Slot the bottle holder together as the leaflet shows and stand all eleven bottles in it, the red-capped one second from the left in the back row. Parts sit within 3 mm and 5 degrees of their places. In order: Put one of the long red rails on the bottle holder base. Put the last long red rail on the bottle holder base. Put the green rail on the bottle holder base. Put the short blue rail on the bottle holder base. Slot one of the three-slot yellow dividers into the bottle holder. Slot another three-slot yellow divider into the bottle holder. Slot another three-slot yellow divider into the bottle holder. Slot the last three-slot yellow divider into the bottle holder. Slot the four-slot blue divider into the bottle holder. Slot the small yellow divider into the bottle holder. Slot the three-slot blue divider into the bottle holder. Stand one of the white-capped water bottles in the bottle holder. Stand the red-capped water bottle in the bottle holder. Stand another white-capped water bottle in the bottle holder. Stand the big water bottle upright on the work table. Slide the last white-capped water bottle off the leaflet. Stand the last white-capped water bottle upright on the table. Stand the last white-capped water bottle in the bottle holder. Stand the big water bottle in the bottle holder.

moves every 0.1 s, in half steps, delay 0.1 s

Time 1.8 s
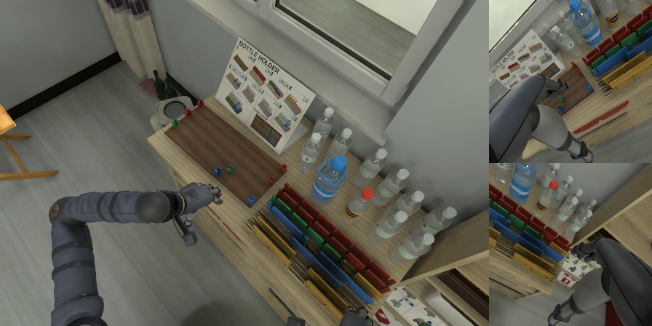C561 R558701255500600500573500568096t515488623i521606624m504606625r487607622l472604602e578677170 L477710327500600500427500432096t515512623i521394624m504394625r487393622l472396602e390702323

hold
B500500502
B500500508
B500500517
B500500525
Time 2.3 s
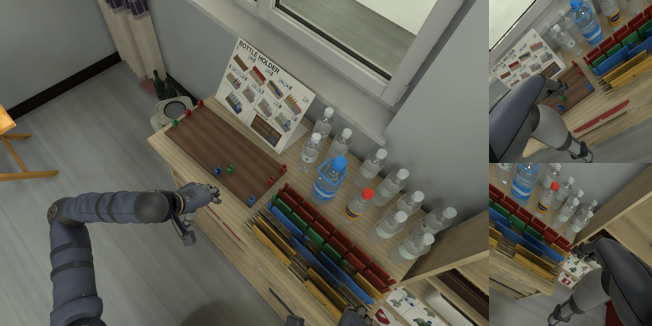C561 R557701256500600500572500569096t515488623i521606624m504606625r487607622l472604602e578677171 L475710328500600500428500431096t515512623i521394624m504394625r488393622l472396602e389702323

L497500500 B500500533
L497500500 B500500541
R499500502 B500500548
L497500500 B500500554
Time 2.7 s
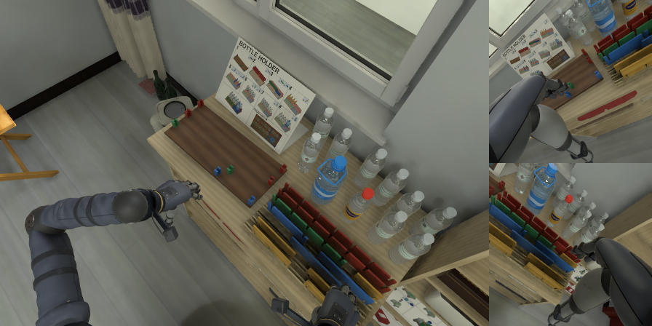C561 R550701268500600500565500576096t515488623i521606624m504606625r487607622l472604602e579677184 L461710330500600500436500424096t515512623i521394624m504394625r488393622l472396602e377702317

B500500560
R497498500 B500500566
B500500571
B500500576
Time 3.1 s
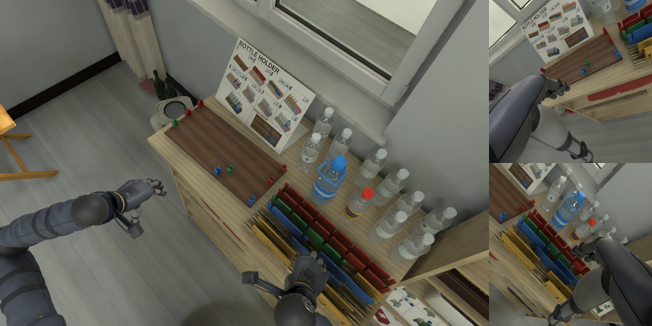C561 R534701286500600500550500587096t515488623i521606624m504606625r487607622l472604602e579677207 L436710330500600500451500413096t515512623i521394624m504394625r487393622l472396602e357702303

B500500579
R500500500 B500500582
L498500499 B500500584
B500500585
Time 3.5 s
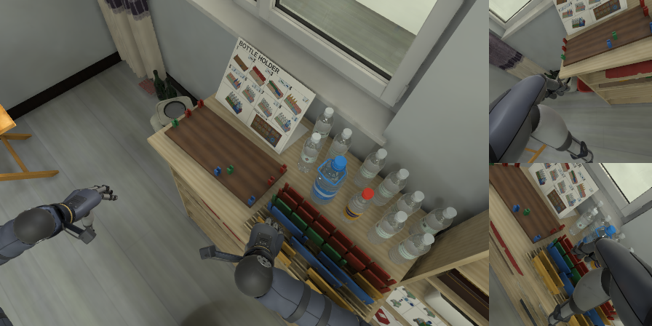C561 R510701304500600500528500596096t515488623i521606624m504606625r487607622l472604602e572677238 L404710324500600500472500404096t515512623i521394624m504394625r488393622l472396602e334702279

R498500499 B500500585
B500500585
B500500584
B500500581
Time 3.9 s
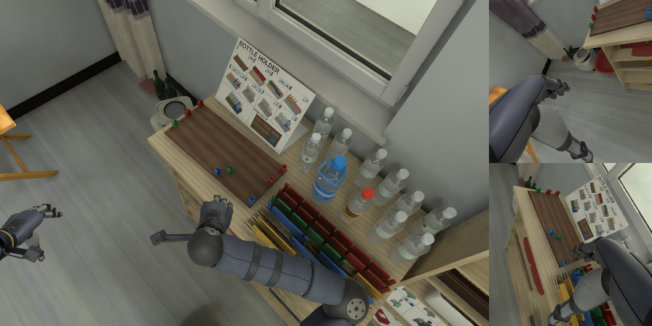C561 R480701316500600500503500600096t515488623i521606624m504606625r487607622l472604602e557677268 L372710309500600500497500400096t515512623i521394624m504394625r487393622l472396602e316702248

B500500578
B500500574
B500500570
B500500565
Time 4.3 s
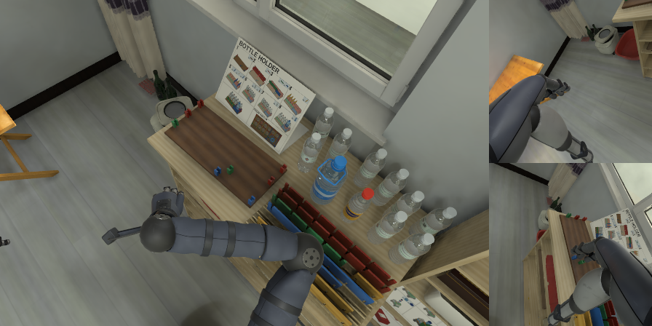C561 R452701321500600500480500598096t515488623i521606624m504606625r487607622l472604602e537677291 L348710289500600500520500402096t515512623i521394624m504394625r487393622l472396602e307702216

B500500559
R503500500 L502498501 B500500553
B500500546
B500500538
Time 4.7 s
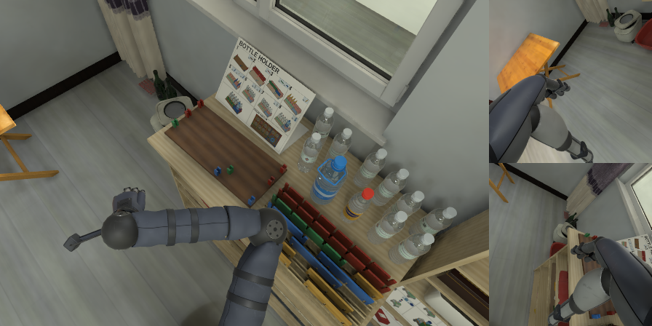C561 R430701320500600500464500593096t515488623i521606624m504606625r487607622l472604602e518677306 L333710271500600500536500407096t515512623i521394624m504394625r487393622l472396602e305702191

B500500530
L502500501 B500500523
B500500515
R504500501 L503500502
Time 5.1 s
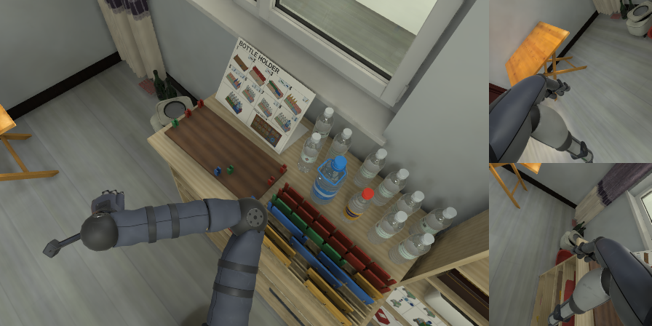C561 R419701318500600500456500590096t515488623i521606624m504606625r487607622l472604602e507677312 L327710262500600500544500410096t515512623i521394624m504394625r487393622l472396602e306702178

B503500501
B510500499
B519500500
B527500500
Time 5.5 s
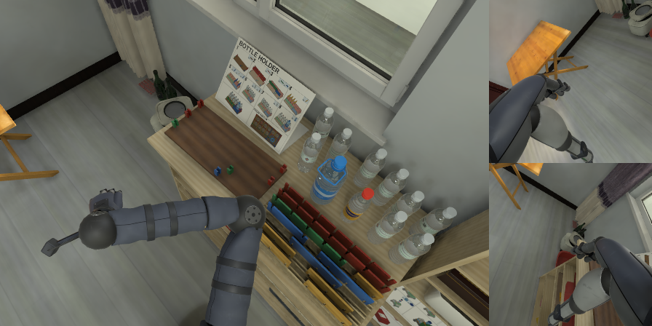C561 R419701319500600500456500590096t515488623i521606624m504606625r487607622l472604602e505677314 L326710263500600500545500410096t515512623i521394624m504394625r488393622l472396602e305702178

B534500500
B541500499
B547500499
B553500500
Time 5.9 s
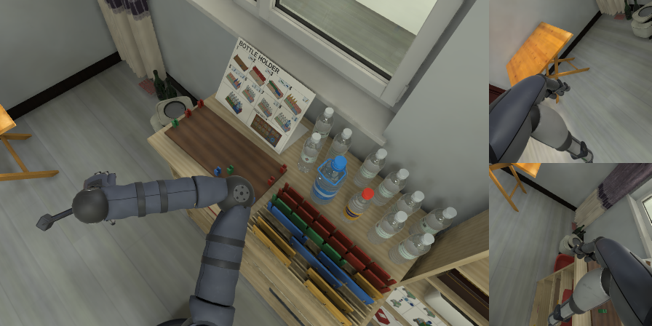C561 R411701334500600500456500590096t515488623i521606624m504606625r487607622l472604602e499677327 L319710277500600500544500410096t515512623i521394624m504394625r488393622l472396602e299702191

B559500500
B564500500
B567500500
B569500500
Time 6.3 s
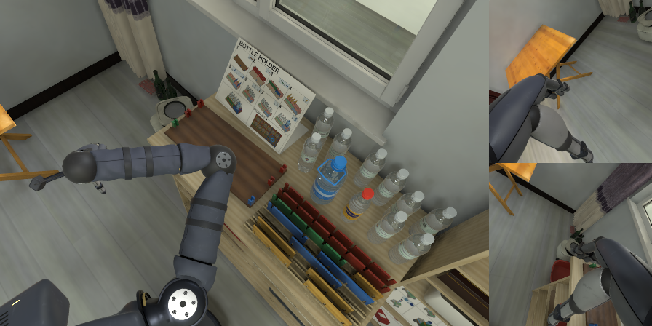C561 R400701357500600500456500590096t515488623i521606624m504606625r487607622l472604602e488677349 L307710300500600500544500410096t515512623i521394624m504394625r488393622l472396602e288702213

B572500500
B573500500
R499500502 B573500500
B572500500
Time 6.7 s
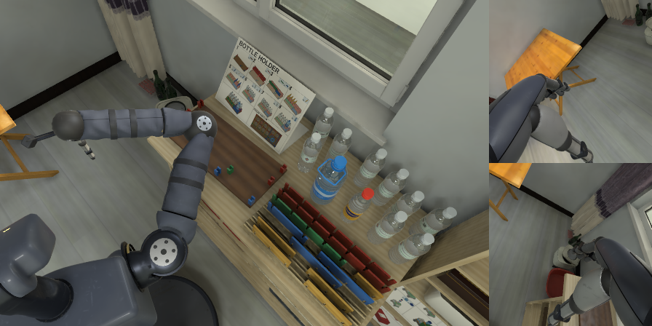C561 R386701384500600500456500590096t515488623i521606624m504606625r487607622l472604602e475677376 L294710328500600500544500410096t515512623i521394624m504394625r488393622l472396602e275702240

B571500500
B568500500
B565500500
B561500500
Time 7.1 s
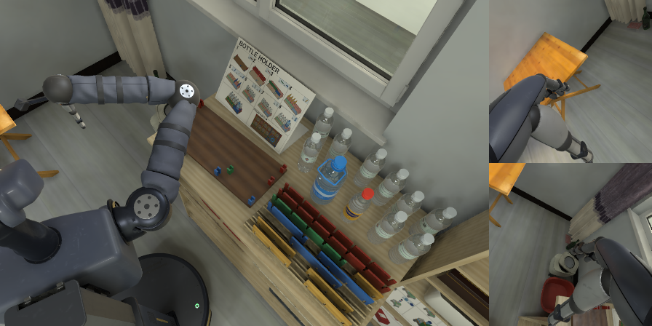C561 R373701411500600500456500590096t515488623i521606624m504606625r487607622l472604602e461677403 L281710355500600500544500410096t515512623i521394624m504394625r488393622l472396602e261702267

B556500500
B549500500
B543500500
B536500500
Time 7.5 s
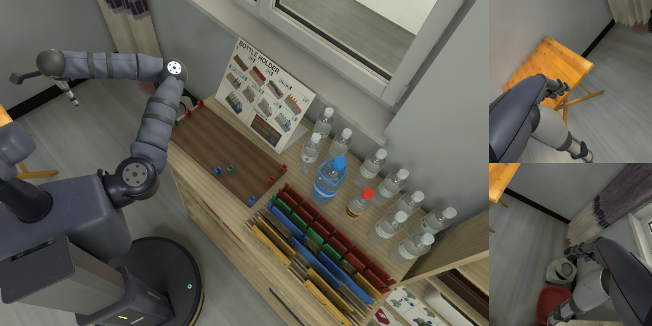C561 R363702432500600500456500590096t515488623i521606624m504606625r487607622l472604602e451677424 L270710375500600500544500410096t515512623i521394624m504394625r488393622l472396602e251702288

B529500500
B521500500
B514500500
B506500499
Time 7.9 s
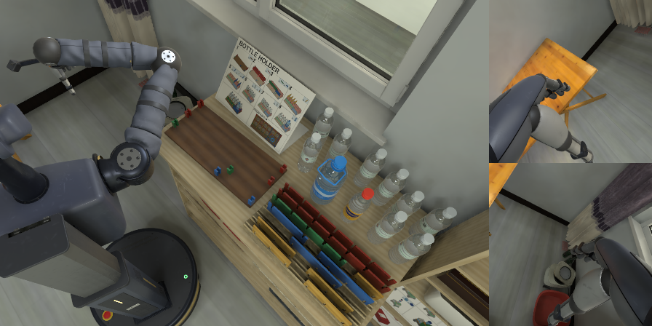C561 R358702442500600500456500590096t515488623i521606624m504606625r487607622l472604602e445677436 L265710386500600500544500410096t515512623i521394624m504394625r487393622l472396602e245702300

B501500496
B499500489
B500500480
B500500471
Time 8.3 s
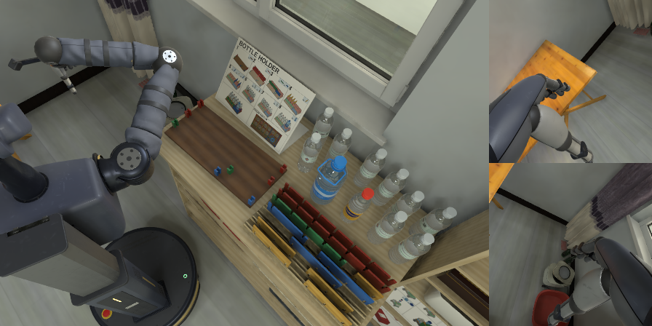C561 R360701442500600500458500591096t515488623i521606624m504606625r487607622l472604602e446677437 L266710388500600500543500410096t515512623i521394624m504394625r487393622l472396602e244702303

R502502504 L501500506 B500500464
B500500457
R504498498 L503498500 B500500450
B500500443
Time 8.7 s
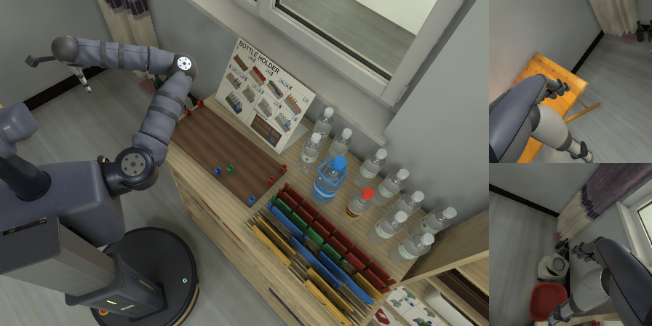C561 R374701445500600500468500595096t515488623i521606624m504606625r487607622l472604602e458677430 L275710401500600500532500405096t515512623i521394624m504394625r487393622l472396602e243702318

B500500437
R502500501 L502500501 B500500432
B500500428
B500500424
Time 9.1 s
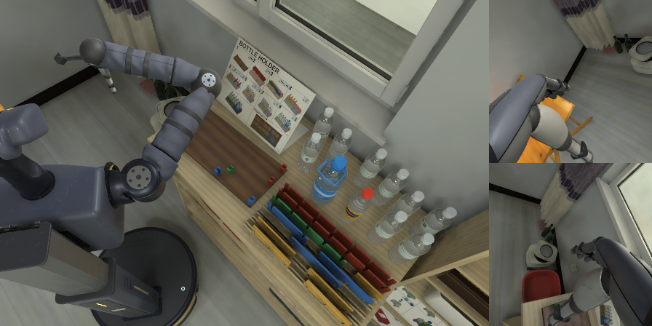C561 R399701445500600500487500599096t515488623i521606624m504606625r487607622l472604602e477677414 L293710421500600500514500401096t515512623i521394624m504394625r488393622l472396602e246702344

R501500498 B500500420
B501500418
B501500416
L502500501 B500500415
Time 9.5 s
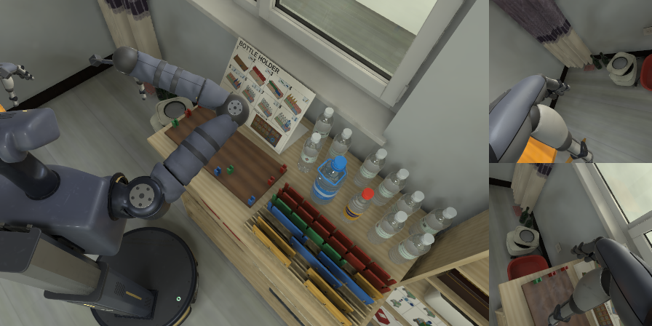C561 R428701438500600500510500599096t515488623i521606624m504606625r487607622l472604602e497677390 L320710440500600500490500401096t515512623i521394624m504394625r487393622l472396602e256702375

B500500414
B500500416
B500500417
B500500420
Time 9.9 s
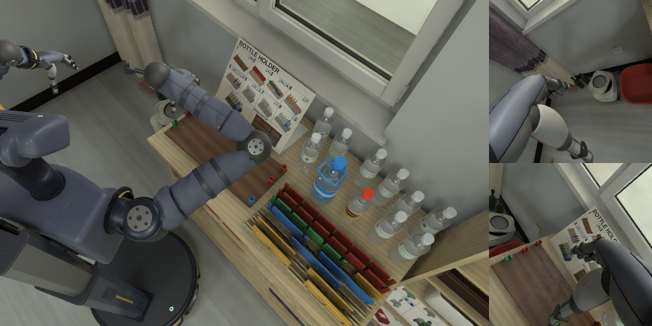C561 R457701423500600500535500594096t515488623i521606624m504606625r487607622l472604602e511677360 L352710452500600500465500406096t515512623i521394624m504394625r488393622l472396602e274702406

B501500422
B500500427
B500500431
B500500437
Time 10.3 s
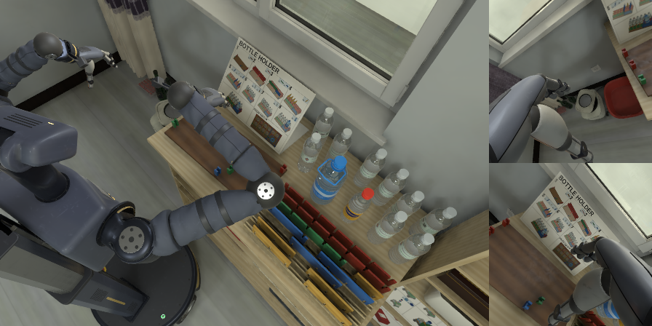C561 R479701404500600500555500584096t515488623i521606624m504606625r487607622l472604602e518677330 L383710456500600500445500416096t515512623i521394624m504394625r488393622l472396602e297702429

L497498498 B501500442
L497500500 B500500449
R499500502 B500500456
B500500464
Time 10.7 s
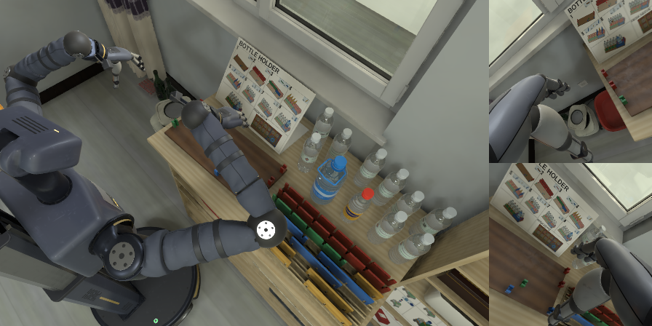C561 R492701388500600500568500573096t515488623i521606624m504606625r487607622l472604602e518677307 L406710454500600500432500426096t515512623i521394624m504394625r488393622l472396602e318702443

B500500471
R499500502 L497500500 B500500479
B500500487
R499500502 L497500500
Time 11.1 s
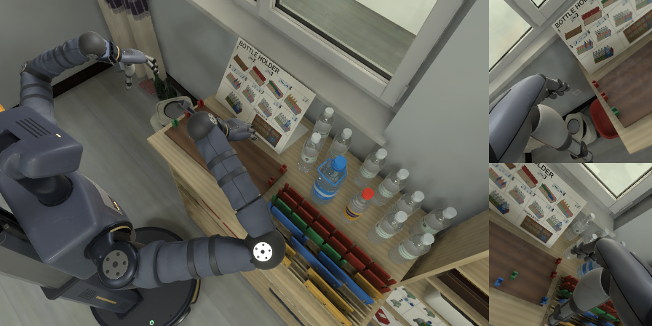C561 R496701379500600500573500568096t515488623i521606624m504606625r487607622l472604602e516677295 L416710452500600500427500432096t515512623i521394624m504394625r488393622l472396602e329702448

hold
hold
hold
hold
hold
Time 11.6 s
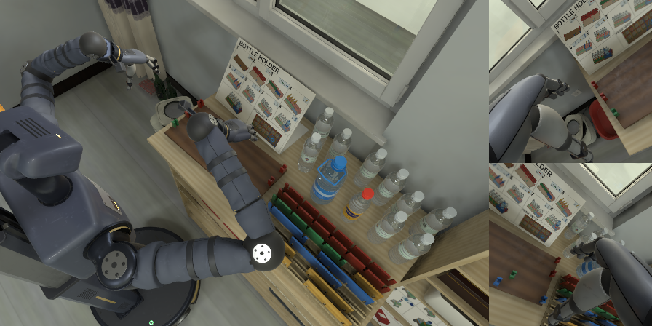C561 R497701379500600500574500568096t515488623i521606624m504606625r487607622l472604602e516677294 L417710452500600500426500432096t515512623i521394624m504394625r488393622l472396602e330702448

Rr500498500
Ri501500500m501500500r500475500l501490505
Ri502500500m502500500r501445484l504460505
Rr502441459l507438484
Ri502500500r502461446l506448457
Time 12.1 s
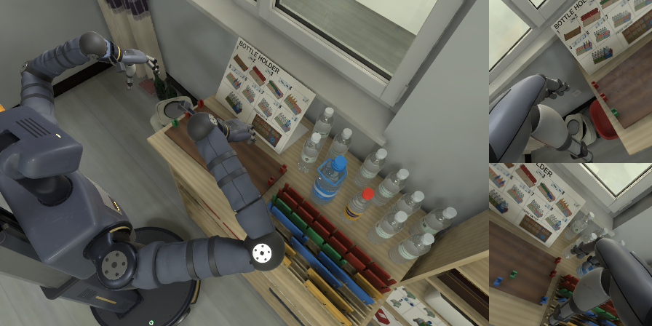C561 R497701379500600500574500568096t515488623i522605624m505606625r488579621l473590608e516677294 L416710452500600500426500432096t515512623i521394624m504394625r488393622l472396602e330702448

Rr502487462l503475456
Rl500497472
Rr500500495l500500493
R503502500t500505501i500492501m500495500r500500498l500501496
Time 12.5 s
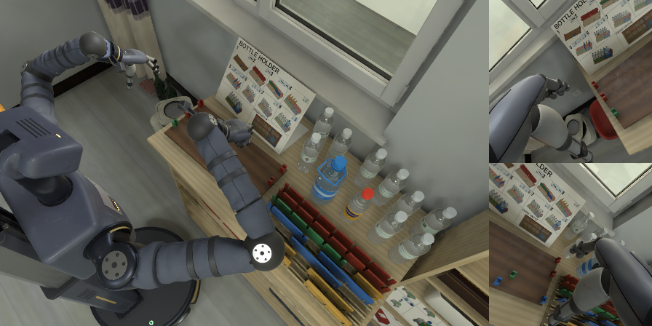C561 R497701379500600500574500568096t515488623i524605624m506606625r490540568l478538564e516677294 L416710452500600500426500432096t515512623i521394624m504394625r488393622l472396602e330702448

R511506496t500512501i500485501m500488500
R522510487498500499500i500486500m500488500
R540518477497500498500t500513500i500489500m500488500l501500499
R557528470497500498500t500513500i500488500m500488500
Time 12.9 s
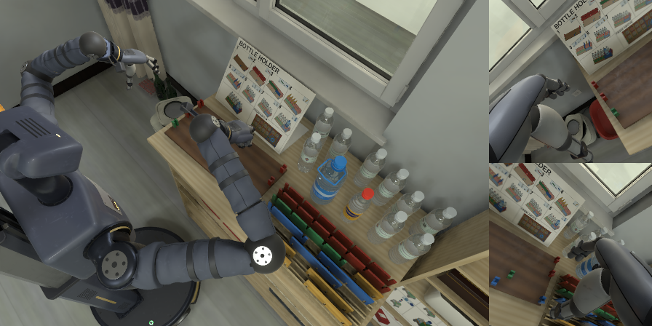C561 R499702378500600499574500568081t515498624i524591625m506596625r490540566l478539560e516678292 L416710452500600500426500432096t515512623i521394624m504394625r488393622l472396602e330702448

R574536465497500498500t500514500i500487500m500488500
R583540460496500495500t500513500i500488500m501488500
R588542456495500494500t500511500i500488500m501488500
R588544456495500494500t500510500i500495500m500488500e494524438
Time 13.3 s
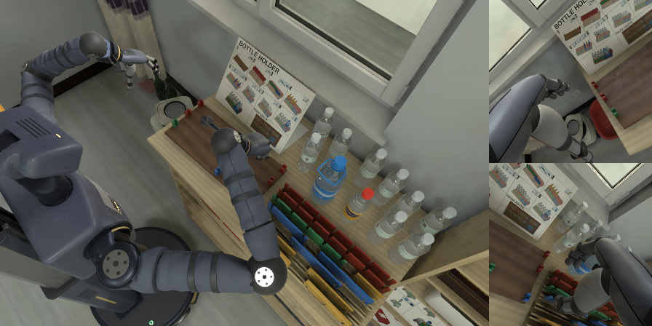C561 R514709371503600497574500568051t515513624i524577625m506582625r490540566l479539559e517684281 L417710452500600500426500432096t515512623i521394624m504394625r488393622l472396602e330702448

R587542458495500496500t500509500i500495500m500495500
R587540458496500495500t500502500i500497500m500495500
R587542458496500495500t500503500m500497500
R588544456495500494500m500497499
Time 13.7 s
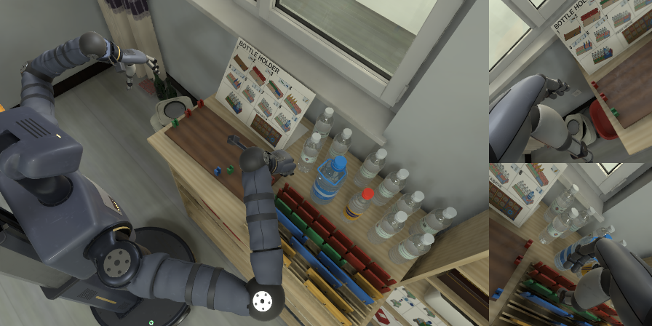C561 R532718361506600493573500568032t515524624i524569625m506572625r490540566l479539559e516689269 L416710452500600500426500432096t515512623i521394624m504394625r487393622l472396602e330702448

R588542456495500494500t501510498i499495499m500495498r500500498l500500498
R588542456496500495500t500502500i500499500m500498500r500500499l500499500
R587542458496500495500t500499500i500501500m500500501r500500501l500500501e491506476
R585544456495500496500m500502501r500500501l500500501e495506484
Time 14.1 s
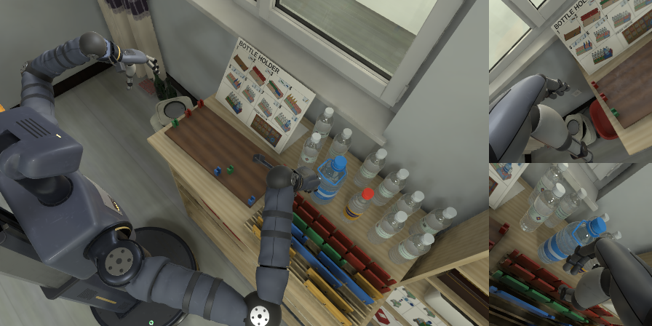C561 R551728352510599490573500568022t516529623i523565625m506566624r490540565l479539558e514694262 L417710452500600500426500432096t515512623i521394624m504394625r488393622l472396602e330702448

R587540458495500494500
R588542456495500494500
R587542458496498495500
R584546458496498495500
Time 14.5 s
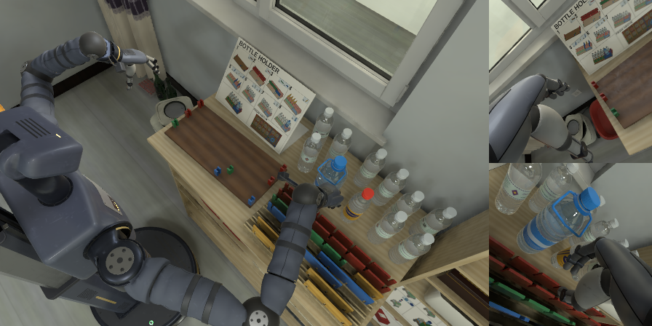C561 R570737343513598486573500568028t515525624i524568625m506568625r490540566l479539560e513696260 L416710452500600500426500432096t515512623i521394624m504394625r487393622l472396602e330702448

R580554460496500495500
R571562466496500495500
R550568477498500496500
R530566487498500496500e505512514
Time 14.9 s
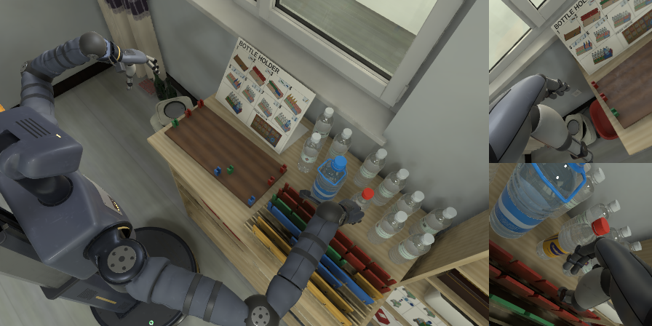C561 R588748334516597483573500569028t515525624i524568625m506568625r490540566l479539560e514700262 L417710452500600500426500432096t515512623i521394624m504394625r488393622l472396602e330702448

R512550494e501510506
R503530500
hold
R500502500
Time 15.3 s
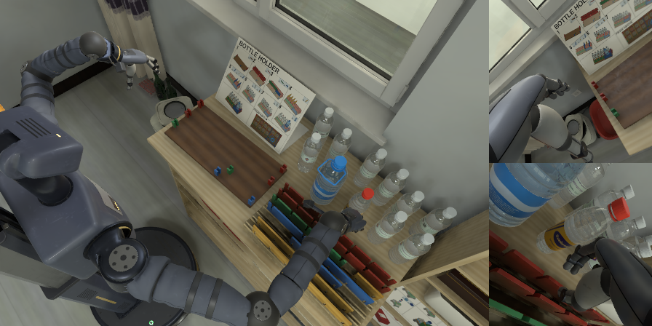C561 R592759332517597482573500569028t515525624i524568625m506568625r490540566l479539560e514702264 L417710452500600500426500432096t515512623i521394624m504394625r487393622l472396602e330702448

R500500500
hold
R500502500t500505500i500495500m500495500
R500512500
R500524500i500495500m500495500
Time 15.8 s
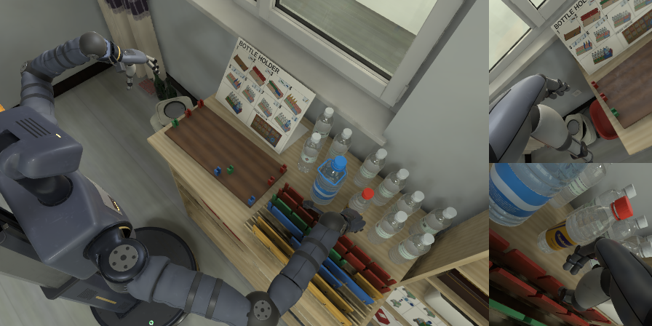C561 R592760332517597482573500569024t515527624i524566625m506566625r490540566l479539560e514703264 L416710452500600500426500432096t515512623i521394624m504394625r488393622l472396602e330702448

R499532502t500504500i500495500m500495500
R499532502i500495500m500495500
R500530500t500503500i500495500m500495500
R500524500t500503500i500495500m500495500
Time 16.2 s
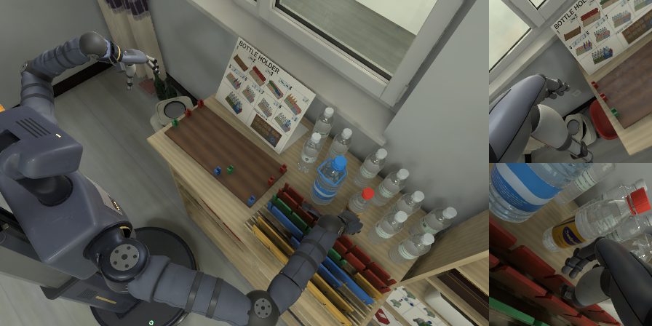C561 R592767332517597482573500569013t515532624i524560625m506560625r490540566l479539560e514705265 L417710452500600500426500432096t515512623i521394624m504394625r487393622l472396602e330702448

R500516500t500504500i500495500m500495500
R500510500i500494500m500495500
R500506497t500504500i500494500m500495500
R498504499t500501500i500499500m500499500
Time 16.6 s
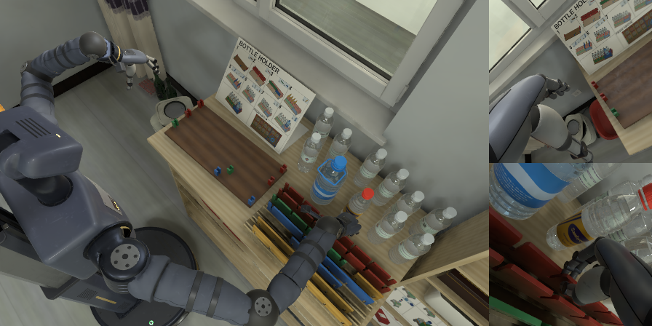C561 R592770332517597482573500569004t515535624i524554626m507554626r490540566l479539560e514706265 L417710452500600500426500432096t515512623i521394624m504394625r488393622l472396602e330702448

Rt501515495i498493497m499494497r500500498l500500499
Rt503528487i496488493m499489492r500500497l501500497
Rt505535482i496483491m498485490r500500497
Rt505533483r500500497l501501497
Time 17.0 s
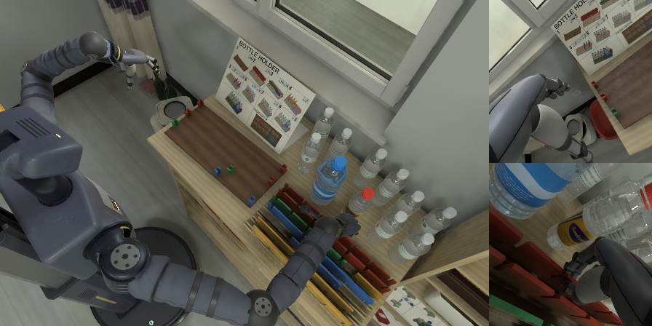C561 R591770332517597482573500569000t515538624i523553625m507553625r490540564l479539558e514706265 L417710452500600500426500432096t515512623i521394624m504394625r488393622l472396602e330702448

Ri498482491m497484491r500500497l501500498
Rt505533483m497485492r500500497l500500498
Ri500483492r500500497l500500498
Rt504533483i496484493l500500498
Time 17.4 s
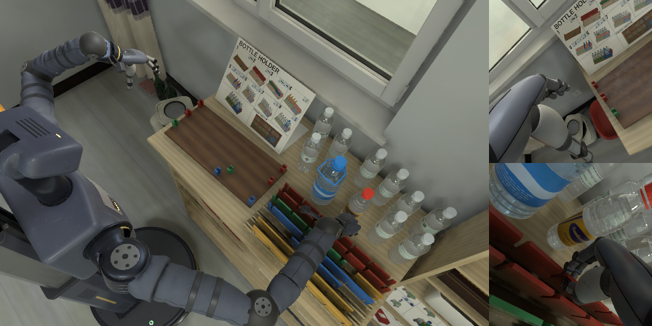C561 R591770332517597482573500569000t516537624i525552625m506552624r490540560l479539555e514706265 L417710452500600500426500432096t515512623i521394624m504394625r487393622l472396602e330702448

R500500500i494485493r500501497l500501498
hold
Rl501498501
Rm498484491
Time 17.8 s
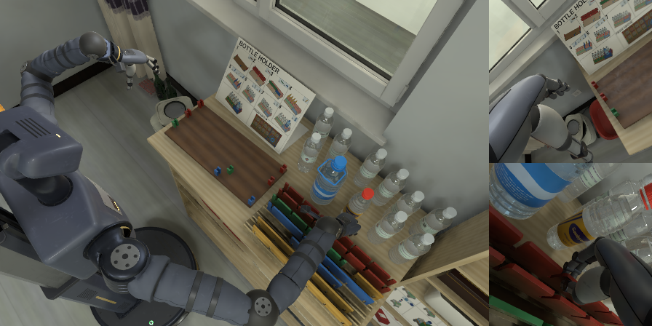C561 R591770332517597482573500569000t515538624i523553625m507553625r491541557l479539553e514706265 L416710452500600500426500432096t515512623i521394624m504394625r488393622l472396602e330702448

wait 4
R501500498
hold
R500500500
hold
hold
R500488500
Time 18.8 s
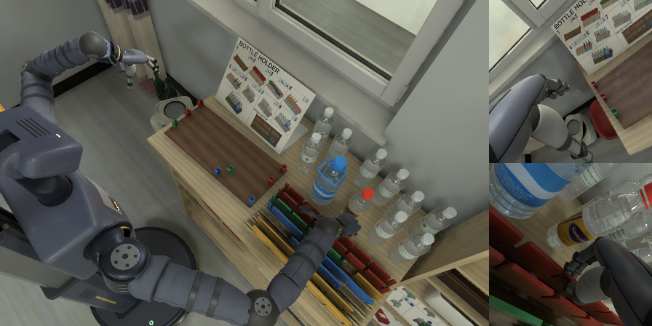C561 R592770332517597482573500569000t515538624i523553625m506553625r491541557l479538554e514706265 L417710452500600500426500432096t515512623i521394624m504394625r488393622l472396602e330702448

R500474500
R500450500
R499426502
R497406500e500466490
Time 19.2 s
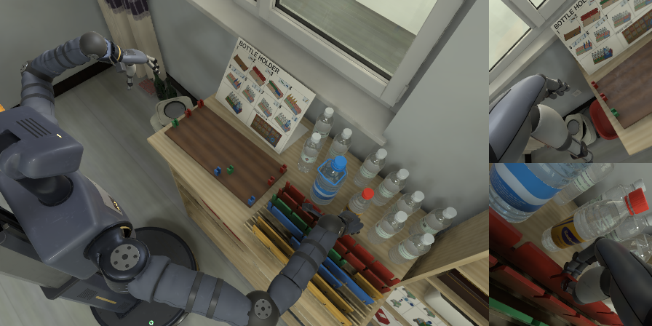C561 R592763332517597482573500569000t515538624i523553625m506553625r491541557l479538554e514705264 L417710452500600500426500432096t515512623i521394624m504394625r488393622l472396602e330702448

R496398505e501466496
R482412524e504472505
R461436548e505480514
R446466569502498501500e507486520
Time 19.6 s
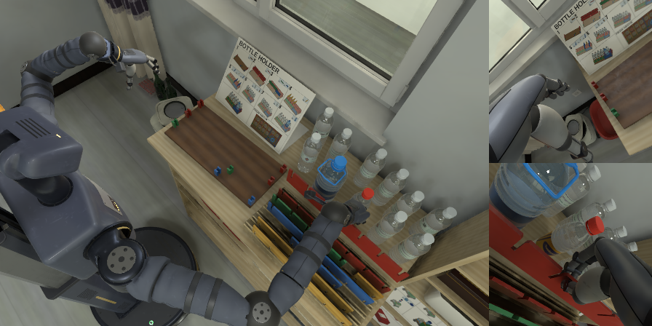C561 R589744335517597482573499569000t515538624i523553625m506552625r491541557l479538554e514698264 L417710452500600500426500432096t515512623i521394624m504394625r488393622l472396602e330702448

R436486582502496501500
R431498586
R432500584500496500500
R432500584
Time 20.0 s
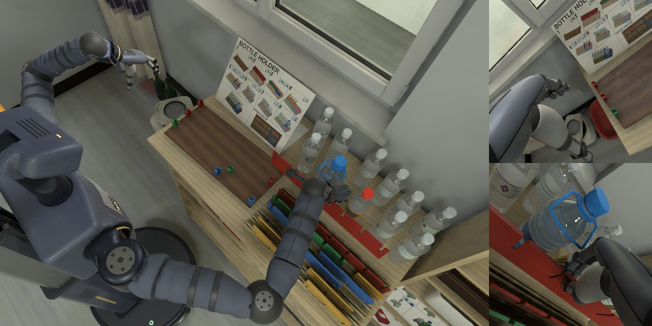C561 R576741352517597483571499570000t515538624i523553625m506552625r491541557l479538554e516697269 L417710452500600500426500432096t515512623i521394624m504394625r488393622l472396602e330702448

R430500587502496501500
R430500590502496501500e508496556
R431500588502496501500
R432498587
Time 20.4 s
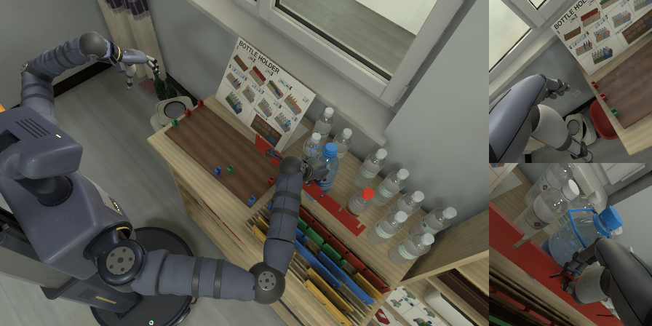C561 R561741371518597485570499572000t515538624i523553625m506552625r491541557l479538554e518697280 L417710452500600500426500432096t515512623i521394624m504394625r488393622l472396602e330702448

R434500585500496500500
R432500584501496498500
R432500584501496498500e494496571
R431498586e490492580
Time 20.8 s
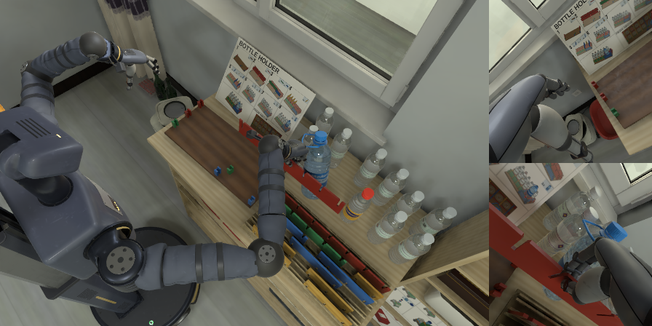C561 R547742389519597486568498573000t515538624i523553625m506552625r491541557l479538554e518698295 L417710452500600500426500432096t515512623i521394624m504394625r488393622l472396602e330702448

R432496584502498501500e486496579
R433498582502496501500e481502578
R435498584503496500500e477500578
R434500585e470498583 L501500498
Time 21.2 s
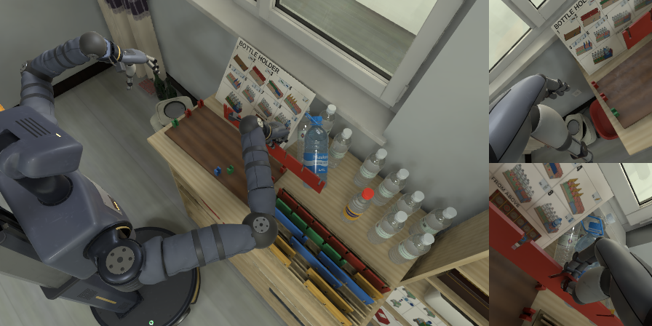C561 R532741407519597487566497575000t515538624i523553625m506552625r491541557l479538554e515697312 L417710452500600500426500432096t515512623i521394624m504394625r488393622l472396602e329702448

R432500584503498500500e465500584
R431498586501496498500e459500582
R431498586503496500500e453496582 L497498500
R432502584503496500500
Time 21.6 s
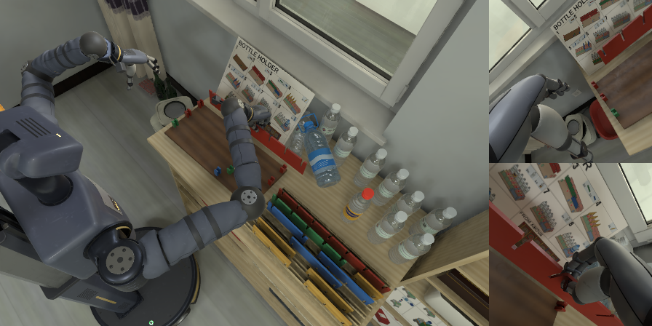C561 R518741425519597488565496576000t515538624i523553625m506552625r491541557l479538554e508697329 L417710452500600500426500432096t515512623i521394624m504394625r488393622l472396602e330702448

R437508578
R455534554
R477556528500498500500 L501500498
R494552508
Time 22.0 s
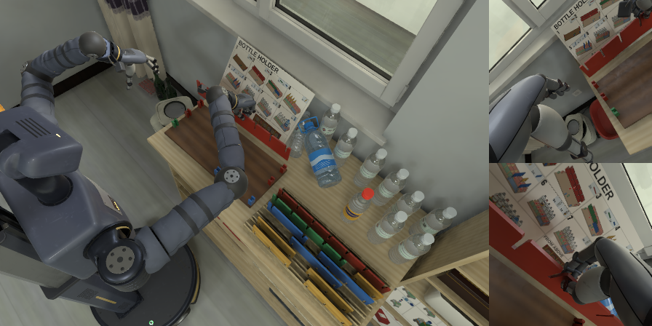C561 R506746439520597489563496577000t515538624i523553625m506552625r491541557l479538554e497698345 L416710452500600500426500432096t515512623i521394624m504394625r488393622l472396602e330702448

R499532502
R501516498
hold
hold
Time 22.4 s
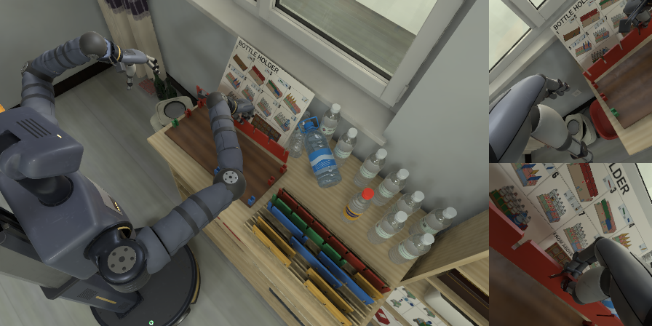C561 R506753440519598489563496578000t515538624i523553625m506552625r491541557l479538554e495703346 L417710452500600500426500432096t515512623i521394624m504394625r488393622l472396602e330703448

hold
hold
hold
hold
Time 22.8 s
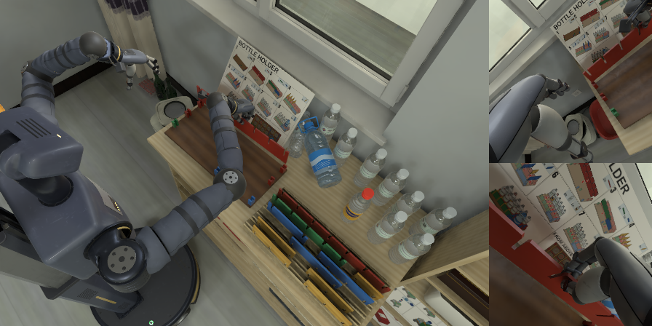C561 R506753440519598489563496578000t515538624i523553625m506552625r491541557l479538554e495703346 L417710452500600500426500432096t515512623i521394624m504394625r487393622l472396602e330703448

hold
R501498498
hold
hold
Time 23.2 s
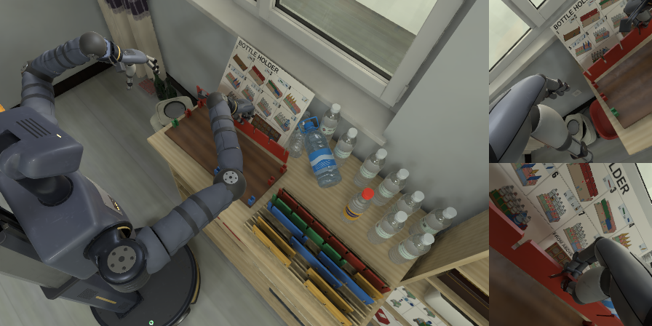C561 R506753440520598489563496578000t515538624i523553625m506552625r491541557l479538554e495703346 L416710452500600500426500432096t515512623i521394624m504394625r488393622l472396602e330703448

hold
R498502499500502497500
R500508497501504496500
R500514497
R500516497
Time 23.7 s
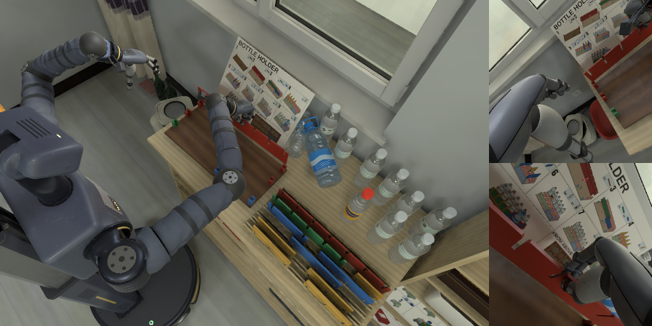C561 R506754440521597489564494577000t515538624i523553625m506552625r491541557l479538554e495703346 L416710452500600500426500432096t515512623i521394624m504394625r488393622l472396602e330703448

R500516500498500499500
R500516500
R497518500500500500500e496502505
R497516500
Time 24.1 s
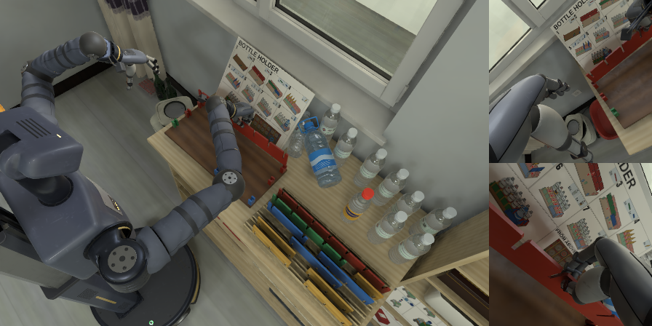C561 R506758439522597489564495576000t515538624i523553625m506552625r491541557l479538554e494705346 L416710452500600500426500432096t515512623i521394624m504394625r488393622l472396602e330703448

R496510502
R494506505
R494502505
R496502502
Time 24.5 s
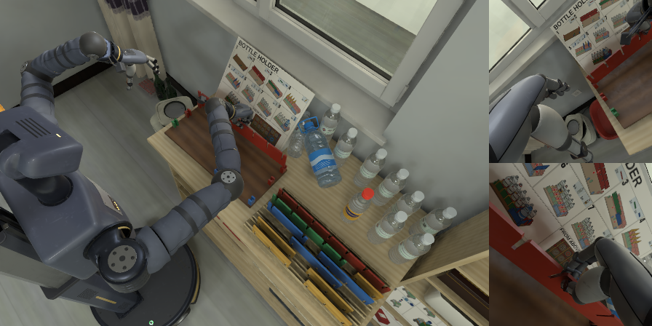C561 R505760440522597489564495576000t515538624i523553625m506552625r491541557l479538554e494706347 L417710452500600500426500432096t515512623i521394624m504394625r488393622l472396602e330702448

R499504502502500501500
R500508500503500502500
R500512500
R498514499502500501500
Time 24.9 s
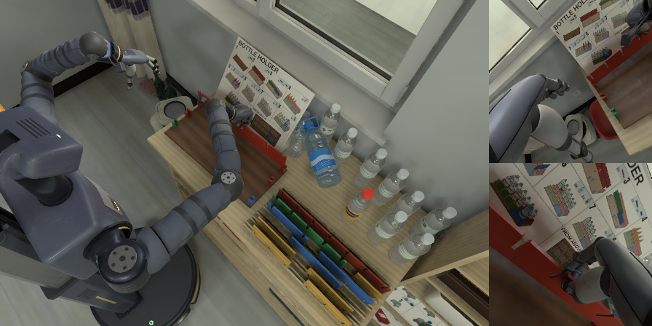C561 R506762440521597490564494576000t515538624i523553625m506552625r491541557l479538554e493707347 L417710452500600500426500432096t515512623i521394624m504394625r488393622l472396602e330702448

R500518497502500501500
R500520497
R500520500
R499516502
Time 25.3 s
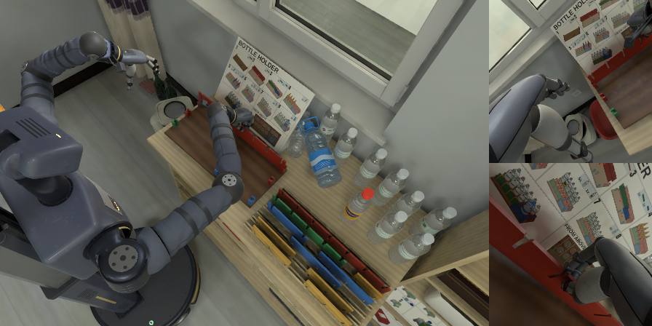C561 R506766440520598491565494576000t515538624i523553625m506552625r491541557l479538554e494709346 L417710452500600500426500432096t515512623i521394624m504394625r487393622l472396602e330702448

R500512500
R501506498
L501500498
R501500498
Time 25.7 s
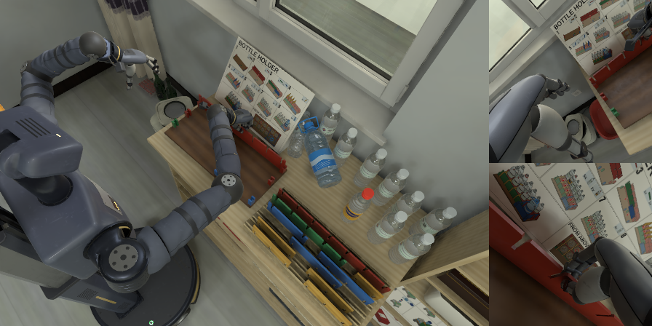C561 R506768440520597491564494576000t515538624i523553625m506552625r491541557l479538554e493710346 L416710452500600500426500432096t515512623i521394624m504394625r488393622l472396602e329702448

hold
R501500498
Rt503525489i497488495m499488494
Rt501509497i499496498m500496498
Rt500499500i500501500m500501500
R501498498t500498500i501502500m500502500
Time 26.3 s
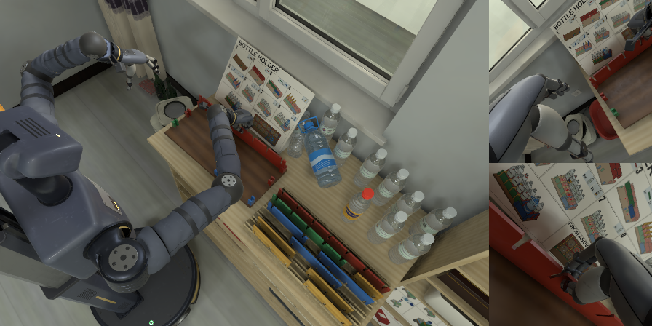C561 R506768440520597491564494576001t515537624i523554625m506553625r491541557l479538554e493711346 L417710452500600500426500432096t515512623i521394624m504394625r488393622l472396602e330702448

Rt500497500i500503500m500503500
R500496500t500496500i500504500m500504500
R499490502t500488500i500513500m500513500r500499502l500500503
R497476500t500491500r499501505
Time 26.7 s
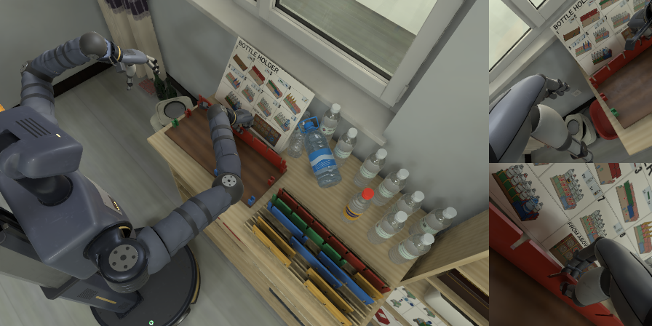C561 R506767440520597491565494576010t515533624i523558626m506557625r491541557l479538554e494710346 L417710452500600500426500432096t515512623i521394624m504394625r488393622l472396602e330702448

R500460497r499500505
R507436490r500499504
R517424478499500502500r500499503l500500501e527456478
R536440449r500500502e544462458
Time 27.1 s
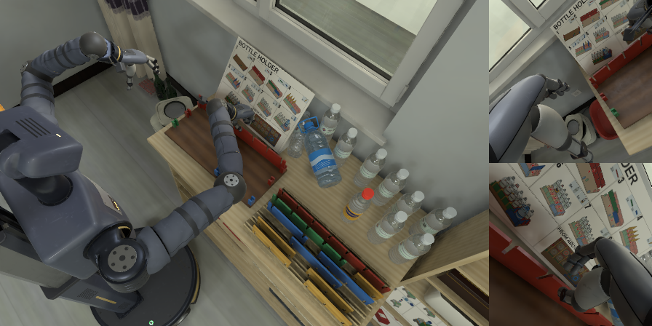C561 R507757438520598491564494576028t515525624i523568626m506568625r490540563l479538557e495707345 L417710452500600500426500432096t515512623i521394624m504394625r488393622l472396602e330702448

R551468426499502502500r500500502e555482434
R562488411499504502500r500500502l500501501e557496418 L501498498
R566496409e552494414
R563500410497502500500
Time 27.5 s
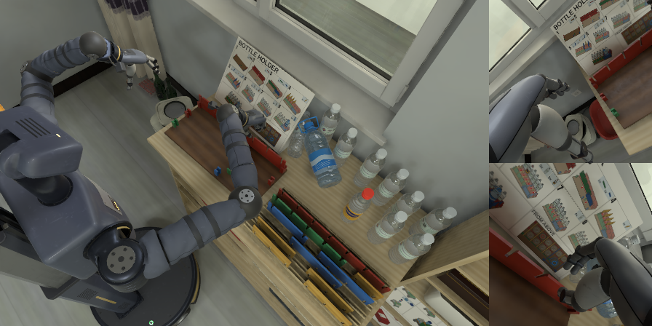C561 R518750423519598490566495575029t515525624i523569626m506568625r490540566l478538558e506701332 L417710452500600500426500432096t515512623i521394624m504394625r487393622l472396602e330702448

R562500411497502500500l501501501
R563500410497504500500
R563502410e526496412
R563500410497502500500e520492413
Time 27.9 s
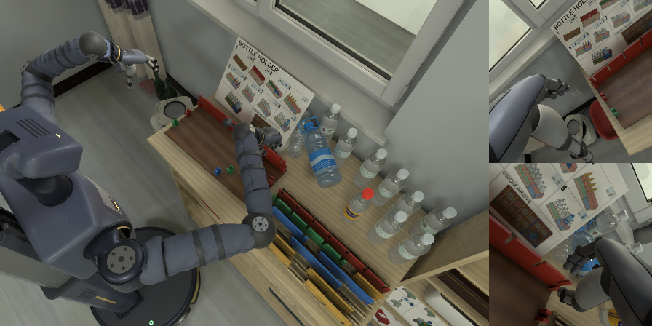C561 R531751404519597488567496574029t515525624i523569626m506568625r490540566l479539559e515701313 L417710452500600500426500432096t515512623i521394624m504394625r487393622l472396602e330702448

R563500410497502500500e515494414
R563500410499504502500e510496417
R562500411499504502500
R564500411
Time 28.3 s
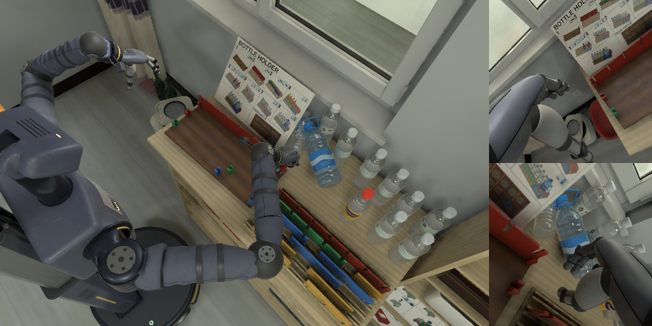C561 R545751384518597487569497572029t515525624i523569626m506568625r490540566l479539559e518700294 L417710452500600500426500432096t515512623i521394624m504394625r488393622l472396602e330702448

R564500411497502500500
R563500410
R563500410497504500500e490490430
R563500410
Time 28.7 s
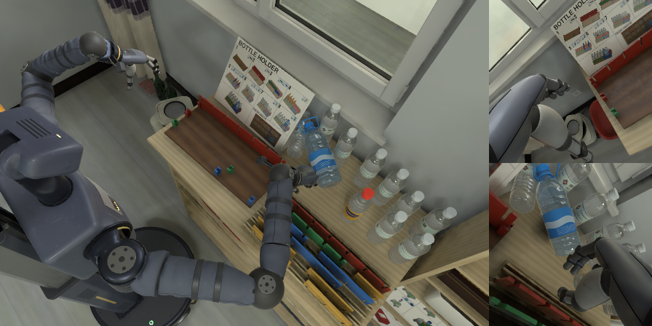C561 R558751365518597485570498572029t515525624i523569626m506568625r490540566l479539559e517700277 L417710452500600500426500432096t515512623i521394624m504394625r488393622l472396602e330702448

R562500411
R563500410500502500500
R563500410497504500500
R563504410497504500500
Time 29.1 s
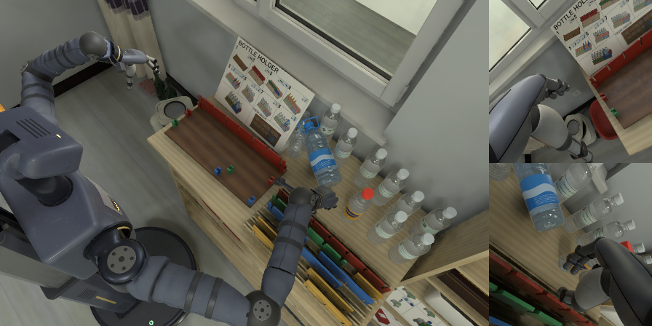C561 R572751346517597484571499570029t515525624i523569626m506568625r490540566l479539559e514699264 L417710452500600500426500432096t515512623i521394624m504394625r487393622l472396602e330702448

R559510414
R551524428500502500500
R539536444e495502486
R522538467498502499500
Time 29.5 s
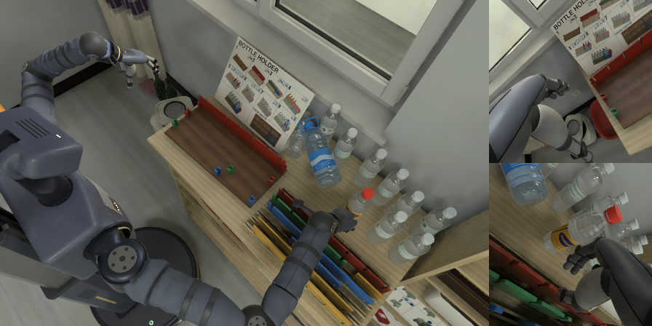C561 R583754329517597483573500569029t515525624i523569626m506568625r490540566l479539559e511700256 L417710452500600500426500432096t515512623i521394624m504394625r488393622l472396602e330702448

R510528487
R500516500
hold
hold
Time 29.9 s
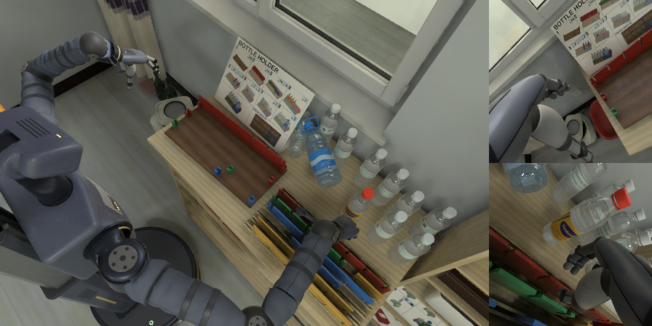C561 R585759326517597482573500568029t515525624i523569626m506568625r490540566l479539559e511700255 L417710452500600500426500432096t515512623i521394624m504394625r488393622l472396602e330702448

hold
R500512500t500503501i500495500m500496500
R500524500m500495500
R500532500t500504500i500494500m500495500
R500532500t500506500i500494500m500495500
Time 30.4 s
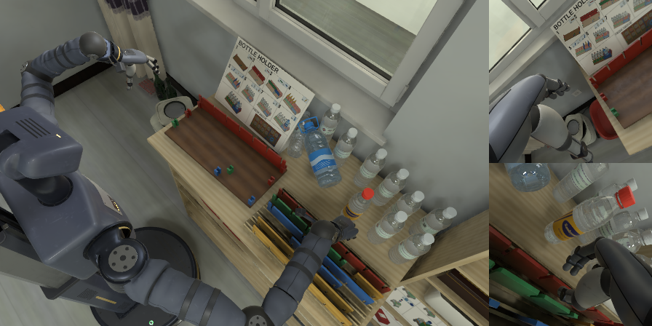C561 R585762326517597482573500568023t515527625i523565626m506565625r490540566l479539559e511701256 L417710452500600500426500432096t515512623i521394624m504394625r488393622l472396602e330702448

R500530500i500494500m500495500
R498526499t500504500i500494500m500495500
R500518500t500505500i500494500m500495500
R500512500t500505500i500494500m500495500
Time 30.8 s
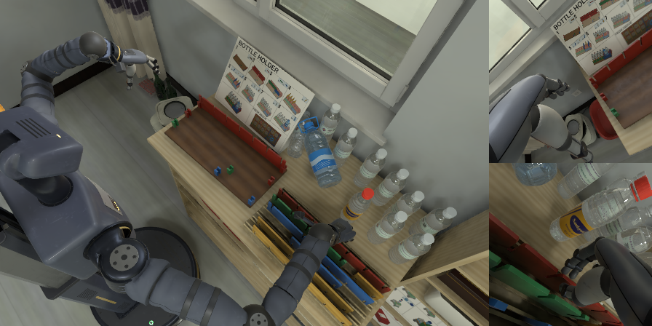C561 R585768326517597482573500568011t515532625i523558626m506559625r490540566l479539559e511703257 L417710452500600500426500432096t515512623i521394624m504394625r488393622l472396602e330702448

R500506500t500505500i500494500m500495500
Rt500505500i500497500m500495500
Rt501513495i498492496m500495497r500501499l500500499
R500502500t503526488i496486493m499490493r500500497l500500497
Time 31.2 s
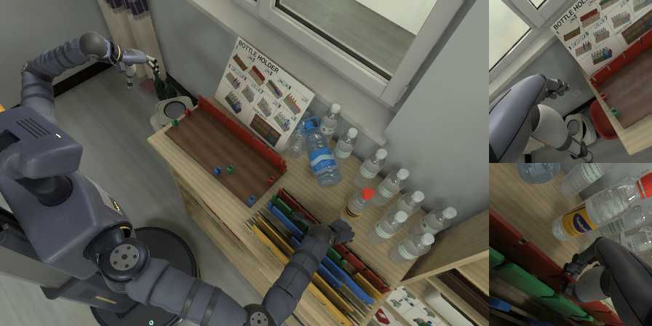C561 R585770326517597482573500568003t515535625i524554627m506554626r490540566l479539559e511704257 L417710452500600500426500432096t515512623i521394624m504394625r488393622l472396602e330702448

Rt505536480i495482490m498485490 L500500500
Rt505534482r500500497
Ri495481491r500500497l501501498
Rr500500497l501501498
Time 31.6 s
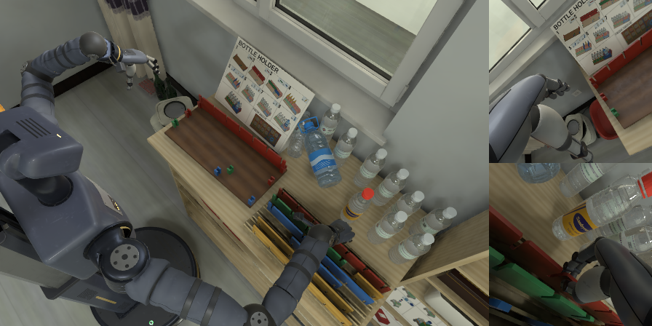C561 R585770326517597482573500568000t516538624i525553626m508553624r490540563l479539556e511704257 L417710452500600500426500432096t515512623i521394624m504394625r488393622l472396602e330702448

Rr500500497l500501498
hold
Rr500501497l500500498
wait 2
Rr499501498l500501498
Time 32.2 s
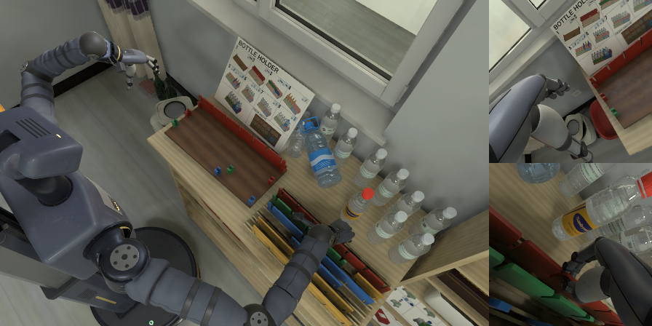C561 R585770326517597482573500568000t517538624i526553626m509553624r490541558l479541553e511704257 L417710452500600500426500432096t515512623i521394624m504394625r488393622l472396602e330702448

R497500500
hold
Rr500502499
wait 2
Rl501498502
hold
Rl501498503
Rl502498502
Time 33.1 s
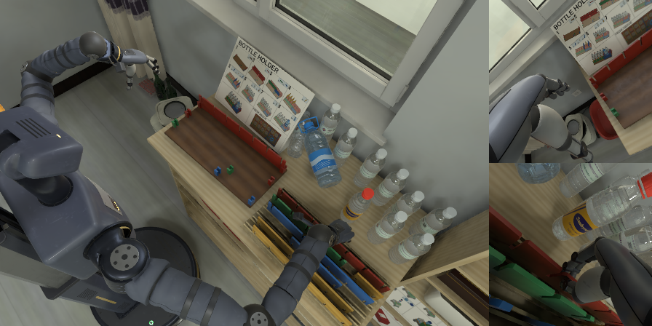C561 R585770326517597482573500568000t517538624i526553626m509553624r490543556l479540552e511704257 L417710452500600500426500432096t515512623i521394624m504394625r488393622l472396602e330702448

hold
Rl501499501
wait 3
R500490500
R498476499
R500450500
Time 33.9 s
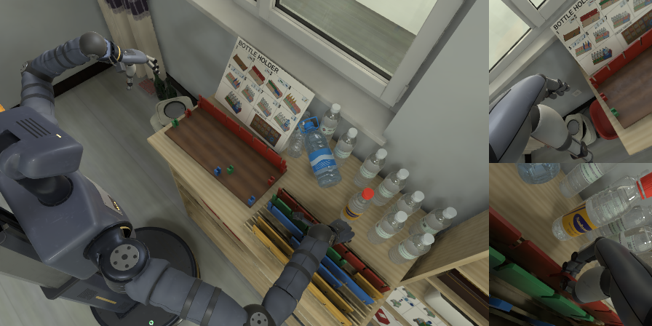C561 R585769326517597482573500568000t517538624i526553626m509553624r490543556l479538554e511704257 L417710452500600500426500432096t515512623i521394624m504394625r488393622l472396602e330702448

R500428500
R498406499
R495398504e501470496
R480410523e502472501
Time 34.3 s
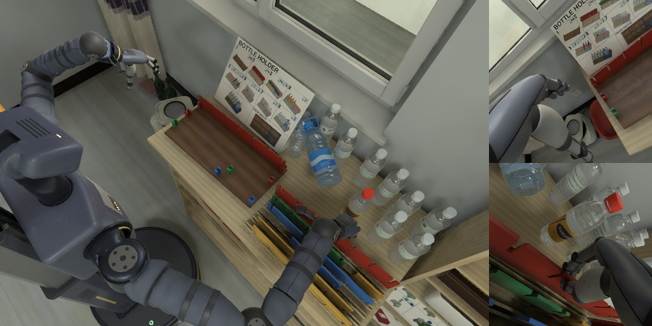C561 R585753326517597482573499568000t516538624i526552625m509553625r490543556l479538554e511700255 L417710452500600500426500432096t515512623i521394624m504394625r488393622l472396602e330702448

R460434543
R442464564
R431486576502498501500
R427498578
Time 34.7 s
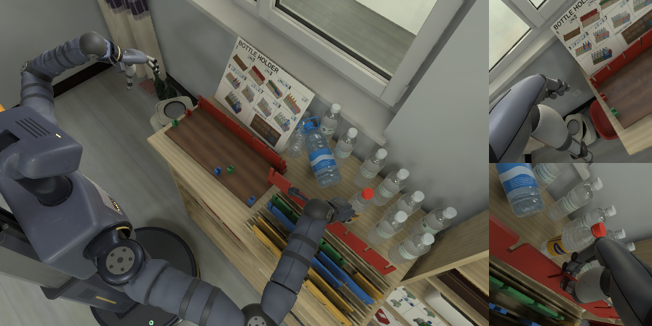C561 R576741336517597482573499569000t516538624i526552625m509553625r490543556l479538554e512696257 L417710452500600500426500432096t515512623i521394624m504394625r488393622l472396602e330702448

R427500578e515496536
R428500579e515494546
R427498580502500501500e514498551
R426498579e515500556
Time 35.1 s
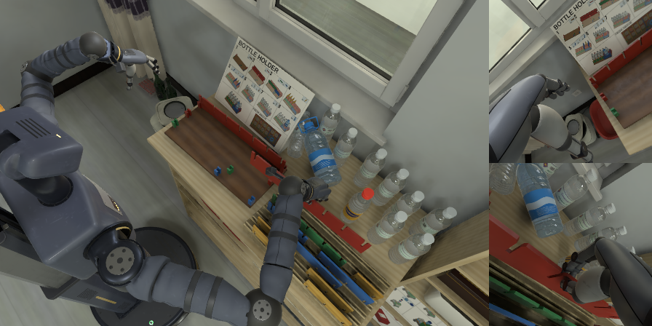C561 R560741353517597483572499569000t516538624i526552625m509553625r490543556l479538554e515696264 L417710452500600500426500432096t515512623i521394624m504394625r488393622l472396602e330702448

R426498579e514498561
R426498579503500500500e514498565
R426498579
R427500578
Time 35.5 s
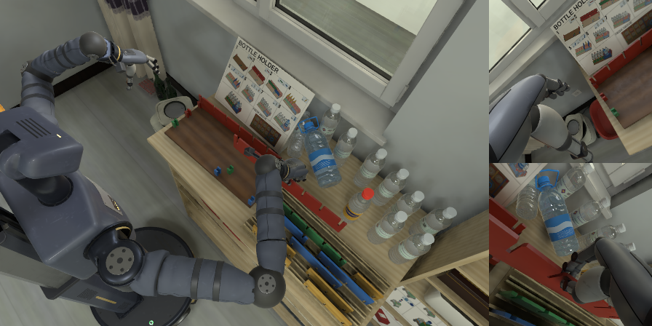C561 R544741370517597485572498569000t516538624i526552625m509553625r490543556l479538554e517696277 L417710452500600500426500432096t515512623i521394624m504394625r488393622l472396602e330702448

R427500580
R427498580502498501500
R427498578e494496585
R427498578e488492586
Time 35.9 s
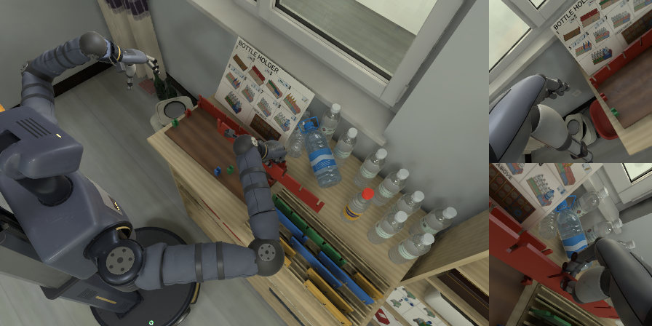C561 R529741387517597486572498569000t516538624i526552625m509553625r490543556l479538554e518696295 L417710452500600500426500432096t515512623i521394624m504394625r488393622l472396602e330702448

R427498578501500498500e483496590
R427500578e477500590
R426500579503498500500e471500588
R426498579e466498589
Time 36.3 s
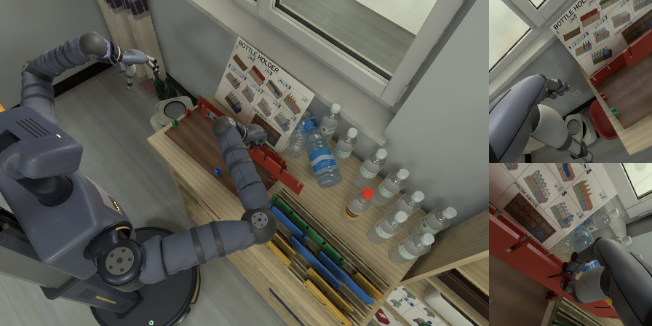C561 R513741404518597486572497569000t516538624i526552625m509553625r490543556l479538554e514696314 L417710452500600500426500432096t515512623i521394624m504394625r487393622l472396602e330702448

R427498578e460500587
R428502576e454502585
R432512571503500500500e450506580
R452536551
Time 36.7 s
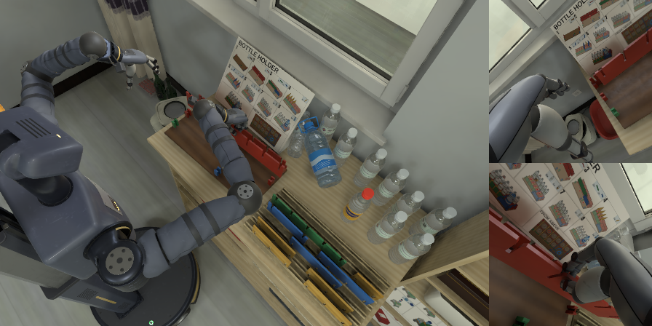C561 R498742421518598487571496570000t516538624i526552625m509553625r490543556l479538554e506696333 L416710452500600500426500432096t515512623i521394624m504394625r487393622l472396602e330702448

R475554526
R494550508
R500534500
R500514497
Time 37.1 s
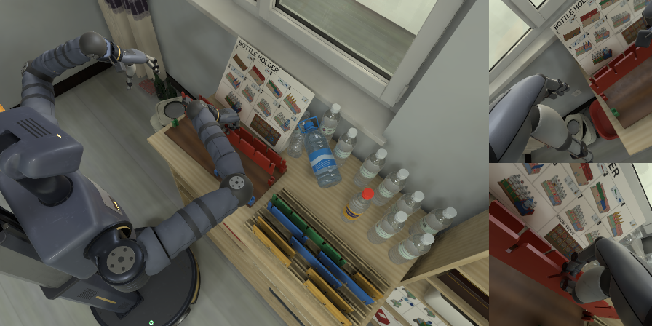C561 R493751426518598488571496570000t516538624i526552625m509553625r490543556l479538554e500701340 L417710452500600500426500432096t515512623i521394624m504394625r488393622l472396602e330703449

R498504499
hold
hold
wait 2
R501498498
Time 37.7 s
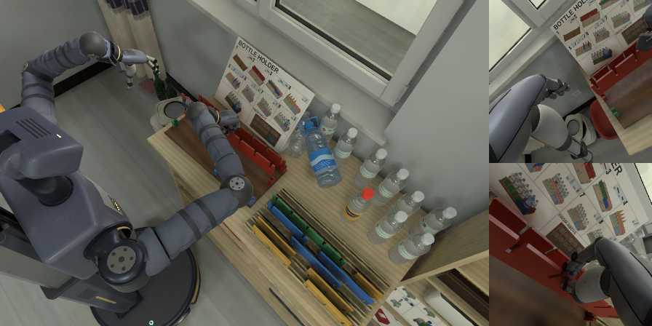C561 R493753426518598488571496570000t516538624i526552625m509553625r490543556l479538554e500702340 L417710452500600500426500432096t515512623i521394624m504394625r488393622l472396602e330703448

hold
hold
R500498500
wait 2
R501498498498500499500
R501498498496502495500
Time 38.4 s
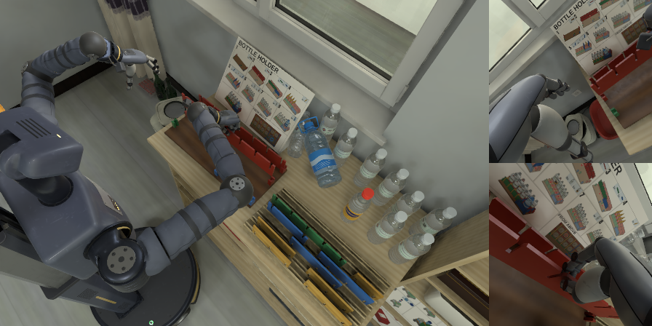C561 R493753426518598488571496570000t516538624i526552625m509553625r490543556l479538554e500702340 L416710452500600500426500432096t515512623i521394624m504394625r488393622l472396602e330703448

R501498498495504494500
R501498498495504494500
R502504497496502495500
R502510497498500496500
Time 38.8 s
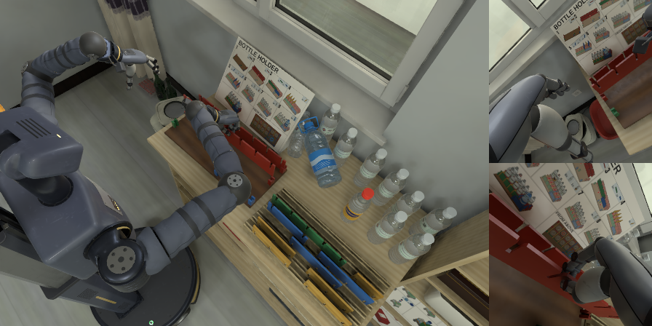C561 R494752426522596484573495568000t516538624i526552625m509553625r490543556l479538554e499701342 L416710452500600500426500432096t515512623i521394624m504394625r488393622l472396602e330703448

R501514498
R500516500
R498518499
R498518499
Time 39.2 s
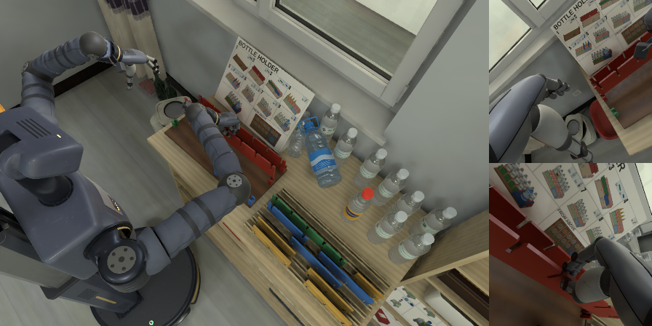C561 R494756425523596483573494569000t516538624i526552625m509553625r490543556l479538554e498703342 L417710452500600500426500432096t515512623i521394624m504394625r488393622l472396602e330703448

R500516500
R499516502
R496510505
R494506505
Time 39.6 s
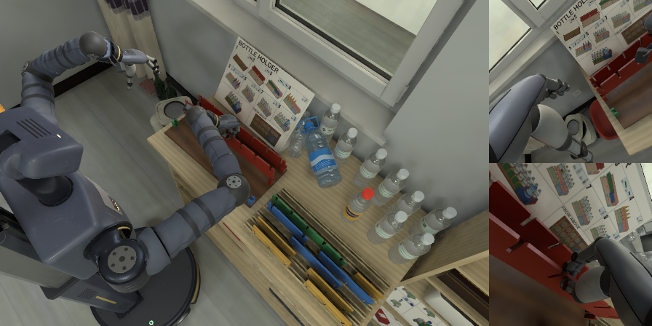C561 R494760425523596483573494569000t516538624i526552625m509553625r490543556l479538554e498705342 L417710452500600500426500432096t515512623i521394624m504394625r488393622l472396602e330703448

R494502505e494494508
R496502502
R497504500502500501500
R498508499
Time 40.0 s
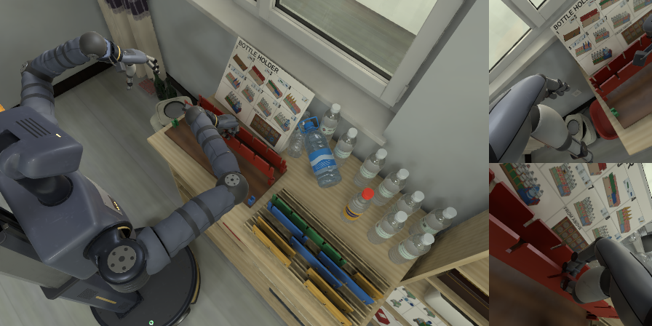C561 R493760426523596483573494568000t516538624i526552625m509553625r490543556l479538554e497704344 L417710452500600500426500432096t515512623i521394624m504394625r488393622l472396602e330702448

R500510500502500501500
R500514500503500502500
R500520497
R500522497
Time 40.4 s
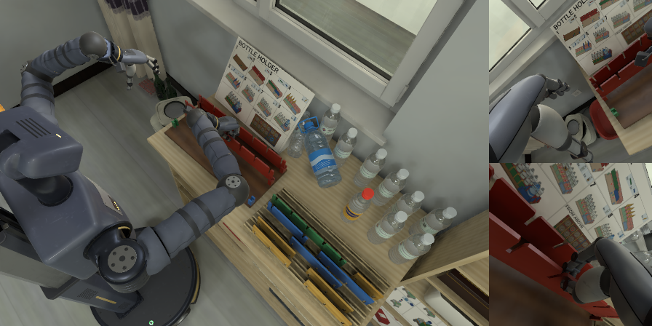C561 R494763426522596485573494568000t516538624i526552625m509553625r490543556l479538554e497706343 L417710452500600500426500432096t515512623i521394624m504394625r488393622l472396602e330702448

R498520499
R497516500
R499512502
R500508500
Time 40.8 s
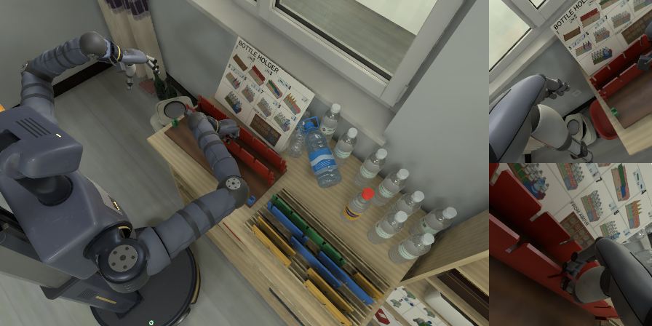C561 R493767426522596485573494568000t516538624i526552625m509553625r490543556l479538554e497708342 L416710452500600500426500432096t515512623i521394624m504394625r487393622l472396602e330702448

R501504498
L501500498
R501500498
hold
Rt503526488i494486494m497488494l500500501
Rt501509497i498495498m499496498l500500501
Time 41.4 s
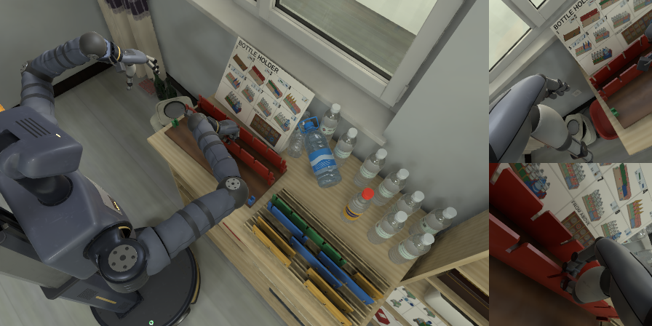C561 R493768426522596485573494568000t516538624i526552626m509554625r490543556l479538554e497709342 L417710452500600500426500432096t515512623i521394624m504394625r488393622l472396602e330702448

R501498498t500499500i500501500m500501500l501500500
Rt500498500i501502500m500502500l500500499
R500496500t500497500i501503500m500503500
R500494500t500497500i501504500m500504500
R497492500t499489500i501515500m499512500r500498504l500500503
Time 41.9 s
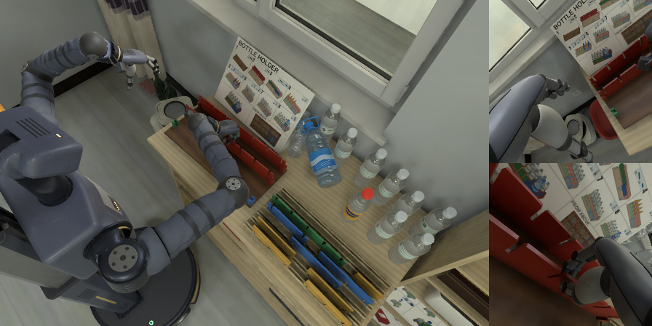C561 R494768426522596485573494568005t516535624i526555626m509556625r490543556l479538554e497709342 L417710452500600500426500432096t515512623i521394624m504394625r488393622l472396602e330702448

R498478499t499491500i499513500r500499504
R501460498m498508500r500498507l501500502
R510436490i497503499m498503500l501500502e513464492
R520422477r500500504e524454478
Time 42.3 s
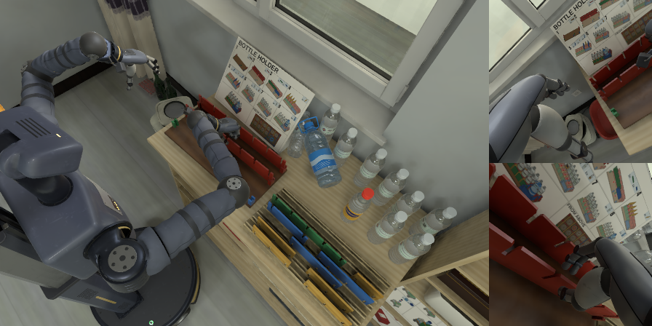C561 R494763425522596485573494568027t515526624i526568626m508567625r490541560l478538557e498707342 L417710452500600500426500432096t515512623i521394624m504394625r487393622l472396602e330702448

R538440449499500502500r500500502e541466448 L498498499
R557470428r500500502l500501501e552482424
R569490414e553488412 L501500498
R570498413499500502500r500500502l500501501
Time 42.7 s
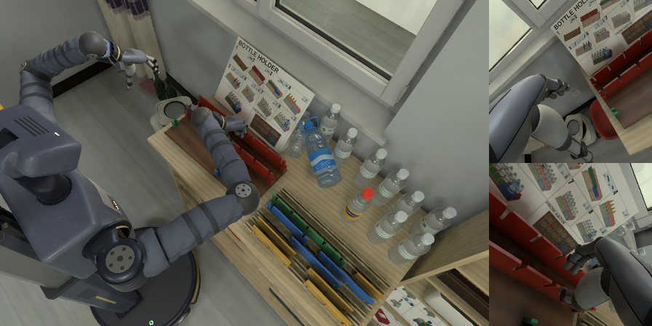C561 R501751416521596485573495568029t515525624i524569625m507568625r490541564l479538558e506700332 L416710452500600500426500432096t515512623i521394624m504394625r488393622l472396602e329701448

R570500413498500503500
R568498413
R569500412e527494400
R569500412499500502500e520494400
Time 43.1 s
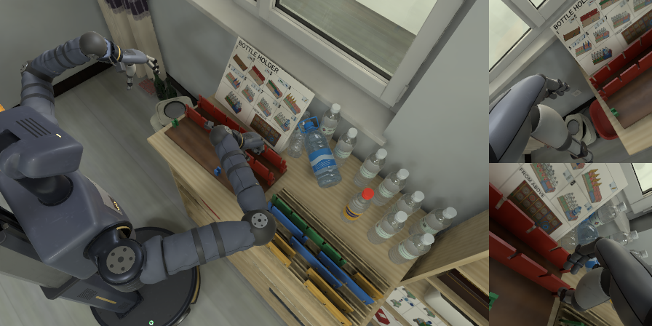C561 R516750397520597484573496569029t515525624i524569625m507568625r490541566l479539559e515699311 L417710452500600500426500432096t515512623i521394624m504394625r488393622l472396602e330702448

R570500413e513492402
R569500414499500502500
R569500414
R568500413499500502500
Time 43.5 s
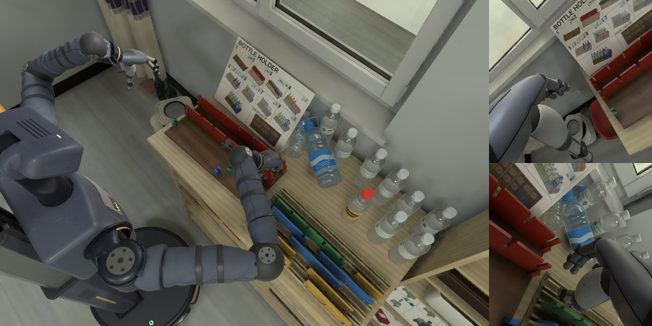C561 R531751379519597484573497569029t515525624i524569625m507568625r490541566l479539559e518698290 L417710452500600500426500432096t515512623i521394624m504394625r488393622l472396602e330703449

R569500412
R570500413499500502500e485492416
R570500413
R570500413499500502500
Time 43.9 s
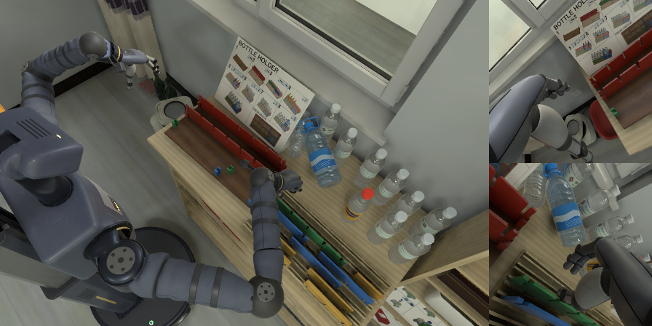C561 R546751360518597483573498569029t515525624i524569625m507568625r490541566l479539559e516698270 L417710452500600500426500432096t515512623i521394624m504394625r488393622l472396602e330702448

R568504413
R568508416
R556524429499500502500
R544536445
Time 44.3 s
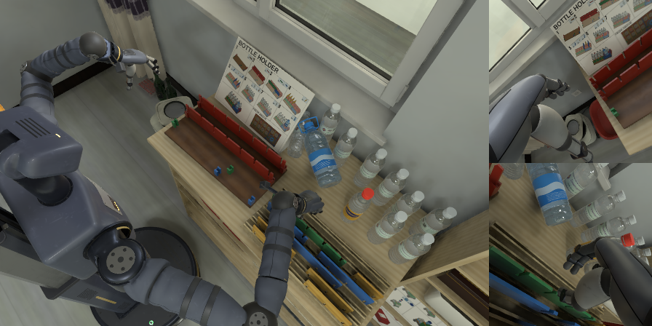C561 R560752342518597482573499569029t515525624i524569625m507568625r490541566l479539559e511698256 L417710452500600500426500432096t515512623i521394624m504394625r488393622l472396602e329702448

R526538469
R510530487
R501516498
hold
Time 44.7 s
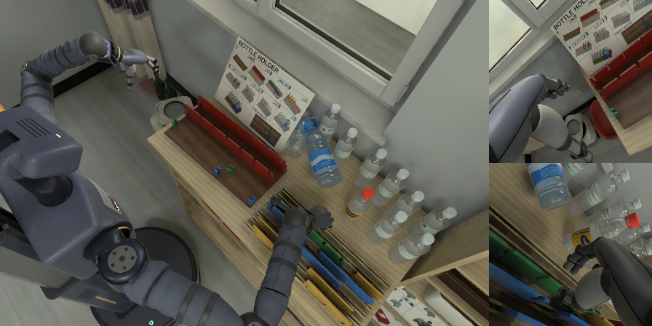C561 R566759334517597482573500569029t515525624i524569625m507568625r490541566l479539559e510699252 L417710452500600500426500432096t515512623i521394624m504394625r488393622l472396602e329702448

hold
hold
R499510502t500504500i500497500m499495500
R499522502
R500532500500502500500t500504500m500495500
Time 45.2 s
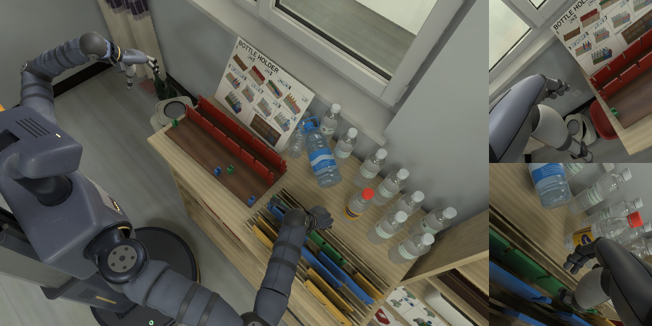C561 R566760334517597482573500569027t515526624i524568625m507567625r490541566l479539559e510700253 L417710452500600500426500432096t515512623i521394624m504394625r487393622l472396602e329702448

R500534500t500504500i500497500m500495500e504502508
R498532499i500497500m500495500
R500524500t500503500i500497500m500495500
R498518499t500503500i500497500m500495500
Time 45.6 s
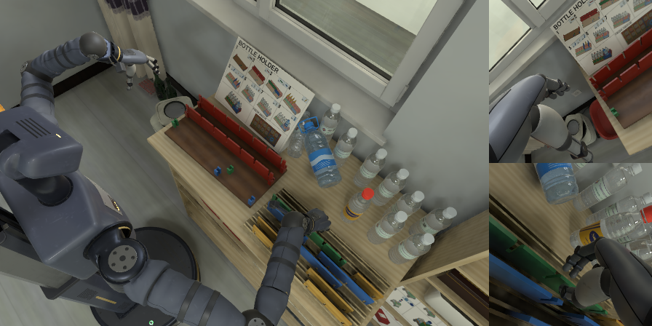C561 R566767334517597482573500568017t515531624i524564625m506561625r490541566l479539559e510701254 L417710452500600500426500432096t515512623i521394624m504394625r488393622l472396602e330702448

R500512500t500504500i500497500m500495500
R500506500i500497500m500495500
R500502500t500504500i500497500m500495500
Rt500504500i500496500m500496500
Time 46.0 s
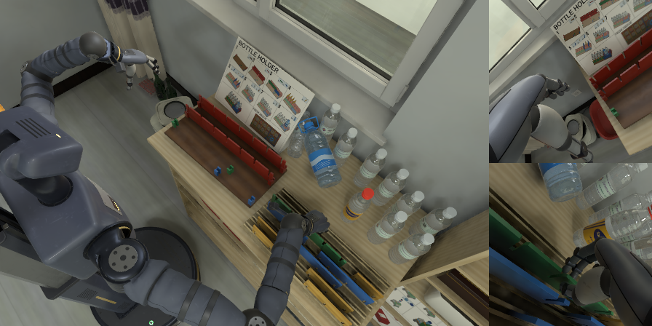C561 R566770334517597482573500568008t515535624i524561625m506555625r490541566l479539559e510701254 L417710452500600500426500432096t515512623i521394624m504394625r488393622l472396602e330702448

Rt500499500m500500499
Ri500496500m500501499
Ri500496500
Ri500496500
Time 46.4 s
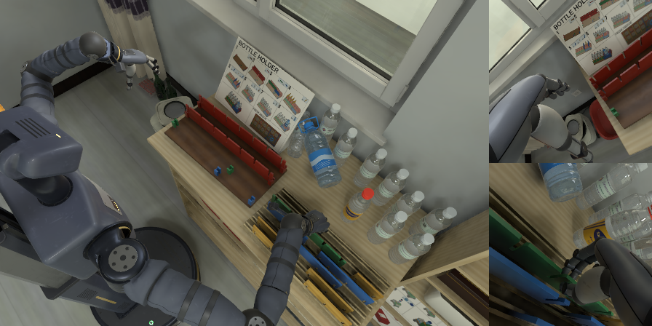C561 R566770334517597482573500568006t515534625i524557625m506554625r490541566l479539559e510701254 L417710452500600500426500432096t515512623i521394624m504394625r488393622l472396602e330702448

R500500500i500496500
Rt500507498i499498499m500497499
Rt502521493i498493497m499491496r500500498l500501498
Rt504532485i496487493m499486492r500500497l501500497
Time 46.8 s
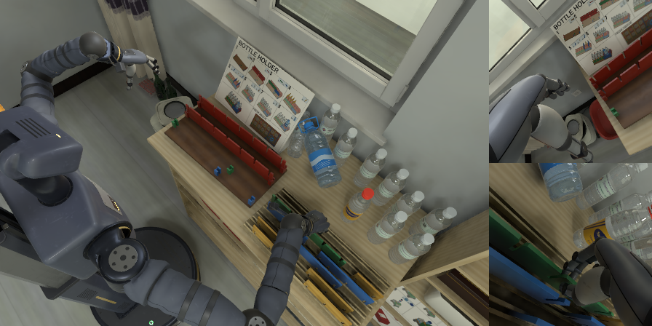C561 R566770334517597482573500568004t515534624i524553625m506554625r490541566l479539559e510701254 L416710452500600500426500432096t515512623i521394624m504394625r488393622l472396602e330702448

Rt504533483i496484492m498484490l501500497
Rt504532484r500500498l502499497
hold
Ri500484492
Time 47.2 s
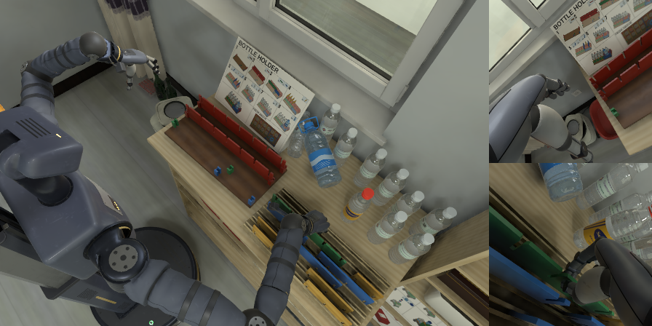C561 R566770334517597482573500568000t515538623i519553624m508553624r490541563l479539556e510701254 L417710452500600500426500432096t515512623i521394624m504394625r487393622l472396602e330702448

hold
hold
Ri494485493
hold
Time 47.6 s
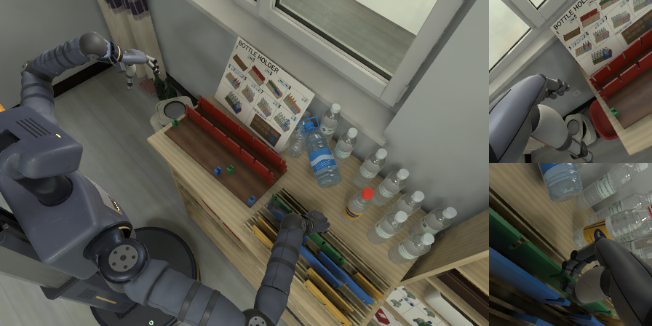C561 R566770334517597482573500568000t517537624i527552624m508552624r490541562l480538555e510701254 L417710452500600500426500432096t515512623i521394624m504394625r488393622l472396602e330702448

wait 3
R500490500
R500474500
R500450500
R498430499
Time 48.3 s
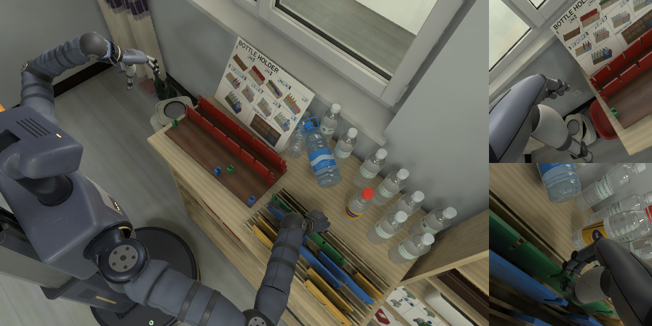C561 R566768334517597482573500568000t516537624i526552625m508552624r490541562l480538555e510701254 L417710452500600500426500432096t515512623i521394624m504394625r488393622l472396602e330702448

R498410499
R496402502
R480412520
R458432539
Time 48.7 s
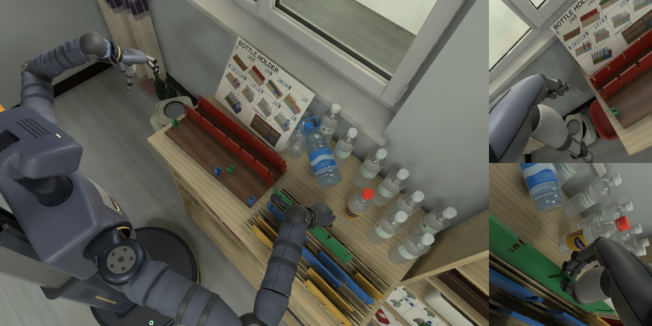C561 R566750334517597482573500568000t516537624i526552625m508552624r490541562l480538555e509697252 L417710452500600500426500432096t515512623i521394624m504394625r487393622l472396602e330702448

R438462559e513486530
R426486569500500500500e516488539
R420498573e520494547
R422500571502500501500e519496554
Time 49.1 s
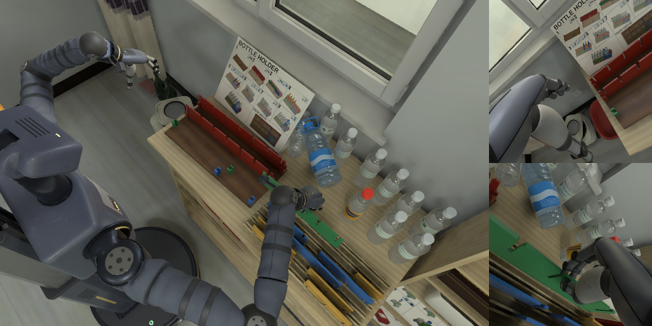C561 R554741345517597482573500568000t516537624i526552625m508552624r490541562l480538555e512694258 L417710452500600500426500432096t515512623i521394624m504394625r488393622l472396602e329702448

R420500573502498501500
R420500573
R420500573
R420500573502500501500
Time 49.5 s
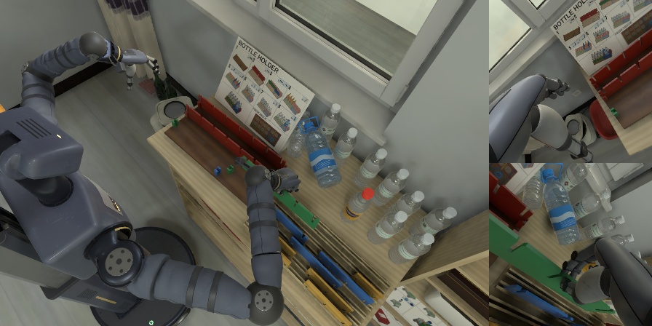C561 R537741361517597483572499569000t516537624i526552625m508552624r490541562l480538555e516694271 L417710452500600500426500432096t515512623i521394624m504394625r487393622l472396602e330703449

R420500573
R422500571e504494591
R422498571501500498500e499494594
R420498573e494494595
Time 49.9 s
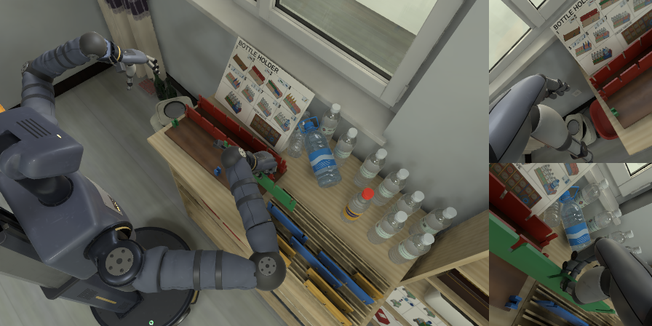C561 R520741376517597484573499569000t516537624i526552625m508552624r490541562l480538555e518694289 L417710452500600500426500432096t515512623i521394624m504394625r488393622l472396602e330703449

R419500572e487496598
R422498571502500501500e480496597
R422498571
R420500573503498500500
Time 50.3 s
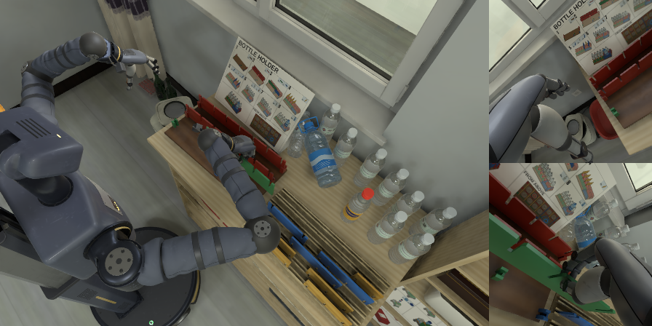C561 R504741392517597485573498569000t516537624i526552625m508552624r490541562l480538555e515693310 L417710452500600500426500432096t515512623i521394624m504394625r488393622l472396602e330703448

R420500573
R420498573
R422498571e447498590
R422500571503500500500e442494584 Le496498499
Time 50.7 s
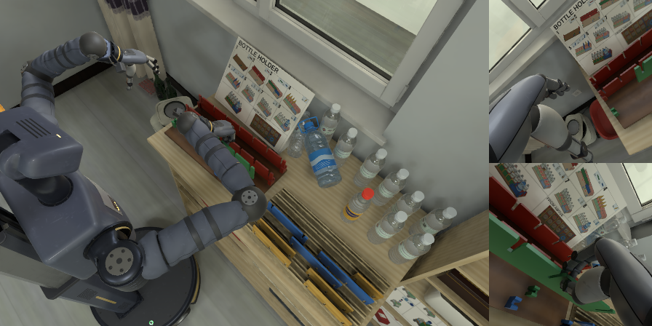C561 R487741407518597486572497569000t516537624i526552625m508552624r490541562l480538555e507694330 L417710452500600500426500432096t515512623i521394624m504394625r488393622l472396602e330702448

R421504568e438500579
R426512565e436508572 Le506510502
R450532547
R473556522
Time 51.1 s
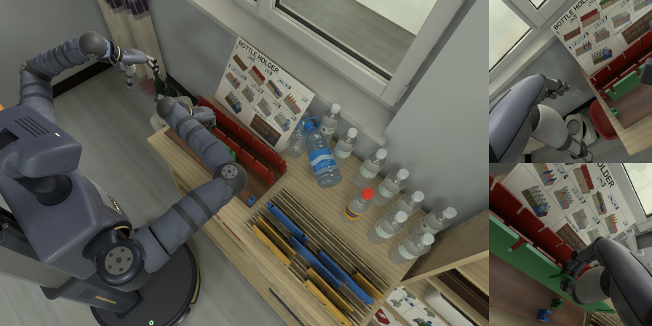C561 R470742422518597486572496569000t516537624i526552625m508552624r490541562l480538555e494694347 L416710452500600500426500432096t515512623i521394624m504394625r488393622l472396602e329702448

R492550507
R499532502
R501514498
hold
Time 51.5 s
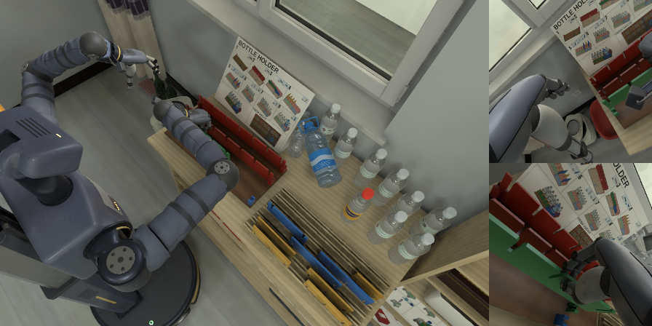C561 R467752425518597486572496569000t516537624i526552625m508552624r490541562l480538555e490699351 L417710452500600500426500432096t515512623i521394624m504394625r488393622l472396602e330703448

R500500500
hold
R501500498
R502504497497498498500
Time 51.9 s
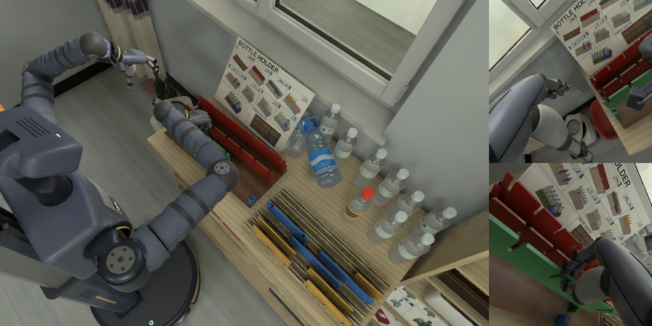C561 R467752425518597487572496569000t516537624i526552625m508552624r490541562l480538555e490700351 L417710452500600500426500432096t515512623i521394624m504394625r487393622l472396602e330703448

R502508497492496497500
R501514498494496498500
R500516500
R500518500
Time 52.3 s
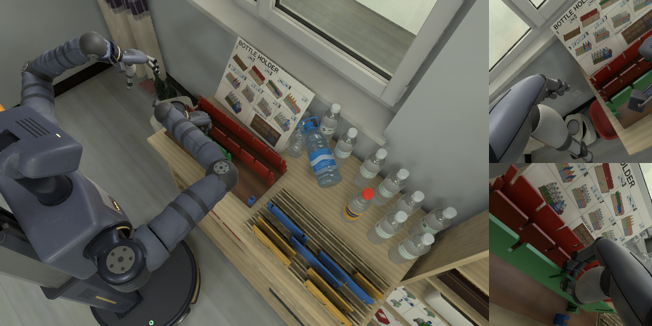C561 R467755425520597484570498571000t516537624i526552625m508552624r490541562l480538555e490700351 L416710452500600500426500432096t515512623i521394624m504394625r487393622l472396602e330703448

R500518500500500500500
R500518500e498522499
R499516502e496530499
R496510502
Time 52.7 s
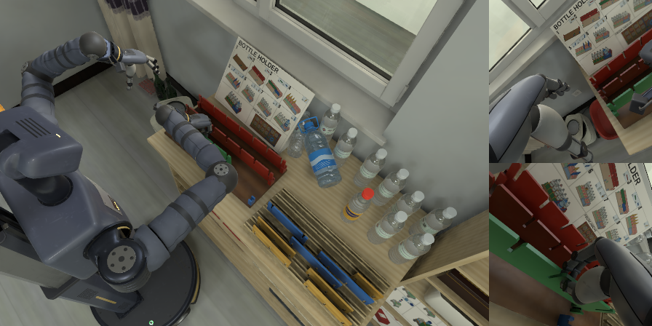C561 R467759425520597483570498571000t516537624i526552625m508552624r490541562l480538555e489703351 L416710452500600500426500432096t515512623i521394624m504394625r488393622l472396602e330703448

R494504505
R495504504
R496504502
R497506500502500501500
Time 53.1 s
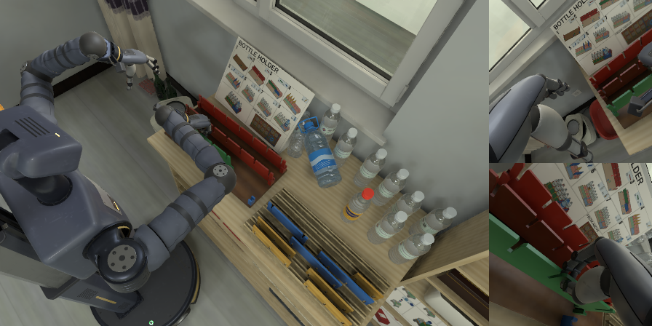C561 R466760426520597483571498571000t516537624i526552625m508552624r490541562l480538555e488706351 L417710452500600500426500432096t515512623i521394624m504394625r487393622l472396602e329702448

R498508499502500504500
R500512500502500504500
R500514500503500502500
R498520499503498502500
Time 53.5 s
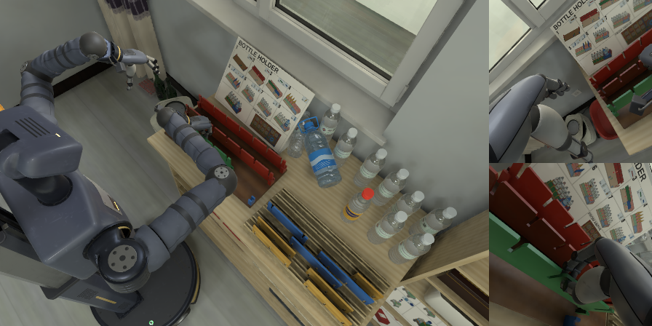C561 R467762425518597484571498570000t516537624i526552625m508552624r490541562l480538555e489708351 L417710452500600500426500432096t515512623i521394624m504394625r488393622l472396602e330702448

R500522497
R501520498
R503516500e500520497
R500512500e498526496
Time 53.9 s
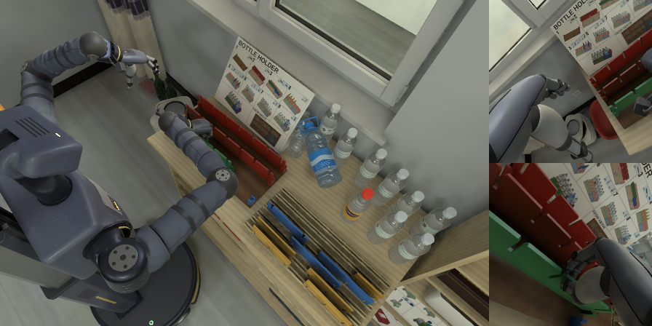C561 R467766425517597486570498571000t516537624i526552625m508552624r490541562l480538555e490710350 L417710452500600500426500432096t515512623i521394624m504394625r487393622l472396602e329702448

R500508500e498522496
hold
hold
R501502498
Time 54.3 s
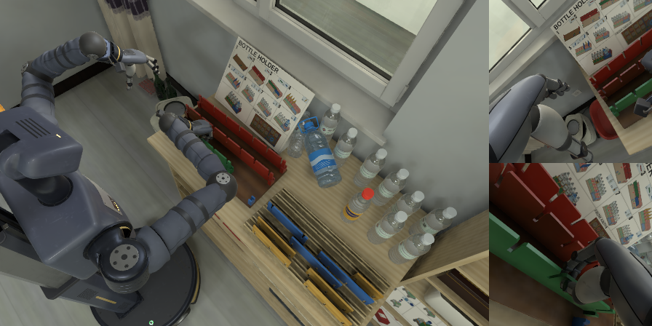C561 R467768425517597486570498571000t516537624i526552625m508552624r490541562l480538555e489714349 L416710452500600500426500432096t515512623i521394624m504394625r488393622l472396602e330703448

hold
Rt502525489i496489495m497488493l500500499
R501500498t501509497i499496498m499496498l499500500
Rt500499500i500501500m501501500l500500501
R501498498t500498500i500502500m503502500l501500500
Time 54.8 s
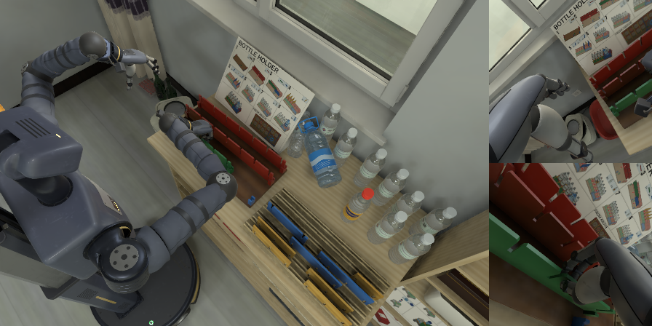C561 R467768425518597486570498571001t516536624i527552625m506553624r490541562l479538555e489714349 L416710452500600500426500432096t515512623i521394624m504394625r487393622l472396602e330703448

Rt500497500i500503500m501503500l501500500
R500496500t500497500i500504500m501504500
R499490502t499489500i500513500m500513500r500500502l500500502
R499476502t499492500m499512500
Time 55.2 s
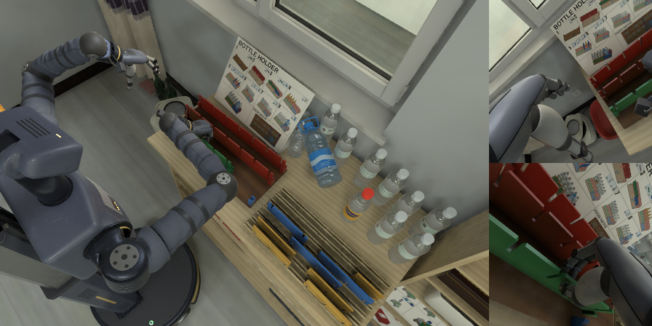C561 R467767425517597486570498571009t516533624i526556625m508557625r490541562l480538555e489714349 L417710452500600500426500432096t515512623i521394624m504394625r488393622l472396602e330703448

R501460498i498510500
R507438490m499503501r500500502l500500502
R517426480i498502501m499501501
R541442458
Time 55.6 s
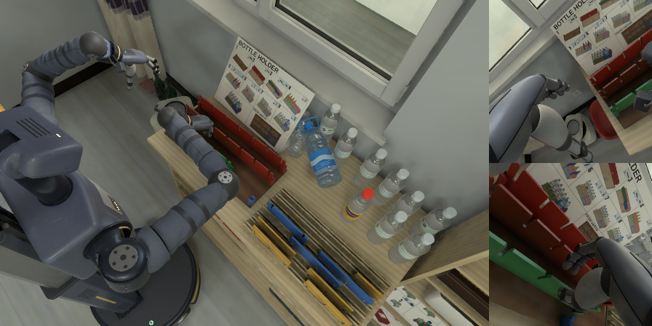C561 R468757424518597486570498571028t515525624i525568625m507568625r490541565l479538558e491710349 L416710452500600500426500432096t515512623i521394624m504394625r488393622l472396602e330703448

R564466435499502502500l500501501e558480439
R575486424e566484422
R577496420l500501501
R574502421498502499500
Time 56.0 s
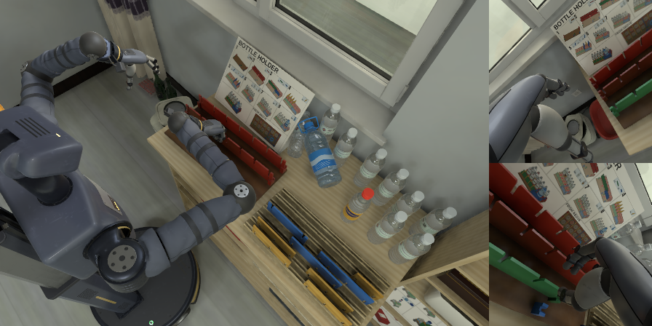C561 R481750410517598486571498571028t515525624i524569626m506568625r490541566l479539559e502705337 L417710452500600500426500432096t515512623i521394624m504394625r488393622l472396602e330702448

R573500422
R574500421497500500500
R576500422497500500500e535488404
R576500422
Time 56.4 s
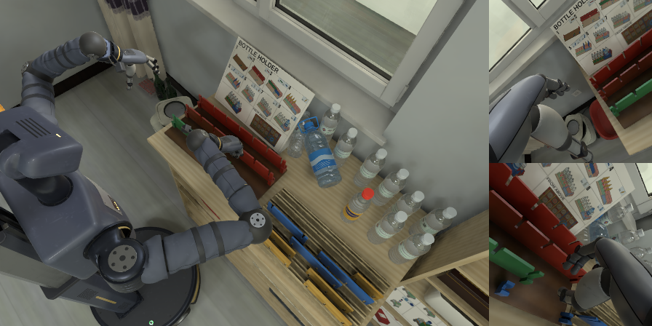C561 R497751394517597485571499570028t515525624i524569626m506568625r490541566l479539559e513706317 L416710452500600500426500432096t515512623i521394624m504394625r488393622l472396602e330703448

R576500422498502499500
R574500421
R574498421
R576500422499502502500
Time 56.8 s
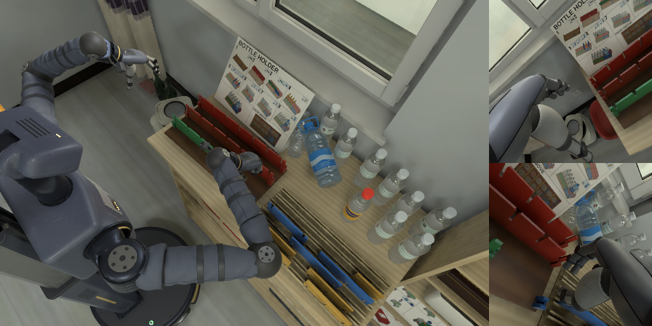C561 R513750377517597484572499570028t515525624i524569626m506568625r490541566l479539559e518704295 L417710452500600500426500432096t515512623i521394624m504394625r488393622l472396602e330703448

R576500422e494486405
R574500421e488482406
R574500421498500499500
R576504422
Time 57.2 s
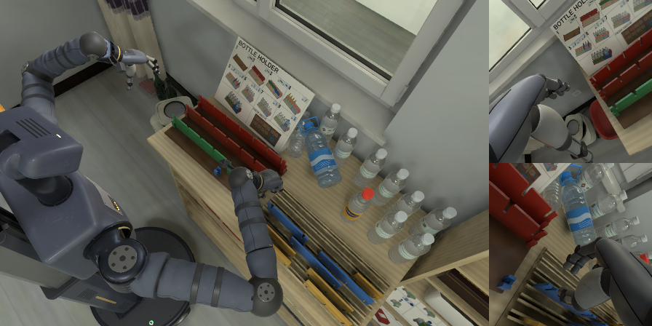C561 R529751360517597483572500569028t515525624i524569626m506568625r490541566l479539559e517702273 L417710452500600500426500432096t515512623i521394624m504394625r488393622l472396602e330703448

R574510425498502499500
R560524437
R543538452
R525538474
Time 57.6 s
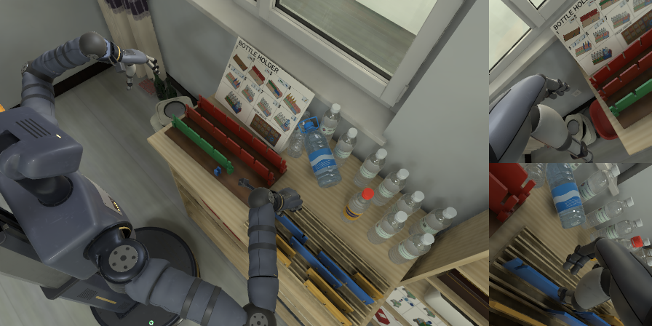C561 R543754346517597482573500569028t515525624i524569626m506568625r490541566l479539559e512701258 L417710452500600500426500432096t515512623i521394624m504394625r488393622l472396602e330703448

R510530490
R501516498
hold
hold
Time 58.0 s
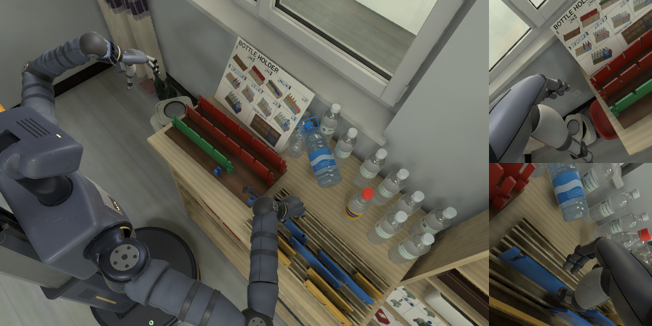C561 R546759343517597482573500569028t515525624i524569626m506568625r490541566l479539559e511703255 L417710452500600500426500432096t515512623i521394624m504394625r487393622l472396602e330703448

R500510500t500503501i500495500m500495500
R500522500t500504501i500494500
R500532500t500504500i500494500m500495500
R500534500t500506500i499494500m500494500
R500532500t500506500i500494500m500495500
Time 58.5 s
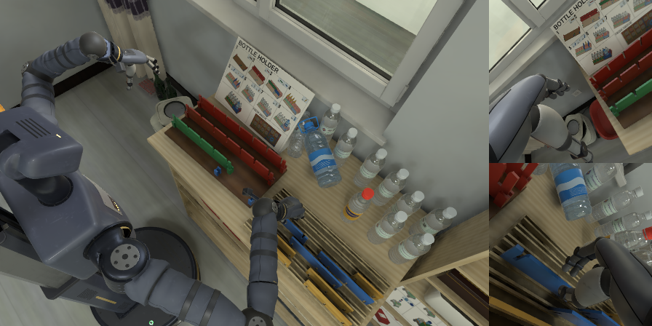C561 R546763343517597482573500569020t515528625i524563626m506564626r490541566l479539559e511704255 L417710452500600500426500432096t515512623i521394624m504394625r487393622l472396602e330703448

R500526500t500505500i500493500m500494500
R500518500t500506500i500493500m500494500
R500510500t500506500i500493500m500494500
R500506500t500506500m500494500e502494504
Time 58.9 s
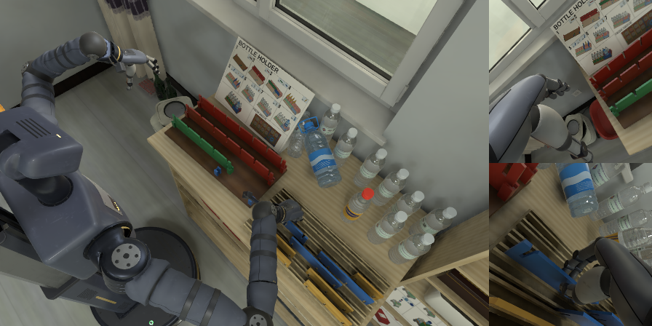C561 R546769343517597482573500569006t515535625i524556626m506557626r490541566l479539559e511706256 L417710452500600500426500432096t515512623i521394624m504394625r487393622l472396602e330703448

R500504500t501507497i499495497m500497498
Rt502521491i497489495m499492495r500500498l500500498
Rt504533483i495483492m499486491r500500497
Rt505535481i495482491m499485491l501500497
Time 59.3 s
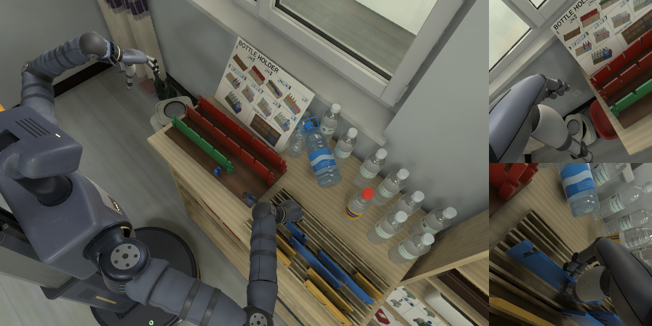C561 R546770343517597482573500569002t515537625i525553626m506553625r490541566l479539559e511705256 L416710452500600500426500432096t515512623i521394624m504394625r487393622l472396602e330703448

Rt505535482i494481491m500484491r500500497
Rr500500497l501501498
Rl500500498
Rr499500497l500500498
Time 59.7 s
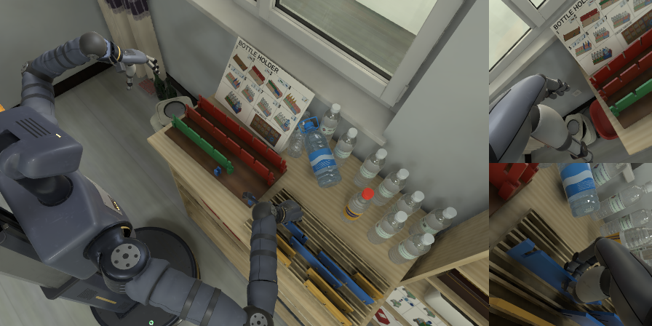C561 R546770343517597482573500569000t514538624i524553626m505553625r491541562l479539556e511705256 L417710452500600500426500432096t515512623i521394624m504394625r488393622l472396602e330703448

hold
Rt505534482r500501497l500501498
hold
hold
Ri494480490r499501498l500501498
R497500500
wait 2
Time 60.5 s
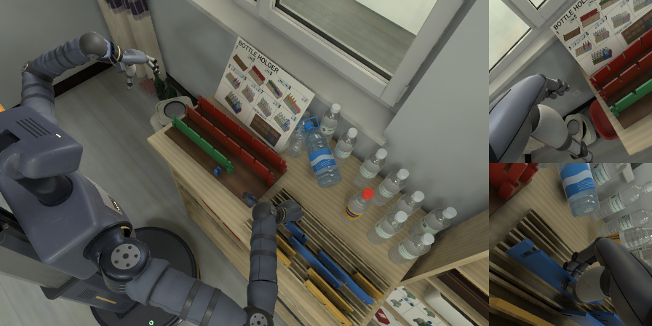C561 R546770343517597482573500568000t515538624i525553626m505553625r490542556l478541551e511705256 L417710452500600500426500432096t515512623i521394624m504394625r487393622l472396602e330703448

hold
Rr500501499l502498502
hold
Rl501498503
Rl501498502
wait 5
R500490500
R498478499
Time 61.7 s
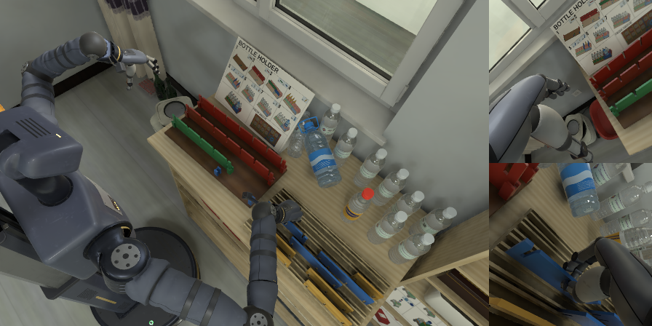C561 R545770343517597482573500568000t515538624i525553626m505553625r490543556l479538554e511705256 L417710452500600500426500432096t515512623i521394624m504394625r487393622l472396602e330703448

R500456500
R500434500
R500414500
R497404500
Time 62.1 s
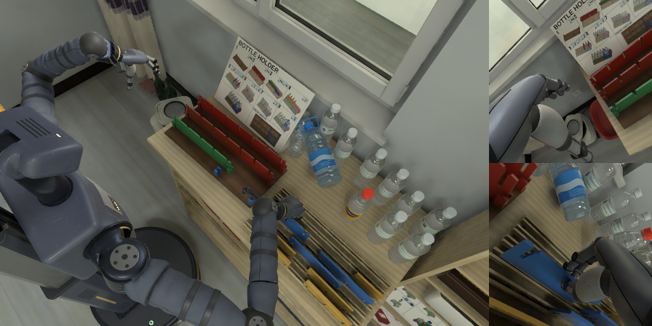C561 R545759343517597482573500569000t515538624i525553626m505553625r490543556l479538554e511703255 L417710452500600500426500432096t515512623i521394624m504394625r488393622l472396602e330703448

R483410512
R464426528
R442458547500498500500e518488543
R427484560501496498500e521496556
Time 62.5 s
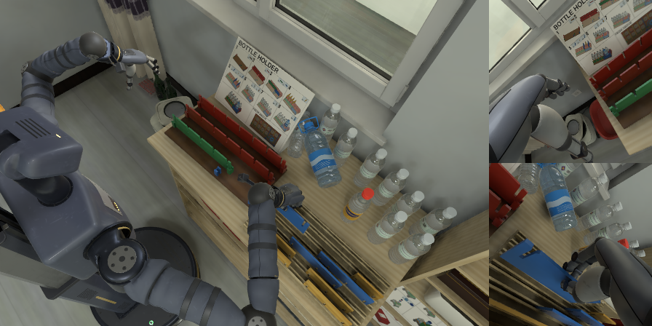C561 R540742347517597482573499569000t515538624i525553626m505553625r490543556l479538554e512699257 L417710452500600500426500432096t515512623i521394624m504394625r488393622l472396602e330703448

R421498566501496498500e522500564
R419500564e521504576
R419500564501498498500e519500582
R418500566501496498500 Le500498500
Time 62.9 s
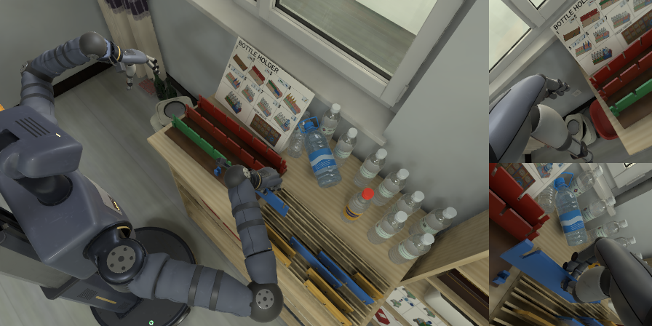C561 R523741361519597484571498570000t515538624i525552626m505553625r490543556l479538554e516698270 L417710452500600500426500432096t515512623i521394624m504394625r487393622l472396602e330702448

R421500566
R421500566501496498500
R420508563
R426516559503498500500
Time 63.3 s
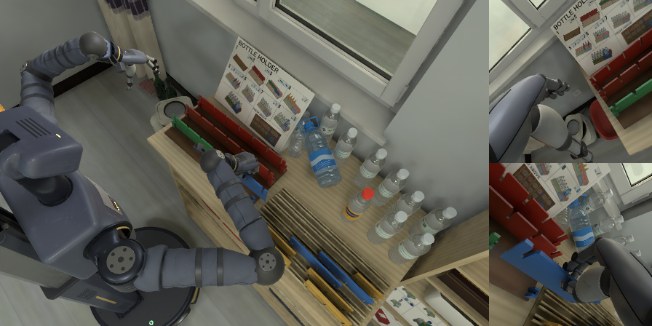C561 R507741375521597485569496572000t515538624i525552626m505553625r490543556l479538554e518699290 L417710452500600500426500432096t515512623i521394624m504394625r488393622l472396602e329702448

R450536540502498501500
R476554519
R495548504
R500532500
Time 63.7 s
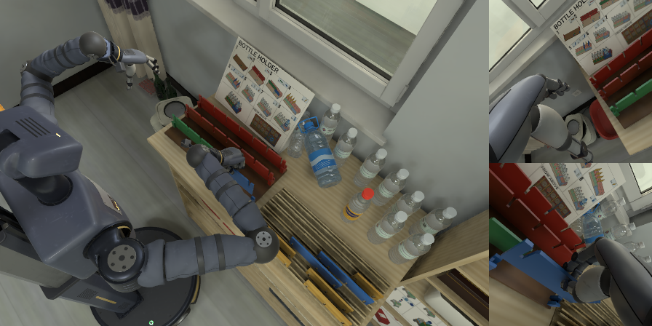C561 R497750382520597486568496573000t515538624i525552626m505553625r490543556l479538554e517704304 L416710452500600500426500432096t515512623i521394624m504394625r488393622l472396602e329702448

R501514498
hold
hold
hold
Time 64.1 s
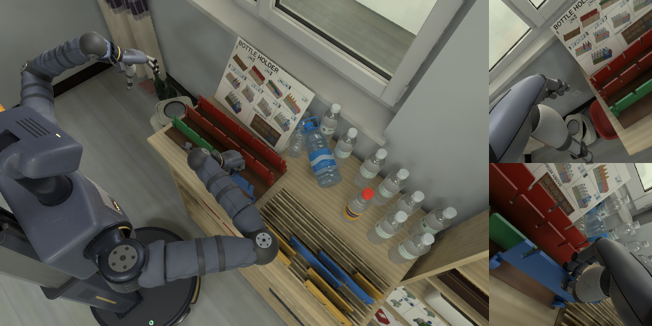C561 R497753382520597486568496573000t515538624i525552626m505553625r490543556l479538554e516706303 L416710452500600500426500432096t515512623i521394624m504394625r488393622l472396602e329702448

hold
hold
R500504500496502492500
R500510500492504487500
R499516502
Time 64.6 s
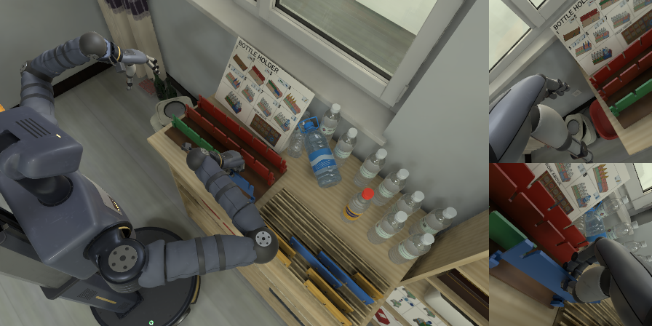C561 R498753382524596484569495572000t515538624i525552626m505553625r490543556l479538554e516706304 L417710452500600500426500432096t515512623i521394624m504394625r488393622l472396602e329702448

R499518502e497504508
R501518498e499502502
R501518498
R500518500
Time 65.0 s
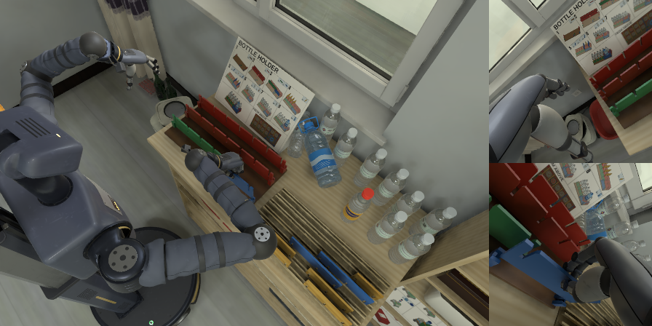C561 R498757382526595483569494572000t515538624i525552626m505553625r490543556l479538554e515707307 L417710452500600500426500432096t515512623i521394624m504394625r488393622l472396602e329702448

R499516502
R496510505
R494506505
R494502505498500499500
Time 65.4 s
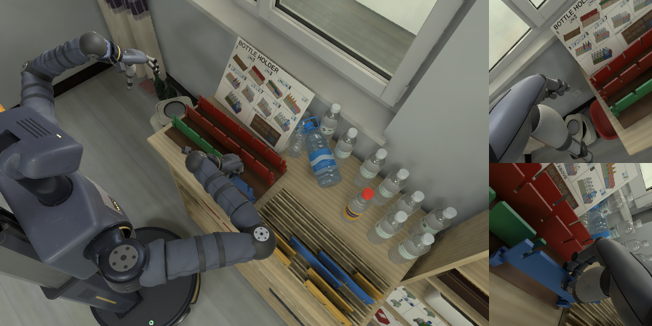C561 R497760383526595482569495572000t515538624i525552626m505553625r490543556l479538554e515709307 L417710452500600500426500432096t515512623i521394624m504394625r488393622l472396602e330702448

R495502504
R497504500502500501500
R501506498505500504500
R504510495506500505500
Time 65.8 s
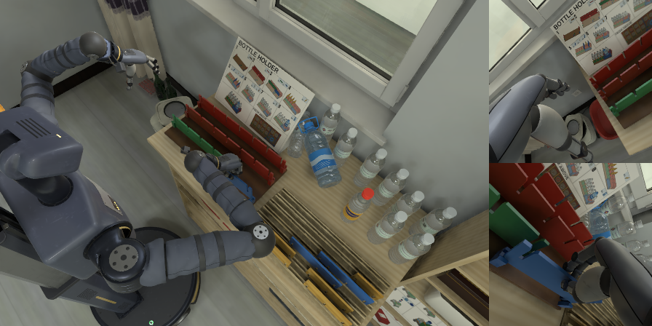C561 R497761383526595483570495572000t515538624i525553626m505553625r490543556l479538554e515709309 L417710452500600500426500432096t515512623i521394624m504394625r487393622l472396602e330702448

R504514495504500505500
R502518497502500504500
R504522498503500502500
R502522497
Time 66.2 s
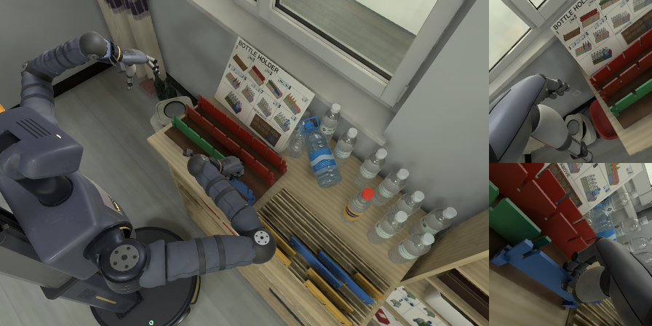C561 R498764382523596485570495571000t515538624i525552626m505553625r490543556l479538554e515711305 L417710452500600500426500432096t515512623i521394624m504394625r487393622l472396602e330702448

R501516498
R500510500
R500508500
hold
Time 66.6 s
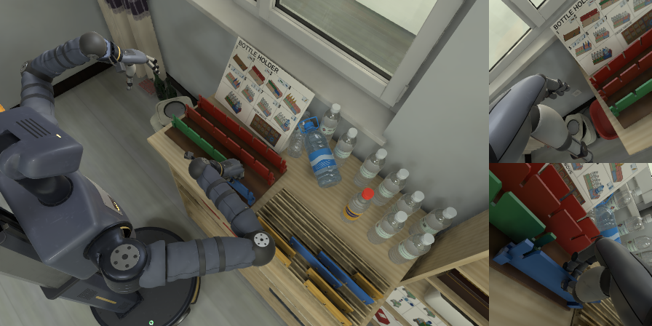C561 R498768382522596486570494571000t515538624i525552626m505553625r490543556l479538554e515713304 L417710452500600500426500432096t515512623i521394624m504394625r488393622l472396602e330702448

hold
Rt503527488i495485493m500488493l500500501
R500498500t501509497i498495498m500496498l500500501
Rt500499500i499501500m499501500l501500500
R498498499t499498500i499502500m499502500l501500500
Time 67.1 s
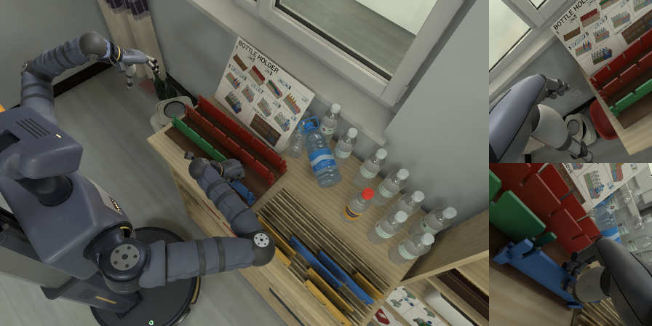C561 R498768382522596486570494571000t516538624i527552626m507554625r490543556l479538554e515713304 L417710452500600500426500432096t515512623i521394624m504394625r488393622l472396602e330702448

R498496499t499497500i500503500m499503500
R500490500t500497500i500504500m500504500
R500476500t500489500i500514500m500511500r500498504l500500501e503482502
R501458498t500491500m501511500r500499503l500500502e506472499
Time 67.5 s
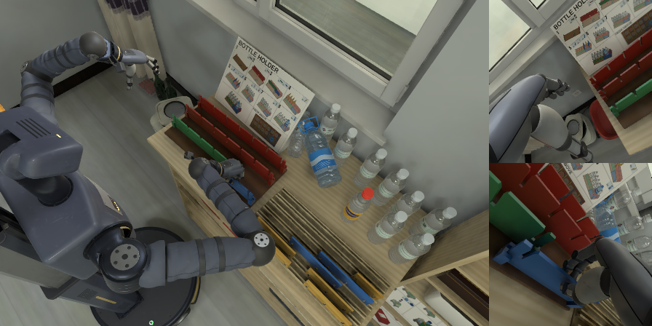C561 R498767382522596486570494571008t515534624i526556626m505557625r490543556l479538554e515713304 L416710452500600500426500432096t515512623i521394624m504394625r487393622l472396602e330702448

R508436489i498509500r500498507l500501504e507466488
R518424476499500502500r500499504e511462468
R537442448499502502500l500501503e512464437
R553468422499502502500r500500502e511474398
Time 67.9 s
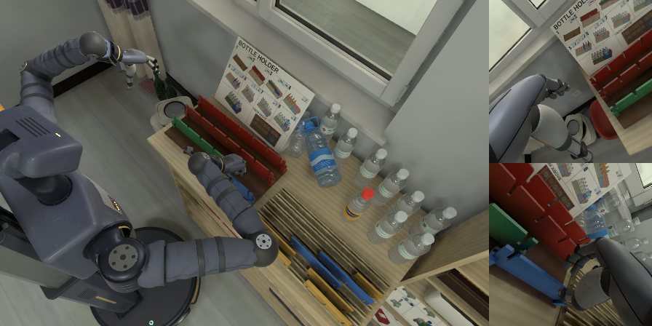C561 R499755380522596486570495572028t515526624i524568626m506568625r490540562l479538558e517706301 L416710452500600500426500432096t515512623i521394624m504394625r488393622l472396602e329702448

R563488410498502503500r500500502e503486380
R565496406498502503500r500500502e491490378
R564500408498504503500r500500502e483490380
R563500410r500500502e473488382
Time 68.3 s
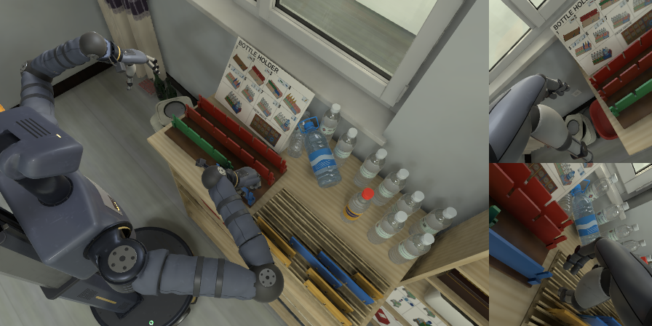C561 R512750362520597484571497570028t515525624i524568626m506568625r490540564l478539559e517702278 L417710452500600500426500432096t515512623i521394624m504394625r487393622l472396602e329702448

R563504410498502503500e465488386
R562508411498502503500e460490397
R554524425e463490420
R540540443499502502500e470496443
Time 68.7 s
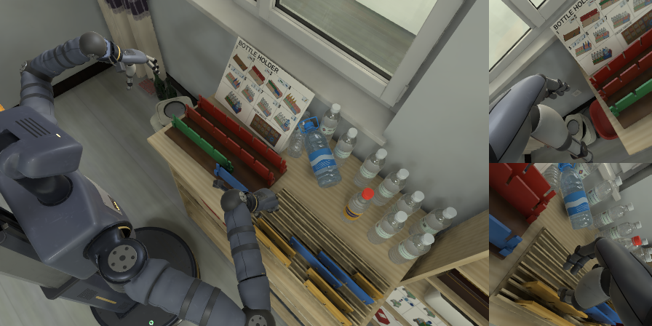C561 R525751343518597483572499569028t515525624i524568626m506568625r490540566l478539559e510700254 L417710452500600500426500432096t515512623i521394624m504394625r488393622l472396602e329702448

R524538468e483504470
R510530487
R501516498
R500506500
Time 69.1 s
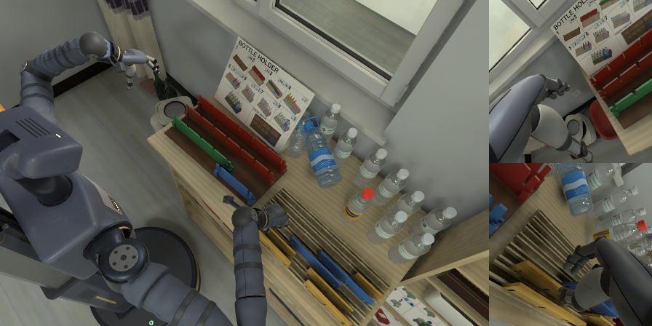C561 R531759335517597482573500569028t515525624i524568626m506568625r490540566l478539559e506700246 L417710452500600500426500432096t515512623i521394624m504394625r488393622l472396602e329702448

hold
hold
R500512500t500505500i500493500m500495500
R500524500
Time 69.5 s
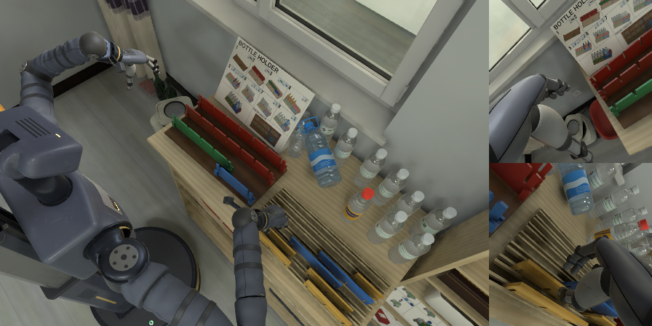C561 R531760335517597482573500569028t515525624i524568626m506568625r490540566l478539559e506700246 L417710452500600500426500432096t515512623i521394624m504394625r488393622l472396602e329702448

R498532499t500505500i500493499m500495500
R500534500t500504500i500493499m500494500
R500530500t500504500i500494500m500495500
R500524500t500504500m500494500
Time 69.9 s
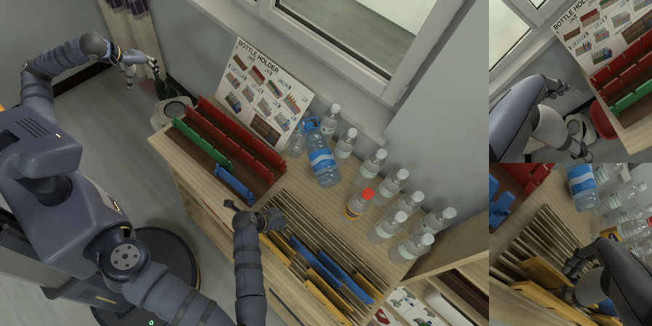C561 R531766335517597482573500569014t515531624i524559625m506561626r490540566l478539559e506702247 L417710452500600500426500432096t515512623i521394624m504394625r488393622l472396602e329702448

R500518500t500505500i500495500m500494500
R500512500t500505500i500494500m500494500
R500506500t500505500m500494500
Rt501506498i499496498m500497498
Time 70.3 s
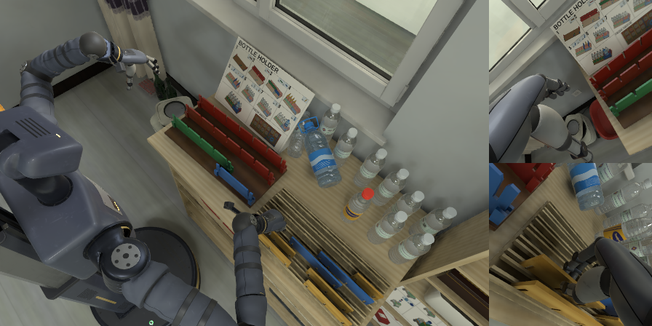C561 R531770335517597482573500569004t515535625i524554626m506554626r490540566l478539559e507703247 L417710452500600500426500432096t515512623i521394624m504394625r488393622l472396602e329702448

Rt502520492i497491495m499492495r500500498l501501498
Rt504532484i496485492m499487491r500500497
Rt505535482i495483492m498485491l501500497
Ri495482492m497484491r500500497l500500498
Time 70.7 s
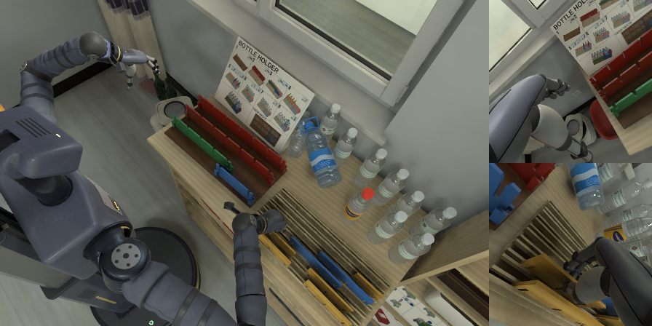C561 R531770335517597482573500569000t516538624i526553625m509553625r490540564l479540558e507703247 L417710452500600500426500432096t515512623i521394624m504394625r488393622l472396602e329702448

Rr500500497l500500498
Rl500500498
Ri495481491r500500497l501501498
hold
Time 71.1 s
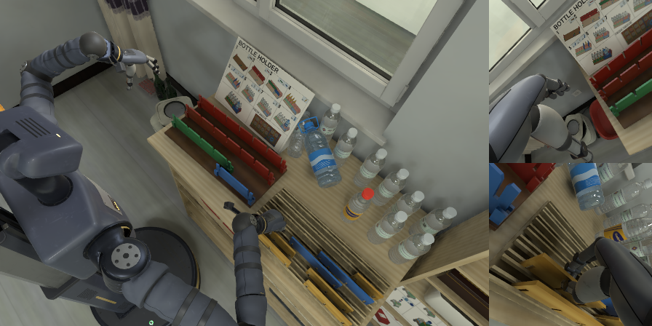C561 R531770335517597482573500569000t515538624i522553626m508553625r490540561l479540555e507703247 L417710452500600500426500432096t515512623i521394624m504394625r487393622l472396602e329702448

Rr500501497l500501498
hold
Ri494482491l501498501
hold
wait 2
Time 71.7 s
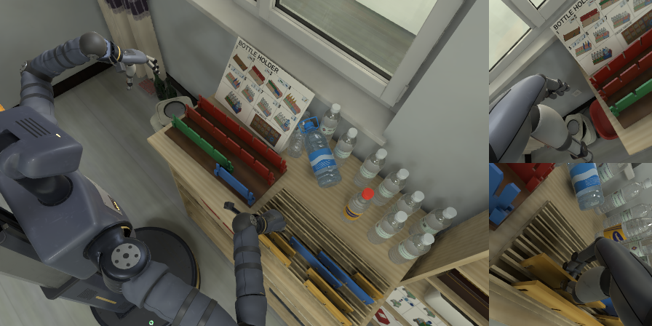C561 R531770335517597482573500568000t516538624i525552626m508553625r490541558l479539554e507703247 L417710452500600500426500432096t515512623i521394624m504394625r488393622l472396602e329702448

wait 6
R498490499
R498476499
R500452500
R500430500
R500410500
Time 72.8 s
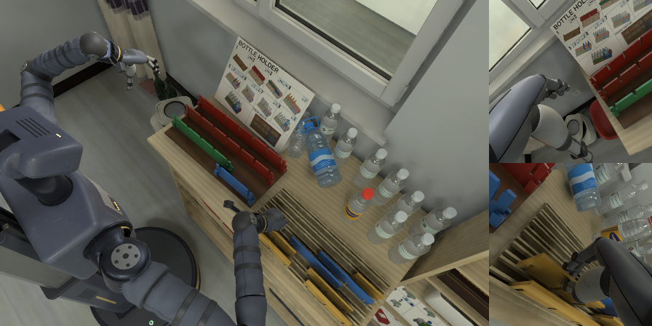C561 R531765335517597482573500568000t516538624i525552625m508553625r490541558l479539554e506702247 L417710452500600500426500432096t515512623i521394624m504394625r488393622l472396602e329702448

R498400503
R482412524500492500500
R466434549500482500500e522484537
R452464571500476500500e531488556
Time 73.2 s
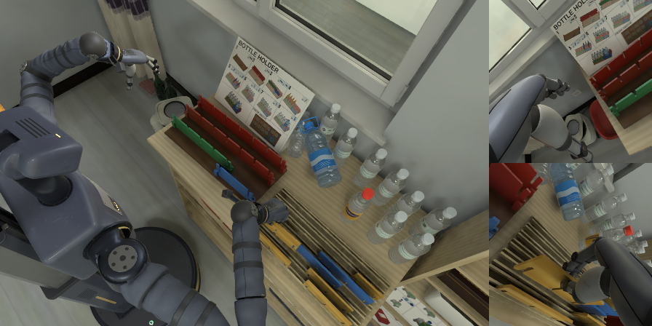C561 R529746336517597483571500570000t516538624i525552625m508553625r490541558l479539554e506698246 L417710452500600500426500432096t515512623i521394624m504394625r488393622l472396602e329702448

R445488584500472500500
R440500587500470500500
R440500587500468500500
R440500587503468500500
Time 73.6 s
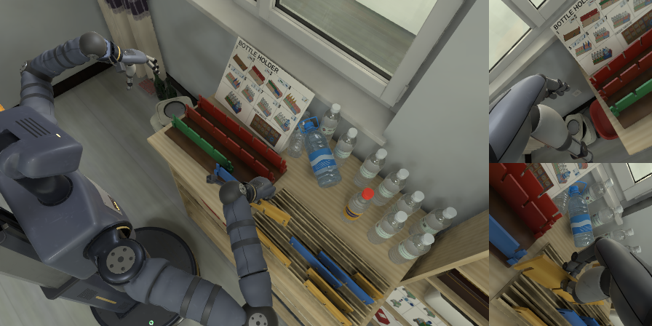C561 R518741353521597486556500583000t516538624i525552625m508553625r490541558l479539554e513697260 L417710452500600500426500432096t515512623i521394624m504394625r488393622l472396602e329702448

R438500589503470500500e520500587
R438500589503470500500e515498586
R438498589503468500500e510500587
R440500587500470500500e506502589
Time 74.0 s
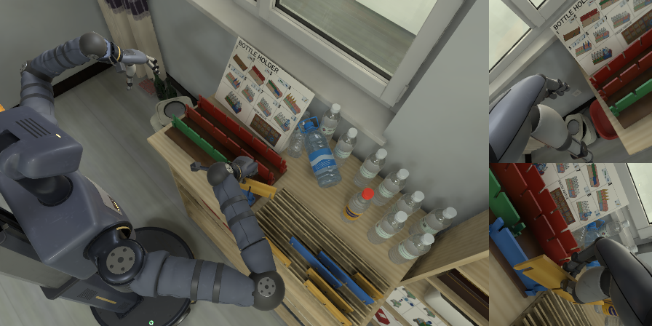C561 R505741372524597492536499593000t516538624i525552625m508553625r490541558l479539554e518698279 L417710452500600500426500432096t515512623i521394624m504394625r488393622l472396602e329702448

R440500587500470500500e501502588
R440500587503468500500e495502584
R440498587503468500500e490502583 Le500500500
R441498586503470500500e486504582
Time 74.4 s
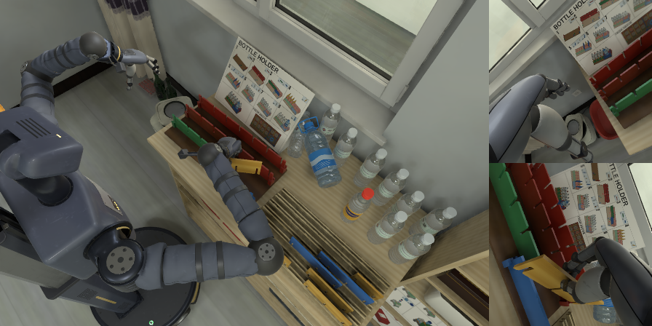C561 R492741391525597498514498599000t516538624i525552625m508553625r490541558l479539554e518698298 L417710452500600500426500432096t515512623i521394624m504394625r488393622l472396602e329702448

R441500586502470501500e482502581
R441498588503470500500
R440500587503470500500
R440498587503468500500
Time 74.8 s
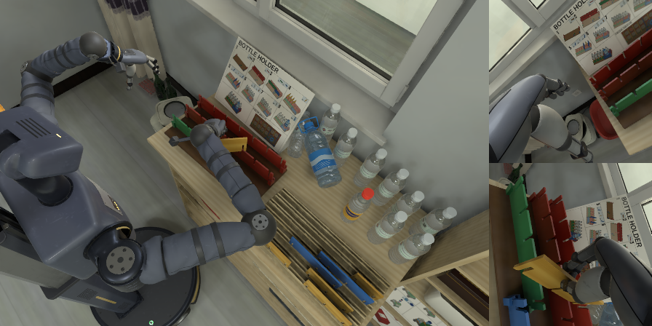C561 R480741410525597504491498600000t516538624i525552625m508553625r490541558l479539554e514698316 L417710452500600500426500432096t515512623i521394624m504394625r488393622l472396602e330702448

R440498587503468500500
R440500587503470500500
R441500588502470501500e452502574
R442500587502470501500e445498576
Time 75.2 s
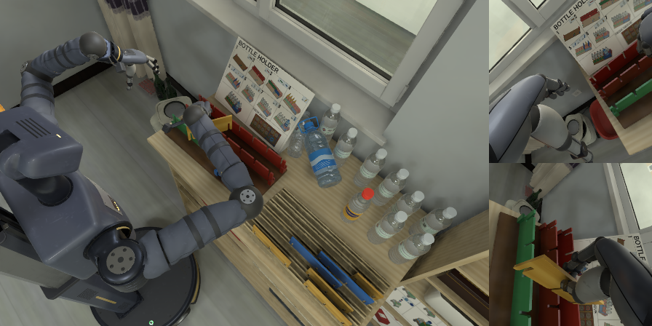C561 R467741429523597511469497595000t516538624i525552625m508553625r490541558l479539554e505699333 L417710452500600500426500432096t515512623i521394624m504394625r488393622l472396602e330702448

R442498587503470500500e439502572 Le500498500
R441498586503468500500e433504570
R442500584503468500500e424492571
R448506576503474500500e424496561
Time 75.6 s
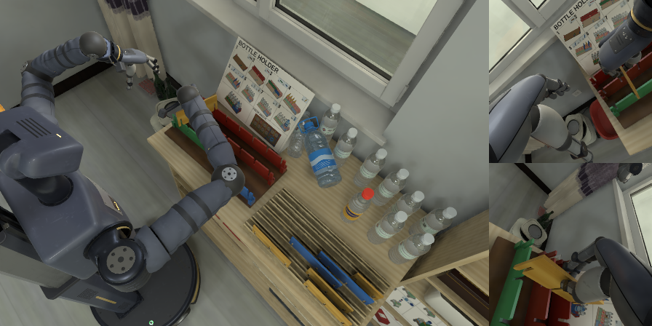C561 R454741448520597516448497585000t516538624i525552625m508553625r490541558l479539554e492699349 L417710452500600500426500432096t515512623i521394624m504394625r488393622l472396602e330702448

R458506566503478500500e426506552
R474512545503484500500e446510532
R488514523e470510517 Le504502501
R497508508500498500500
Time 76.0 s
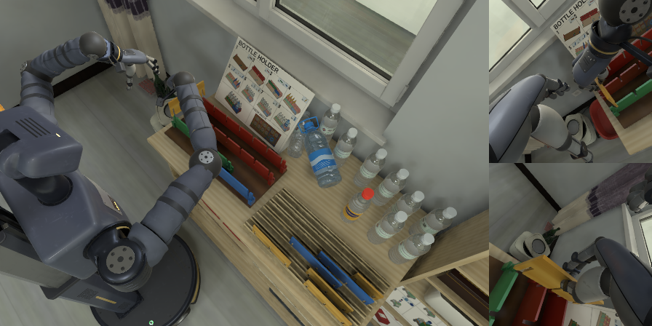C561 R444743462517597520434496575000t516538624i525552625m508553625r490541558l479539554e477700360 L416710452500600500426500432096t515512623i521394624m504394625r488393622l472396602e329702448

hold
hold
R501500498503500500500
hold
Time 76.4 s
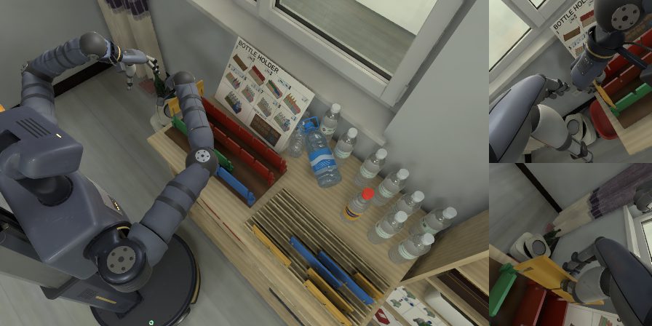C561 R444744463517597520434496575000t516538624i525552625m508553625r490541558l479539554e475700361 L417710452500600500426500432096t515512623i521394624m504394625r488393622l472396602e330702448

hold
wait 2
R500498500
R502498501
hold
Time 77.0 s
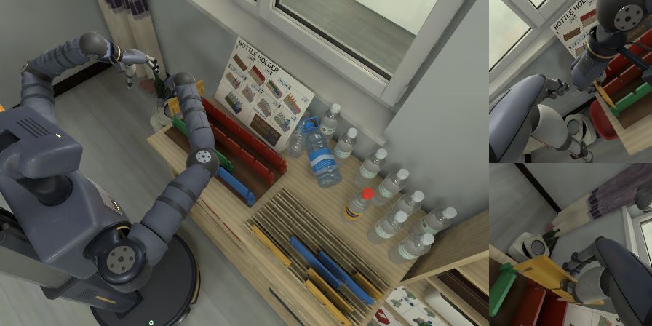C561 R444744463517596521434496575000t516538624i525552625m508553625r490541558l479539554e476701361 L416710452500600500426500432096t515512623i521394624m504394625r487393622l472396602e330702448

hold
hold
R500504497503498500500
R500510497507494500500
R501514498
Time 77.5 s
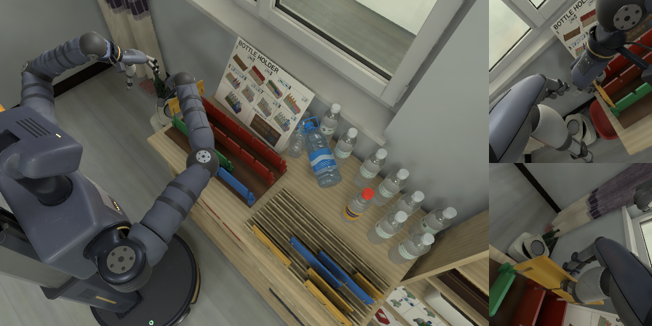C561 R444744463517596522433495574000t516538624i525552625m508553625r490541558l479539554e476701361 L416710452500600500426500432096t515512623i521394624m504394625r488393622l472396602e330702448

R500514500503498500500
R500514500
R498514499
R501518498
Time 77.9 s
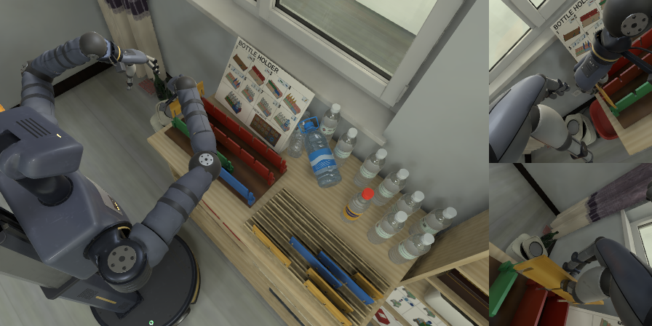C561 R444747464516596525432493573000t516538624i525552625m508553625r490541558l479539554e477703360 L417710452500600500426500432096t515512623i521394624m504394625r488393622l472396602e330702448

R501520498
R501526498
R500530500
R500530500
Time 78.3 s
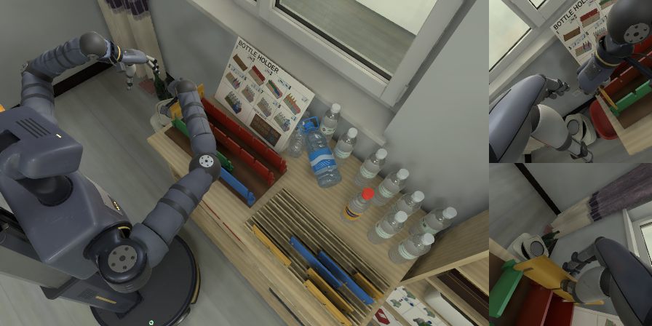C561 R444752463516596525432493573000t516538624i525552625m508553625r490541558l479539554e477706360 L417710452500600500426500432096t515512623i521394624m504394625r488393622l472396602e330702448

R500526500
R498522499
R500518500
R500520500
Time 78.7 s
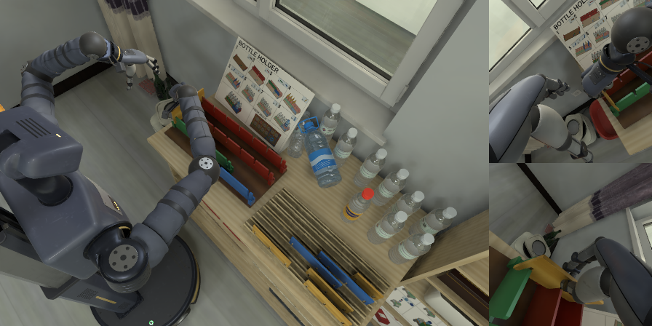C561 R444758463516596525432493573000t516538624i525552625m508553625r490541558l479539554e476709360 L417710452500600500426500432096t515512623i521394624m504394625r488393622l472396602e330702448

R500522500
R500526500
R500526500
R498526499
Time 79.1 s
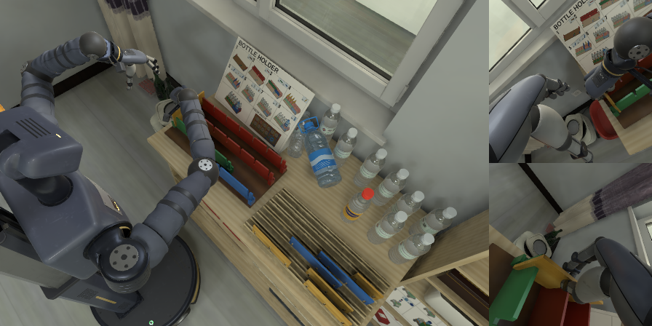C561 R444763464516596525432493573000t516538624i525552625m508553625r490541558l479539554e475712360 L416710452500600500426500432096t515512623i521394624m504394625r488393622l472396602e330702448

R500522500e496504502
R501516498
R501508498
hold
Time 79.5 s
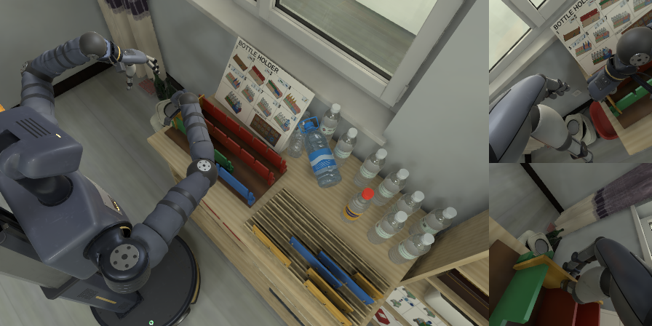C561 R444767463516596525432493573000t516538624i525552625m508553625r490541558l479539554e474714360 L417710452500600500426500432096t515512623i521394624m504394625r488393622l472396602e330702448

R500502500
hold
hold
Rt503526488i495487494m497488493l500499500
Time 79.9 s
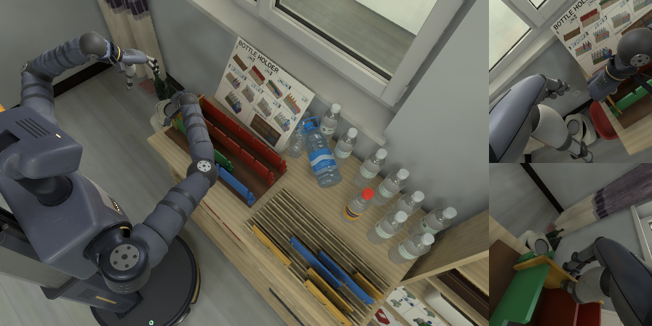C561 R444768463516596525432493573000t516538624i525552625m508554625r490541558l479538554e474714360 L416710452500600500426500432096t515512623i521394624m504394625r487393622l472396602e330702448

R500500500t501509497i498495498m499496498l500499500
R500498500t500499500i500501500m500501500l500501500
R500496500t500498500i500502500m500502500l500501500
R500496500t500497500i500503500m500503500
R500490500t500497500i500504500m500504500
R501476498t500489500i500514500m500512500r500499503l501500502
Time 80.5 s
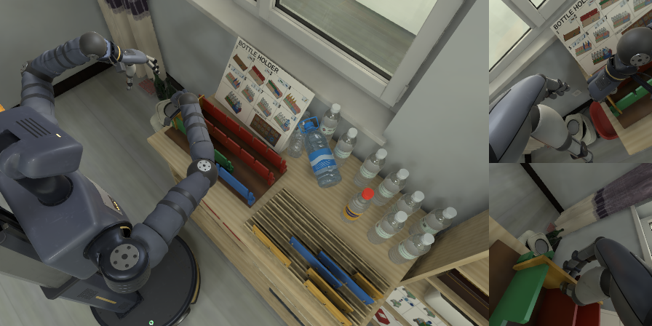C561 R444767463516596525432493573006t515534624i525555625m508556625r490541558l479539554e474714360 L416710452500600500426500432096t515512623i521394624m504394625r487393622l472396602e330702448

R502460497t500491500m499512500r500499506l501500503
R507438490500504500500i499510500l500500503
R512426477500508500500m498503500r500500504l500500503
R530440450499516502500i499501500l500500503
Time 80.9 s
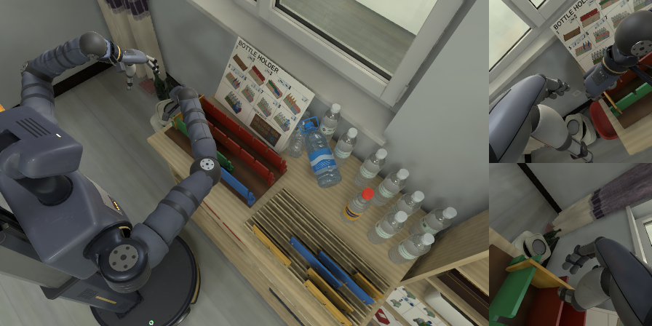C561 R445757462517595525433493574028t515525624i525568626m508569626r490540563l479539557e477710359 L416710452500600500426500432096t515512623i521394624m504394625r488393622l472396602e330702448

R545466424499524502500i499500500r500500502l500500502e584464441
R554486411497530500500r500500502e584468431
R555496406497530500500e576476429
R555502406496530502500 Le504502501
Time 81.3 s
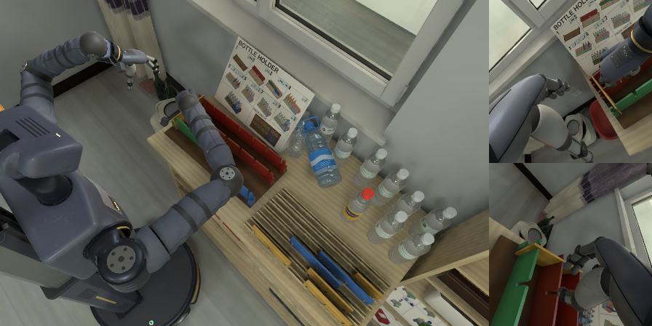C561 R454750446521596521447493585029t515525624i524568626m506569626r490540565l478539559e493702348 L417710452500600500426500432096t515512623i521394624m504394625r488393622l472396602e329702448

R556500409496532502500
R557500408497532500500
R556504405497530500500
R557502408496530502500
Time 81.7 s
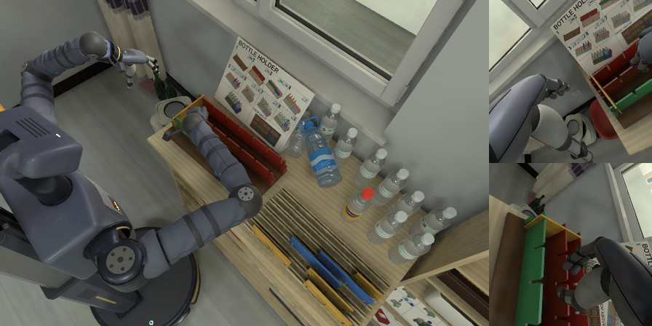C561 R466750426524596515468494594029t515525624i524568626m506569626r490540566l478539559e506700332 L416710452500600500426500432096t515512623i521394624m504394625r487393622l472396602e330702448

R556502409496532502500
R555502406497532500500
R555502406497532500500
R557502408497530500500e522498414
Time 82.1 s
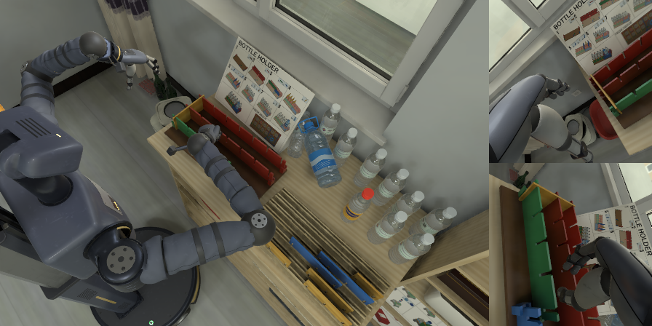C561 R478750406525596508490494599029t515525624i524568626m506569626r490540566l478539559e514701314 L417710452500600500426500432096t515512623i521394624m504394625r488393622l472396602e330702448

R557502408497530500500e515496416
R557500408496532502500e511492416
R557500408496532502500
R557500408497530500500
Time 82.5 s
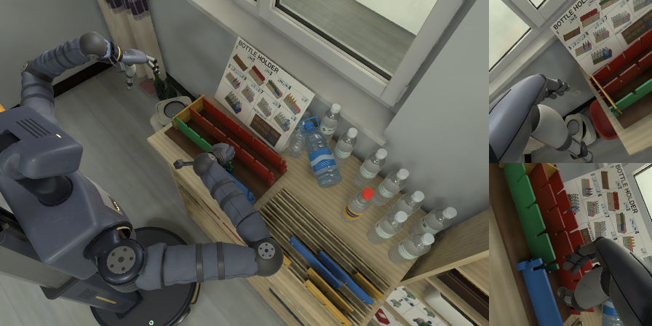C561 R490750387525597501513495599029t515525624i524568626m506569626r490540566l478539559e518700295 L417710452500600500426500432096t515512623i521394624m504394625r488393622l472396602e330702448

R557502408497530500500
R557502408497532500500
R557500408497532500500e483490412
R556500409497530500500
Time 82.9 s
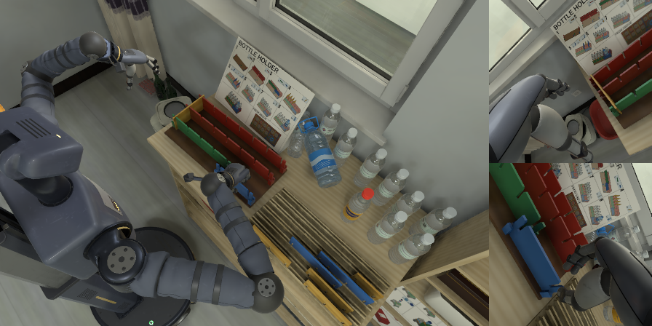C561 R502750367524597495535496594029t515525624i524568626m506569626r490540566l478539559e517700275 L417710452500600500426500432096t515512623i521394624m504394625r487393622l472396602e330703448

R556500409496530502500
R557500408496530502500
R558500409497530500500
R556504409497530500500
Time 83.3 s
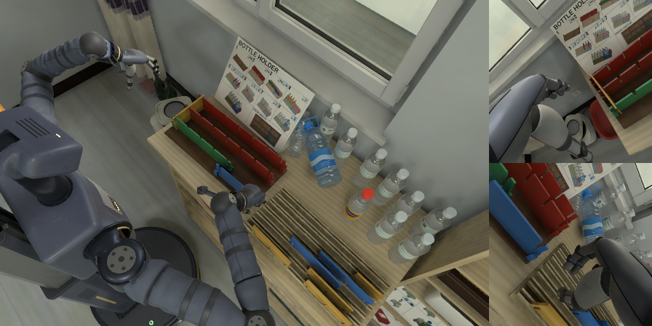C561 R514750347521597488555498583029t515525624i524568626m506569626r490540566l478539559e511698256 L417710452500600500426500432096t515512623i521394624m504394625r488393622l472396602e330702448

R553510412497530500500
R545526426497526500500
R534538445500520500500
R518538469500510500500
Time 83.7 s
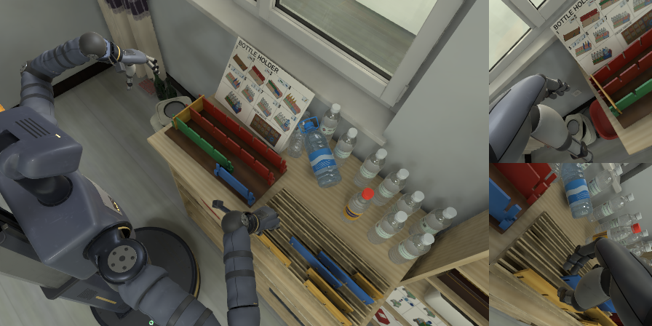C561 R524754329518597483571500571029t515525624i524568626m506569626r490540566l478539559e503698241 L416710452500600500426500432096t515512623i521394624m504394625r488393622l472396602e330702448

R508530489
R501516498
hold
R500500500
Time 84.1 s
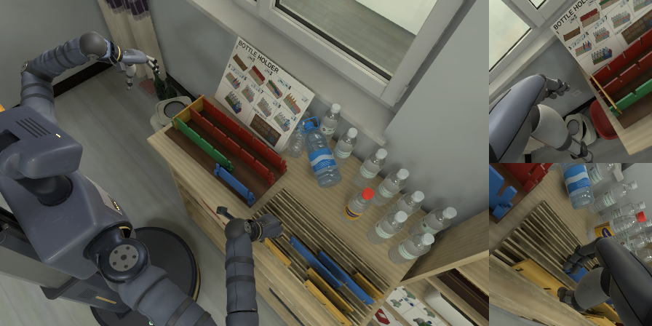C561 R526759327517597482573500569029t515525624i524568626m506569626r490540566l478539559e501698238 L417710452500600500426500432096t515512623i521394624m504394625r488393622l472396602e330702448

hold
R500502500t500504500i500495500m500495500
R500510500
R500522500t500504500i500494500m500494500
R500532500t499504500i500494500m500494500
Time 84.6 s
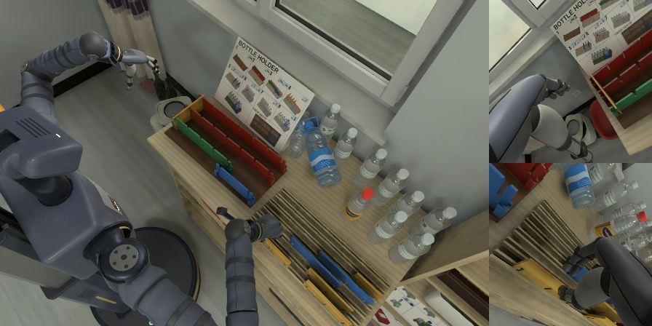C561 R526761327517597482573500569021t516528624i524564626m506564626r490540566l478539559e501699238 L417710452500600500426500432096t515512623i521394624m504394625r487393622l472396602e330702448

R500534500t499504500i500494500m500494500
R500530500500502500500i500494500m500494500
R500526500t500504500i500494499m500494499
R500518500t500504500i500494499m500494499
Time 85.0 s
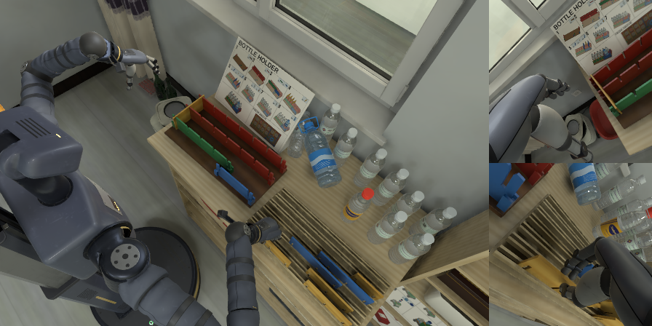C561 R526768327517597482573500568010t515532624i524557626m506557626r490540566l478539559e502700239 L417710452500600500426500432096t515512623i521394624m504394625r488393622l472396602e330702448

R498510499t500504500i500495500m500495500
R500506500t500504500i500496500m500496500
Rt501512496i498496498m499496497r500500499l501501499
Rt503525489i497490494m499490493r500500497l501501498
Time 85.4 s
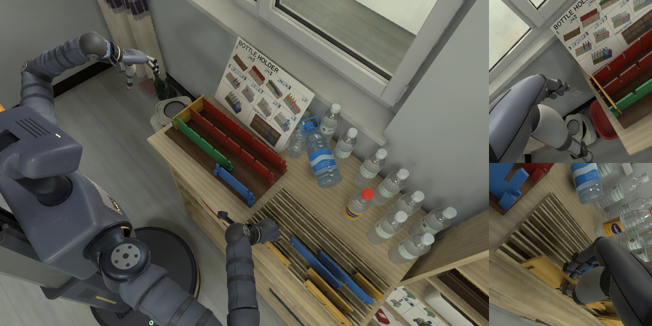C561 R526770327517597482573500568003t515534625i524552626m506552626r490540566l478539559e502701240 L416710452500600500426500432096t515512623i521394624m504394625r487393622l472396602e330702448

Rt505535482i496485492m499486490l501500497
Rt505532483i496484492m499485491r500500497l500500497
Rt505532484m499484491r500500497
Rl500500498
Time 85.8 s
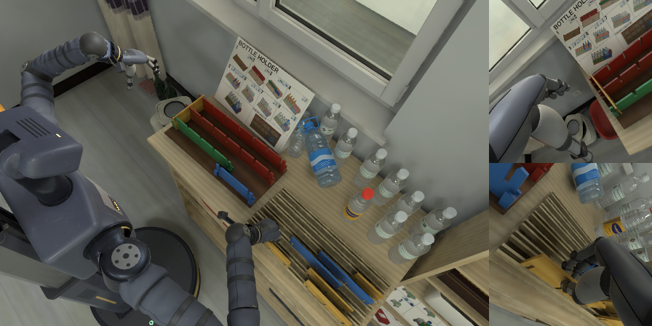C561 R526770327517597482573500568000t516537624i528552624m505552624r491540562l479539556e502701240 L417710452500600500426500432096t515512623i521394624m504394625r488393622l472396602e330702448

Rr500500497l501501498
hold
Ri492484492r499500497l500501498
hold
hold
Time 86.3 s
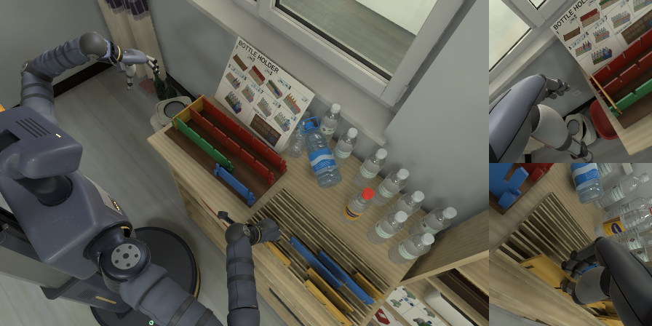C561 R526770327517597482573500568000t516537624i526552625m506552624r491540559l479540554e502701240 L417710452500600500426500432096t515512623i521394624m504394625r488393622l472396602e330702448

Rr500501499l500501498
hold
hold
R500500497t503532483r500501499
hold
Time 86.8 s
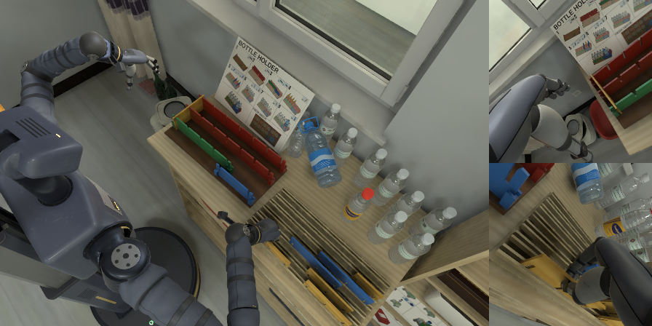C561 R526770327517597482573500568000t515537624i517552624m506552624r490541557l478541551e502701240 L417710452500600500426500432096t515512623i521394624m504394625r488393622l472396602e330702448

hold
Rt503532484i502483492r500502499
hold
Rl501498503
Rt502532484
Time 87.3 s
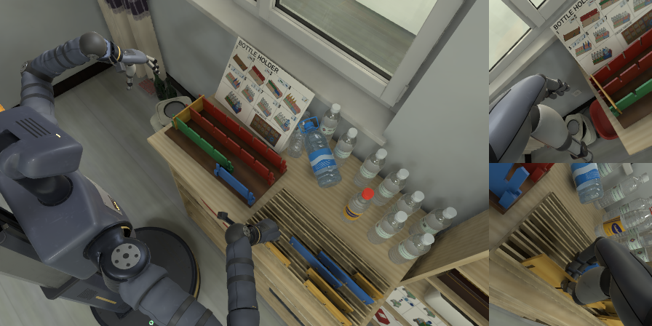C561 R526770326517597482573500568000t515537623i521552624m506552624r490543556l478542551e502701240 L417710452500600500426500432096t515512623i521394624m504394625r488393622l472396602e330702448

Rl501498502
Ri497482491l501498501
hold
Rl501499501
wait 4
R500490500
R500476500
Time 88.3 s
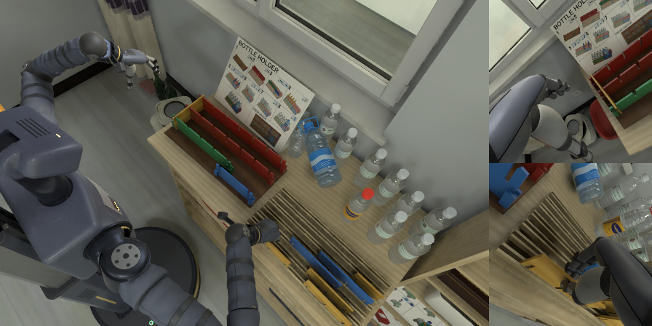C561 R526770326517597482573500568000t516537624i522552624m506552624r490543556l479538554e502701240 L417710452500600500426500432096t515512623i521394624m504394625r488393622l472396602e330702448

R500450500
R498430499
R500410500
R496402505500498500500
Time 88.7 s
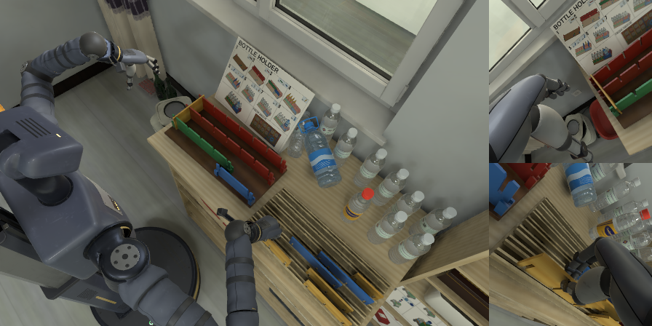C561 R526760326517597482573500568000t516537624i522552624m506552624r490543556l479538554e501699238 L417710452500600500426500432096t515512623i521394624m504394625r488393622l472396602e330702448

R485412526500490500500
R472434551500480500500e526486535 Le502500501
R460464573500470500500
R454488585500464500500
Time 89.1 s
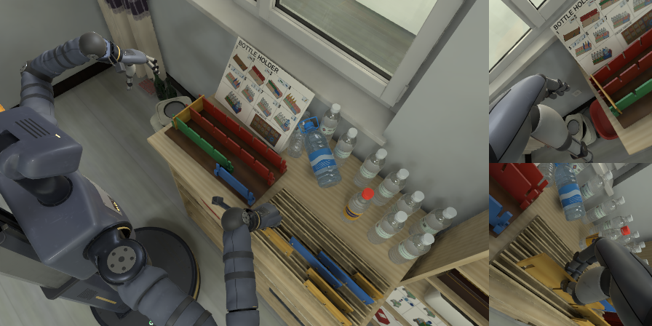C561 R523743332518597484568499573000t516537624i522552624m506552624r490543556l479538554e503696241 L416710452500600500426500432096t515512623i521394624m504394625r488393622l472396602e330702448

R447500590500464500500
R447500590500464500500
R449500592501462498500
R449500592503462500500e532498581
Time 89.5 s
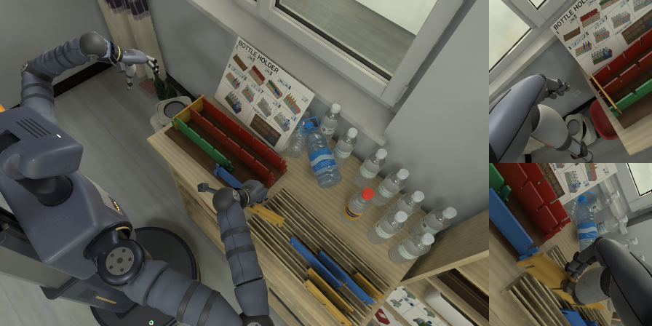C561 R513741351522597489546500589000t516537624i522552624m506552624r490543556l479538554e511696256 L417710452500600500426500432096t515512623i521394624m504394625r488393622l472396602e330702448

R449500592503462500500e526496582
R450500590503464500500e520498583
R448500589502464501500e516502585
R448500589502462501500e511500586
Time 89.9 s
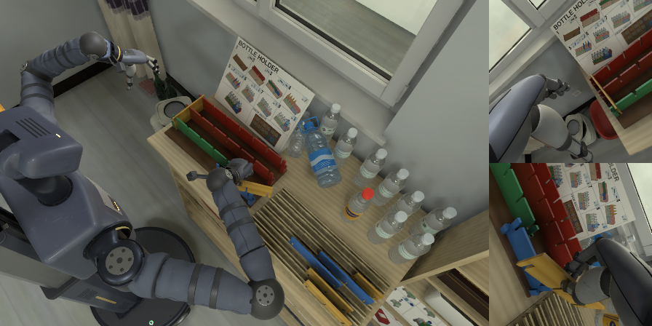C561 R502741371525597496520498598000t516537624i522552624m506552624r490543556l479538554e517695274 L417710452500600500426500432096t515512623i521394624m504394625r488393622l472396602e329702448

R449500592503462500500e505500586
R450498590503464500500
R450500590503464500500
R450500590503462500500
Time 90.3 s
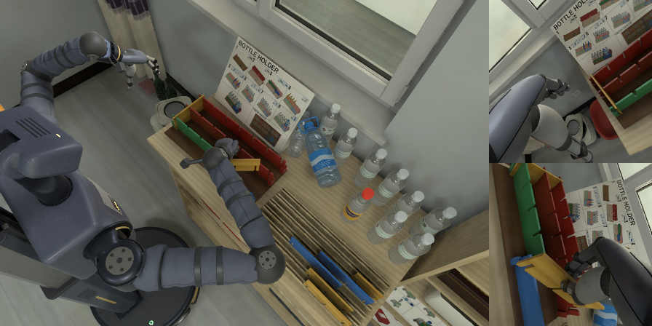C561 R491741390525597504493498600000t516537624i522552624m506552624r490543556l479538554e518695293 L417710452500600500426500432096t515512623i521394624m504394625r488393622l472396602e329702448

R450500590503462500500
R450498590503464500500
R450498590503464500500e475500586
R450498590503462500500e470498587
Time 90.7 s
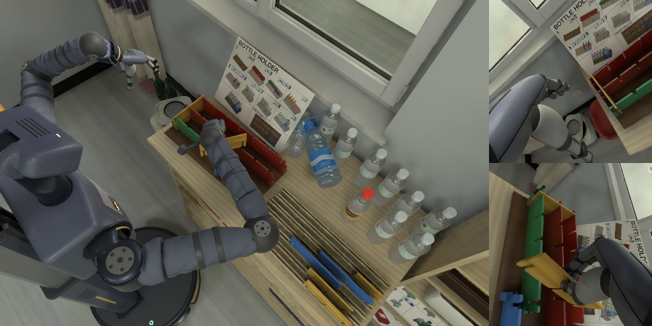C561 R480741410523597511466497594000t516537624i522552624m506552624r490543556l479538554e515697311 L417710452500600500426500432096t515512623i521394624m504394625r488393622l472396602e329702448

R450498590503462500500
R450500590503464500500
R452500591502464501500
R451500588502464501500
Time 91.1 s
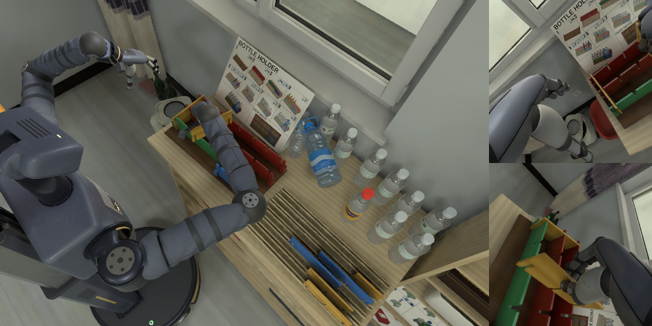C561 R469741430519597518442497581000t516537624i522552624m506552624r490543556l479538554e507698330 L417710452500600500426500432096t515512623i521394624m504394625r488393622l472396602e330703448

R456504579503466500500
R465508566504472498500
R478512543501482498500
R488512523501490498500
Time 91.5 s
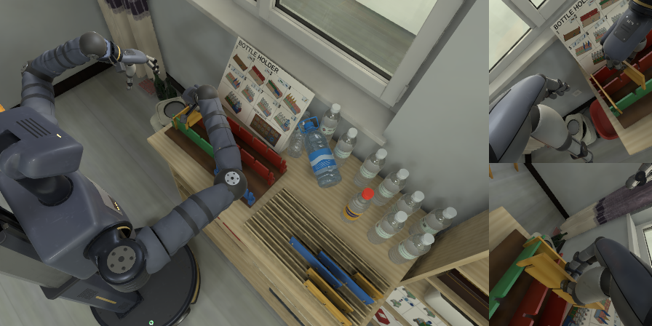C561 R460742447514596522424496565000t516537624i522552624m506552624r490543556l479538554e494702347 L416710452500600500426500432096t515512623i521394624m504394625r488393622l472396602e330702449

hold
R499502502
hold
hold
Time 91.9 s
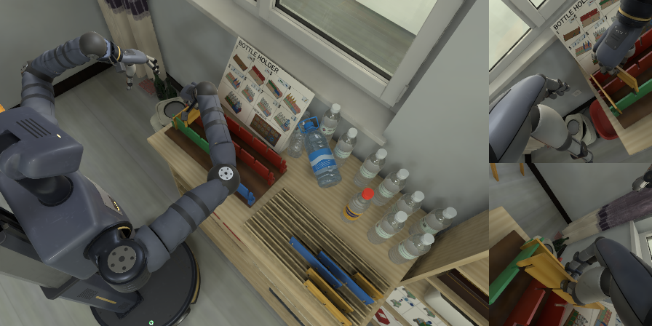C561 R458744450513596523421496561000t516537624i522552624m506552624r490543556l479538554e491703350 L417710452500600500426500432096t515512623i521394624m504394625r488393622l472396602e330703448

R500500500500502500500e502486501
R500500500498506499500e502478501
R499498502497508498500e498480503
R496500502498508496500
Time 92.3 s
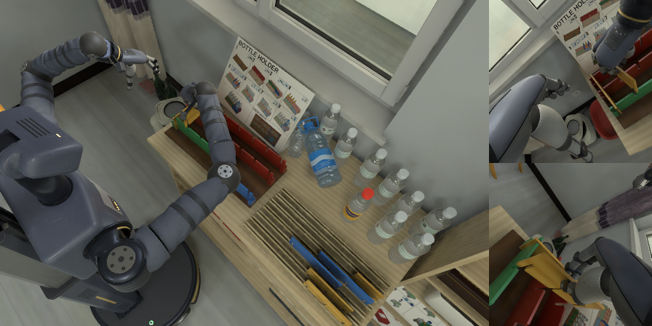C561 R458744450515596522423497564000t516537624i522552624m506552624r490543556l479538554e491701350 L417710452500600500426500432096t515512623i521394624m504394625r488393622l472396602e329702448

R498504503500508497500
R499508502498506499500
R500510500
R501514498
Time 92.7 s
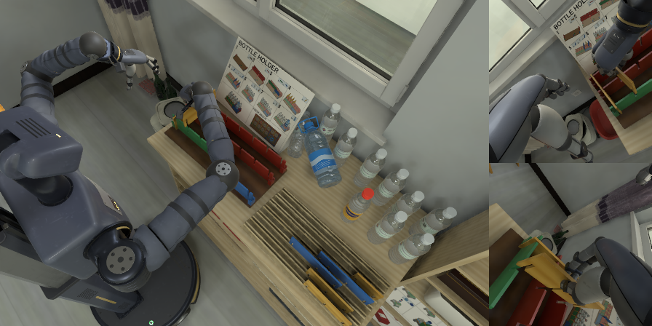C561 R458745451517596520426499567000t516537624i522552624m506552624r490543556l479538554e490699351 L416710452500600500426500432096t515512623i521394624m504394625r488393622l472396602e330702448

R501516498
R500516500
R500516500
R498520499
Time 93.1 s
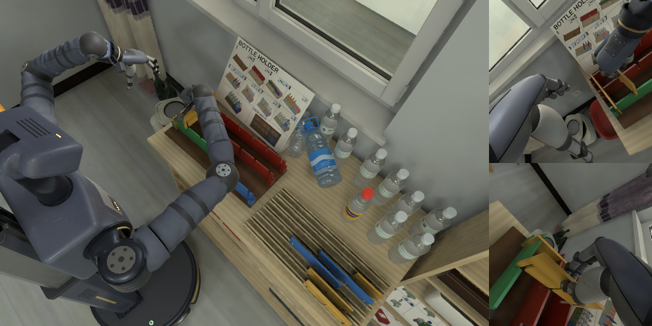C561 R458749451517596520426499567000t516537624i522552624m506552624r490543556l479538554e490701351 L417710452500600500426500432096t515512623i521394624m504394625r488393622l472396602e330702448

R501526498
R501530498
R500528500
R500524500
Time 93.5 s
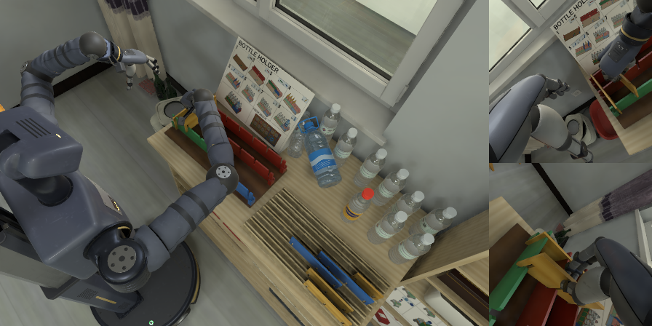C561 R458755451517596520426499567000t516537624i522552624m506552624r490543556l479538554e490704351 L417710452500600500426500432096t515512623i521394624m504394625r488393622l472396602e330702448

R500522500
R500520500
R500520500
R498522499
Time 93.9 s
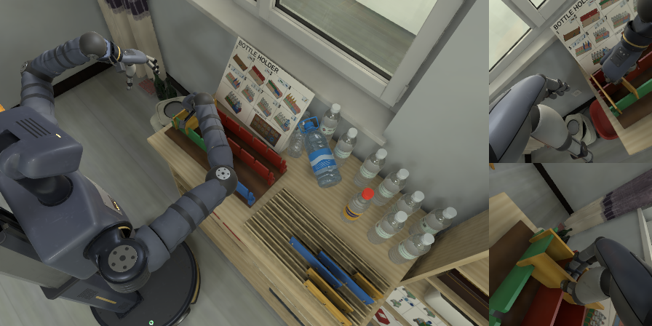C561 R458759451517596520426499567000t516537624i522552624m506552624r490543556l479538554e489707351 L417710452500600500426500432096t515512623i521394624m504394625r488393622l472396602e330702448

R498526499
R500528500e497506500
R500526500e497506500
R500520500
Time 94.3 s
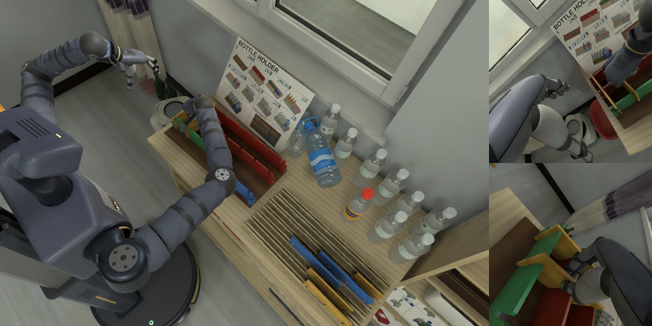C561 R458765451517596520426499567000t516537624i522552624m506552624r490543556l479538554e489710351 L417710452500600500426500432096t515512623i521394624m504394625r488393622l472396602e330702448

R501516498
R501510498
hold
hold
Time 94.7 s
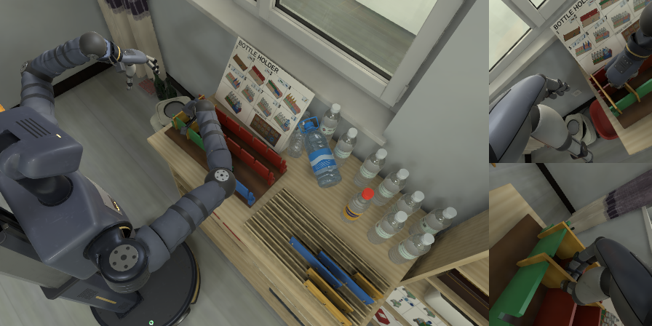C561 R458768451517596520426499567000t516537623i522552625m506552624r490543556l479538554e488712351 L416710452500600500426500432096t515512623i521394624m504394625r487393622l472396602e330702448

Rt500517494i499491496m500492496
R500500500t501500500i500499500m500499500
R500498500t500499500i500501500m500501500
Rt500498500i500503500m500503500
R500496500t500497499i500504499m500504499
R500490500t499493500i500509500m500510500r500499502l500500501
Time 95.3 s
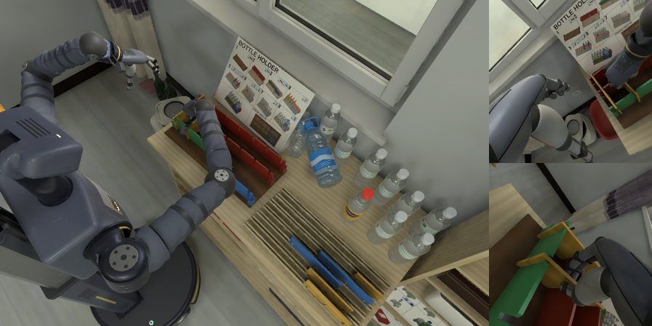C561 R458767451517596520426499567005t516534624i522555625m506555625r490543556l479538554e488711351 L416710452500600500426500432096t515512623i521394624m504394625r488393622l472396602e330702448

R498474499t499490500i501512500m500513500r500500504l500500502
R501458496t499493501i501510501m500510501r500499504l500501504
R508436489500504500500i501506501r500497504
R519424474500508500500i501503501r500497504l500501503
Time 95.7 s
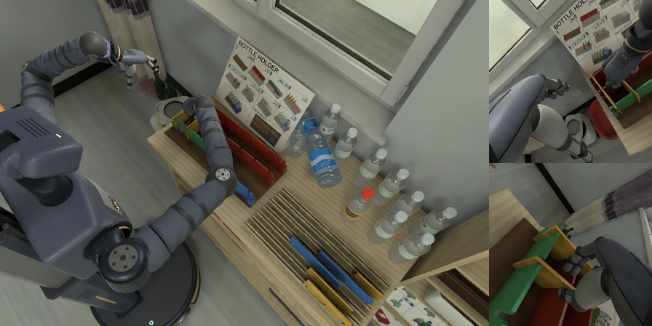C561 R458761450517596520426499567026t515525624i523566625m506567625r490542560l479538557e489709350 L416710452500600500426500432096t515512623i521394624m504394625r488393622l472396602e330702448

R535440446500514500500m500501500r500499504e557454448
R552470421500522500500r500501503e570460427
R560490407499526502500r500500502
R562498404499526502500r500500502
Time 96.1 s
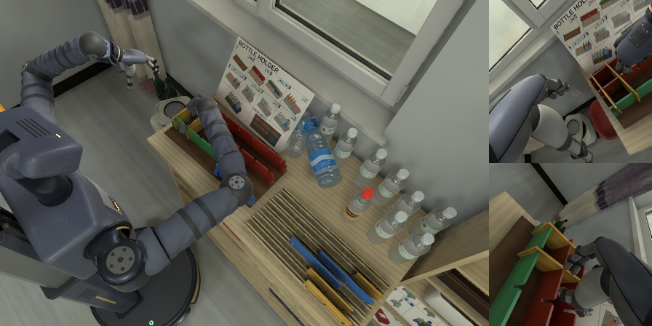C561 R466751438520596518435499576028t515525625i523568626m506568625r490541564l479539559e500700340 L416710452500600500426500432096t515512623i521394624m504394625r488393622l472396602e330702448

R561500406499526502500
R560500407499526502500
R560500407497526500500e537486408
R561500406497526500500
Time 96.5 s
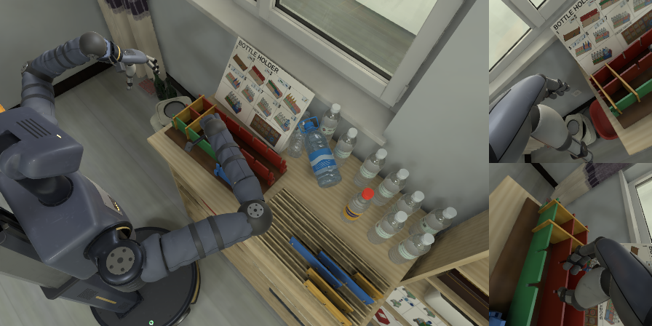C561 R479750417522596514451499587028t515525625i523568626m506568625r490540566l479539559e512698320 L417710452500600500426500432096t515512623i521394624m504394625r487393622l472396602e330703448

R562500407500526500500
R562502407500526500500
R562500407497526500500
R560500407497526500500e504494401
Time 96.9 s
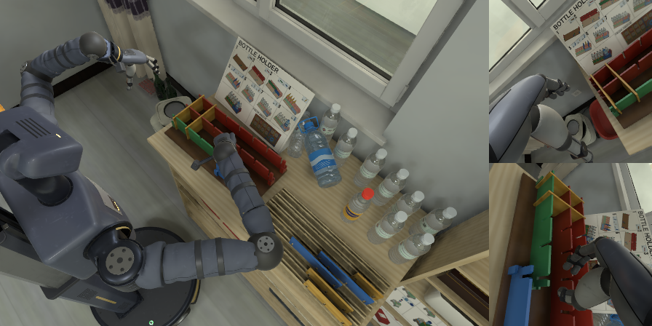C561 R493750397524597510469498595028t515525625i523568626m506568625r490540566l479539559e518697298 L417710452500600500426500432096t515512623i521394624m504394625r488393622l472396602e329702448

R560500407500526500500e497492400
R560500407500526500500
R562500407497528500500
R562500407497526500500
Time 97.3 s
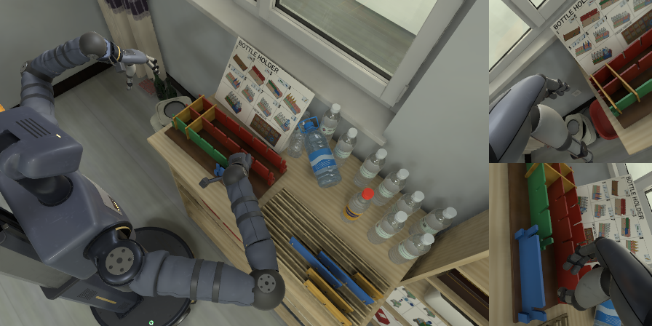C561 R506750377526597505488499599028t515525625i523568626m506568625r490540566l479539559e517696276 L416710452500600500426500432096t515512623i521394624m504394625r487393622l472396602e329702448

R561500408499526502500
R560500407500526500500
R561500406500526500500
R562500407497526500500
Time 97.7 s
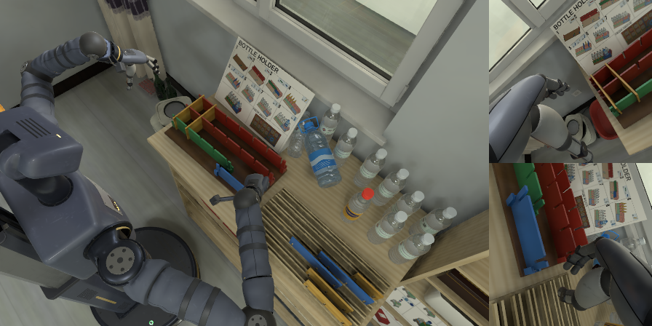C561 R519750357525597500507499600028t515525625i523568626m506568625r490540566l479539559e511697256 L417710452500600500426500432096t515512623i521394624m504394625r488393622l472396602e330702448

R562500407497526500500
R561500408500526500500
R562500407500528500500
R562500407500528500500
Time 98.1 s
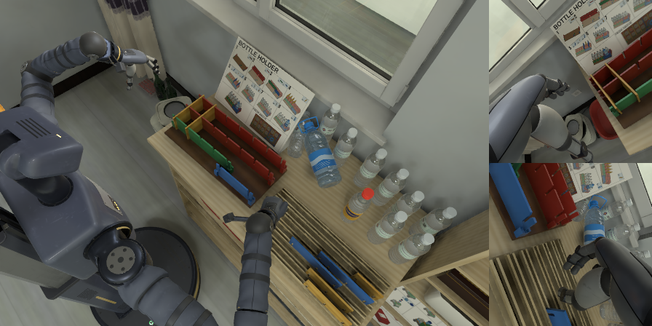C561 R532750337524597494526499596028t515525625i523568626m506568625r490540566l479539559e502697239 L417710452500600500426500432096t515512623i521394624m504394625r488393622l472396602e330702448

R561500406499526502500
R561500406497526500500
R561500408498526499500
R561500408500526500500
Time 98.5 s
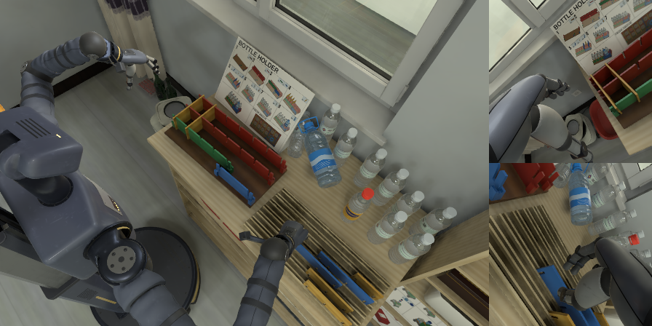C561 R545750317522597489545500589028t515525625i523568626m506568625r490540566l479539559e492696229 L417710452500600500426500432096t515512623i521394624m504394625r488393622l472396602e330702448

R562500407500526500500e469504474 Le498500499
R562500407500526500500e473506480
R562502407500526500500e479504484
R560508410498526499500e486500489
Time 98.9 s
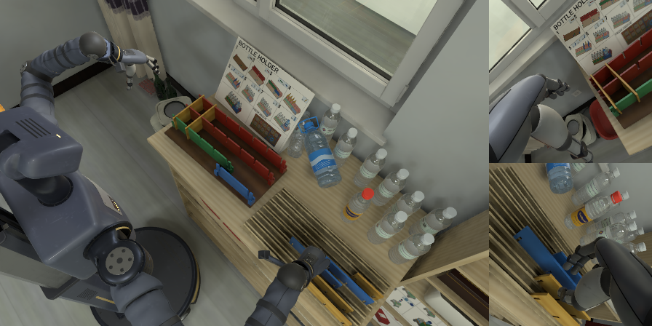C561 R558750297519597486561499579028t515525625i523568626m506568625r490540566l479539559e485696223 L417710452500600500426500432096t515512623i521394624m504394625r488393622l472396602e329702448

R550524423498522499500e492498494
R539536442500518500500e497498500
R524538465500510500500e502500504
R510530487e503500502
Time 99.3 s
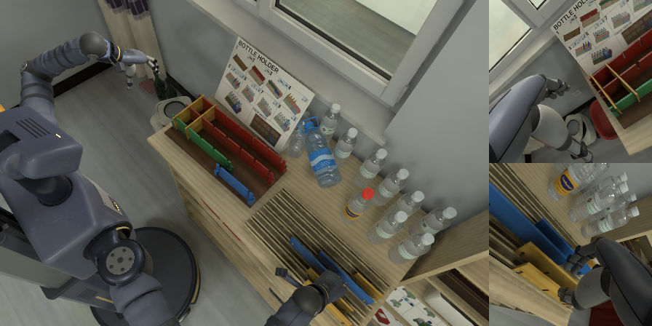C561 R568756281517597483572500569028t515525625i523568626m506568625r490540566l479539559e483696221 L417710452500600500426500432096t515512623i521394624m504394625r488393622l472396602e329702448

R502516497e500500503
Re500502500
hold
hold
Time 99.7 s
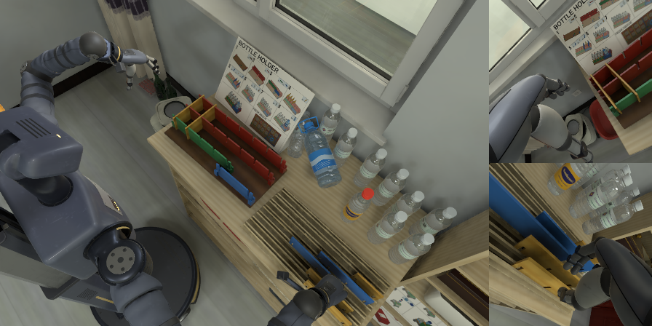C561 R569759281517597482573500569028t515525625i523568626m506568625r490540566l479539559e484696222 L416710452500600500426500432096t515512623i521394624m504394625r487393622l472396602e329702448

R499510502t500505500i500495500m500496500
R499524502t500506500i500494500m500495500
R500532500i500494500
R500534500t500505500i500494500m500495500
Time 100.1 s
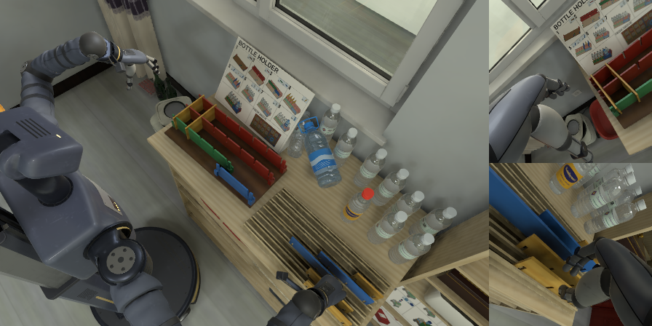C561 R569762281517597482573500569020t515530625i523564626m506564625r490540566l479539559e484696222 L416710452500600500426500432096t515512623i521394624m504394625r488393622l472396602e330702448

R500530500t500505500i500494500m500495500
R500524500t500505500i500494500m500495500
R500518500t500505500i500493500m500495500
R499512502t500505500i500493500m500495500
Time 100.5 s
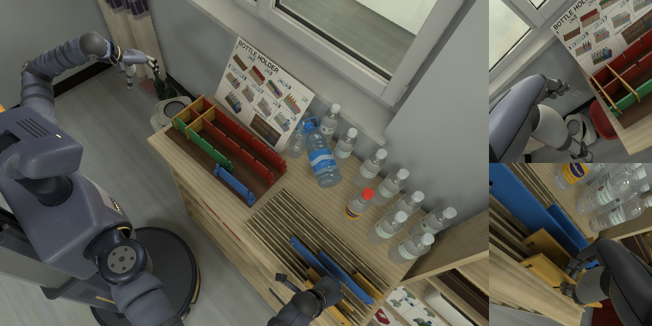C561 R569768281517597482573500569008t515535625i523557626m506559625r490540566l479539559e486696223 L417710452500600500426500432096t515512623i521394624m504394625r488393622l472396602e330702448

R500506500t500505500i500494499m500495500
R498504499t500500499i500498499m500495500
Rt501508498i499493498m500498499
Rt503523491i497487495m499493495r500500498l500500498
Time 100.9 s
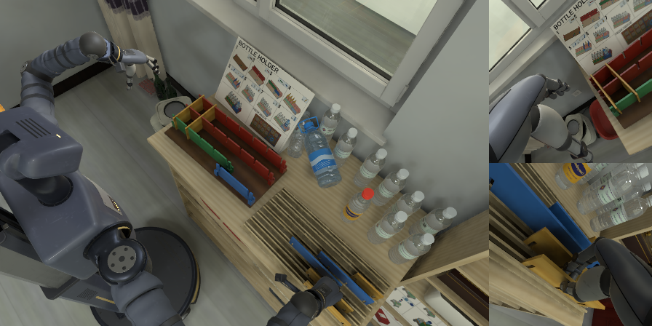C561 R569769281517597482573500569003t515535625i524554626m506554626r490540566l479539559e486696223 L416710452500600500426500432096t515512623i521394624m504394625r487393622l472396602e330702448

Rt505535484i495481492m499488492r500500497
Rt505538480i493479490m499485491l501500497
Rr500500497
Ri494478490r500500497l501501498
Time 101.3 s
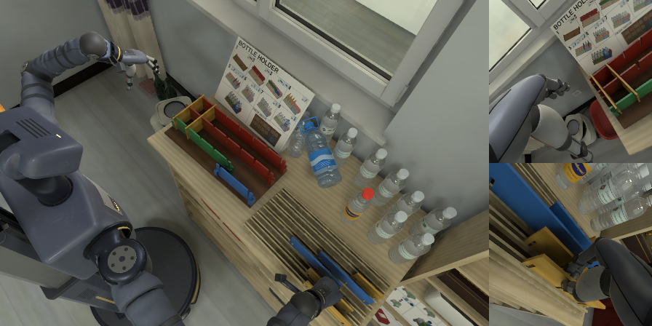C561 R569770281517597482573500569000t515538624i524553626m505553624r491540563l479539557e486696223 L417710452500600500426500432096t515512623i521394624m504394625r487393622l472396602e330702448

R500500500i493479490l500500498
Rt505536481r499500497l500500498
hold
Ri493478490r500501497l500501498
Rl501499500
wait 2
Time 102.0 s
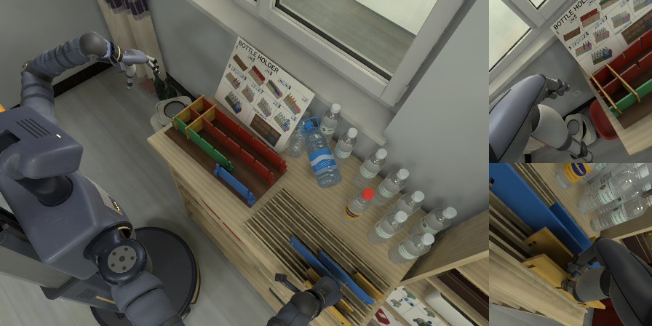C561 R569770281517597482573500569000t515538624i525553626m505553624r491541558l479539553e486696223 L417710452500600500426500432096t515512623i521394624m504394625r488393622l472396602e330702448

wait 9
R498502499
hold
hold
R498490499
R498476499
R500448500
R500424500
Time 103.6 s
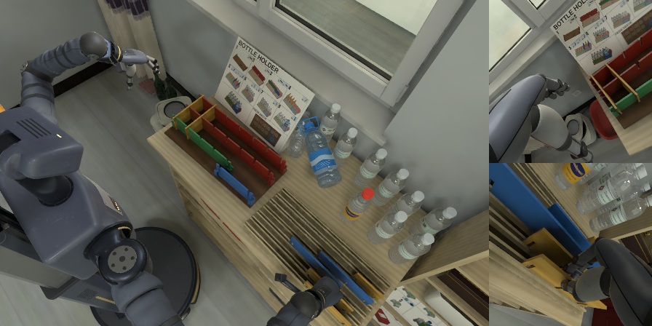C561 R569768281517597482573500569000t515538625i525553626m505553624r491541558l479538554e485696223 L417710452500600500426500432096t515512623i521394624m504394625r488393622l472396602e330702448

R499406502
R495398506
R483414530500494500500
R466440555500484500500e508504503
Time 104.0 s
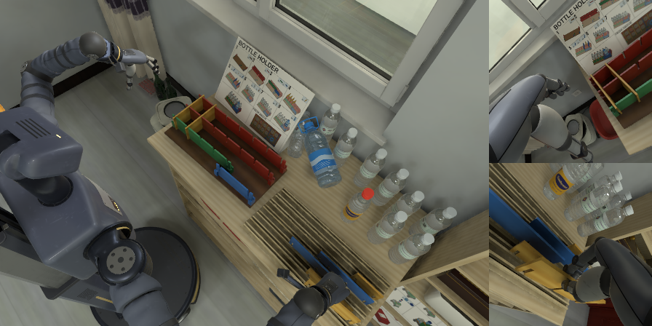C561 R568749281517597482573499569000t514538624i525551626m505554625r491541558l479538554e483695221 L417710452500600500426500432096t515512623i521394624m504394625r487393622l472396602e330702448

R452468577500478500500e514506508
R446488589500476500500e518502513
R442498594500474500500e522498517
R440502593502474501500e527498520
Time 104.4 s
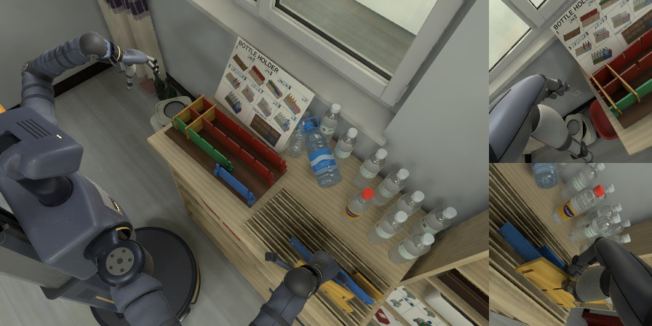C561 R559741296520597485562499578000t513538624i525551626m505554625r491541558l479538554e485696222 L417710452500600500426500432096t515512623i521394624m504394625r488393622l472396602e330703449

R440502593502474501500
R440500593502474501500
R442500594500474500500
R443500592500474500500
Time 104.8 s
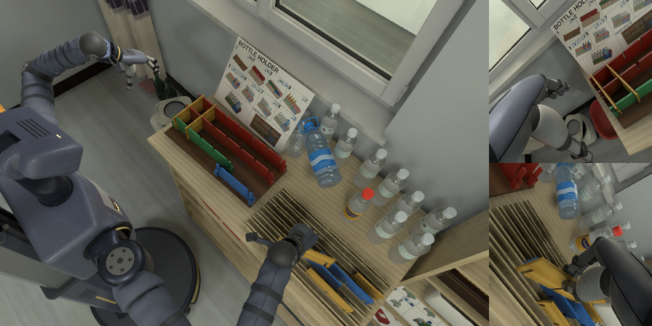C561 R546741316522597490546499589000t513538624i525551626m505554625r491541558l479538554e491696227 L417710452500600500426500432096t515512623i521394624m504394625r488393622l472396602e330702448

R442500591502474501500
R442500591503474500500e543496550
R440498593503474500500e545492556 Le496492499
R442498594503474500500e545492564 Le500502500
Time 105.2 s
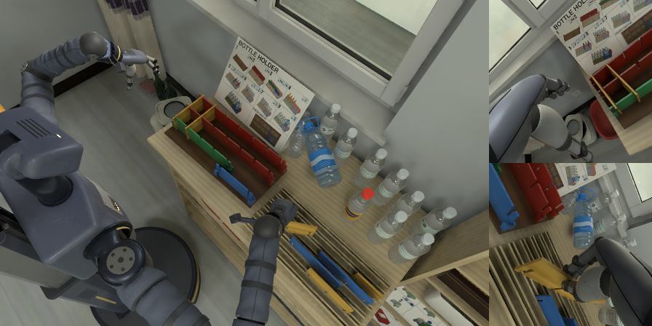C561 R534741336524597494528499596000t513538624i525551626m505554625r491541558l479538554e500696237 L417710452500600500426500432096t515512623i521394624m504394625r488393622l472396602e329702448

R443500592500474500500e544496571
R443500592500474500500e542494577
R442500591503474500500
R442498591503474500500
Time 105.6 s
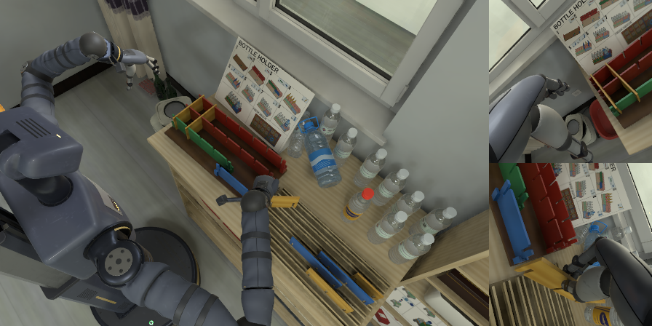C561 R522741356525597499509498600000t513538624i525551626m505554625r491541558l479538554e510694252 L417710452500600500426500432096t515512623i521394624m504394625r488393622l472396602e330703448

R442500591502474501500
R442500594502474501500
R442500594503474500500
R442498591503474500500e512494597
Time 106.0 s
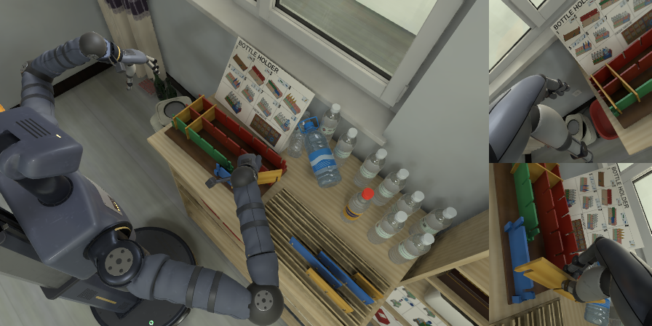C561 R510741376524597505490497599000t513538624i525551626m505554625r491541558l479538554e516694271 L417710452500600500426500432096t515512623i521394624m504394625r488393622l472396602e330702448

R442498591501474498500
R443498592501474498500
R443500592502474501500
R443500592503474500500
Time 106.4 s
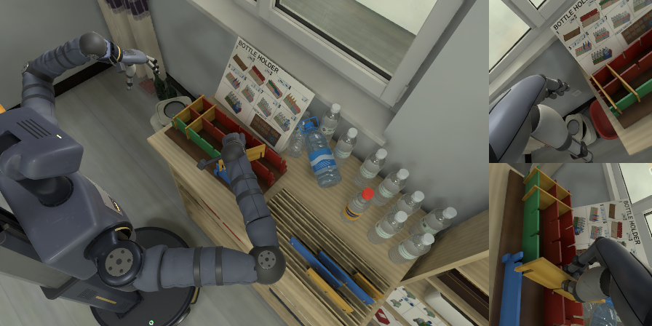C561 R497741396523597510471497596000t513538624i525551626m505554625r491541558l479538554e518694293 L417710452500600500426500432096t515512623i521394624m504394625r488393622l472396602e330703449

R442500591503474500500e482502597
R442500591503474500500e476502595
R443498592503474500500e471506596
R443500590503474500500e465510594
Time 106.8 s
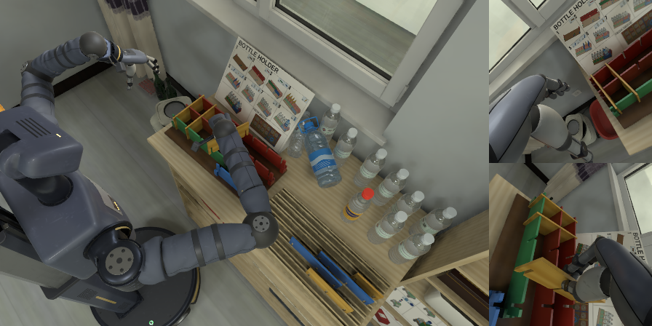C561 R485741416520597515453496588000t513538624i525551626m505554625r491541558l479538554e514694314 L417710452500600500426500432096t515512623i521394624m504394625r488393622l472396602e330702448

R450504580503478500500e461512586
R458508569502482501500e463512570
R472510544500488500500e472512547
R485512524501492498500e484512525
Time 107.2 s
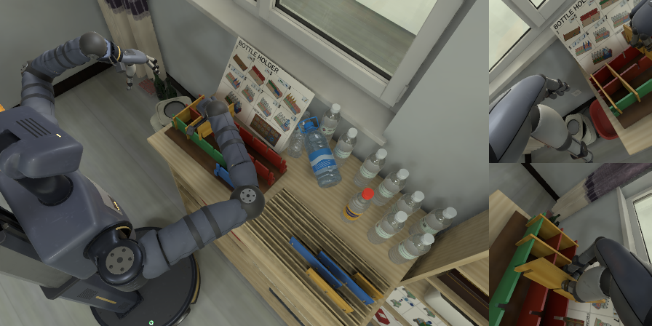C561 R474742434517597518439496579000t513538624i525551626m505554625r491541558l479538554e506697332 L416710452500600500426500432096t515512623i521394624m504394625r488393622l472396602e330702448

R494510508
hold
R501500498
hold
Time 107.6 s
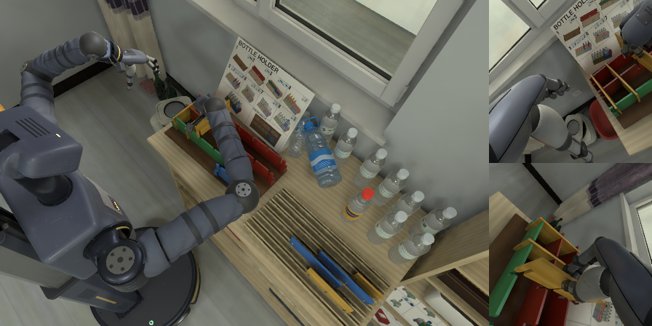C561 R472744437517597519436496577000t513538624i525551626m505554625r491541558l479538554e504698335 L417710452500600500426500432096t515512623i521394624m504394625r488393622l472396602e330702448

hold
hold
hold
R502498501
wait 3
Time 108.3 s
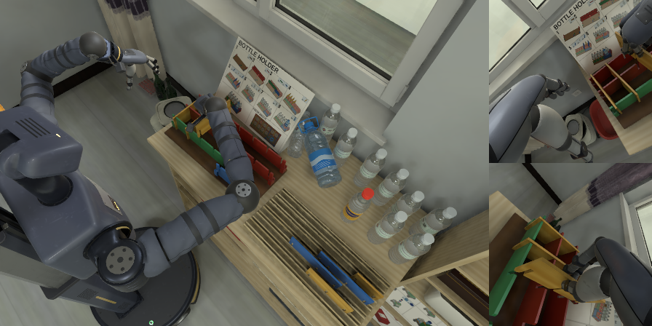C561 R472744437517597520436496577000t513538624i525551626m505554625r491541558l479538554e504698335 L417710452500600500426500432096t515512623i521394624m504394625r488393622l472396602e330702448

R498502499502498501500
R497508500502494504500
R497512500
R499514502
R500514500
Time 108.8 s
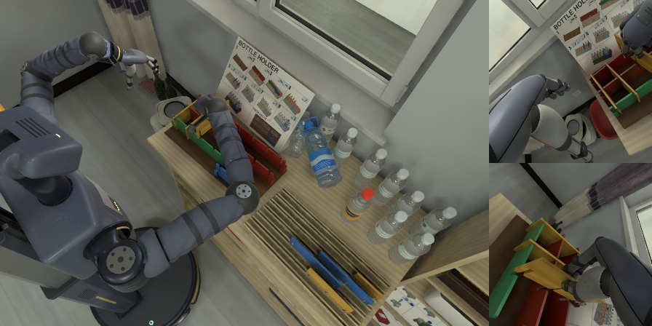C561 R472745437515597521435494575000t513538624i525551626m505554625r491541558l479538554e504700335 L417710452500600500426500432096t515512623i521394624m504394625r488393622l472396602e330702448

R500516500
R501518498
R501520498
R500524500
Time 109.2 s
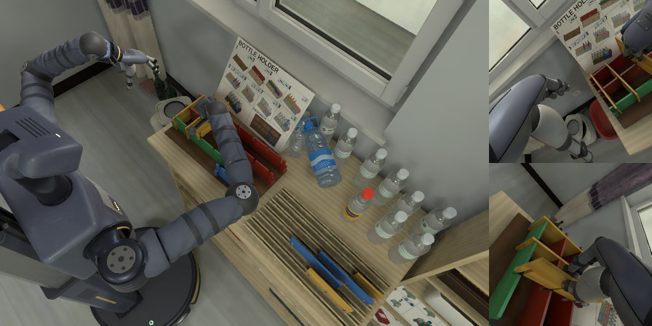C561 R472749437515597521435494575000t513538624i525551626m505554625r491541558l479538554e504702335 L416710452500600500426500432096t515512623i521394624m504394625r488393622l472396602e330702448

R498530499
R498530499
R500526500
R500522500
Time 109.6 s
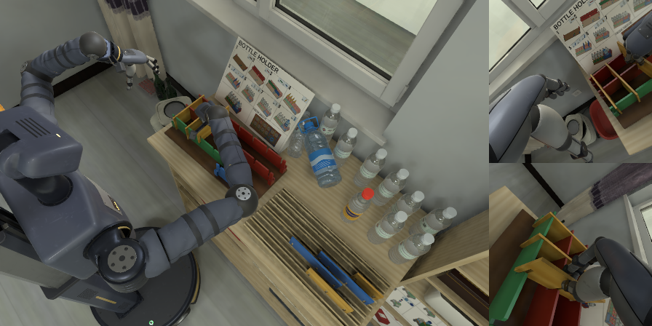C561 R471755437515597521435494575000t513538624i525551626m505554625r491541558l479538554e504706335 L416710452500600500426500432096t515512623i521394624m504394625r487393622l472396602e330702448

R500520500
R500520500
R501522498e500504500
R501526498
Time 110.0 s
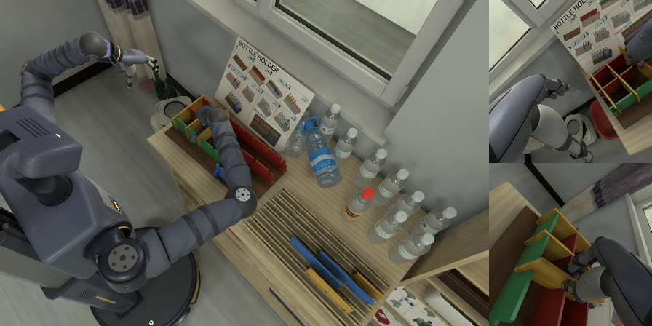C561 R471759437515597521435494575000t513538624i525551626m505554625r491541558l479538554e503708335 L417710452500600500426500432096t515512623i521394624m504394625r488393622l472396602e330702448

R500526500
R500526500
R500522500
R500516500
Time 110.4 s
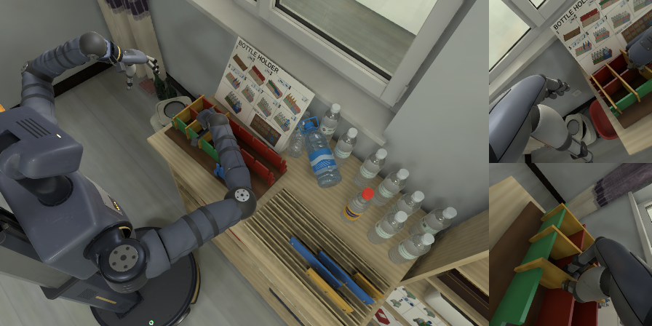C561 R471765437515597521435494575000t513538624i525551626m505554625r491541558l479538554e503710335 L417710452500600500426500432096t515512623i521394624m504394625r488393622l472396602e330703448

R500510500
hold
hold
hold
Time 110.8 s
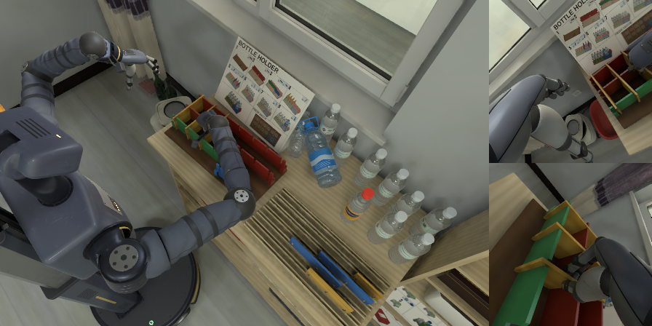C561 R471767437515597521435494575000t513538624i525551626m505554625r491541558l479538554e502712335 L416710452500600500426500432096t515512623i521394624m504394625r488393622l472396602e330703448

hold
Rt503519493i497489496m500492496
R501498498t501500500i500501500m500499500
Rt500499500i500502500m500501500
R500496500t500498500i500505501m500503500
Rt500497499i501506501m500504499
R501490498t501493499i501511499m500508499r500500502l500500501
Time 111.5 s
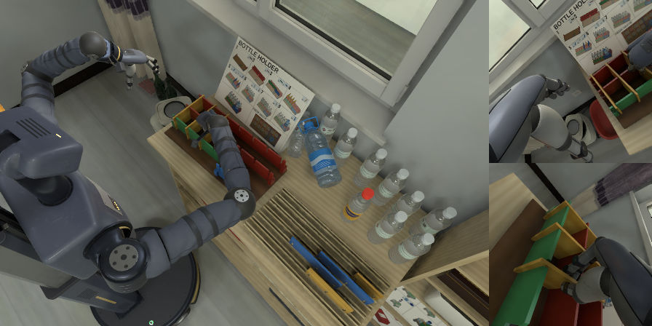C561 R471767437515597521435494575005t513535625i525553626m505556625r491541558l479538554e502712335 L416710452500600500426500432096t515512623i521394624m504394625r488393622l472396602e330703448

R501476498t501488499i501519498m501512500r500498503l500500502
R502458497t501492500i499511497m501509501r500499506l500501504
R506436489500504500500i499508499
R516424475500508500500l500500503e524450475
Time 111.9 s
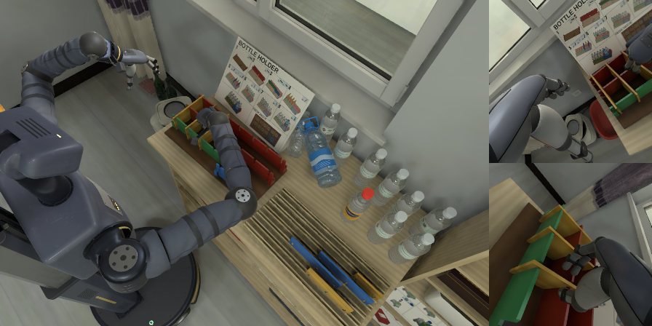C561 R472761437515597521435494576028t514525624i525568625m506568625r491540562l479539557e503709334 L417710452500600500426500432096t515512623i521394624m504394625r487393622l472396602e330703448

R534440448498514499500i499501501r499500502
R552470421497522500500m501500500l500500502
R561490408499528502500r500500502
R564498408499528502500i500499500
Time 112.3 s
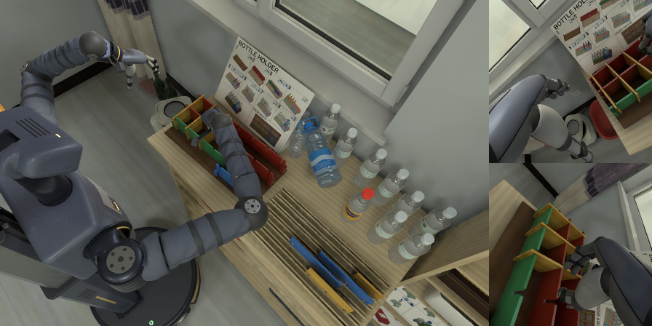C561 R480750424518597518445494583029t514525624i524569625m506568625r490540565l479539559e510701324 L416710452500600500426500432096t515512623i521394624m504394625r488393622l472396602e330702448

R561500408497528500500e529490404
R561502408497528500500e523484402
R561500408497528500500
R561500408497526500500
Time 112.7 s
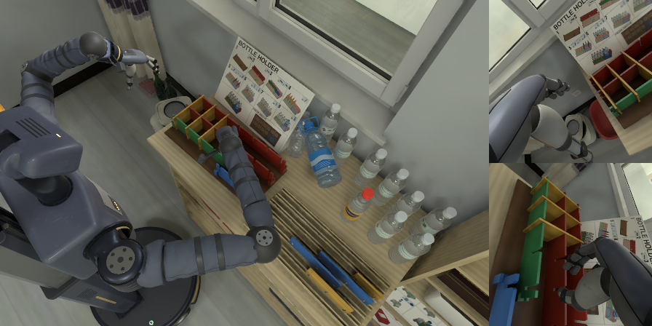C561 R494750405521597514464495593028t514525624i524568625m507568625r491540566l479539560e517699303 L416710452500600500426500432096t515512623i521394624m504394625r487393622l472396602e330702448

R563498410498526499500
R564500408497528500500
R562500407497528500500
R561500408497528500500
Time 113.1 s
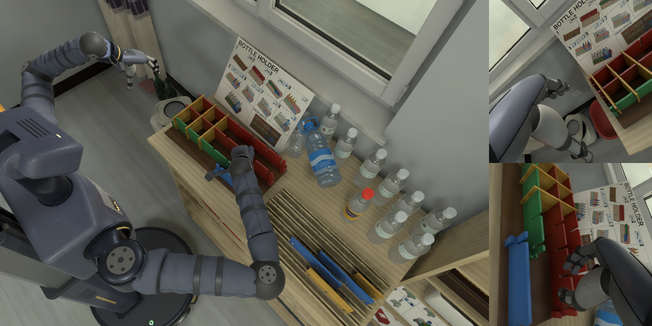C561 R507750385523597508483496599028t514525624i524568625m507568625r491540566l479539560e518698282 L417710452500600500426500432096t515512623i521394624m504394625r488393622l472396602e330702448

R561500408497528500500e480494413
R563500410497528500500e477490418
R563502410498528499500e472490417
R563502410498528499500
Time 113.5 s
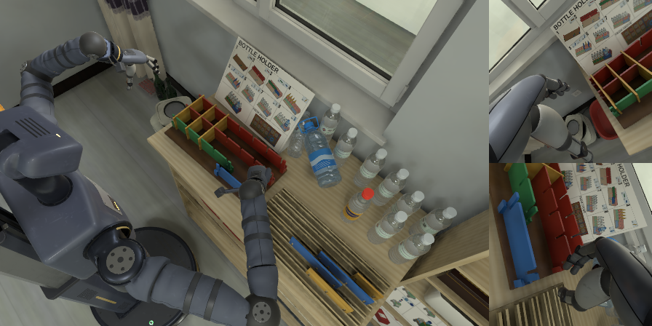C561 R521750365524597502504497600028t514525624i524568625m507568625r491540566l479539560e514697262 L417710452500600500426500432096t515512623i521394624m504394625r488393622l472396602e329702448

R563498410497526500500
R561500408497526500500
R562500407497528500500
R564500408498528499500
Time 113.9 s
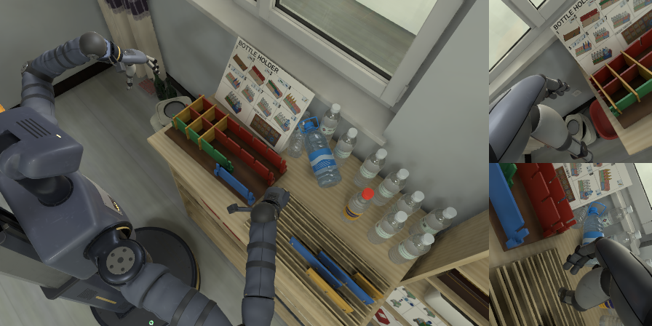C561 R534750345524597496524498597028t514525624i524568625m507568625r491540566l479539560e507697246 L417710452500600500426500432096t515512623i521394624m504394625r488393622l472396602e330703448

R564500408500528500500
R563500410499528502500
R563500410497528500500
R563500410498528499500
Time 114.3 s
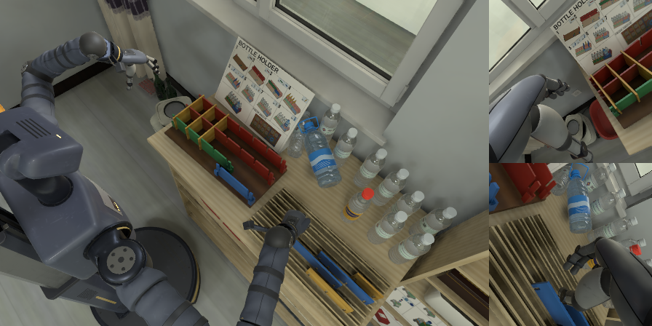C561 R547750326522597491543499590028t514525624i524568625m507568625r491540566l479539560e498696235 L417710452500600500426500432096t515512623i521394624m504394625r488393622l472396602e330703448

R564500408498528499500
R564500408497528500500
R564502408497528500500
R562508411498526499500
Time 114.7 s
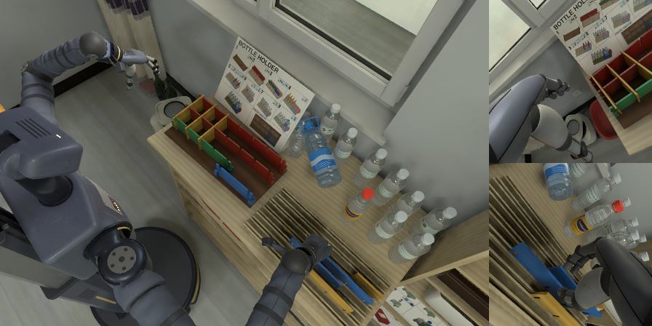C561 R561750306519597486561500579028t514525624i524568625m507568625r491540566l479539560e492696229 L416710452500600500426500432096t515512623i521394624m504394625r488393622l472396602e330703448

R551524426498522499500
R539538442498518499500
R522540467
R510530487500504500500
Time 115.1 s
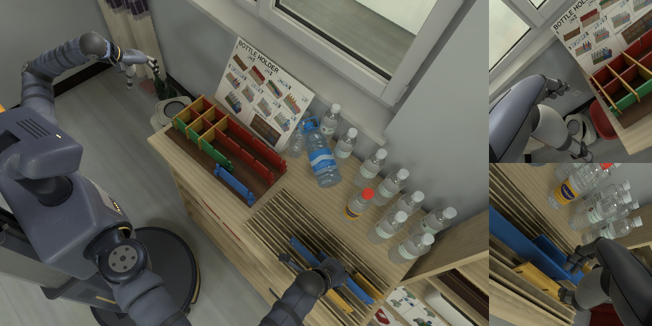C561 R571756291517597482572500569028t514525624i524568625m507568625r491540566l479539560e490695227 L417710452500600500426500432096t515512623i521394624m504394625r487393622l472396602e330703448

R501516498
hold
hold
hold
R500512500t501504500i500496500m500495500
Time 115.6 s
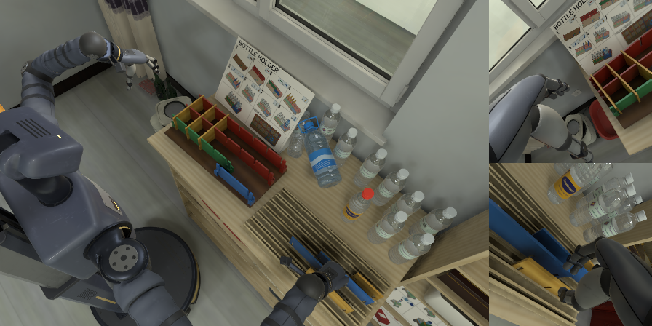C561 R571759290517597482573500569028t514525624i524568625m507568625r491540566l479539560e490696227 L416710452500600500426500432096t515512623i521394624m504394625r488393622l472396602e330703448

R500524500i500495500
R500532503t500504500i500495500m500495500
R500534503t500504500i500495500m500494500
R500532500t500504500i500495500m500495500
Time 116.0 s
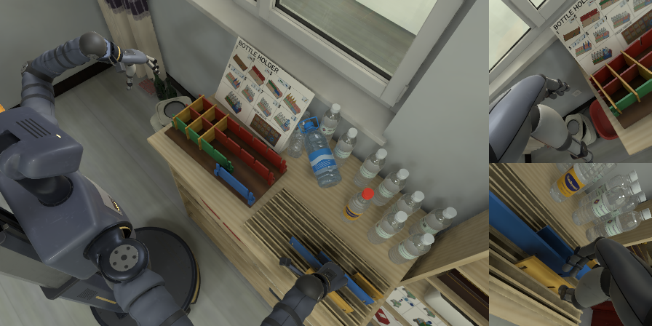C561 R572763290517597482573500569020t515529624i524564625m507563625r491540566l479539560e491696228 L417710452500600500426500432096t515512623i521394624m504394625r488393622l472396602e330703448

R500524500i500494500m500494500
R500516500t500504500i500494500m500494500
R500512500t500504500i500494500m500494500
Rt500504500i500494500m500494500
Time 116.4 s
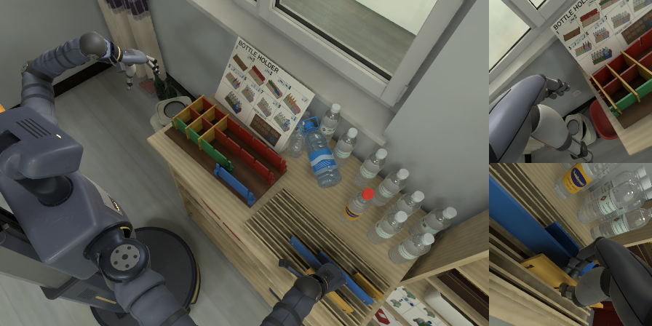C561 R572769290517597482573500569009t515533624i524557626m507556626r491540566l479539560e492696229 L417710452500600500426500432096t515512623i521394624m504394625r488393622l472396602e330703448

R500504500t500504500i500495499
Rt500506498i499496498m499496498l500500499
R498502499t502521492i497491496m499491494r500500498l500500498
Rt504533484i496486493m498486490r500500497l501500497
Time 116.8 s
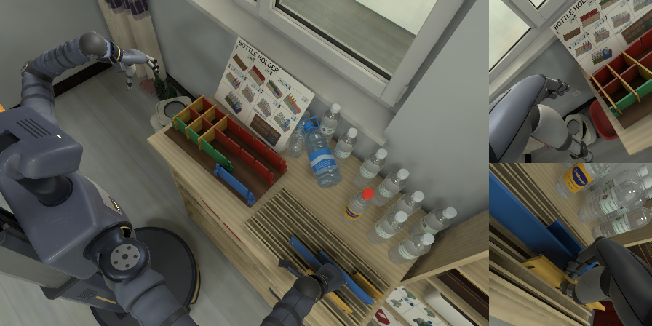C561 R572770290517597482573500569003t515534625i524552625m507552626r491540566l479539560e493697229 L416710452500600500426500432096t515512623i521394624m504394625r487393622l472396602e330703448

Rt505534482i496484492m498484490
Rt505534483i496483492m497483490r500500497l501501497
Rr500500497
Rl500500498
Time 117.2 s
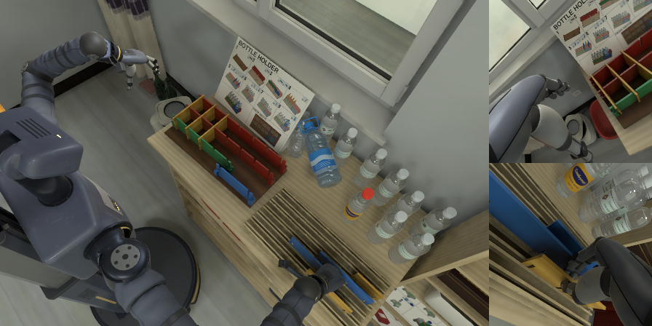C561 R572770290517597482573500569000t515537624i524552625m507552625r491540563l479539557e493697229 L417710452500600500426500432096t515512623i521394624m504394625r488393622l472396602e330703448

Rr499500497l500500498
hold
Rr500500497l500500498
hold
Rr500501498l500501498
hold
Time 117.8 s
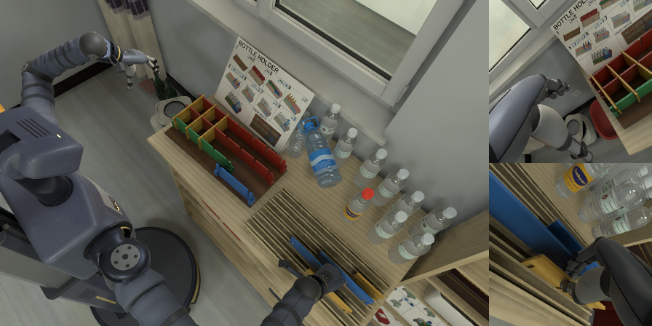C561 R572770290517597482573500569000t516537624i526552625m507552625r491540558l479540552e493697229 L417710452500600500426500432096t515512623i521394624m504394625r487393622l472396602e330703448

R497500500
Rr500502499l500501499
R498500499
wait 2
Rr499501499l501498502
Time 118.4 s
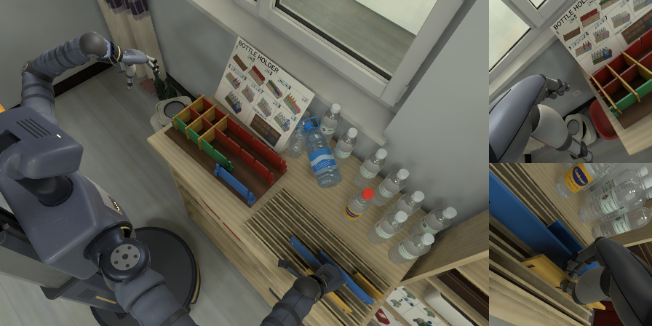C561 R571770290517597482573500569000t516537624i526552625m507552625r490542556l479541552e492696229 L417710452500600500426500432096t515512623i521394624m504394625r488393622l472396602e330703448

hold
Rl502498502
Rl502498502
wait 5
R498490499
R498476499
R500450500
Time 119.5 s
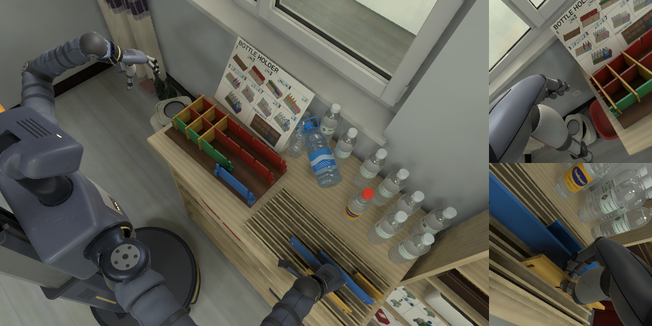C561 R571768290517597482573500569000t516537624i526552625m507552625r490543556l480538554e492696229 L417710452500600500426500432096t515512623i521394624m504394625r488393622l472396602e330703448

R500426500
R499406502
R495398506
R482414527500492500500
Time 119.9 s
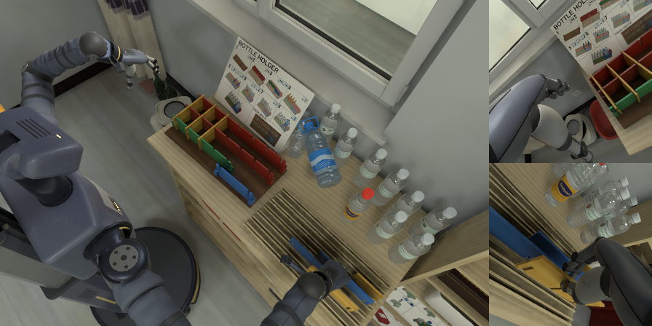C561 R571752290517597482573500569000t516537624i525551625m507552625r490543556l480538554e490695226 L417710452500600500426500432096t515512623i521394624m504394625r488393622l472396602e330703449

R465438554500482500500
R451468576500474500500
R444488588500470500500
R442498591500468500500
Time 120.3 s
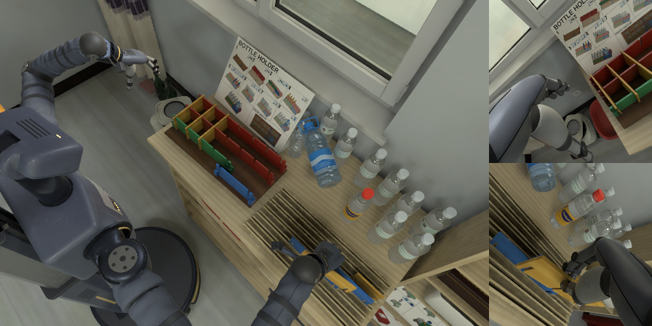C561 R563741303520597485562500578000t515537624i525551625m507552625r490543556l480538554e490695227 L417710452500600500426500432096t515512623i521394624m504394625r488393622l472396602e330703448

R442500591500468500500
R440502590502468501500
R439500592502468501500e530502533
R439500592502470501500e532496537 Le496496499
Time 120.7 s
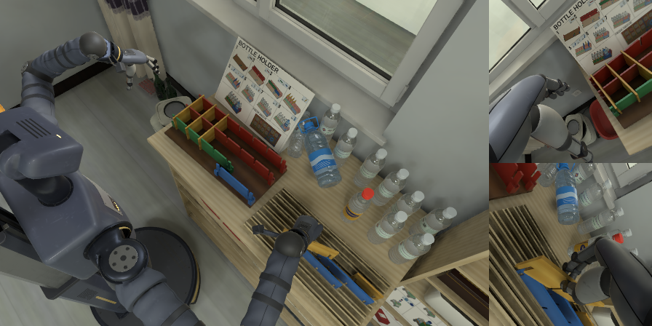C561 R551741322522597490542499591000t515537624i525551625m507552625r490543556l480538554e496696232 L417710452500600500426500432096t515512623i521394624m504394625r488393622l472396602e330703448

R442500591503470500500e535496544 Le497498500
R442500591503468500500e538500546
R442500591502468501500e539502552
R440500590500468500500e540500557
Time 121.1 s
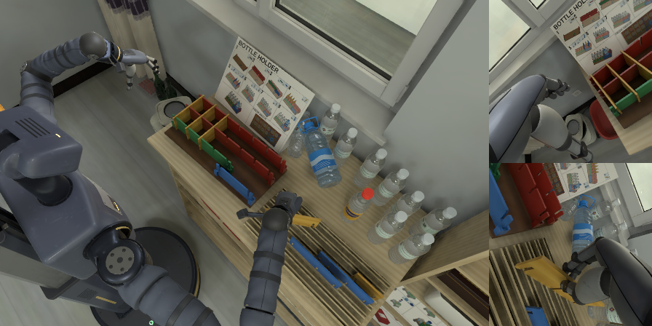C561 R538741342524597497520498598000t515537624i525551625m507552625r490543556l480538554e503695241 L417710452500600500426500432096t515512623i521394624m504394625r488393622l472396602e329702448

R440500590501470498500e538498566
R440498590503470500500e537500570
R442498591502468501500e534500575
R442500591502468501500e532500581
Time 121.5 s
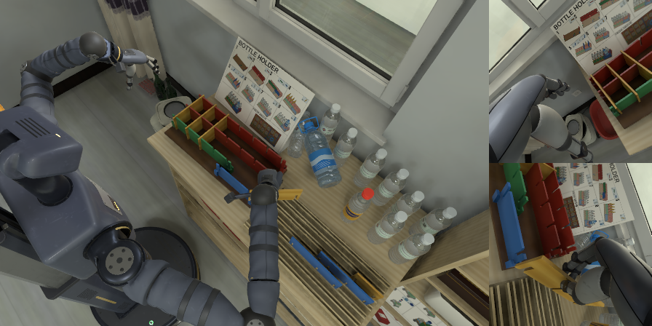C561 R525741362524597503498498600000t515537624i525551625m507552625r490543556l480538554e511695255 L416710452500600500426500432096t515512623i521394624m504394625r487393622l472396602e329702448

R442500591503470500500e528500583
R441500588503470500500e522502587
R441498588501468498500e519502592
R442498591503468500500e513502592
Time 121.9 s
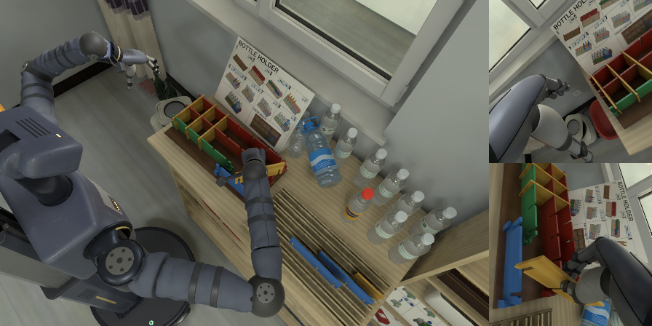C561 R513741381523597509475497597000t515537624i525551625m507552625r490543556l480538554e517695273 L417710452500600500426500432096t515512623i521394624m504394625r488393622l472396602e330702448

R442500591502468501500e506502595
R442500591502470501500e501504596
R442500591503470500500e494506598
R443500590503468500500e488506596
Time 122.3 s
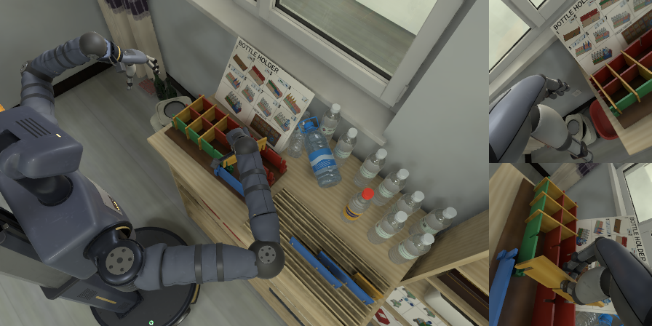C561 R500741401520597514453497588000t515537624i525551625m507552625r490543556l480538554e518696293 L417710452500600500426500432096t515512623i521394624m504394625r488393622l472396602e330702448

R444500588501470498500e481512596
R448502579501472498500e477516588
R455508566503476500500e476512575
R472512544503486500500
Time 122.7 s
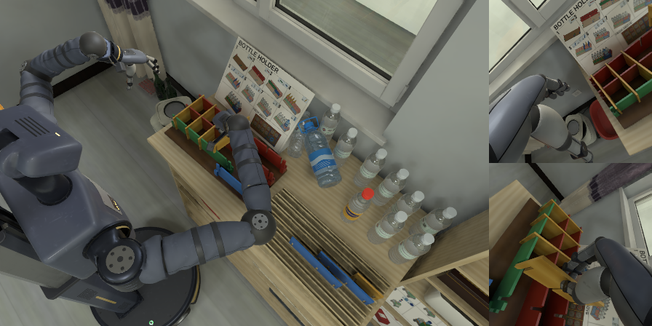C561 R489742419517597519435497576000t515537624i525551625m507552625r490543556l480538554e514698314 L417710452500600500426500432096t515512623i521394624m504394625r488393622l472396602e329702448

R485514524502492501500
hold
R497504500
hold
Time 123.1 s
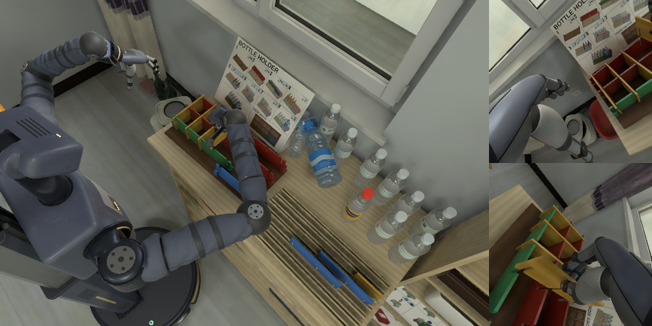C561 R486744424515597520431496572000t515537624i525551625m507552625r490543556l480538554e512700321 L417710452500600500426500432096t515512623i521394624m504394625r487393622l472396602e330702448

R500500500
R500500500501500498500
R499504502501500496500
R496506505499498494500
R495510506498498496500
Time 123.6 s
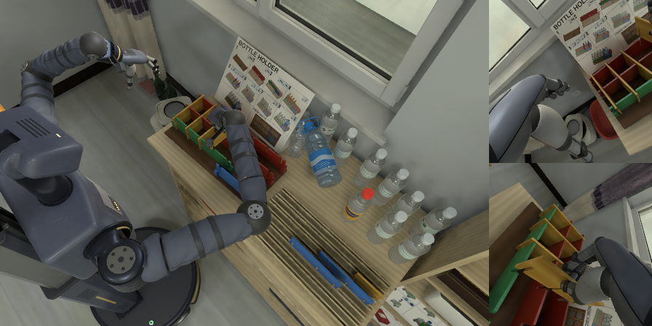C561 R485745424517596521431497572000t515537624i525551625m507552625r490543556l480538554e512700321 L417710452500600500426500432096t515512623i521394624m504394625r488393622l472396602e330702448

R498514503
R500516500
R501516498
R501516498
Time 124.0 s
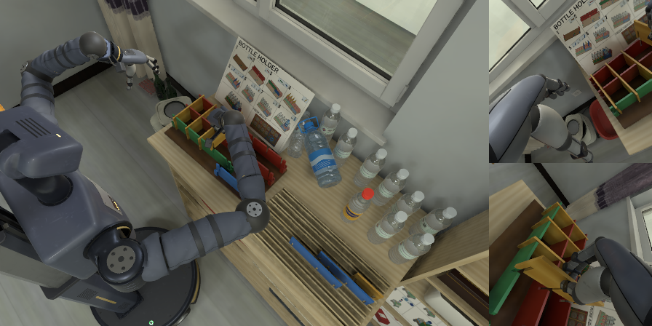C561 R485748425518596520430498572000t515537624i525551625m507552625r490543556l480538554e511701322 L417710452500600500426500432096t515512623i521394624m504394625r488393622l472396602e330702448

R498520499
R498526499
R500530500
R500528500
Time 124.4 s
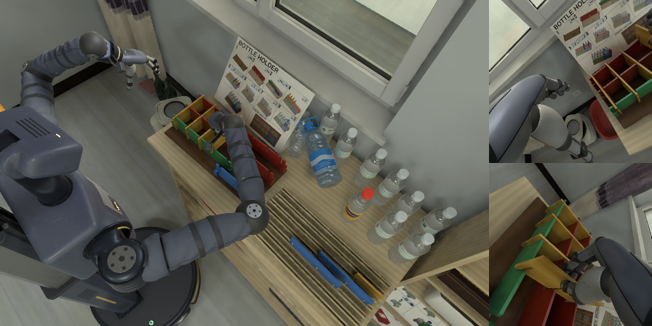C561 R485753425518596520430498572000t515537624i525551625m507552625r490543556l480538554e511703322 L416710452500600500426500432096t515512623i521394624m504394625r487393622l472396602e330702448

R500526500
R500522500
R500518500
R498520499
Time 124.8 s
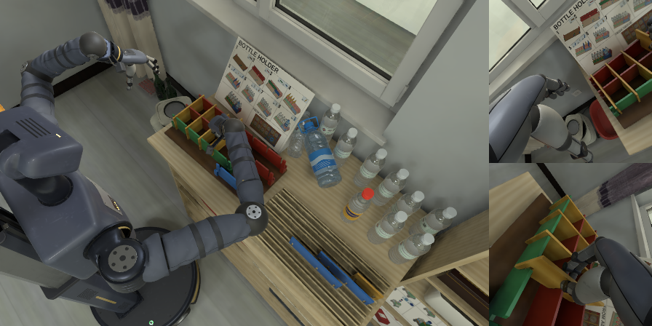C561 R485758425518596520430498572000t515537624i525551625m507552625r490543556l480538554e510707322 L417710452500600500426500432096t515512623i521394624m504394625r488393622l472396602e330702448

R498524499
R500526500e498508503
R500526500e498508503
R501524498e498510499
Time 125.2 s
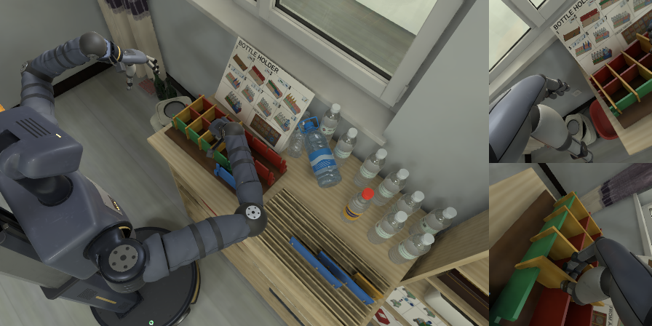C561 R485763425518596520430498572000t515537624i525551625m507552625r490543556l480538554e510709322 L417710452500600500426500432096t515512623i521394624m504394625r488393622l472396602e330702448

R501522498e498510499
R500516500
R498510499
hold
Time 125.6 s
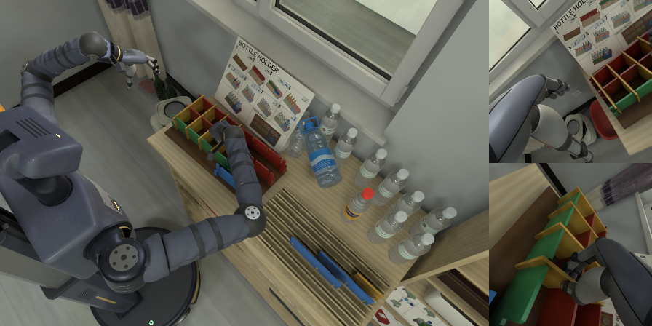C561 R485767425518596520430498572000t515537624i525551625m507552625r490543556l480538554e509711323 L417710452500600500426500432096t515512623i521394624m504394625r488393622l472396602e330702448

hold
Rt502518493i497492496m498491495l500500501
R500500500t501500500i500499500m500499500l500500501
Rt500499500i500502500m500501500l501500500
R500498500t500498500i500503500m501503500l501500500
R501496498t500497500i500504500m500504500
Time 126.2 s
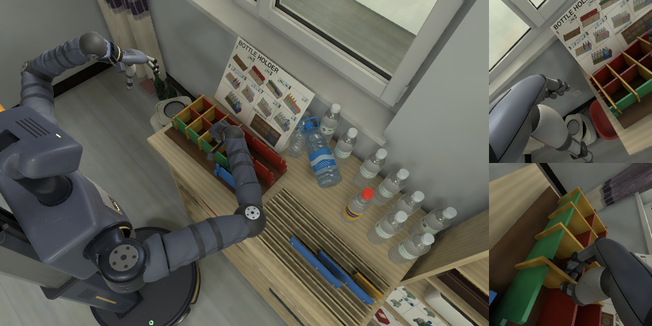C561 R485767425518596520430498572003t515534624i526552625m508553626r490543556l479538554e509711323 L416710452500600500426500432096t515512623i521394624m504394625r488393622l472396602e330702448

R500490500t500493500i501512501m500511500r500499502l500500501
R500476500t500489500i500514500m499514499r501497503l500500502
R501458498t500494500i499511500m499511500r500498506l500501504
R508436489500504500500i498506500r500499504
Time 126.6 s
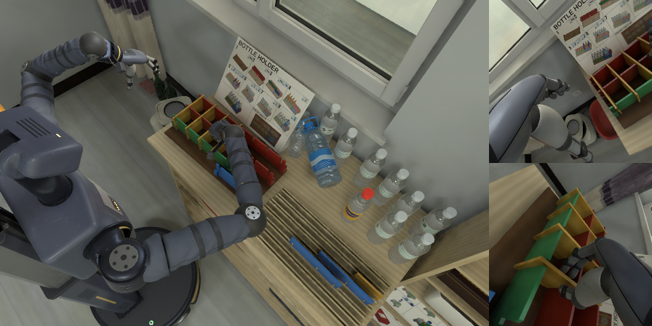C561 R485765425518596520430498572020t515528624i526563626m507563625r490541557l479538555e510710322 L417710452500600500426500432096t515512623i521394624m504394625r488393622l472396602e330702448

R520424477500508500500i498502500r500500503l500501503
R539440452500518500500r500501504e525460446
R557468428500526500500l500500502e529470422
R568488416499530502500r500500502e526484409
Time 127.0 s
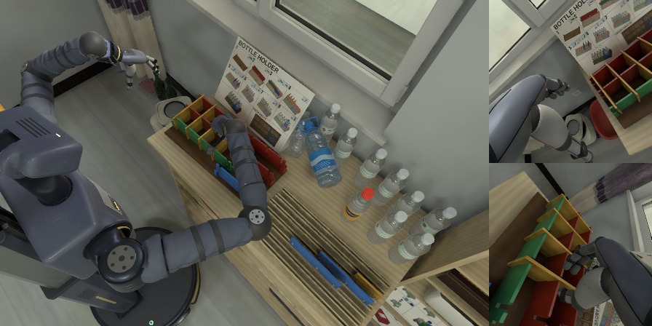C561 R489752420520596519435498576028t515525624i524568625m507569626r490540562l479539559e513703316 L416710452500600500426500432096t515512623i521394624m504394625r488393622l472396602e330702448

R570498413499530502500r500500502e520488407
R569500414499530502500r500499501
R571500416500530500500
R571500416500530500500
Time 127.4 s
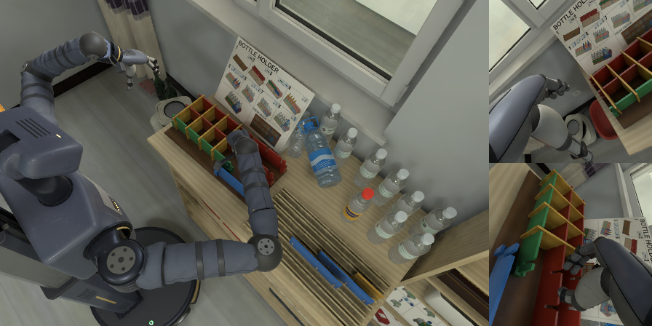C561 R504750401523596514454498589028t515525624i524568625m507569626r490541566l478539560e518700296 L417710452500600500426500432096t515512623i521394624m504394625r488393622l472396602e330702448

R569500414497532500500
R569500414497532500500e492488417
R571500416499530502500
R571500416500530500500
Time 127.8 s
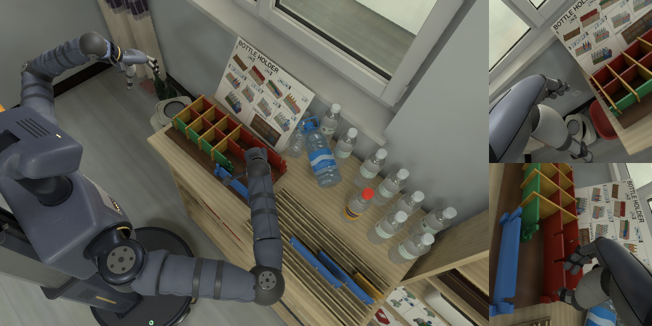C561 R519750383525596508476498597028t515525624i524568625m507569626r490540566l478539560e517699277 L417710452500600500426500432096t515512623i521394624m504394625r488393622l472396602e330702448

R569500414500532500500
R569500414497532500500
R569500414497530500500
R571500416500530500500
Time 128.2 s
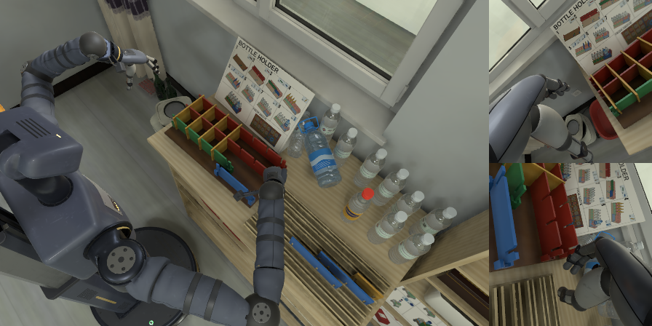C561 R534750364526597502498498600028t515525624i524568625m507569626r490540566l478539560e513698261 L417710452500600500426500432096t515512623i521394624m504394625r487393622l472396602e330702448

R571500416500530500500e477490448
R571498416499532502500
R571498416499532502500
R572500414498530499500
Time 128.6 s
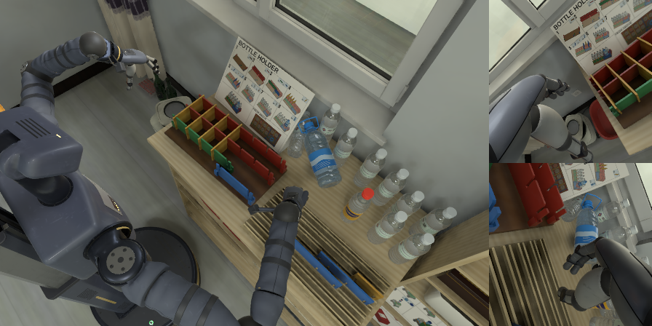C561 R549750346525597496521498598028t515525624i524568625m507569626r490540566l478539560e508697249 L417710452500600500426500432096t515512623i521394624m504394625r488393622l472396602e330702448

R571500416498530499500
R569500414500530500500
R569500414500532500500
R572500414498532499500
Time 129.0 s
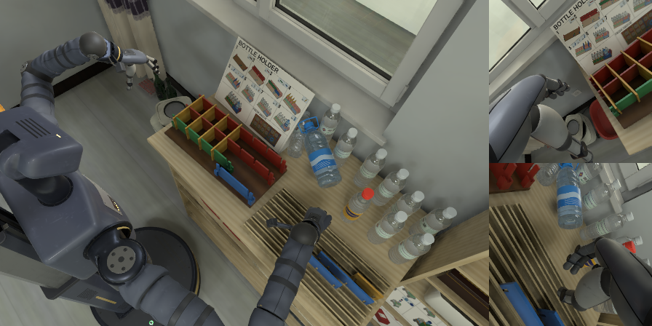C561 R564750328523597490542499591028t515525624i524568625m507569626r490540566l478539560e504697242 L417710452500600500426500432096t515512623i521394624m504394625r487393622l472396602e330702448

R571500416497530500500
R571504416499530502500
R568508419500530500500
R557524430500526500500
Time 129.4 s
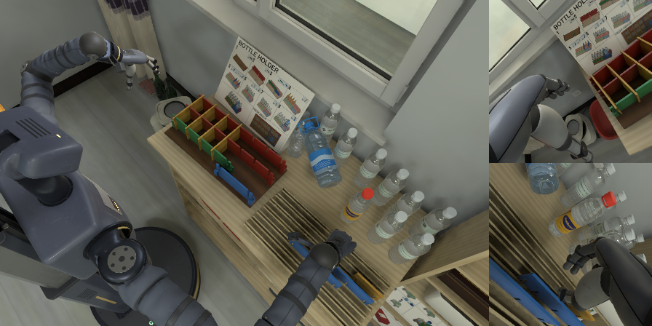C561 R579751309519597485562500579028t515525624i524568625m507569626r490540566l478539560e502697239 L417710452500600500426500432096t515512623i521394624m504394625r488393622l472396602e330702448

R542540447498520499500
R524540471
R510530490498504499500
R501516498
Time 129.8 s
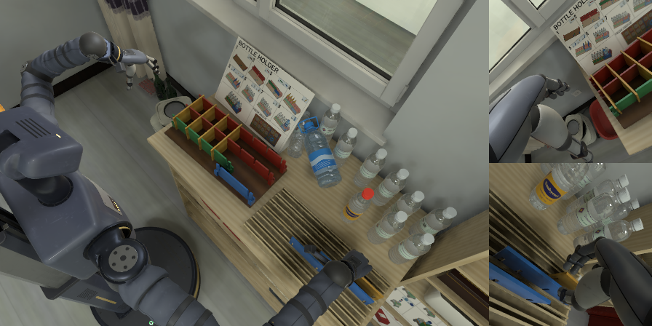C561 R589757297517597482573500569028t515525624i524568625m507569626r490540566l478539560e502698240 L417710452500600500426500432096t515512623i521394624m504394625r487393622l472396602e330702448

hold
hold
hold
R500510500t500505500i500496500m500494500
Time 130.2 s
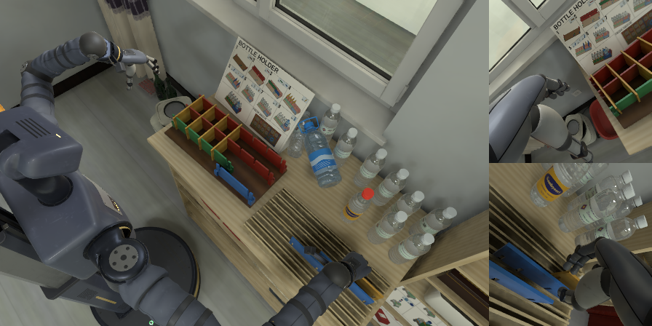C561 R589759297517597481573500568028t515525624i524568625m507569626r490540566l478539560e502699240 L416710452500600500426500432096t515512623i521394624m504394625r487393622l472396602e330702448

R500522500
R500532500i500495500m500494499
R502534501t500504500i500495500m500494499e505500506
R502532501i500495500m500494500e505496506
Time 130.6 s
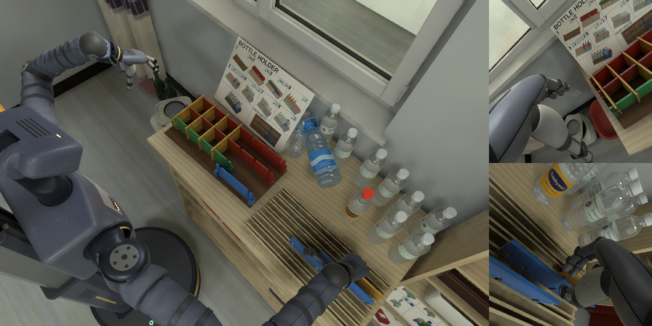C561 R589764297517597481573500568018t515530624i524564625m507562625r490540566l478539560e503699241 L417710452500600500426500432096t515512623i521394624m504394625r487393622l472396602e330702448

R502524501t500504500i500495500e504498505
R500516500t500504500i500495500m500495500e500502503
R498510499t500504500i500495500m500495500e500502500
R500506500t500504500i500495500m500495500e499504502
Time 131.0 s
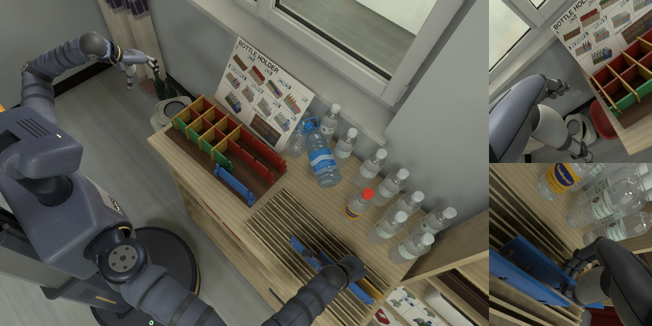C561 R589769297517597482573500568007t515535624i524557625m507556625r490540566l478539560e504699242 L417710452500600500426500432096t515512623i521394624m504394625r488393622l472396602e330703448

R500504500t500504500i500495500m500498500
R500504500502500501500t500501500i500499500
R500502500t501514495i498494497m499493496r500500499l501500498
Rt503527487i497488494m498486492r500500497l501500497
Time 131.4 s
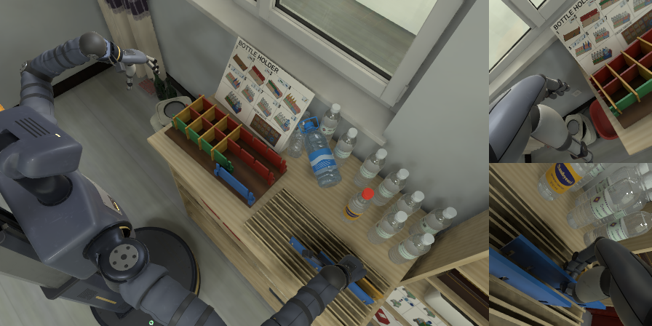C561 R589770297517597482573500568004t515535625i524554626m507554626r490540566l478539560e504700242 L416710452500600500426500432096t515512623i521394624m504394625r488393622l472396602e329702448

Rt505535482i496484492m498483490
Rm499483490r500500497l501500497
Rm501482490r500500497
Ri497484492l501501497
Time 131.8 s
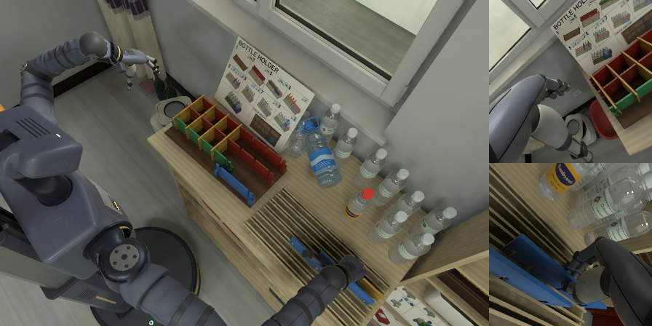C561 R589770297517597482573500568000t515538624i522553625m506553625r490540562l479539556e504700242 L417710452500600500426500432096t515512623i521394624m504394625r488393622l472396602e329702448

Rr500500497
hold
Rt505533483r500501497l500500498
Rl501498500
Rl501498501
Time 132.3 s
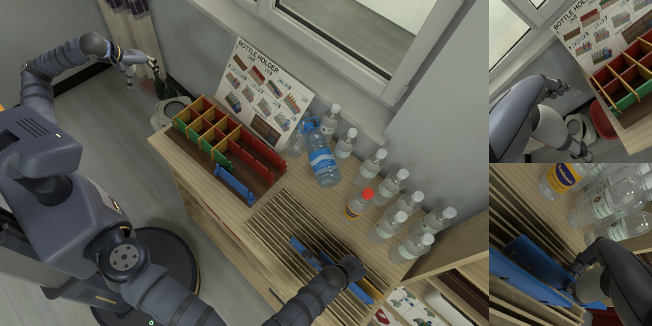C561 R589770297517597482573500569000t514538624i518553624m505553625r490540558l479540553e504700242 L417710452500600500426500432096t515512623i521394624m504394625r488393622l472396602e329702448

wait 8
R498488499
R498474499
R500448500
R500426500
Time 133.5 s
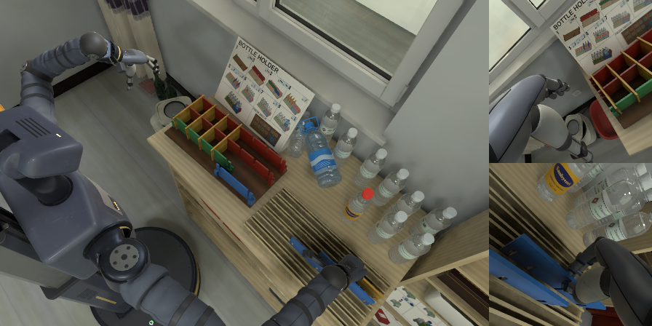C561 R589768297517597482573500569000t514538624i518553624m505553625r491541558l480538554e503699242 L417710452500600500426500432096t515512623i521394624m504394625r488393622l472396602e329702448

R499404502
R496398505500498500500
R478414526500488500500
R459440552500478500500
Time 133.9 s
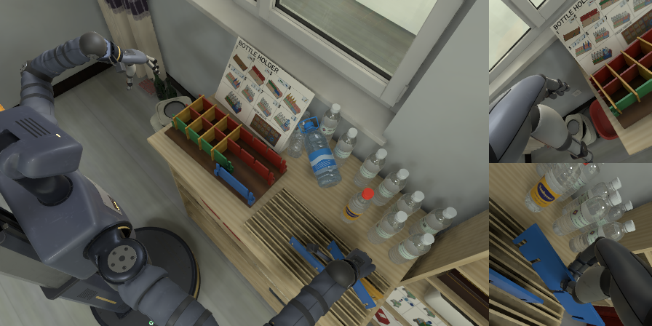C561 R589749297517597483573500569000t516538624i517554625m505550625r491541558l480538554e502697239 L417710452500600500426500432096t515512623i521394624m504394625r488393622l472396602e329702448

R443468570500468500500
R436488579500464500500
R432500584500462500500
R432502584502462501500
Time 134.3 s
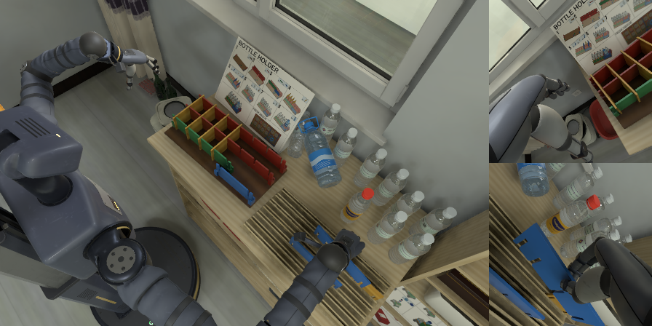C561 R578741311521597486557499582000t516538624i517554625m505550625r491541558l480538554e502696239 L417710452500600500426500432096t515512623i521394624m504394625r488393622l472396602e329702448

R432502584502462501500e511496516 Le502500501
R432500584502462501500
R432498584502462501500
R432500584502462501500
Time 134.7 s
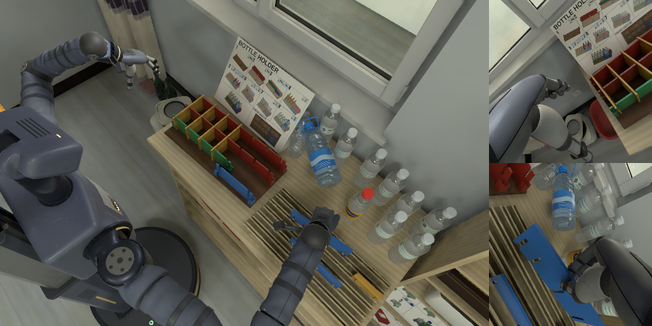C561 R564741329524597493531499595000t516538624i517554625m505550625r491541558l480538554e504695242 L417710452500600500426500432096t515512623i521394624m504394625r488393622l472396602e330702448

R433498582502462501500
R433500582502462501500
R433500582503462500500e525498544
R432500584503462500500e526496552
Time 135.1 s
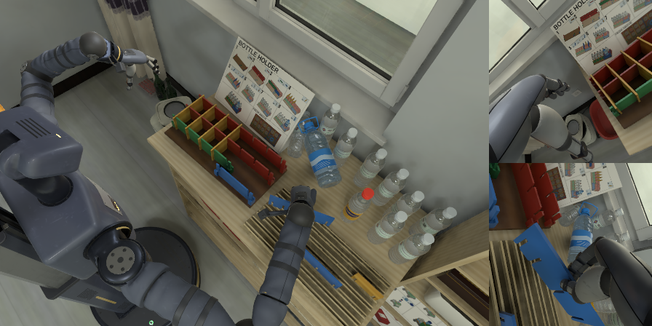C561 R550741347524597501504499600000t516538624i517554625m505550625r491541558l480538554e509696250 L417710452500600500426500432096t515512623i521394624m504394625r487393622l472396602e330702448

R433498582500462500500e525498556
R433500582500462500500e525502564
R435498584503462500500
R433498582502462501500
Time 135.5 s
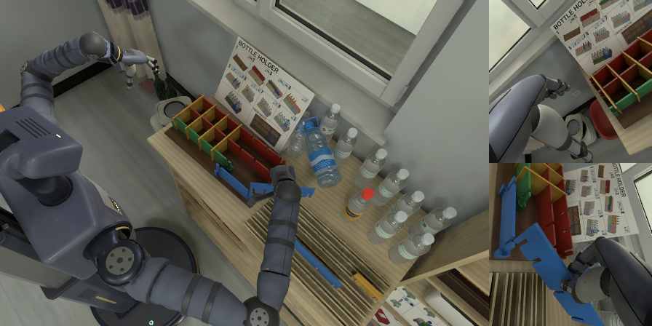C561 R535741365523597508476498597000t516538624i517554625m505550625r491541558l480538554e514696262 L417710452500600500426500432096t515512623i521394624m504394625r488393622l472396602e329702448

R433500582502462501500
R433500582502462501500
R435500584503462500500e511502586
R435500584501462498500
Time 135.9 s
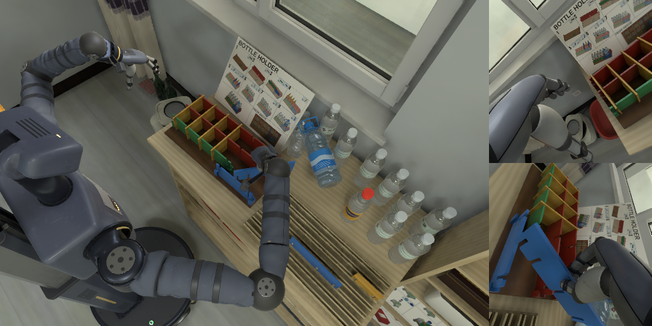C561 R521741383519597515449497586000t516538624i517554625m505550625r491541558l480538554e518698278 L417710452500600500426500432096t515512623i521394624m504394625r488393622l472396602e330702448

R435498584501462498500
R433498582502462501500
R440504573502466501500
R450508563503472500500e486506572
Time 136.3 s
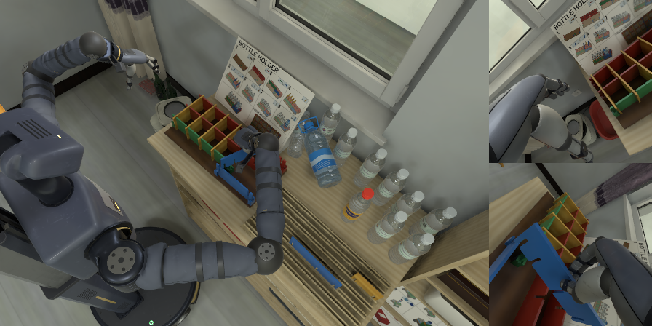C561 R507741401515597520427497569000t516538624i517554625m505550625r491541558l480538554e518699299 L417710452500600500426500432096t515512623i521394624m504394625r488393622l472396602e330703449

R467514540503482500500
R482514521501490498500
R495510506500496500500
R499502502
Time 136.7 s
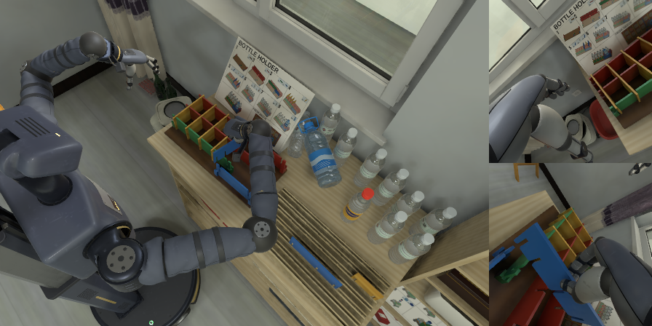C561 R499744411512597523418496557000t516538624i517554625m505550625r491541558l480538554e515701310 L416710452500600500426500432096t515512623i521394624m504394625r488393622l472396602e329702448

hold
hold
hold
R501500498498498499500
R501500498498496499500
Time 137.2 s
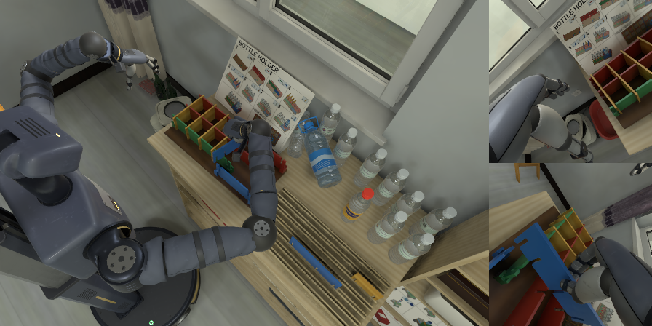C561 R499744411511597523417496556000t516538624i517554625m505550625r491541558l480538554e515701311 L416710452500600500426500432096t515512623i521394624m504394625r488393622l472396602e329702448

R500500500498494499500
R500500500498494499500
R500500500497494498500
hold
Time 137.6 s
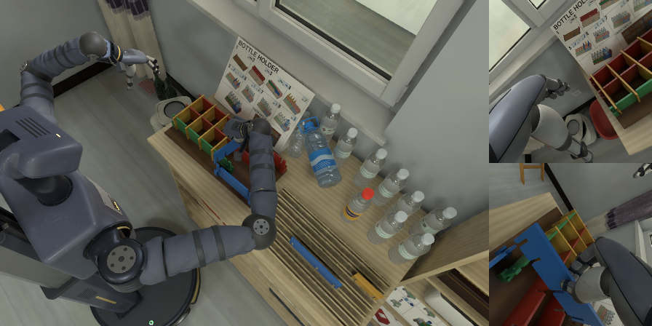C561 R499744411511597523415497553000t516538624i517554625m505550625r491541558l480538554e515701312 L417710452500600500426500432096t515512623i521394624m504394625r488393622l472396602e329702448

R500498500497496500500
R500500500497494500500
R500500500497494498500
R500500500497494498500
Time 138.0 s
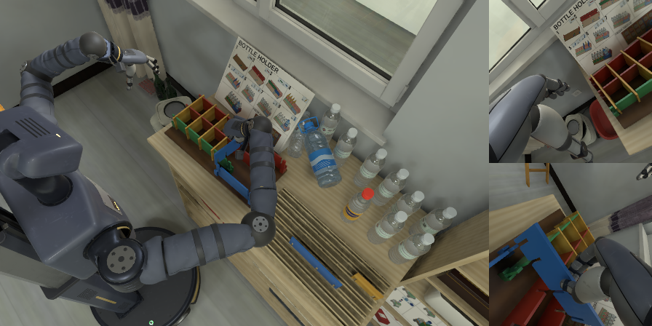C561 R499744411511597521413499550000t516538624i517554625m505550625r491541558l480538554e514701314 L417710452500600500426500432096t515512623i521394624m504394625r488393622l472396602e329702448

R500498500497494498500
R500498500498494499500
R500500500498494499500
R500500500498494499500
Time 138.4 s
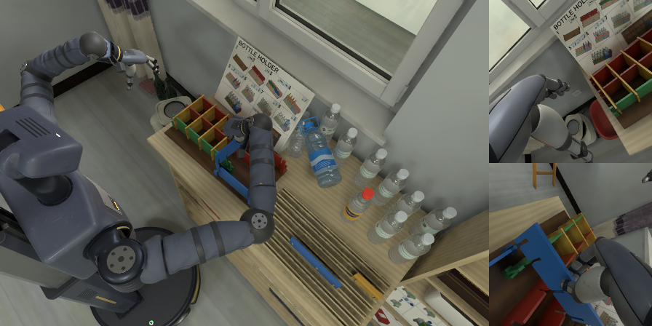C561 R499744411512597519411501546000t516538624i517554625m505550625r491541558l480538554e514700316 L417710452500600500426500432096t515512623i521394624m504394625r488393622l472396602e329702448

R500500500497496498500
R500498500498496499500
hold
R498504499
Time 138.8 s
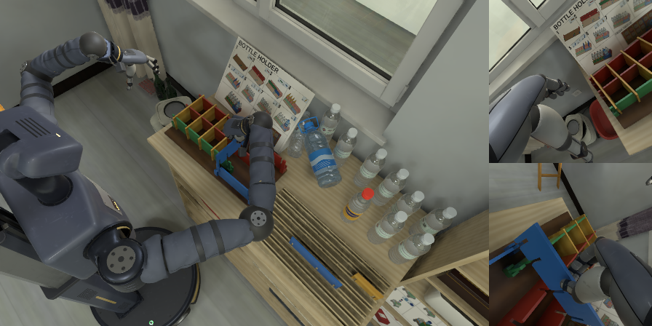C561 R499745411512598518410503543000t516538624i517554625m505550625r491541558l480538554e513700317 L417710452500600500426500432096t515512623i521394624m504394625r487393622l472396602e329702448

R500508500498500499500
R500512500
R500512500
R498514499
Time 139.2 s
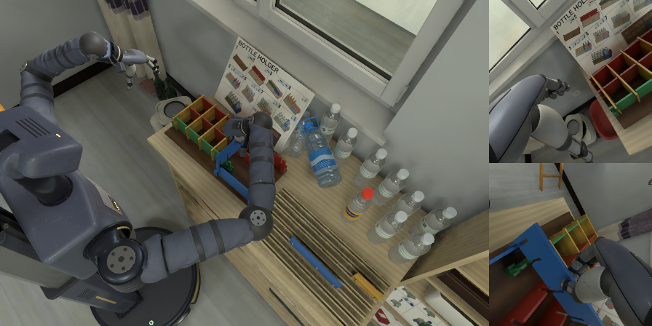C561 R499746411512598518410504542000t516538624i517554625m505550625r491541558l480538554e513701318 L417710452500600500426500432096t515512623i521394624m504394625r488393622l472396602e329702448

R501516498
R501518498
R500520500
R500526500
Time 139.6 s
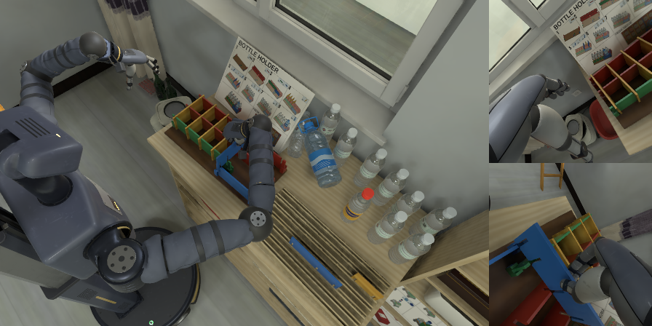C561 R499749411512598518410504542000t516538624i517554625m505550625r491541558l480538554e513703317 L417710452500600500426500432096t515512623i521394624m504394625r488393622l472396602e329702448

R500530500
R500530500
R500526500e499508502
R498522499e500504500
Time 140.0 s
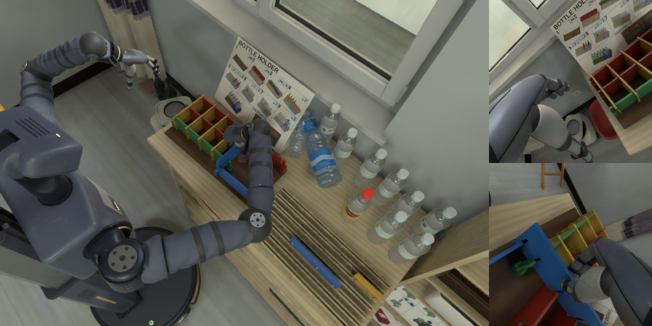C561 R499755411512598518410504543000t516538624i517554625m505550625r491541558l480538554e512706317 L417710452500600500426500432096t515512623i521394624m504394625r488393622l472396602e329702448

R498518499
R498520499
R500522500
R500524500
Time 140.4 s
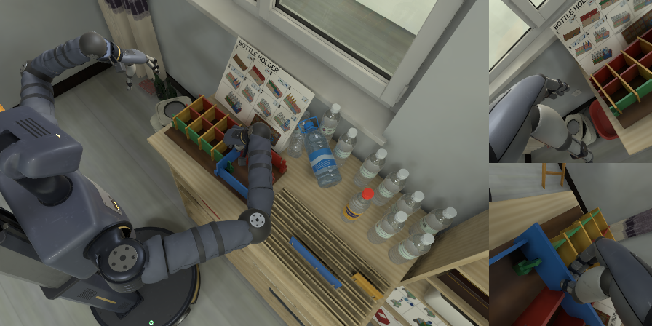C561 R499760411512598518410504543000t516538624i517554625m505550624r491541558l480538554e512708317 L416710452500600500426500432096t515512623i521394624m504394625r488393622l472396602e329702448

R500526500
R500526500
R500522500
R500516500
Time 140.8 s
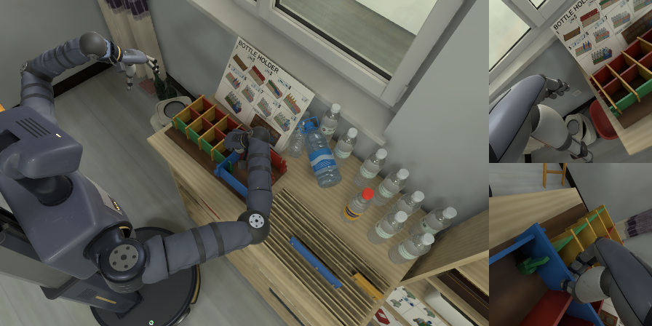C561 R499766411512598518410504542000t516538624i517554625m505550625r491541558l480538554e512711318 L417710452500600500426500432096t515512623i521394624m504394625r487393622l472396602e329702448

R500510500
hold
hold
Rt501517493i501491497m500492496l499500500
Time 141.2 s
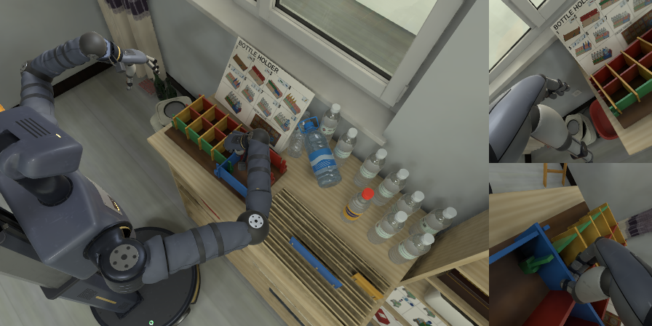C561 R499768411512598518410504542000t516538624i517554625m505550624r491541558l480538554e511712318 L416710452500600500426500432096t515512623i521394624m504394625r487393622l472396602e329702448

R500500500t501500500i500499500m500499500l500500501
R500498500t500499500i500501500m500501500l501500500
R500498500t500498500i499503500m500503500l501500500
R501496498t500497500i499504500m500504500
R501490498t499493500i500509500m500511500r500500502l500500501
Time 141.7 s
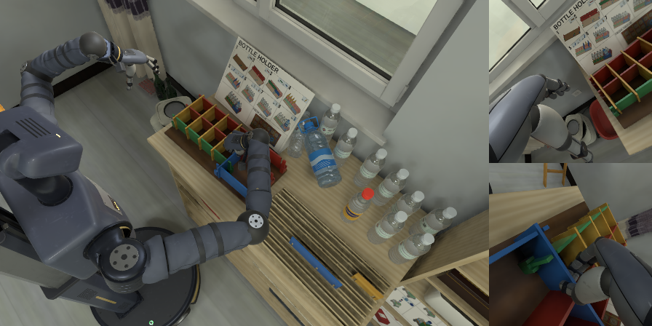C561 R499768411512598518410504542004t517535624i517556625m505553625r491541558l479538554e511712318 L417710452500600500426500432096t515512623i521394624m504394625r487393622l472396602e329702448

R500476500t499490500i502511500m501513500r500500504l500500502
R501458498t499492500i504509500m501512500r500499503l500501504e505476496
R507436490500504500500i505505500e512460484
R520424477500510500500m501503500r499500502l500501503
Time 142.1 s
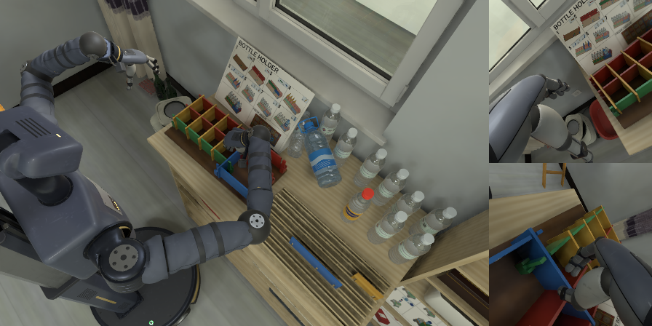C561 R499761411512598518410504543026t516526624i520567625m505567625r491540561l479538557e512709317 L417710452500600500426500432096t515512623i521394624m504394625r488393622l472396602e329702448

R540442453500522500500i503501500r500500502
R562468431502532501500r500500502
R571490418502536501500r500500502l500500501
R572496417500536500500r500500502e513486402
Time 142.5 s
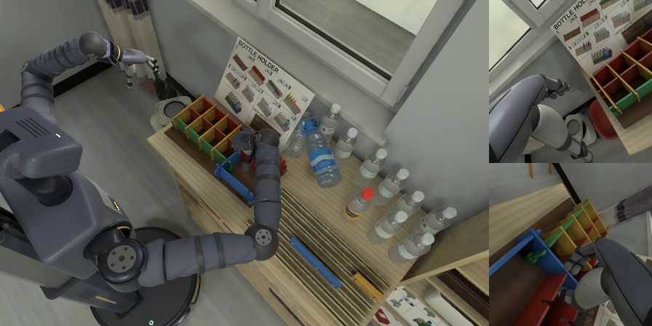C561 R509751400515597516419503558029t515525624i523568625m506568625r490540563l479539559e516703305 L416710452500600500426500432096t515512623i521394624m504394625r487393622l472396602e330702448

R571500418500538500500r500500502
R573500420501538498500r500500502
R574500418501538498500
R574498418500538500500
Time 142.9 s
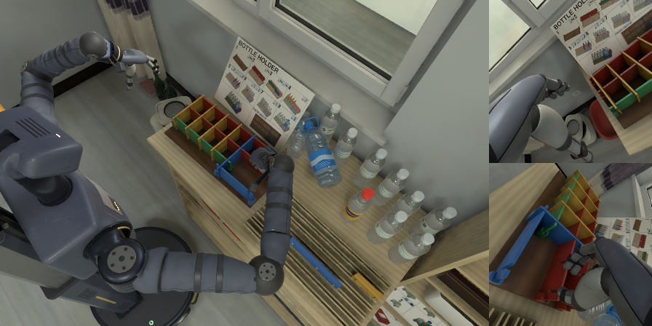C561 R525751382520597512438503578029t515525624i523568625m506568625r490540566l478539560e518701285 L416710452500600500426500432096t515512623i521394624m504394625r487393622l472396602e329702448

R572500417500538500500e488490423
R572502417500538500500e486486429
R573500420501538498500
R573500420501538498500
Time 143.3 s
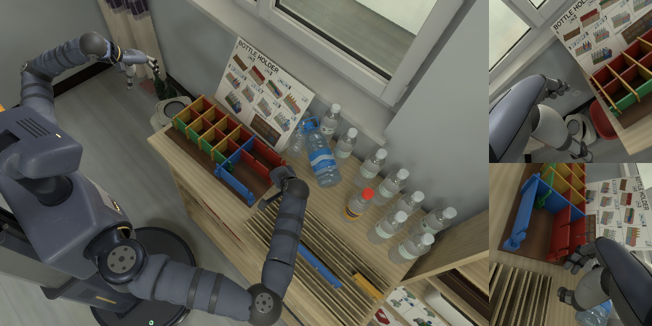C561 R541751364522597506463502593029t515525624i523568625m506568625r490540566l478539560e515699268 L416710452500600500426500432096t515512623i521394624m504394625r487393622l472396602e329702448

R574500418500536500500
R574500418500538500500
R574500418500538497500
R573500420500538497500
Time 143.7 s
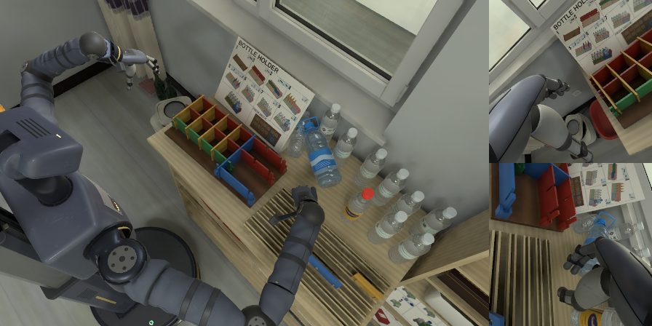C561 R556751347524597501490502599029t515525624i523568625m506568625r490540566l478539560e511699256 L417710452500600500426500432096t515512623i521394624m504394625r488393622l472396602e330702448

R573500420500538500500
R574500418500538500500e488488473
R574500418501538498500e488490479
R574498418501538498500
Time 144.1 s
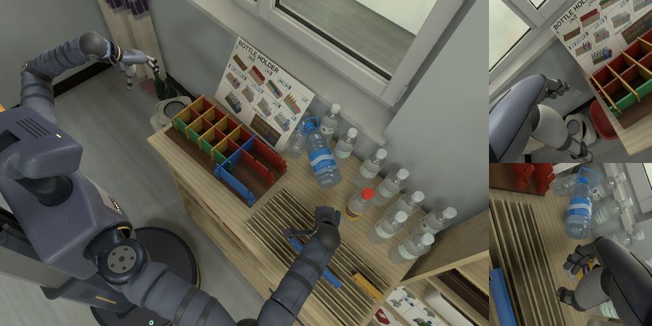C561 R572751329523597494518502598029t515525624i523568625m506568625r490540566l478539560e508698249 L417710452500600500426500432096t515512623i521394624m504394625r488393622l472396602e330702448

R574500418501538498500
R576500419500538497500
R574500418498538499500
R573500420500536500500
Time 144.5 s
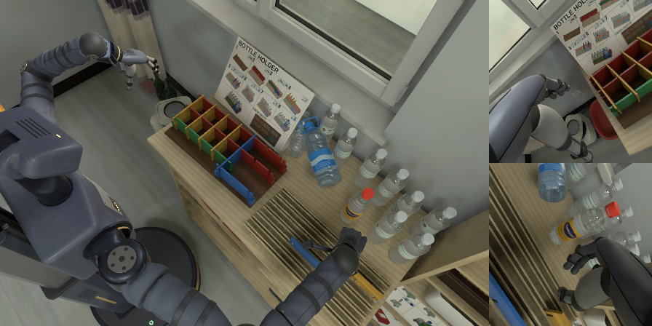C561 R588751311522597488544501590029t515525624i523568625m506568625r490540566l478539560e506698246 L417710452500600500426500432096t515512623i521394624m504394625r488393622l472396602e329702448

R573502420501536498500
R572508421500536497500
R562524434500532497500
R547536450498524499500e511506526
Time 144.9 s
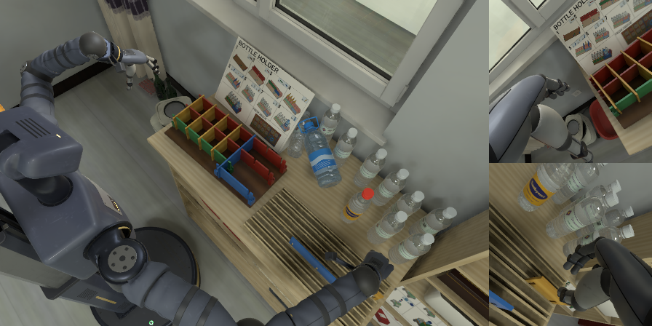C561 R603752294518597484566500575029t515525624i523568625m506568625r490540566l478539560e508699249 L417710452500600500426500432096t515512623i521394624m504394625r488393622l472396602e329702448

R528538473498514499500
R513528490
R501516498
R498504499501500498500
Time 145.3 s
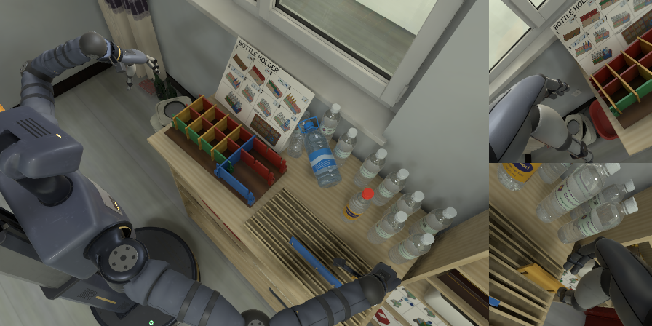C561 R608759289517597482573500569029t515525624i523568625m506568625r490540566l478539560e510701254 L417710452500600500426500432096t515512623i521394624m504394625r487393622l472396602e329702448

hold
R500500500
R500502503t500503500i500498500m500496500
R500512503t500504500i500497500
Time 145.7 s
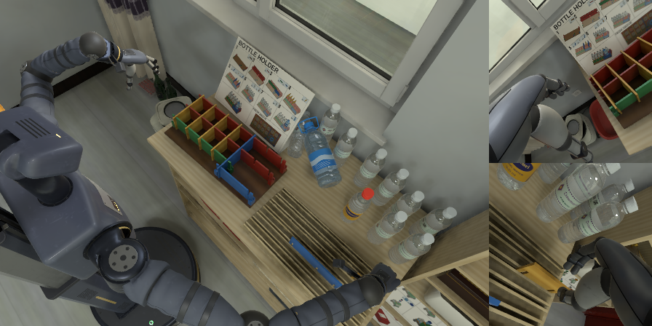C561 R608759289517597482573500569029t515525624i523568625m506568625r490540566l478539560e510701253 L417710452500600500426500432096t515512623i521394624m504394625r488393622l472396602e329702448

R500522500m500495500
R500532500t499504500i500497500m500495500
R500534500t499503500i500497500m500495500
R500532500t500503500i500497500m500495500
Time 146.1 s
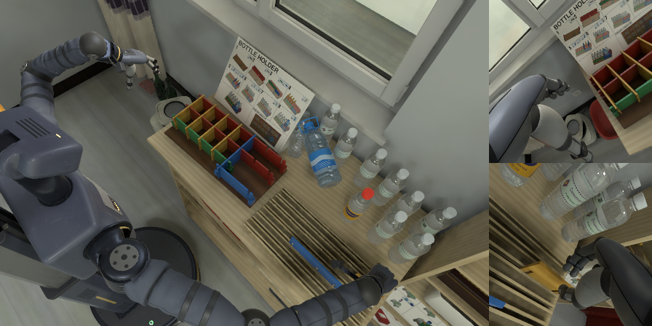C561 R608765289517597482573500569019t515530624i523565625m506562625r490540566l478539560e510702254 L417710452500600500426500432096t515512623i521394624m504394625r488393622l472396602e329702448

R500524500t500503500i500497500m500495500
R500516500t500504500i500497500m500495500
R500510500t500504500i500497500m500495500
R500506500t500504500i500496500m500495500
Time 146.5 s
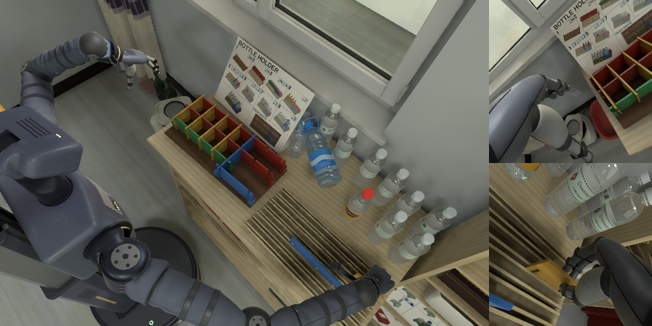C561 R608769289517597482573500569010t515534624i523561625m506556625r490540566l478539560e511704255 L417710452500600500426500432096t515512623i521394624m504394625r487393622l472396602e329702448

R500504500t500504500m500495500
Rt500499500i500496500m500500499
Ri500496500m500501499
Ri500496500
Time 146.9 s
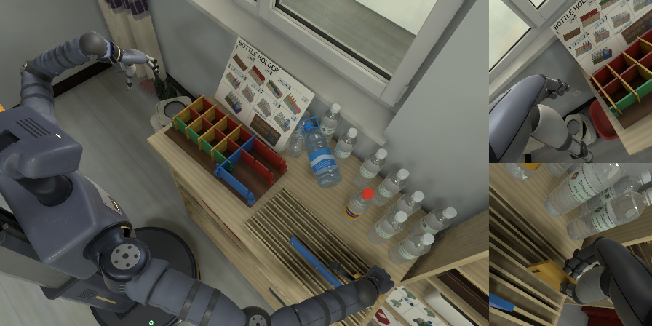C561 R608770289517597482573499569006t515534625i523557625m506554625r490540566l478539560e511705256 L416710452500600500426500432096t515512623i521394624m504394625r488393622l472396602e329702448

Ri500496500
Ri500496500
Rt501508498i500498499m500497499
Rt502522492i498492496m499491495r500500498l501501498
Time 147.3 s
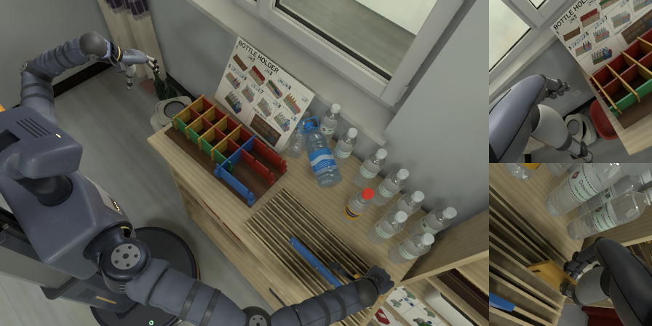C561 R608770289517597482573500569005t515533624i524553626m506554625r490540566l478539560e511705256 L417710452500600500426500432096t515512623i521394624m504394625r488393622l472396602e329702448

Rt504533485i497487493m499486492r500500497
Rt504533483i496484492m499485491l501500497
Rt504532484i496484492m498484491r500500497l500500497
Ri495484492l501499497
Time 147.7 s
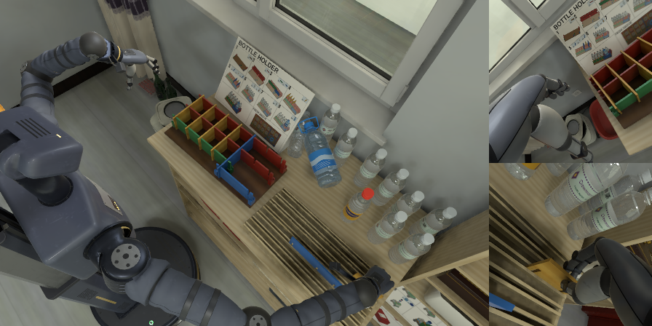C561 R609770289517597482573500569000t515538623i525553625m506553624r490540563l479539557e511705256 L417710452500600500426500432096t515512623i521394624m504394625r488393622l472396602e329702448

Rl501499498
Ri494484492
hold
hold
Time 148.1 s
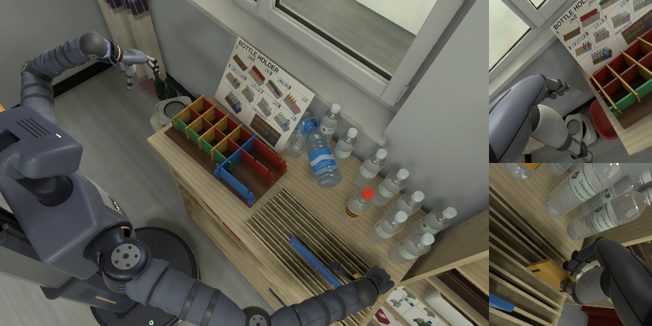C561 R609770289517597482573499569000t516538624i524553625m508553624r491540561l480538555e511705256 L417710452500600500426500432096t515512623i521394624m504394625r488393622l472396602e329702448

hold
hold
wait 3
R498488499
R498474499
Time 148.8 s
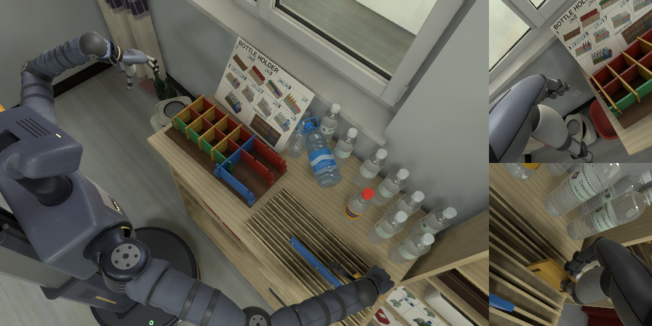C561 R608770289517597482573500569000t516538624i523553625m508553624r491540561l480538555e511705256 L417710452500600500426500432096t515512623i521394624m504394625r488393622l472396602e329702448

R500450500
R500426500
R499406502
R496398505499498502500e497464490
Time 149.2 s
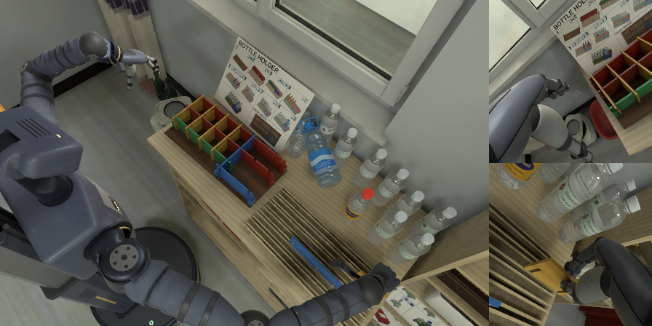C561 R608758289517597482573499569000t516538624i523553625m508552624r491540561l480538555e510702254 L417710452500600500426500432096t515512623i521394624m504394625r487393622l472396602e329702448

R480414527499490502500
R462438554500478500500
R448468573502470501500
R440488583502466501500
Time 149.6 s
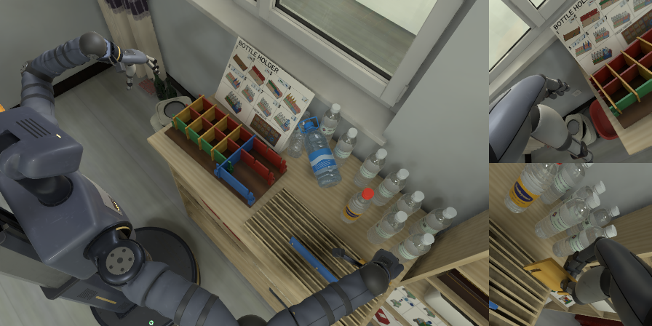C561 R603742297519597484565500576000t516538624i523553625m508552624r491540561l480538555e509696251 L417710452500600500426500432096t515512623i521394624m504394625r488393622l472396602e330702448

R436500589502464501500
R436502589502462501500
R436502589502462501500e504500505
R436500589502462501500e507496510
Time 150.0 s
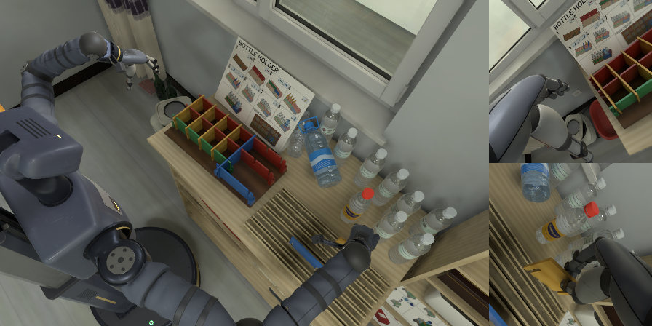C561 R590741315522597490542499591000t516538624i523553625m508552624r491540561l480538555e508696249 L417710452500600500426500432096t515512623i521394624m504394625r488393622l472396602e330702448

R437498590502462501500e508498519
R437500590502462501500e512502524
R437502588502464501500e512502527
R437500588502464501500
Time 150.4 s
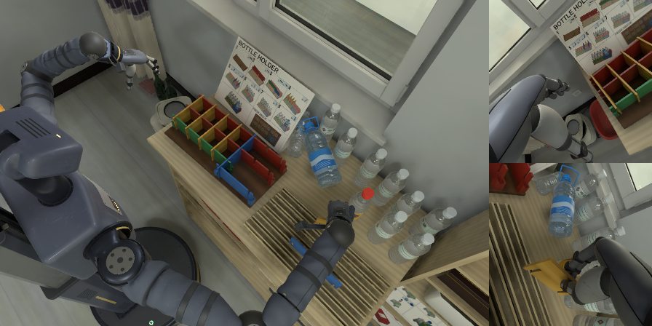C561 R576741335524597497516499599000t516538624i523553625m508552624r491540561l480538555e510696253 L417710452500600500426500432096t515512623i521394624m504394625r488393622l472396602e330702448

R437498588503462500500
R437500590503462500500
R438500589502464501500
R438500589502464501500e518502556
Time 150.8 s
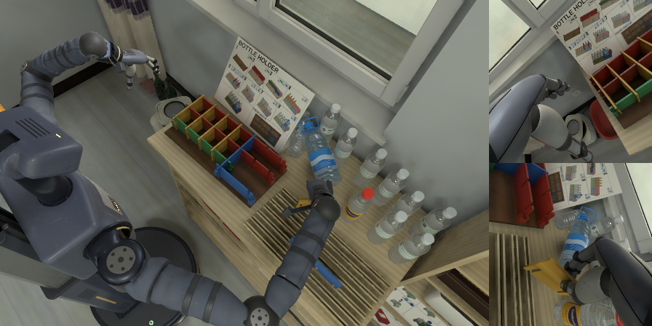C561 R563741354524597505489497599000t516538624i523553625m508552624r491540561l480538555e513697261 L417710452500600500426500432096t515512623i521394624m504394625r487393622l472396602e329702448

R437500588502464501500e517498560
R437498588501462498500
R438498589501462498500
R438500589502464501500
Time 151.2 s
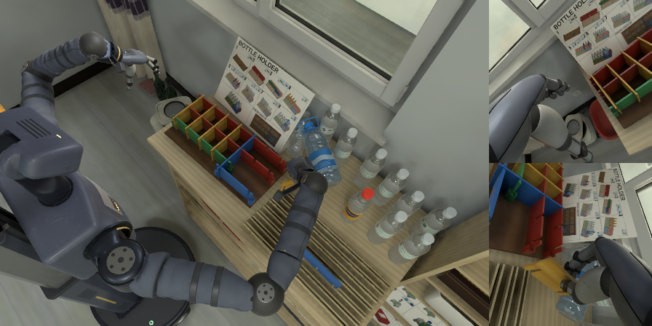C561 R549741373522597512462497592000t516538624i523553625m508552624r491540561l480538555e517698273 L416710452500600500426500432096t515512623i521394624m504394625r488393622l472396602e330702448

R438500589502464501500
R438500589502464501500e500504583
R438498589503462500500e497498590
R440500587503464500500
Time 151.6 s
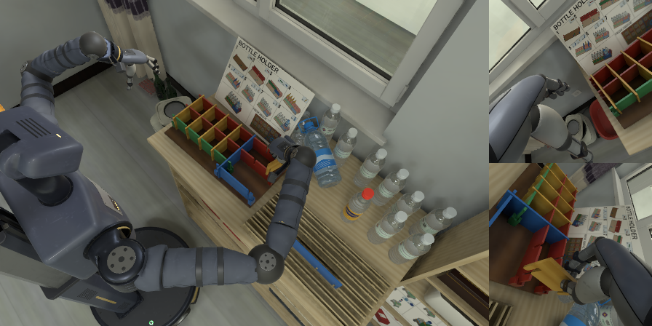C561 R536741393517597518439496579000t516538624i523553625m508552624r491540561l480538555e518700291 L417710452500600500426500432096t515512623i521394624m504394625r488393622l472396602e330702448

R444504578501468498500
R454508565500472500500
R470514543500482500500
R485514524502490501500
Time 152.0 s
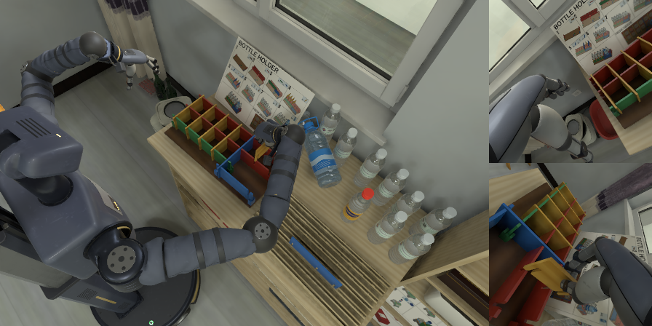C561 R525743408512597522422496563000t516538624i523553625m508552624r491540561l480538555e515701309 L416710452500600500426500432096t515512623i521394624m504394625r487393622l472396602e330702448

R494510508
hold
hold
hold
hold
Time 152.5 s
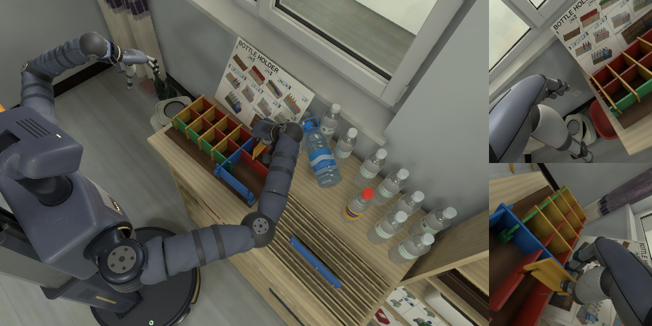C561 R524744410511597523421495561000t516538624i523553625m508552624r491540561l480538555e514702313 L417710452500600500426500432096t515512623i521394624m504394625r488393622l472396602e330702448

hold
R503498500
hold
hold
hold
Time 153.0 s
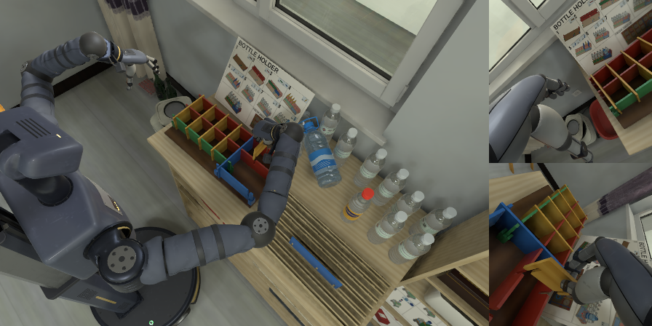C561 R524744410511597523421495561000t516538624i523553625m508552624r491540561l480538555e514702313 L417710452500600500426500432096t515512623i521394624m504394625r488393622l472396602e330702448

R499504502496506495500
R498510503493512492500
R499512502494510495500
R500514500
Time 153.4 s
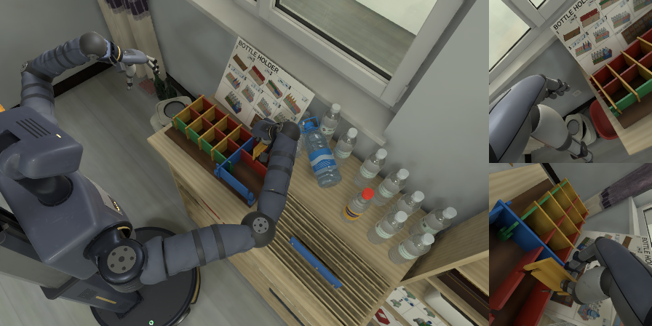C561 R524746411516597519424500565000t516538624i523553625m508552624r491540561l480538555e514701313 L417710452500600500426500432096t515512623i521394624m504394625r488393622l472396602e330702448

R500514500
R500516500
R500518500
R498520499
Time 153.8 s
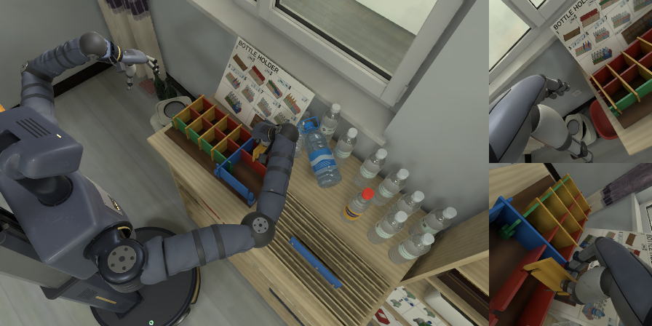C561 R524749411516597518424500565000t516538624i523553625m508552624r491540561l480538555e514703313 L417710452500600500426500432096t515512623i521394624m504394625r487393622l472396602e330702448

R500524500e498508496
R501530498e500506497
R500530500
R500526500
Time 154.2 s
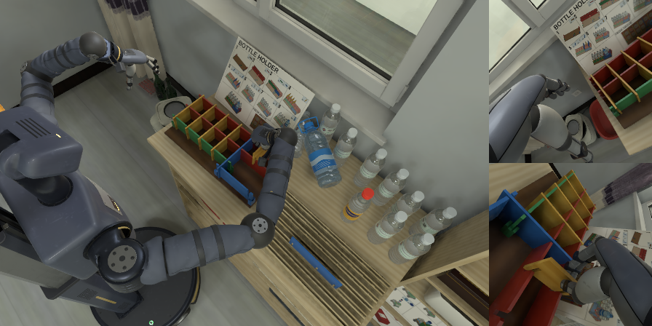C561 R524755410516597518424500565000t516538624i523553625m508552624r491540561l480538555e514704313 L416710452500600500426500432096t515512623i521394624m504394625r488393622l472396602e329702448

R500522500
R498520499
R498520499
R500522500
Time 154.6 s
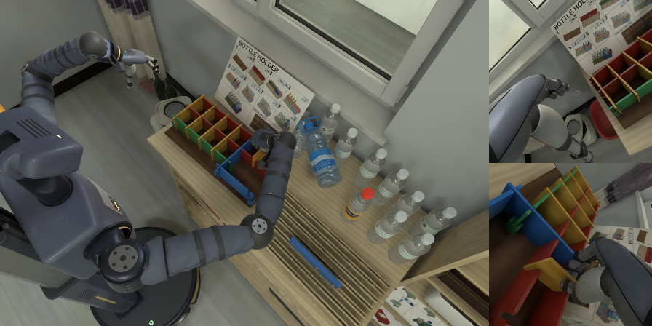C561 R524759411516597518424500565000t516538624i523553625m508552624r491540561l480538555e514707314 L417710452500600500426500432096t515512623i521394624m504394625r487393622l472396602e330703448

R502526501
R500528500
R501526498
R501520498
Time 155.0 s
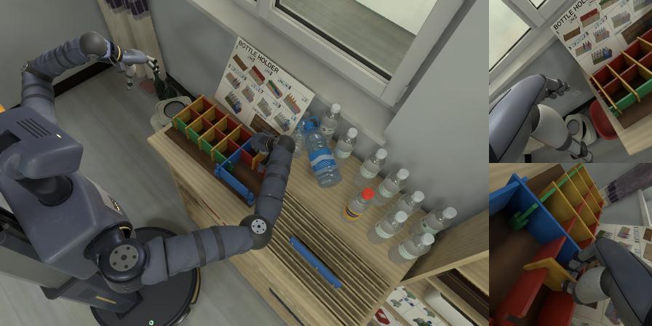C561 R524765411516597518424500565000t516538624i523553625m508552624r491540561l480538555e513710314 L417710452500600500426500432096t515512623i521394624m504394625r488393622l472396602e330703448

R500514500
R500512500
hold
hold
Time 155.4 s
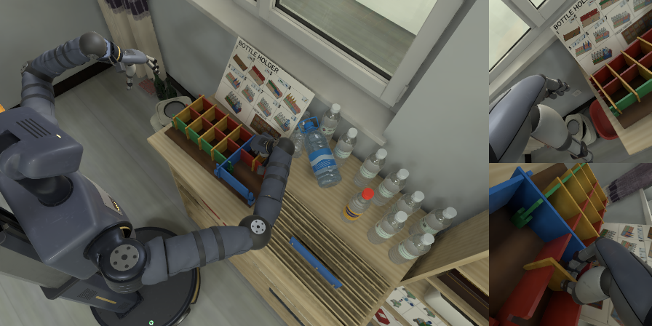C561 R524768411516597518424500565000t516538623i523553625m508552624r491540561l480538555e513712314 L417710452500600500426500432096t515512623i521394624m504394625r488393622l472396602e330703448

hold
Rt501517494i498491497m498492496
R500498500t499500500i500499500m500499500
Rt500499500i500501500m500501500
R501496498t500498500i500503500m501503500
R501494498t500497499i500504499m500504499
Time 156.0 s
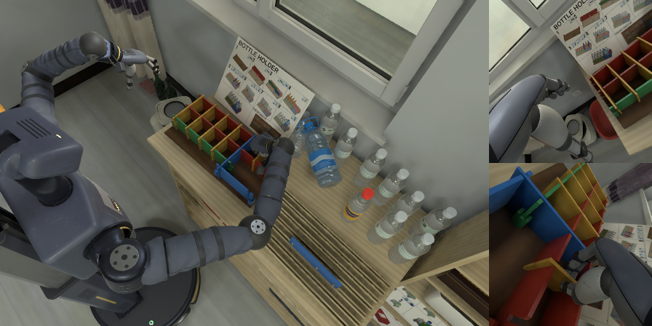C561 R524768411516597518424500565004t516535624i523554625m508554625r491540561l480538555e513712314 L416710452500600500426500432096t515512623i521394624m504394625r488393622l472396602e330703448

R500490500t500493500i500509500m501510500r500500501l500500501
R498478499t500491500i501512500m499513500r500500502l500500502
R500460497
R503436490500504500500m498505501r500500502l500500502e510466483
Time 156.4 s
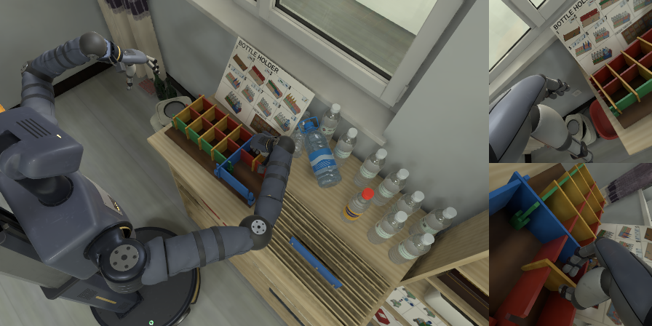C561 R524764410516597518424500565022t516528624i523565625m508565624r491540563l479538556e513711314 L417710452500600500426500432096t515512623i521394624m504394625r487393622l472396602e330703448

R508422479500512500500r500500502e515456466
R518440456500522500500t499499501l500500502e518464439
R528470433500532500500r499500502e519476414
R532490421500536500500e515486404
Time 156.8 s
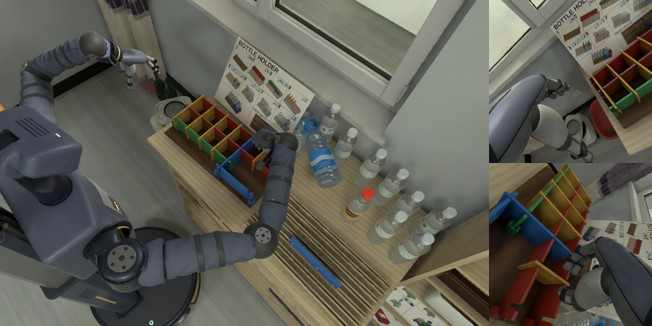C561 R527751404519597516433500574028t515525624i523568625m507568625r491540565l479538558e516703307 L416710452500600500426500432096t515512623i521394624m504394625r487393622l472396602e329702448

R533496420502538501500l500501501e510486407
R532500421502538501500
R532500421500538500500
R530500423499536502500
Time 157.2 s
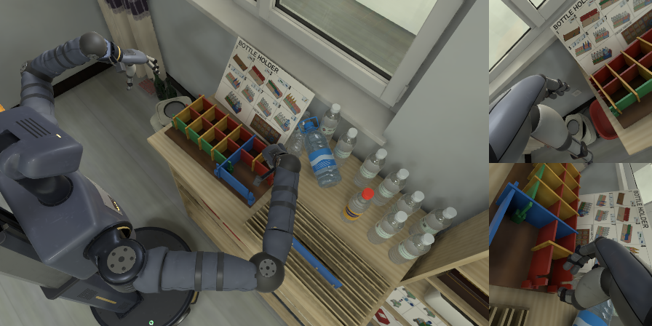C561 R534751387522597512456499590028t515525625i523568625m507568625r490540566l479539559e518700286 L417710452500600500426500432096t515512623i521394624m504394625r488393622l472396602e329702448

R533498422500536500500
R533500422500538500500
R533500422500538500500
R533500422499538502500e482486437
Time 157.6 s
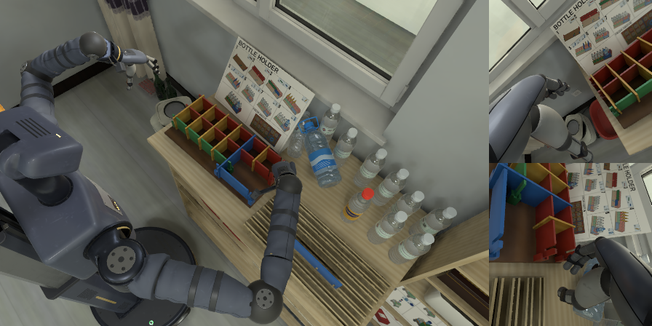C561 R541751370524597505482499598028t515525625i523568625m507568625r490540566l479539559e516699270 L417710452500600500426500432096t515512623i521394624m504394625r488393622l472396602e329702448

R533498422498538499500
R532500421498538499500
R532500421500538500500
R533500422500538500500
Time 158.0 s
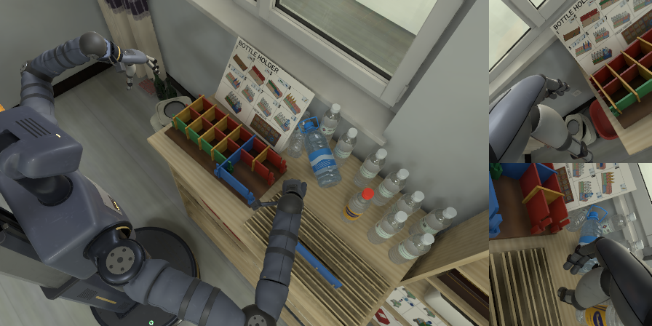C561 R548750353525597498510500599028t515525625i523568625m507568625r490540566l479539559e511697256 L417710452500600500426500432096t515512623i521394624m504394625r488393622l472396602e329702448

R533500422500536500500
R533500422499536502500
R533500422499538502500
R533500422498538499500
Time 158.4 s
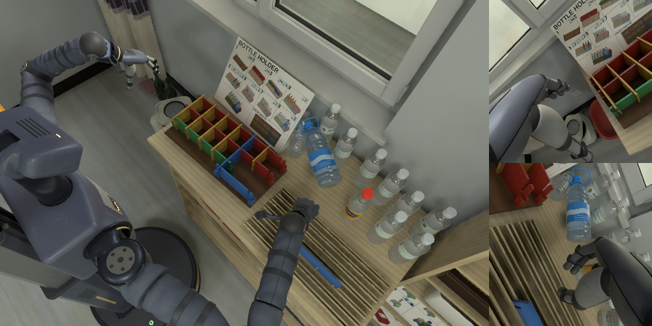C561 R555750336523597491537500593028t515525625i523568625m507568625r490540566l479539559e506697245 L417710452500600500426500432096t515512623i521394624m504394625r488393622l472396602e329702448

R533500422498538499500
R534502421500538500500
R535508424500536500500
R529524434498532499500
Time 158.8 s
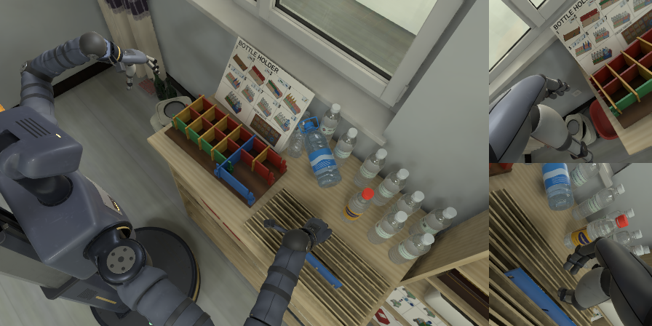C561 R562751319520597485561499579028t515525625i523568625m507568625r490540566l479539559e500696237 L417710452500600500426500432096t515512623i521394624m504394625r487393622l472396602e329702448

R521540448498526499500
R512540471500514500500
R506530489
R501516498
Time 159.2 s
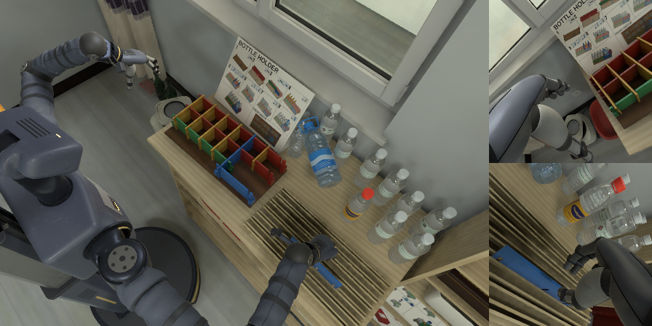C561 R566758310517597482573499569028t515525625i523568625m507568625r490540566l479539559e498697234 L417710452500600500426500432096t515512623i521394624m504394625r487393622l472396602e329702448

hold
hold
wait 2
R500510500t500506500i500496501m500495500
R500524500
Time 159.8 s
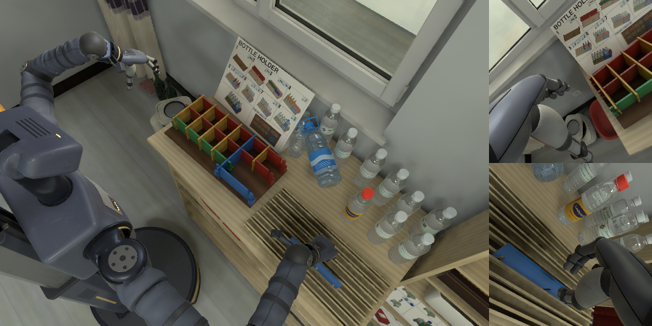C561 R566759310517597482573499569028t515525625i523568625m507568625r490540566l479539559e498697235 L417710452500600500426500432096t515512623i521394624m504394625r488393622l472396602e329702448

R498532499499502502500t500506500i500495500m500495500
R500534500t500506500i500493500m500494500
R500530500500500500500t500505500i500493500m500495500
R500526500t500506500i500494500m500494500
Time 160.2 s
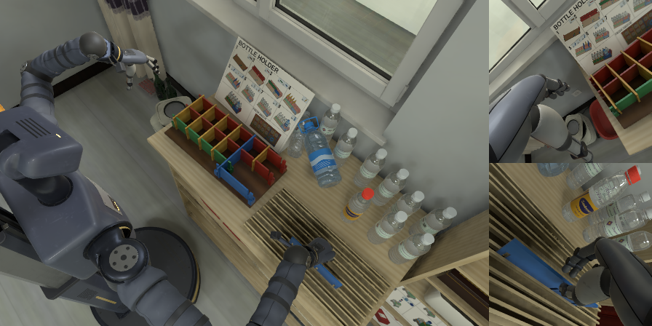C561 R566766310517597482573500568013t515533625i524561626m507561626r490540566l479539559e499698236 L417710452500600500426500432096t515512623i521394624m504394625r487393622l472396602e329702448

R500518500t500506500i500493500m500494500
R498512499t500506500i500493500m500494500
R498506499t500501499i500494499m500494499
R500504500t502515494i498493496m499494496r500500499l500500499
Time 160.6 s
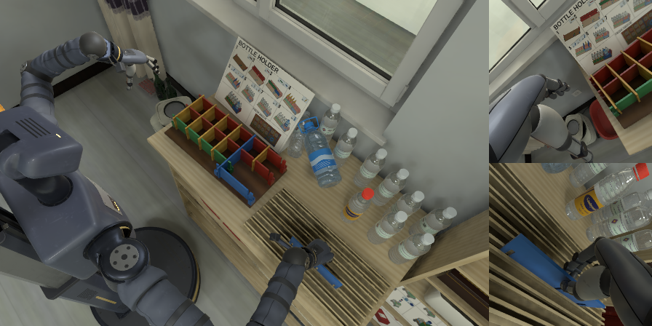C561 R566769309517597482573500568003t515537626i524555627m507555626r490540566l479539559e499698236 L417710452500600500426500432096t515512623i521394624m504394625r488393622l472396602e329702448

Rt504529487i497488494m498490494r500500497l500500497
Rt506539479i496484491m498486491l501500497
Rt506536481i496483492r500500497
Ri494483492r500500497l501501498
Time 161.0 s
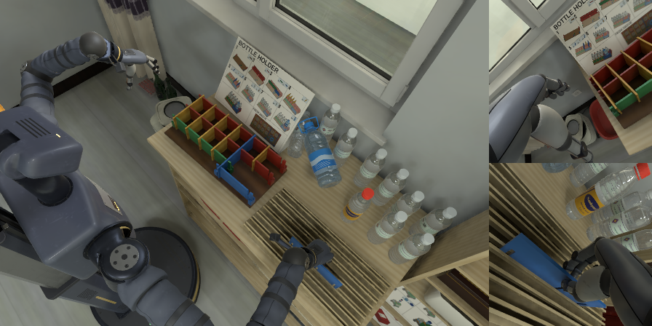C561 R566770309517597482573500568000t516539624i527553625m507554625r490540563l479539557e500699237 L417710452500600500426500432096t515512623i521394624m504394625r488393622l472396602e329702448

Rt504535481l501501498
Rr500500497l500500498
Ri491483492r500501497l500500498
hold
Rt504535481i492482491r500501497l500501498
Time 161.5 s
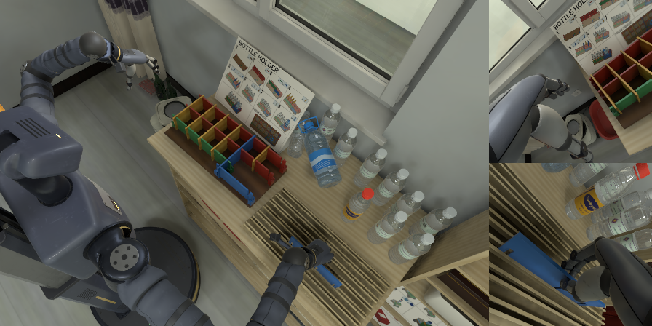C561 R566770309517597482573500568000t516539624i527554625m509554625r490540560l479540554e500699237 L417710452500600500426500432096t515512623i521394624m504394625r488393622l472396602e329702448

hold
Rr500501498l502498501
hold
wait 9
R500490500
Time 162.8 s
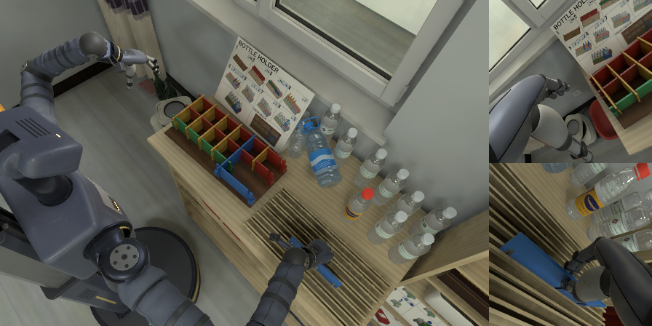C561 R566770310517597482573500568000t516539624i524554625m509554625r490541557l480538554e500699237 L416710452500600500426500432096t515512623i521394624m504394625r488393622l472396602e329702448

R500474500
R500450500
R498428499
R500406500
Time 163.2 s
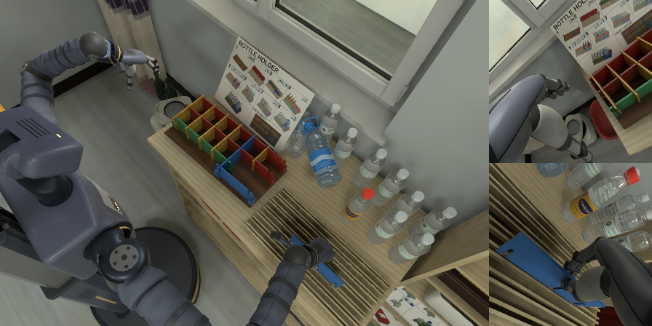C561 R566763309517597482573500568000t516539624i524554625m509554625r490541557l480538554e499698236 L417710452500600500426500432096t515512623i521394624m504394625r488393622l472396602e329702448

R498398503500498500500
R488414519500488500500
R480438537500476500500
R473468552500468500500
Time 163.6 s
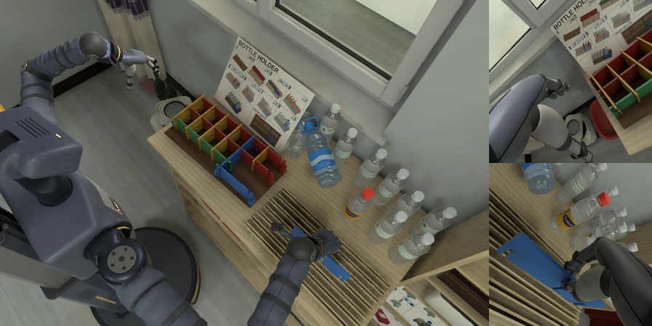C561 R564744312518597483569500573000t516539624i524554625m509554625r490541557l480538554e497696234 L417710452500600500426500432096t515512623i521394624m504394625r488393622l472396602e329702448

R471488558500464500500
R467500560502462501500
R467500560502462501500e516494519 Le499500502
R467500560502464501500
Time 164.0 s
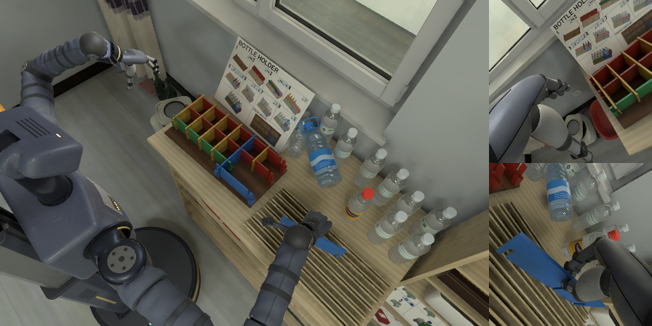C561 R558741324522597489547500588000t516539624i524554625m509554625r490541557l480538554e500696237 L417710452500600500426500432096t515512623i521394624m504394625r488393622l472396602e329702448

R467498560501464498500
R467502560502462501500
R468500559502462501500
R470500560503462500500
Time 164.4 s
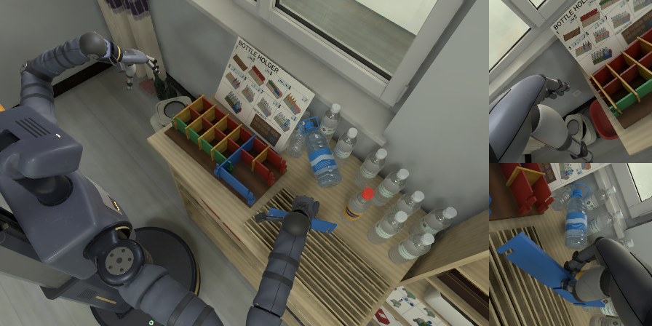C561 R551741338524597496521499598000t516539624i524554625m509554625r490541557l480538554e504695242 L417710452500600500426500432096t515512623i521394624m504394625r488393622l472396602e329702448

R468500559503462500500
R468498559502462501500
R468498559500462500500e525496544
R467500560500462500500e524498545
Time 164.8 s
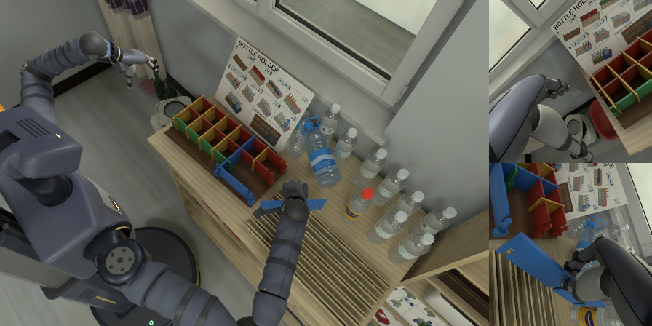C561 R545741351524597504493498600000t516539624i524554625m509554625r490541557l480538554e509696250 L417710452500600500426500432096t515512623i521394624m504394625r488393622l472396602e329702448

R470500560503464500500e523502550
R470500560502464501500e520506550
R470498560500462500500e520500553
R468500559503462500500
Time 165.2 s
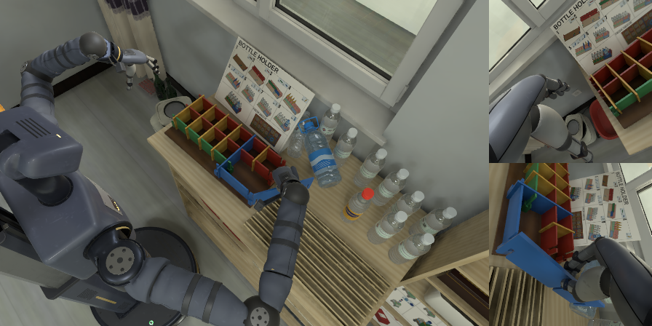C561 R538741364522597510466497594000t516539624i524554625m509554625r490541557l480538554e513696261 L417710452500600500426500432096t515512623i521394624m504394625r488393622l472396602e330702448

R468500559503462500500
R468500559502462501500
R470500560500464500500
R474502555501468498500
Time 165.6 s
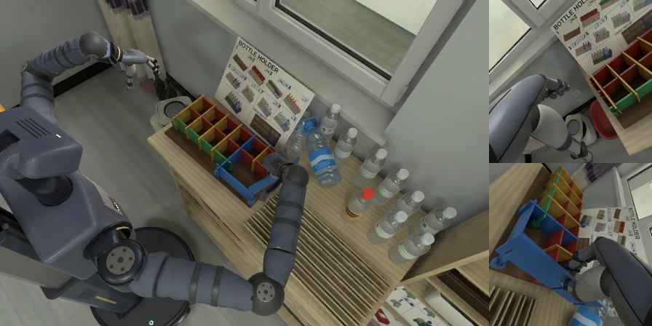C561 R531741377518597517441496581000t516539624i524554625m509554625r490541557l480538554e517697274 L417710452500600500426500432096t515512623i521394624m504394625r488393622l472396602e330702448

R476508545500472500500
R484512528500480500500
R491514516502490501500
R498510506502496501500
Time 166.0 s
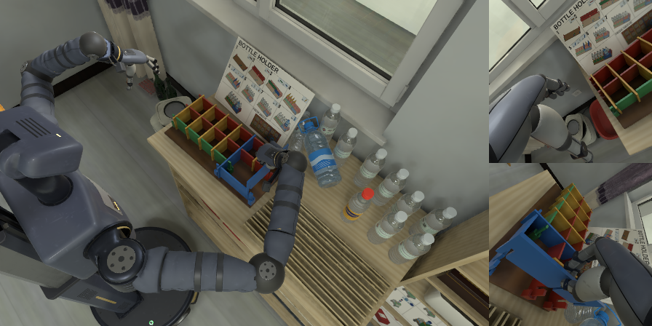C561 R527743385515597520428497569000t516539624i524554625m509554625r490541557l480538554e518699285 L417710452500600500426500432096t515512623i521394624m504394625r487393622l472396602e330702448

hold
hold
hold
R500504500500502497500
R500508500501502496500
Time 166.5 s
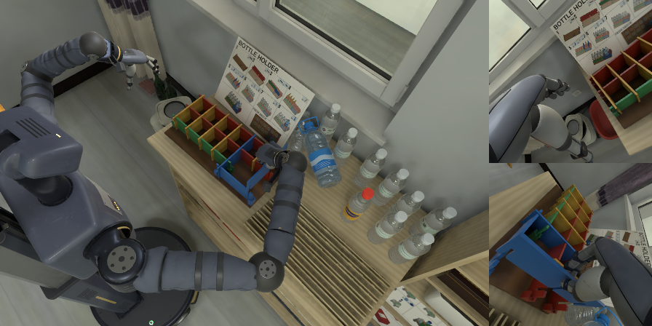C561 R527744386514597521427496568000t516539624i524554625m509554625r490541557l480538554e518700286 L417710452500600500426500432096t515512623i521394624m504394625r488393622l472396602e330702448

R500512500
R501514498
R500514500e500502500
R500516500
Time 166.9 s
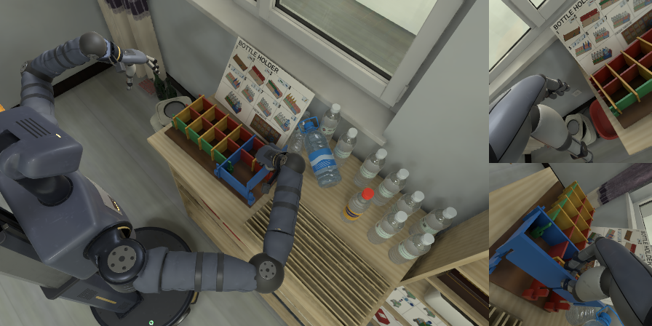C561 R527747386516596521428497569000t516539624i524554625m509554625r490541557l480538554e518701286 L417710452500600500426500432096t515512623i521394624m504394625r488393622l472396602e330702448

R500518500
R500520500
R500524500
R500528500
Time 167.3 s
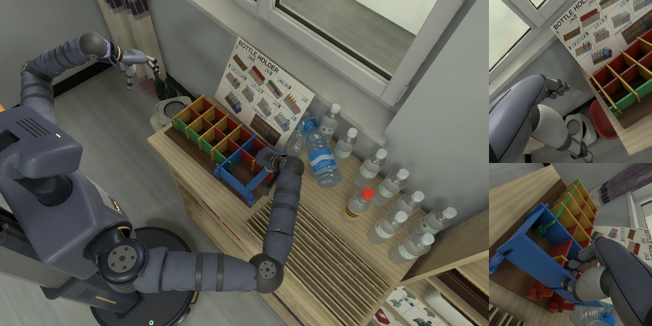C561 R527751386516596521428497569000t516539624i524554625m509554625r490541557l480538554e518703286 L417710452500600500426500432096t515512623i521394624m504394625r488393622l472396602e329702448

R500528500
R500526500
R500522500
R500520500e500502503
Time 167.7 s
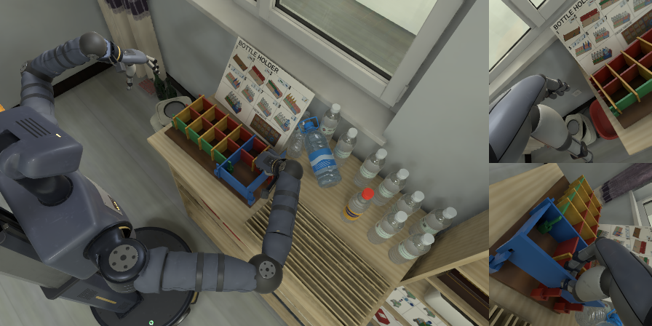C561 R527757386516596521428497569000t516539624i524554625m509554625r490541557l480538554e518705286 L417710452500600500426500432096t515512623i521394624m504394625r488393622l472396602e329702448

R498520499
R498522499
R500526500
R500528500
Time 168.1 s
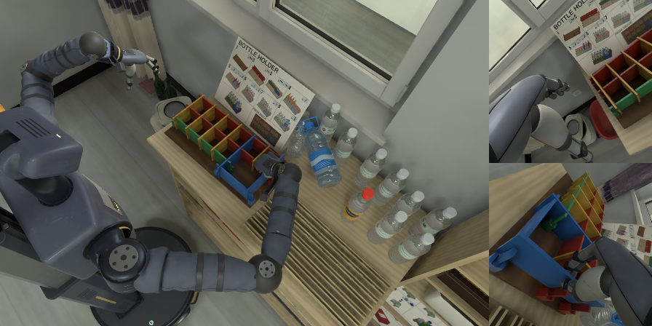C561 R527762386516596521428497569000t516539624i524554625m509554625r490541557l480538554e518707286 L416710452500600500426500432096t515512623i521394624m504394625r488393622l472396602e330702448

R500524500
R500522500
R500516500
R500510500
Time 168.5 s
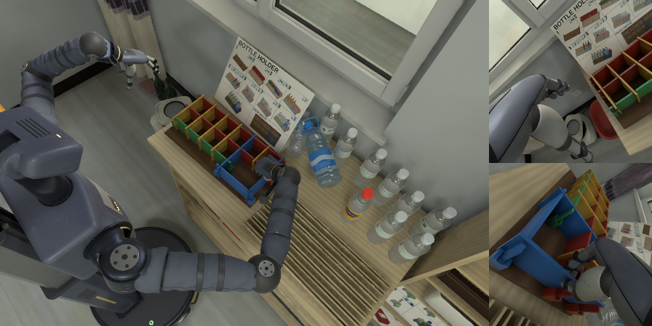C561 R527767386516596521428497569000t516539624i524554625m509554625r490541557l480538554e517709287 L417710452500600500426500432096t515512623i521394624m504394625r487393622l472396602e330702448

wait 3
Rt502519492i498490496m498492496l500500501
R500500500t500501500i500500501m500499500l500500501
Rt500499500i500502500m500501500l501500500
R500498500t500498500i500503500m500503500l501500500
R501496498t500497499i500504499m500504499
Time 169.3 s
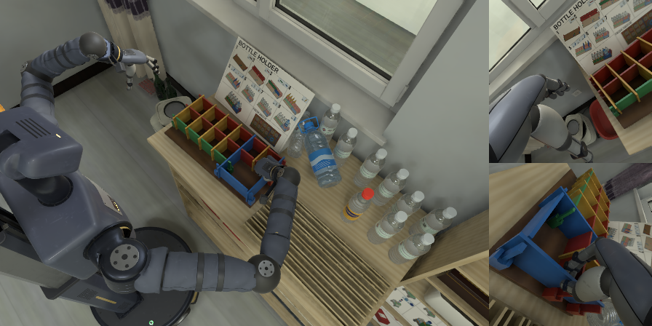C561 R527768386516596521428497569003t516537625i524555626m510555625r490541557l479538554e517710287 L416710452500600500426500432096t515512623i521394624m504394625r488393622l472396602e330702448

R500492500t500493500i500508500m500508500r500499502l500500501
R498476499t500485500i500515500m499515500l500500502
R498458499500502500500t500479500i500521500m498520500r500499506l500501504
R500440500498510503500t500481500i500518500m498518500r500499504e505464496
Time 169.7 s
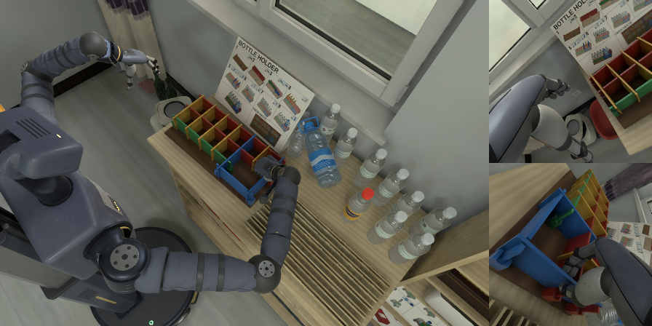C561 R527765386516596521428497569019t516530624i524564626m509564625r490541558l479538555e517709287 L417710452500600500426500432096t515512623i521394624m504394625r488393622l472396602e330702448

R500430503492520507500m498511500l500500503
R502430504490530510500r500500502l500500502
R500440503487534510500r500500502
R500448500487532510500r500500502
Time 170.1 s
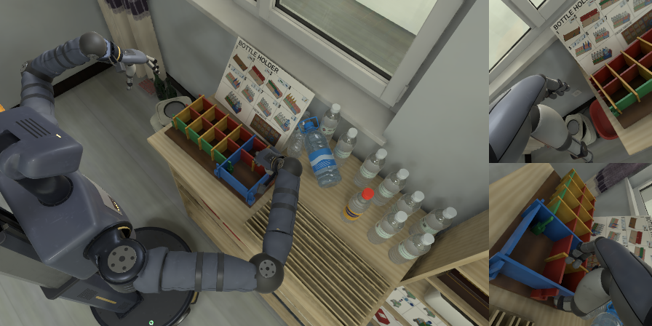C561 R527752386514598515438497578055t515512624i524581626m507582625r490540563l479538559e518701286 L417710452500600500426500432096t515512623i521394624m504394625r488393622l472396602e330702448

R502454501490526510500r500500502
R502468501494520508500
R500480500495512504500
R500492500497506500500
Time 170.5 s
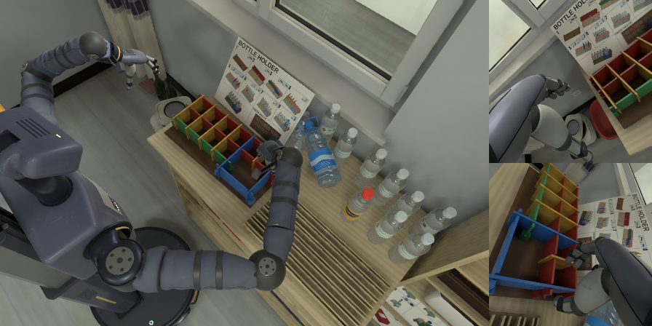C561 R527742386509599505454499589056t515511624i524582626m507582625r490540565l479539559e518696287 L416710452500600500426500432096t515512623i521394624m504394625r488393622l472396602e330702448

hold
R500500500
hold
R500498500 L500498500
R500492500e500488500 L500492500e500492500
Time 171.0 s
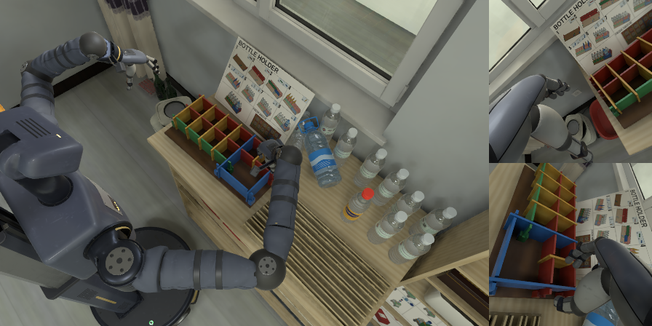C561 R527741386509599504457501590056t515511624i524582626m507582625r490540565l479539559e518695287 L417710452500600500426500432096t515512623i521394624m504394625r488393622l472396602e330702448

R500480500e500476500 L500480500e500480500
R500466500e500464500 L500468500e498466499
R498456499e500456500 L498456499e500456500
R500446500e500454500 L498446499e506456502
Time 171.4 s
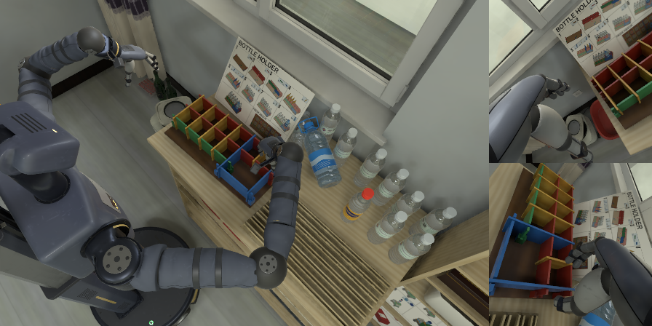C561 R527736386509599504457501590056t515511624i524582626m507582625r490540565l479539559e518690287 L417705452500600500426500432096t515512623i521394624m504394625r488393622l472396602e330698448

R500448500e500456500 L500448500e506458502
R500452500e500454500 L500452500e504456501
R500456500e500454500 L500456500e498454499
R500454500e500454500 L500454500e500452500
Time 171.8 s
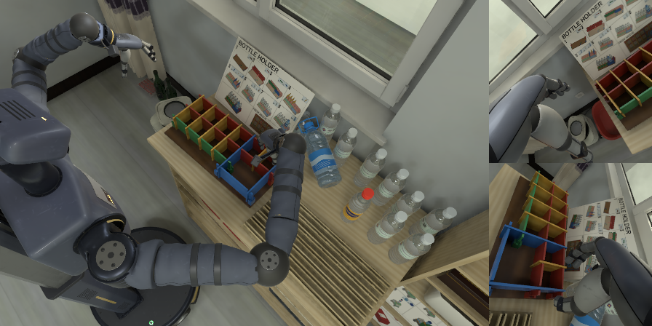C561 R527725386509599504457501590056t515511624i524582626m507582625r490540565l479539559e518680287 L417694452500600500426500432096t515512623i521394624m504394625r487393622l472396602e331689449

R498456499e500456500 L498456499e500454500
R500464500e500464500 L498464499e498464499
R500460500e500462500 L500460500e500462500
R500458500e500458500 L502458501e500456500
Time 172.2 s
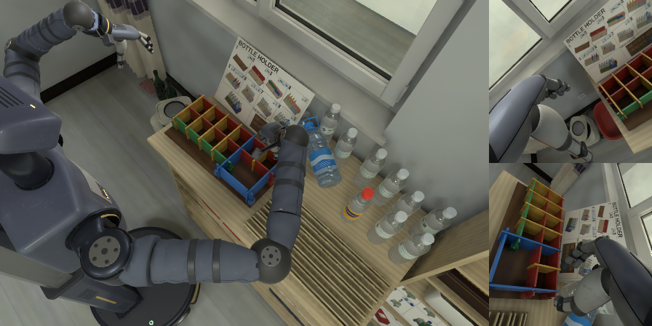C561 R527716386509599504457501590056t515511624i524582626m507582625r490540565l479539559e518671287 L416685452500600500426500432096t515512623i521394624m504394625r488393622l472396602e330680449

R500458500e500456500 L500458500e500456500
R500462500e500462500 L498462499e498462499
R500464500e500462500 L498466499e497460498
R500476500e501466498 L500474500e492464497
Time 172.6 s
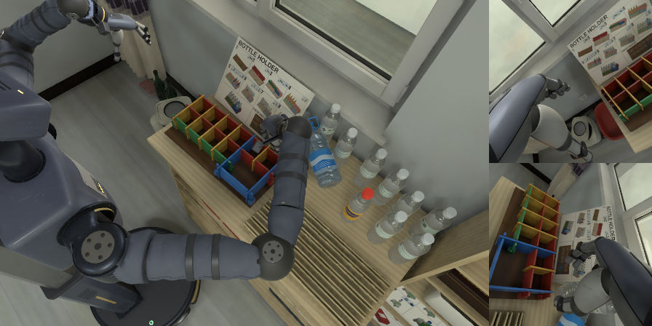C561 R527707386509599504457500590056t515511624i524582626m507582625r490540565l479539559e518663287 L416677452500600500426500432096t515512623i521394624m504394625r487393622l472396602e330671449

R500488500e501480498 Le494480498
hold
hold
hold
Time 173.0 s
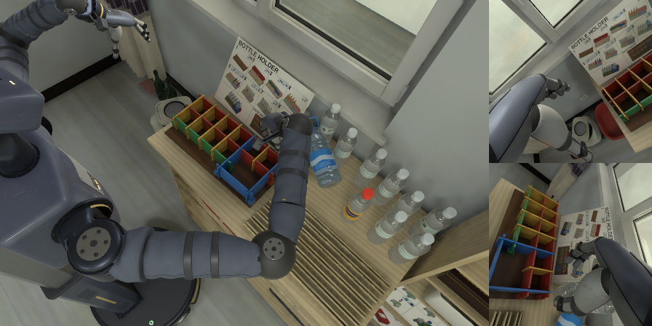C561 R527705386509599504457501590056t515511624i524582626m507582625r490540565l479539559e518658287 L416674452500600500426500432096t515512623i521394624m504394625r488393622l472396602e329666448

hold
hold
B500500496
B500500489
B500500480
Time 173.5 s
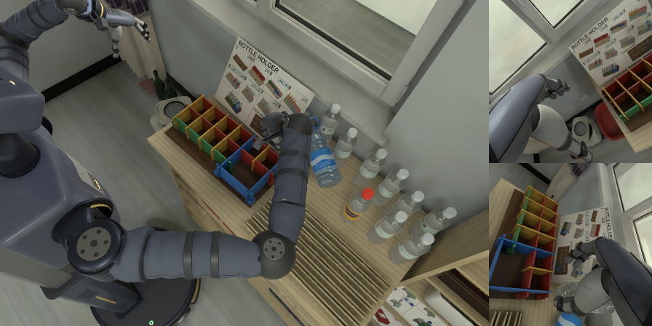C561 R527705386509599504457501590056t515511624i524582626m507582625r490540565l479539559e518658287 L417674452500600500426500433096t515512623i521394624m504394625r487393622l472396602e330666448

B500500472
R501500496 L502498497 B500500463
R501500496 L502498497 B500500455
B500500448
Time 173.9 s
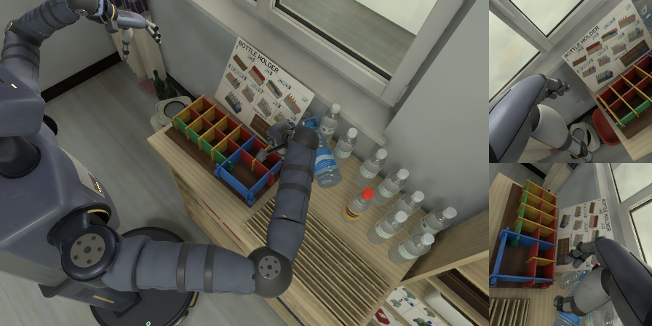C561 R532705375510599503464501593056t515511624i524582626m507582625r490540565l479539559e515658276 L427674449500600500421500438096t515512623i521394624m504394625r487393622l472396602e340666452

B500500442
R501500498 L503498500 B500500436
B500500430
R500498497 B500500425
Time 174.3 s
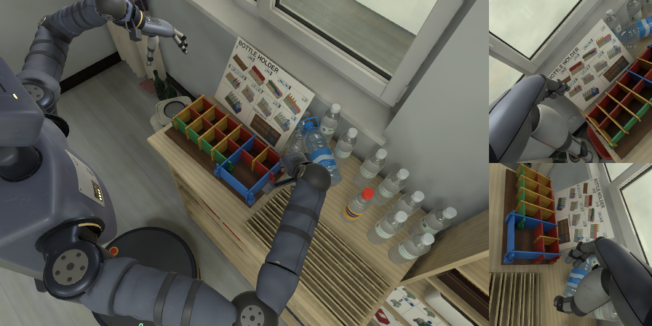C561 R539705349510599501480501598056t515511624i524582626m507582625r490540565l479539559e506658255 L449674440500600500412500453096t515512623i521394624m504394625r487393622l472396602e364666458

R500498497 L500500497 B500500422
R500498497 B500500419
B500500417
R498500499 B500500415
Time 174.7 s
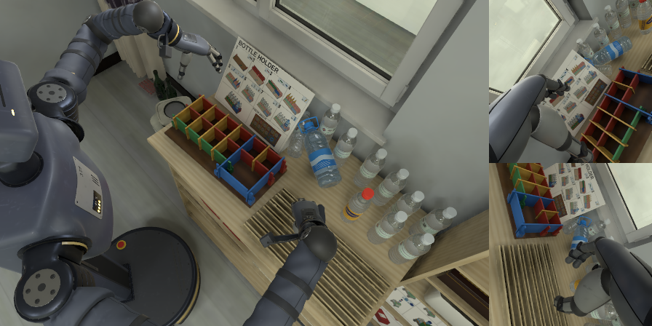C561 R542705312510599499503501600056t515511624i524582626m507582625r490540565l479539559e489658229 L475674422500600500403500474096t515512623i521394624m504394625r487393622l472396602e396666459

B500500416
B500500417
B500500419
B500500421
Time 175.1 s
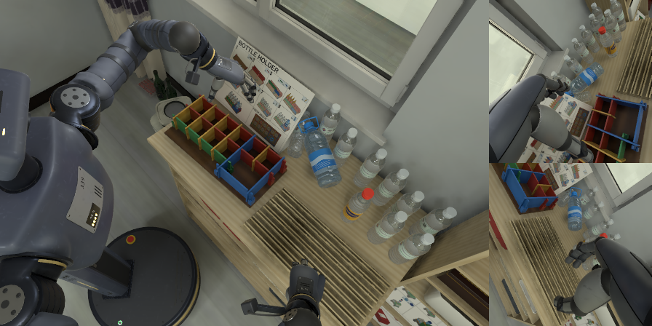C561 R536705274510599497528500596056t515511624i524582626m507582625r490540565l479539559e463658206 L498674397500600500400500498096t515512623i521394624m504394625r488393622l472396602e431666452

B500500425
B500500429
B500500435
B500500441
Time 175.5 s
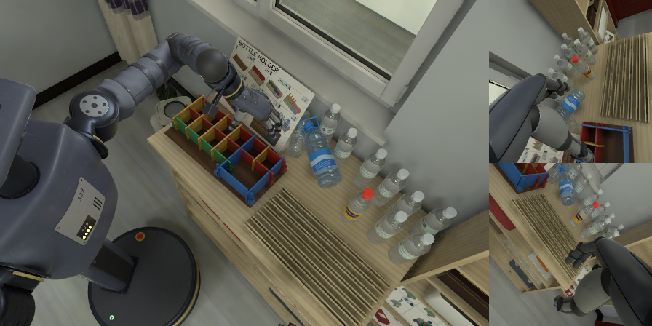C561 R522705241509599495549500587056t515511624i524582626m507582625r490540565l479539559e436658191 L512674369500600500402500521096t515512623i521394624m504394625r488393622l472396602e459666438

R500498503 B500500448
B500500456
L500500503 B500500464
R500500503 L499500504 B500500472
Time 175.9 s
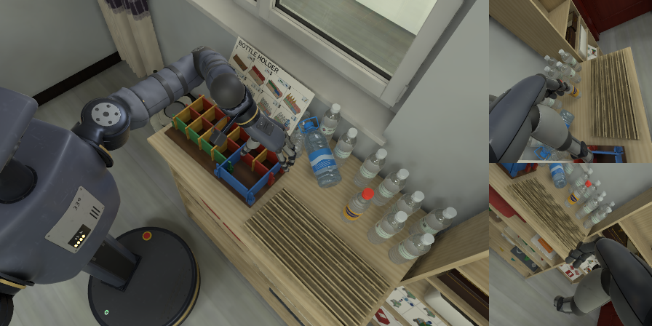C561 R508705220508599494562500579056t515511624i524582626m507582625r490540565l479539559e415658185 L519674348500600500407500536096t515512623i521394624m504394625r488393622l472396602e477666425

B500500480
R500500503 B500500489
R503500502 L500500503 B503500496
B511500500
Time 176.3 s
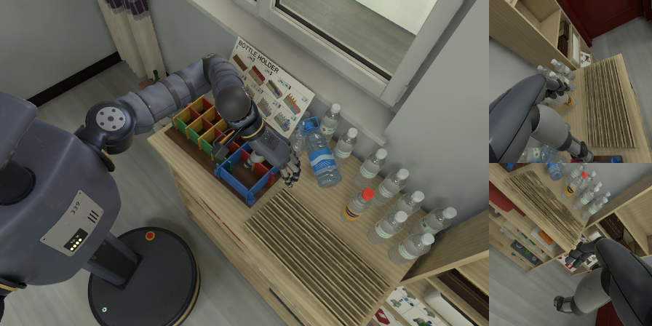C561 R502705213507599493567500575056t515511624i524582626m507582625r490540565l479539559e407658183 L520674340500600500409500542096t515512623i521394624m504394625r488393622l472396602e484666419

B524500501
B537500500
R509506494 B548500500
B556500500
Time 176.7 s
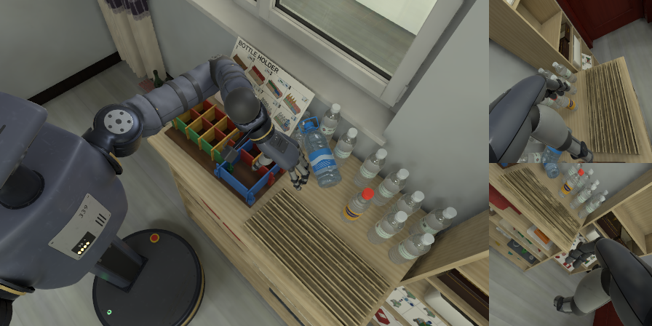C561 R509704210508599493567500574056t516511624i524582626m507582625r490540565l479539559e415658179 L527674337501600500409501542096t515512623i521394624m504394625r488393622l472396602e492666415

B561500500
B562500500
B560500500
B555500500
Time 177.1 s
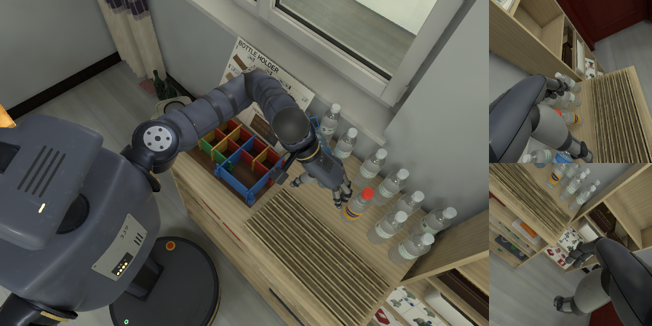C561 R533705198507599493567501574056t516511624i524582626m507582625r490540565l479539559e438658169 L552674326500600500409500542096t515512623i521394624m504394625r488393622l472396602e515666405

L497498500 B547500500
B536500500
B524500500
hold
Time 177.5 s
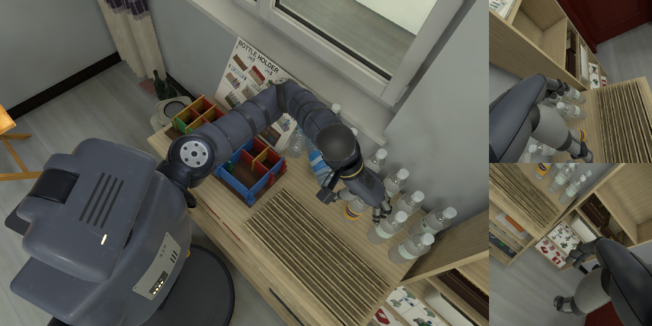C561 R552706190507600493567501574056t516511624i524582626m507582625r490540565l479539559e456658160 L571675317499600500409499542096t515512623i521394624m504394625r488393622l472396602e533666396

B502500503
B499500508
B499500516
B500500523
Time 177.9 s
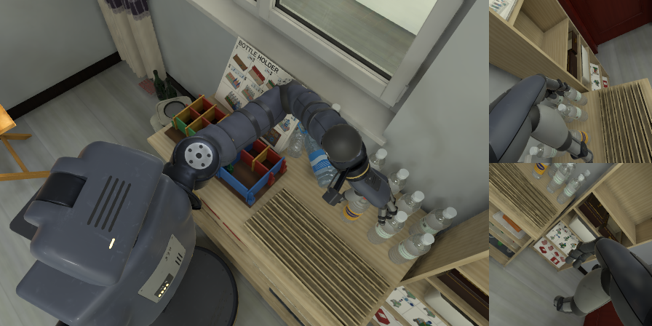C561 R554705190507599493566500575056t516511624i524582626m507582625r490540565l479539559e460658159 L571674318500600500409500541096t515512623i521394624m504394625r488393622l472396602e535666396

R504502501 L504502501 B500500529
B500500534
L498500503 B500500540
R498498503 B500500547
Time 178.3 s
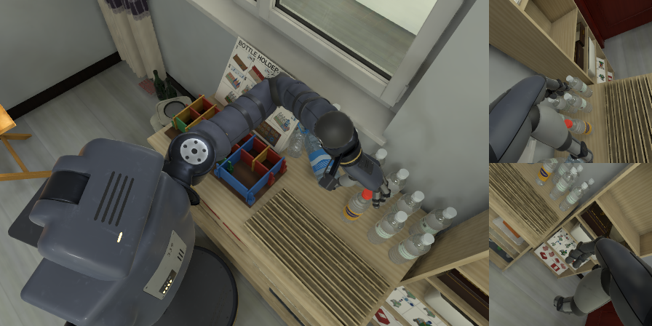C561 R563705200508600494560501580056t516511624i524582626m507582625r490540565l479539559e471658162 L570674328500600500406500534096t515512623i521394624m504394625r488393622l472396602e526666404

B500500552
B500500557
R502500501 L500500503 B500500561
B500500566
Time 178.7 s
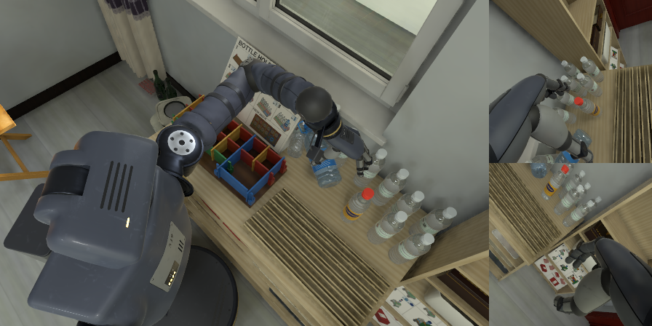C561 R575705220509599495547500588056t516511624i524582626m507582625r490540565l479539559e490658168 L563674348500600500402500519096t515512623i521394624m504394625r488393622l472396602e508666416

B500500570
R499498502 B500500574
B500500578
R499500502500498500500 B500500580
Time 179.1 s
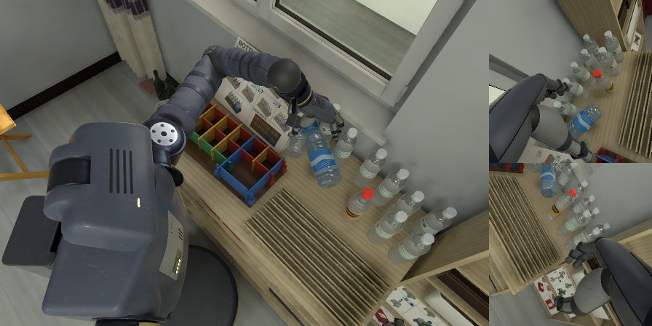C561 R588705250510599497528500596056t516511624i524582626m507582625r490540565l479539559e515658182 L549674373500600500400500499096t515512623i521394624m504394625r488393622l472396602e482666428

B500500582
B500500584
R500498500 B500500586
B500500587
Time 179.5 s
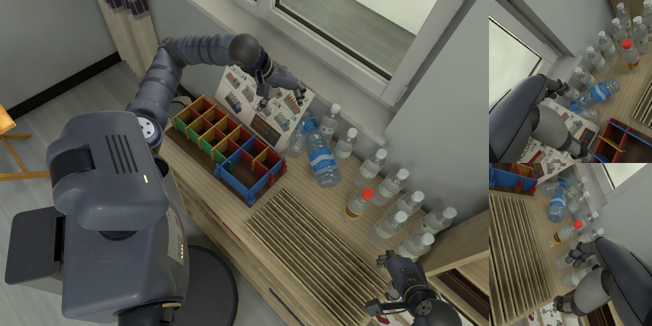C561 R594705288510600499503501600056t516511624i524582626m507582625r490540565l479539559e540658204 L527674398500600500403500475096t515512623i521394624m504394625r488393622l472396602e448666435

B500500588
B500500588
B500500587
B500500586
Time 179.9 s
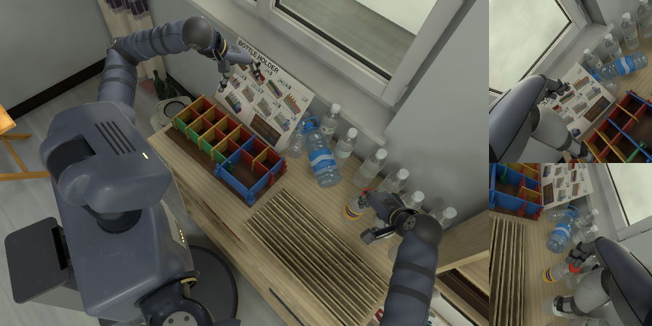C561 R590705329510600502478501597056t516511624i524582626m507582625r490540565l479539559e560658234 L497674418500600500413500451096t515512623i521394624m504394625r487393622l472396602e412666433

B500500585
B500500583
B500500580
B500500576
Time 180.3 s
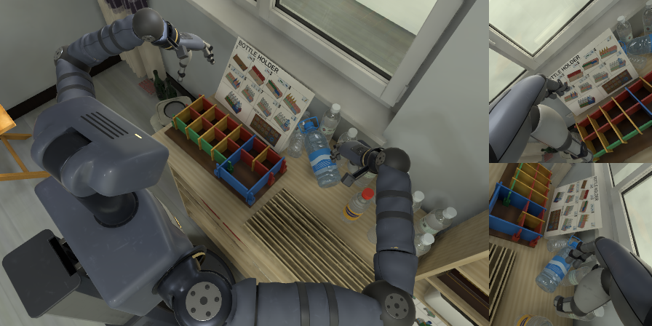C561 R577705366509600504454501589056t516511624i524582626m507582625r490540565l479539559e571658267 L465674429500600500428500431096t515512623i521394624m504394625r487393622l472396602e378666423

B500500573
B500500570
B500500566
B500500561
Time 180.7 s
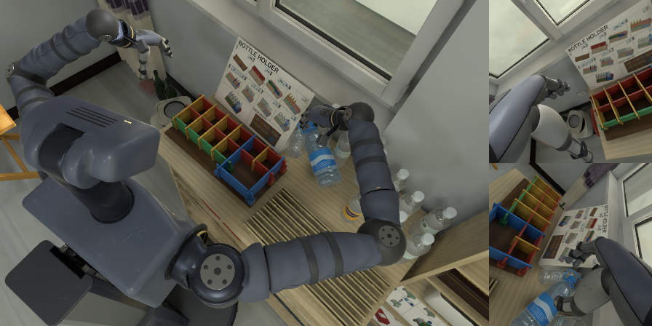C561 R558705395508600506436501577056t516511624i524582626m507582625r490540565l479539559e573658297 L435674432500600500445500417096t515512623i521394624m504394625r487393622l472396602e351666407

R501500498 B500500556
B500500551
B500500545
R501500498 L503500500 B500500539
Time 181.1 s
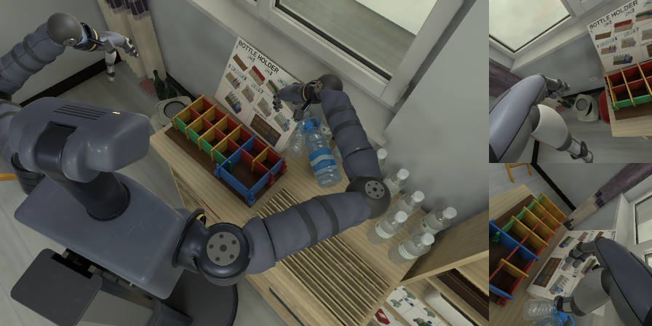C561 R539705414507599507424501565056t516511624i524582626m507582625r490540565l479539559e571658320 L411674430500600500460500408096t515512623i521394624m504394625r487393622l472396602e333666391

B500500533
R501500498 B500500527
B500500521
R502500497 B500500515
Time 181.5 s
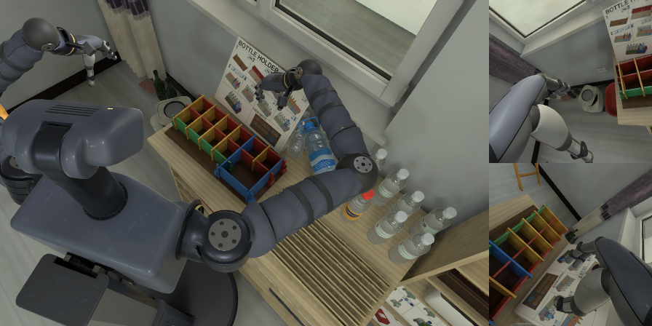C561 R526705424506599508417501556056t516511624i524582626m507582625r490540565l479539559e568658333 L398674426500600500469500405096t515512623i521394624m504394625r487393622l472396602e324666380

R504500498500502500500 L503498500 B500500508
hold
hold
hold
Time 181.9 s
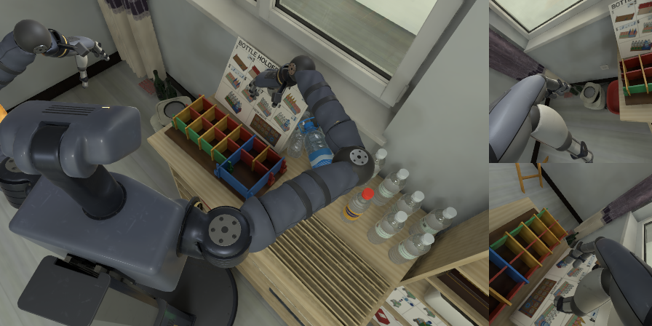C561 R523705426506599508416501555056t516511624i524582626m507582625r490540565l479539559e567658337 L394674425500600500472500404096t515512623i521394624m504394625r488393622l472396602e322666377

hold
hold
R509500492500504500500
R522504481500510500500
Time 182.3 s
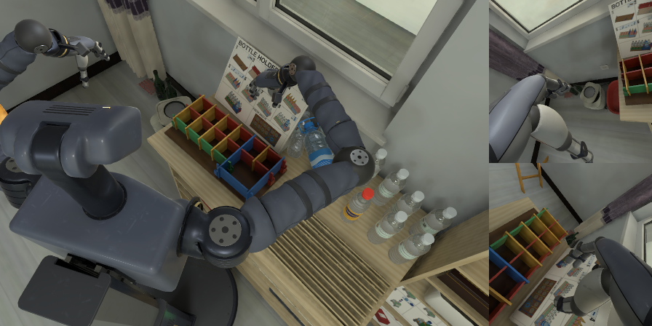C561 R523705426506599508416501555056t516511624i524582626m507582625r490540565l479539559e567658337 L394674425500600500472500404096t515512623i521394624m504394625r488393622l472396602e322666377

R537506468499518502500
R550508457500524503500
R561508446500532503500
R570510437499536502500
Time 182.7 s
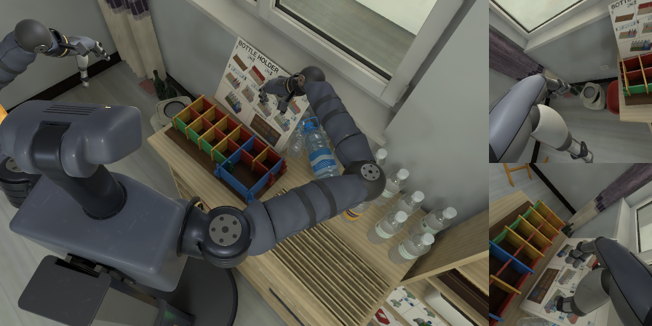C561 R532707419506600507426500567056t516511624i524582626m507582625r490540565l479539559e571659328 L394674425500600500472500404096t515512623i521394624m504394625r488393622l472396602e322666377

R575510434499538502500
R578512433500538503500e519498404
R576512435500538503500e512498407
R576510435500538503500e507500410
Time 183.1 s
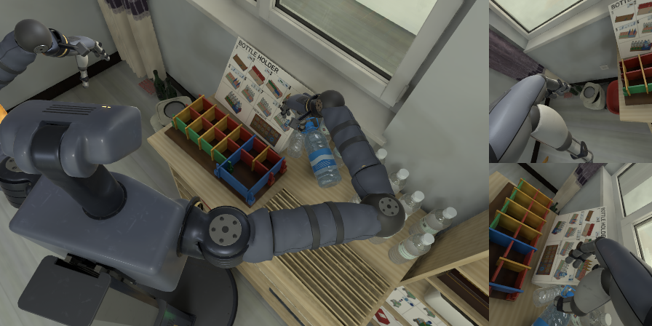C561 R548709405506600506447498585056t516511624i524582626m507582625r490540565l479539559e577659308 L394674425500600500472500404096t515512623i521394624m504394625r488393622l472396602e322666377

R576512435499538502500
R576510435499538502500
R575512434499538502500
R575512434499538502500
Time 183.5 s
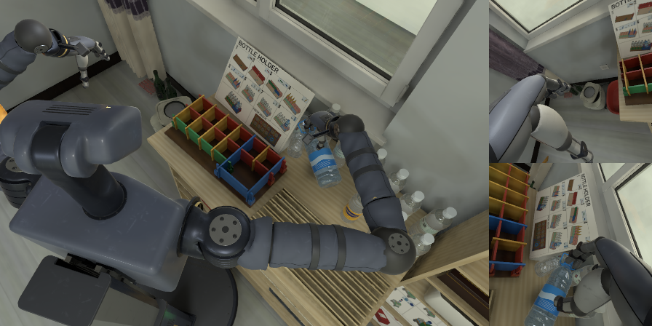C561 R564711391506600504473498596056t516511624i524582626m507582625r490540565l479539559e578659289 L394674425500600500472500404096t515512623i521394624m504394625r487393622l472396602e322666377

R576512435500538503500
R576510435500538503500
R576510435499538502500
R576510435499538502500e482502444
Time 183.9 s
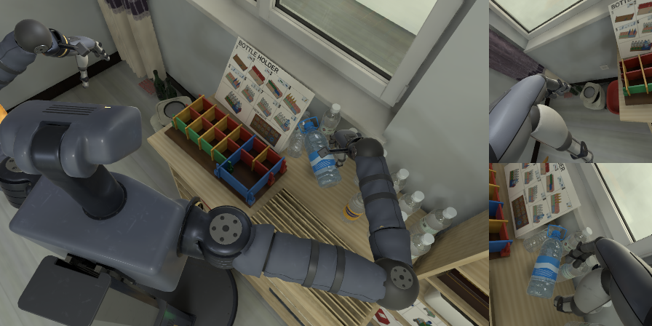C561 R580714376504600502501497600056t516511624i524582626m507582625r490540565l479539559e575659274 L394674425500600500472500404096t515512623i521394624m504394625r487393622l472396602e322666377

R576512435499538502500e483504450
R576512432499538502500e480504453
R578510433499538502500e481502458 Le502504501
R578512433500538503500 Le500492497
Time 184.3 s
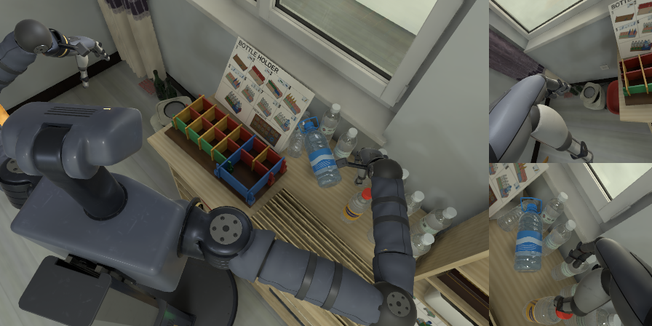C561 R597716362503600501529498596056t516511624i524582626m507582625r490540565l479539559e571660262 L394674425500600500472500404096t515512623i521394624m504394625r488393622l472396602e322667378

R576512435500538503500e484498468
R575512434499538502500e485502474
R575512436499538502500e487504480
R575512436499538502500e491500486
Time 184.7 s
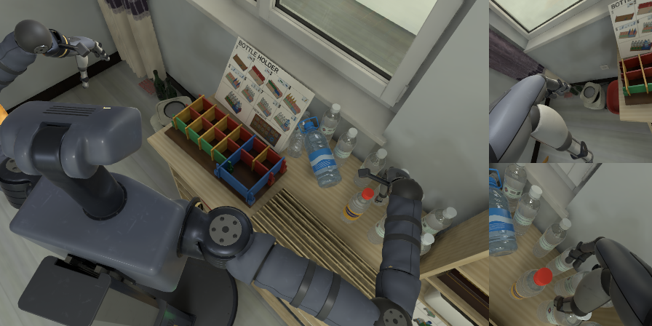C561 R613719348501600500555499584056t516511624i524582626m507582625r490540565l479539559e568660256 L394674425500600500472500404096t515512623i521394624m504394625r488393622l472396602e322667377

R567514440499534502500
R558512449500530500500
R542510464500520500500
R524506478500512500500
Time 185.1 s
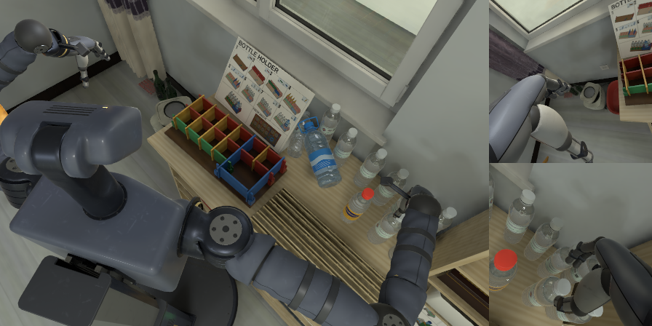C561 R627721336500600500573500568056t515511624i524582626m507582625r490540565l479539559e566660253 L394674425500600500472500404096t515512623i521394624m504394625r488393622l472396602e322667377

R510502490
hold
R500500500
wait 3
R499500502500502500500
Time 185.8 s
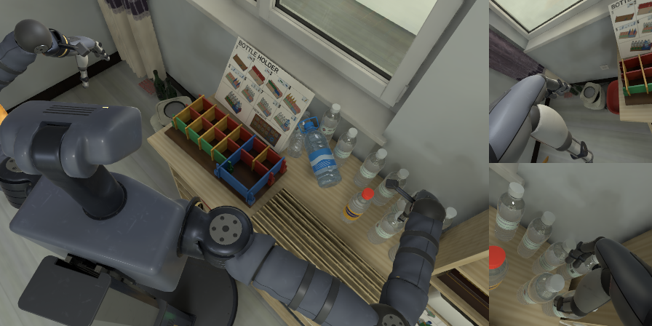C561 R629722334500600500575500566056t516511624i524582626m507582625r490540565l479539559e566659253 L394674425500600500472500404096t515512623i521394624m504394625r488393622l472396602e322667377

R498500503
hold
hold
hold
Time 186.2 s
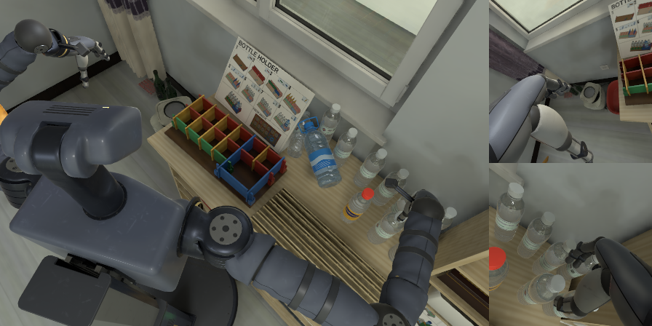C561 R629722335500600500576500565056t516511624i524582626m507582625r490540565l479539559e566659253 L394674425500600500472500404096t515512623i521394624m504394625r488393622l472396602e322667377

R500510500t499505500i500495500m500495500
R500520500
R501528498t500505500i500495500
R501530498t500504500i500494500m500495500
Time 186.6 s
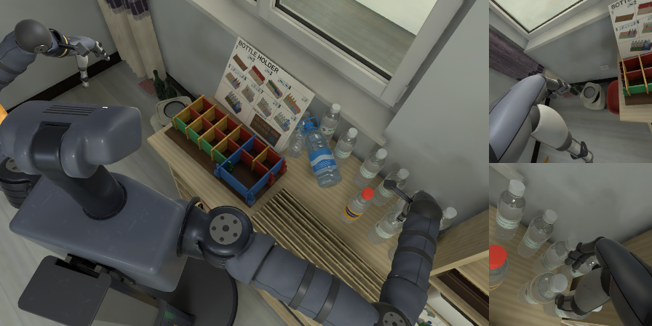C561 R629725335500600500576500565048t515515624i524577626m507578625r490540565l479539559e567659254 L394674425500600500472500404096t515512623i521394624m504394625r487393622l472396602e322667377

R501530498t500504500i500494500
R498528499t500504500i500494500m500496501
R498520499t500504500i500494500m500496501
R500514500t500504500i500494500m500495500
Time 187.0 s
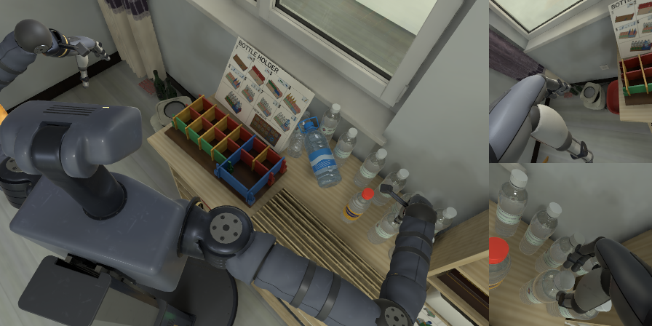C561 R629731335500600500576500565038t515519624i524571626m507573625r490540565l479539559e567659255 L394674425500600500472500404096t515512623i521394624m504394625r487393622l472396602e322667377

R500508500t500504500i500493500m500494500
R500504500t500505500i500493500m500494500
R500502500t500505500i499498500m500494500
Rt500500499m500494500
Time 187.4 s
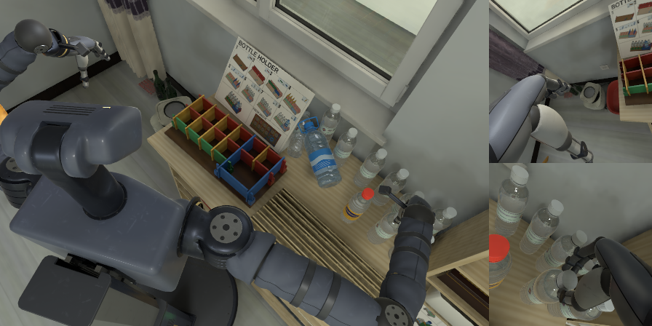C561 R629733335500600500576500565027t515523625i524564626m507567626r490540565l479539559e568659255 L394674425500600500472500404096t515512623i521394624m504394625r487393622l472396602e322667377

Rt500506499i499494499m500497499
Rt501516496i499489497m499493497r500501498l500501498
Rt502522494i499487496m499491495r500500497l501500497
Ri498489496l501500497
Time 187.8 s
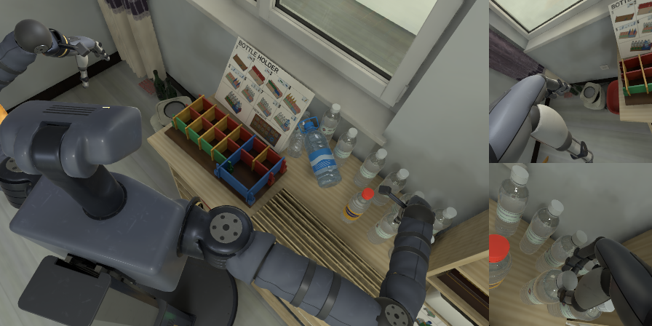C561 R629733335500600500576500565024t515524624i524562626m506564626r490540564l479539558e568659256 L394674425500600500472500404096t515512623i521394624m504394625r487393622l472396602e322667377

Rt502522494i498488496m500491496r500500497l501501497
Rr500500497l501500498
Rt502522494i498487496l500500498
R498496499m500490497r499500497l500500498
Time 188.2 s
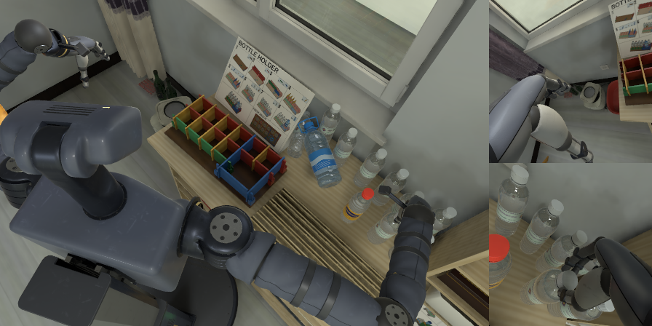C561 R629733335500600500576500565023t515525624i525562626m506564625r491540561l479540555e568659256 L394674425500600500472500404096t515512623i521394624m504394625r487393622l472396602e322667377

R498490499
R496480499500498500500m499490496r500501497l500501498
R490466500t503525492i497486495m499488495r500501498l500501498
R480448497501496498500t503528491i496485495m499487494e486502475
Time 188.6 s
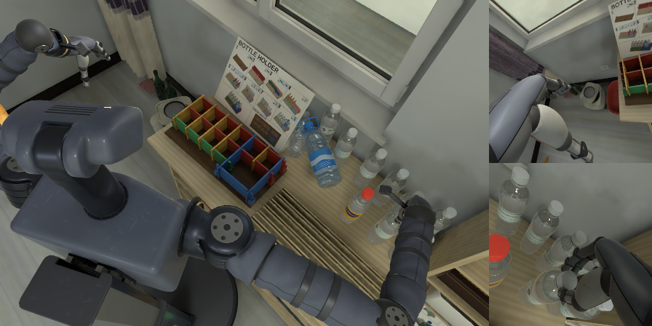C561 R628731334500600500575500566023t515525624i525562626m506564626r490540558l479540553e567659255 L395674425500600500472500404096t515512623i521394624m504394625r488393622l472396602e322667377

R469434494t504529490i496484494r500501499l500501499e481506468
R456426492500494500500r500502499
R444426491499492502500
R430432493499490502500t503529490
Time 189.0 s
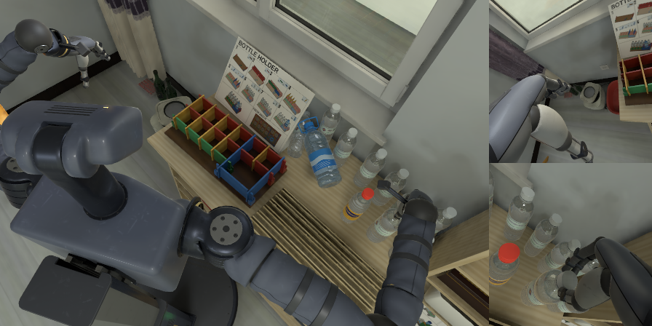C561 R621718333500600500573500568023t515525624i524562626m506564626r490542556l478541551e563660249 L395674425500600500472500404096t515512623i521394624m504394625r488393622l472396602e322667377

R421438498500488500500
R412448507500486500500e478500473
R408458516499486502500e484504481
R410470530500484503500e492502494
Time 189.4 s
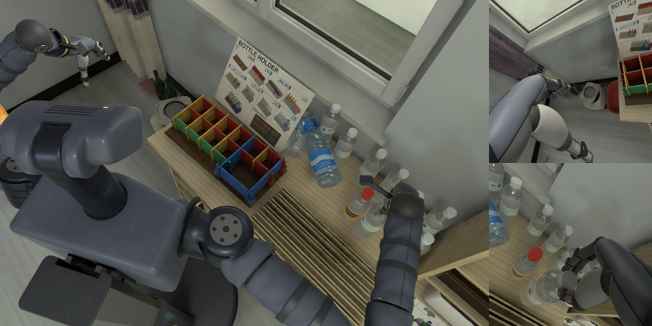C561 R604706333501600500567500575023t515525624i524562626m506564626r490542556l478541551e558659241 L395674425500600500472500404096t515512623i521394624m504394625r488393622l472396602e322667377

R410482543502484501500e507500508
R414490555500484500500e519500522
R418492566499482502500e531498538
R422496574499482502500e542498551
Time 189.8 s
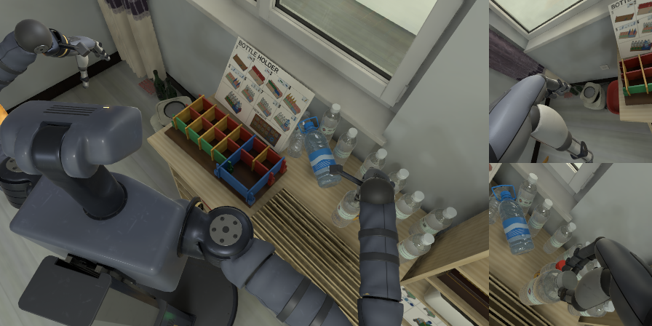C561 R586703343501600500557499582023t515525624i524562626m506564626r490542556l478541551e558659242 L395674425500600500472500404096t515512623i521394624m504394625r488393622l472396602e322667377

R424496578500482500500e545500564
R429496582502480501500e546502575
R430496583502480501500
R432496584500480500500
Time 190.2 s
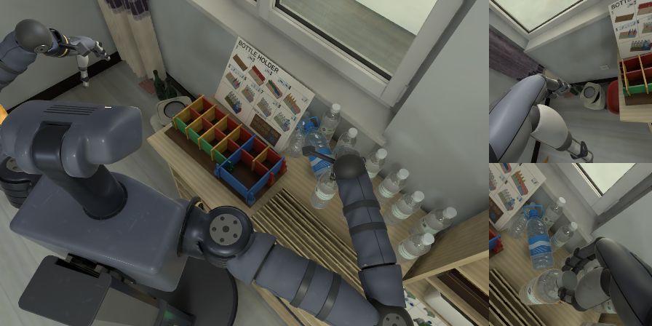C561 R570703360500600500545500589023t515525624i524562626m506564626r490542556l478541551e568659255 L395674425500600500472500404096t515512623i521394624m504394625r488393622l472396602e322667377

R432496584500482500500
R432496584500482500500
R430496583500482500500
R429496582500484500500
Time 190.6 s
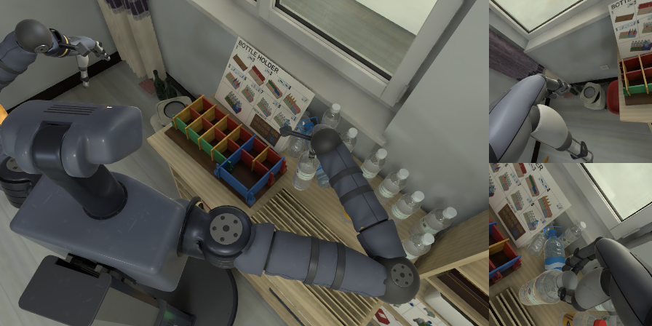C561 R556703378500600499533500595023t515525624i524562626m506564626r490542556l478541551e576659276 L395674425500600500472500404096t515512623i521394624m504394625r488393622l472396602e322667377

R427494580502484501500
R427494578503482500500
R425496576501482498500e495496604 Le502500501
R424496575500482500500
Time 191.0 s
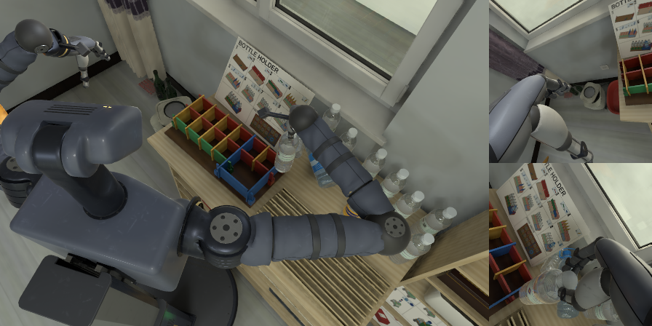C561 R541703395500600500520500598023t515525624i524562626m506564626r490542556l478541551e578660299 L395674425500600500472500404096t515512623i521394624m504394625r488393622l472396602e322667377

R422494574502482501500
R419494572502482501500
R419494572501484498500
R420496570501484498500e464496595
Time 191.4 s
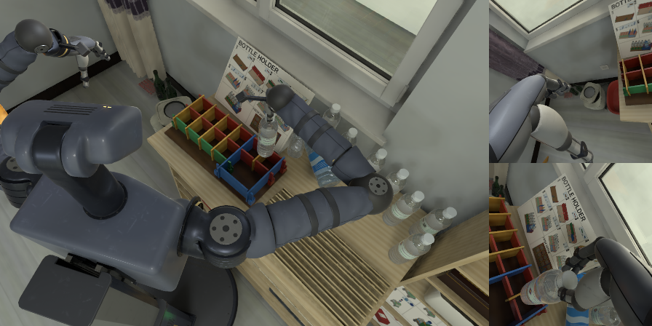C561 R524703411500600499507501600023t515525624i524562626m506564626r490542556l478541551e574660321 L395674425500600500472500404096t515512623i521394624m504394625r488393622l472396602e322667377

R420496570502486501500e456494589
R420494570502488501500e450496587
R420494570503490500500e444498585
R420496570503490500500e439500582
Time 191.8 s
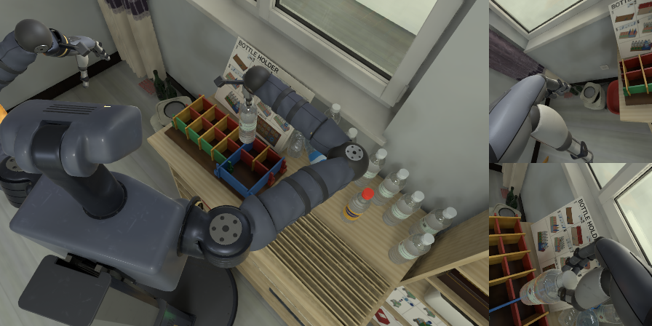C561 R507703427500600499497501600023t515525624i524562626m506564626r490542556l478541551e565659341 L395674426500600500472500404096t515512623i521394624m504394625r488393622l472396602e322666377

R419496572500490500500e434500578
R419494572500488500500e428498573
R420494573503488500500e425498566
R422494571503486500500e422500561
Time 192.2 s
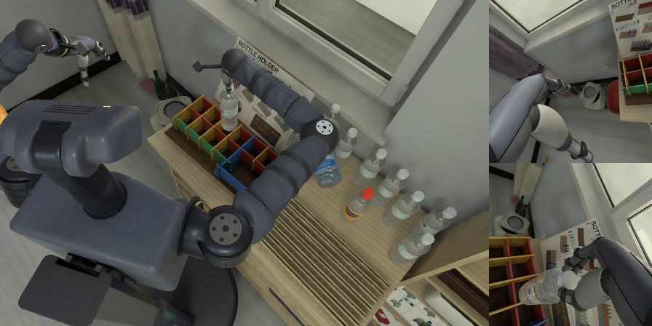C561 R490704442500600499489501599023t515525624i524562626m506564626r490542556l478541551e550659357 L394674426500600500472500404096t515512623i521394624m504394625r488393622l472396602e322667377

R423494570502486501500e417500558
R424494568502486501500e413500550
R428496563503486500500e412498544
R436498555503488500500
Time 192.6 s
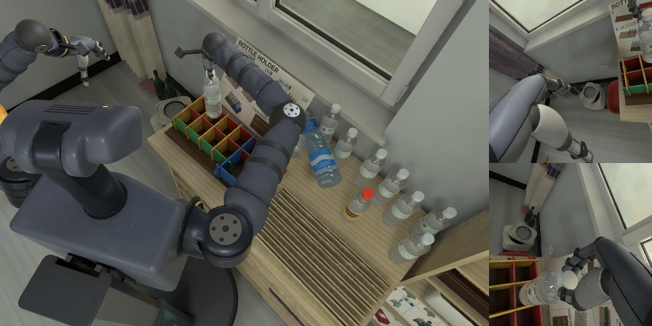C561 R473704457500600499479501598023t515525624i524562626m506564626r490542556l478541551e532660370 L394674426500600500472500404096t515512623i521394624m504394625r488393622l472396602e322667377

R448496546503490500500t502529490
R462498534502492501500
R475498524502494501500
R486496515
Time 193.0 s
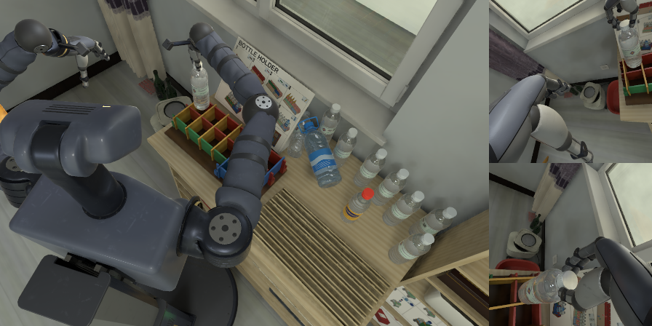C561 R463704466500600499472500596023t514525624i524562626m506564626r490542556l478541551e515660376 L394674426500600500472500404096t515512623i521394624m504394625r488393622l472396602e322667377

R492496507
hold
hold
hold
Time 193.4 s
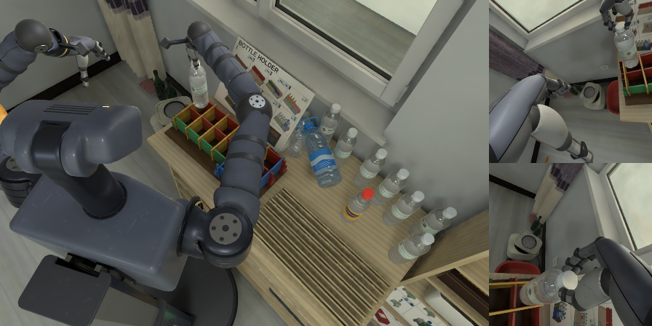C561 R461705468500600500471500596023t514525624i523562626m506564626r490542556l478541551e511661377 L394674426500600500472500404096t515512623i521394624m504394625r488393622l472396602e322667377

hold
hold
R501494496
hold
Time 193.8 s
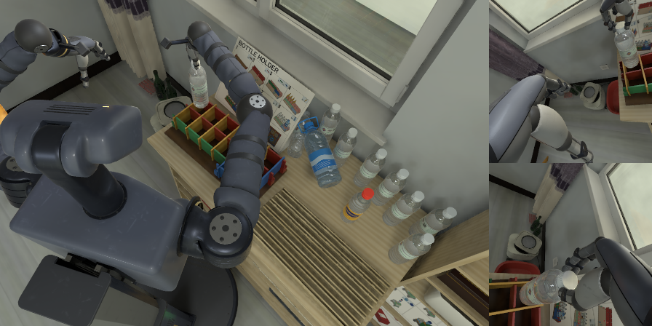C561 R461705468500600500471500596023t514525624i523562626m506564626r490542556l478541551e511661377 L394674426500600500472500404096t515512623i521394624m504394625r487393622l472396602e322667377

hold
R500494497
hold
hold
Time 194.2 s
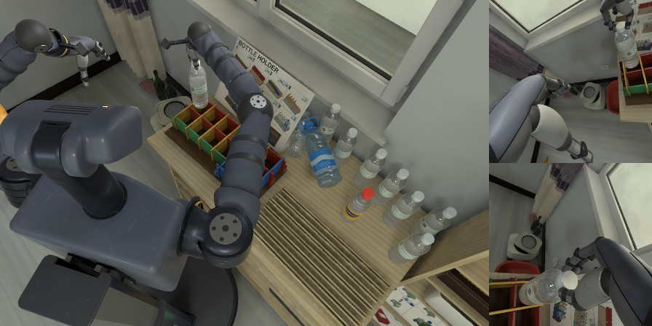C561 R461704468500600500471500596023t514525624i523562626m506564626r490542556l478541551e512661377 L394674426500600500472500404096t515512623i521394624m504394625r488393622l472396602e322667377

hold
hold
R501498498
R500500500
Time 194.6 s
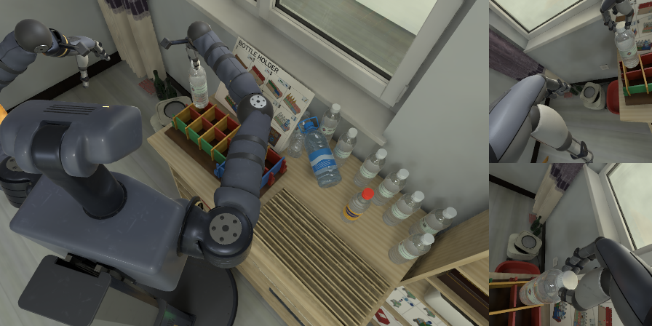C561 R461704468500600500471500596023t514525624i523562626m506564626r490542556l478541551e512661377 L394674426500600500472500404096t515512623i521394624m504394625r488393622l472396602e322667377

R500506500
R498508499
R498508499
R498506499
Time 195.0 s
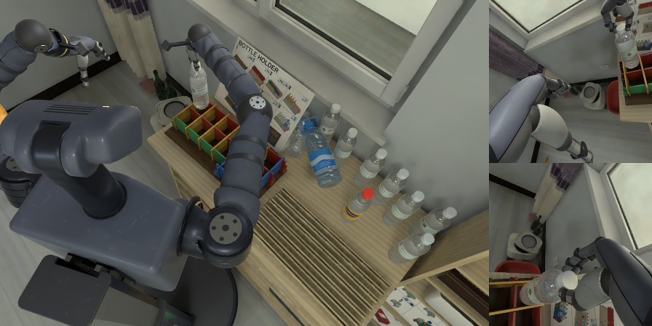C561 R461707468500600500471500596023t514525624i523562626m506564626r490542556l478541551e511662377 L394674426500600500472500404096t515512623i521394624m504394625r488393622l472396602e322667377

R500508500
R500512500t504529490
R500514497
R500518497
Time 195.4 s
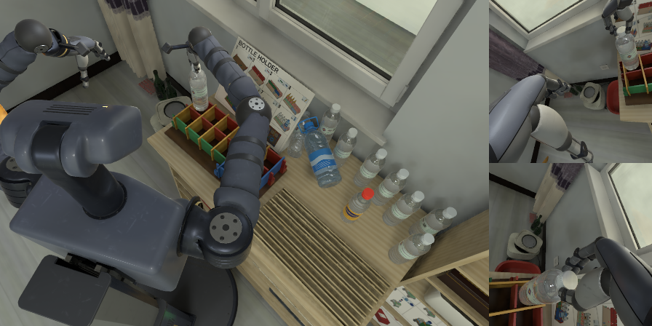C561 R461710468500600500471500596023t514525624i523562626m506564626r490542556l478541551e511663377 L394674426500600500472500404096t515512623i521394624m504394625r487393622l472396602e322667377

R502524494
R500530490
R500534487
R501538486
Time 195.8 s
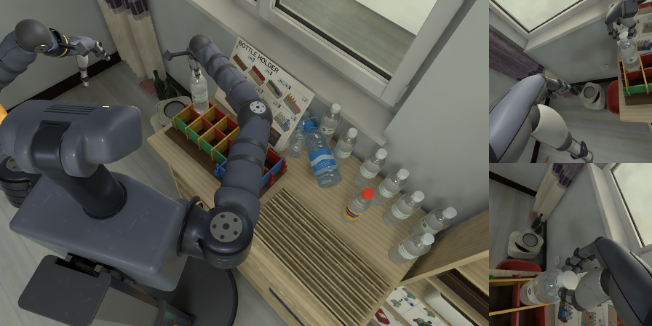C561 R461716467500600500471500596023t514525624i523562626m506564626r490542556l478541551e512667376 L394674426500600500472500404096t515512623i521394624m504394625r488393622l472396602e322667377

R504538488e508516499
R501536488e506514499
R500528490e503514500
R499522492e504508498
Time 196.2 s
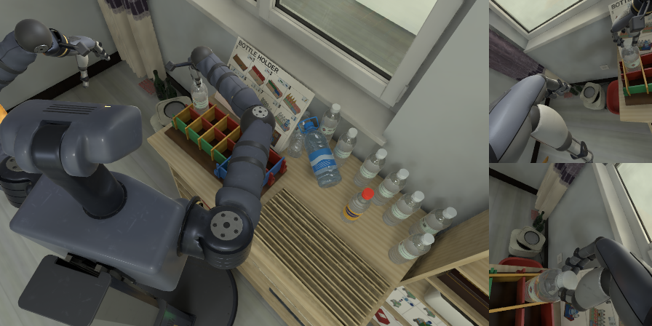C561 R461725465500600500471500596023t514525624i523562626m506564625r490542556l478541551e514671375 L394674426500600500472500404096t515512623i521394624m504394625r488393622l472396602e322666377

R500514493e502504501
R502508497
R501504506
R499502512
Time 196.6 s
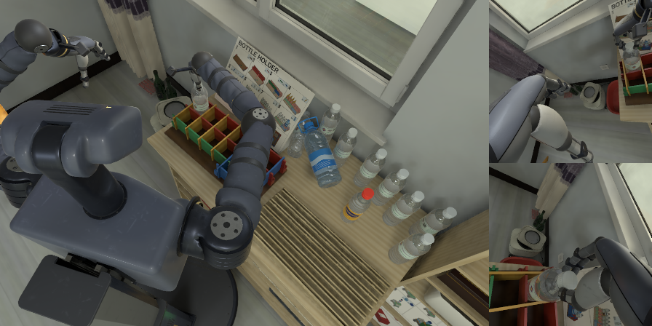C561 R461728465499600501471499596023t514525624i523562626m506564625r490542556l478541551e514673375 L394674426500600500472500404096t515512623i521394624m504394625r487393622l472396602e322667377

R499502514
R500502513
R501502508498500499500
hold
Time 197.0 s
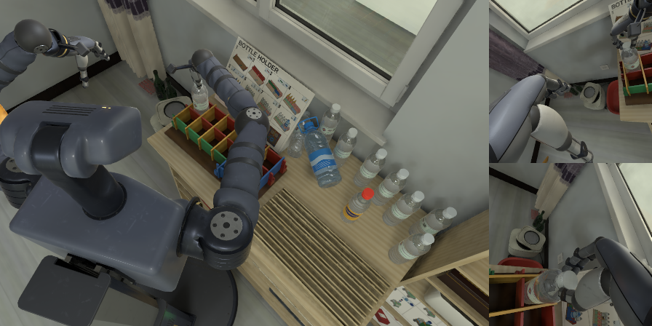C561 R461729468500600500471500596023t514525624i523562626m506564625r490542556l478541551e510673376 L394674425500600500472500404096t515512623i521394624m504394625r488393622l472396602e322667377

hold
hold
Rt503522493i499488496m500490496
Rt501508499i500496499m500497499
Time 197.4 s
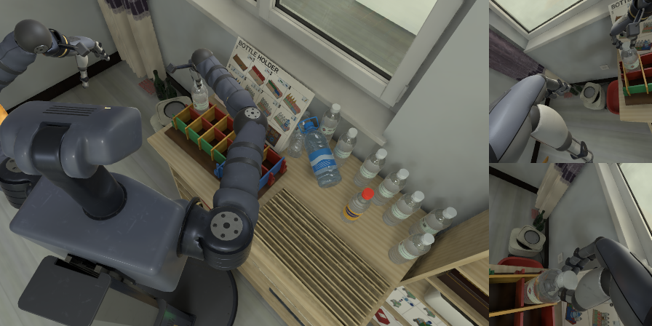C561 R461729468500600500471500596023t514525624i524562626m506564625r490542556l478541551e509673376 L394674425500600500472500404096t515512623i521394624m504394625r488393622l472396602e322667377

R500500500t500499500i500501500m500501500
R500498500t500498500i499502500m500502500
R500496500t500497500i499503500m500503500
R500492500t500496500i499504500m500504500
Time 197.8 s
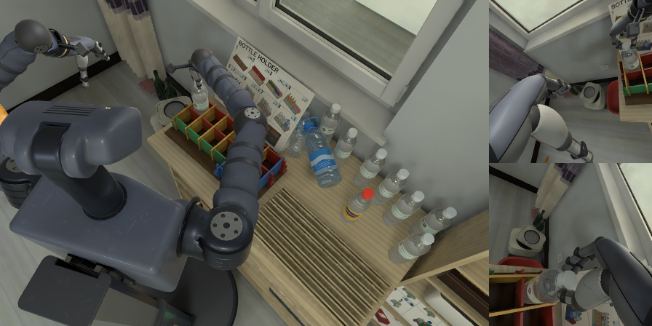C561 R461729468500600500471500596028t514523625i524564626m506566626r490542556l478541551e509673376 L394674425500600500472500404096t515512623i521394624m504394625r487393622l472396602e322667377

R500478500t500490500i500515499m500512500r500500503l500499501
R504460498t500487500i500522498m500516500r500499504l500498505
R518446486500502500500t501491500i500518499r500498507l500499504
R537442470500506500500i500507500r499499504l500499503
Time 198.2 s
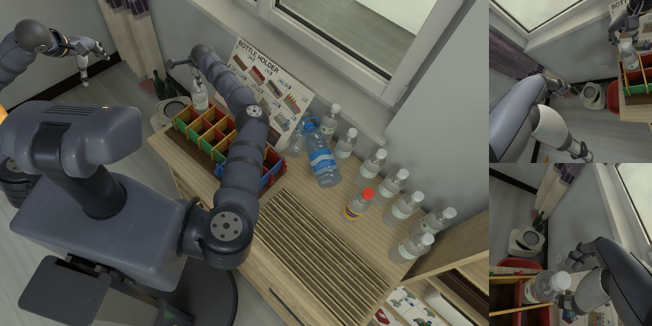C561 R462723468500600500471500596054t514512625i524582625m506580626r490542559l478540554e510671376 L394674425500600500472500404096t515512623i521394624m504394625r488393622l472396602e322667377

R560460453500510500500i500499501m500501500r499500503l500500502
R578484439500514500500r500500502e606484462
R588500433499514502500i500498500l501500502e604492455
R586502432499514502500r500500502e594498451
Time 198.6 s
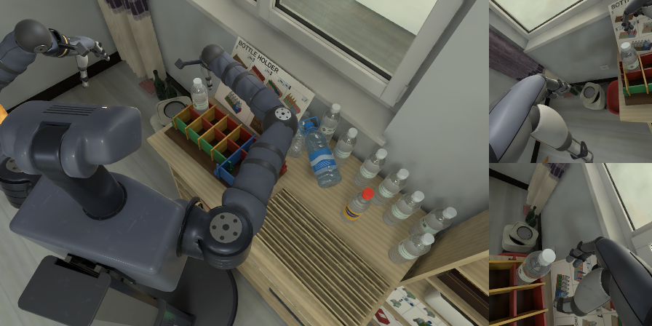C561 R475716457500600501479499598059t515510625i524584626m506583626r490541564l478540557e528666371 L394674425500600500472500404096t515512623i521394624m504394625r488393622l472396602e322667377

R583502432497514500500r500500502l501500502e590496443
R583504432498516499500 Le503500502
R586502435498516499500r500499501
R586500432499514502500
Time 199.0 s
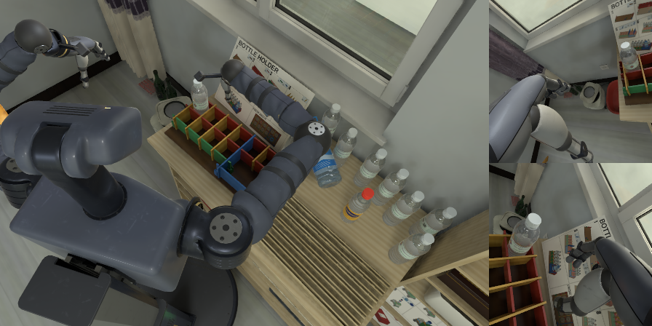C561 R493716443500600501490499600059t515510625i524584626m506583626r490541566l479540559e547665359 L394674425500600500472500404096t515512623i521394624m504394625r487393622l472396602e322667377

R587502430497514500500
R586500432497514500500
R584500435498514499500
R584500435498516499500
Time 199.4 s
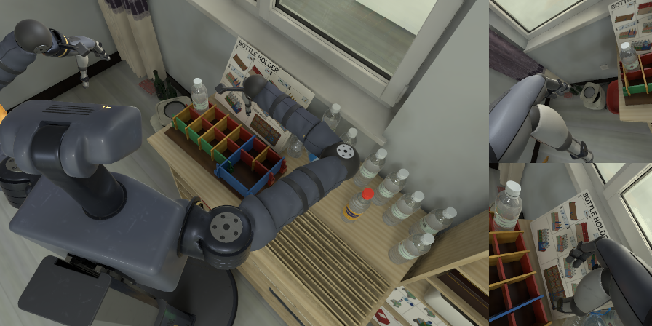C561 R512716429500600500501500600059t515510625i524584626m506583626r490540566l479540559e562665344 L394674425500600500472500404096t515512623i521394624m504394625r488393622l472396602e322666377

R585500434500516500500
R585500434500514500500e542492411
R585500434499514502500e536490409
R585500434497514500500e528488413
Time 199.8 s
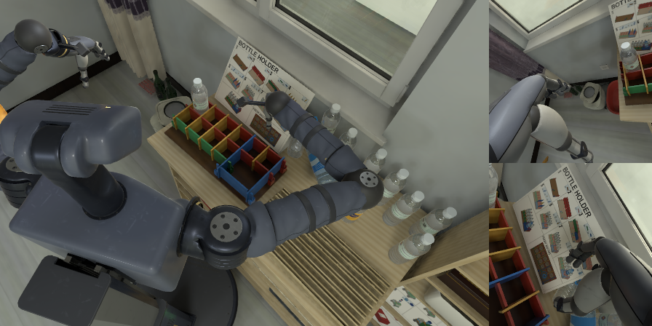C561 R530716415500600501512499599059t515510625i524584626m506583626r490540566l479540559e572665326 L394674425500600500472500404096t515512623i521394624m504394625r488393622l472396602e322666377

R585500434498514499500
R584500435500516500500
R584498435500516500500
R585500434498514499500
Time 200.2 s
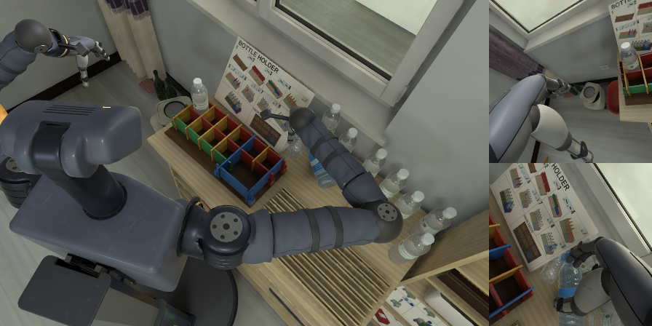C561 R548716401500600501523499597059t515510625i524584626m506583626r490540566l479540559e577663306 L394674425500600500472500404096t515512623i521394624m504394625r488393622l472396602e322666377

R585500434498514499500
R585500434499514502500
R585500434500514500500
R585500434500516500500
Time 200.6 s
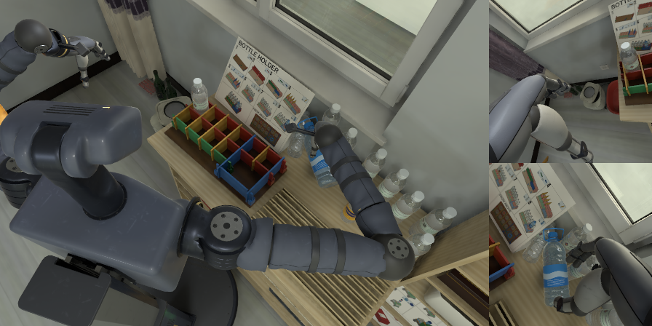C561 R566716386500600500533500594059t515510625i524584626m506583626r490540566l479540559e578661287 L394674425500600500472500404096t515512623i521394624m504394625r488393622l472396602e322666377

R585500434500516500500
R585500434500514500500
R585500434498514499500
R584500435498516499500e484496448
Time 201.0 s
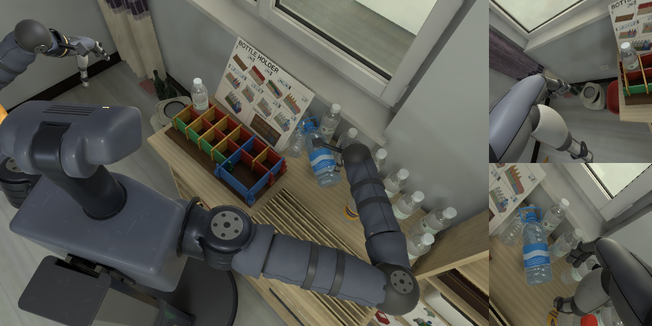C561 R584716372500600500543500590059t515510625i524584626m506583626r490540566l479540559e574659271 L394674425500600500472500404096t515512623i521394624m504394625r488393622l472396602e322666377

R584498435500516500500e483500452
R582502437500514500500
R571514446500512500500
R552528457500510500500
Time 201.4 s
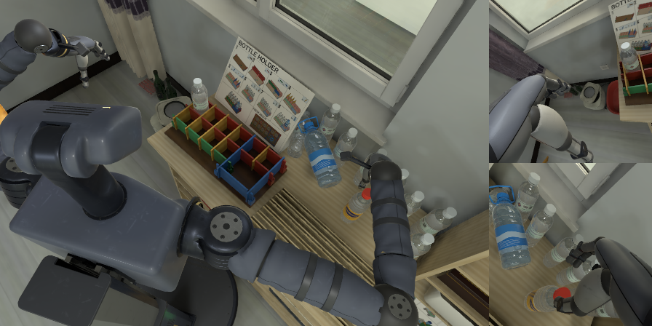C561 R602716359500600500553500585059t515510625i524584626m506583626r490540566l479540559e571658261 L394674425500600500472500404096t515512623i521394624m504394625r488393622l472396602e322666377

R530532477
R512526491
R501516498
hold
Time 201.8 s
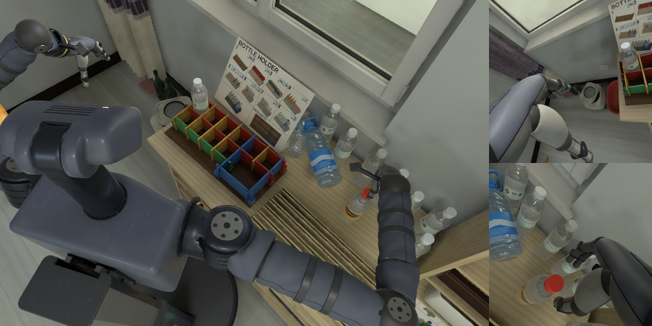C561 R607722354500600500556500583059t515510625i524584626m506583626r490540566l479540559e570657259 L394674425500600500472500404096t515512623i521394624m504394625r487393622l472396602e322666377

hold
hold
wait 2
R500500503
hold
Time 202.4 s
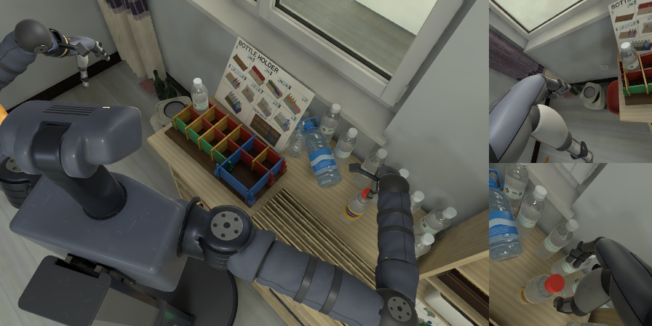C561 R607723354500600500556500583059t515510625i524584626m506583626r490540566l479540559e570657259 L394674425500600500472500404096t515512623i521394624m504394625r488393622l472396602e322666377

R500500503
hold
hold
R498508499t500504500i500496500m500495500
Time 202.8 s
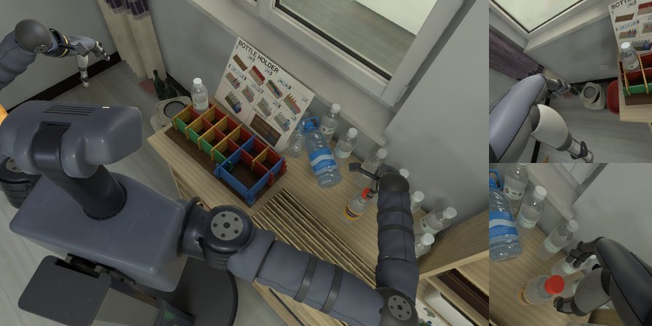C561 R607723355500600500556500583059t515510625i524584626m506583626r490540566l479540559e570657260 L394674425500600500472500404096t515512623i521394624m504394625r488393622l472396602e322666377

R498520499t500505500i500495500
R500530500i500495500m500494500
R500534500t500504500i500495500m500494500
R500532500t500504500i500495500m500494500
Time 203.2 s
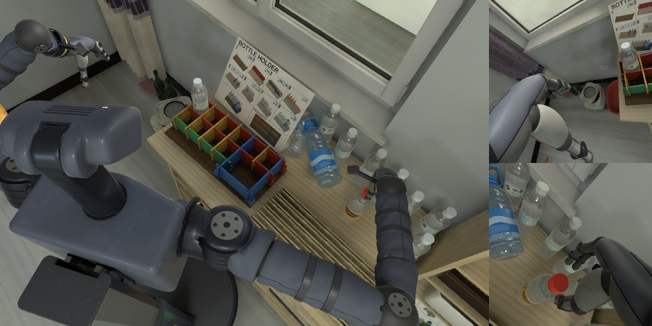C561 R607727355500600500556500583049t515514625i524579626m506577626r490540566l479540559e570657260 L394674425500600500472500404096t515512623i521394624m504394625r488393622l472396602e322666377

R500526500t500504500i500495500m500494500
R500520500t500504500i500495500m500494500
R500514497t500504500i500494500m500494500
R500508500t500505500i500495500m500494500
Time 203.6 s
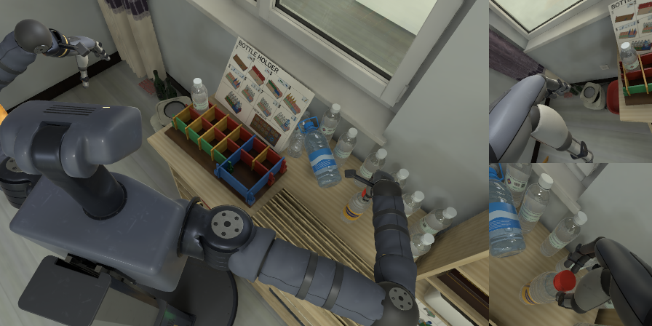C561 R607733355500600500556500583037t515519625i524572626m506570626r490540566l479540559e571658262 L394674425500600500472500404096t515512623i521394624m504394625r488393622l472396602e322666377

R500504500t500505500i500494500m500494500
Rt500505500i500494500m500499500
R498502499t499500500i500494500
Ri500497500m500501499
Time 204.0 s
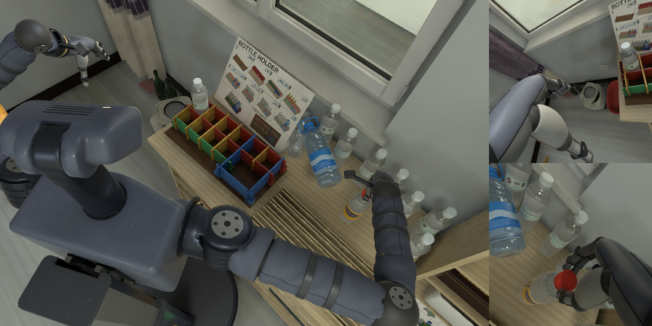C561 R607733355500600500556500583029t515522625i524566626m506567626r490540566l479540559e571658262 L394674425500600500472500404096t515512623i521394624m504394625r487393622l472396602e322666377

Rt500512497i499495498m500492497r500500499
Rt502524494i499491497m500487496r500500497l500500498
Rt502524494i499490497m500488496
Rt502522494i499491497r500500497l501500497
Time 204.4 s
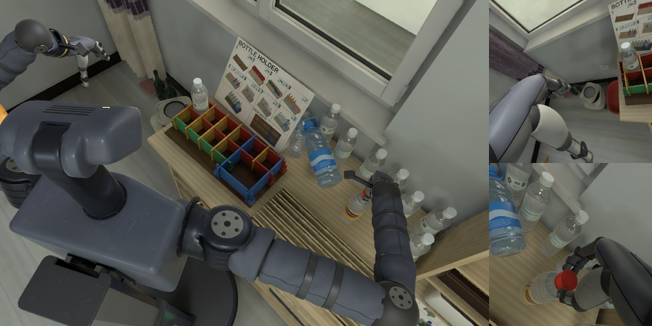C561 R607733355500600500556500583026t515524624i524564625m506565626r490540564l479540558e571658262 L394674425500600500472500404096t515512623i521394624m504394625r488393622l472396602e322666377

Rt502522494i498490497r500500497
Rt502523493m499488495r500500497l501501498
R500496500i498489497m499487495r500500497l500500498
R500490500t502524493r500500497l500500498
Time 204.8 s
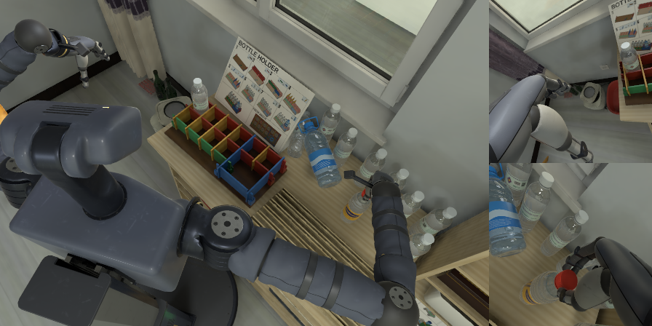C561 R607733355500600500556500583026t516524624i524564625m506565626r490540561l479540555e571658262 L394674425500600500472500404096t515512623i521394624m504394625r487393622l472396602e322666377

R494480501i498488496l500500498
R490466503t502527491i498487495m500486494r500501497l500501498
R481448506500498500500t502529490i498486495m500485493l500501498
R470434507500494500500
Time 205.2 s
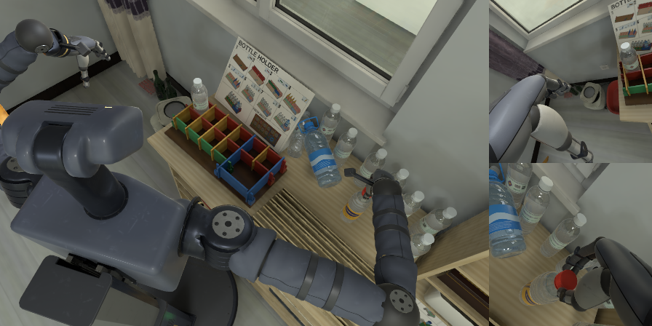C561 R606729355500600500556500583026t516524624i524564625m506565626r490540558l479541552e571657261 L395674425500600500472500404096t515512623i521394624m504394625r488393622l472396602e322666377

R456428509500492500500r500501499l500501499e492504481
R445426514500490500500
R431430518500488500500
R422438524500486500500t503529490r499502499
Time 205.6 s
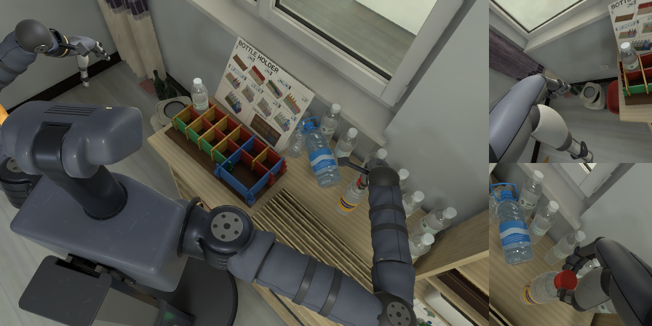C561 R596715357500600500550500587025t515524624i524564625m507565625r490541557l478542551e569658258 L395674425500600500472500404096t515512623i521394624m504394625r487393622l472396602e322667377

R417450530500484500500
R411460538499484502500
R408472546499484502500
R410482553500482500500
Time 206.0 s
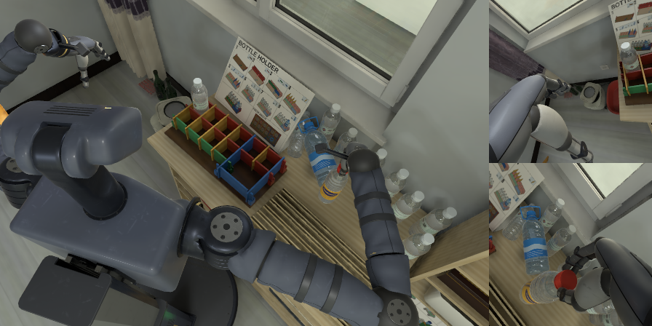C561 R578705364500600500540500592025t516524625i524564625m507565625r490543556l478542551e570657260 L395674425500600500472500404096t515512623i521394624m504394625r487393622l472396602e322667377

R413490560500482500500
R414494565500482500500
R416496569502480501500
R417496570500480503500
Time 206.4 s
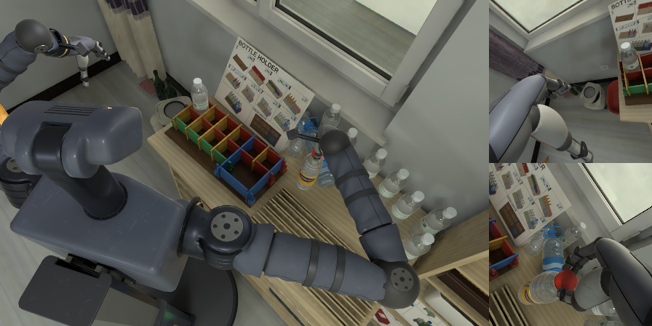C561 R559704377501600500527500596025t516524625i524564625m507565625r490543556l478542551e575659274 L395674425500600500472500404096t515512623i521394624m504394625r488393622l472396602e322667377

R420496573500482500500e514504601
R420496573500482500500e508500603
R419496574502482501500e499500604
R421496576502482501500e493504602
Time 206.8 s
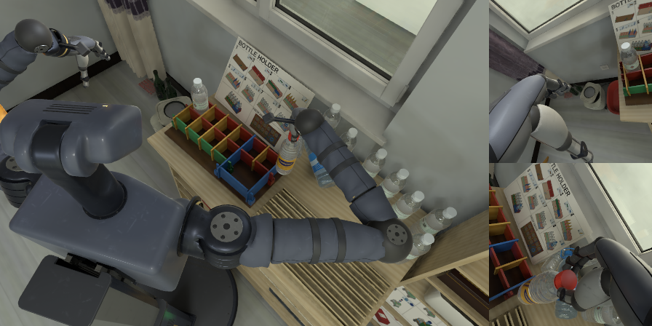C561 R543704393500600499514501599025t516524625i524564625m507565625r490543556l478542551e578660295 L395674425500600500472500404096t515512623i521394624m504394625r488393622l472396602e322666377

R421494576501482498500e486502605
R422496574501480498500
R420496573500480500500
R420496573502482501500
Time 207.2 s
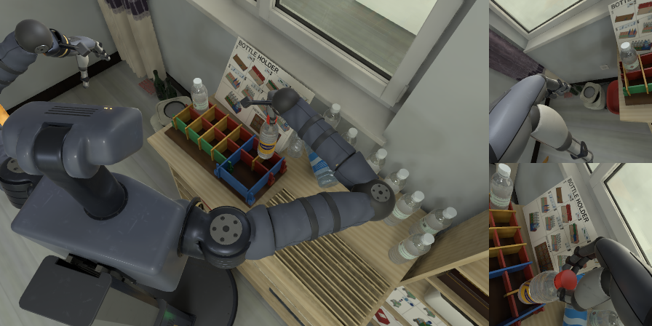C561 R526704409500600500500500600025t516524625i524564625m507565625r490543556l478542551e575661318 L395674426500600500472500404096t515512623i521394624m504394625r488393622l472396602e322667378

R419496572502482501500
R419496572502482501500
R418494573502482501500e447496588
R420496573501482498500e443492582
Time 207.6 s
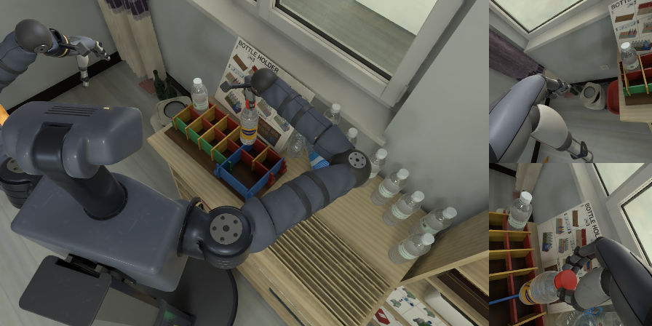C561 R509704425500600499486501599025t516524625i524564625m507565625r490543556l478542551e566662338 L395674425500600500472500404096t515512623i521394624m504394625r488393622l472396602e322667378

R420494573503482500500 Le495498496
R420496570502482501500
R424496568502482501500
R428498563501484498500
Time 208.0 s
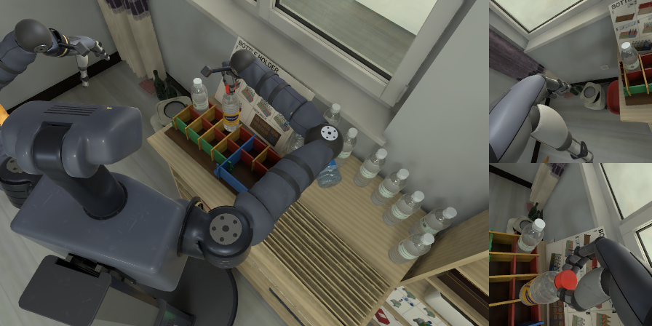C561 R492704441500600499473501596025t516524625i524564625m507565625r490543556l478542551e553661355 L394674426500600500472500404096t515512623i521394624m504394625r488393622l472396602e322666377

R435498556503486500500
R445498546502488501500
R461498536502490501500
R474498525
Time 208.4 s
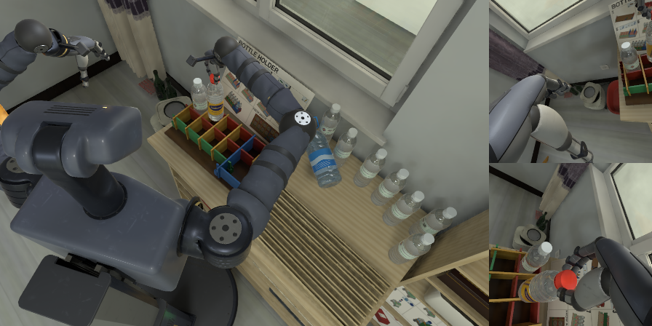C561 R478705452500600499463501593025t516524625i524564625m507565625r490543556l478542551e538663366 L394674426500600500472500404096t515512623i521394624m504394625r488393622l472396602e322666377

R485498514503496500500
R492496507
hold
R498496499500500500500
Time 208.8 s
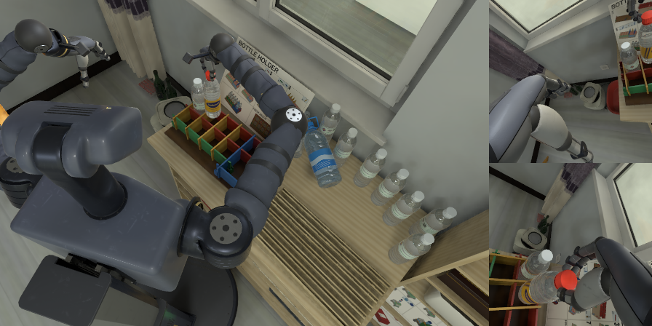C561 R475705456500600500461500592025t516524625i524564625m507565625r490543556l478542551e533663369 L394674426500600500472500404096t515512623i521394624m504394625r488393622l472396602e322666377

hold
hold
hold
Rt504529490i498488496m498484493
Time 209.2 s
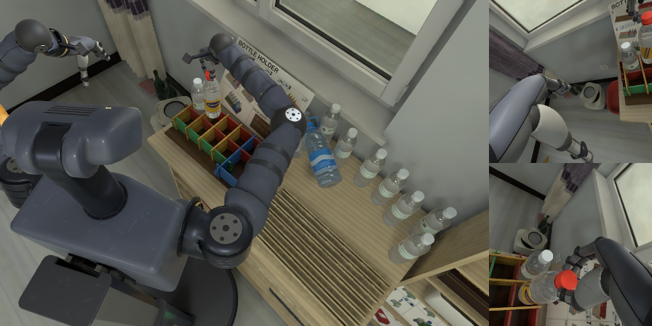C561 R475705456500600500461500592025t516524625i524564625m507565625r490543556l478542551e533663369 L394674426500600500472500404096t515512623i521394624m504394625r487393622l472396602e322666377

R501494496
hold
hold
hold
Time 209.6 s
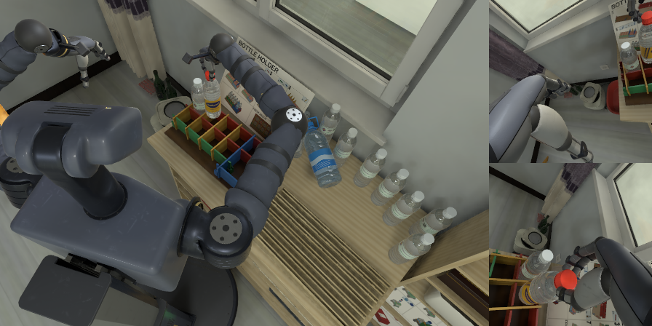C561 R475705455500600500461500592025t518525624i524565625m505564625r490543556l478542551e533663369 L394674426500600500472500404096t515512623i521394624m504394625r488393622l472396602e322666377

hold
Rt500528490i498487495
R500496497
hold
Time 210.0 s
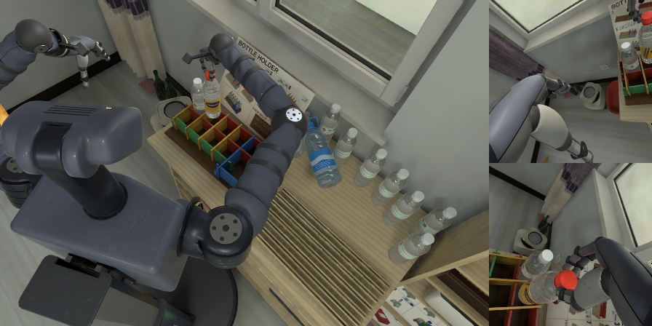C561 R475705455500600500461500592025t518525624i524565625m505564625r490543556l478542551e533663369 L394674426500600500472500404096t515512623i521394624m504394625r488393622l472396602e322666377

hold
hold
R498498499
R500502500
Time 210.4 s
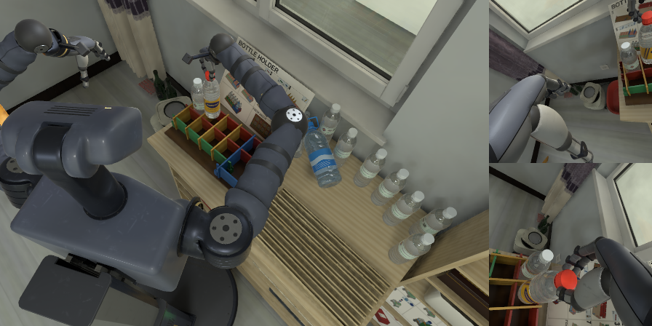C561 R475705455500600500461500592025t517525624i524565625m505565625r490543556l478542551e533663369 L394674426500600500472500404096t515512623i521394624m504394625r488393622l472396602e322666377

R501506498t499528490i497487496
R501508498
R501508498
R501508498
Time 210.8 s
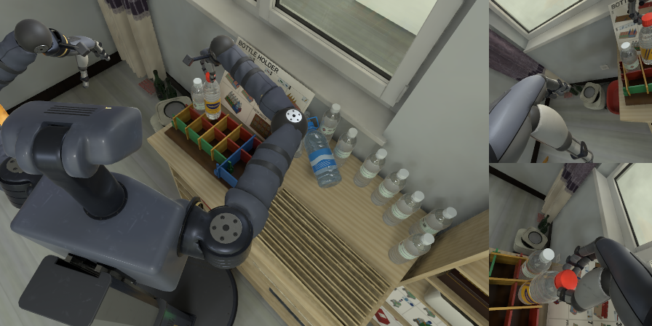C561 R476708455500600500461500592025t516525624i523565625m505565625r490543556l478542551e533664369 L394674426500600500472500404096t515512623i521394624m504394625r488393622l472396602e322666377

R500508497e499500502
R498510499
R498514499
R500520497
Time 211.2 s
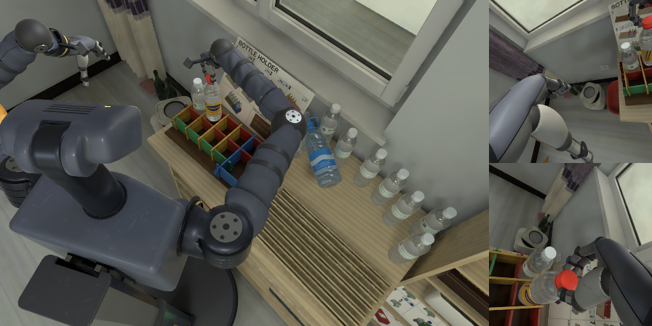C561 R475710455500600500461500592025t515525624i523565625m505565625r490543556l478542551e533665369 L394674426500600500472500404096t515512623i521394624m504394625r488393622l472396602e322666377

R502524494
R500530490
R500536487
R498538486
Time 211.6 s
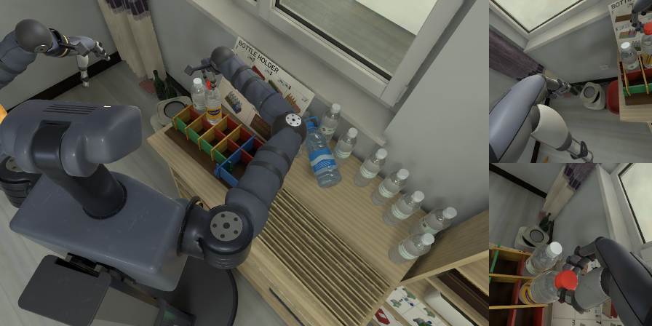C561 R475717454500600500461500592025t515525624i523565625m505565625r490543556l478542551e534668368 L394674426500600500472500404096t515512623i521394624m504394625r487393622l472396602e322666377

R500538487e506514495
R498536489e502514497
R500530490e502512497
R499522492
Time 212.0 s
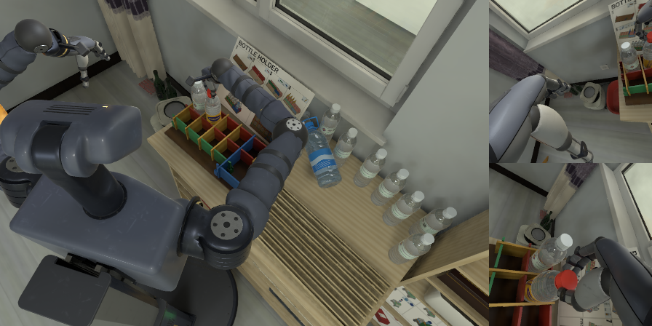C561 R475726452500600500461500592025t515525624i523565625m505565625r490543556l478542551e535672367 L394674426500600500472500404096t515512623i521394624m504394625r488393622l472396602e322666377

R500514493
R500510497
R501506506
R499502512
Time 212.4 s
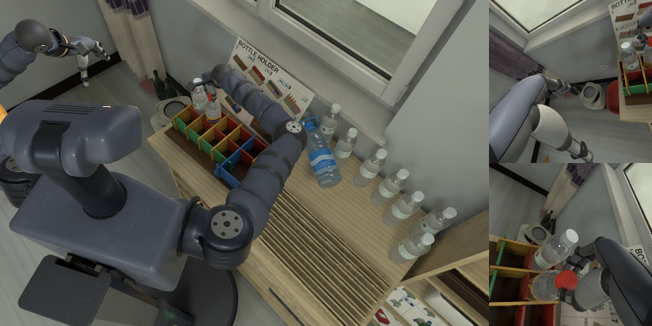C561 R475729452500600501461499592025t515524624i523564625m505564625r490543556l478542551e535675366 L394674426500600500472500404096t515512623i521394624m504394625r488393622l472396602e322666377

R499502514
R501502516
R500502510
hold
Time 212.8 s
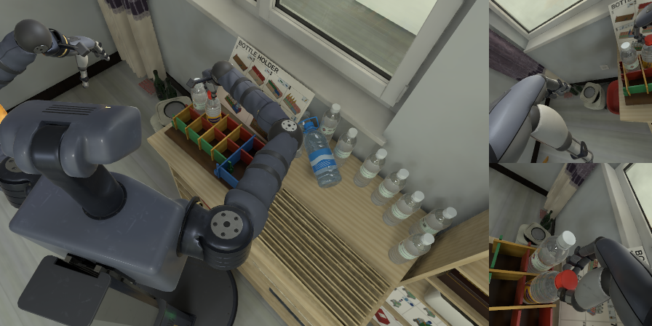C561 R475730455500600500461500592025t515525624i523564625m505565625r490543556l478542551e532675368 L394674425500600500472500404096t515512623i521394624m504394625r487393622l472396602e322666377

R503504500
hold
R501502498t500522494i499490497m501488495
Rt500507498i500497499m500496498
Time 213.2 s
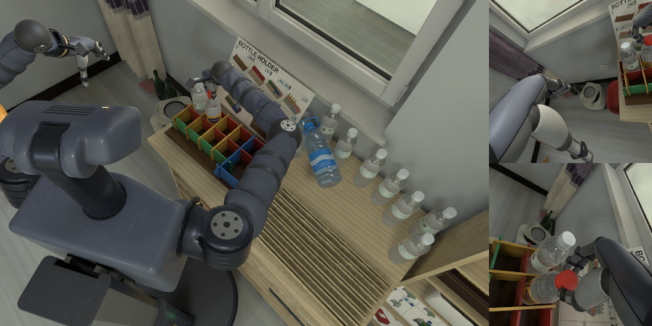C561 R475730455500600500461500592025t515525624i523564625m505565625r490543556l478542551e532675368 L394674425500600500472500404096t515512623i521394624m504394625r488393622l472396602e322666377

R502500501t500499500i500501500m500501500
Rt500498500i499502500m499502500
R501498498t500497500i499503500m500503500
R501496498t500496500i500504500m500504500
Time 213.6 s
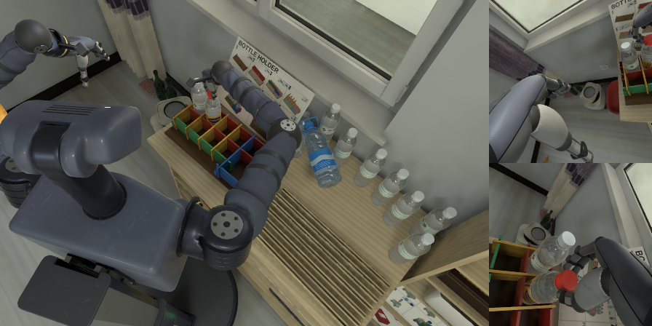C561 R475730455500600500461500592030t515522624i523567625m505567625r490543556l478542551e532675368 L394674425500600500472500404096t515512623i521394624m504394625r488393622l472396602e322666377

R500490500t500490500i500513500m500512500r500498504l501498502
R500476500t500490500i500517500m501514500r500499504l500499503
R502460497i500512500r500498507l501498506
R518444486500504500500t500497500i500504500m501505500
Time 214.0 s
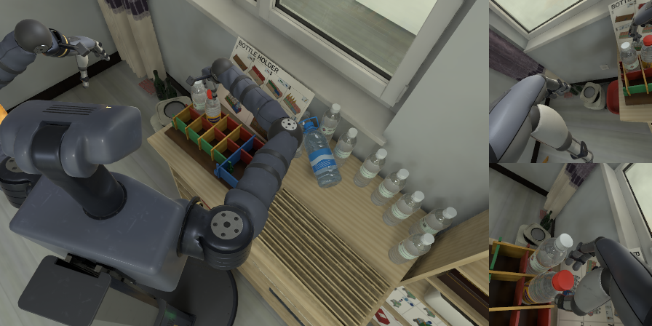C561 R475726455500600500461500592053t515513624i523581625m505580626r490541559l478540554e532674368 L394674425500600500472500404096t515512623i521394624m504394625r488393622l472396602e322666377

R537438470500510500500r500500504l500500503e547460480
R563456450498516499500r500500502l500500502e570468460
R579482434498520499500r500500502l500500502
R588498429498520499500
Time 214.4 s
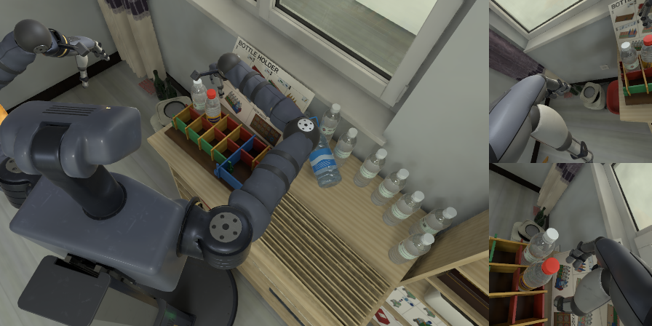C561 R485716447501600500469500595057t515511624i523583625m506583625r490541564l478540558e542667364 L394674425500600500472500404096t515512623i521394624m504394625r487393622l472396602e322666377

R590502427498520499500
R587502428498522499500r500500501
R586502429498522499500e565490424
R586500429498522499500
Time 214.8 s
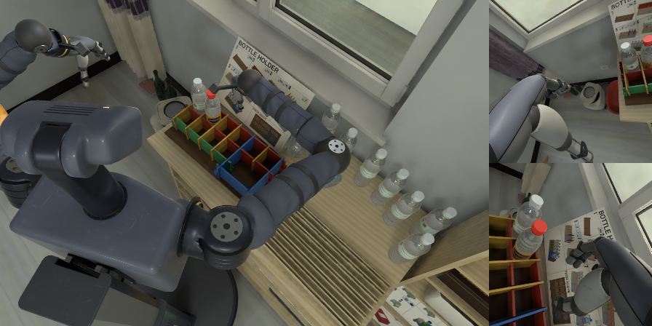C561 R503716432501600500484500599057t515511624i523582625m506583626r490540566l478539559e558667349 L394674425500600500472500404096t515512623i521394624m504394625r488393622l472396602e322666377

R587500428498522499500
R588500429498522499500
R588502429497520498500
R587502428497520498500
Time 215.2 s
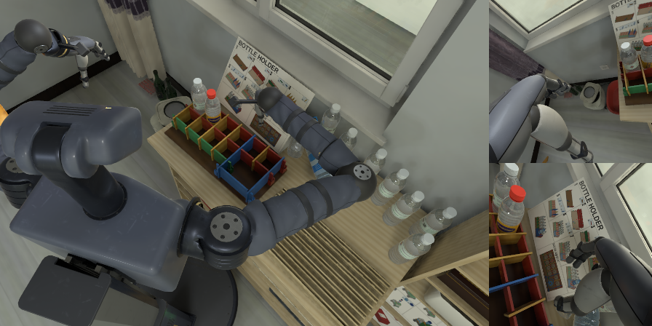C561 R522716417502600500500500600057t515511624i523582625m506583626r490540566l478539559e570666331 L394674425500600500472500404096t515512623i521394624m504394625r488393622l472396602e322666377

R586500429498522499500
R587498430498522499500e524486408
R588500429498522499500e517484408
R586500429498522499500e513486402
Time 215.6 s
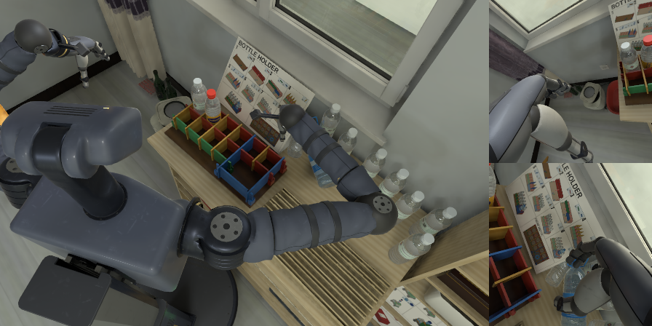C561 R541716402503600498516501599057t515511624i523582625m506583626r490540566l478539559e576664311 L394674425500600500472500404096t515512623i521394624m504394625r487393622l472396602e322666377

R586500429498520499500
R586500429498520499500
R588500429498522499500
R588500429498522499500
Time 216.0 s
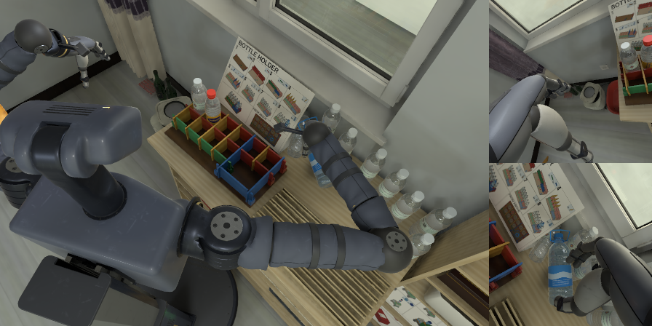C561 R559716386503600497531501595057t515511624i523582625m506583626r490540566l478539559e578662291 L394674425500600500472500404096t515512623i521394624m504394625r488393622l472396602e322666377

R587498430498522499500
R586498429498522499500
R586500429500522497500
R588500429500522497500
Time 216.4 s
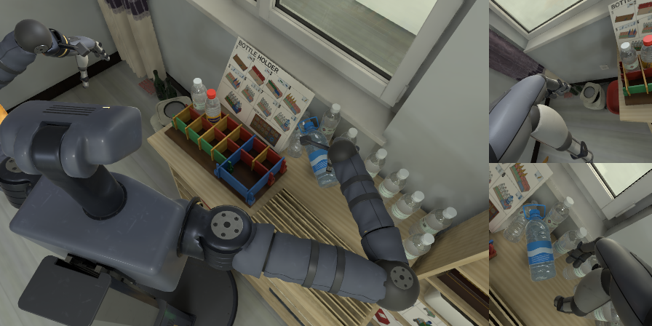C561 R578716371504600496546502589057t515511624i523582625m506583626r490540566l478539559e575659273 L394674425500600500472500404096t515512623i521394624m504394625r488393622l472396602e322666377

R587500430500522500500e478492439
R586500429500522500500e477494448
R586500429500520497500e477496450
R588500429500520497500
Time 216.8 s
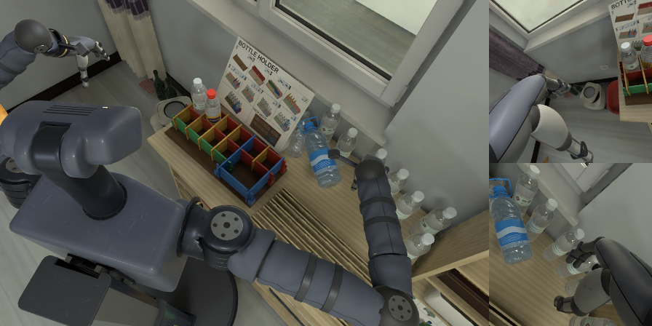C561 R596716356504600496560501580057t515511624i523582625m506583626r490540566l478539559e570657260 L394674425500600500472500404096t515512623i521394624m504394625r488393622l472396602e322666377

R587500430498522499500
R587500428498522499500
R587500430500522497500
R587500430500522497500e489500482
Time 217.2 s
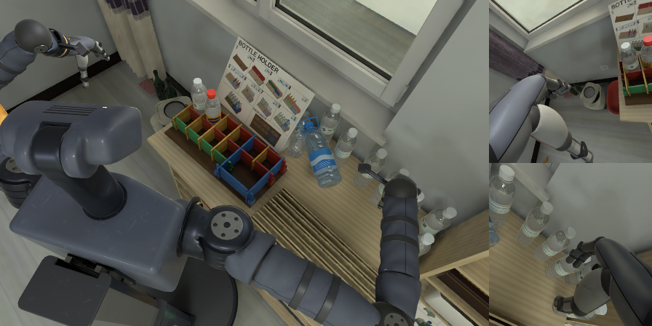C561 R615716341504600495572501570057t515511624i523582625m506583625r490540566l478539559e566655253 L394674425500600500472500404096t515512623i521394624m504394625r487393622l472396602e322666377

R586498429498522499500e494502491
R586498429498522499500e498504496
R584502431500522497500
R576510439500518497500
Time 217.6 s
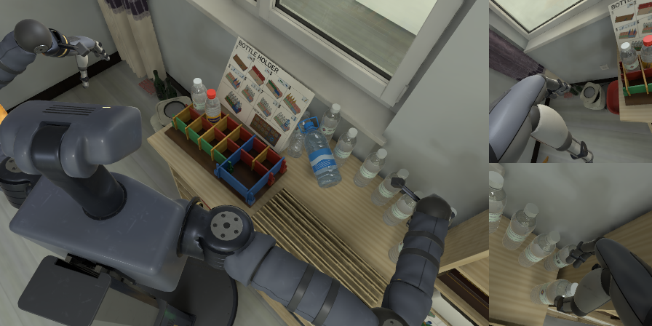C561 R634716326504600493582501557057t515511624i523582625m506583626r490540566l478539559e565655251 L394674425500600500472500404096t515512623i521394624m504394625r488393622l472396602e322666377

R560520450498514499500
R537524470498510499500
R517524488
R502516497
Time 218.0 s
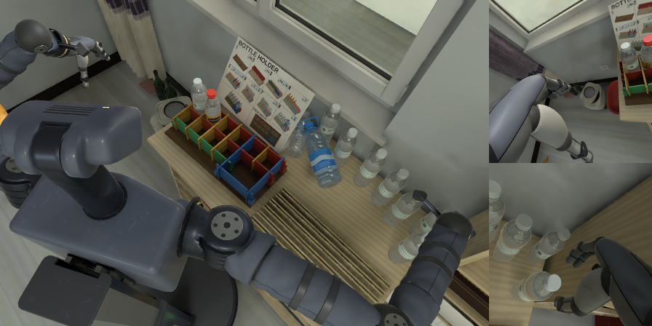C561 R645720317503600493587501549057t515511624i523582625m506583626r490540566l478539559e566656253 L395674425500600500472500404096t515512623i521394624m504394625r488393622l472396602e322666377

hold
hold
hold
hold
hold
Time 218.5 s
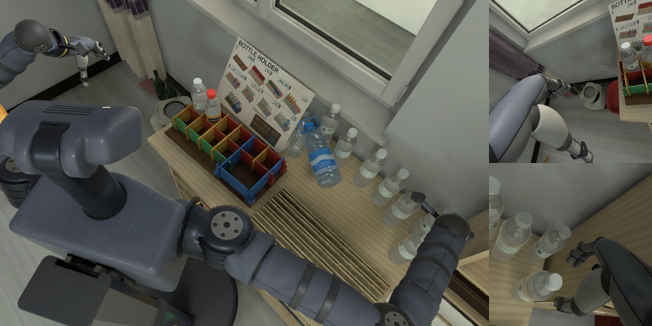C561 R645722317504600492587500549057t515511624i523582625m506583626r490540566l478539559e566656253 L394674425500600500472500404096t515512623i521394624m504394625r488393622l472396602e322666377

R502500501
R502500504
hold
hold
hold
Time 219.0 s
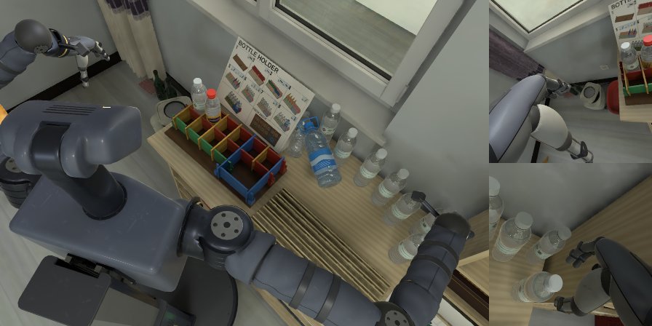C561 R645722317504600492587500549057t515511624i523582625m506583626r490540566l478539559e566656253 L394674425500600500472500404096t515512623i521394624m504394625r488393622l472396602e322666377

R498510499t500505500i500495500m500495500
R500520497
R501530498t500505500i500495500m500495500
R500534500t500504500i500495500m500495500
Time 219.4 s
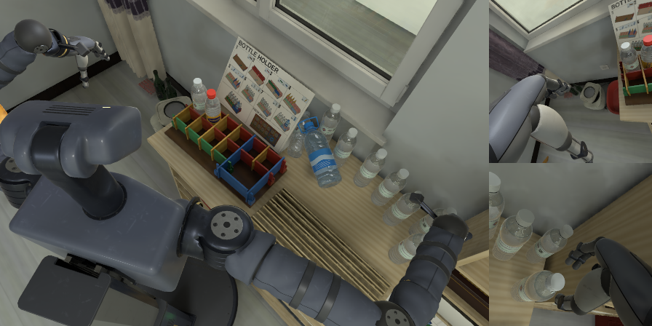C561 R645724317504600492587500549048t515515624i523578625m506578626r490540566l478539559e567656254 L394674425500600500472500404096t515512623i521394624m504394625r488393622l472396602e322666377

R500532500t500504500i500495500m500495500
R501526498t500504500i500495500m500495500
R501520498t500504500i500495500m500495500
R500514500t500504500i500495500m500495500
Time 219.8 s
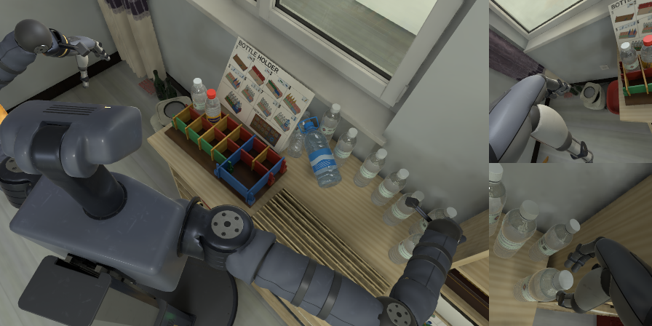C561 R645731317504600492587500549038t515519624i523572625m506573626r490540566l478539559e568656255 L394674425500600500472500404096t515512623i521394624m504394625r488393622l472396602e322666377

R499508502t500504500i500495500m500495500
R499504502t500504500i500495500m500495500
Rt500505500i500495500m500495500
Rt500505500i500495500m500494500
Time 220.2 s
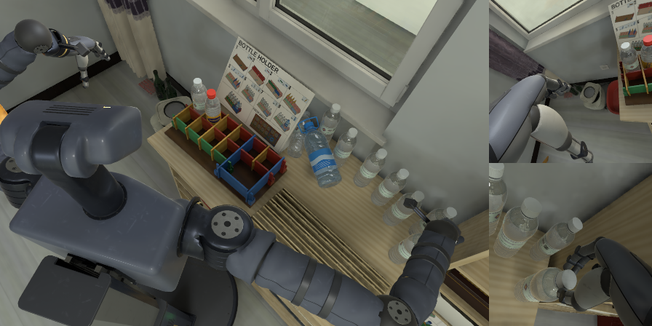C561 R645733317504600492587500549028t515524625i523566625m506566626r490540566l478539559e568656256 L394674425500600500472500404096t515512623i521394624m504394625r488393622l472396602e322666377

Rt500504499i500498499m500497499
Rt501515496i499493498m500493497r500500498l501500498
Rt502526491i499489496m500489494r500500497
Rt502528490i498486496m500487494l501500497
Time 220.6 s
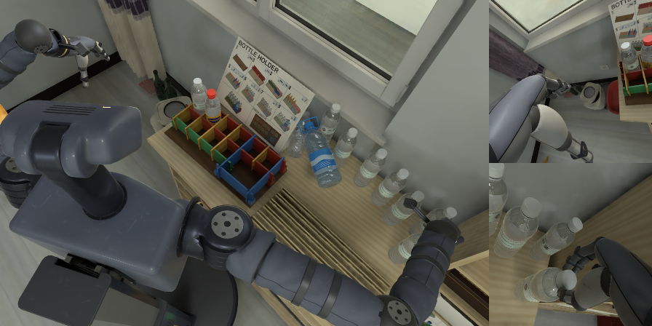C561 R645733317504600492587500549024t516526624i523565625m506565626r490540565l479539558e568656256 L394674425500600500472500404096t515512623i521394624m504394625r488393622l472396602e322666377

Rt502528490i498485495m500486494r500500497
Rr500500497l500500498
Rm499486494l500500498
R500496500r500500497l500500498
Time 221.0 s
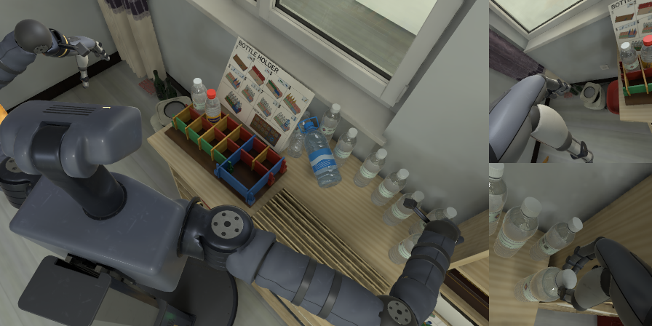C561 R645733317504600492587500549023t516527624i524565625m507565625r490540561l479540556e568656256 L394674425500600500472500404096t515512623i521394624m504394625r487393622l472396602e322666377

R499490502
R496478502r500501497l500501498
R492464504503498500500
R481450508503496500500e488502479
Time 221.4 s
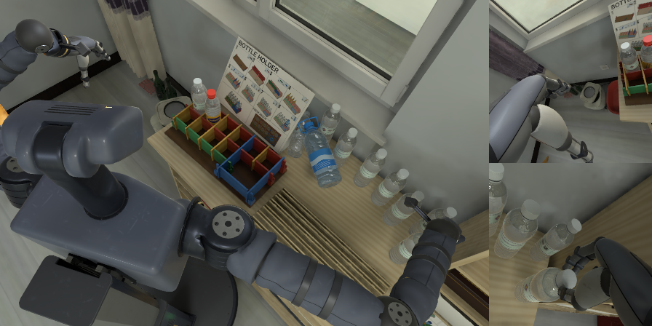C561 R645731317504600492587500549023t516527624i524565625m506565625r490541559l479540553e568656256 L395674425500600500472500404096t515512623i521394624m504394625r488393622l472396602e322666377

R472434514500494500500r500501498l500501498
R462426521500492500500
R451426528500488500500
R439430534500484500500r500501499
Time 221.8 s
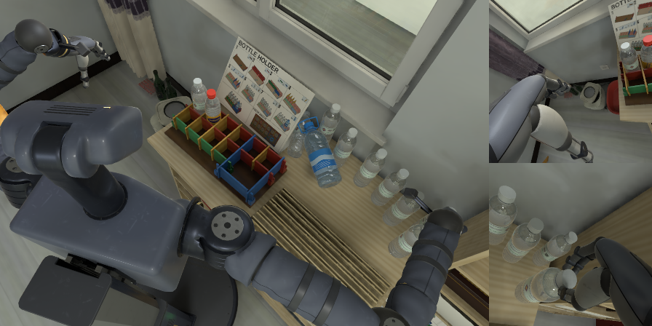C561 R639718321504600494584500554023t516527624i524565625m506565625r490542556l478541551e565656251 L395674425500600500472500404096t515512623i521394624m504394625r488393622l472396602e322666377

R428436539500482500500
R420448543500482500500
R415460546499480502500e493500490
R412472551499478502500e498506496
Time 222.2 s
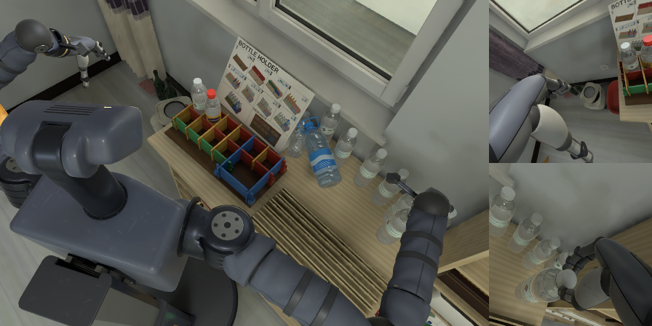C561 R623706329506600494577499564023t516527624i524565625m506565625r490542556l478541551e562654247 L395674425500600500472500404096t515512623i521394624m504394625r488393622l472396602e322666377

R410480553500478500500
R409488554502478501500
R408494556500476503500
R408496559499476502500
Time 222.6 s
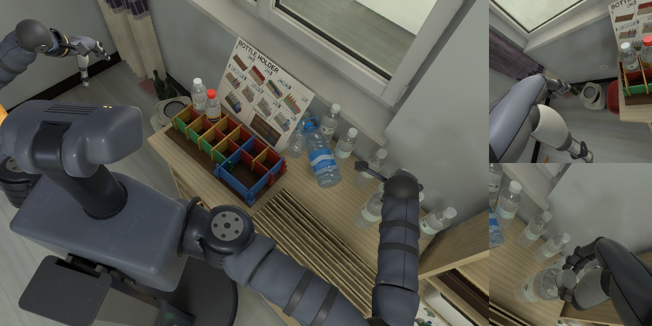C561 R605703341506600495565500576023t516527624i524565625m506565625r490542556l478541551e562654247 L395674425500600500472500404096t515512623i521394624m504394625r488393622l472396602e322666377

R409496562500478500500e520508527
R412496564500478500500e526514539
R414496565500476500500
R416496569502476501500
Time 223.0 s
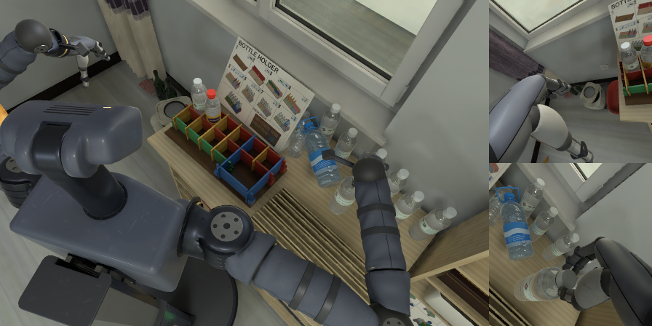C561 R586703354508600496551500586023t515527624i524565625m506565625r490542556l478541551e566656253 L395674425500600500472500404096t515512623i521394624m504394625r488393622l472396602e322666377

R416496569500478503500
R419494572500478500500
R420496573500476500500
R420496573502476501500
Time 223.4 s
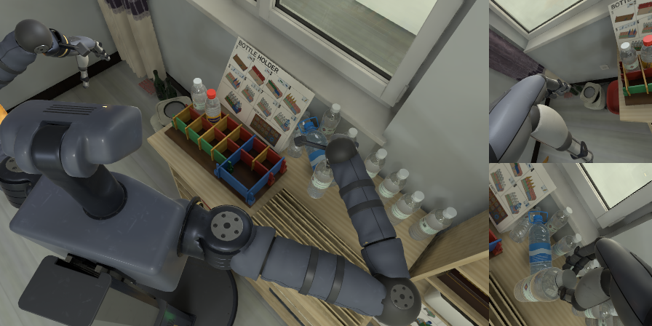C561 R568703369508600497536500593023t515527624i524565625m506565625r490542556l478541551e573657267 L395674425500600500472500404096t515512623i521394624m504394625r488393622l472396602e322666377

R420496573500476500500
R422496574500478500500
R422496574502478501500
R420496573502476501500
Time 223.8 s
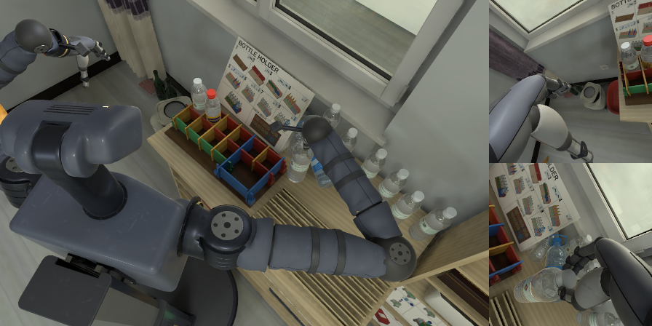C561 R552703385508600498520500598023t515527624i524565625m506565625r490542556l478541551e577660286 L395674425500600500472500404096t515512623i521394624m504394625r488393622l472396602e322666377

R420496573500476500500
R420494573501478498500e490506603
R420494573503478500500e484502598
R419494572502476501500e478502596 Le503502502
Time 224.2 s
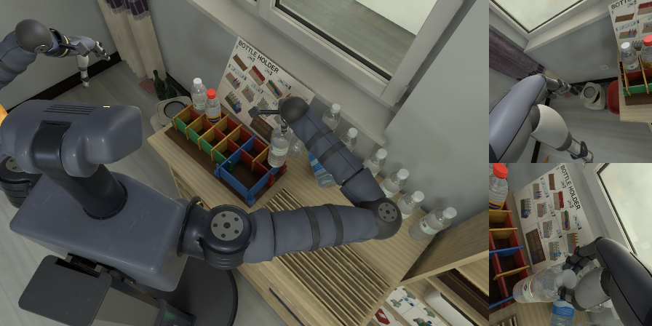C561 R535703401508600500503500600023t515527624i524565625m506565625r490542556l478541551e577663308 L395674425500600500472500404096t515512623i521394624m504394625r488393622l472396602e322666377

R417496570500476500500e472506594
R420496570500478500500e465504594 Le503502502
R420496570502478501500e461500588
R420496570503478500500
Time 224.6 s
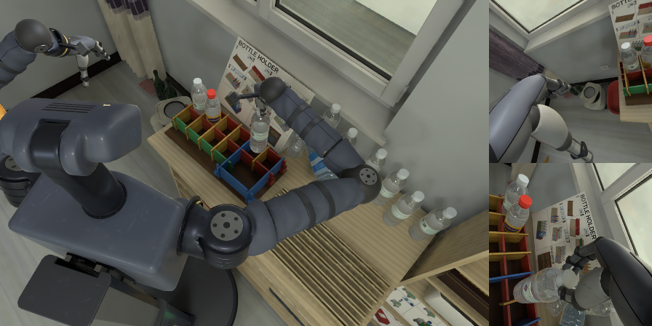C561 R518703416508600500486501599023t515527624i524565625m506565625r490542556l478541551e571664329 L395674425500600500472500404096t515512623i521394624m504394625r488393622l472396602e322665377

R420492570503478500500t503527491i497485495r499501500
R422496567500478500500
R428496563500478500500
R436498555502482501500
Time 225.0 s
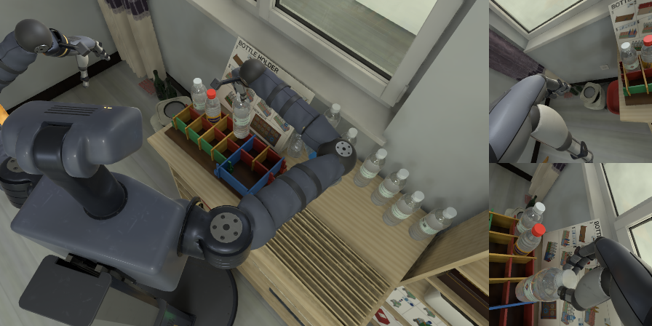C561 R501704432508600501469501595023t516526624i523565625m506564625r490543556l478541551e560664346 L394674426500600500472500404096t515512623i521394624m504394625r488393622l472396602e322667378

R448498546503486500500
R462498534503488500500
R472498524502492501500
R483498512502496501500
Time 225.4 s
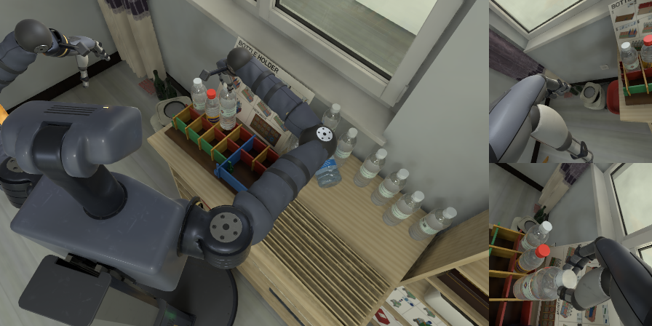C561 R491704441507600503460500591023t516526624i523565625m506564625r489543556l478541551e551665357 L394674426500600500472500404096t515512623i521394624m504394625r487393622l472396602e322667378

R491498506
R497496500500498500500
hold
hold
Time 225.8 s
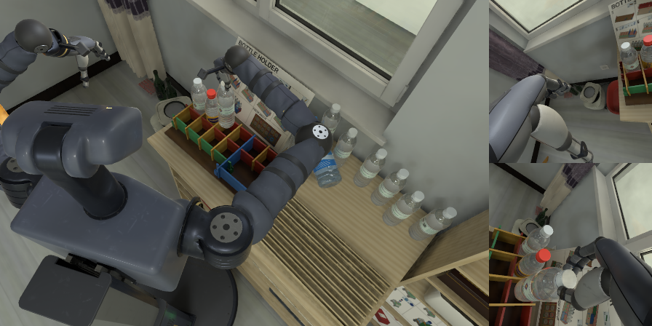C561 R489704443507600503458500591023t516526624i523565625m506564625r489543556l478541551e548666359 L394674426500600500472500404096t515512623i521394624m504394625r487393622l472396602e322667378

hold
hold
hold
R498494496
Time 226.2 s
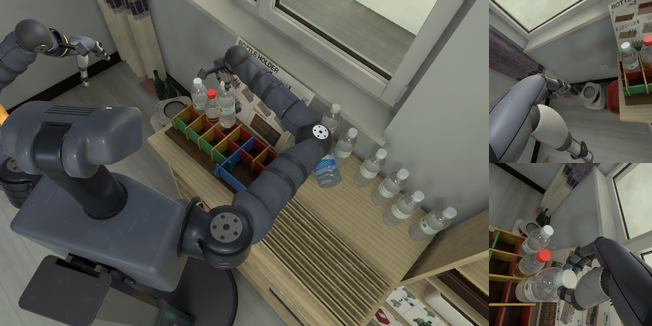C561 R489704443507600503458500591023t516526624i523565625m506564625r489543556l478541551e548666359 L394674426500600500472500404096t515512623i521394624m504394625r488393622l472396602e322667378

hold
R500494497
hold
Rt501528490
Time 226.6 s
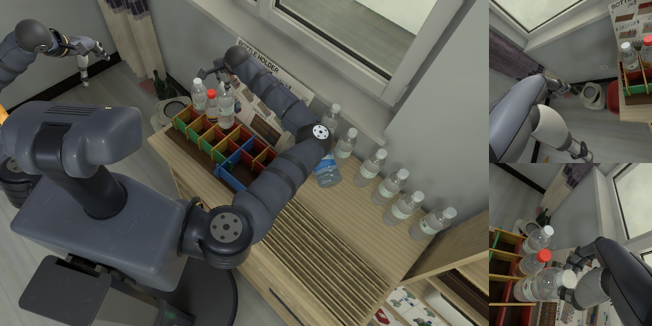C561 R489704442507600503458500591023t516526624i523565625m506564625r489543556l478541551e548666359 L394674426500600500472500404096t515512623i521394624m504394625r488393622l472396602e322667378

Re499494502
R501498498
R501502498
R500506497
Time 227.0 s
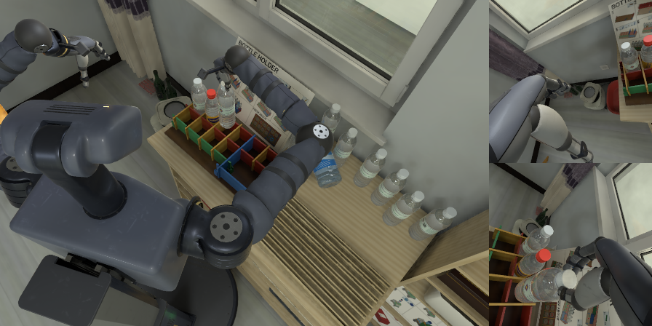C561 R489704442507600503458500591023t515526624i523565625m506564625r489543556l478541551e548665358 L394674426500600500472500404096t515512623i521394624m504394625r488393622l472396602e322666377

R500508500
R500508500
R501510498
R501510498
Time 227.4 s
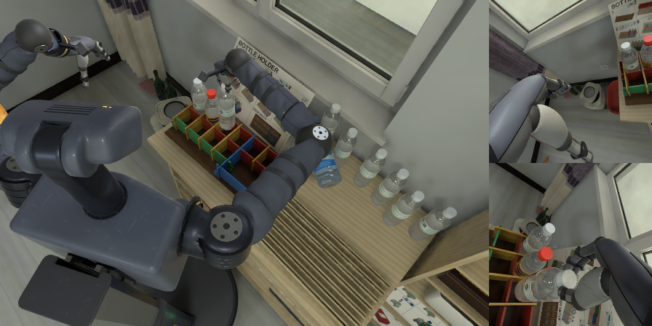C561 R489707442507600503458500591023t515526624i523565625m506564625r489543556l478541551e549667358 L394674426500600500472500404096t515512623i521394624m504394625r487393622l472396602e322667377

R501512498
R498514499
R500518497
R499524494
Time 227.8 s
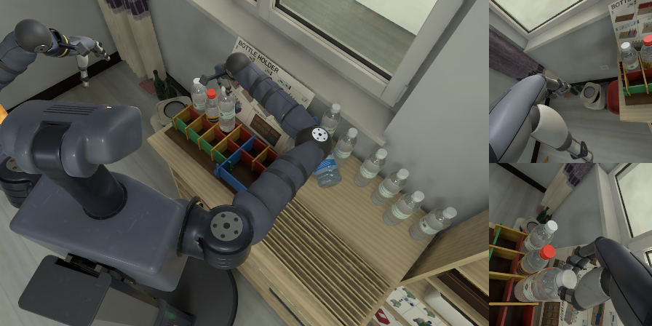C561 R489711442507600503458500591023t515526624i523565625m506564625r489543556l478541551e549669358 L394674426500600500472500404096t515512623i521394624m504394625r488393622l472396602e322666377

R498530489e504512495
R498536486e506514492
R500538487e507514490
R500538487
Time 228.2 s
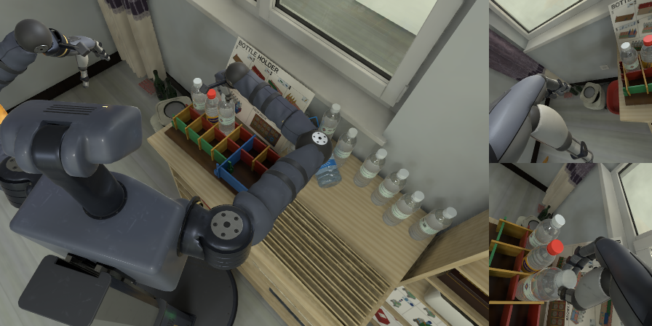C561 R489719440507600503458500591023t515526624i523565625m506564625r489543556l478541551e549672357 L394674426500600500472500404096t515512623i521394624m504394625r488393622l472396602e322666377

R498534489
R499528492
R500522493
R499516494
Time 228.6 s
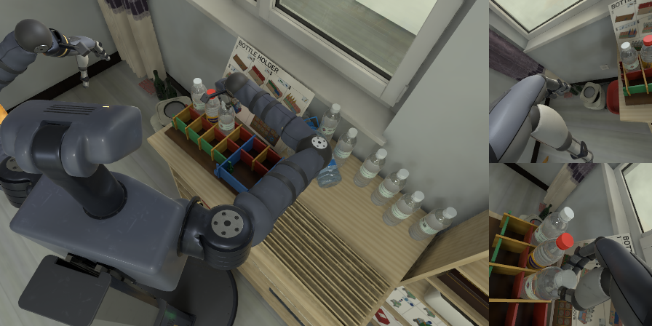C561 R489726439507600503458500591023t515526624i523565625m506564625r489543556l478541551e550675355 L394674426500600500472500404096t515512623i521394624m504394625r488393622l472396602e322666377

R500510497
R499504504
R500502510
R499502514
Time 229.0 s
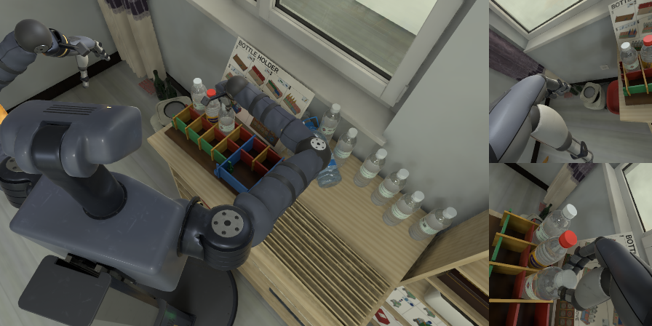C561 R489729439507600504458500591023t515526624i523565625m506564625r489543556l478541551e550677355 L394674425500600500472500404096t515512623i521394624m504394625r488393622l472396602e322666377

R499502514
R500502510
hold
hold
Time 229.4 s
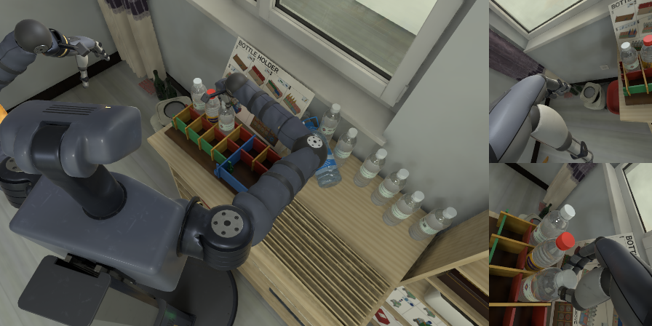C561 R489729442507600503458500591023t515526624i523565625m506564625r489543556l478541551e548677357 L394674425500600500472500404096t515512623i521394624m504394625r488393622l472396602e322666377

R501500498
R501502498t501521493i499488496m500490496
Rt500507498i500496499m500496499
R500500500t500499500i500501500m500501500
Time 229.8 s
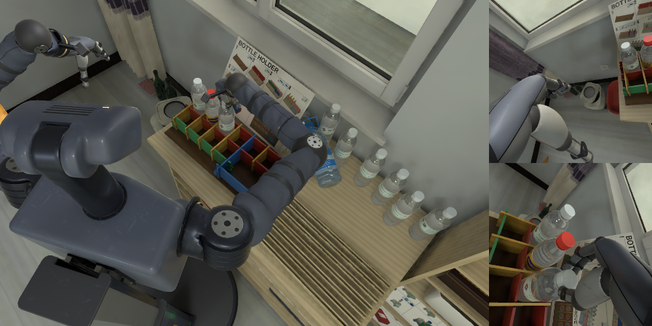C561 R489729442507600503458500591023t515526624i523564625m506564625r489543556l478541551e548677357 L394674425500600500472500404096t515512623i521394624m504394625r488393622l472396602e322666377

Rt500498500i499503500m500502500
R500498500t500497500i499504500m500503500
R500496500t500496500i500504500m500504500
R500490500t500490500i500512500m500513500r500498503l500500503
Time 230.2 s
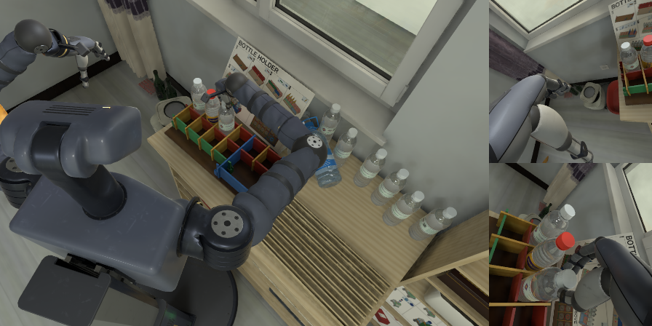C561 R489729442507600503458500591030t515523624i523568625m506568625r489543556l478541551e548677357 L394674425500600500472500404096t515512623i521394624m504394625r488393622l472396602e322666377

R500476500t500488500i501514500m500515500r501497504l500499503
R505460496500502500500t500491500r500498507l501498506
R522446487500506500500i500505500m501505500r500499505l501499504
R545442474500512500500i500501500r500499503l500500503e539466472
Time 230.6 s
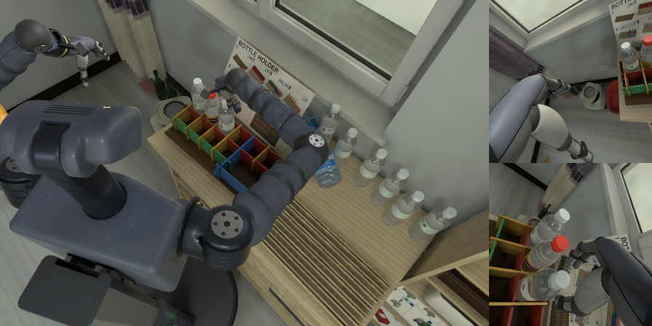C561 R490723442507600503459500591055t515512624i524582625m506582626r490540562l478540556e548675357 L394674425500600500472500404096t515512623i521394624m504394625r488393622l472396602e322666377

R571460458502518501500r500500502l500500502
R591486448502522501500r500500502
R599500444499524502500
R598500446499524502500r500500502l501500501
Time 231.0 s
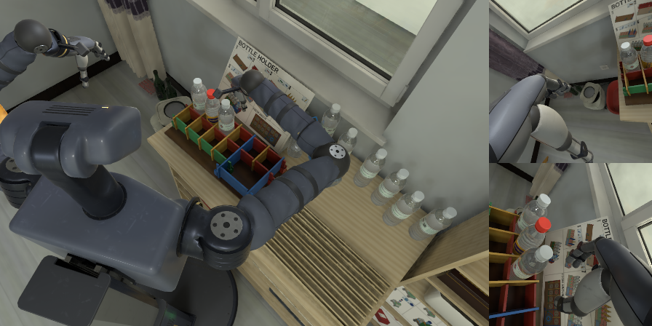C561 R506716433507600503472499596057t515511624i523583625m507583626r490540565l478540558e559671347 L394674425500600500472500404096t515512623i521394624m504394625r488393622l472396602e322667377

R596502445499524502500e550492420
R595500444499524502500e544486421
R596498445499524502500l500499501
R596500445500524500500
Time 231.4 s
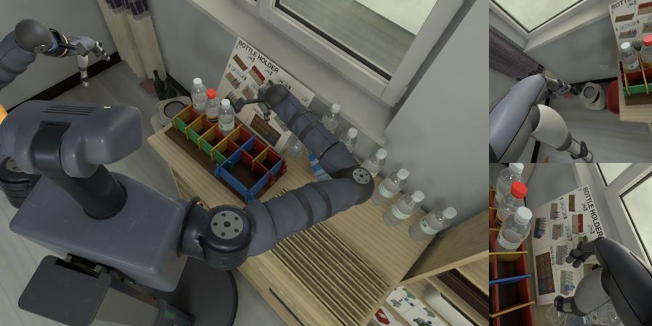C561 R526716421506600502489499599057t515511624i523583625m507583626r490540566l479540559e570669330 L394674425500600500472500404096t515512623i521394624m504394625r488393622l472396602e322667377

R598500443500524500500
R596500445499524502500
R596500445499524502500
R596500445500524503500
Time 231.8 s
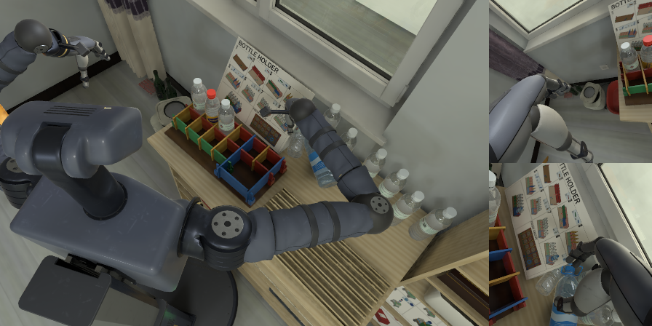C561 R547716409505600501507499600057t515511624i523583625m507583626r490540566l479539560e576668312 L394674425500600500472500404096t515512623i521394624m504394625r488393622l472396602e322667377

R596500445502524501500
R596500445500526500500
R598500446499526502500
R598500446499524502500
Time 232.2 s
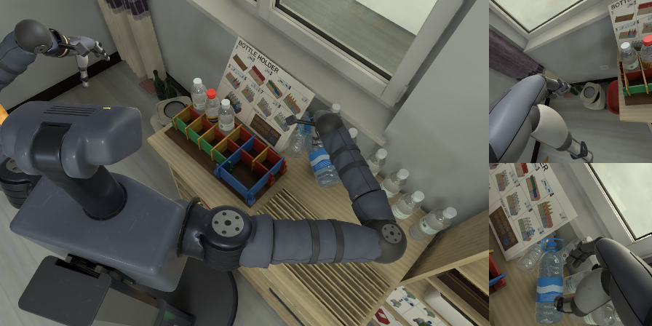C561 R568716397504600501526498597057t515511624i523583625m507583626r490540566l479539560e578665296 L394674425500600500472500404096t515512623i521394624m504394625r488393622l472396602e322667377

R598500443500524500500
R598500443500524500500
R598500443500524503500
R596498445500524503500
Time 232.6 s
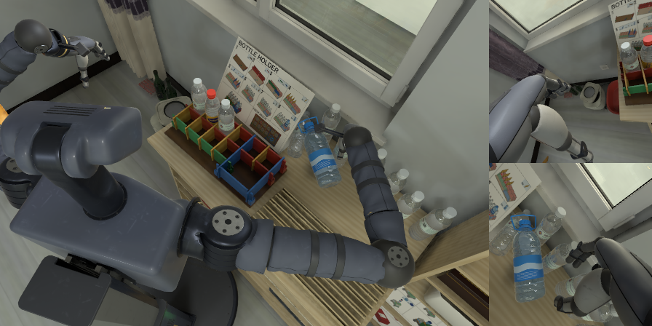C561 R588716385503600500542499591057t515511624i524583625m507583626r490540566l479539560e577662284 L394674425500600500472500404096t515512623i521394624m504394625r487393622l472396602e322667377

R596500445500524500500
R596500445500524500500
R596500445500526500500
R596500445500526500500
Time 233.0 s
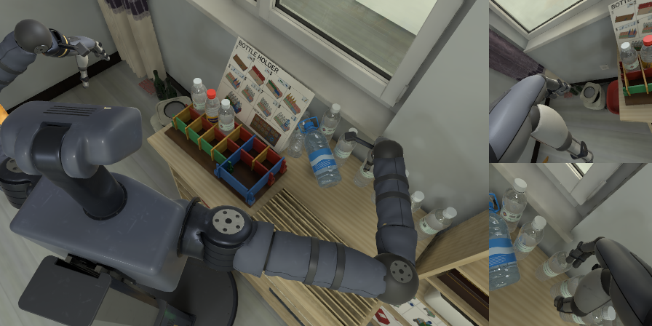C561 R609716373502600500558499582057t515511624i524583625m507583626r490540566l479539560e576660276 L394674425500600500472500404096t515512623i521394624m504394625r487393622l472396602e322667377

R596500445500524500500
R596500445502524501500
R596500445502524501500
R595500446500524500500
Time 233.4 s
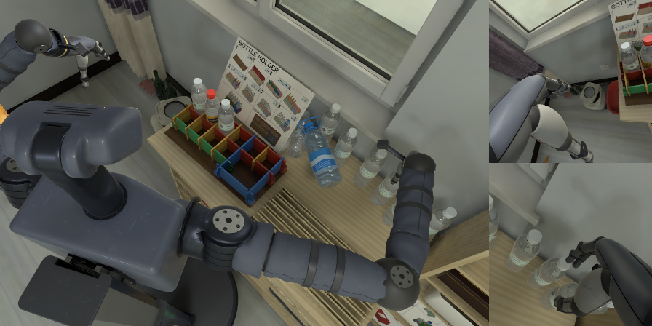C561 R630716362501600500572499570057t515511624i523583625m507583626r490540566l479539560e575659274 L394674425500600500472500404096t515512623i521394624m504394625r488393622l472396602e322667377

R583510452500522500500
R567520460500518500500
R540526477500510500500
R517524490
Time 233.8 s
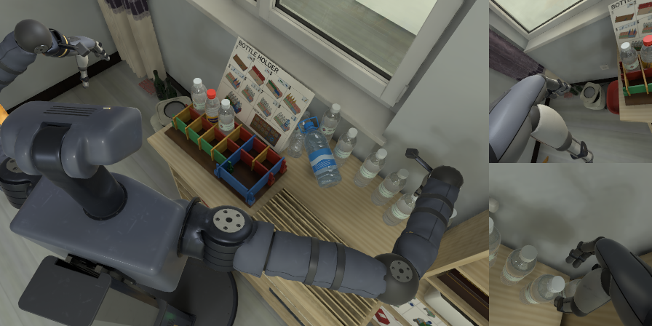C561 R646719352500600500581500559057t515511624i523583625m507583626r490540566l479539560e576660276 L394674425500600500472500404096t515512623i521394624m504394625r488393622l472396602e322667377

R504514498
R500504500
hold
hold
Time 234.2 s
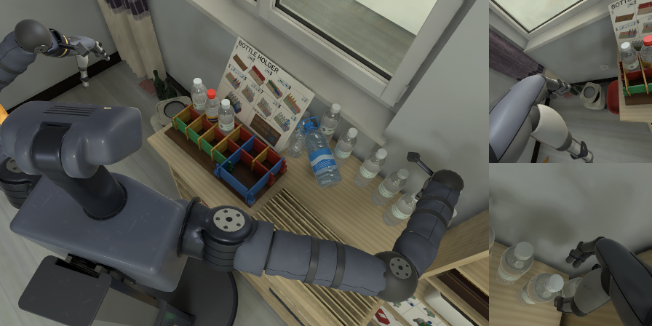C561 R647722352500600500581500558057t515511624i524583625m507583626r490540566l479539560e576661277 L394674425500600500472500404096t515512623i521394624m504394625r488393622l472396602e322667377

hold
hold
R500500500
R500500503
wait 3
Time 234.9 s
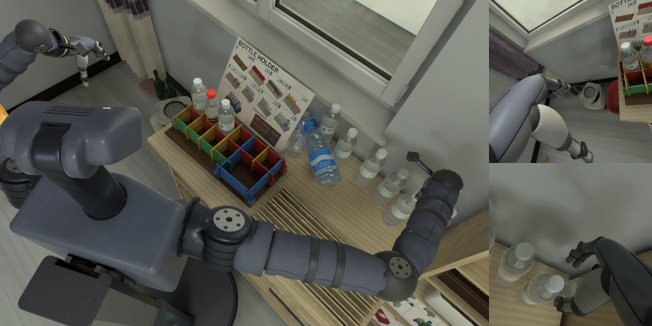C561 R647722352500600500581500558057t515511624i523583625m507583626r490540566l479539560e576661277 L394674425500600500472500404096t515512623i521394624m504394625r488393622l472396602e322667377

R500510500t500505500i500495500m500495500
R500520500
R500530500t500505500i500495500m500495500
R501534498t500504500i500495500m500494500
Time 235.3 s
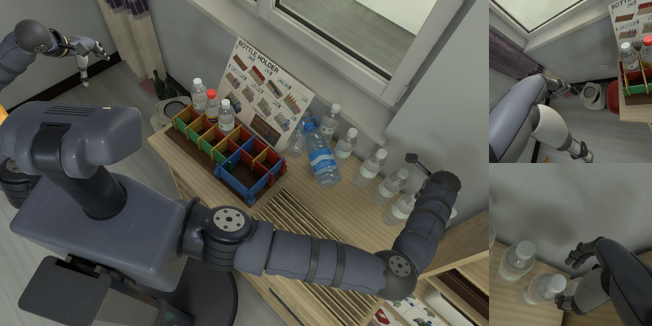C561 R647724352500600500581500558049t515515624i523578625m507578626r490540566l479539560e576661278 L394674425500600500472500404096t515512623i521394624m504394625r488393622l472396602e322667377

R501532498t500504500i500495500m500494500
R501526498t500504500i500495500m500494500
R498520499t500504500i500495500m500494500
R499514502t500504500i500495500m500494500
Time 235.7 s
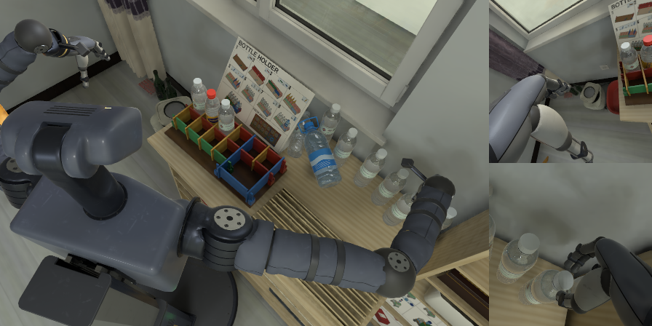C561 R648731352500600500581500558038t515519624i523572625m507572626r490540566l479539560e576662279 L394674425500600500472500404096t515512623i521394624m504394625r488393622l472396602e322667377

R499508502t500504500i500495500m500494500
R500504500t500504500i500495500m500494500
Rt500504500i500495500m500494500
Rt499500500i500495500m500499499
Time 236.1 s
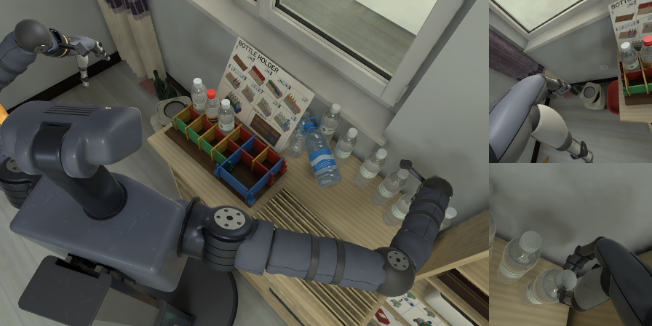C561 R648732352500600500581500558028t515523624i524566626m507565626r490540566l479539560e576663280 L394674425500600500472500404096t515512623i521394624m504394625r488393622l472396602e322667377

Rt500501500i500499500m500498499
Rt501512497i499496498m499493497r500500499l500501499
Rt502523494i499492497m499489496r500500497l501500497
Ri499491497
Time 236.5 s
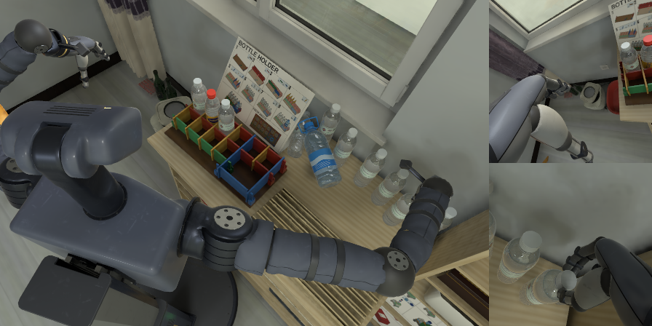C561 R648733352500600500581500558025t515524624i523565625m506564625r490540566l478539559e576663280 L394674425500600500472500404096t515512623i521394624m504394625r488393622l472396602e322667377

Rm500489496r500500497l501501497
Rt501519495r500500497l501500497
Rr500500497
R497496500r500500497l500500498
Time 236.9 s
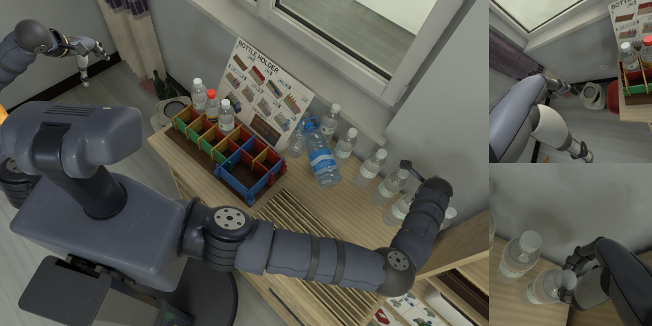C561 R648733352500600500581500558024t515525624i524564625m507564626r490540562l479539555e576663280 L394674425500600500472500404096t515512623i521394624m504394625r488393622l472396602e322667377

R497490500
R496478499r500501497l500500498
R490464497500498500500t502523493i498490497m499488495l500501498
R479448494500496500500t502525492i498488496m499486494r500501498
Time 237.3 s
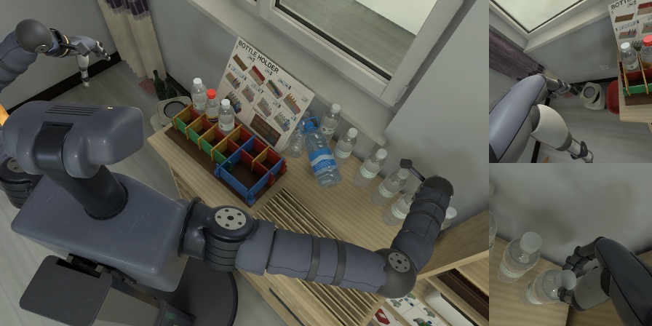C561 R647731352500600500581500559024t515525624i524564625m507564626r490540559l479540553e576662279 L395674425500600500472500404096t515512623i521394624m504394625r488393622l472396602e322667377

R469432492500494500500t502528491i498487496m499485494r500501498l500501499
R454424491500490500500l500501499
R442422491500488500500r500501499
R429428494500484500500t502528490r499502499l500501499
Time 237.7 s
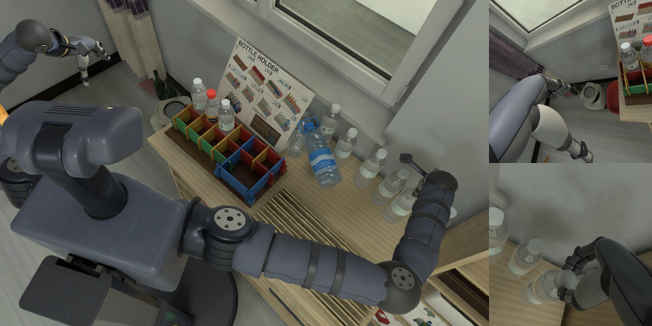C561 R639718350500600500578500563023t516525624i524564625m506564626r490541557l478541552e574658272 L395674425500600500472500404096t515512623i521394624m504394625r488393622l472396602e322667377

R417436498500480500500
R406448505499478502500
R400460510500478503500e482486464
R395472516500476503500e484494468
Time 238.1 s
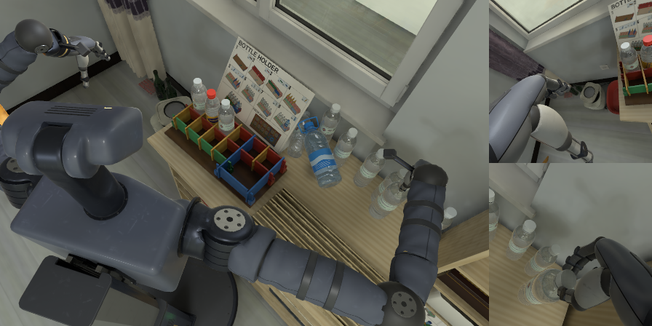C561 R622706350501600500568500573023t516526624i524564625m506564626r490543556l478542551e570652261 L395674425500600500472500404096t515512623i521394624m504394625r488393622l472396602e322667378

R393482520502476501500
R392490527500474500500
R392494531499474502500
R392496537499474502500
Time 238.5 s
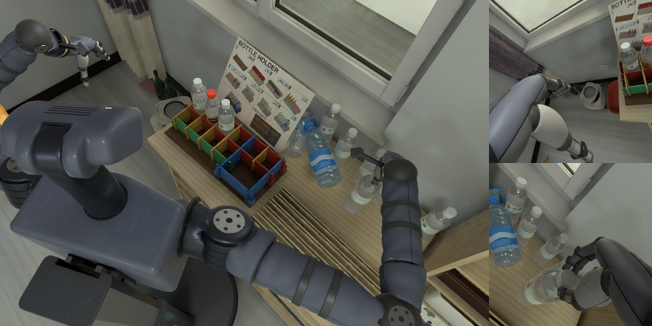C561 R600703355501600500554500584023t516526624i524564625m506564626r490543556l478542551e567650256 L395674425500600500472500404096t515512623i521394624m504394625r488393622l472396602e322667377

R395496544500474503500
R398496549500474503500
R403496552500476500500
R406496559500476500500
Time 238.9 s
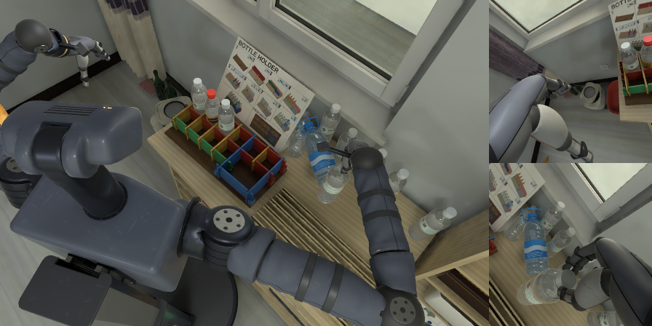C561 R578703364500600500537500593023t516526624i524564625m506564626r490543556l478542551e569651260 L395674425500600500472500404096t515512623i521394624m504394625r488393622l472396602e322667377

R408496563502474501500
R411496568502474501500
R414496571500474500500
R415496574500474500500
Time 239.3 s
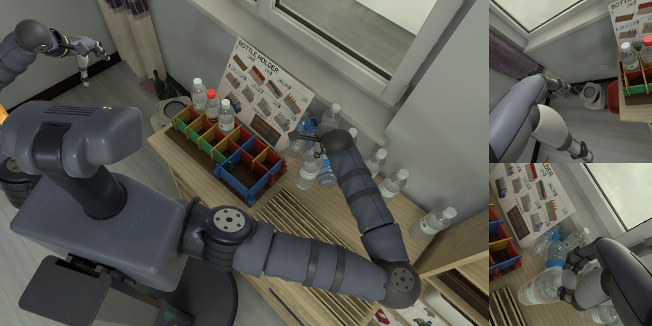C561 R559703378500600500519500598023t516526624i524564625m506564626r490543556l478542551e575658274 L395674425500600500472500404096t515512623i521394624m504394625r488393622l472396602e322667377

R416496575500476500500e513536602
R418496576502476501500
R420494577502476501500
R418496576500474500500
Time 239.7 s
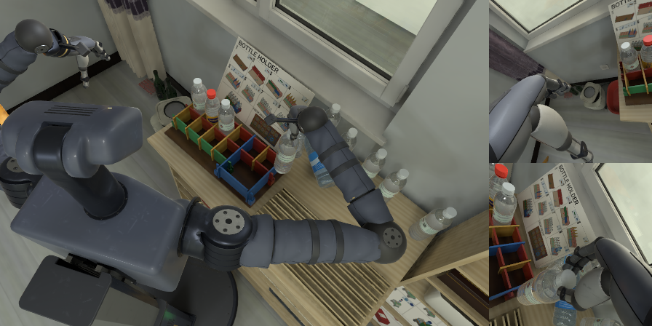C561 R541703394500600500501500600023t516526624i524564625m506564626r490543556l478542551e578666296 L395674425500600500472500404096t515512623i521394624m504394625r488393622l472396602e322667377

R418496576500474500500
R418496576500476500500t501527491m499485493
R418496573502476501500e466508602
R420496570503476500500
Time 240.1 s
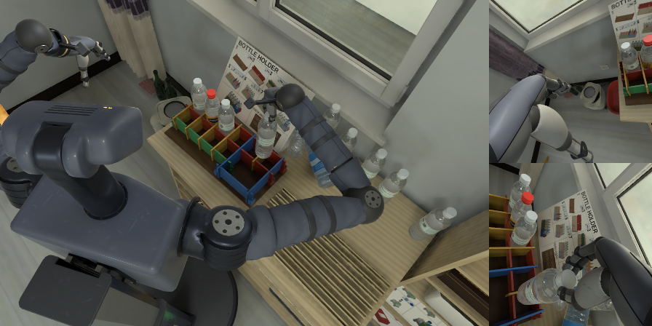C561 R524703411500600499483501598023t516526624i524564625m506564626r490543556l478542551e574672319 L395674426500600500472500404096t515512623i521394624m504394625r488393622l472396602e322667378

R426496565503478500500
R435498556500480500500
R444498548500484500500
R458498536502488501500
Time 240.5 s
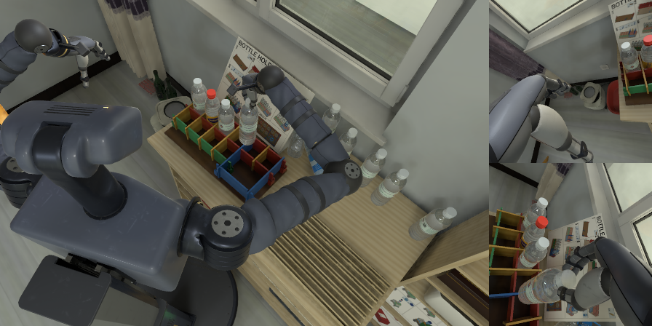C561 R509704424500600499467501594023t516526624i524564625m506564626r490543556l478542551e565673338 L394674426500600500472500404096t515512623i521394624m504394625r488393622l472396602e322667378

R469498524503490500500
R482496514
R492496507502498501500
R497496500
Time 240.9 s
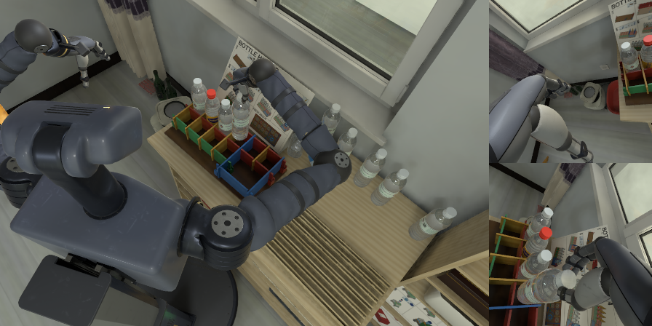C561 R503704430500600500462500592023t516526624i524564625m506564626r490543556l478542551e560674345 L394674426500600500472500404096t515512623i521394624m504394625r487393622l472396602e322667378

R498496499500500500500
hold
hold
hold
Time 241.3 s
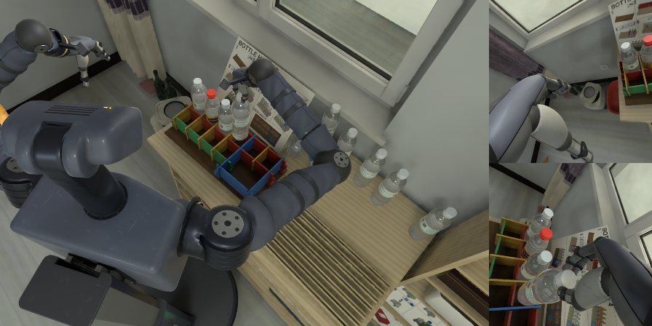C561 R503704430500600500462500592023t516526624i524564625m506564626r490543556l478542551e560674345 L395674426500600500472500404096t515512623i521394624m504394625r487393622l472396602e322667377

hold
R501494496
R499494494
Rt500527490i498486495
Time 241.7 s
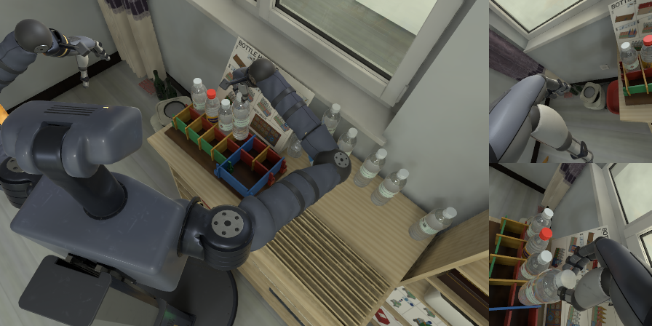C561 R503704430500600500462500592023t516526624i524564625m506564626r490543556l478542551e560674345 L394674426500600500472500404096t515512623i521394624m504394625r487393622l472396602e322667377

hold
hold
hold
hold
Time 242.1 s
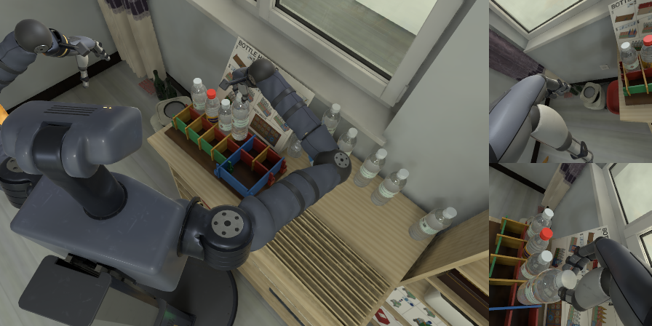C561 R503704429500600500462500592023t515526624i524564625m506564626r490543556l478542551e560674345 L394674426500600500472500404096t515512623i521394624m504394625r487393622l472396602e322667377

R500498500
R502502501
R500506503
R500508503
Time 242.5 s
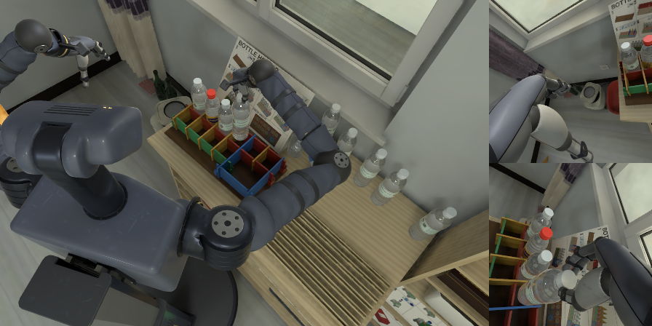C561 R503705430500600500462500592023t514526624i524564625m506564626r490543556l478542551e560674345 L394674425500600500472500404096t515512623i521394624m504394625r488393622l472396602e322667377

R502510501
R503510500
R503510500
R500510500
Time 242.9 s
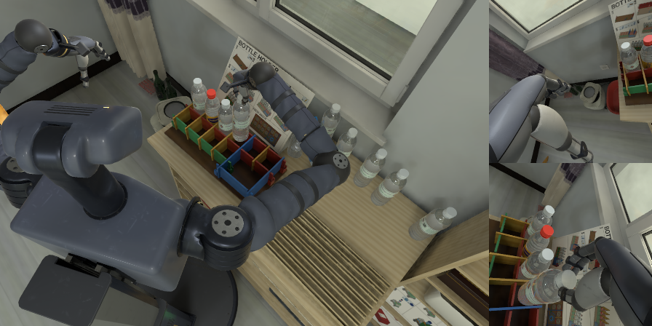C561 R503708430500600500462500592023t514526624i524564625m506564626r490543556l478542551e560676345 L394674426500600500472500404096t515512623i521394624m504394625r488393622l472396602e322667377

R498514499
R498518499
R499526494
R500530487
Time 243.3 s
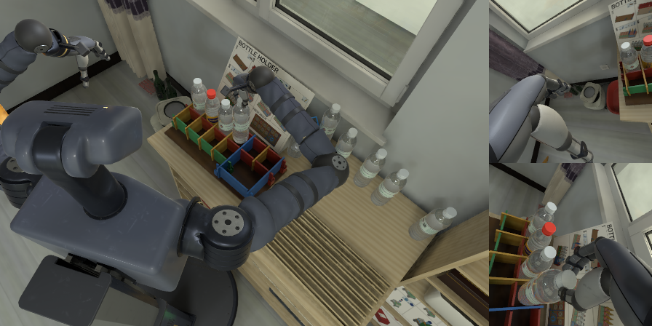C561 R503712430500600500462500592023t514526624i524564625m506564626r490543556l478542551e560677344 L394674426500600500472500404096t515512623i521394624m504394625r488393622l472396602e322667377

R499536484
R496538485e505514486
R498538486t503527491e504512488
R498534489e503512490
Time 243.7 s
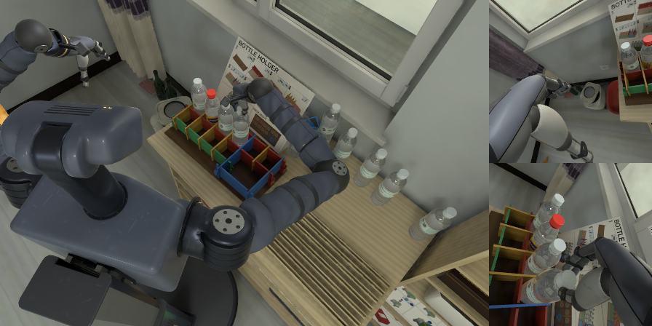C561 R503721428500600500462500592023t514526624i524564625m506564626r490543556l478542551e560681342 L395674425500600500472500404096t515512623i521394624m504394625r488393622l472396602e322667377

R498528489e502512491
R499522492e502508494
R499514494
R500510497
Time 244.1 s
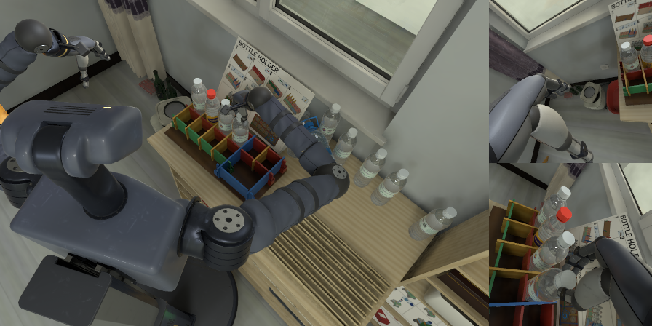C561 R503727426500600500462499592023t515525624i524563625m506563626r490543556l478542551e561684340 L394674426500600500472500404096t515512623i521394624m504394625r488393622l472396602e322667377

R499506504
R499502512
R499502514
R499502514
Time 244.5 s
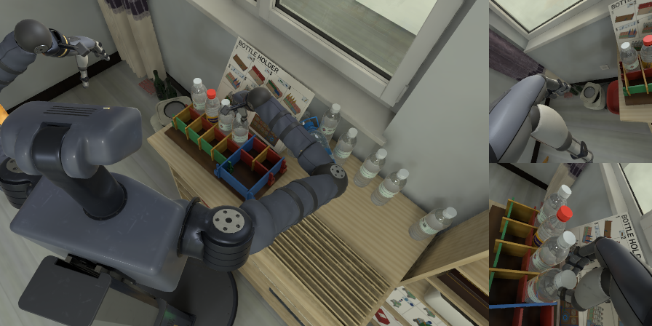C561 R503729428500600500462499592023t515525624i524563625m506563625r490543556l478542551e560684340 L394674425500600500472500404096t515512623i521394624m504394625r488393622l472396602e322667378

R500502510
hold
hold
hold
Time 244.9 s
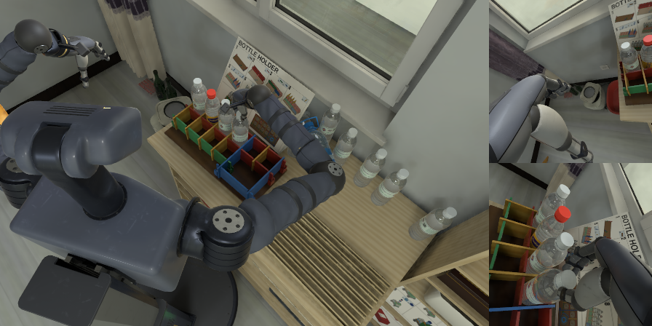C561 R503729429500600500462500592023t516525624i524563625m506563625r490543556l478542551e559684342 L394674425500600500472500404096t515512623i521394624m504394625r487393622l472396602e322667378

R500504500t501521494i498490497m500489496
R500502500t500507498i499497499m500496498
R500500500t500499500i500501500m500501500
R501498498t500498500i500502500m500502500
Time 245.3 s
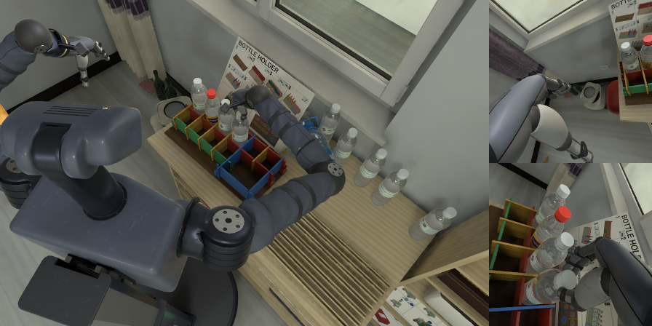C561 R503729429500600500462500592025t516524624i524564625m506564626r490543556l478542551e559684342 L394674425500600500472500404096t515512623i521394624m504394625r488393622l472396602e322667377

R501496498t500497500i500503500m500503500
R500492500t500496500i500504500m500504500
R500478500t500490500i500513500m500513500r500500503l500498504
R502460497t500489500i500515500m500516500r500499504l500499503
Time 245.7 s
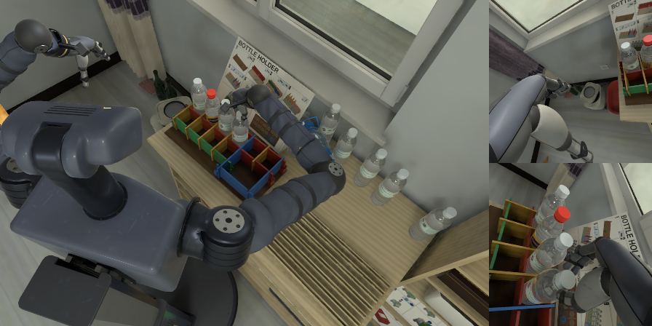C561 R503728429500600500462500592033t516521624i524568625m506568626r490543556l478542551e559684342 L394674425500600500472500404096t515512623i521394624m504394625r488393622l472396602e322667377

R521446488500506500500r500498507l501498506
R542442477500512497500m500505499r500499504l501500503
R568460463500520497500t500499500r500501503l500500503
R586484452500524497500r500500502l500500502
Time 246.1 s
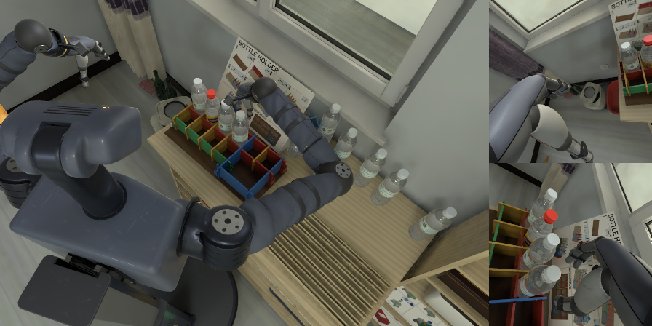C561 R509717426501600500467500594056t515511624i524582625m506582625r490541562l478540557e562680340 L394674425500600500472500404096t515512623i521394624m504394625r488393622l472396602e322667378

R595500446500528497500r500500502
R596502445500528497500e539478422
R595500446500528497500r500499501l501500501
R594498448500526497500r500499501
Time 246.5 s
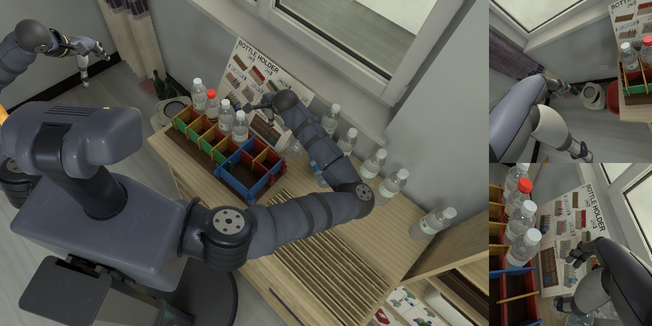C561 R529716415503600500487500599056t515511624i524582625m506582625r490541564l478540558e571676324 L395674425500600500472500404096t515512623i521394624m504394625r488393622l472396602e322667377

R594500448498526496500
R597500448498528496500r500500501l500499501
R597500448500528497500r500500501
R595500446500528497500
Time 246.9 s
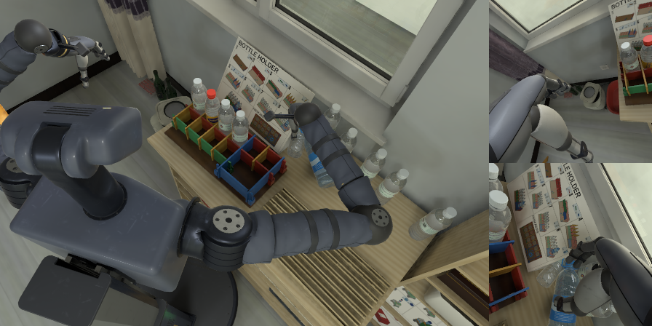C561 R550716404505600499507501600056t515511624i524582625m506582625r490540566l479539559e576672308 L394674425500600500472500404096t515512623i521394624m504394625r488393622l472396602e322667377

R594500448500528497500
R594500448498528496500
R597500448498528496500
R597500448501528496500
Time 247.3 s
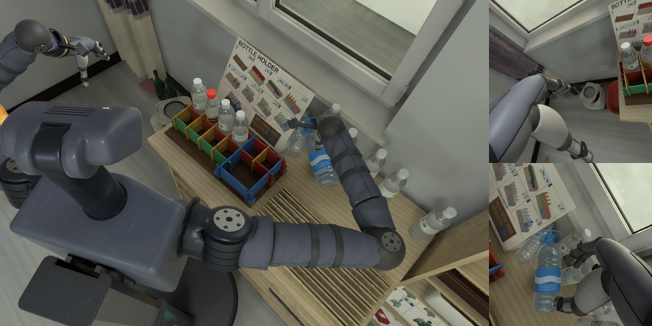C561 R570716392507600497528501596056t515511624i524582625m506582625r490540566l478539560e578668293 L394674425500600500472500404096t515512623i521394624m504394625r488393622l472396602e322667377

R595500446501528496500
R595498446500526497500
R594500448500528497500
R596500449499528494500
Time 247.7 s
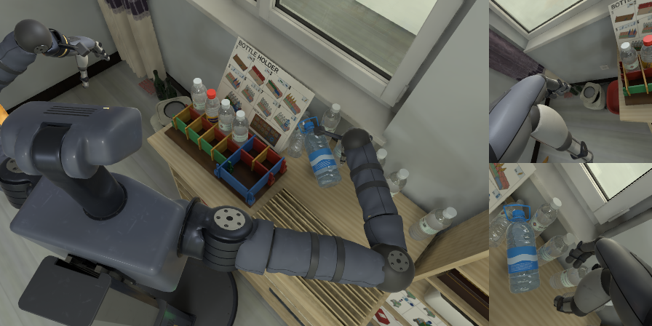C561 R591716381508600496546500589056t515511624i524582625m506582625r490540566l478539560e577663282 L394674425500600500472500404096t515512623i521394624m504394625r488393622l472396602e322667377

R596500449499528494500
R595498446500528497500
R595498446500528497500
R595500446501528496500
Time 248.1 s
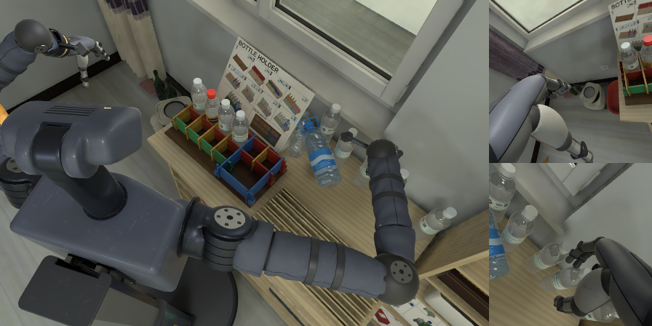C561 R611716370510599494564499577056t515511624i524582625m506582625r490540566l478539560e576659276 L394674425500600500472500404096t515512623i521394624m504394625r488393622l472396602e322667377

R596500449499526494500
R596500449498528496500
R596500449500528497500
R595500446501528496500
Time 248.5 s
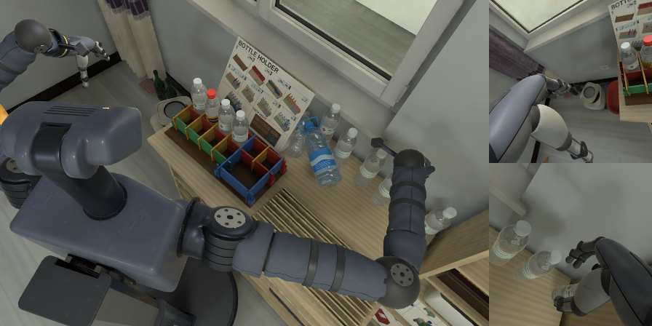C561 R632716359510599491578497562056t515511624i524582625m506582625r490540566l478539560e575658274 L394674425500600500472500404096t515512623i521394624m504394625r488393622l472396602e322667377

R595500446499528494500
R594500448499528494500
R596500449501526496500
R593500450501526496500
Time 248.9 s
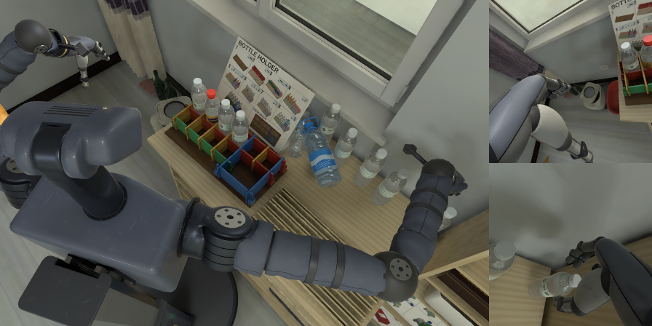C561 R652716347511599489589495545056t515511624i524582625m506582625r490540566l478539560e576660277 L394674425500600500472500404096t515512623i521394624m504394625r488393622l472396602e322667377

R581510456498524496500
R564522465498520496500e508518543
R539526482500512497500
R518522493
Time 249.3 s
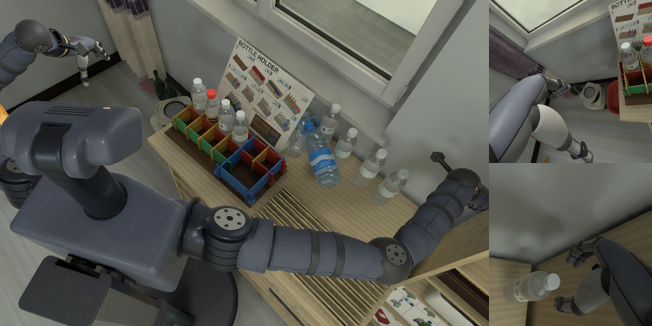C561 R668719338511599487595494530056t515511624i524582625m506582625r490540566l478539560e577665286 L395674425500600500472500404096t515512623i521394624m504394625r487393622l472396602e322667377

hold
hold
R498500499
hold
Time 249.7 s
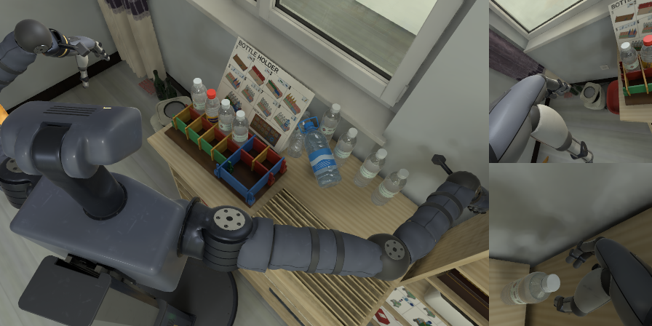C561 R669721338511599487595493530056t515511624i524582625m506582625r490540566l478539560e577666288 L394674425500600500472500404096t515512623i521394624m504394625r487393622l472396602e322667377

R500502500t500505500i500496500m501496500
R500510500i500495500
R500520500t500505500i500495500m500496500
R500528500t500504500i500495500m500496500
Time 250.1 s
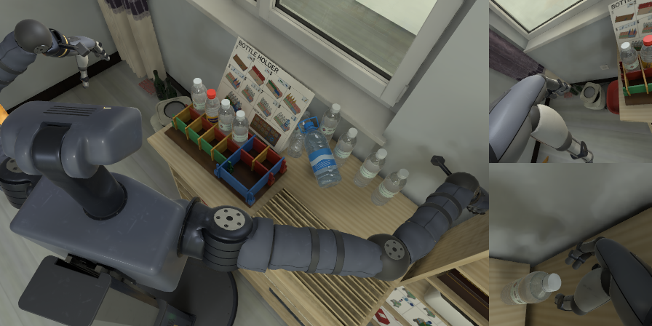C561 R669723338511598487595493530049t516515624i524579625m507579625r490540566l478539560e577666288 L394674425500600500472500404096t515512623i521394624m504394625r488393622l472396602e322667377

R500532500t499504500i500495500m500496500
R500532500t499504500i500495500m500496500
R499526502t500504500i500496500m500496500
R500520500t500504500i500496500m500496500
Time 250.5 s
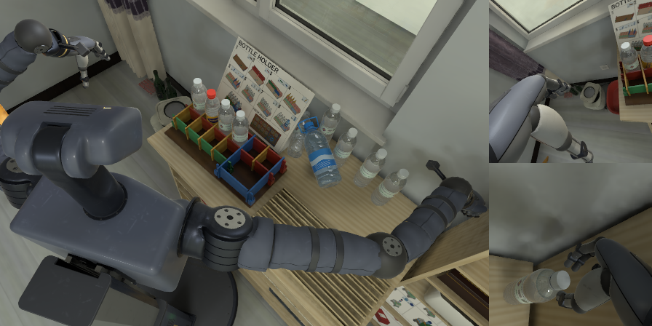C561 R669730338511598487595493530039t515519624i524573625m506574625r490540566l478539560e577668289 L394674425500600500472500404096t515512623i521394624m504394625r488393622l472396602e322667377

R500514500t500504500i500496500m500496500
R500508500t500504500i500496500m500496500
R500504500t500504500i500496500m500496500
R500502500t500505500i500496500m500496500
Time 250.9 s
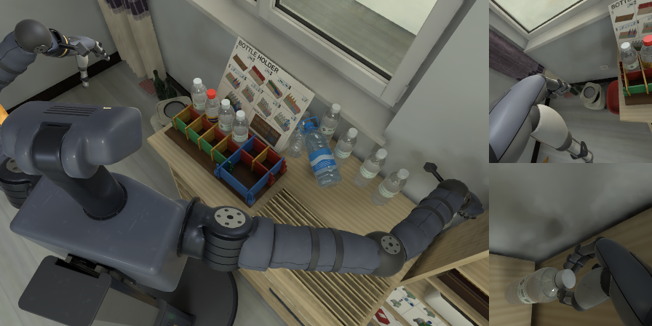C561 R669732338511598487595493530030t515524624i524568625m506569625r490540566l478539560e577669290 L394674425500600500472500404096t515512623i521394624m504394625r488393622l472396602e322667377

Rt500499500i500496500m500496500
Rt500499500i500501500m500496500
Rt501508498i499497499m500498499
Rt502520495i499493498m500495498r500500497l501501498
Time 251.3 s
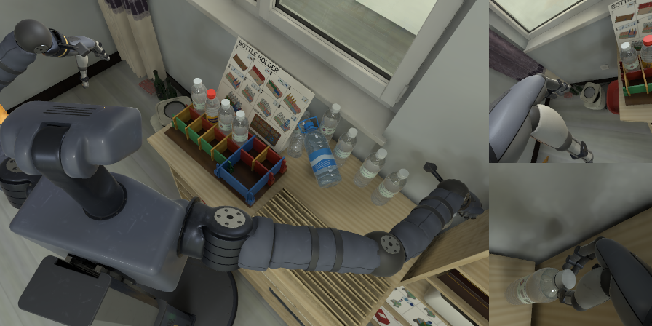C561 R669732338511598487595493530028t515523625i524567625m506565625r490540566l478539560e577669290 L394674425500600500472500404096t515512623i521394624m504394625r487393622l472396602e322667377

Rt502523494i499490498m500493497
Ri499490497r500500497l501501497
Ri498489497m499491497r500500497l501500497
hold
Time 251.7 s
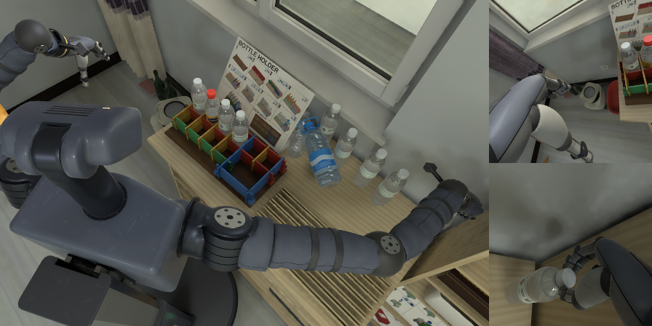C561 R669732338511598487595493530024t515527624i524566625m507566625r490540563l479540557e577669290 L394674425500600500472500404096t515512623i521394624m504394625r487393622l472396602e322667377

Rr500500497l500500498
Rm500492497r500500497l500500498
R500502503
Rr500501497l500501498
hold
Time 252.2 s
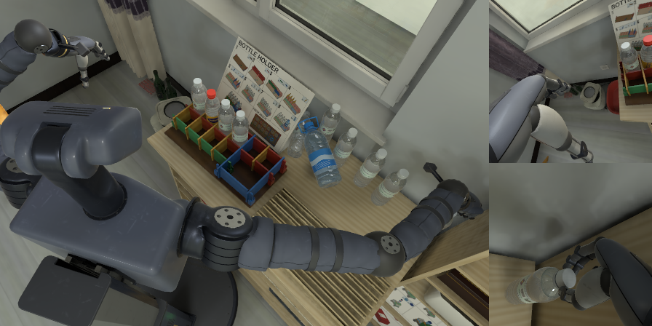C561 R669733338511598487595493530024t514527624i524566625m506565625r490540559l479540554e577669290 L394674425500600500472500404096t515512623i521394624m504394625r488393622l472396602e322667377

Rt503522493i498487496m500491496l500501498
Rt503519494i498489497m500492497r500501498l500501498
R502500501t503524492i498487496m500490496
R500496500t504526491i498486496m499489496r500501499
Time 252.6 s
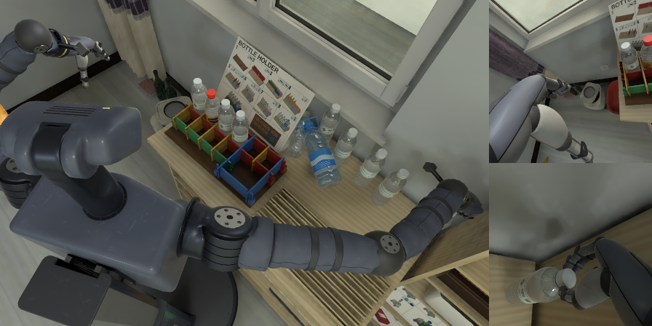C561 R669733338511598487595493530024t514527624i524566625m506565625r490541557l478541552e577669290 L394674425500600500472500404096t515512623i521394624m504394625r488393622l472396602e322667377

R499486502t503524492m499490496r499502499
R494474501t503519495i499489497m500492497
R488458503501496498500t502522493i498487496m500491496
R476442505500494500500t503525492i498486496m500490496
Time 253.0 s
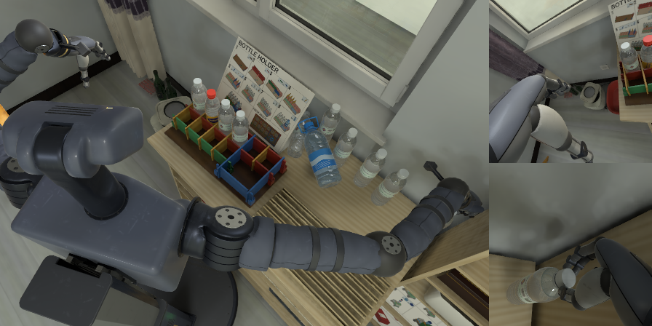C561 R669731339511598487595494530024t515527624i524566625m506565625r490543556l478542551e577669289 L395674425500600500472500404096t515512623i521394624m504394625r488393622l472396602e322667377

R461428508500490500500t503528490i498484495m500489495
R449422512500488500500
R439426514499484502500
R428432519500480503500
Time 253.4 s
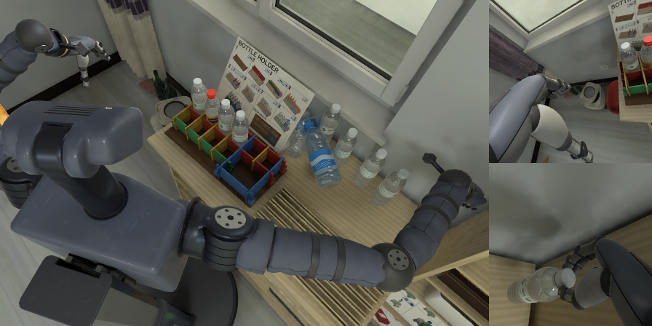C561 R662718341512598487593493536023t515527624i524566625m506565625r489543555l478542551e577662281 L395674425500600500472500404096t515512623i521394624m504394625r487393622l472396602e322667378

R417442520500478503500
R409452522499476502500
R403462522499474502500
R398474523500474503500e484482458
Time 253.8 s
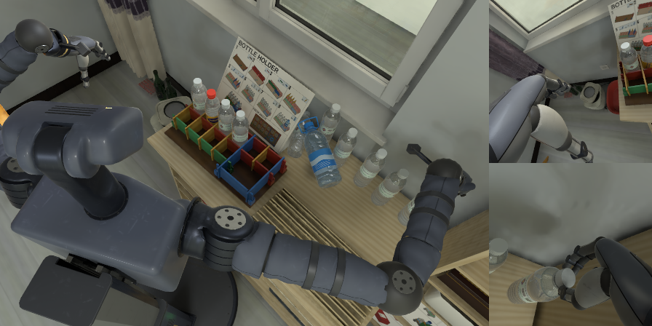C561 R646707345514598489586494550023t515527624i525566625m507565625r489543555l478542551e574656270 L395674425500600500472500404096t515512623i521394624m504394625r488393622l472396602e322667378

R395484524500474503500
R395490524500472503500
R393494522499472502500
R392496524500472500500
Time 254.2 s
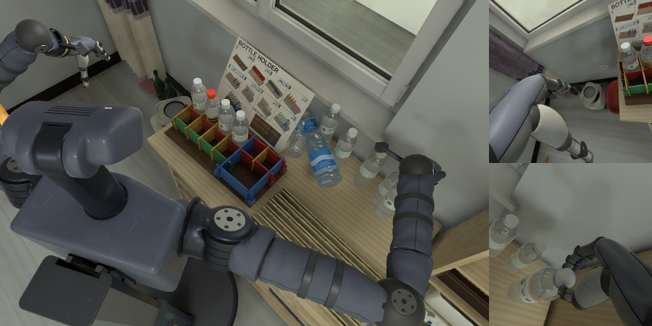C561 R624703350515599491575495566023t515527624i525566625m507565625r489543555l478542551e570652262 L395674425500600500472500404096t515512623i521394624m504394625r488393622l472396602e322667378

R392496527502470501500
R394496528500470503500
R397496530500472503500
R398496533500472500500e505512506
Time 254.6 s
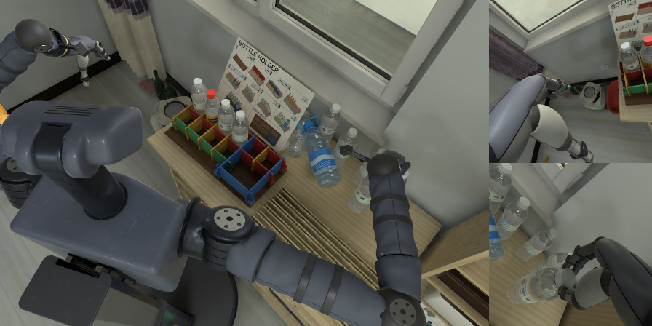C561 R602703355516599494559495580023t515527624i525566625m507565625r489543555l478542551e568649258 L395674425500600500472500404096t515512623i521394624m504394625r487393622l472396602e322667378

R398496539500472500500
R400496543502472501500
R404498548499472502500
R408496553499472502500
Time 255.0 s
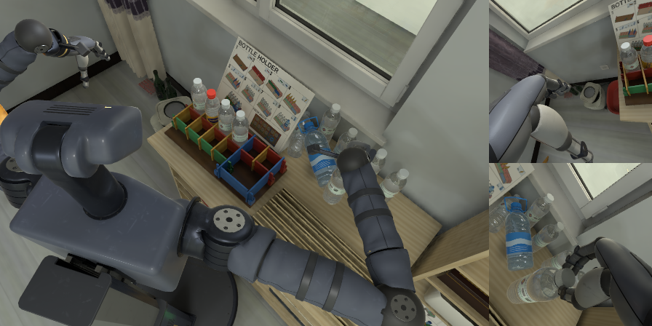C561 R581703363517599498542495591023t515527624i525566625m507565625r489543555l478542551e570652262 L395674425500600500472500404096t515512623i521394624m504394625r488393622l472396602e322666377

R411496558500472500500
R415496564502472501500
R418496566502472501500
R418496569500472500500
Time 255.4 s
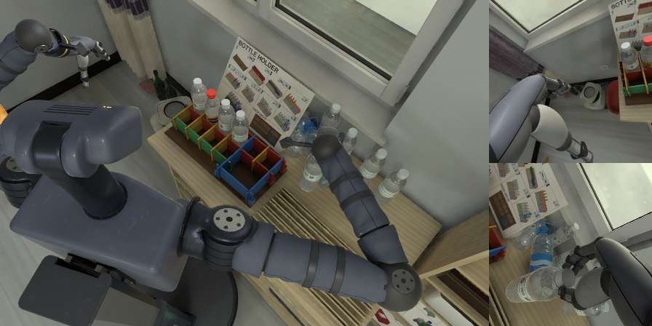C561 R562704376517599501522495597023t515527624i525566625m507565625r489543555l478542551e575658275 L395674425500600500472500404096t515512623i521394624m504394625r488393622l472396602e322666377

R420496570500472500500
R420496570500472500500
R420496570502472501500
R422494571502472501500
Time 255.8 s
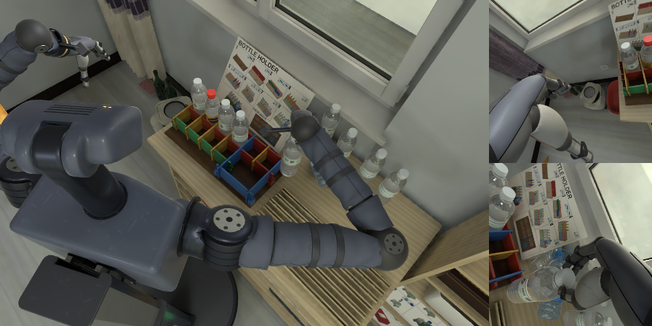C561 R545704391516599504502496600023t515527624i525566625m507565625r489543555l478542551e578667295 L395674425500600500472500404096t515512623i521394624m504394625r488393622l472396602e322666377

R423496570500472500500
R425498566501474498500e481520588
R433498560503476500500e477510580
R443496552502480501500
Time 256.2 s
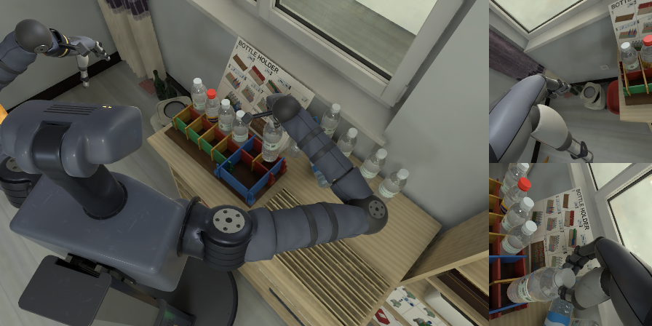C561 R529704406515599507482495598023t515527624i525566625m507565625r489543555l478542551e574673316 L395674425500600500472500404096t515512623i521394624m504394625r488393622l472396602e322666377

R454498541500484500500
R466498529500488500500
R477498518502492501500
R488496509502496501500
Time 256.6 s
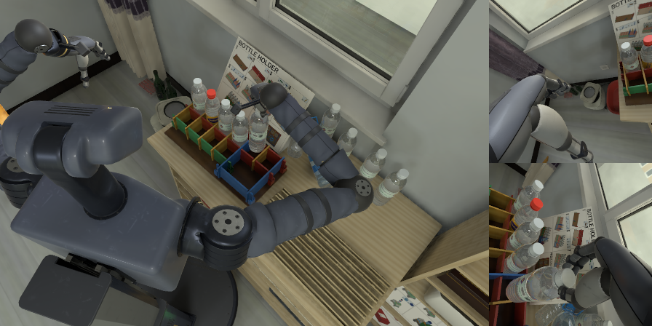C561 R519704416514599509469496595023t515527624i525566625m507565625r489543555l478542551e570675328 L394674426500600500472500404096t515512623i521394624m504394625r488393622l472396602e322667378

R495498504
hold
hold
hold
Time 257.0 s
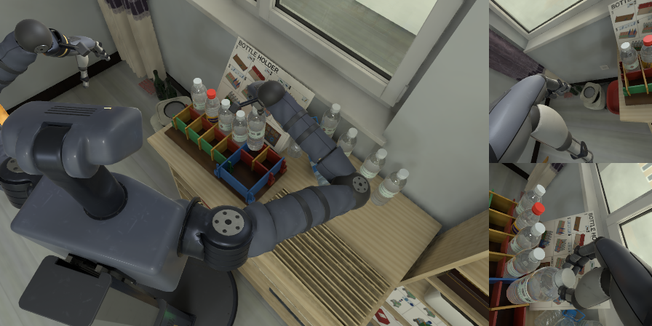C561 R517705417513599510468495595023t515527624i525566625m507565625r489543555l478542551e569675329 L395674425500600500472500404096t515512623i521394624m504394625r487393622l472396602e322667378

hold
hold
R498494496
hold
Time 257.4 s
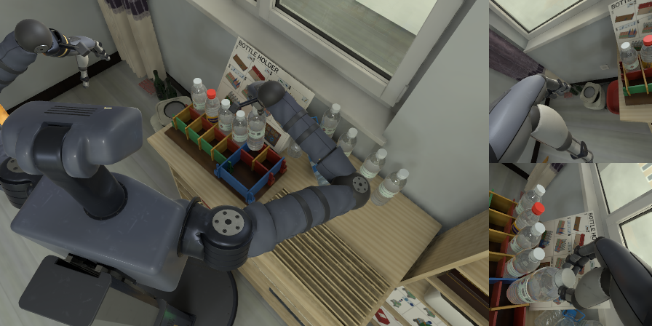C561 R517705417513599510468495595023t515527624i525566625m507565625r489543555l478542551e569675329 L395674425500600500472500404096t515512623i521394624m504394625r488393622l472396602e322667378

R498494496
hold
hold
hold
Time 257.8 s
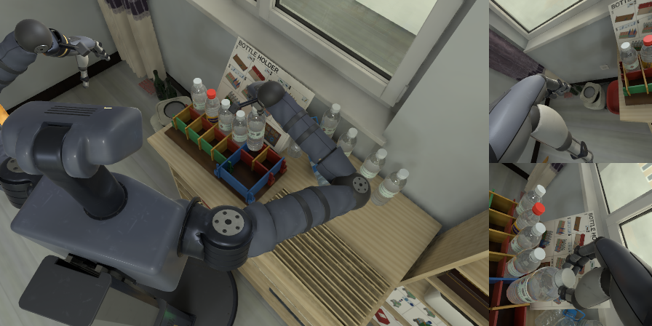C561 R517705417513599510468495595023t515527624i525566625m507565625r489543555l478542551e569675329 L394674425500600500472500404096t515512623i521394624m504394625r487393622l472396602e322667378

hold
R498498499
R498502499
R500506497
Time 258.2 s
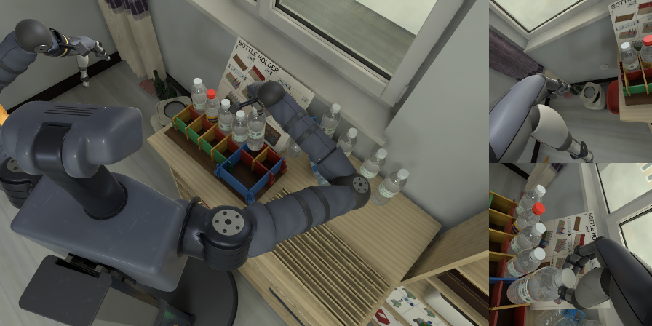C561 R517705417513599510468495595023t515527624i525566625m507565625r489543555l478542551e569675329 L395674425500600500472500404096t515512623i521394624m504394625r488393622l472396602e322667378

R498508496
R498506496
R498506496
R498508499
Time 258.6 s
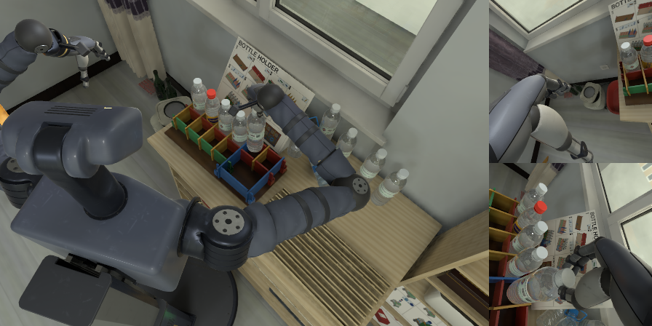C561 R517707416513599510468495595023t515527624i525566625m507565625r489543555l478542551e569676329 L395674425500600500472500404096t515512623i521394624m504394625r487393622l472396602e322667378

R498510499
R498514499
R500518497
R500524493t503527490i497483494
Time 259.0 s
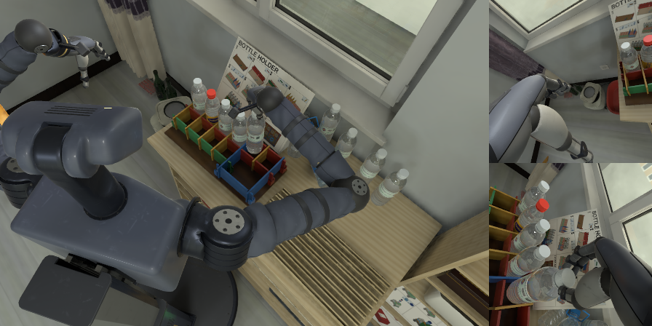C561 R516710416513599510468495595023t515527624i525566625m507565625r489543555l478542551e569677328 L394674426500600500472500404096t515512623i521394624m504394625r488393622l472396602e322667378

R502530491
R501536488501498498500
R501540488
R501538488500500500500
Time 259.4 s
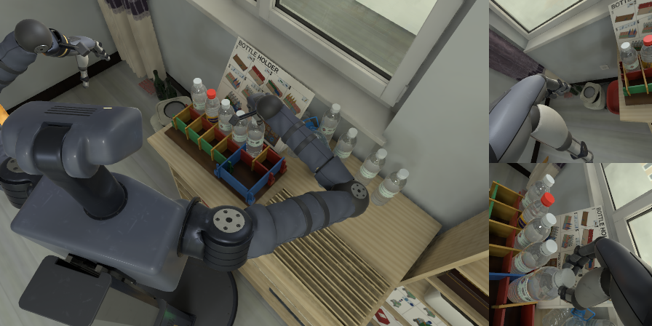C561 R517717415513599510467495594023t515527624i525566625m507565625r489543555l478542551e570680326 L395674425500600500472500404096t515512623i521394624m504394625r488393622l472396602e322667378

R501536488
R502528491
R500522493
R500514497
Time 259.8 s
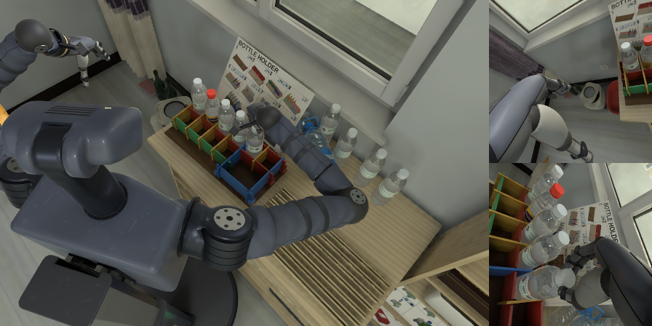C561 R517726413513599510467495594023t516527624i525566625m507564624r489543555l478542551e570683323 L394674426500600500472500404096t515512623i521394624m504394625r488393622l472396602e322667378

R498510499
R499504504
R499502512e496496512
R498502516
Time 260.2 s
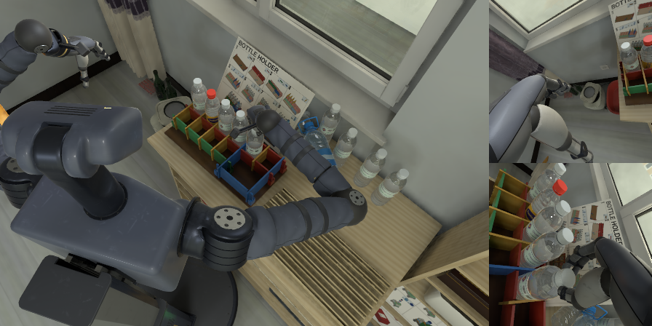C561 R517728413513599510467495594023t516527624i525566625m507564624r489543555l478542551e569685323 L394674425500600500472500404096t515512623i521394624m504394625r488393622l472396602e322667378

R499502514
R500500510
R500500503
hold
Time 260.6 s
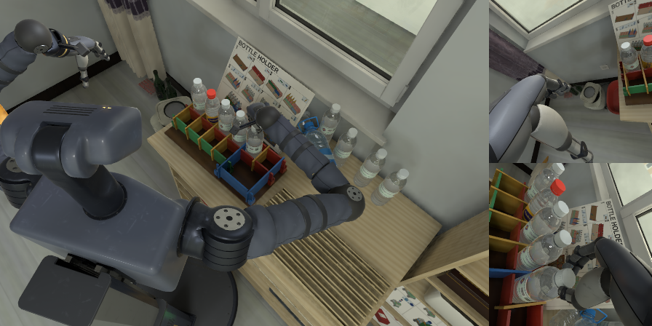C561 R517729416513599510467495594023t515527624i525566625m507564624r489543555l478542551e568684325 L394674425500600500472500404096t515512623i521394624m504394625r488393622l472396602e322667377

hold
R500502500t502521493i497488496m500493497
R500500500t501507498i499496499m500497499
Rt500499500i500501500m500501500
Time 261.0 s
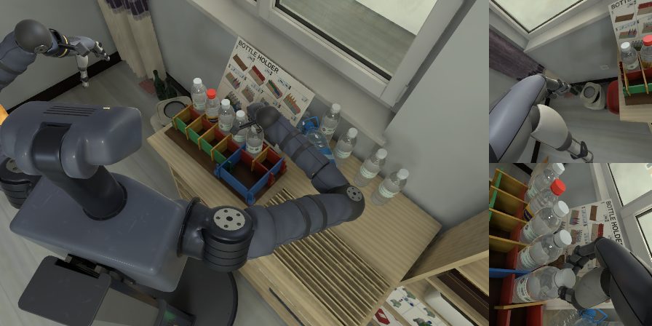C561 R517729416513599510467495594023t515527624i524566625m507564624r489543555l478542551e568684325 L394674425500600500472500404096t515512623i521394624m504394625r488393622l472396602e322667377

R500498500t500498500i501502500m500502500
R500496500t500498500i500503500m500503500
R500492500t500497500i500504500m500504500
R500476500t500489499i500512500m500512500r500498504l500499504
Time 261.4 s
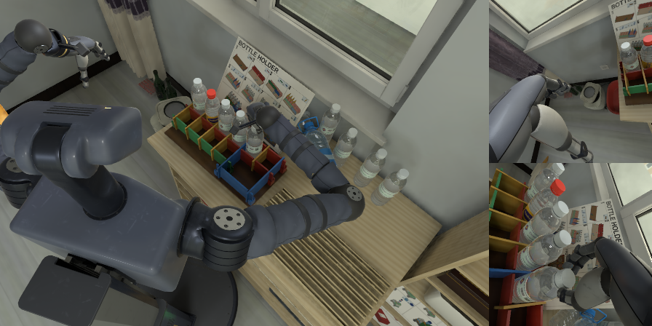C561 R517729416513599510467495594029t515524624i525568625m507567624r489543555l478542551e568684325 L394674425500600500472500404096t515512623i521394624m504394625r488393622l472396602e322667377

R504460498t500487500i500513500m500514501l500499503
R523448492500506500500t500490500i499510500r500498507l501498506
R548446483499514502500r500500504l501499503
R575464474499520504500t500499500r500500502l500500503
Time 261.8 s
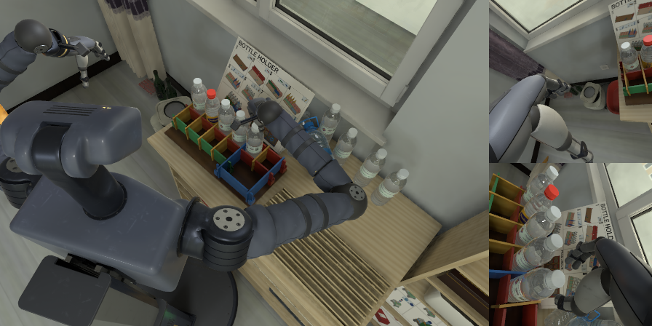C561 R519721416514599510469495595054t515512624i524581625m507580625r490541560l478540555e570681325 L394674425500600500472500404096t515512623i521394624m504394625r487393622l472396602e322667377

R594486465499524504500r500500502l500500502
R603498462499528504500
R603500462499528504500r500500502
R602500464500528503500r500500502l501500501e516470432
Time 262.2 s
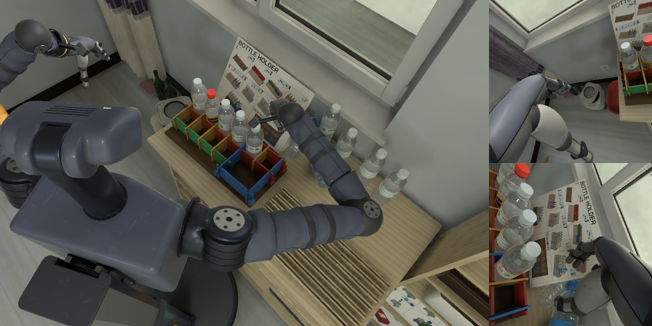C561 R537716409512599507486495599056t515511624i524582625m507582625r490541564l478540558e575677312 L395674425500600500472500404096t515512623i521394624m504394625r487393622l472396602e322667377

R602500464500528503500
R604498465499528504500
R605500464499528504500r500499501
R603500462499528504500
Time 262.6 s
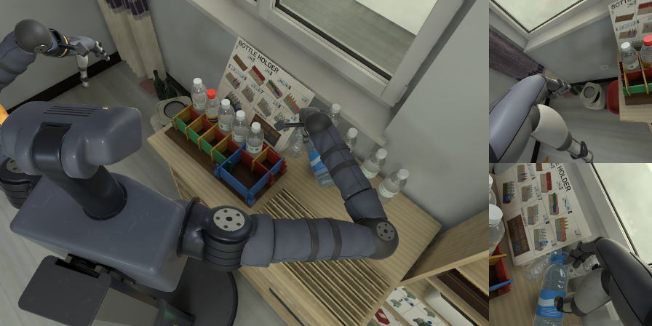C561 R559716401510599505507495600056t515511624i524582625m507582625r490541565l479539559e577671298 L394674425500600500472500404096t515512623i521394624m504394625r488393622l472396602e322667378

R603500462499528504500
R602498464500528503500
R602498464500528503500
R602500464499528504500
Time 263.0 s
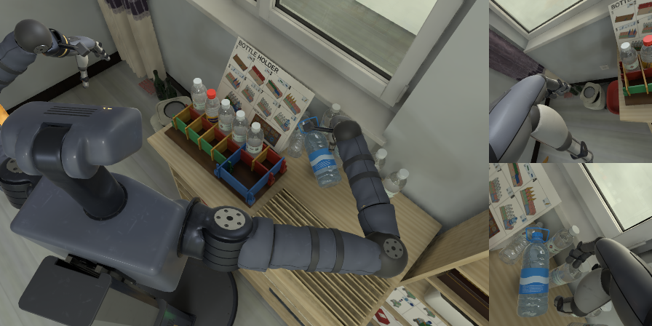C561 R581716393508600503527495596056t515511624i524582625m507582625r490540566l479539559e577667288 L394674425500600500472500404096t515512623i521394624m504394625r487393622l472396602e322667378

R602500464499528504500
R604500465500528503500
R605500464500528503500
R603500462499528504500
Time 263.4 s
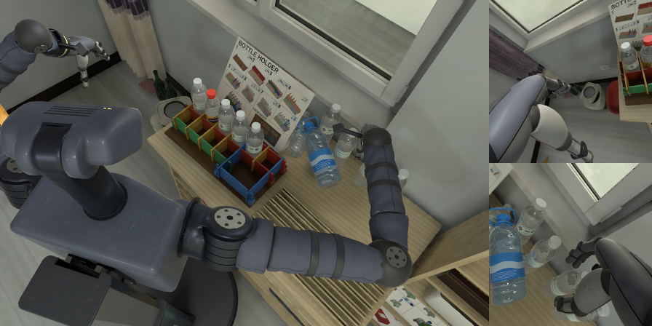C561 R603716386505600501546497589056t515511624i524582625m507582625r490540566l479539559e577665284 L394674425500600500472500404096t515512623i521394624m504394625r488393622l472396602e322667378

R602500464500528503500
R602500464500528503500
R599502464499528502500
R587510468499524502500
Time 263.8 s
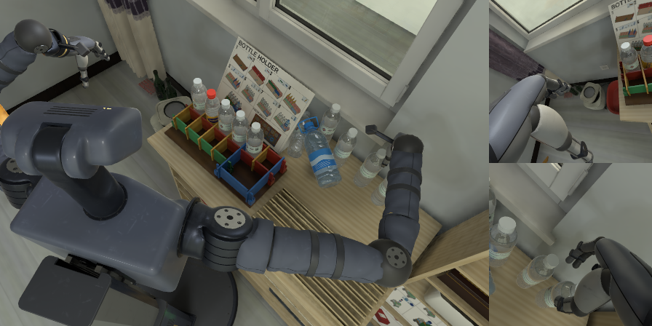C561 R625716378502600501564498577056t515511624i524582625m507582625r490540566l479539559e577665285 L394674425500600500472500404096t515512623i521394624m504394625r488393622l472396602e322667378

R568520476499518502500e504504525
R541524486500512500500e501504516
R518520496e501504508
R504516498
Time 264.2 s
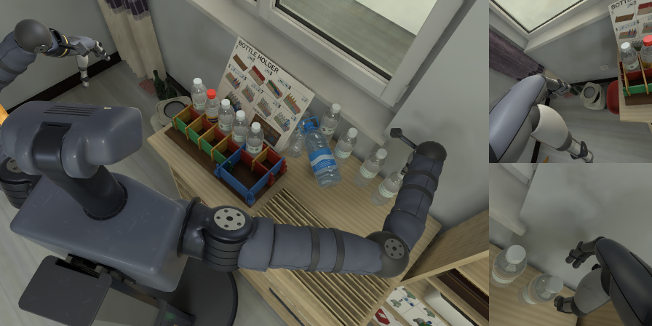C561 R640720373500600500574500567056t515511624i524582625m507582625r490540566l479539559e577666289 L395674425500600500472500404096t515512623i521394624m504394625r488393622l472396602e322667377

R500504500500500500500
hold
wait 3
R500500500
R500500503
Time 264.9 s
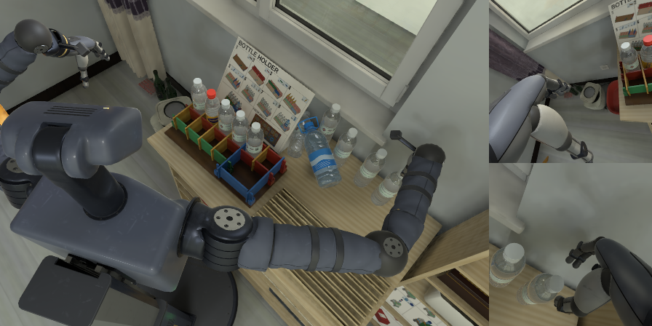C561 R640722372500600500574500567056t515511624i524582625m507582625r490540566l479539559e577667290 L394674425500600500472500404096t515512623i521394624m504394625r487393622l472396602e322667378

hold
hold
hold
R498510499t500505500i500495500m500495500
R498520499
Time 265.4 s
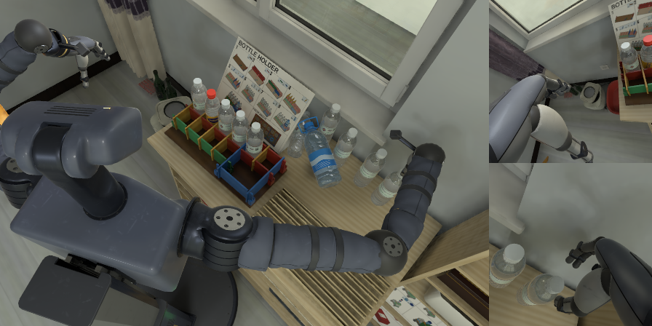C561 R640722373500600500574500567056t515511624i524582625m507582625r490540566l479539559e577667290 L394674425500600500472500404096t515512623i521394624m504394625r488393622l472396602e322667378

R498528499t500505500i500495500m500495500
R500532500t500504500i500495500m500495500
R500532500t500504500i500495500m500495500
R500526500t500504500i500495500m500495500
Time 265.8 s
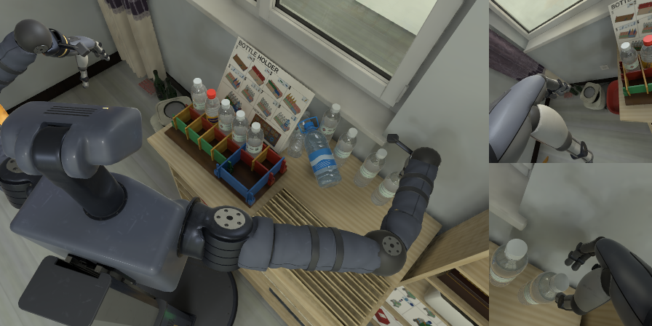C561 R640727373500600500574500567045t515516624i524576625m507576625r490540566l479539559e577668290 L394674425500600500472500404096t515512623i521394624m504394625r488393622l472396602e322667378

R500520500t500504500i500495500m500495500
R500514500t500504500i500495500m500495500
R500508500t500504500i500495500m500495500
R500506500t500504500i500495500m500495500
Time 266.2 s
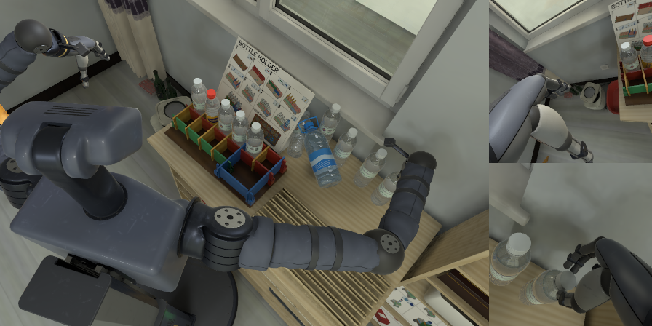C561 R640732373500600500574500567034t515521624i524570625m507569625r490540566l479539559e577670291 L394674425500600500472500404096t515512623i521394624m504394625r488393622l472396602e322667378

Rt500504500i500495500m500495500
Rt500499500i500495500m500495500
Ri500495500m500500499
Rt500511498i499496499m499495498r500500499
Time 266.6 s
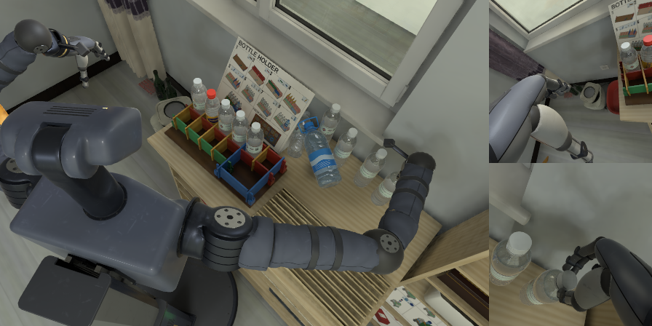C561 R640733373500600500574500567027t515523625i524565626m507565626r490540566l479539559e577670292 L394674425500600500472500404096t515512623i521394624m504394625r488393622l472396602e322667378

Rt502524494i499493497m499491496r500500497l500500498
Rt502527492i498491496m499489496
R500500497t502520494i499492497m500490496r500500497l501500497
Rt501520494i499491497m500489496r500500497
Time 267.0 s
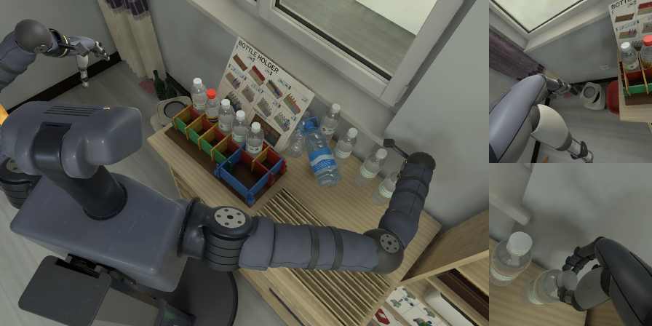C561 R640733373500600500574500567024t515525624i524563625m506565625r490540564l478540558e577670292 L394674425500600500472500404096t515512623i521394624m504394625r488393622l472396602e322667378

Rl501501498
R500496500t501520495r500500497l500501498
R498490499
R497478498r500501497l500500498
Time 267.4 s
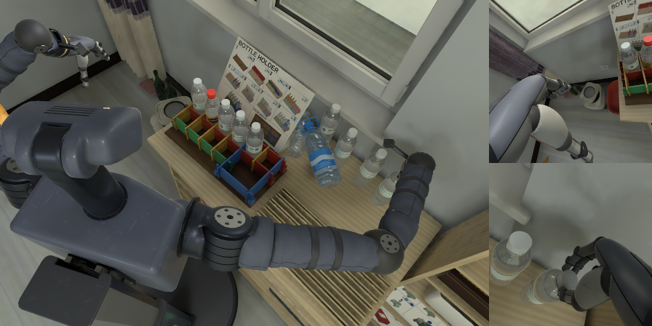C561 R640733373500600500574500567024t516525624i524563625m506565625r490540561l479540555e577670291 L394674425500600500472500404096t515512623i521394624m504394625r487393622l472396602e322667378

R491462496500498500500t501523493i498490497m499487495r500501497l500501498
R480444493501494498500t502525491i497488496m499486494l500501498
R468430489501492498500t502528490i497487495m499484493r500501498l500501498
R455422484500490500500r500501499
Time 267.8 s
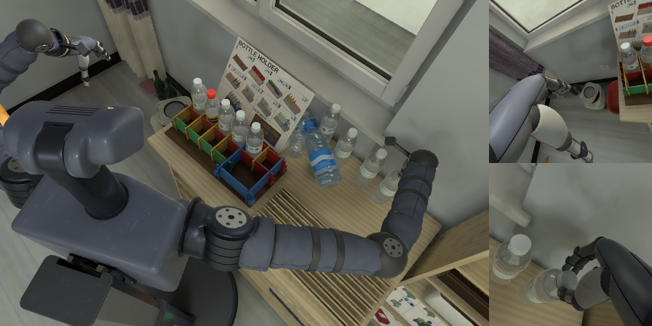C561 R638727372500600500573500568023t516526624i524563625m506565626r490541558l478541552e577667288 L395674426500600500472500404096t515512623i521394624m504394625r488393622l472396602e322667378

R443424480499486502500i498487496
R430430477502482501500r500502499
R418436473502478501500
R406448472499476502500
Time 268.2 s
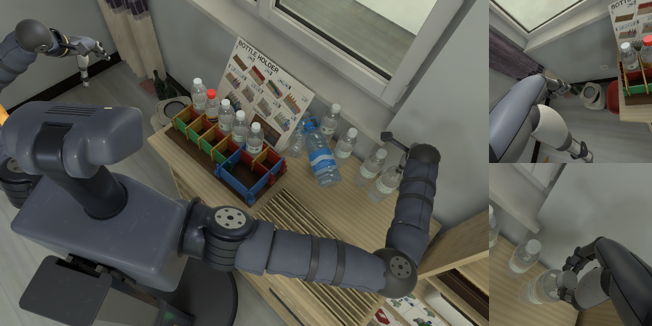C561 R627712368501600500566500575023t516526624i523563625m505565626r490542556l478542551e576660277 L395674425500600500472500404096t515512623i521394624m504394625r487393622l472396602e322667378

R399460474499474502500
R394472481500474503500
R391482486502474501500
R388490496500472500500
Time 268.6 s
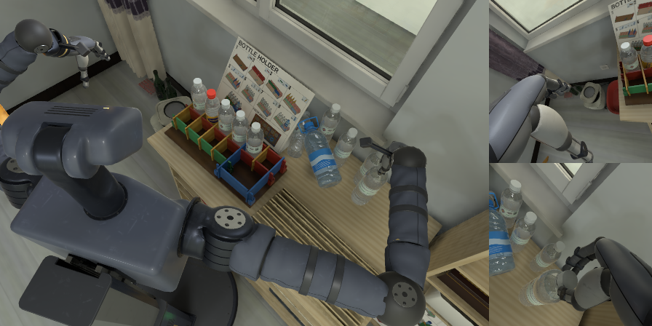C561 R607704362501600500551500586023t516526624i523563625m505565626r490543556l478542551e572652265 L395674425500600500472500404096t515512623i521394624m504394625r488393622l472396602e322667378

R388494506499472502500
R390496520500472503500t500527490
R394496531500472503500
R399498544499470502500
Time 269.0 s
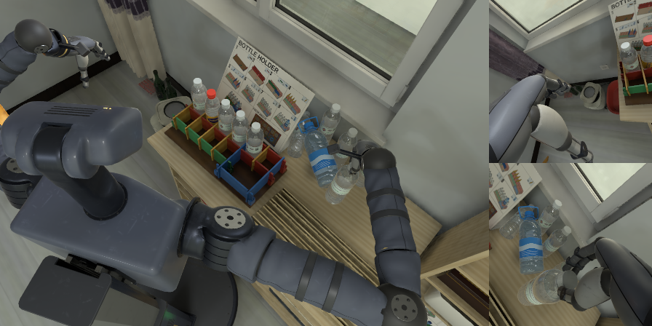C561 R584703363501600500533500594023t516526624i523563625m505565626r490543556l478542551e569649260 L395674425500600500472500404096t515512623i521394624m504394625r488393622l472396602e322667378

R404498555499472502500
R406496565500472500500
R410496570502472501500
R413496572502472501500
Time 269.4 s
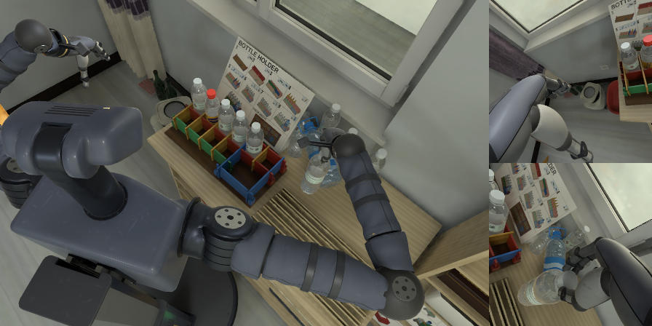C561 R563703374501600500513500599023t515526624i523563625m505565626r490543556l478542551e574656271 L395674425500600500472500404096t515512623i521394624m504394625r488393622l472396602e322667378

R415496574500472500500e517548600
R420496573500474500500
R424496571500476500500
R434500561500478500500
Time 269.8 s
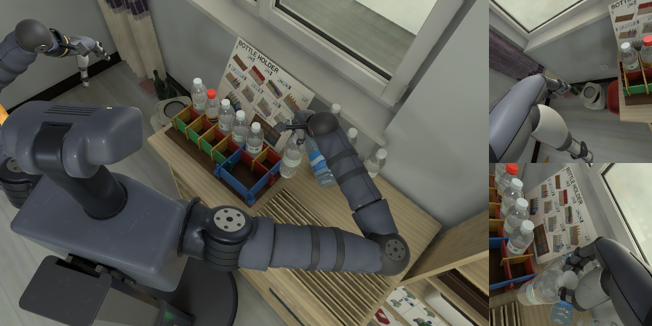C561 R545703390500600500493500600023t515526624i523563625m505565626r490543556l478542551e578666292 L395674425500600500472500404096t515512623i521394624m504394625r488393622l472396602e322667377

R444498551502482501500
R458498539502486501500
R471498526501490498500
R482498514501494498500
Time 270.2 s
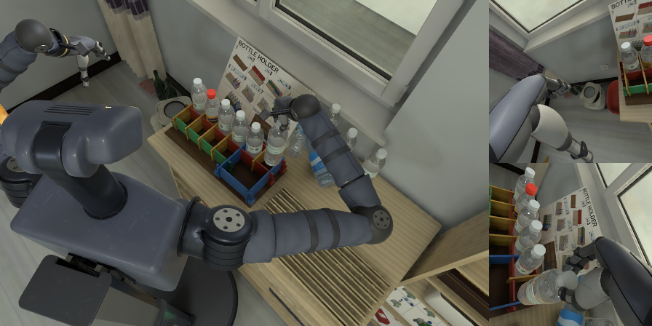C561 R533704402500600500479500598023t515526624i523563625m505565626r490543556l478542551e576672309 L394674426500600500472500404096t515512623i521394624m504394625r488393622l472396602e322667377

R490498507
hold
hold
R498494499
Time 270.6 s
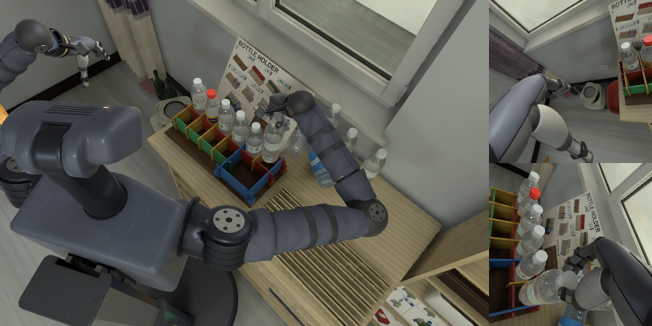C561 R531705404500600500476500597023t515526624i523563625m505565626r490543556l478542551e575673312 L395674425500600500472500404096t515512623i521394624m504394625r488393622l472396602e322667377

hold
R498494499500498500500
R498496499
hold
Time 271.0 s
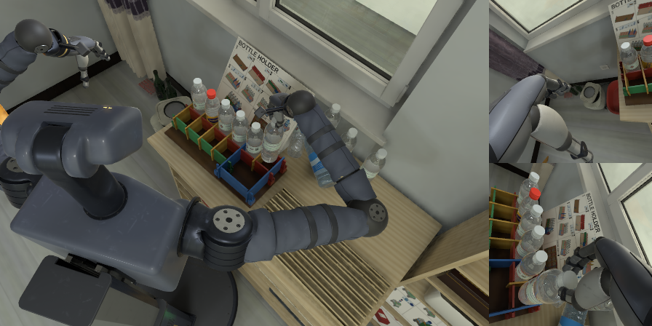C561 R531704404500600500476500597023t515526624i523563625m505565626r490543556l478542551e575673312 L395674425500600500472500404096t515512623i521394624m504394625r488393622l472396602e322667377

hold
hold
R498498499
R498502499
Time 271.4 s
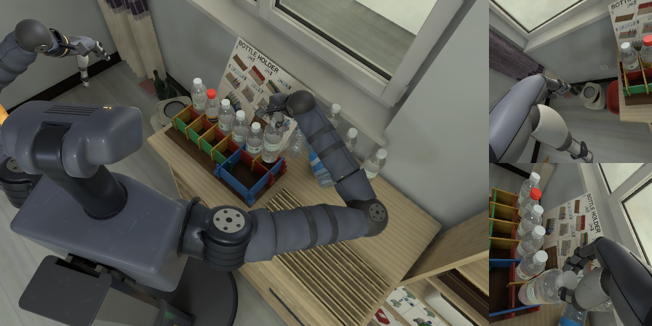C561 R531704404500600500476500597023t515526624i523563625m505565626r490543556l478542551e575673312 L395674425500600500472500404096t515512623i521394624m504394625r487393622l472396602e322667377

R497506500
R497508500
R497508500
R497508500
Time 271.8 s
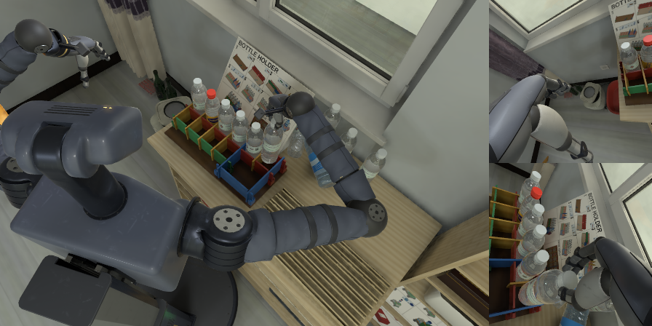C561 R530706404500600500476500597023t515526624i523563625m505565626r490543556l478542551e575674312 L395674425500600500472500404096t515512623i521394624m504394625r488393622l472396602e322667377

R497510500
R498512499
R498516499
R500518497
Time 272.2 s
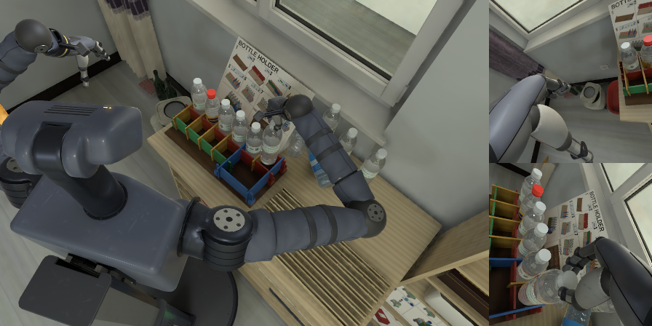C561 R530709405500600500476500597023t515526624i523563625m505565626r490543556l478542551e575675312 L395674425500600500472500404096t515512623i521394624m504394625r488393622l472396602e322667377

R499524494
R500530490
R501536486
R501538486
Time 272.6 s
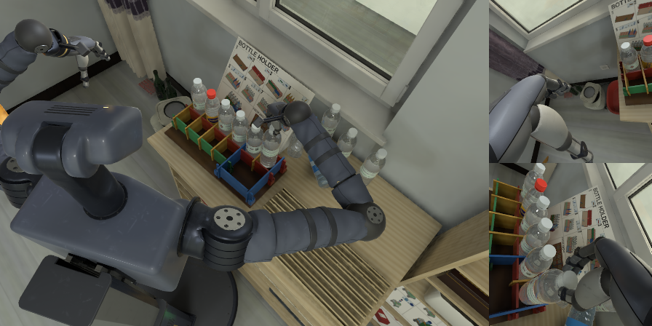C561 R530716404500600500476500597023t515526624i523563625m505565626r490543556l478542551e575677310 L395674426500600500472500404096t515512623i521394624m504394625r488393622l472396602e322667377

R500538487
R498536489
R498530489
R499522492
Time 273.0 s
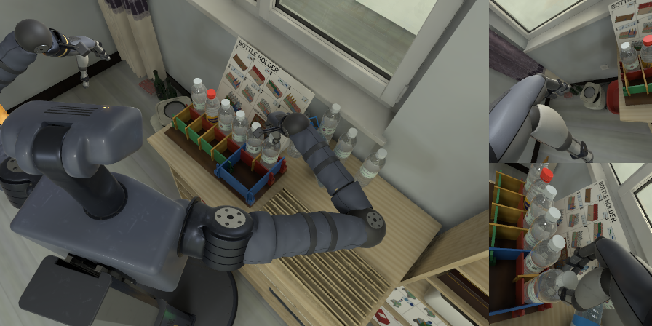C561 R530724401500600500476500597023t515526624i523563625m505565626r490543556l478542551e575679307 L395674425500600500472500404096t515512623i521394624m504394625r487393622l472396602e322667377

R499514494
R500510497
R499506504
R499502512
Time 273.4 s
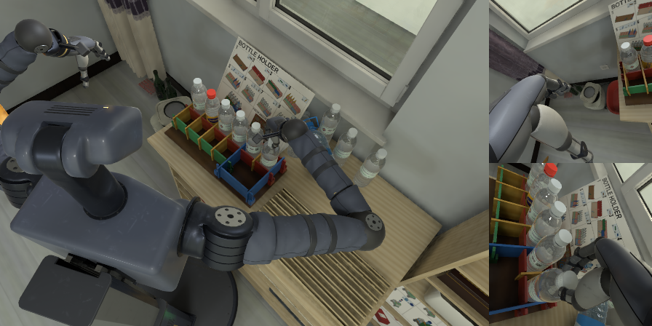C561 R530729400500600501476499597023t515526624i523563625m505565625r490543556l478542551e575680306 L395674425500600500472500404096t515512623i521394624m504394625r488393622l472396602e322667377

R500504517
R500504517
hold
hold
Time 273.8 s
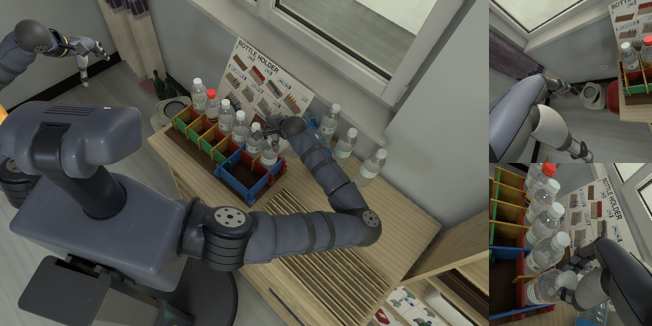C561 R530729403500600500476500597023t515526624i523563625m505565625r490543556l478542551e574681309 L394674425500600500472500404096t515512623i521394624m504394625r488393622l472396602e322667377

hold
R502504501t501514497i499493498m500492497
Rt499500500i500499500m500499500
R500502500t500499500i500502500m500501500
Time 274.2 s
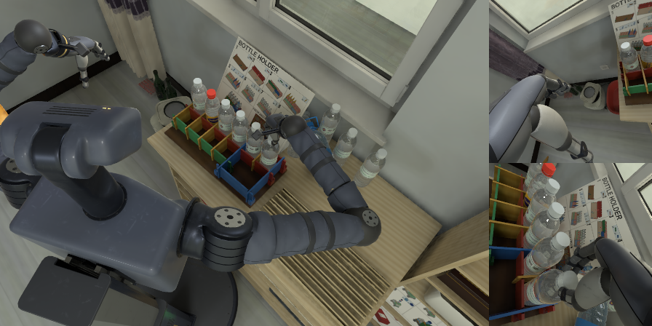C561 R530729404500600500476500597023t515526624i523563625m505565625r490543556l478542551e574681309 L394674425500600500472500404096t515512623i521394624m504394625r488393622l472396602e322667377

R500500500t500498500i500503500m500503500
R502498501t500498500i500504500m500504500
R502492501t500494500i500510500m500509500r500499502l500499501
R500478500t500485499i500517500m500515500r500497503l500500503
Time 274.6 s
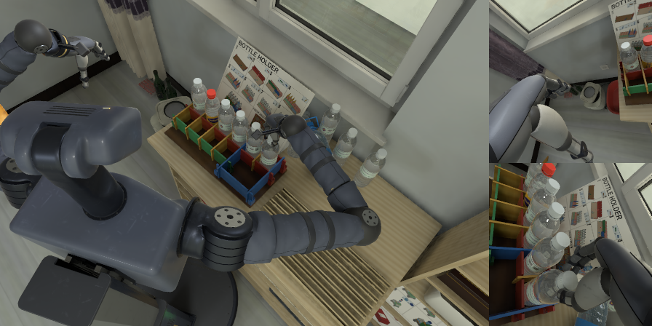C561 R530729404500600500476500597029t515522624i523566625m505567625r490543556l478542551e574681310 L394674425500600500472500404096t515512623i521394624m504394625r487393622l472396602e322667377

R504460498500502500500t500486499i500514500r500499505l500499503
R524446495500508500500t500493500m501508500r500499503l501498506e508470493
R548442493500514500500t500500501r500500502
R579462492500520500500r500500502l500500503
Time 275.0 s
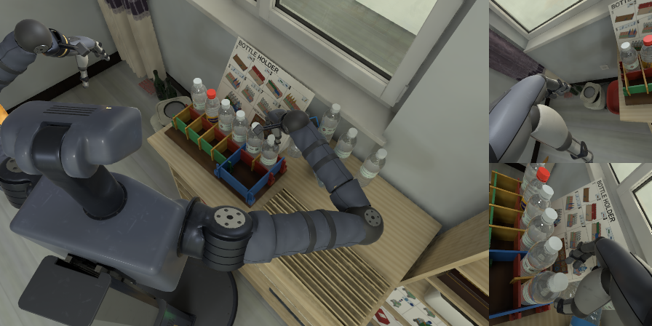C561 R532721404500600500478500598058t515508624i523581625m506582626r490541560l478540555e575678309 L394674425500600500472500404096t515512623i521394624m504394625r488393622l472396602e322667377

R601486488500526500500r500500502l500500502
R611498486500530500500r500500502
R610500487500530500500r500500502
R608502486500530500500r500500502l501500501
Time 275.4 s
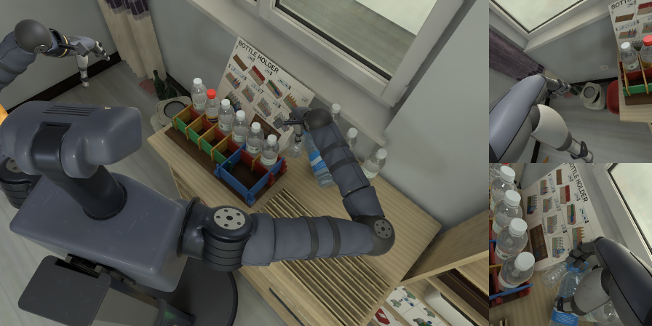C561 R551716401500600500496500600057t515511625i523582625m506582626r490541563l478539559e577673301 L394674425500600500472500404096t515512623i521394624m504394625r487393622l472396602e322667377

R608500486500530500500r500500502
R610498487500530500500
R610500487500530500500r500499501
R610500487501530498500r500499501
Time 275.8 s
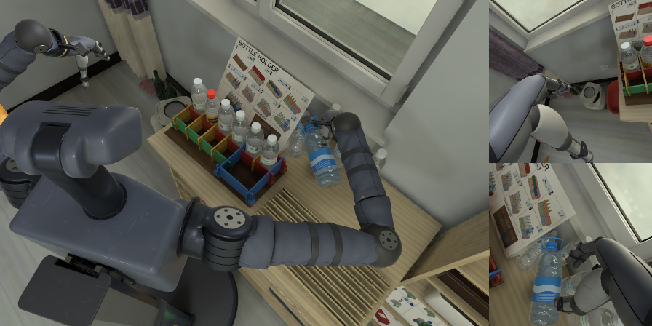C561 R575716398500600500518500598057t515511625i523582625m506582626r490541565l479539560e577670295 L394674425500600500472500404096t515512623i521394624m504394625r488393622l472396602e322667377

R610500487500530497500
R608500486498530499500
R608500486500530500500
R610500487501530498500e501498516
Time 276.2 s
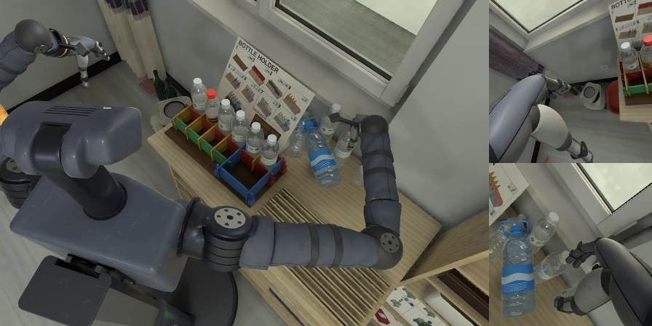C561 R598716396500600500539500592057t515511625i523582625m506582626r490540566l479539560e577670294 L394674425500600500472500404096t515512623i521394624m504394625r487393622l472396602e322667377

R607500488501530498500
R593510490500526497500
R574520491498520499500
R542526497500512500500
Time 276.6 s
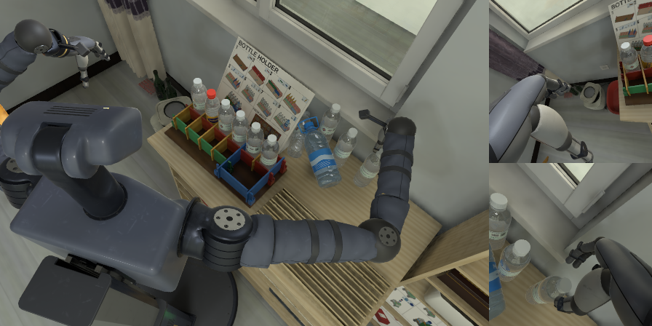C561 R620717393500600500558500582057t515511625i523582625m506582626r490540566l479539560e577671298 L394674425500600500472500404096t515512623i521394624m504394625r488393622l472396602e322667377

R518524499501506498500
R503516500
hold
hold
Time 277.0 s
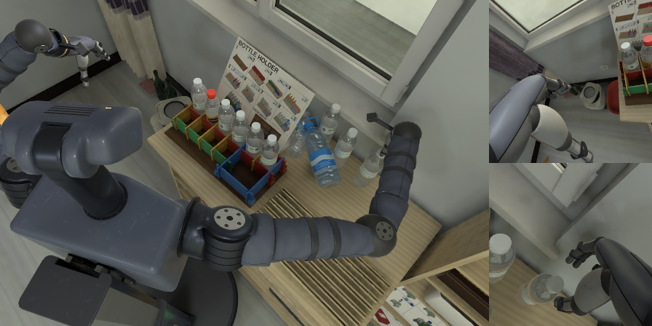C561 R626722392500600500562500578057t515511625i523582625m506582626r490540566l479539560e577672301 L394674425500600500472500404096t515512623i521394624m504394625r488393622l472396602e322667377

hold
R500510500t500503500i500496500m500495500
R500520500t500504500i500495500
R498528499i500495500m500495500
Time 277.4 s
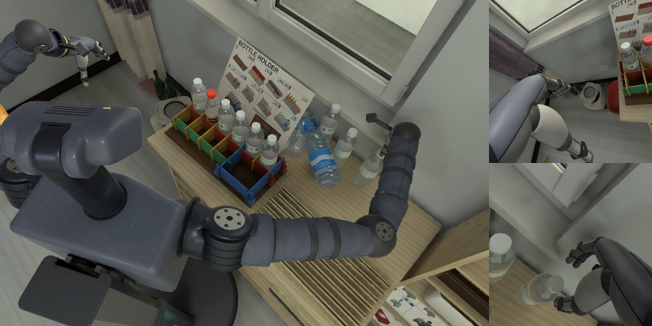C561 R626723392500600500562500578056t515511625i523581625m506582626r490540566l479539560e577673301 L394674425500600500472500404096t515512623i521394624m504394625r488393622l472396602e322667377

R498532499t500504500i500495500m500494500
R500530500t500504500i500495500m500494500
R500526500t500504500i500495500m500494500
R497520500t500505500i500495500m500494500
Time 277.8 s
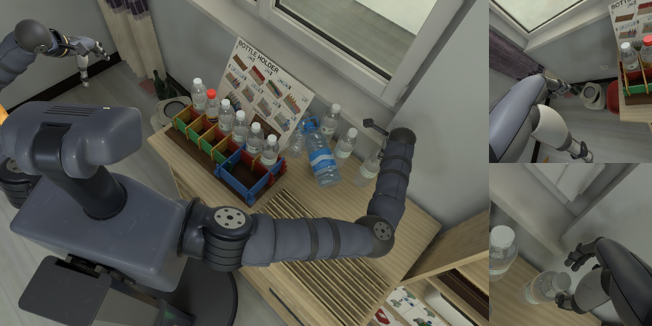C561 R626729392500600500562500578043t515516625i523574625m506574626r490540566l479539560e576675301 L394674425500600500472500404096t515512623i521394624m504394625r487393622l472396602e322667377

R497516500t500506500i500495500m500494500
R500510500t500506500i500495500m500494500
Rt500506500i500495500m500494500
Rt500506500i500495500m500499500
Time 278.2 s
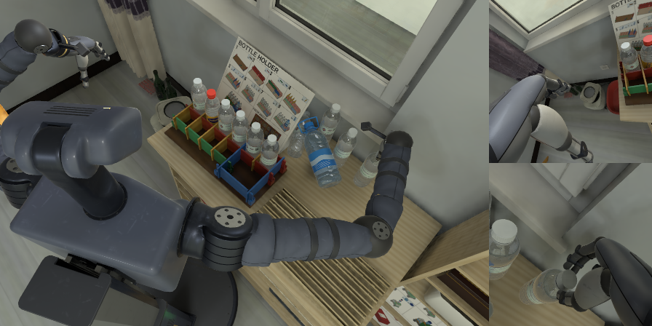C561 R626732392500600500562500578031t515522625i523568625m506567626r490540566l479539560e576676301 L394674425500600500472500404096t515512623i521394624m504394625r488393622l472396602e322667377

Rt500502499i500495500
Rt500504499i500499500m500497499
Rt501514496i499495498m500491497r500501499l500500499
Rt502524493i499490496m499487495r500500497l500500497
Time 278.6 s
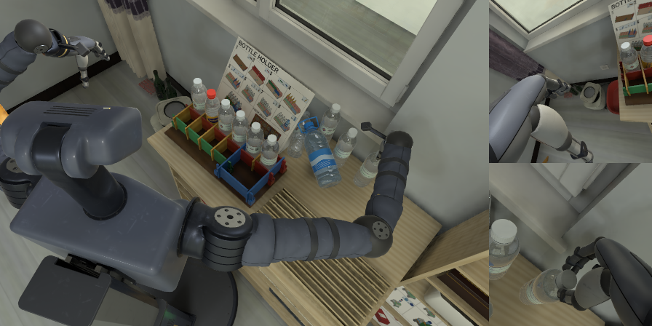C561 R626732392500600500562500578027t515524625i524565626m506566626r490540566l479539560e576676301 L394674425500600500472500404096t515512623i521394624m504394625r488393622l472396602e322667377

Rt503527491i498488496m499486494
Rr500500497
Rt502527491i498488496r500500497l501501498
Rt502527491m500486494l501501498
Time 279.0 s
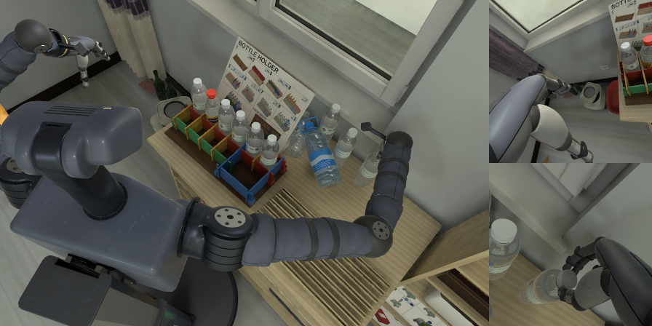C561 R626733392500600500562500578023t515526624i523564625m506564625r491540563l479539557e576676301 L394674425500600500472500404096t515512623i521394624m504394625r488393622l472396602e322667377

R500496500t502528491r500500497l501501498
R498490499i498487496r500500497l500500498
R496478495t503529490m499485494l500500498
R494464491r499501498l500500498
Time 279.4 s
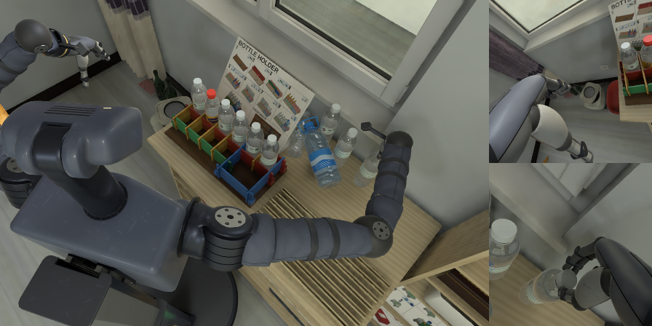C561 R626732392500600500562500578023t515526624i524564625m507565625r491540559l479540554e576676301 L395674425500600500472500404096t515512623i521394624m504394625r488393622l472396602e322667377

R489448482500498500500
R483434472500494500500
R476426462500492500500i498486495r500501499l500501499
R469424452500492500500
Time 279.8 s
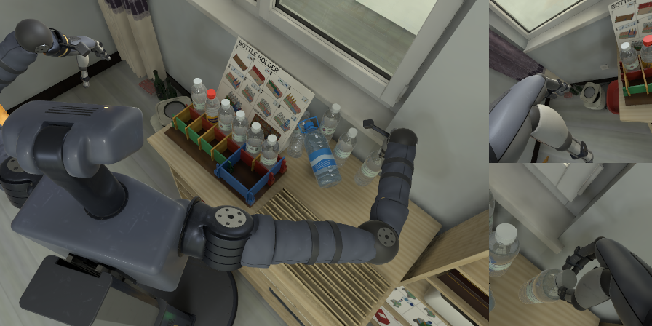C561 R624724389500600500561500579023t515526624i524564625m506565626r490541558l479540552e577672296 L395674426500600500472500404096t515512623i521394624m504394625r487393622l472396602e322667378

R460430440500490500500
R450436433500488500500t502529490r500501499l500501499
R439446432499486502500
R430458433500484503500
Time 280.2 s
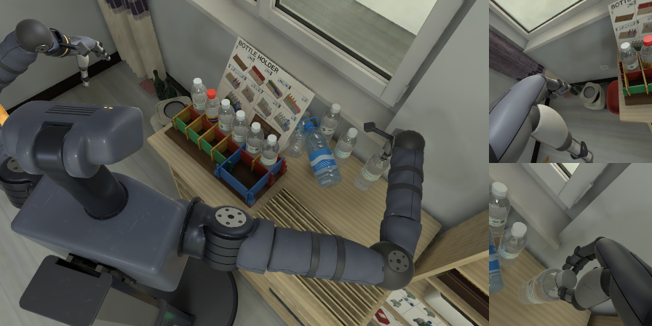C561 R616710377501600500555499583023t515526624i524564625m506565626r490542557l478542552e577662280 L395674425500600500472500404096t515512623i521394624m504394625r488393622l472396602e322667378

R422472441500484503500
R413480452499484502500e474460435
R404488465499484502500e476470449
R398492479499484502500e480476463
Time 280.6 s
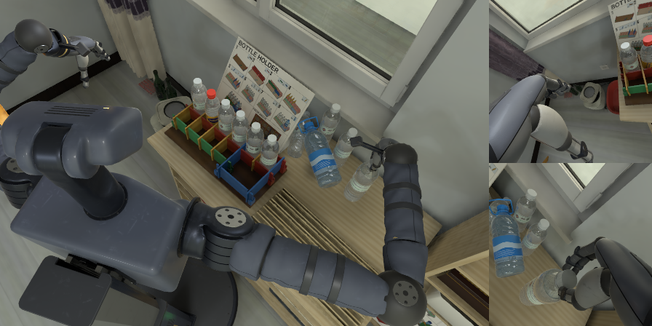C561 R600704364501600500545500589023t515526624i524564625m506565626r490542556l478542551e571651265 L395674425500600500472500404096t515512623i521394624m504394625r488393622l472396602e322667378

R394496491499482502500e488490479
R392496504500480503500e496500489
R394496515502476501500e502502507
R393498522500474500500e510508520
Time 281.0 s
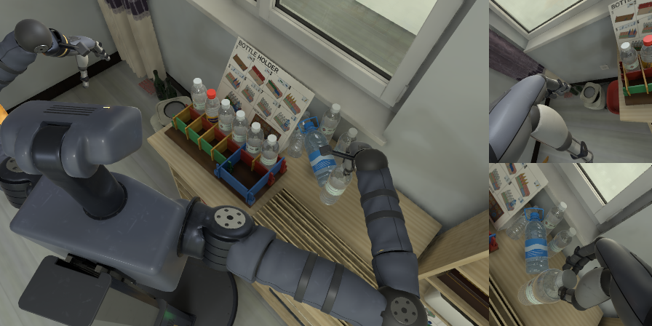C561 R579703362501600500533500594023t515526624i524564625m506565626r490542556l478542551e569648259 L395674425500600500472500404096t515512623i521394624m504394625r488393622l472396602e322667377

R394498528499470502500e518520533
R393496532499468502500e524534545
R395494536502466501500
R397496538502464501500
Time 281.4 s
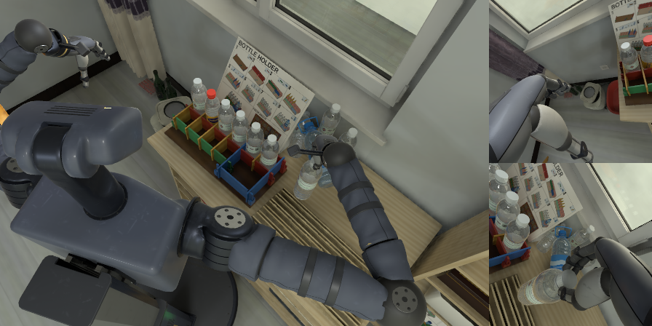C561 R556703368500600499513500599023t515526624i524564625m506565626r490542556l478542551e572652265 L395674425500600500472500404096t515512623i521394624m504394625r488393622l472396602e322667378

R398498539500464500500
R399498542500466500500
R399496544499472502500
R401494548499476502500
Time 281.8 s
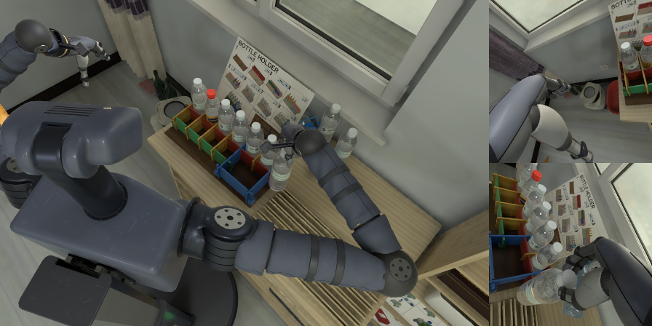C561 R535704376501600500487500599023t515526624i524564625m506565626r490542556l478542551e577662282 L395674425500600500472500404096t515512623i521394624m504394625r487393622l472396602e322667378

R405496554502482501500
R407496558502488501500e482544627
R409496562500494500500e473534630
R414496565
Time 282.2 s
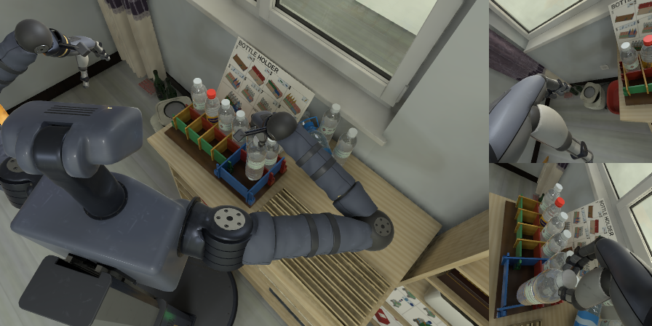C561 R514704387500600500473500596023t515526624i524564625m506565626r490542556l478542551e576674308 L395674425500600500472500404096t515512623i521394624m504394625r488393622l472396602e322667378

R414496568
R416496569
R417496570
R419496572
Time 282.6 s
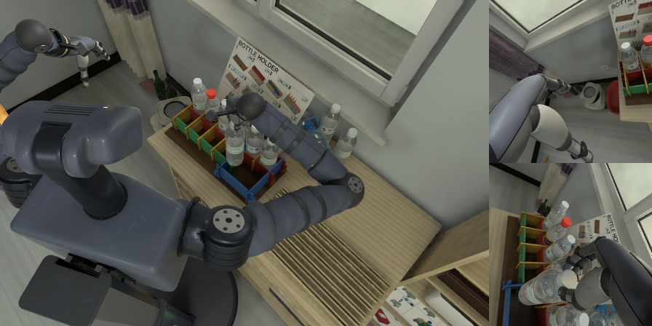C561 R496704402500600499472501596023t515526624i524564625m506565626r490542556l478542551e566679334 L395674426500600500472500404096t515512623i521394624m504394625r488393622l472396602e322667378

R420496573503498500500
R422494574503494500500
R422496574502492501500
R424496575502490501500e426488565
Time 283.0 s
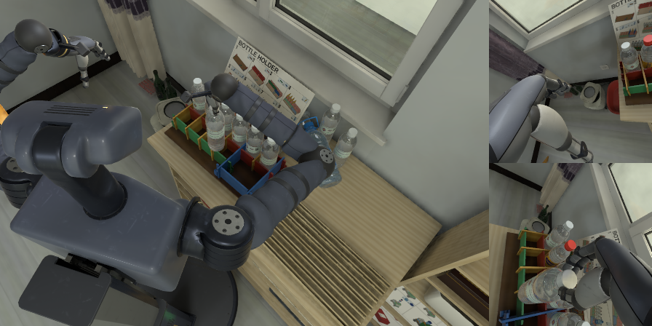C561 R479704418500600499471501596023t515526624i524564625m506565626r490542556l478542551e551681353 L394674426500600500472500404096t515512623i521394624m504394625r488393622l472396602e322667378

R425496576502488501500e427484558
R428494579503486500500e422480554
R434496578503486500500
R442496577502486501500
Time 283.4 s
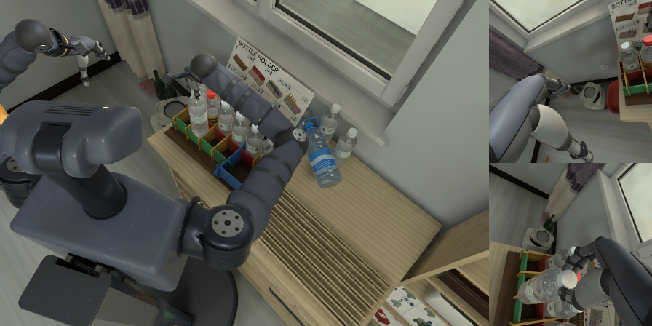C561 R463704434500600499463501593023t515526624i524564625m506565626r490542556l478542551e534678366 L394674426500600500472500404096t515512623i521394624m504394625r488393622l472396602e322667378

R453498570502488501500
R463496560503490502500
R474498545503492502500
R483496532502494501500
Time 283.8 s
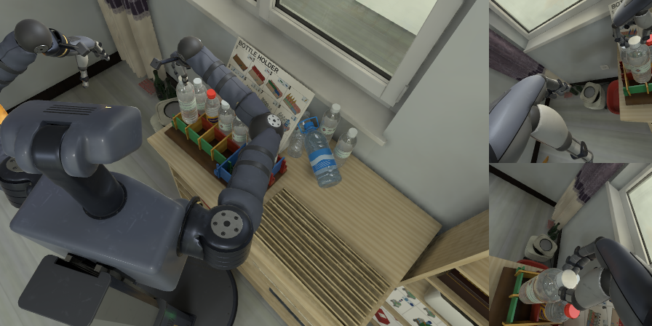C561 R451704449500600499454501589023t515526624i524564625m506565626r490542556l478542551e518675373 L394674426500600500472500404096t515512623i521394624m504394625r488393622l472396602e322667377

R492496521
R497496510503498500500
R500496503
hold
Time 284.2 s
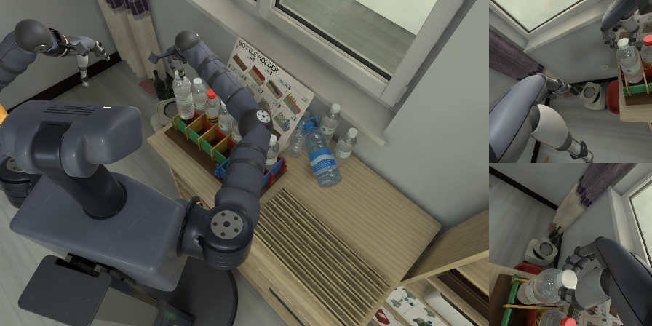C561 R449705455500600500452500588023t515526624i524564625m506565626r490542556l478542551e513673375 L394674426500600500472500404096t515512623i521394624m504394625r488393622l472396602e322667377

hold
hold
hold
hold
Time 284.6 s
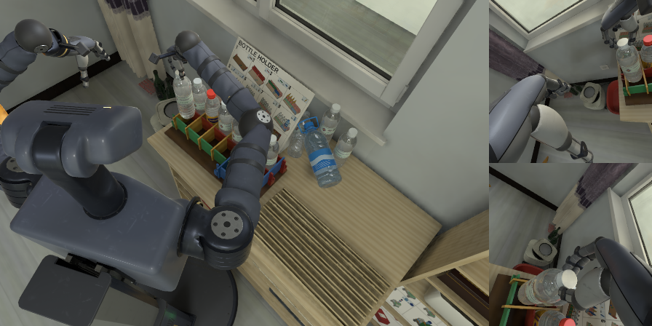C561 R449705455500600500451500587023t515526624i524564625m506565626r490542556l478542551e513674375 L394674426500600500472500404096t515512623i521394624m504394625r488393622l472396602e322667377

R500494497
R499494494
hold
hold
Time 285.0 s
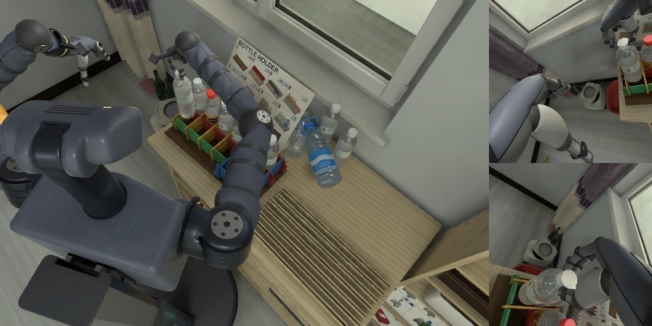C561 R449705455500600500451500587023t515526624i524564625m506565626r490542556l478542551e513674375 L394674426500600500472500404096t515512623i521394624m504394625r487393622l472396602e322667377

hold
hold
hold
hold
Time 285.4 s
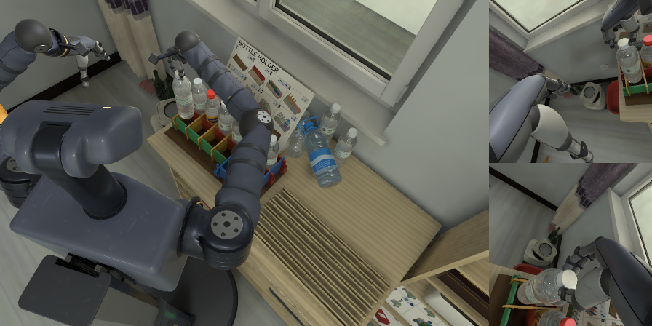C561 R449705454500600500451500587023t515527624i524564625m506565626r490542556l478542551e513674375 L394674426500600500472500404096t515512623i521394624m504394625r488393622l472396602e322667377

hold
R500498500t504528490i498486495m500484493r499501500
R500502500
R500506500
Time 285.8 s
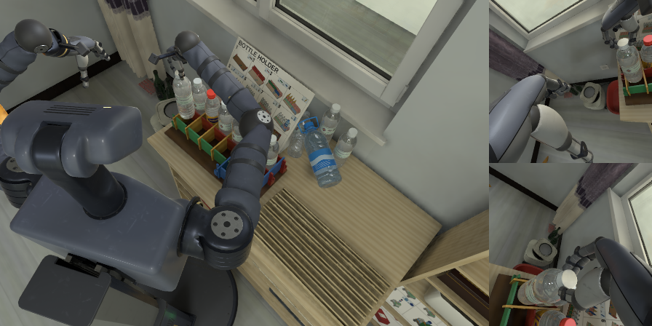C561 R449705455500600500451500587023t515526624i524564625m506565626r490542556l478542551e513674375 L394674426500600500472500404096t515512623i521394624m504394625r488393622l472396602e322667377

R500508500
R501508498
R500506497
R500508497
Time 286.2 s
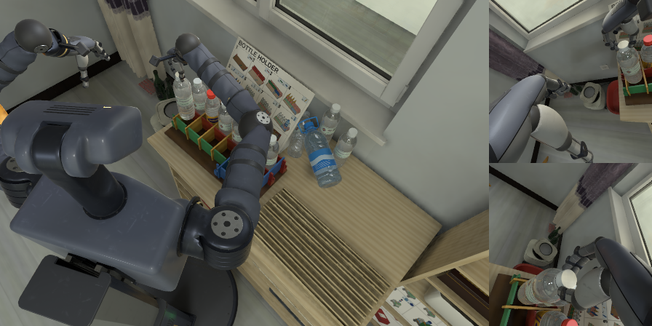C561 R449707455500600500451500587023t516526624i524564625m507565626r489543556l478542551e513675375 L394674426500600500472500404096t515512623i521394624m504394625r487393622l472396602e322667377

R498512499
R501516498
R500518497
R500524493
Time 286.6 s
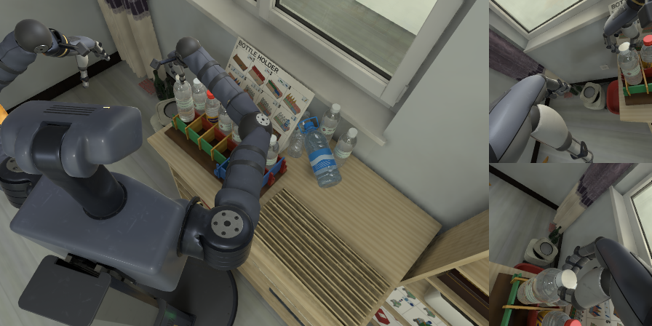C561 R449711455500600500451500587023t516526624i524564625m507565626r489543556l478542551e513677374 L394674426500600500472500404096t515512623i521394624m504394625r487393622l472396602e322667377

R501530488
R501536486
R500536487
R500538487e508518493
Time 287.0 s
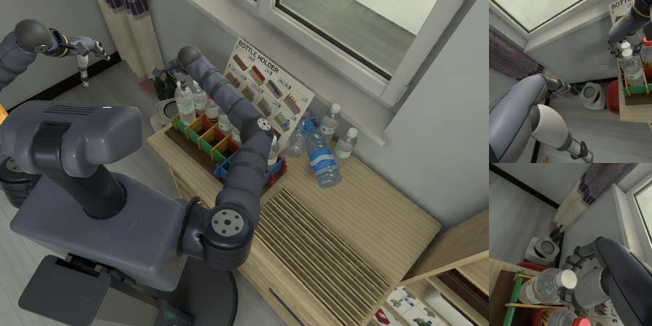C561 R449718453500600500451500587023t516526624i524564625m507565626r489543556l478542551e514681373 L394674426500600500472500404096t515512623i521394624m504394625r487393622l472396602e322667377

R501534488e508516493
R501528488e508514493
R499522492
R499514494
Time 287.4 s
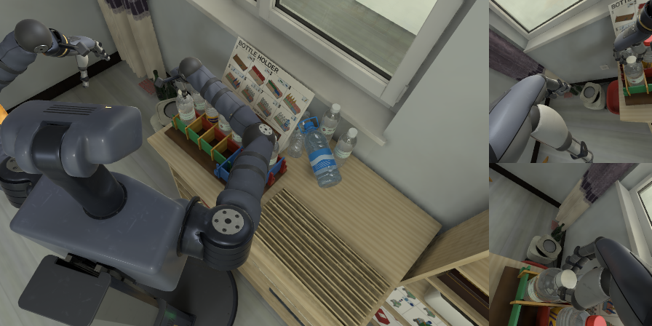C561 R449726451500600500451500587023t516526625i524564625m507564626r489543556l478542551e516685371 L394674426500600500472500404096t515512623i521394624m504394625r488393622l472396602e322667377

R500510497
R501504506
R500502510
R499502514
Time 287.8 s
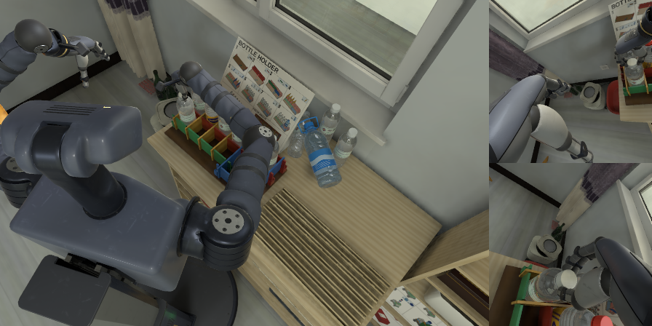C561 R449729451500600501451499587023t516526625i524564625m507564626r489543556l478542551e515687371 L394674425500600500472500404096t515512623i521394624m504394625r487393622l472396602e322667377

R501502516
hold
R500502503
hold
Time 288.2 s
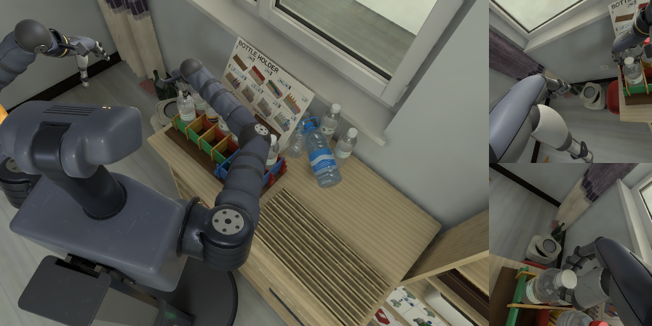C561 R449729454500600500451500587023t516526625i524564625m507564626r489543556l478542551e512686372 L394674425500600500472500404096t515512623i521394624m504394625r488393622l472396602e322667377

hold
Rt502522493i498490497m499488495
Rt501508498i499496499m500496498
R500500500t500499500i500501500m500501500
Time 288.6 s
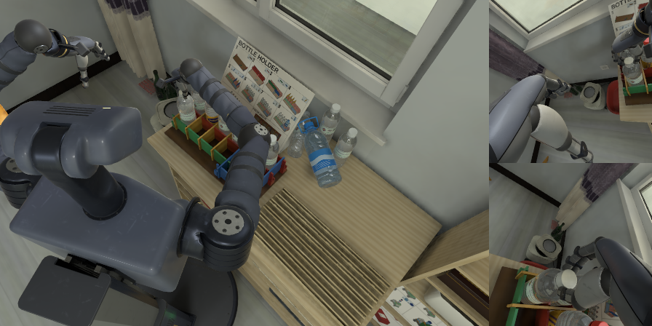C561 R449729454500600500451500587023t516526625i524564625m507564626r489543556l478542551e512686372 L394674425500600500472500404096t515512623i521394624m504394625r487393622l472396602e322667377

R501498498t500498500i500502500m500502500
R501496498t500497500i500503500m500503500
R500492500t500496500i500504500m500504500
R500478500t500490500i500513500m500513500r500498503l501498503
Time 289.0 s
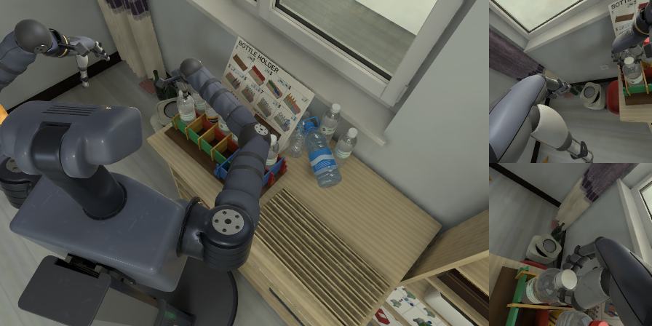C561 R449729454500600500451500587029t516523625i524567625m507567626r489543556l478542551e512686372 L394674425500600500472500404096t515512623i521394624m504394625r487393622l472396602e322667377

R503462500t500488500i500515500m499515500r501497504l500499503
R522446494500504500500t500491500r500498506l500499504
R544442488500508500500m499505500l500499502
R573462480500514500500i499501500r500500503l501498504
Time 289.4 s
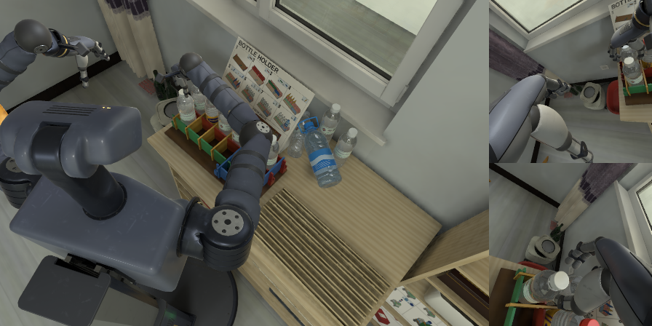C561 R450721454500600500452500588054t515512625i524581625m507582626r490540560l478541554e514683373 L394674425500600500472500404096t515512623i521394624m504394625r487393622l472396602e322667377

R594484475499516502500r500500502e578500473
R605498474497518500500r500500502l501499503e582504464
R605500474498518499500r500500502e577504460
R603500472500518500500t500501500r500500502l500500502e575502456
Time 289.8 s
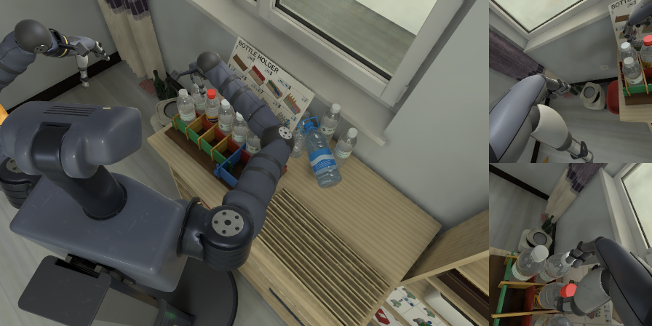C561 R468716449500600500463500593057t515511625i523582625m506583626r490540564l479539558e530682367 L394674425500600500472500404096t515512623i521394624m504394625r487393622l472396602e322667377

R602500471500518500500
R603500472498518499500
R603500472498518499500
R602500474500518500500
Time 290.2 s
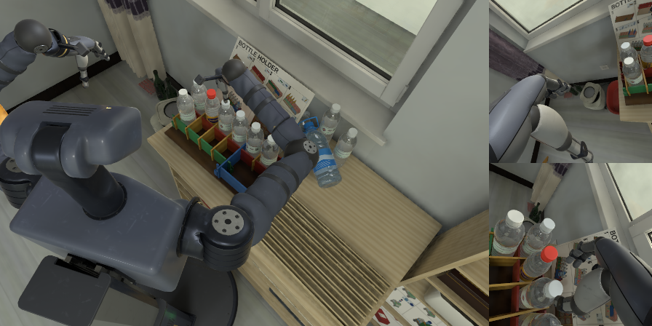C561 R490716443500600500475500597056t515511625i523582625m506583626r490540566l478539560e545683357 L394674425500600500472500404096t515512623i521394624m504394625r488393622l472396602e322667377

R602502474500518500500
R603500472500518500500
R603500472497518500500
R603498472497520500500e543484450
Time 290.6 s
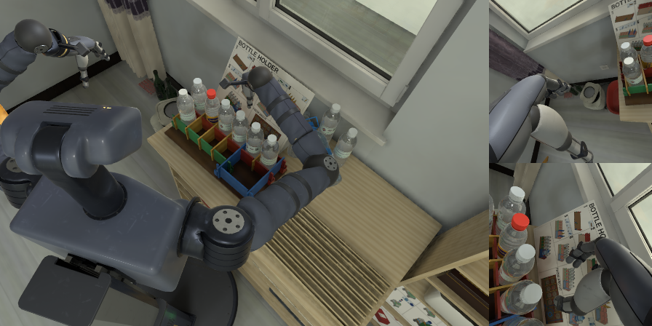C561 R512717437500600501489499599056t515511625i523582625m506583626r490540566l478539560e557683346 L394674425500600500472500404096t515512623i521394624m504394625r487393622l472396602e322667377

R602498474500520500500
R602498474500518500500
R603502472500518500500
R603500472500518500500
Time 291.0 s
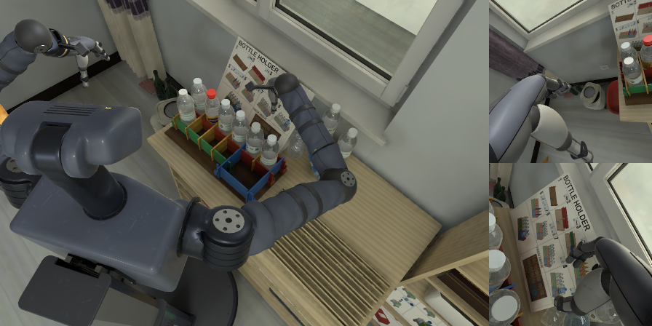C561 R534716432500600500503500600056t515511625i523582625m506583626r490540566l478539560e565681334 L394674425500600500472500404096t515512623i521394624m504394625r488393622l472396602e322667377

R603500472498518499500
R603498472498518499500
R603500472500518500500
R602500474500518500500
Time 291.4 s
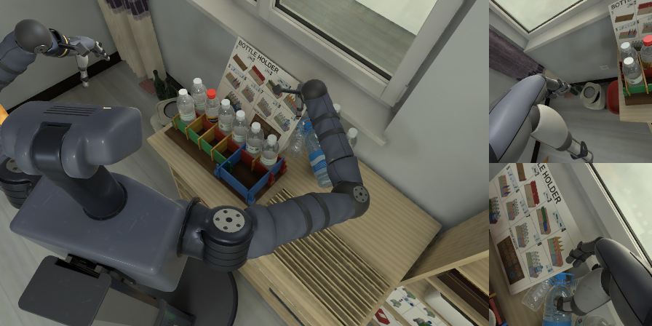C561 R556716426500600500516500599056t515511625i523582625m506583626r490540566l478539560e570679324 L394674425500600500472500404096t515512623i521394624m504394625r488393622l472396602e322667377

R603500472500520500500e515482466
R602500474501520498500
R603498472501518498500
R600500473500518500500
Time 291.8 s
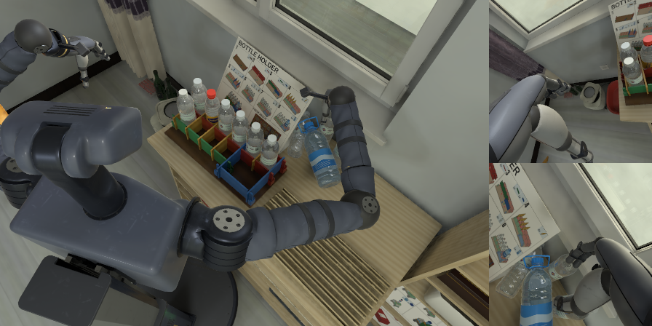C561 R578716420500600500530500595056t515511625i523582625m506583626r490540566l478539560e573677317 L394674425500600500472500404096t515512623i521394624m504394625r488393622l472396602e322667377

R600502473500518500500
R587512478498516499500
R568522483500512500500
R537526490501506498500
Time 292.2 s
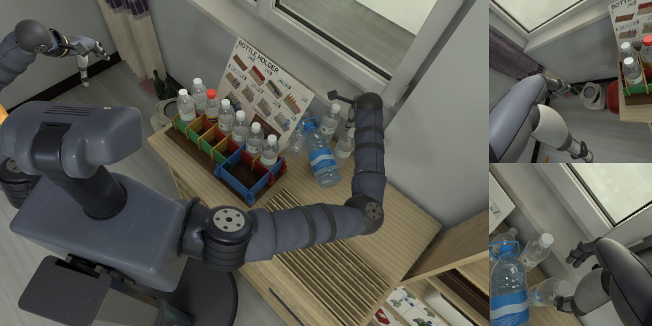C561 R599717415500600500542500591056t515511625i523582625m506583626r490540566l478539560e574676314 L394674425500600500472500404096t515512623i521394624m504394625r488393622l472396602e322667377

R516522495
R504514498
R500506500500502500500
hold
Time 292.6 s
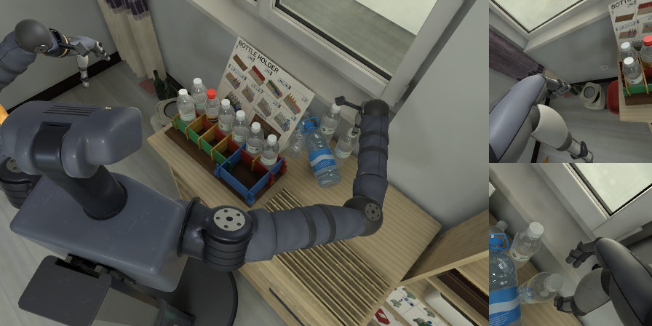C561 R604722413500600500544500590056t515511625i523582625m506583626r490540566l478539560e574677314 L394674425500600500472500404096t515512623i521394624m504394625r488393622l472396602e322667377

hold
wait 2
R499498502
hold
R499500502
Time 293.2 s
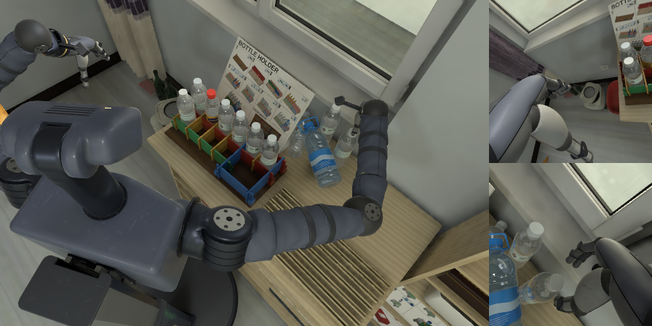C561 R604722414500600500545500589056t515511625i523582625m506583626r490540566l478539560e574677314 L394674425500600500472500404096t515512623i521394624m504394625r488393622l472396602e322667377

hold
hold
hold
R500510500t500505499i500495500m500494499
R500520500t500505499
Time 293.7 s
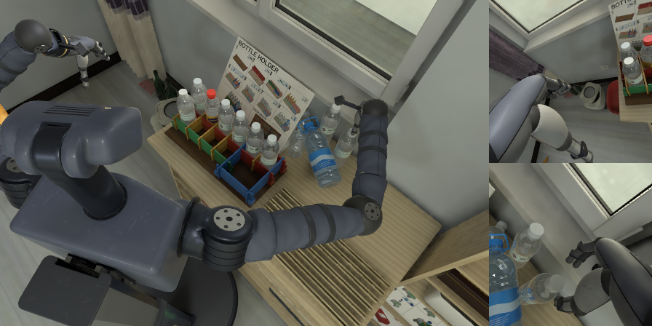C561 R604722414500600500545500589056t515511625i523582625m506583626r490540566l478539560e574677314 L394674425500600500472500404096t515512623i521394624m504394625r488393622l472396602e322667377

R500528500t500505500i500495500
R500532500t499504500i500495500m500495500
R500532500i500495500
R500528500t500503500i500495500m500496500
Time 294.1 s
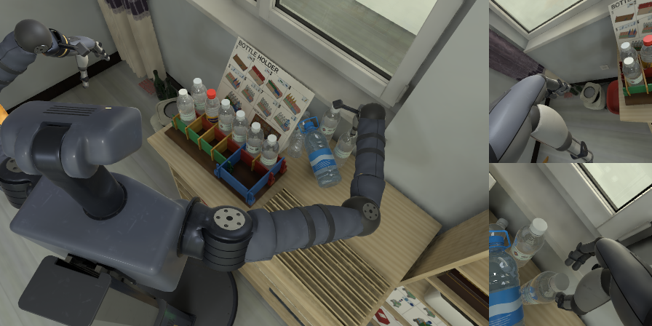C561 R604727414500600500545500589045t515517624i523576625m506577625r490540566l478539560e573679314 L394674425500600500472500404096t515512623i521394624m504394625r488393622l472396602e322667377

R501520498t500503500i500496500m500495500
R498514499t500504500i500496500
R500508500i500496500m500496500
R500504500t500504500i500496500m500496500
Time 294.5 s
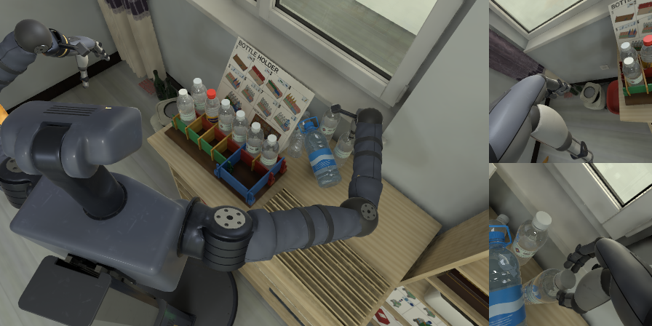C561 R604732414500600500545500589035t515521624i523570625m506571625r490540566l478539560e573681315 L394674425500600500472500404096t515512623i521394624m504394625r488393622l472396602e322667377

R500502500t500504500i500496500m500496500
Ri500496500m500496500
Rt500504500i500495500m500495500
Rt500505499i500498499m500498499
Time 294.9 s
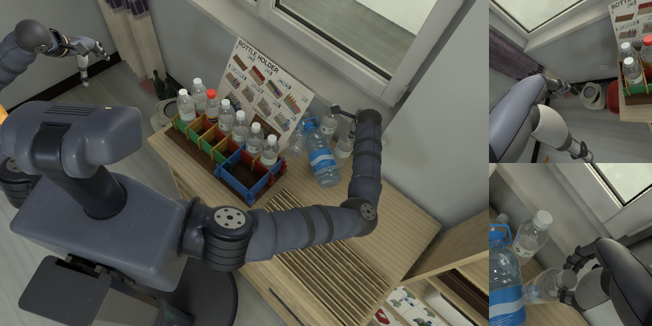C561 R604733414500600500545500589027t515524624i523566625m506567625r490540566l478539560e573681315 L394674425500600500472500404096t515512623i521394624m504394625r487393622l472396602e322667377

Rt501516496i499494498m500494497r500500498l501501498
Rt502526492i498489496m500490495r500500497
Rt503527491i498487496m499488495l501500497
Rt503527491i498486496m499486495r500500497l501500497
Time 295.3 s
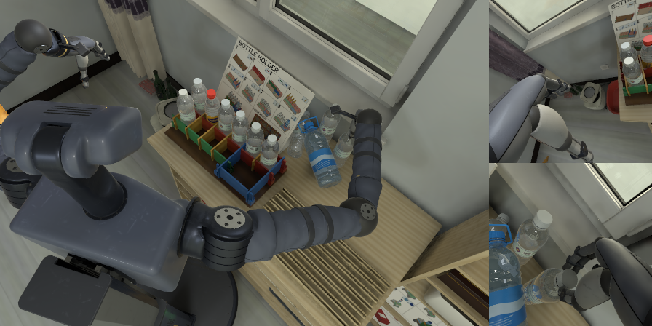C561 R604733414500600500545500589024t515526624i523565625m506566625r490540564l479540558e573681315 L394674425500600500472500404096t515512623i521394624m504394625r488393622l472396602e322667377

R500498500r500500497
R500494500m500487495r500500497l500500498
R500490500r500500497l500500498
R500476500
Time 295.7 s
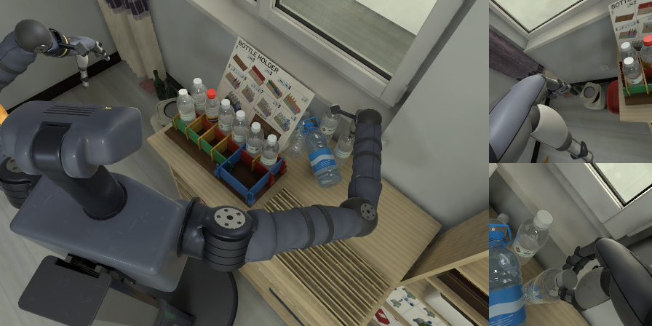C561 R604733414500600500545500589023t515527624i523565625m506565625r490540561l479540555e573681315 L394674425500600500472500404096t515512623i521394624m504394625r488393622l472396602e322667377

R500460500r500501497l500501498
R500440500
R498424499e507470500
R498410499r500501499l500501498
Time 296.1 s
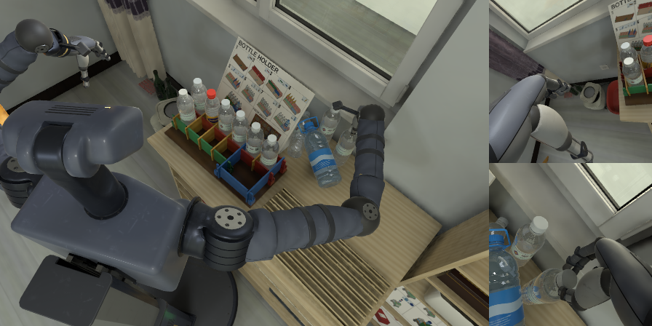C561 R604726414500600500545500589023t515527624i523565625m506565625r490541558l479540553e573679314 L395674425500600500472500404096t515512623i521394624m504394625r488393622l472396602e322667377

R495404496500498500500
R489408492500496500500
R479414484500496500500r500501499
R465428476500494500500
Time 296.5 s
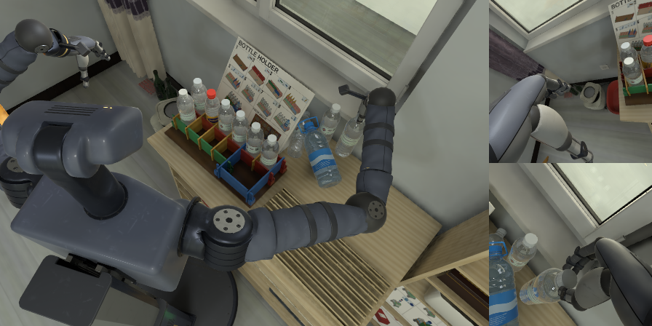C561 R603708413500600500544500590023t515527624i523565625m506565625r490541557l478541551e575673314 L395674426500600500472500404096t515512623i521394624m504394625r488393622l472396602e322667378

R451444468500490500500
R437464458499486502500
R427478450499484502500
R418490446499484502500
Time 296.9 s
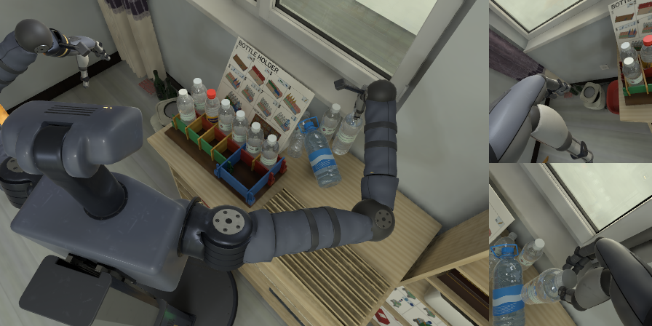C561 R594697407500600500537500593023t515527624i523565625m506565625r490542556l478541551e577669307 L395674426500600500472500404096t515512623i521394624m504394625r488393622l472396602e322667378

R412498441500482500500
R409506442500482500500
R408508443499482502500
R406512445499480502500
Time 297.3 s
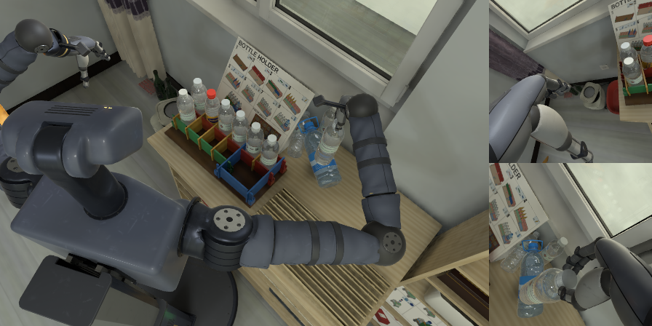C561 R576697395501600500526499597023t515527624i523565625m506565625r490542556l478541551e578666294 L395674425500600500472500404096t515512623i521394624m504394625r488393622l472396602e322667378

R406512449499478502500
R404514455499476502500
R400512463499474502500
R400512473499472502500
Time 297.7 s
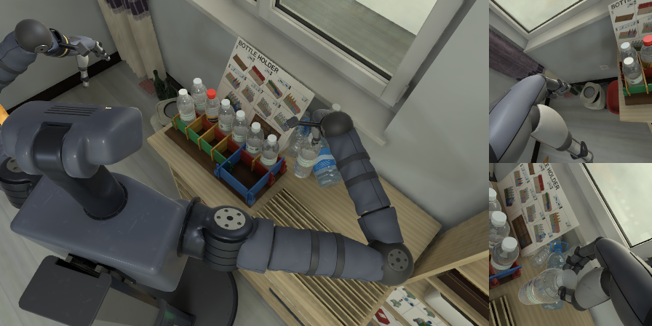C561 R556700385501600500510500599023t515527624i523565625m506565625r490542556l478541551e577663284 L395674425500600500472500404096t515512623i521394624m504394625r488393622l472396602e322667378

R398510483499470502500
R397506498500468503500e504516538
R397502510500470503500e503522562
R402500524500474500500
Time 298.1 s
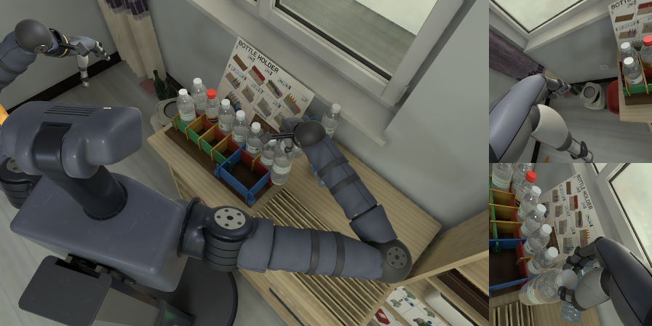C561 R535703381500600500488500599023t515527624i523565625m506565625r490542556l478541551e577665287 L395674425500600500472500404096t515512623i521394624m504394625r488393622l472396602e322667377

R404498535500480500500t501527491r499501499
R408496549500486500500
R412496557500490500500
R415496564502494501500
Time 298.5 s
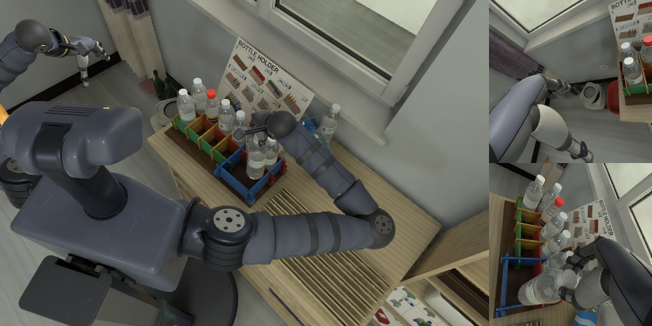C561 R514703388500600499473501596023t514527624i523565625m506565625r490543556l478541551e576673308 L395674425500600500472500404096t515512623i521394624m504394625r488393622l472396602e322667378

R415496566502496501500
R418496569500494500500
R420496570500490500500
R422496571503488500500
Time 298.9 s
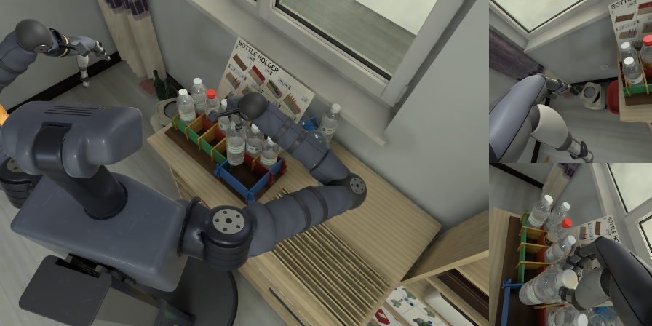C561 R497703402500600499469501595023t514527624i523565625m506565625r490543556l478541551e567678333 L395674425500600500472500404096t515512623i521394624m504394625r488393622l472396602e322667378

R423496572503486500500
R424496575502484501500e435494576
R426496575502482501500t503526490e432490571
R432496574502482501500e433490562
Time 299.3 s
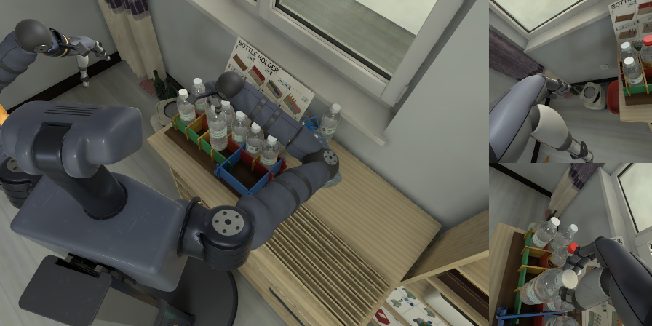C561 R480703418500600499459501591023t514527624i523565625m506565625r490543556l478541551e553679352 L395674425500600500472500404096t515512623i521394624m504394625r488393622l472396602e322667378

R440496573502484501500
R452496567502486501500
R462498557503488500500
R475498544503490500500
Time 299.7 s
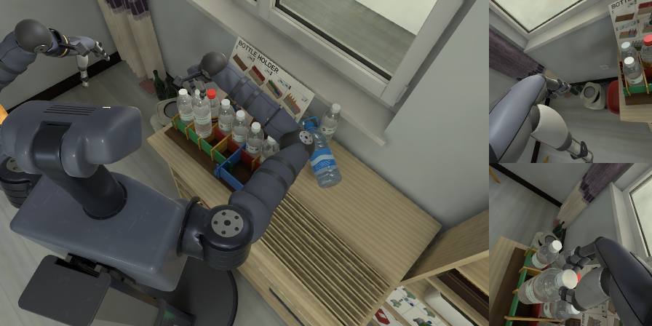C561 R467704433500600499449501586023t514527624i523565625m506565625r490543556l478541551e539677364 L394674426500600500472500404096t515512623i521394624m504394625r487393622l472396602e322667377

R484498531502492501500
R491496518
R496496509
hold
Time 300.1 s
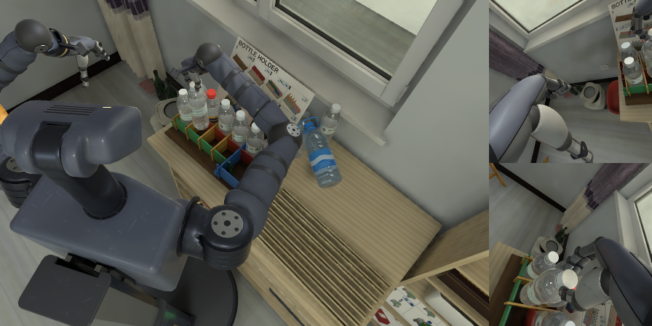C561 R462704441500600499444501583023t514527624i523565625m506565625r490543556l478541551e532677368 L394674426500600500472500404096t515512623i521394624m504394625r488393622l472396602e322667377

hold
R501496498
hold
Rt504526491i498486495
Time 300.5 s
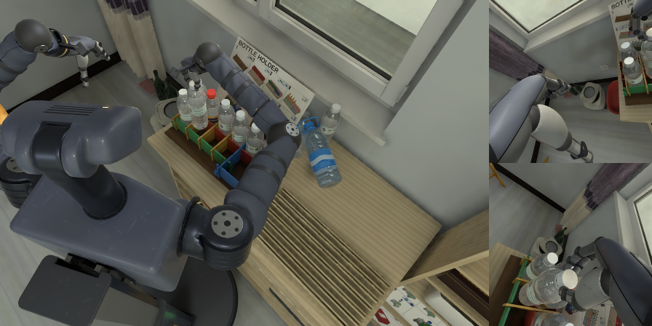C561 R462704441500600499444500583023t514527624i523565625m506565625r490543556l478541551e532677368 L394674426500600500472500404096t515512623i521394624m504394625r488393622l472396602e322667377

hold
hold
R501494496
hold
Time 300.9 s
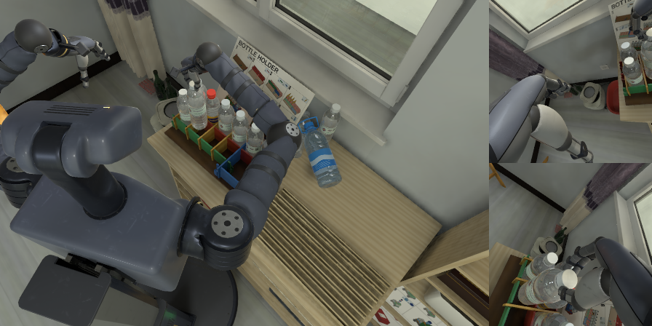C561 R462705441500600500444500583023t515527624i523565625m506565625r490543556l478541551e532677368 L394674426500600500472500404096t515512623i521394624m504394625r488393622l472396602e322667377

hold
hold
R498498499
R497502500
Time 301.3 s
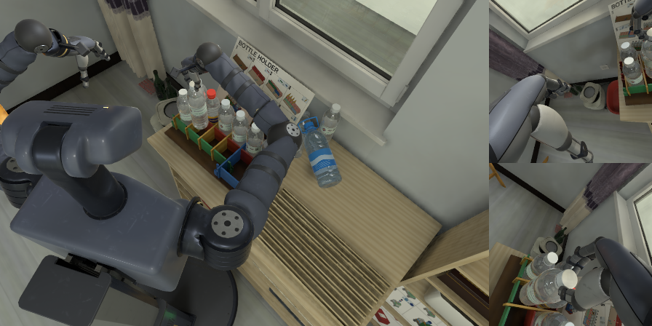C561 R462704441500600500444500583023t515527624i523565625m506565625r490543556l478541551e532677368 L394674426500600500472500404096t515512623i521394624m504394625r488393622l472396602e322667377

R497506500
R500508500
R500508500
R498508499
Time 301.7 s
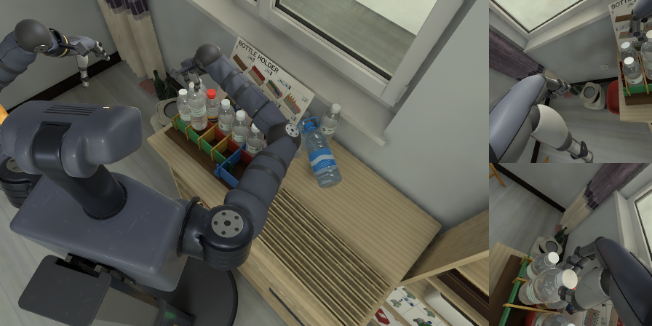C561 R462706442500600500444500583023t515527624i523565625m506565625r490543556l478541551e532678368 L394674426500600500472500404096t515512623i521394624m504394625r488393622l472396602e322667377

R498510499
R498512499
R498514499
R500518497
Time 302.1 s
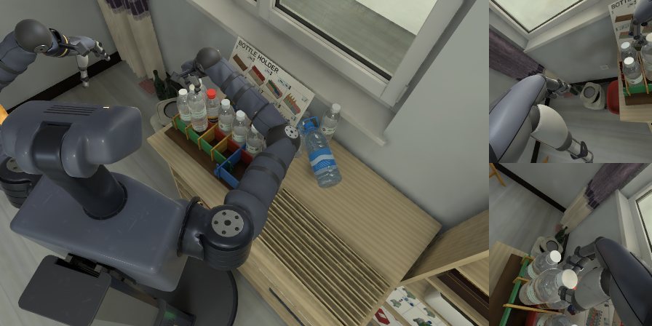C561 R462709442500600499444500583023t515527624i523565625m506565625r490543556l478541551e531679367 L394674426500600500472500404096t515512623i521394624m504394625r487393622l472396602e322667377

R500524493
R501532488
R502536487
R504538485
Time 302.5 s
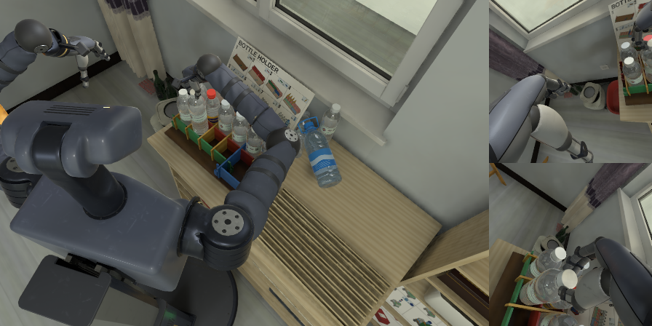C561 R462715441500600500444500583023t515527624i523565625m506565625r490543556l478541551e532683366 L394674426500600500472500404096t515512623i521394624m504394625r488393622l472396602e322667377

R501536486
R501536486e507514490
R500530490t501526491
R502522491
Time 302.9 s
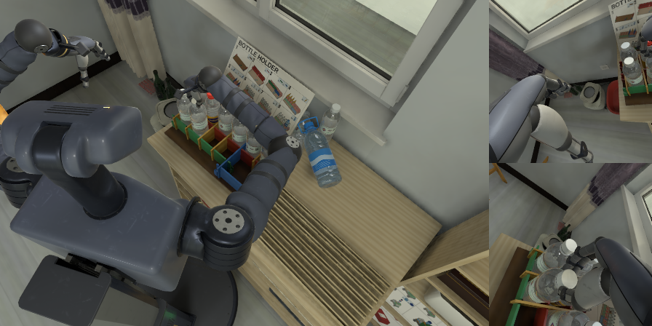C561 R462724438500600500444500583023t516527624i523565625m506565625r490543556l478541551e533687363 L394674426500600500472500404096t515512623i521394624m504394625r488393622l472396602e322667377

R499514494
R501508498
R499506504
R500502510
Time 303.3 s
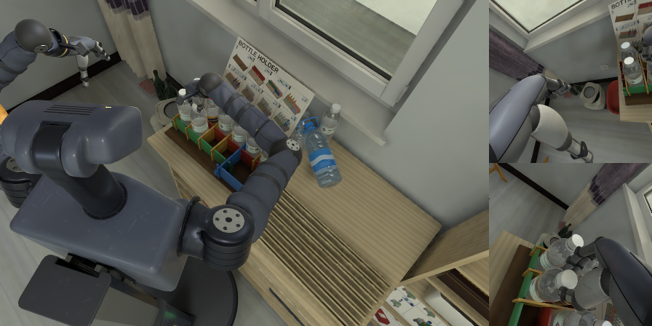C561 R462729438499600500444500583023t515526624i523564625m506565625r490543556l478541551e534689362 L394674426500600500472500404096t515512623i521394624m504394625r488393622l472396602e322667377

R499502514
R501502516
R500502510
R500500503
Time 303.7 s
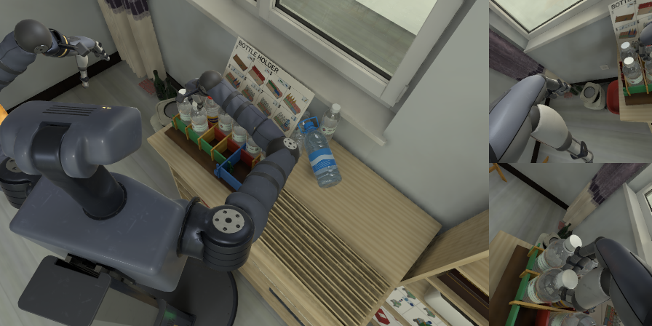C561 R462729440500600500444500583023t514527624i523564625m506565625r490543556l478541551e532689364 L394674425500600500472500404096t515512623i521394624m504394625r488393622l472396602e322667377

hold
hold
R502502501t502520494i499490497m500491497
Rt501507498i500497499m500497499
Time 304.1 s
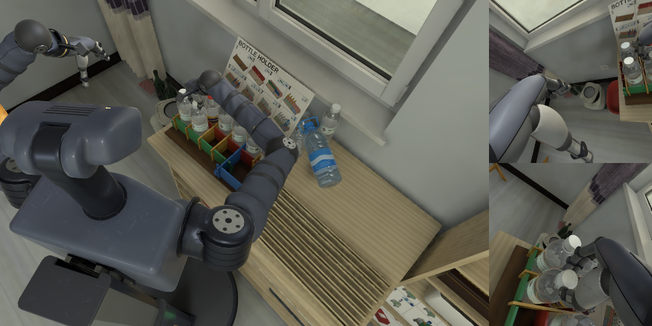C561 R462729441500600500444500583023t514527624i523564625m506565625r490543556l478541551e531689364 L394674425500600500472500404096t515512623i521394624m504394625r487393622l472396602e322667377

R500500500t500499500i500501500m500501500
R501498498t500498500i499502500m500502500
R500496500t500497500i499503500m500503500
R502492501t500496500i500504500m500504500
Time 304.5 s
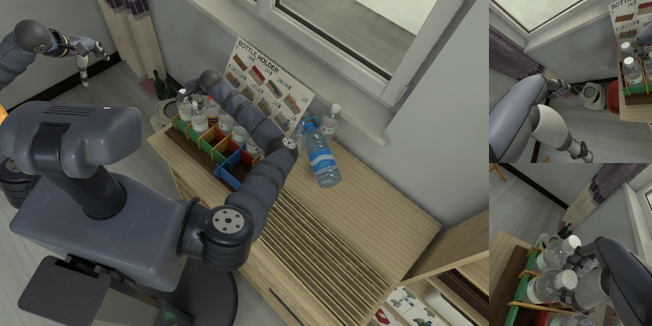C561 R462729441500600500444500583027t514524624i523566625m506567625r490543556l478541551e531689364 L394674425500600500472500404096t515512623i521394624m504394625r488393622l472396602e322667377

R500476500t500489500i500513500m500512500r500498504l500500503
R501458498t500488500i501514500m500514500r500499504l500499503
R503434500r500498507l501498506
R513420500501502498500l501499504
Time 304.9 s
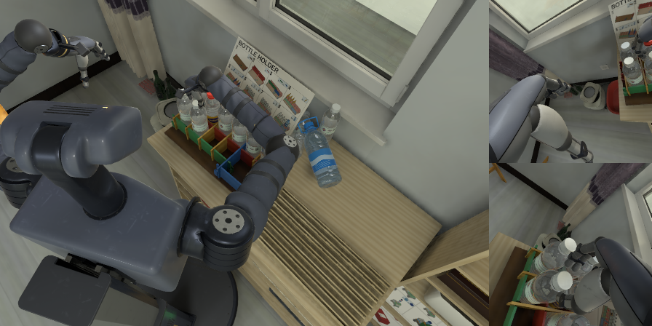C561 R462724441500600500444500583047t514515624i523578625m506578625r490541559l478541553e532687365 L394674425500600500472500404096t515512623i521394624m504394625r488393622l472396602e322667377

R546432499501510498500r500500504l500500503
R581456498500520500500t501500500r500500502l500500502e552474477
R604482501502524501500r500500502
R610494500502526501500
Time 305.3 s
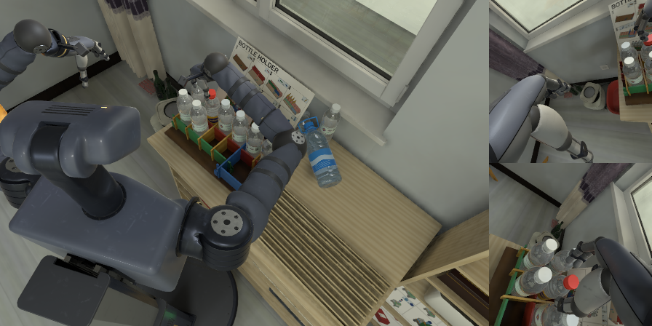C561 R471711441500600500450500587057t515511624i524582625m506583625r490541564l478540557e538680363 L394674425500600500472500404096t515512623i521394624m504394625r488393622l472396602e322667377

R610500500500526500500r500500502l501500501
R610498500501526498500
R607500500503526500500
R608500499502526501500
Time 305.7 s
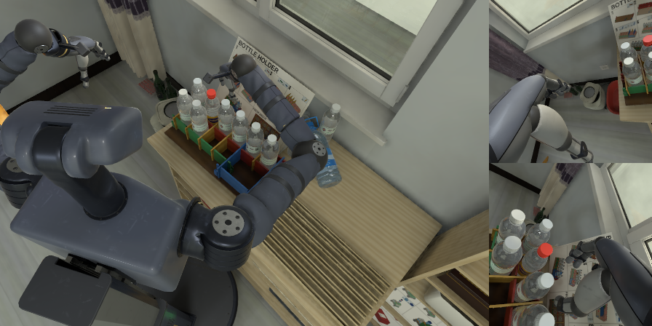C561 R495710441500600502468499595056t515511624i524582625m506583625r490541566l479540559e549680355 L394674425500600500472500404096t515512623i521394624m504394625r488393622l472396602e322667377

R610502500500526500500l500499501e539490462
R612500501501526498500
R610498500503526500500
R608500499503526500500
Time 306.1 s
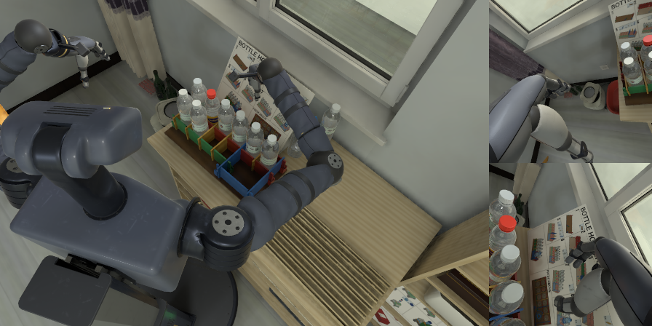C561 R518710441500600503486497599056t515511624i524582625m506583625r490541566l479539560e558679346 L395674425500600500472500404096t515512623i521394624m504394625r487393622l472396602e322667377

R607500500501526498500
R609500502501526498500
R610500500503526500500
R610500500503528500500
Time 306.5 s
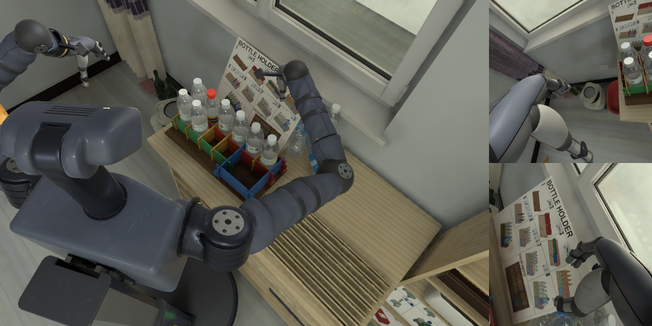C561 R541710441501600504506496600056t515511624i524582625m506583625r490541566l479539560e563678340 L394674425500600500472500404096t515512623i521394624m504394625r488393622l472396602e322667377

R610500500502528501500e512488484
R610498500502526501500
R607498500501526498500
R607500500501526498500
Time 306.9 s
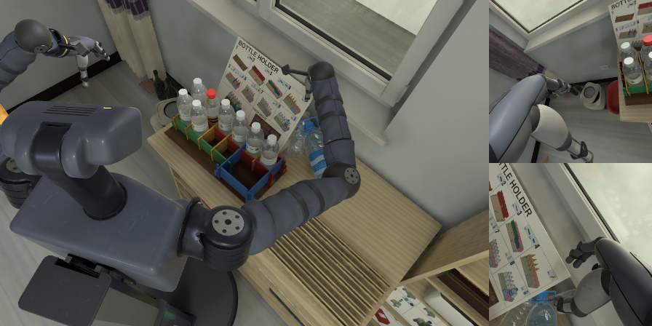C561 R565710441501600505525495597056t515511624i524582625m506583625r490541566l479539560e565676336 L394674425500600500472500404096t515512623i521394624m504394625r487393622l472396602e322667377

R607504500503526500500
R602514501503524500500
R572538501501518498500
R540556500501510498500
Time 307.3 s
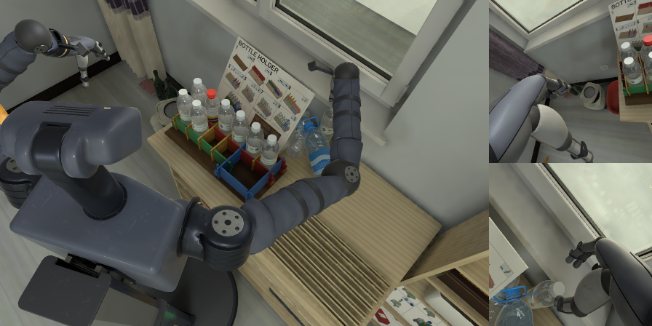C561 R588711442502600506543494590056t515511624i524582625m506583625r490541566l479539560e564675338 L394674425500600500472500404096t515512623i521394624m504394625r488393622l472396602e322667377

R514552501
R503536500
R498516499
hold
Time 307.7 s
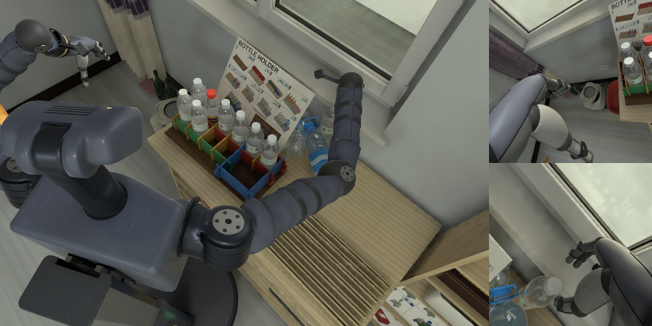C561 R593721442503600506547493588056t515511624i524582625m506583625r490541566l479539560e563679339 L394674425500600500472500404096t515512623i521394624m504394625r488393622l472396602e322667377

hold
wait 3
R499500502
hold
R500500503
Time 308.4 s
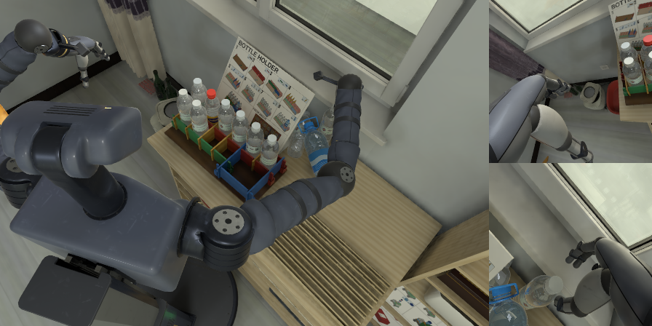C561 R593722442503600506547493588056t515511624i524582625m506583625r490541566l479539560e563679339 L394674425500600500472500404096t515512623i521394624m504394625r488393622l472396602e322667377

hold
hold
hold
R498510499t500506500i500495500m500495500
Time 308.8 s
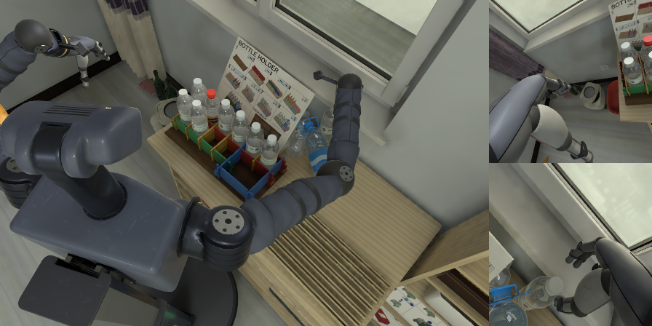C561 R593722442503600506547493588056t515511624i524582625m506583625r490541566l479539560e563679339 L394674425500600500472500404096t515512623i521394624m504394625r488393622l472396602e322667377

R498520499
R500530500i500495500e498504499
R503532500t500504500i500495500m500495500
R501530498t500504500i500495500m500495500
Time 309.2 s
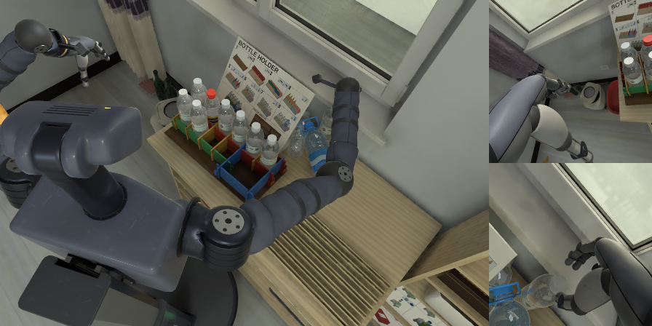C561 R593727442503600506547493588046t515517624i524577625m506578625r490541566l479539560e562680339 L394674425500600500472500404096t515512623i521394624m504394625r487393622l472396602e322667377

R498526499i500495500m500495500
R498520499t500503500i500495500m501495500
R500514500t500503500i500495500m501495500
R499508502t500503500i500495500m500495500
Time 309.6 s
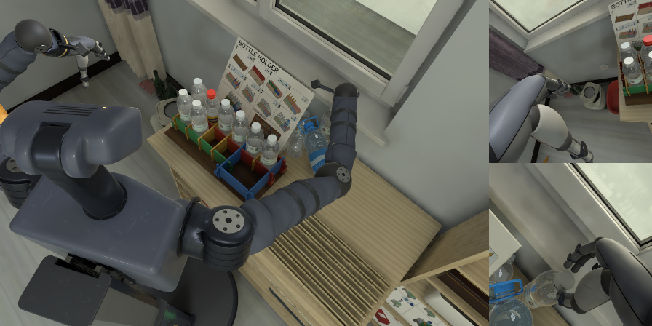C561 R593732442503600506547493588035t515521624i524570625m506571625r490541566l479539560e562682339 L394674425500600500472500404096t515512623i521394624m504394625r488393622l472396602e322667377

R500506500t500503500i500495500m500495500
Rt500503500i500495500m500495500
Rt500499500i500495500m500495500
Ri499500500m500495500
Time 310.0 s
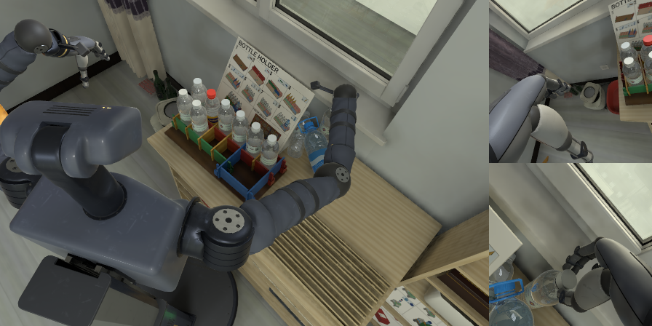C561 R593733442503600506547493588027t515523624i524565626m507565625r490541566l479539560e561683339 L394674425500600500472500404096t515512623i521394624m504394625r488393622l472396602e322667377

R500500500t500506499i499497499m500498499l500500499
Rt501518496i499493498m500494497r500500497l501501498
Rt501522495i499491497m499493496l501500497
Ri499491497r500500497l501501497
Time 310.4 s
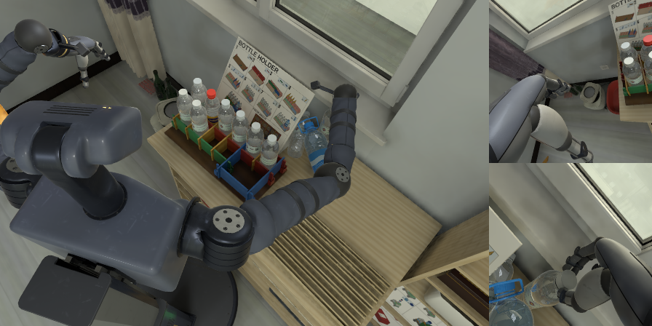C561 R593733442503600506547493588025t515524624i524564625m507564625r490541565l479539559e561683340 L394674425500600500472500404096t515512623i521394624m504394625r488393622l472396602e322667377

Ri499490497m499491497r500500497
Rr500500497l501500498
R500494500r500500497l500500498
R500490500r500500497l500500498
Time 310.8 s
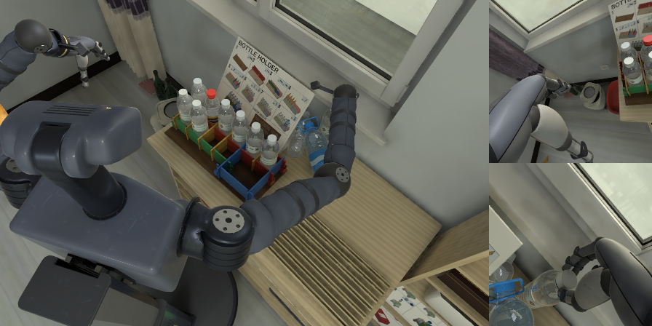C561 R593733442503600506547493588024t515525624i524563625m506564625r490540561l479539556e561683339 L394674425500600500472500404096t515512623i521394624m504394625r487393622l472396602e322667377

R501476498
R501460498501502498500t502522493i498489496m500490495r500501497l500501498
R502438497t503526492i498488496m500489495l500501498
R504418495t503529490i497487495m500488494r500501498l500501498
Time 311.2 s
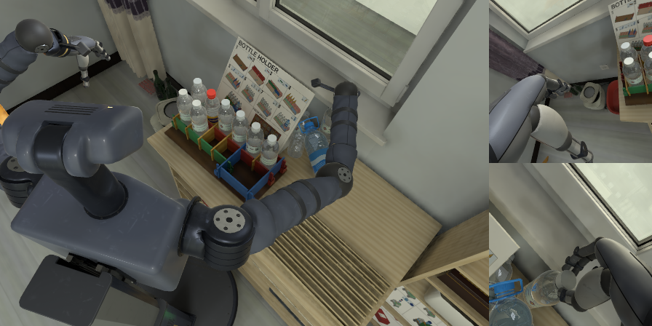C561 R593729442503600505547494588024t515524624i524563625m506563625r490541558l479540553e562682339 L395674426500600500472500404096t515512623i521394624m504394625r487393622l472396602e322667377

R505406494i497487496r500501498
R504398491500498500500l500501499
R502394481500496500500r500501499
R497400468500494500500
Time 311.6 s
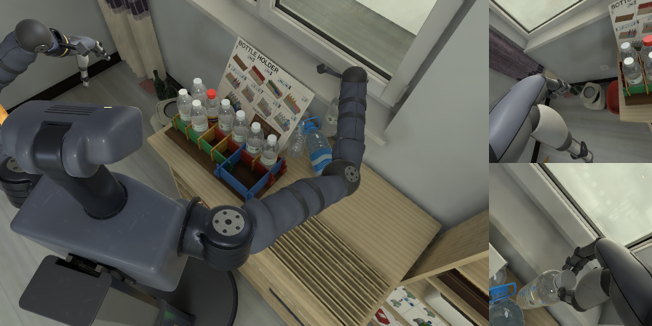C561 R594711440503600506547494588023t515525624i523564625m506563625r490542556l478541551e565675338 L395674426500600500472500404096t515512623i521394624m504394625r487393622l472396602e322667377

R486420452500492500500e528474453
R481438438500490500500e532482441
R472458427499486502500e532488427
R462474417499482502500
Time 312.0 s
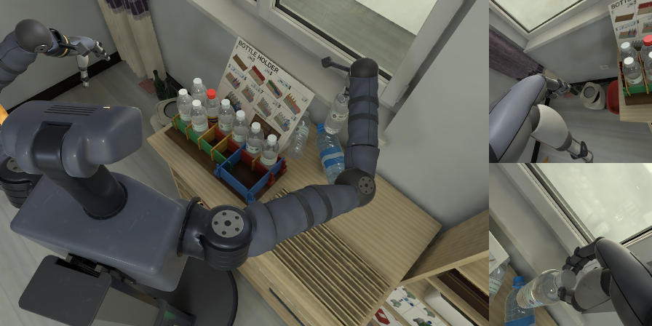C561 R591696429504600506541493591023t515525624i523564626m506563625r490542556l478542551e570670329 L395674425500600500472500404096t515512623i521394624m504394625r488393622l472396602e322667377

R452490411499482502500
R443498410498480503500
R436506412498480503500
R431508416499480502500
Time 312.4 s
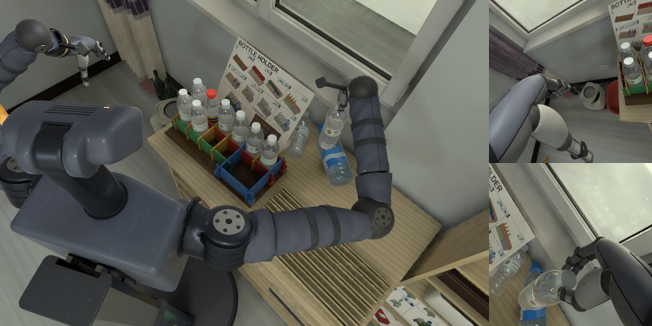C561 R581695411502600506528494596023t515525624i523564626m506563625r490542556l478542551e576669310 L395674425500600500472500404096t515512623i521394624m504394625r487393622l472396602e322667377

R424512418499480502500
R420512423499478502500
R417514428499478502500
R415514434499480502500
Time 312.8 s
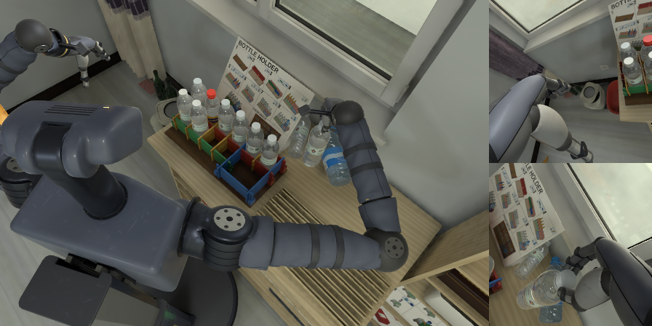C561 R565698394502600506513494599023t515526624i523564626m506563625r490542556l478542551e578666292 L395674425500600500472500404096t515512623i521394624m504394625r488393622l472396602e322667377

R410514443499478502500
R405514454499476502500
R401512466499474502500
R398508479499474502500
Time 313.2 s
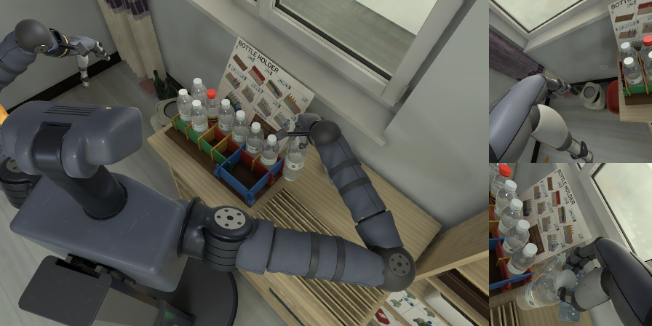C561 R546701383501600505497495600023t515526624i523564626m506563625r490542556l478542551e577662282 L395674425500600500472500404096t515512623i521394624m504394625r488393622l472396602e322667377

R398504496499474502500
R399502512500474500500e506532565
R401500528500476500500e502536591
R403498542500480500500e494540611
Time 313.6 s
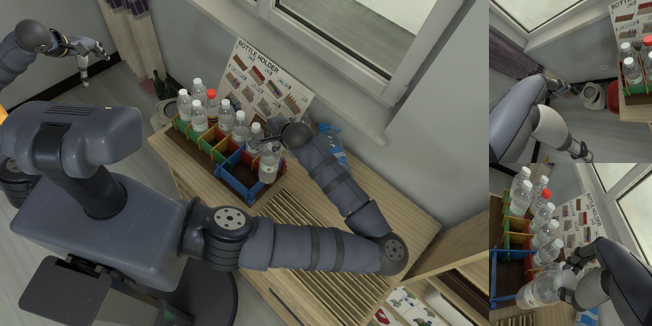C561 R525703383500600505478495597023t515526624i523564626m506563625r490542556l478542551e578666290 L395674425500600500472500404096t515512623i521394624m504394625r488393622l472396602e322667377

R408498553499484502500
R412498561500486503500
R417496568502486501500
R419496572501486498500
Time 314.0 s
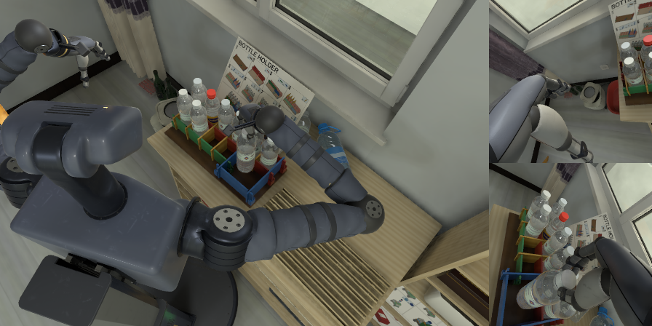C561 R506704395498600504467495594023t515526624i523564626m506563625r490542556l478542551e574675315 L395674426500600500472500404096t515512623i521394624m504394625r488393622l472396602e322667378

R420496573500486500500
R424496575502484501500
R431496576503482500500
R438496573503482500500e446496575
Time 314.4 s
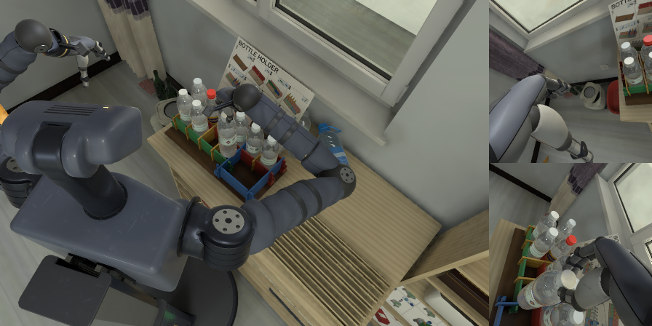C561 R489704411498600504456496590023t515526624i523564626m506563625r490542556l478542551e564680338 L394674426500600500472500404096t515512623i521394624m504394625r488393622l472396602e322667378

R448496566502484501500
R460498557502486501500t502527491i498485495r499501500
R470500543502490501500
R480498533502494501500
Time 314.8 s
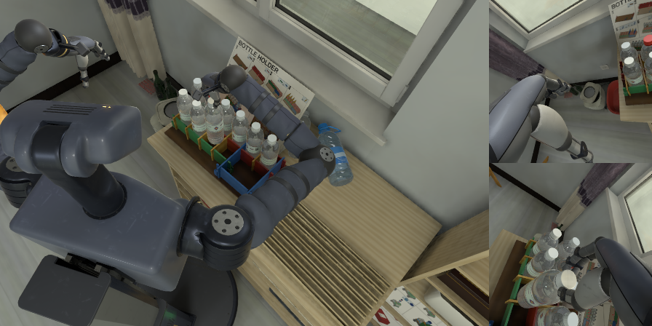C561 R478704425497600504446495584023t515525624i524564626m506563625r490543556l478542551e553679352 L394674426500600500472500404096t515512623i521394624m504394625r488393622l472396602e322667377

R488496519500496500500
R496496509
R499496502
R500496500503500500500
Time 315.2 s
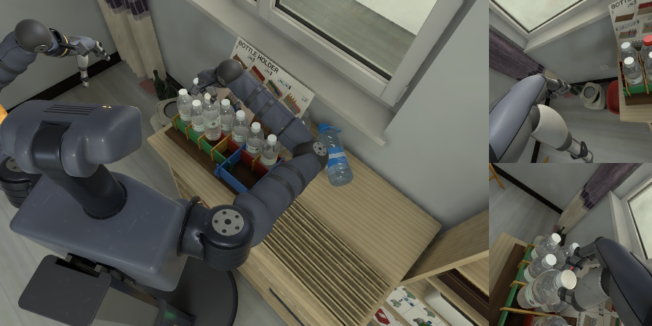C561 R476705429497600503444496583023t515525624i524563626m506563625r489543556l478542551e549679355 L394674426500600500472500404096t515512623i521394624m504394625r488393622l472396602e322667377

hold
hold
R500494497
hold
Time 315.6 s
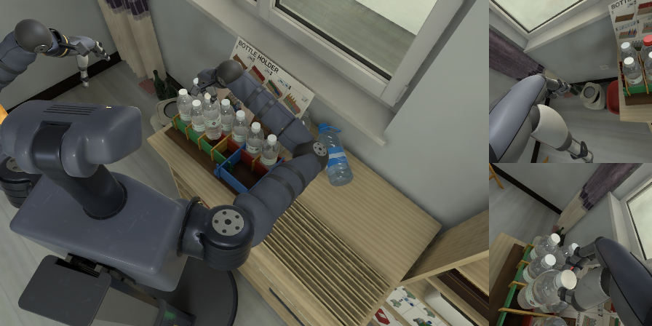C561 R476705429497600504444495583023t515525624i524563626m506563625r489543556l478542551e549680355 L394674426500600500472500404096t515512623i521394624m504394625r488393622l472396602e322667377

hold
R500498497
R500502497
R498506496
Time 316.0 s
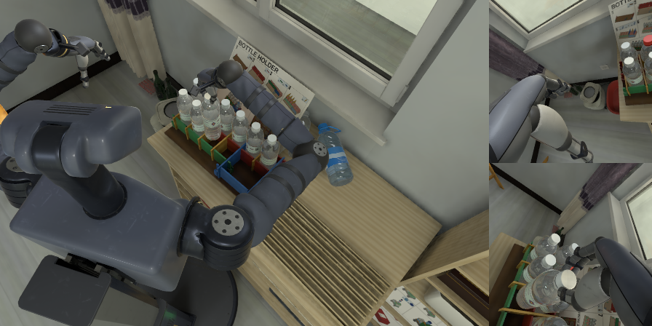C561 R476705428497600504444495583023t515525624i524563626m506563625r489543556l478542551e549680355 L394674426500600500472500404096t515512623i521394624m504394625r488393622l472396602e322667377

R498508496
R498508496
R497506498
R498506499
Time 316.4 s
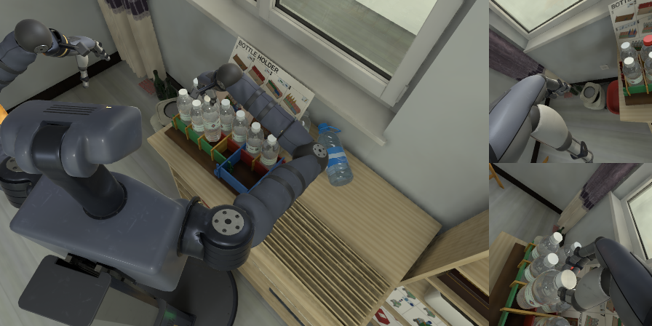C561 R476707428497600504444495583023t515525624i524563626m506563625r489543556l478542551e549681355 L394674426500600500472500404096t515512623i521394624m504394625r487393622l472396602e322667377

R500510497
R500516497
R500520497
R501524496
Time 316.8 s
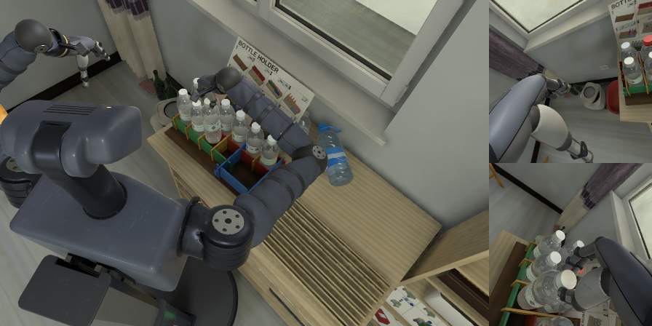C561 R475711428497600504444495583023t515525624i524563626m506563625r489543556l478542551e549682354 L394674426500600500472500404096t515512623i521394624m504394625r488393622l472396602e322667377

R502530491
R501536488
R501538488
R503538490
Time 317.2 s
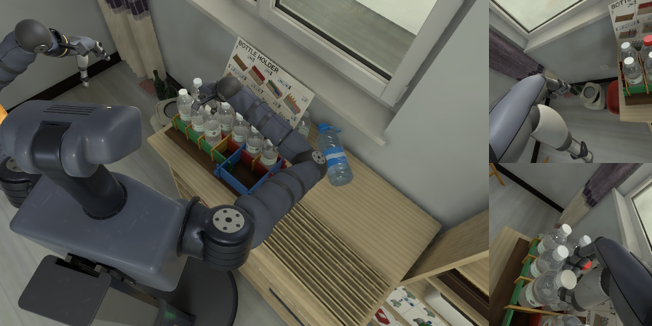C561 R476719426497600504444495583023t515525624i524563626m506563625r489543556l478542551e549686352 L394674426500600500472500404096t515512623i521394624m504394625r488393622l472396602e322667377

R503536490
R502528491
R500522493
R501514496
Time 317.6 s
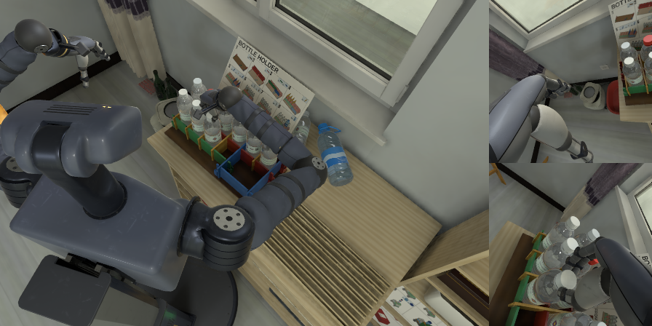C561 R476726425497600505444495583023t515525624i524563625m506563625r489543556l478542551e550690349 L394674426500600500472500404096t515512623i521394624m504394625r487393622l472396602e322667377

R500510497
R501504506
R499502512e494492511
R499500514
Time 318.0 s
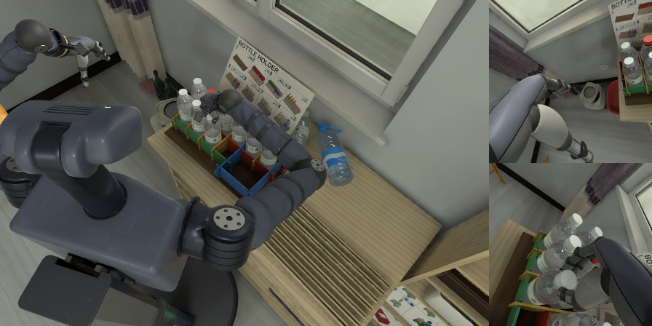C561 R476729426497600505444494583023t515525624i524563625m506563625r489543556l478542551e550692349 L394674425500600500472500404096t515512623i521394624m504394625r487393622l472396602e322667377

R501500516
R500500510
hold
hold
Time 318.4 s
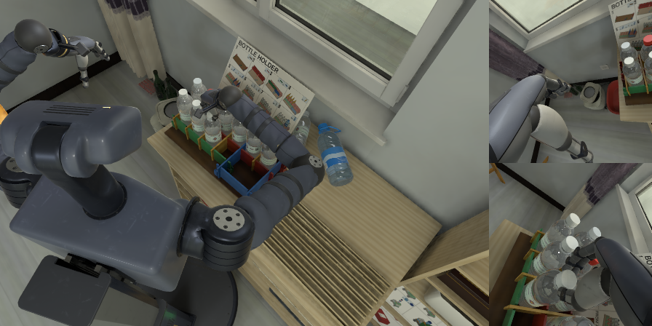C561 R476729428497600504444495583023t515525624i524563625m506563625r489543556l478542551e548691351 L394674425500600500472500404096t515512623i521394624m504394625r487393622l472396602e322667377

R500502497m499489496
Rt501521494i498489496m500491497
Rt500507499i499496499m500497499
R500500500t500499500i500501500m501500500
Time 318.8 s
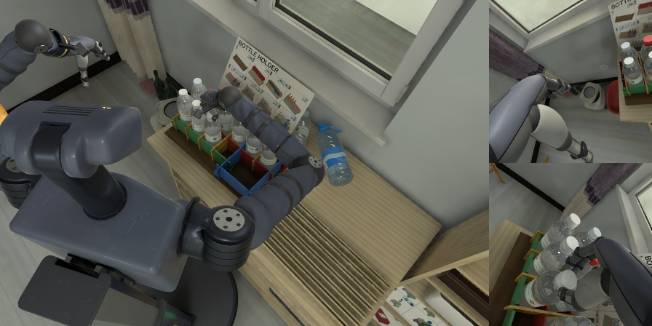C561 R476729428497600505444495583023t515525624i524563625m506564625r489543556l478542551e548691351 L394674425500600500472500404096t515512623i521394624m504394625r488393622l472396602e322667377

R500498500t500498500i500502500m500502500
Rt500497500i500503500m500503500
R501496498t500496500i500504500m500504500
R501490498t500490500i500514500m500513500r500498503l501498502
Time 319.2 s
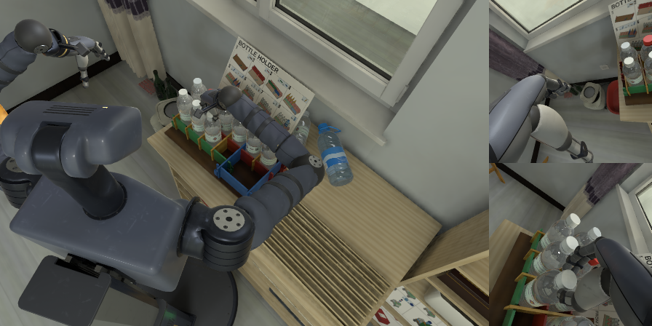C561 R476729428497600504444495583030t515522624i524567626m506566625r489543556l478542551e548691351 L394674425500600500472500404096t515512623i521394624m504394625r488393622l472396602e322667377

R500476500t500489500i500516500m500519499r500499503l501497503
R500460500t500492500i500512500m500515499r500498507l501498505
R503436500m500506500
R511422496500504500500m500499501r500500504l500500503
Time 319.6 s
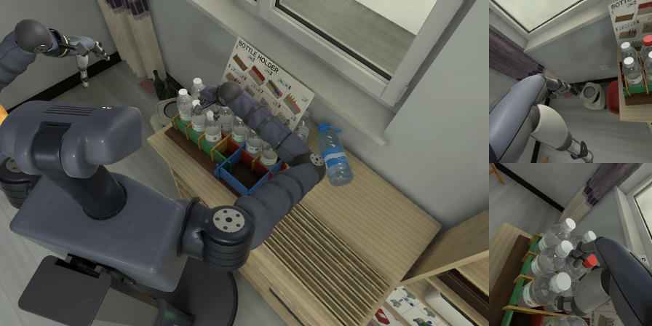C561 R476723428497600504444495583057t515511624i524582626m506584625r490541561l479539555e549689351 L394674425500600500472500404096t515512623i521394624m504394625r488393622l472396602e322667377

R536434489500518500500r500500502
R564460481497530500500r500500502l500500502
R581482476497536500500m500499500
R584496475500536500500r500500502l501500502
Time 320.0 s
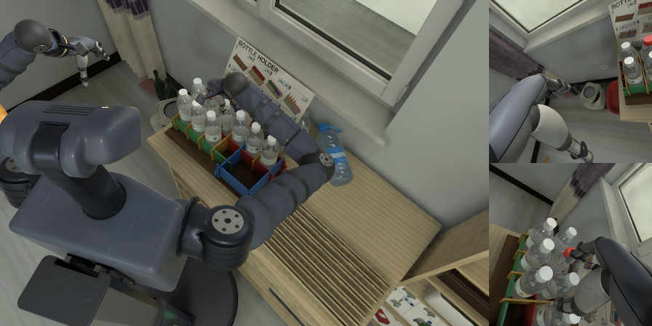C561 R485711425498600504457495590057t515511624i524582626m506583626r490541565l478539558e553683349 L394674425500600500472500404096t515512623i521394624m504394625r488393622l472396602e322667377

R581502476500536500500e543490450
R580502477500536500500e540488450
R580500477498538499500
R579502474498538499500
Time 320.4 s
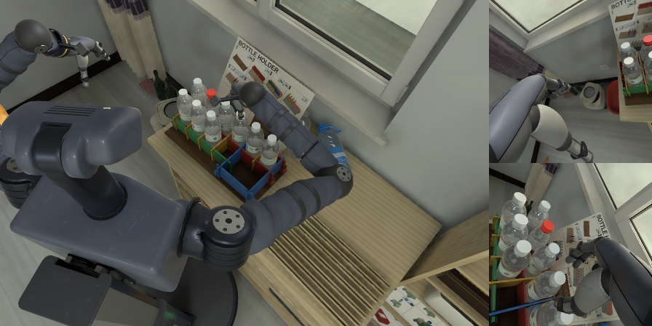C561 R503711420499600505483495598057t515511624i524582626m506582626r490541566l479539559e562681339 L394674425500600500472500404096t515512623i521394624m504394625r488393622l472396602e322667377

R581500476500536500500
R582500477500536500500
R581502476498538499500
R581502476498538499500
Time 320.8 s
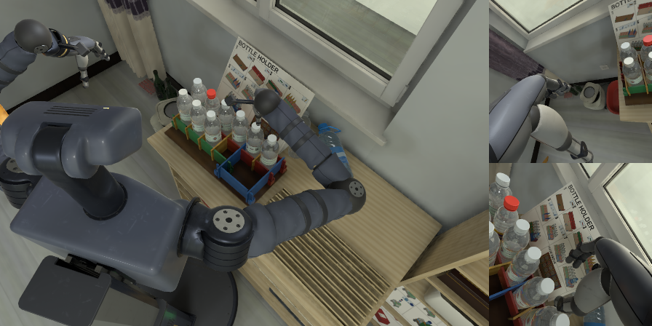C561 R520711415500600505510495599057t515511624i524582626m506582626r490541566l479539559e568680329 L394674425500600500472500404096t515512623i521394624m504394625r488393622l472396602e322667378

R580500477500536500500
R580500477500536500500
R581500476498538499500
R581500476498538499500e514484465
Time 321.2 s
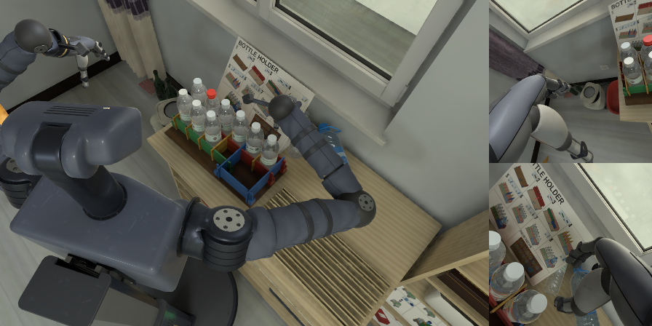C561 R538711410501600505537495593057t515511624i524582626m506582626r490541566l479539559e572679320 L394674425500600500472500404096t515512623i521394624m504394625r488393622l472396602e322667378

R581504476498536499500
R581506478500536500500
R579512484500538500500
R580522490500538500500
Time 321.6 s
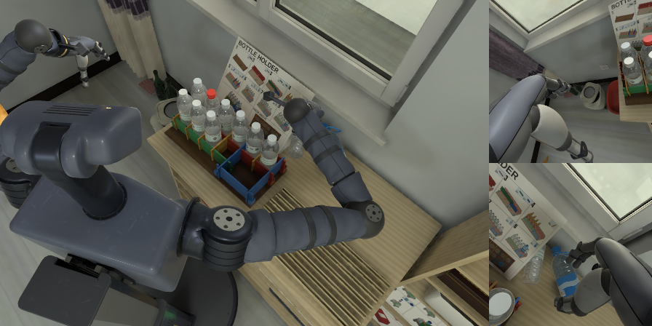C561 R555712405502600504561496579057t515511624i524582626m506582626r490541566l479539559e574676312 L394674425500600500472500404096t515512623i521394624m504394625r487393622l472396602e322667377

R578536499498536499500
R576548505498536499500
R573562512500536500500
R570572520500536500500
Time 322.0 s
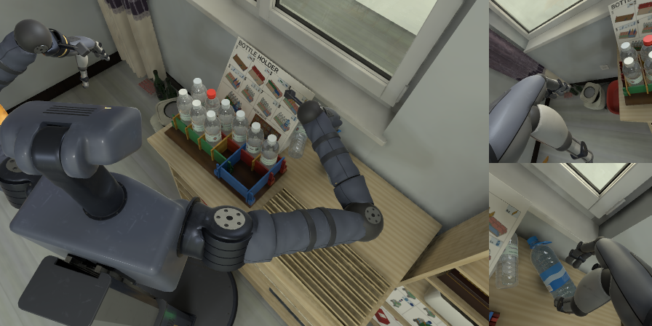C561 R572720405503600502580496560057t515511624i524582626m506582626r490541566l479539559e574678311 L394674425500600500472500404096t515512623i521394624m504394625r488393622l472396602e322667377

R566580525500534497500e484526538
R561582528501532498500
R560582530501532498500
R557582530500530500500
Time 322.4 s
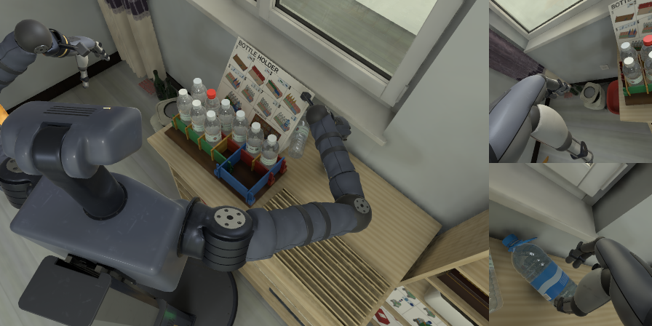C561 R586737411503600501592496538057t515511624i524582626m506582626r490541566l479539559e571684318 L394674425500600500472500404096t515512623i521394624m504394625r487393622l472396602e322667377

R552574527501528498500
R543562522501524498500
R530544517501516498500
R519526512501508498500
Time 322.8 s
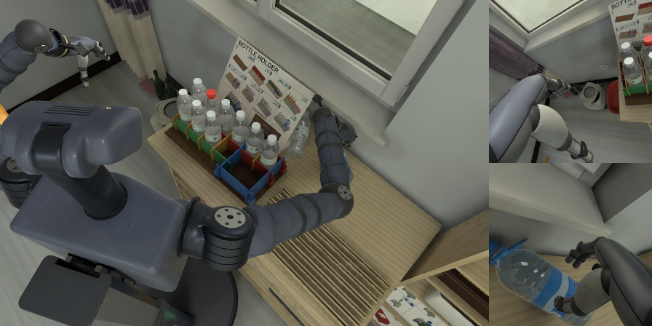C561 R596752416503600500598497519057t515511624i524582626m506582626r490541566l479539559e564691329 L394674425500600500472500404096t515512623i521394624m504394625r488393622l472396602e322667377

R508510506501504498500
hold
hold
hold
Rt500498501i500503501m500502500r500499501
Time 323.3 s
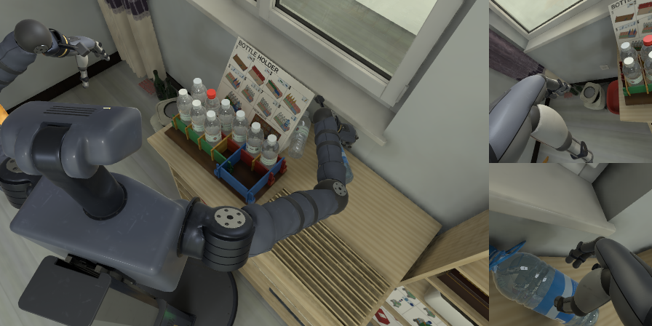C561 R598754417504600501598496517057t515511624i524582626m506582626r490541566l479539559e562692332 L394674425500600500472500404096t515512623i521394624m504394625r488393622l472396602e322667377

Rt500491501i499511501m499508500r500496511l500499504
Rt500483500i498517500m499516501r499511540l500501526
Rt500481498i497516499m498520500r497540553l497524546
Rt500486497i498512497m498516499r498566541l492558540
Ri499506498r499549518l493563516
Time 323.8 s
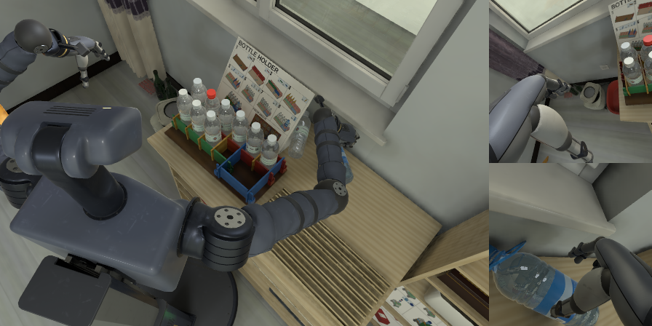C561 R598754417504600501598496517089t515495625i522600626m505597627r489549606l479540587e562692332 L394674425500600500472500404096t515512623i521394624m504394625r488393622l472396602e322667377

Rr500526501l496541497
Rr500512498l500516494
Rl500505497
hold
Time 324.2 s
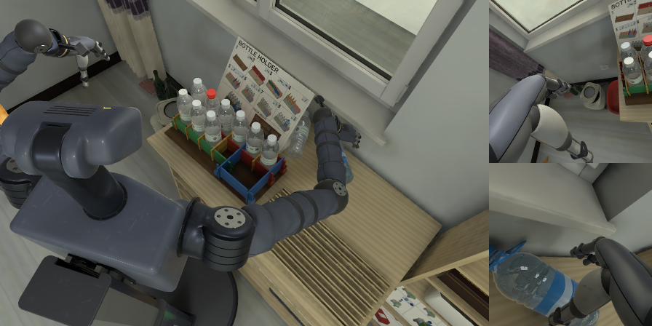C561 R598754417504600501598496517096t515488623i521603625m504606625r487601623l472602603e562692332 L394674425500600500472500404096t515512623i521394624m504394625r488393622l472396602e322667377

hold
hold
hold
hold
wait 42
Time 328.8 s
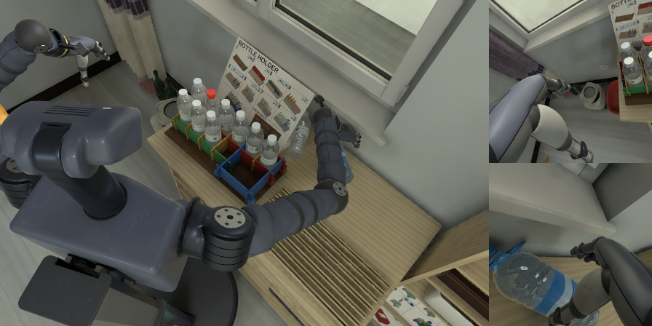C561 R598754417504600501598496517096t515488623i521604625m504606625r487607622l472603603e562692332 L394674425500600500472500404096t515512623i521394624m504394625r488393622l472396602e322667377

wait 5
R500508500
R499520502
R498538506
R497552508
R499558504
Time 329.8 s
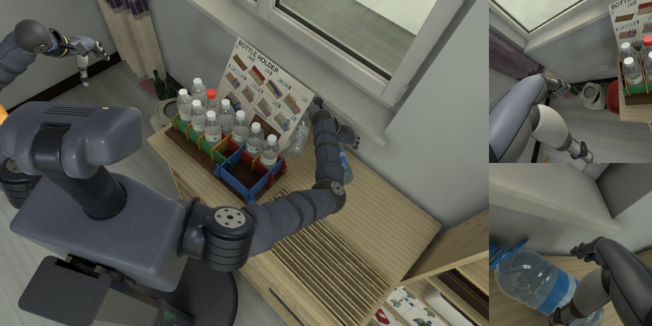C561 R598758417504600501598496517096t515488623i521604625m504606625r487607622l472603603e560694334 L394674425500600500472500404096t515512623i521394624m504394625r487393622l472396602e322667377

R499554502
R500546500
R500540500e484508515
R502534501
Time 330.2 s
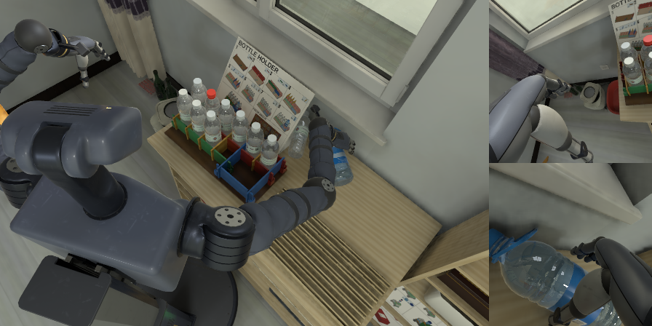C561 R597770418504600501598496517096t515488623i521604625m504606625r487607622l472603603e555698337 L394674425500600500472500404096t515512623i521394624m504394625r488393622l472396602e322667377

R502526501
R501522498
R501516498
hold
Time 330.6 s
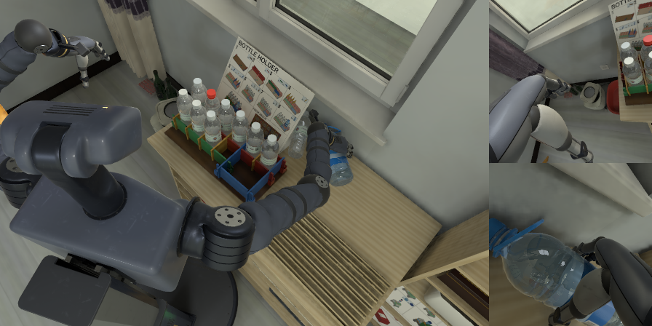C561 R598776418504600501598496517096t515488623i521605625m504606625r487607622l472603603e552700340 L394674425500600500472500404096t515512623i521394624m504394625r488393622l472396602e322667377

Ri500501499
hold
hold
Rt500512502i500500501m500495500r500495500l500496502
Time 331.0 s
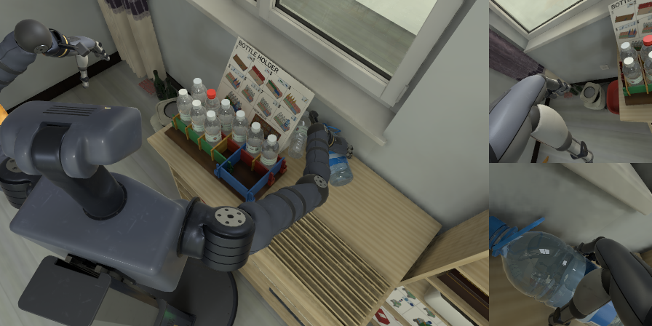C561 R598777418504600501598496517096t515488623i521604625m504606625r487607622l472603603e552700340 L394674425500600500472500404096t515512623i521394624m504394625r487393622l472396602e322667377

hold
Rt500506502m500495500l500496502
Rm500495500r500496500
R503502500500500500500m500495500
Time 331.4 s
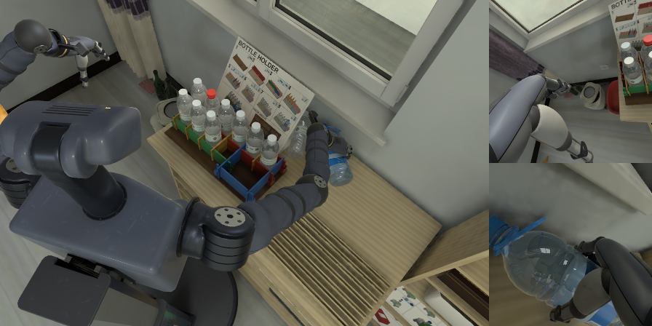C561 R597777418504600501598496517094t515493624i521604625m504601625r487602622l473598606e552700340 L394674425500600500472500404096t515512623i521394624m504394625r488393622l472396602e322667377

Rm500495500r500496500
Rt500513502i500492502m500498500r500495500l499499501
Rt501528503i500484503m500495500l499498501
Rt501542500i499478503m500491500
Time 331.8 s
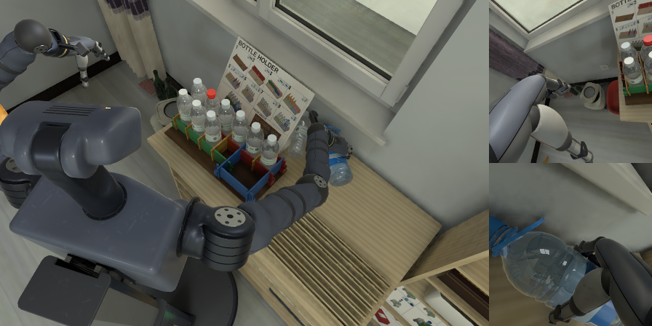C561 R598777418504600501598496517094t515492624i521602625m504598625r487598622l473597606e552700340 L394674425500600500472500404096t515512623i521394624m504394625r487393622l472396602e322667377

Rt502543500i499481502m500489500r500494501
Rt502542499i499480502m500488500l500498501
Rt502540499r501493501
Rl501497501
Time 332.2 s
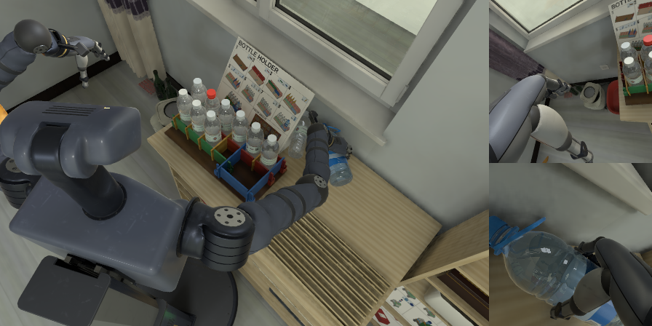C561 R597777418504600501598496518086t515497625i521597626m504597625r487598622l472596606e552700340 L394674425500600500472500404096t515512623i521394624m504394625r488393622l472396602e322667377

hold
hold
hold
R500494493
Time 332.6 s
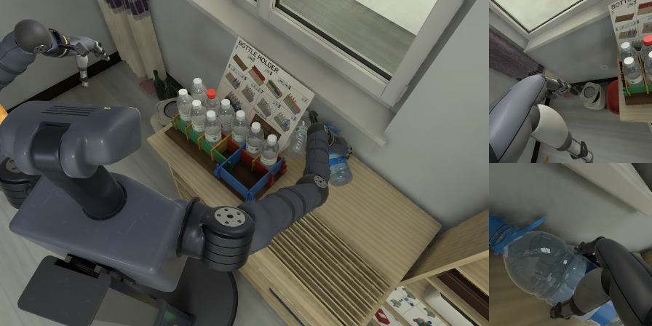C561 R598777418504600501598496518085t515497625i521597626m504597625r488597622l473595607e552700340 L394674425500600500472500404096t515512623i521394624m504394625r488393622l472396602e322667377

R499488484
R499484472t499539498l500499500
R498482463
R496482459
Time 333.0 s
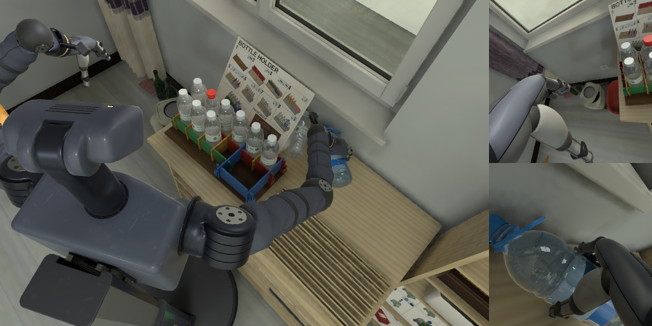C561 R597777415504600500598496518085t517498625i521597626m504597625r488597622l473594607e555700336 L395674426500600500472500404096t515512623i521394624m504394625r488393622l472396602e322667377

R494482461
R494484465
R494478475t497538498i500480501m501488500
R495478486
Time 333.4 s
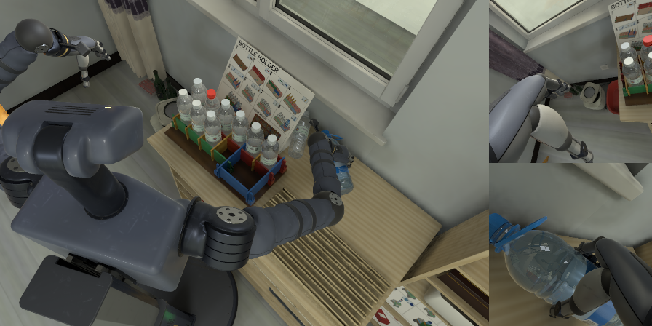C561 R597776407504600501598496517084t516498625i520597626m503597625r488597622l473594607e561700326 L395674426500600500472500404096t515512623i521394624m504394625r488393622l472396602e322667377

L495500496
R498490499
hold
hold
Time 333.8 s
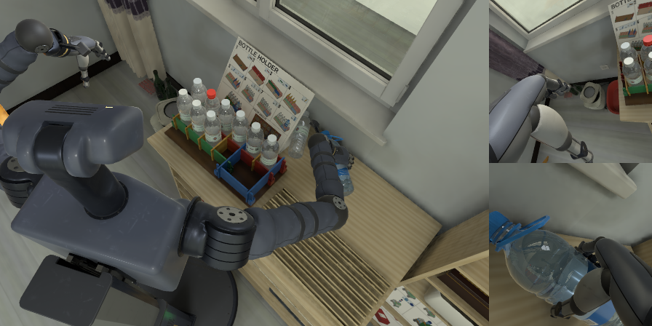C561 R597774405504600501598496517084t515498625i521597626m504597626r488597622l473594607e562699324 L395674426500600500472500404096t515512623i521394624m504394625r488393622l472396602e322667377

R498486496503498500500
R498480493504496501500
R498474489510494503500
R497470488518492503500
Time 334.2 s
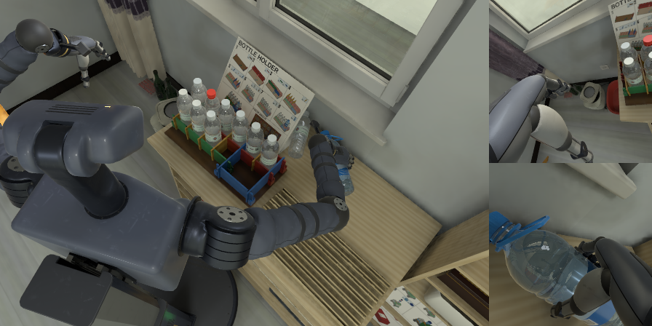C561 R597774405503600502598496518084t515498625i521597626m504597626r488597622l473594607e563699322 L395674426500600500472500404096t515512623i521394624m504394625r488393622l472396602e322667377

R498466483522490504500
R497462480524488505500
R500460477525488506500e530468437
R500460477527488508500e527464440
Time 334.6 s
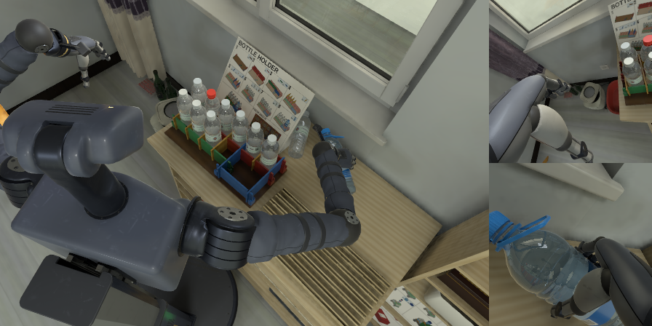C561 R596769402499599517597496524084t514498625i521597626m504597626r488597622l473594607e568696311 L395674426500600500472500404096t515512623i521394624m504394625r488393622l472396602e322667377

R504462475526488509500
R506462475526488509500
R512464474526490509500
R514466475526492509500t502537499i501480502r500494500l499500500
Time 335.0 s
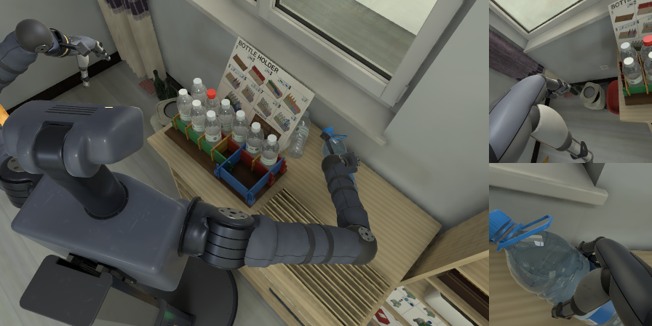C561 R597763398491593535595497532084t513498625i520597626m504598626r488597622l473594607e573689298 L395674426500600500472500404096t515512623i521394624m504394625r488393622l472396602e322667377

R518468473526496509500
R519470474527496510500
R522470474527498510500
R525472474527500510500
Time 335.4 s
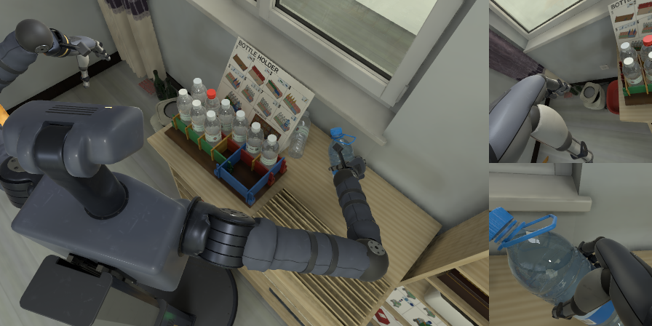C561 R600758394482584552593498536085t512498625i521597626m504598626r488597622l472594607e574683289 L395674426500600500472500404096t515512623i521394624m504394625r488393622l472396602e322667377

R528474473526502509500t505537499r500493501
R529478474526502509500
R530478477527506510500t507537499
R532480477527508510500
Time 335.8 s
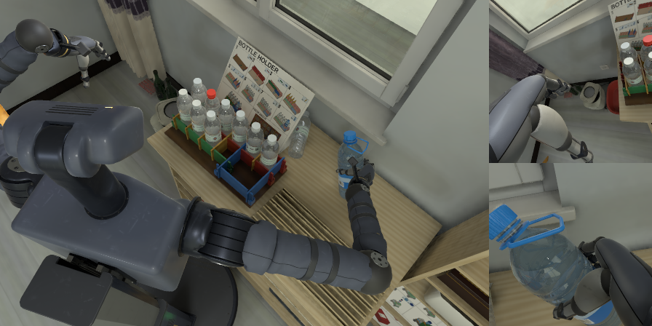C561 R606754390477570567594498535084t511498625i521597626m504597626r487596622l472594607e574683282 L395674426500600500472500404096t515512623i521394624m504394625r488393622l472396602e322667377

R535480476527510508500t508537499i500480502r500495500
R536480475525512506500
R535482476525514506500
R535482476525514506500t509537499m500488500r500494501
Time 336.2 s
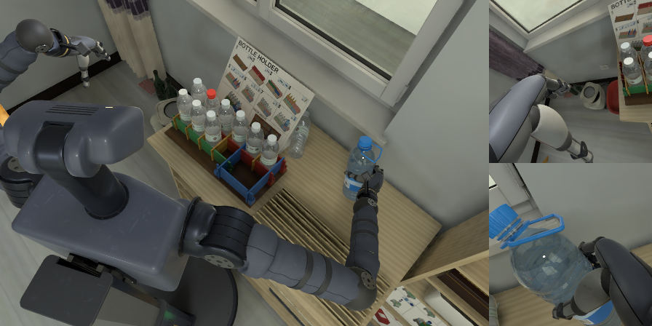C561 R613752386477555580596499529085t512498625i520597626m504597626r487596622l472594607e568694275 L395674426500600500472500404096t515512623i521394624m504394625r487393622l472396602e322667377

R532486477525516506500
R530488477526516505500
R527492478525516504500
R527494478525518504500
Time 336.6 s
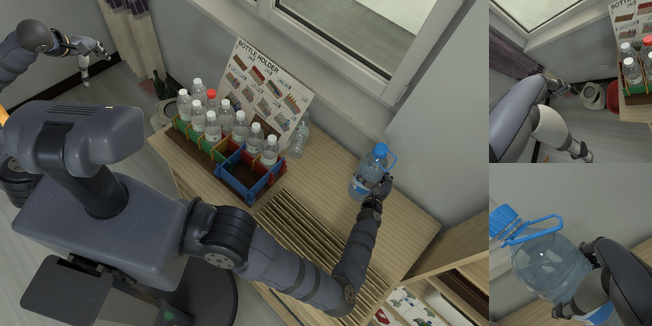C561 R621751381484538591598500518085t513498625i520597626m503597626r486596622l472594607e559707273 L395674426500600500472500404096t515512623i521394624m504394625r488393622l472396602e322667377

R526494479525518504500
R524496481523518502500
R523496480524518501500
R520498480523518500500
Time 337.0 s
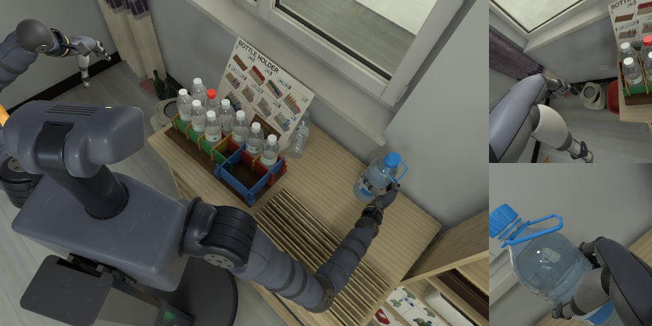C561 R627752377495522597600500505084t513498625i520597626m503597626r486596622l472594607e550719277 L395674425500600500472500404096t515512623i521394624m504394625r488393622l472396602e322667377

R516500482520518500500
R511498486518514499500
R506496489514510498500e475522534
R502494494510506500500e483514522
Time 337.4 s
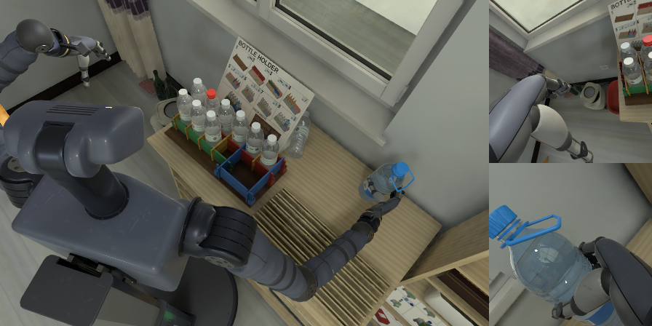C561 R632753374507507600600501493084t513498625i520597626m503597626r486596622l472594607e542727285 L395674425500600500472500404096t515512623i521394624m504394625r488393622l472396602e322667377

hold
Rt510537499r501495500
hold
hold
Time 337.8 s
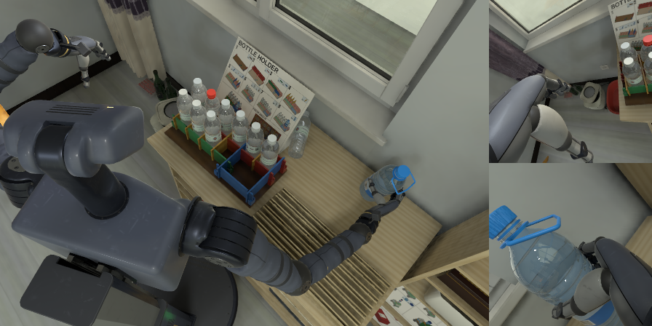C561 R633753373509503600600501491084t513498625i520597626m503597626r486596622l472594607e540729288 L395674426500600500472500404096t515512623i521394624m504394625r488393622l472396602e322667377

hold
hold
R497488498r500494501
R495486496
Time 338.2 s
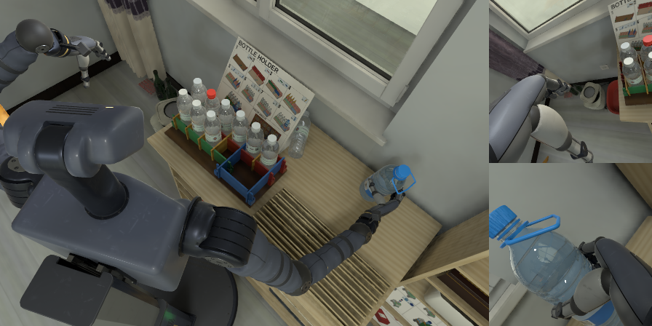C561 R633753373509503600600501491084t513498625i520597626m503597626r486595622l472594607e540729288 L395674426500600500472500404096t515512623i521394624m504394625r487393622l472396602e322667377

hold
R496488499
hold
hold
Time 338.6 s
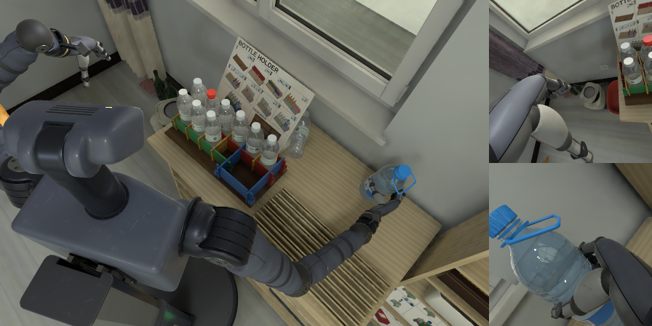C561 R633753373509503600600501491084t514498625i520597626m503597626r486595622l472594607e540729287 L395674425500600500472500404096t515512623i521394624m504394625r488393622l472396602e322667377

R497490498498502499500
R497490498496502499500
R497490498493500500500
R496490499491498498500
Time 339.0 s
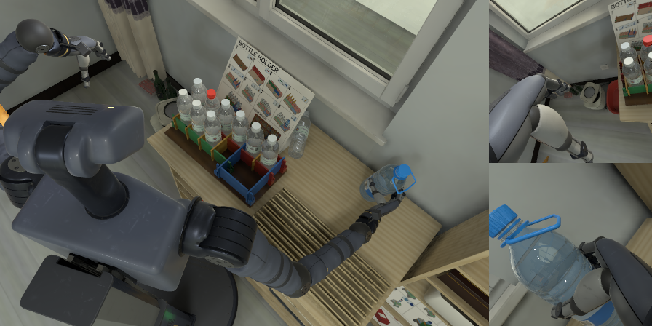C561 R633753373510505599599501490084t514498625i520597626m503597626r486595622l472594607e540729286 L395674426500600500472500404096t515512623i521394624m504394625r488393622l472396602e322667377

R497490498488500499500
R497490498488500499500
R497488498488500499500t507537499r501495500
R496490499490500497500
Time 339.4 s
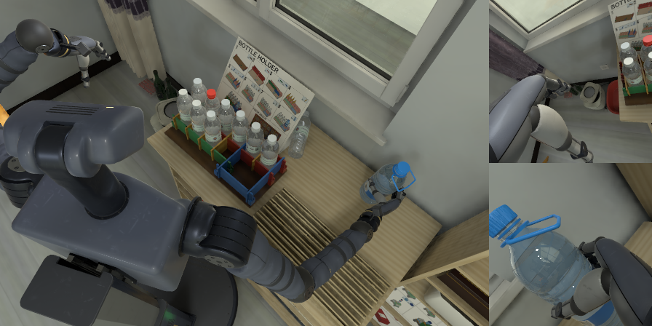C561 R633753373510513599600500490084t514498625i520597626m503597626r486595622l472594607e541727283 L395674426500600500472500404096t515512623i521394624m504394625r488393622l472396602e322667377

R496494499491500498500
R498494499493500500500
R498496499r501493501
R497500498
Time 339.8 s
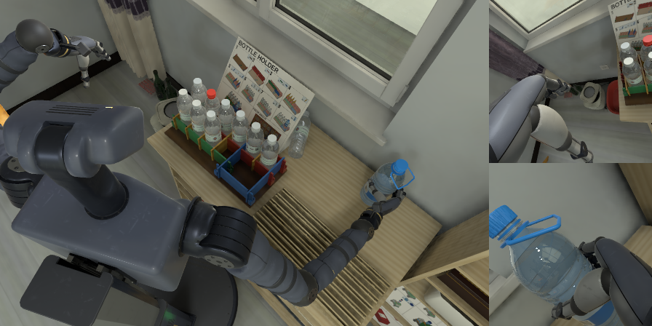C561 R633753373510520597600499490084t513498625i520597626m503597626r486595622l472594607e543725281 L395674425500600500472500404096t515512623i521394624m504394625r488393622l472396602e322667377

R494502498
R497498498
R497498498
hold
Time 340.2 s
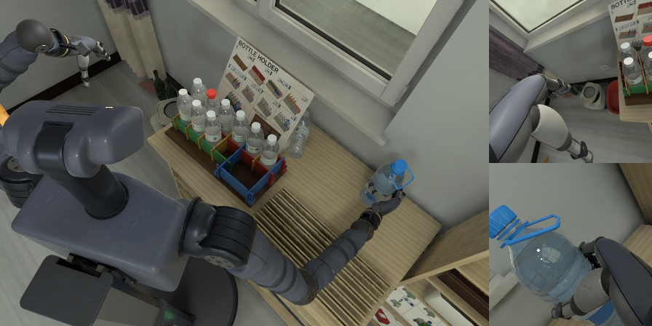C561 R632755373510521597600498490084t514498625i520597626m503597626r486595622l472594607e543726282 L395674425500600500472500404096t515512623i521394624m504394625r488393622l472396602e322667377

hold
hold
R497498498500500500500t503519501i500490501m500494500r500497500
R497494500t499500500i499500500m499500500r499500500
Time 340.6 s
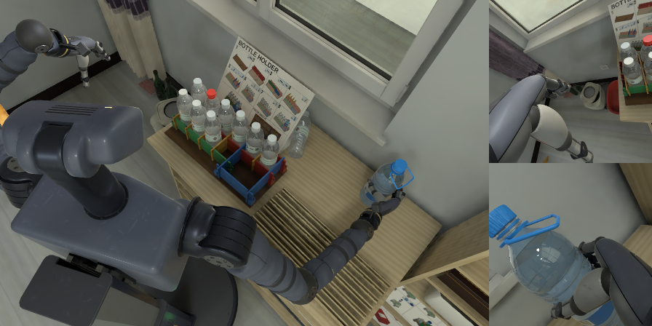C561 R632755373510521597600498490084t514498625i520597626m503597626r486595622l472594607e543726282 L395674425500600500472500404096t515512623i521394624m504394625r488393622l472396602e322667377

Rt500499500i500502500m500502500r500502500l500502500
Rt501498500i500501500m500503500r500503500l500503499
R498498496t502499500i501501500m501504500r501504500l500503499
R498500496t502496499i501504499m501507500r501509500l500506497
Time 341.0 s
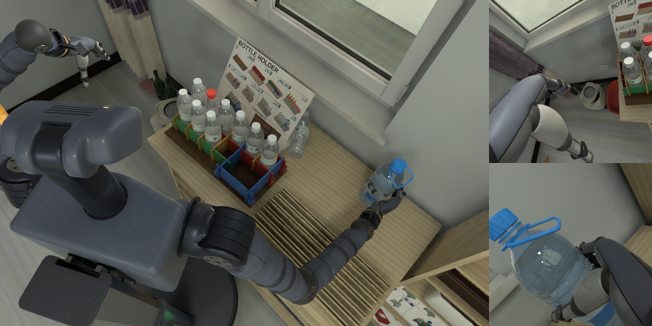C561 R632754373510520597600498490092t513493624i520600625m503599626r486597622l472596606e543726282 L394674425500600500472500404096t515512623i521394624m504394625r487393622l472396602e322667377

R498500489t502495499i501505499r501507500l500509495
R497498478t502495499i501505499r501505500
R495494464t501498500l500503498
R493490452
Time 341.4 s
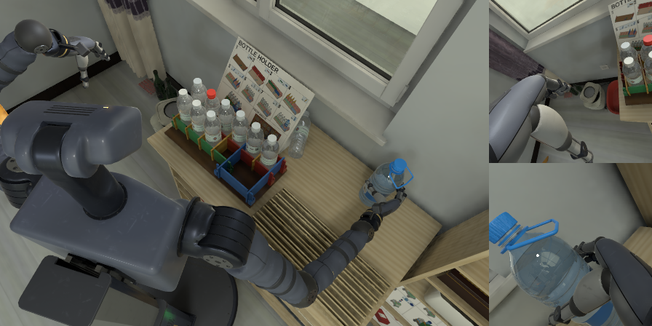C561 R632753371510521597600498490096t515488623i521606624m503606626r487606622l472605602e543725279 L394674425500600500472500404096t515512623i521394624m504394625r488393622l472396602e322667377

R483488442498500503500
R471486438492500507500l500499501
R450484440486498512500
R432482447481498516500
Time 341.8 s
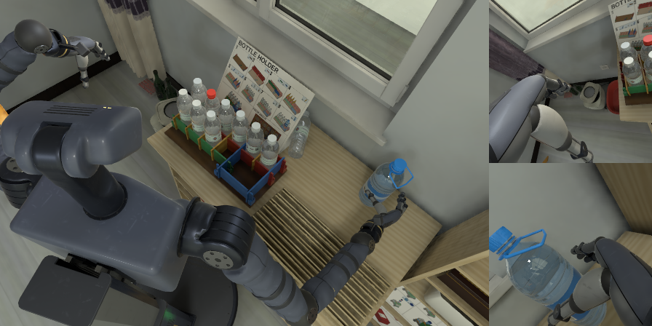C561 R628751360510524597600500490096t515488623i521606624m503606626r487606622l472605602e541722266 L394674425500600500472500404096t515512623i521394624m504394625r488393622l472396602e322667377

R421486468477498518500
R419490494474498521500
R421496528473498522500e558414476
R425500554472498524500l500501500e576418512
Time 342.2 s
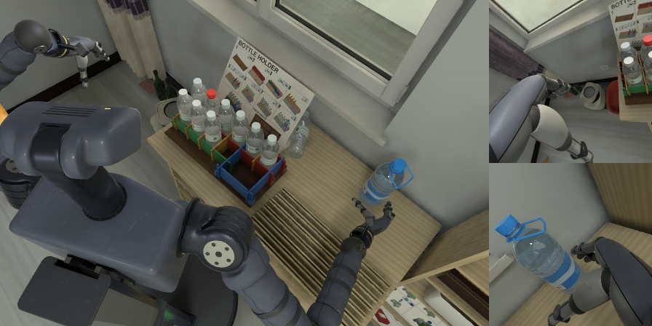C561 R613749352505540592599511490096t515488623i521606624m503606626r487606622l472604602e543707247 L394674425500600500472500404096t515512623i521394624m504394625r488393622l472396602e322667377

R429502572470496523500
R430504577470496523500
R435508576473498522500
R442508574474498521500e561470588
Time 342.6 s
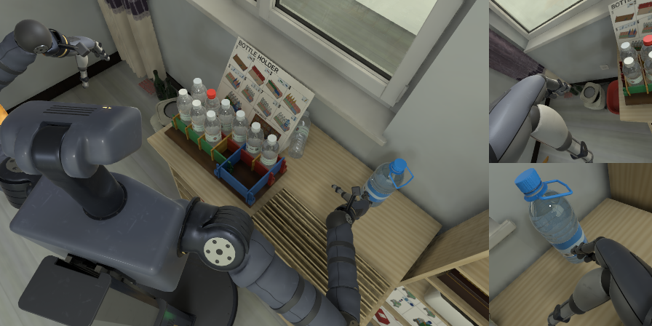C561 R597750365495558581596526487096t515488623i521606624m504606626r488606622l473603603e559693255 L394674425500600500472500404096t515512623i521394624m504394625r488393622l472396602e322667377

R450510570477498518500e533510582
R456514569478498516500e499562574
R452520574481498516500e477590580
R449524584481498516500e474584598
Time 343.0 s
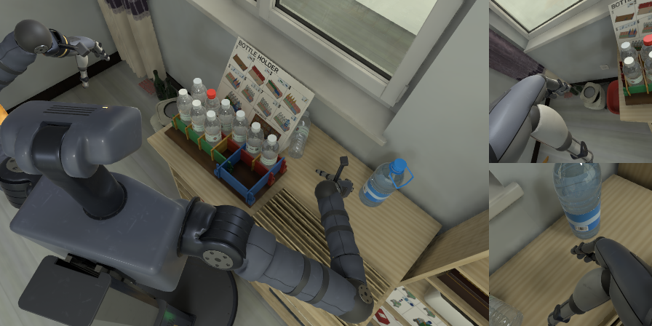C561 R585753380486570570592536482096t515488623i521606624m504606626r487606622l473603603e565696271 L394674425500600500472500404096t515512623i521394624m504394625r488393622l472396602e322667377

R449528592481498516500
R452530597482498514500
R457530590485498514500
R462528577486498512500
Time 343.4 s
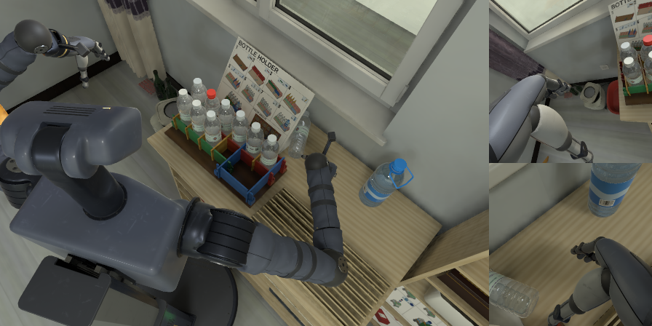C561 R574760398477577560587543478096t515488623i521606624m504606626r488606622l473603603e559712294 L394674425500600500472500404096t515512623i521394624m504394625r488393622l472396602e322667377

R470522560487500510500
R480514540492500507500
R489506522496500502500
R496502509
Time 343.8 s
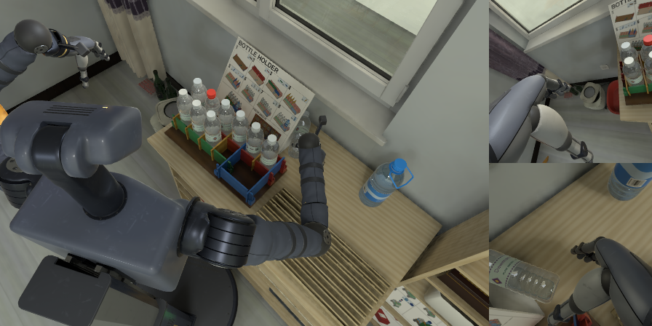C561 R567765411471580552584548474096t515488623i521606624m504606626r488606622l473603603e553716312 L394674425500600500472500404096t515512623i521394624m504394625r488393622l472396602e322667377

hold
R501500498
hold
hold
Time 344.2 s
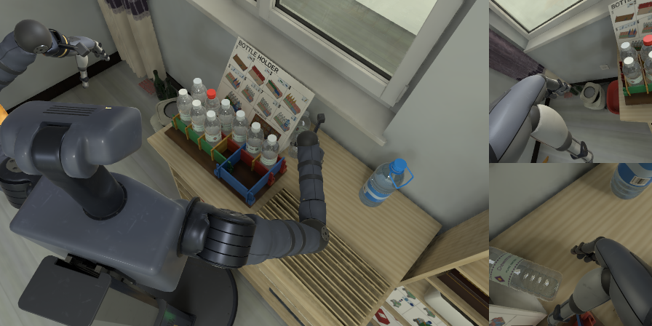C561 R567765412471580552584547474096t515488623i521606624m504606626r488606622l473603603e553716313 L394674425500600500472500404096t515512623i521394624m504394625r488393622l472396602e322667377

Ri499500500m500490500r500496500l499501499
Ri497500500m501463491r500474498l500486505
Ri495500500m502444468r501442478l504455501
Ri495500500m502451453r502441453l507439476
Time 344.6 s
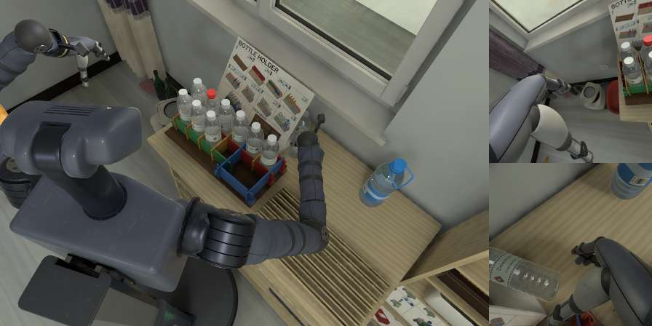C561 R567765412471580552584547474090t515488623i519605624m504581622r487589622l473593608e553716313 L394674425500600500472500404096t515512623i521394624m504394625r487393622l472396602e322667377

Rm502475459r503464448l505454452
Rl502483458
Rl500500478
Rl501500496
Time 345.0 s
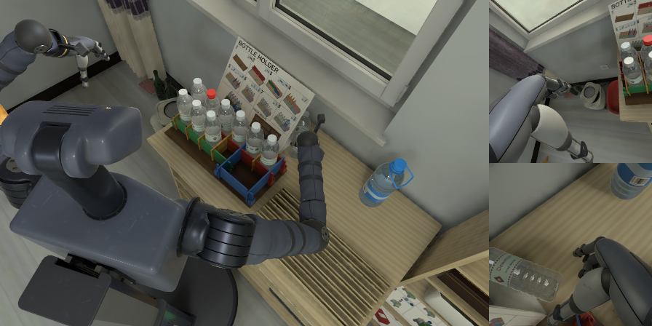C561 R567765412471580552584547474071t515488623i515604624m506544575r490540568l478539564e553716313 L394674425500600500472500404096t515512623i521394624m504394625r488393622l472396602e322667377

R499502502t500506501i500494501r500500499l501500497
R498508506t500511501i500489501
R494514511502500501500t500508501i500495500
R493518512t500506500l500500499
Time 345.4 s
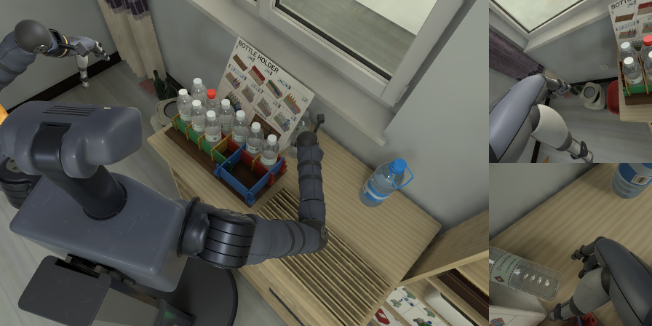C561 R566766413471580552584548474058t516496624i515594627m506543575r490540567l479539560e552717314 L394674425500600500472500404096t515512623i521394624m504394625r488393622l472396602e322667377

R493520512503500500500t500504500i500499499
R493522512t500507501i500494501m500500499r500500499l500500499
R492522511t500502500i500498500
R490520513501502498500i500499500
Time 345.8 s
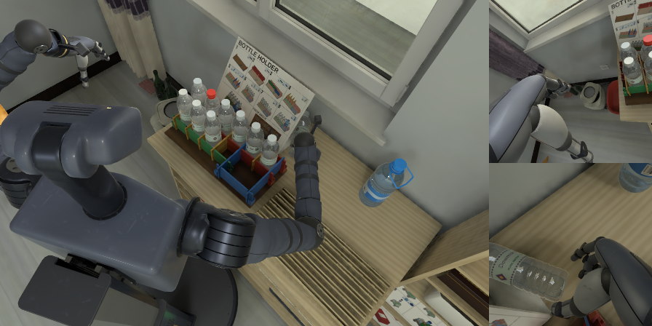C561 R565771416470579553584548475050t516502625i515592626m506543574r490540566l479539560e550718316 L394674425500600500472500404096t515512623i521394624m504394625r488393622l472396602e322667377

R493520512
R494518511
R494516511502500501500
R494514511
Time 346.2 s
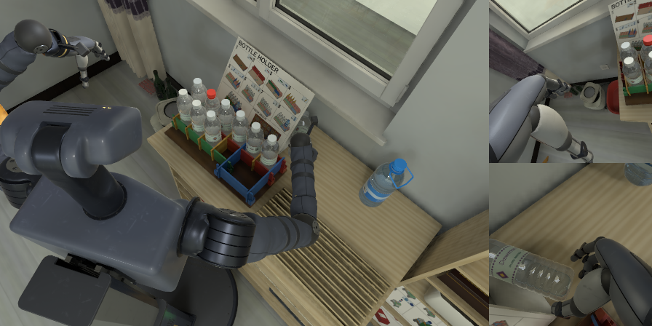C561 R563775418471579554584548474051t516502624i515592625m506543574r490540566l479539559e547720318 L394674425500600500472500404096t515512623i521394624m504394625r488393622l472396602e322667377

R496512509
R496512509
R496512509
R496512509
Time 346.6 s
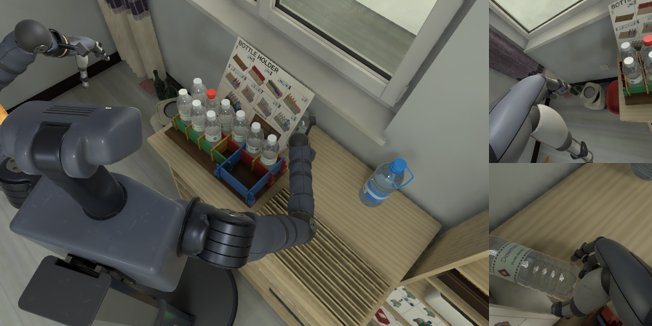C561 R562778421471579554584548475051t516501624i515592625m506543574r490540566l479539559e546720321 L394674425500600500472500404096t515512623i521394624m504394625r488393622l472396602e322667377

R496510505
R496506502
Rm500500501
hold
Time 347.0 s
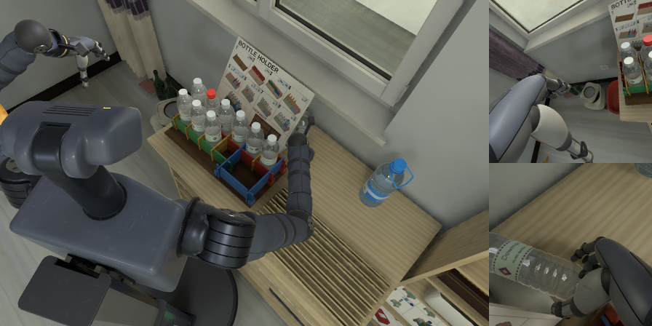C561 R562779421471579554584548475051t516501624i515592625m506543573r490540566l479539559e544721322 L394674425500600500472500404096t515512623i521394624m504394625r488393622l472396602e322667377

Rm500500502
Rt500505500i500495500
R500500500m500500501
Rt500505500i500495500
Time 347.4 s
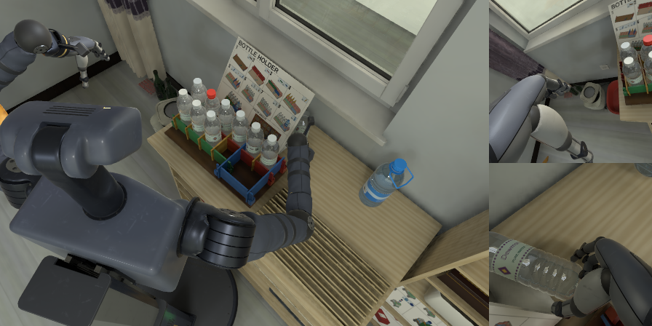C561 R562779421471579554584548475048t516504624i515589625m506543574r490540566l479539559e544721322 L394674425500600500472500404096t515512623i521394624m504394625r487393622l472396602e322667377

R503500500t500505500i500495500
Ri500495500
Rt500504500i500495500
Rt500499500i500499500
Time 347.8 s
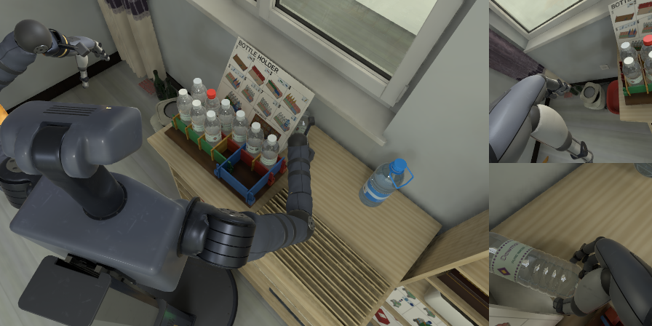C561 R562779421471579554584548475040t516508624i515584625m506543574r490540566l479539559e544721322 L394674425500600500472500404096t515512623i521394624m504394625r487393622l472396602e322667377

Rt500508500i501492500m500500499
Rt500518498i501482498m500500497r500500497l500500498
Rt501527496i502474496l501500497
Rm500500497r500500497
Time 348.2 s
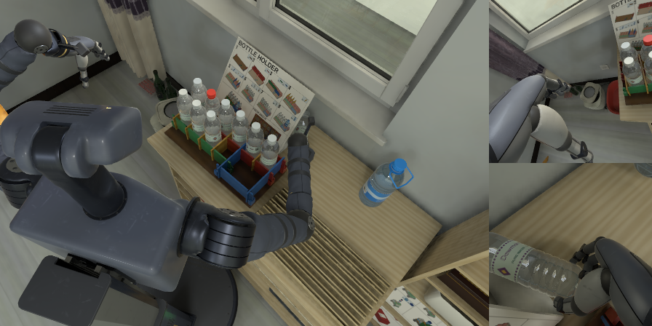C561 R562779421471579554584548475037t515511624i515582625m506543572r490540564l479539558e544721322 L394674425500600500472500404096t515512623i521394624m504394625r488393622l472396602e322667377

R500502500t502527496i503472495m501500497r500500497l501501497
R502504501m501500497r500500497
Rm500500497l500500498
Rt502527495m500500497r500500497l500500498
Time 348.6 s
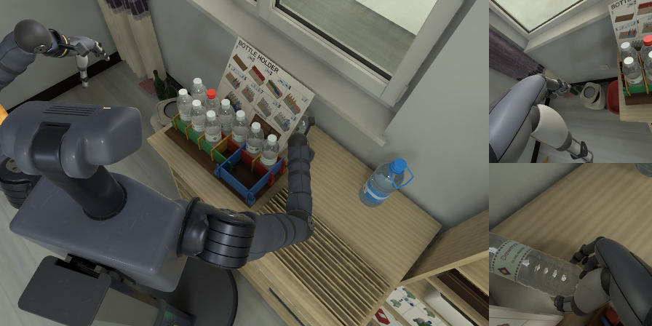C561 R562779421471579554584548475035t515511624i515580625m507543568r490540560l479540555e544721322 L394674425500600500472500404096t515512623i521394624m504394625r487393622l472396602e322667377

hold
Ri502474495m500500497r500501498l500501498
R501502498500498500500e508496496
R503500492498496499500
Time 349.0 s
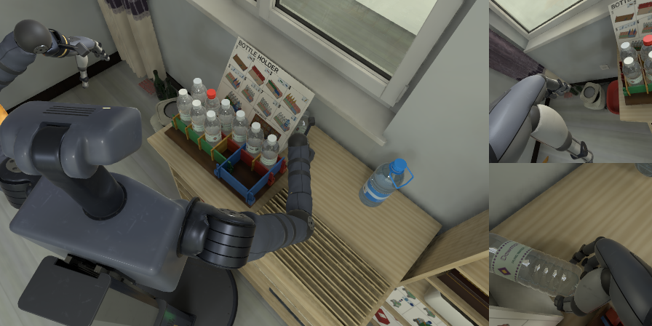C561 R562779421471579554584548475035t515512624i515581625m506543565r490540558l479540553e544721322 L394674425500600500472500404096t515512623i521394624m504394625r488393622l472396602e322667377

R507500488498492499500m500501498r499501499l500501499
R512500481500490500500
R512498477500488500500
R513498472500486500500t500527495m500501500r500501499l500501499
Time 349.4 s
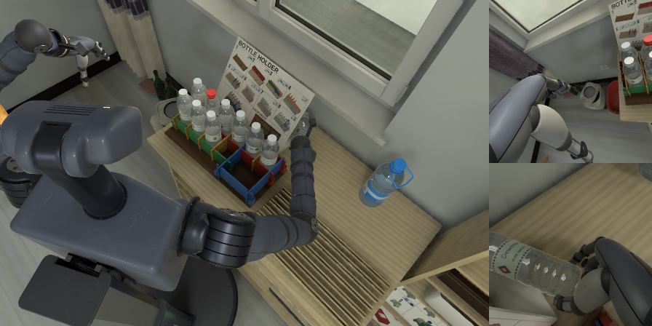C561 R563779419467579552585548480036t517512624i515581625m506544563r490541557l478541552e547720320 L394674425500600500472500404096t515512623i521394624m504394625r488393622l472396602e322667377

R516498472500484500500
R518496469500482500500
R522496464500480497500
R524496458500478497500
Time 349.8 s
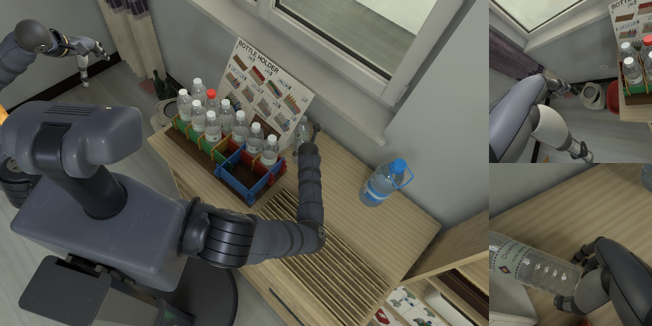C561 R567779413461579548587548491036t516512624i515581625m506545563r490542556l478542551e551718313 L394674425500600500472500404096t515512623i521394624m504394625r488393622l472396602e322667377

R526496455501478496500
R528496453502478494500
R529496452502478491500
R531496448500476490500
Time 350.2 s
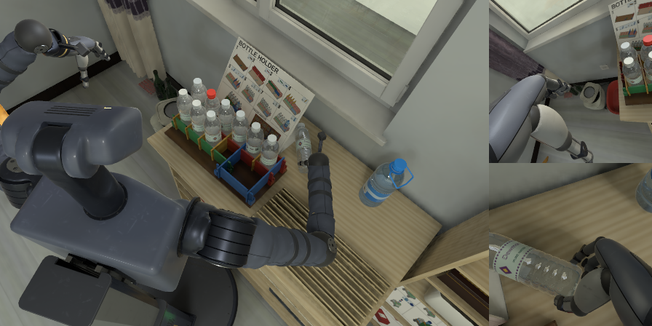C561 R572779403457580541589545505036t516512624i514581625m506545563r490542556l478542551e556715304 L394674425500600500472500404096t515512623i521394624m504394625r488393622l472396602e322667377

R535496444501478488500
R536496442503480490500
R537498440503480490500e527458450
R540496440503482490500
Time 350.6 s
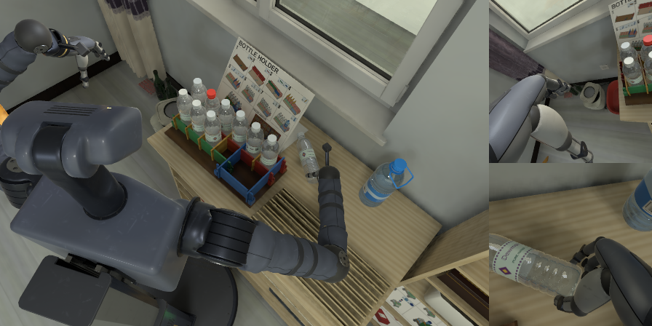C561 R579779391458583535591537520036t516512624i515581625m506545563r490542556l478542551e561709293 L394674425500600500472500404096t515512623i521394624m504394625r488393622l472396602e322667377

R541498438503484490500 L500500500
R540498440503486490500
R540498440503486490500
R540500440504488488500
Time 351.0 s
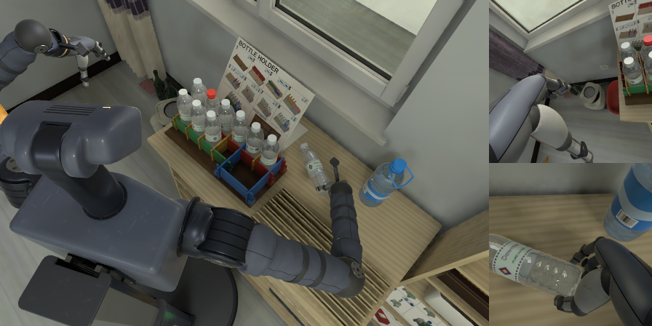C561 R588779378461586532590530531036t516512624i515581625m506545563r490542556l478542551e566700283 L394674425500600500472500404096t515512623i521394624m504394625r488393622l472396602e322667377

R539502442503490490500
R532502447503492492500
R528504456503494492500
R522504467502496494500
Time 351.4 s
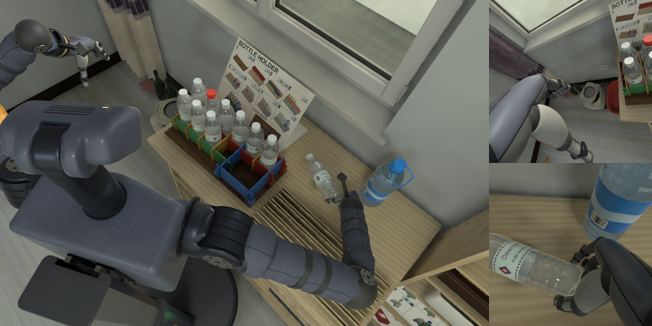C561 R595779367464588532589522539036t516512624i515581626m506545563r490542556l478542551e569692276 L394674425500600500472500404096t515512623i521394624m504394625r488393622l472396602e322667377

R515504476
Rt499527495r500501499
R502504494
hold
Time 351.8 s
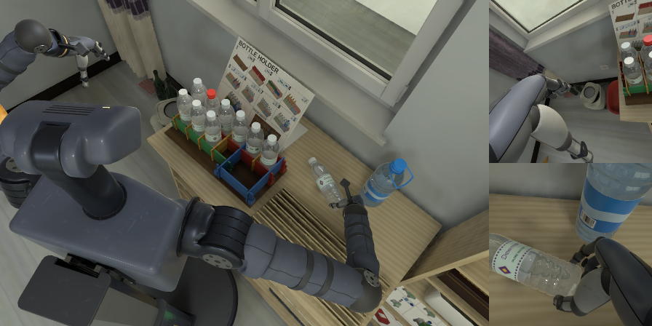C561 R598779364465588532589520540036t517512624i515581626m506545563r490542556l478542551e570688274 L394674425500600500472500404096t515512623i521394624m504394625r488393622l472396602e322667377

hold
R501502498500500500500t499515498i502485498
Rt500501500i500499500
R500500500t500499500i500501500
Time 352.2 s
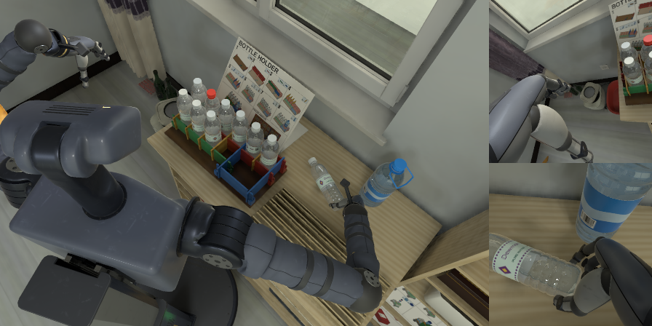C561 R598779364465588533589520541037t517511624i515581626m506545563r490543555l478542551e570688274 L394674425500600500472500404096t515512623i521394624m504394625r488393622l472396602e322667377

R500500500t500498500i500502500
Rt499497500i499503500
Rt499494500i500506500m500499502r500499502l500499501
R500490503t498491500i500509500m500499506r500497503l500499503 L498500499
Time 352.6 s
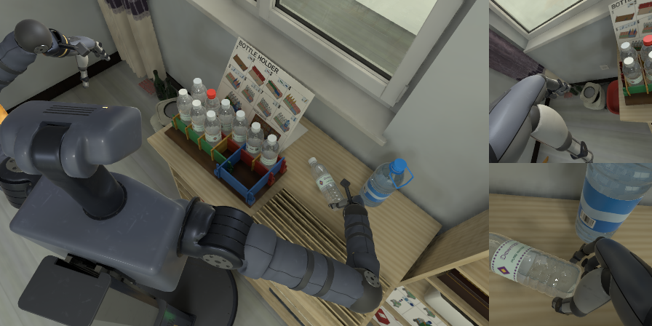C561 R598779364466588532589520540042t517508624i515585626m506545563r490543555l478542551e570688274 L394674425500600500472500404096t515512623i521394624m504394625r488393622l472396602e322667377

R502478504t498495500i500506500r500498506l500498503
R505466504t499498500i500502500m500500506r500499504l501498506
R505460504m500500506r500500503l501499504
R503454512498500499500t500501500r500501504l500500503
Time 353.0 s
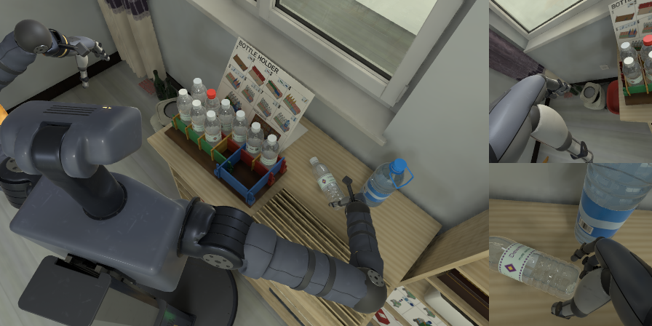C561 R599774365466588533589520540051t515501625i515592626m506544570r490540561l478540556e571685274 L394674425500600500472500404096t515512623i521394624m504394625r488393622l472396602e322667377

R495456526495498496500l500500502
R482466551489498492500m500500501r500501503
R467478570485498486500r500500502
R460484580484500485500l501500501
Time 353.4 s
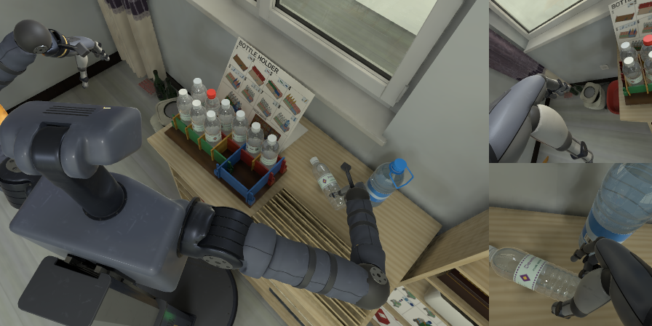C561 R597766372469591527590518540051t515502625i515591626m506544574r490541565l478540558e572683276 L394674425500600500472500404096t515512623i521394624m504394625r488393622l472396602e322667377

R460486580482500484500r500499501 L502500501
R460488583482498484500
R459492584482498484500
R458498583482500484500
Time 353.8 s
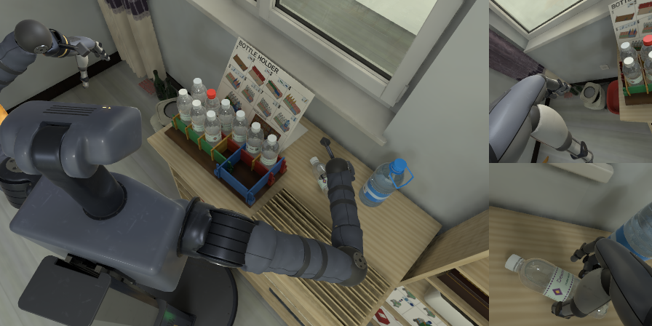C561 R589763389480597515591513539050t515502625i515591626m506544574r490540566l479540559e568698290 L394674425500600500472500404096t515512623i521394624m504394625r488393622l472396602e322667377

R458504583483500482500
R460508577485498484500
R464510568485498486500
R476508549488500489500
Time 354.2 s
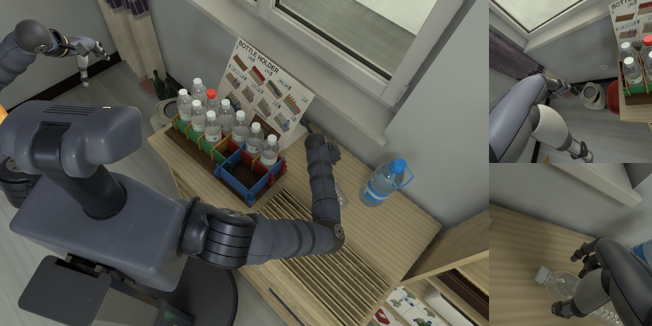C561 R580764405491600503592507538050t515502625i515591626m506544574r490540566l479540559e561708311 L394674425500600500472500404096t515512623i521394624m504394625r488393622l472396602e322667377

R484504531493500492500
R493502512
hold
hold
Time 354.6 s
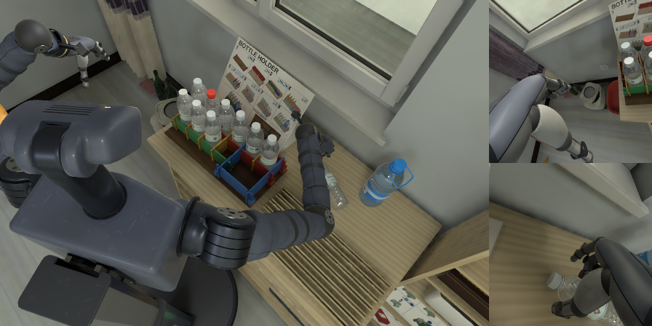C561 R578765411496600498592505538050t515502625i515591626m506544574r490540566l479540559e556710321 L394674425500600500472500404096t515512623i521394624m504394625r488393622l472396602e322667377

hold
Re507492500
Re518478503
Re525466506
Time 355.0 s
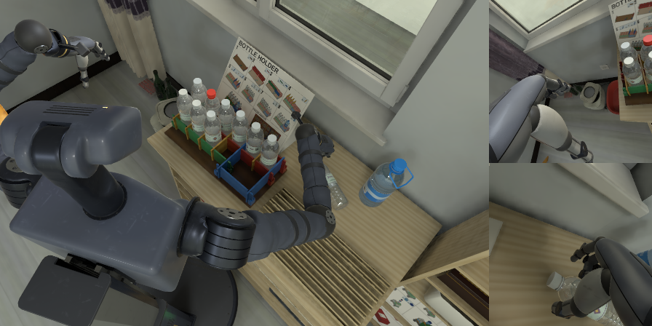C561 R578765411496600498592505538050t515502625i515591626m506544574r490540566l479540559e556709321 L394674425500600500472500404096t515512623i521394624m504394625r488393622l472396602e322667377

Re525462506
Re524462508
R500500500e521460508
Re519460512
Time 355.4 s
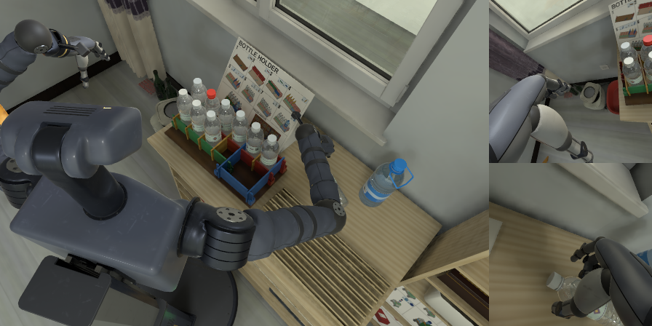C561 R578765411496600498592505538050t515502625i515591626m506544574r490540566l479540559e561702322 L394674425500600500472500404096t515512623i521394624m504394625r488393622l472396602e322667377

Re517460510
Re516462512
R500498500e513462512
Re510462513
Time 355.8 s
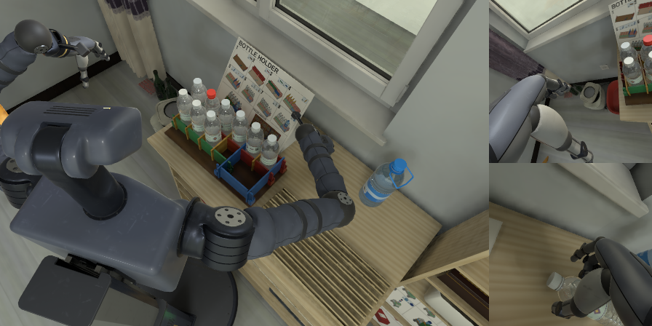C561 R578765411496600498592505538050t515502625i515591626m506544574r490540566l479540559e565693324 L394674425500600500472500404096t515512623i521394624m504394625r488393622l472396602e322667377

hold
Re504486505
hold
hold
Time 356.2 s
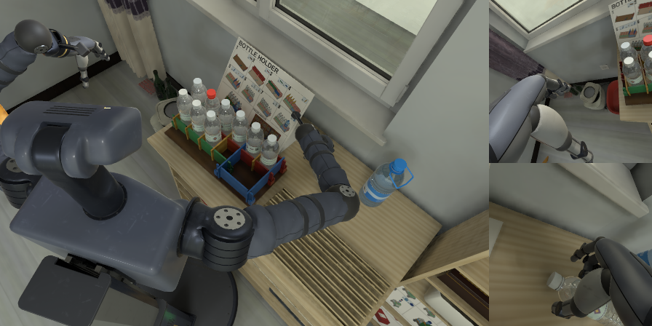C561 R578765411496600498592505538050t515502625i515591626m506544574r490540566l479540559e567688326 L394674425500600500472500404096t515512623i521394624m504394625r488393622l472396602e322667377

R500502500
R503508500t500504500i500496500
R503516500
R506530499501498498500t500504500i500496500
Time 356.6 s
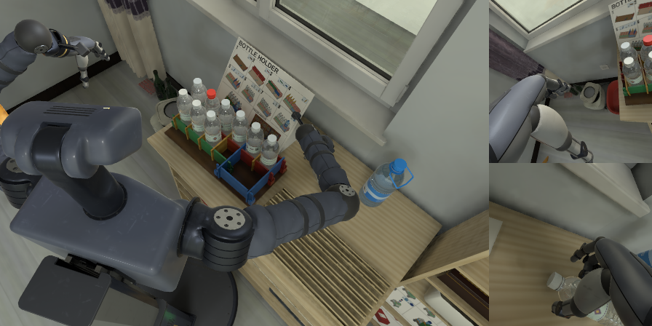C561 R578766411495600498592505538048t515504625i515589626m506544574r490540566l479540559e567688327 L394674425500600500472500404096t515512623i521394624m504394625r487393622l472396602e322667377

R509540502t500504500i500496500
R507542500500500497500t500504500i500496500
R504536501t500504500i500496500
R503530500501500498500t500504500i500496500
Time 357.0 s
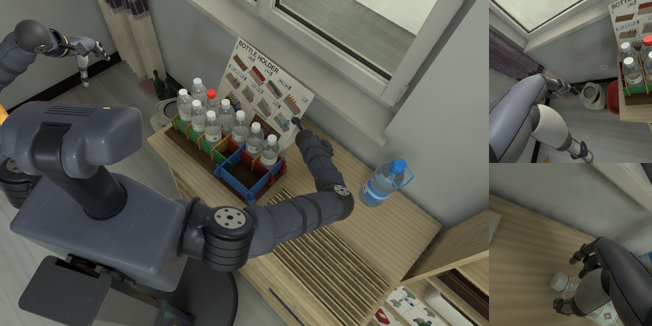C561 R579774411497600498592504539041t515509624i515584626m506544574r490540566l479540559e564691328 L394674425500600500472500404096t515512623i521394624m504394625r488393622l472396602e322667377

R500524500t500504500i500496500
R500520500i500496500
R500516500t500503500i500495500
R500508500t500503500i500495500
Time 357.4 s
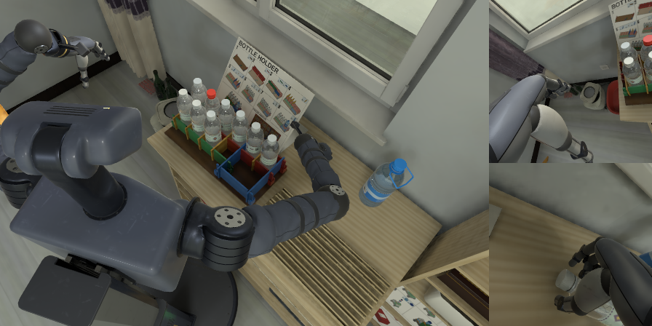C561 R580779411497600499592503539034t515513624i515580626m506544574r490540566l479540559e562694329 L394674425500600500472500404096t515512623i521394624m504394625r488393622l472396602e322667377

Rt500504500i500495500
R500500500t500504500i500494500
Rt500504500i500494500
Rt500504500i500494500
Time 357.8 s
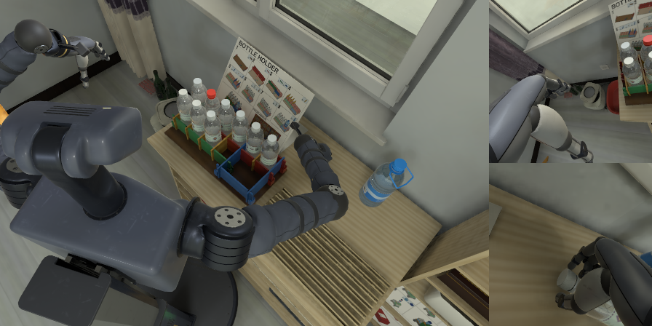C561 R580780411497600499592503539027t515517624i515573626m506544574r490540566l479540559e562695329 L394674425500600500472500404096t515512623i521394624m504394625r488393622l472396602e322667377

Rt500504500i500494500
Rt500505500i500494500
Rt500505500i500494500
Rt500505500i500499500
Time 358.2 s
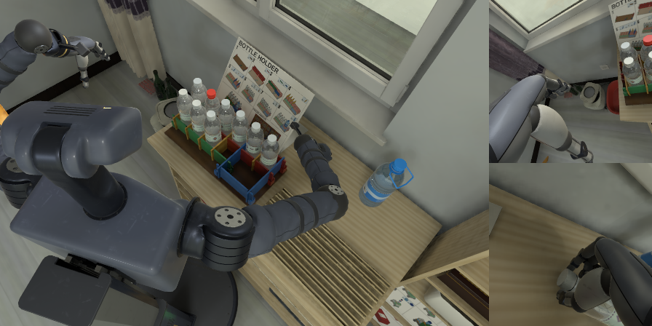C561 R580780411497600499592503539019t515522625i515567626m506544574r490540566l479540559e562695329 L394674425500600500472500404096t515512623i521394624m504394625r488393622l472396602e322667377

Rt500505500i500500499
Rt500509498i501488497m500500499r500500499
Rt501517495i503478493m500500497r500500497l500500498
Rt502525492i505471489
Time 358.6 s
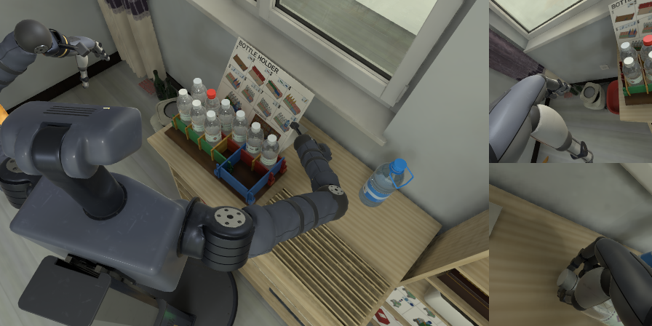C561 R580780411497600499592503539015t515525625i515566626m506544573r490540566l479540559e562695329 L394674425500600500472500404096t515512623i521394624m504394625r488393622l472396602e322667377

Rm500500497r500500497l501500497
Rt503526492m500500497r500500497
Rm500500497r500500497l501500498
Rm500500497r500500497l500500498
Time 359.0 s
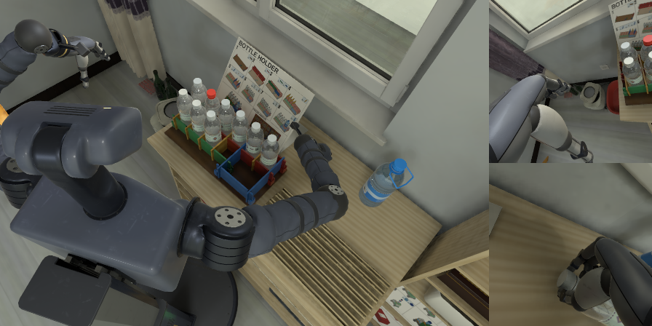C561 R580780411497600499592503539015t515524624i515564625m507544569r490540562l479540556e562695329 L394674425500600500472500404096t515512623i521394624m504394625r488393622l472396602e322667377

hold
Rm500500497r500500497l500500498
R498498499
R500488497m500500497r500501498l500501498
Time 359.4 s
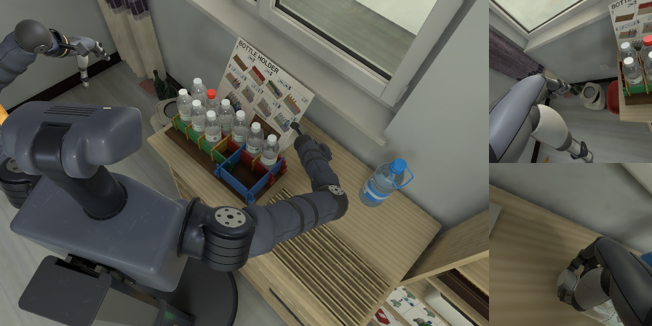C561 R580780411497600499592503539015t515525624i515564625m507544566r491540559l479540554e562695329 L394674425500600500472500404096t515512623i521394624m504394625r487393622l472396602e322667377

R502476494
R507456490
R506440485m500501498r499501499l500501499e526466479
R508432479
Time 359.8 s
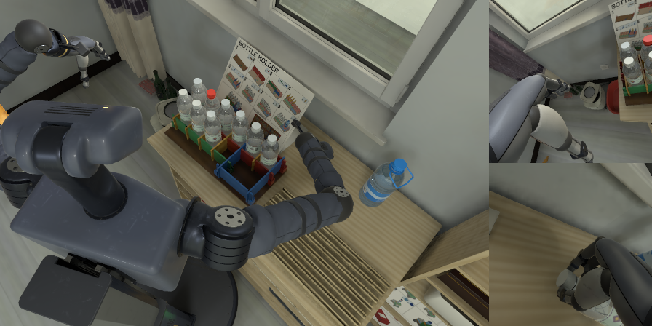C561 R580774410497600499592503539015t515524624i515564625m507544564r491541557l479541552e564693327 L394674425500600500472500404096t515512623i521394624m504394625r488393622l472396602e322667377

R511430476
R512434471i504474490r500501499
R514436468
R515440464
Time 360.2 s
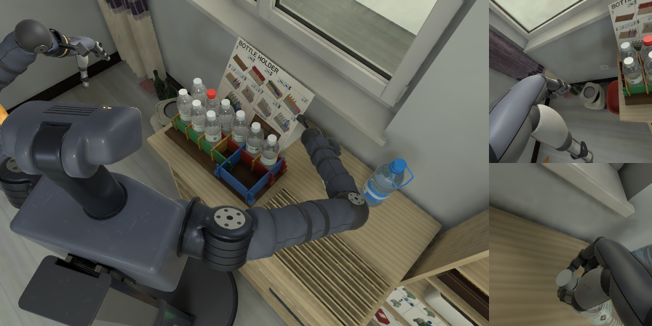C561 R582760405497600499592503539015t515524624i515564625m507545562r490542556l478542551e570685320 L394674425500600500472500404096t515512623i521394624m504394625r488393622l472396602e322667377

R517442460
R518444456
R519446454
R519452452
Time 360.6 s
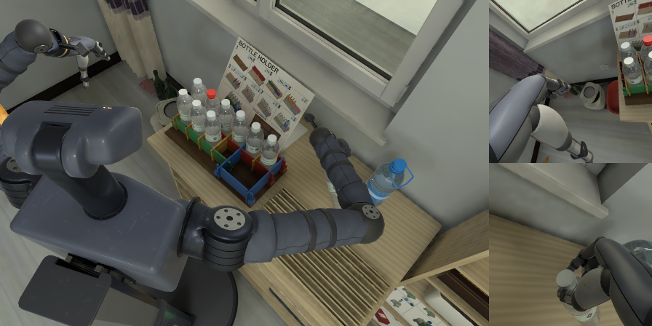C561 R586748396497600499592503539015t515524624i515564625m507545562r490542556l478542551e575678310 L395674425500600500472500404096t515512623i521394624m504394625r487393622l472396602e322667377

R521454448
R522458444
R523462442
R524468441
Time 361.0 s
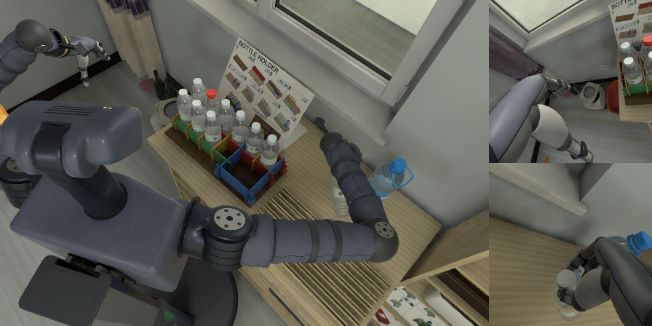C561 R591739385497600499592503539015t515524624i516564625m507545562r490542556l478542551e577672298 L395674425500600500472500404096t515512623i521394624m504394625r488393622l472396602e322667377

R526472439
R527478438
R526482435
R526488435
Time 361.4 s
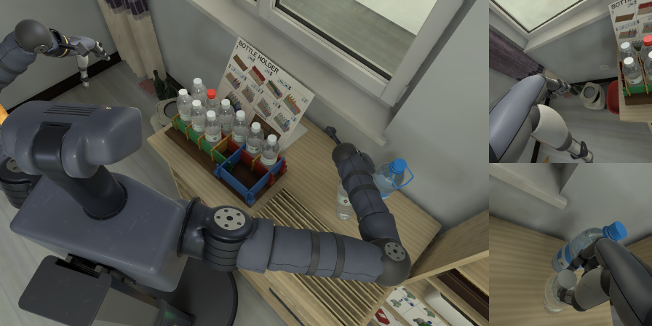C561 R597734372497600500592503539015t515524624i516564625m507545562r490542556l478542551e577665285 L394674425500600500472500404096t515512623i521394624m504394625r488393622l472396602e322667377

R526492435
R526496435
R524496441
R517488460
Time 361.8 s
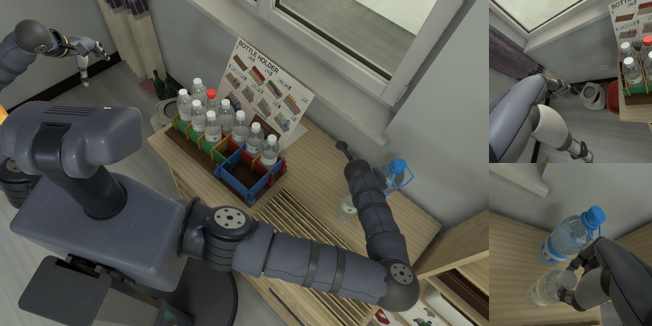C561 R602733358497600499592503539015t515524624i516564625m507545562r490542556l478542551e575659273 L394674425500600500472500404096t515512623i521394624m504394625r488393622l472396602e322667377

R508482479
R503482492
hold
R499490502
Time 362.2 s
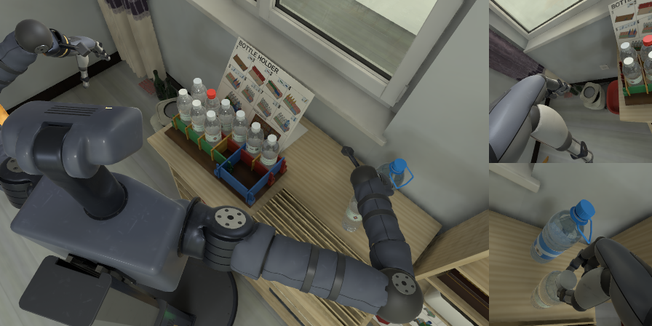C561 R604731354497600499592503539015t516524625i516564626m507545562r490542556l478542551e573655268 L395674425500600500472500404096t515512623i521394624m504394625r488393622l472396602e322667377

hold
hold
R497494500
R494494501503500500500
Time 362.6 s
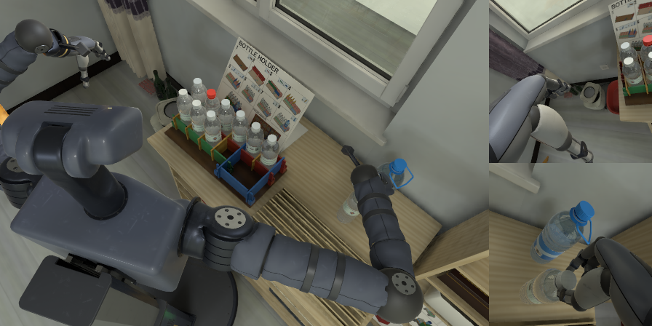C561 R604730354497600499592503539015t516524625i516564626m507545562r490542556l478542551e573655268 L395674425500600500472500404096t515512623i521394624m504394625r487393622l472396602e322667377

R493494502506500502500
R492494501508500503500
R492494501508500503500e497502488
R492494501509500502500
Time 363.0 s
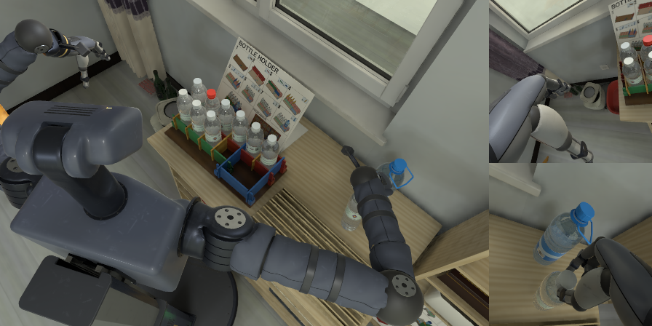C561 R603730355496600504592503539015t516524625i515564626m507545562r490542556l478542551e573655267 L395674425500600500472500404096t515512623i521394624m504394625r488393622l472396602e322667377

R492494504509500502500
R493494502506500502500
R493494502506500502500
R492494501509500502500
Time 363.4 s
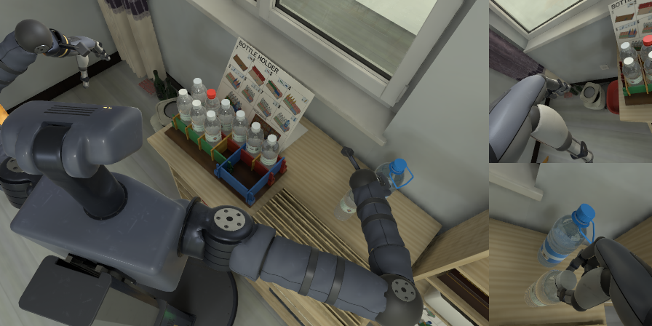C561 R602729356494599509592502539015t516524625i515564626m507545562r490542556l478542551e572655265 L395674425500600500472500404096t515512623i521394624m504394625r488393622l472396602e322667377

R492496501509500502500
R492496501506500502500
R494502501504500501500
R497506500
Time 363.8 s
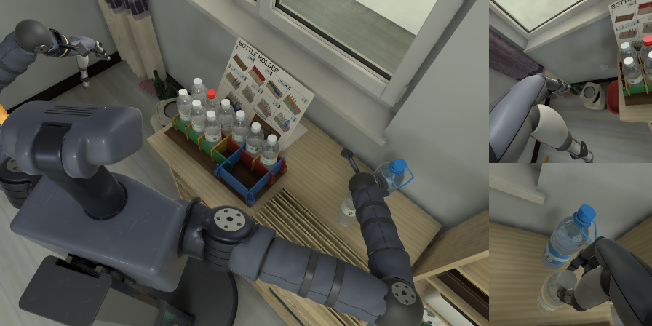C561 R600729356493599515592501539015t516524625i515564626m507545562r490542556l478542551e571654264 L395674425500600500472500404096t515512623i521394624m504394625r488393622l472396602e322667377

R500508500
R500506500
R498502499
hold
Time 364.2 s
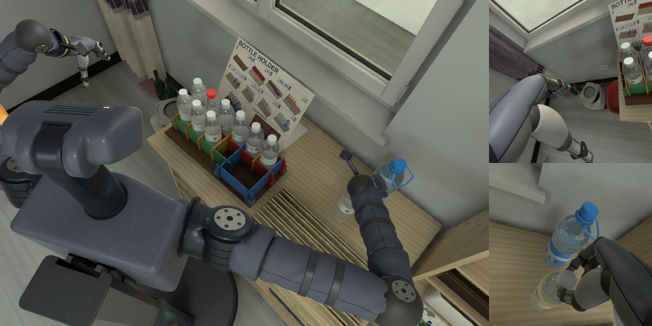C561 R600732356493599515592501539015t516524625i515564626m507545562r490542556l478542551e572654264 L395674425500600500472500404096t515512623i521394624m504394625r488393622l472396602e322667377

hold
hold
hold
Rt501527491r500501500
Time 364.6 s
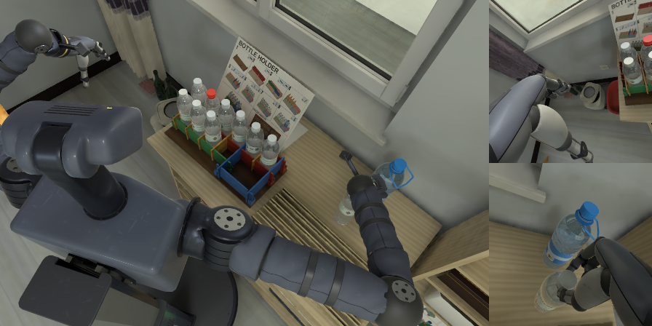C561 R600732356493599515592500539015t516524625i515564626m507545562r490542556l478542551e572654264 L395674425500600500472500404096t515512623i521394624m504394625r487393622l472396602e322667377

hold
hold
R494498501
R492500504
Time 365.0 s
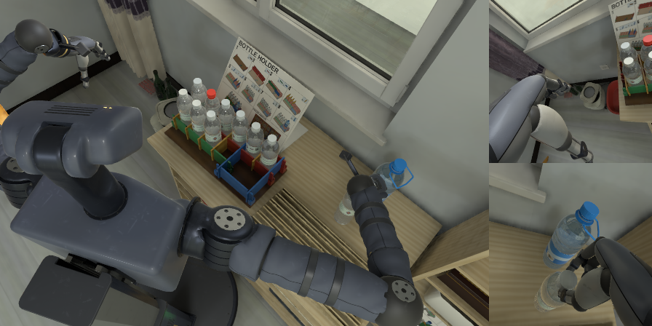C561 R600732356493599515592500539015t514525624i515564626m507545562r490543556l478542551e572654264 L395674425500600500472500404096t515512623i521394624m504394625r488393622l472396602e322667377

hold
Rt504526491
hold
hold
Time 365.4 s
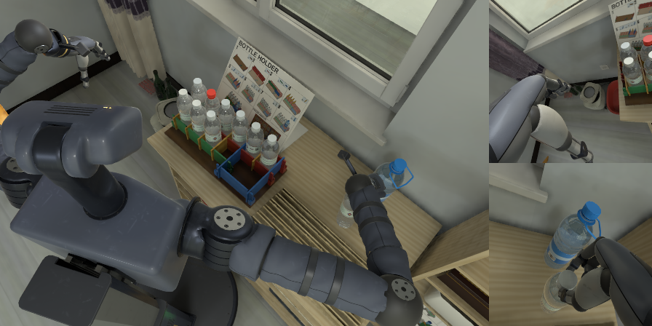C561 R599732357493599515592500539015t514525624i515564626m507545562r490543556l478542551e572655265 L395674425500600500472500404096t515512623i521394624m504394625r487393622l472396602e322667377

hold
hold
R498498499
hold
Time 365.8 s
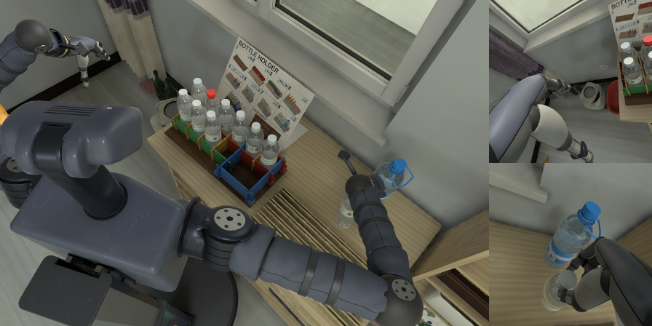C561 R599732357493599515592500539015t514525624i515564626m507545562r490543556l478542551e572655265 L395674425500600500472500404096t515512623i521394624m504394625r487393622l472396602e322667377

hold
R500500500t503520494i503480493
R500498500t501507499i501493499
Rt500499500i500501500
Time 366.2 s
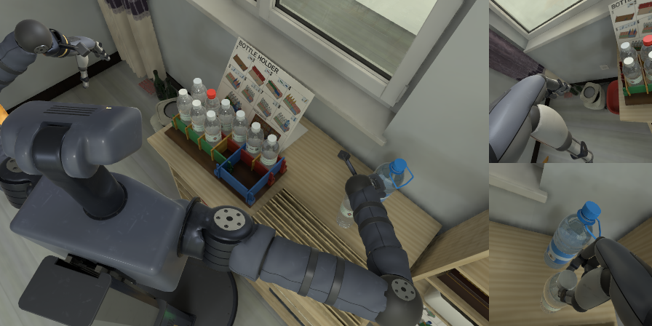C561 R599733357493599515592500539015t515524624i515564626m507545562r490543556l478542551e572655265 L395674425500600500472500404096t515512623i521394624m504394625r488393622l472396602e322667377

R498496499t500498500i500502500
R498494499t500497500i500503500
R500490500t500496500i500504500
R500478500t500490500i500513500m500499505r500499502l500499501
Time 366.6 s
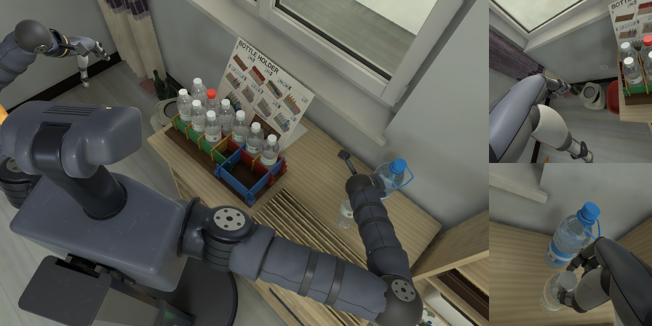C561 R599732357493599515592500539020t514521624i515567626m507545562r490543556l478542551e572655264 L394674425500600500472500404096t515512623i521394624m504394625r488393622l472396602e322667377

R500466500500498500500t501489500i500514499m500498507r500498506l500498505
R499466502498490499500t501493500m500498508r500499504l500499504
R497476500497484498500m499500506r500499503l500499503
R500488500495480496500m499501505r500500502l500500502
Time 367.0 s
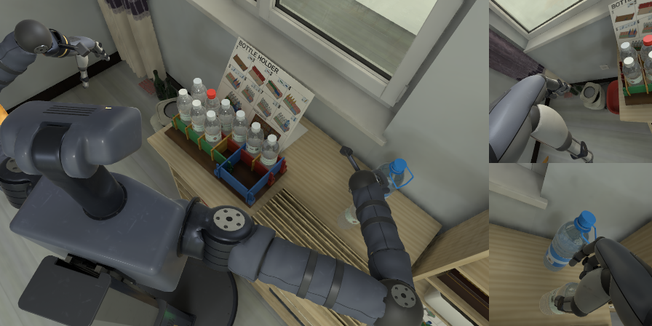C561 R599725357493599514590500543036t515511624i515581625m507543570r490541561l478540555e571654263 L394674425500600500472500404096t515512623i521394624m504394625r488393622l472396602e322667377

R500494500495478496500
R500496500495478496500m500500502r500500502l501500502
R499496502497478498500r500500502
R499496502498480496500r500500502l500500502
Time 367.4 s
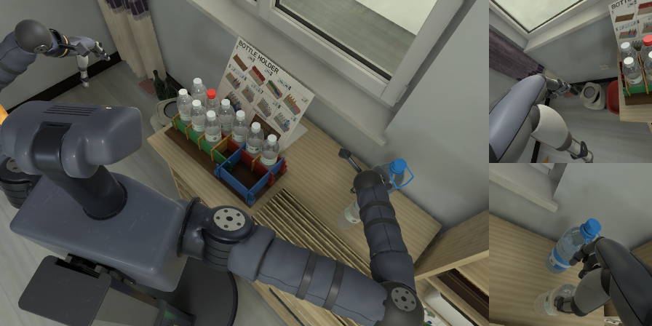C561 R599724357494599510582499557037t515511624i515582625m506544574r490541563l478540557e570652261 L394674425500600500472500404096t515512623i521394624m504394625r488393622l472396602e322667377

R500496500496480495500r500500502l500500502
R500496500495480496500
R500496500495478496500r500499501
R499496502497478498500
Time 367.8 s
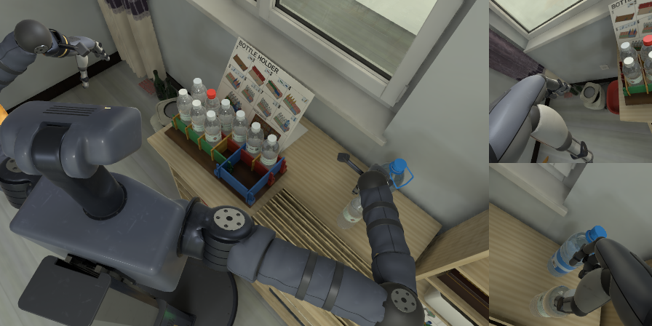C561 R599723357495600506573499569037t515511624i515582625m506543574r490541565l478539559e570652261 L394674425500600500472500404096t515512623i521394624m504394625r488393622l472396602e322667377

R500496500497480498500
R500496500496480495500
R499496502496478495500
R499496502497478498500
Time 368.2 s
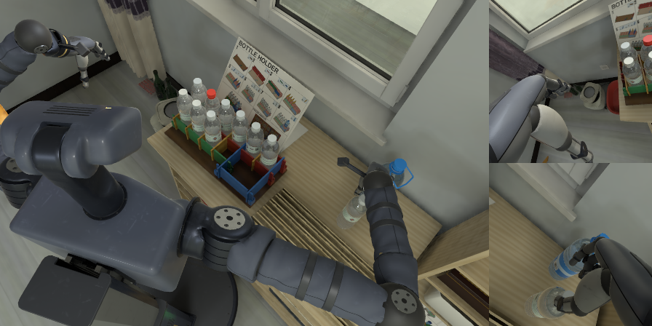C561 R599723357498600503561499579037t515511624i515582625m506543574r490540566l478539560e570651261 L394674425500600500472500404096t515512623i521394624m504394625r487393622l472396602e322667377

R499498502497480498500
R500498500497486498500
R500498500497490498500
hold
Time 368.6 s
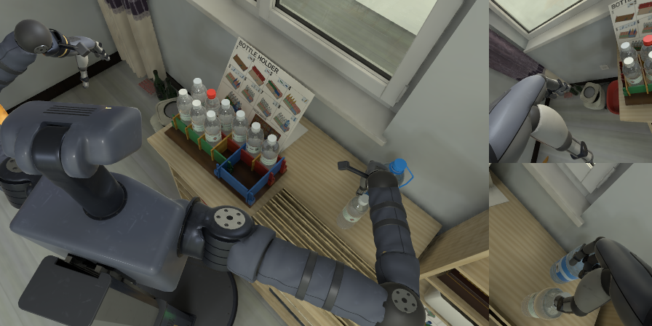C561 R599722357500600500550500586037t515511624i515582625m506543574r490540566l478539560e570651261 L394674425500600500472500404096t515512623i521394624m504394625r488393622l472396602e322667377

R498500499500498500500
hold
R500500500
hold
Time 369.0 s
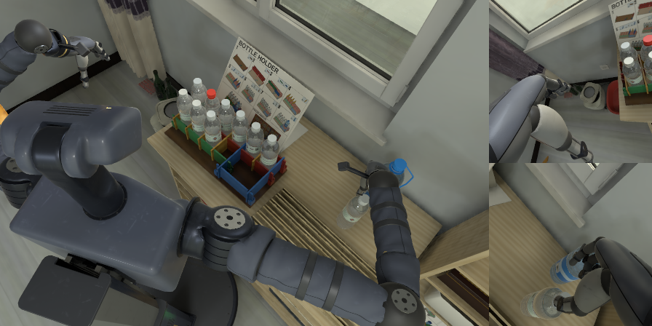C561 R599722357500600500549500587037t515511624i515582625m506543574r490540566l478539560e570651261 L394674425500600500472500404096t515512623i521394624m504394625r487393622l472396602e322667377

Rt500498500i501504501m500500504
Rt500491501i503512501m499505522
Rt500483500i505515501m499527543
Rt500480499i506519499m500552545
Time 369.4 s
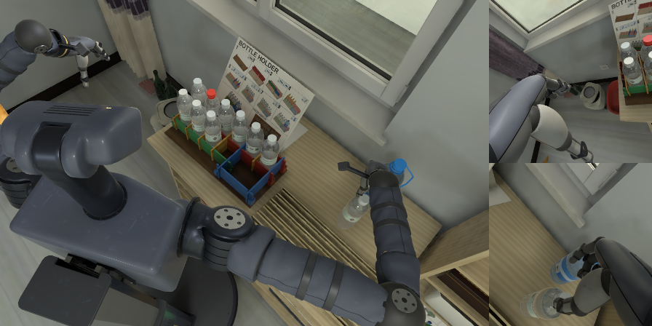C561 R599722357500600500549500587047t515506625i517590626m505544588r490540566l478539560e570651261 L394674425500600500472500404096t515512623i521394624m504394625r488393622l472396602e322667377

Rt500485498i504510499m501552528
Ri504507498m501538508
Rm501518500
hold
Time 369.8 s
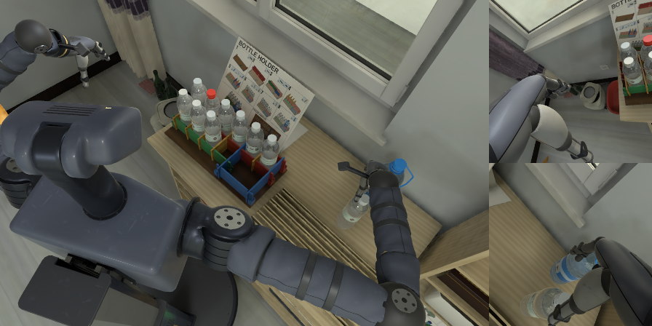C561 R599722357500600500549500587096t515488623i523605625m506601626r490540566l478539560e570651261 L394674425500600500472500404096t515512623i521394624m504394625r488393622l472396602e322667377

Rt500504501i500494501m500495500
R501500496t500512501i500484501m500489499
R503500492500502500500t500516501i500485501m500489500
R504500488500504500500t500513500i500489500m500488500
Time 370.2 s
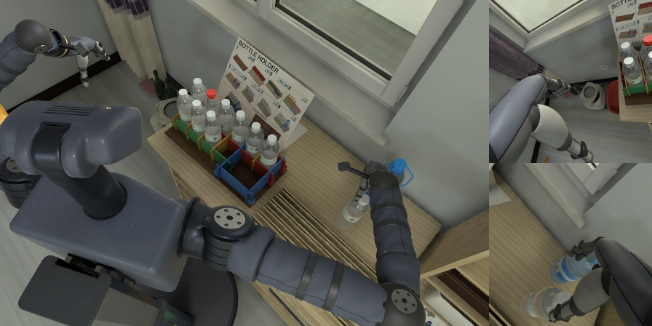C561 R599722357500600500549500587085t515496624i524594626m506597625r490540566l478539560e570651261 L394674425500600500472500404096t515512623i521394624m504394625r488393622l472396602e322667377

R504500488t500512500m500488500
R504500488500502500500t500507500i500495500m500489500
R506500489500504500500t500506500i500496500m500495500
R507500488i500495500m500498500
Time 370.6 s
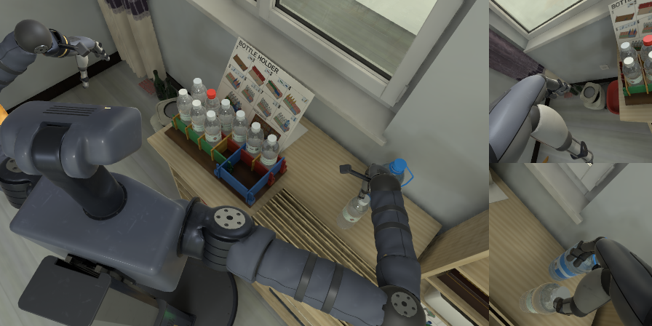C561 R600722354500600500551500586061t515509624i524586625m506584625r490540566l478539560e569650259 L394674425500600500472500404096t515512623i521394624m504394625r487393622l472396602e322667377

R505500486500502500500t500505500i500498500m500498500
R505500486500502500500t500501500i500498500m500499500e494500488
R504498488500504500500e496506492
R506498489e496500492
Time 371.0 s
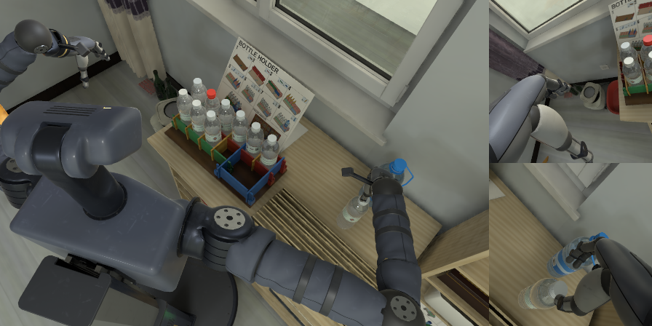C561 R601722351500600500553500585055t515513624i524583626m506582625r490540566l478539560e568649257 L394674425500600500472500404096t515512623i521394624m504394625r488393622l472396602e322667377

R506500489500504500500
R506502489
R503500490500502500500
hold
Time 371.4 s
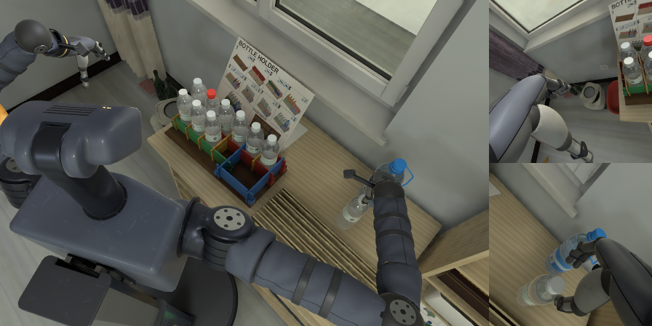C561 R602722349500600500555500584055t515512624i524582626m506582625r490540566l478539560e567649256 L394674425500600500472500404096t515512623i521394624m504394625r488393622l472396602e322667377

hold
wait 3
R502500501
hold
hold
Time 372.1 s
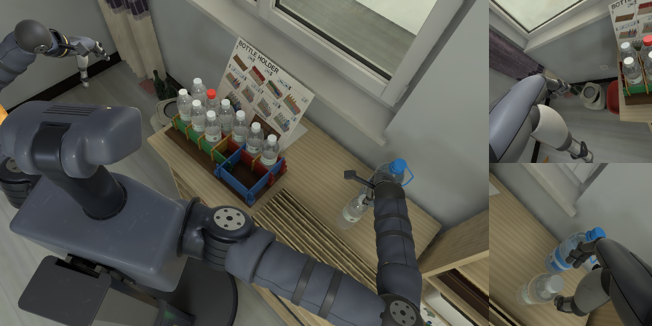C561 R603722349500600500555500583055t515512624i524582626m506582625r490540566l478540560e567648256 L394674425500600500472500404096t515512623i521394624m504394625r488393622l472396602e322667377

hold
R500510500t500505500i500495500m500495500
R498520499
R498528499i500495500m500495500
R500532500t500504500i500495500m500495500
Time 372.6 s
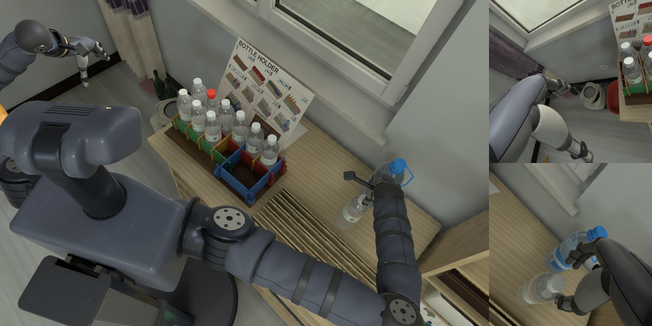C561 R603724349500600500555500583048t515515624i524579626m506578625r490540566l478540560e567649256 L394674425500600500472500404096t515512623i521394624m504394625r488393622l472396602e322667377

R500532500t500504500i500495500m500495500
R500528500i500495500m500495500
R500520500t500504500i500495500m500495500
R500514500t500504500i500495500m500495500
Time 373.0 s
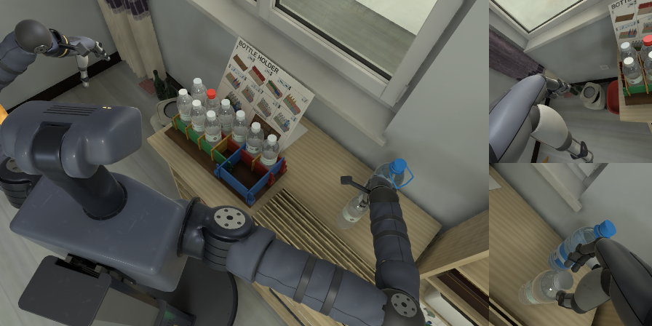C561 R603731349500600500555500584038t515519624i524573626m506573625r490540566l478539560e568650258 L394674425500600500472500404096t515512623i521394624m504394625r488393622l472396602e322667377

R500508500i500494500m500495500
Rt499504500i500494500m500495500
Rt499504500i500494500m500495500
Rt500504500i500497500m500495500
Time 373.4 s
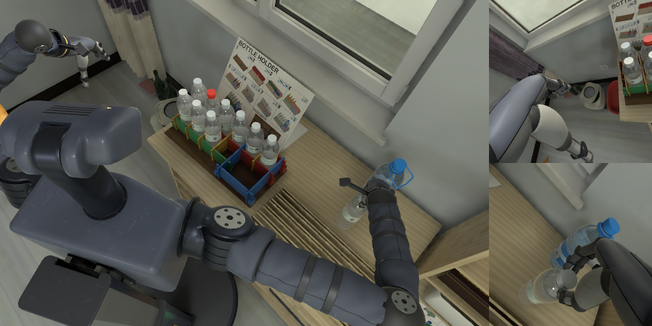C561 R603733349500600500555500583028t515523624i524566626m506567625r490540566l478539560e569650259 L394674425500600500472500404096t515512623i521394624m504394625r488393622l472396602e322667377

Rt501506499i500497499m500497499
Rt502517495i499492497m500493496r500501498l501500498
Rt502527491i498487495m500489494r500500497
Rt502528490i498486495m500487494l501500497
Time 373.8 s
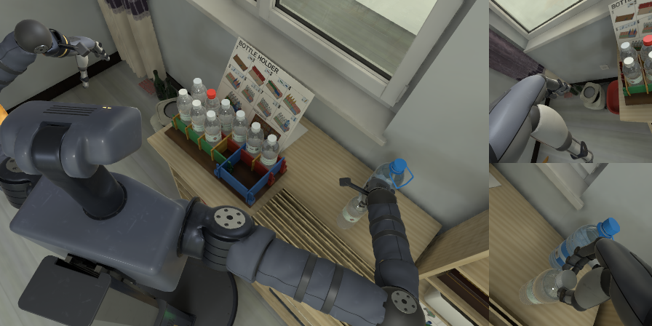C561 R603733349500600500555500583025t515525624i524564626m506565625r490540565l479540559e569650259 L394674425500600500472500404096t515512623i521394624m504394625r488393622l472396602e322667377

R500500500i498485495m499486495r500500497
Rr500500497l500500498
Ri497485495l500500498
R500496500r500500497l500500498
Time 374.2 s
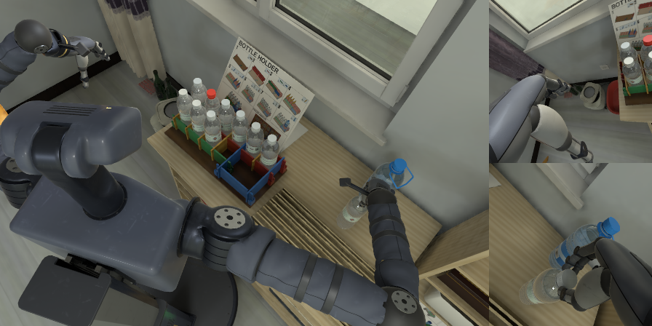C561 R603733349500600500555500583023t516526624i525564625m506564625r490540561l479540556e569650259 L394674425500600500472500404096t515512623i521394624m504394625r488393622l472396602e322667377

R498490499
R494478501r500501497l500501498
R490464503500498500500
R481448506500494500500
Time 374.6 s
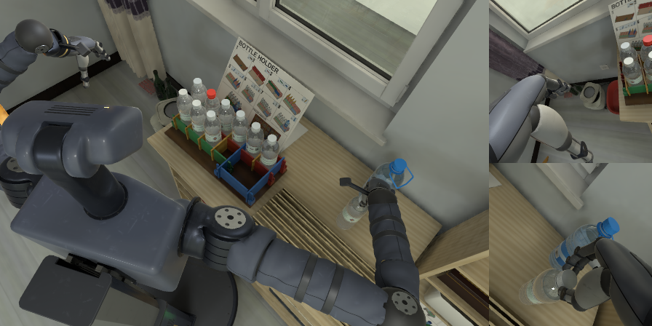C561 R602732349500600500555500583023t515526624i524564625m505564625r491540559l479540554e568650258 L395674425500600500472500404096t515512623i521394624m504394625r488393622l472396602e322667377

R470434507500492500500m500486494r499501499l500501498
R454426511500490500500
R442426514500486500500
R431432518500482500500r500501499e491500486
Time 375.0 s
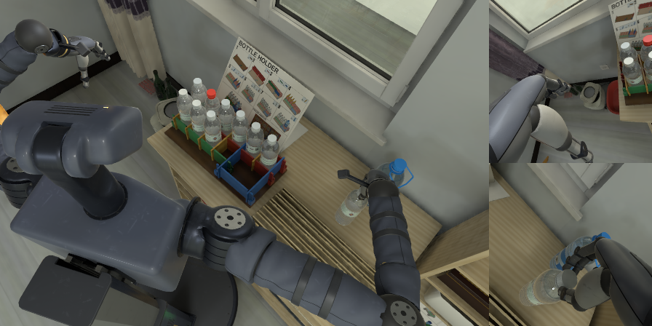C561 R596719350500600500551500586023t515526624i524564625m505564625r490541557l478541552e566647255 L395674425500600500472500404096t515512623i521394624m504394625r488393622l472396602e322667377

R420438523500480500500e496506492
R411448526500476500500
R406460529500472500500
R403474532500470503500
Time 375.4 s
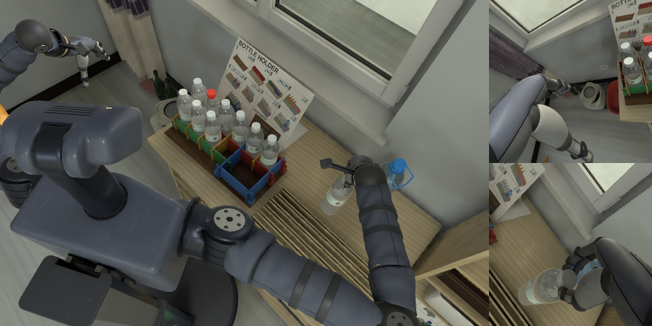C561 R580707355501600500537500593023t515526624i524564625m505564625r490542556l478541551e565647253 L395674425500600500472500404096t515512623i521394624m504394625r488393622l472396602e322667377

R401482536500468503500
R398488539500466500500
R396494542500464500500
R398496543499464502500
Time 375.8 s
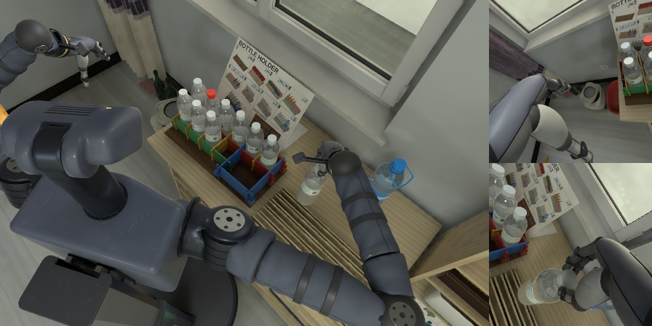C561 R559703362500600500515500599023t515526624i524564625m505564625r490542556l478541551e569650259 L395674425500600500472500404096t515512623i521394624m504394625r488393622l472396602e322667377

R401496546499464502500
R401496548502466501500
R402496551502468501500
R404496555502474501500
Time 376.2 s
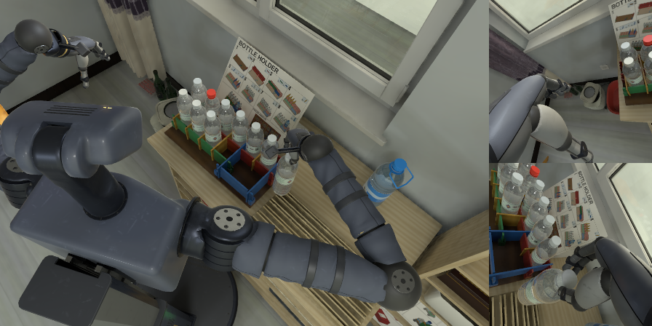C561 R538703372500600500488500599023t515526624i524564625m505564625r490542556l478541551e576658276 L395674425500600500472500404096t515512623i521394624m504394625r488393622l472396602e322667377

R406496559500478500500e508546626
R407496560500480500500
R410494563500482500500
R416496569502484501500
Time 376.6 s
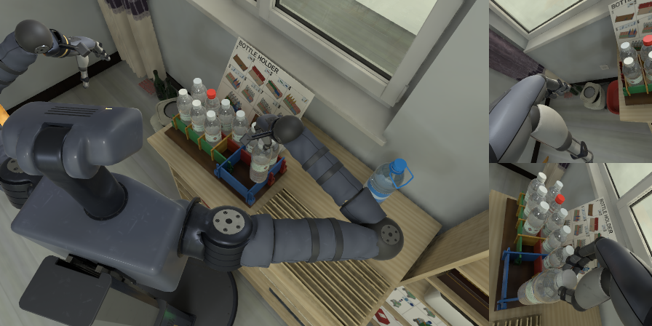C561 R518703384500600500471500596023t515526624i524564625m505564625r490542556l478541551e577669302 L395674425500600500472500404096t515512623i521394624m504394625r488393622l472396602e322667378

R420496573502484501500
R428496573502482501500
R436498572501482498500
R448498566501482498500
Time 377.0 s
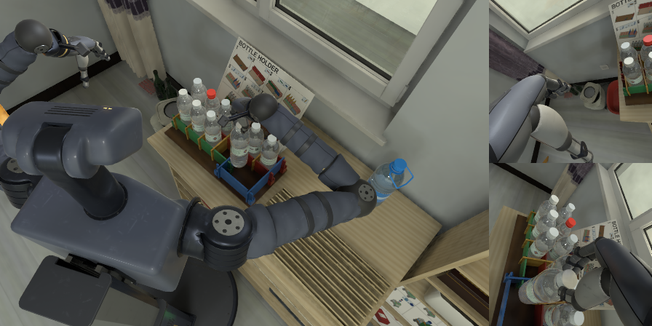C561 R501703400499600499459500591023t515526624i524564625m505564625r490542556l478541551e570675327 L395674425500600500472500404096t515512623i521394624m504394625r488393622l472396602e322667378

R458498559502484501500
R471498546502488501500
R482498531502490501500
R491498518
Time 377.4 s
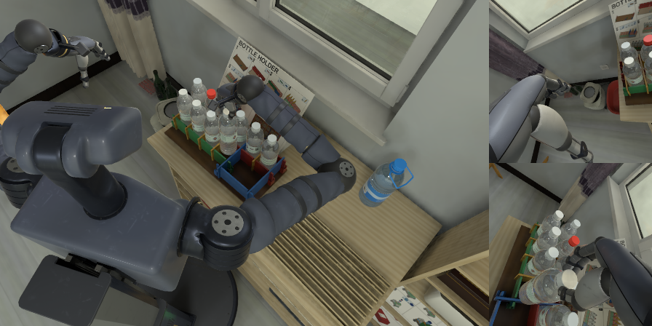C561 R491704413500600499449500586023t515526624i524564625m505564625r490542556l478541551e562677341 L394674426500600500472500404096t515512623i521394624m504394625r488393622l472396602e322667378

R496496509
R498496503501498498500
hold
R500496497500500500500
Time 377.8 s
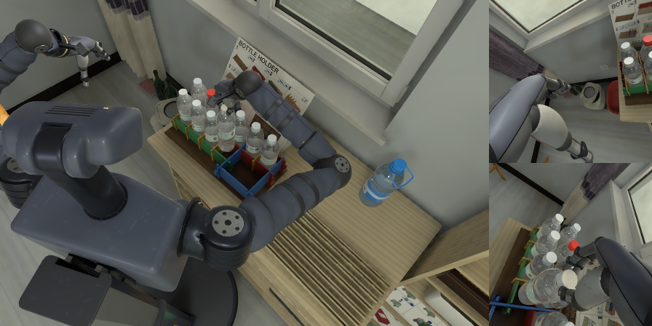C561 R490704416500600500446500584023t515526624i524564625m505564625r490542556l478541551e561677343 L395674425500600500472500404096t515512623i521394624m504394625r487393622l472396602e322667378

hold
hold
hold
hold
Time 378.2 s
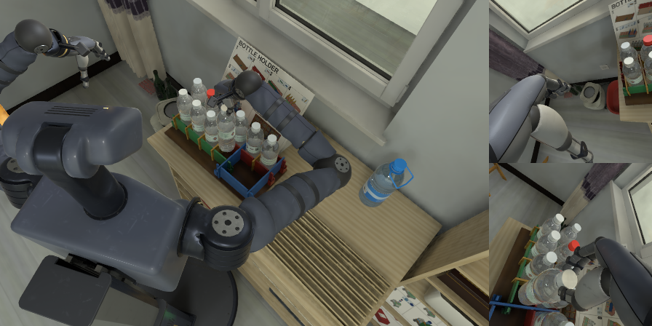C561 R490704416500600500446500584023t515526624i524564625m505564625r490542556l478541551e561677343 L394674425500600500472500404096t515512623i521394624m504394625r488393622l472396602e322667378

R500498500
R499502502
R499506502
R497508500
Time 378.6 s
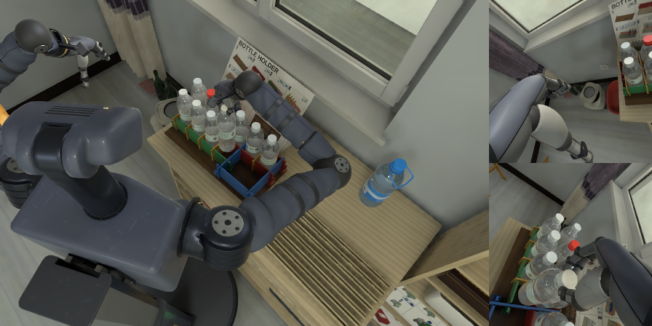C561 R490705416500600500446500584023t515526624i524564625m505564625r490542556l478541551e561677343 L394674425500600500472500404096t515512623i521394624m504394625r488393622l472396602e322667378

R497508500
R500508500e501496498
R500510500
R501512498
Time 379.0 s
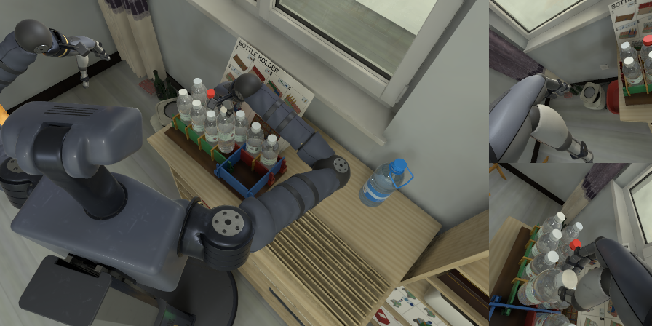C561 R490708416500600500446500584023t515526624i524564625m505564625r490542556l478541551e560678343 L394674425500600500472500404096t515512623i521394624m504394625r488393622l472396602e322667378

R500516497
R500518497
R499524494
R498530489
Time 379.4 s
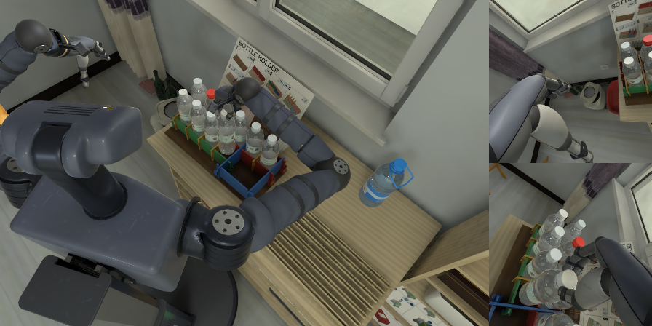C561 R490712416500600500446500584023t515526624i524564625m505564625r490542556l478541551e561679342 L394674425500600500472500404096t515512623i521394624m504394625r488393622l472396602e322667377

R499536484
R501538486
R501538486
R500536487
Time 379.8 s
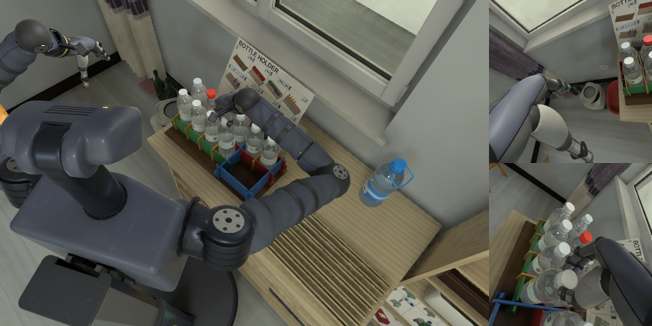C561 R490720414500600500446500584023t515526624i524564625m505564625r490542556l478541551e561683339 L394674425500600500472500404096t515512623i521394624m504394625r488393622l472396602e322667377

R500530490
R500522493
R502516494
R500510497
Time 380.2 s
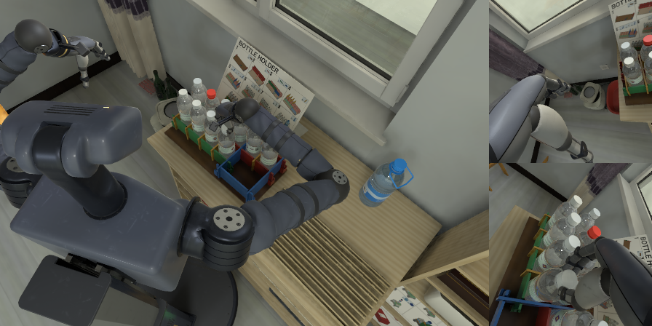C561 R490727412500600500446500584023t515526624i524564625m505564625r490542556l478541551e562687337 L394674425500600500472500404096t515512623i521394624m504394625r488393622l472396602e322667377

R499506504
R499502512
R499500514
R499502514
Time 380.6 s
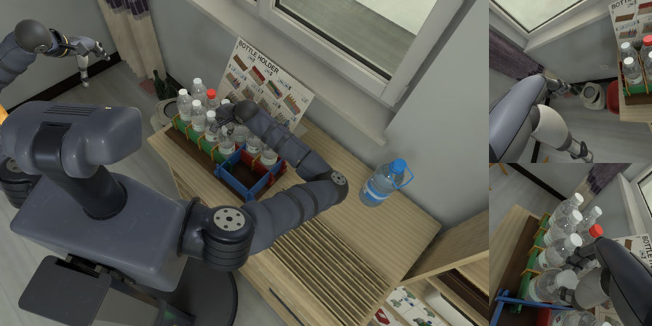C561 R490729413500600500446500584023t515526624i524564625m505564625r490542556l478541551e561688337 L394674425500600500472500404096t515512623i521394624m504394625r488393622l472396602e322667377

R500500510
R500500503
hold
hold
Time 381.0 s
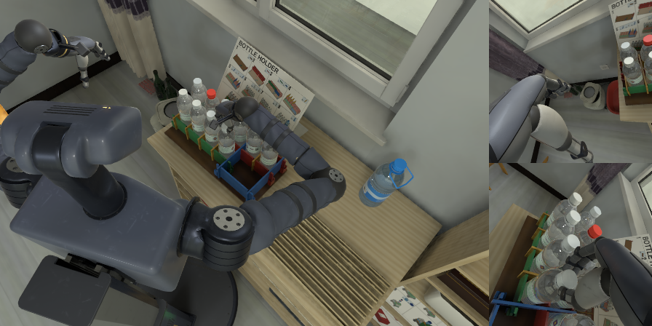C561 R490729415500600500446500584023t515526624i524564625m505564625r490542556l478541551e560688339 L394674425500600500472500404096t515512623i521394624m504394625r487393622l472396602e322667377

R501502498t501514497i499492498m500493497
R500500500t501500500i500499500m500499500
Rt500499500i500502500m500501500
R500498500t500498500i500503500m500503500
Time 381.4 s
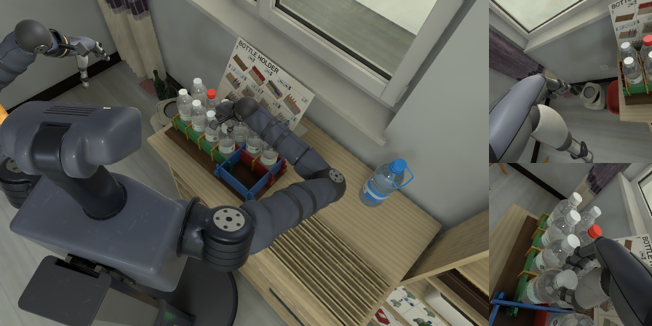C561 R490729415500600500446500584024t515525624i524564626m505565625r490542556l478541551e560688339 L394674425500600500472500404096t515512623i521394624m504394625r488393622l472396602e322667377

R501496498t500497500i500504500m500504500
R501490498t500493500i500508500m500508500r500499502l500499501
R500476500t500486500i500515500m500517500r500497503l501497503
R500460500t500485500i500517500m501517500r500499506l500498505
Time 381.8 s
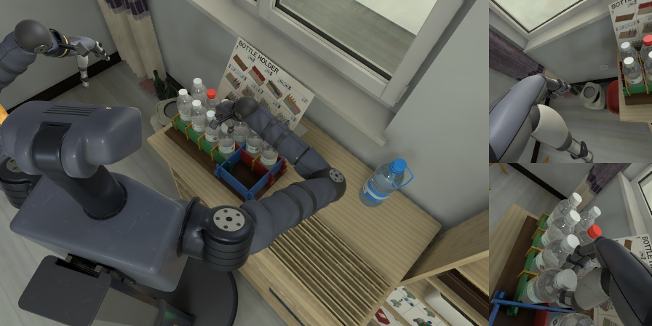C561 R490728415500600500446500584033t515521624i524570626m505570626r490542556l478541551e560687339 L394674425500600500472500404096t515512623i521394624m504394625r488393622l472396602e322667377

R500436500t500490500r500499504l500499503
R508418496500502500500r500500503l500500502e510458507
R536424489500510500500r500500502l501500502e522458487
R568448479500518500500r500500502e537464458
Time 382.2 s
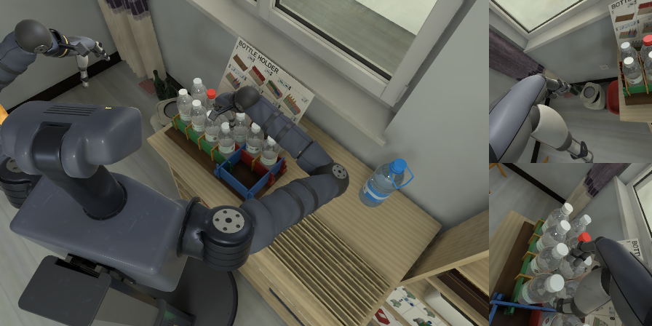C561 R490716415500600500447500585064t515508624i524586626m506586626r490540562l478539556e561682340 L394674425500600500472500404096t515512623i521394624m504394625r488393622l472396602e322667377

R593474472500524500500r500500502e544476435
R604490471500526500500r500500502l500500502e542484424
R606500469499528502500r500500502
R603500470499528502500l500500502
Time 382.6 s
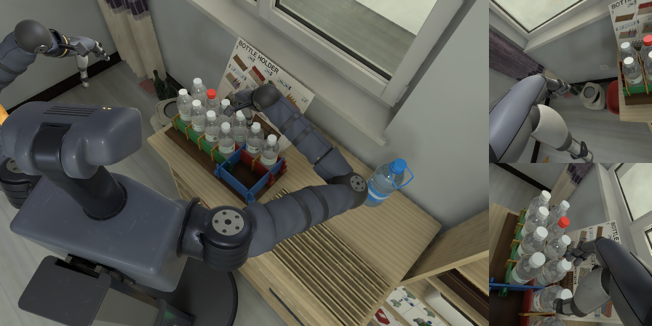C561 R508709410500600501461500592064t515507624i524586626m506586626r490540564l479539558e570676328 L394674425500600500472500404096t515512623i521394624m504394625r488393622l472396602e322667378

R603500470498526499500r500500501
R603500470498526499500
R604502471498528499500
R604500471500528500500
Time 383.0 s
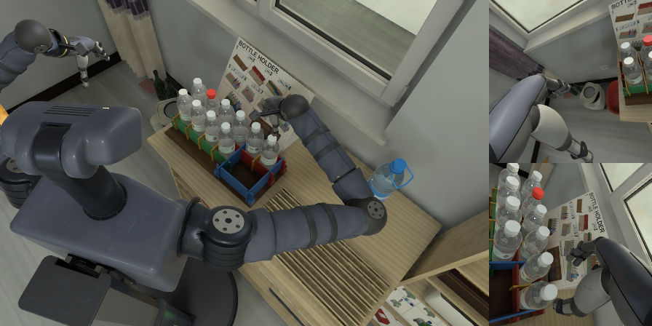C561 R530709404500600500480500598064t515507624i524586626m506586626r490540566l479539559e575673311 L394674425500600500472500404096t515512623i521394624m504394625r488393622l472396602e322667378

R606500469500528500500
R606500469500528500500
R603500470500528500500
R604500471500528497500
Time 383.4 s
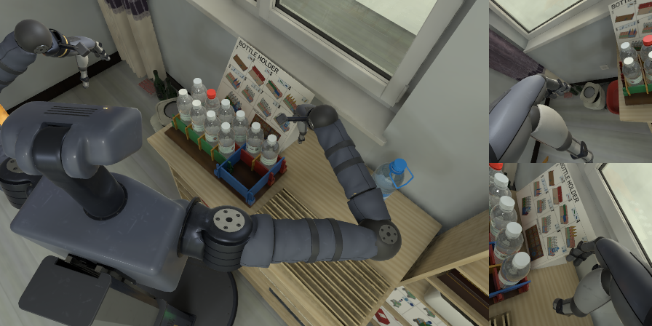C561 R553709397499600500501500600064t515507624i524586626m506586626r490540566l479539560e577669297 L394674425500600500472500404096t515512623i521394624m504394625r487393622l472396602e322667378

R604500471500526497500
R604500471500526500500
R603500470500528500500
R604500468500528500500
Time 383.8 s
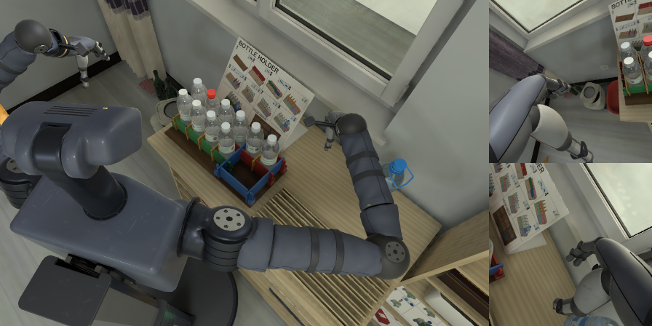C561 R575709391500600500521500598064t515507624i524586626m506586626r490540566l479539560e577665287 L394674425500600500472500404096t515512623i521394624m504394625r487393622l472396602e322667378

R606500469500528500500
R604498471500528500500
R603500470498528499500
R604500471500528497500
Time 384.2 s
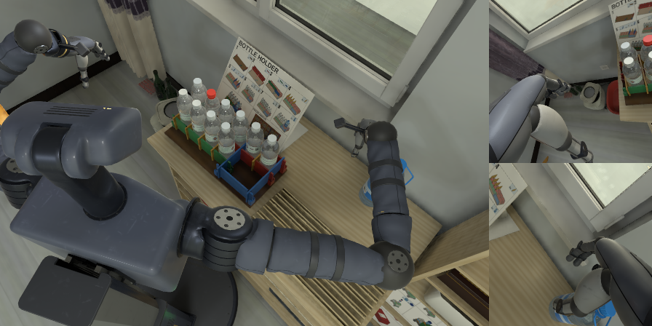C561 R597709385499600500540500591064t515507624i524586626m506586626r490540566l479539560e577663283 L394674425500600500472500404096t515512623i521394624m504394625r488393622l472396602e322667378

R604502471500528497500
R602504471500526500500
R590508473500524500500
R577512478501520498500e505500514
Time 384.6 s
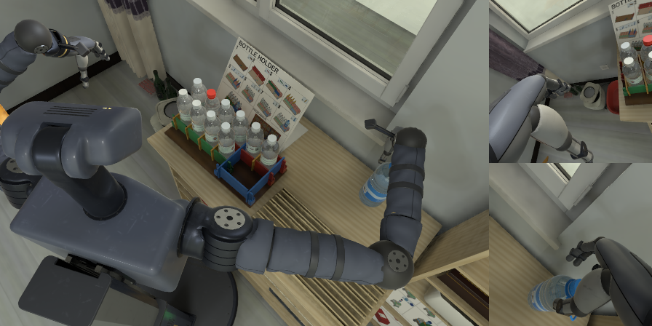C561 R620709378499600500558501582064t515507624i524586626m506586626r490540566l479539560e577663284 L394674425500600500472500404096t515512623i521394624m504394625r488393622l472396602e322667378

R554510485500514497500
R533504490500510497500
R514504495
hold
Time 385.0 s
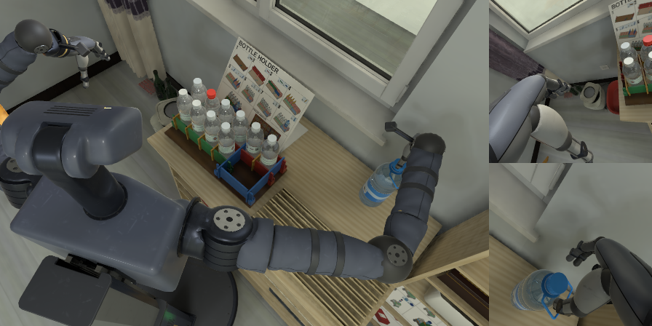C561 R632711375500600500567500574064t515507624i524586626m506586626r490540566l479539560e577664286 L395674425500600500472500404096t515512623i521394624m504394625r488393622l472396602e322667377

R499500502500500500500
hold
R498502499t500504500i500497500m500496500
R498508499t500505500i500496500m500495500
R497518500t500505500i500496500m500495500
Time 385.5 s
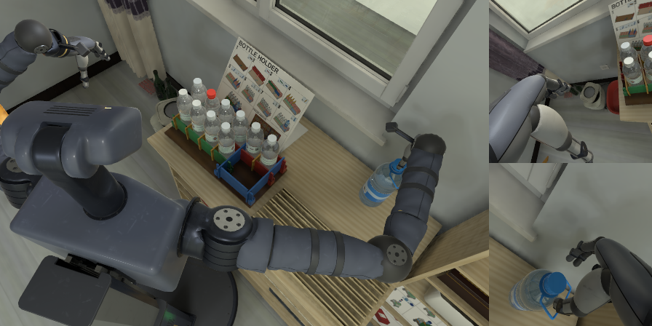C561 R633712374500600500567500574061t515509624i524585626m506585626r490540566l479539560e577664286 L394674425500600500472500404096t515512623i521394624m504394625r488393622l472396602e322667377

R497528500t500504500i500496500m500495500
R499532502t500504500i500495500m500495500
R500530500t500504500i500495500m500494500
R500526500t500504500i500495500m500494500
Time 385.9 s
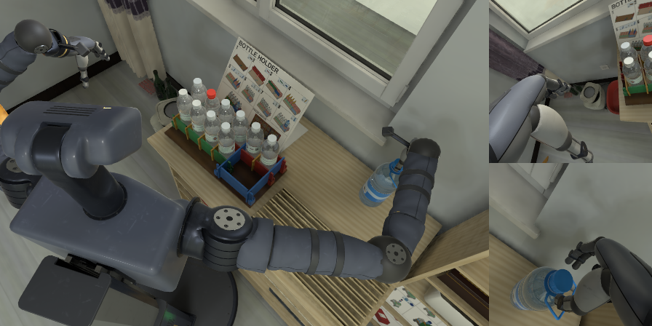C561 R632717375500600500567500574050t515514624i524579626m506578626r490540566l479539560e577665286 L394674425500600500472500404096t515512623i521394624m504394625r488393622l472396602e322667377

R500520500t500504500i500494500m500494500
R500514500t500504500i500494500m500494500
R498510499t500504500i500494500m500494500
R498506499t500504500i500494500m500494500
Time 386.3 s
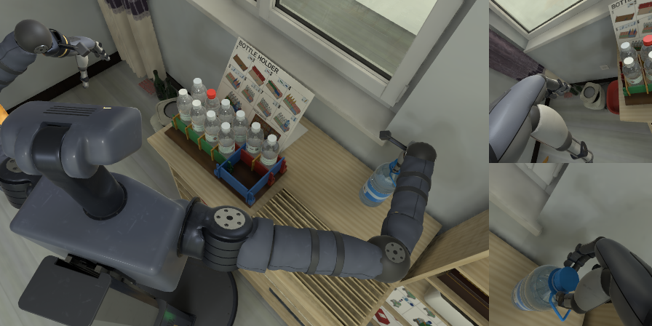C561 R632721375500600500567500574038t515519624i524572626m506571626r490540566l479539560e577666287 L394674425500600500472500404096t515512623i521394624m504394625r488393622l472396602e322667377

Rt499504500i500494500m500500499
Rt500506499i499496499m500496498
Rt501520495i498490497m500490496r500501498l500500498
Rt503532490i497484495m499483494r500500497l501500497
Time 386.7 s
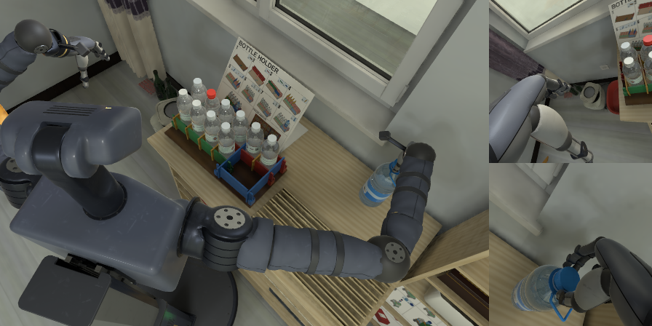C561 R632722375500600500567500574034t515521624i524570626m506570625r490540566l479539560e577666287 L394674425500600500472500404096t515512623i521394624m504394625r488393622l472396602e322667377

Rt503535487i498481494m499481493
Rt503535487i498480494m499480493r500500497l501501497
Rr500500497
Rl500500498
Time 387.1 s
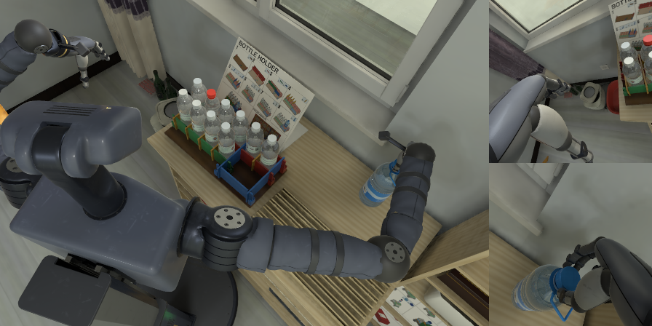C561 R632722375500600500567500574031t516523624i525569625m506570625r490540562l479540556e577666287 L394674425500600500472500404096t515512623i521394624m504394625r488393622l472396602e322667377

Rr500500497l500500498
R501498498
R501494498r500501497l500501498
R501490498
R500484500t502531489i497483495m500482493l500501498
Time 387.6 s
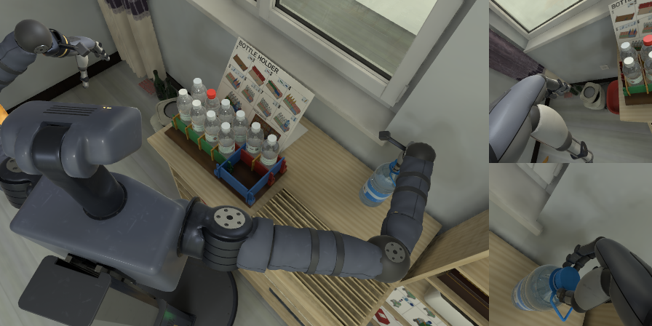C561 R632722375500600500567500574031t516523624i525568625m506569625r490540559l479540553e577666287 L394674425500600500472500404096t515512623i521394624m504394625r488393622l472396602e322667377

R500480500t503535487i497482494m500481492r499501498
R498474499l500501499
R497472500r499501499
R494472501r500502499
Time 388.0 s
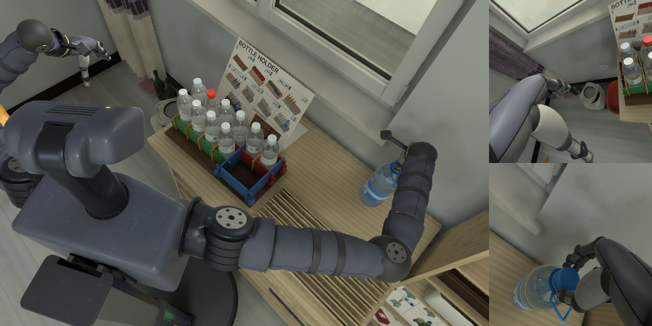C561 R633721374500600499567501574031t516523624i525568625m506569626r490542556l478541551e577665286 L395674426500600500472500404096t515512623i521394624m504394625r488393622l472396602e322667378

hold
R494474501 L494500498
R497478500 L494500498
hold
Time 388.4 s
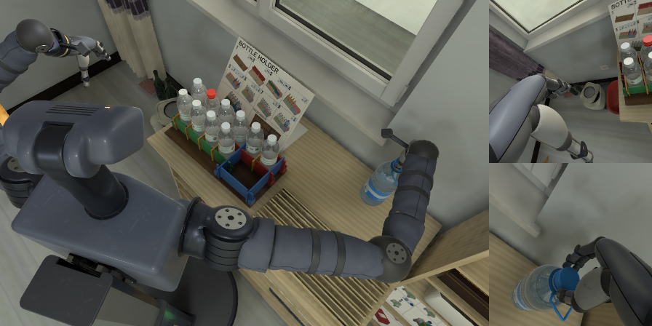C561 R632719375500600500567500574031t516523624i525568625m506569626r490543556l478542551e577665286 L395674426500600500472500404096t515512623i521394624m504394625r488393622l472396602e322667378

hold
hold
R495486496 L496500499
hold
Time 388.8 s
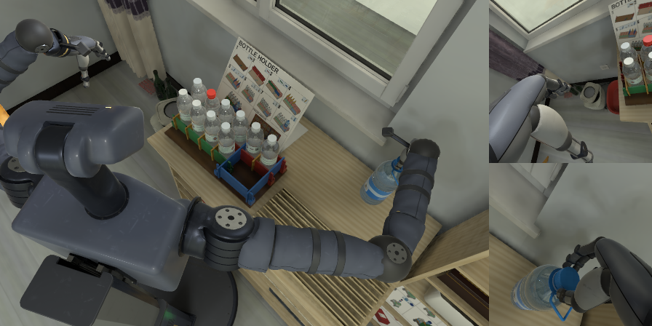C561 R633718375500600500567500574031t516523624i525568625m506569626r490543556l478542551e577665286 L395674426500600500472500404096t515512623i521394624m504394625r488393622l472396602e322667377

hold
hold
R496488499
hold
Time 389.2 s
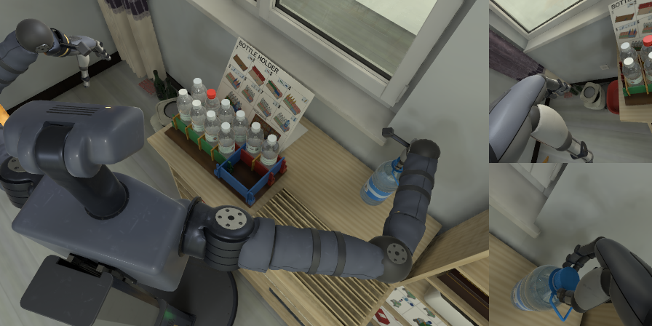C561 R633718375500600500567500574031t516523624i525568625m506569626r490543556l478542551e577665286 L395674426500600500472500404096t515512623i521394624m504394625r488393622l472396602e322667378

hold
hold
R494484498
R494480498
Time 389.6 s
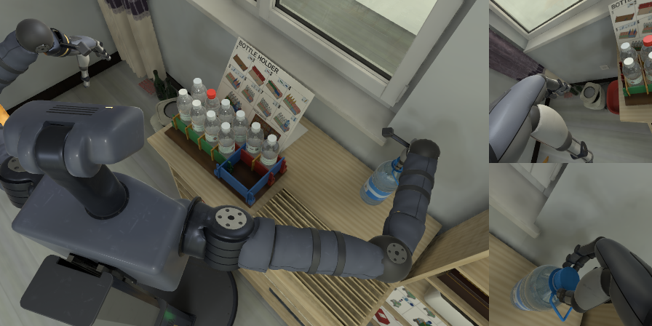C561 R633718375500600500567500574031t516523624i525568625m506569626r490543556l478542551e577665286 L395674426500600500472500404096t515512623i521394624m504394625r488393622l472396602e322667378

R491472498500498500500
R487466498
R478458499500496500500
R471450498500492500500
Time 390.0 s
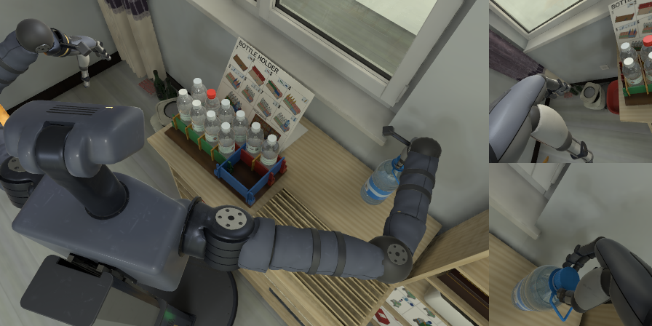C561 R632715375499600500567501575031t516523624i525568625m506569626r490543556l478542551e577664286 L395674426500600500472500404096t515512623i521394624m504394625r488393622l472396602e322667378

R461440498501488498500
R451436498501488498500
R440434500500484500500
R432434501500482500500
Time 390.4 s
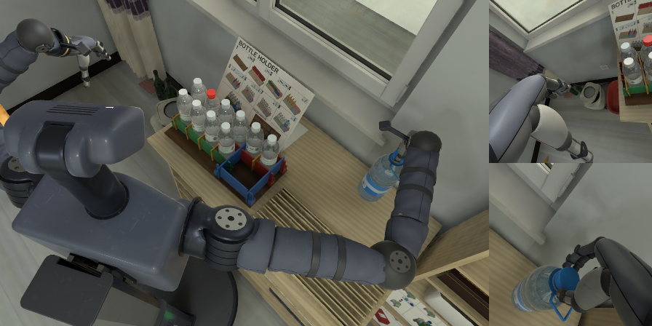C561 R625706375500600500561500579031t516523624i525568625m506569626r490543556l478542551e577662282 L395674426500600500472500404096t515512623i521394624m504394625r488393622l472396602e322667378

R424440501500480500500
R417450500500478500500
R412458501500474503500 L495500496
R410466500500474503500
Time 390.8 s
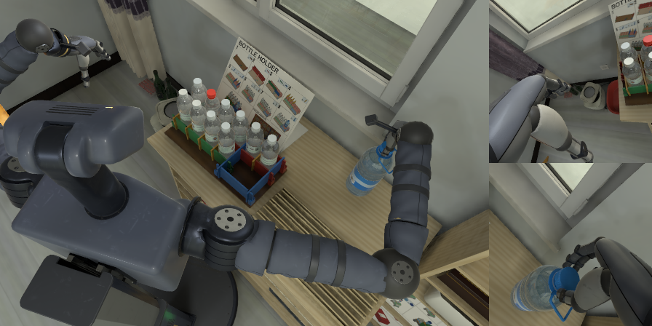C561 R610696375501600500549500587031t516523624i525568625m506569626r490543556l478542551e576659277 L395674426500600500472500404096t515512623i521394624m504394625r487393622l472396602e322667378

R407474500500474500500
R406480499500474500500
R403486500500472500500
R403488500500472500500
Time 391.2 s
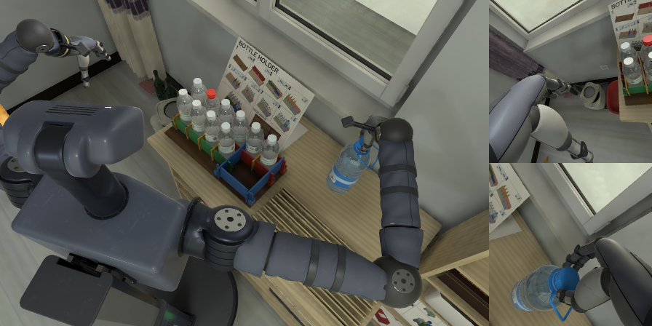C561 R591693376500600500531500595031t516523624i525568625m506569626r490543556l478542551e575657274 L395674426500600500472500404096t515512623i521394624m504394625r488393622l472396602e322667377

R401490498499472502500
R403488500500474503500
R404488498502474501500
R402488497500472500500
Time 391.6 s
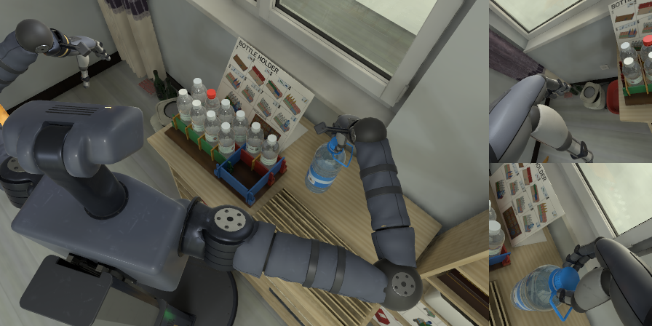C561 R571692376500600500512500599031t516523624i525568625m506569626r490543556l478542551e575657273 L395674426500600500472500404096t515512623i521394624m504394625r487393622l472396602e322667377

R402490497500472500500
R404490498500472500500
R406490499499474502500
R404488501500474503500
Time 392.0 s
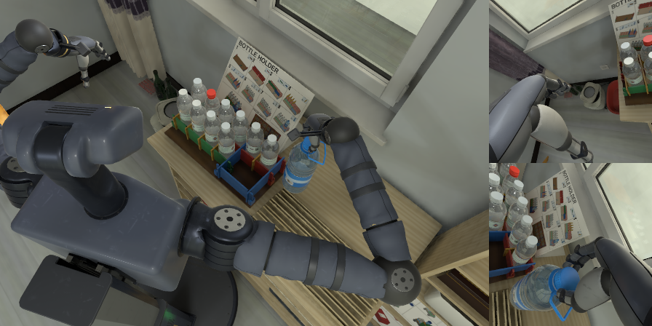C561 R551692376500600500491500600031t516523624i525568625m506569626r490543556l478542551e576658276 L395674426500600500472500404096t515512623i521394624m504394625r487393622l472396602e322667377

R405490506502472501500
R408490513500472500500e511518566
R412490521500474500500e507516580
R418490526500474500500i496481494
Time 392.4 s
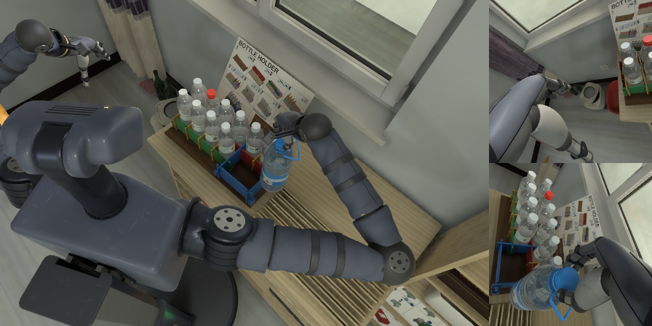C561 R531692377500600500471500596031t516523624i525568625m506569626r490543556l478542551e577662287 L395674425500600500472500404096t515512623i521394624m504394625r488393622l472396602e322667377

R427494530500476500500
R440492533500478500500
R452492531502482501500
R460492527502486501500
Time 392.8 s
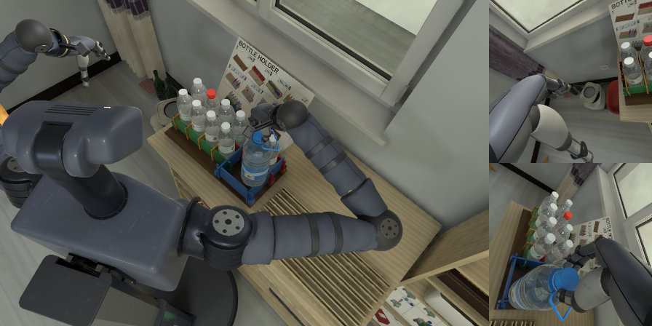C561 R516693384500600499455501589031t516523624i524569626m506569626r490543556l478542551e577667304 L395674426500600500472500404096t515512623i521394624m504394625r488393622l472396602e322667378

R472492521500490500500
R481492516500492500500
R488492509
R493492502
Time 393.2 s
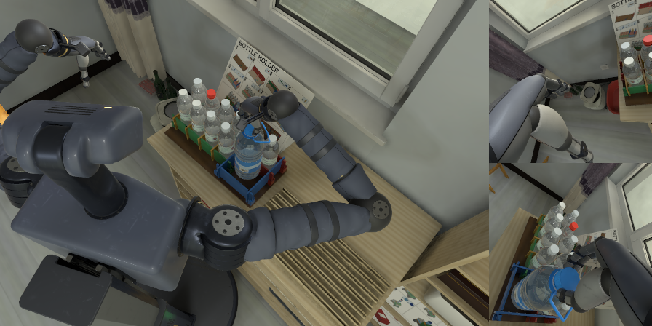C561 R510693389500600500447500585031t516523624i523569626m506569626r490543556l478542551e575669314 L395674426500600500472500404096t515512623i521394624m504394625r487393622l472396602e322667378

R497490500
hold
hold
R498490499501498498500
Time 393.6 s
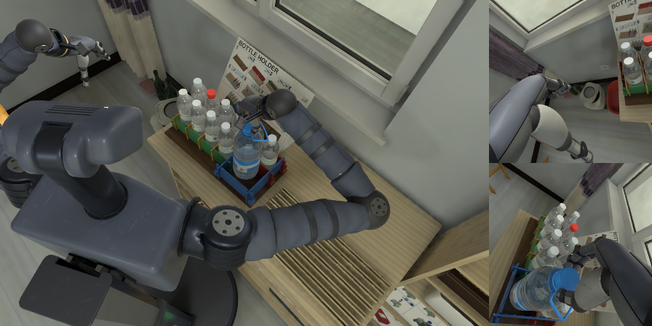C561 R509693390500600500447500585031t516523624i523569626m506569626r490543556l478542551e575669315 L395674426500600500472500404096t515512623i521394624m504394625r488393622l472396602e322667378

hold
R498490496
R498492496
R497494498
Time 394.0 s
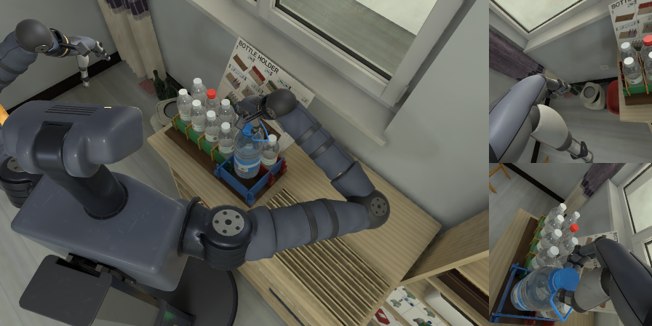C561 R509693390500600500446500584031t516523624i523569626m506569626r490543556l478542551e575669315 L395674426500600500472500404096t515512623i521394624m504394625r488393622l472396602e322667378

R497498498
R498502499
R498504499
R498502499
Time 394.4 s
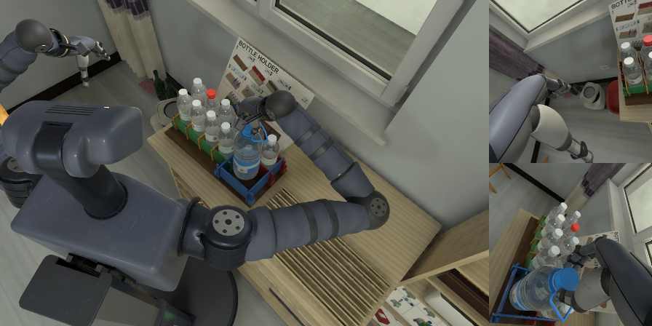C561 R509695390500600500446500584031t516523624i523569626m506569626r490543556l478542551e575670315 L395674426500600500472500404096t515512623i521394624m504394625r488393622l472396602e322667378

R497502498t502535487m499481493
R497504498
R497508498
R497510498
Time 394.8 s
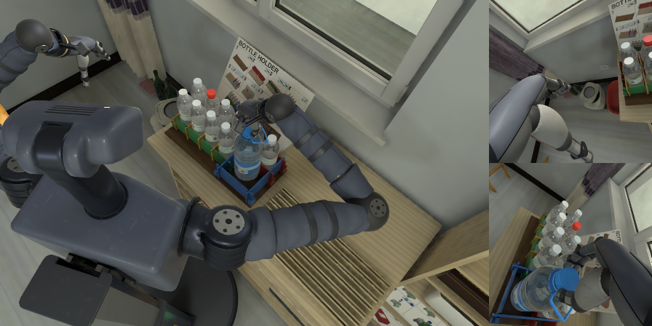C561 R509698390500600500446500584031t516523624i523569626m506569626r490543556l478542551e575671315 L395674426500600500472500404096t515512623i521394624m504394625r488393622l472396602e322667378

R496516495
R494524491
R493530490
R491532488
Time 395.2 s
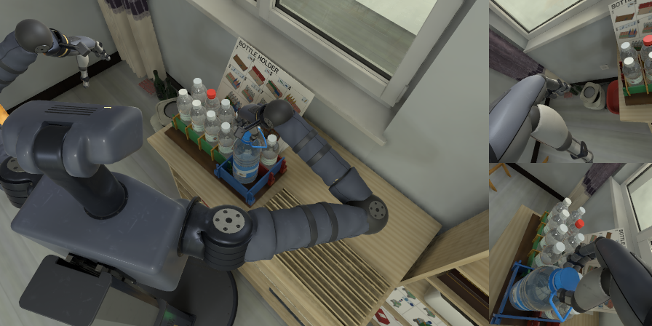C561 R508703390500600500446500584031t516523624i523568626m506569626r490543556l478542551e575673313 L395674426500600500472500404096t515512623i521394624m504394625r488393622l472396602e322667378

R490532490
R490532490
R492526491
R493518492
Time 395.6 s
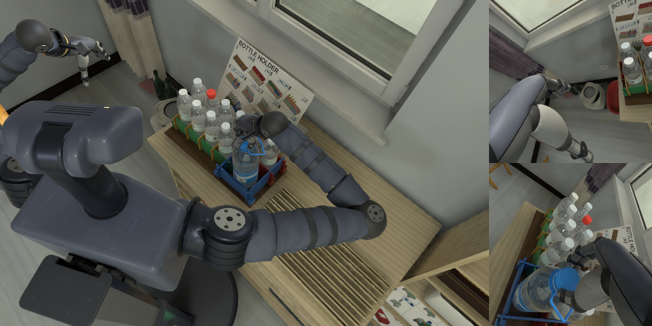C561 R507712388500600500446500584031t516523624i523568626m506569626r490543556l478542551e575676311 L395674426500600500472500404096t515512623i521394624m504394625r488393622l472396602e322667378

R495512494
R496508495
R500504500t501535487m500481492
R505500504
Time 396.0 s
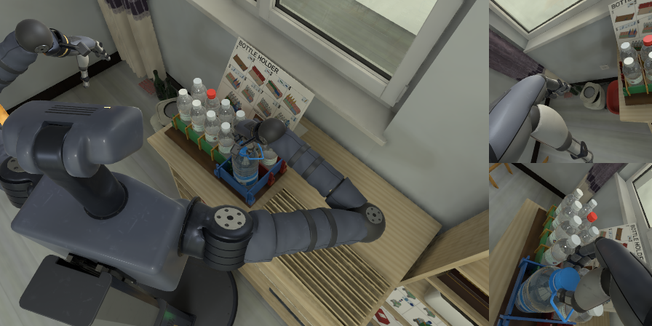C561 R506717388500600500446500584031t515523624i523568626m505569626r490543556l478542551e575678310 L395674426500600500472500404096t515512623i521394624m504394625r488393622l472396602e322667378

R508500509
R510500510
R507500508
R503506502
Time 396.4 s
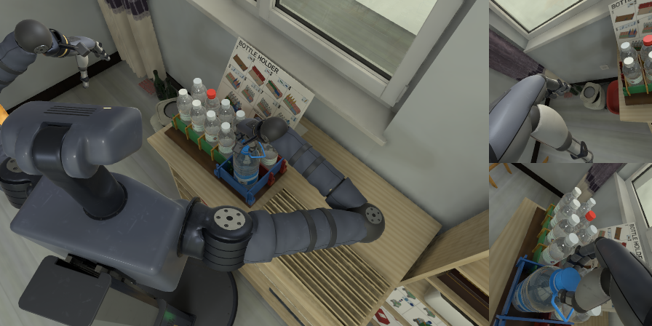C561 R508718389500600500446500584031t513523624i523568626m506569626r490543556l478542551e575678310 L395674425500600500472500404096t515512623i521394624m504394625r488393622l472396602e322667377

hold
hold
Rt504535488i498484495m500482493
Rt502517496i499492498m500491497
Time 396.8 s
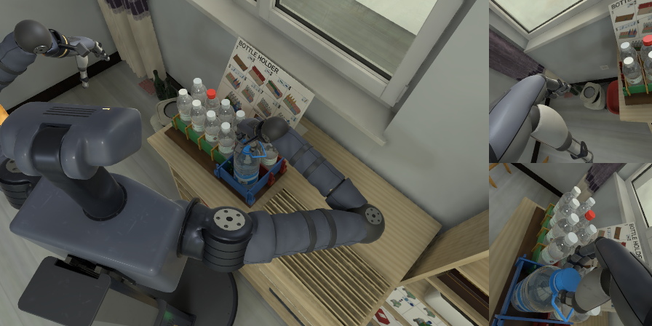C561 R508718390500600501446500584031t513522624i523567625m506569626r490543556l478542551e575678310 L394674425500600500472500404096t515512623i521394624m504394625r487393622l472396602e322667377

Rt500499500i500501500m499500500
R498502499t500499500i500502500m500502500
R498500499t500498500i500503500m500503500
R500498500t500498500i500504500m500504500
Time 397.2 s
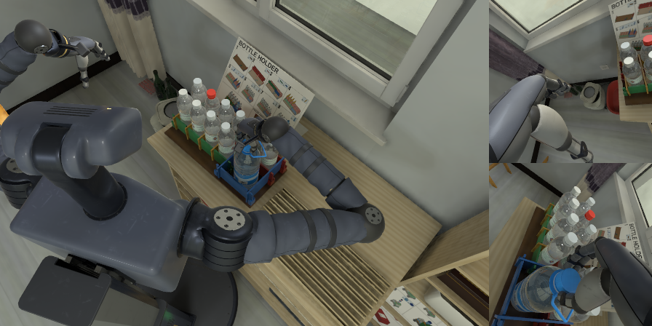C561 R508718390500600500446500584035t513519624i523569626m505570626r490543556l478542551e575678310 L394674425500600500472500404096t515512623i521394624m504394625r488393622l472396602e322667377

R500494500t501494500i500508500m500508500r500498502l500499501
R500480500t502487500i500515500m500515500r500499504l501497503
R500462500t502489500i500513500r500498507l501498505
R500440500t501494500i500509500l500499503
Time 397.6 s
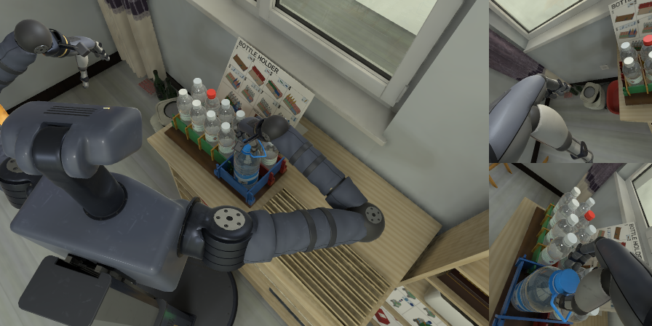C561 R508716390500600500446500584050t514513625i523577626m506579626r490542558l478540552e575677311 L394674425500600500472500404096t515512623i521394624m504394625r488393622l472396602e322667378

R506422499r500500504l500500502e504470508
R523414502m501500500r500500502l500500502e506462502
R545416506r500500502
R570434510499502502500r500500502
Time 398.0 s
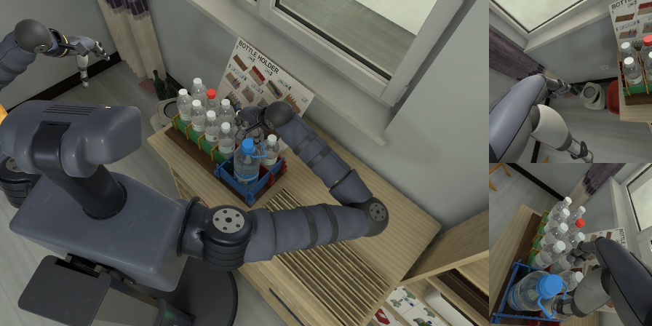C561 R510701390500600500446500584065t515507624i523586626m506586626r490541563l478539556e575671312 L394674425500600500472500404096t515512623i521394624m504394625r488393622l472396602e322667377

R588452513r500500502l500500502
R596464515r500499501
R594466515r500499501
R584470515l501500501
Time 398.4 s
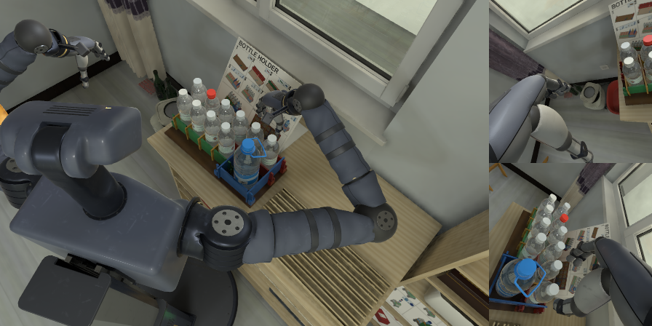C561 R527690393500600500447500585064t515507624i523586626m507586626r490541566l478539559e577667307 L394674425500600500472500404096t515512623i521394624m504394625r487393622l472396602e322667377

R569476512
R550482507
R529488504
R513496502
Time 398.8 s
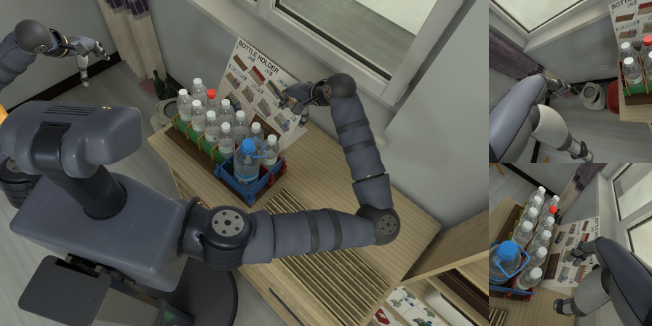C561 R542684395499600500447500585064t515507624i523586626m507586626r490540566l479539559e577666306 L394674425500600500472500404096t515512623i521394624m504394625r487393622l472396602e322667377

hold
R500500500
hold
hold
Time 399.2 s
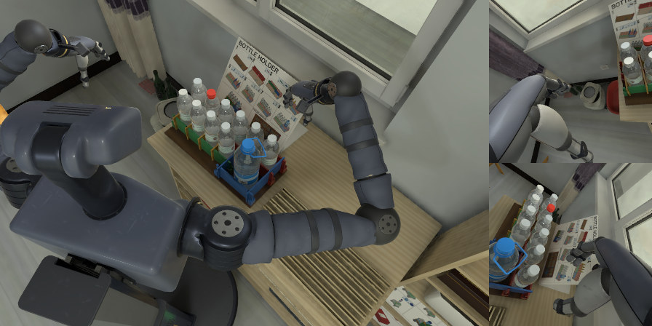C561 R544684395500600500447500585064t515507624i523586626m507586626r490540566l479539559e577666306 L394674425500600500472500404096t515512623i521394624m504394625r488393622l472396602e322667377

hold
hold
hold
hold
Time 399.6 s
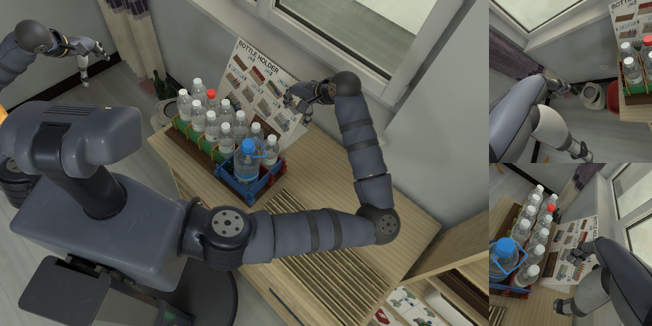C561 R544684395500600500447500585064t515507624i523586626m507586626r490540566l479539559e577666306 L394674425500600500472500404096t515512623i521394624m504394625r488393622l472396602e322667377

hold
hold
hold
hold
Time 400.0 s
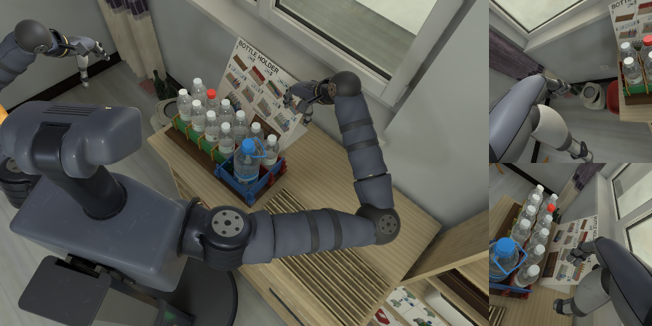C561 R544684395500600500447500585064t515507624i523586626m507586626r490540566l479539559e577666306 L394674425500600500472500404096t515512623i521394624m504394625r488393622l472396602e322667377

done
